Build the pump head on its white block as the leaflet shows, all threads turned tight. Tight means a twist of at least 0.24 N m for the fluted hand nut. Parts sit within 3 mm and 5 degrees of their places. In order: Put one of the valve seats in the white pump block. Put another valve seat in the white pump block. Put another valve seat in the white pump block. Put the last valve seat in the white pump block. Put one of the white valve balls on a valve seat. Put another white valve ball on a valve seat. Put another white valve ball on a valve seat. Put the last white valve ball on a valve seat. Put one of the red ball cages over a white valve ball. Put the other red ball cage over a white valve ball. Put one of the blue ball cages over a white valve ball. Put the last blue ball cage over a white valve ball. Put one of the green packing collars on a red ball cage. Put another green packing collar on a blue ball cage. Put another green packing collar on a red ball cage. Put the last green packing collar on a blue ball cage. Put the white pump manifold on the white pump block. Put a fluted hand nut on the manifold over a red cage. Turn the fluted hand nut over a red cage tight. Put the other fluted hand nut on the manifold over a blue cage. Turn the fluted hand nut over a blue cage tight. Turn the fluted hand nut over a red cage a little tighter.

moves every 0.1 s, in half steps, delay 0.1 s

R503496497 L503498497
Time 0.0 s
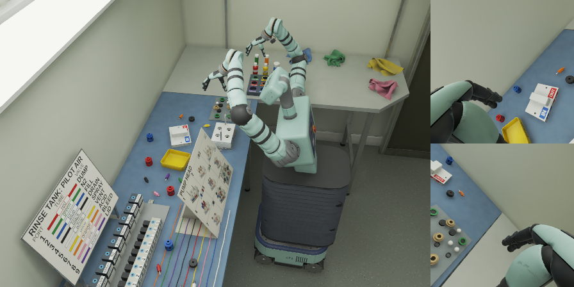C543 R551771725500600500402500521080t513490603i518589604m503590605e617785731 L493757621500600500598500479081t513510603i518411604m503410605e521739545

E510497
L501496497 E534489
E566479
E598468
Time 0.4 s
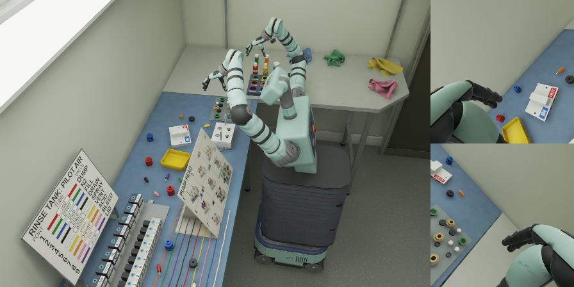C543 R551771725500600500402500521080t513490603i518589604m503590605e617785731 L493757621500600500598500479081t513510603i518411604m503410605e521739545

E619462
E626459
E617462
L503498496 E593470
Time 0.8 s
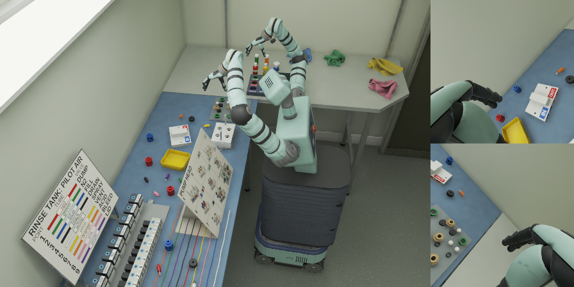C543 R551771725500600500402500521080t513490603i518589604m503590605e617785731 L493757621500600500598500479081t513510603i518411604m503410605e521739546

E558482
hold
hold
hold
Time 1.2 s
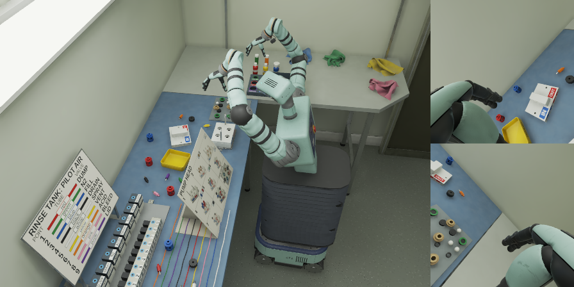C543 R551771725500600500402500521080t513490603i518589604m503590605e617785731 L493757621500600500598500479081t513510603i518411604m503410605e521739545

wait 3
E499500
E486503
E460508
E427515
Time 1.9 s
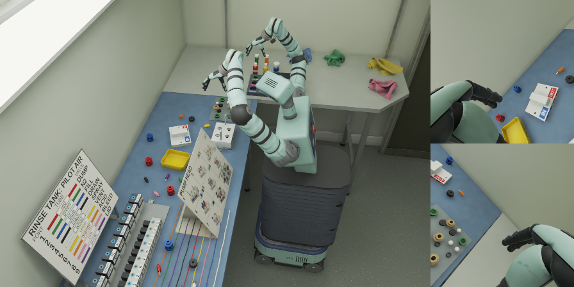C543 R551771725500600500402500521080t513490603i518589604m503590605e617785731 L493757621500600500598500479081t513510603i518411604m503410605e521739545

E396522
E374527
E362529
E364529
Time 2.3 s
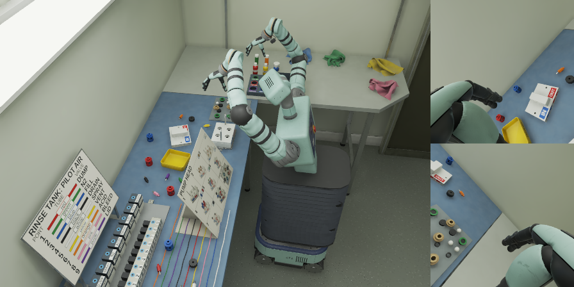C543 R551771725500600500402500521080t513490603i518589604m503590605e617785731 L493757621500600500598500479081t513510603i518411604m503410605e521739545

E378526
E404520
E438513
hold
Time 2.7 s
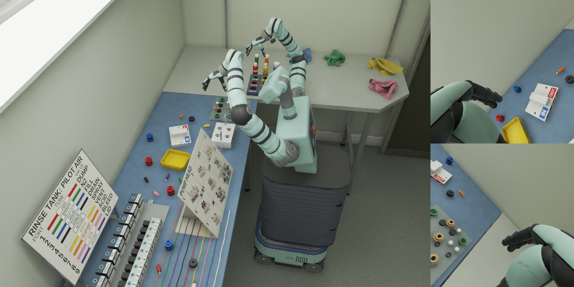C543 R551771725500600500402500521080t513490603i518589604m503590605e617785731 L493757621500600500598500479081t513510603i518411604m503410605e521739545

hold
hold
hold
hold
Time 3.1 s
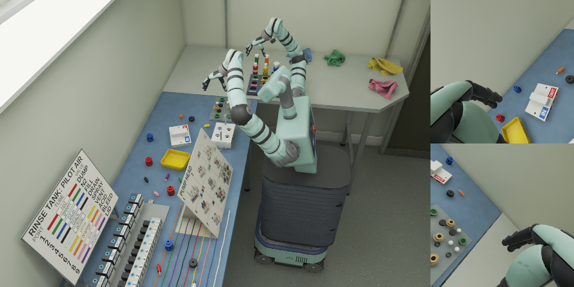C543 R551771725500600500402500521080t513490603i518589604m503590605e617785731 L493757621500600500598500479081t513510603i518411604m503410605e521739545

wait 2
R501496497
R499494498502500503500
R497490499504500507500
R493486500505500508500
R488482500507498512500
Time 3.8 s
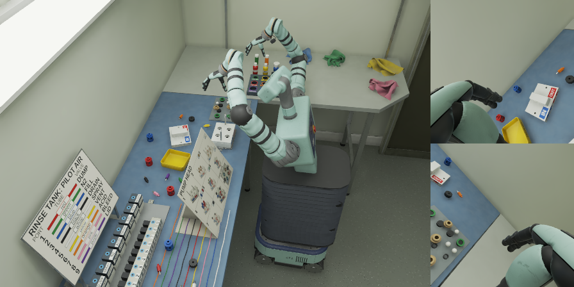C543 R550771725498600501402497521080t513490603i518589604m503590605e617786731 L493757621500600500598500479081t513510603i518411604m503410605e521739545

R483478503511498517500
R483472506514500522500
R481464507518498524500
R478456509523498528500
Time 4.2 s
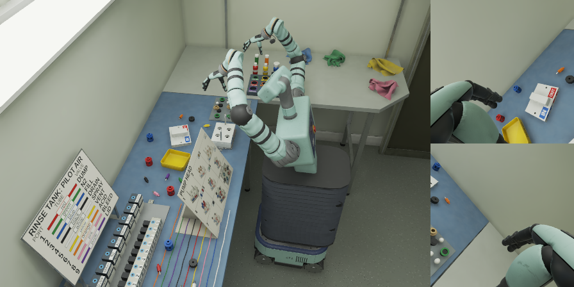C543 R546766727485599509403484519080t513490603i518589604m503590605e615786731 L493757621500600500598500479081t513510603i518411604m503410605e521739545

R476446511526498533500
R477436512531498537500
R480424513538500542500
R484412512545502545500
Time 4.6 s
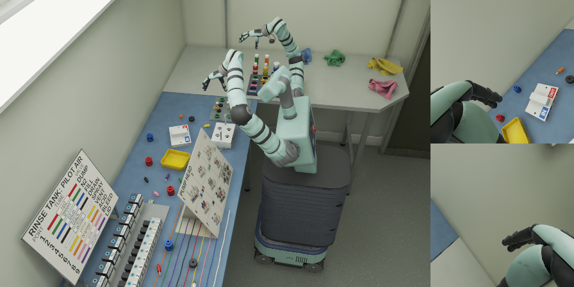C543 R539755731462589527410458512080t513490603i518589604m503590605e613787732 L493757621500600500598500479081t513510603i518411604m503410605e521739545

R489402509549504547500e482506505
R489400502549510547500e477504505
R477416486535518544500e473494503
R455450470513520539500e469486500
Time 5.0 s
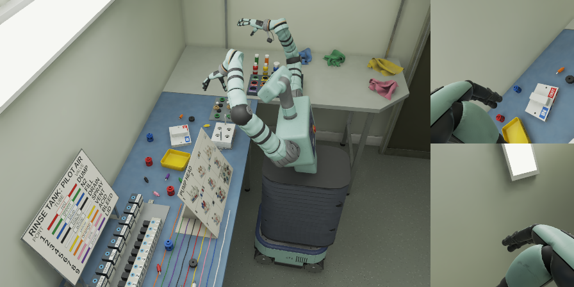C543 R535733734438557555430429495080t513490603i518589604m503590605e609787733 L493757621500600500598500479081t513510603i518411604m503410605e521739545

R439482456496516535500e473482498
R434496447490512537500e476478496
R439498441491506541500e477474493
R449496435493498545500e481474493
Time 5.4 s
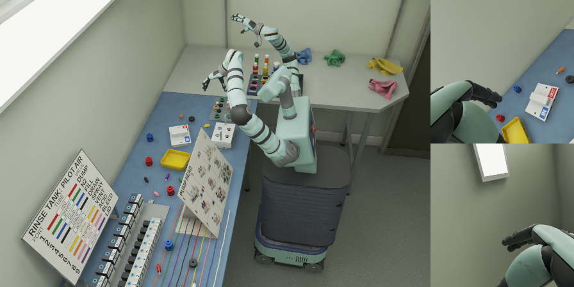C543 R522727726433538564453412502080t513490603i518589604m503590605e602783732 L493757621500600500598500479081t513510603i518411604m503410605e521739545

R457496428497490547500e487472491
R461498420508480542500
R461498409537472521500
R461496401573474496500
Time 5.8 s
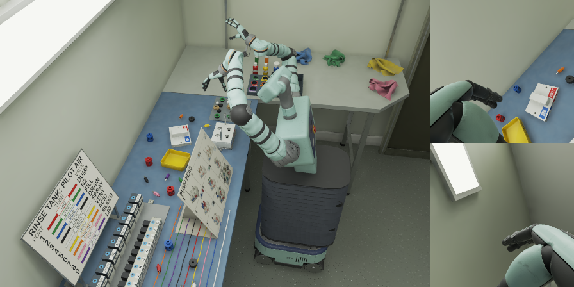C543 R511726711420513558485401501080t513490603i518589604m503590605e600776730 L493757621500600499598500479081t513510603i518411604m503410605e521739545

R470498401599482485500
R482504400613488488500
R491512399621490497500
R500522398625490506500
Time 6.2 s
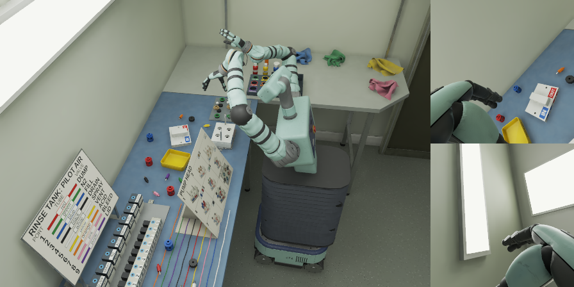C543 R504725688412482544483425436080t513490603i518589604m503590605e599776730 L493757621500600500598500479081t513510603i518411604m503410605e521739545

R511530401627490517500e494506506
R522530411629490532500e498506504
R525526427631494550500
R526532443638500564500e472514515 Le498496501
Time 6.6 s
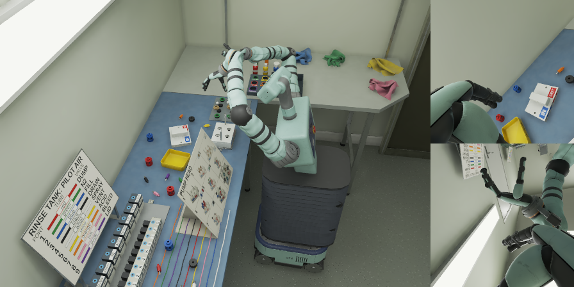C543 R506730665417445503492506400080t513490603i518589604m503590605e599776729 L493757621500600499598500479081t513510603i518411604m503410605e521740546

R523532454628492571500e496482498 Le495490496
R523552455653488588500e497472495
R514590458674484598500e486482492
R496588479648480581500e483474485
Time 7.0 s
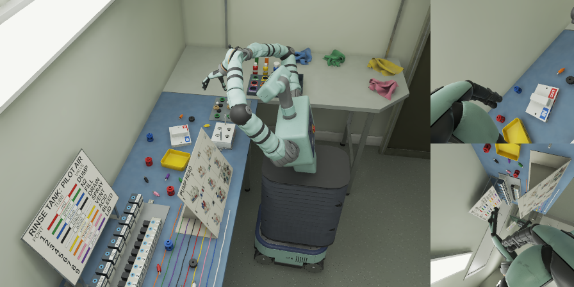C543 R511736654444436447473574439080t513489603i518589604m503590605e598774729 L493756621500600500598500478081t513510603i518411604m503410605e521738545

R486570500620482559500e498454475
R487566513610484546500e422534526
R492560524605482538500e410548533 Le500500500
R487556558622480543500e415538535
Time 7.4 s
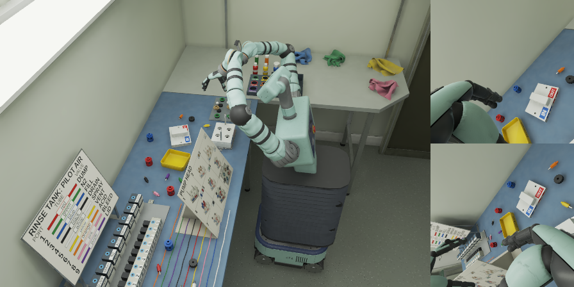C543 R510757649477490403438578507080t513489603i518589604m503590605e595769726 L492757621500600499598500479081t513510603i518411604m503410605e520740546

R477556595637478548500e449522506
R471562615635480542500e472500494
R486534575592484515500e502464480
R497514552576486504500e515446472
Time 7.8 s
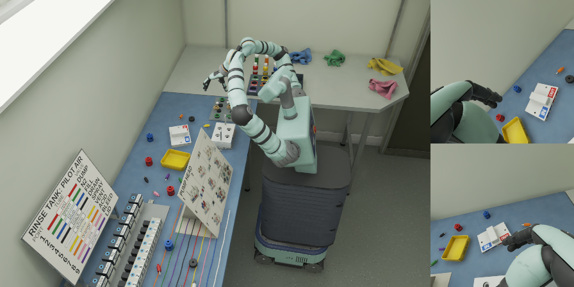C543 R508770663485560422418536543080t513489603i518589604m503590605e587771726 L493757621500600500598500479081t513510603i518411604m503410605e521739546

R505506549567490500500e521442466
R510496546560492498500e531440459
R512492545552494496500e534436450
R512490542543494494500
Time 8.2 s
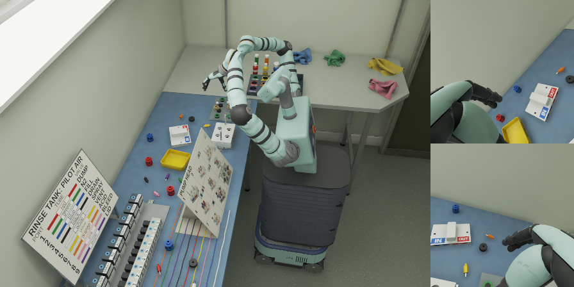C543 R508774676490591461413511547080t513489603i518589604m503590605e592759719 L493757621500600500598500479081t513510603i518411604m503410605e521739545

R512488535538496493500
R511488529531498492500
R511488521525498494500
R510488515520500494500
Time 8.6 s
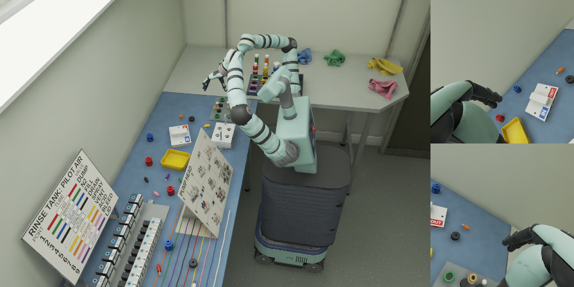C543 R510773685497599488411503546080t513489603i518589604m503590605e596752713 L493757621500600499598500479081t513510603i518411604m503410605e521739546

R509490511516500495500
R509492506510500496500
R506494501504500500500
hold
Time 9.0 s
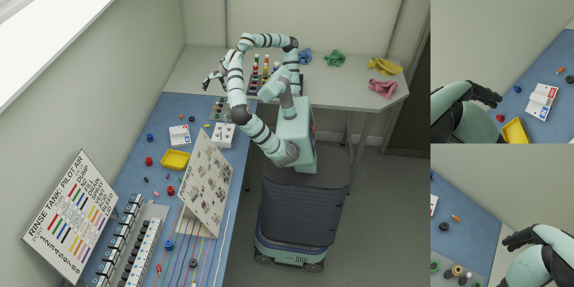C543 R512771689500600499411501546080t513489603i518589604m503590605e597750711 L493757621500600500598500479081t513510603i518411604m503410605e521739546

hold
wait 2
R502494496
R504494495
hold
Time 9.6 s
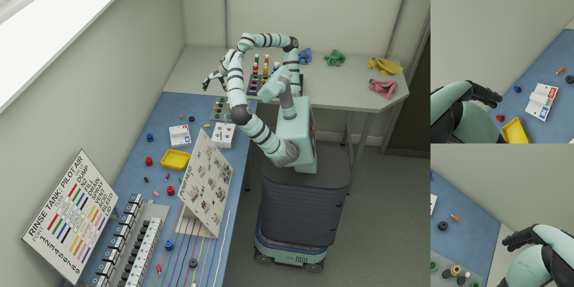C543 R512771689500600500411500546080t513489603i518589604m503590605e597750710 L493757621500600500598500479081t513510603i518411604m503410605e521739546

R503496498
hold
hold
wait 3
R492526505500492500500t500505501i500495501m500494500 L498498463500496500500
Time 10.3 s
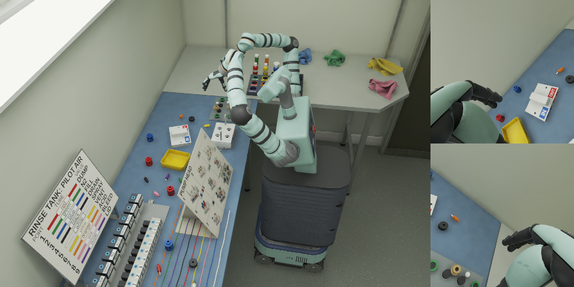C543 R512771689500600500411500546080t513489603i518589604m503590605e597750710 L493757621500600500598500479081t513510603i518411604m503410605e521739546

R478558514500484500500t500511501i500489501m500489500 L493500426500492500500
R470576516500480500500t500511501i500488501m500488500 L489502408500490500500
R469584518500478500500t500513500i500488500m500488500 L488500399500490500500
R470586519500476500500t500506500i500498500m500497500 L490500395500490500500
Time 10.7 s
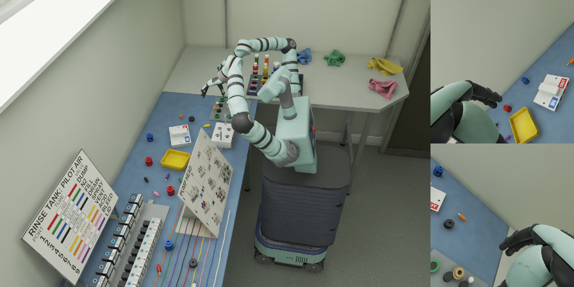C543 R507785692500600500406500535065t513500605i518577606m503579605e595755716 L491758605500600500599500484081t513510603i518411604m503410605e521740534

R471586521501476502500t500509500i500495500m500497500 L490500395500490500500
R469588522501476502500t500502500i500499500m500498500 L490502395499488498500
R469588522500476500500t500503500i500496500m500495500 L489502396499488498500
R469588522498476501500i500499500m500499500 L489502396499490498500
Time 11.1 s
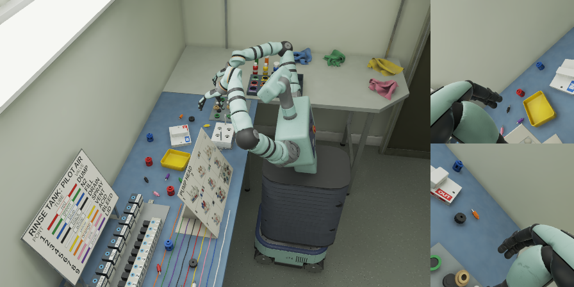C543 R499805697501600500401501517053t513508605i518573606m504574605e592762721 L488759583500600501600500493081t513510603i518411604m503410605e525745515

R471586521499478503500t500514499i500492500m500496500 L489502396497490499500
R474580519501480502500t500501500i500499500m500498500 L490500398497488499500
R477574517501480502500t500506500i500496500m500496500 L491500397500488500500
R484558512499486503500t500494500i500502500m500499500e471514502 L490502395500488500500
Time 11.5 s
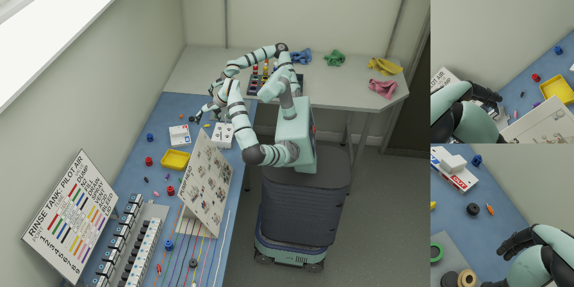C543 R492824702501600500400501500043t513514604i518568606m504570605e586765722 L485760560500600500600500501081t513510603i518411604m503410605e530752500

R492540505498492501500 L489502396497490499500
R498520504 L490502398497490499500
L490504398499488498500
L490506398500488500500
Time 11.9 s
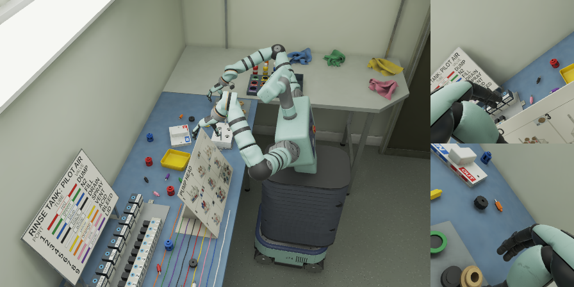C543 R490832703500600500400500494047t513510604i518569606m504569605e582767723 L483761537500600501600500509081t513510603i518411604m503410605e536761489

R502496499 L490508398498488501500
L490510398497488499500
L489514400498490501500
L491522411498490501500
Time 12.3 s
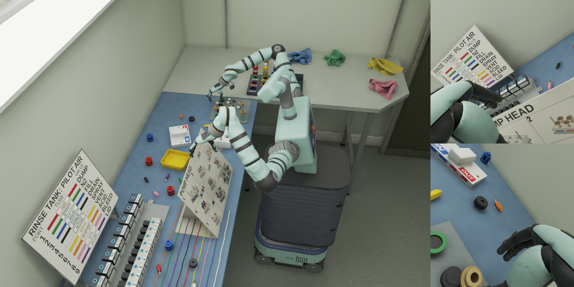C543 R490832703500600500400500494048t513509604i518570606m504569605e582767723 L480764515500600501599500517081t513510603i518411604m503410605e541770482

L493528426500492500500
L498518456
L503504486498498501500
hold
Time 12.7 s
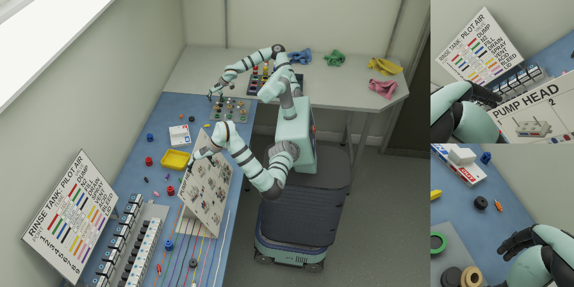C543 R490832703500600500400500494048t513509604i518570606m504569605e582767723 L479769501500600501598500522081t513510603i518411604m503410605e546776477

hold
hold
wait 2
L504494500
hold
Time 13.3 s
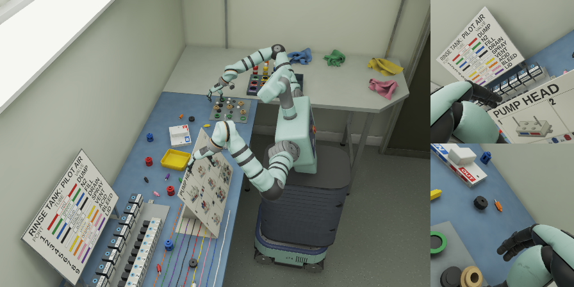C543 R490832703500600500400500494048t513509604i518570606m504569605e582767723 L479769501500600500598500522081t513510603i518411604m503410605e546777477

hold
L503496501
hold
R503508498
R506530494
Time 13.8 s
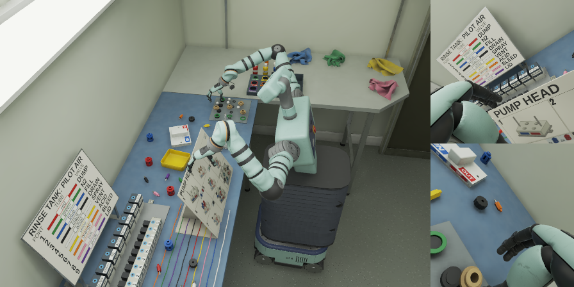C543 R490833703500600500400500494048t513509604i518570606m504569605e582767723 L479768501500600500598500522081t513510603i518411604m503410605e546776477

R506544494
R504542495
R503536498
R504528500
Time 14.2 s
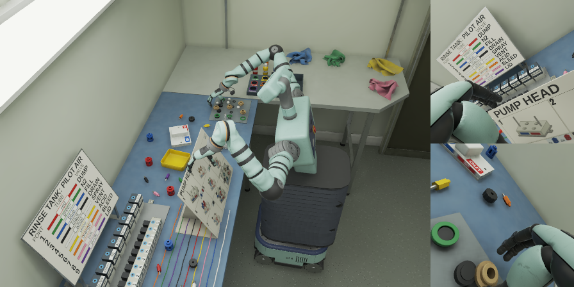C543 R491842702500600500400500494048t513509604i518570606m504569605e579767722 L479768502500600500598500522081t513510603i518411604m503410605e546776477

R504516500
hold
R502498499
hold
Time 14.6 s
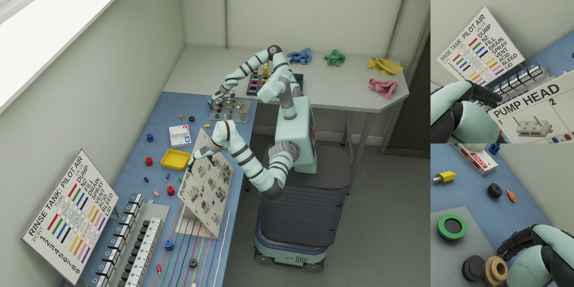C543 R491846702500600500400500494048t513509604i518570606m504569605e577768722 L479768501500600500598500522081t513510603i518411604m503410605e546776477

hold
hold
hold
R502498503
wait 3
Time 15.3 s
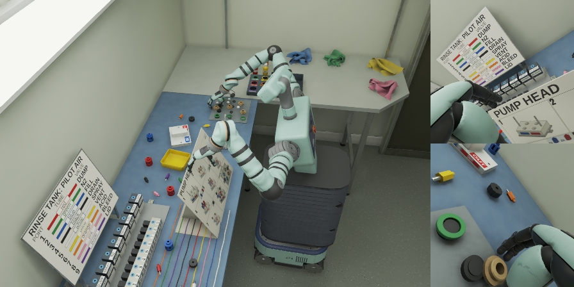C543 R491846702500600500400500494048t513509604i518570606m504569605e577768722 L479768501500600500598500522081t513510603i518411604m503410605e546776477

Rt500506500i500496500m500495500
Rt500511500i500490500m500489500
Rt500511500i500489500m500489500
Rt500504500i500497500m500499500
Rt500509499i500496499m500499499
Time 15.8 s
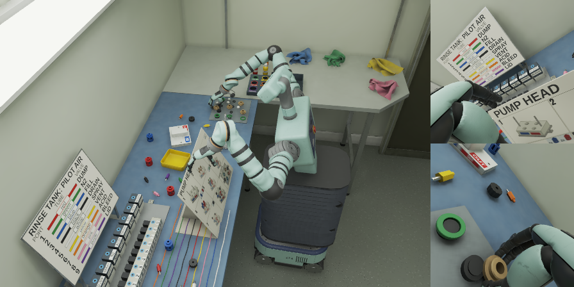C543 R491846702500600500400500494032t513517605i518561606m503561606e577768722 L479768501500600500598500522081t513510603i518411604m503410605e546776477

Rt501515496i500492497m500497498
R503486501t501516496i500490497m500495498
R503464501t501516496i499489497m500493498
R504442502500506500500i499489498
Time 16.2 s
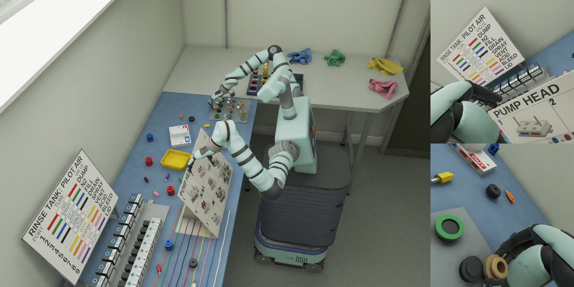C543 R491844702500600500400500494029t513519604i518562605m503561605e578768722 L479768502500600500598500522081t513510603i518411604m503410605e546776477

R504426507500516500500
R505414508500524500500
R506408513500528500500e518486495
R505406516502528499500e515484493
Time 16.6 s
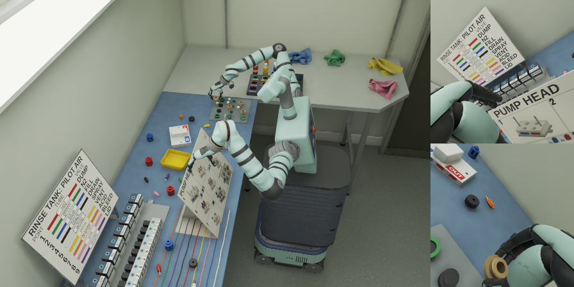C543 R491827704500600499400500508029t513519604i518561605m503561605e583765722 L479768501500600500598500522081t513510603i518411604m503410605e546776477

R506404517502528499500
R508406516500528500500
R508412516500524500500
R506432513502516499500
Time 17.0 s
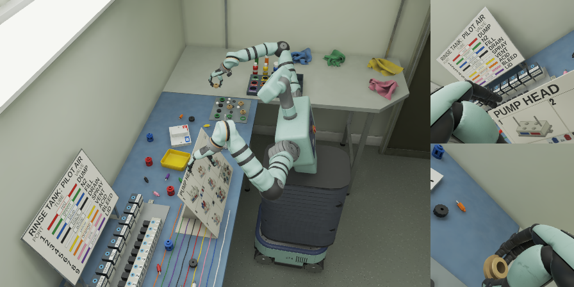C543 R492807707500600499404500529029t513519604i518561605m503561605e587761720 L479768502500600500598500522081t513510603i518411604m503410605e546776477

R503466508502508499500
R501490502
hold
hold
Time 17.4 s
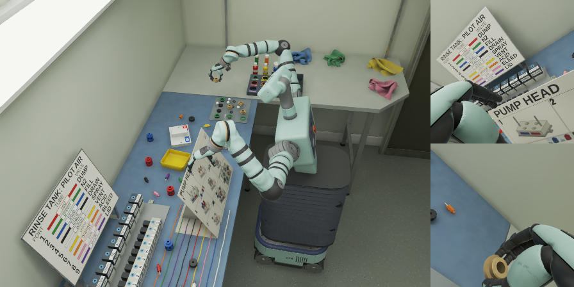C543 R492800709500600500406500534029t513519604i518561605m503561605e587758718 L479768501500600500598500522081t513510603i518411604m503410605e546776477

B498501503
B493502512
L506496499500500500500 B486505525
B478507539
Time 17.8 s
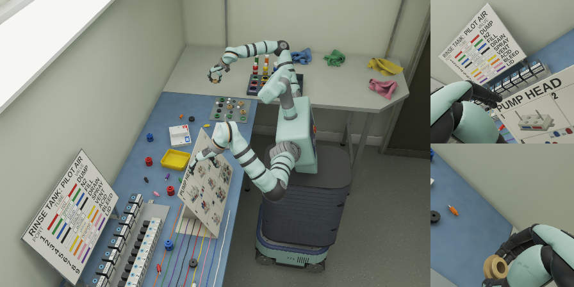C543 R491801705501600500405501531029t513519604i518561605m503561605e587758717 L483769498500600500597500525081t513510603i518411604m503410605e549776476

B470509551
R509492495 B465511560
B461512567
B459512570
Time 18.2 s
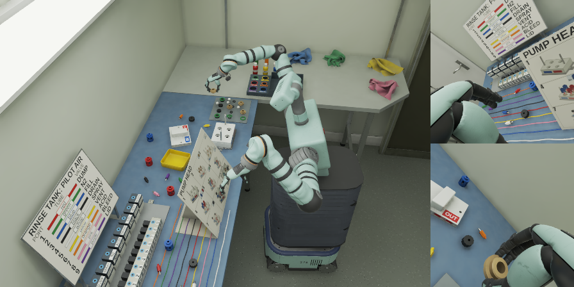C543 R488800677500600500401500515029t513519604i518561605m503561605e581758707 L515768471500600500591500540081t513510603i518411604m503410605e580776462

B459511570
B461511568
B464511563
B469510554
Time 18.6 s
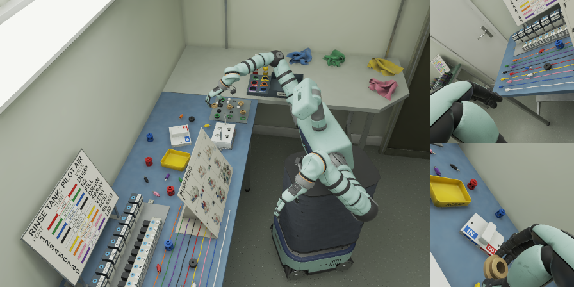C543 R491800642500600500400500494029t513519604i518561605m503561605e574758690 L560768446500600500581500559081t513510603i518411604m503410605e626776451

B475508543
B482505530
B491503516
hold
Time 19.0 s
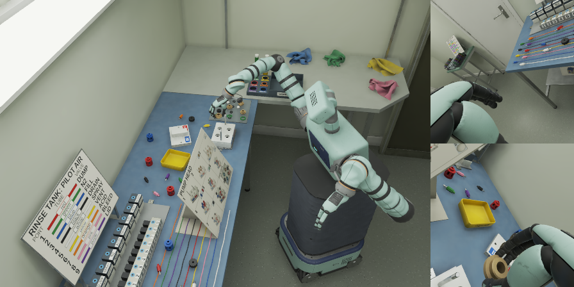C543 R496800623500600500402500482029t513519604i518561605m503561605e572758679 L588768437499600500573500568081t513510603i518411604m503410605e656776450

hold
hold
hold
hold
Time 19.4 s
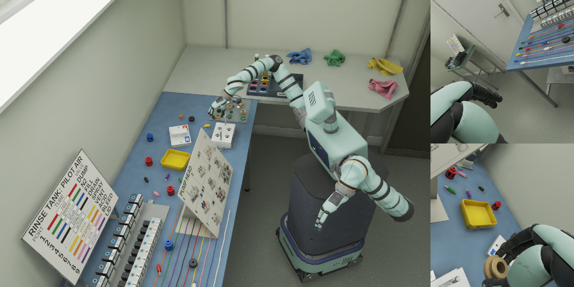C543 R494801622500600500402501482029t513519604i518561605m503561605e572758678 L587769437500600500573500568081t513510603i518411604m503410605e658776450

hold
hold
Rt500516496m501495499
hold
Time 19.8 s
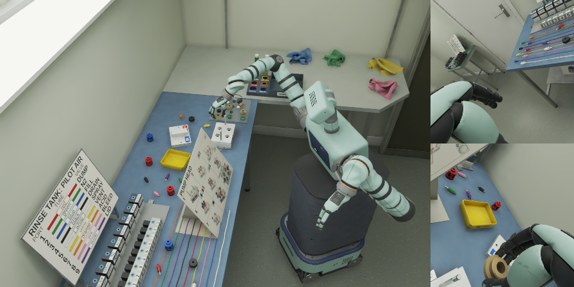C543 R495800622500600500402500482029t513519604i518561605m503561605e572758678 L588768437500600500573500568081t513510603i518411604m503410605e658776450

hold
R528512511500504500500
R553534518500508500500
R549556518500510500500
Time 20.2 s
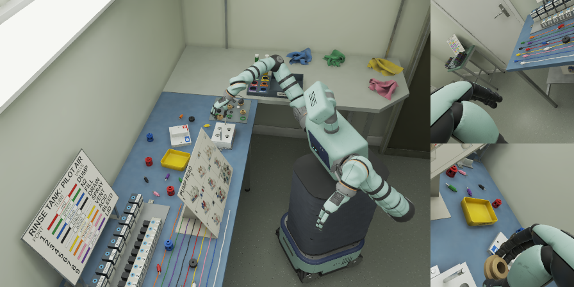C543 R499803624500600500401500484029t512519604i518561605m504561605e573760681 L588768436500600500573500568081t513510603i518411604m503410605e658776450

R534576513500512500500
R520580507500510500500
R508574502500508500500
R504558502500506500500
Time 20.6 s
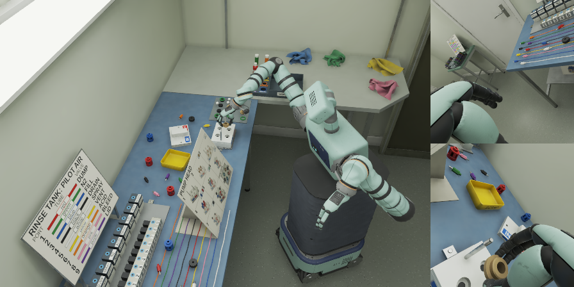C543 R505820626500600500400500492029t512519604i518561605m504561605e574767687 L588768437500600500573500568081t513510603i518411604m503410605e658776450

R504540502500504500500
R504518502t502516496m500494499
R504502502
hold
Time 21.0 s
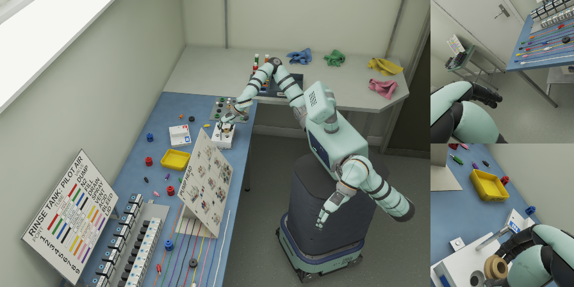C543 R505828626500600500400500494029t512519604i518561605m504561605e573767686 L588768437500600500573500568081t513510603i518411604m503410605e658776450

hold
R504506502
R506516504
R506520504
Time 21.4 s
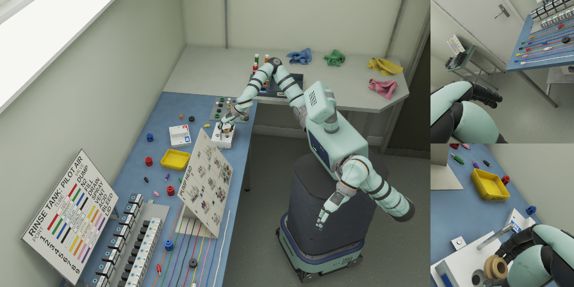C543 R505829626500600500400500494029t512519604i518561605m503561605e572767686 L588768437500600500573500568081t513510603i518411604m503410605e658776450

R506522504
R504520502
R502516502
R502510502
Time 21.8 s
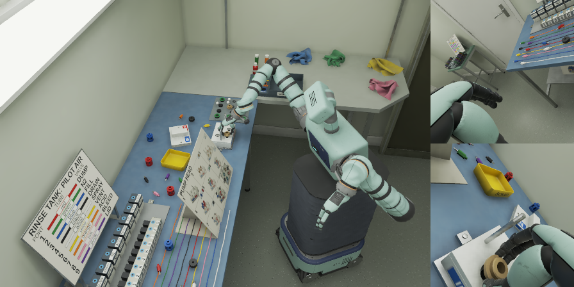C543 R506834626500600500400500494029t512519604i518561605m503561605e572767686 L588768437500600500573500568081t513510603i518411604m503410605e658776450

R502506502
R502502502
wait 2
R502498502t501508498i500495499m500497499
Rt500499500i500499500m500499500
Ri500501500m500501500
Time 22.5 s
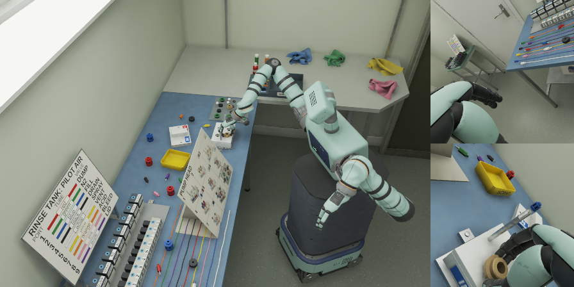C543 R506836626500600500400500494030t513519604i518561605m503561605e571767685 L588768437500600500573500568081t513510603i518411604m503410605e658776450

Rt500499500i500502500m500502500
Rt500499500i500503500m500503500
Rt500498500i500503500m500504500
Rt500491500i500507500m500509500
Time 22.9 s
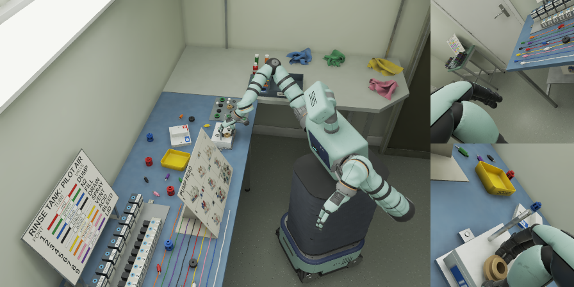C543 R506836626500600500400500494034t513517604i518564605m503563605e571767685 L588768437500600500573500568081t513510603i518411604m503410605e658776450

Rt500490500i500505500m500509500
Rm500508500
Rt500498500
R504484504e500506504
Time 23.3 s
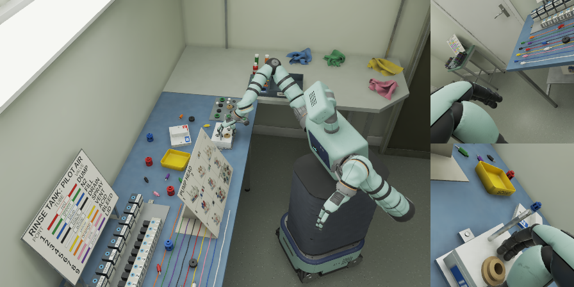C543 R506836626500600500400500494049t512508604i518569605m503571605e571767685 L588768437500600500573500568081t513510603i518411604m503410605e658776450

R506462506m500501500e508510514
R521454523500506500500t500501500m500498500e517540537
R544462546500512500500m500497500
R562476560500516500500m500497500e517666571
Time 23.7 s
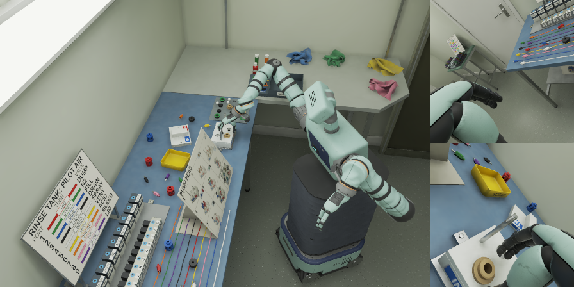C543 R508830628500600500400500496050t512508604i518569605m503573605e573772691 L588769436500600500573500568081t513510603i518411604m503410605e658776450

R571488570500518498500m500498500
R573492577502520498500
R573494576502520498500e575544529 Le500498500
R571496576502522498500e589514527 Le500498502
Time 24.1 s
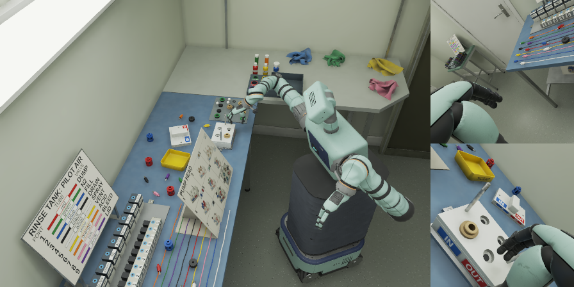C543 R521826643499600499400499509048t512509604i518569605m503570605e582805704 L587768437500600500573500568081t513510603i518411604m503410605e658776450

R567496578504522498500e595506521
R557498584504520498500e601498514
R545498590502520498500e608488510
R525496595502520498500e588480501
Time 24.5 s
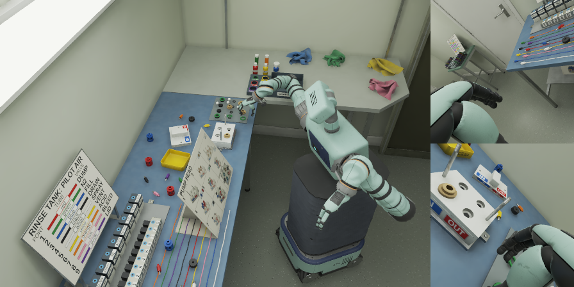C543 R535826660499600499403499524048t512509604i518569605m503570605e604809709 L588768437500600500573500568081t513510603i518411604m503410605e658776450

R499494596504520498500e560476500
R477500591502518500500
R467510581502518500500
R468518561502516500500
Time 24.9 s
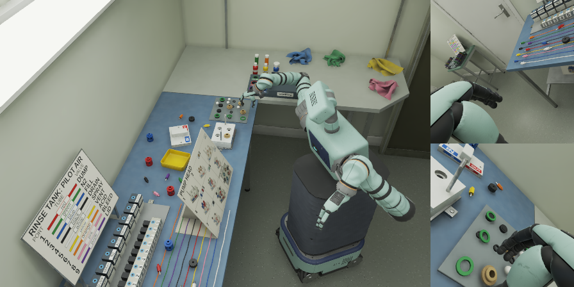C543 R536826681500600499407500538048t512509604i518569605m503570605e618806709 L588768437500600500573500568081t513510603i518411604m503410605e658776450

R479526537502510500500
R493524518e502498500
Re504494500
hold
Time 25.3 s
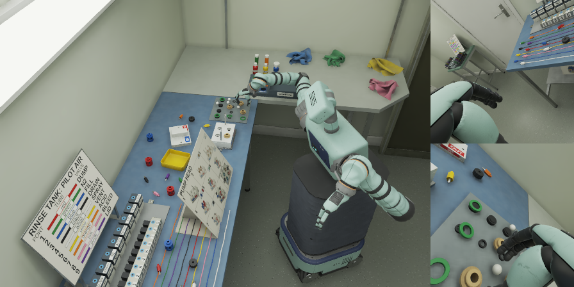C543 R531832690501600499411501545048t512509604i518569605m503570605e618806709 L587768437500600500573500568081t513510603i518411604m503410605e658776450

hold
R500498500
R500510500
R502532496
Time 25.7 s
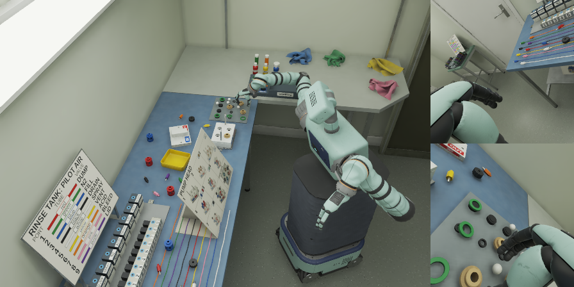C543 R531832690500600500411500545048t512509604i518569605m503570605e618806709 L588768437500600500573500568081t513510603i518411604m503410605e658776450

R502546496
R502546496
R502536498
R502526500
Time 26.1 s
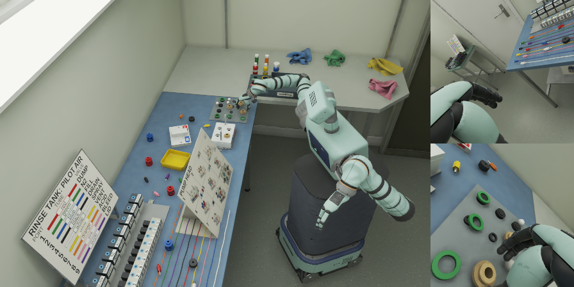C543 R531841689500600500411500545048t512509604i518569605m503570605e619809709 L588768437500600500573500568081t513510603i518411604m503410605e658776450

R502516500
Re498494500
hold
hold
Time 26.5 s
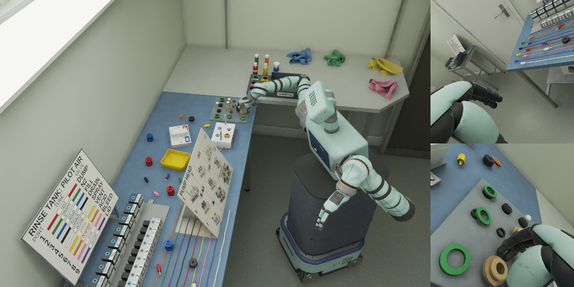C543 R531846689500600500411500545048t512509604i518569605m503570605e620809709 L588768437500600500573500568081t513510603i518411604m503410605e658776450

R502498500
Rt500506500i500494500m500494500
Rt500511500i500489500m500489500
Rt500502500i500499500m500499500
Rt501507499i500496499m500498499
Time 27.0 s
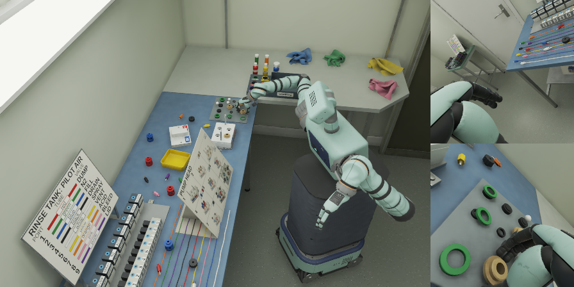C543 R531846689500600500411500545039t513513604i518564605m503565605e620809709 L588768437500600500573500568081t513510603i518411604m503410605e658776450

Rt500502500i500496500m500496500
Rt500504500i500495500m500495500
Rt500498500i500501500m500496500
Rt500504500i500499500m500500499
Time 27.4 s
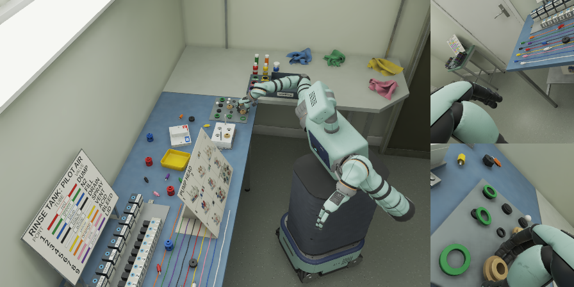C543 R531846689500600500411500545032t513516604i518561605m503561605e620809709 L588768437500600500573500568081t513510603i518411604m503410605e658776450

Rt501510498i499494499m500498499
Rt501516497i499491498m500497499
R502484500t501511498i499493499
R502462500t501511498i500492498m500495499
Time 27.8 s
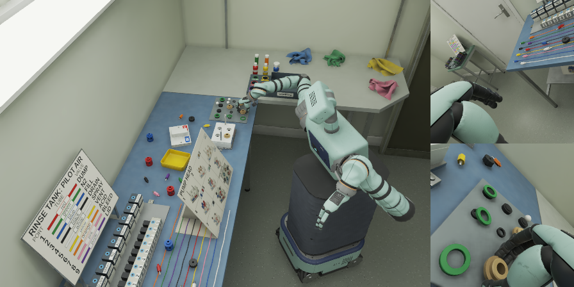C543 R531846689500600500411500545030t513518604i518561605m503561605e620809709 L588768437500600500573500568081t513510603i518411604m503410605e658776450

R496448488
R485444467
R476446447t500512497
R470448431t500513497i499492498
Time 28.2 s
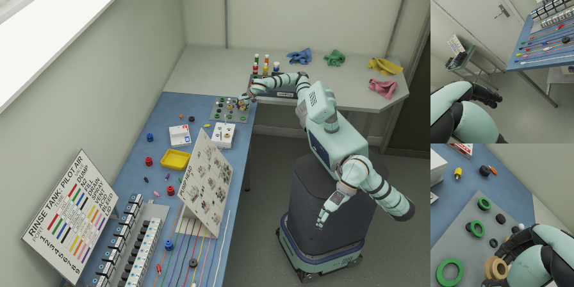C543 R529836685500600500411500545030t513518604i518560605m503561605e616804709 L588768437500600500573500568081t513510603i518411604m503410605e658776450

R465448425t501515497i499491498m501495499
R467444429t501516496i499490498
R470438431
R470436431
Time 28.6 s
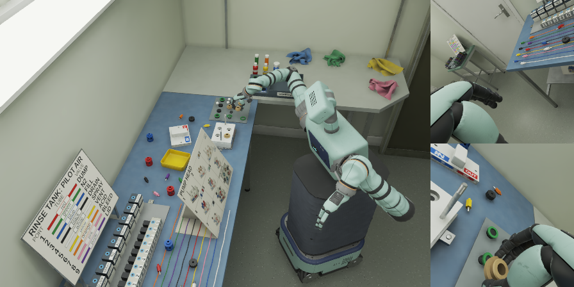C543 R522824669500600500411500545029t513518604i518560605m503561605e599794708 L587768437500600500573500568081t513510603i518411604m503410605e658776450

R469440429m500494498
R467446425
R465470425
R467506429
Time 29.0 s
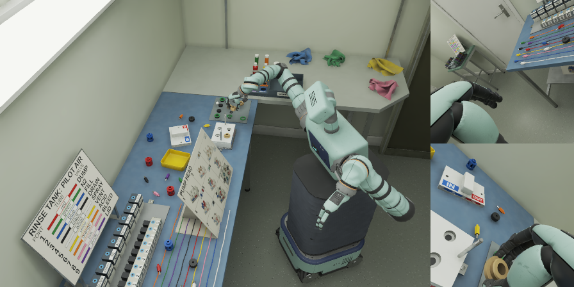C543 R514812653501600500411501545029t513518604i518560605m503561605e582783700 L588768437500600500573500568081t513510603i518411604m503410605e658776450

R476538447
R489562474
R498566492
R502552500
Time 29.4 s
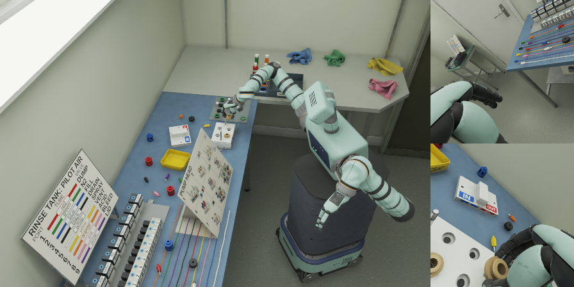C543 R508819641501600501411500545029t513518604i518560605m503561605e573778693 L588769436500600500573500568081t513510603i518411604m503410605e658776450

R504532502
hold
R502500502
hold
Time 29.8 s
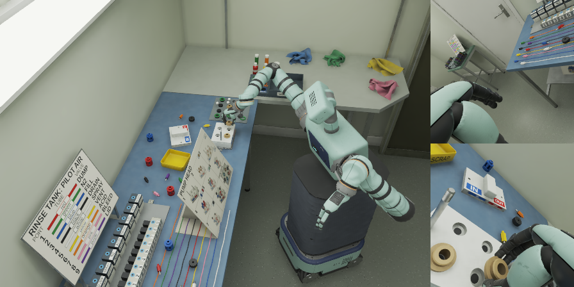C543 R509827641500600500411500545029t513518604i518560605m503561605e572779693 L588768437500600500573500568081t513510603i518411604m503410605e658776450

hold
R502506500
R500516498
R500520498
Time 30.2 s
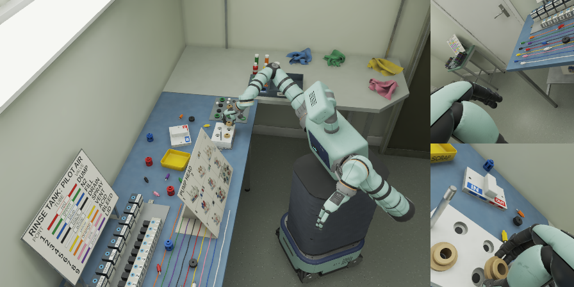C543 R508829641500600500411500545029t513518604i518560605m503561605e572779693 L588768437500600500573500568081t513510603i518411604m503410605e658776450

R502522500
R502520500
R502514500
R502510500
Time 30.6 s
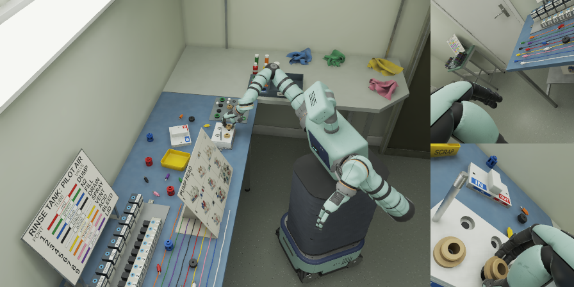C543 R508834640500600500411500545029t513518604i518560605m503561605e571779692 L588768437500600500573500568081t513510603i518411604m503410605e658776450

R502508502
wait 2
R502498500
hold
Rt500512498i500492499m500496499
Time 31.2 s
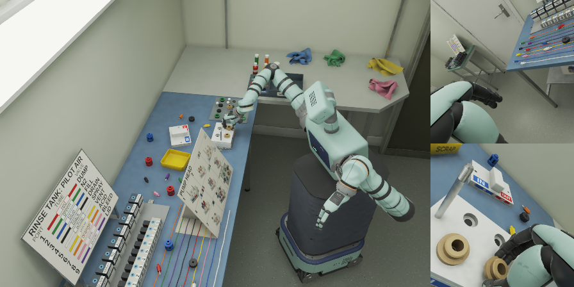C543 R508836640500600500411500545029t513518604i518560605m503561605e571779692 L588768437500600500573500568081t513510603i518411604m503410605e658776450

Rt500504500i500497500m500499500
Rt500499500i500501500m500501500
Rt500499500i500502500
Rt500499500i500502500m500502500
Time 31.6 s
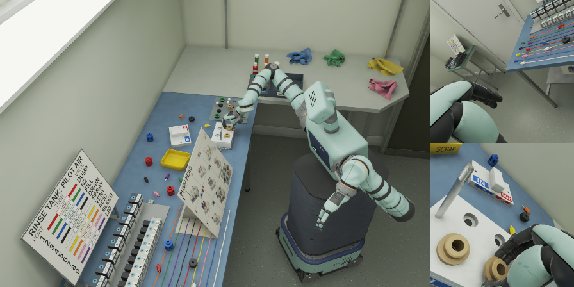C543 R508836640500600500411500545032t512516605i518561605m503562605e571779692 L588768437500600500573500568081t513510603i518411604m503410605e658776450

Rt500498500i500503500m500503500
Rt500495500i500506500m500506500
Rt500493500i500509500m500506500
Ri500509500
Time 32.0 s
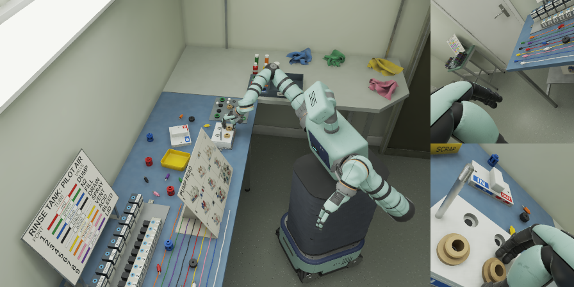C543 R508836640500600500411500545040t512513605i518565605m503566605e571779692 L588768437500600500573500568081t513510603i518411604m503410605e658776450

Ri500507499
Ri500501500
Ri500498500m501501500
R502492502
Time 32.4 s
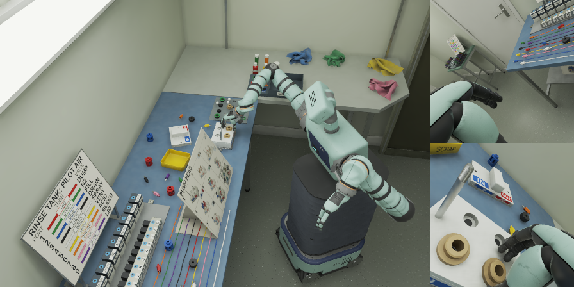C543 R508836640500600500411500545049t512509605i518572605m503569605e571779692 L588768437500600500573500568081t513510603i518411604m503410605e658776450

R502472502m501502500
R502446502m500501500
R502422500
R502406502
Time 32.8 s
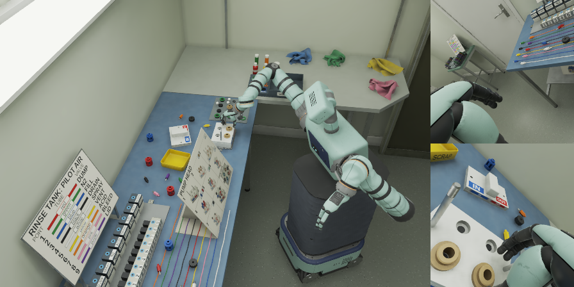C543 R508828640500600500411500545049t512509605i518570605m504570605e572779692 L588768437500600500573500568081t513510603i518411604m503410605e658776450

R502400512
R503404528
R504426558
R507452584
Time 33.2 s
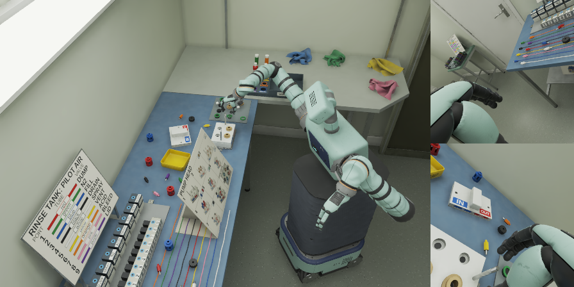C543 R508807645500600500411500545049t512509605i518570605m504570605e574777693 L588768437500600500573500568081t513510603i518411604m503410605e658776450

R508476600
R508492606
R508498606
R508500604
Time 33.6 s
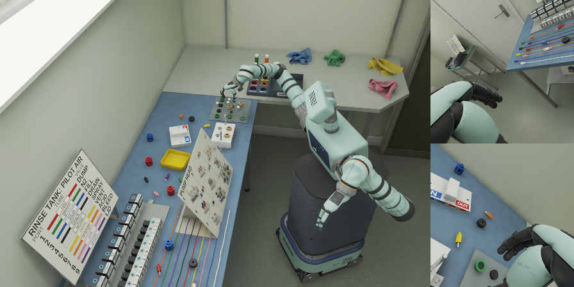C543 R510803667500600499411501545049t512509605i518570605m504570605e583786701 L588768437500600500573500568081t513510603i518411604m503410605e658776450

R508500604e545518518
R508500604e547502514
R510508602e542508513
R509526594e540510511
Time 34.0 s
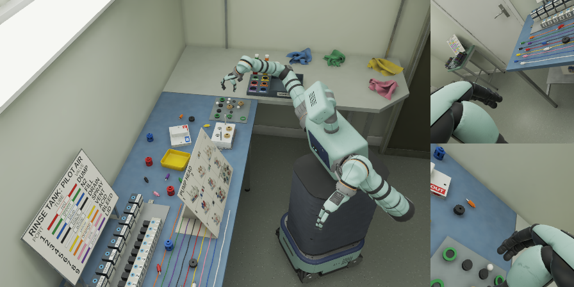C543 R511803690500600499411501545049t512509605i518570605m504570605e593791706 L588768437500600500573500568081t513510603i518411604m503410605e658776450

R507556572e538520511
R504578546
R503586522
R502584506
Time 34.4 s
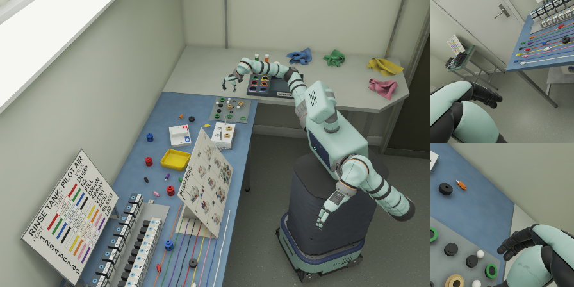C543 R511818704501600500411501545049t512509605i518570605m504570605e601796708 L588768437500600500573500568081t513510603i518411604m503410605e658776450

R502566498
R502546498
R504524500
hold
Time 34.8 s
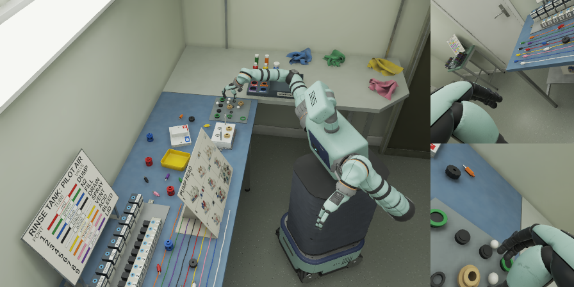C543 R511832704500600500411500545049t512509605i518570605m504570605e604801709 L588768437500600500573500568081t513510603i518411604m503410605e658776450

hold
hold
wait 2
R498520496
R498544492
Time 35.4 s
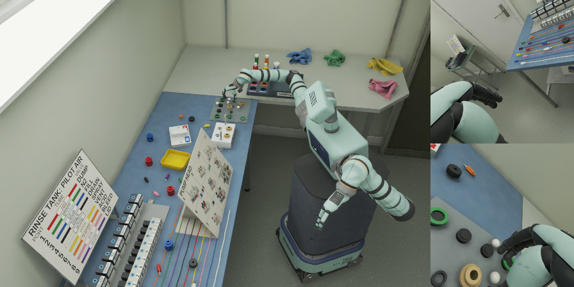C543 R511833704500600500411500545049t512509605i518570605m504570605e605801709 L588768437500600500573500568081t513510603i518411604m503410605e658776450

R500546494e502496500
R500540498e500492500
R500532498
R502522498
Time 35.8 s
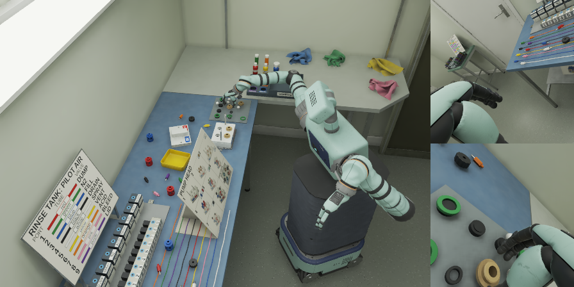C543 R511843703500600500411500545049t512509605i518570605m504570605e605802709 L588768437500600500573500568081t513510603i518411604m503410605e658776450

R504510500
hold
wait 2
Rt500505500i500494500m500494500
Rt500511500i500489500m500489500
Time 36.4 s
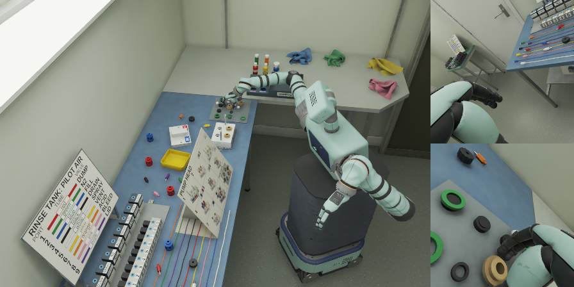C543 R511846703500600500411500545049t512509605i518570605m504570605e605803709 L588768437500600500573500568081t513510603i518411604m503410605e658776450

Rt500511500i500489500m500489500
Rt501504500i500498500m500499500
Rt501509498i500495499m500499499
Rt501515496i499491497m500497498
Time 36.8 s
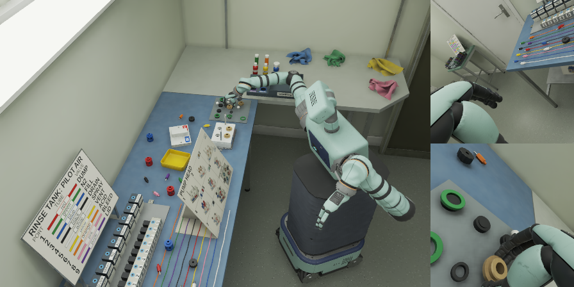C543 R511846703500600500411500545032t512516605i518561606m504561605e605803709 L588768437500600500573500568081t513510603i518411604m503410605e658776450

R500484498t501515496i499489497
R500462492t501515497i499488498m500494499
R495454470
R486462438
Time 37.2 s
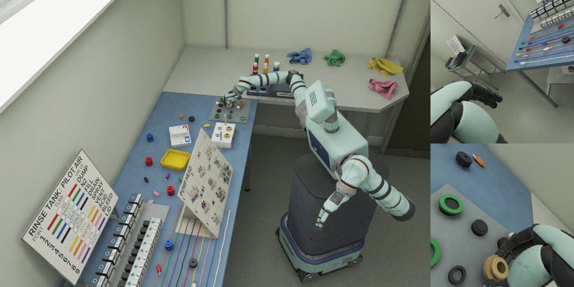C543 R510842702500600500411500545030t512519604i517561605m503561604e604801709 L588768437500600500573500568081t513510603i518411604m503410605e658776450

R479464419i500489497
R477452415
R479442417
R481436419
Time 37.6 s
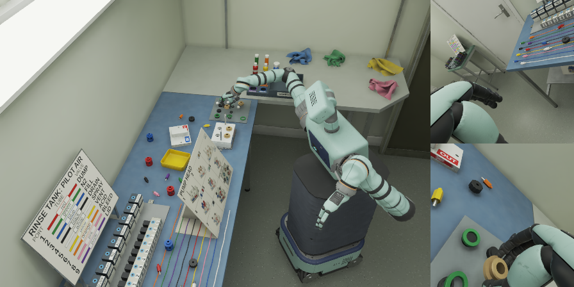C543 R506833686500600500411500545029t512518605i518560605m503560605e595795707 L588768437500600500573500568081t513510603i518411604m503410605e658776450

R481432421
R481432423
R481436421
R479442417
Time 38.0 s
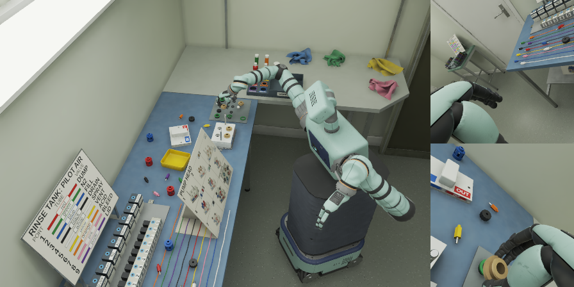C543 R502819668500600500411500545029t512518605i518560605m503560605e583786701 L588768437500600500573500568081t513510603i518411604m503410605e658776450

R479462417
R481494417
R486530434
R493562464
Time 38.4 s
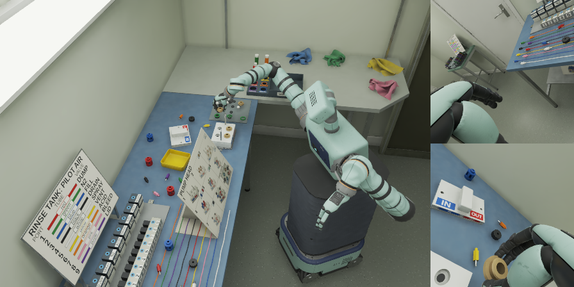C543 R497812649501600500411500545029t512518605i518560605m503560605e571776691 L588768437500600500573500568081t513510603i518411604m503410605e658776450

R498568486
R502556498
R502534502e494512500
R502512502
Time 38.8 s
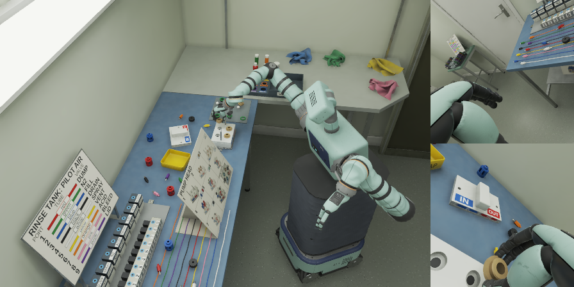C543 R495826644500600500411500545029t512518605i518560605m503560605e568775688 L588768437500600500573500568081t513510603i518411604m503410605e658776450

R502500502
hold
hold
R502514500
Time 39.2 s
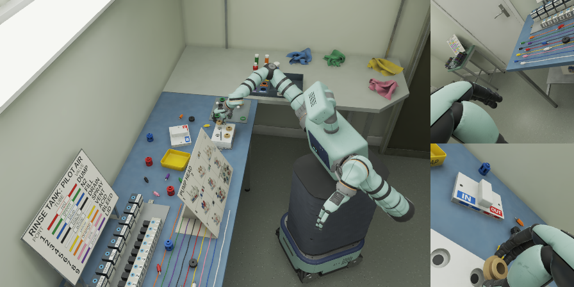C543 R495828644500600500411500545029t512518605i518560605m503560605e568777688 L588768437500600500573500568081t513510603i518411604m503410605e658776450

R500530498
R500530500
R502522502
R502516502
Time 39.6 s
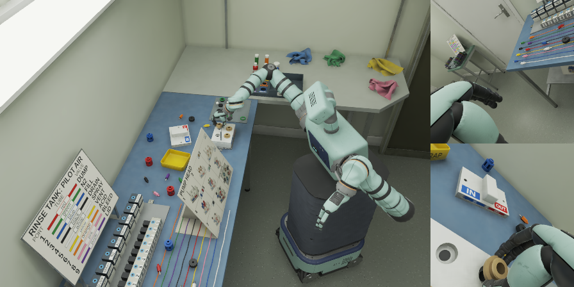C543 R495834643500600500411500545029t512518605i518560605m503560605e567777688 L588768437500600500573500568081t513510603i518411604m503410605e658776450

R502510500
R502504500
Rt502516496
hold
hold
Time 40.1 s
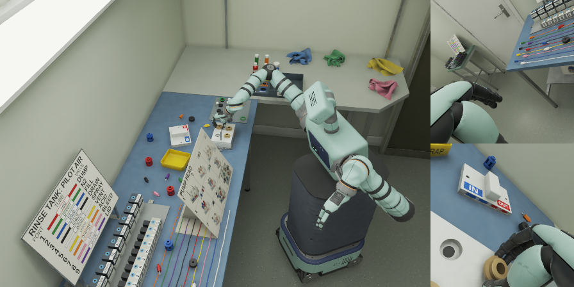C543 R495836643500600500411500545029t512518605i518560605m503560605e566777688 L588768437500600500573500568081t513510603i518411604m503410605e658776450

Rt501508498i500495499m500498499
Rt500500501i500499500m500499500
Rt500499500i500501500m500501500
Rt500499500i500502500m500502500
Rt500498500i500502500m500503500
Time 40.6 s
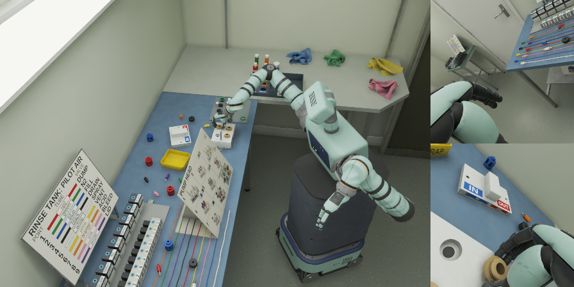C543 R495836643500600500411500545032t512516605i518561605m503561605e566777688 L588768437500600500573500568081t513510603i518411604m503410605e658776450

Rt500497500i500503500m500503500
R502498502t501491500i500509500m500507500
Rt501490500
Rt501491499i500505500
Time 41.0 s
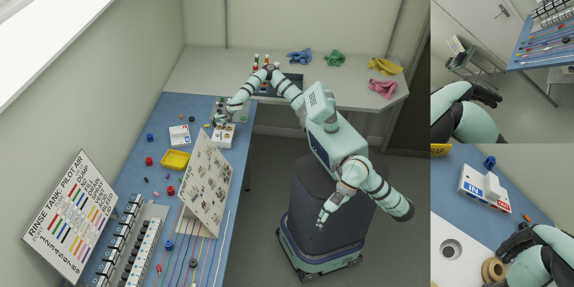C543 R495836643500600500411500545042t512512605i518567605m503566605e566777688 L588768437500600500573500568081t513510603i518411604m503410605e658776450

Rt501494499
R504484504t501498499
R508462508t500502500m500501500
R525454523500502500500
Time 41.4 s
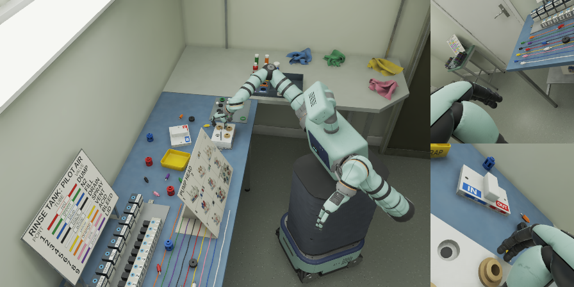C543 R495834644500600500411500545051t513505604i518570605m503569605e567777688 L588768437500600500573500568081t513510603i518411604m503410605e658776450

R550462546500504500500t500503501
R568476566500504500500
R577486575500504500500
R577492577500506498500
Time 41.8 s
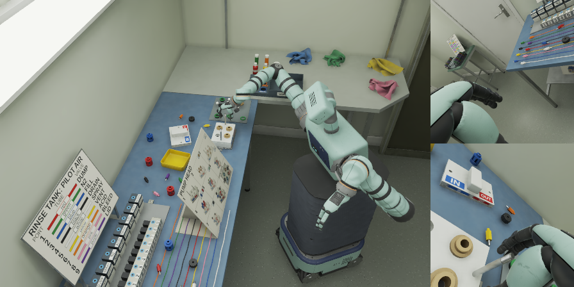C543 R507827655499600500412500547049t513508605i518570605m503570605e578783697 L588768437500600500573500568081t513510603i518411604m503410605e658776450

R577494575502506498500
R575496575502506498500
R573498579
R567498586502504498500
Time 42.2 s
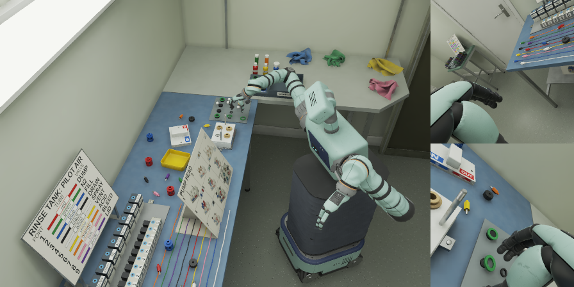C543 R523826672499600499414500550048t513509605i518570605m503570605e597796708 L588768437500600500573500568081t513510603i518411604m503410605e658776450

R559496592502506498500
R541496597500506498500
R518498601500506500500
R497502600502506500500e530490497
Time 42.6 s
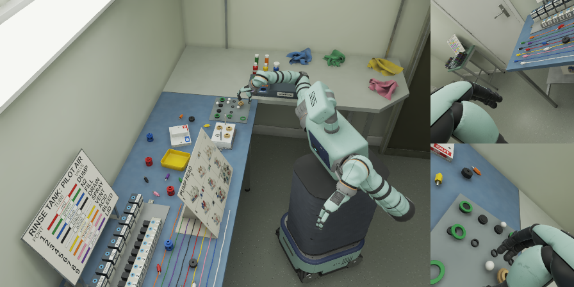C543 R533826692500600499415500553048t513509605i518570605m503570605e617805709 L588768437500600500573500568081t513510603i518411604m503410605e658776450

R483508593
R481516573502504500500
R488528544
R495526522
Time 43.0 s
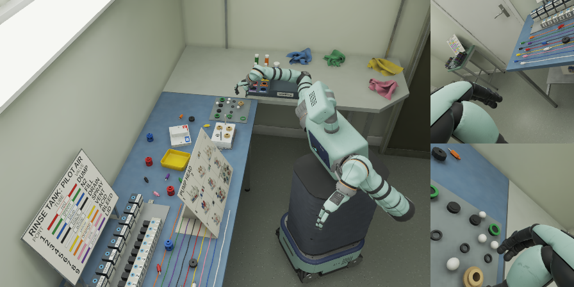C543 R530829710500600499417501556048t513509605i518570605m503570605e621805709 L588768437500600500573500568081t513510603i518411604m503410605e658776450

hold
hold
hold
hold
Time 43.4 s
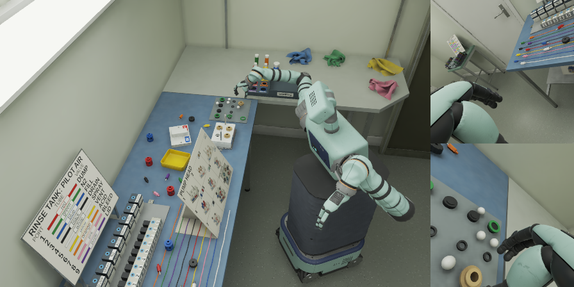C543 R529832712500600500417500556048t513509605i518570605m503570605e621806709 L588768437500600500573500568081t513510603i518411604m503410605e658776450

R500522498
R500544496e506498500
R500546496e506496500
R502542496e504508500
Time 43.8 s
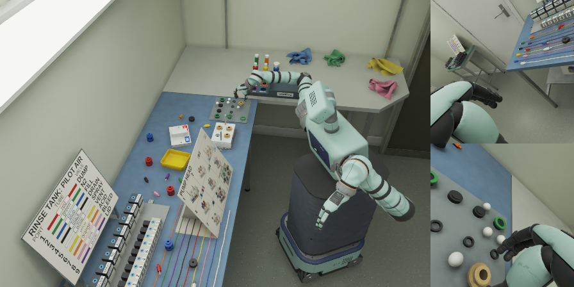C543 R529838711500600500417500556048t513509605i518570605m503570605e622806709 L588768437500600500573500568081t513510603i518411604m503410605e658776450

R502532498e498514498
R502522500
R500510500
hold
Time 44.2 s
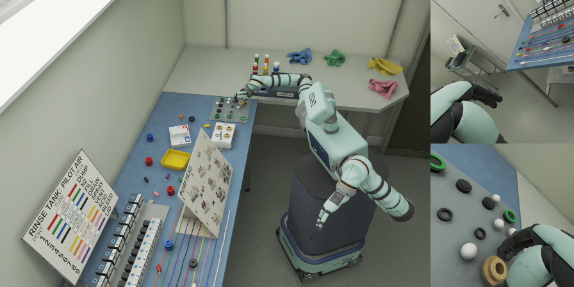C543 R529846711500600500417500556048t513509605i518570605m503570605e622809709 L588768437500600500573500568081t513510603i518411604m503410605e657777450

R504498500
hold
hold
hold
Rt500505500i499494500m500495500
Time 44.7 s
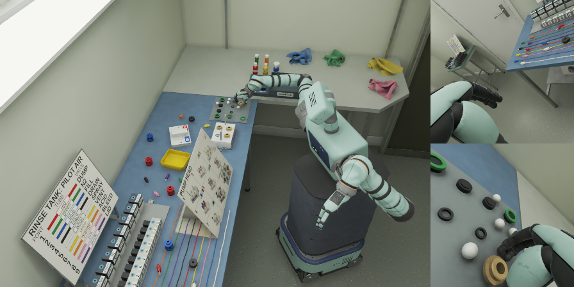C543 R529846711500600500417500556048t513509605i518570605m503570605e622809709 L588768437500600500573500568081t513510603i518411604m503410605e657777450

Rt500511500i499488500m500489500
Rt500511500m500489500
Rt500503500i500498500m500499500
Rt500507498i500496499m500500499
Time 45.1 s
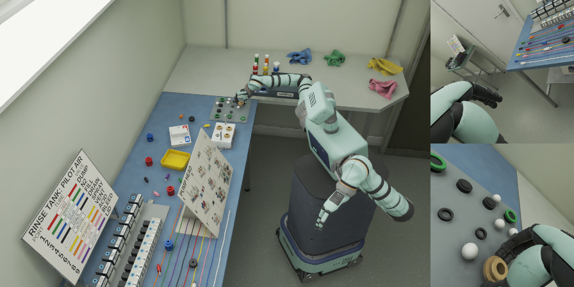C543 R529846711500600500417500556032t513516605i517561605m503561605e622809709 L588768437500600500573500568081t513510603i518411604m503410605e657777450

Rt501514497i500492498m500498499
R502482500t501515496i500490498m500495499
R500458500t501515497i500489498m500494499
R493444482500496500500i500488498
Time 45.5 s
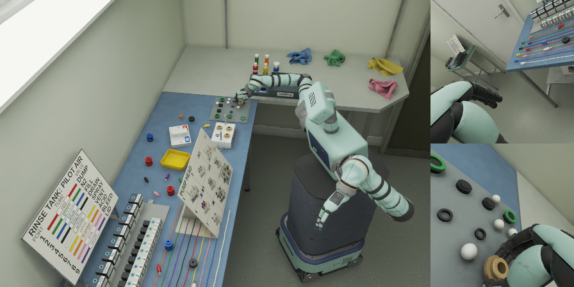C543 R529844711500600500417500556030t513519604i518561605m503561605e622808709 L588768437500600500573500568081t513510603i518411604m503410605e657777450

R480444451500488500500m501494499
R469452427500484500500
R461460415500482500500
R461458411500482500500
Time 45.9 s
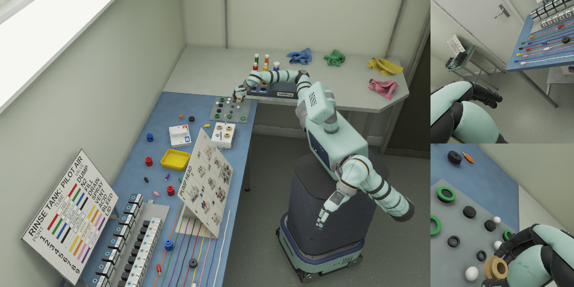C543 R525833701500600500413500550029t513518604i519560605m504560605e616802709 L588768437500600500573500568081t513510603i518411604m503410605e657777450

R463446415500482500500
R465438421498480500500
R467436423498480500500
R467440419500482502500
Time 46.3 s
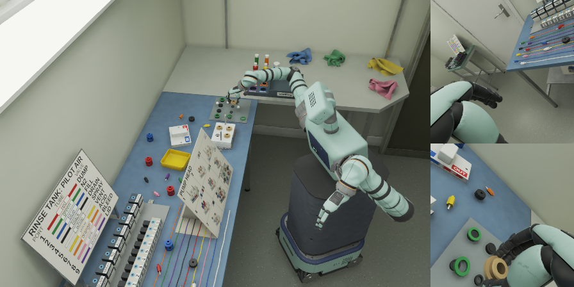C543 R516822682501600500407500537029t513518604i519560605m504560605e602795708 L588768437500600500573500568081t513510603i518411604m503410605e657777450

R463448413500482502500
R461460411498482500500t502516496
R461472409498482500500
R459482405500482502500
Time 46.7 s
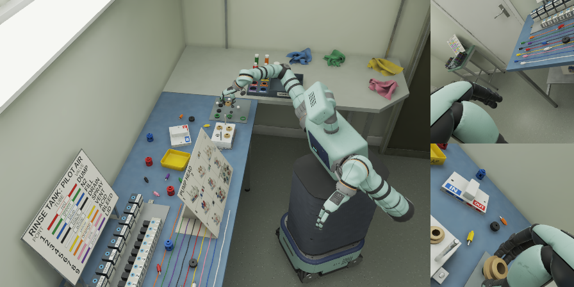C543 R507811663500600500403500523029t513518604i519560605m504560605e587786703 L588768437500600500573500568081t513510603i518411604m503410605e657777450

R459488405500482502500
R459502405498482502500
R461518409498480502500
R467540427500482502500
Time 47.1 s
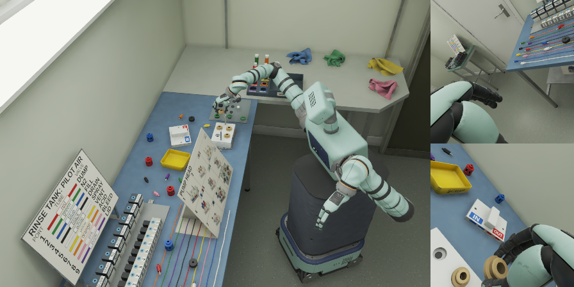C543 R498810641500600500400500510029t513518604i519560606m504560605e573778692 L588768437500600500573500568081t513510603i518411604m503410605e657777450

R478566453498484502500
R491572474498486500500e486496487
R500558494498490500500
R502536502
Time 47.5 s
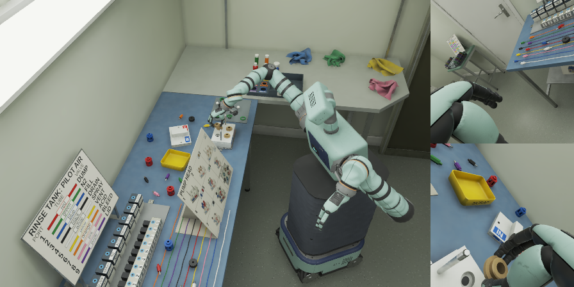C543 R492823629501600501400501497029t513518604i519560606m504560605e566775686 L588768437500600500573500568081t513510603i518411604m503410605e658777450

hold
R502500502
R502498502
hold
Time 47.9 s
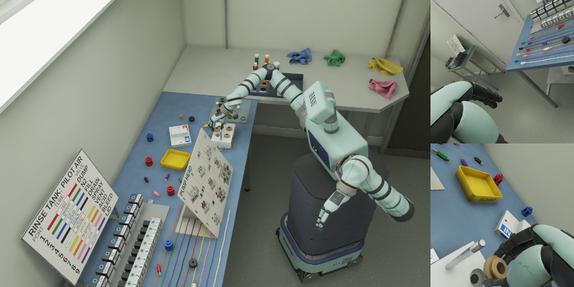C543 R492828629500600500400500495029t513518604i519560606m504560605e566776686 L588768437500600500573500568081t513510603i518411604m503410605e658776450

R502506502
R502522500
R502530500
R502526500
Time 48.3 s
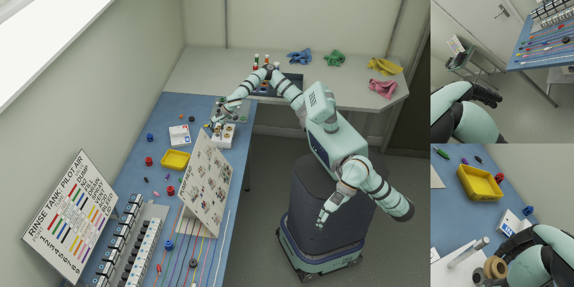C543 R492830629501600500400501495029t513518604i519560606m504560605e565776686 L588768437500600500573500568081t513510603i518411604m503410605e658776450

R502518500
R502514500t503516496i498489497m500495498
R502508502
hold
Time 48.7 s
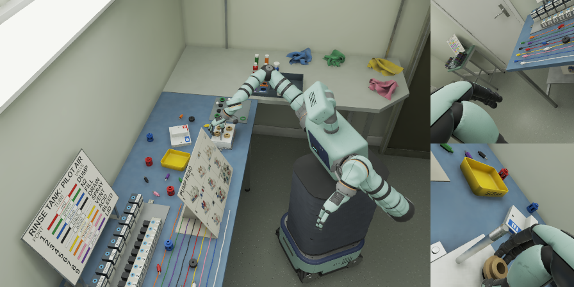C543 R492836629501600500400501495029t514518604i518560605m504560605e564777685 L588768437500600500573500568081t513510603i518411604m503410605e658776450

R502498502
hold
Rt500516496i500490497
Rt500508499i500495499m500498500
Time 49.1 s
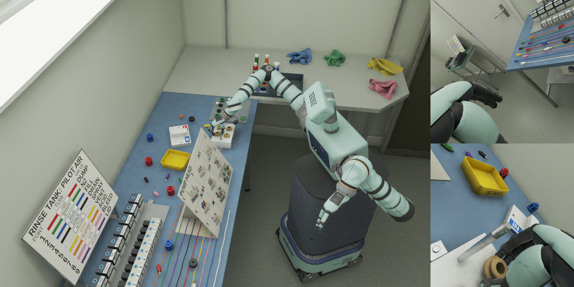C543 R492836629500600500400500495029t515518605i517560605m503560604e564777685 L588768437500600500573500568081t513510603i518411604m503410605e658776450

Rt501500500i500500501m500499500
Rt500499500i500501500m500501500
Rt500499500i500502500m500502500
Rt500499500i500502500m500503500
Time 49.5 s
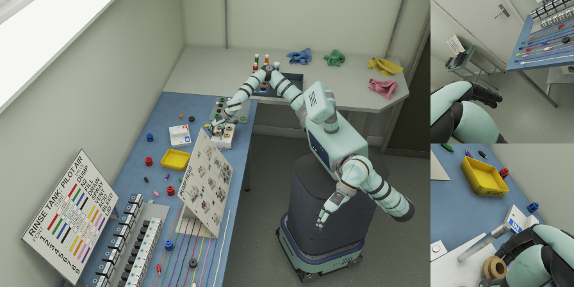C543 R492836629500600500400500495032t516516605i517561606m503560605e564777685 L588768437500600500573500568081t513510603i518411604m503410605e658776450

Rt500498500i500503500m500503500
Rt499492500i500509500m500507500
Rt498493500i500511500
Rt498495499i500510499m500505500
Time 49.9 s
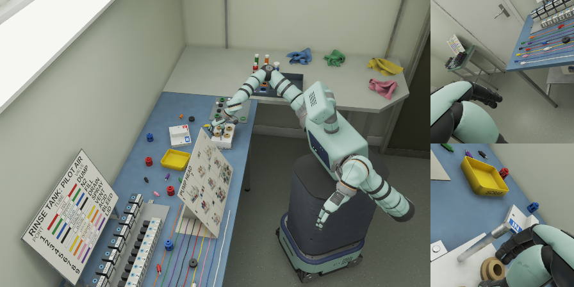C543 R492836629500600500400500495038t516513605i517564605m503564605e564777685 L588768437500600500573500568081t513510603i518411604m503410605e658776450

Ri500507499
Rt498500500i500499500
hold
R502484500
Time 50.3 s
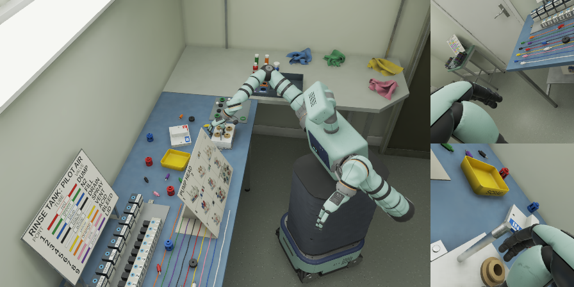C543 R492836629500600500400500495050t514509604i517574605m503569605e564777685 L588768437500600500573500568081t513510603i518411604m503410605e658776450

R502462502i500498500
R506440510500502500500
R511422520500508502500
R519420537500514500500
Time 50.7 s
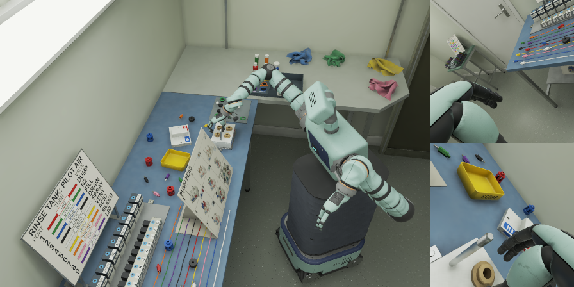C543 R492829629500600500400500495048t513509605i517570605m503569605e566776686 L588768437500600500573500568081t513510603i518411604m503410605e658776450

R528430557500516500500
R535444573500514500500
R537460585502514498500
R539472589502516498500
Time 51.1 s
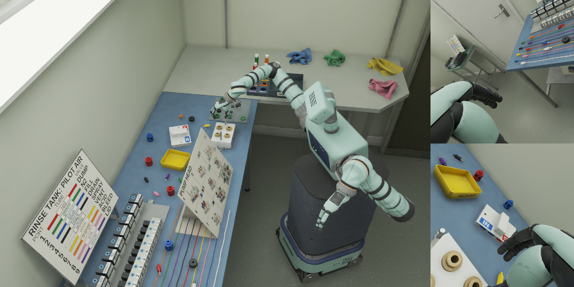C543 R498814641499600499400499506048t512509605i517570605m503569605e574779694 L588768437500600500573500568081t513510603i518411604m503410605e658776450

R541480591502516500500
R543488593502516500500e551540534
R543494593502516498500e551536528
R543498593500516498500e553536524
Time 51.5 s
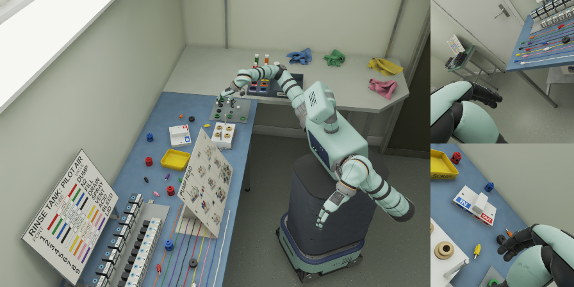C543 R506809661499600500402499518048t512509605i517570605m503569605e585788703 L588768437500600500573500568081t513510603i518411604m503410605e658776450

R543504593500516500500e555534520
R541512593502516498500e563522518
R541518591502516498500e565518514
R541528587502516500500e562522510
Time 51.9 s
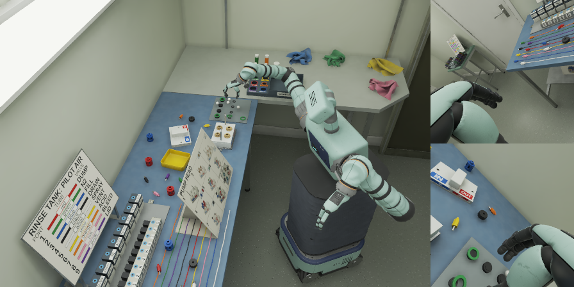C543 R515811681500600499404500529048t512509605i517570605m503569605e599796708 L588768437500600500573500568081t513510603i518411604m503410605e658776450

R539542579502514500500e562516506
R532552565502514500500
R524562549502514498500
R515560531500510500500
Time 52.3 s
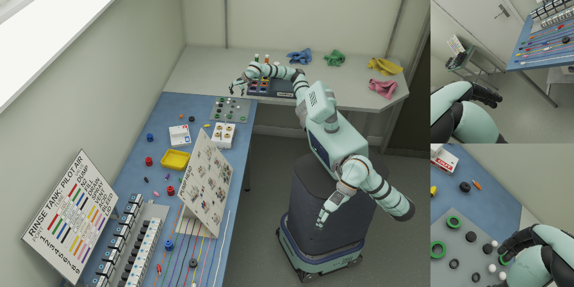C543 R523820699500600500408500540048t512509605i517570605m503569605e613801709 L588768437500600500573500568081t513510603i518411604m503410605e658776450

R506550514500506500500
R504532504500504500500
hold
R502498500
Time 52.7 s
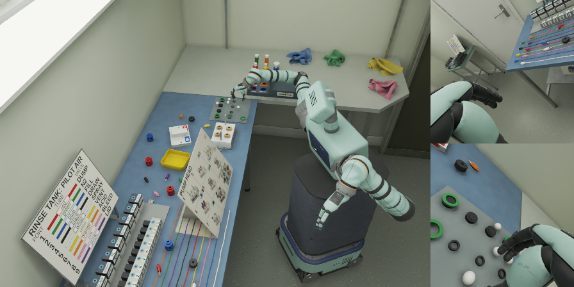C543 R525832703500600500411500545048t512509605i517570605m503569605e617805709 L588768437500600500573500568081t513510603i518411604m503410605e658776450

hold
hold
R500512498t500504500i500495500m500495500
R500526496
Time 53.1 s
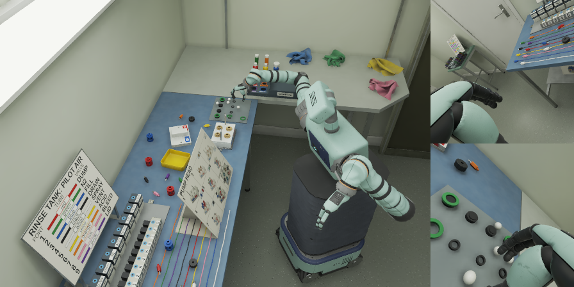C543 R525832703500600500411500545048t512509605i517570605m503569605e617806709 L588768437500600500573500568081t513510603i518411604m503410605e658776450

R500528496t500504500i500495500e502500500
R500528496t500504500i500495500m500496500e502490500
R500530496t500504500
R502530498t500502500i500499500m500500501
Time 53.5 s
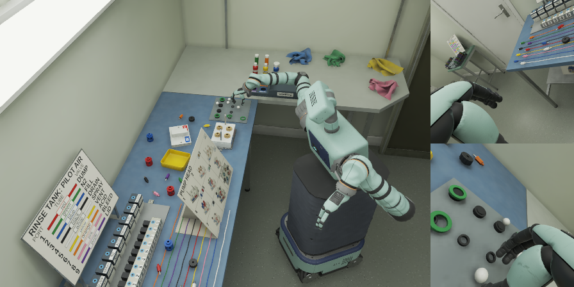C543 R524840702500600500411500545037t513514605i517563605m503563605e617806709 L588768437500600500573500568081t513510603i518411604m503410605e658776450

R502526500t500507499i500496500m500498500
R502520500t500501500i500499500m500499500
R502510500t500507499i500495499m500497499
Rt500499500i500501500m501500500
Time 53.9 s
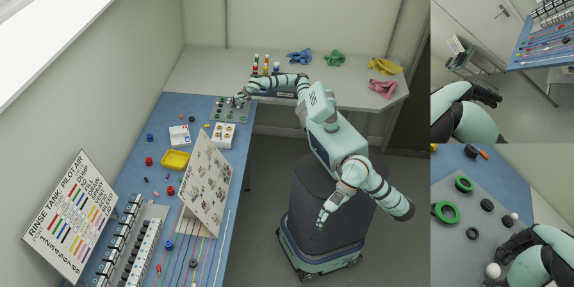C543 R524846702500600500411500545030t513518604i517560605m503562605e618807709 L588768437500600500573500568081t513510603i518411604m503410605e658776450

Rm500501500
Rm500501500
Rt500502500i500498500m500498500
Rt500508500i500492500m500491500
Rt500511500i500489500m500489500
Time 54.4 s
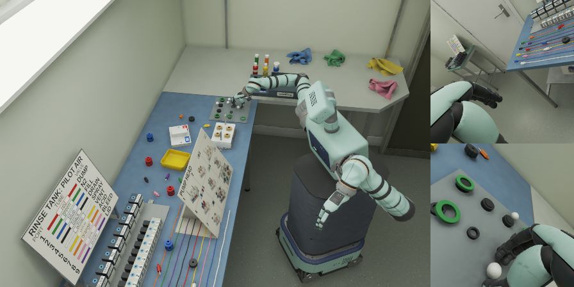C543 R524846702500600500411500545029t513519604i517560605m504561605e618808709 L588768437500600500573500568081t513510603i518411604m503410605e658776450

hold
Rt500504499i500498499m500500499
Rt501505498i500498498m500501499
R502494500
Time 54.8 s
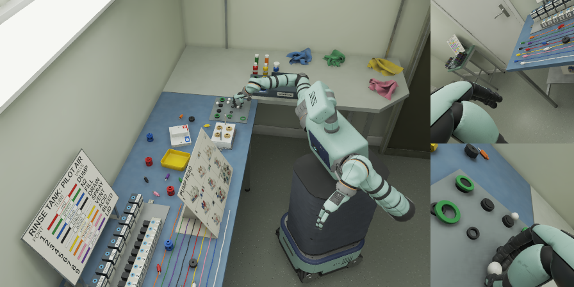C543 R524846702500600500411500545015t512526604i517553605m504553605e618808709 L588768437500600500573500568081t513510603i518411604m503410605e658776450

R500474496t501506499i500494499m500498500
R496456486
R481460459
R466468431
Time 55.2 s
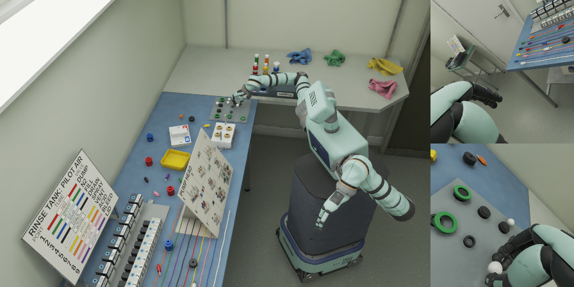C543 R523840699500600500411500545014t513526604i518553605m504552605e617805709 L588768437500600500573500568081t513510603i518411604m503410605e658776450

R461460421
R463448421
R465440425500500500500
R465434427
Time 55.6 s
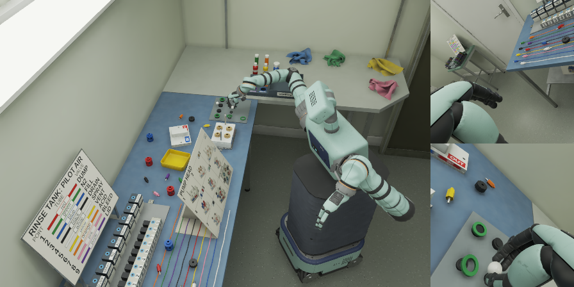C543 R514831682500600500411500545013t513526604i518553605m504552605e602797709 L587768437500600500573500568081t513510603i518411604m503410605e658776450

R465434427
R465436427
R465438427
R463446423
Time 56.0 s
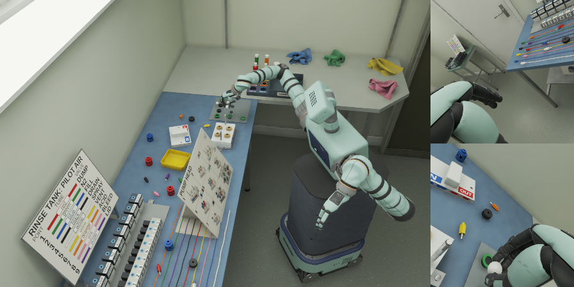C543 R506817666500600500411500545013t513526604i518553605m504552605e587787703 L588768437500600500573500568081t513510603i518411604m503410605e658776450

R461464419
R461486419
R470524437
R483556461
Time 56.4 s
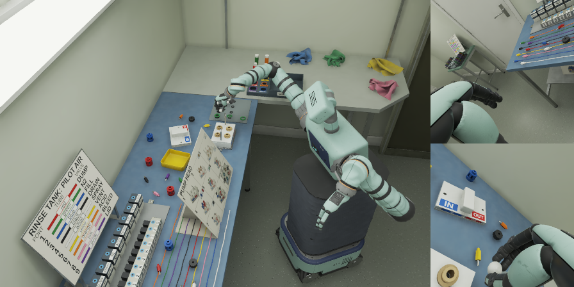C543 R497812648501600500411500545013t513526604i518553605m504552605e572777692 L588768437500600500573500568081t513510603i518411604m503410605e658776450

R493558482
R500544498
R502522502
R502506502
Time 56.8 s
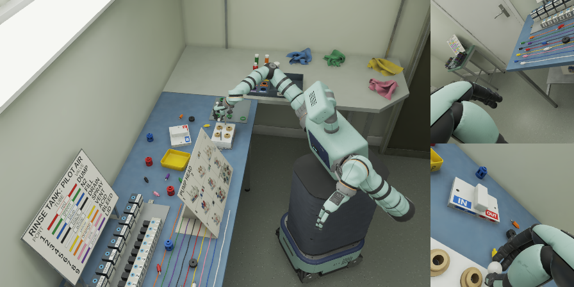C543 R495823644500600500411500545013t513526604i518553605m504552605e568776688 L588768437500600500573500568081t513510603i518411604m503410605e658776450

hold
hold
R502516500
R502534500
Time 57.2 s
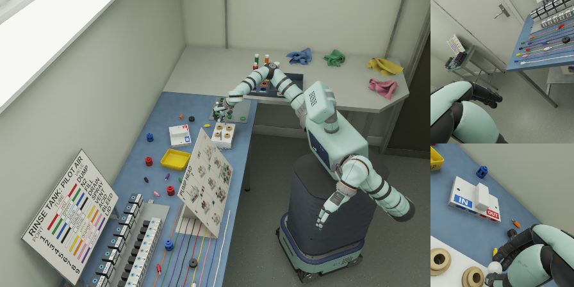C543 R495824644500600500411500545013t513526604i518553605m504552605e568776688 L588768437500600500573500568081t513510603i518411604m503410605e658776450

R502532502
R504524502
R504518502t502507498
R502512502
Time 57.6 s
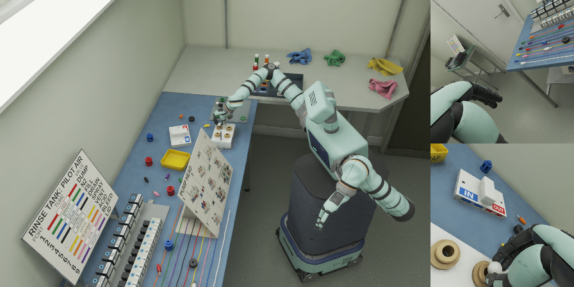C543 R495831644500600500411500545013t513526604i518553605m504552605e568777688 L588768437500600500573500568081t513510603i518411604m503410605e658776450

hold
R502498500
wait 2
Rt501504499i500496499
Rt500502500i500499500
Rt500499500i500501500m500501500
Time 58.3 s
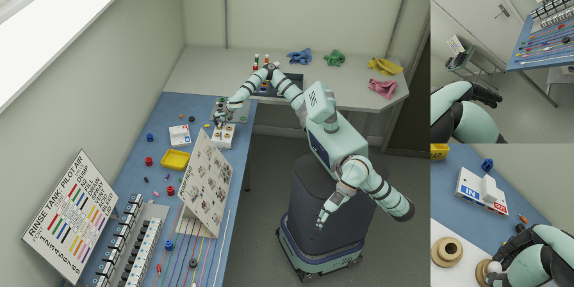C543 R495833644500600500411500545013t513526604i518553605m504552605e567777688 L588768437500600500573500568081t513510603i518411604m503410605e658776450

Rt500499500i500501500m500502500
Rt500498500i500502500m500503500
Rt500498500i500503500m500503500
Rt500494500i500506500m500506500
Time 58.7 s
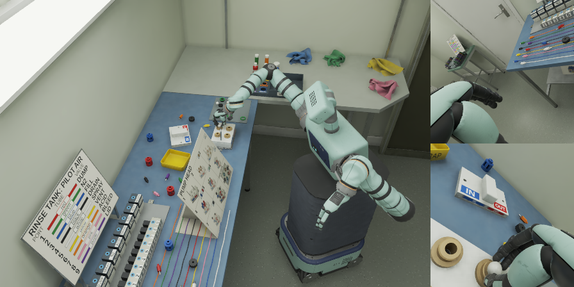C543 R495833644500600500411500545017t513525605i518555606m504554605e567777688 L588768437500600500573500568081t513510603i518411604m503410605e658776450

Rt500494500m500506501
Rt500495500
hold
Rm500501500
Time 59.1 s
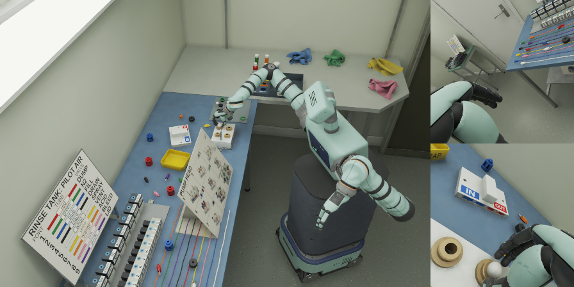C543 R495833644500600500411500545028t513519605i518560606m504560605e567777688 L588768437500600500573500568081t513510603i518411604m503410605e658776450

hold
R502494502
R502474502
R502450504
R504428512500502500500
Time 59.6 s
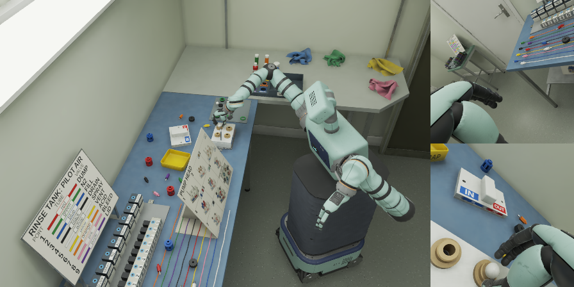C543 R495831644500600500411500545030t513518605i518561606m504561605e568777688 L588768437500600500573500568081t513510603i518411604m503410605e658776450

R507416522500504500500
R511418542
R514426562502504500500
R517442577
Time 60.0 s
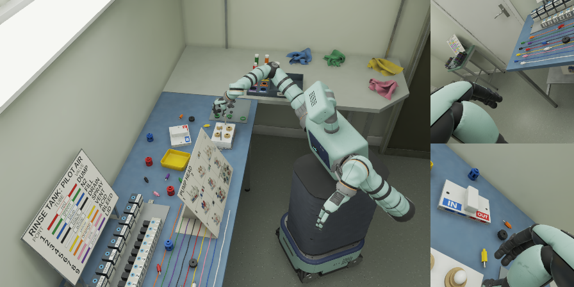C543 R496814649500600500412500547030t513518605i518561606m504561605e572776691 L588768437500600500573500568081t513510603i518411604m503410605e658776450

R519458587500504500500
R521472595500504500500
R521482597502504500500
R521490597502506500500
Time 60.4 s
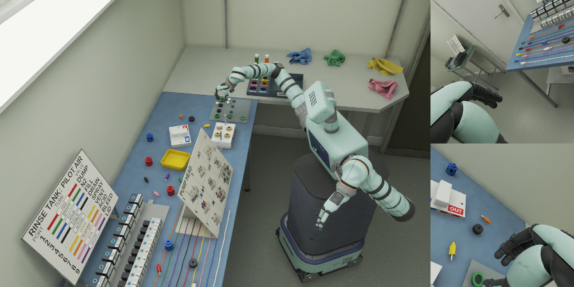C543 R500804668500600499413500549030t513518605i518561606m504561605e579783699 L588768437500600500573500568081t513510603i518411604m503410605e658776450

R521498597e539528523
R522506599502504498500e539522519
R523514597502504498500e541516517
R521524593502504500500e543508515
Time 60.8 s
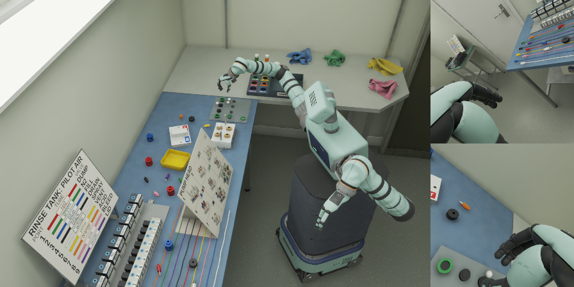C543 R504804690500600499414500552030t513518605i518561606m504561605e588790704 L588768437500600500573500568081t513510603i518411604m503410605e658776450

R521536587502504502500e540512513
R519554575502504502500
R514568562500504500500
R512574544500504500500e526518507
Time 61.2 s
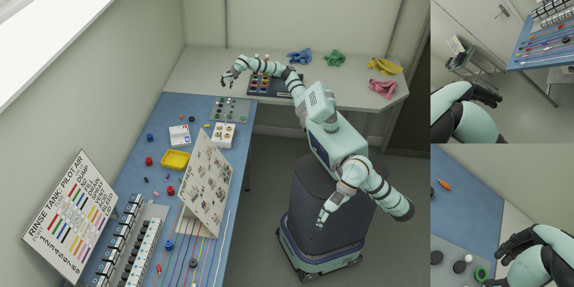C543 R508813709500600500416500554030t513518605i518561606m504561605e598794707 L588768437500600500573500568081t513510603i518411604m503410605e658776450

R509572528500504500500e522514505
R506558514e514516504
R504542504e506514502
R502520500e502506500
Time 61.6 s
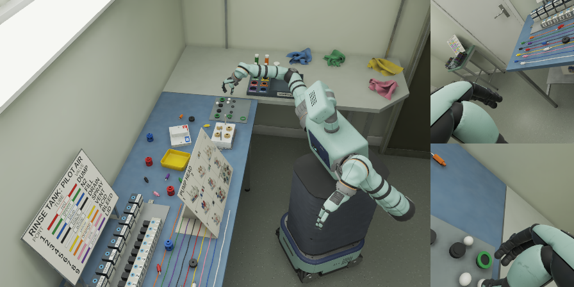C543 R510829716500600500417501556030t513518605i518561606m504561605e603798709 L588768437500600500573500568081t513510603i518411604m503410605e658776450

hold
hold
R502496500
R502500500t500499500i500501500m500501500
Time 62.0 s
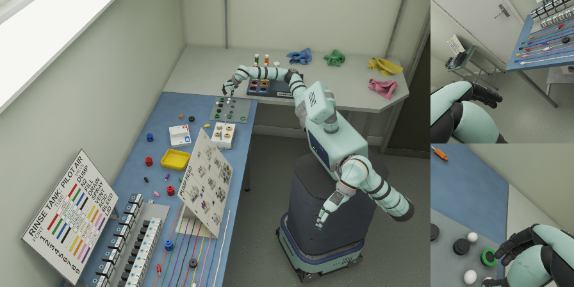C543 R510832716500600500417500556030t513518605i518561606m504561605e603799709 L587768437500600500573500568081t513510603i518411604m503410605e657776450

R500520496
R496542494
R496546494
R500540496
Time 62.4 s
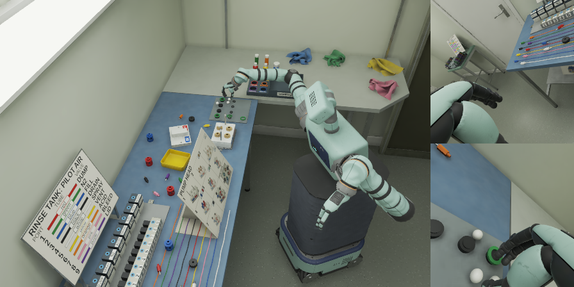C543 R509837716500600500417500556031t513517605i518562606m503562605e603800709 L588768437500600500573500568081t513510603i518411604m503410605e658776450

R502532498
R502522500
R502510500
hold
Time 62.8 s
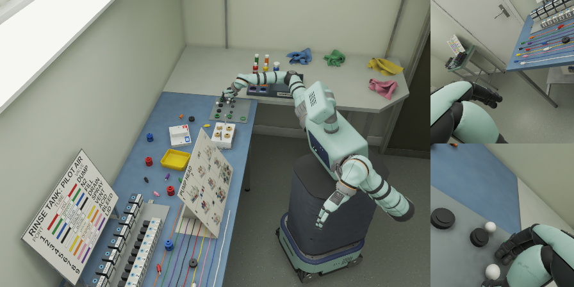C543 R509845715500600500417500556031t513517605i518562606m503561605e603803709 L588768437500600500573500568081t513510603i518411604m503410605e658776450

hold
hold
Rt500501500i500498500
Rt500507500i500492500m500495501
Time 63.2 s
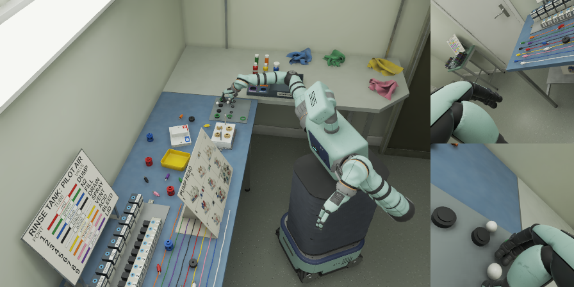C543 R509846715500600500417500556031t513517605i518562606m503560605e603803709 L588768437500600500573500568081t513510603i518411604m503410605e658776450

Rt500512500i500487500m500489501
Rt500512500i500492500m500489500
Rt500505499i500493499m500494499
Rm500499499
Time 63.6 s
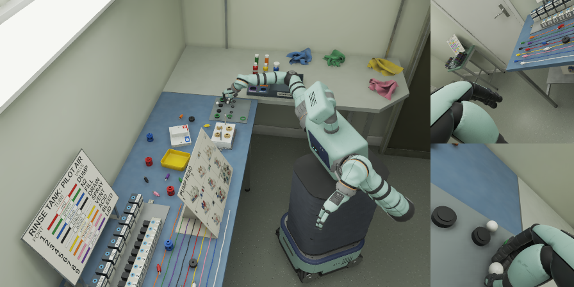C543 R509846715500600500417500556014t513526605i518552606m503552606e603803709 L588768437500600500573500568081t513510603i518411604m503410605e658776450

Rt501506498i499493498m500498499
R502480500t501507498i499495498
R502456498i499496499
R512436488
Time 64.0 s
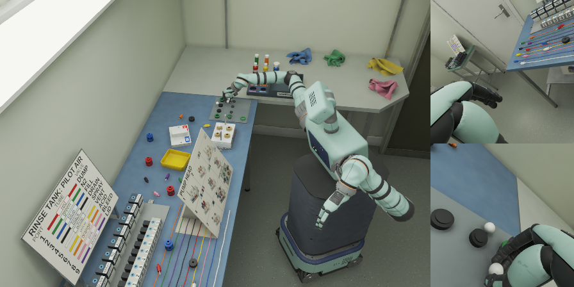C543 R509843715500600500417500556013t513525605i518551606m503551605e603802709 L588768437500600500573500568081t513510603i518411604m503410605e658776450

R523424469500496500500t501506499
R536430451500494500500i500495498
R548446432500492500500t500506498i500494498
R553462420500492500500t500507498
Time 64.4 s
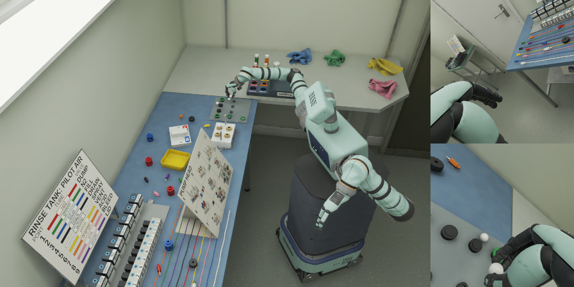C543 R514829707500600500415500553013t513525605i518551606m503551606e606799709 L588768437500600500573500568081t513510603i518411604m503410605e658776450

R555476414500492498500t500508498
R547482410500492498500t501508498
R533484405498492498500e488494500
R516486399498492498500t501507498
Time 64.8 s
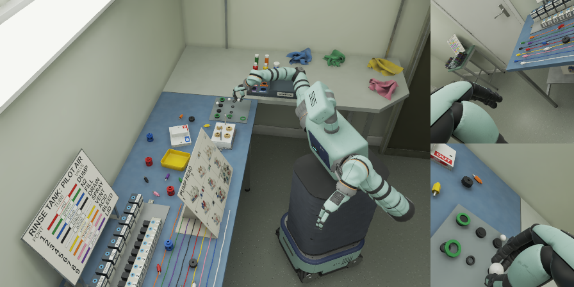C543 R525824687499600501412499548013t512525604i518551606m503551606e612797709 L588768437500600500573500568081t513510603i518411604m503410605e658776450

R502486398498494500500
R488486398498494498500
R475486401498492498500
R465486405500492500500
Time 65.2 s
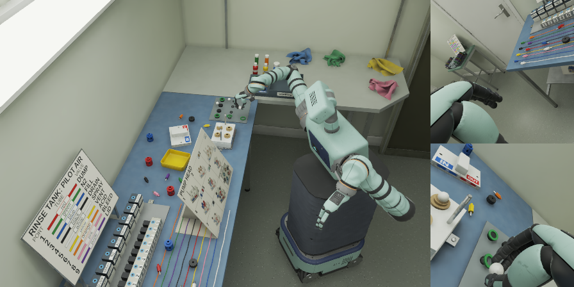C543 R524821665500600500410500543013t512525604i518551606m503551606e600792708 L588768437500600500573500568081t513510603i518411604m503410605e658776450

R461488407500492500500
R457490409498492500500
R455492410498492502500
R457496413498492502500
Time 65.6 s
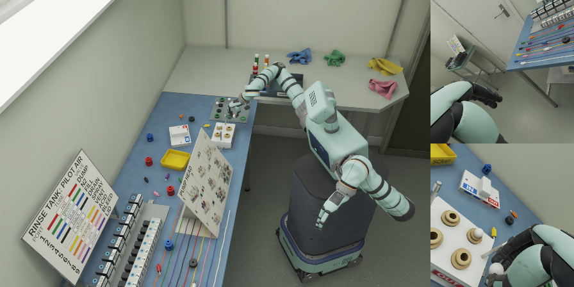C543 R515819644501600501408500538013t512525604i518551606m503551606e581782699 L588768437500600500573500568081t513510603i518411604m503410605e658776450

R459502421498492502500
R468512439498494502500
R481520461
R489516480498498502500
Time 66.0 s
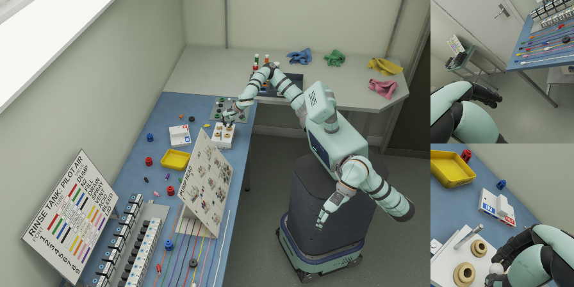C543 R506822628500600500406500534013t512525604i518551606m503551606e567774687 L588768436500600500573500568081t513510603i518411604m503410605e658776450

hold
Rt501505499i499496499m500499499
hold
R502498502
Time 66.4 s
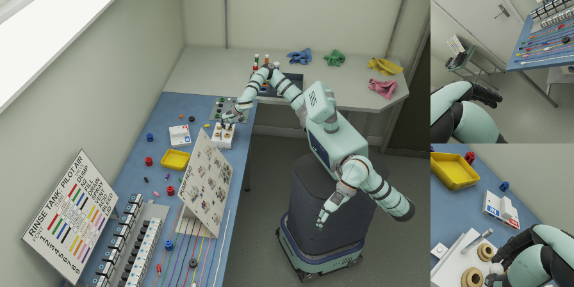C543 R505823626500600500406500533013t512525604i518551606m503551605e565774684 L588768437500600500573500568081t513510603i518411604m503410605e658776450

R502510500t501506499
R502528498
R504534498
R504528500500500500500
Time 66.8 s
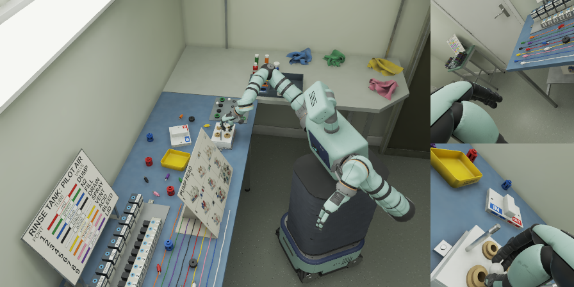C543 R506828626500600500406500533013t512525605i517551606m503551605e564774684 L588768437500600500573500568081t513510603i518411604m503410605e658776450

R502520500
R502514500
R502508502
hold
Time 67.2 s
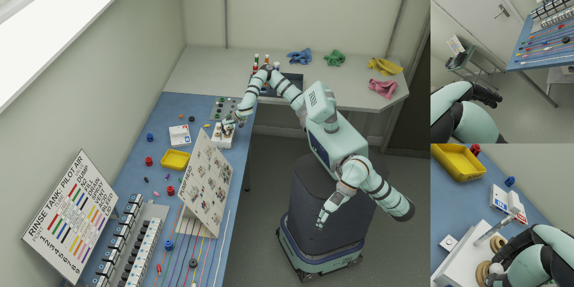C543 R506833626500600500406500533013t512525605i517551606m503552605e563775684 L588768437500600500573500568081t513510603i518411604m503410605e658776450

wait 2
Rt500503499i500498499m500499500
Rt500499500i500501500m500501500
hold
Rt500498500i500502500m500502500
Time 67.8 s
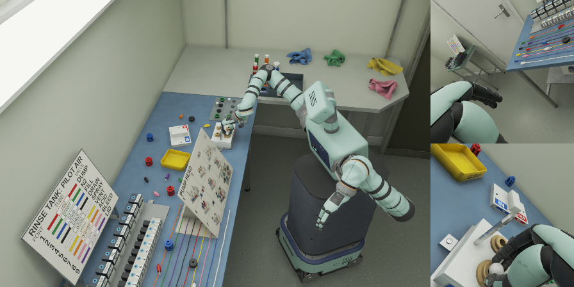C543 R506833626500600500406500533014t512525605i518552606m503552605e563775684 L588768437500600500573500568081t513510603i518411604m503410605e658776450

Rt500498500i500502500m500503500
Rt500497500i500503500m500504500
Rt500493500i500509500m500507500
Rt501495500i500507500m500506500
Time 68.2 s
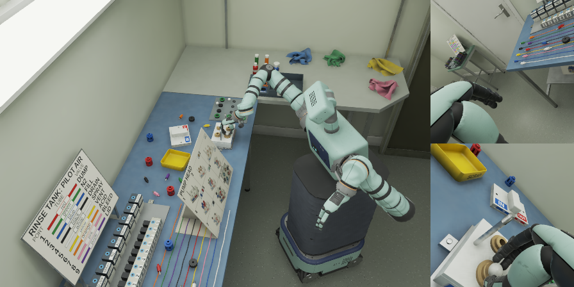C543 R506833626500600500406500533019t512522605i518554606m503555605e563775684 L588768437500600500573500568081t513510603i518411604m503410605e658776450

hold
hold
hold
hold
R502482502
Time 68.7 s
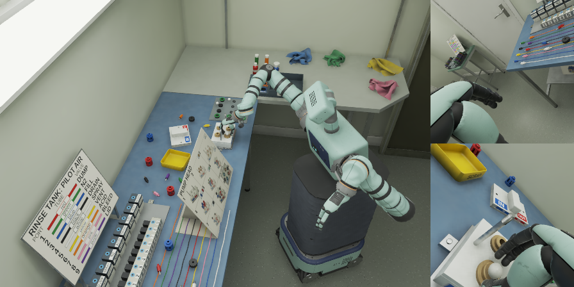C543 R506833626500600500406500533031t513518605i518561606m503561605e563775684 L588768437500600500573500568081t513510603i518411604m503410605e658776450

R502458502
R502438514500504500500
R505426536500512500500
R506432560500516500500
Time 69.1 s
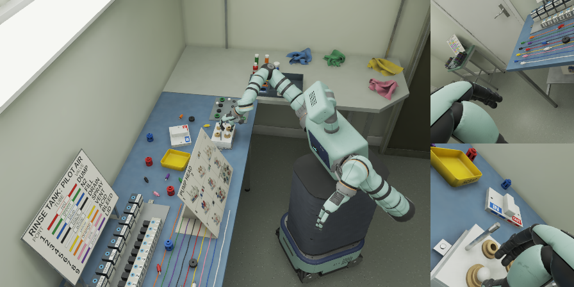C543 R506825627500600500406500534031t513518605i518561606m503561605e565774685 L588768437500600500573500568081t513510603i518411604m503410605e658776450

R507446580500516500500
R507458594500516500500
R510470600502518500500
R510480600502518498500
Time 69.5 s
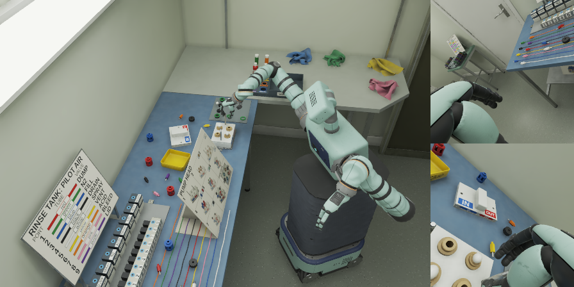C543 R507812643499600499411500545031t513518605i518561606m503561605e574777693 L588768437500600500573500568081t513510603i518411604m503410605e658776450

R508486602502518498500
R508490602502518500500
R510494604502516500500
R510498604502516500500
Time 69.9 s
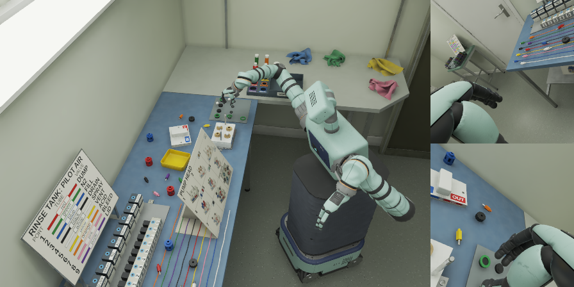C543 R508809665500600499418501557031t513518605i518561606m503561605e582785701 L588768437500600500573500568081t513510603i518411604m503410605e658776450

R510500604502518500500
R510504604502518500500e534510513
R510508604502518500500e538500511
R510512602504518500500e532500509
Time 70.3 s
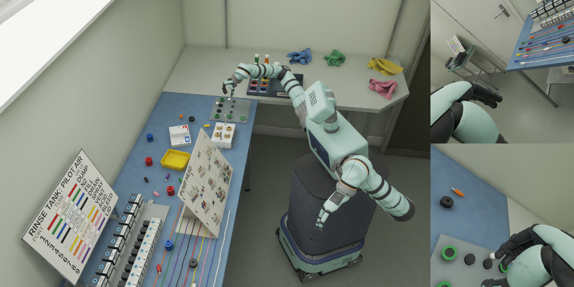C543 R510810688500600499426501567031t513518605i518561606m503561605e591791705 L588768437500600500573500568081t513510603i518411604m503410605e658776450

R510518600504518502500e524506507
R509528598502518502500
R509540594502518500500
R507552578502516500500
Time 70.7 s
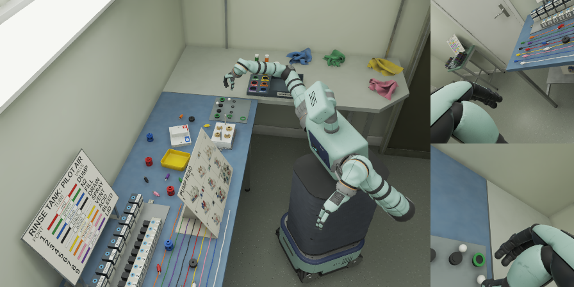C543 R511815710500600499435501576031t513518605i518561606m503561605e597793707 L588768437500600500573500568081t513510603i518411604m503410605e658776450

R506562558502514500500
R505558536502512502500
R505550518502508502500e506504502
R502530506e502494500
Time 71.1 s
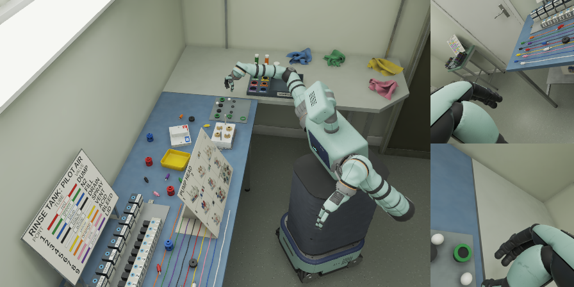C543 R512828724500600500444501583031t513518605i518561606m503561605e599797708 L588768437500600500573500568081t513510603i518411604m503410605e658776450

hold
R502498500500500500500
hold
Rt500501500i500499500m500499500
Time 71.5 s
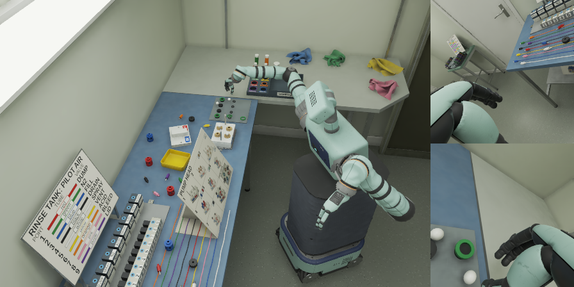C543 R512832724500600500445500584031t513518605i518561606m503561605e600796708 L588768437500600500573500568081t513510603i518411604m503410605e658776450

R500512500t500499500i500500499m500501500
R498534496
R496544496
R498544498i500501500
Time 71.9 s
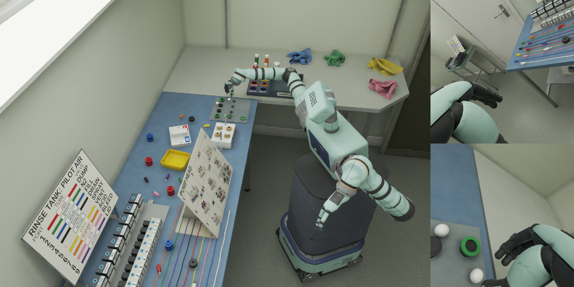C543 R511837724500600500445500584031t513517605i518561605m503562605e600797708 L588768437500600500573500568081t513510603i518411604m503410605e658776450

R500536498
R500526498
R502514500
hold
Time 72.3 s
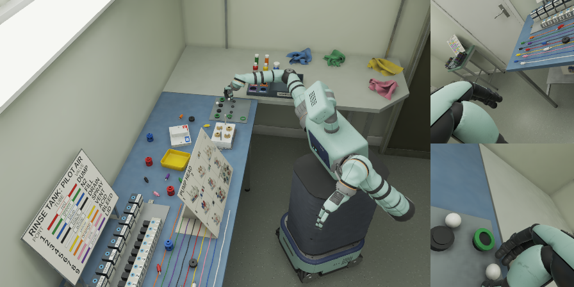C543 R511846724500600500445500584032t513517605i518561605m503562605e599799708 L588768437500600500573500568081t513510603i518411604m503410605e658776450

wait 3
Rt500504500i500497500m500496500
Rt500510500i500492500m500491500
Rt500513500i500489500m500488500
Rt500507500i500493500m500494500
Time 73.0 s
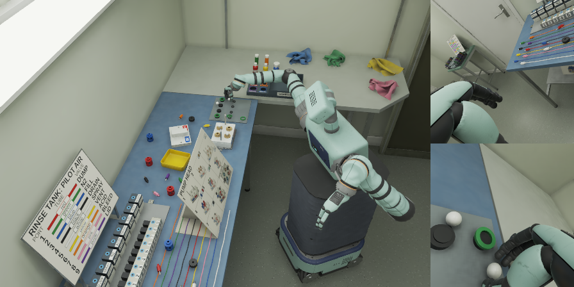C543 R511846724500600500445500584025t513520605i518559605m503558606e599799708 L588768437500600500573500568081t513510603i518411604m503410605e658776450

Rt500505498i500497499m501498499
Rt500506498i500497499m501500499
R502492498
R502474494t501507498i500495499m500497499
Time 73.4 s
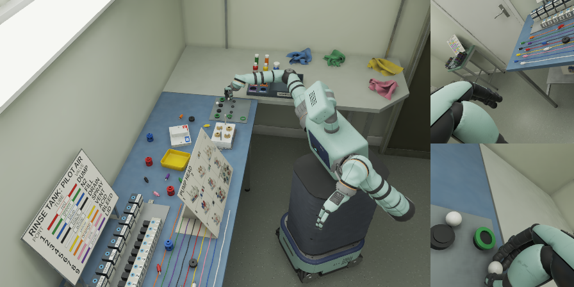C543 R511846724500600500445500584014t513526604i518554605m504552605e599799708 L588768437500600500573500568081t513510603i518411604m503410605e658776450

R501458484
R500464454500492500500
R499478424500484500500
R499486408500482500500
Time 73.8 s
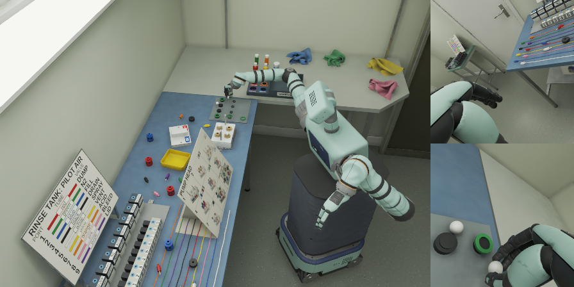C543 R511840719500600500443500582013t513527604i518554605m504552605e599797708 L588768437500600500573500568081t513510603i518411604m503410605e658776450

R499486404500482500500
R499480404498482500500
R499472406498482500500
R499464408498482500500
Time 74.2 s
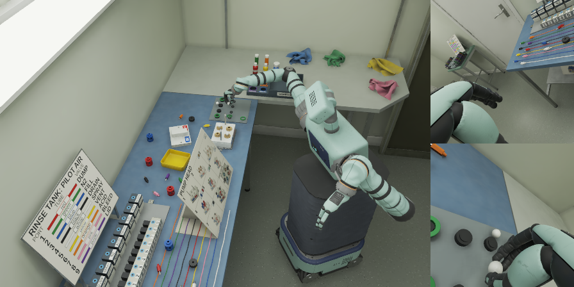C543 R510837698500600501432499573013t513527604i518554605m504552605e597794707 L588768437500600500573500568081t513510603i518411604m503410605e658776450

R499456412498480498500
R499448416500480498500
R499442420500482500500
R499438422498482500500
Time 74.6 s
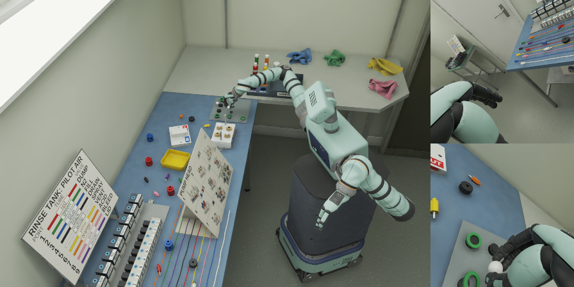C543 R510828678500600501422500563013t513527604i518554605m504552605e591790705 L588768437500600500573500568081t513510603i518411604m503410605e658776450

R499438422498480500500
R499440420498480500500
R499450418498482500500
R499468414500482500500
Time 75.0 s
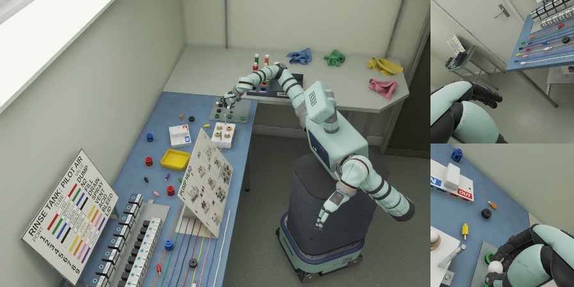C543 R509815660500600500414500551013t513527604i518554605m504552605e582784700 L588768437500600500573500568081t513510603i518411604m503410605e658776450

R499494418500482500500
R500530442498482500500
R501556468498484500500
R502554488498490500500
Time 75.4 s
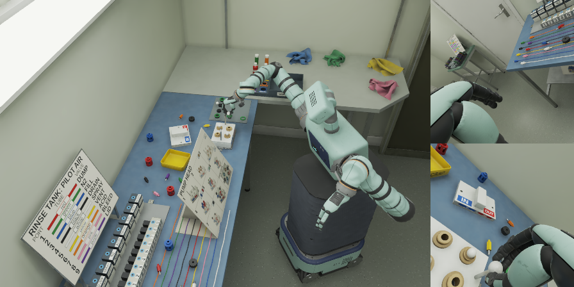C543 R509814643500600501408500538013t513527604i518554605m504552605e575779695 L588768436500600500573500568081t513510603i518411604m503410605e658776450

R502540498498494500500
R502520502
Rt502506499i499494498m500498500
hold
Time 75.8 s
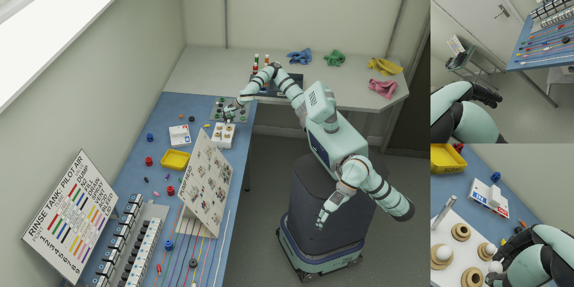C543 R508823641500600500406500533013t513527604i518554605m504552605e575780695 L588768437500600500573500568081t513510603i518411604m503410605e658776450

hold
R504516500
R506534500
R504534500
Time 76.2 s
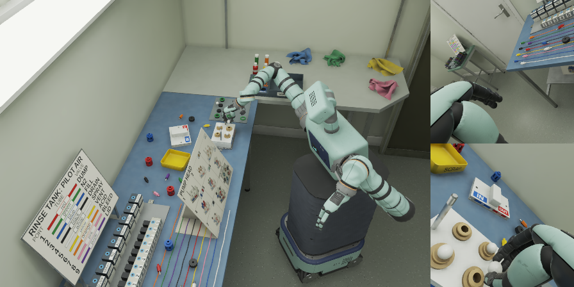C543 R509825641500600500406500533013t514526605i517553605m503551605e575780695 L588768437500600500573500568081t513510603i518411604m503410605e658776450

R504526500
R504518500
R502510502
R502504502
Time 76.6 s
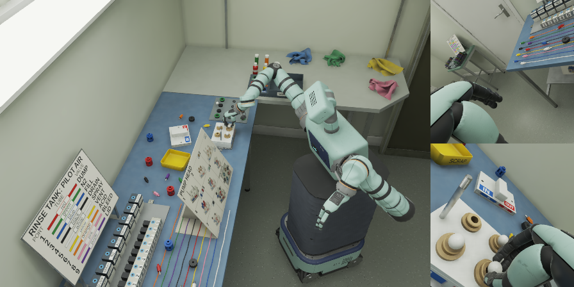C543 R509832641500600500406500533013t514526605i517553605m503551605e575780695 L588768437500600500573500568081t513510603i518411604m503410605e658776450

Rt500507498i500495499
hold
hold
Rt500503499i500497499m500499500
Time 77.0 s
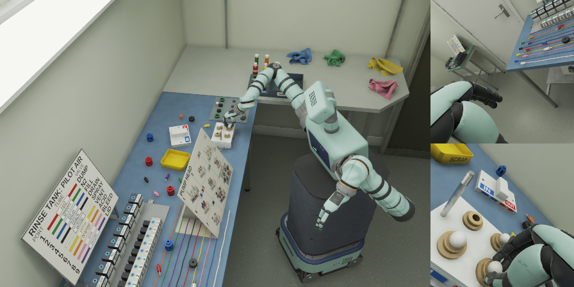C543 R509833641500600500406500533013t514527605i518553605m503551605e575780695 L588768437500600500573500568081t513510603i518411604m503410605e658776450

Rt500499500i500500499m500499500
Rt500499500i500501500m500501500
Rt500498500i500502500m500502500
Rt500498500i500502500m500503500
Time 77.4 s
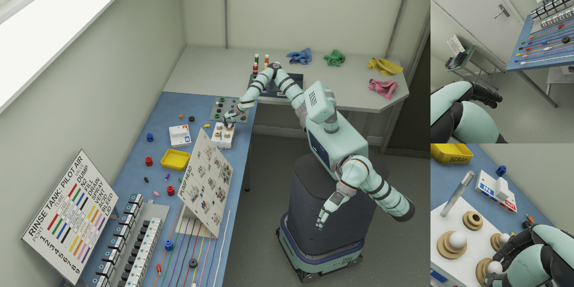C543 R509833641500600500406500533015t514525605i518554605m503551606e575780695 L588768437500600500573500568081t513510603i518411604m503410605e658776450

Rt500497500i500503500m500503500
Rt500493500i500507500m500509500
Ri500505500m500507500
Rt499496500
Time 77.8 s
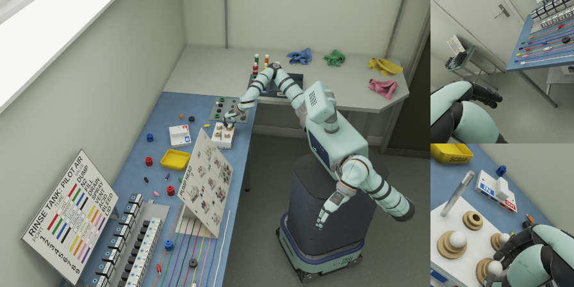C543 R509833641500600500406500533022t514522605i518558605m503556606e575780695 L588768437500600500573500568081t513510603i518411604m503410605e658776450

hold
hold
hold
R500482500
R500458500
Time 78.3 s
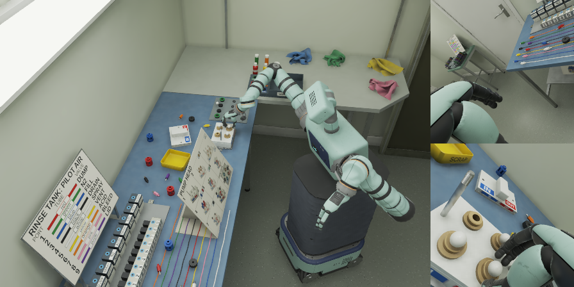C543 R509833641500600500406500533030t513518605i518561605m503561606e575780695 L588768437500600500573500568081t513510603i518411604m503410605e658776450

R502434502500508500500
R504414502500520500500
R502402502500528500500
R500396504502530500500
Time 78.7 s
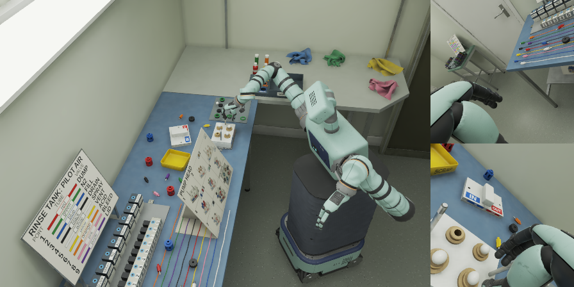C543 R509817641500600499409500542030t513518605i518561605m503561606e574779694 L588768437500600500573500568081t513510603i518411604m503410605e658776450

R497402522502530500500
R492418550500530500500
R487442577500532500500
R483470595502532500500
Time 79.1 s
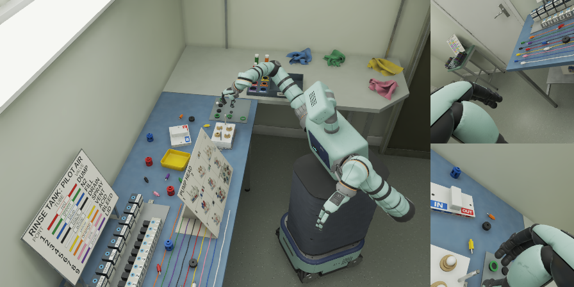C543 R507798648500600499421500562030t513518605i518561605m503561606e572774690 L588768436500600500573500568081t513510603i518411604m503410605e658776450

R482488603502530500500
R480496605502530500500
R480500605502532500500
R480498605504532502500
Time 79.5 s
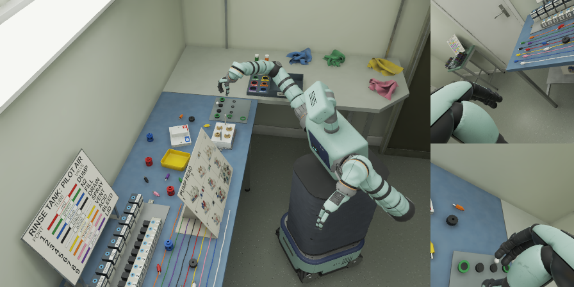C543 R503795671500600499438501578030t513518605i518561605m503561606e575777693 L588768437500600500573500568081t513510603i518411604m503410605e658776450

R482498607504532502500
R482498605502532500500
R482500605502530500500
R482506605504530502500
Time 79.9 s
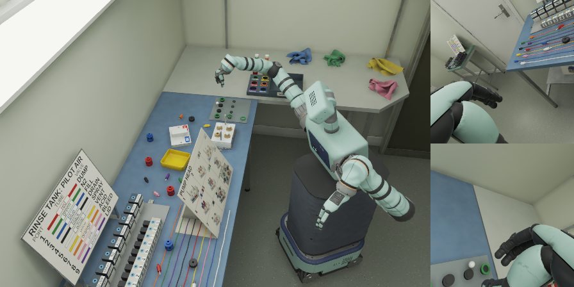C543 R498795693501600499458502591030t513518605i518561605m503561606e575778694 L588768437500600500573500568081t513510603i518411604m503410605e658776450

R483524595504532502500
R487550579502532502500
R492576554502530502500e484510497
R497592526504530502500e486516496
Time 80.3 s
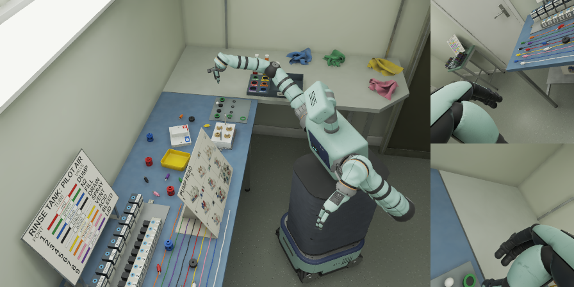C543 R494804712500600499481501598030t513518605i518561605m503561606e572776692 L588768437500600500573500568081t513510603i518411604m503410605e658776450

R502596510502530500500e484510493
R502590502500528500500e481502485
R504576500500522502500e479500485
R504556502500514502500e484500487
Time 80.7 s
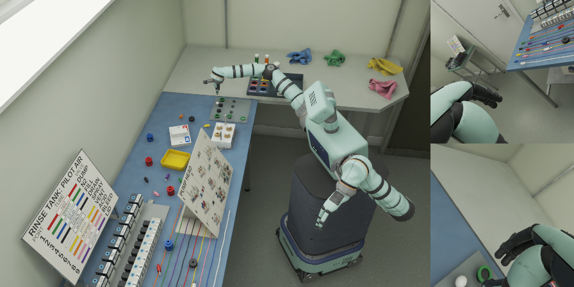C543 R493826714501600500503500600030t513518605i518561605m503561606e569779690 L588768437500600500573500568081t513510603i518411604m503410605e658776450

R504532502
R504510500500502500500
hold
R502494500
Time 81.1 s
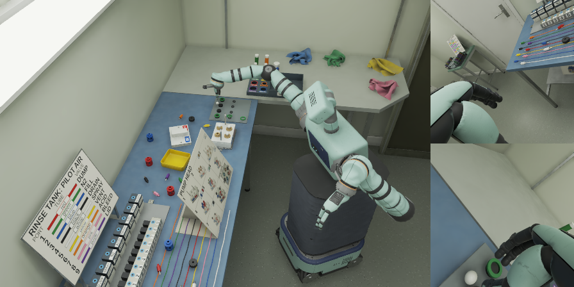C543 R493832714500600500508500600030t513518605i518561605m503561606e567779689 L588768437500600500573500568081t513510603i518411604m503410605e658776450

hold
hold
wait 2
R504496498
hold
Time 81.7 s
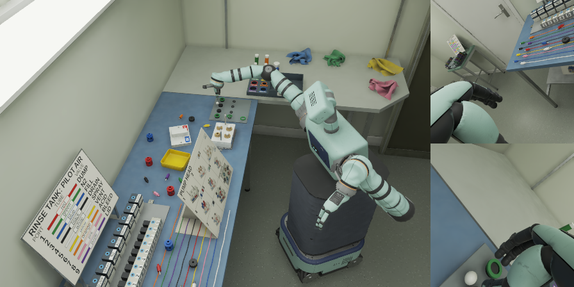C543 R493832714500600500508500600030t513518605i518561605m503561606e567779688 L588768437500600500573500568081t513510603i518411604m503410605e658776450

hold
hold
R500520500500512500500t500499500m500501500
R496544500500522500500e461500463
R496546500500518500500e463500463
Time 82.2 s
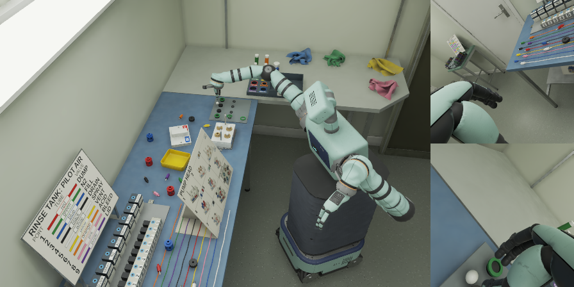C543 R493834714500600500511500599030t513518605i518561605m503561606e565779687 L588768437500600500573500568081t513510603i518411604m503410605e658776450

R500538500500510502500e477504479
R502530502e486506487
R504520502e490504490
R504508500500500500500
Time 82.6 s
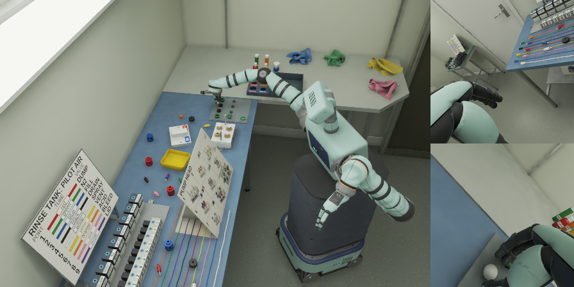C543 R492844714500600500521500598031t513517605i518561605m503562606e560779682 L587768437500600500573500568081t513510603i518411604m503410605e658776450

hold
hold
Rt500506500i500495500m500494500
R502498500t500512500i500489500m500488500
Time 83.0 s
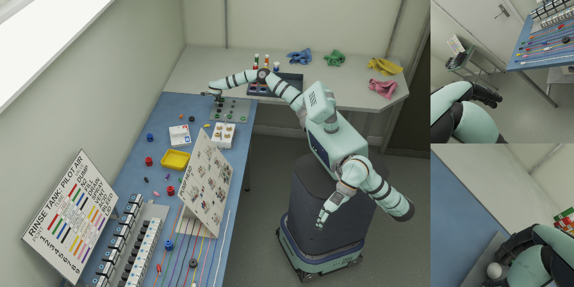C543 R492846714500600500521500598031t513517605i518561605m503561605e559780681 L588768437500600500573500568081t513510603i518411604m503410605e658776450

Rt500512500i500489500m500487500
Rt500503499i500498499m500499499
Rt501507498i499497499m500499499
hold
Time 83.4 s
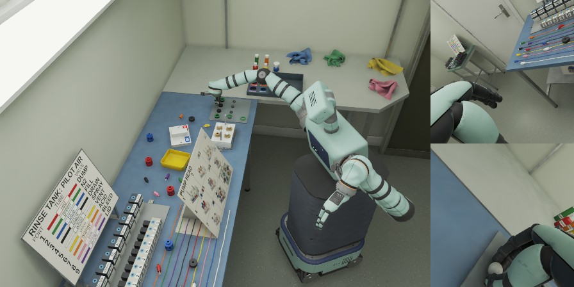C543 R492846714500600500521500598015t513525605i518553605m503553605e559780681 L588768437500600500573500568081t513510603i518411604m503410605e658776450

R504484496i500496499
R504462490500498500500t500503499i500497499
R503458472500490500500
R502472446500476500500m500498499
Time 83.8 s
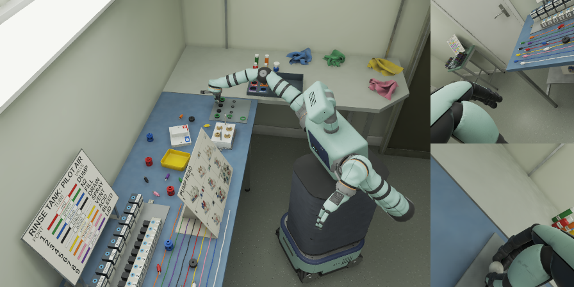C543 R492841713500600500519500598014t513527604i518553605m503553605e560778682 L588768437500600500573500568081t513510603i518411604m503410605e658776450

R501484428500466500500t500505499i500496499
R503490422500466500500t500506499
R503492422500466500500
R501488424500464500500m500498499
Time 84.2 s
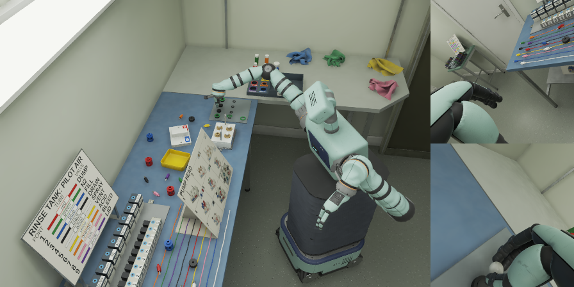C543 R492838697500600501494499600013t513526604i518553605m503552605e565775686 L588768437500600500573500568081t513510603i518411604m503410605e658776450

R503484426498464500500
R503478426498464498500e504500504
R503472428498464498500e502496500
R502466430498464500500e502490496
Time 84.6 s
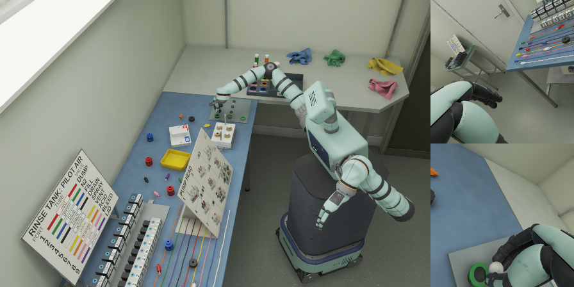C543 R492835680500600501467499594013t512527605i518553605m503552605e568775687 L588768437500600500573500568081t513510603i518411604m503410605e658776450

R502460432498466500500e500490494
R504454436500466500500
R502452438500464500500
R502456438498464500500
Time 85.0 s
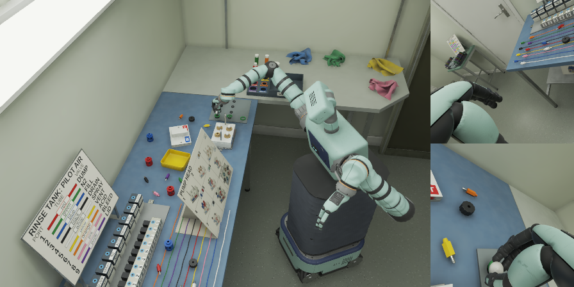C543 R492826664500600501442499582013t512527605i518553605m503552605e569773687 L588768437500600500573500568081t513510603i518411604m503410605e658776450

R502460434498464500500
R502466432500464500500
R503474428500466498500
R503484426498466498500
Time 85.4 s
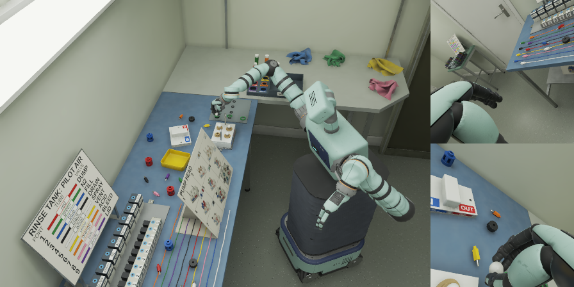C543 R492818649500600501422499563013t512527605i518553605m503552605e568769684 L588768437500600500573500568081t513510603i518411604m503410605e658776450

R501496426498464500500
R501508428498464500500e481494477
R502518442498472500500
R501528464498480500500
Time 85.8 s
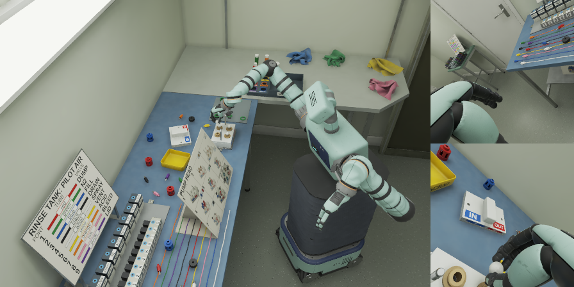C543 R492819632500600501408500540013t512527605i518553605m503552605e565766679 L588768437500600500573500568081t513510603i518411604m503410605e658776450

R501526482498488500500
hold
R502500502
hold
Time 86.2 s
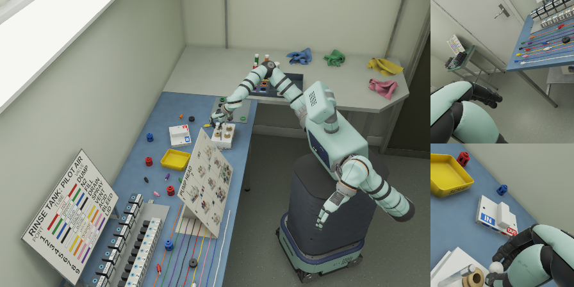C543 R492823629500600500406500533013t512527605i518553605m503552605e564766677 L588768437500600500573500568081t513510603i518411604m503410605e658776450

hold
hold
hold
R502498504
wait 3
R502516500
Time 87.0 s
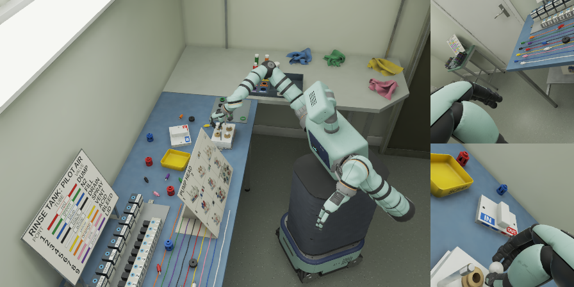C543 R492823629500600500406500533013t512527605i518553605m503552605e564766678 L588768437500600500573500568081t513510603i518411604m503410605e658776450

R504534500
R504534500
R502526500
R502518502
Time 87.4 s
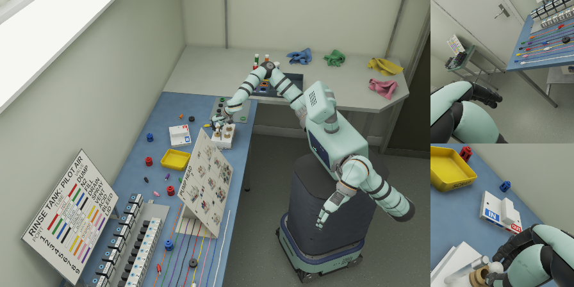C543 R493829629500600500406500533013t512527605i518553605m503552605e562767677 L588768437500600500573500568081t513510603i518411604m503410605e658776450

R502512502
hold
hold
hold
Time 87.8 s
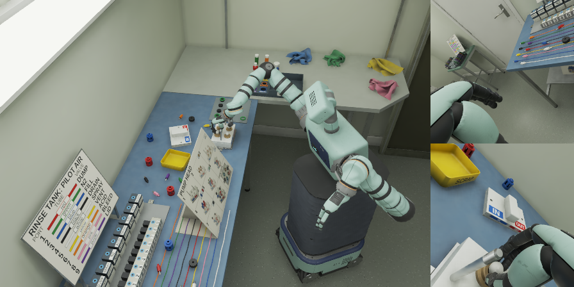C543 R493833629500600500406500533013t512527605i518553605m503552605e562767676 L588768437500600500573500568081t513510603i518411604m503410605e658776450

R502498500t500503499i500498500m500499500
Rt499500500i500499500m500499500
Rt500499500i500501500m500501500
Rt500498500i500502500m500502500
Rt500498500i500503500m500503500
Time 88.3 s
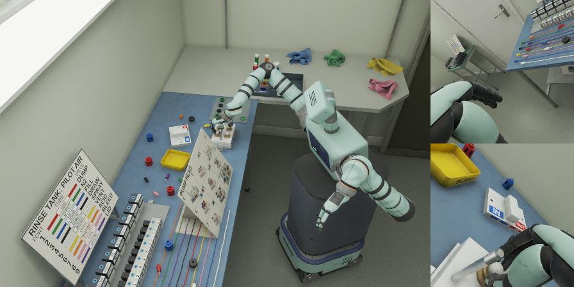C543 R493833628500600500406500533015t512525605i518553605m503552605e562767676 L588768437500600500573500568081t513510603i518411604m503410605e658776450

Rt500497500i500503500m500503500
Rt500493500i500507500m500507500
Ri500505500
hold
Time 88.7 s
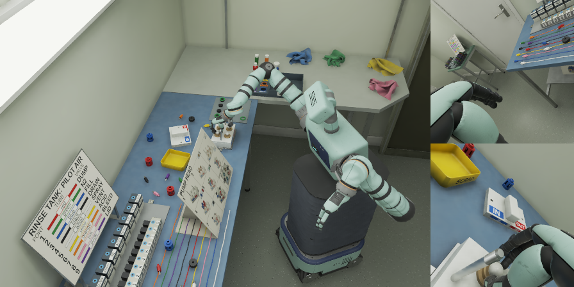C543 R493833629500600500406500533022t512522605i518557605m503557605e562767676 L588768437500600500573500568081t513510603i518411604m503410605e658776450

Rt501498500
hold
hold
R504484502
R504462504
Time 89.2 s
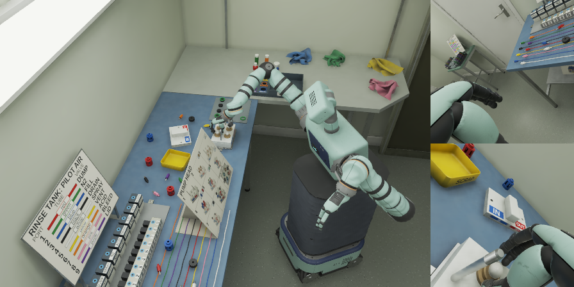C543 R493833629500600500406500533031t513518605i518561605m503561605e562767676 L588768437500600500573500568081t513510603i518411604m503410605e658776450

R510442508
R521428515500498500500e523502525
R531420523500496500500
R535416529500494500500
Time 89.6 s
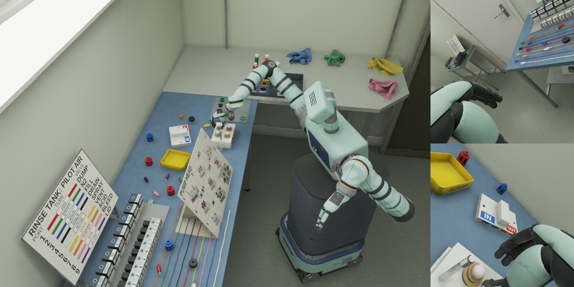C543 R495821630500600500405500532031t513517605i518561605m503561605e566767680 L588768437500600500573500568081t513510603i518411604m503410605e658776450

R537414531502494500500
R539416533502496500500
R541418531502496500500
R541416533502494498500
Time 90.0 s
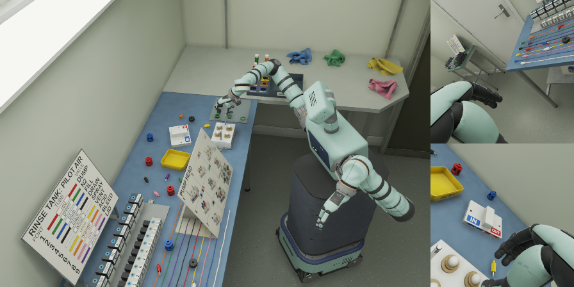C543 R503803637499600499404499528031t513517605i518561605m503561605e573770688 L588768437500600500573500568081t513510603i518411604m503410605e658776450

R541416533
R543416533500496498500
R537432529500496500500
R525458519502498500500
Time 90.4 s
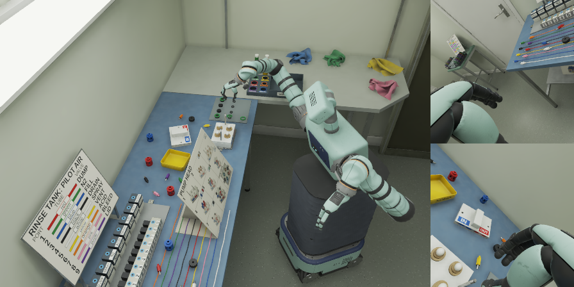C543 R511785643500600499403500525031t513517605i518561605m503561605e576773692 L588768437500600500573500568081t513510603i518411604m503410605e658776450

R514474512
R510478508502498498500
R510480508
R512480510
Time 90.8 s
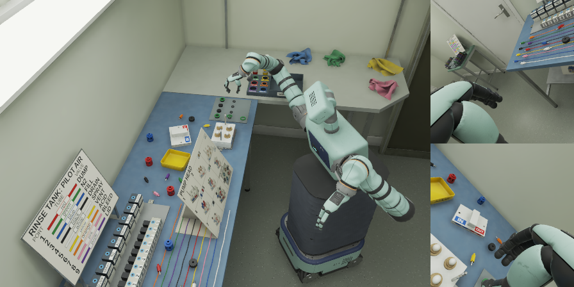C543 R515778646500600500403500523031t513517605i518561605m503561605e576773693 L588768437500600500573500568081t513510603i518411604m503410605e658776450

R512480508
R512480504502498500500e510486498
R512478508e522476499
R523470519500498500500e540472503
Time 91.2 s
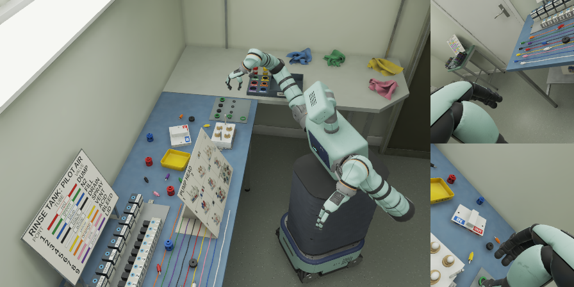C543 R517774648500600500402500522031t513517605i518561605m503561605e578771692 L588768437500600500573500568081t513510603i518411604m503410605e658776450

R535464529e562466504
R531472527e556472502
R517486515500500500500e528488501
Re506498500
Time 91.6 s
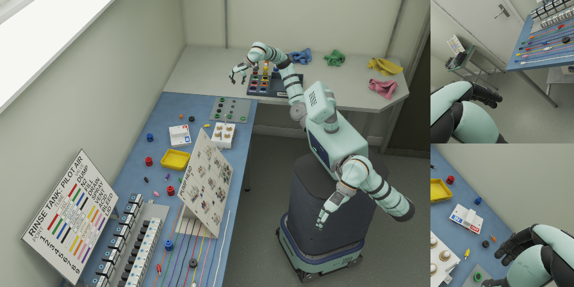C543 R522768652500600500402500521031t513517605i518561605m503561605e588765693 L588768437500600500573500568081t513510603i518411604m503410605e658776450

R500500500500500500500
hold
hold
hold
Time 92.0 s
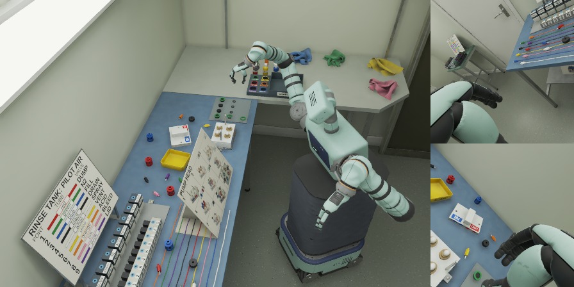C543 R523768652500600500402500521031t513517605i518561605m503561605e589765693 L587768437500600500573500568081t513510603i518411604m503410605e658776450

hold
R506498502
hold
hold
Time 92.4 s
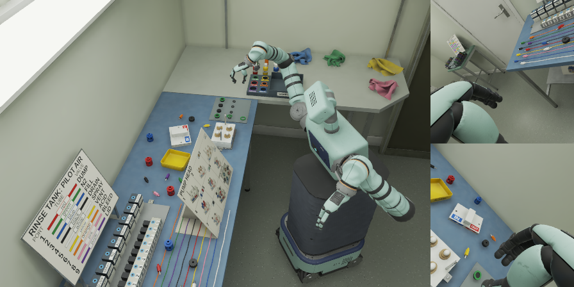C543 R523768652500600500402500521031t513517605i518561605m503561605e589765693 L588768437500600500573500568081t513510603i518411604m503410605e658776450

hold
B503501500
B510504500
B519507500
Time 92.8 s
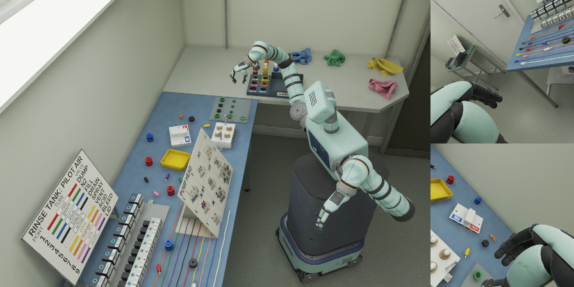C543 R523768652500600500402500521031t513517605i518561605m503561605e589765693 L587768437500600500573500568081t513510603i518411604m503410605e657776449

B529511500
B538515500
B545517500
B551519501
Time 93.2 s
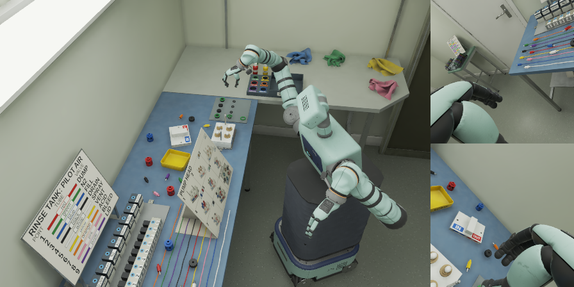C543 R511768643500600500402500521031t513517605i518561605m503561605e578765684 L575768427500600500573500568081t513510603i518411604m503410605e647776441

B556521501
B560523500
B561524500
B561523501
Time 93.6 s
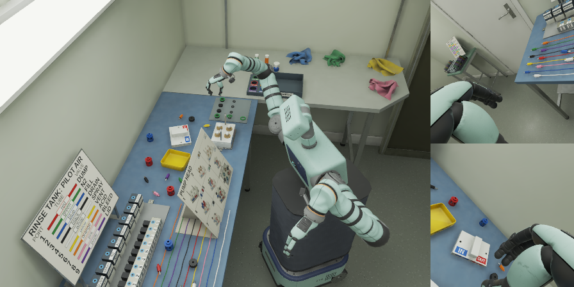C543 R489768625500600500402500521031t513517605i518561605m503561605e558765668 L554768410500600500573500568081t513510603i518411604m503410605e627776425

B560522501
B556521500
B551519500
B545517500
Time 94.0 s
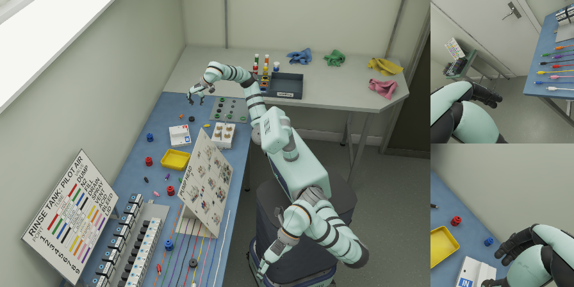C543 R467768607500600500402500521031t513517605i518561605m503561605e536765650 L532769391500600500573500568081t513510603i518411604m503410605e605776407

B537514500
B529511500
R506498508 B520508500
B510504500
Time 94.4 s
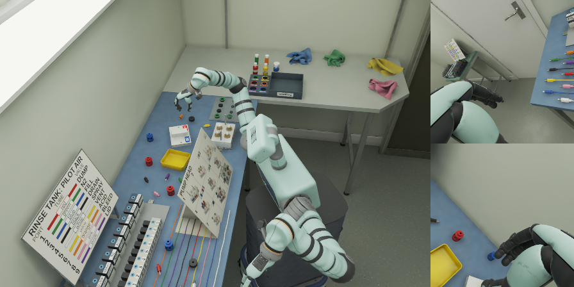C543 R454768596500600500402500521031t513517605i518561605m503561605e522765639 L519769381500600500573500568081t513510603i518411604m503410605e591776396

hold
hold
hold
hold
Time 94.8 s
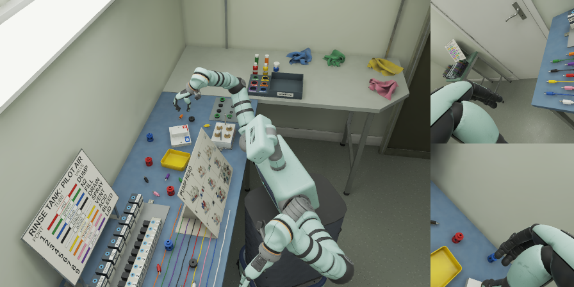C543 R454768596500600500402500521031t513517605i518561605m503561605e520765637 L519768381499600500573500568081t513510603i518411604m503410605e589776394

hold
hold
hold
hold
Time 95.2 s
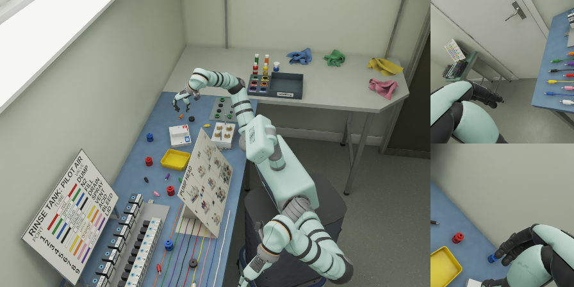C543 R453768596500600500402500521031t513517605i518561605m503561605e519765637 L518769380500600500573500568081t513510603i518411604m503410605e589776394

hold
R498502502
R478522499500496500500t500494500i499506500m500506500
R456546495500494500500t500492500i499509500m500509500e476516503
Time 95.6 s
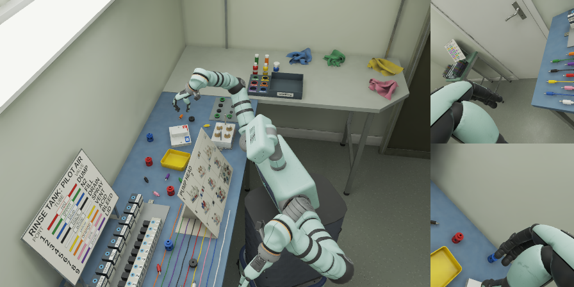C543 R453769596500600500402500520031t513517605i518561605m503561605e519765637 L519768380500600500573500568081t513510603i518411604m503410605e589776394

R440562494500492500500e480512501
R436568496500490502500i500504500e478508499
R434568496498490502500t500498500e476506495
R434568494498490502500e472504491
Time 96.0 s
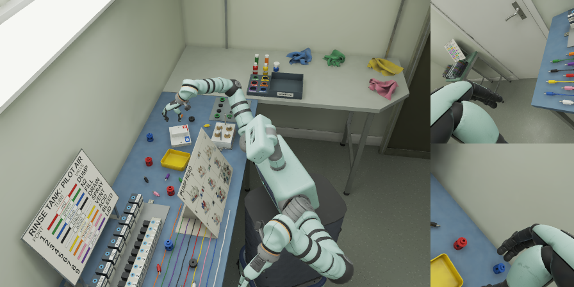C543 R439783595501600501401501513047t513510605i517569605m503570605e515768637 L519768381500600500573500568081t513510603i518411604m503410605e589776394

R432570492500490502500e466506487
R432570492500490502500e467496481
R432572494498490502500
R436570494498490502500
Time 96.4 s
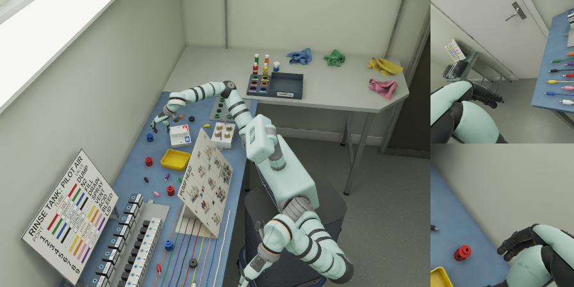C543 R423800593501600501400501506048t513509605i518569605m503570605e508767634 L519768381500600500573500568081t513510603i518411604m503410605e589776394

R436572494498490504500
R438572494498490504500
R444570494498490502500e451508462
R450564496498492504500
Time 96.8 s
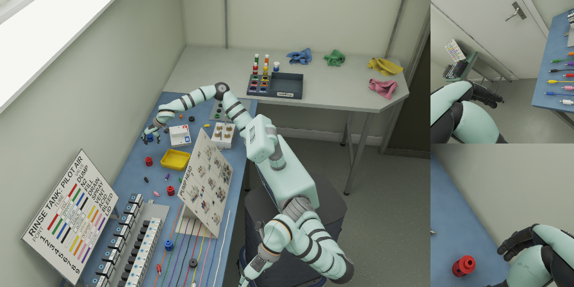C543 R409816591501600501400502498048t513509605i518569605m503570605e500763625 L519768380500600500573500568081t513510603i518411604m503410605e589776394

R466552497498494504500
R482536499
R494518500
hold
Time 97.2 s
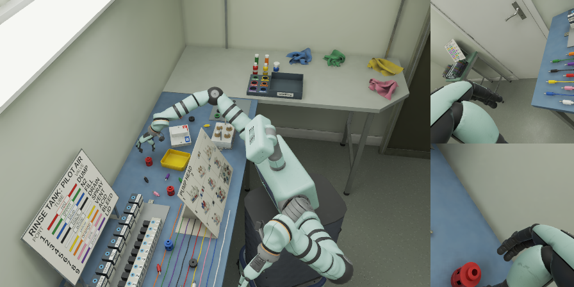C543 R402828591501600500400501495048t513509605i518569605m503570605e493766619 L519768381500600500573500568081t513510603i518411604m503410605e589776394

R502498500
hold
R502500500
R502520496
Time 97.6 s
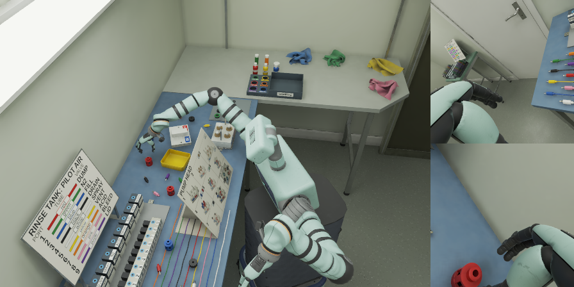C543 R402828590500600500400500495048t513509605i518569605m503570605e492766619 L519768380500600500573500568081t513510603i518411604m503410605e589776394

R502540492
R502546494
R502542496
R502532498
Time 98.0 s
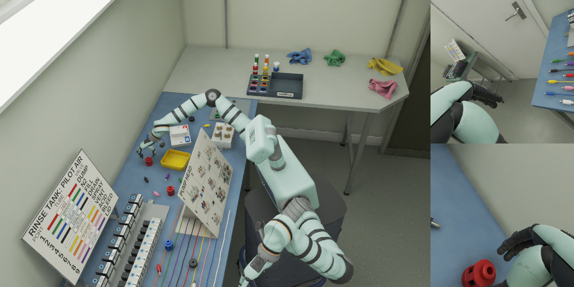C543 R401837589500600500400500495048t513509605i518569605m503570605e490767617 L519768380500600500573500568081t513510603i518411604m503410605e589776394

R502522500
hold
hold
hold
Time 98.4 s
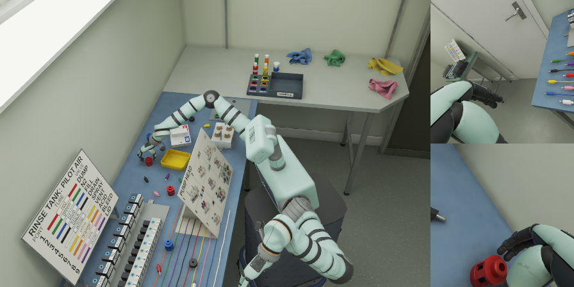C543 R401841589500600500400500495048t513509605i518569605m503570605e488768616 L519768381500600500573500568081t513510603i518411604m503410605e589776394

R502498500
Rt500503500i500497500m501497500
Rt500509500i500492500m501492500
Rt500501500i500498500m500497500
R504496502t500506499i500497500m500498500
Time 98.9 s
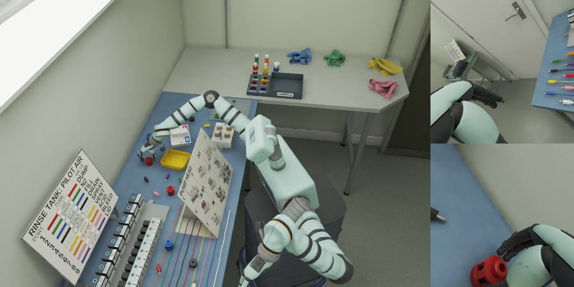C543 R401842589500600500400500495042t513512605i518566605m504567605e488768616 L519768380500600500573500568081t513510603i518411604m503410605e589776394

Rt500502500i500498500m500498500
Rt500504500i500495500m500495500
Rt500504500i500495500m500495500
Rt500501500i500499500m500499500
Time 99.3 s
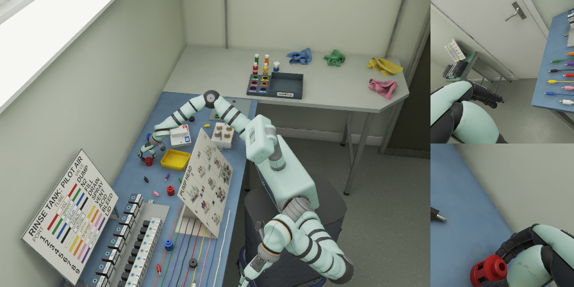C543 R401842589500600500400500495034t513516605i518563605m504563605e488768616 L519768380500600500573500568081t513510603i518411604m503410605e589776394

Rt500507498i500496499m500499499
Rt501513497i500492498m500498499
R502494500t501516496i500490498m500496499
R502476500
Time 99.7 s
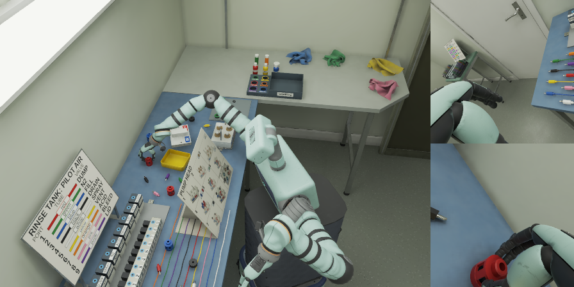C543 R401842589500600500400500495030t513518604i518561605m504561605e488768616 L519768380500600500573500568081t513510603i518411604m503410605e589776394

R502456500t501515497i499488498m500495499
R504440502500506500500
R504426502500512500500t502515497
R502418500500516500500i500489497
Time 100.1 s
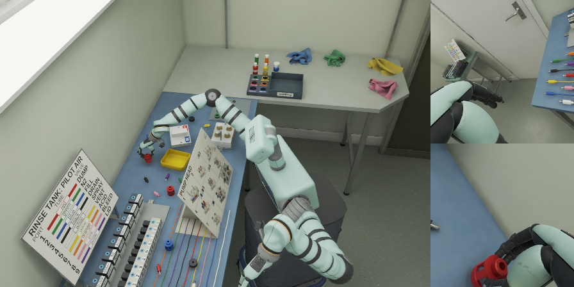C543 R401833589500600500400500497029t512519604i518561606m503561605e490766617 L519768381500600500573500568081t513510603i518411604m503410605e589776394

R502414500500520500500
R502412500502520500500e507476482
R504412500502518500500e503482484
R504416502500516500500e499486484
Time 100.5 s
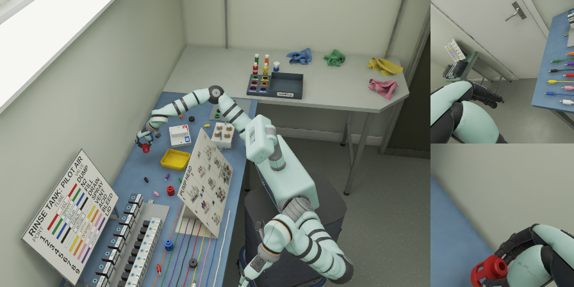C543 R401815589500600500401500510029t513519604i518561605m503561605e493761615 L519768380500600500573500568081t513510603i518411604m503410605e589776394

R502426502500514500500e497486478
R502456500
hold
hold
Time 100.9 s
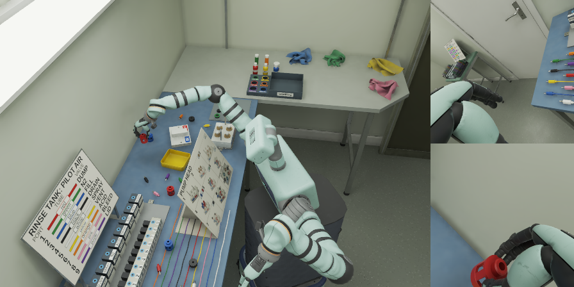C543 R402801589500600500402500520029t513519604i518561605m503561605e494758612 L519768380500600500573500568081t513510603i518411604m503410605e589776394

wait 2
R502496502
hold
R500498500
hold
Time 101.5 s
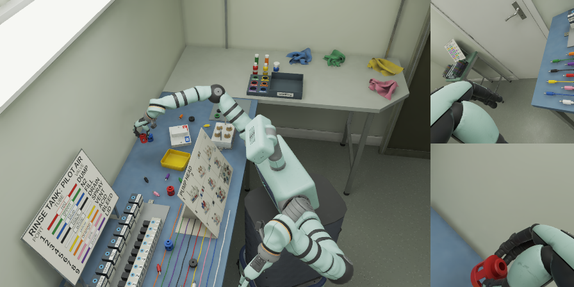C543 R401800589500600500402500520029t513519604i518561605m503561605e494758612 L519768380500600500573500568081t513510603i518411604m503410605e589776394

hold
hold
R504496502 B500501497
B501503490
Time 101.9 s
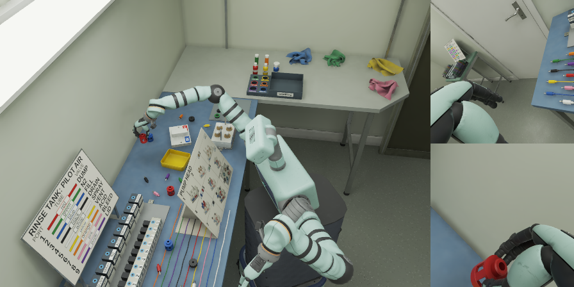C543 R401801589500600500402500520029t513519604i518561605m503561605e494758612 L519768381500600500573500568081t513510603i518411604m503410605e589776394

B503507479
B504511468
B505514458
B506517448
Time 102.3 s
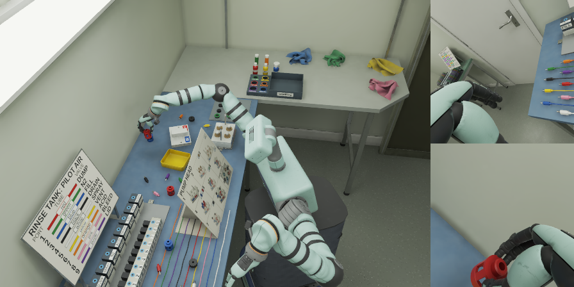C543 R406801599500600500404500528029t513519604i518561605m503561605e499758614 L507768382500600500578500562081t513510603i518411604m503410605e580776390

B507519441
B508521434
B509522429
B509524426
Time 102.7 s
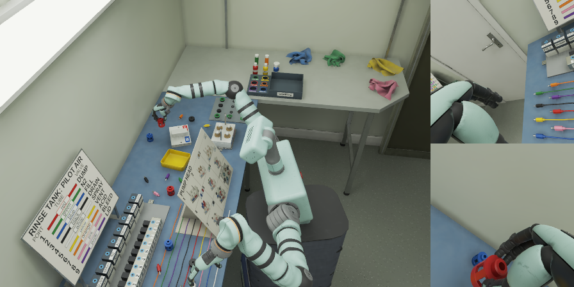C543 R423800621500600500411500545029t513519604i518561605m503561605e516758618 L480768389500600500589500546081t513510603i518411604m503410605e555776384

B510525424
B510524424
B509523426
B509523430
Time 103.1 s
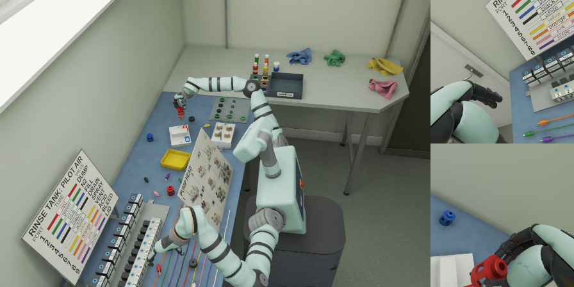C543 R447800644500600500424500565029t513519604i518561605m503561605e537758619 L449769405500600500597500524081t513510603i518411604m503410605e521776382

Rt503516496i499489497 B508521435
B507519441
B506516450
B505513459
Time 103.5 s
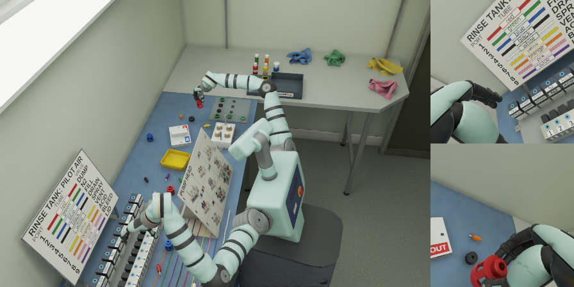C543 R472800658500600500438500578029t514519604i518561605m503560605e556758616 L427768423500600500600500505081t513510603i518411604m503410605e492776388

B504510469
R504498501 B502507479
B501503491
hold
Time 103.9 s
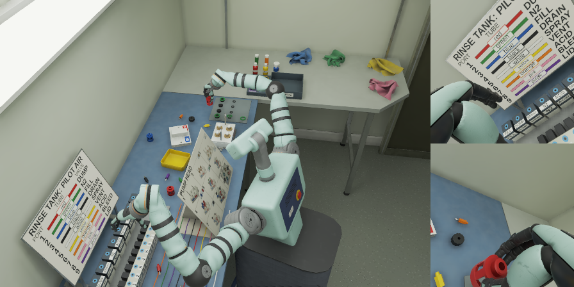C543 R483801663500600500445500583029t514519604i518561605m503560605e565758613 L418769433500600500600500497081t513510603i518411604m503410605e478776392

hold
hold
hold
hold
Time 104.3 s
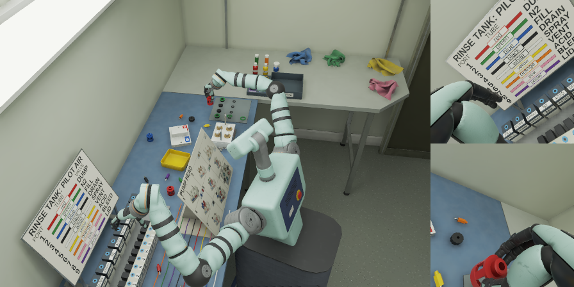C543 R483801663500600500445500583029t514519604i518561605m503560605e565758613 L419768433500600500600500497081t513510603i518411604m503410605e477776392

hold
hold
R522500482500514500500t500516496
R540502466500528500500e531492496
R547498462500532500500e534498502
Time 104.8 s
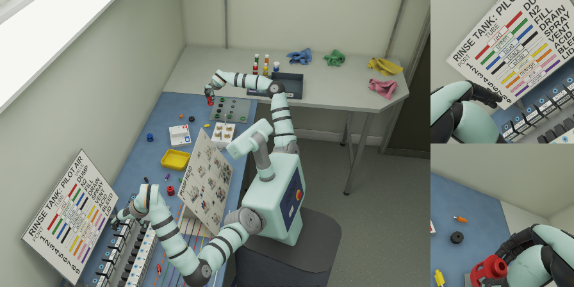C543 R485801662500600500449500586029t514519604i518561605m503560605e567757613 L418768433500600500600500497081t513510603i518411604m503410605e477776392

R547500462500532500500
R544502462499532499500
R544502462499532499500
R544504462499532499500
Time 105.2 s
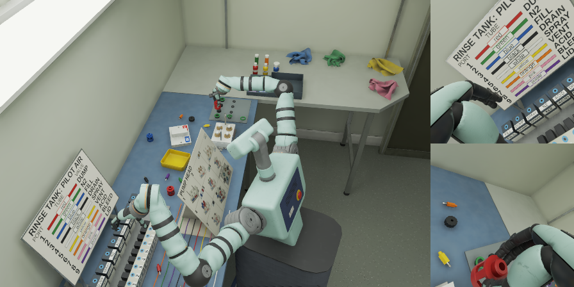C543 R494802653499600500471499596029t513519604i518561605m503560605e575756612 L419768433500600500600500497081t513510603i518411604m503410605e478776392

R544508462499532499500
R543516466500532497500
R540526469500532497500
R532538475499534499500e493502502
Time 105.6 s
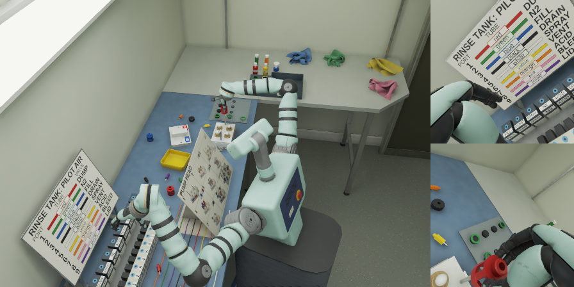C543 R503804645499600501495499600029t513519604i518561605m503560605e580754610 L419768433500600500600500497081t513510603i518411604m503410605e477776392

R522544482499532499500e485512513
R514542488499524499500e482512513
R508534494500514500500
R506518497500506500500
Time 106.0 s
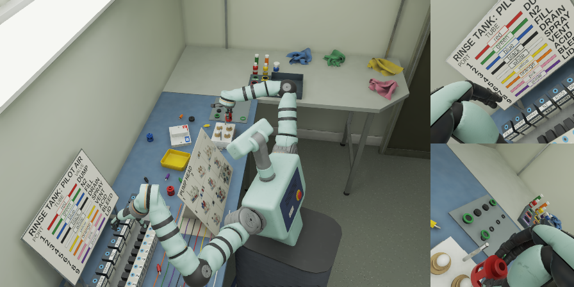C543 R508814641500600500518500598029t513519604i518561605m503560605e578755612 L418768433500600500600500497081t513510603i518411604m503410605e477776393

R504502498
hold
hold
R501514501
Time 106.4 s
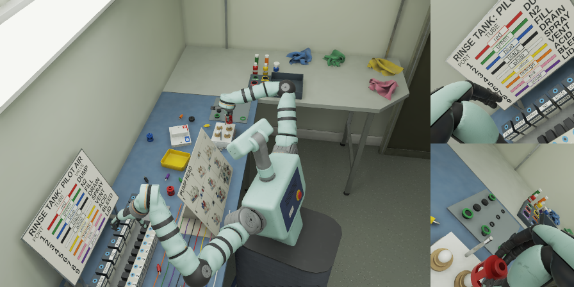C543 R509817641500600500520500598029t513519604i518561605m503560605e577756612 L419768433500600500600500497081t513510603i518411604m503410605e477776393

R499532501
R500534500
R501528499
R503522500
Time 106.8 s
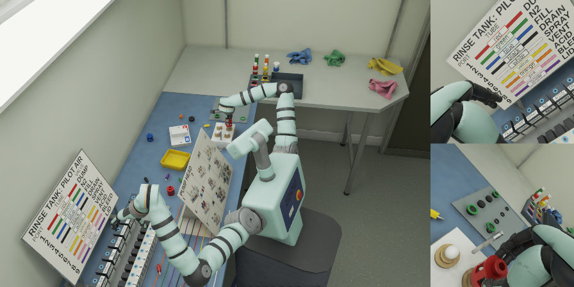C543 R508823641500600500520500598029t513519604i518561605m503560605e576757613 L418768433500600500600500497081t513510603i518411604m503410605e477776393

R503516500
R503512500
R503510500
R503506500
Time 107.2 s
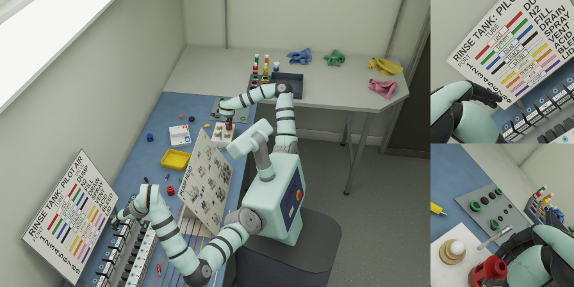C543 R508828641500600500520500598029t513519604i518561605m503560605e574758614 L419768433500600500600500497081t513510603i518411604m503410605e477776392

Rt503516496
hold
hold
Rt501508498i499494499m500498499 Lt500495501i500505501m500506500
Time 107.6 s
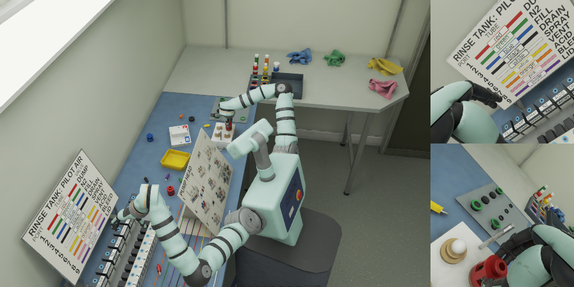C543 R508828641500600500520500598029t513519604i518561605m503560605e574758615 L419768433500600500600500497081t513510603i518411604m503410605e477776392

Rt499500500i500499500m500500501 Lt500489501i500511501m500511500
Rt499499500i500501500m500501500 Lt500489501i500512501m500512500
Rt500499500i500502500m500502500 Lt500488500i500511500m500512500
Rt500499500i500502500m500503500 Lt500494500i500502500m500503500
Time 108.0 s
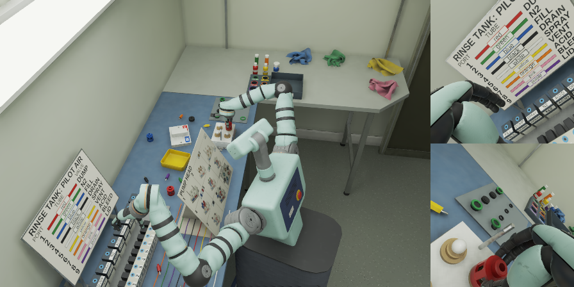C543 R508828641500600500520500598032t513516605i518562605m503561605e574758615 L419768433500600500600500497065t513500605i518423606m504422605e477776393

Rt500498500i500503500m500503500 Lt500491500i500505500m500503500
Rt500492500i500507500m500507500 Lt500498500i500501500m500502500
Rt500493500i500506500 Lt500497500i500504500m500505500
Lt500498500i500501500m500501500
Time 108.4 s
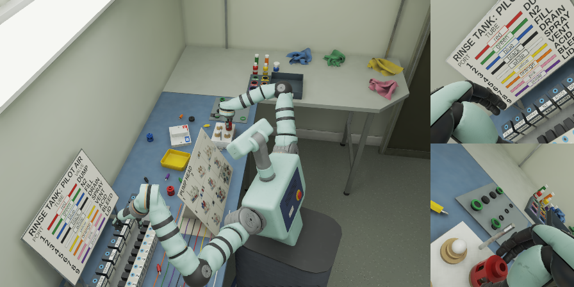C543 R508828641500600500520500598042t513512605i518567605m503567605e574758615 L419768433500600500600500497053t513492605i518427606m504426605e477776393

Lt501485498i500509499m500504499
Lt500499500i500501500m500502500
Lt500494500i500504500m500504500
R504484498 L505504515500508500500t499507500i500498500m500501500
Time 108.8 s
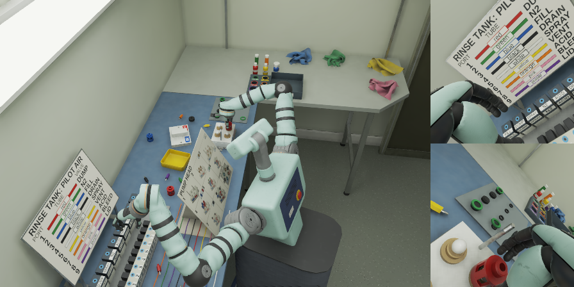C543 R508828641500600500520500598048t513509604i518569605m503569605e574758615 L419768433500600500600500497042t513486604i518432605m504430605e477776393

R504462498 L510516545500522500500
R511440502500496500500 L512526566500532500500t500505500m500499500
R524426506500490500500e544500497 L512530572500536500500
R536416509500484500500 L514530573501536501500
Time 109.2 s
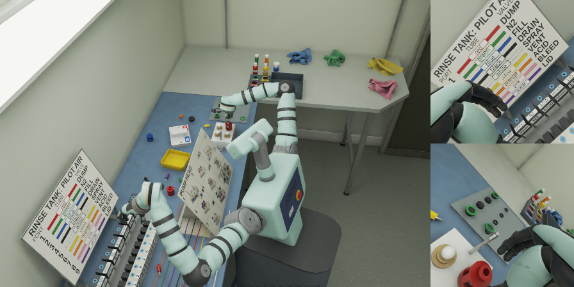C543 R510819641500600500518500598048t513509604i518569605m503569605e577757613 L420773443500600499598500479047t513491604i518431605m504431605e477777393

R544414511500482500500 L515528574503536500500
R549414512501482499500 L514528576501538499500
R551414512500482497500 L511530573500538500500
R553422514500484497500 L511532573501536501500
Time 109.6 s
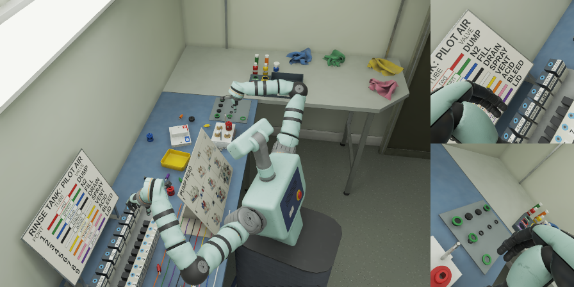C543 R519800644499600500504500600048t513509604i518569605m503569605e592759612 L422780460500600499588499452048t513491604i518431605m504430605e475775394

R554434512501486499500 L512530575503536500500
R543452510501490499500 L514530573503538500500
L512530572503538500500
R506494500 L510530575501536501500
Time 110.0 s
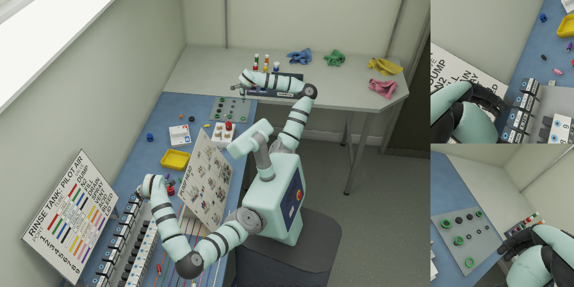C543 R528788647499600500494500600048t513509604i518569605m503569605e602758606 L425788477500600500571500430048t513491604i518431605m504430605e471773398

L510532575501536501500e473482535
L512532575501538499500
L514530573501538499500
L512530572501536501500
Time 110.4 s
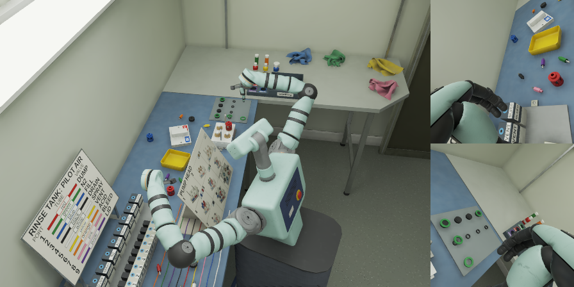C543 R528788647500600500495500600048t513509604i518569605m503569605e602757606 L426796494501600499548499413048t513491604i518431605m504430605e465770406

L512530572501536501500
L512532572503536500500
L512534572503536500500
L512536572501538501500
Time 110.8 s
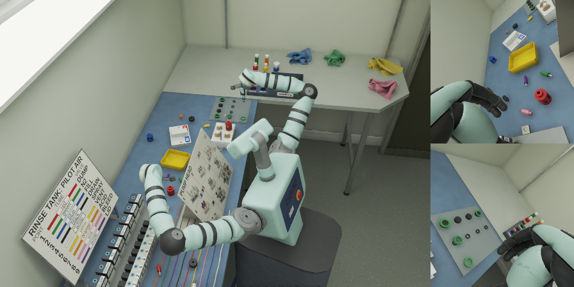C543 R528788647500600500495500600048t513509604i518569605m503569605e602757606 L429803510500600500523499403048t513491604i518431605m504430605e457769417

L511538570501538501500
L511542568503536500500e466514569
L512544566501536499500e468520569
L511546562501536501500
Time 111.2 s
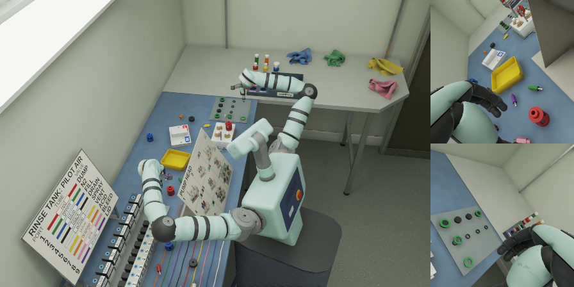C543 R528788647500600500495500600048t513509604i518569605m503569605e602757606 L431813526501600500494500400048t513491604i518431605m504430605e449771431

L509552555501534501500
L507550542501528501500
L505544524501520501500
L505530510501512501500
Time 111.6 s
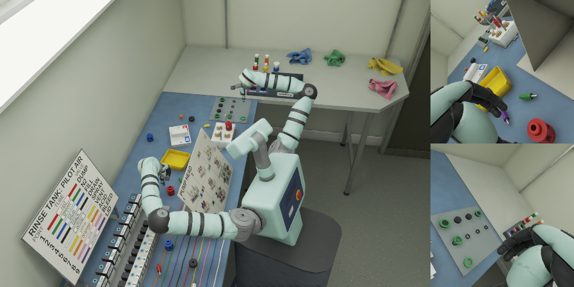C543 R528788647500600500495500600048t513509604i518569605m503569605e602757605 L432825537500600499470500405048t513491604i518431605m504430605e442779444

R503496497
L503500497
hold
hold
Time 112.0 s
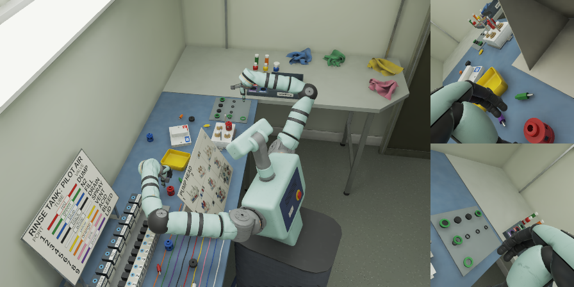C543 R528788647500600500495500600048t513509604i518569605m503569605e602757605 L432828538500600500467500406048t513491604i518431605m504430605e441782446

hold
hold
R501496496 L500496497
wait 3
L508522497500512500500
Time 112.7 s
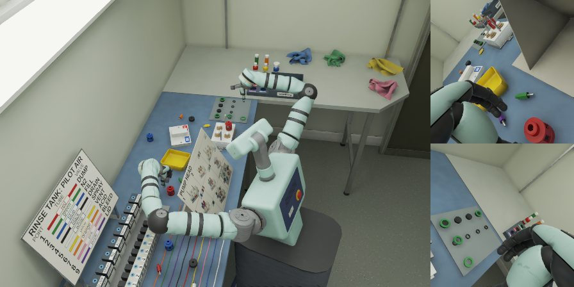C543 R528788647500600500495500600048t513509604i518569605m503569605e602757605 L432828538500600500467500406048t513491604i518431605m504430605e441782446

L515544498500522500500
L513546498500518500500
L508542497500510500500e495522509
L506534497
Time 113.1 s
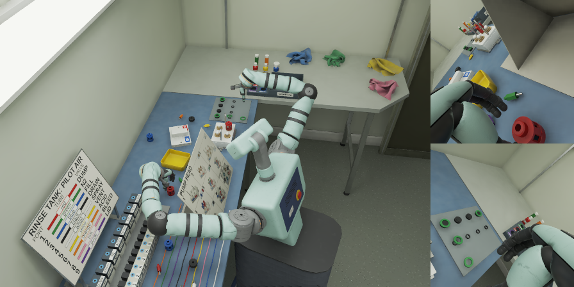C543 R528788647500600500495500600048t513509604i518569605m503569605e602757605 L434835538500600500457500410048t513491604i518431605m504430605e440787447

L503522497
L503510497
hold
hold
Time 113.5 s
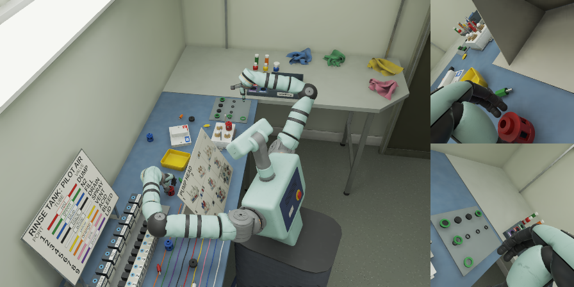C543 R528788647500600500495500600048t513509604i518569605m503569605e602757605 L435841538500600500455500411048t513491604i518431605m504430605e440789448

hold
Lt500494500i500506500m500505500
Lt500489500i500511500m500511500
Lt500495500i500502500m500501500
Lt500499500i500501500m500501500
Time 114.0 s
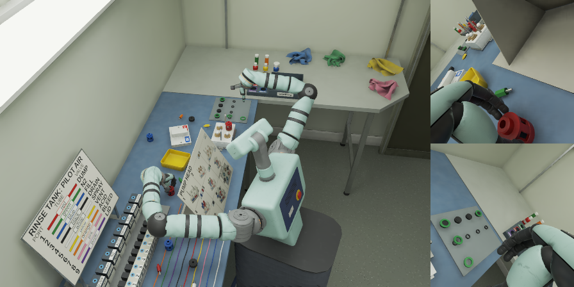C543 R528788647500600500495500600048t513509604i518569605m503569605e602757605 L435841538500600500455500411035t513485605i518438605m504437605e440789448

Li500501500m500504500
Lt500496500i500504500m500503500
Lt501489498i500508499m500504499
Lt500496500i500503500m500503500
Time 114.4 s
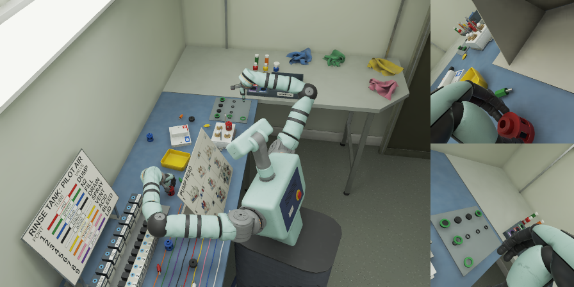C543 R528788647500600500495500600048t513509604i518569605m503569605e602757605 L435841538500600500455500411033t513484605i518438605m504439605e440789448

Lt500496499i500503499
Lt500490498i500508498m500504499
Lt501484496i499511497m500505498
hold
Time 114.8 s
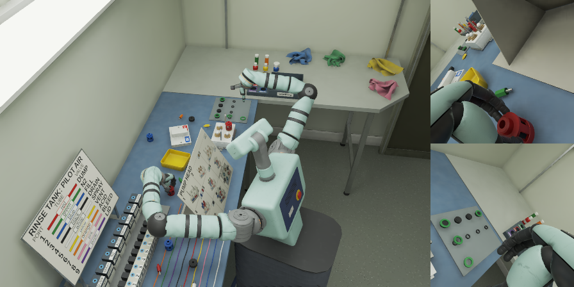C543 R528788647500600500495500600048t513509604i518569605m503569605e602757605 L435841538500600500455500411030t513483604i518440605m504440605e440789448

L501484499t502484496m500506498
L501462499m500506499
L500442497500492500500i500511498
L501428499500478500500
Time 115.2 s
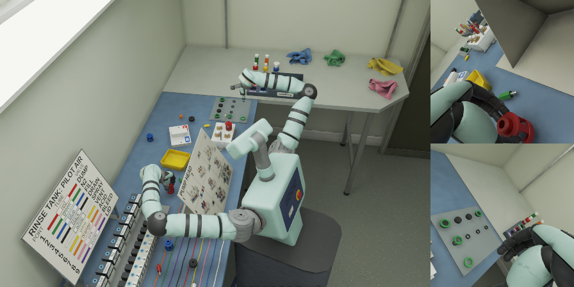C543 R528788647500600500495500600048t513509604i518569605m503569605e602757605 L435836538500600500456500410029t513482604i517440605m503440605e440787448

L503424497500470500500e514452488
L503424497500466500500e515448487
L501424499500466500500e520446494
L501424499500466500500
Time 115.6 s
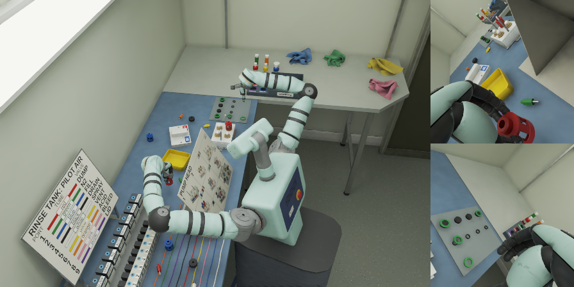C543 R528788647500600500495500600048t513509604i518569605m503569605e602757606 L435820538500600500478500402029t513482604i518440605m503440605e443777445

L501424499500466500500
L500424497500468500500
L500424497501468501500
L503424497501466501500t500484497
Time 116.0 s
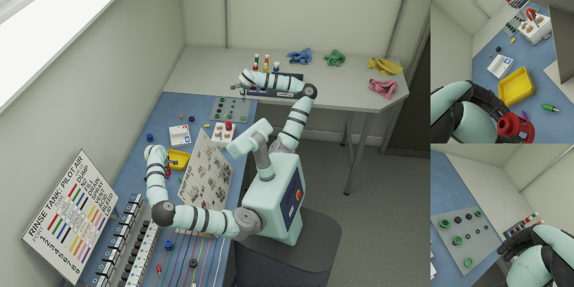C543 R528788647500600500495500600048t513509604i518569605m503569605e602757606 L435804538500600499504499400029t513482604i518440605m503440605e448766443

L503422497500466500500
L501424499500466500500e529454510
L501424499500466500500e532454513
L503424497500466500500t501486497i500509498m501505498e532456516
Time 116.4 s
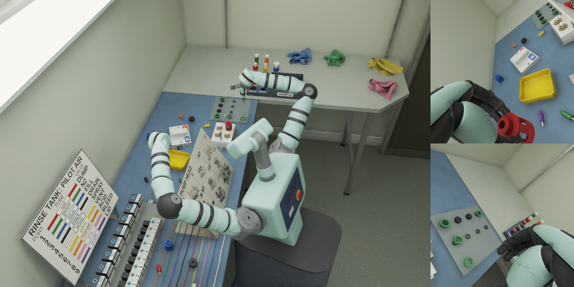C543 R528788647500600500495500600048t513509604i518569605m503569605e602757606 L435787538500600500531500405029t512482605i518440605m503440605e454756444

L503424497500468500500t501488497i500508498
L501424499500468503500i499507498m500504498e523470525
L501426499500466503500t501489498m500504499e517480529
L500424497500466500500t502486497i499508498e514484532
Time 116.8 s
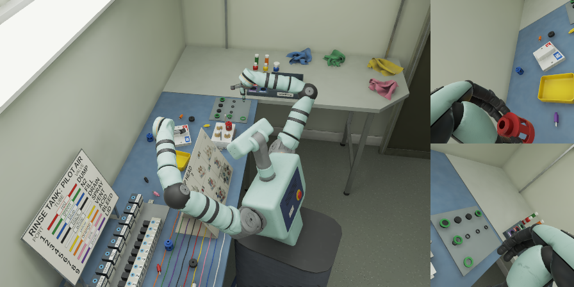C543 R528788647500600500495500600048t513509604i518569605m503569605e602757606 L435770538500600500554500416030t512483604i518440605m503440605e461747447

L500424497500468500500t502484496i500510498m500505498e513486536
L503426497500472500500m500506498e513486542
L503444497499480501500t502484496e511492535
L503474497
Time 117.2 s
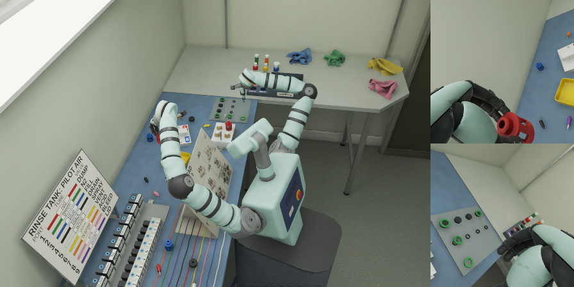C543 R528788647500600500495500600048t513509604i518569605m503569605e602757606 L435754538501600500572499430029t513482604i518440605m503440605e464743455

hold
L501498496501500501500
L501498496
hold
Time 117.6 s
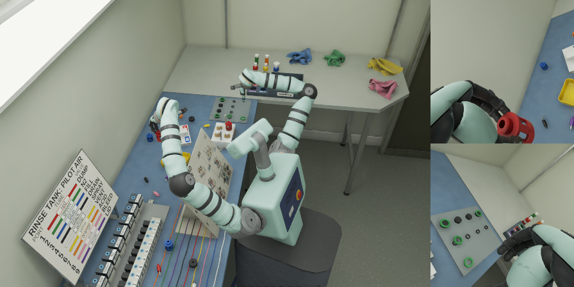C543 R528788647500600500495500600048t513509604i518569605m503569605e602757606 L435753538500600500573500432029t513482604i518440605m503440605e465743457

B500498500
B500491500
B501482500
B501472500
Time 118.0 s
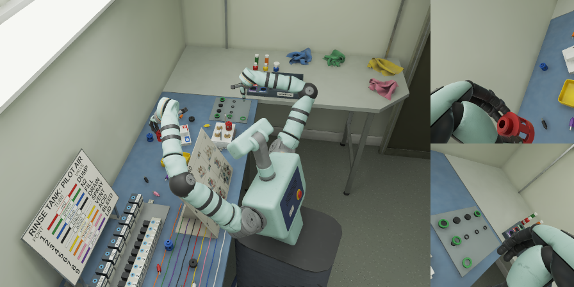C543 R529787648500600500495500600048t513509604i518569605m503569605e603757607 L435753539500600500573500432029t513482604i518440605m503440605e466743458

B501463500
B501455500
B501448500
B501443500
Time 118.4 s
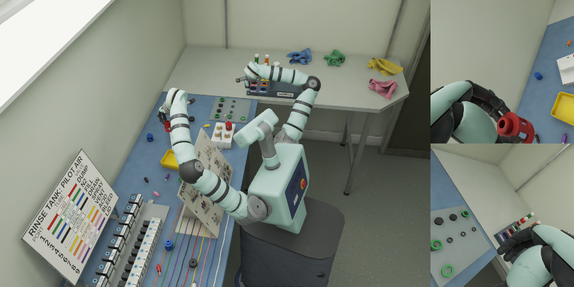C543 R536788665500600500495500600048t513509604i518569605m503569605e609757621 L443753556500600500573500432029t513482604i518440605m503440605e472743473

B501439500
B501436499
B502433499
B502434500
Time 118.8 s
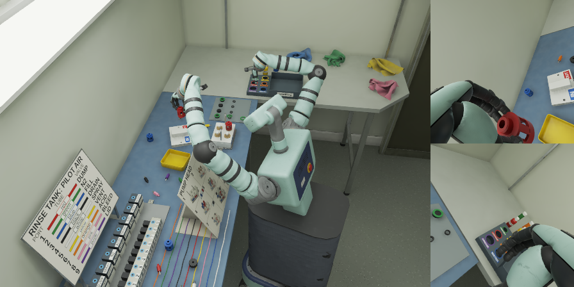C543 R549788690500600500495500600048t513509604i518569605m503569605e621757646 L456753581500600500573500432029t513482604i518440605m503440605e484743497

B502435500
B501438500
B501442500
B501448500
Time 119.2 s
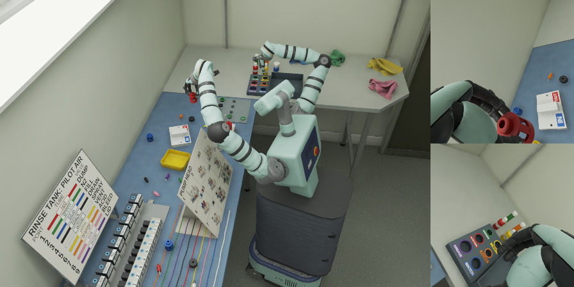C543 R561788716500600500495500600048t513509604i518569605m503569605e634757672 L468753608500600500573500432029t513482604i518440605m503440605e497743523

B501455500
B501462500
B501471500
B501481500
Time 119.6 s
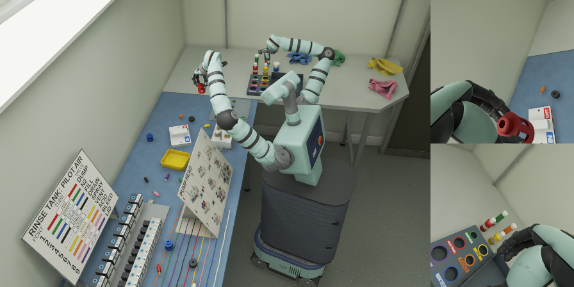C543 R570788734500600500495500600048t513509604i518569605m503569605e642757691 L477753625500600500573500432029t513482604i518440605m503440605e505743541

B500490500
hold
hold
hold
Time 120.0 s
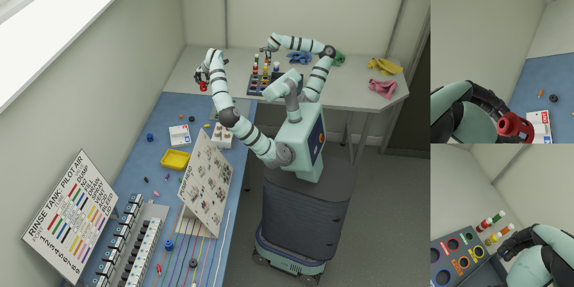C543 R571788736500600500495500600048t513509604i518569605m503569605e645757695 L478753628500600500573500432029t513482604i518440605m503440605e508743546

hold
L504502504500498500500
L510524507500486500500e490510502
L516548509500474500500e489510503
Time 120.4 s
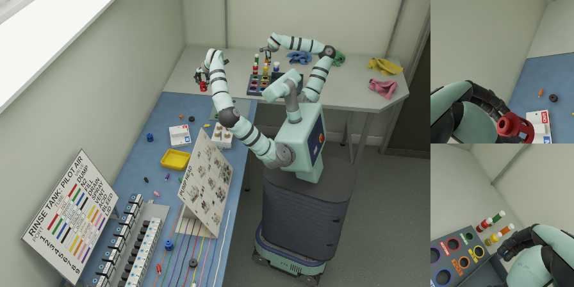C543 R571788737500600500495500600048t513509604i518569605m503569605e645757695 L478754629500600500575500434029t513482604i518440605m503440605e508743546

L519560512500468500500
L520562513500468500500
L522562515500468500500
L522562515500466500500
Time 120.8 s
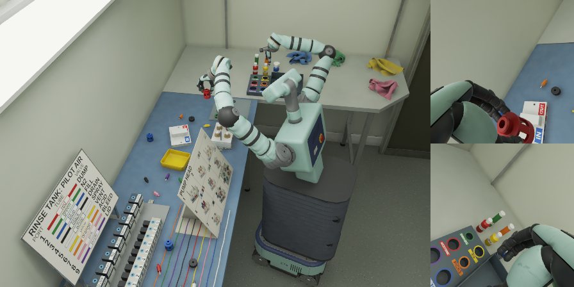C543 R571788737500600500495500600048t513509604i518569605m503569605e645757696 L482768632500600500588500453029t513482604i518440605m503440605e507743548

L522562515500466500500
L520562513500468500500e506502538
L520562513500468500500i499511497m501506498e500510541
L519564515501466499500
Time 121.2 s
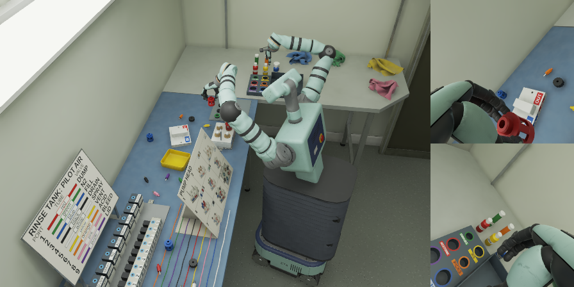C543 R571788737500600500495500600048t513509604i518569605m503569605e645757695 L487783636500600499597500478029t513482604i518440605m503440605e510742554

L519564515501466499500
L520562513500468500500
L520562513500468500500
L520562513500468500500
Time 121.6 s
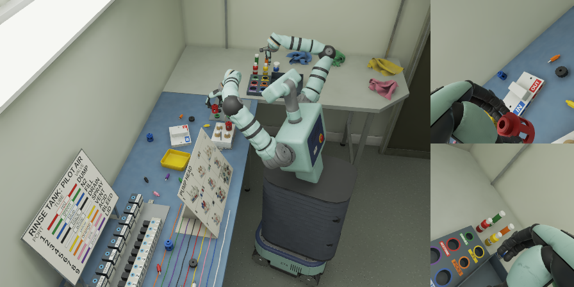C543 R571788737500600500495500600048t513509604i518569605m503569605e645757695 L491798640500600500600500504029t513482604i518440605m504440605e512742564

L517562514500468500500
L516560512500470500500
L514550508500478500500
L510536504501486501500
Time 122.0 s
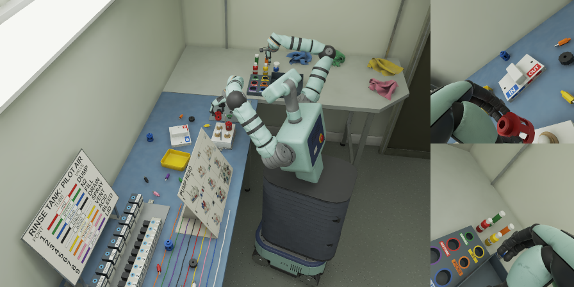C543 R571788737500600500495500600048t513509604i518569605m503569605e645757695 L494813643500600499596500527029t513482604i518440605m504440605e517745577

L506518500
hold
hold
L500496497
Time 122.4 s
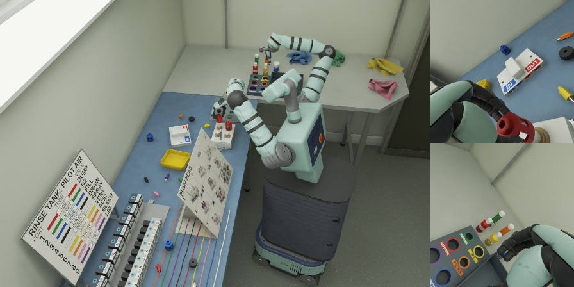C543 R571788737500600500495500600048t513509604i518569605m503569605e645757695 L495817644500600500595500531029t513482604i518440605m504440605e518746581

L500500497
L500514497
L501528496
L501532496
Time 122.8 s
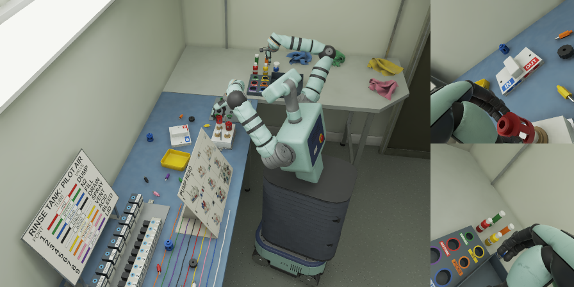C543 R571788737500600500495500600048t513509604i518569605m503569605e645757695 L495819644500600500595500531029t513482604i518440605m504440605e518747581

L501528499
L501522499
L501516496
L501512496
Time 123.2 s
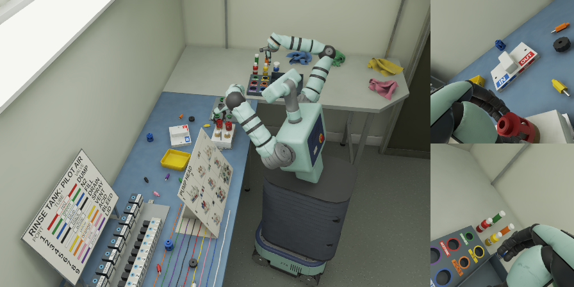C543 R571788737500600500495500600048t513509604i518569605m503569605e645757695 L495826644500600500595500531029t513482604i518440605m504440605e516750583

L500510497
hold
hold
L503498497
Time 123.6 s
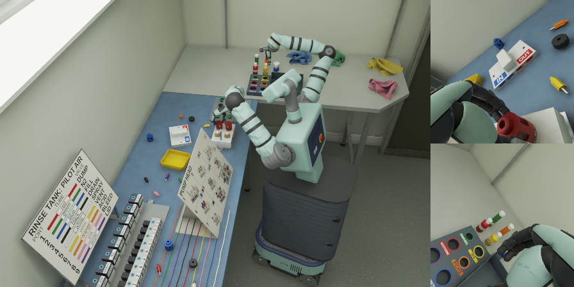C543 R571788737500600500495500600048t513509604i518569605m503569605e645757695 L495828644500600500595500531029t513482604i518440605m504440605e516751584

hold
hold
hold
Lt501492499i499505499m500503500
Lt500499500i500501500m500501500
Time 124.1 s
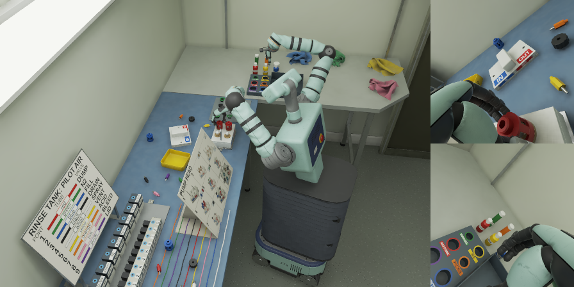C543 R571788737500600500495500600048t513509604i518569605m503569605e645757695 L495828644500600500595500531029t513482604i518440605m504440605e516751584

Lt500501500i500499500m500499500
Lt500501500i500498500m500498500
Lt500501500i500498500m500497500
Lt500502500i500497500m500497500
Lt500507500i500493500m500493500
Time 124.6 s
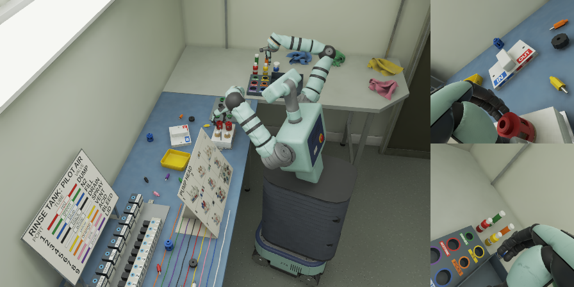C543 R571788737500600500495500600048t513509604i518569605m503569605e645757695 L495828644500600500595500531035t513485605i518438605m504438605e516751584

Lt500506500
Li500495500m500495500
hold
hold
hold
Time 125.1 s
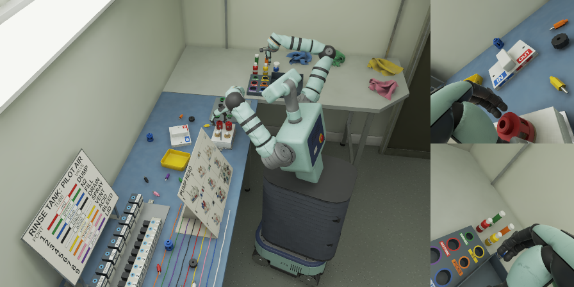C543 R571788737500600500495500600048t513509604i518569605m503569605e645757695 L495828644500600500595500531047t513491605i518431605m504431605e516751584

L500484494
L498462493
L489444479500506500500
L477436457500518500500
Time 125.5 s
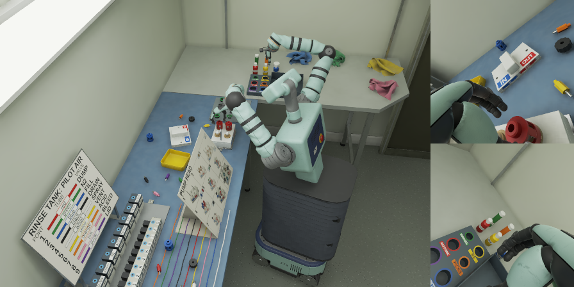C543 R571788737500600500495500600048t513509604i518569605m503569605e645757695 L495823643500600500595500530048t513491605i518431605m504431605e516749582

L467434439500526500500e463480411
L462436429500528500500
L459438426500528500500
L459440426499528499500
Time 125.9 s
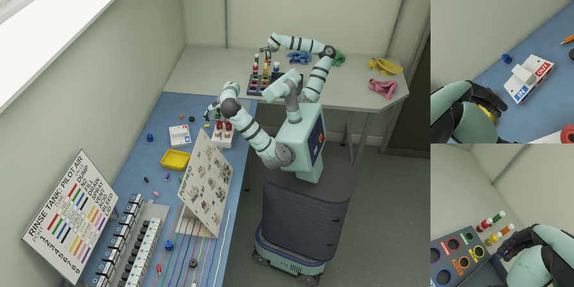C543 R571788736500600500495500600048t513509604i518569605m503569605e645757695 L487809630500600501599500511048t513491605i518431605m504431605e510744562

L459442426497528500500
L459442426499528501500
L459442424500528500500
L459444424499528499500
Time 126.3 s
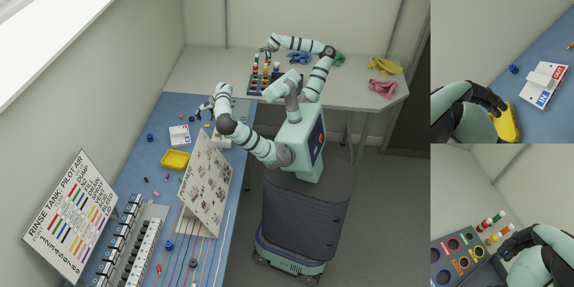C543 R571788737500600500495500600048t513509604i518569605m503569605e645757695 L478796614500600500599500488048t513491605i518431605m504431605e505746538

L459444424499528499500
L458444425500528500500
L458444425500528500500
L458444425499528501500
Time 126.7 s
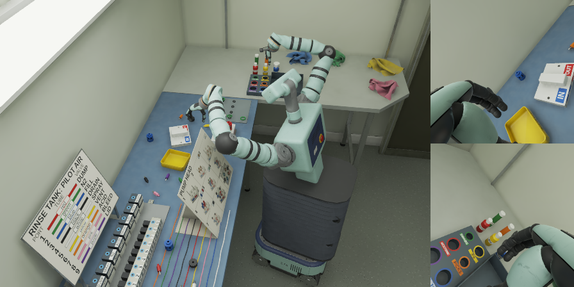C543 R571788736500600500495500600048t513509604i518569605m503569605e645757695 L468784597500600500594500467048t513491605i518431605m504431605e504753518

L459444426499528501500
L461444425500528500500
L459444424500528500500
L458444425499528501500
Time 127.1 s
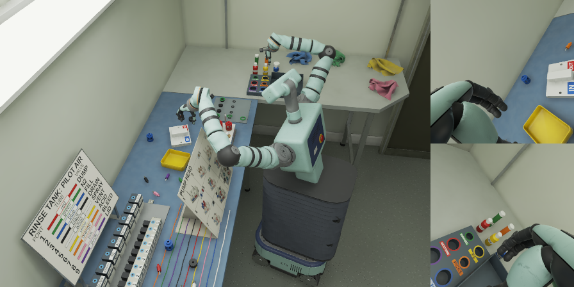C543 R571788736500600500495500600048t513509604i518569605m503569605e645757695 L459772580500600501585500447048t513491605i518431605m504431605e506759507

L458446425499530501500
L461446425499530501500
L459448424499528501500
L458450422499528501500
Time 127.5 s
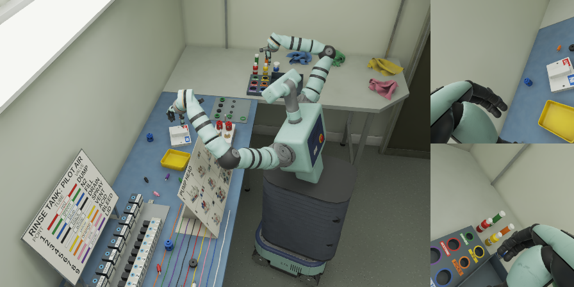C543 R571788736500600500495500600048t513509604i518569605m503569605e645757695 L449760563500600500570500429048t513491605i518431605m504431605e506761505

L459460426499526501500
L461474431499522501500
L471486449497514500500
L491494478497506500500
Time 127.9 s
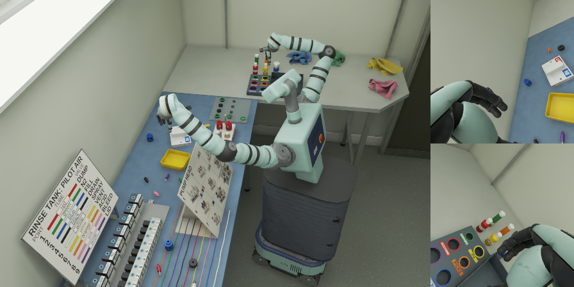C543 R571788736500600500495500600048t513509604i518569605m503569605e645757695 L440753547500600501556501417048t513491605i518431605m504431605e503758512

hold
L503498500
L503498500
hold
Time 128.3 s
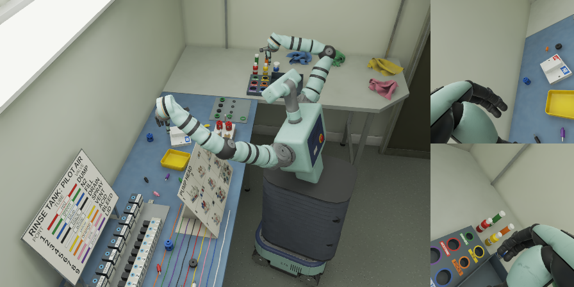C543 R571788736500600500495500600048t513509604i518569605m503569605e645757695 L439753546500600500554500416048t513491605i518431605m504431605e502757515

hold
L504498501
hold
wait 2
B501501506
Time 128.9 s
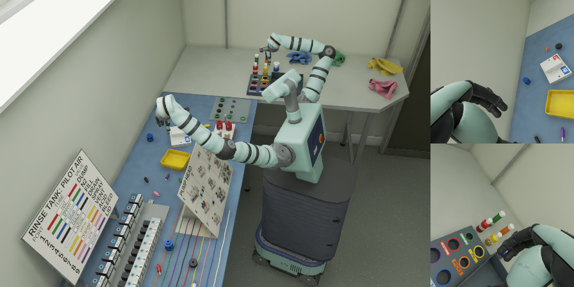C543 R571788736500600500495500600048t513509604i518569605m503569605e645757695 L439753546500600500554500416048t513491605i518431605m504431605e503757515

B503504516
B505508527
B507511538
B509513547
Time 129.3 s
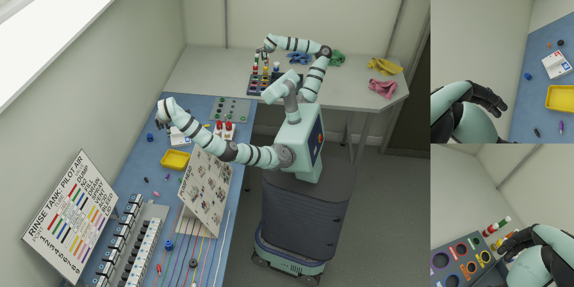C543 R562788734500600500490500599048t513509604i518569605m503569605e637757696 L440753538500600500558500419048t513491605i518431605m504431605e504757509

B510515555
B511518563
B512520569
B513521573
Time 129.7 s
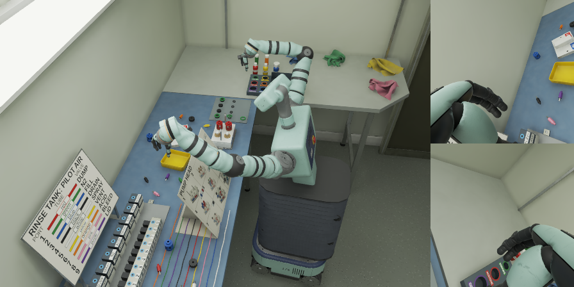C543 R530788719500600500473500596048t513509604i518569605m503569605e611757695 L442753505500600500571500430048t513491605i518431605m504431605e511757487

B513521575
B513521576
B513521576
B512521573
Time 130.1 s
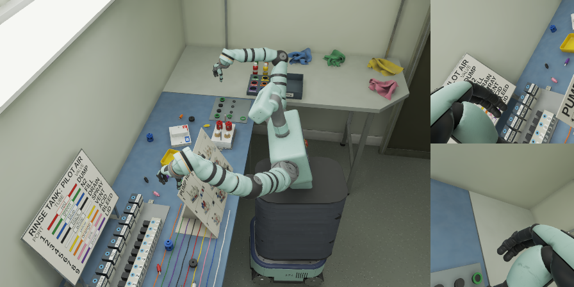C543 R491788690500600500452500588048t513509604i518569605m503569605e576757686 L455753462500600500586500448048t513491605i518431605m504431605e526757461

B512520568
B511517561
B509515554
B508513545
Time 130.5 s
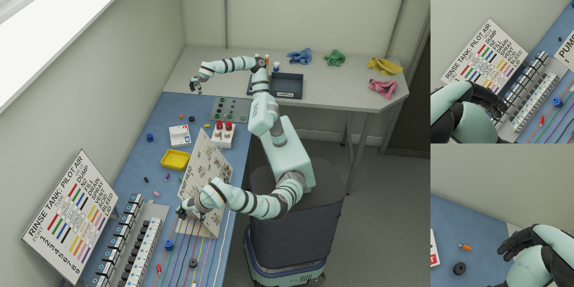C543 R463788657500600500434500575048t513509604i518569605m503569605e547757671 L476753425500600500595500467048t513491605i518431605m504431605e546757440

B507510535
B505507525
B502504514
hold
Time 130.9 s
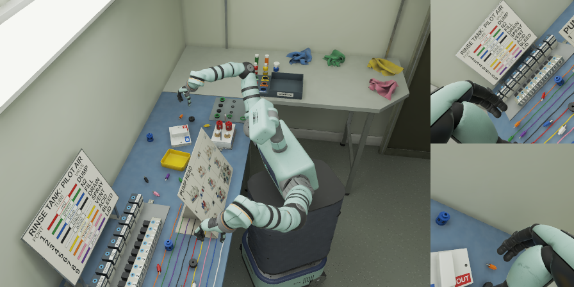C543 R451788637500600500426500567048t513509604i518569605m503569605e532757660 L490753408500600500598500478048t513491605i518431605m504431605e558757431

hold
hold
hold
hold
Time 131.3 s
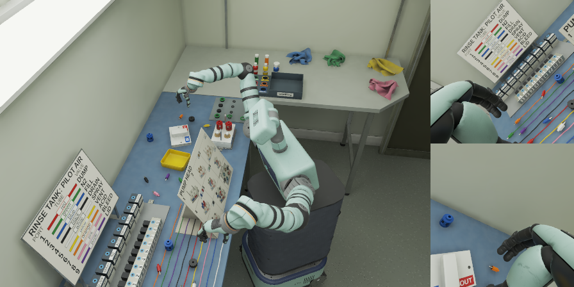C543 R450788636500600500426500567048t513509604i518569605m503569605e531757659 L492753408500600500598500479048t513491605i518431605m504431605e559757430

hold
hold
hold
R474516503500494500500
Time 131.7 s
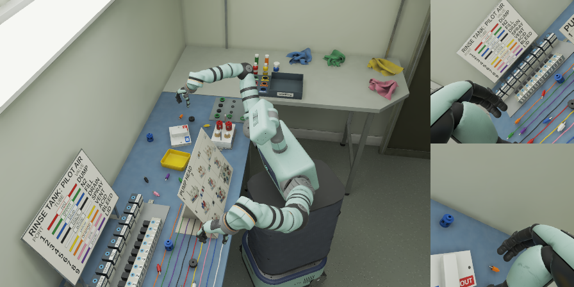C543 R450788636500600500426500567048t513509604i518569605m503569605e531757659 L491753408500600500598500479048t513491605i518431605m504431605e559757431

R444534504500488500500
R428546505500486500500
R420552505500484500500 L500498502
R420552505500482502500
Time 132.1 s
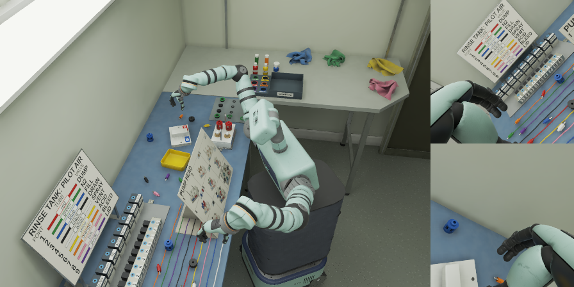C543 R440794636501600500421500561048t513509604i518569605m503569605e522762660 L491753408500600500598500479048t513491605i518431605m504431605e558757431

R422552507500482502500
R422552507498484502500
R420554505498482504500
R422556503498482504500
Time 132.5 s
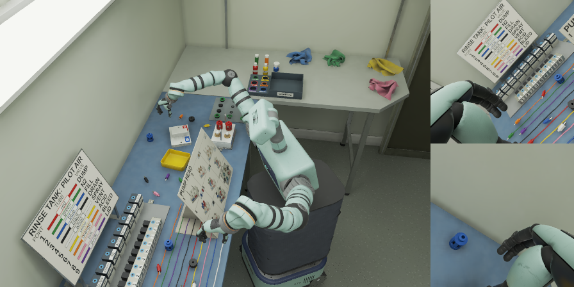C543 R421807637502600500414502550048t513509604i518569605m503569605e510765656 L491753408500600500598500479048t513491605i518431605m504431605e559757430

R424556503500482504500
R430554504500484504500
R440552504498486504500
R460544501498490504500
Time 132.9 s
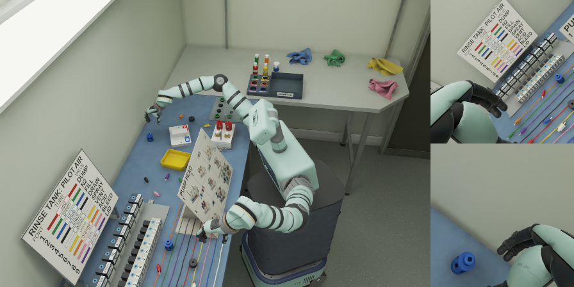C543 R404820638502600501408501538048t513509604i518569605m503569605e498766645 L491753408500600500598500479048t513491605i518431605m504431605e559757430

R478534503500494504500
R490516502500496502500
R498502500
hold
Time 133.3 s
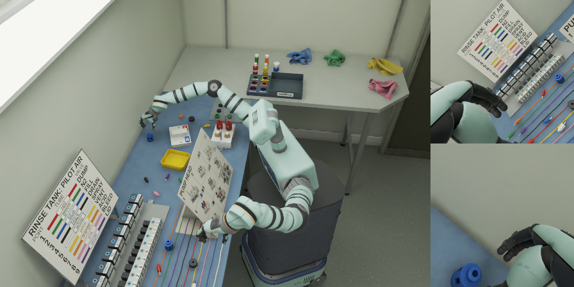C543 R397828638501600500406501533048t513509604i518569605m503569605e492770641 L491753408500600500598500479048t513491605i518431605m504431605e559757430

hold
R502520496500488502500
R500544494500478502500
R500548496500482500500
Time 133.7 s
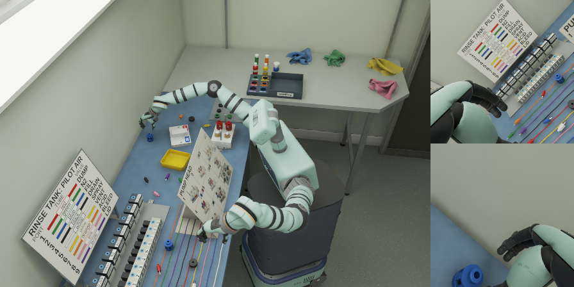C543 R397830637500600500404500529048t513509604i518569605m503569605e492771642 L491753408500600500598500479048t513491605i518431605m504431605e559757430

R502542496500490500500
R502532496
R504520500
R504508500
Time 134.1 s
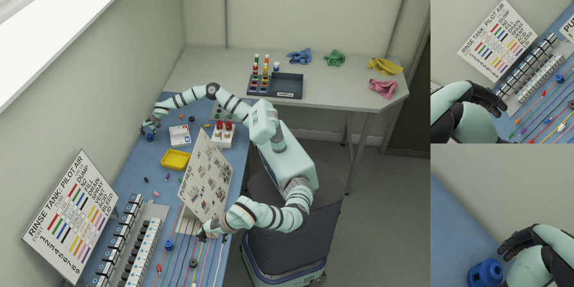C543 R396840636500600500402500520048t513509604i518569605m503569605e490775642 L491753408500600500598500479048t513491605i518431605m504431605e559757430

hold
hold
hold
Rt500506500i500494500m500494500
Ri500489500m500489500
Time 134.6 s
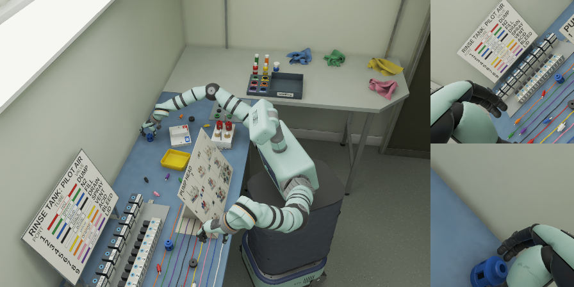C543 R396842636500600500402500521048t513509604i518569605m503569605e490775642 L491753408500600500598500479048t513491605i518431605m504431605e559757430

Rt500506500i500495500m500495500
Rt500505500i500495500m500495500
Rt500504500i500497500m500497500
Rt500504500
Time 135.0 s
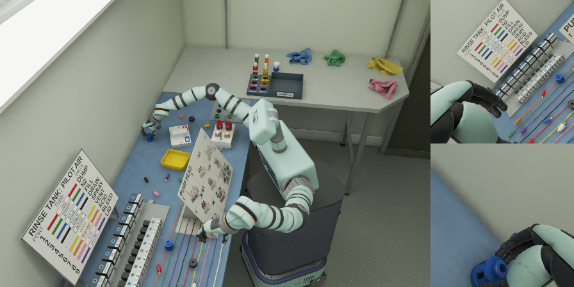C543 R396842636500600500402500521033t513515605i518561605m503561605e490775642 L491753408500600500598500479048t513491605i518431605m504431605e559757430

Ri500498500m500499500
Rt501510498i500495499m500498499
Rt501516496i500491497m500496498
Rt501516496
R504482500t501516496i499488497m501493498
R506458498
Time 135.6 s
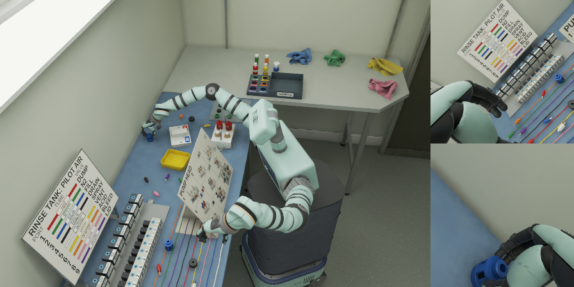C543 R396842636500600500402500521029t513518604i518560605m503560605e490775642 L491753408500600500598500479048t513491605i518431605m504431605e559757430

R512432492500498500500
R519414481500496500500i500489498
R527404471500494500500e524474511
R533402467500492500500
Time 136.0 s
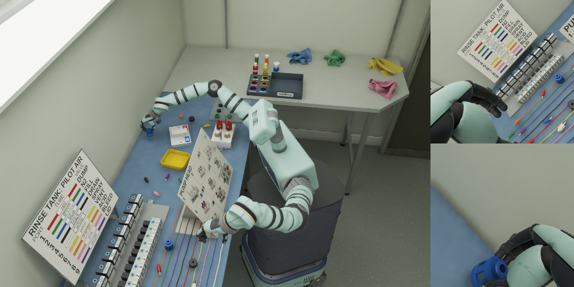C543 R398829634500600500402500519029t513517604i518559605m504559605e494770644 L491753408500600500598500479048t513491605i518431605m504431605e559757430

R535402465500492500500
R537402463500494498500
R537402463500494498500
R537404461500492498500
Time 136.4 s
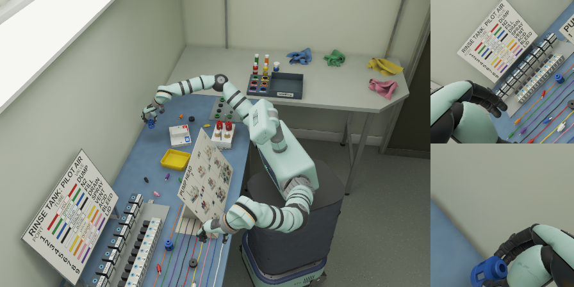C543 R405807627500600500401500514029t513517604i518559605m504559605e500764646 L491753408500600500598500479048t513491605i518431605m504431605e559757430

R539412461500492498500
R539422461500494500500
R529446471
R516476487
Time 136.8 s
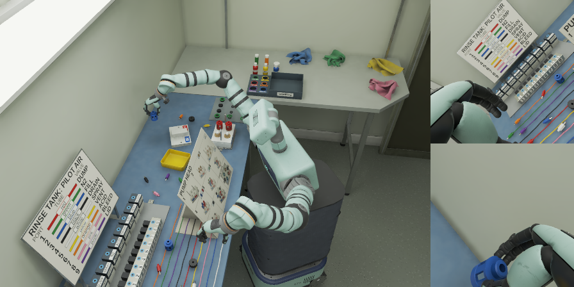C543 R413788618500600500400500508029t513517604i518559605m504559605e505758645 L491753408500600500598500479048t513491605i518431605m504431605e559757430

hold
hold
hold
hold
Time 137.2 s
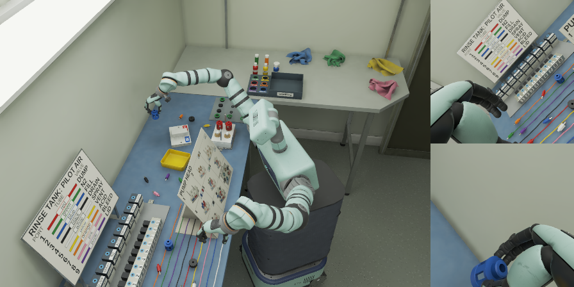C543 R414786616500600500400500508029t513517604i518559605m504559605e505757644 L491753408500600500598500479048t513491605i518431605m504431605e559757430

hold
B498504493
B495512479
R506494498 B493519465
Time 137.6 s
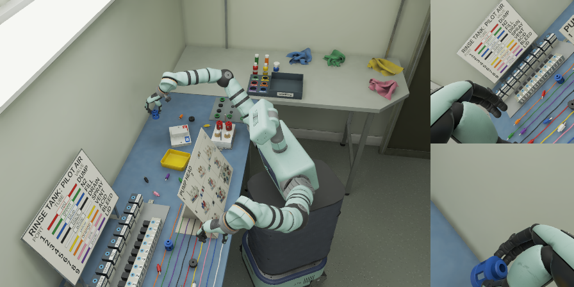C543 R415786617500600500400500509029t513517604i518559605m504559605e507757644 L490753408500600500598500478048t513491605i518431605m504431605e558757430

Rt502516497m500494499 B491526453
B489532443
B487536435
Rt502515497i499491498 B486539431
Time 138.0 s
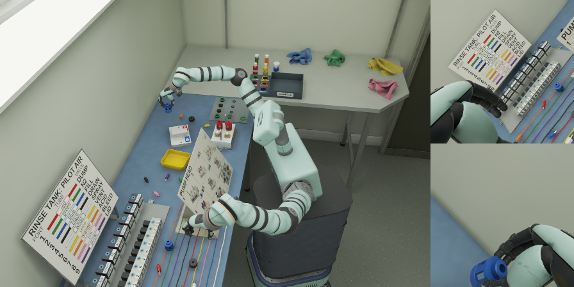C543 R433786631500600500403500523029t513517604i518559605m504559605e527757645 L478753414500600500594500465048t513491605i518431605m504431605e548757426

Rt502513497i499492498m500496498 B486539430
Rt502512498m500496499 B487538432
Rt501511498i499493498 B488535437
Rt500510498m500497499 B489530445
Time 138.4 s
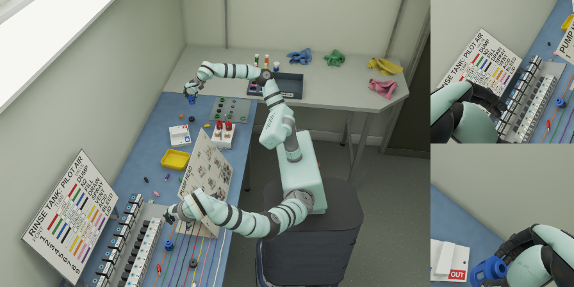C543 R464785647500600500410500543029t514517605i518559605m503559605e558757640 L462753425500600500584500446048t513491605i518431605m504431605e532757422

B491524457
Rt500511498 B494517469
Rt500513498m500496499 B497509483
Rt501514497i500491498
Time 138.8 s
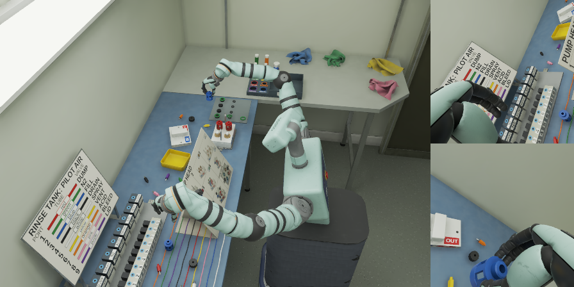C543 R484785653500600500417500555030t514517605i517559605m503559605e577757634 L451753433500600500576500435048t513491605i518431605m504431605e521757422

Rt501515497
Rt501514497
hold
hold
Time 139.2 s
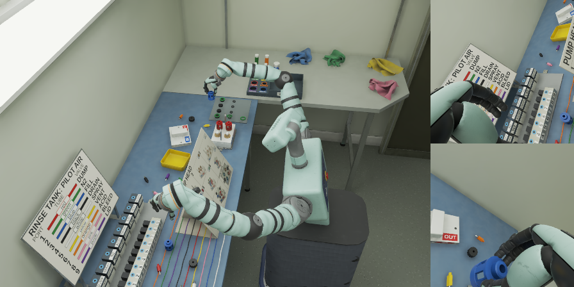C543 R485786654500600500417500556029t513517605i518559605m503559605e578757634 L450753435500600500575500434048t513491605i518431605m504431605e520757422

Rt500513497i499492498
hold
hold
hold
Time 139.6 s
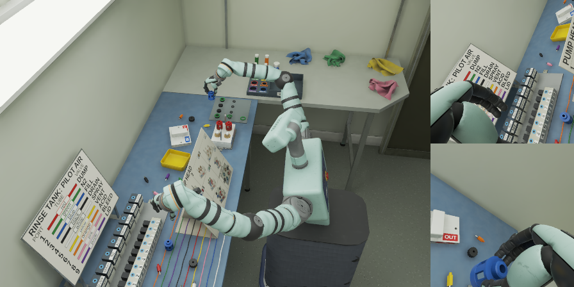C543 R486786654500600500417500556029t513517605i518559605m503559605e578757634 L451753435500600500575500434048t513491605i518431605m504431605e520757421

hold
R520518476500498500500
R536540452500494500500
R544552441500492500500
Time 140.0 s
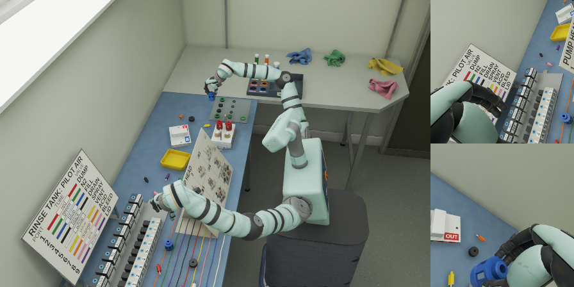C543 R487788652500600500417500555029t513517604i517559605m503559605e580757635 L451753435500600500575500434048t513491605i518431605m504431605e520757421

R548558436500492500500
R549562435499492498500
R548564436497492499500
R544562441497492499500
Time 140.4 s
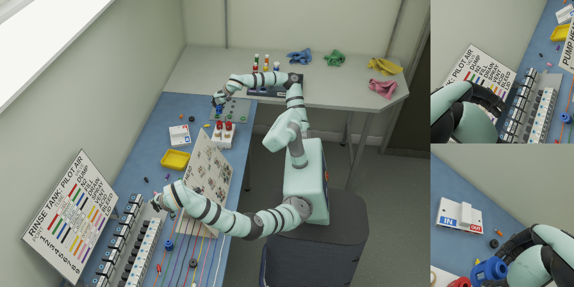C543 R497801638499600501414499550029t513517604i517559605m503559605e590766643 L451753435500600500575500434048t513491605i518431605m504431605e520757422

R539558448499492498500
R531550462
R520536479499498498500
R511518491499498498500
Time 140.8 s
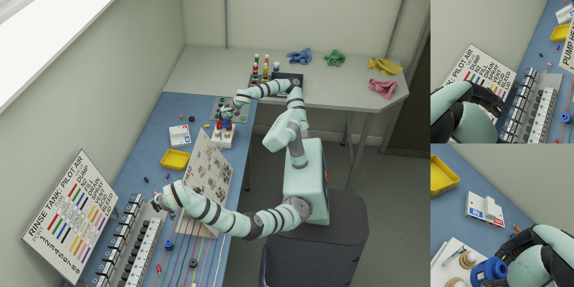C543 R504814627499600501411499546029t513517604i517559605m503559605e593777649 L451753435500600500575500434048t513491605i518431605m504431605e520757422

R505504497
R504498500
hold
hold
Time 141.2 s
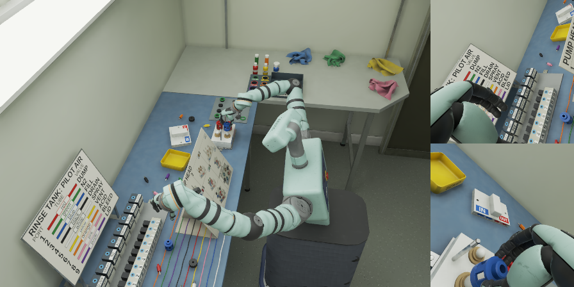C543 R505817626500600500411500545029t513517604i517559605m503559605e593778649 L451753435500600500575500434048t513491605i518431605m504431605e520757422

hold
hold
R505498501
hold
hold
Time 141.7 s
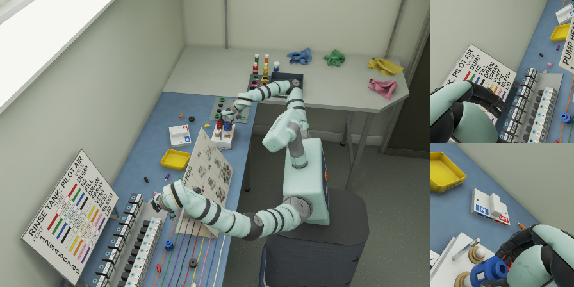C543 R505817626500600500411500545029t513517604i517559605m503559605e593778650 L451753435500600500575500434048t513491605i518431605m504431605e520757422

R504496502
hold
hold
R504514500
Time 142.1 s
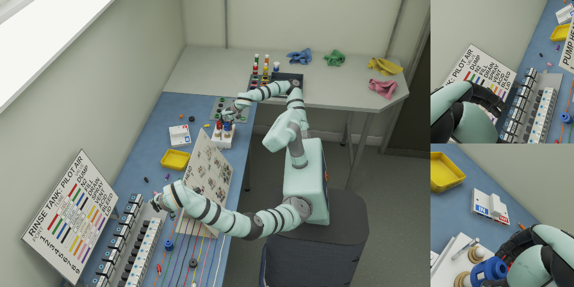C543 R505817626500600500411500545029t513517604i517559605m503559605e593779650 L451753435500600500575500434048t513491605i518431605m504431605e520757422

R504530500
R504532500t500514497m501495498
R505528501
R505522501
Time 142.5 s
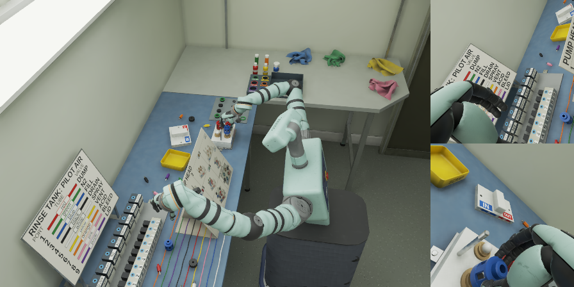C543 R505823626500600500411500545029t513517604i517559605m503559605e593780650 L451753435500600500575500434048t513491605i518431605m504431605e520757422

R504516500
R504512500i500491498
R504510500t501515497
hold
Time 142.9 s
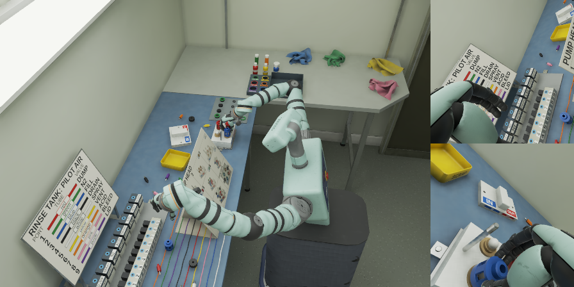C543 R506828626500600500411500545029t512517604i518559605m503559605e593780650 L451753435500600500575500434048t513491605i518431605m504431605e520757422

hold
hold
R505498501t500507499i500495499m500497499
Rt500501500i500499500m500499500
Rt500499500i500501500m500501500
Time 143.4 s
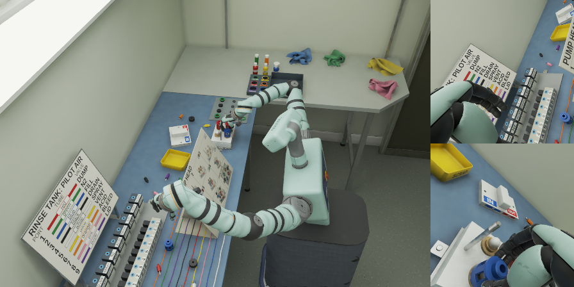C543 R506828626500600500411500545030t512517605i518559605m503560605e593781650 L451753435500600500575500434048t513491605i518431605m504431605e520757422

Rt500499500i500502500m500502500
Rt500498500i500502500m500503500
Rt500497500i500503500m500503500
R503496501t500493500i500508500m500508500
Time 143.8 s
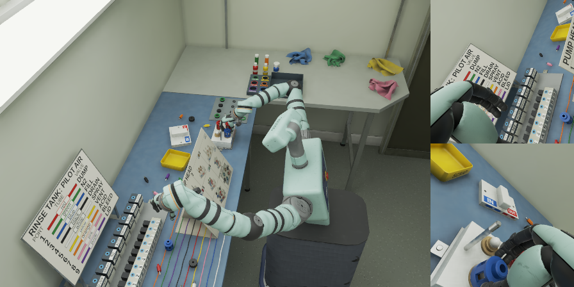C543 R506828626500600500411500545035t512515605i518562605m503562605e593781650 L451753435500600500575500434048t513491605i518431605m504431605e520757422

Rt500494500
Rt501496500
hold
hold
hold
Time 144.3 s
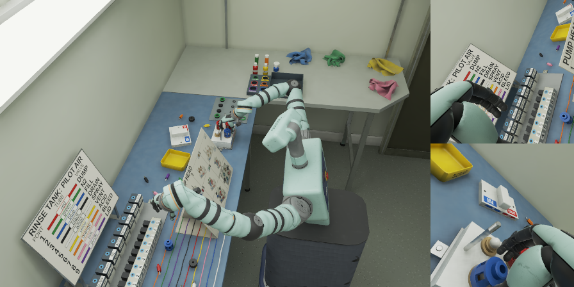C543 R505828626500600500411500545048t513509605i518569605m503569605e593780650 L451753435500600500575500434048t513491605i518431605m504431605e520757422

R505484501 L500514507
R507464503 L494546518
R511444510500502500500 L491570527
R522430524500506500500e508530509 L489582532
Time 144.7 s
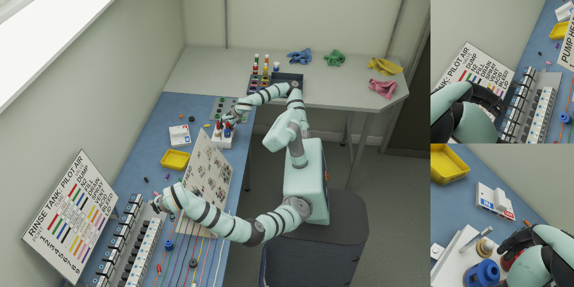C543 R506823627500600500411500546048t513509605i518569605m503570605e594781651 L449760438500600499575500434048t513491605i518431605m504431605e521760418

R532426537500508500500 L489588535
R537426545500508500500 L487590536
R538424552502510499500 L487592536
R539426553502510499500 L487592536
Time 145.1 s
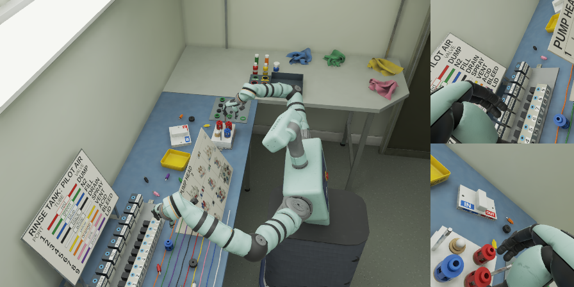C543 R512807635499600499414500551048t513509605i518569605m503570605e596790653 L446781445500600499575499434048t513491605i518431605m504431605e524769410

R536438544502508499500 L488578531
R526458531501506497500 L494554520
R519468524502506499500e516472492 L497536514e497504499
R520472521e526462489 L497532511e497502502
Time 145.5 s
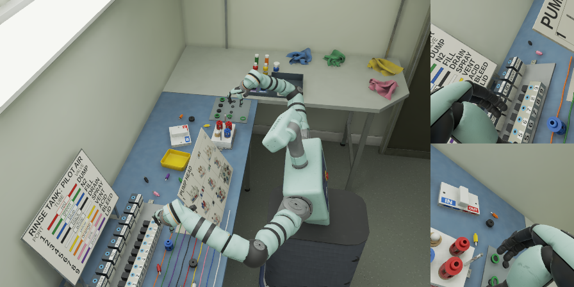C543 R518796644500600499417500555048t513509605i518569605m503570605e598791653 L443796451500600500575499434048t513491605i518431605m504431605e524774407

R519474519502504499500e525462487 L497530511
R517474520e522462486 L496534512
R519478524502504499500e527464486 L493542516500502500500
R521482527e531466486 L494550520
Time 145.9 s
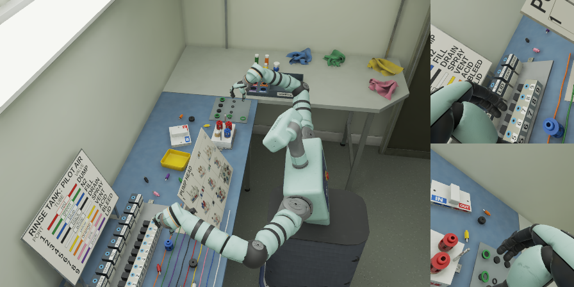C543 R522790649500600500418500557048t513509605i518569605m503570605e604784651 L442804454500600500575500434048t513491605i518431605m504431605e523775407

R522484529500504500500e528476488 L494552520
R519490519501504502500e516488492 L494560520
L491570524
R503496501 L494564520
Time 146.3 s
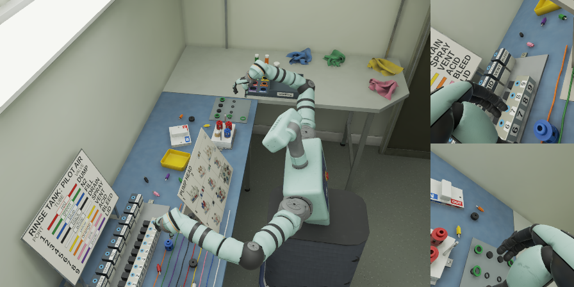C543 R525789654499600500420499559048t513509605i518569605m503570605e610779648 L440818459501600500575499433048t513491605i518431605m504431605e521778408

L496548512
L499526505501500502500
L503508501
hold
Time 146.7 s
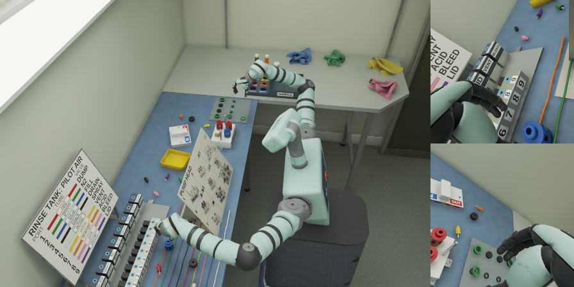C543 R525788654499600500420499559048t513509605i518569605m503570605e611779648 L439828462500600500575500433048t513491605i518431605m504431605e518781408

hold
hold
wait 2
L501496497
hold
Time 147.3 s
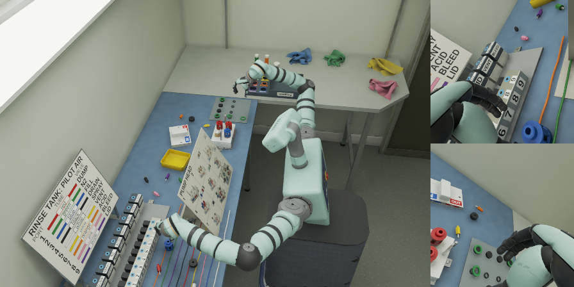C543 R525788654499600500420499559048t513509605i518569605m503570605e611779648 L439828462500600500575500433048t513491605i518431605m504431605e519781408

hold
L504520502
L504544507
L503548505
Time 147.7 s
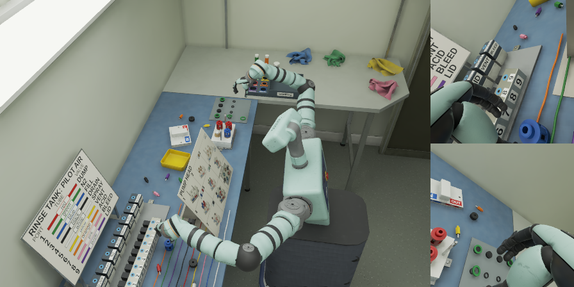C543 R525788654499600500420499559048t513509605i518569605m503570605e611779648 L439831462500600500575500433048t513491605i518431605m504431605e518782408

L504542502e493506504
L503532501
L503520501
L503510498
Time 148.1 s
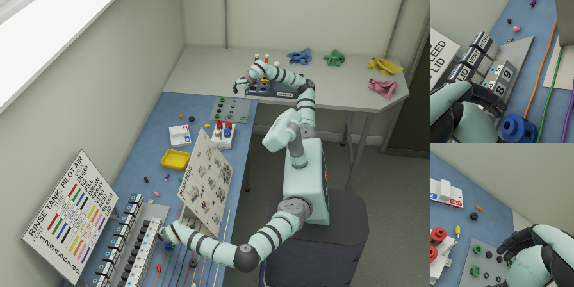C543 R525788654499600500420499559048t513509605i518569605m503570605e611779648 L439840463500600500575500433048t513491605i518431605m504431605e517784409

hold
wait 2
Lt500494500i500506500m500505500
Li500511500m500511500
Lt500494500i500507500m500507500
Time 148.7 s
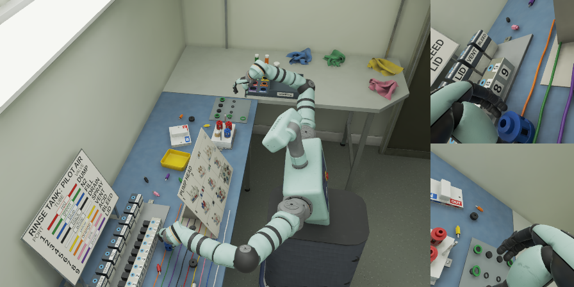C543 R525788654499600500420499559048t513509605i518569605m503570605e611779648 L439842463500600500575500433046t513490605i518432605m504432605e517784408

Lt500495500i500505500m500505500
Lt500496500i500503500m500503500
Lt500498500i500502500m500501500
Lt501492499i500506499m500502499
Lt501486497i499509498m500504499
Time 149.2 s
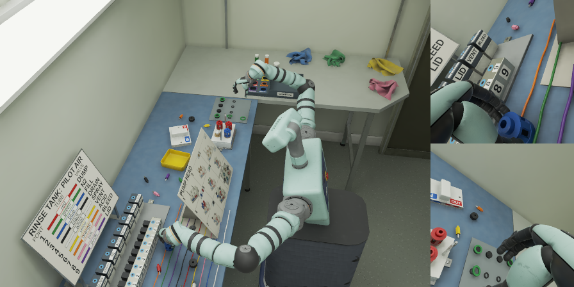C543 R525788654499600500420499559048t513509605i518569605m503570605e611779648 L439841463500600500575500433032t513485605i518439606m504440605e517784408

L503484501t501484496i499510497
L503460501t501483496i499513497m500506499
L502434499500496500500m500507498
L502414499500490500500
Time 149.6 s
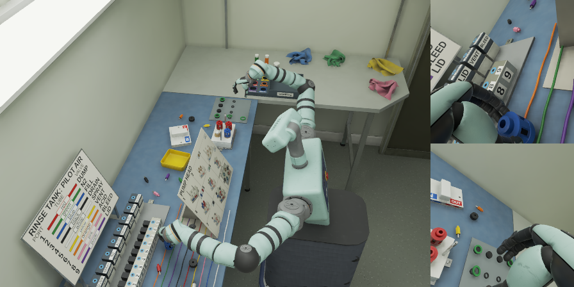C543 R525788654499600500420499559048t513509605i518569605m503570605e611779648 L439838463500600500575500433030t513483604i517440605m503441605e518783408

L503402501500486500500
L503396501500486500500t501485496i500511497m500505498
L505396501500484500500t501486497
L508396502500484500500i500510498m501504499e502464515
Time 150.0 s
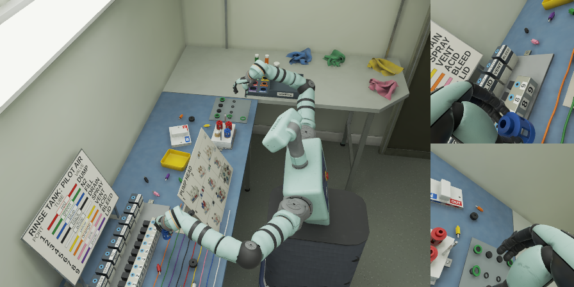C543 R525788654499600500420499560048t513509605i518569605m503570605e611779648 L439817463500600500580500441029t513483604i518441605m503442605e519778409

L514396503500484500500
L519396505500484500500
L527400507500486500500
L537404510500486500500t501487498
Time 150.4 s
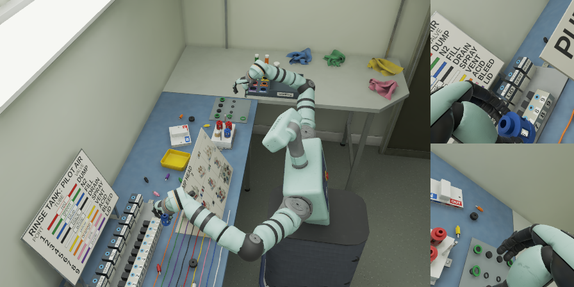C543 R525788654499600500420499560048t513509605i518569605m503570605e611779648 L442794464500600501587500451030t513483604i518441606m504441605e521770412

L552414515499484498500
L569428521497484499500i499509498
L583452525500484500500t501488498m500504499
L592478528500484500500t501489498i499508498
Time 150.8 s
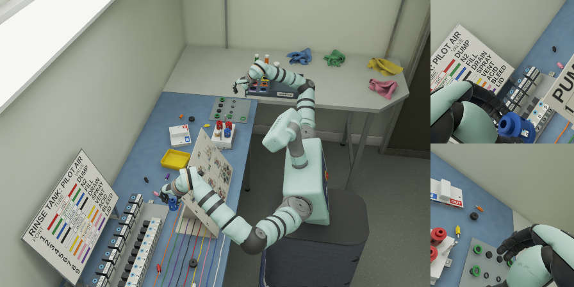C543 R525788654499600500420499559048t513509605i518569605m503570605e611779648 L453776467500600500593500462030t513484605i518441606m504442605e524764413

L597500528499486498500i499507498m500503499
L597518528501486497500t501490498
L581540526501486497500e525500483
L558560518501488497500t501489498
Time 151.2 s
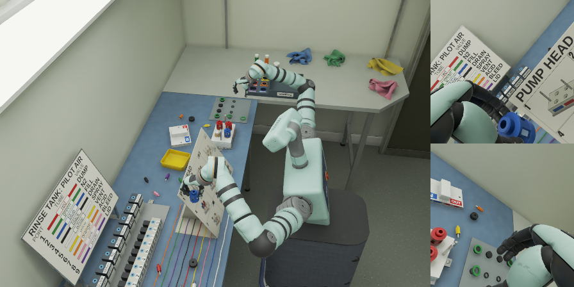C543 R525788654499600500420499559048t513509605i518569605m503570605e611779648 L473775474499600500596501474030t513484605i518441605m504442605e530763409

L536554509501492497500t501487497i500509498m500504499
L515526502t501485497i500510498
hold
L502498499
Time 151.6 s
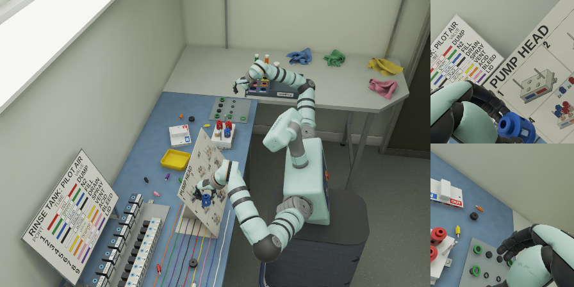C543 R525788654499600500420499559048t513509605i518569605m503570605e611778648 L482785477500600500598500480030t513484604i518441605m503442605e533764406

hold
B500498498
Lt501487498i499509498 B500492494
B499483488
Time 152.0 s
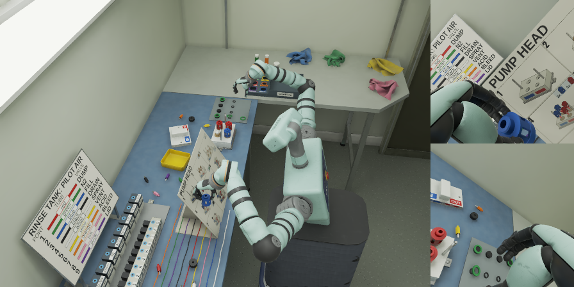C543 R526788654499600500420499560048t513509605i518569605m503570605e611778649 L482785477500600500598500480030t513483604i518441605m503442605e533764407

B499474482
Lt500488498 B499465476
Lt500489498i499508498m500503499 B498457470
B497451466
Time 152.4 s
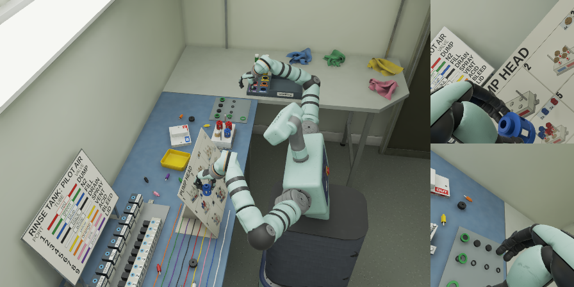C543 R536788669499600501423499564048t513509605i518569605m503570605e621778659 L482786494500600501597500474030t513484605i518441605m503442605e530764422

Lt501490498i500507498 B496445462
L504496499 B496440458
B496436455
Lt501487497i499508498 B495434453
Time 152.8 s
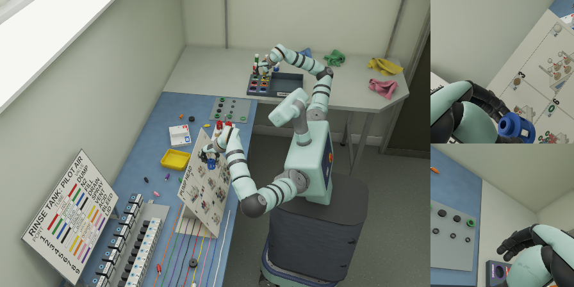C543 R561788699499600501431499573048t513509605i518569605m503570605e645778679 L487786532500600500593500463030t512484605i518441605m503442605e526765454

Lt501486497i499510498m501504499 B495433453
Lt501485497 B496433453
Lt501484497i500511498m501505499 B496434454
B495437456
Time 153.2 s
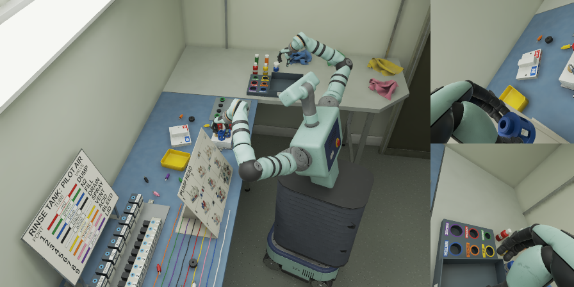C543 R597789733499600500442499582048t513509605i518569605m503570605e677778700 L500785578500600500587500450030t513484604i518441605m504442605e527765495

Lt501485497 B496441458
Lt501487497i499509497m500504498 B497446462
Lt501489498i499508498m500504499 B497452466
Lt501490498i499507498m500503499 B497459471
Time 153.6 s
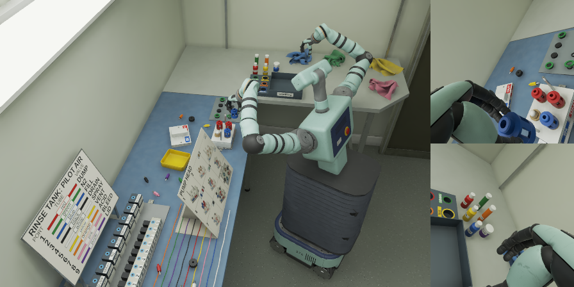C543 R634789758499600500454499589048t513509605i518569605m503570605e708778715 L517785617500600500579500439030t513483604i518441606m504442605e532765531

Lt501488498i499508498 B498466476
Lm500504499 B499475482
Lt501487498i499509498 B500484489
B500492495
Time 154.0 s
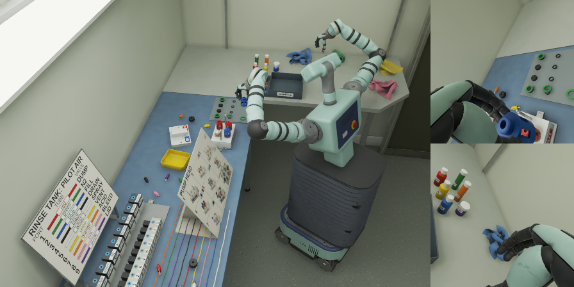C543 R656789770499600500461499592048t513509605i518569605m503570605e726778722 L529785639500600500574500433030t513484604i518441605m504442605e538765551

hold
hold
hold
hold
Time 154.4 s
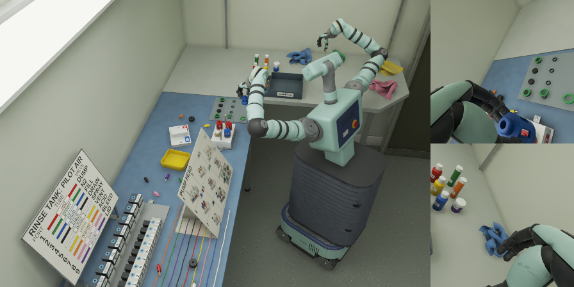C543 R658788771500600501461499592048t513509605i518569605m503570605e729778723 L530786641500600500574500433030t513484605i517441605m504442605e539765554

Lt501489498i500508498m500503499
hold
hold
hold
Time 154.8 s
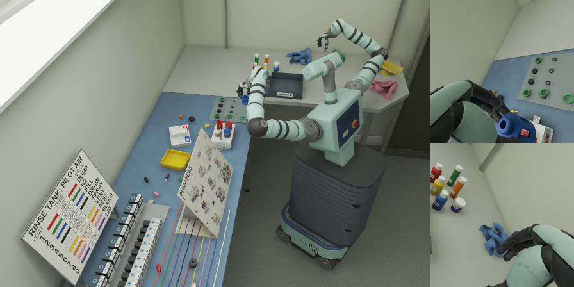C543 R659788771499600500461499592048t513509605i518569605m503570605e729778723 L530785641500600500574500432030t513484605i518441605m503442605e539765554

L476514490
L450530483
L437540478
L432546475
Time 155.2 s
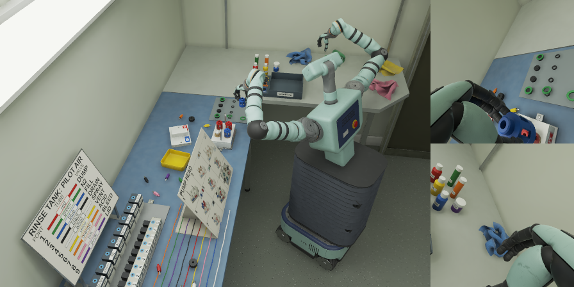C543 R659788771499600501461499592048t513509605i518569605m503570605e729778722 L525789639501600500574500433030t513484605i518441605m503442605e538767552

L430548474
L429550476
L431552477499498502500
L433552476
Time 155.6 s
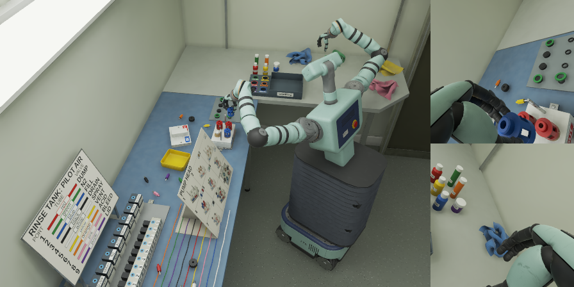C543 R658788771500600501461499592048t513509605i518569605m503570605e729778722 L509801634501600500574499432030t513484605i518441605m503442605e538774547

L441550478
L450546483
L465538488
L481528492
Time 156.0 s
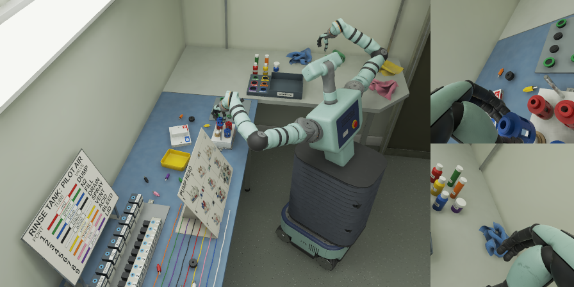C543 R658788771500600501461499592048t513509605i518569605m503570605e729778722 L495812630501600499574499433030t513484605i518441605m503442605e538777545

L493514496
hold
hold
hold
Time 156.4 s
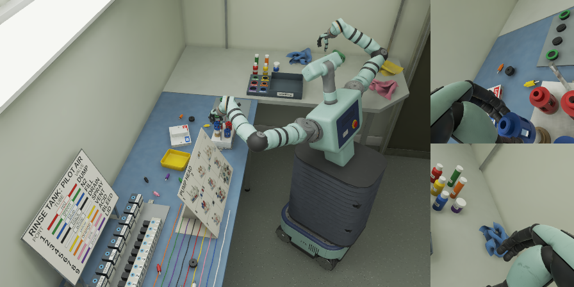C543 R658788771500600501461499592048t513509605i518569605m503570605e729778722 L492817629500600499574499433030t513484605i518441605m503442605e538778545

hold
L501514498
L501530498
L501532498
L501528498
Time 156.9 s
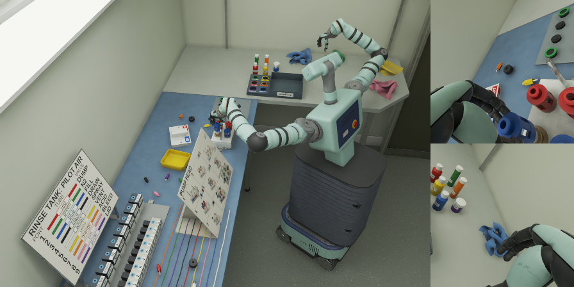C543 R658788771500600501461499592048t513509605i518569605m503570605e729778722 L492821629500600499574499433030t513484605i518441605m503442605e538778545

L501522498
L501516498
L503512499
L503510499
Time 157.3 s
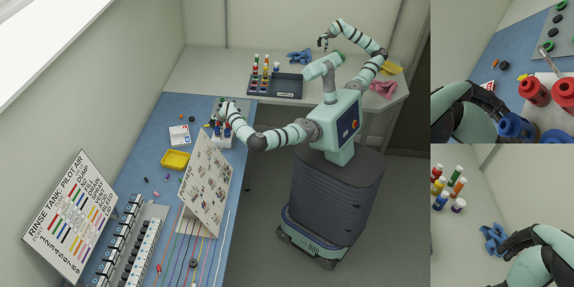C543 R658788771500600501461499592048t513509605i518569605m503570605e729778722 L492826629500600500574500433030t513484605i518441605m503442605e538779545

L501506498
hold
hold
E502499
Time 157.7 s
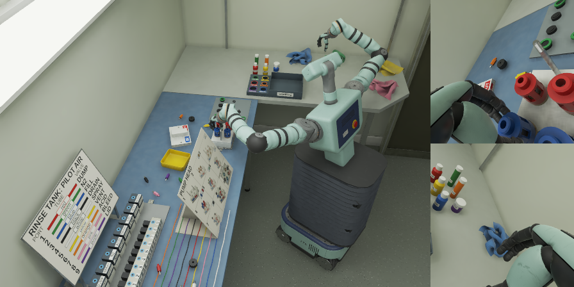C543 R658788771500600501461499592048t513509605i518569605m503570605e729778722 L492828629500600500574500433030t513484605i518441605m503442605e538779545

E519493
E547482
E573472
E583468
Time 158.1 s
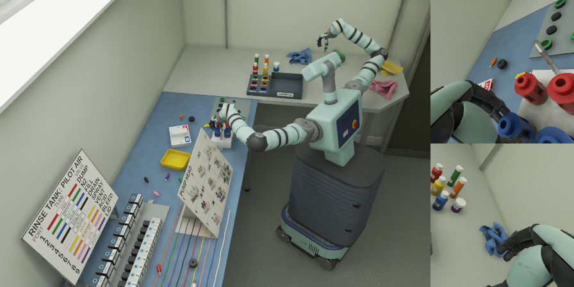C543 R658788771500600501461499592048t513509605i518569605m503570605e729778722 L492828629500600500574500433030t513484605i518441605m503442605e538779545

E570473
E543483
hold
hold
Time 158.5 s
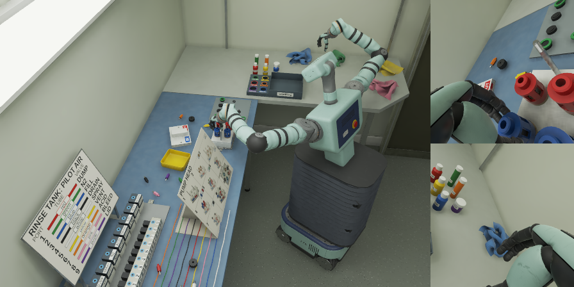C543 R658788771500600501461499592048t513509605i518569605m503570605e729778722 L492828629500600500574500433030t513484605i518441605m503442605e538779545

hold
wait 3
Lt501493499i499505499m500502499
Lt500499500i500501500m500501500
Lt500501500i500499500m500499500
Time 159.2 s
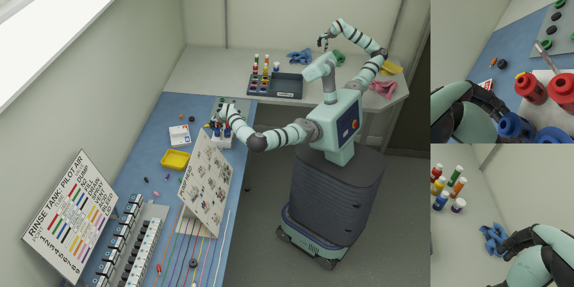C543 R658788771500600501461499592048t513509605i518569605m503570605e729778722 L492828629500600500574500433030t513484605i518441605m503442605e538779545

Lt500501500i500498500m500498500
Lt500502500i500498500m500497500
Lt500502500i500497500m500497500
Lt500506500i500493500m500491500
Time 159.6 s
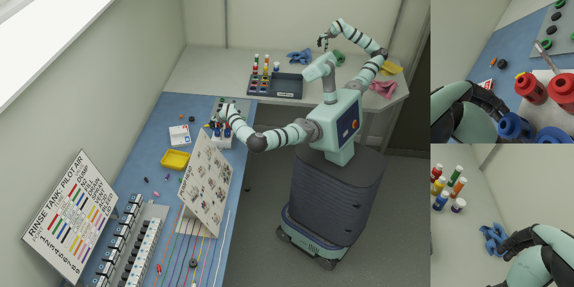C543 R658788771500600501461499592048t513509605i518569605m503570605e729778722 L492828629500600500574499433035t513486605i518439605m503439605e538779545

Lt500505500i500492500
Lt500503500
Lm500497500
hold
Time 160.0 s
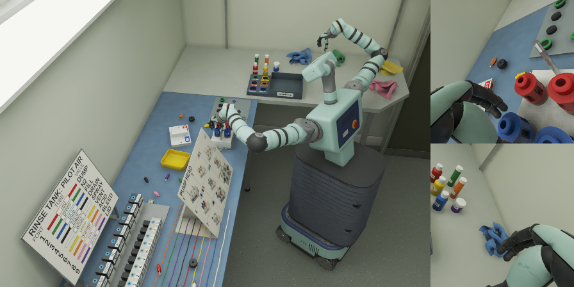C543 R658788771500600501461499592048t513509605i518569605m503570605e729778722 L492828629500600500574499433048t512491605i518431605m503431605e538779545

hold
L502486499
L502462499
L502438499
L502418499
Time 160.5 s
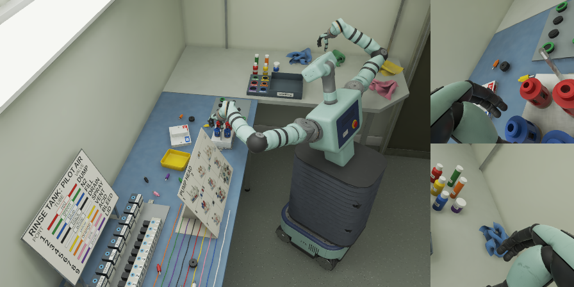C543 R658788771500600501461499592048t513509605i518569605m503570605e729778722 L492823629500600500574500433048t512491605i518430605m503430605e538779545

L502420499
L502456499
L502488499
hold
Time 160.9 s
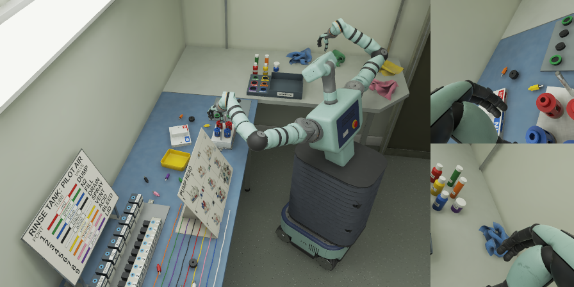C543 R659788771500600501461499592048t513509605i518569605m503570605e729778722 L492811629500600500574499433048t512491605i518430605m503430605e538777546

hold
hold
Lt500503500i499495500m500508497
Lt500510500i497489500m500520488
Lt500516499i496484499m501531469
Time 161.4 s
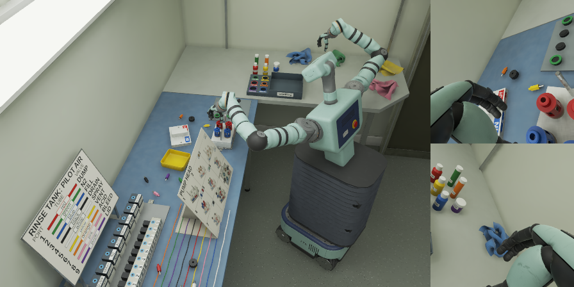C543 R658788771500600501461499592048t513509605i518569605m503570605e729778722 L492811629500600499574499433049t512492605i517428606m503435604e538777546

Lt500516498i496486498m502524464
Lm501513474
Li499496499
Lm500501494
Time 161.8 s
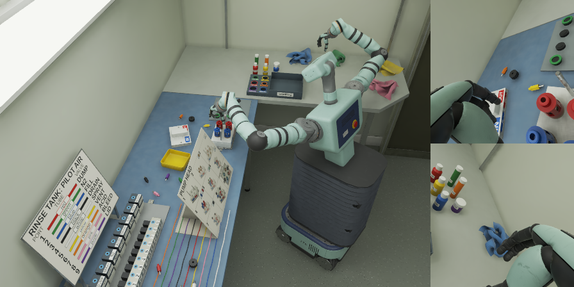C543 R658788771500600501461499592048t513509605i518569605m503570605e729778722 L492811629500600499574499433059t512509603i513412604m505463567e538777546

hold
hold
hold
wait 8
L512510531501490502500t501493501i500509501e489486524
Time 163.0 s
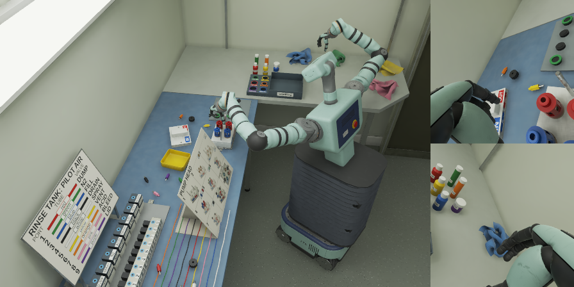C543 R658788771500600501461499592048t513509605i518569605m503570605e729778722 L492811629500600499574499433060t512510603i513411604m505464563e538777546

L522522567501480502500t501488497i500515494
L529528584500476500500t500484490i499515489
L532534592500474500500t500487487i500511487
L534534593500474500500t500491492i500503496
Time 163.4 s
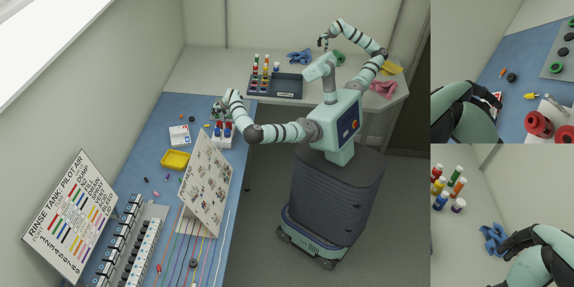C543 R658788771500600501461499592048t513509605i518569605m503570605e729778722 L496815642500600500582500443040t513498601i513426599m505464563e533773556

L532536592501474502500t500497499i501503499m500500499
L531538590501472502500t499501499i500501498
L531538590503472500500t500500499i500500499e491486620
L529540584503474500500t500496498i500503500m500500499e500492615
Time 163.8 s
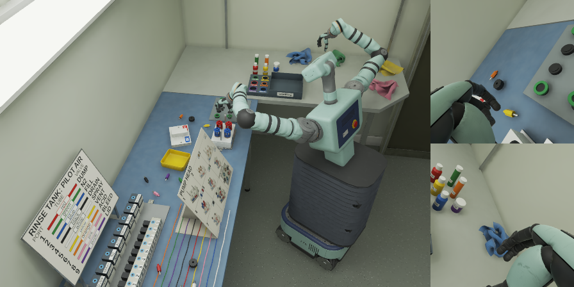C543 R658788771500600501461499592048t513509605i518569605m503570605e729778722 L503824663500600499592500462031t513491594i513431593m505464562e528769579

L525540572501478502500t500499499i500499500m501500500e505502606
L518538552500484500500t500497500i500503499m500500499
L512532531503490500500t500494500i501506498m500500497
L506518511503496500500t500492499i501509497
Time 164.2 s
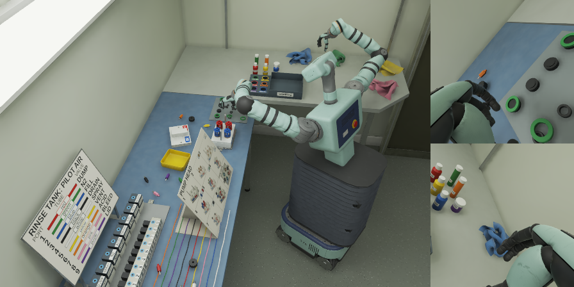C543 R659789771500600500461499592048t513509605i518569605m503570605e729778722 L509834679500600499597500478029t513489592i513432592m505464562e529768602

L502502499t500502499i500499499m500500502
Li499495501
Li499494501
L502500499500498500500
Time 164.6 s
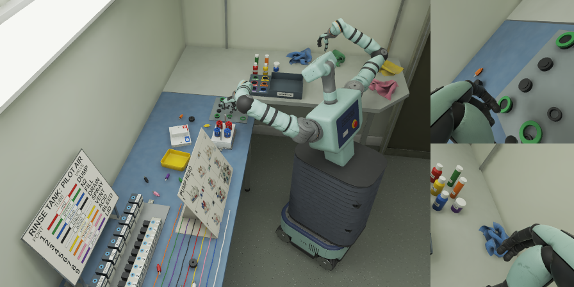C543 R659788771500600501461499592048t513509605i518569605m503570605e729778722 L509836681500600500598500479025t513487591i513435591m505464562e529769604

L503520500500488500500
L505540503500478500500
L504544505500482500500
L501538502500492500500
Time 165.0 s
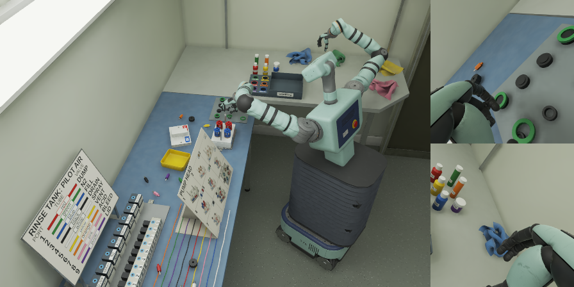C543 R659788771500600501461499592048t513509605i518569605m503570605e729778722 L510841682500600500599500488029t513489591i513433591m505464563e529771608

L502530499
L502522496
hold
L500500497501498502500
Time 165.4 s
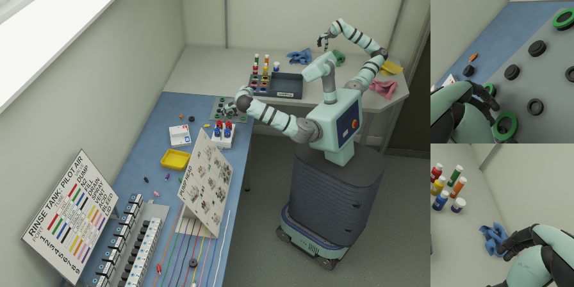C543 R659788771500600501461499592048t513509605i518569605m503570605e729778722 L510849683500600500600500492029t513489591i513433591m505464563e529774612

hold
L500498497500500500500
Lt500497500i500503500
Lt501494499i501505500
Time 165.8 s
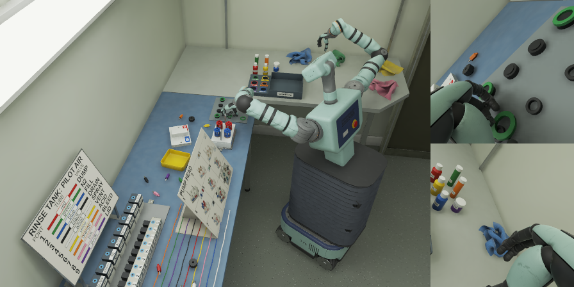C543 R659788771500600501461499592048t513509605i518569605m503570605e729778722 L510850683500600500600500493029t513489591i513433591m505464563e529775612

hold
Li501505500
Lt500498500i500505500
Li500505500
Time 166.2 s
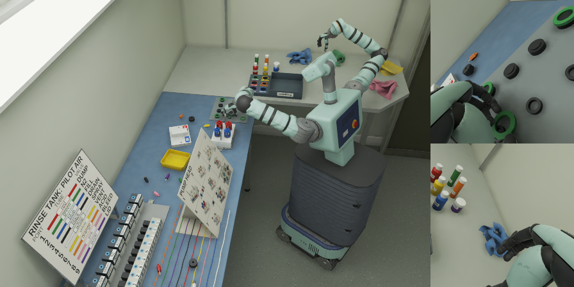C543 R659788771500600501461499592048t513509605i518569605m503570605e729778722 L510850683500600500600500493020t514484590i514438591m505464563e529775612

Lt499504500i500501500
Lt499501500i500501499m500500499
Lt500497499i501503498m500500497
Li501504498
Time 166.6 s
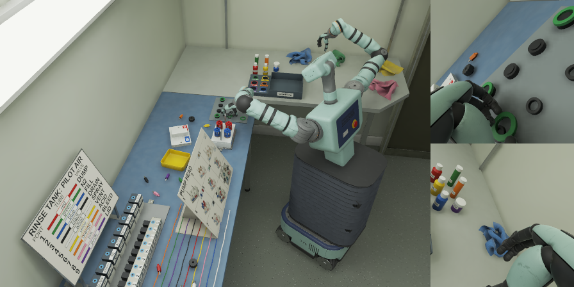C543 R659788771500600501461499592048t513509605i518569605m503570605e729778722 L510850683500600500600500493021t513485590i514441591m505464562e529775612

L500492497t501496499i501504499m500500497
L500474497t500496499i500505499m500500497
L500450497500502500500
L502428493500506500500i501506499m500500497
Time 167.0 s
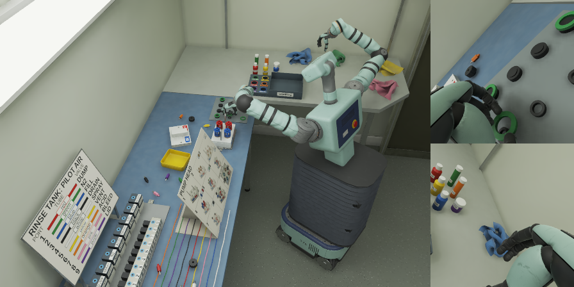C543 R659788771500600500461499592048t513509605i518569605m503570605e729778722 L510846683500600500600500492017t514482590i514441591m505464558e529774611

L502418483500512500500
L499430454500516500500
L497446426500518500500m500500498
L498446417500516500500
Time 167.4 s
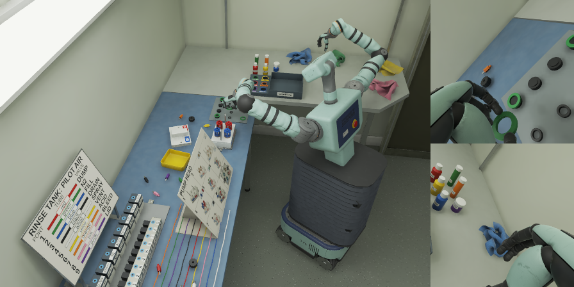C543 R659789771499600500461499592048t513509605i518569605m503570605e729778722 L510831676499600500598501482017t514482591i515441592m505464556e529767601

L498442417499516498500
L498440420499516498500t500498499m500499498
L499438422499516498500
L498440420499518498500
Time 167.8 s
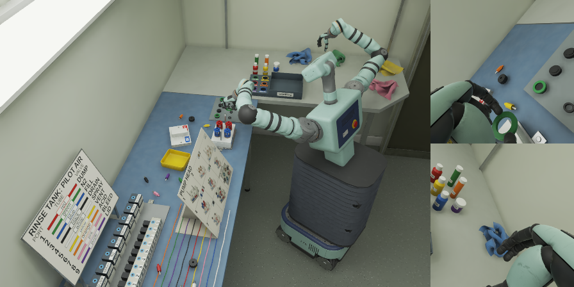C543 R659788771499600500461499592048t513509605i518569605m503570605e729778722 L509818658499600501595501470017t514482591i515441592m505463554e530765578

L498452420499516498500
L499494434499514498500
L499534457499514498500
L498546478498510501500
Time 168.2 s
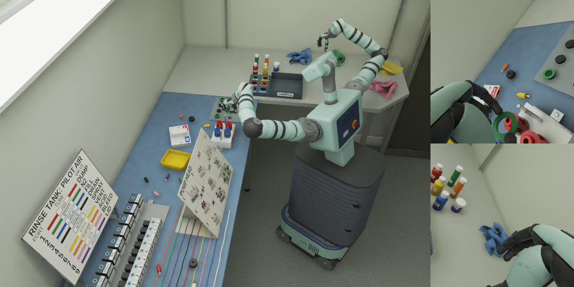C543 R659788771499600501461499592048t513509605i518569605m503570605e729778722 L509813643500600501591500458018t514482591i515441592m505462553e534769559

L499540493500504500500
L503520498499502498500
L503504498
hold
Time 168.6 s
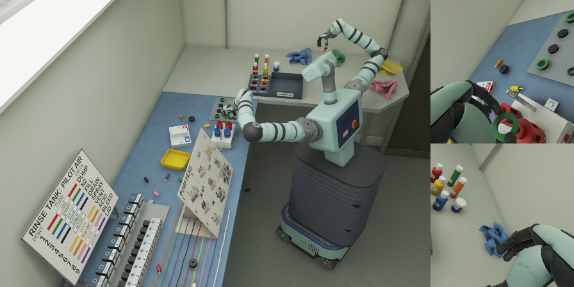C543 R658788771500600501461499592048t513509605i518569605m503570605e729778723 L509820641500600500589500455017t514482591i515441592m505462553e534772555

hold
L499510498
L496524498
L496524498
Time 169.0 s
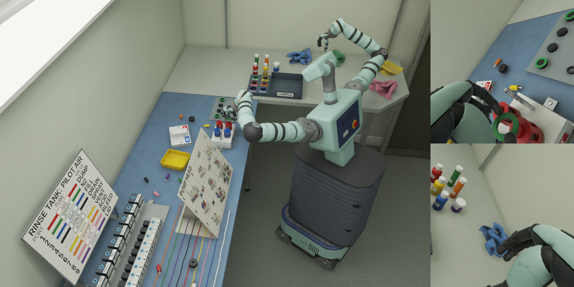C543 R659788771500600501461499592048t513509605i518569605m503570605e729778722 L508823641500600500589500455017t514482591i515441592m505462553e534773556

L499518498
L502514499
L502510499
L500508497
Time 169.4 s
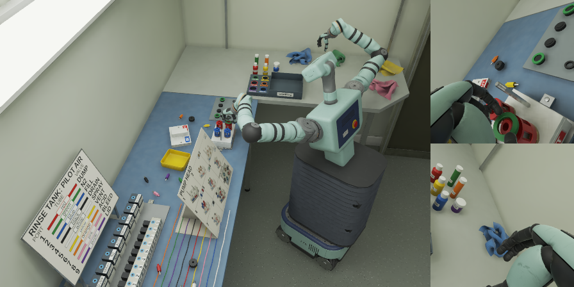C543 R659788771500600501461499592048t513509605i518569605m503570605e729778722 L508827642500600499589500455017t514482591i515441592m505462553e533774556

L500508497
hold
hold
Lt499498499i500504498
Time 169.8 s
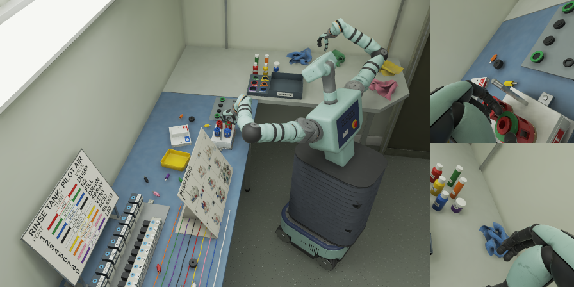C543 R659788771500600501461499592048t513509605i518569605m503570605e729778722 L508829641500600500589500455018t514482591i514441592m505462553e533774556

Lt500499500i500502500
Lt500501500i500499500
Lt500502500
Lt500503500i500498500
Lt500503500i500497500
Lt499505500i499493500m500500501
Lt498505500i499493500m500501505
Lt498503500m500500505
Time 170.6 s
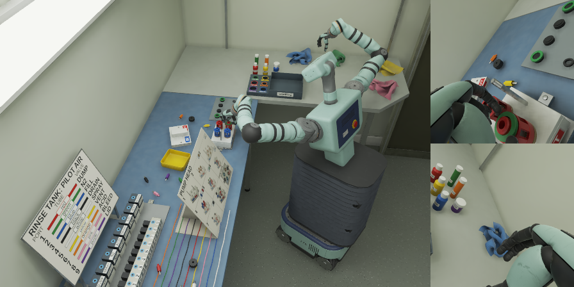C543 R658788771500600501461499592048t513509605i518569605m503570605e729778722 L508829641500600499589500455025t513487591i514436592m505463553e533774556

Lt500501500m500500505
L502494499m500500505
L502472499e504488499
L504446502m500500503
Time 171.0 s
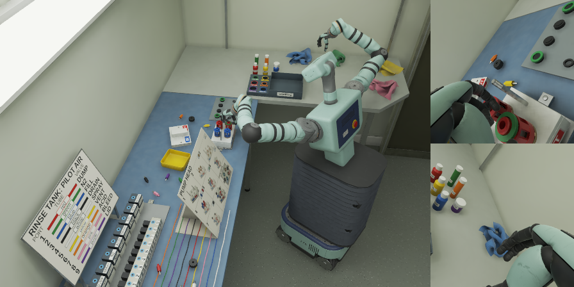C543 R658788771500600501461499592048t513509605i518569605m503570605e729778722 L508828642500600499589499455028t513489591i513433592m505463560e533774556

L516438520
L531444545m500500501
L542466569
L552488584
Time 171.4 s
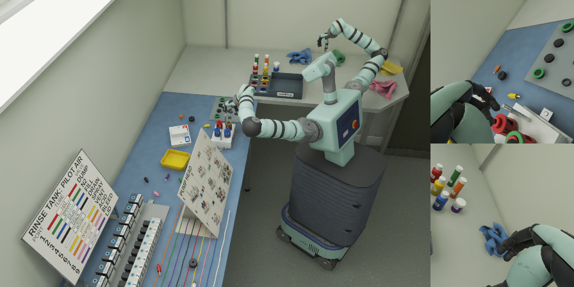C543 R659788771500600501461499592048t513509605i518569605m503570605e729779722 L513816649500600500589500455028t513489591i513433592m505463562e533769561

L557496588e495462599
L559500586e502464598
L551518577
L543540563
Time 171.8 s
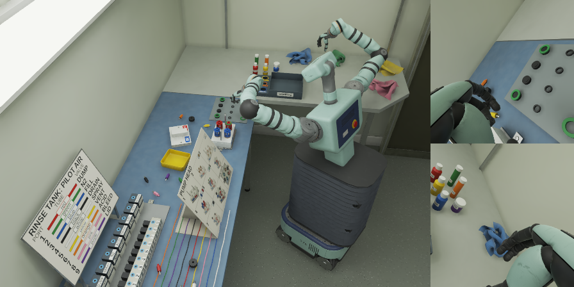C543 R659788771500600501461499592048t513509605i518569605m503570605e729779723 L525816668500600499589499455028t513489591i513433592m505463562e532761582

L525564534
L506580508
L500570497
L499548496
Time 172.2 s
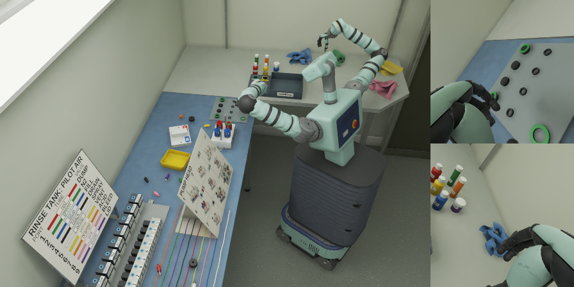C543 R659789771500600500461499592048t513509605i518569605m503570605e729779722 L529832675500600499589499455028t513489591i513433592m505463562e530763595

L502524496
hold
hold
hold
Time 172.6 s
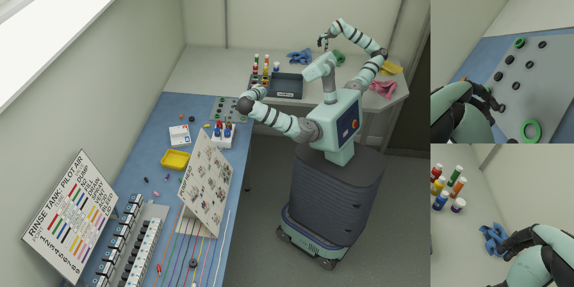C543 R659788771499600501461499592048t513509605i518569605m503570605e729779722 L530836675500600499589500455028t513489591i513433592m505463562e529766597

L501522502
L504544505
L504548505
L502542503
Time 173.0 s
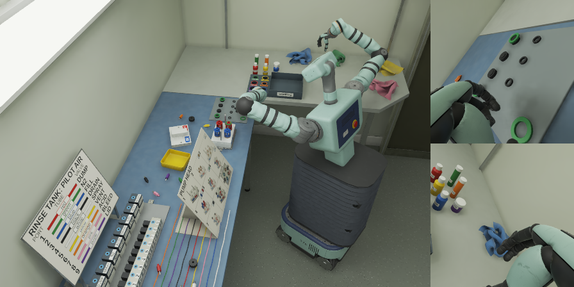C543 R659788771500600501461499592048t513509605i518569605m503570605e729779722 L530843676500600499589499455028t513489591i513433592m505463562e528769600

L502532499
L502522496
L500510497
hold
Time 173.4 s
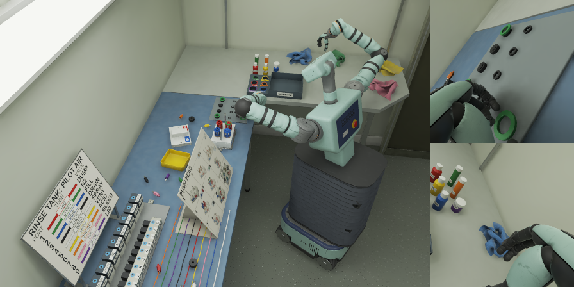C543 R659788771500600501461499592048t513509605i518569605m503570605e729779722 L530850677500600499589500455028t513489591i513433591m505463562e527773603

hold
hold
Lt500494500i500505500
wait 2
Li501505500
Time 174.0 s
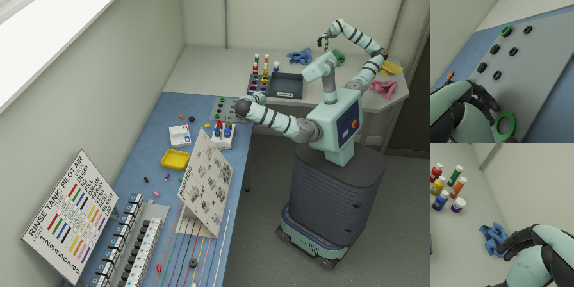C543 R659788771500600501461499592048t513509605i518569605m503570605e729779722 L530850677500600500589500455024t513485591i513435591m505463562e527773603

Li501505500
hold
Lt500504499i500505500
Lt501501499i500501500
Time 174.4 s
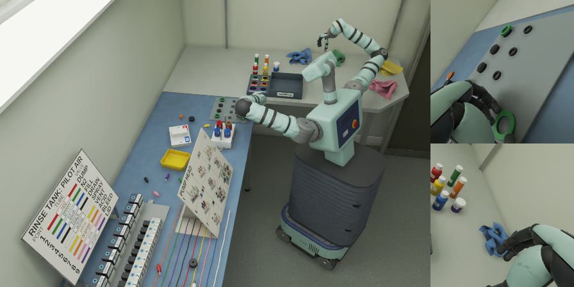C543 R659788771500600501461499592048t513509605i518569605m503570605e729779722 L530850677500600500589500455019t513483591i514439591m505463562e527773603

Lt500498499i500503499m500500498
Lt500495499i500503499m500500497
L500484497
L500460497t501496499i501505499m500500497
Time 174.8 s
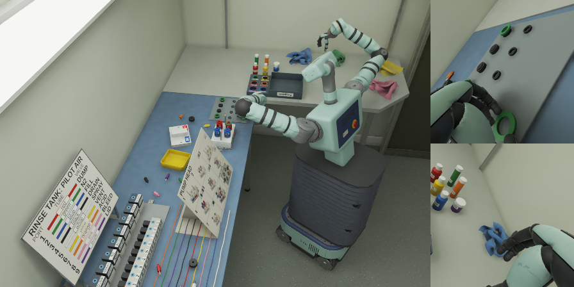C543 R659788771500600501461499592048t513509605i518569605m503570605e729779722 L530850677500600500589500455018t513483590i514441591m505463561e527773603

L499436493501502502500
L495416484501504502500t501496500m500500497
L488410469500504500500t500496499
L480414452499504498500m500500497e512468429
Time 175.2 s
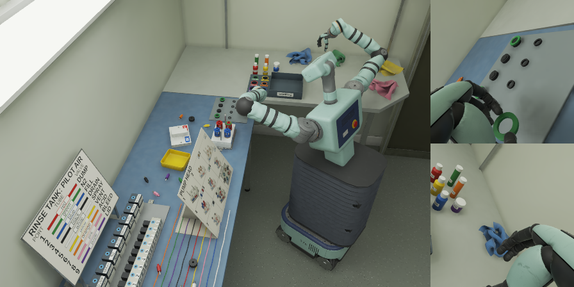C543 R659788771500600500461499592048t513509605i518569605m503570605e729779722 L530837676499600500588501453017t514482591i514441591m505463558e528767597

L470426437499506498500
L464442423500506500500
L460458414500504500500m500500498
L456472410499504498500
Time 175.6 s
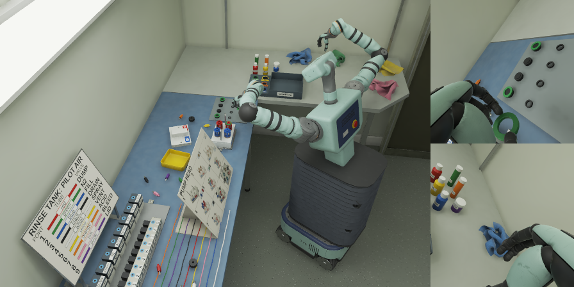C543 R659788771499600500461499592048t513509605i518569605m503570605e729778722 L524821663500600501586500450017t514482591i514441592m505463555e531764577

L455480405498506501500
L454486404498506501500
L458492408497504500500
L461500416499504498500
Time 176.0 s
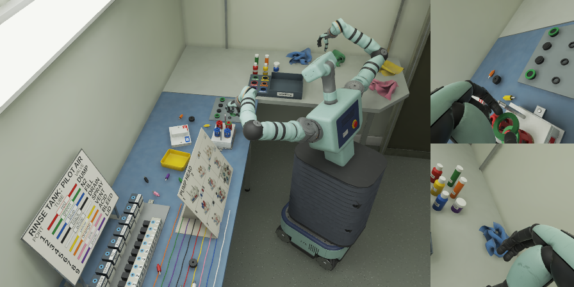C543 R658788771499600501461499592048t513509605i518569605m503570605e729779722 L513817642500600501584501446017t514482591i514441592m505463553e535772554

L468508431500504500500
L480518452
L490518475
hold
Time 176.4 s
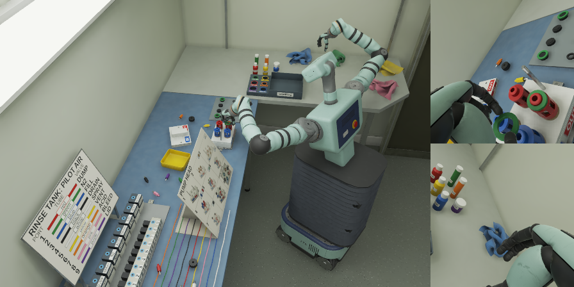C543 R658788771500600501461499592048t513509605i518569605m503570605e729778723 L506819627500600501583500444017t514482591i514441592m505463553e541779541

hold
L502498499
hold
L502504499
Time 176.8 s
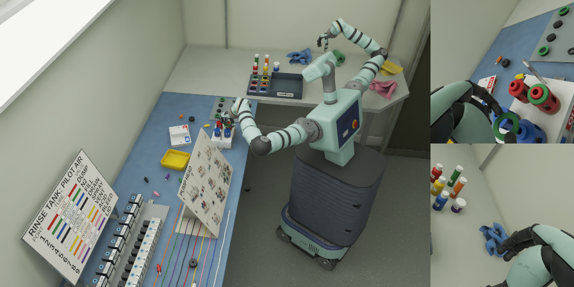C543 R658788771500600501461499592048t513509605i518569605m503570605e729778723 L505820627500600500583500444017t514482591i514441592m505463553e542779540

L503518500
L503524500
L502520499
L502514499
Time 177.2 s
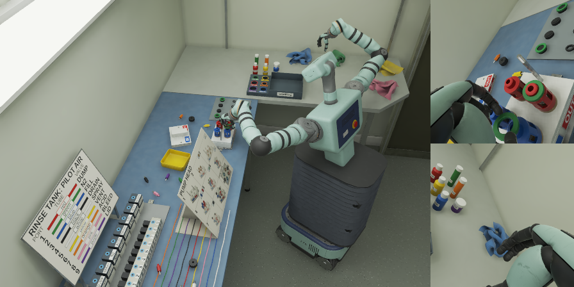C543 R658788771500600501461499592048t513509605i518569605m503570605e729778723 L506824627500600500583500444017t514482591i514441592m505463553e541779540

L502510499
L503510498
L502508499
L500504497
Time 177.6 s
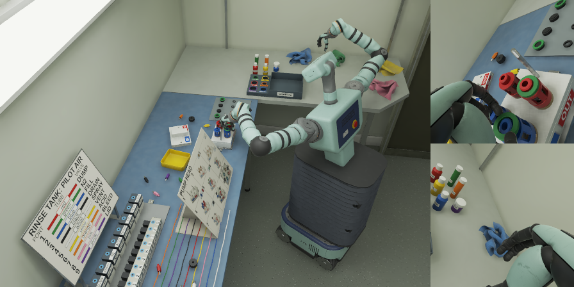C543 R658788771500600501461499592048t513509605i518569605m503570605e729778723 L506827627500600500583500444017t514482591i514441592m505463553e541780540

hold
L502498499
hold
hold
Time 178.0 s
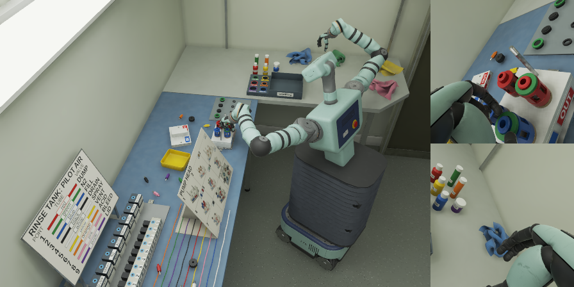C543 R658788771500600501461499592048t513509605i518569605m503570605e729778723 L506828627500600500583500444017t514482591i514441592m505463553e541780540

Lt499497498m500499499
Lt499498499i500502499
Lt500501500i500499500m500501500
Lm500501501
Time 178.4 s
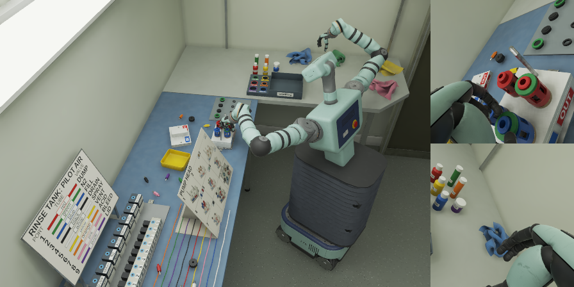C543 R658788771500600501461499592048t513509605i518569605m503570605e729778723 L506828627500600500583500444017t514481591i514441592m505462553e541780540

Lt500503500i500498500
Lt499505500i499494500m500500503
Lt499506500i499492500m500500505
Lt499505500m500500505
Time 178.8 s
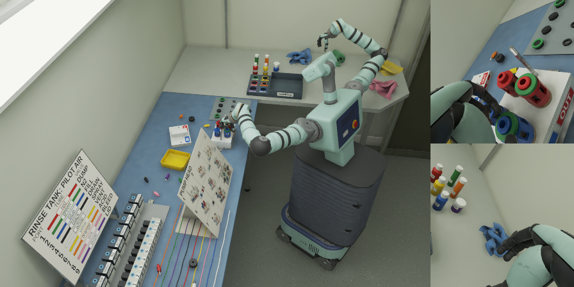C543 R658788771500600501461499592048t513509605i518569605m503570605e729778723 L506828627500600500583500444023t514485591i514437592m505463555e541780540

Lm500500505
Lm500500504
Lm500500503
L500482500m500500502
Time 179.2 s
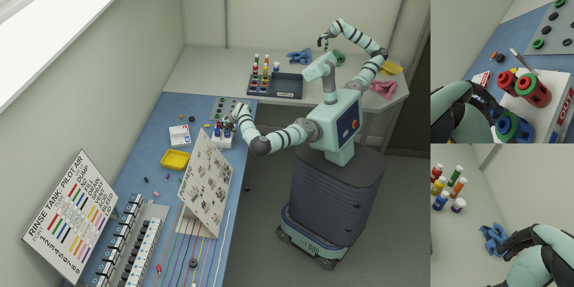C543 R658788771500600501461499592048t513509605i518569605m503570605e729778723 L506828627500600500583500444029t513489591i513432592m505464561e541780540

L500458503500502500500
L495448522500510500500
L483450552500522500500
L476462578500530500500e464466567
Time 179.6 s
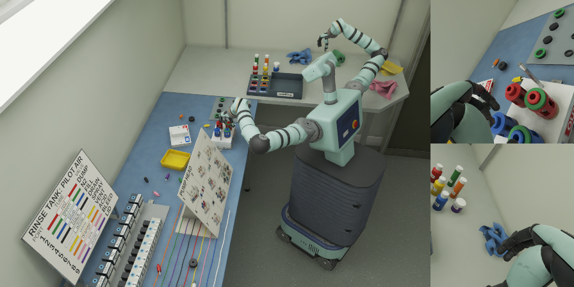C543 R659788771500600501461499592048t513509605i518569605m503570605e729778723 L504820631500600500579500439029t513489591i513432592m505464562e540778542

L473476591500532500500e464464580
L470486593501532502500
L471492595501534502500
L471500595501534502500
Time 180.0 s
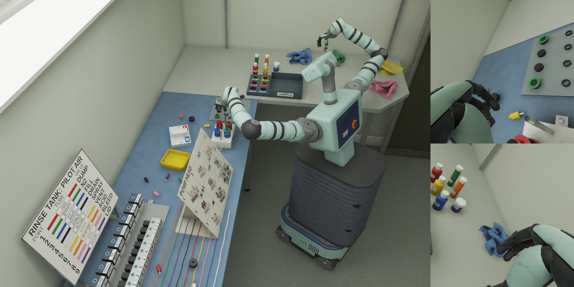C543 R658789771500600501461499592048t513509605i518569605m503570605e729779723 L498816651501600499562499421029t513489591i513432592m505464562e533772559

L470508593502532503500
L470522591504532502500
L473540585503534500500
L478556569501532502500
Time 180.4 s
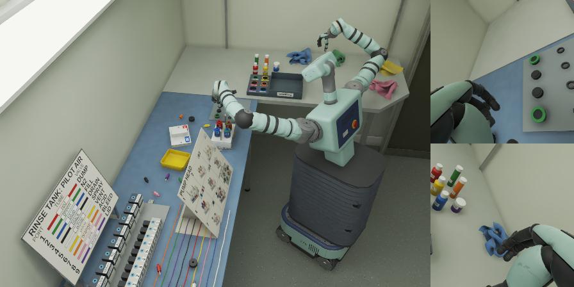C543 R659788771500600501461499592048t513509605i518569605m503570605e729779722 L492819672501600499540499408029t513489591i513432592m505464562e526772579

L483568547502530503500
L490566526502522503500
L497554510501514502500
L500534500e497516512
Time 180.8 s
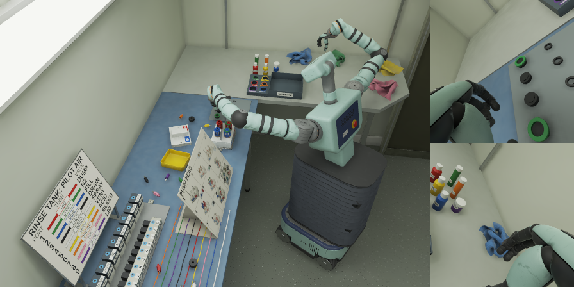C543 R658788771500600501461499592048t513509605i518569605m503570605e729779722 L488833682500600499521499402029t513489591i513432592m505464562e523783592

L500512497503502500500
hold
L500498497500500500500
hold
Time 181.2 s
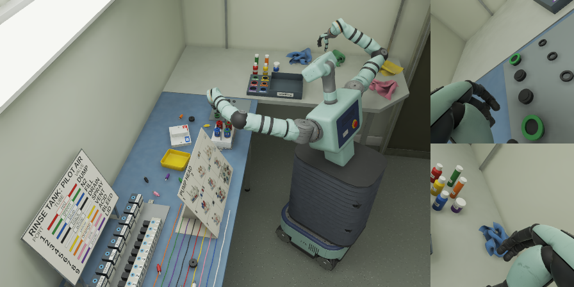C543 R659788771499600501461499592048t513509605i518569605m503570605e729778722 L488836683500600500518500402029t513489591i513432592m505464562e522784593

hold
L507510499500492500500
L518530501500480500500
L520538499500480500500
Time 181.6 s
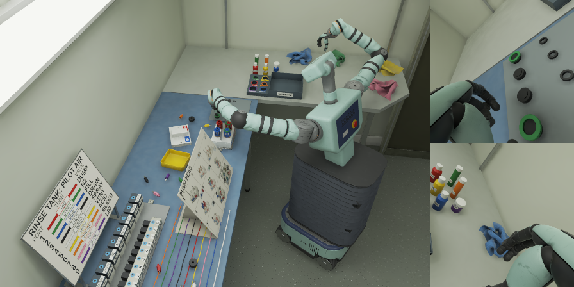C543 R658788771500600501461499592048t513509605i518569605m503570605e729778722 L489839683500600500523500403029t513489591i513432592m505464562e522784593

L513538500500488500500
L507532499
L504524499
L503514498
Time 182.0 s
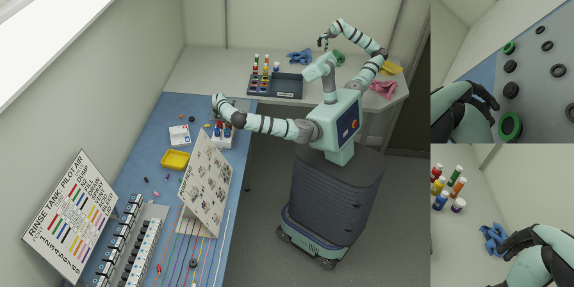C543 R659788771500600501461499592048t513509605i518569605m503570605e729778722 L492847683500600500531500405029t513489591i513432592m505464562e522785593

L500504497
L500498497
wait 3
L500498497
hold
hold
L503498498t500499500i500501500
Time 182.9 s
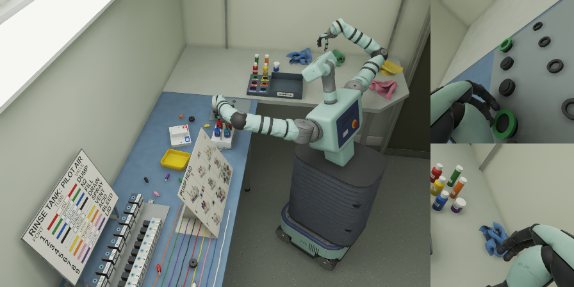C543 R659788771500600501461499592048t513509605i518569605m503570605e729778722 L492849683500600500531500405029t513489591i513432592m505464562e522786594

Lt501494500i500505500
hold
Li501505500
Li500505500
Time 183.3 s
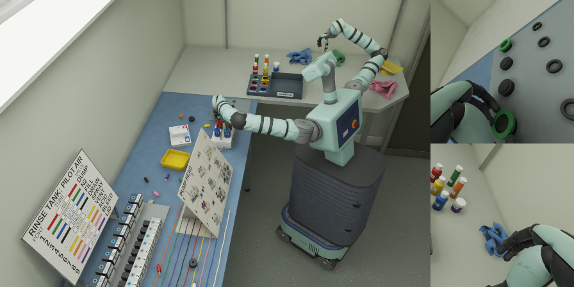C543 R659788771500600501461499592048t513509605i518569605m503570605e729778722 L492849683500600500531500405022t514485591i513436592m505464562e522786594

Li501505500
Li501505500
Lt499501499i500501499
Lt499498499i500503498m500500498
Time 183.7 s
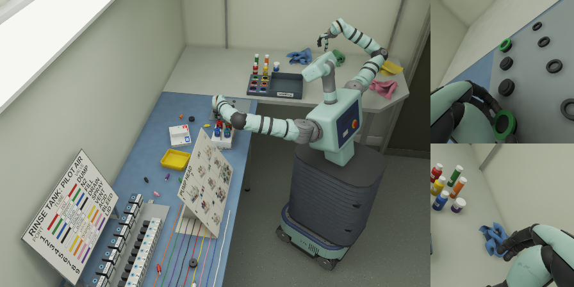C543 R659788771500600501461499592048t513509605i518569605m503570605e729778722 L492849683500600500531500405020t514484591i514441592m505464562e522786594

L500484497t500497499m500500497
L500462497t501495499i501505499
L502440493501498502500m500500497
L503424482500494500500i501505499m500500497
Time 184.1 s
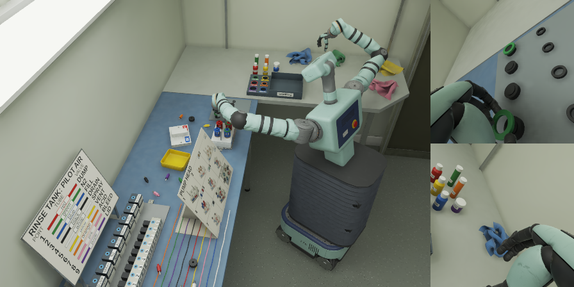C543 R658788771500600501461499592048t513509605i518569605m503570605e729778722 L492844683500600500531500405018t514483590i514441591m505464559e522785593

Re495500504 L504420466500494500500t500496499e510460471
L506424449500494500500m500500497
L508434433499492498500
L509446421499494498500
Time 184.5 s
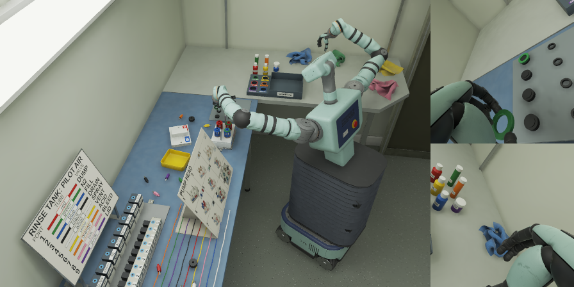C543 R659788771500600500461499592048t513509605i518569605m503570605e729779722 L493827675499600500536500407017t514482590i514441591m505464556e524776585

L508458414500494500500m500500498
L509466411499492498500
L508476414499494498500
L508486420499496498500m500499499
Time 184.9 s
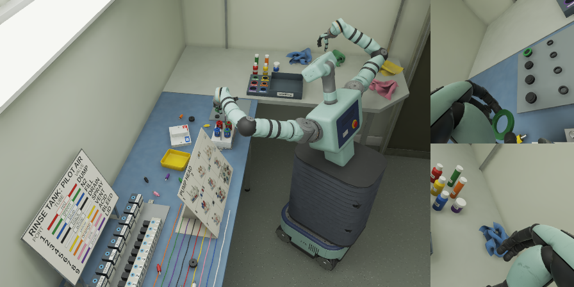C543 R659788771500600501461499592048t513509605i518569605m503570605e729779722 L494819656499600501541501409017t514482590i514441592m505463554e528773567

L507500438499496498500
L506514459
L503514478
L501506492
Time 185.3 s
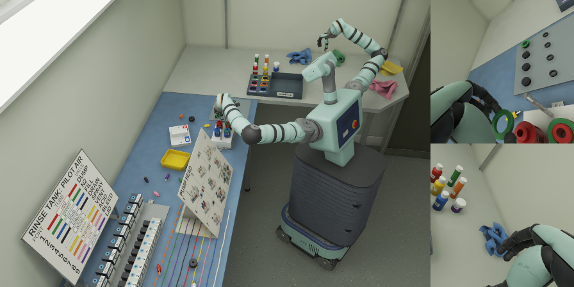C543 R658788771500600501461499592048t513509605i518569605m503570605e729779722 L495820644500600500543500410018t514482590i514441592m505463553e533776555

hold
hold
L502498499
L502512499
L502528499
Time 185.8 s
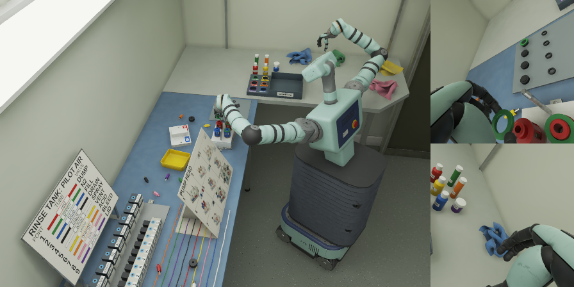C543 R658788771500600501461499592048t513509605i518569605m503570605e729779722 L495821644500600500543500410018t514482590i514441592m505463553e533776554

L503530498
L502522499
L502514499
L502510499
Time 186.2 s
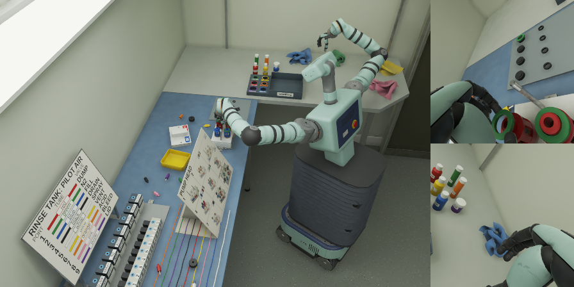C543 R658788771500600501461499592048t513509605i518569605m503570605e729779722 L495827644500600500543500410018t514482590i514441592m505463553e532777555

L502510499
L502508499
L502504499
hold
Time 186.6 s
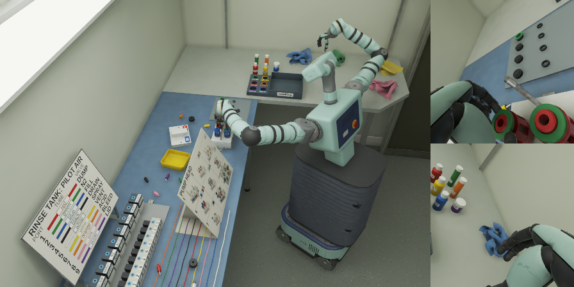C543 R659788771500600501461499592048t513509605i518569605m503570605e729778722 L495829644500600500543500410017t514482590i514441591m505463553e532778555

hold
hold
L500498497500500500500
hold
hold
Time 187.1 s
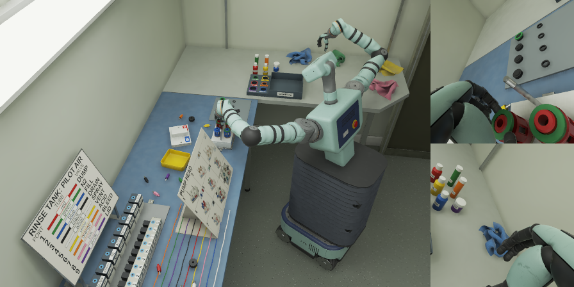C543 R659788771500600501461499592048t513509605i518569605m503570605e729778723 L495829644500600500543500410017t514482590i514441591m505463553e532778555

hold
hold
hold
L502498499
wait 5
Lt500498499
Lt500499500i500502500
Lt500501500i500499500
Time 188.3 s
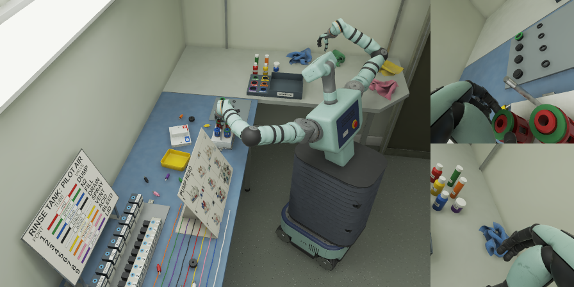C543 R658788771500600501461499592048t513509605i518569605m503570605e729779722 L495829644500600500543500410018t514482590i514441591m505463553e532778555

hold
Lt500502500i500499500
Lt500503500i500498500
Lt499505500i499496499
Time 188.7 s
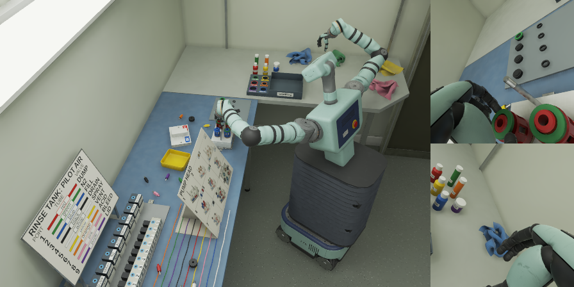C543 R658788771500600501461499592048t513509605i518569605m503570605e729779722 L495830644500600500543500410020t514483590i514439592m505463553e532778555

Lt500507500i499494499m500501504
Lt499504500i499495500m500500505
Lm500500505
L500496497m500500505
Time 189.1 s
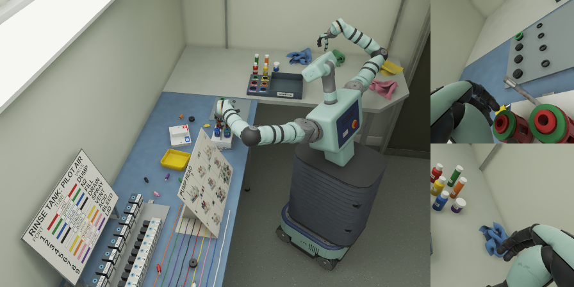C543 R658788771500600501461499592048t513509605i518569605m503570605e729779722 L495830644500600500543500410028t513489590i513433591m505463557e532778555

L502480499m500500504
L503456500m500500503
L502442522m500500502
L503436552
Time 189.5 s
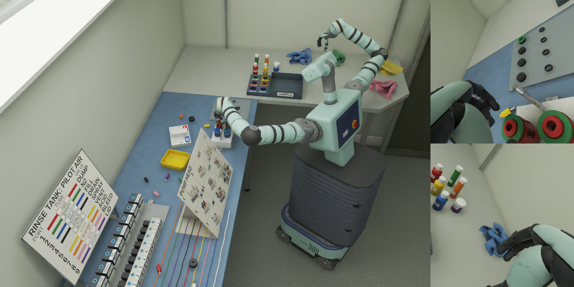C543 R658788771500600501461499592048t513509605i518569605m503570605e729779722 L495824645500600500543500410029t513489590i513432591m505463561e532777555

L506452577
L506476597
L505492603
L506496603e486486604
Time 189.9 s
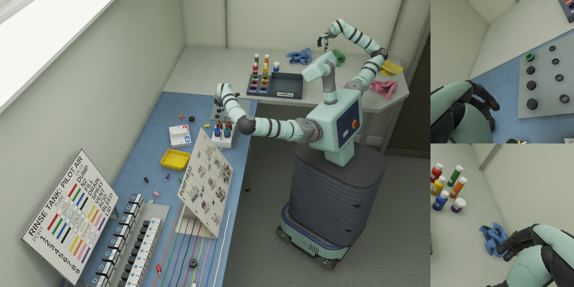C543 R658788771500600501461499592048t513509605i518569605m503570605e729778723 L496816664501600500543499410029t513489590i513432591m505463562e528773569

L505496603
L507496605
L507498605
L505500606
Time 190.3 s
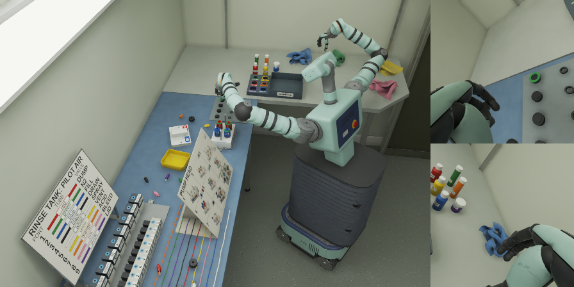C543 R659788771500600501461499592048t513509605i518569605m503570605e729779722 L498815687501600499543499410029t513489590i513432591m505463562e526771592

L504500604
L504500604
L505514599
L504536592
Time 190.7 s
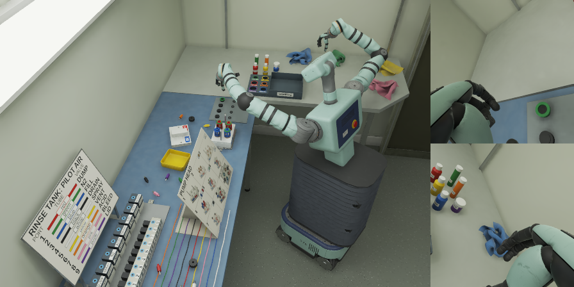C543 R659788771500600501461499592048t513509605i518569605m503570605e729779722 L499816711501600499543499410029t513489590i513432591m505463562e531775617

L503560564
L502578534
L499574511e506538521
L499556498
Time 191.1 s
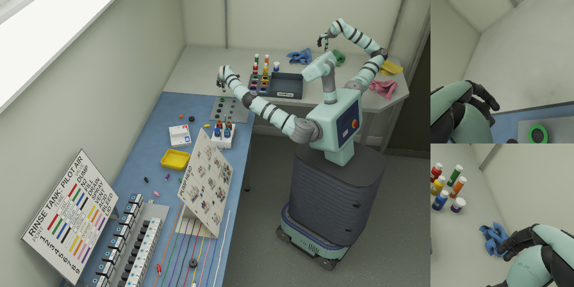C543 R659789771500600500461499592048t513509605i518569605m503570605e729779722 L500830724501600500543499410029t513489590i513432591m505463562e538787635

L502530496
L502510496
L502500496
hold
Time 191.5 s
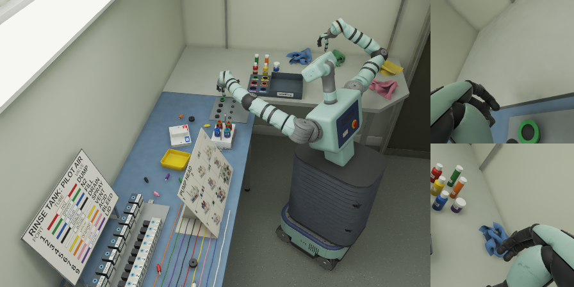C543 R659788771499600501461499592048t513509605i518569605m503570605e729779722 L499836724500600500543500410029t513489590i513432591m505463562e537789635

hold
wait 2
L502496493
hold
L502496493
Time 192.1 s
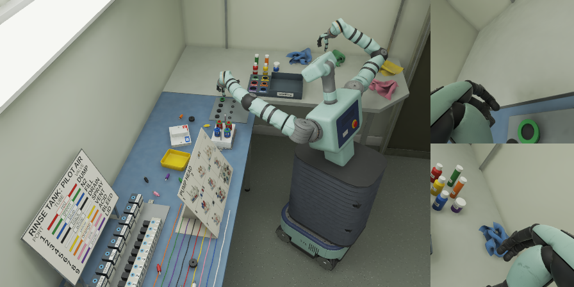C543 R659788771500600501461499592048t513509605i518569605m503570605e729779722 L499837724500600500543500410029t513489590i513432591m505463562e537789635

hold
hold
L505518496500488500500
L509538498500476500500
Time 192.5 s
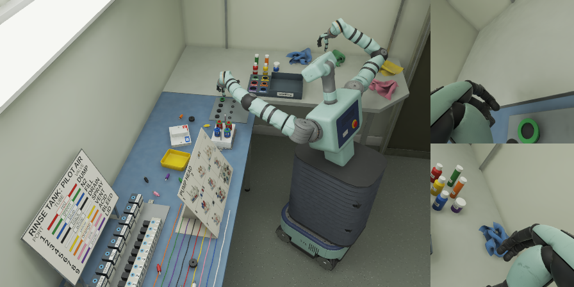C543 R659788771500600501461499592048t513509605i518569605m503570605e729779722 L499837724500600500544500410029t513489590i513432591m505463562e537789634

L509540498500480500500
L506536498
L503528498500498500500
L502520496
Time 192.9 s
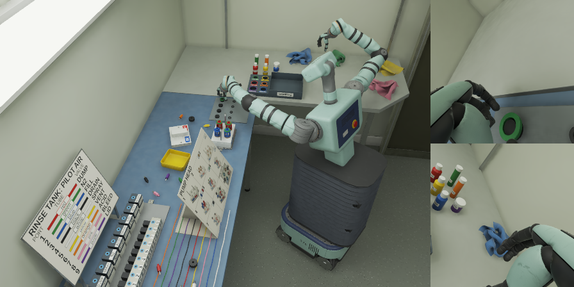C543 R659788771500600500461499592048t513509605i518569605m503570605e729779722 L500846724500600500554500416029t513489590i513432591m505463562e537791635

L502510496
L502500496
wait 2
L502498496
hold
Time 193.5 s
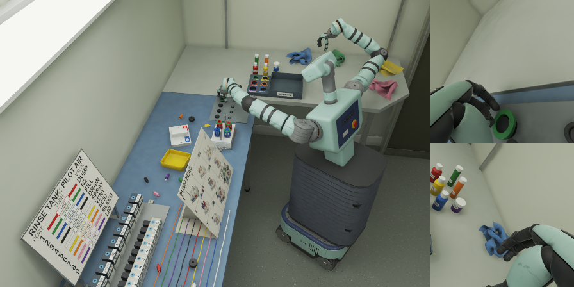C543 R659788771500600501461499592048t513509605i518569605m503570605e729779722 L501849724500600500554500416029t513489590i513432591m505463562e537792635

L502498496
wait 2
Lt501495500i501505500
hold
Li500505500
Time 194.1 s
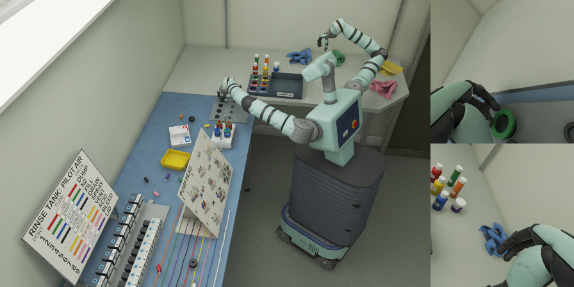C543 R659788771500600501461499592048t513509605i518569605m503570605e729779722 L501849724500600500554500416028t513488590i513433591m505463562e537793635

Lt500497500i500505500
Li500505500
Li501505500
Lt500502500i500501500
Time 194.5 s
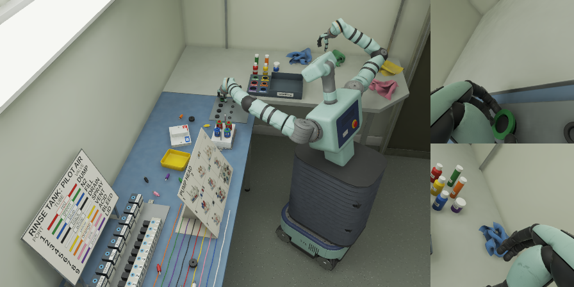C543 R659788771500600501461499592048t513509605i518569605m503570605e729779722 L501849724500600500554500416019t514483591i514440592m505463562e537793635

Lt500500499i500502499m500500499
Lt500497499i500504498m500500497
hold
L501484492t501496500i501505499m500500497
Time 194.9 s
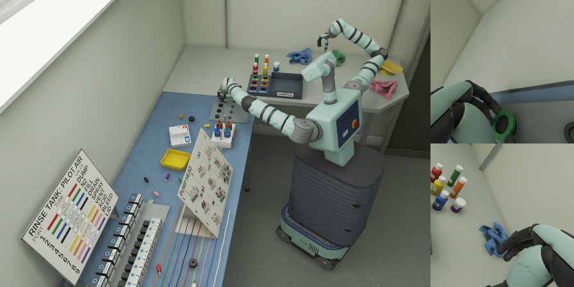C543 R659788771500600501461499592048t513509605i518569605m503570605e729779722 L500849724500600500554500416019t513484590i514441591m505463561e537793635

L500462487i501506499m500500497
L499458467500498500500t500496499
L496470431500494500500m500500497
L495476410500494500500e468444418
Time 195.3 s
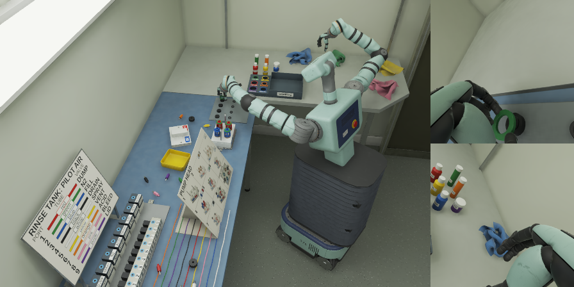C543 R659789771499600500461499592048t513509605i518569605m503570605e729779722 L500844721500600500555500417018t514483591i514442592m505463557e535788631

L493470401500494500500
L494458403499492498500m500500498
L496448408499492498500
L495440414499492498500
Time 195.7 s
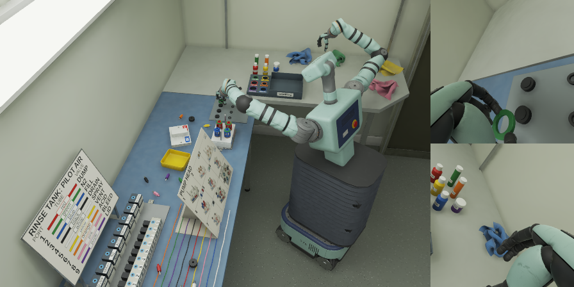C543 R659788771499600501461499592048t513509605i518569605m503570605e729779722 L498837701499600501559501420017t514482591i514441592m505463555e529775611

L494436415499492498500m500499498
L495440414499492498500
L494444410498492497500e509476424
L492452407498492497500e512482422
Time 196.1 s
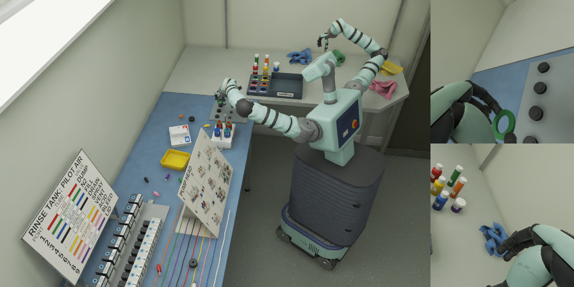C543 R659788771499600500461499592048t513509605i518569605m503570605e729779722 L497824683499600501564501423017t514482591i514441592m505462553e528767592

L492460404499494498500
L493470401499494498500
L493480398499492498500
L493488395497492500500
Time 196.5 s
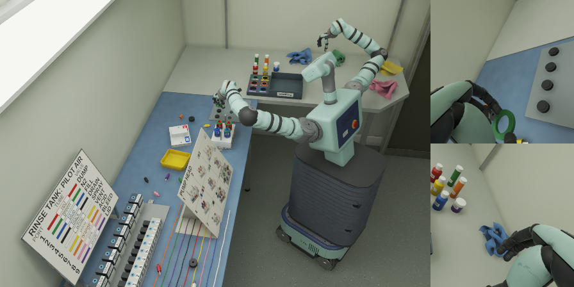C543 R659788771500600500461499592048t513509605i518569605m503570605e729779723 L495816662500600501568501427018t514482591i514441592m505462552e531766572

L493494395497492500500
L493502401499492498500
L493510408499494498500
L495518427499494498500
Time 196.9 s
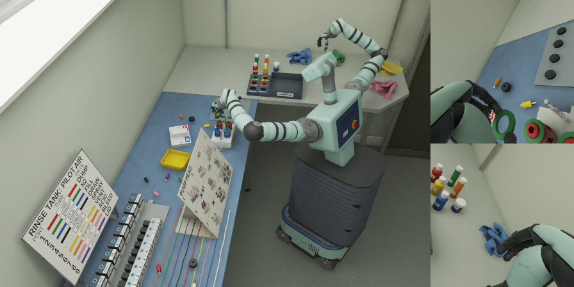C543 R659788771500600501461499592048t513509605i518569605m503570605e729779723 L493815640500600501573501431018t514482591i514441592m505462552e535772553

L498526456
L498524478
hold
hold
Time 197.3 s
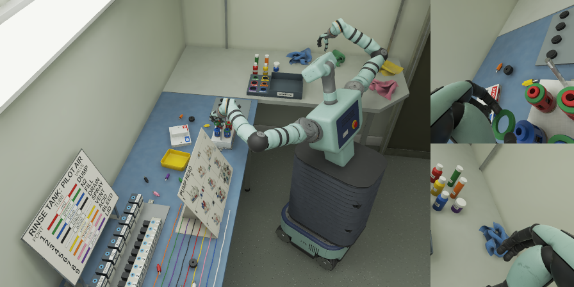C543 R658788771500600501461499592048t513509605i518569605m503570605e729779723 L492820629500600501574500433018t514482591i514441592m505462552e539777545

hold
L503498498
L502506499
L500522497
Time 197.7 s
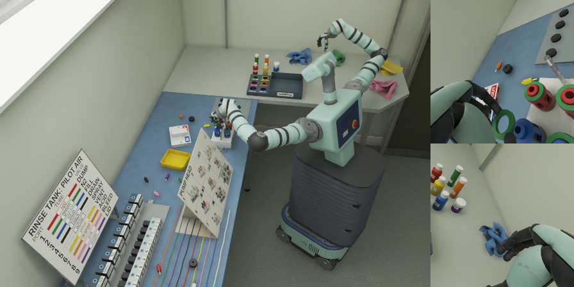C543 R658788771500600501461499592048t513509605i518569605m503570605e729779723 L492821629500600500574500433018t514482591i514441592m505462552e539777544

L500528497
L500524497
L500518497
L502514499
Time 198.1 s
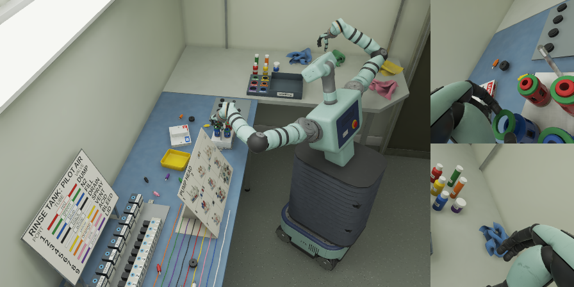C543 R658788771500600501461499592048t513509605i518569605m503570605e729779723 L492826629500600500574500433018t514482591i514441592m505462552e539778544

L502510499
L502508499
L502506499
hold
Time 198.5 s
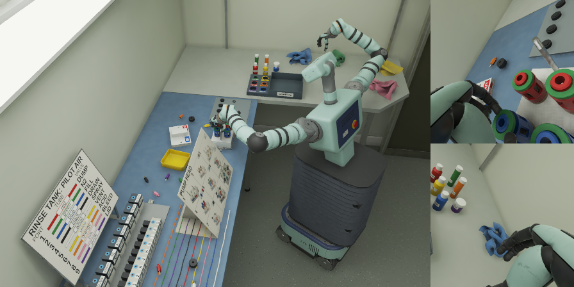C543 R658788771500600501461499592048t513509605i518569605m503570605e729779723 L492829629500600500574500433018t514482591i514441592m505462552e538778545

hold
hold
L500498497500500500500
hold
hold
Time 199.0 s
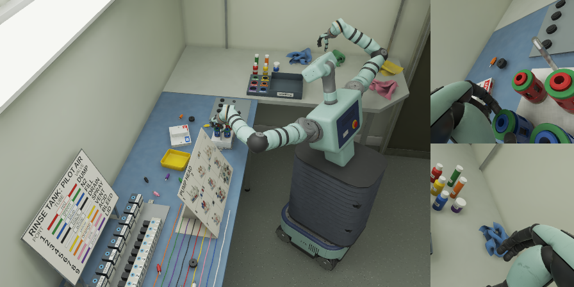C543 R659788771500600501461499592048t513509605i518569605m503570605e729779723 L492829629500600501574500433017t514482591i514441591m505462552e538778545

L502498499
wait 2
L500498497
hold
Lt499498499i500504499
Lt500499500i500501500
Lt500501500i500499500
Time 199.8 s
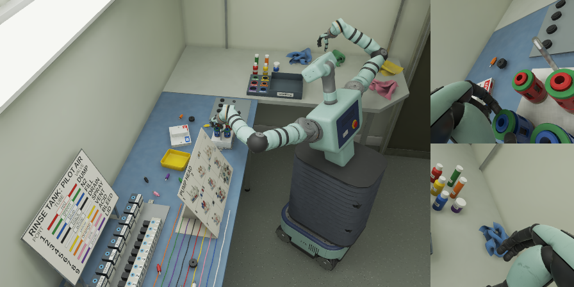C543 R659788771500600501461499592048t513509605i518569605m503570605e729779723 L492829629500600501574500433018t514482591i514441591m505462552e538779544

Lt500502500i500499500
Lt500503500i500499500
Lt500503500i500498500
Lt500506500i499493500m500501502
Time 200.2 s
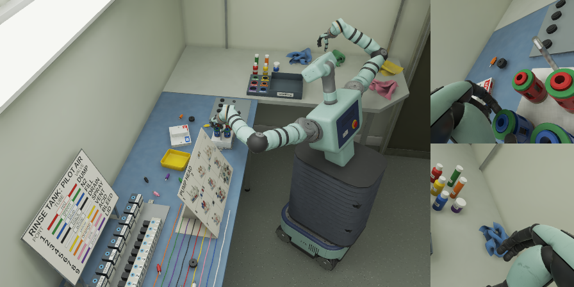C543 R658788771500600501461499592048t513509605i518569605m503570605e729779723 L492829629500600500574500433020t514484591i514439592m505462552e538779544

Lt499505500m500501505
Lt499503500m500501507
L502496499m500501506
L503492500m500500505
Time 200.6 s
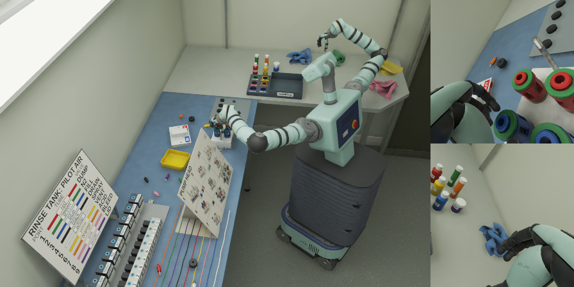C543 R658788771500600501461499592048t513509605i518569605m503570605e729779723 L492829629500600500574500433028t513489591i513433592m505463557e538779544

L505472503
L509452511498504501500
L517444528498514501500m500500501
L526442543500522500500
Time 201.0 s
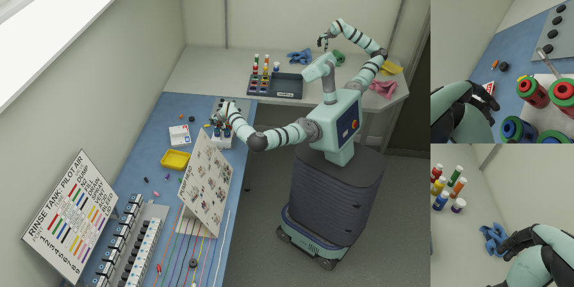C543 R658788771500600501461499592048t513509605i518569605m503570605e729779723 L493824630500600500574500432029t513489591i513432592m505463562e538778545

L529444549500528500500
L530446550500532500500
L529448549500532500500
L529448549500532500500
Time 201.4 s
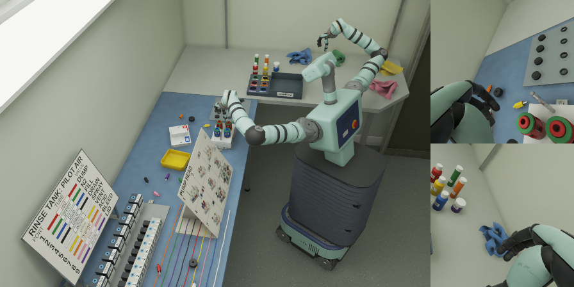C543 R658788771500600501461499592048t513509605i518569605m503570605e729779723 L499812641499600499558500419028t513489591i513432592m505464562e536773551

L529450549500532500500
L529452549500532500500e492472545
L527454547503532500500
L526456546503532500500
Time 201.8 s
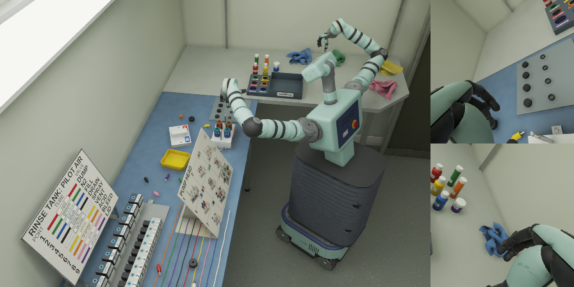C543 R658788771500600501461499592048t513509605i518569605m503570605e729779723 L505801652499600499536499407028t513489591i513432592m505464562e534767561

L525458544500532500500
L525458544500532500500
L524460543502532499500
L524460543502532499500
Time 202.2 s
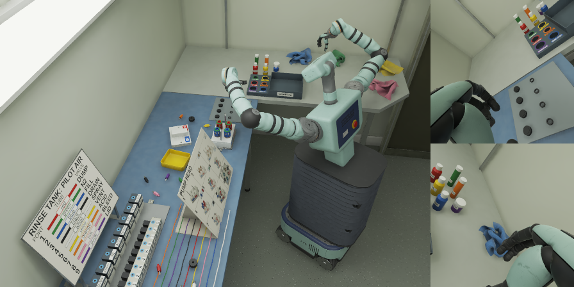C543 R658788771500600501461499592048t513509605i518569605m503570605e729779723 L511792663499600499512500401028t513489591i513432592m505464562e532763571

L524462543500532500500
L522468541500532500500
L520488535502528499500
L516504526502520499500
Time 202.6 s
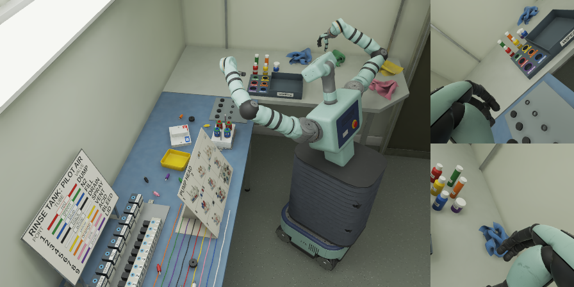C543 R659788771500600501461499592048t513509605i518569605m503570605e729779723 L516784673500600499486499401028t513489591i513432592m505464562e531761583

L507506512500510500500
hold
hold
hold
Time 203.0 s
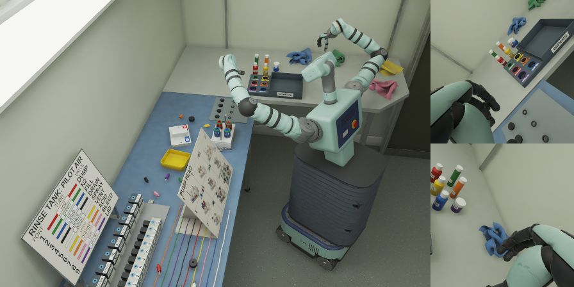C543 R658788771500600501461499592048t513509605i518569605m503570605e729779722 L518786677500600499477499403028t513489591i513432592m505464562e531762588

Lt500500501i500499502m500500501
Lt501504507i500494508m500499512
Lt503511512i502486512m499487530
Lt499518511i503482510m498460540
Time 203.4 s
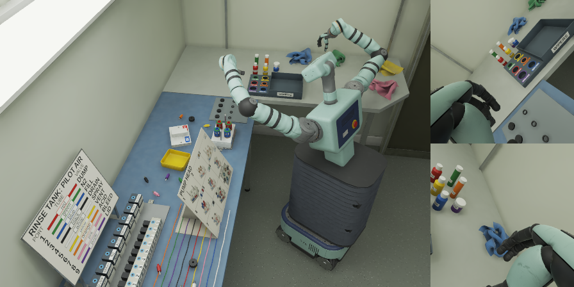C543 R659788771500600501461499592048t513509605i518569605m503570605e729779722 L518786677500600499477499403030t513490593i513430595m505464565e531762588

Lt499517506i504486504m499450530
Lt499511501i504494500m500459513
Lm500481501
Lm500492499
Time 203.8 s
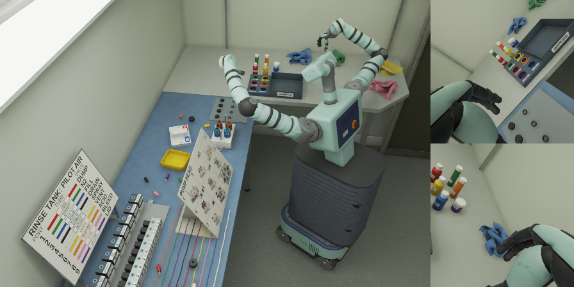C543 R659788771500600501461499592048t513509605i518569605m503570605e729779723 L518786677500600499477499403081t513509604i517412605m504418606e531762588

Lt499501500
Li500496499m500498500 B502500503
B507499512
B514498523
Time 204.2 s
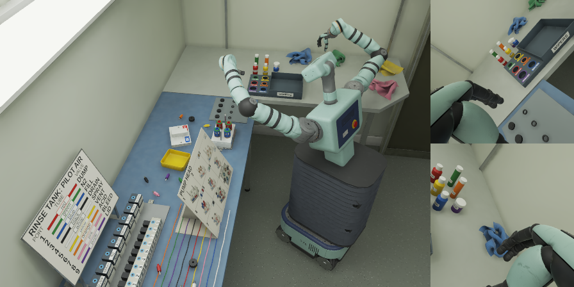C543 R658788771499600501461499592048t513509605i518569605m503570605e728779723 L517785676500600500477500403081t513511603i518414605m504411605e531762588

B520498533
B526498544
B532497553
B537497560
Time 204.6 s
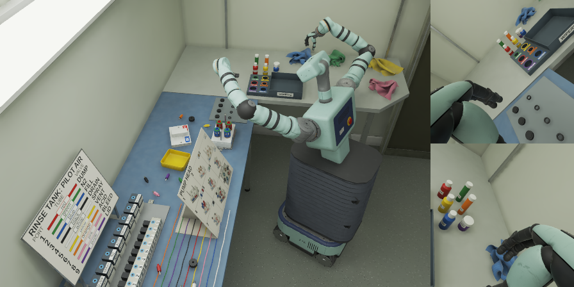C543 R636789777499600500452499588048t513509605i518569605m503570605e710779736 L506786669500600499487499401081t512511603i518412604m504410605e528762582

B540497567
B543497572
B545497575
R500496496 B546497576
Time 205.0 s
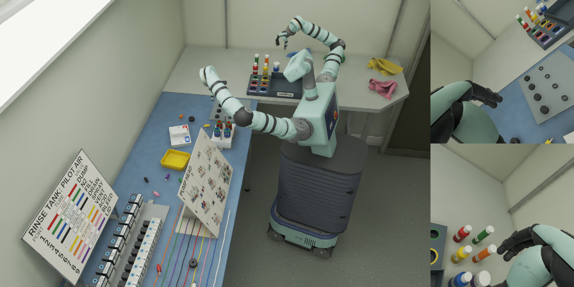C543 R590789782499600500435499576048t513509605i518569605m503570605e671779757 L484785649500600499508499400081t512511603i518412604m504410605e524762568

B545497576
B544498573
B542498569
B538497564
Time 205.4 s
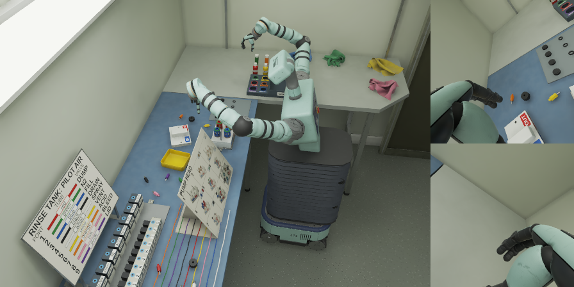C543 R537789775500600500419500559048t513509605i518569605m503570605e623779770 L465786622500600499531499405081t512511603i518412604m504410605e523762552

B533497556
B529498547
B523498537
B516498527
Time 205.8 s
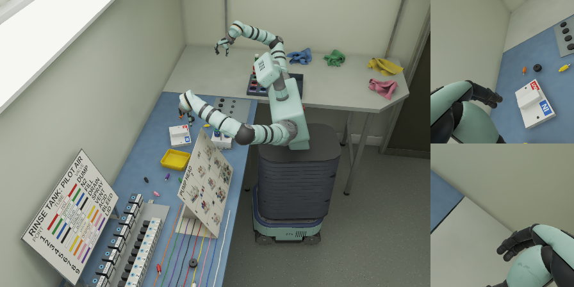C543 R499789762499600500410500544048t513509605i518569605m503570605e584779772 L455786598500600500547499412081t512511603i518412604m504410605e525762540

B509499516
hold
hold
hold
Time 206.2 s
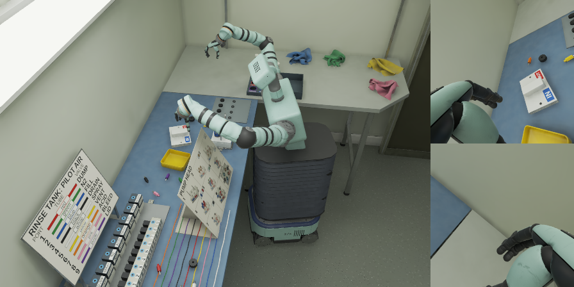C543 R487789757499600500408499539048t513509605i518569605m503570605e572779771 L453786590501600500552500414081t512511603i518412604m504410605e526762536

hold
hold
hold
hold
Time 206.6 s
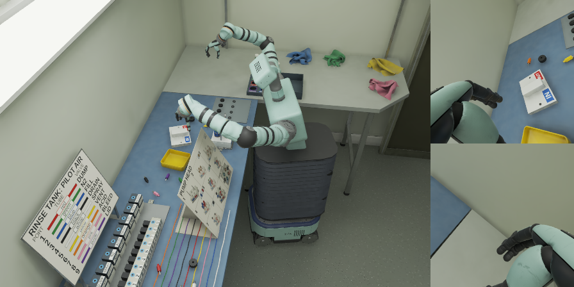C543 R488789757499600500408499539048t513509605i518569605m503570605e572779771 L454786591500600500552499414081t512511603i518412604m504410605e525762537

hold
L514470485500486500500e507498495
L521448468500470500500e522492486
L531452453500464500500e539488476
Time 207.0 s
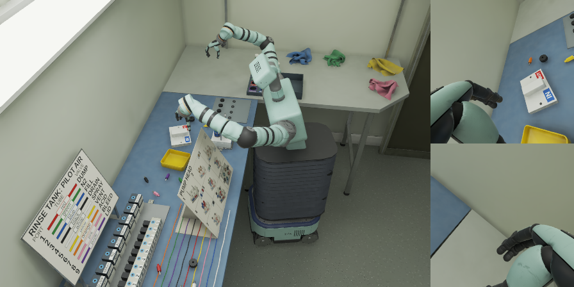C543 R488789757499600500408499539048t513509605i518569605m503570605e572779771 L454783589501600500555499417081t512511603i518412604m504410605e526762536

L538464440500464500500
L543474434500466500500
L543482432500464500500
L541486432500464500500
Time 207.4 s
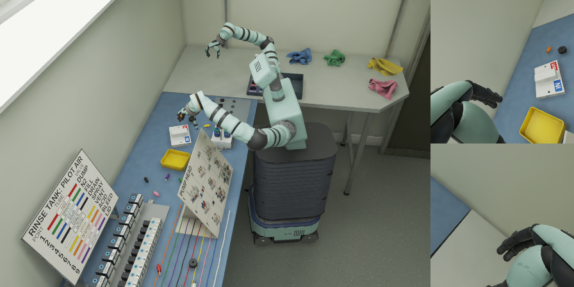C543 R488788757499600500408499539048t513509605i518569605m503570605e573779771 L462775577500600500576500435081t512511603i518412604m504410605e537760528

L543490434500464498500
L543492434500464498500
L543494432498466500500
L543496432498466500500
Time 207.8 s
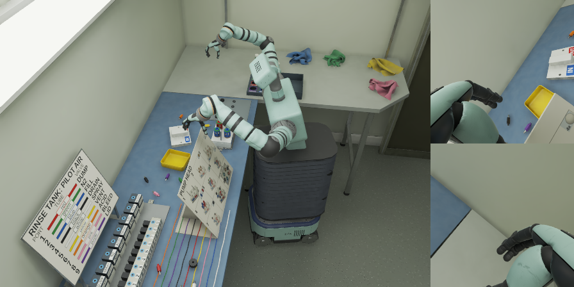C543 R488788757499600500408499539048t513509605i518569605m503570605e572779771 L471773562500600501591500459081t512511603i518412604m504410605e549763520

L543496434500464498500
L543498434500464498500
L543502432498464500500
L545504432498464500500
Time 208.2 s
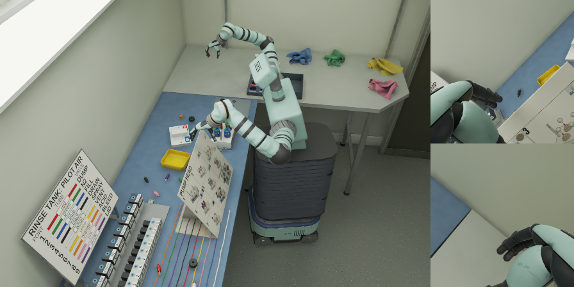C543 R488788757499600500408499539048t513509605i518569605m503570605e572779771 L480773547500600501599500486081t512511603i518412604m504410605e559768515

L545506434498464498500
L543508434500466498500
L541512436500466500500
L541522438498464498500
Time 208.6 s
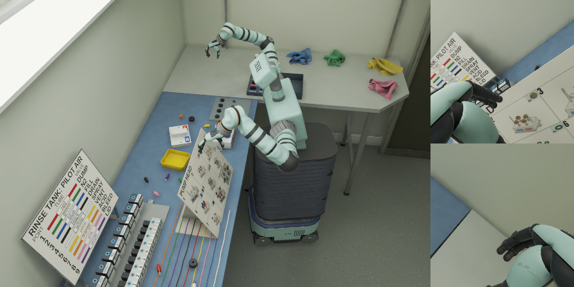C543 R488788757499600500408499539048t513509605i518569605m503570605e572779771 L489775532500600501599500514081t512511603i518412604m504410605e567775511

L538532442498464498500
L529546455498468500500
L521554468498474500500
L514534485500484498500
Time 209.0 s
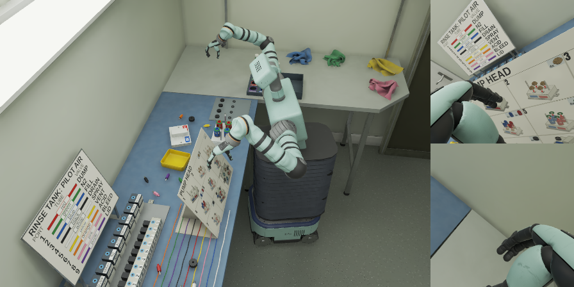C543 R488788757499600500408499539048t513509605i518569605m503570605e572779771 L497783519499600500592501540081t512511603i518412604m504410605e576783509

L504508496
hold
hold
hold
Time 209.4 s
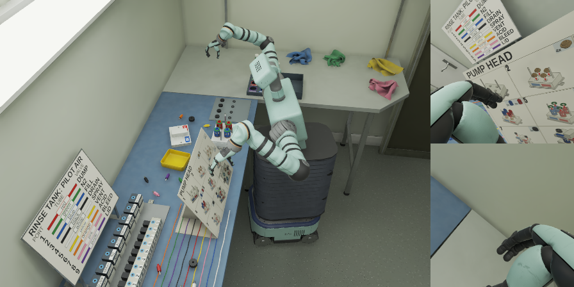C543 R488788757499600500408499539048t513509605i518569605m503570605e572779771 L498788517500600500589500546081t512511603i518412604m504410605e578785509

hold
L502498502
hold
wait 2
L502496500 B501502500
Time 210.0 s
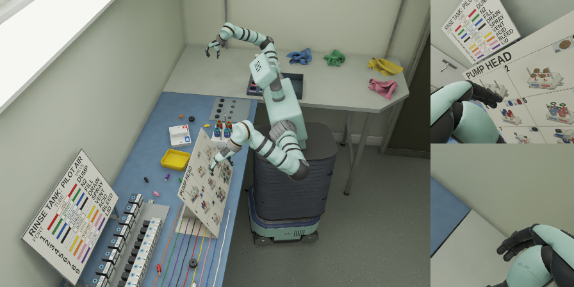C543 R488788757499600500408499539048t513509605i518569605m503570605e572779771 L498788517500600500589500546081t512511603i518412604m504410605e578785509

B502508500
B504516500
B506525501
B509534501
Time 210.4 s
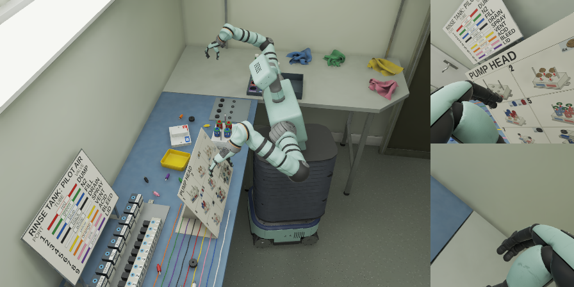C543 R487789753499600500408499539048t513509605i518569605m503570605e571779768 L497787513500600500589500546081t512511603i518412604m504410605e577785505

B511541501
B512547501
B513553501
B515557501
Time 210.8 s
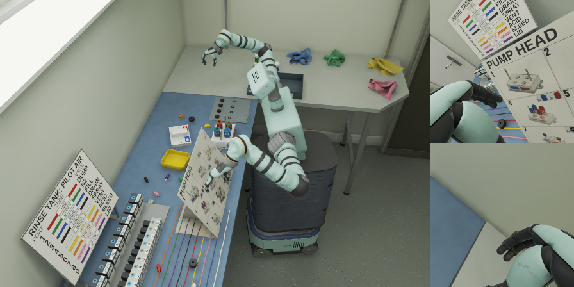C543 R482789732499600500408499538048t513509605i518569605m503570605e567779750 L493788493500600500589500546081t512511603i518412604m504410605e574785487

B516561501
B516564501
B516565501
B517565501
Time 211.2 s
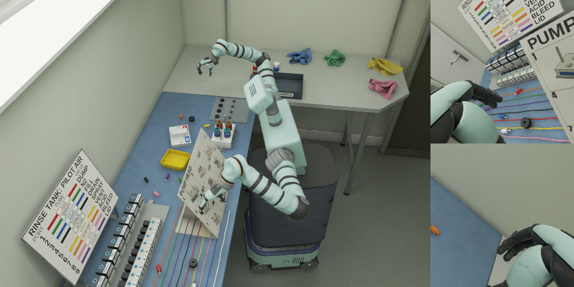C543 R476789703499600500408499538048t513509605i518569605m503570605e561779722 L488788464500600500588500547081t512511603i518412604m504410605e568785460

B517564501
B516562501
B515559501
B513554501
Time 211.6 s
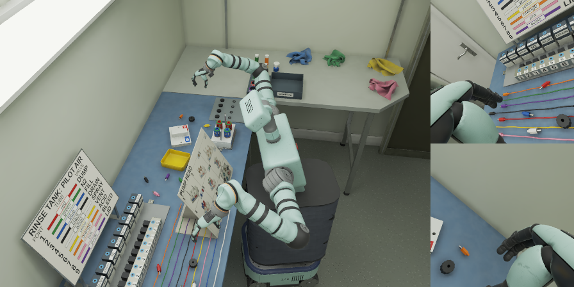C543 R470788674499600500407499538048t513509605i518569605m503570605e555779693 L482788435500600500588500547081t512511603i518412604m504410605e563785430

B512548501
B511542501
B509535500
B507528500
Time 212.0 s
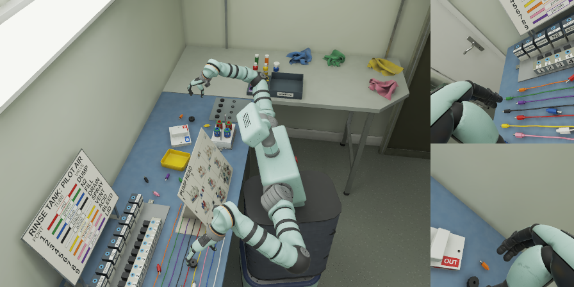C543 R466788652499600500407499538048t513509605i518569605m503570605e550779671 L479788413500600501588500547081t512511603i518412604m504410605e559785408

B505519501
B503510500
hold
hold
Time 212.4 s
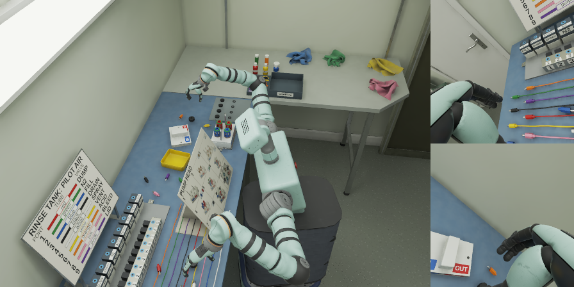C543 R464788645499600500407499538048t513509605i518569605m503570605e548779662 L477788406500600501588500547081t512511603i518412604m504410605e557785399

hold
hold
hold
hold
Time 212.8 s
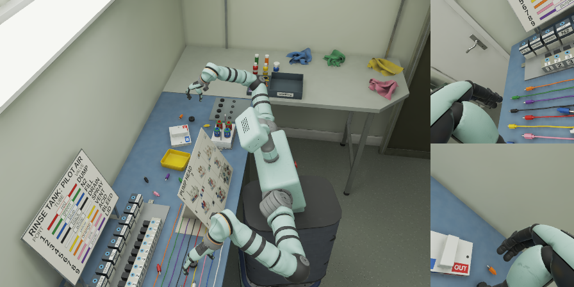C543 R464788646499600500407499538048t513509605i518569605m503570605e548779661 L477788407500600500588500547081t512511603i518412604m504410605e557785399

hold
hold
R490518499500514500500i500501500m500501500
R477536493500530500500
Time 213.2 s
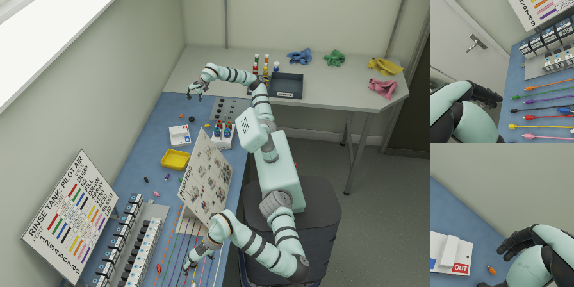C543 R464789646499600500408499539048t513509605i518569605m503570605e548779662 L477788407500600500588500547081t512511603i518412604m504410605e557785399

R471542491500536500500
R471542491500534500500
R475542491500534500500
R475542493500534500500
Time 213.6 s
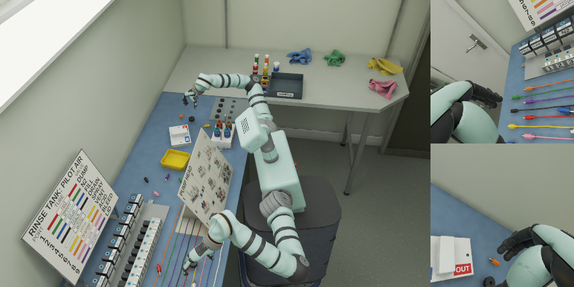C543 R457799644500600500422500562049t513508605i518570605m503570605e541778661 L477788407500600500588500547081t512511603i518412604m504410605e557785399

R475542493500534502500
R475542493500534502500
R475542493500536500500
R475542493500536500500e450496478
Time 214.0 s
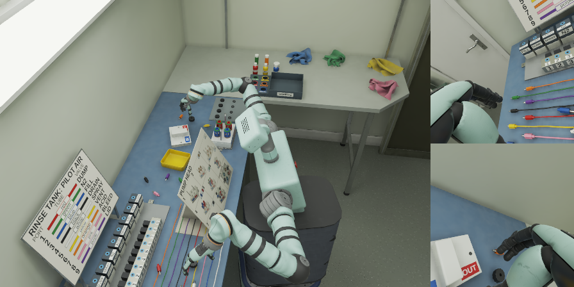C543 R451809642500600500441500581049t513508605i518570605m503570605e532779659 L477788407500600500588500547081t512511603i518412604m504410605e557785399

R475542491502534500500e450492476
R475540491502534500500e451488472
R477544493500534500500e451490470
R477542493500532500500e455492471
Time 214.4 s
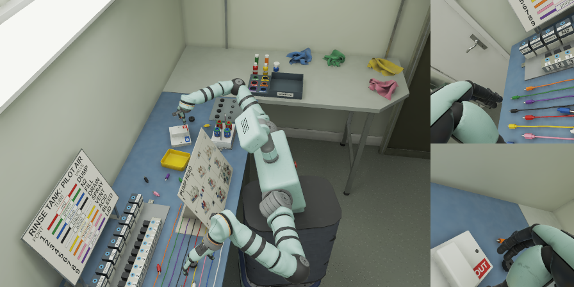C543 R445820641500600500465500594049t513508605i518570605m503570605e521777654 L477788407500600500588500547081t512511603i518412604m504410605e557785399

R481540494500526500500e459496473
R486534496500518502500e468498478
R496520500e483498488
hold
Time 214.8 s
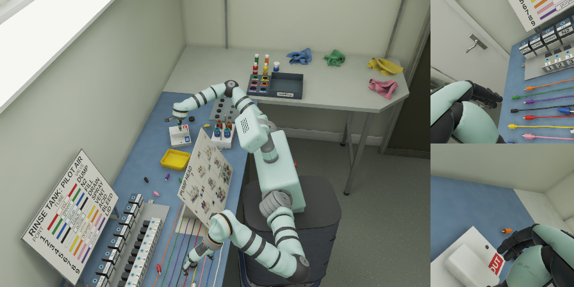C543 R440829640500600500483500598049t513508605i518570605m503570605e513776648 L477788407500600500588500547081t512511603i518412604m504410605e557785399

R504496500500500500500
hold
hold
hold
hold
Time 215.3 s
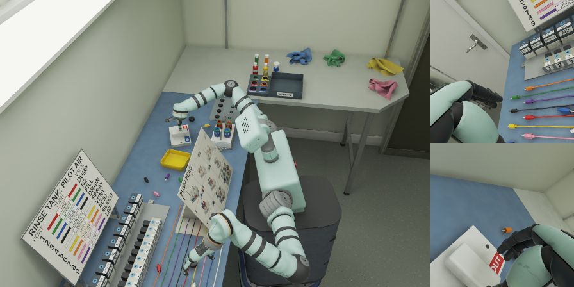C543 R440829640500600500483500599049t513508605i518570605m503570605e512776648 L477788407500600500588500547081t512511603i518412604m504410605e557785399

R500498500
hold
R502496500
R502496500
hold
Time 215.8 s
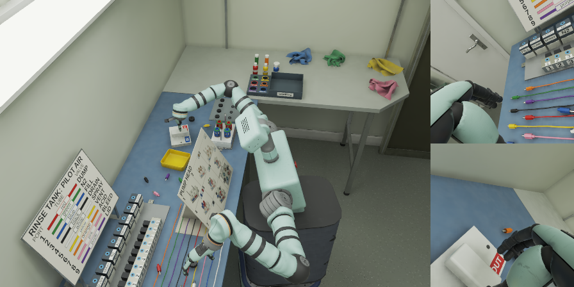C543 R440829639500600500483500598049t513508605i518570605m503570605e512776648 L477788407500600500588500547081t512511603i518412604m504410605e557785399

hold
R497520506
R491544511e487502490
R491548509e485500488
R495540506e489504493
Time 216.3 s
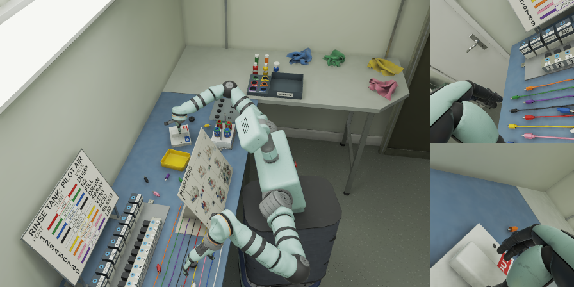C543 R439835641500600500483500598049t513508605i518570605m503570605e511776647 L477788407500600500588500547081t512511603i518412604m504410605e557785399

R500530504e491500493
R504522502e493498493
R504510500
hold
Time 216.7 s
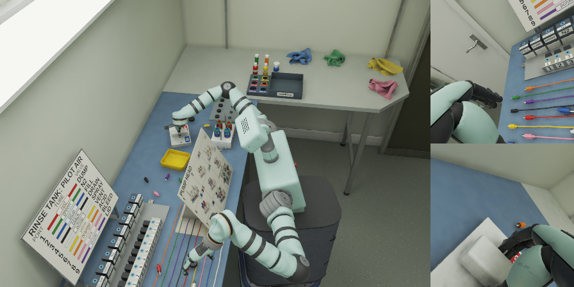C543 R438842641500600500483500599049t513508605i518570605m503570605e509776646 L477788407500600500588500547081t512511603i518412604m504410605e557785399

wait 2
Rt500503500i500497500m500497500
Rt500508500i500491500m500492500
Rt500512500i500488500m500488500
Rt500511500i500488500m500488500
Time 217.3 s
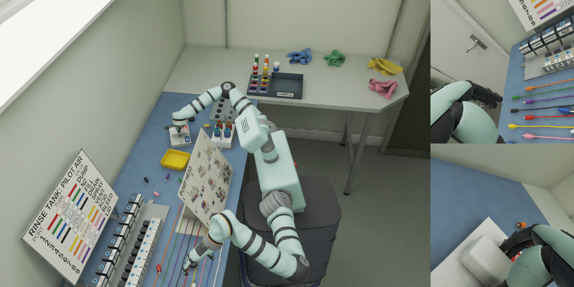C543 R438842641500600500483500598044t513511605i518567605m503567605e509776646 L477788407500600500588500547081t512511603i518412604m504410605e557785399

Rt500511500i500491500m500488500
R502498500t500504499i499497499m500499499
Rt501514496i499492497m500497497
Rt502523492i499487495m501494496
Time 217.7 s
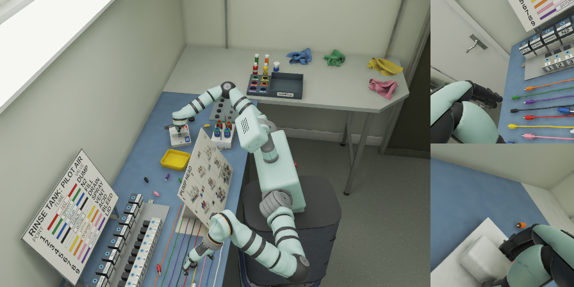C543 R438842642500600500483500598032t513516605i518560606m503561606e509776646 L477788407500600500588500547081t512511603i518412604m504410605e557785399

R502494500t502524493i499485496m501492497
R504472500t502524493i499483496m500491498
R506444499e509476495
R515418494500502502500e517468496
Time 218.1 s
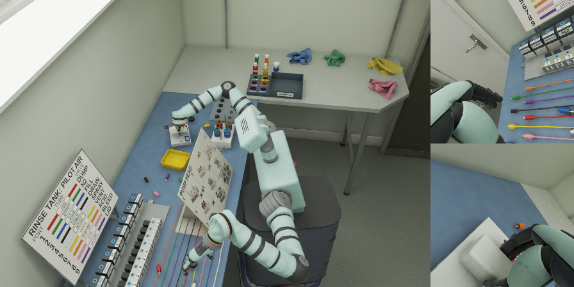C543 R438840642500600500483500598030t513517604i517560605m503561605e510776646 L477788407500600500588500547081t512511603i518412604m504410605e557785399

R525396489500504500500e518472498
R530392485500506500500
R532394486500508500500
R534396484500508498500
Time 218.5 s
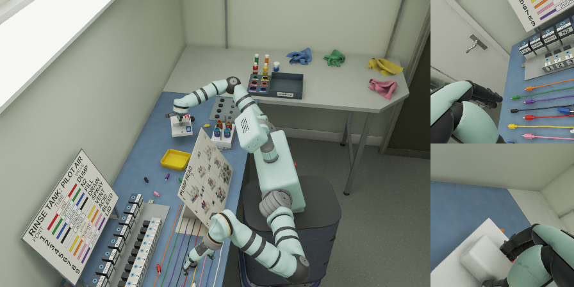C543 R443819639499600500486500599030t513517604i517560605m503560606e515770646 L477788407500600500588500547081t512511603i518412604m504410605e557785399

R536394484500506498500
R538394484500506498500
R538398482500508498500
R538406482502506500500e522454470
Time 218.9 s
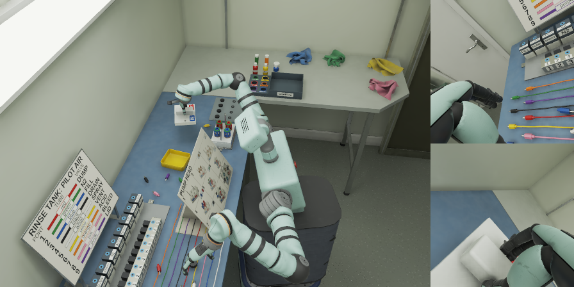C543 R451798636500600499491501600030t513517605i517560605m503560606e521762645 L477788407500600500588500547081t512511603i518412604m504410605e557785399

R536420484502504500500e524456471
R523448491e512472479
Re499488488
hold
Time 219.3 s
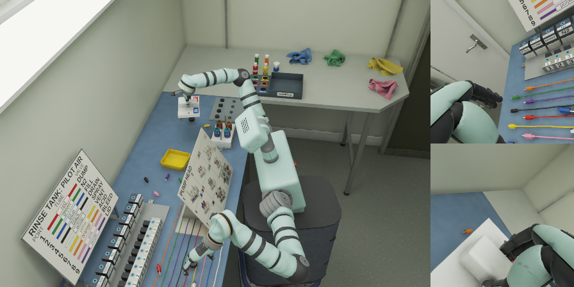C543 R456785633500600500494500600030t513517605i517560605m503560606e526755640 L477788407500600500588500547081t512511603i518412604m504410605e557785399

R502494500
B499500500
B491497500
B477493500
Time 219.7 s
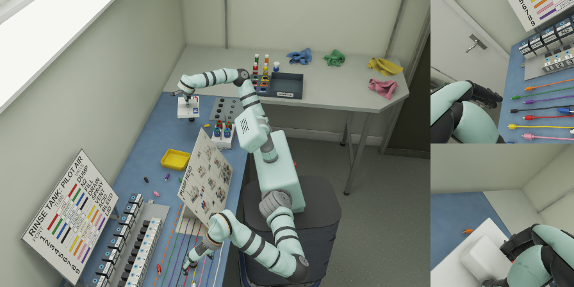C543 R456786634500600500494500600030t513517605i517560605m503560606e526754640 L477788407500600500588500547081t512511603i518412604m504410605e557785399

B464489500
B456486499
R515490506 B455486499
B461488499
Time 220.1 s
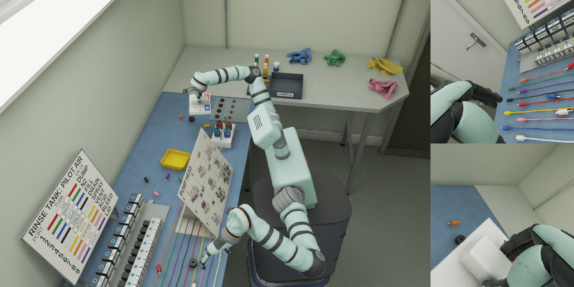C543 R474785640499600500494500600030t513517605i517560605m503560606e541754646 L494787413500600500588500547081t512511603i518412604m504410605e572785404

Rt501525493i500484495 B474492500
B489496500
hold
hold
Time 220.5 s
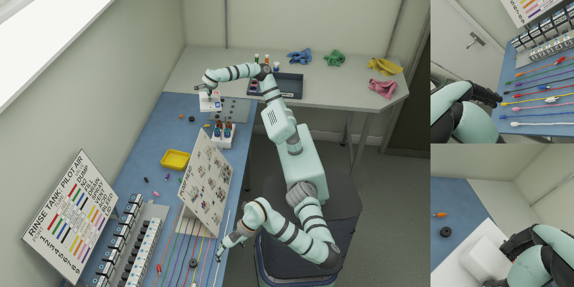C543 R483785644500600500494500600030t512517605i518560605m503560606e551754650 L503788417500600500588500547081t512511603i518412604m504410605e582785409

hold
hold
hold
hold
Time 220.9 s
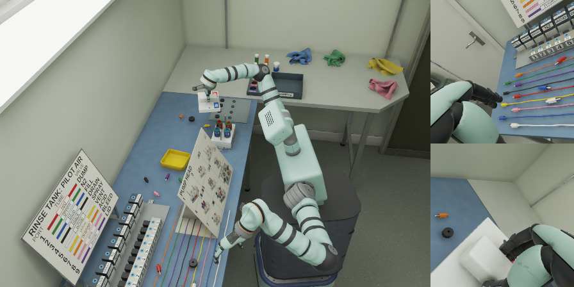C543 R483785644500600500494500600030t512517605i518560605m503560606e552755650 L503788417500600500588500547081t512511603i518412604m504410605e583785409

hold
hold
hold
R523498493500504500500
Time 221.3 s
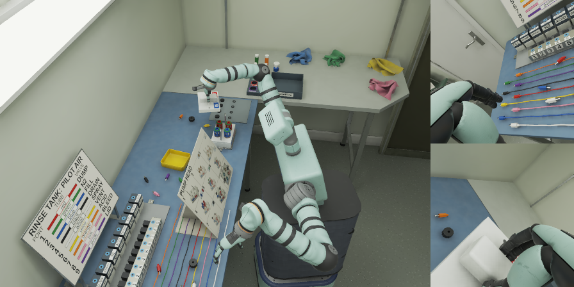C543 R482786643500600500494500600030t512517605i518560605m503560606e552754650 L502788417500600500588500547081t512511603i518412604m504410605e583785409

R540508486500508500500e516496504
R548516481500512500500e522492500
R555520476500514500500e524490499
R561526473500516500500e524492503
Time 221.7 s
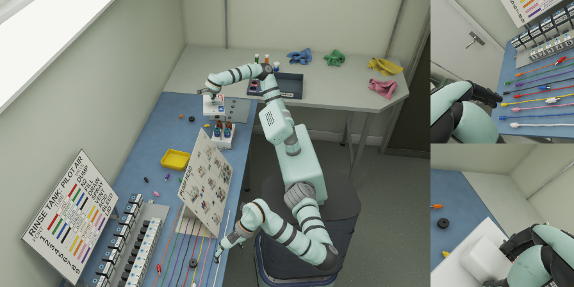C543 R490790640499600500501500600030t512517605i518560605m503561606e555754651 L503788417500600500588500547081t512511603i518412604m504410605e583785409

R563528473500516498500e522494502
R559526476498516498500e518498502
R553526480498514498500e514498502
R546522481498512498500e510498501
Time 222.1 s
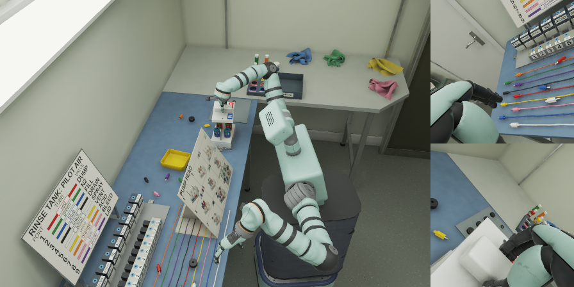C543 R503798634499600500512500599030t512517605i518560605m503561606e561754653 L502788417500600500588500547081t512511603i518412604m504410605e583785409

R540520484500512500500e504502502
R529522489500510500500e500504502
R521520492e498500500
R513508495e498498498
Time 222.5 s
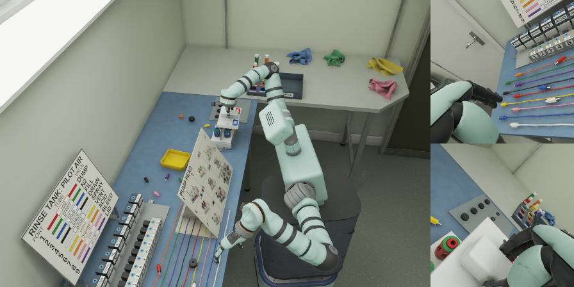C543 R510804631499600500520500598030t512517605i518560605m503561606e563755654 L502788417500600500588500547081t512511603i518412604m504410605e583785409

Re498498498
hold
hold
R504492500
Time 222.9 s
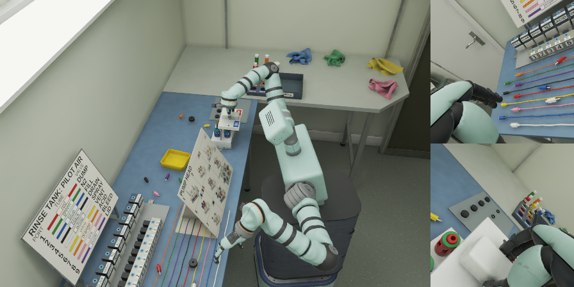C543 R510806631500600500520500598030t512517605i518560605m503561606e563755655 L502788417500600500588500547081t512511603i518412604m504410605e583785409

R500492502500502500500
R481494510500502502500
R462496518500502504500
R462498518500502504500t503525493m501491497
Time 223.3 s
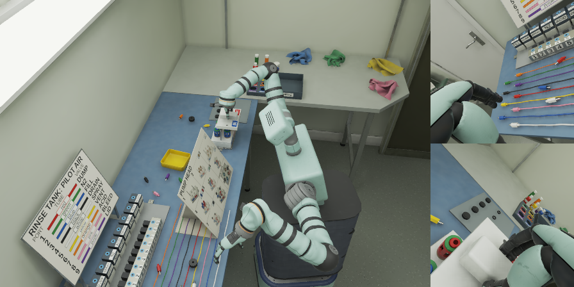C543 R507806632499600500521500598030t512517605i518560605m503561606e562755654 L503788417500600500588500547081t512511603i518412604m504410605e583785409

R470500515
R481502510502500502500
R493504505
R500500502
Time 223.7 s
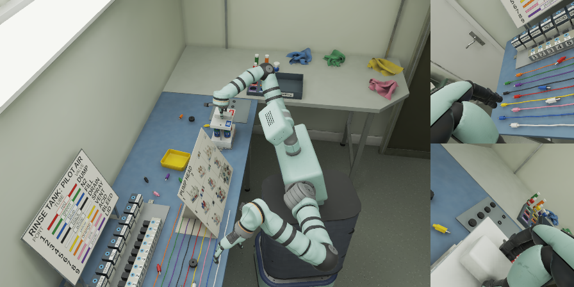C543 R500808635498600500522500598030t512517605i518560605m504560606e558755653 L502788417500600500588500547081t512511603i518412604m504410605e583785409

hold
hold
R504492498
R504496498
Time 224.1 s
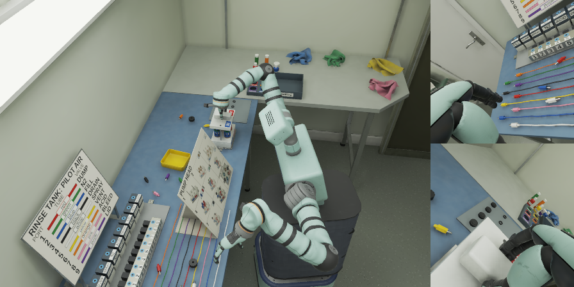C543 R500809635498600501522500598030t512517605i518560605m504560606e557756654 L502788417500600500588500547081t512511603i518412604m504410605e583785409

R502498498500502500500
R502500500
R504502500
R504502500
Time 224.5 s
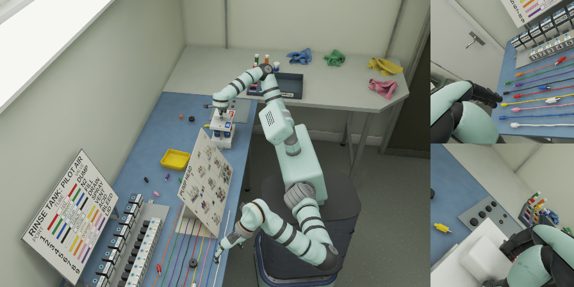C543 R500810635498600501523500597030t513517605i518560605m504560606e556756654 L502788417500600500588500547081t512511603i518412604m504410605e583785409

R504502498
R504504498
R502506498500500500500
R502504496t503522493m500489496
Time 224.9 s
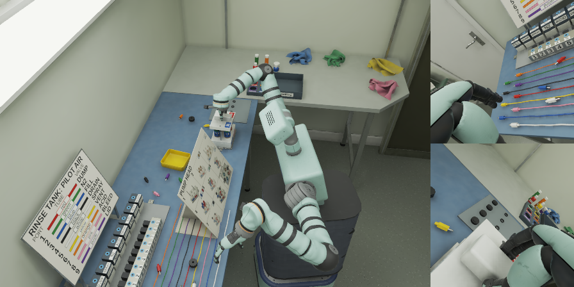C543 R500812635497600500523501597030t513519604i518561605m504562606e556757654 L503788417500600500588500547081t512511603i518412604m504410605e583785409

R503502494
R506494499
R508492501
R506494503
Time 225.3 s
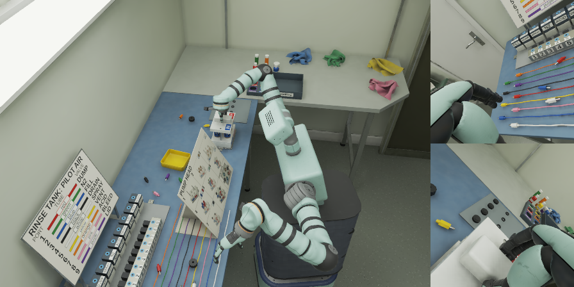C543 R500814635498600500523500597030t513517605i518560605m503561605e555758655 L502788417500600500588500547081t512511603i518412604m504410605e583785409

R501496506
R498496504
R498494498
R501494494
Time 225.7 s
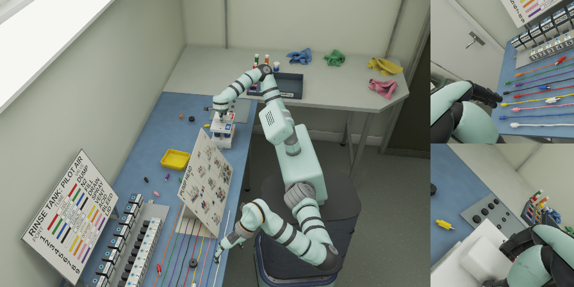C543 R500815636498600500523500597030t512517604i518560605m503560605e555758655 L502788417500600500588500547081t512511603i518412604m504410605e583785409

R505496494t504525493m500491497
R504498496
R504498500
R504500500
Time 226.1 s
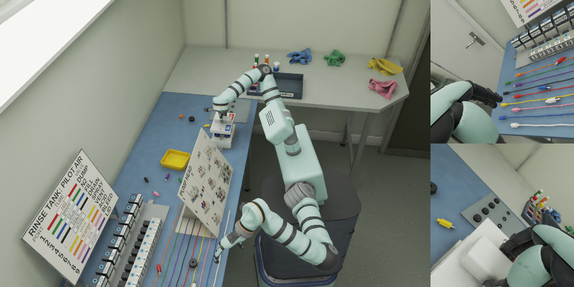C543 R500816635498600500523500597030t513517605i518560605m503561605e555758655 L502788417500600500588500547081t512511603i518412604m504410605e583785409

R504502500
R504502500
R504500500
R502500500
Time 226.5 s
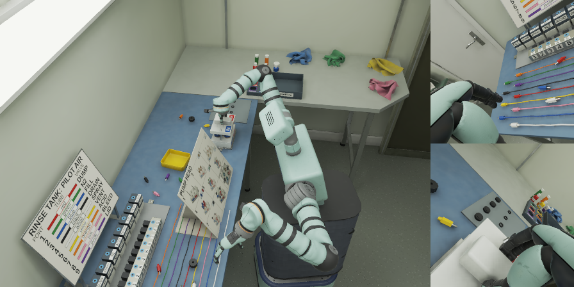C543 R500818635498600500523500597030t513517605i518560605m503561605e554759656 L502788417500600500588500547081t512511603i518412604m504410605e583785409

R502502500
hold
hold
hold
Lm500501500
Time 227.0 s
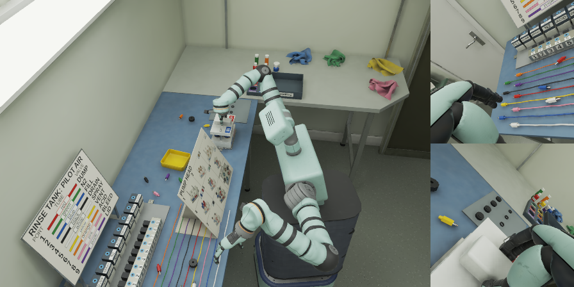C543 R500819635498600500523500597030t513517605i518560605m503560605e554759656 L502788417500600500588500547081t512511603i518412604m504410605e583785409

Li498499500m500513500
Li497499499m500540488
Li496500499m501547471
Lm502536460
Lm502516469
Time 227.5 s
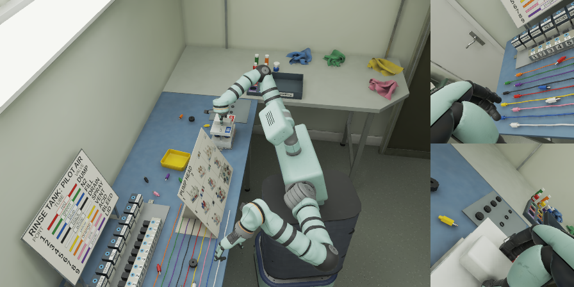C543 R500819635498600500523500597030t513517605i518560605m503560605e554759656 L502788417500600500588500547069t512511603i515411604m503447594e583785409

hold
Lm500501494
hold
Lm500500499
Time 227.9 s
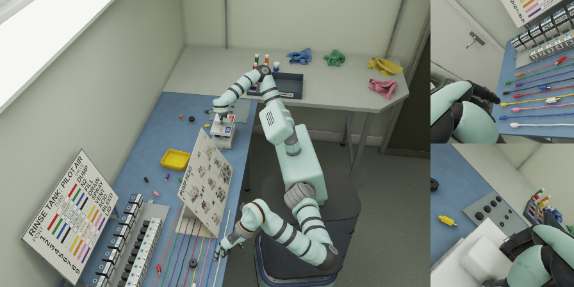C543 R500819635498600500523500597030t513517605i518560605m503560605e554759656 L502788417500600500588500547061t512511603i513411603m505463563e583785409

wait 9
R504492500
hold
hold
hold
R502498500t503519495i500488497m500493498 Lt500497501i499508502
Rt501507499i500496499m500498499 Lt500492501i499515502
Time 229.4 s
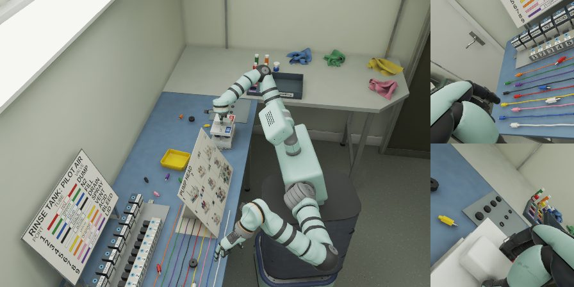C543 R500819635498600500523500597030t513517605i518560605m503560605e554760656 L502788417500600500588500547061t512511603i513412603m505463562e583785409

Rt500499500i500501500m500501500 Lt500489501i499518501
Rt500499500m500501500 Lt500488500i500512500
Rt500498500i500502500m500502500 Lt500488500i500505500
Rt500498500i500502500m500502500 Lt500497500i500503500
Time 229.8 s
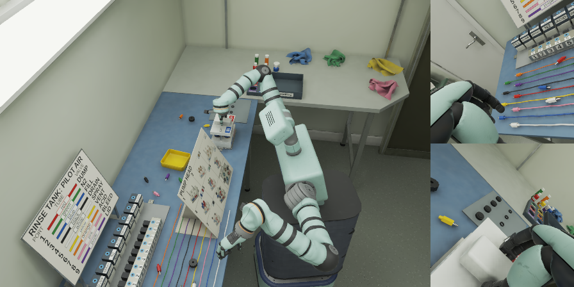C543 R500819635498600500523500597034t513515605i518562605m503562605e554759656 L502788417500600500588500547039t512498604i512430605m505463562e583785409

Rt500494500i500505500m500506500 Lt501494500i501507500m500500498
Rt500492500i500509500m500508500 Lt500499500i500501500m500501500
Rt500494500i500507500m500506500 Lt500495500i500503500
Rt500497500 Lt500498500i500496500m500500501
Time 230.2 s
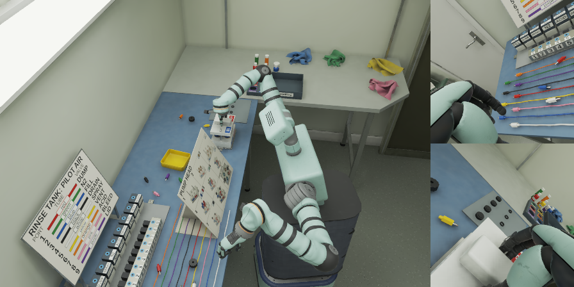C543 R500819635498600500523500597047t513509605i518569605m503569605e554759656 L502788417500600500588500547032t513493604i513434605m505464562e583785409

R504492502 L500500504
R504474502 L482518514500502500500
R502454504500496500500t500501500 L465536524500506500500
R497448512500484500500 L454550531500506500500
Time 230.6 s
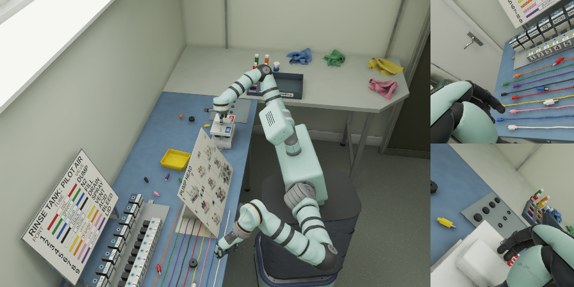C543 R500815635498600500522500597050t512507605i518571605m503570605e555759655 L499791419500600500589500546032t513491604i513431605m505463562e582784409

R492450521500470500500 L448556536500508502500
R491454527500464498500 L445558540500508502500
R491456529502464498500 L443560538500508502500
R488456531502466500500e522512517 L445562538500508502500
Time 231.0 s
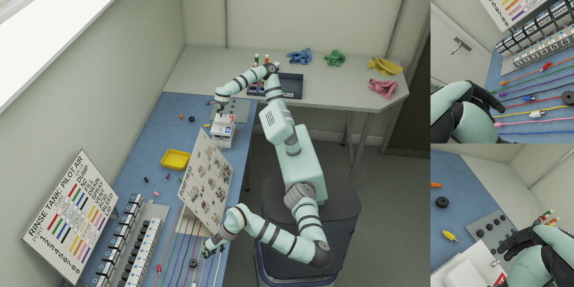C543 R498805640499600499500501600049t512508605i518571605m503570605e561757656 L487804426501600500591500541032t513491604i513430605m505463562e577781409

R488458531502466500500 L448562536500508502500
R488460533502464498500 L448562536500508502500
R488460533502464498500 L448564534502508502500
R488460533500464500500 L454560531502506502500
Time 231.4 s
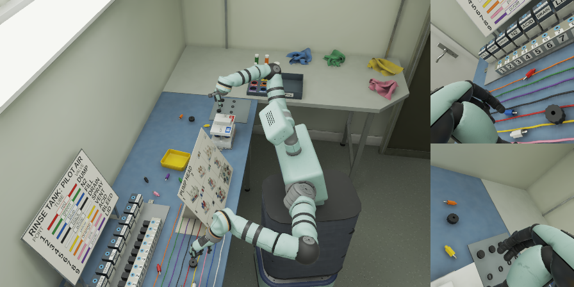C543 R495796647500600500472500596049t512508605i518571605m503570605e567760660 L475819435501600500594500535032t513491604i513430605m505463562e566777411

R486462535500466500500 L463554526500506502500
R486470537502470500500 L476544517
R488478535502474500500 L487534511500502502500
R494488521502484500500e499514508 L495516506e485494506
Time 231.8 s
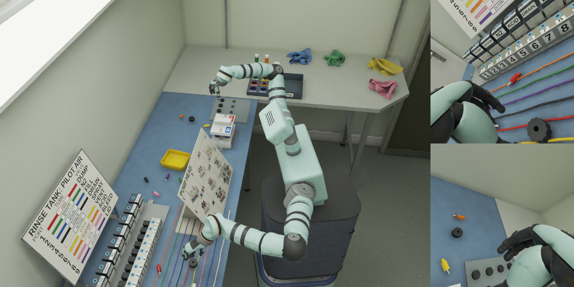C543 R491789655500600499449501586049t512508605i518571605m503570605e571763662 L467831439500600500595500532032t513491604i513430605m505463562e557776413

R501496508 L500502502
hold
hold
hold
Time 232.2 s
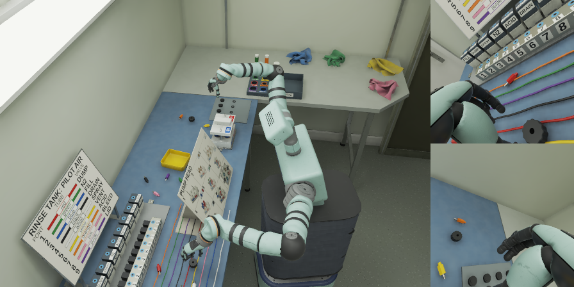C543 R490788657500600500445500584049t512508605i518571605m503570605e571764663 L466832440500600500595500531032t513491604i513430605m505463562e555775414

hold
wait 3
L500520504
L499544508
L499548508
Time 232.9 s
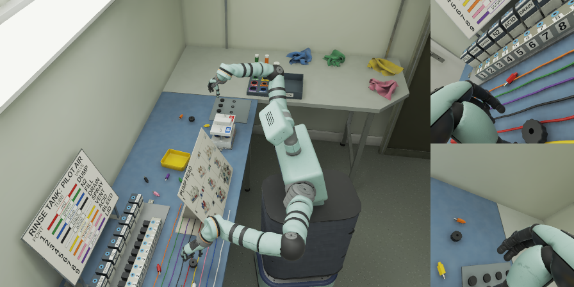C543 R490788657500600500445500584049t512508605i518571605m503570605e571764663 L466834440500600500595500531032t513491604i513430605m505463562e554776414

L499542506
L502532502
L504522500
L504510500
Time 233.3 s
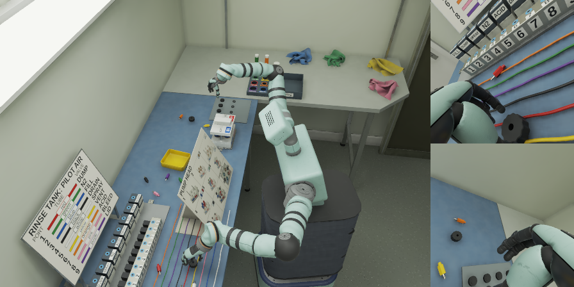C543 R490788657500600500445500584049t512508605i518571605m503570605e571764663 L466844442500600500595500532032t513491604i513430605m505463562e551777415

hold
R504498500 L502498500
hold
Lt500497500i500503500
Lt500491500i500508500
Lt500488500i500512500
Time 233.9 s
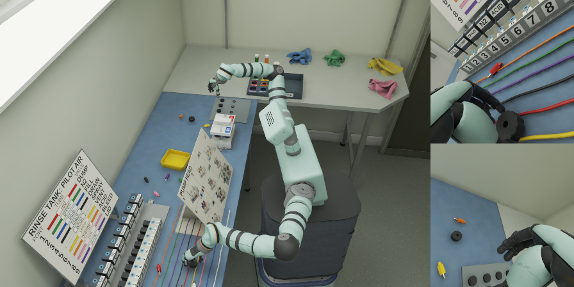C543 R490788656500600500445500584049t512508605i518571605m503570605e571764663 L466846442500600500595500531031t513491604i513431605m505463562e551778415

Lt500489500i500511500
Lt500497500i500503500
Lt501494498i501507498m500500498
Lt501488497i502512497m500500497
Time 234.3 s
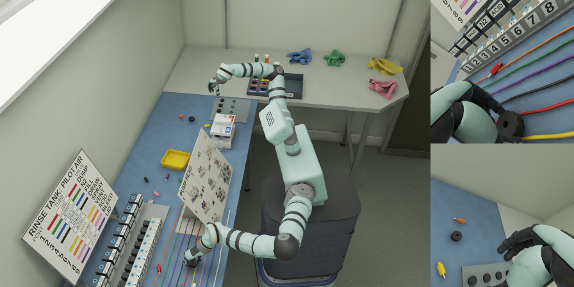C543 R490788656500600500445500584049t512508605i518571605m503570605e571764663 L466846442500600500595500531019t513483605i513439606m505463562e551778415

hold
L502492500t500486497i501513497m500500497
L502474500
L504452504t501487497m500500497
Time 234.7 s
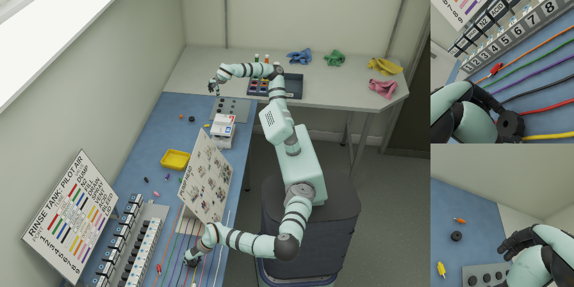C543 R490788656500600500445500584049t512508605i518571605m503570605e571764663 L466846442500600500595500531018t513482604i513440605m505463559e551778415

L509432513
L514420522
L519414528m500500498
L520412533
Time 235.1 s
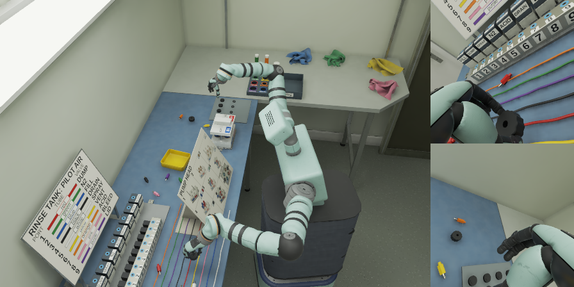C543 R490788656500600500445500584049t512508605i518571605m503570605e571764663 L467832444499600500595501531018t513482604i513440605m505463556e554775414

L520410534
L520410536m500500498e498468514
L520410536
L522410539
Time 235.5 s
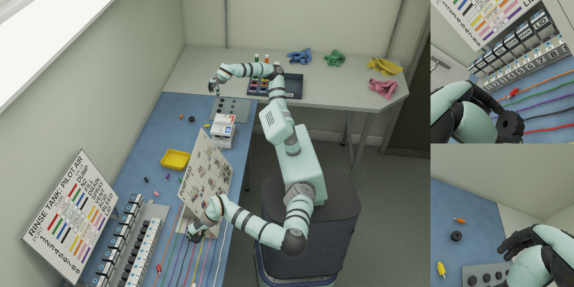C543 R490788656500600500445500584049t512508605i518571605m503570605e571764663 L472813452499600500595501531018t513482604i513440605m505463555e556771416

L522412539
L522412537500500498500
L522412537
L522412539e483470522
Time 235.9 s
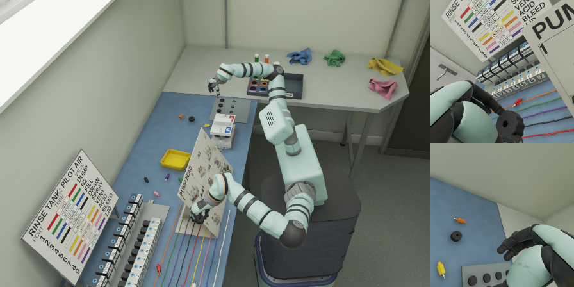C543 R490788657500600500445500584049t512508605i518571605m503570605e571764663 L476794460500600500595500531018t513482604i513440605m505463553e555764419

L524414539e479474524
L524416539e479474526
L524428539e479474528
L522446537
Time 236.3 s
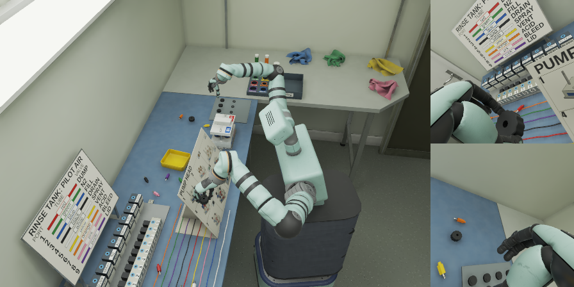C543 R490788657500600500445500584049t512508605i518571605m503570605e571764663 L481775469500600500595500531018t513482604i513440605m505463553e552757425

L516470522
L507490507
Lt500487497m500499499
hold
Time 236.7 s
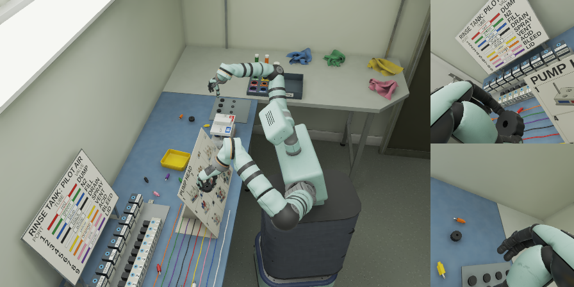C543 R490788657500600500445500584049t512508605i518571605m503570605e571764663 L484768474500600499595500531018t513482604i513440605m505463553e550754428

hold
hold
B500498498
B498490491
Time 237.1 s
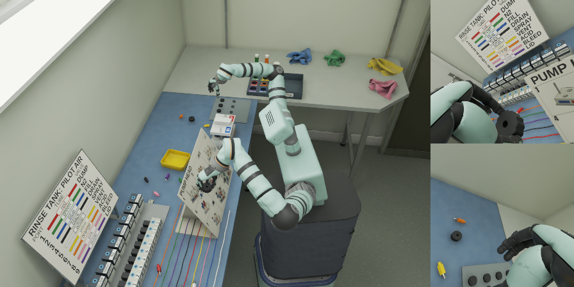C543 R490788657500600500445500584049t512508605i518571605m503570605e571764663 L484768474500600500595500531018t513482604i513440605m505462552e550754428

B496480482
B494470474
B492461466
B490453458
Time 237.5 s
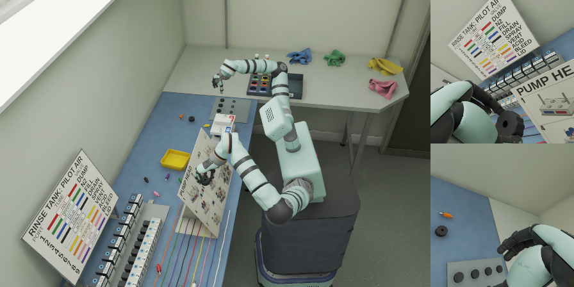C543 R497787669500600501450500586049t512508605i518571605m503570605e579764673 L482768487500600500596500526018t513482604i513440605m505462552e546753439

B488446452
B487441448
B486439445
B485437444
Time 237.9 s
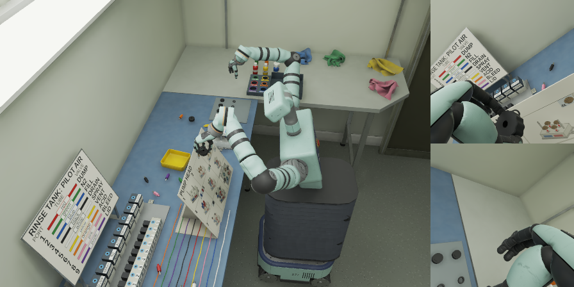C543 R522788707500600500463500593049t512508605i518571605m503570605e603764698 L480768530500600500599500512018t513482604i513440605m505462552e536754472

B485437444
B486439446
B487443449
B489449454
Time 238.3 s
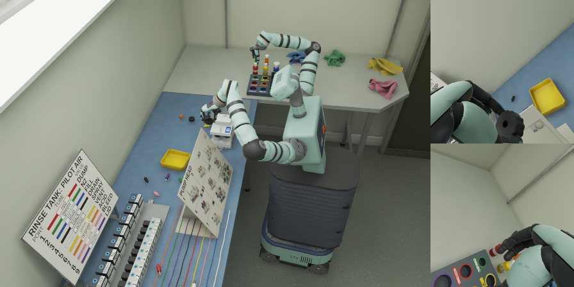C543 R558788747500600500479500598049t512508605i518571605m503570605e636764723 L486768580500600499600500495018t513482604i513440605m505462552e531754512

B491456461
B492465469
B494474477
B497484486
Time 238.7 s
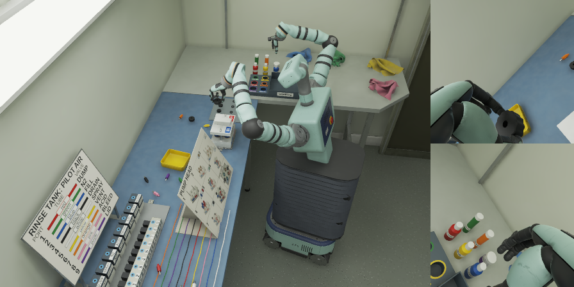C543 R588789772500600500491500600049t512508605i518571605m503570605e661764738 L496768614500600499599500483018t513482604i513440605m505462552e532754541

B499494495
hold
Lt499487497
hold
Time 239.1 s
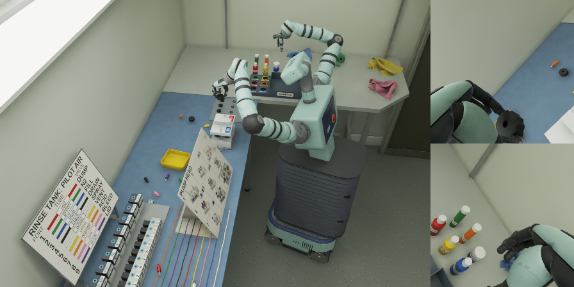C543 R594788775500600500494500600049t512508605i518571605m503570605e667764741 L498768620500600500598500480018t513482604i513440605m505462552e532754547

hold
hold
hold
hold
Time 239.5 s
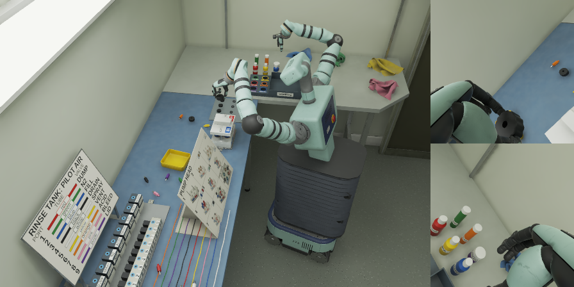C543 R594788776500600500494500600049t512508605i518571605m503570605e667764741 L498768620500600499598500480018t511481604i513440605m505462552e532754547

L502502499
L505520517
L509542535
L510558548t502488498
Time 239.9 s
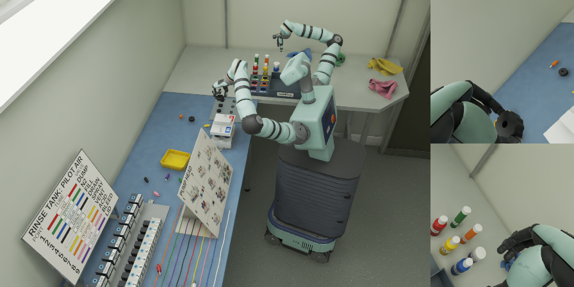C543 R594788775500600500494500600049t512508605i518571605m503570605e667764741 L498770622500600500598500480018t511481604i513440605m505462552e532754548

L510566554
L510568554
L511568552
L511568552
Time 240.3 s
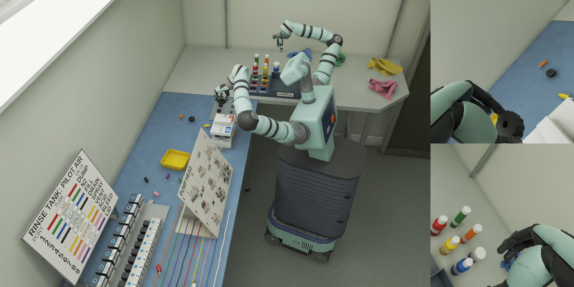C543 R594788775500600500494500600049t512508605i518571605m503570605e667764741 L500785634500600499598500480018t512482604i513440605m505462552e527754555

L511568552502502499500
L509564546
L508558538
L506546524
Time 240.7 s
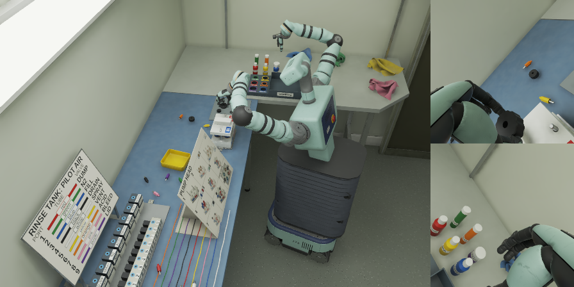C543 R594788775500600500494500600049t512508605i518571605m503570605e667764740 L502801645500600499598500480018t512482604i513440605m505462552e522756565

L506532513
L504516505
hold
hold
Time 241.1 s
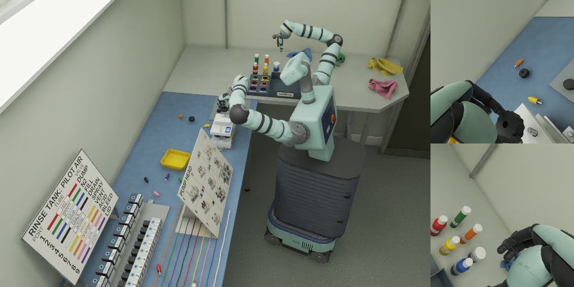C543 R594788775500600500494500600049t512508605i518571605m503570605e667764740 L503809650500600500598500480018t512482604i513440605m505462552e520758570

hold
L501500497
L502504499
L503506501
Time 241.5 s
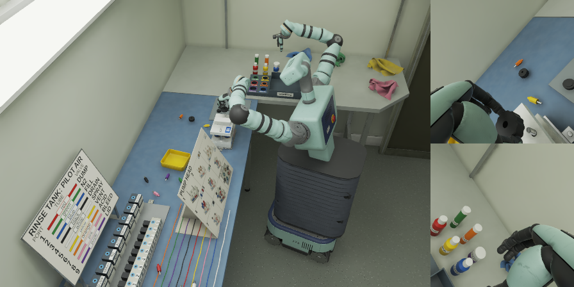C543 R594788775500600500494500600049t512508605i518571605m503570605e667764740 L503810650500600500598500480018t512482604i513440605m505462552e520758570

L503506503
L505506502
L505506502
L503508501
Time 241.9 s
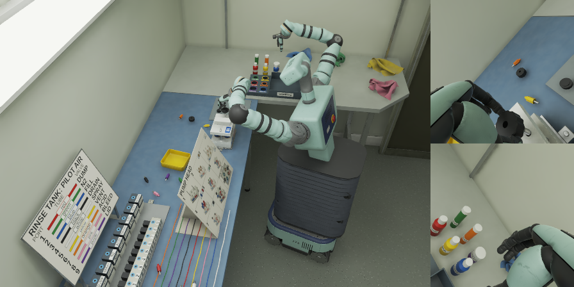C543 R594788775500600500494500600049t512508605i518571605m503570605e667764741 L504812651500600500598500479018t512482604i513440605m505462552e519758571

L502508499
L502508499
L502508499
L502508499
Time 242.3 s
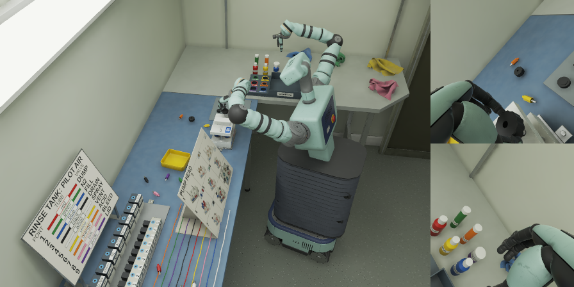C543 R594788775500600500494500600049t512508605i518571605m503570605e667764740 L504814651500600500598500480018t512482604i513440605m505462552e519759572

L502508499
L503508497
L503506497
L501502497
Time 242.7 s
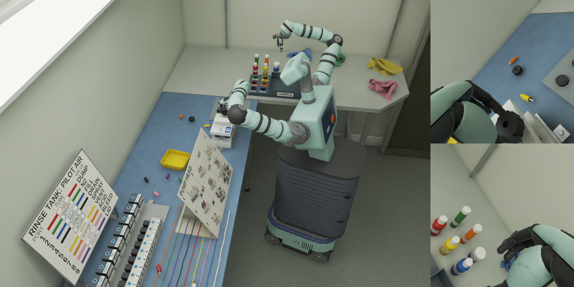C543 R594788775500600500494500600049t512508605i518571605m503570605e667764740 L504817652500600500598500480018t512482604i513440605m505462552e518760573

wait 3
Lt501493499i501507499
Lt500501500i500501500
Li500499500
Lt500502500i500499500
Lt500502500i500498500
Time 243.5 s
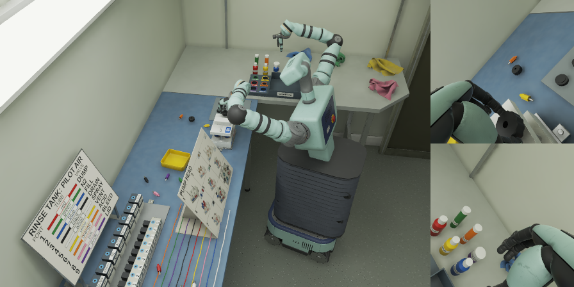C543 R594788775500600500494500600049t512508605i518571605m503570605e667764740 L504817652500600500598500479021t512484605i512438605m505462552e518760573

Lt500503500i500498500
Lt500508500i500491500m500501504
L501498497i500493500m500502506
Lm500501507
Lm500500505
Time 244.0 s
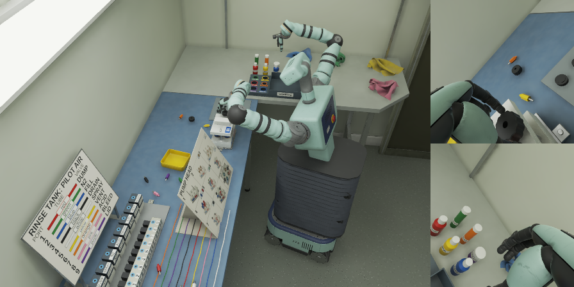C543 R594788775500600500494500600049t512508605i518571605m503570605e667764740 L504817652500600500598500479031t512490605i512430605m505464557e518760573

Lt501501500m500499504
hold
L501496497501500508500m500500502
L499494498505500522500
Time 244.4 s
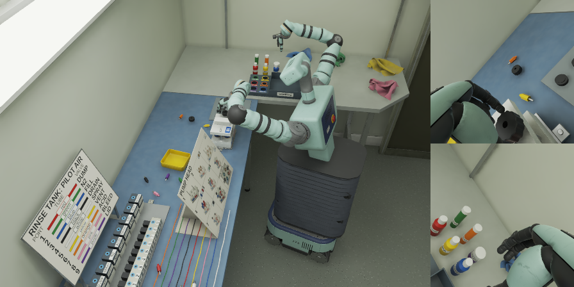C543 R594788775500600500494500600049t512508605i518571605m503570605e667764741 L504817652499600500598501479033t513492605i512430605m505463562e518760573

L499492498506500530500
L498490496506500534500
L490492491507500525500
L475496482503500512500
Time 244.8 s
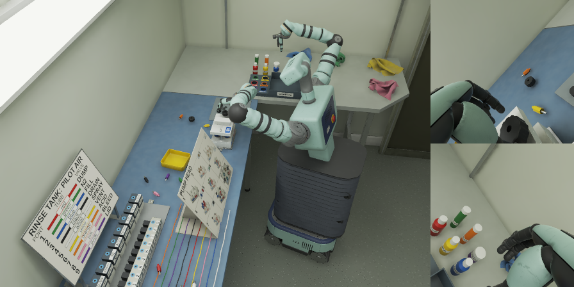C543 R594788775500600500494500600049t512508605i518571605m503570605e667764740 L502816652477597505595523480033t513492605i512430605m505464562e519759574

L465498480
L460498487t499495500
L460500502t500491500
L466500517t503489500
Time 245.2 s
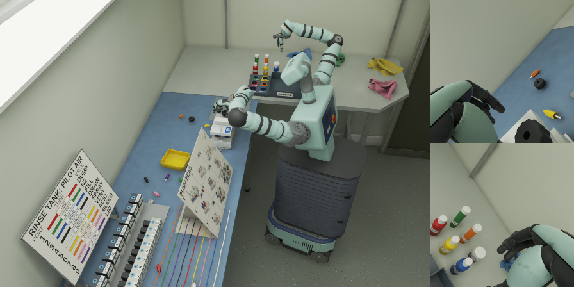C543 R594788775500600500494500600049t512508605i518571605m503570605e667764741 L495815649475597505594526480040t509499604i512430605m505464562e518762569

L481498528t506489501
L500498535t507492501
L516498532t508497501
L530498524t508503501
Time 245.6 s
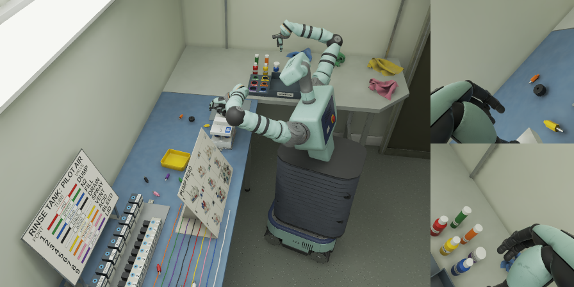C543 R593788775500600500494500600049t512508605i518571605m503570605e667764741 L491816655475597505595526480024t510483604i512430605m505464562e516763574

L537498510t506507501
L539500494t503510500
L532498478t499510500
L521498467t496509500
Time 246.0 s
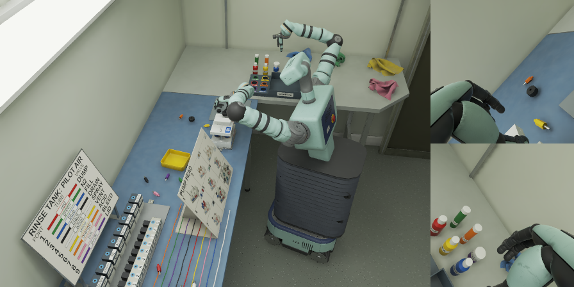C543 R594788776500600500494500600049t512508605i518571605m503570605e667764740 L499816657474596505594526480029t519488605i512430605m505464562e517760578

L504498463t494507500
L489498464t493505500
L475500472t492500500
L463500485t491495500
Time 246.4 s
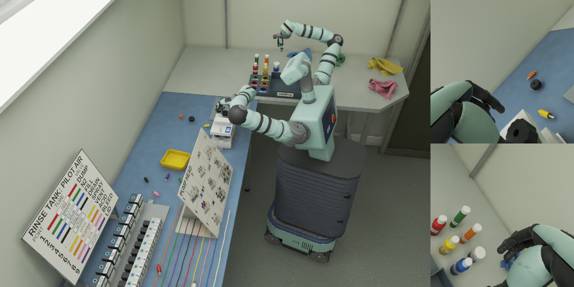C543 R594788775500600500494500600049t512508605i518571605m503570605e667764740 L499816650474597506594526480042t519501604i512430605m505464562e518760572

L461500501t492490500
L467500519t497488500
L480498528t501488500
L497496534t506490500
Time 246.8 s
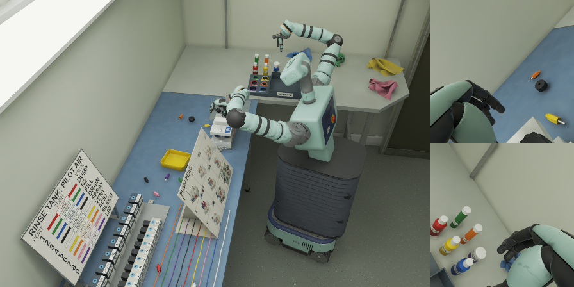C543 R593788775500600500494500600049t512508605i518571605m503570605e667764741 L492816651475597505595526480036t504495603i512430605m505464562e516763571

L516496532t507494501
L530498524t508500501
L538498512t508506502
L540500496t508512502
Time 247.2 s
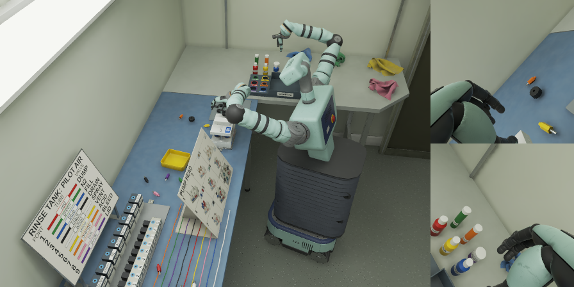C543 R593788775500600500494500600049t512508605i518571605m503570605e667764740 L494816657475597505594526480019t510478603i512430605m505464562e516762577

L534502479t504516502
L524502466t499518501
L505500461t495515500
L488500462t494511499
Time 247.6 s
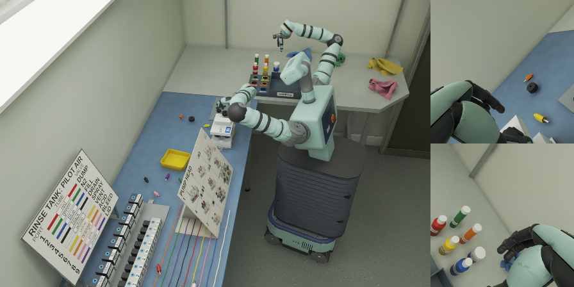C543 R594788776500600500494500600049t512508605i518571605m503570605e667764740 L501816654474596506594526480033t522492605i512430605m505464562e518760576

L475500472
L464500487t492498500
L462500503t492493500
L467500519t495490500e494504516
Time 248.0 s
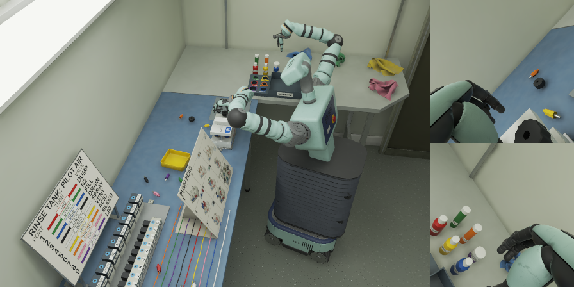C543 R594788775500600500494500600049t512508605i518571605m503570605e667764741 L495816649475597505595526480044t511504604i512430605m505464562e517762569

L478498529t501489500
L495496535t506490501
L514496533t508492501
L531498526t511499501
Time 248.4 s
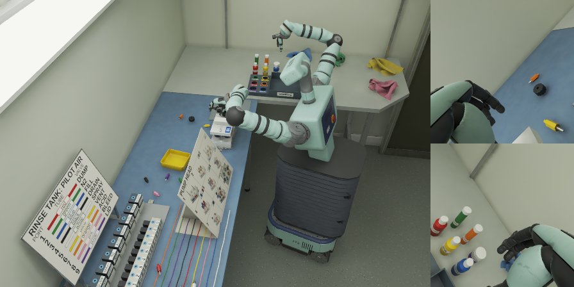C543 R593788775500600500494500600049t512508605i518571605m503570605e667764741 L491816655475597505594526480028t504487603i512430605m505464562e516763574

L540500513
L541500495t508511502
L534500479t504514502
L522500465t499515501
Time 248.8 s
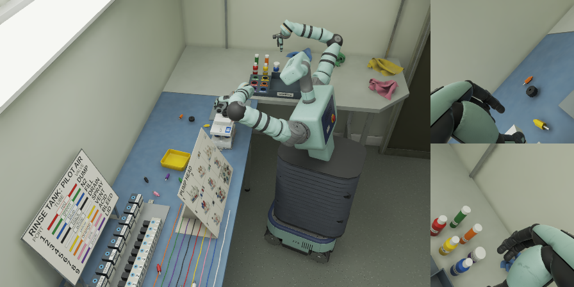C543 R594788776500600500494500600049t512508605i518571605m503570605e667764740 L499816657474597505594526480024t519483604i512430605m505464562e517760578

L505500461t496512500
L489500464t495509500
L476500474t494503500
L464500487t493498500
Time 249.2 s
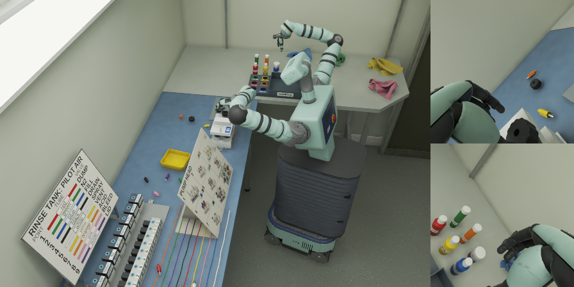C543 R594788775500600500494500600049t512508605i518571605m503570605e667764741 L499816650474597505594526480042t521501604i512430605m505464562e518760572

L461500501t492493500
L464500518t494488500
L476500530t500488500
L495498535t504490501
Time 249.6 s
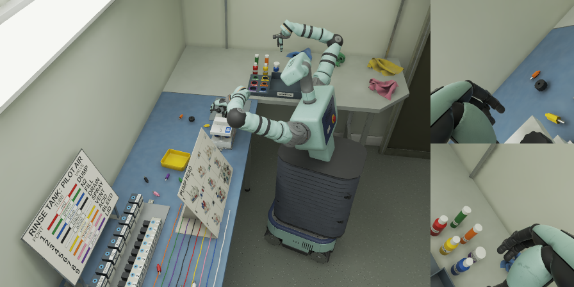C543 R593788775500600500494500600049t512508605i518571605m503570605e667764741 L492817651475597505595525480038t506497603i512430605m505464562e517763571

L515498530t506493501
L530498524t507498501
L538498512t508503501
L540498496t507509501
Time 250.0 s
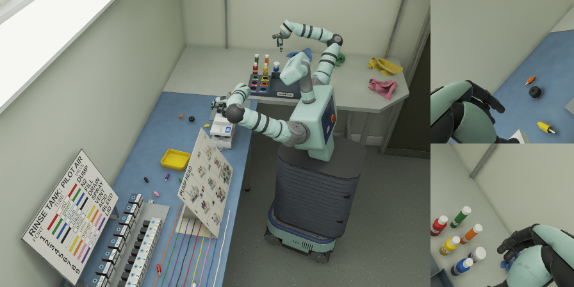C543 R593788775500600500494500600049t512508605i518571605m503570605e667764741 L495816657474597505594526480022t510481604i512430605m505464562e516762577

L534500479t504512501
L523500466t500513500
L505500461t496511500
L489500464t494508500
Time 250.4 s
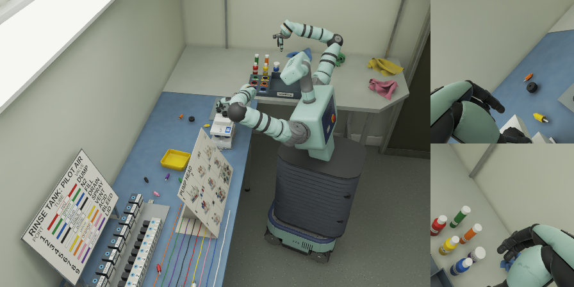C543 R594788776500600500494500600049t512508605i518571605m503570605e667764740 L501816654474596506594526480033t522492604i512430605m505464562e518760576

L475500472
L463500485t492497500
L463500490t492492500
L475500487t496488500
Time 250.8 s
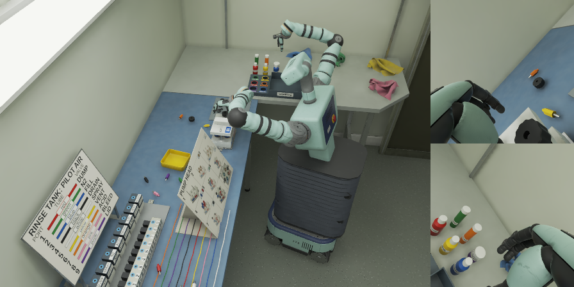C543 R594788775500600500494500600049t512508605i518571605m503570605e667764741 L495816648475597505595526480043t512502604i512430605m505464562e517762570

L503498486t499489500
L535496491t501495500
L549494503t502499501
L544496516t503501501
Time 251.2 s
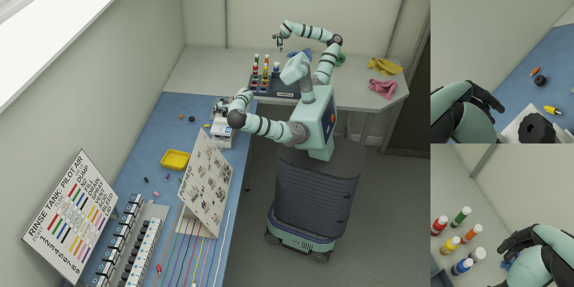C543 R593788775500600500494500600049t512508605i518571605m503570605e667764741 L498817647474597505594526480032t510491604i512430605m505464562e518762567

L528498519
Lt501500500
hold
hold
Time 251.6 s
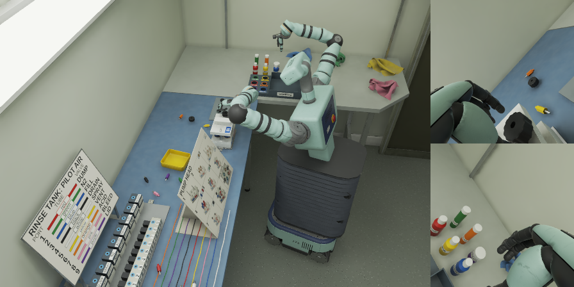C543 R594788776500600500494500600049t512508605i518571605m503570605e667764741 L503817650474597505594526480033t513492605i512430605m505464562e518760573

L503496497
hold
hold
hold
L499494498
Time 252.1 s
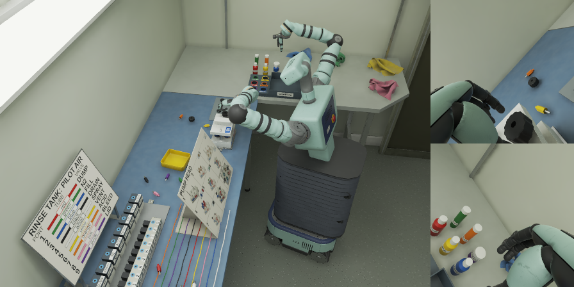C543 R594788775500600500494500600049t512508605i518571605m503570605e667764741 L503817650475597505594526480033t513492605i512430605m505464562e518759573

L497474499
L491456504
L462460518500504496500
L434472533499508492500
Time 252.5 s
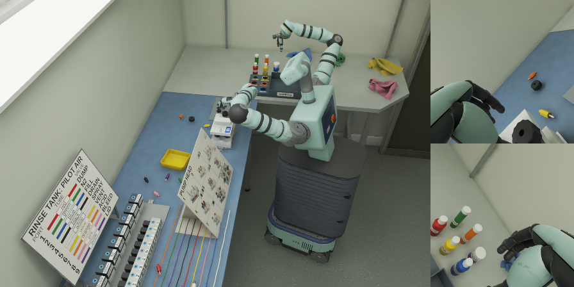C543 R594788775500600500494500600049t512508605i518571605m503570605e667764741 L501812651475597505594526480033t513492605i512430605m505464562e519758572

L416484538498510490500
L409492541498512490500
L408498544498512490500
L412502542499512492500e481532547
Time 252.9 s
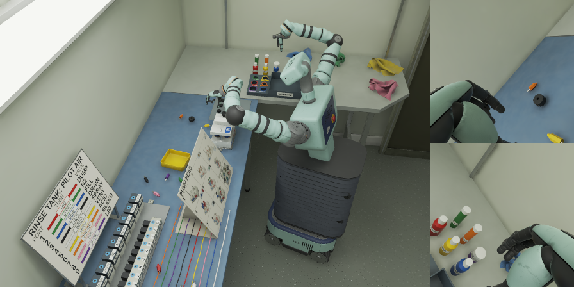C543 R594788775500600500494500600049t512508605i518571605m503570605e667764741 L484808660483598504595517473033t513492605i512430605m505464562e515764576

L413512542499512492500
L415522541499512492500
L421542538499512492500
L431560532499512492500
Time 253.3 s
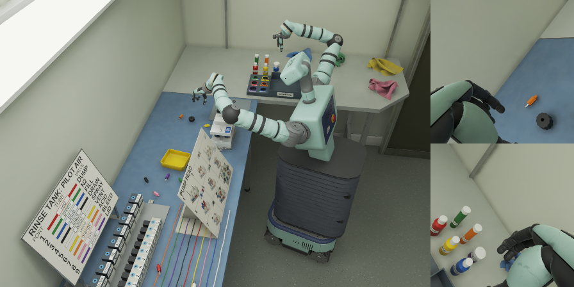C543 R594788775500600500494500600049t512508605i518571605m503570605e667764740 L465811670492600502593508464033t513492605i512430605m505464562e512772588

L450570521498510494500
L469572513498508494500
L485562504498506496500
L496544500499504498500
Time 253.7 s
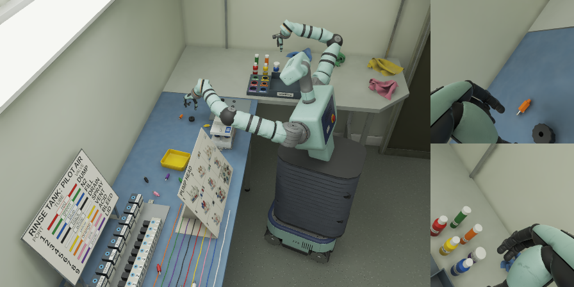C543 R594788776500600500494500600049t512508605i518571605m503570605e667764740 L454826676499600500590501457033t513492605i512430605m505464562e510784599

L501522497
hold
hold
L501498497
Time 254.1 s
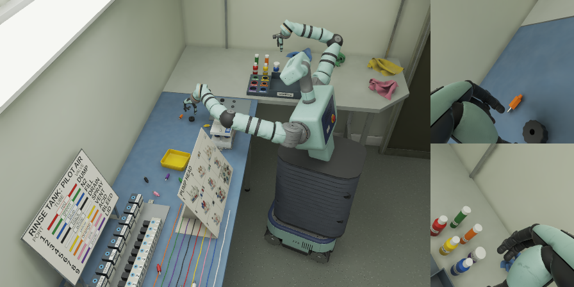C543 R594788775500600500494500600049t512508605i518571605m503570605e667764740 L453832676500600500589500455033t513492605i512430605m505464562e509787599

L501502497
L503522501t500496500i501505500m500500499
L506542504t500499500i500501500m499500500
L506546504m499500500
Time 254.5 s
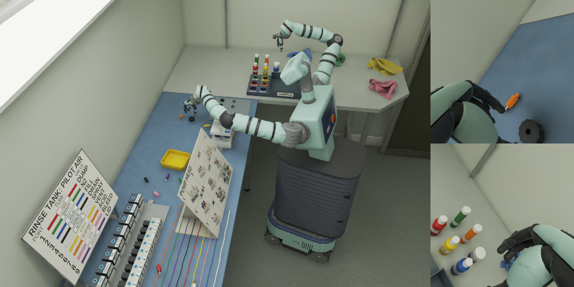C543 R594788775500600500494500600049t512508605i518571605m503570605e667764740 L453836677500600500589500455030t513491605i513432605m505464562e509789600

L505542502i500498500m500500501e501518506
L504530498
L503520497
L503510497
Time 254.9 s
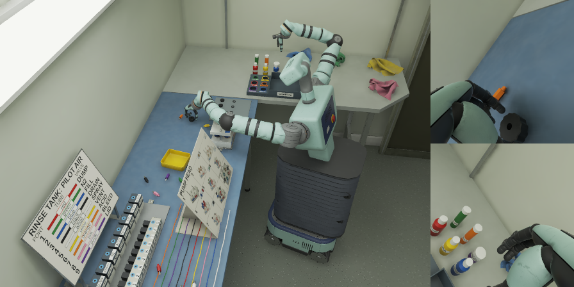C543 R594788775500600500494500600049t512508605i518571605m503570605e667764740 L454845678500600500589500455031t513491605i513431605m505464563e508792600

hold
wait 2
Lt500495500i500506500
Lt500489500i500511500
Lt500488500i500512500
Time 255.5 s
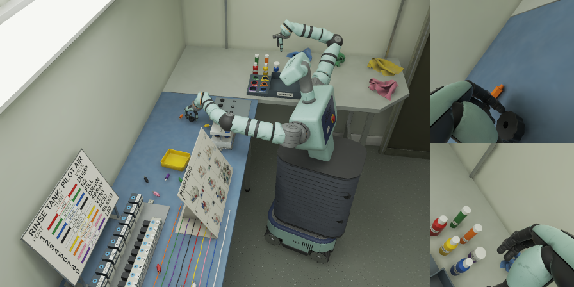C543 R594788775500600500494500600049t512508605i518571605m503570605e667764740 L454846678500600500589500455030t513490605i513432605m505464563e508793600

Lt500495500i500502500
Lt500496499i500505499m500500499
Lt500491498i501510498m500500497
Lt501488497i502515496
Li502513497m500500497
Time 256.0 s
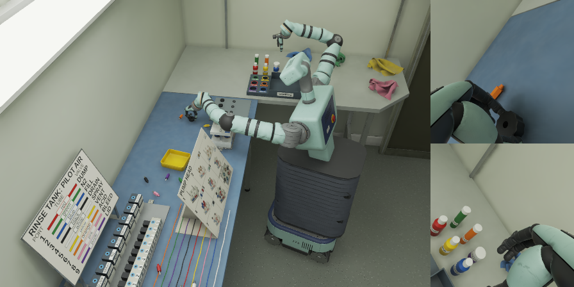C543 R594788775500600500494500600049t512508605i518571605m503570605e667764740 L454846678500600500589500455018t513482605i513440605m505463562e508793600

L501484497t501486497i502515497m500500497
L503462497i501514497
L511446484m500500497
L526442465
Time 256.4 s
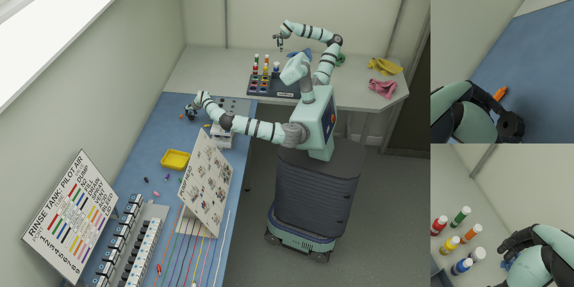C543 R594788775500600500494500600049t512508605i518571605m503570605e667764740 L454843678500600500589500455018t513482604i513441605m505463558e508792600

L539448444
L547456432m500500498
L551458426
L550450428e513458425
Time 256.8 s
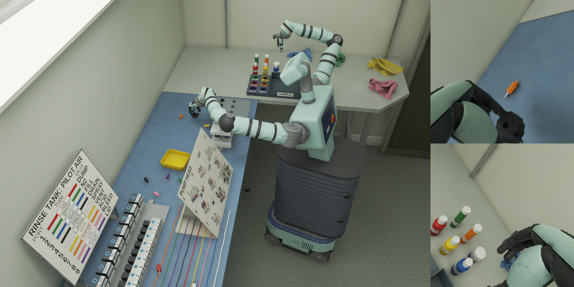C543 R594788775500600500494500600049t512508605i518571605m503570605e667764740 L461832667499600500589501455018t512482604i512441605m505463556e508783585

L549444431m500499498
L548438434
L546436435
L546438435
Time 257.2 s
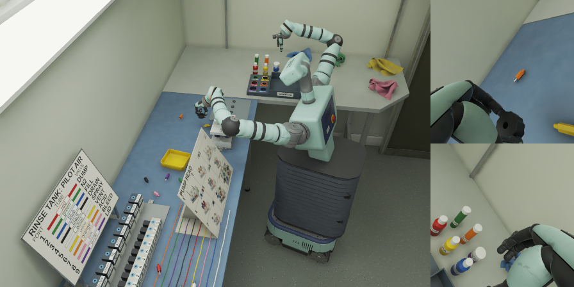C543 R594788775500600500494500600049t512508605i518571605m503570605e667764740 L471820652499600500589501455018t512482604i512441605m505463553e512774568

L547440432
L549444431
L552454428
L555464424
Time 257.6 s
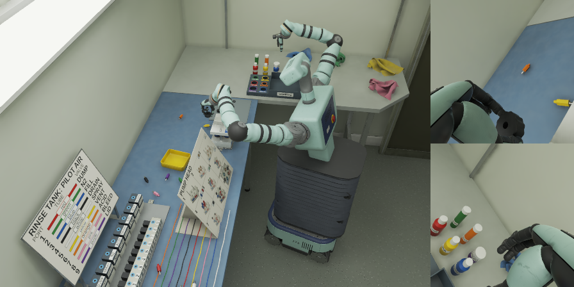C543 R594788775500600500494500600049t512508605i518571605m503570605e667764740 L482808637499600500589501455018t512482604i512441605m505462553e519769553

L553482425
L549502431
L538516447
L523526468
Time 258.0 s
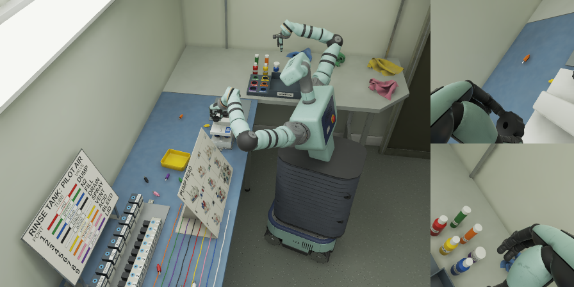C543 R594788775500600500494500600049t512508605i518571605m503570605e667764740 L493804621499600500589501455018t512482604i512441605m505462553e528771537

L511524484
L505512496
L502500499
hold
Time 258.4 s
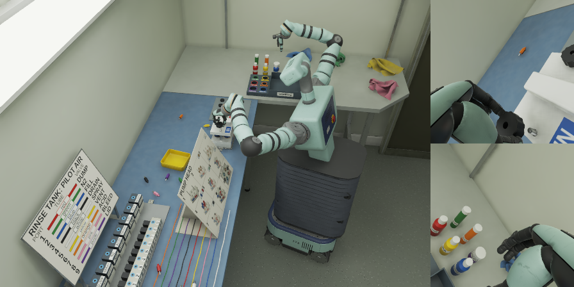C543 R594788775500600500494500600049t512508605i518571605m503570605e667764741 L496809617500600500589500455018t512482604i512441605m505462553e531773533

hold
L504500498
L504504500
L505506502
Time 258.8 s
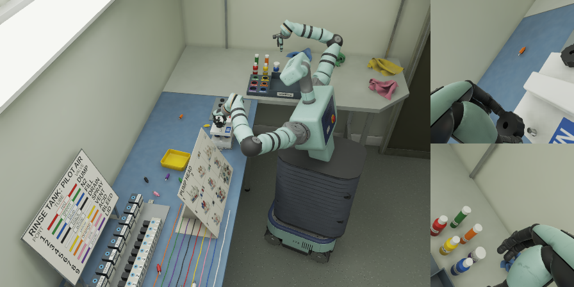C543 R594788775500600500494500600049t512508605i518571605m503570605e667764740 L496809617500600500589500455018t512482604i512441605m505462553e531773533

L505506502
L505506502
L505508502
L505508502
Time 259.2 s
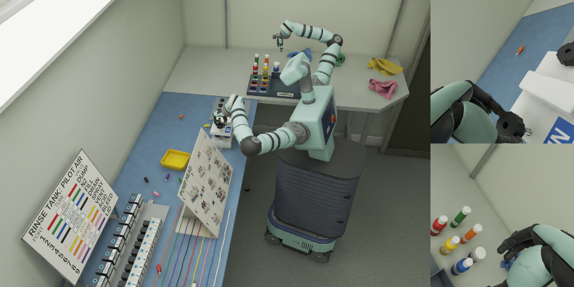C543 R594788775500600500494500600049t512508605i518571605m503570605e667764741 L496811618500600500589500455018t512482604i512441605m505462553e530773533

L503508503
L503508501
L504508498
L504508498
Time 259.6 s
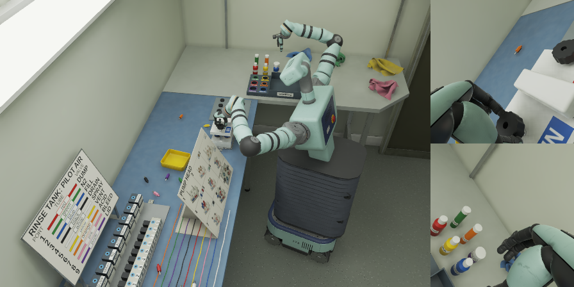C543 R594788775500600500494500600049t512508605i518571605m503570605e667764740 L497814619500600500589500455018t512482604i512441605m505462553e529773534

L502508499
L502508499
L502506499
L502502499
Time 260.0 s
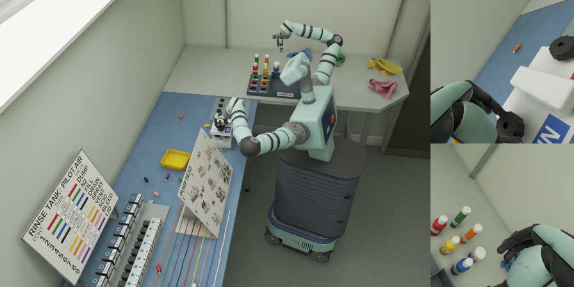C543 R594788775500600500494500600049t512508605i518571605m503570605e667764740 L497816619500600500589500455018t513482604i512441605m505462553e529774534

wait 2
Lt500490498i502510498
Lt500497500i500503500
Lt500501500i500499500
Lt500501500i500499500
Lt500502500i500498500
Lt500503500i500498500
Lt500506500i500493500m500500502
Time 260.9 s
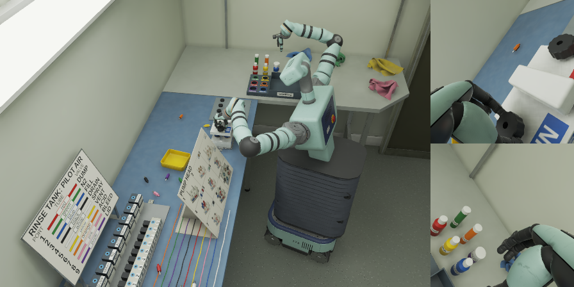C543 R594788775500600500494500600049t512508605i518571605m503570605e667764740 L497817619500600500589500455022t512484605i512438606m505462553e529774534

Lt500508500i500491500m500501505
Lm500502506
Lt501503500m500501506
Li501499500m500500505
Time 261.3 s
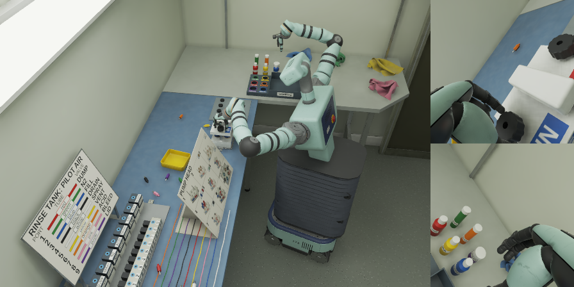C543 R594788775500600500494500600049t512508605i518571605m503570605e667764740 L497817619500600500589500455032t512492605i512430606m505464558e529774534

hold
L501498497502500504500
L499494498508500514500
L499492498513500525500
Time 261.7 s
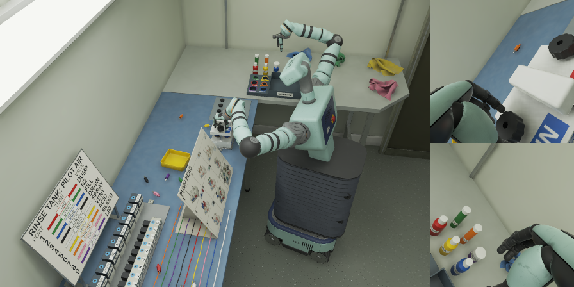C543 R594788775500600500494500600049t512508605i518571605m503570605e667764740 L497817619497600501589503455033t513492605i513429606m505464562e529774533

L499492498515500530500
L497492497514500529500
L481494491507500517500
L465496489
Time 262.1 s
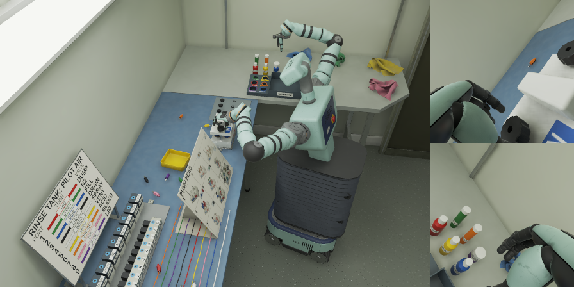C543 R594788775500600500494500600049t512508605i518571605m503570605e667764740 L495816619478597511586525456034t513493605i513429606m505464562e533776529

L459500496
L460500508t499493500
L470500522t501490500e478490525
L483498531t504490500e475488528
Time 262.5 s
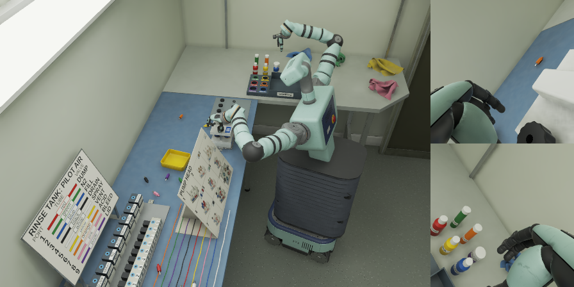C543 R594788775500600500494500600049t512508605i518571605m503570605e667764741 L487816619477597511586525456038t508497604i513429606m505464562e532777530

L502496534t506491500
L519496533t508495501
L532498523t508500501
L539498509t507506501
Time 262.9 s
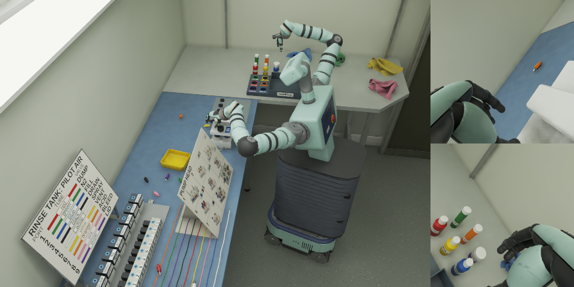C543 R593788775500600500494500600049t512508605i518571605m503570605e667764741 L487816626477597511586526456023t511482604i513429606m505464562e527775535

L537500490t505509501
L531500476t502512501
L518500466t498511500
L504500463t495511500
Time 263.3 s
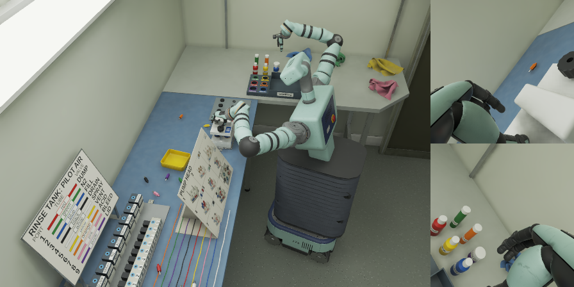C543 R594788776500600500494500600049t512508605i518571605m503570605e667764741 L494816624476596511586526456029t521488605i513429606m505464562e529775534

L488500466t494508500
L473500472t493504500
L464500487t492498500
L462500503t491492500
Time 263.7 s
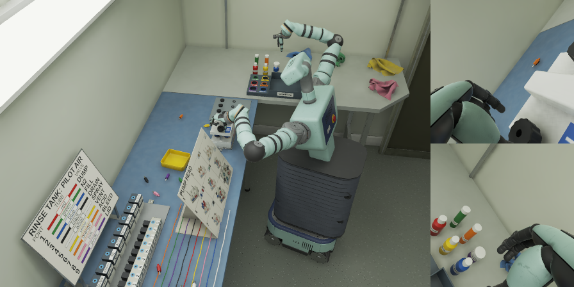C543 R594788775500600500494500600049t512508605i518571605m503570605e667764741 L491815618477597511586526456045t520504604i513429606m505464562e533776529

L467502521t491487500
L479502533t497487500
L500498535t501488500
L518494531t505491501
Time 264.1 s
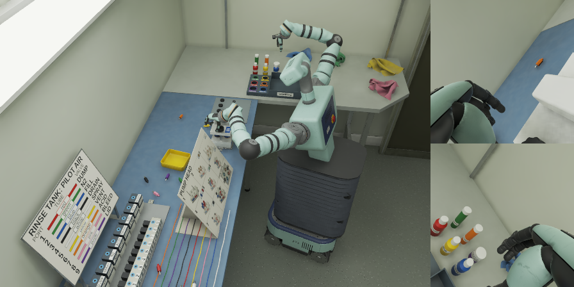C543 R593788775501600500494500600049t512508605i518571605m503570605e667764741 L485816622477597511586525456034t504493603i513429606m505464562e529776533

L534496523
L541498509t507502501
L540500492t507509501
L534500477t507515502
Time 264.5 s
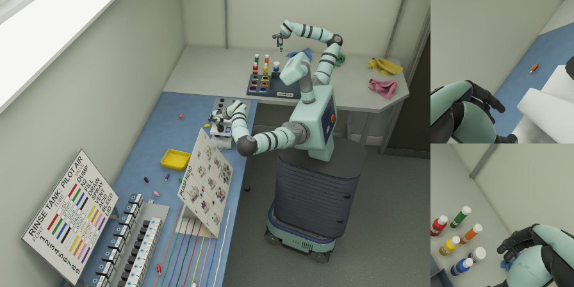C543 R594788776500600500494500600049t512508605i518571605m503570605e667764740 L491816627477597511586526456018t511477603i513429606m505464562e527775536

L520502465t503519502
L504502459t497520501
L486502462t494516500
L470502471t493510499
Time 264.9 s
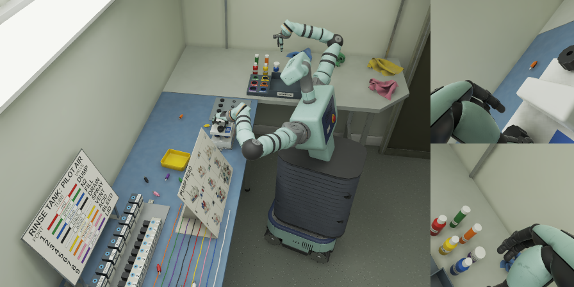C543 R594788775500600500494500600049t512508605i518571605m503570605e667764741 L494816621476597512586526457036t522495604i513429606m505464562e531776531

L465502489t492502500
L463500505500500500500t491496500
L469500520t492491500
L481500532t497488500
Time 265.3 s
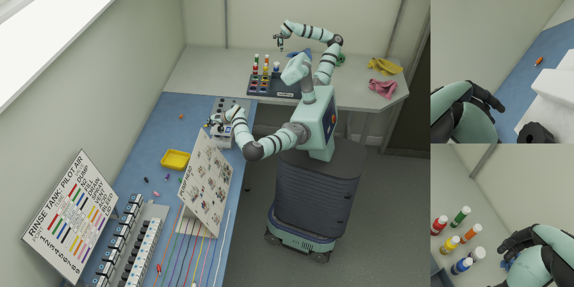C543 R594788775500600500494500600049t512508605i518571605m503570605e667764741 L487816619477597511586526456045t509504603i513429606m505464562e532777529

L500498535t503489500e477486532
L516496532t506490501e481488526
L532496523t510495501
L542498510t511501501
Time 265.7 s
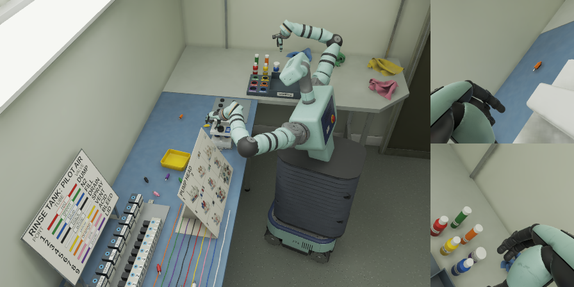C543 R593788775500600500494500600049t512508605i518571605m503570605e667764741 L486816626477597512586526456026t504485603i513429606m505464562e527775535

L541500493t508508501
L534502477t506513502
L520502465t501515502
L504502459t497515501
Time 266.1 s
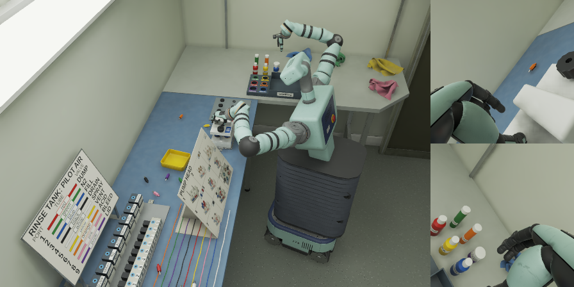C543 R594788776500600500494500600049t512508605i518571605m503570605e667764740 L494816624476596512586526456026t520485604i513429606m505464562e529775534

L486500462t495511500
L473500472t494506500
L465502489t493500500
L463500505t492494500
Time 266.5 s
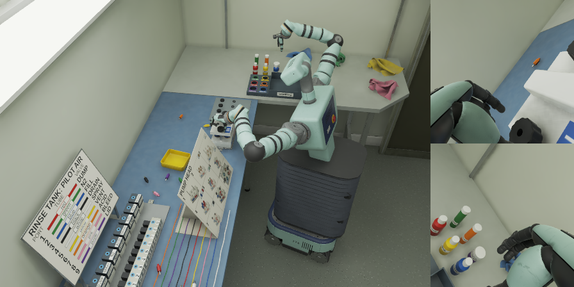C543 R594788775500600500494500600049t512508605i518571605m503570605e667764741 L491816618477597512586526457045t520504604i513429606m505464562e533777529

L467502521t491489500
L479502533t497487500
L498498536t502488500
L516496532t506490501
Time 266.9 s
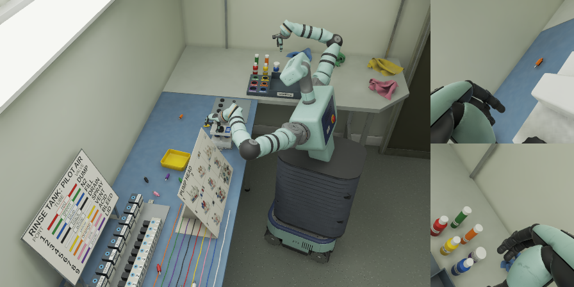C543 R593788775500600500494500600049t512508605i518571605m503570605e667764741 L485817622477597511586525456036t503495603i513429606m505464562e529776532

L534496523t510496501
L541498509t510502501
L541500493t508508501
L534500477t505513502
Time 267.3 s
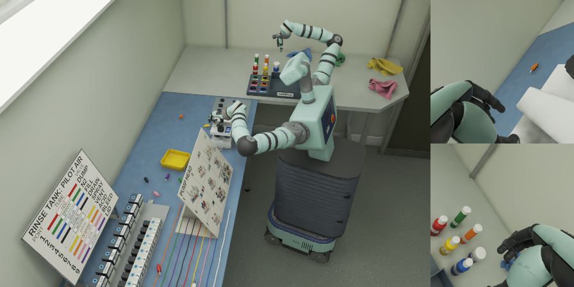C543 R594788776500600500494500600049t512508605i518571605m503570605e667764740 L491816627477597512586526456020t513479603i513429606m505464562e527775536

L520502465t500516502
L504502459t496516501
L486502462t494513500
L471500473t493507499
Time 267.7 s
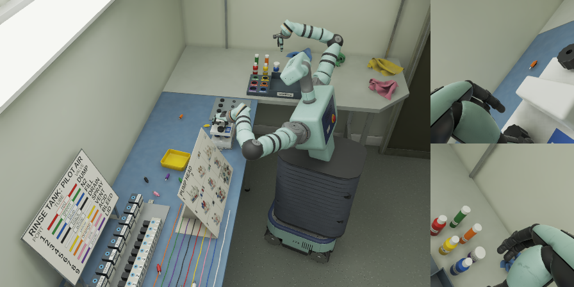C543 R594788776500600500494500600049t512508605i518571605m503570605e667764741 L494816620476596512586526457037t522496605i513429606m505464562e531776531

L465500489t492500500
L463500505t491494500
L467500521t491489500
L478500531t496486500e474490531
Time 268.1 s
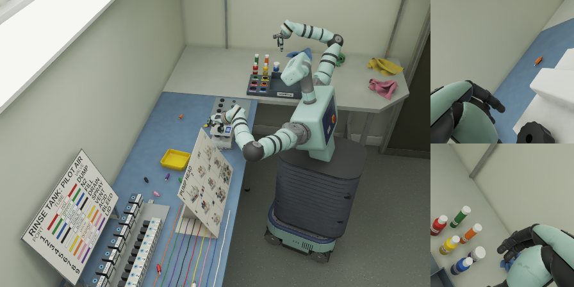C543 R594788775500600500494500600049t512508605i518571605m503570605e667764741 L487816619477597512586526456045t509504603i513429606m505464562e532777529

L498498536t502488500
L518496536t506489501
L535498531
L546500521t509501501
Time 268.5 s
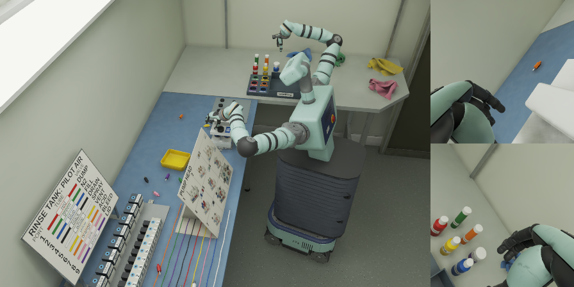C543 R593788775500600500494500600049t512508605i518571605m503570605e667764741 L487816626477597512586526456024t503483602i513429606m505464562e527775535

L547500497t509508501
L539500470t508510501
L523498447t505509501
L507498440t502507501
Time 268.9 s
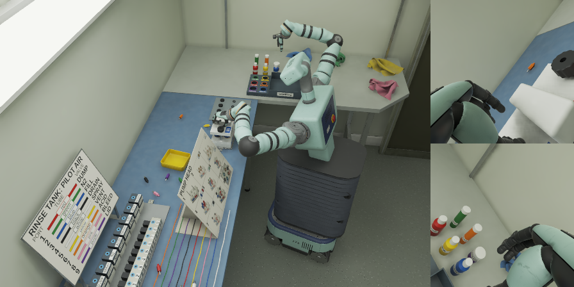C543 R594788776500600500494500600049t512508605i518571605m503570605e667764741 L495817624476596512586526456029t517488604i513429606m505464562e528775534

L499498461t498505500
L499498487t497502500
Lt496500500
Lt496499500
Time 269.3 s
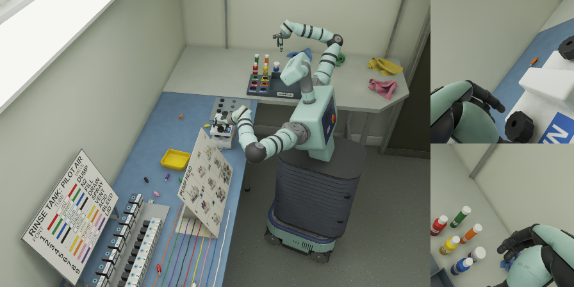C543 R594788775500600500494500600049t512508605i518571605m503570605e667764741 L495817617477597512586526456035t516494604i513429606m505464562e535777527

hold
Lt499499500i500499499
L502500499498494494500t500496500i500503499
L503502503494484485500t500499500i499500500
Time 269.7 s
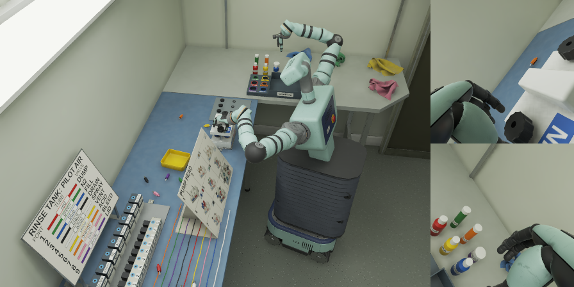C543 R594788775500600500494500600049t512508605i518571605m503570605e667764741 L496817617477597511587525457034t513493604i513429605m505464562e535777527

L504502505492480482500t500494500i500505500
L504502505493478479500t500498500i500502500
L504502505493478479500t500496500i501505500
L503502503493478479500t500491499i501509499m500500498
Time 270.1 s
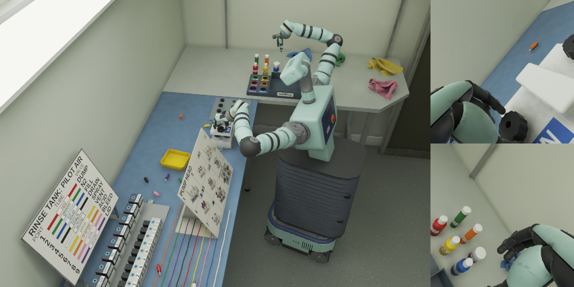C543 R594788775500600500494500600049t512508605i518571605m503570605e667764741 L496818618491600503595509470028t513489604i513433605m505464562e529774534

L503500501496466485500t499500500i500499500m500500501
L502498499499446494500i499497500m500500501e478470551
L502498499499434498500t500504501m500500501
L502496499500434500500t500502500
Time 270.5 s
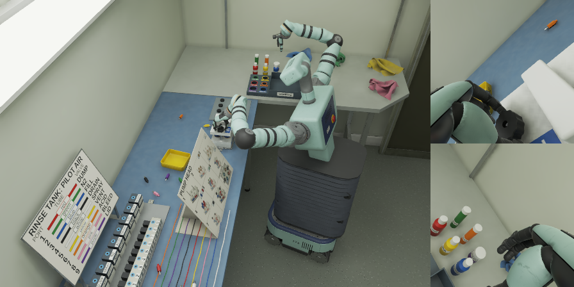C543 R594788775500600500494500600049t512508605i518571605m503570605e667764741 L497819618501600500600499503026t512487604i513434605m505464563e525770542

L502496499499452503500
L502496499499478503500
hold
hold
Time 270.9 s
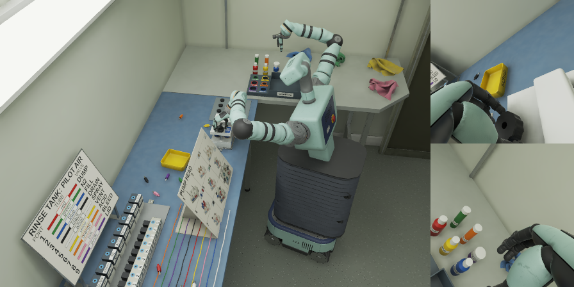C543 R594788776500600500494500600049t512508605i518571605m503570605e667764740 L497819619500600500595500531027t513488604i512433605m505464562e522764551

hold
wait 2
L502500499
hold
hold
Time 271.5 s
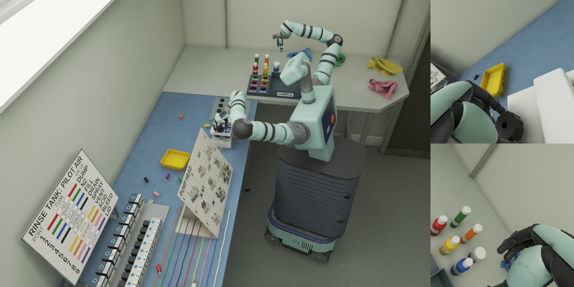C543 R594788775500600500494500600049t512508605i518571605m503570605e667764740 L497819619500600500595500531028t513488604i512433605m505464562e522764552

Lt500499500
Lt500493500i500506500
Lt500488500i500512500
Lt500488500i500512500
Lt501498500i501501500
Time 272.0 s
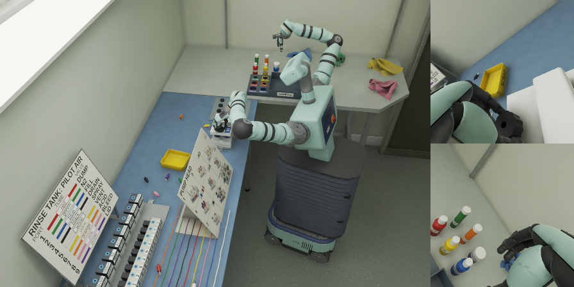C543 R594788775500600500494500600049t512508605i518571605m503570605e667764740 L497819619500600500595500531019t513483605i512439605m505464562e522764552

Lt501487497i502512497m500500498
Lt502476492i504523492m500500497
Lt503471489i504527489
Lt502473491i503525491m500500497
L501496497500522500500t501481495i502518495m500500497
L501496497500556500500t500486497i501513497
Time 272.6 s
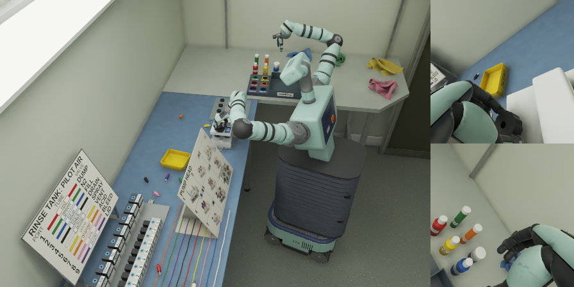C543 R594788776500600500494500600049t512508605i518571605m503570605e667764741 L497819619500600500596500529017t513481604i512441605m505464559e522764552

L502498495502576499500t500482496i503517496m500500497
L500498496502582499500t500479494i503520494
L501498497500584500500t499476493i504523493m500500497
L499498498500582500500t498473491i504526491
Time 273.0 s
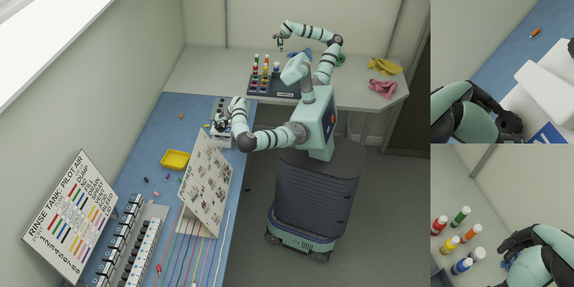C543 R594788775500600500494500600049t512508605i518571605m503570605e667764740 L497819619500600500596500472017t516481605i512440605m505464555e526772539

L499498498502582499500t498471489i505528489m500499498
L501498497502584499500t498469488i506529488
L499496498503584501500t497470488
L500496500503584501500
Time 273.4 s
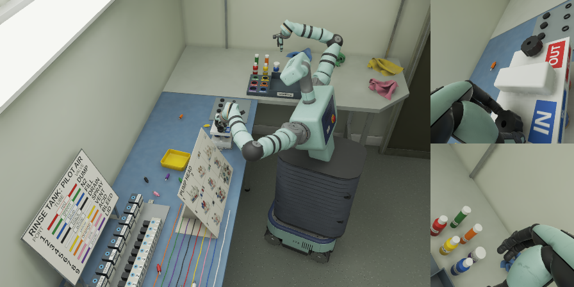C543 R594788775500600500494500600049t512508605i518571605m503570605e667764741 L497819619500600499561499421016t518480604i512441605m505463553e532777530

L500498500502584499500
L500496500502584499500t494471489e478502520
L500496500502584499500
L502496499500584500500t491471489i506530488
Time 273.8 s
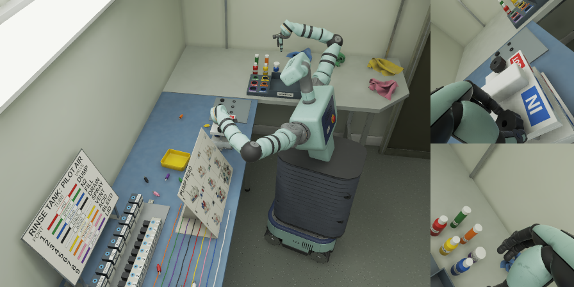C543 R594788775500600500494500600049t512508605i518571605m503570605e667764741 L497819619500600500503500400016t520480604i512441605m505463553e530778530

L502496499500562500500
L502496499502528499500t489472489
hold
hold
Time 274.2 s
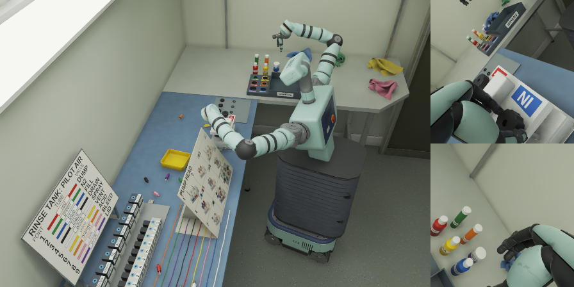C543 R593788775500600500494500600049t512508605i518571605m503570605e667764741 L497819619500600501468501405015t521479604i512440605m505463553e526779535

Lt488472488i506531487
hold
Lt487471488
L504496498498504501500
Lt486471488
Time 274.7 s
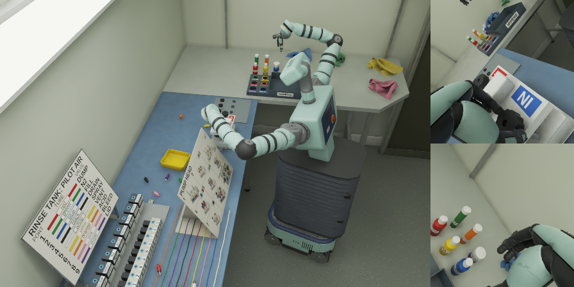C543 R594788775500600500494500600049t512508605i518571605m503570605e667764740 L497819619500600501468501405016t520480604i512440605m505463553e525779535

hold
hold
hold
L498498501500500500500t490472488i505532486
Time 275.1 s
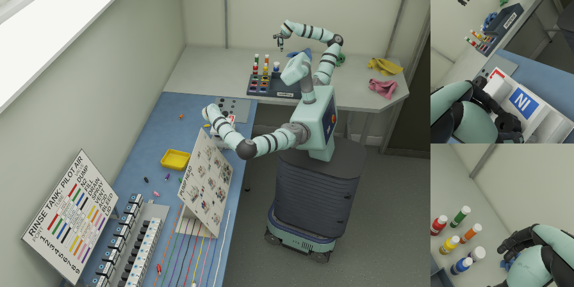C543 R594788775500600500494500600049t512508605i518571605m503570605e667764741 L498819618500600500467500405015t515479604i512441605m505463553e525779535

hold
hold
Li502529487
Lt495476492i501523491
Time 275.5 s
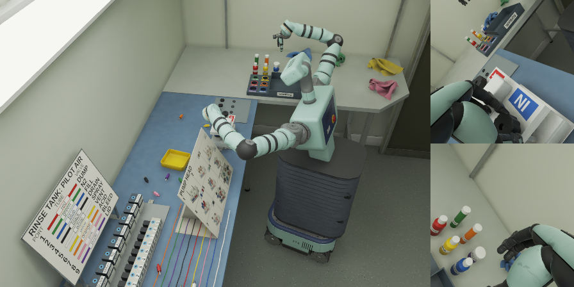C543 R594788775500600500494500600049t512508605i518571605m503570605e667764741 L498819618500600500468500405015t514480604i516442605m505463553e526779535

Lt496491498i500509498
Lt500501500i500499500
hold
L497498499t498501500i500498500
Lt498501500i500498500
Lt498505499i500495500m500500501
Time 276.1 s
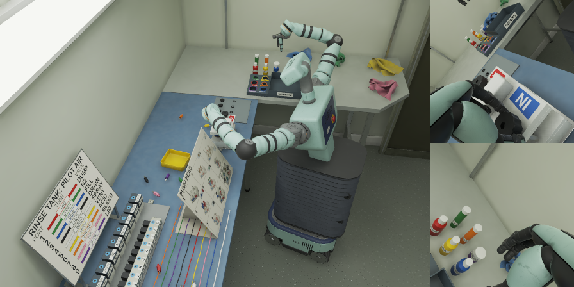C543 R594788775500600500494500600049t512508605i518571605m503570605e667764741 L498819619500600500468500405019t516483604i516439605m505463553e525779535

Lt497508500i498492500m500501505
Li498494500m500500505
Lt499503500i498498500m500500505
Lm500500505
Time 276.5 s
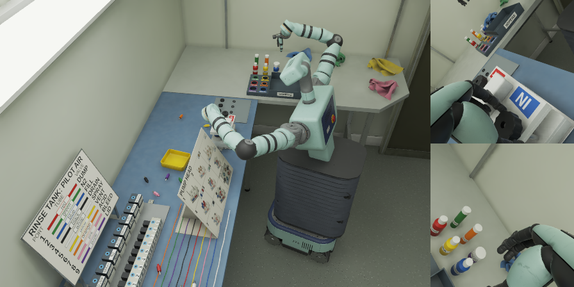C543 R594788775500600500494500600049t512508605i518571605m503570605e667764741 L497819619500600500467500405029t513489604i514432606m505463557e525779535

Lt500499500i499501500
hold
Lt500499500m500500501
hold
L502498499500496500500
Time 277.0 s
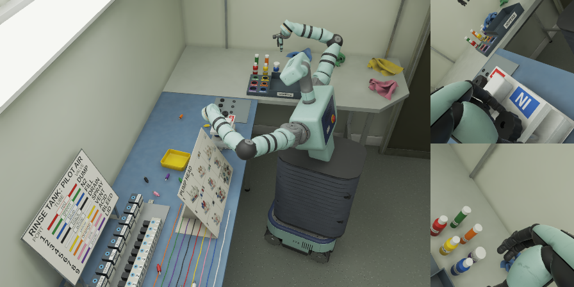C543 R594788775500600500494500600049t512508605i518571605m503570605e667764741 L498819619500600500467500405029t513489604i513433606m505463562e525779535

L500496500500464500500
L498494501500426500500
L500494500500408500500
L502496499500404500500
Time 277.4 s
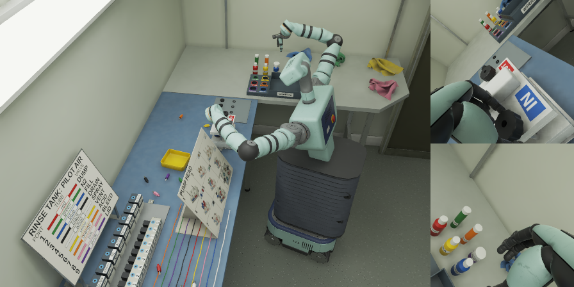C543 R593788775500600500494500600049t512508605i518571605m503570605e667764740 L497819619500600499496499400028t513489604i513433606m505463562e529779532

L502496499501404502500
L502496499501406502500
L502498499501404502500
L503498501501402502500
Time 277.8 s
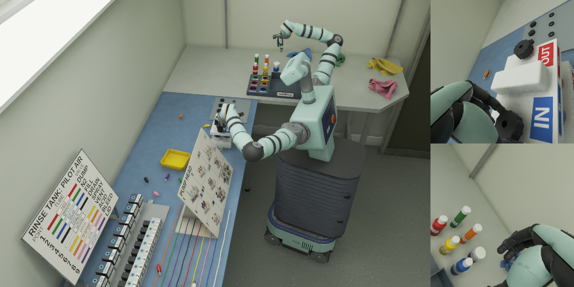C543 R594788775500600500494500600049t512508605i518571605m503570605e667764741 L497819619501600499564499423028t513489604i513433606m505463562e532777529

L503496501501404502500e463472555
L502496499498404501500
L502496499498404501500
L502496499498408501500
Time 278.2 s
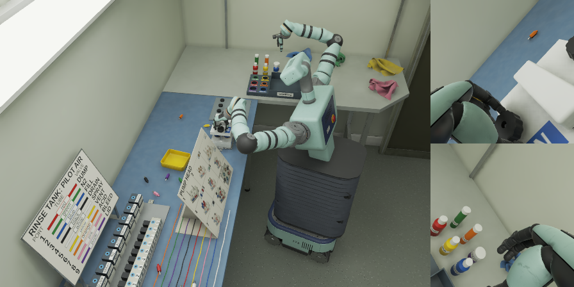C543 R594788775500600500494500600049t512508605i518571605m503570605e667764741 L497819619501600501599499487028t513489604i513433606m505463562e525772540

L502496499496442502500
L502496499496480502500
hold
hold
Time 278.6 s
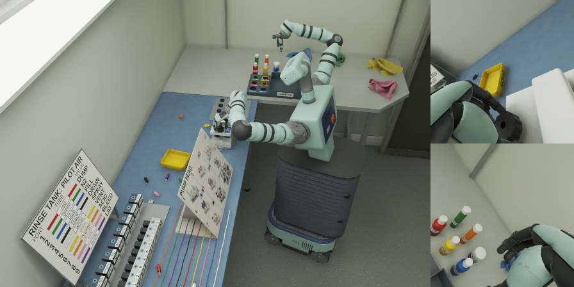C543 R594788776500600500494500600049t512508605i518571605m503570605e667764741 L497819619500600500595500531028t513489604i513433606m505463562e521766551

hold
hold
L501498497
L501500497
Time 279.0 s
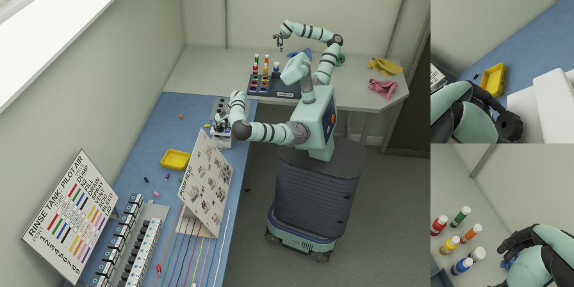C543 R594788775500600500494500600049t512508605i518571605m503570605e667764741 L497819619500600500595500531028t513489604i513433606m505463562e521765552

hold
hold
hold
Lt500495500i500505500
Lt500490500i500511500
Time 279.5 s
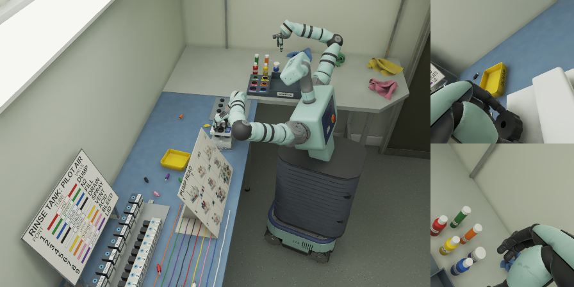C543 R594788775500600500494500600049t512508605i518571605m503570605e667764741 L497819619500600500595500531028t513489604i513433606m505463562e521766552

Lt500488500i500512500
Lt500490500i500506500
Lt500492498i501510497
Lt501481494i503522492m500500497
Lt502471489i505531487
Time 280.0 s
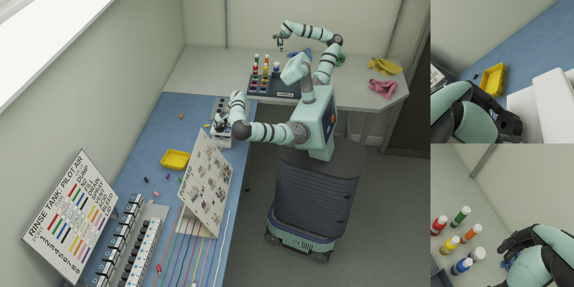C543 R594788775500600500494500600049t512508605i518571605m503570605e667764741 L497819619500600500595500531018t513482605i512439606m505463562e521766552

L501496497
L503496497500508500500t502470489i505530488m500500497
L503496497500526500500
L503496497500540500500m500500497
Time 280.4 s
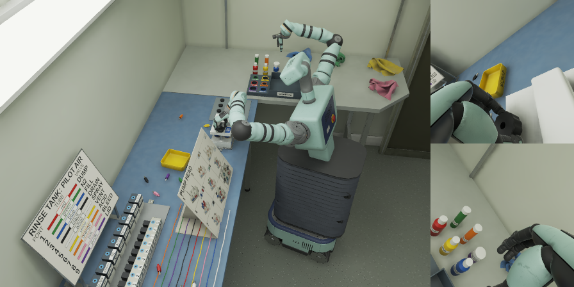C543 R594788776500600500494500600049t512508605i518571605m503570605e667764741 L497819619500600500596500528017t513481604i513441605m506463559e521766551

L501496497501544502500
L501496497503546501500m500500498
L501496497502546499500
L501496497500548500500t495471489m500500498
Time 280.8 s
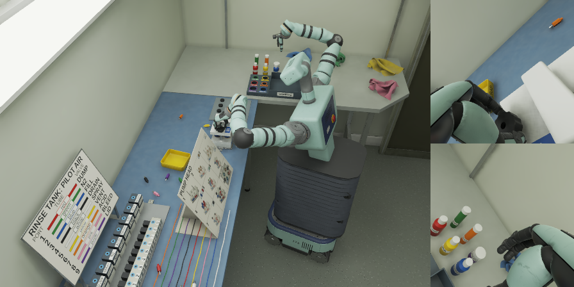C543 R594788775500600500494500600049t512508605i518571605m503570605e667764741 L497819619500600500600500497016t519481604i512442605m506463556e523771543

L503496497500548500500
L503496497500538500500t490472489i505530487m500499498
L501496493502518499500
L501496491502506499500
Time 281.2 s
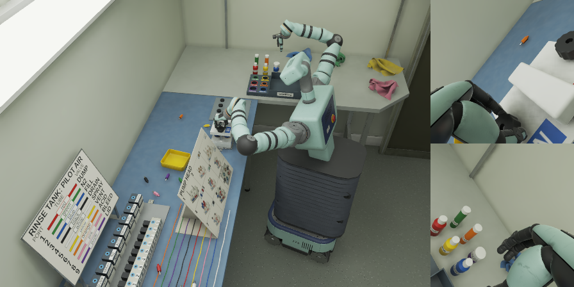C543 R594788776500600500494500600049t512508605i518571605m503570605e667764741 L497819620500600499594500465012t522478604i513443605m506463554e527775536

Lt489475490
hold
L500498496500500500500
hold
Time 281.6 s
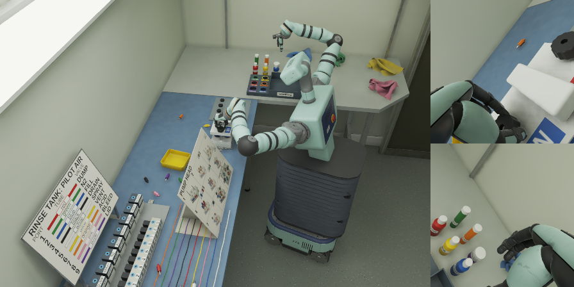C543 R594788776500600500494500600049t512508605i518571605m503570605e667764741 L497819620500600500593500463012t521478604i515443605m506462553e527775535

Lt489475489
Lt491475490i501525489
hold
hold
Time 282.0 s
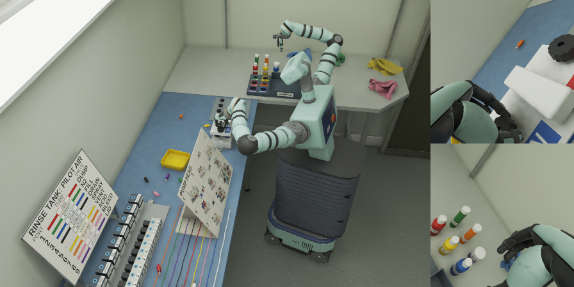C543 R594788776500600500494500600049t512508605i518571605m503570605e667764741 L498819621500600500593500463010t517477604i516447604m506462553e527775536

Lt496486496i500514495
Lt499499500i500501500
Lt500501500i500499500
Lt499501500i500499500
Lt498501499i500500499
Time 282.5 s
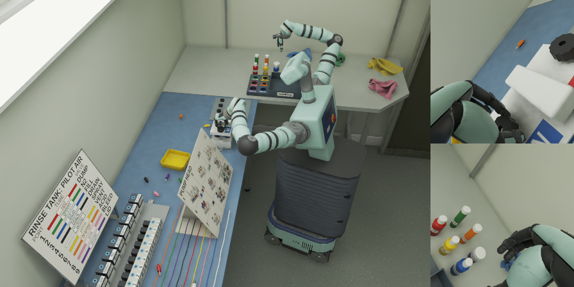C543 R594788776500600500494500600049t512508605i518571605m503570605e667764741 L497819620500600500593500463014t519479604i516444605m506462553e527775536

Lt498501499i500500499
Lt496507500i499493500m500501503
Lt493509500i497490500m500501506
Lt492509500i497489500m500502506
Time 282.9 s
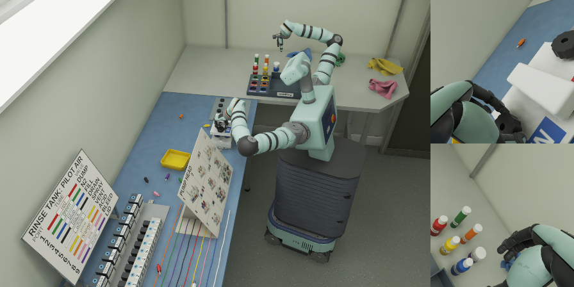C543 R594788775500600500494500600049t512508605i518571605m503570605e667764741 L497819620500600500593500463019t518483604i516440605m506463553e527775536

Lt496503500i497496500m500500505
Lm500500504
Lt501498501i499502500
hold
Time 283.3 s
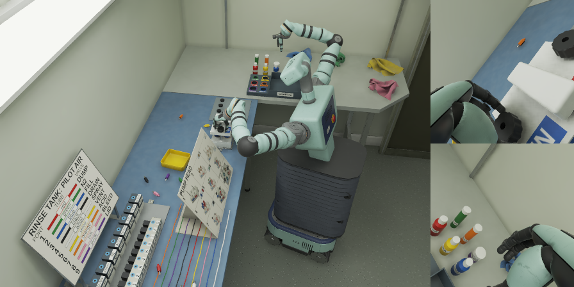C543 R594788775500600500494500600049t512508605i518571605m503570605e667764741 L497819619500600500593500463030t512490604i513432605m506464560e527775536

hold
L502496495m500500501
L501494493
hold
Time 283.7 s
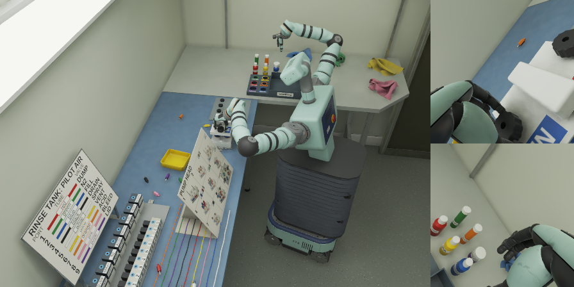C543 R594788775500600500494500600049t512508605i518571605m503570605e667764741 L497819619500600500593500463028t513489605i513433605m506464562e527775535

hold
L501498497
hold
Lt500497500i500503500
Lt500492500i500508500
Lt500488500i500512500
Lt500489500i500511500
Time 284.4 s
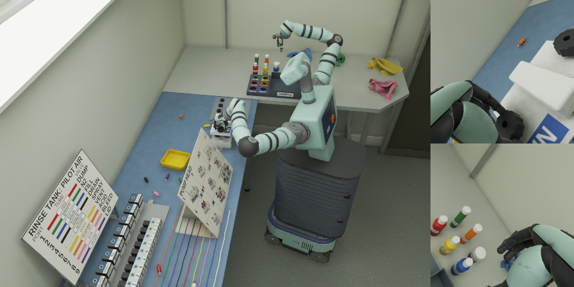C543 R594788775500600500494500600049t512508605i518571605m503570605e667764741 L497819619500600500593500463024t513486605i513436605m506464562e528775535

Lt500493498i501506499m500500499
Lt502482494i503517494m500500498
Lt503471489i504527489m500500497
hold
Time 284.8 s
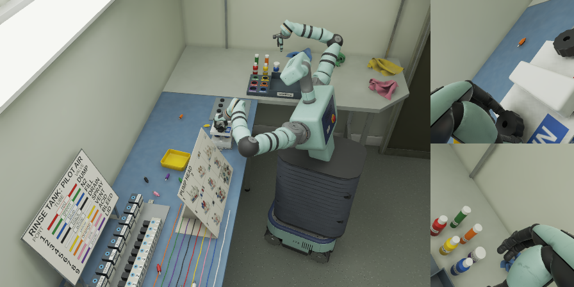C543 R594788775500600500494500600049t512508605i518571605m503570605e667764741 L497819619500600500593500463018t512482605i513440605m506464562e528775535

L502496499500504500500t503468489i505528489m500500497
L501496497500522500500m500500497
L501496497500540500500
L502496499500548500500i503529488m500500497
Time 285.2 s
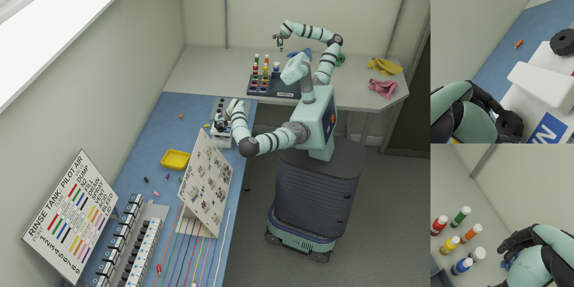C543 R594788775500600500494500600049t512508605i518571605m503570605e667764741 L497819618500600500590500456016t513481605i514441605m506464558e529776533

L503496501502546499500
L503496501503528501500
L503496501501510502500t496470488m500500498
hold
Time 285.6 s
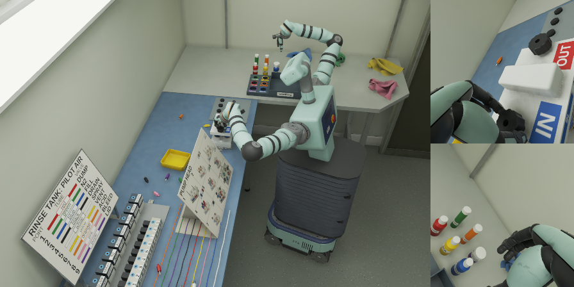C543 R593788775500600500494500600049t512508605i518571605m503570605e667764741 L497819618500600500573500432016t520481605i514441605m506464555e532777530

hold
L503496501500520500500t494470488m500499499
L503496501500534500500
L503496501500524500500t492471488
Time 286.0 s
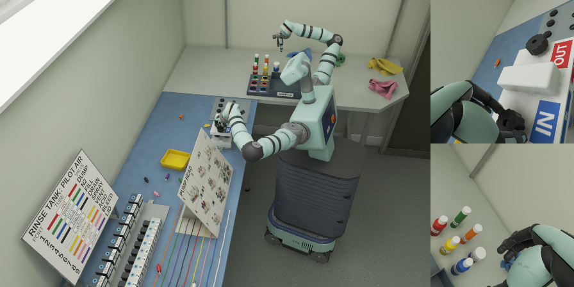C543 R594788775500600500494500600049t512508605i518571605m503570605e667764741 L497819618500600500569500427016t520480604i513441605m506463554e532777529

hold
Lt489471489
L499496498500502500500
hold
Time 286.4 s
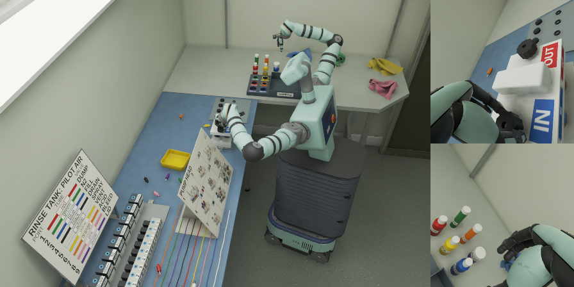C543 R594788775500600500494500600049t512508605i518571605m503570605e667764741 L497819619500600500561500421015t519480604i514441605m506463553e532778529

hold
L498498494500518500500
L498498494500532500500
L496496495500524500500
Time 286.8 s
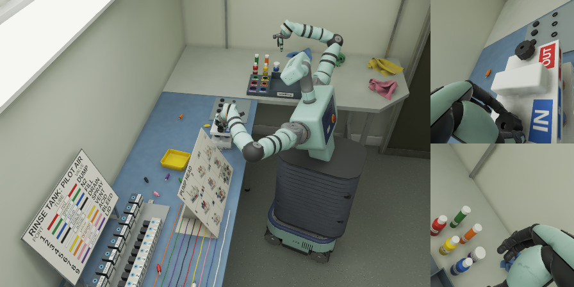C543 R594788776500600500494500600049t512508605i518571605m503570605e667764741 L498819619500600500556500417015t518480604i514442605m506463553e532778529

hold
Lt490471488
hold
L501498497500500500500
Lt488471488i503529487
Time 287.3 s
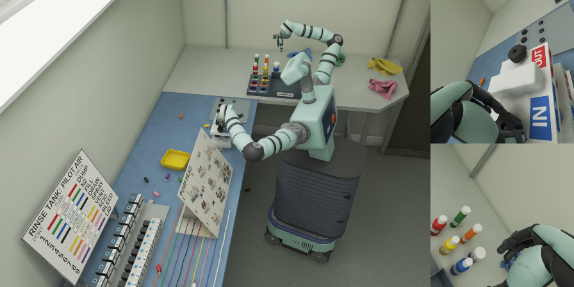C543 R594788776500600500494500600049t512508605i518571605m503570605e667764741 L498819619500600500548500412015t520480604i514442605m506463553e532778529

hold
Li502526489
hold
Lt495473490i502524490
Lt496487496i502512496
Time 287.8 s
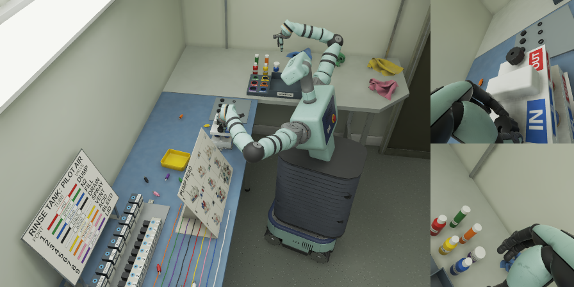C543 R594788776500600500494500600049t512508605i518571605m503570605e667764741 L499819620501600500547500412013t514479604i513444604m506463553e532778529

Lt501500500i501500500
Lt500501500i500499500
Lt499501500i500499500
Lt497501500i500499500
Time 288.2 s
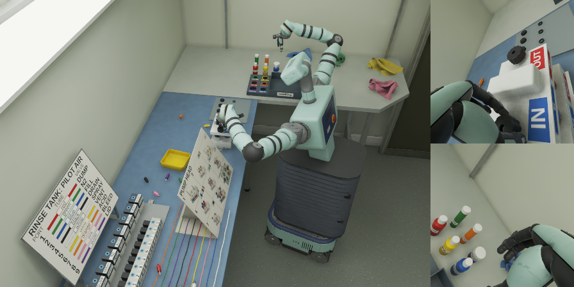C543 R594788775500600500494500600049t512508605i518571605m503570605e667764741 L498819620500600500547500412017t518482605i515442605m506463553e532778529

Lt497502500i500498500
Lt495508499i499491500m500501504
Lt494508499i498490500m500500505
Lm500500505
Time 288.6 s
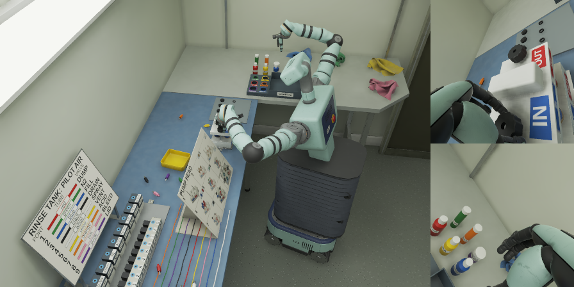C543 R594788775500600500494500600049t512508605i518571605m503570605e667764741 L497819619500600500548500412025t515487604i514436605m506463555e532778529

Lt499501500i499499500m500500505
Lm500500504
Lt501498500
Lm499500502
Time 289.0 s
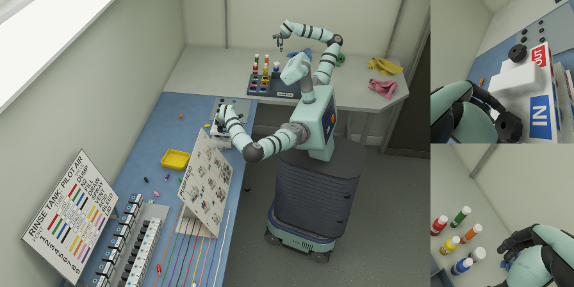C543 R594788775500600500494500600049t512508605i518571605m503570605e667764741 L497819619500600500548500412029t513489604i513432605m506463561e532778529

Lt500499500
Lm500500501
Lt500495500i500505500
hold
Li500505500
Lt500496500i500504500
Li500504500
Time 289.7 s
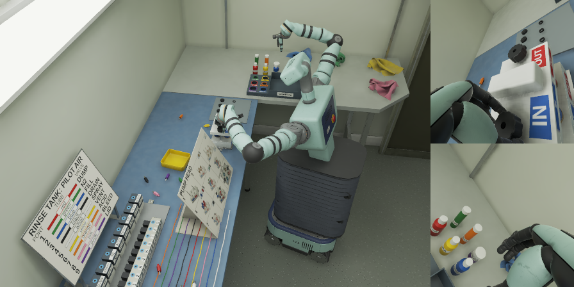C543 R594788775500600500494500600049t512508605i518571605m503570605e667764741 L497819619500600500548500412022t513485604i513438605m505463562e532778529

Lt500497500i500504500
Lt500499500i500501500
Lt500493499i500507499m500500499
Lt501487498i501513497m500500497
Lt501484497i502516496
Lm500500497
Lt501483496i502516495m500500497
hold
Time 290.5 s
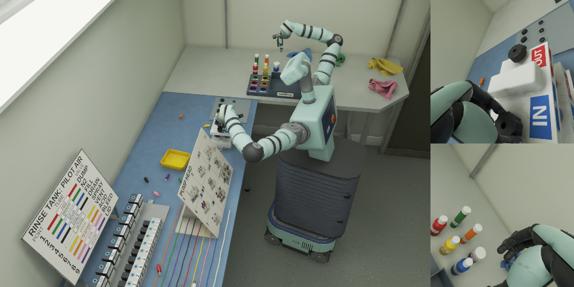C543 R594788775500600500494500600049t512508605i518571605m503570605e667764741 L497819619500600500548500412018t513482604i513441605m506463559e532778529

Lm500500497
hold
hold
Li502516496m500500498
hold
hold
Lm500499498
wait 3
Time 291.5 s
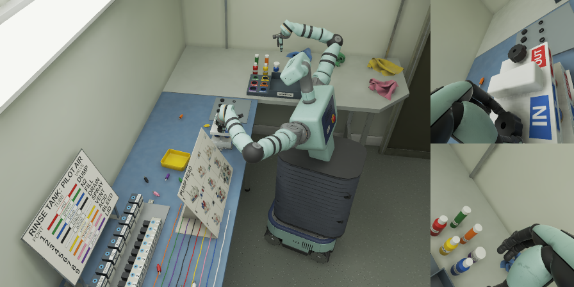C543 R594788775500600500494500600049t512508605i518571605m503570605e667764741 L497819619500600500548500412018t513482604i512441605m506462553e532778529

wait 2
Lt501485497i502514497m500500501
Lt500500499i500500499
Lt500505500i500495500m500500502
Lm500500502
Lm500500502
Lm500500502
hold
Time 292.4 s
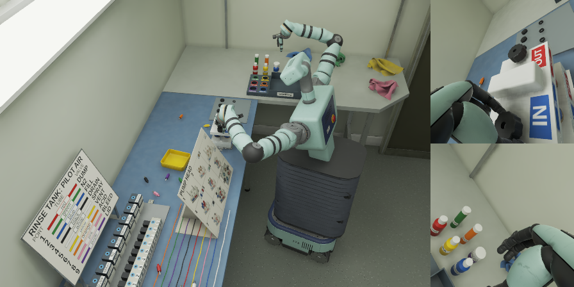C543 R594788775500600500494500600049t512508605i518571605m503570605e667764741 L497819619500600500548500412025t513487604i512436605m506462556e532778529

Lt500495500i500505500m500500502
Lt501487498i501513498
Lt501480496i502520496
Lt497481496i503520495
Lt497481496
Lt497481495i504519494
Lt497480495i504519494m500500501
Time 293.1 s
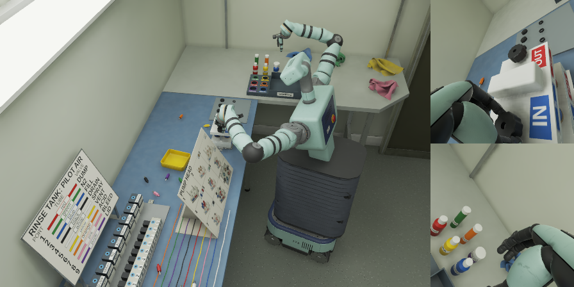C543 R594788775500600500494500600049t512508605i518571605m503570605e667764741 L497819619500600500548500412018t512482604i513441605m506462557e532778529

L501498497500502500500t497479495i505520494
Lt496478495
Lt496477496i503521494
Lt496477496i499520493
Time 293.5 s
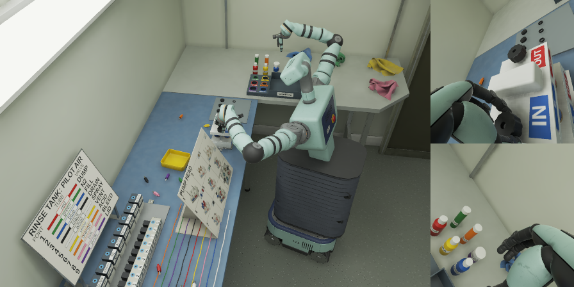C543 R594788775500600500494500600049t512508605i518571605m503570605e667764741 L498819619500600500547500412016t510481605i521443606m506462558e532778528

L497498499t497477496i497520494
Lt488495499i503502500
Lt488498498i505498500
Lt487499498i505496500
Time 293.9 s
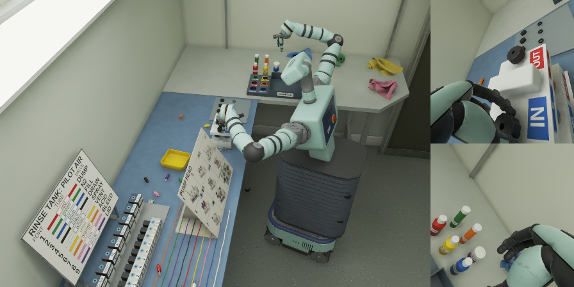C543 R594788775500600500494500600049t512508605i518571605m503570605e667764741 L498819619500600500547500412014t505481606i526447605m506462558e532778529

Lt495500499i502495500
Lt504504499i495493500
Lt512506500i488492500
Lt515506500i485494500
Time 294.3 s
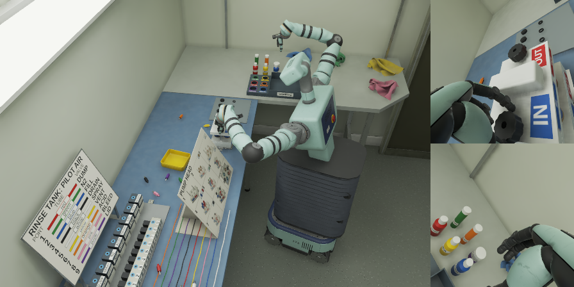C543 R593788775500600500494500600049t512508605i518571605m503570605e667764741 L497819619500600500547500412017t499481605i526441605m506462558e532778529

Lt512502500i489499500
Lt507493499i495508499
Lt504483496i500517496
Lt502479495i502520495
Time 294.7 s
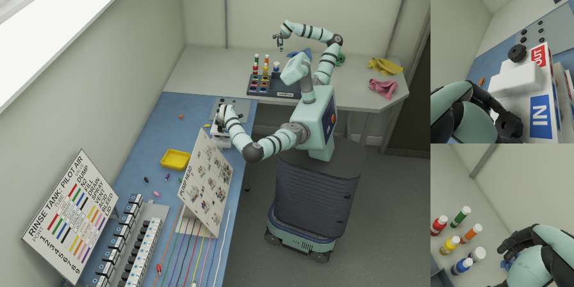C543 R594788775500600500494500600049t512508605i518571605m503570605e667764741 L497819619500600500547500412020t512483605i513440605m506462558e532778529

Lt497481495
Lt497481495i503519495
hold
Lt497480495i503519494
Lt497479495i503520494
Lt497478495
Li503520493
Lt497477495i501520493
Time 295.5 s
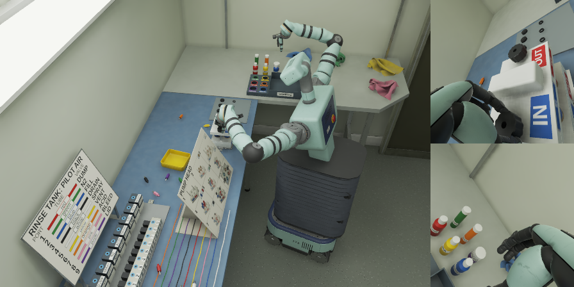C543 R594788775500600500494500600049t512508605i518571605m503570605e667764741 L497819619500600500547500412017t510482605i518442606m506462558e532778529

hold
Lt491499499i503499500
Lt489501499i503496500
Lt490501499
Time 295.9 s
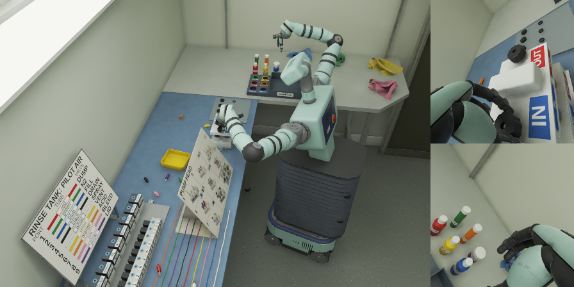C543 R594788775500600500494500600049t512508605i518571605m503570605e667764741 L498819619500600500548500412016t509482605i523444605m506462558e532778529

Lt498502499i498496500
Lt507504500i493495500
Lt512504500i489496500
Lt511502500i490498500
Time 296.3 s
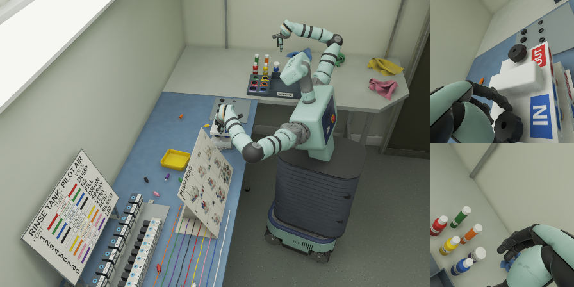C543 R593788775500600500494500600049t512508605i518571605m503570605e667764741 L497819619500600500547500412021t502484604i523439605m506462558e532778529

Lt507495499i494505499
Lt503486498i498514498
Lt502480496i501520496
Lt498481495i503519495
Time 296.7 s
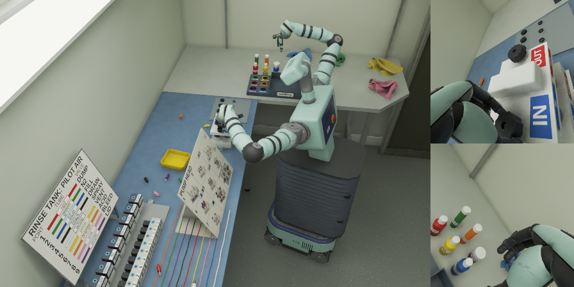C543 R594788775500600500494500600049t512508605i518571605m503570605e667764741 L497819619500600500547500412019t512483604i513440605m506462558e532778529

hold
Lt497481495
Li503519494
hold
Lt497480495i503519494
hold
L502498499t497479495
Li502520494
Lt500482496i502517495
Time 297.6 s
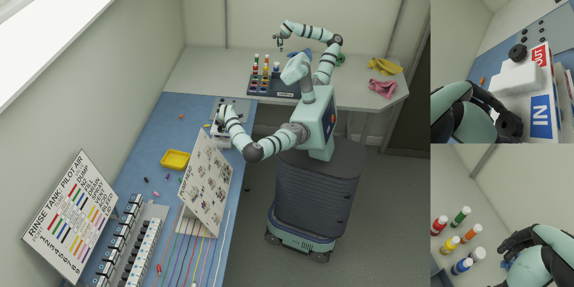C543 R594788775500600500494500600049t512508605i518571605m503570605e667764741 L497819619500600500548500412018t511482604i516441605m506462558e532778529

Lt497491499i502509498
Lt494501500i502498500
Lt493503500i502495500
Lt496503499i500495500
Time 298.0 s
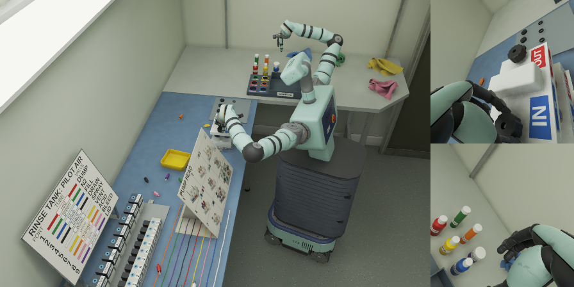C543 R594788775500600500494500600049t512508605i518571605m503570605e667764741 L498819619500600500547500412018t510483605i519442605m506462558e532778529

Lt502503499i497496500
Lt506502500i493498500
Lt506501500i493499500
Lt499499500i501500500
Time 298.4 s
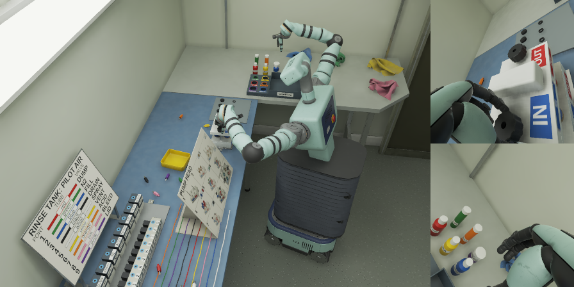C543 R594788775500600500494500600049t512508605i518571605m503570605e667764741 L497819619500600500547500412024t508486604i517436605m506462558e532778529

Lt502499500i499499500m500501504
Lt502500500
Lt503497500i497501500
Lt502495500i499505500
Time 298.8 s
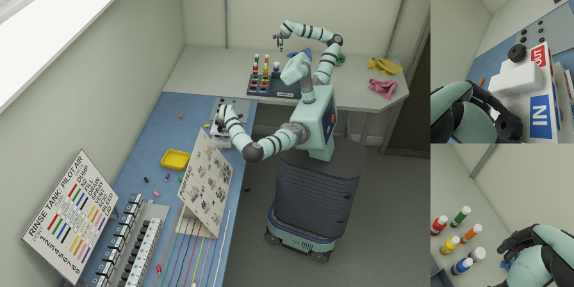C543 R594788775500600500494500600049t512508605i518571605m503570605e667764741 L497819619500600500547500412024t511486604i514435605m506463561e532778529

hold
Lt501500500i500505500
Lt500499500i500501500
Lt501489498i501511498m500500499
Lt502477494i503522493m500500497
Lt503468489i504530488
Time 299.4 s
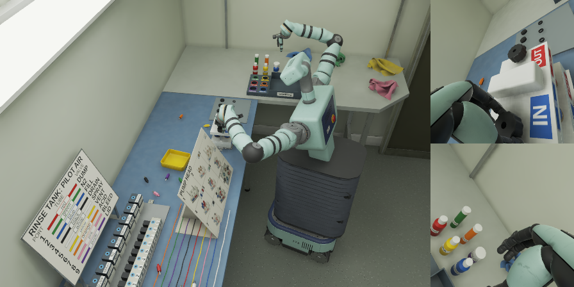C543 R594788775500600500494500600049t512508605i518571605m503570605e667764741 L497819619500600500547500412018t513483605i513441605m506463562e532778529

Lm500500497
Lt503469488i504530487m500500497
hold
Lm500500497
hold
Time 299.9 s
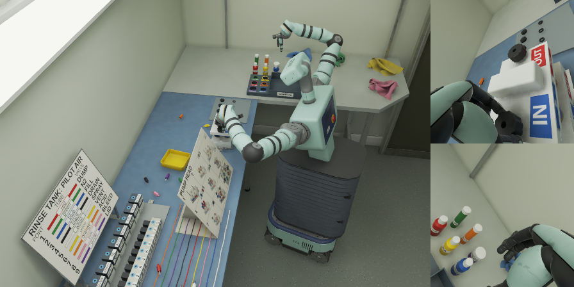C543 R594788775500600500494500600049t512508605i518571605m503570605e667764741 L497819619500600500547500412017t513481604i513441605m506463557e532778529

hold
Lm500500498
hold
hold
Lm500499498
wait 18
L502496499500504500500
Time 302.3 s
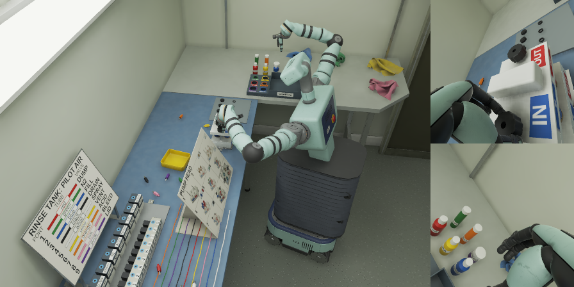C543 R594788775500600500494500600049t512508605i518571605m503570605e667764741 L497819619500600500547500412017t513481604i512441605m506462552e532778529

L502496499500508500500
L502496499500508500500
L502496499500506500500
L502496499501506502500
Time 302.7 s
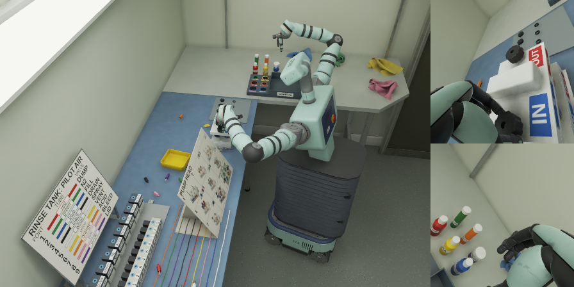C543 R594788775500600500494500600049t512508605i518571605m503570605e667764741 L497819619500600500543500410017t514481604i512441605m506462552e532778529

L502496499501508502500
L502496499500508500500
L502496499500508500500
L502496499500508500500
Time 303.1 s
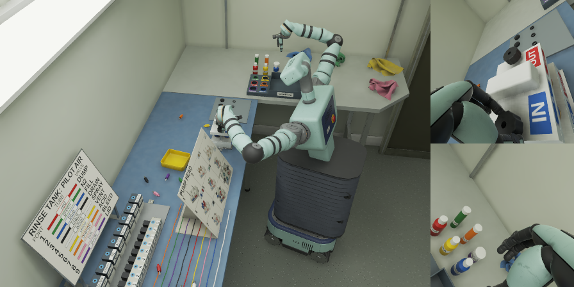C543 R594788775500600500494500600049t512508605i518571605m503570605e667764741 L497819619500600500538500408017t515481604i512441605m506462552e532778529

L502496499500508500500t499469489
L504496500500508500500
L504496500500508500500
L502496499500508500500
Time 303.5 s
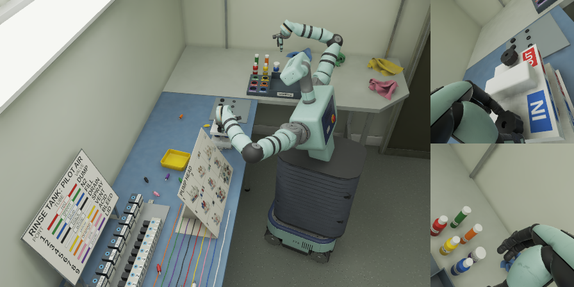C543 R594788775500600500494500600049t512508605i518571605m503570605e667764741 L497819619500600500533500406017t516481604i512441605m506462552e532779529

L504496498500508500500
L504496500500508500500
L503496501500506500500t496470488
L504496500500504500500
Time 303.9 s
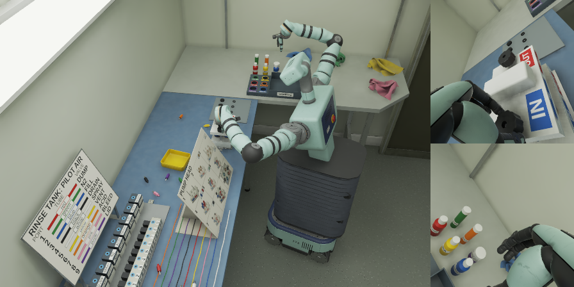C543 R593788775500600500494500600049t512508605i518571605m503570605e667764741 L497819619500600500528500404017t517481605i512441605m506462552e532779529

L504496500500504500500
L504496500500504500500
L504496500500504500500
L504496500500506500500
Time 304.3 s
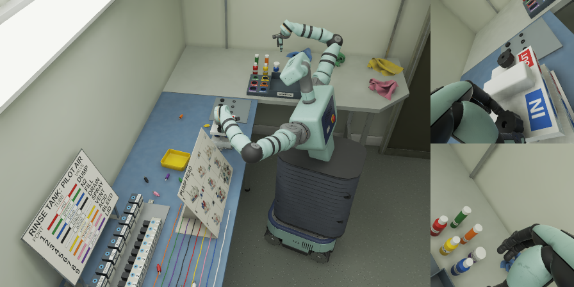C543 R593788775500600500494500600049t512508605i518571605m503570605e667764741 L497819619500600500526500404017t517481604i512441605m506462552e531779529

Lt494470489
L504496498501504502500
L499496498501504502500
L497498499500504500500
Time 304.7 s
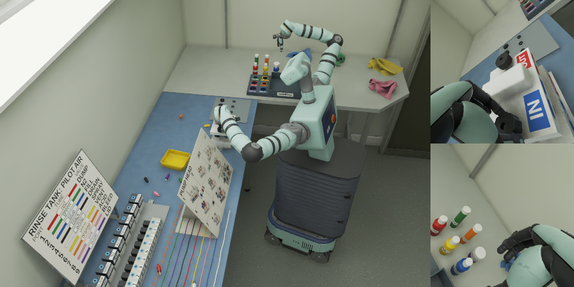C543 R594788775500600500494500600049t512508605i518571605m503570605e667764741 L498819619500600500524500403017t515481604i512441605m506462552e531779529

hold
L497496499500504500500
hold
hold
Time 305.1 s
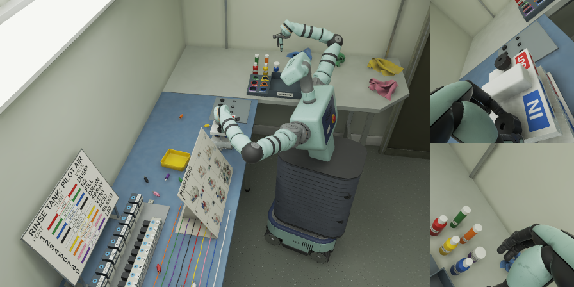C543 R594788775500600500494500600049t512508605i518571605m503570605e667764741 L498819619500600500522500402017t515481604i512442605m506462552e531779529

L499498498500504500500
hold
L497498497498504501500
L497498497498504501500t495470488i505530487
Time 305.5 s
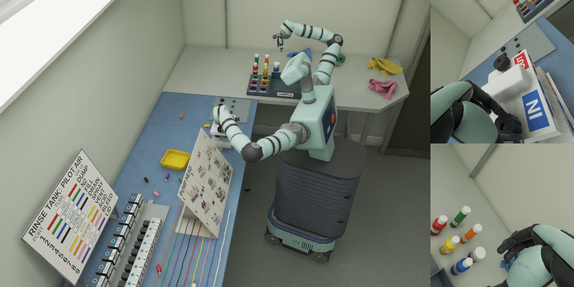C543 R594788775500600500494500600049t512508605i518571605m503570605e667764741 L498819619500600500520500402017t515481604i512442605m506462552e531779529

L499496498501506502500
L499496498501508502500
L498498496500508500500
L497498497500506500500
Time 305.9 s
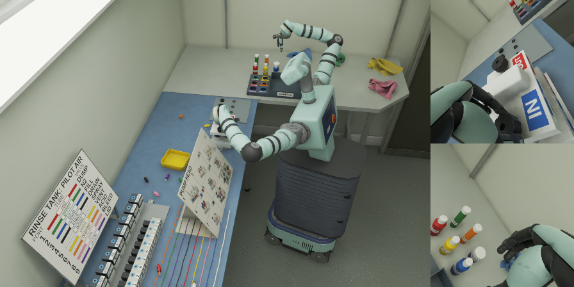C543 R594788775500600500494500600049t512508605i518571605m503570605e667764741 L498819619500600500516500401016t515481604i514443605m506462552e531779530

L497498499500504500500
L499498498500504500500
L498498496500504500500
L497496497500504500500
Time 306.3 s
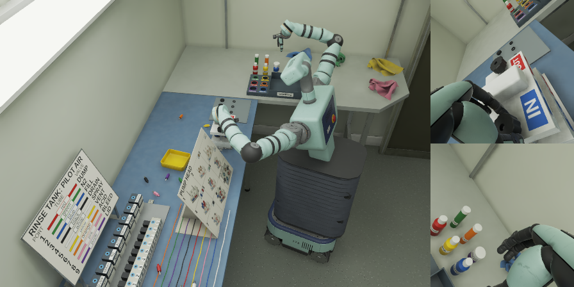C543 R594788775500600500494500600049t512508605i518571605m503570605e667764741 L498819619500600500514500401016t515481604i514443605m506462552e530779530

L497496499500504500500
L499498498500504500500
L499498498501504502500
hold
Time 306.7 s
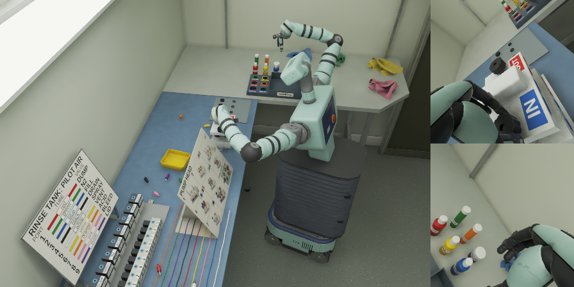C543 R594788775500600500494500600049t512508605i518571605m503570605e667764741 L498819619501600500512500401016t515481604i514443605m506462552e530779530

L497496497498504501500
hold
L499498498500502500500
hold
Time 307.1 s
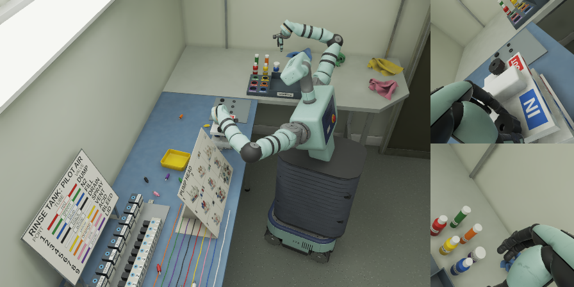C543 R594788775500600500494500600049t512508605i518571605m503570605e667764741 L498819619500600500510500401016t515481604i514443605m506462552e530779530

hold
Lt496483496i501517495
Lt499498500i500502500
Lt500501500i500499500
Lt500501500i501499500
Lt499501500i501498500
Lt499502500i501498500
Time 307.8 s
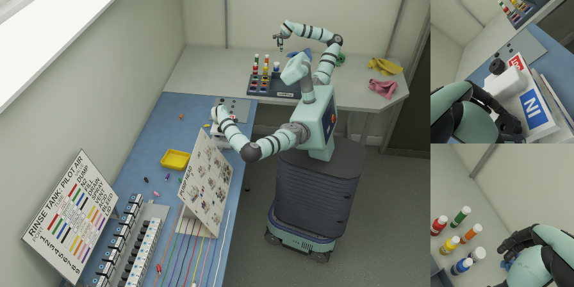C543 R594788775500600500494500600049t512508605i518571605m503570605e667764741 L498819619500600500510500400019t517483605i514440606m506462552e530779530

Lt498508499i500492500m500501503
Lt497512499i499489500m500501505
Lt497508500i498492500
Lt498503500m500500505
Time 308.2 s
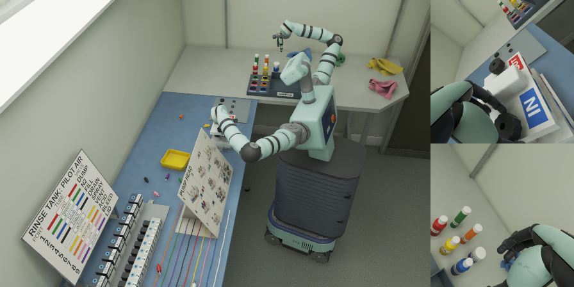C543 R594788775500600500494500600049t512508605i518571605m503570605e667764741 L498819619500600500510500400032t514492604i514431606m506463556e530779530

Lm500500505
Lm500500505
Lt500499500
hold
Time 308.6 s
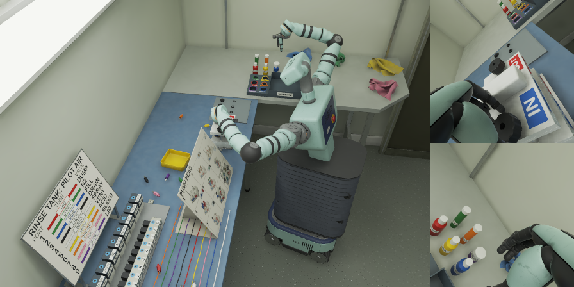C543 R594788775500600500494500600049t512508605i518571605m503570605e667764741 L498819619500600500510500400034t513493604i513430606m506463562e530779530

hold
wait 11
L502496499500486500500
L500496500500472500500
L501496497500468500500
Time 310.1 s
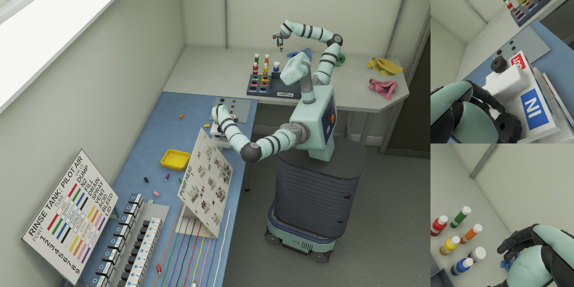C543 R594788775500600500494500600049t512508605i518571605m503570605e667764741 L498819619500600500517500401033t513492604i513430606m506463562e530779530

L501498497500468500500
L502498499501468502500
L502496499501468502500
L502496499500468500500
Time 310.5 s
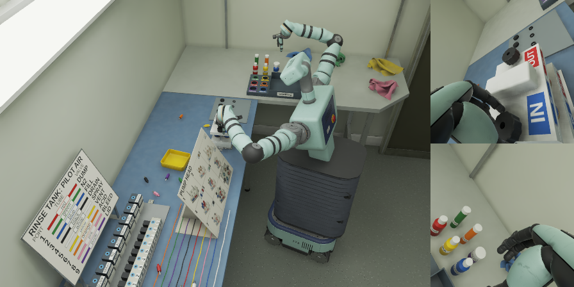C543 R594788775500600500494500600049t512508605i518571605m503570605e667764741 L498819619500600500541500409033t513492604i513430606m506463562e532779529

L502498499500470500500
L502498499500470500500
L501498497500468500500
L502496499500468500500
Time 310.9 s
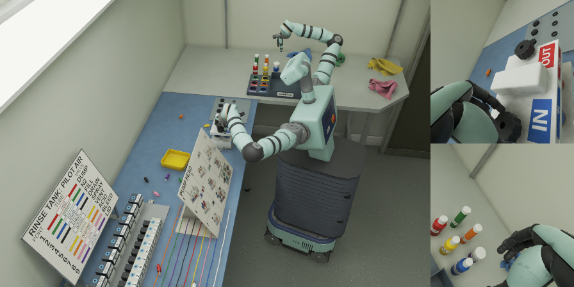C543 R594788775500600500494500600049t512508605i518571605m503570605e667764741 L498819619500600500562500421033t513492604i513430606m506463562e532778529

L502496499500470500500
L502498499500482500500
hold
hold
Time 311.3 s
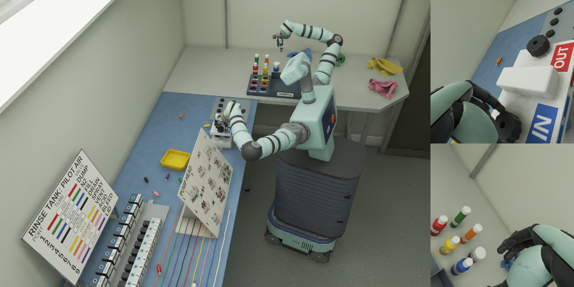C543 R594788775500600500494500600049t512508605i518571605m503570605e667764741 L498819619500600500575500433033t513492604i513430606m506463562e531778530

hold
Lt500494500i500504500
hold
Li500504500
Lt500496500i500505500
Lt500496500i500505500
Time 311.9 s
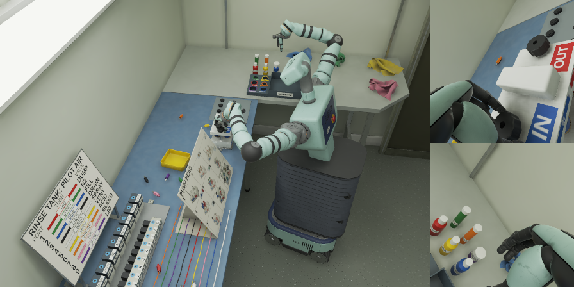C543 R594788775500600500494500600049t512508605i518571605m503570605e667764741 L498819619500600500574500433027t513487604i513433606m506463562e531778530

Li500506499
Lt499496500i500506499
Lt499496500i500501500
hold
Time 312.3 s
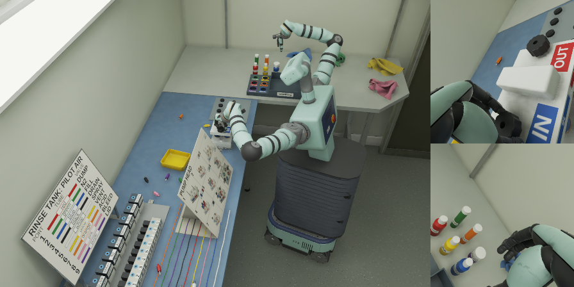C543 R594788775500600500494500600049t512508605i518571605m503570605e667764741 L498819619500600500574500433020t513484604i513438605m506463562e531778530

Lt500495499i500506499
Lt501484496i502518495m500500498
Lt502474491i504528490m500500497
Lt503472490i505530489
L501496497t503471489i504529488m500500497
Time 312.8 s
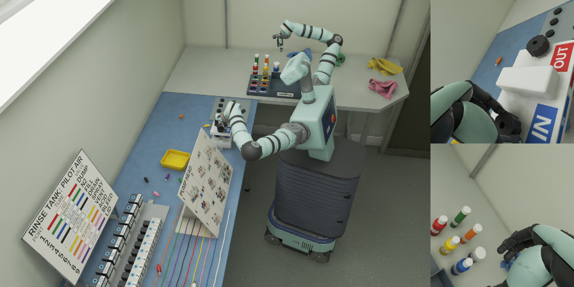C543 R594788775500600500494500600049t512508605i518571605m503570605e667764741 L498819619500600500574500433016t513481604i513441605m506463560e531778530

Lm500500497
hold
Li503529488m500500497
L502496499
hold
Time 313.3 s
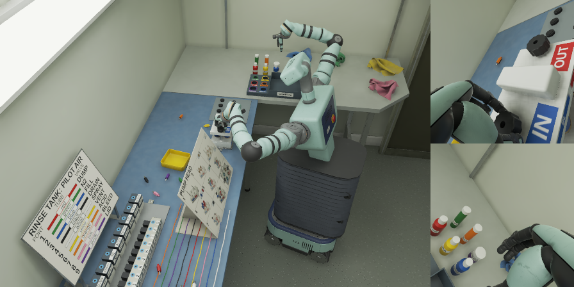C543 R594788775500600500494500600049t512508605i518571605m503570605e667764741 L498819619500600500575500433016t514480604i515441605m506463556e531778530

Lm500500498
hold
hold
Lm500499498
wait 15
L502496499500502500500
L502496499500506500500
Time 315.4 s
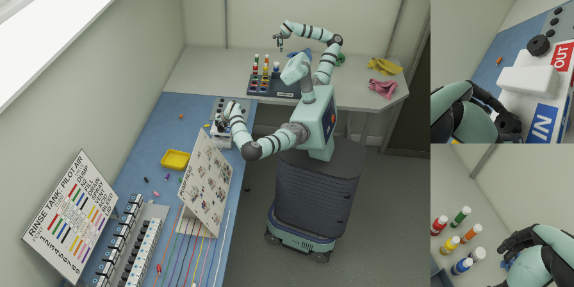C543 R594788775500600500494500600049t512508605i518571605m503570605e667764741 L498819619500600500574500433016t514480604i515441605m506462552e531778530

L502496499500508500500
L502496499500508500500
L502496499500506500500
L502496499500508500500
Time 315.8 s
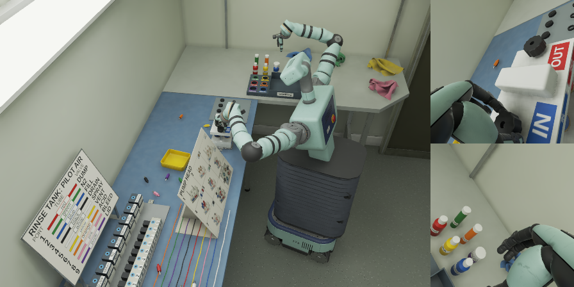C543 R594788775500600500494500600049t512508605i518571605m503570605e667764741 L498819619500600500571500429016t515480604i515441605m506462552e531778530

L502496499500508500500
L502496499500508500500
L502496499500508500500
L502496499500508500500
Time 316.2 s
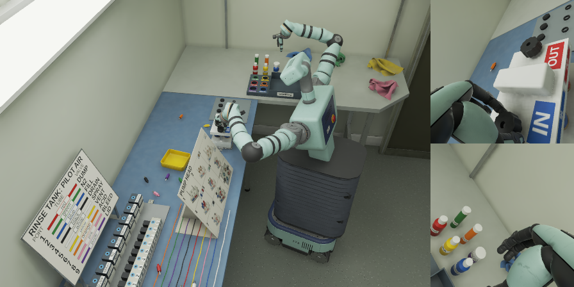C543 R594788775500600500494500600049t512508605i518571605m503570605e667764741 L498819619500600500567500426016t516480604i515441605m506462552e531778529

L502496499501508502500
L502496499501508502500t499472489
L502496499500508500500
L502496499500508500500
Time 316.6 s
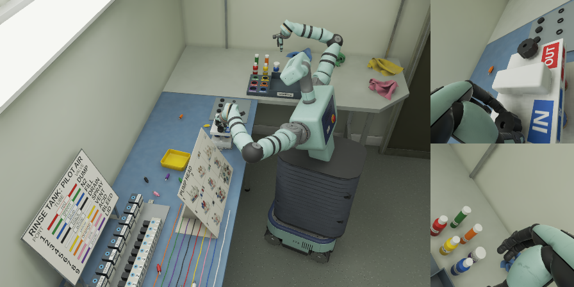C543 R594788775500600500494500600049t512508605i518571605m503570605e667764741 L498819619500600500562500422016t517480604i514441605m506462552e532778529

L502496499500508500500
L502496499500508500500t497472489
L502496499500510500500
L502496499500510500500
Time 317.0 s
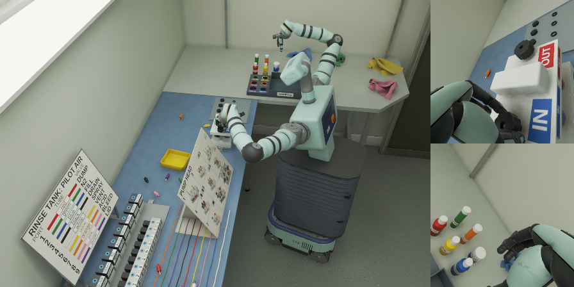C543 R594788775500600500494500600049t512508605i518571605m503570605e667764741 L498819619500600500558500419016t517480604i514441605m506462552e532778529

L502496499500508500500
L502496499500508500500
L501496497500508500500
L501496497500508500500t495472489
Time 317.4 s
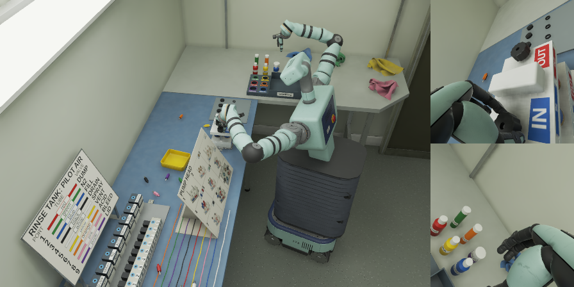C543 R594788775500600500494500600049t512508605i518571605m503570605e667764741 L498819619500600500553500415016t517480604i514441605m506462552e532779529

L502496499500506500500
L501496497500504500500
L501496497500504500500
L502496499500504500500
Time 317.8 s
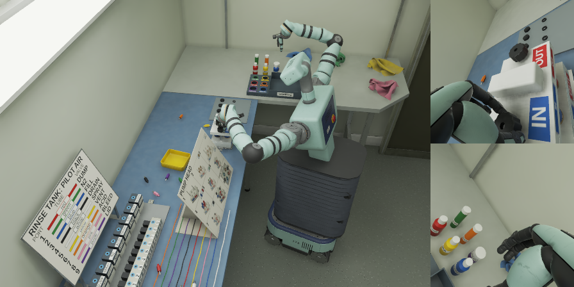C543 R594788775500600500494500600049t512508605i518571605m503570605e667764741 L498819619500600500551500414016t518480604i514441605m506462552e532779529

L501496497500504500500
L501496497500504500500t493472489i503529488
L499496498500504500500
L496496495500504500500
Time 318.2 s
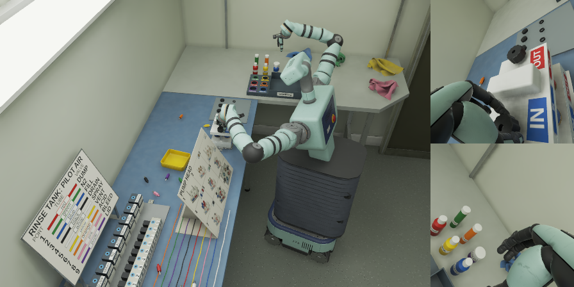C543 R594788776500600500494500600049t512508605i518571605m503570605e667764741 L499819620500600500549500413014t515479604i516444605m506462552e532779529

L496496495500504500500i501525489
L496496495500506500500
L496496495500508500500
L496496495500506500500
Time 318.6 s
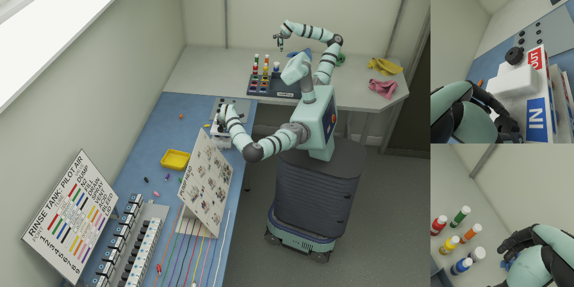C543 R594788776500600500494500600049t512508605i518571605m503570605e667764741 L499819620500600500545500411014t515479604i515444605m506462552e532779529

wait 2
Lt498478493i502520493
Lt498492498i500507498
Lt500501500i500499500
Lt499501500
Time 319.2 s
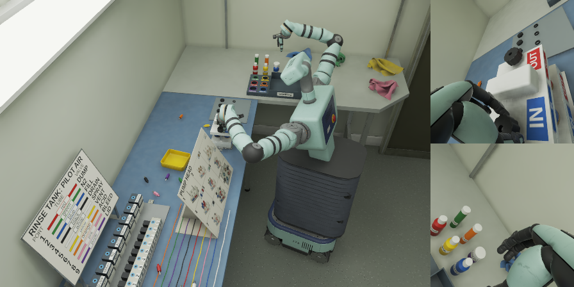C543 R594788775500600500494500600049t512508605i518571605m503570605e667764741 L498819620500600500544500410015t516480604i515443605m506462552e532779529

Lt499501500i500499500
L500498496t498501500i500499500
Lt498506499i500495500m500500502
Lt497512499i499487500m500501505
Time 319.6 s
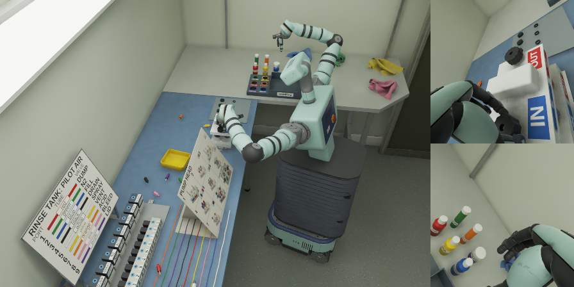C543 R594788775500600500494500600049t512508605i518571605m503570605e667764741 L498819619500600500544500410019t516483604i515440605m506462552e532779529

Lt497511500i498485500
Lt498506500i498492500m500500505
Lt499501501i499499500m499500505
Lm499500505
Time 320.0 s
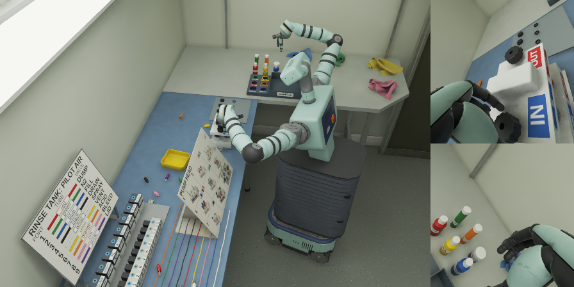C543 R594788775500600500494500600049t512508605i518571605m503570605e667764741 L498819619500600500544500410036t513494604i513427605m506463558e532779529

Lt500499500i500502500
Lt500499500
hold
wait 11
L502496499500488500500
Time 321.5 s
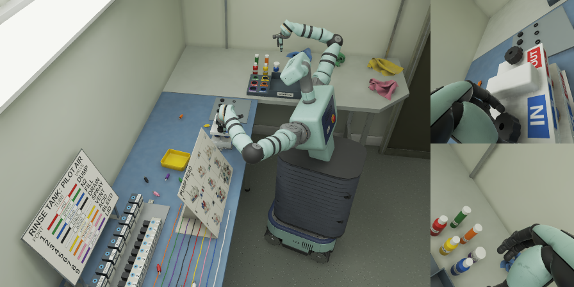C543 R594788775500600500494500600049t512508605i518571605m503570605e667764741 L498819619500600500544500410034t513492605i513429605m505463562e532779529

L502496499500474500500
L502496499501468502500
L502498499500468500500
L502498499500468500500
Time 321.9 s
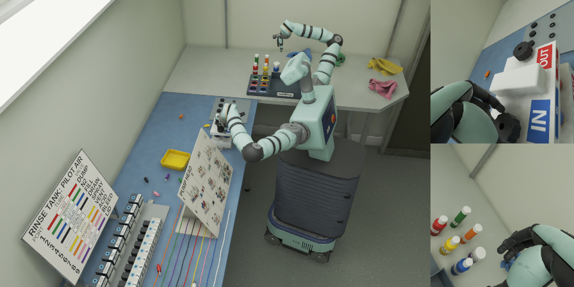C543 R594788775500600500494500600049t512508605i518571605m503570605e667764741 L498819619500600500560500420034t513492605i513429605m505463562e532779529

L502498499500468500500
L502496499500468500500
L501496497500470500500
L501498497501470502500
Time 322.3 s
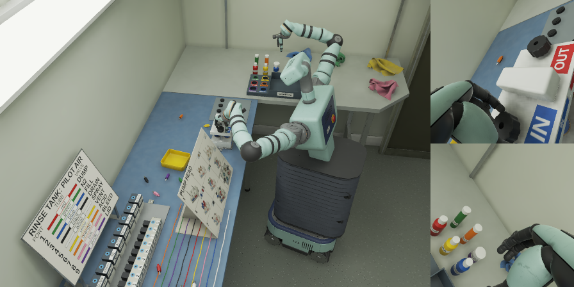C543 R594788775500600500494500600049t512508605i518571605m503570605e667764741 L498819619500600500578500437034t513492605i513429605m505463562e530778531

L502498499500468500500
L502496499500468500500
L502496499500470500500
L502498499500482500500
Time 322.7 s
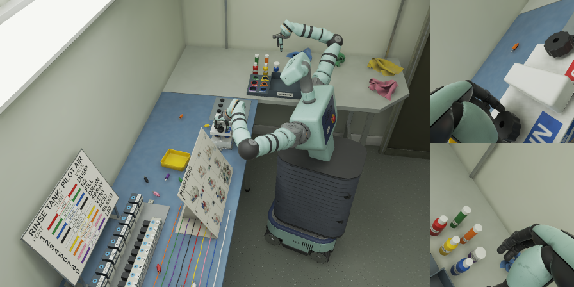C543 R594788775500600500494500600049t512508605i518571605m503570605e667764741 L498819619500600500591500458034t513492605i513429605m505463562e528777534

hold
hold
hold
Lt500495500i500505500
hold
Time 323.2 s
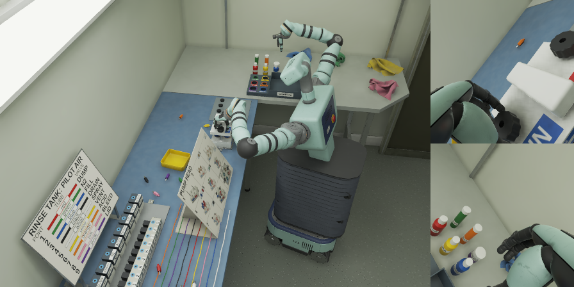C543 R594788775500600500494500600049t512508605i518571605m503570605e667764741 L498819619500600500593500463033t513492605i513429605m505463562e527777535

Li500505500
Lt500496500i500505500
Lt500496500i500505500
Lt500496500i500505500
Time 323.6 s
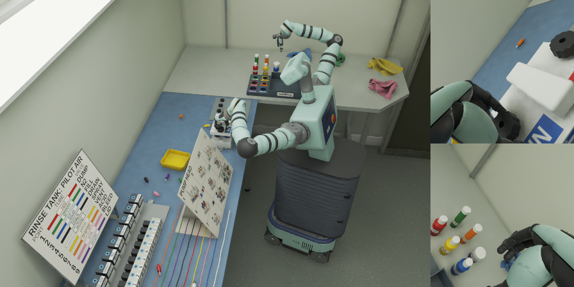C543 R594788775500600500494500600049t512508605i518571605m503570605e667764741 L498819619500600500593500463025t513487605i513436605m505463562e527777535

Lt500496500i499500500
Lt500496500i500499500
Lt500496500
Lt499496500
Lt500496500
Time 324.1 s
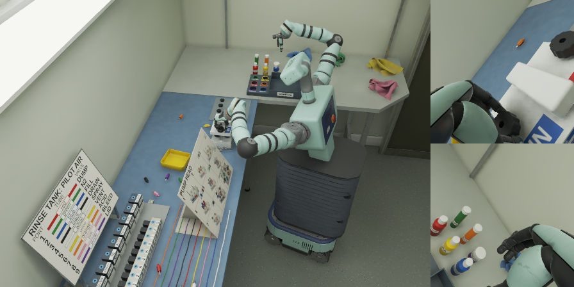C543 R594788775500600500494500600049t512508605i518571605m503570605e667764741 L498819619500600500593500463020t513482605i513436605m505463562e527777535

Lt500496499i500505499
Lt501487496i501515497m500500498
Lt500486496m501500497
hold
Lt501486496i502514497m500500497
L501496497t501485496i502515497
Lm500500497
Lt500484496i501516496
Li501517496m500500497
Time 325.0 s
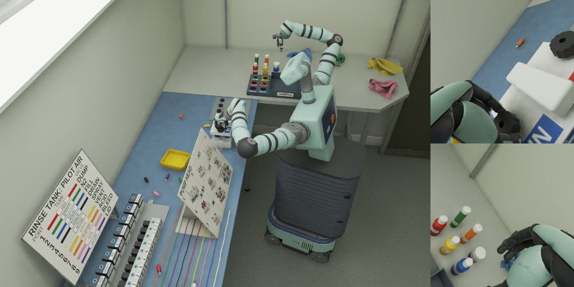C543 R594788775500600500494500600049t512508605i518571605m503570605e667764741 L498819619500600500593500463016t514479604i513438605m505463557e527777535

Lt501483495i502517496
Lt501482495i503518496m500500498
Lt501480494i503519495m500500498
Li502520494m500499498
Lt501478493i502522493
Lt501476492i502523493
Li503524492
Lt501475491
Lt502474490i504526491
Lt501473490
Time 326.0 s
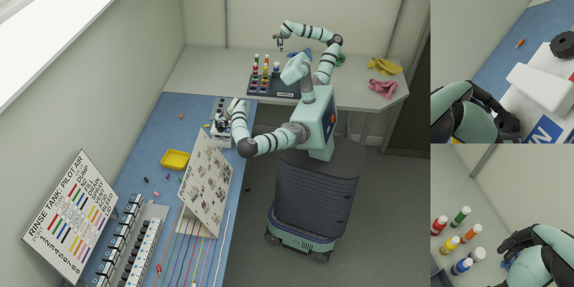C543 R594788775500600500494500600049t512508605i518571605m503570605e667764741 L498819619500600500593500463016t514479604i513439605m505462553e527777535

Lt502472489i503528490
Lt501471488i501529489
hold
Li493523490
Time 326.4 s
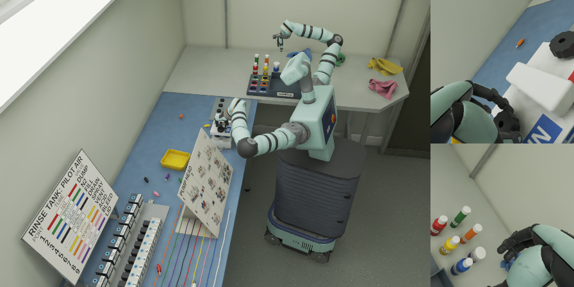C543 R594788775500600500494500600049t512508605i518571605m503570605e667764741 L498819619500600500593500463011t514477604i524445605m505462553e527777535

Lt503472488
L497496493i494520491
L494496487t502476490i500523490
L499496487
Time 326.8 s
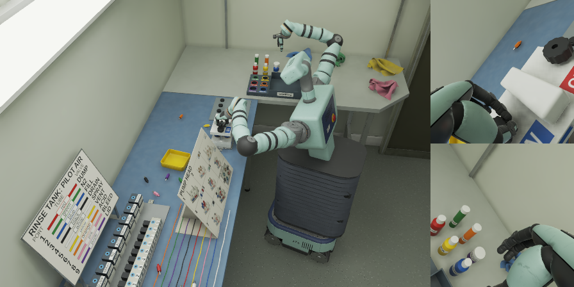C543 R594789777500600500494500600049t512508605i518571605m503570605e667764741 L499819622500600500592500462000t518465601i519454602m505462553e526777536

Lt498481491
L493496490t499482491i500517491
Lt499482491i501518491
Lt496505504i497494503m500501510
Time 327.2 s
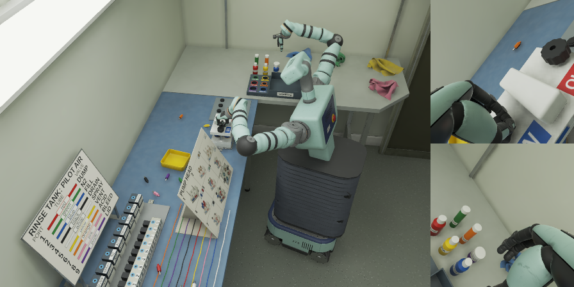C543 R594789776500600500494500600049t512508605i518571605m503570605e667764741 L500819622501600500592500462000t517462601i516456602m505462553e526777536

Lt496504504i497495503
Lt497502503i498496503m500501508
L493498483498500501500t498503501i498498502
L494498487498502501500i498500502
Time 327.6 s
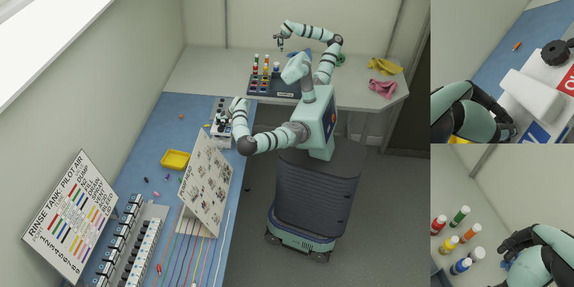C543 R594788776500600500494500600049t512508605i518571605m503570605e667764741 L500819622501600501592500462000t514467605i515456604m505463562e526777536

L496500491499504503500i499501501
L499500492501506502500t499498499i499502500
L499500492500506500500t501484495i501510495m500500499
L499500492500506500500t502474488i503520488m500500497
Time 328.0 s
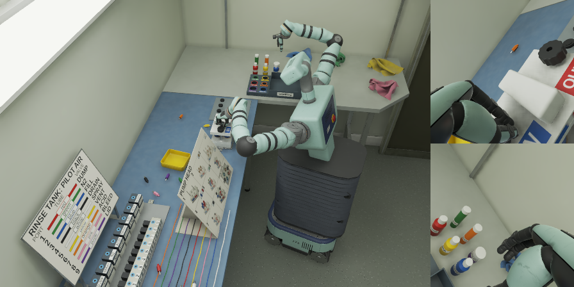C543 R594788775500600500494500600049t512508605i518571605m503570605e667764741 L500819623500600501591500458000t513468605i515457605m505464562e526777536

L499498494500508500500t503469484i505526483
L498496496500508500500m500500497
L498498496500506500500i504521486m500500497
L498498494498506501500
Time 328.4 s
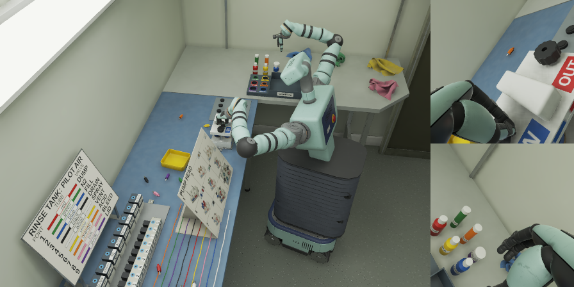C543 R594788775500600500494500600049t512508605i518571605m503570605e667764741 L500819623500600500588500452000t512465604i515463603m505464559e526777536

L498498494500508500500m500500497
L498498494500508500500
L500498496500500500500t506471484m500500497
hold
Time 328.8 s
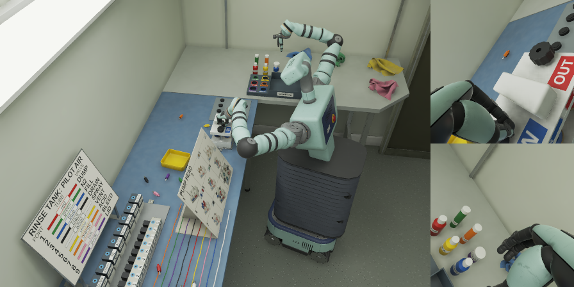C543 R594788776500600500494500600049t512508605i518571605m503570605e667764741 L501819623500600500586500448000t510465604i515463603m505463556e526777535

Lm500500498
Lm500499498
hold
Lm500499499
Lt507478489i503514491m500500501
Lt504500499i499494501m500501505
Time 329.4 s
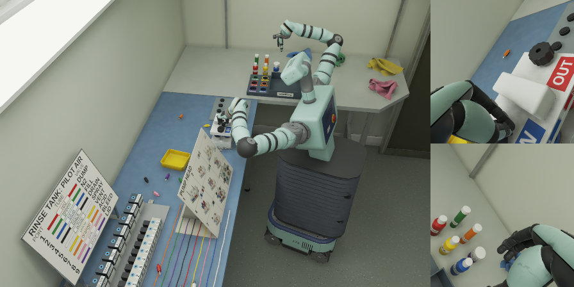C543 R594788776500600500494500600049t512508605i518571605m503570605e667764741 L501819623501600500586499449000t509464603i516463602m505462553e526777536

Lt504521501i498474503m500499506
Lt504526501i498471503m500500508
Lt501526501i498475502
Lt500514500i499486500
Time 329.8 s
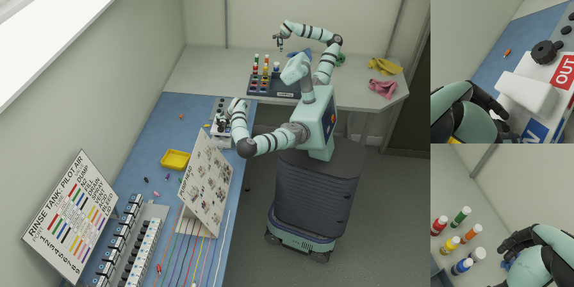C543 R593788775500600500494500600049t512508605i518571605m503570605e667764741 L500819623501600500586499449019t513483605i513439606m505463560e526777536

hold
hold
hold
hold
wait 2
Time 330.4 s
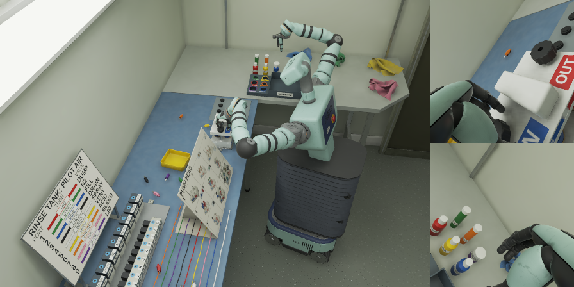C543 R594788775500600500494500600049t512508605i518571605m503570605e667764741 L500819623501600500586500449033t512492605i513429606m505463562e526777536

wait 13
L502498499500510500500
L502498499500520500500
L501496497503522501500
L501496497503522501500
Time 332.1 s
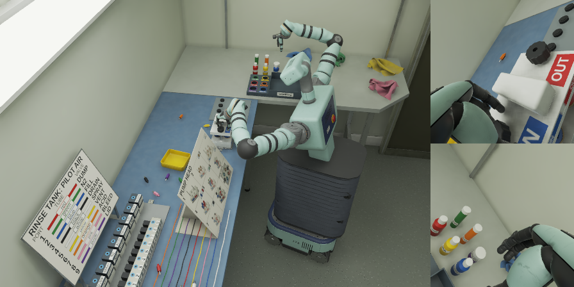C543 R594788775500600500494500600049t512508605i518571605m503570605e667764741 L500819623500600500581500441033t512492605i513429606m505463562e527778534

L501496497500522500500
L502498499500522500500
L502498499500522500500
L502496499500522500500
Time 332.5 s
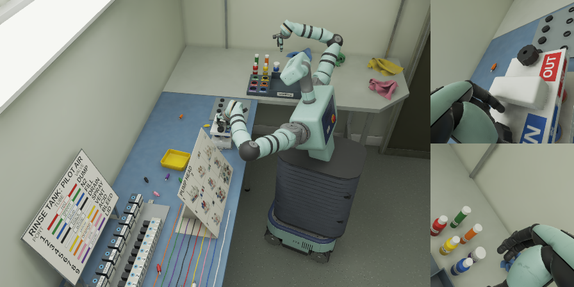C543 R594788775500600500494500600049t512508605i518571605m503570605e667764741 L500819623500600500569500428033t512492605i513429606m505463562e529779532

L502496499500522500500
L501498497500522500500
L502498499500522500500
L503498501500520500500
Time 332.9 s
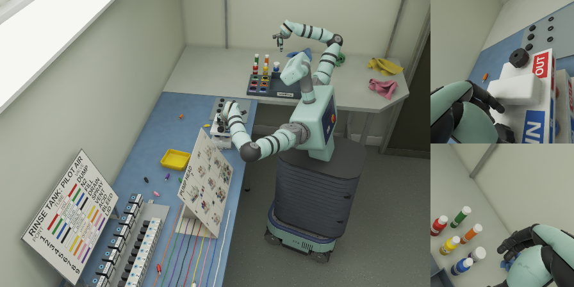C543 R594788775500600500494500600049t512508605i518571605m503570605e667764741 L500819622500600500556500417033t512492605i512430605m505463562e530779531

L503498501502514499500i501499500
hold
L505496502i502498500
L505496502498500501500
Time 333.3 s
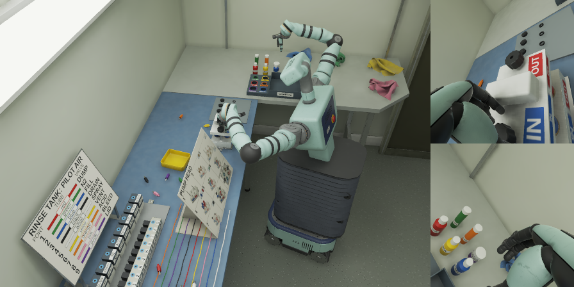C543 R593788775500600500494500600049t512508605i518571605m503570605e667764741 L500819622501600501549501413033t512492605i511431605m505463562e530780530

Li502497500
Li502497500
Lt500497500i501502500
Lt500495500i501505500
L503496501
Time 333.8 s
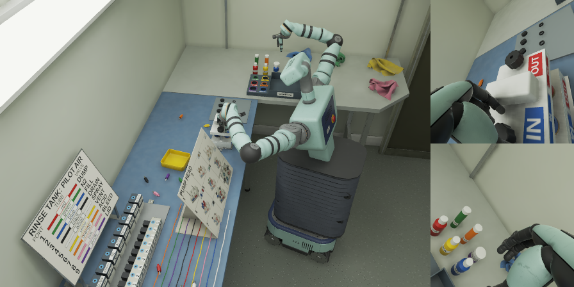C543 R593788775500600500494500600049t512508605i518571605m503570605e667764741 L500819622500600501549500413031t512491605i512432605m505463562e530779530

Lt500495500i500505500
Lt500496500i500505500
Lt500496500i500505500
Lt500496500i500505500
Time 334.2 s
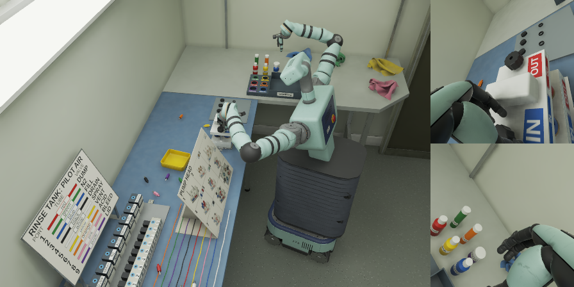C543 R594788775500600500494500600049t512508605i518571605m503570605e667764741 L500819623500600500549500413022t513486605i513439605m505463562e530779530

Lt500496500i500505500
Lt500495500i500505500
Lt500495500i500505500
Lt500495500i500505500
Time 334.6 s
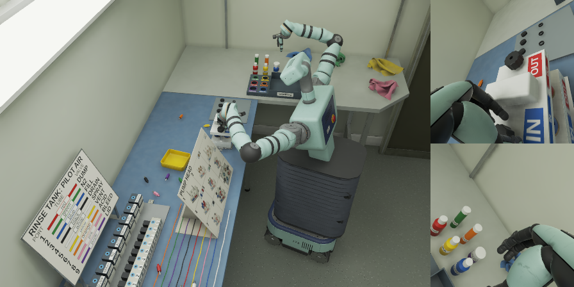C543 R594788775500600500494500600049t512508605i518571605m503570605e667764741 L500819622500600500549500413015t513481605i513444605m505463562e530779530

Lt500495500i501506500
Lt500494500i501506500
Lt500494500i501506500
Lt499493500i500506500
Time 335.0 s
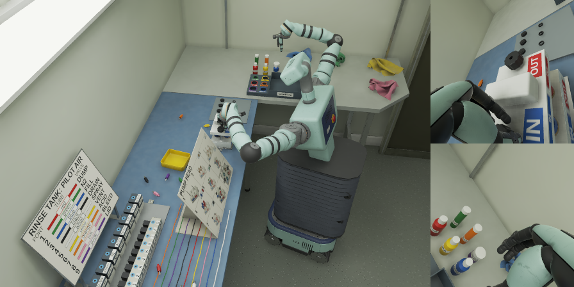C543 R594788775500600500494500600049t512508605i518571605m503570605e667764741 L500819622500600500549500413008t514478605i514451606m505463562e530779530

Lt499492499i500506499
Lt499491499
Lt499491499
Lt499491499i500499500
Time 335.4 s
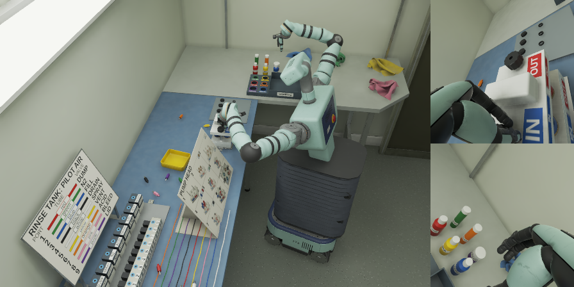C543 R594788775500600500494500600049t512508605i518571605m503570605e667764741 L501819622500600500549500413002t514474606i514457605m505463562e530779530

Lt498490499
L502498499t499490497i501504499
Lt500479491i503515493m500501498
Lt501470485i505526486m500500497
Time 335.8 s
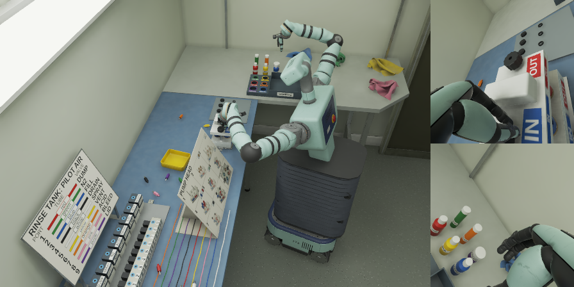C543 R594788775500600500494500600049t512508605i518571605m503570605e667764741 L501819622500600500549500413000t515467605i514458605m505463562e530779530

Lt502470484i506527483
Lm500500497
Li506527483m500500497
Lt500477488i505523487
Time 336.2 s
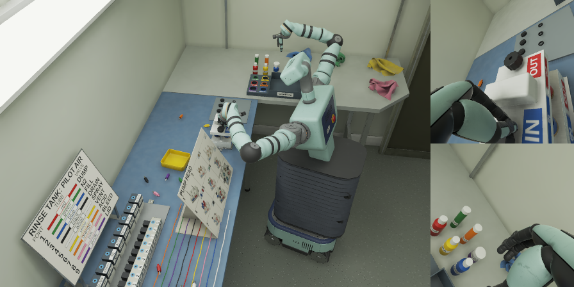C543 R594788775500600500494500600049t512508605i518571605m503570605e667764741 L501819622500600500549500413000t517464604i514459605m505463558e530779530

Lt499480490i504521489m500500497
Lt497487495i502514494
Lt497489495i502513494m500500498
Lt498488495i502514494m500500498
Lt498484493i500517492
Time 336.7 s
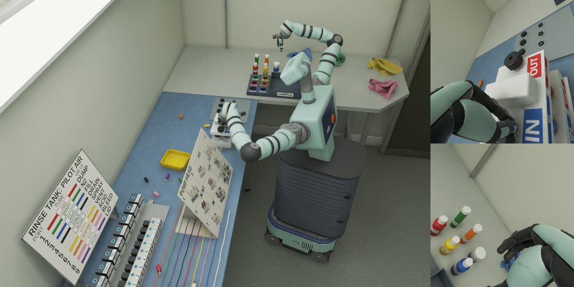C543 R594788775500600500494500600049t512508605i518571605m503570605e667764741 L501819623500600500549500413000t516464604i518457605m505463555e530779530

Lt499481491i501520490m500499498
Lt500479490i504523488
Lt500476488i504525486
Lt501474485i506527483
hold
Lt500474485
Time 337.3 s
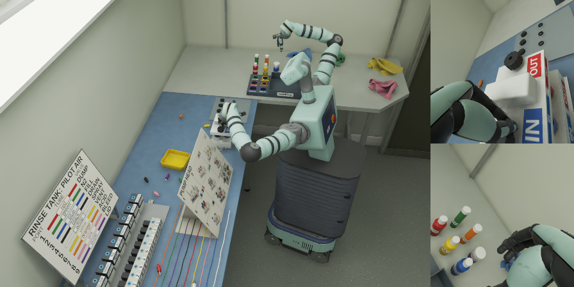C543 R594788775500600500494500600049t512508605i518571605m503570605e667764741 L501819622500600500549500413000t517463604i514458605m505462553e530779530

Lt498477488i505525486
Lt497476487i506526484
Lt497475486i506527483
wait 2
Lt496477486
hold
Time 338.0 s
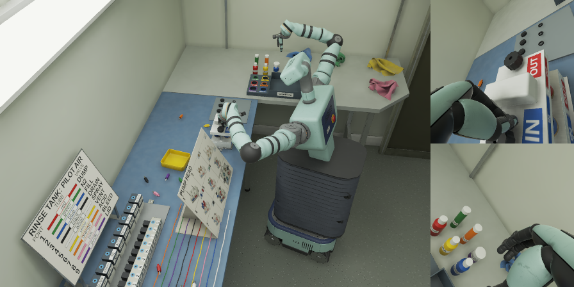C543 R594788775500600500494500600049t512508605i518571605m503570605e667764741 L501819623500600500549500413000t522459602i515460604m505462553e530779530

hold
L501496497500502500500
L501498497500504500500
L501498497500506500500
L501496497500508500500
L501498497500508500500
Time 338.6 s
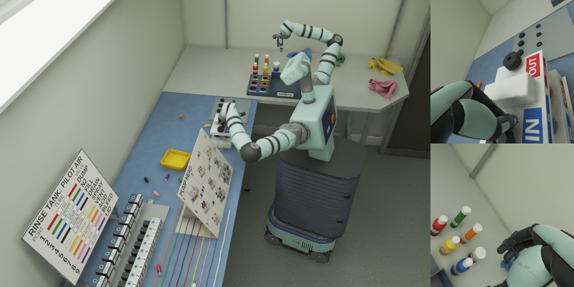C543 R594788775500600500494500600049t512508605i518571605m503570605e667764741 L501819622500600500547500412000t522459602i515461604m505462553e530780530

L501498497500508500500
L501496497500508500500
L501498497500506500500
L501498497500506500500
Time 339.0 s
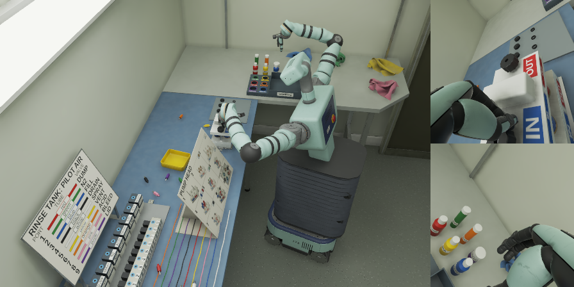C543 R594788775500600500494500600049t512508605i518571605m503570605e667764741 L501819622501600500541500409000t522458602i515461604m505462553e530780530

L501496497500508500500
L502496499500508500500t495479487
L502498499500508500500
L501498497500508500500
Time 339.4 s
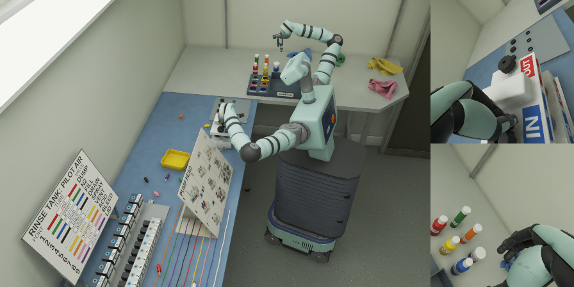C543 R594788775500600500494500600049t512508605i518571605m503570605e667764741 L501819623501600500536500407000t522458602i515461604m505462553e530780530

L501498497500506500500
L501498497500506500500
L501496497501508502500
L501496497502508499500
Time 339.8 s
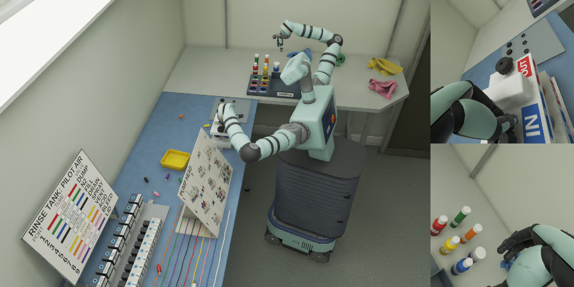C543 R594788775500600500494500600049t512508605i518571605m503570605e667764741 L501819622501600500531500405000t522458602i515461604m505462553e529780530

L501498497502508499500
L502498499500508500500
L502496499500506500500
L501496497500506500500
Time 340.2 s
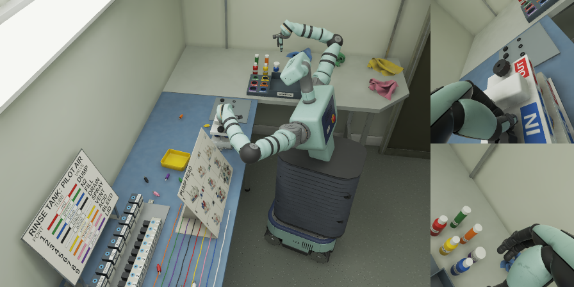C543 R594788775500600500494500600049t512508605i518571605m503570605e667764741 L501819622501600500525500403000t522458602i515461604m505462553e529781531

L501498497500508500500
L501498497501508502500
L501498497500508500500
L501498497500508500500
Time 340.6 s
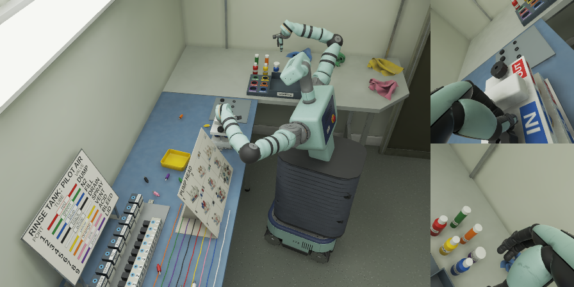C543 R594788775500600500494500600049t512508605i518571605m503570605e667764741 L501819622500600501519500402000t522458602i515461604m505462553e529781531

L501498497500506500500
L501496497500506500500
L501496497500506500500
hold
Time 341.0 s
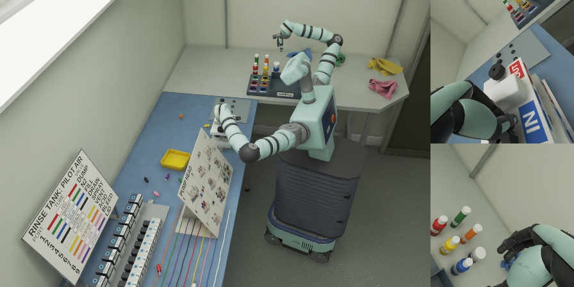C543 R594788775500600500494500600049t512508605i518571605m503570605e667764741 L501819622501600500514500401000t522458602i515461604m505462553e529781531

L502498499
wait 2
Lt497484491i504520488m500500501
Lt494503500i501501498m500501504
Lt490524503i498481502m500501508
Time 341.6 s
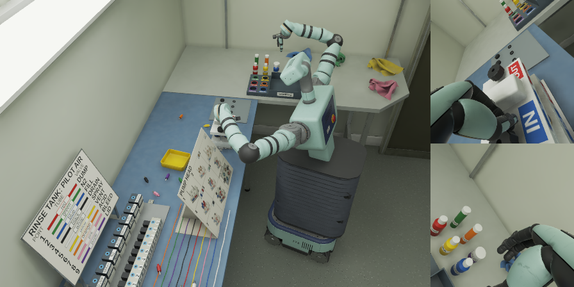C543 R594788775500600500494500600049t512508605i518571605m503570605e667764741 L501819622501600500512500401000t523458602i515462604m505462553e528781531

Lt490531503i498471502
Li498475502m500500505
Lt493524500i499483500
Lt494516498i499485499m500500502
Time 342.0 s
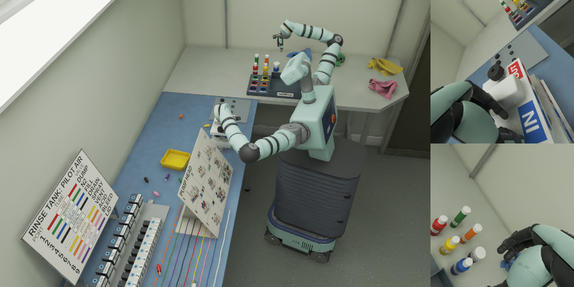C543 R594788775500600500494500600049t512508605i518571605m503570605e667764741 L501819622501600500512500401021t515486605i513441606m505463561e528781531

Lt498506499i499485499
Lt500499500i499485499
Li499484499
Li499483499
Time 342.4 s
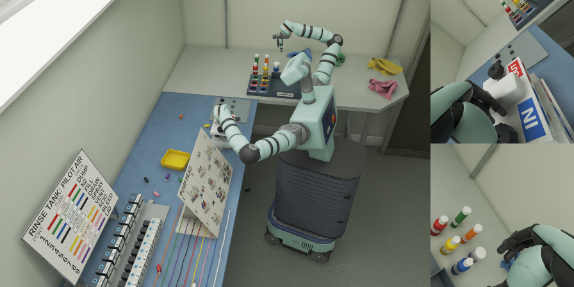C543 R594788775500600500494500600049t512508605i518571605m503570605e667764741 L501819621501600501512501401032t512494604i513436605m505463562e529781531

Li500482498
Lt501499500i500482498
Li500481498
hold
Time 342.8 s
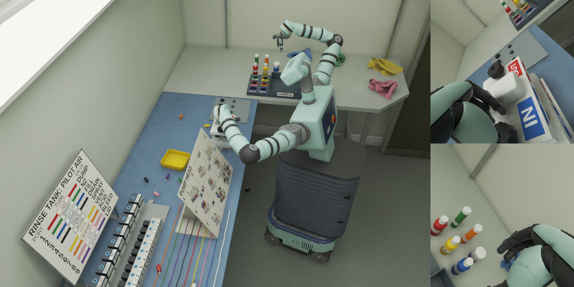C543 R593788774500600500494500600049t512508605i518571605m503570605e667764741 L501819621501600501512501401031t513492604i513434605m505463562e529781531

Li499480497
Li499480497
hold
Li499479496
Li499479496
Li499478496
hold
Li499477496
hold
Li500477495
hold
Li500477495
Li500476495
hold
Li499475495
hold
Li499475495
hold
Li500475495
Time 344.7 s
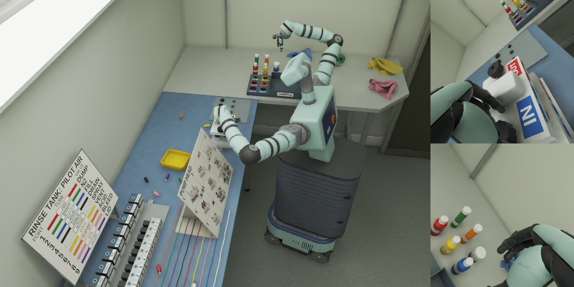C543 R594787774500600501494500600049t512508605i518571605m503570605e667764741 L501819620501600501512501401034t513492604i513429606m505463562e529781531

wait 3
Li500478494
L503494516498494501500
L503494516498480501500i500479494
L502494514497470499500i499478494
L504496514497468499500
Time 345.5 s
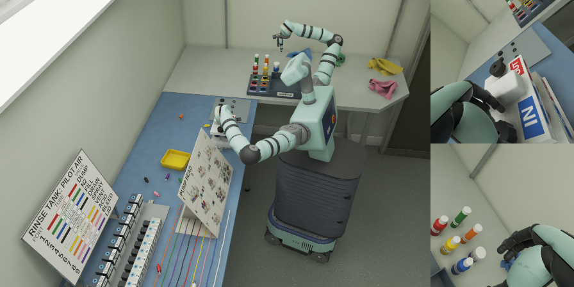C543 R594787774500600500494500600049t512508605i518571605m503570605e667764741 L500819621500600501519501402033t513492604i513429606m505463562e529781530

L503496512498468501500
L503496512500468500500
L503496512500470500500i502482496
L502496510498470501500i503485496
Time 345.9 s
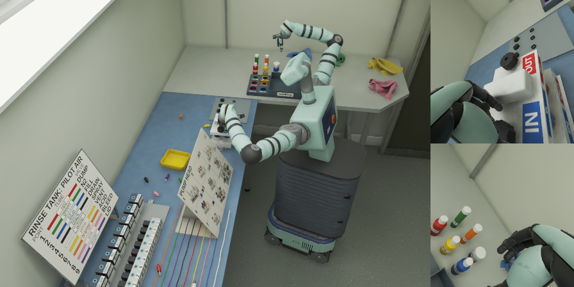C543 R594788775500600500494500600049t512508605i518571605m503570605e667764741 L500819621501600501543501410036t513492604i511424604m505463562e530780530

L504496509497468499500i503488497
L503496507498470501500i504492498
L502496506498470501500i504495499
L504496505500470500500i503499500
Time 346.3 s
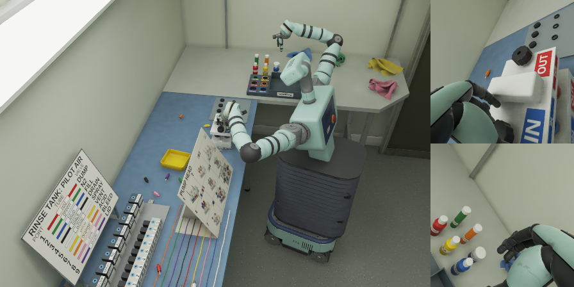C543 R594788775500600500494500600049t512508605i518571605m503570605e667764741 L500819622501600501564500423039t513492604i512417603m505463562e530779531

L503496503500476500500i502502501
L503496501i501505502
Li499509502
Li499510502
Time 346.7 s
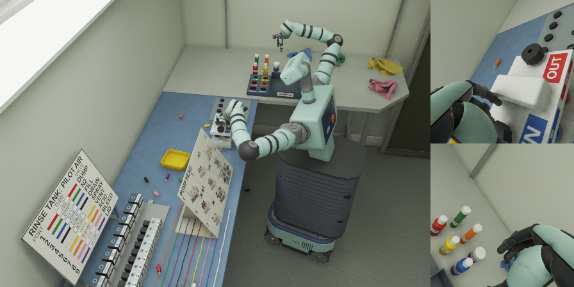C543 R594788775500600500494500600049t512508605i518571605m503570605e667764741 L500819623501600501576500435039t513492604i515418604m505463562e528779533

Li499508501
Li499505500
L502494499
L503474501t500497500i500505500
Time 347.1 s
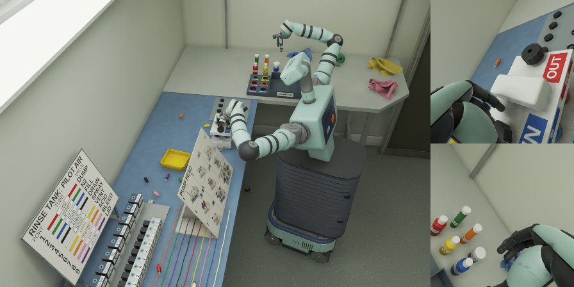C543 R594788775500600500494500600049t512508605i518571605m503570605e667764741 L500819622501600501576500435034t513492604i513428605m505463562e528779533

L503456503500496500500t500496500i500505500
L504460514500484500500t501486499i501514499m500500498
L503470523500472500500t500499500i500502500m500501500
L504480529498466501500i500497500m500500501
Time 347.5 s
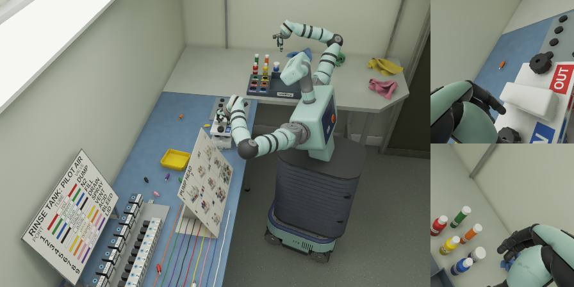C543 R594788775500600500494500600049t512508605i518571605m503570605e667764741 L501812624501600501580500439025t513487604i513435605m505463562e526777535

L505484531498466501500m500500501
L505488533500466500500e476472556
L507490532501466502500e480472559
L507490532501466502500
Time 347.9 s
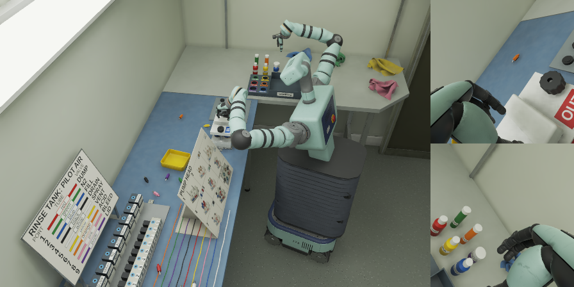C543 R594788775500600500494500600049t512508605i518571605m503570605e667764741 L501809631501600500592499462028t513489604i513433605m505463562e520772547

L505494533500466500500
L503494533500466500500
L505494533501466502500
L507496532501466502500
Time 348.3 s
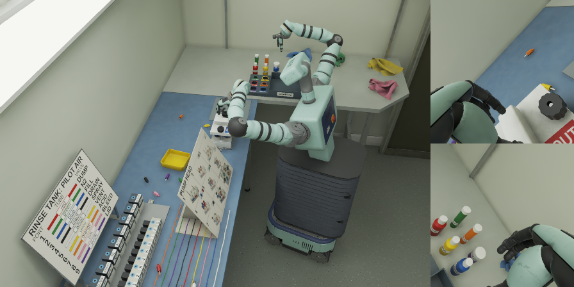C543 R594788775500600500494500600049t512508605i518571605m503570605e667764741 L502808639501600500599499488028t513489604i513433605m505463562e517766561

L507496532500466500500
L505498531498466501500
L505504531499468503500
L506512528501472502500
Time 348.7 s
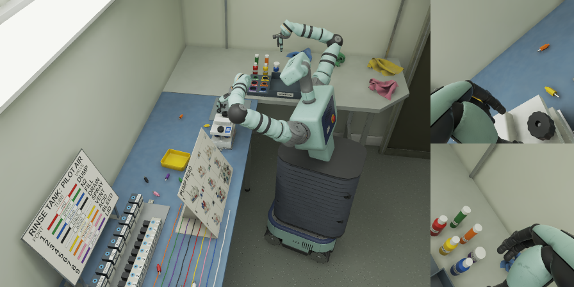C543 R594788775500600500494500600049t512508605i518571605m503570605e667764740 L503808646500600500599500515028t513489604i513433605m505463562e519759575

L503522523502478499500
L502530510502488499500
L502532499
L500526496
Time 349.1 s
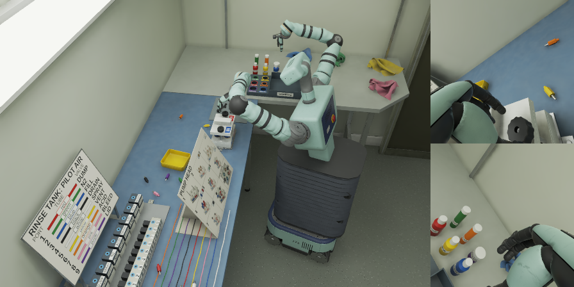C543 R594788776500600500494500600049t512508605i518571605m503570605e667764740 L504813652500600500595500531028t513489604i513433605m505463562e520757585

L501520497500500500500
L502514499
L502506499
L501500497
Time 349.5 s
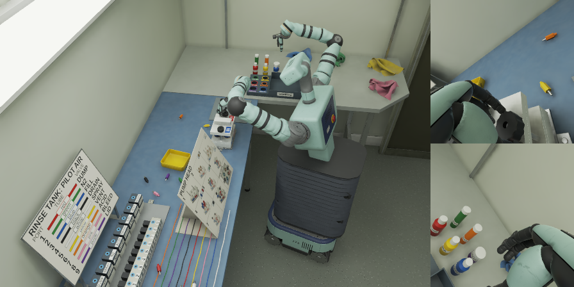C543 R594788775500600500494500600049t512508605i518571605m503570605e667764740 L504818652500600500595500531028t513489604i513433605m505463562e518759586

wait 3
L501498497
hold
hold
L502498495
hold
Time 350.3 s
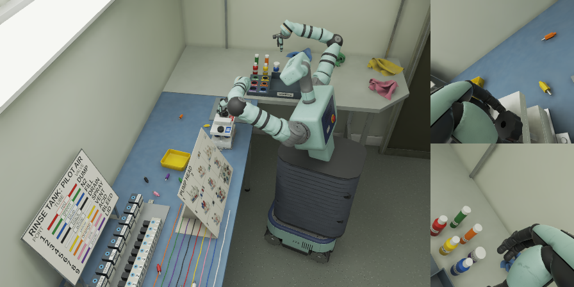C543 R594788775500600500494500600049t512508605i518571605m503570605e667764740 L504819652500600500595500531028t513489604i513433605m505463562e518759586

L500496496
hold
hold
Lt500494500i500505500
Lt500488500i500511500
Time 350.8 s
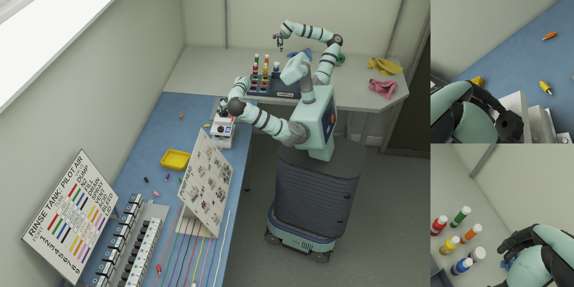C543 R594788775500600500494500600049t512508605i518571605m503570605e667764740 L504819651500600500595500531028t513489604i513433605m505463562e518759586

Lt500487500i500512500
Lt500495500i500506500
Lt501490498i501509498m500500499
L501498497t502479493i503520493m500500497
Lt503471489i504528489
Lm500500497
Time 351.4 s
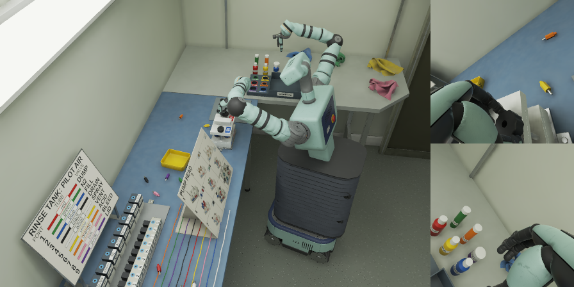C543 R594788775500600500494500600049t512508605i518571605m503570605e667764740 L504819651500600500595500531017t513481604i513440605m505463561e518759586

L501496497500512500500t503469488i504529488m500500497
L501496497500532500500
L501498497500544500500m500500497e475542463
L501498497501550502500
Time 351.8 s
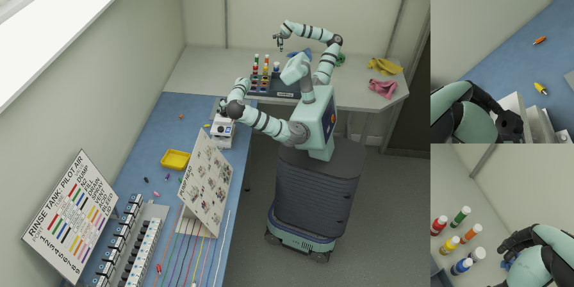C543 R594788775500600500494500600049t512508605i518571605m503570605e667764740 L504819651500600499599500516016t516480604i512440605m505463557e517761583

L499496498503540501500t498470488m500500497
L500496500502518499500
hold
Lt495470488m500499498
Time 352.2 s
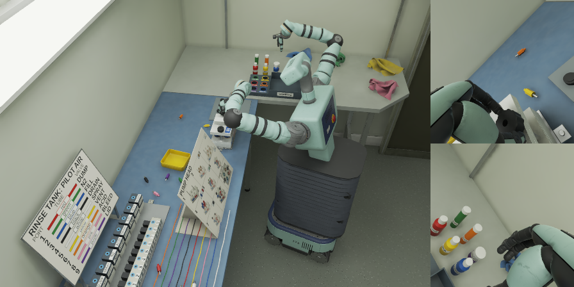C543 R594788775500600500494500600049t512508605i518571605m503570605e667764741 L504819651500600500600500494016t518480604i512441605m506463554e513768576

hold
L502498499500524500500
L502498499500564500500
L502496499500568500500
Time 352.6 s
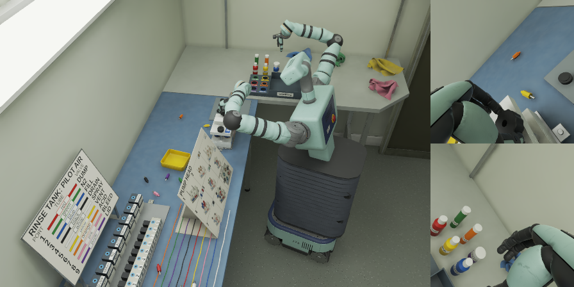C543 R594788776500600500494500600049t512508605i518571605m503570605e667764741 L504819651500600500598500479016t516480604i512440605m506462553e513770574

L501496497501536502500
hold
Lt495470489i506530488
hold
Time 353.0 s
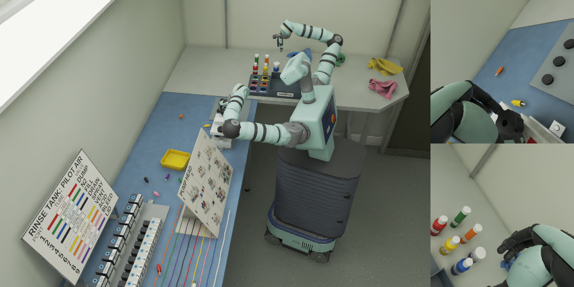C543 R594788775500600500494500600049t512508605i518571605m503570605e667764741 L504819651499600500590501457016t517480604i512440605m506462552e511776567

L502498499501524497500
L502498499501566497500
L502496499500570500500t495470488i506531487
L501496497501536502500
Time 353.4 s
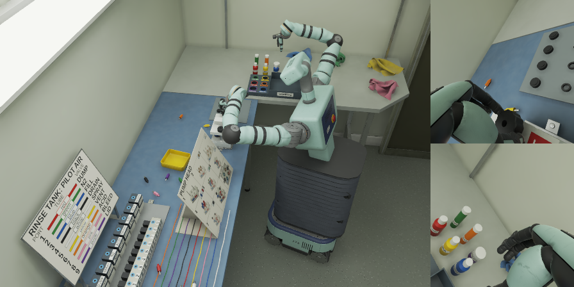C543 R594788775500600500494500600049t512508605i518571605m503570605e667764741 L504819651501600500574499432017t516480604i512440605m506462552e511780562

hold
Lt493470488
hold
L502498499500526500500
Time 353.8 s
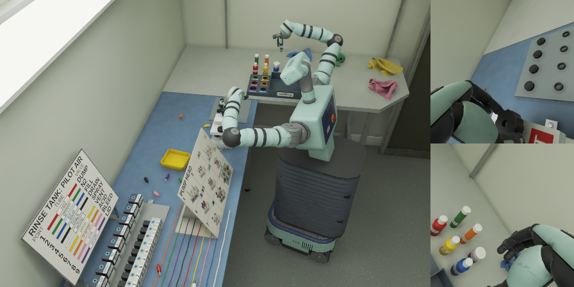C543 R594788775500600500494500600049t512508605i518571605m503570605e667764741 L504819651500600500568500427017t516480604i512440605m506462552e511783560

L502498499500566500500
L501496497502568499500
L501496497502536499500
hold
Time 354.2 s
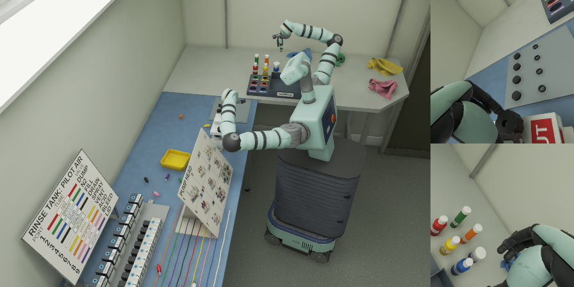C543 R593788775500600500494500600049t512508605i518571605m503570605e667764741 L504819651500600500537500407017t515480604i512440605m506462552e511787557

hold
Lt492470488
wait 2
L502496499
hold
L504496498
hold
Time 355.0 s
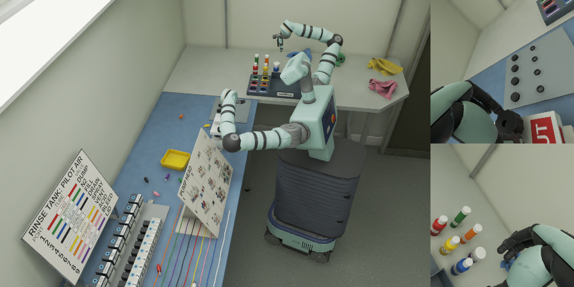C543 R594788775500600500494500600049t512508605i518571605m503570605e667764741 L504819651500600500536500407017t515480604i512440605m506462552e511788556

hold
L502496499500530500500
L502496499500554500500t491470488
L502496499500538500500
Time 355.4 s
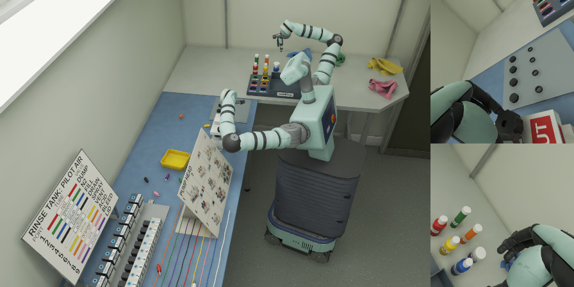C543 R594788775500600500494500600049t512508605i518571605m503570605e667764741 L504819651500600500528500404017t515480604i512440605m506462552e511789556

L502496499500514500500
hold
hold
Lt496477492i504525491
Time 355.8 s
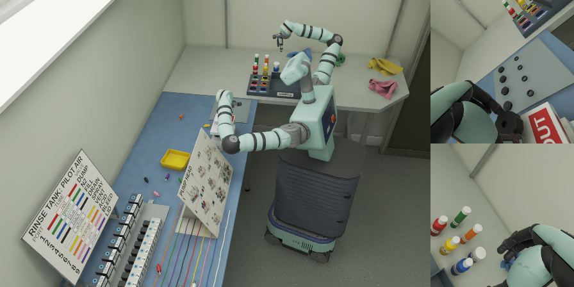C543 R594788775500600500494500600049t512508605i518571605m503570605e667764741 L504819651500600500512500401017t514481604i512440605m506462552e510791557

Lt497492498i502509498
Lt500501500i500499500
Lt499501500
Lt499501500i500498500
Lt499502500i500498500
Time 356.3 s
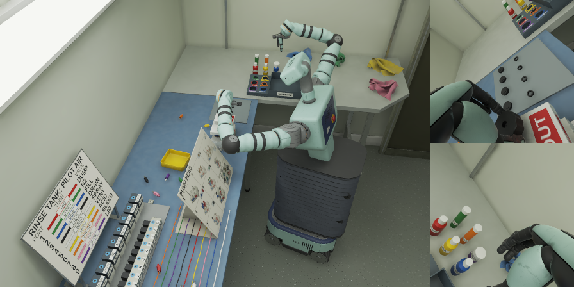C543 R594788775500600500494500600049t512508605i518571605m503570605e667764741 L504819652500600500511500401021t515483605i512438605m506462552e510791557

Lt499506500i500495500m500500502
Lt498508499i501494500m500501505
Lt498505500i501496500m500502506
Lt499501500i501499500m500501506
Lt499499500m500500505
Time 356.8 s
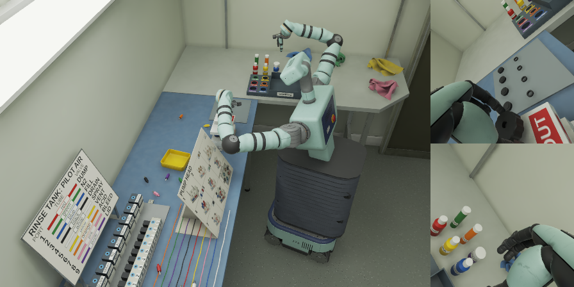C543 R594788775500600500494500600049t512508605i518571605m503570605e667764741 L504819652500600500511500401029t514490604i512432605m506463557e510791557

hold
hold
L503476497m500500501
L503452492
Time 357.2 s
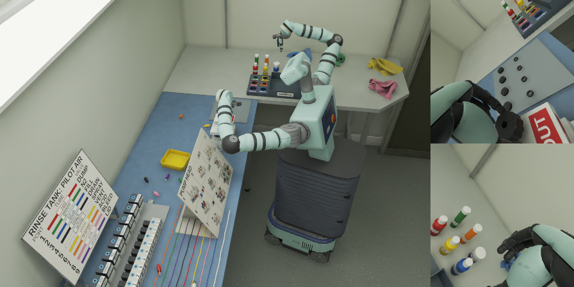C543 R594788775500600500494500600049t512508605i518571605m503570605e667764741 L504819652500600500511500401028t513489604i513433605m506464562e510791557

L510440478501492502500
L518436462500482500500
L525436448500476500500
L528436438500474500500
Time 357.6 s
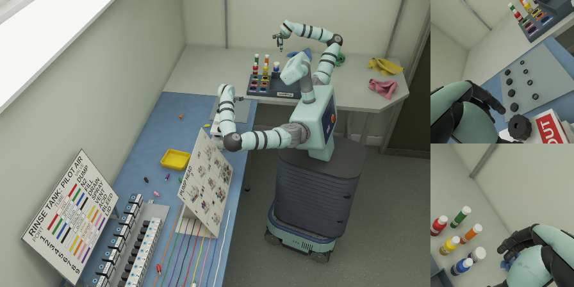C543 R594788775500600500494500600049t512508605i518571605m503570605e667764741 L506807647500600500518500402028t513489604i513433605m505464562e513784554

L531438435499474498500
L532442434499476498500
L532446432500476500500
L532452432500476500500
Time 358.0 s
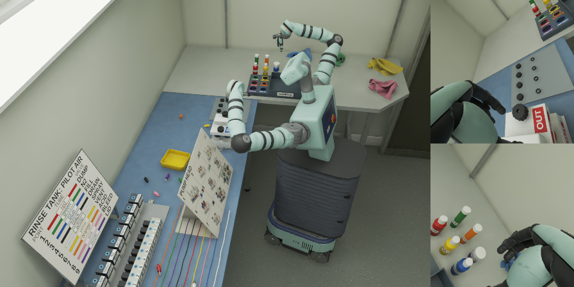C543 R594788775500600500494500600049t512508605i518571605m503570605e667764741 L512794633500600500537500407028t513489604i513433605m505464562e522776542

L528470438499480498500
L523490451499484498500
L512500473
L505498491
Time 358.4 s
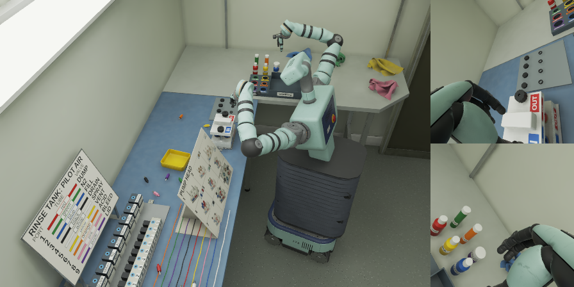C543 R594788775500600500494500600049t512508605i518571605m503570605e667764741 L518788620500600501551501414028t513489604i513433605m505464562e532773531

hold
hold
hold
hold
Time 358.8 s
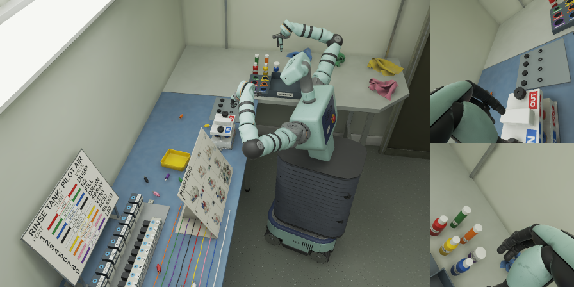C543 R594788775500600500494500600049t512508605i518571605m503570605e667764741 L518788619500600500552500414028t513489604i513433605m505464562e532774531

hold
hold
hold
hold
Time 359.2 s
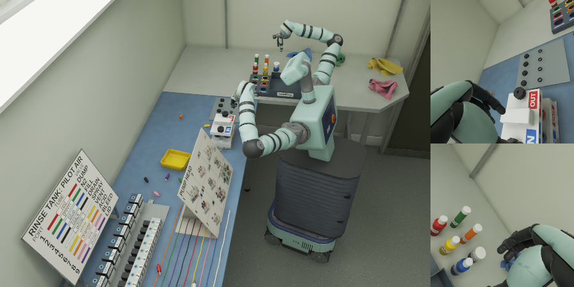C543 R594788775500600500494500600049t512508605i518571605m503570605e667764741 L518788619500600500552500414028t513489604i513433605m505464562e532774531

hold
hold
hold
hold
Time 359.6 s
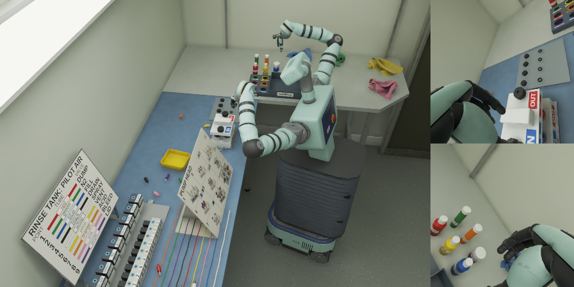C543 R594788775500600500494500600049t512508605i518571605m503570605e667764741 L518788619500600500552500414028t513489604i513433605m505464562e532774531

done
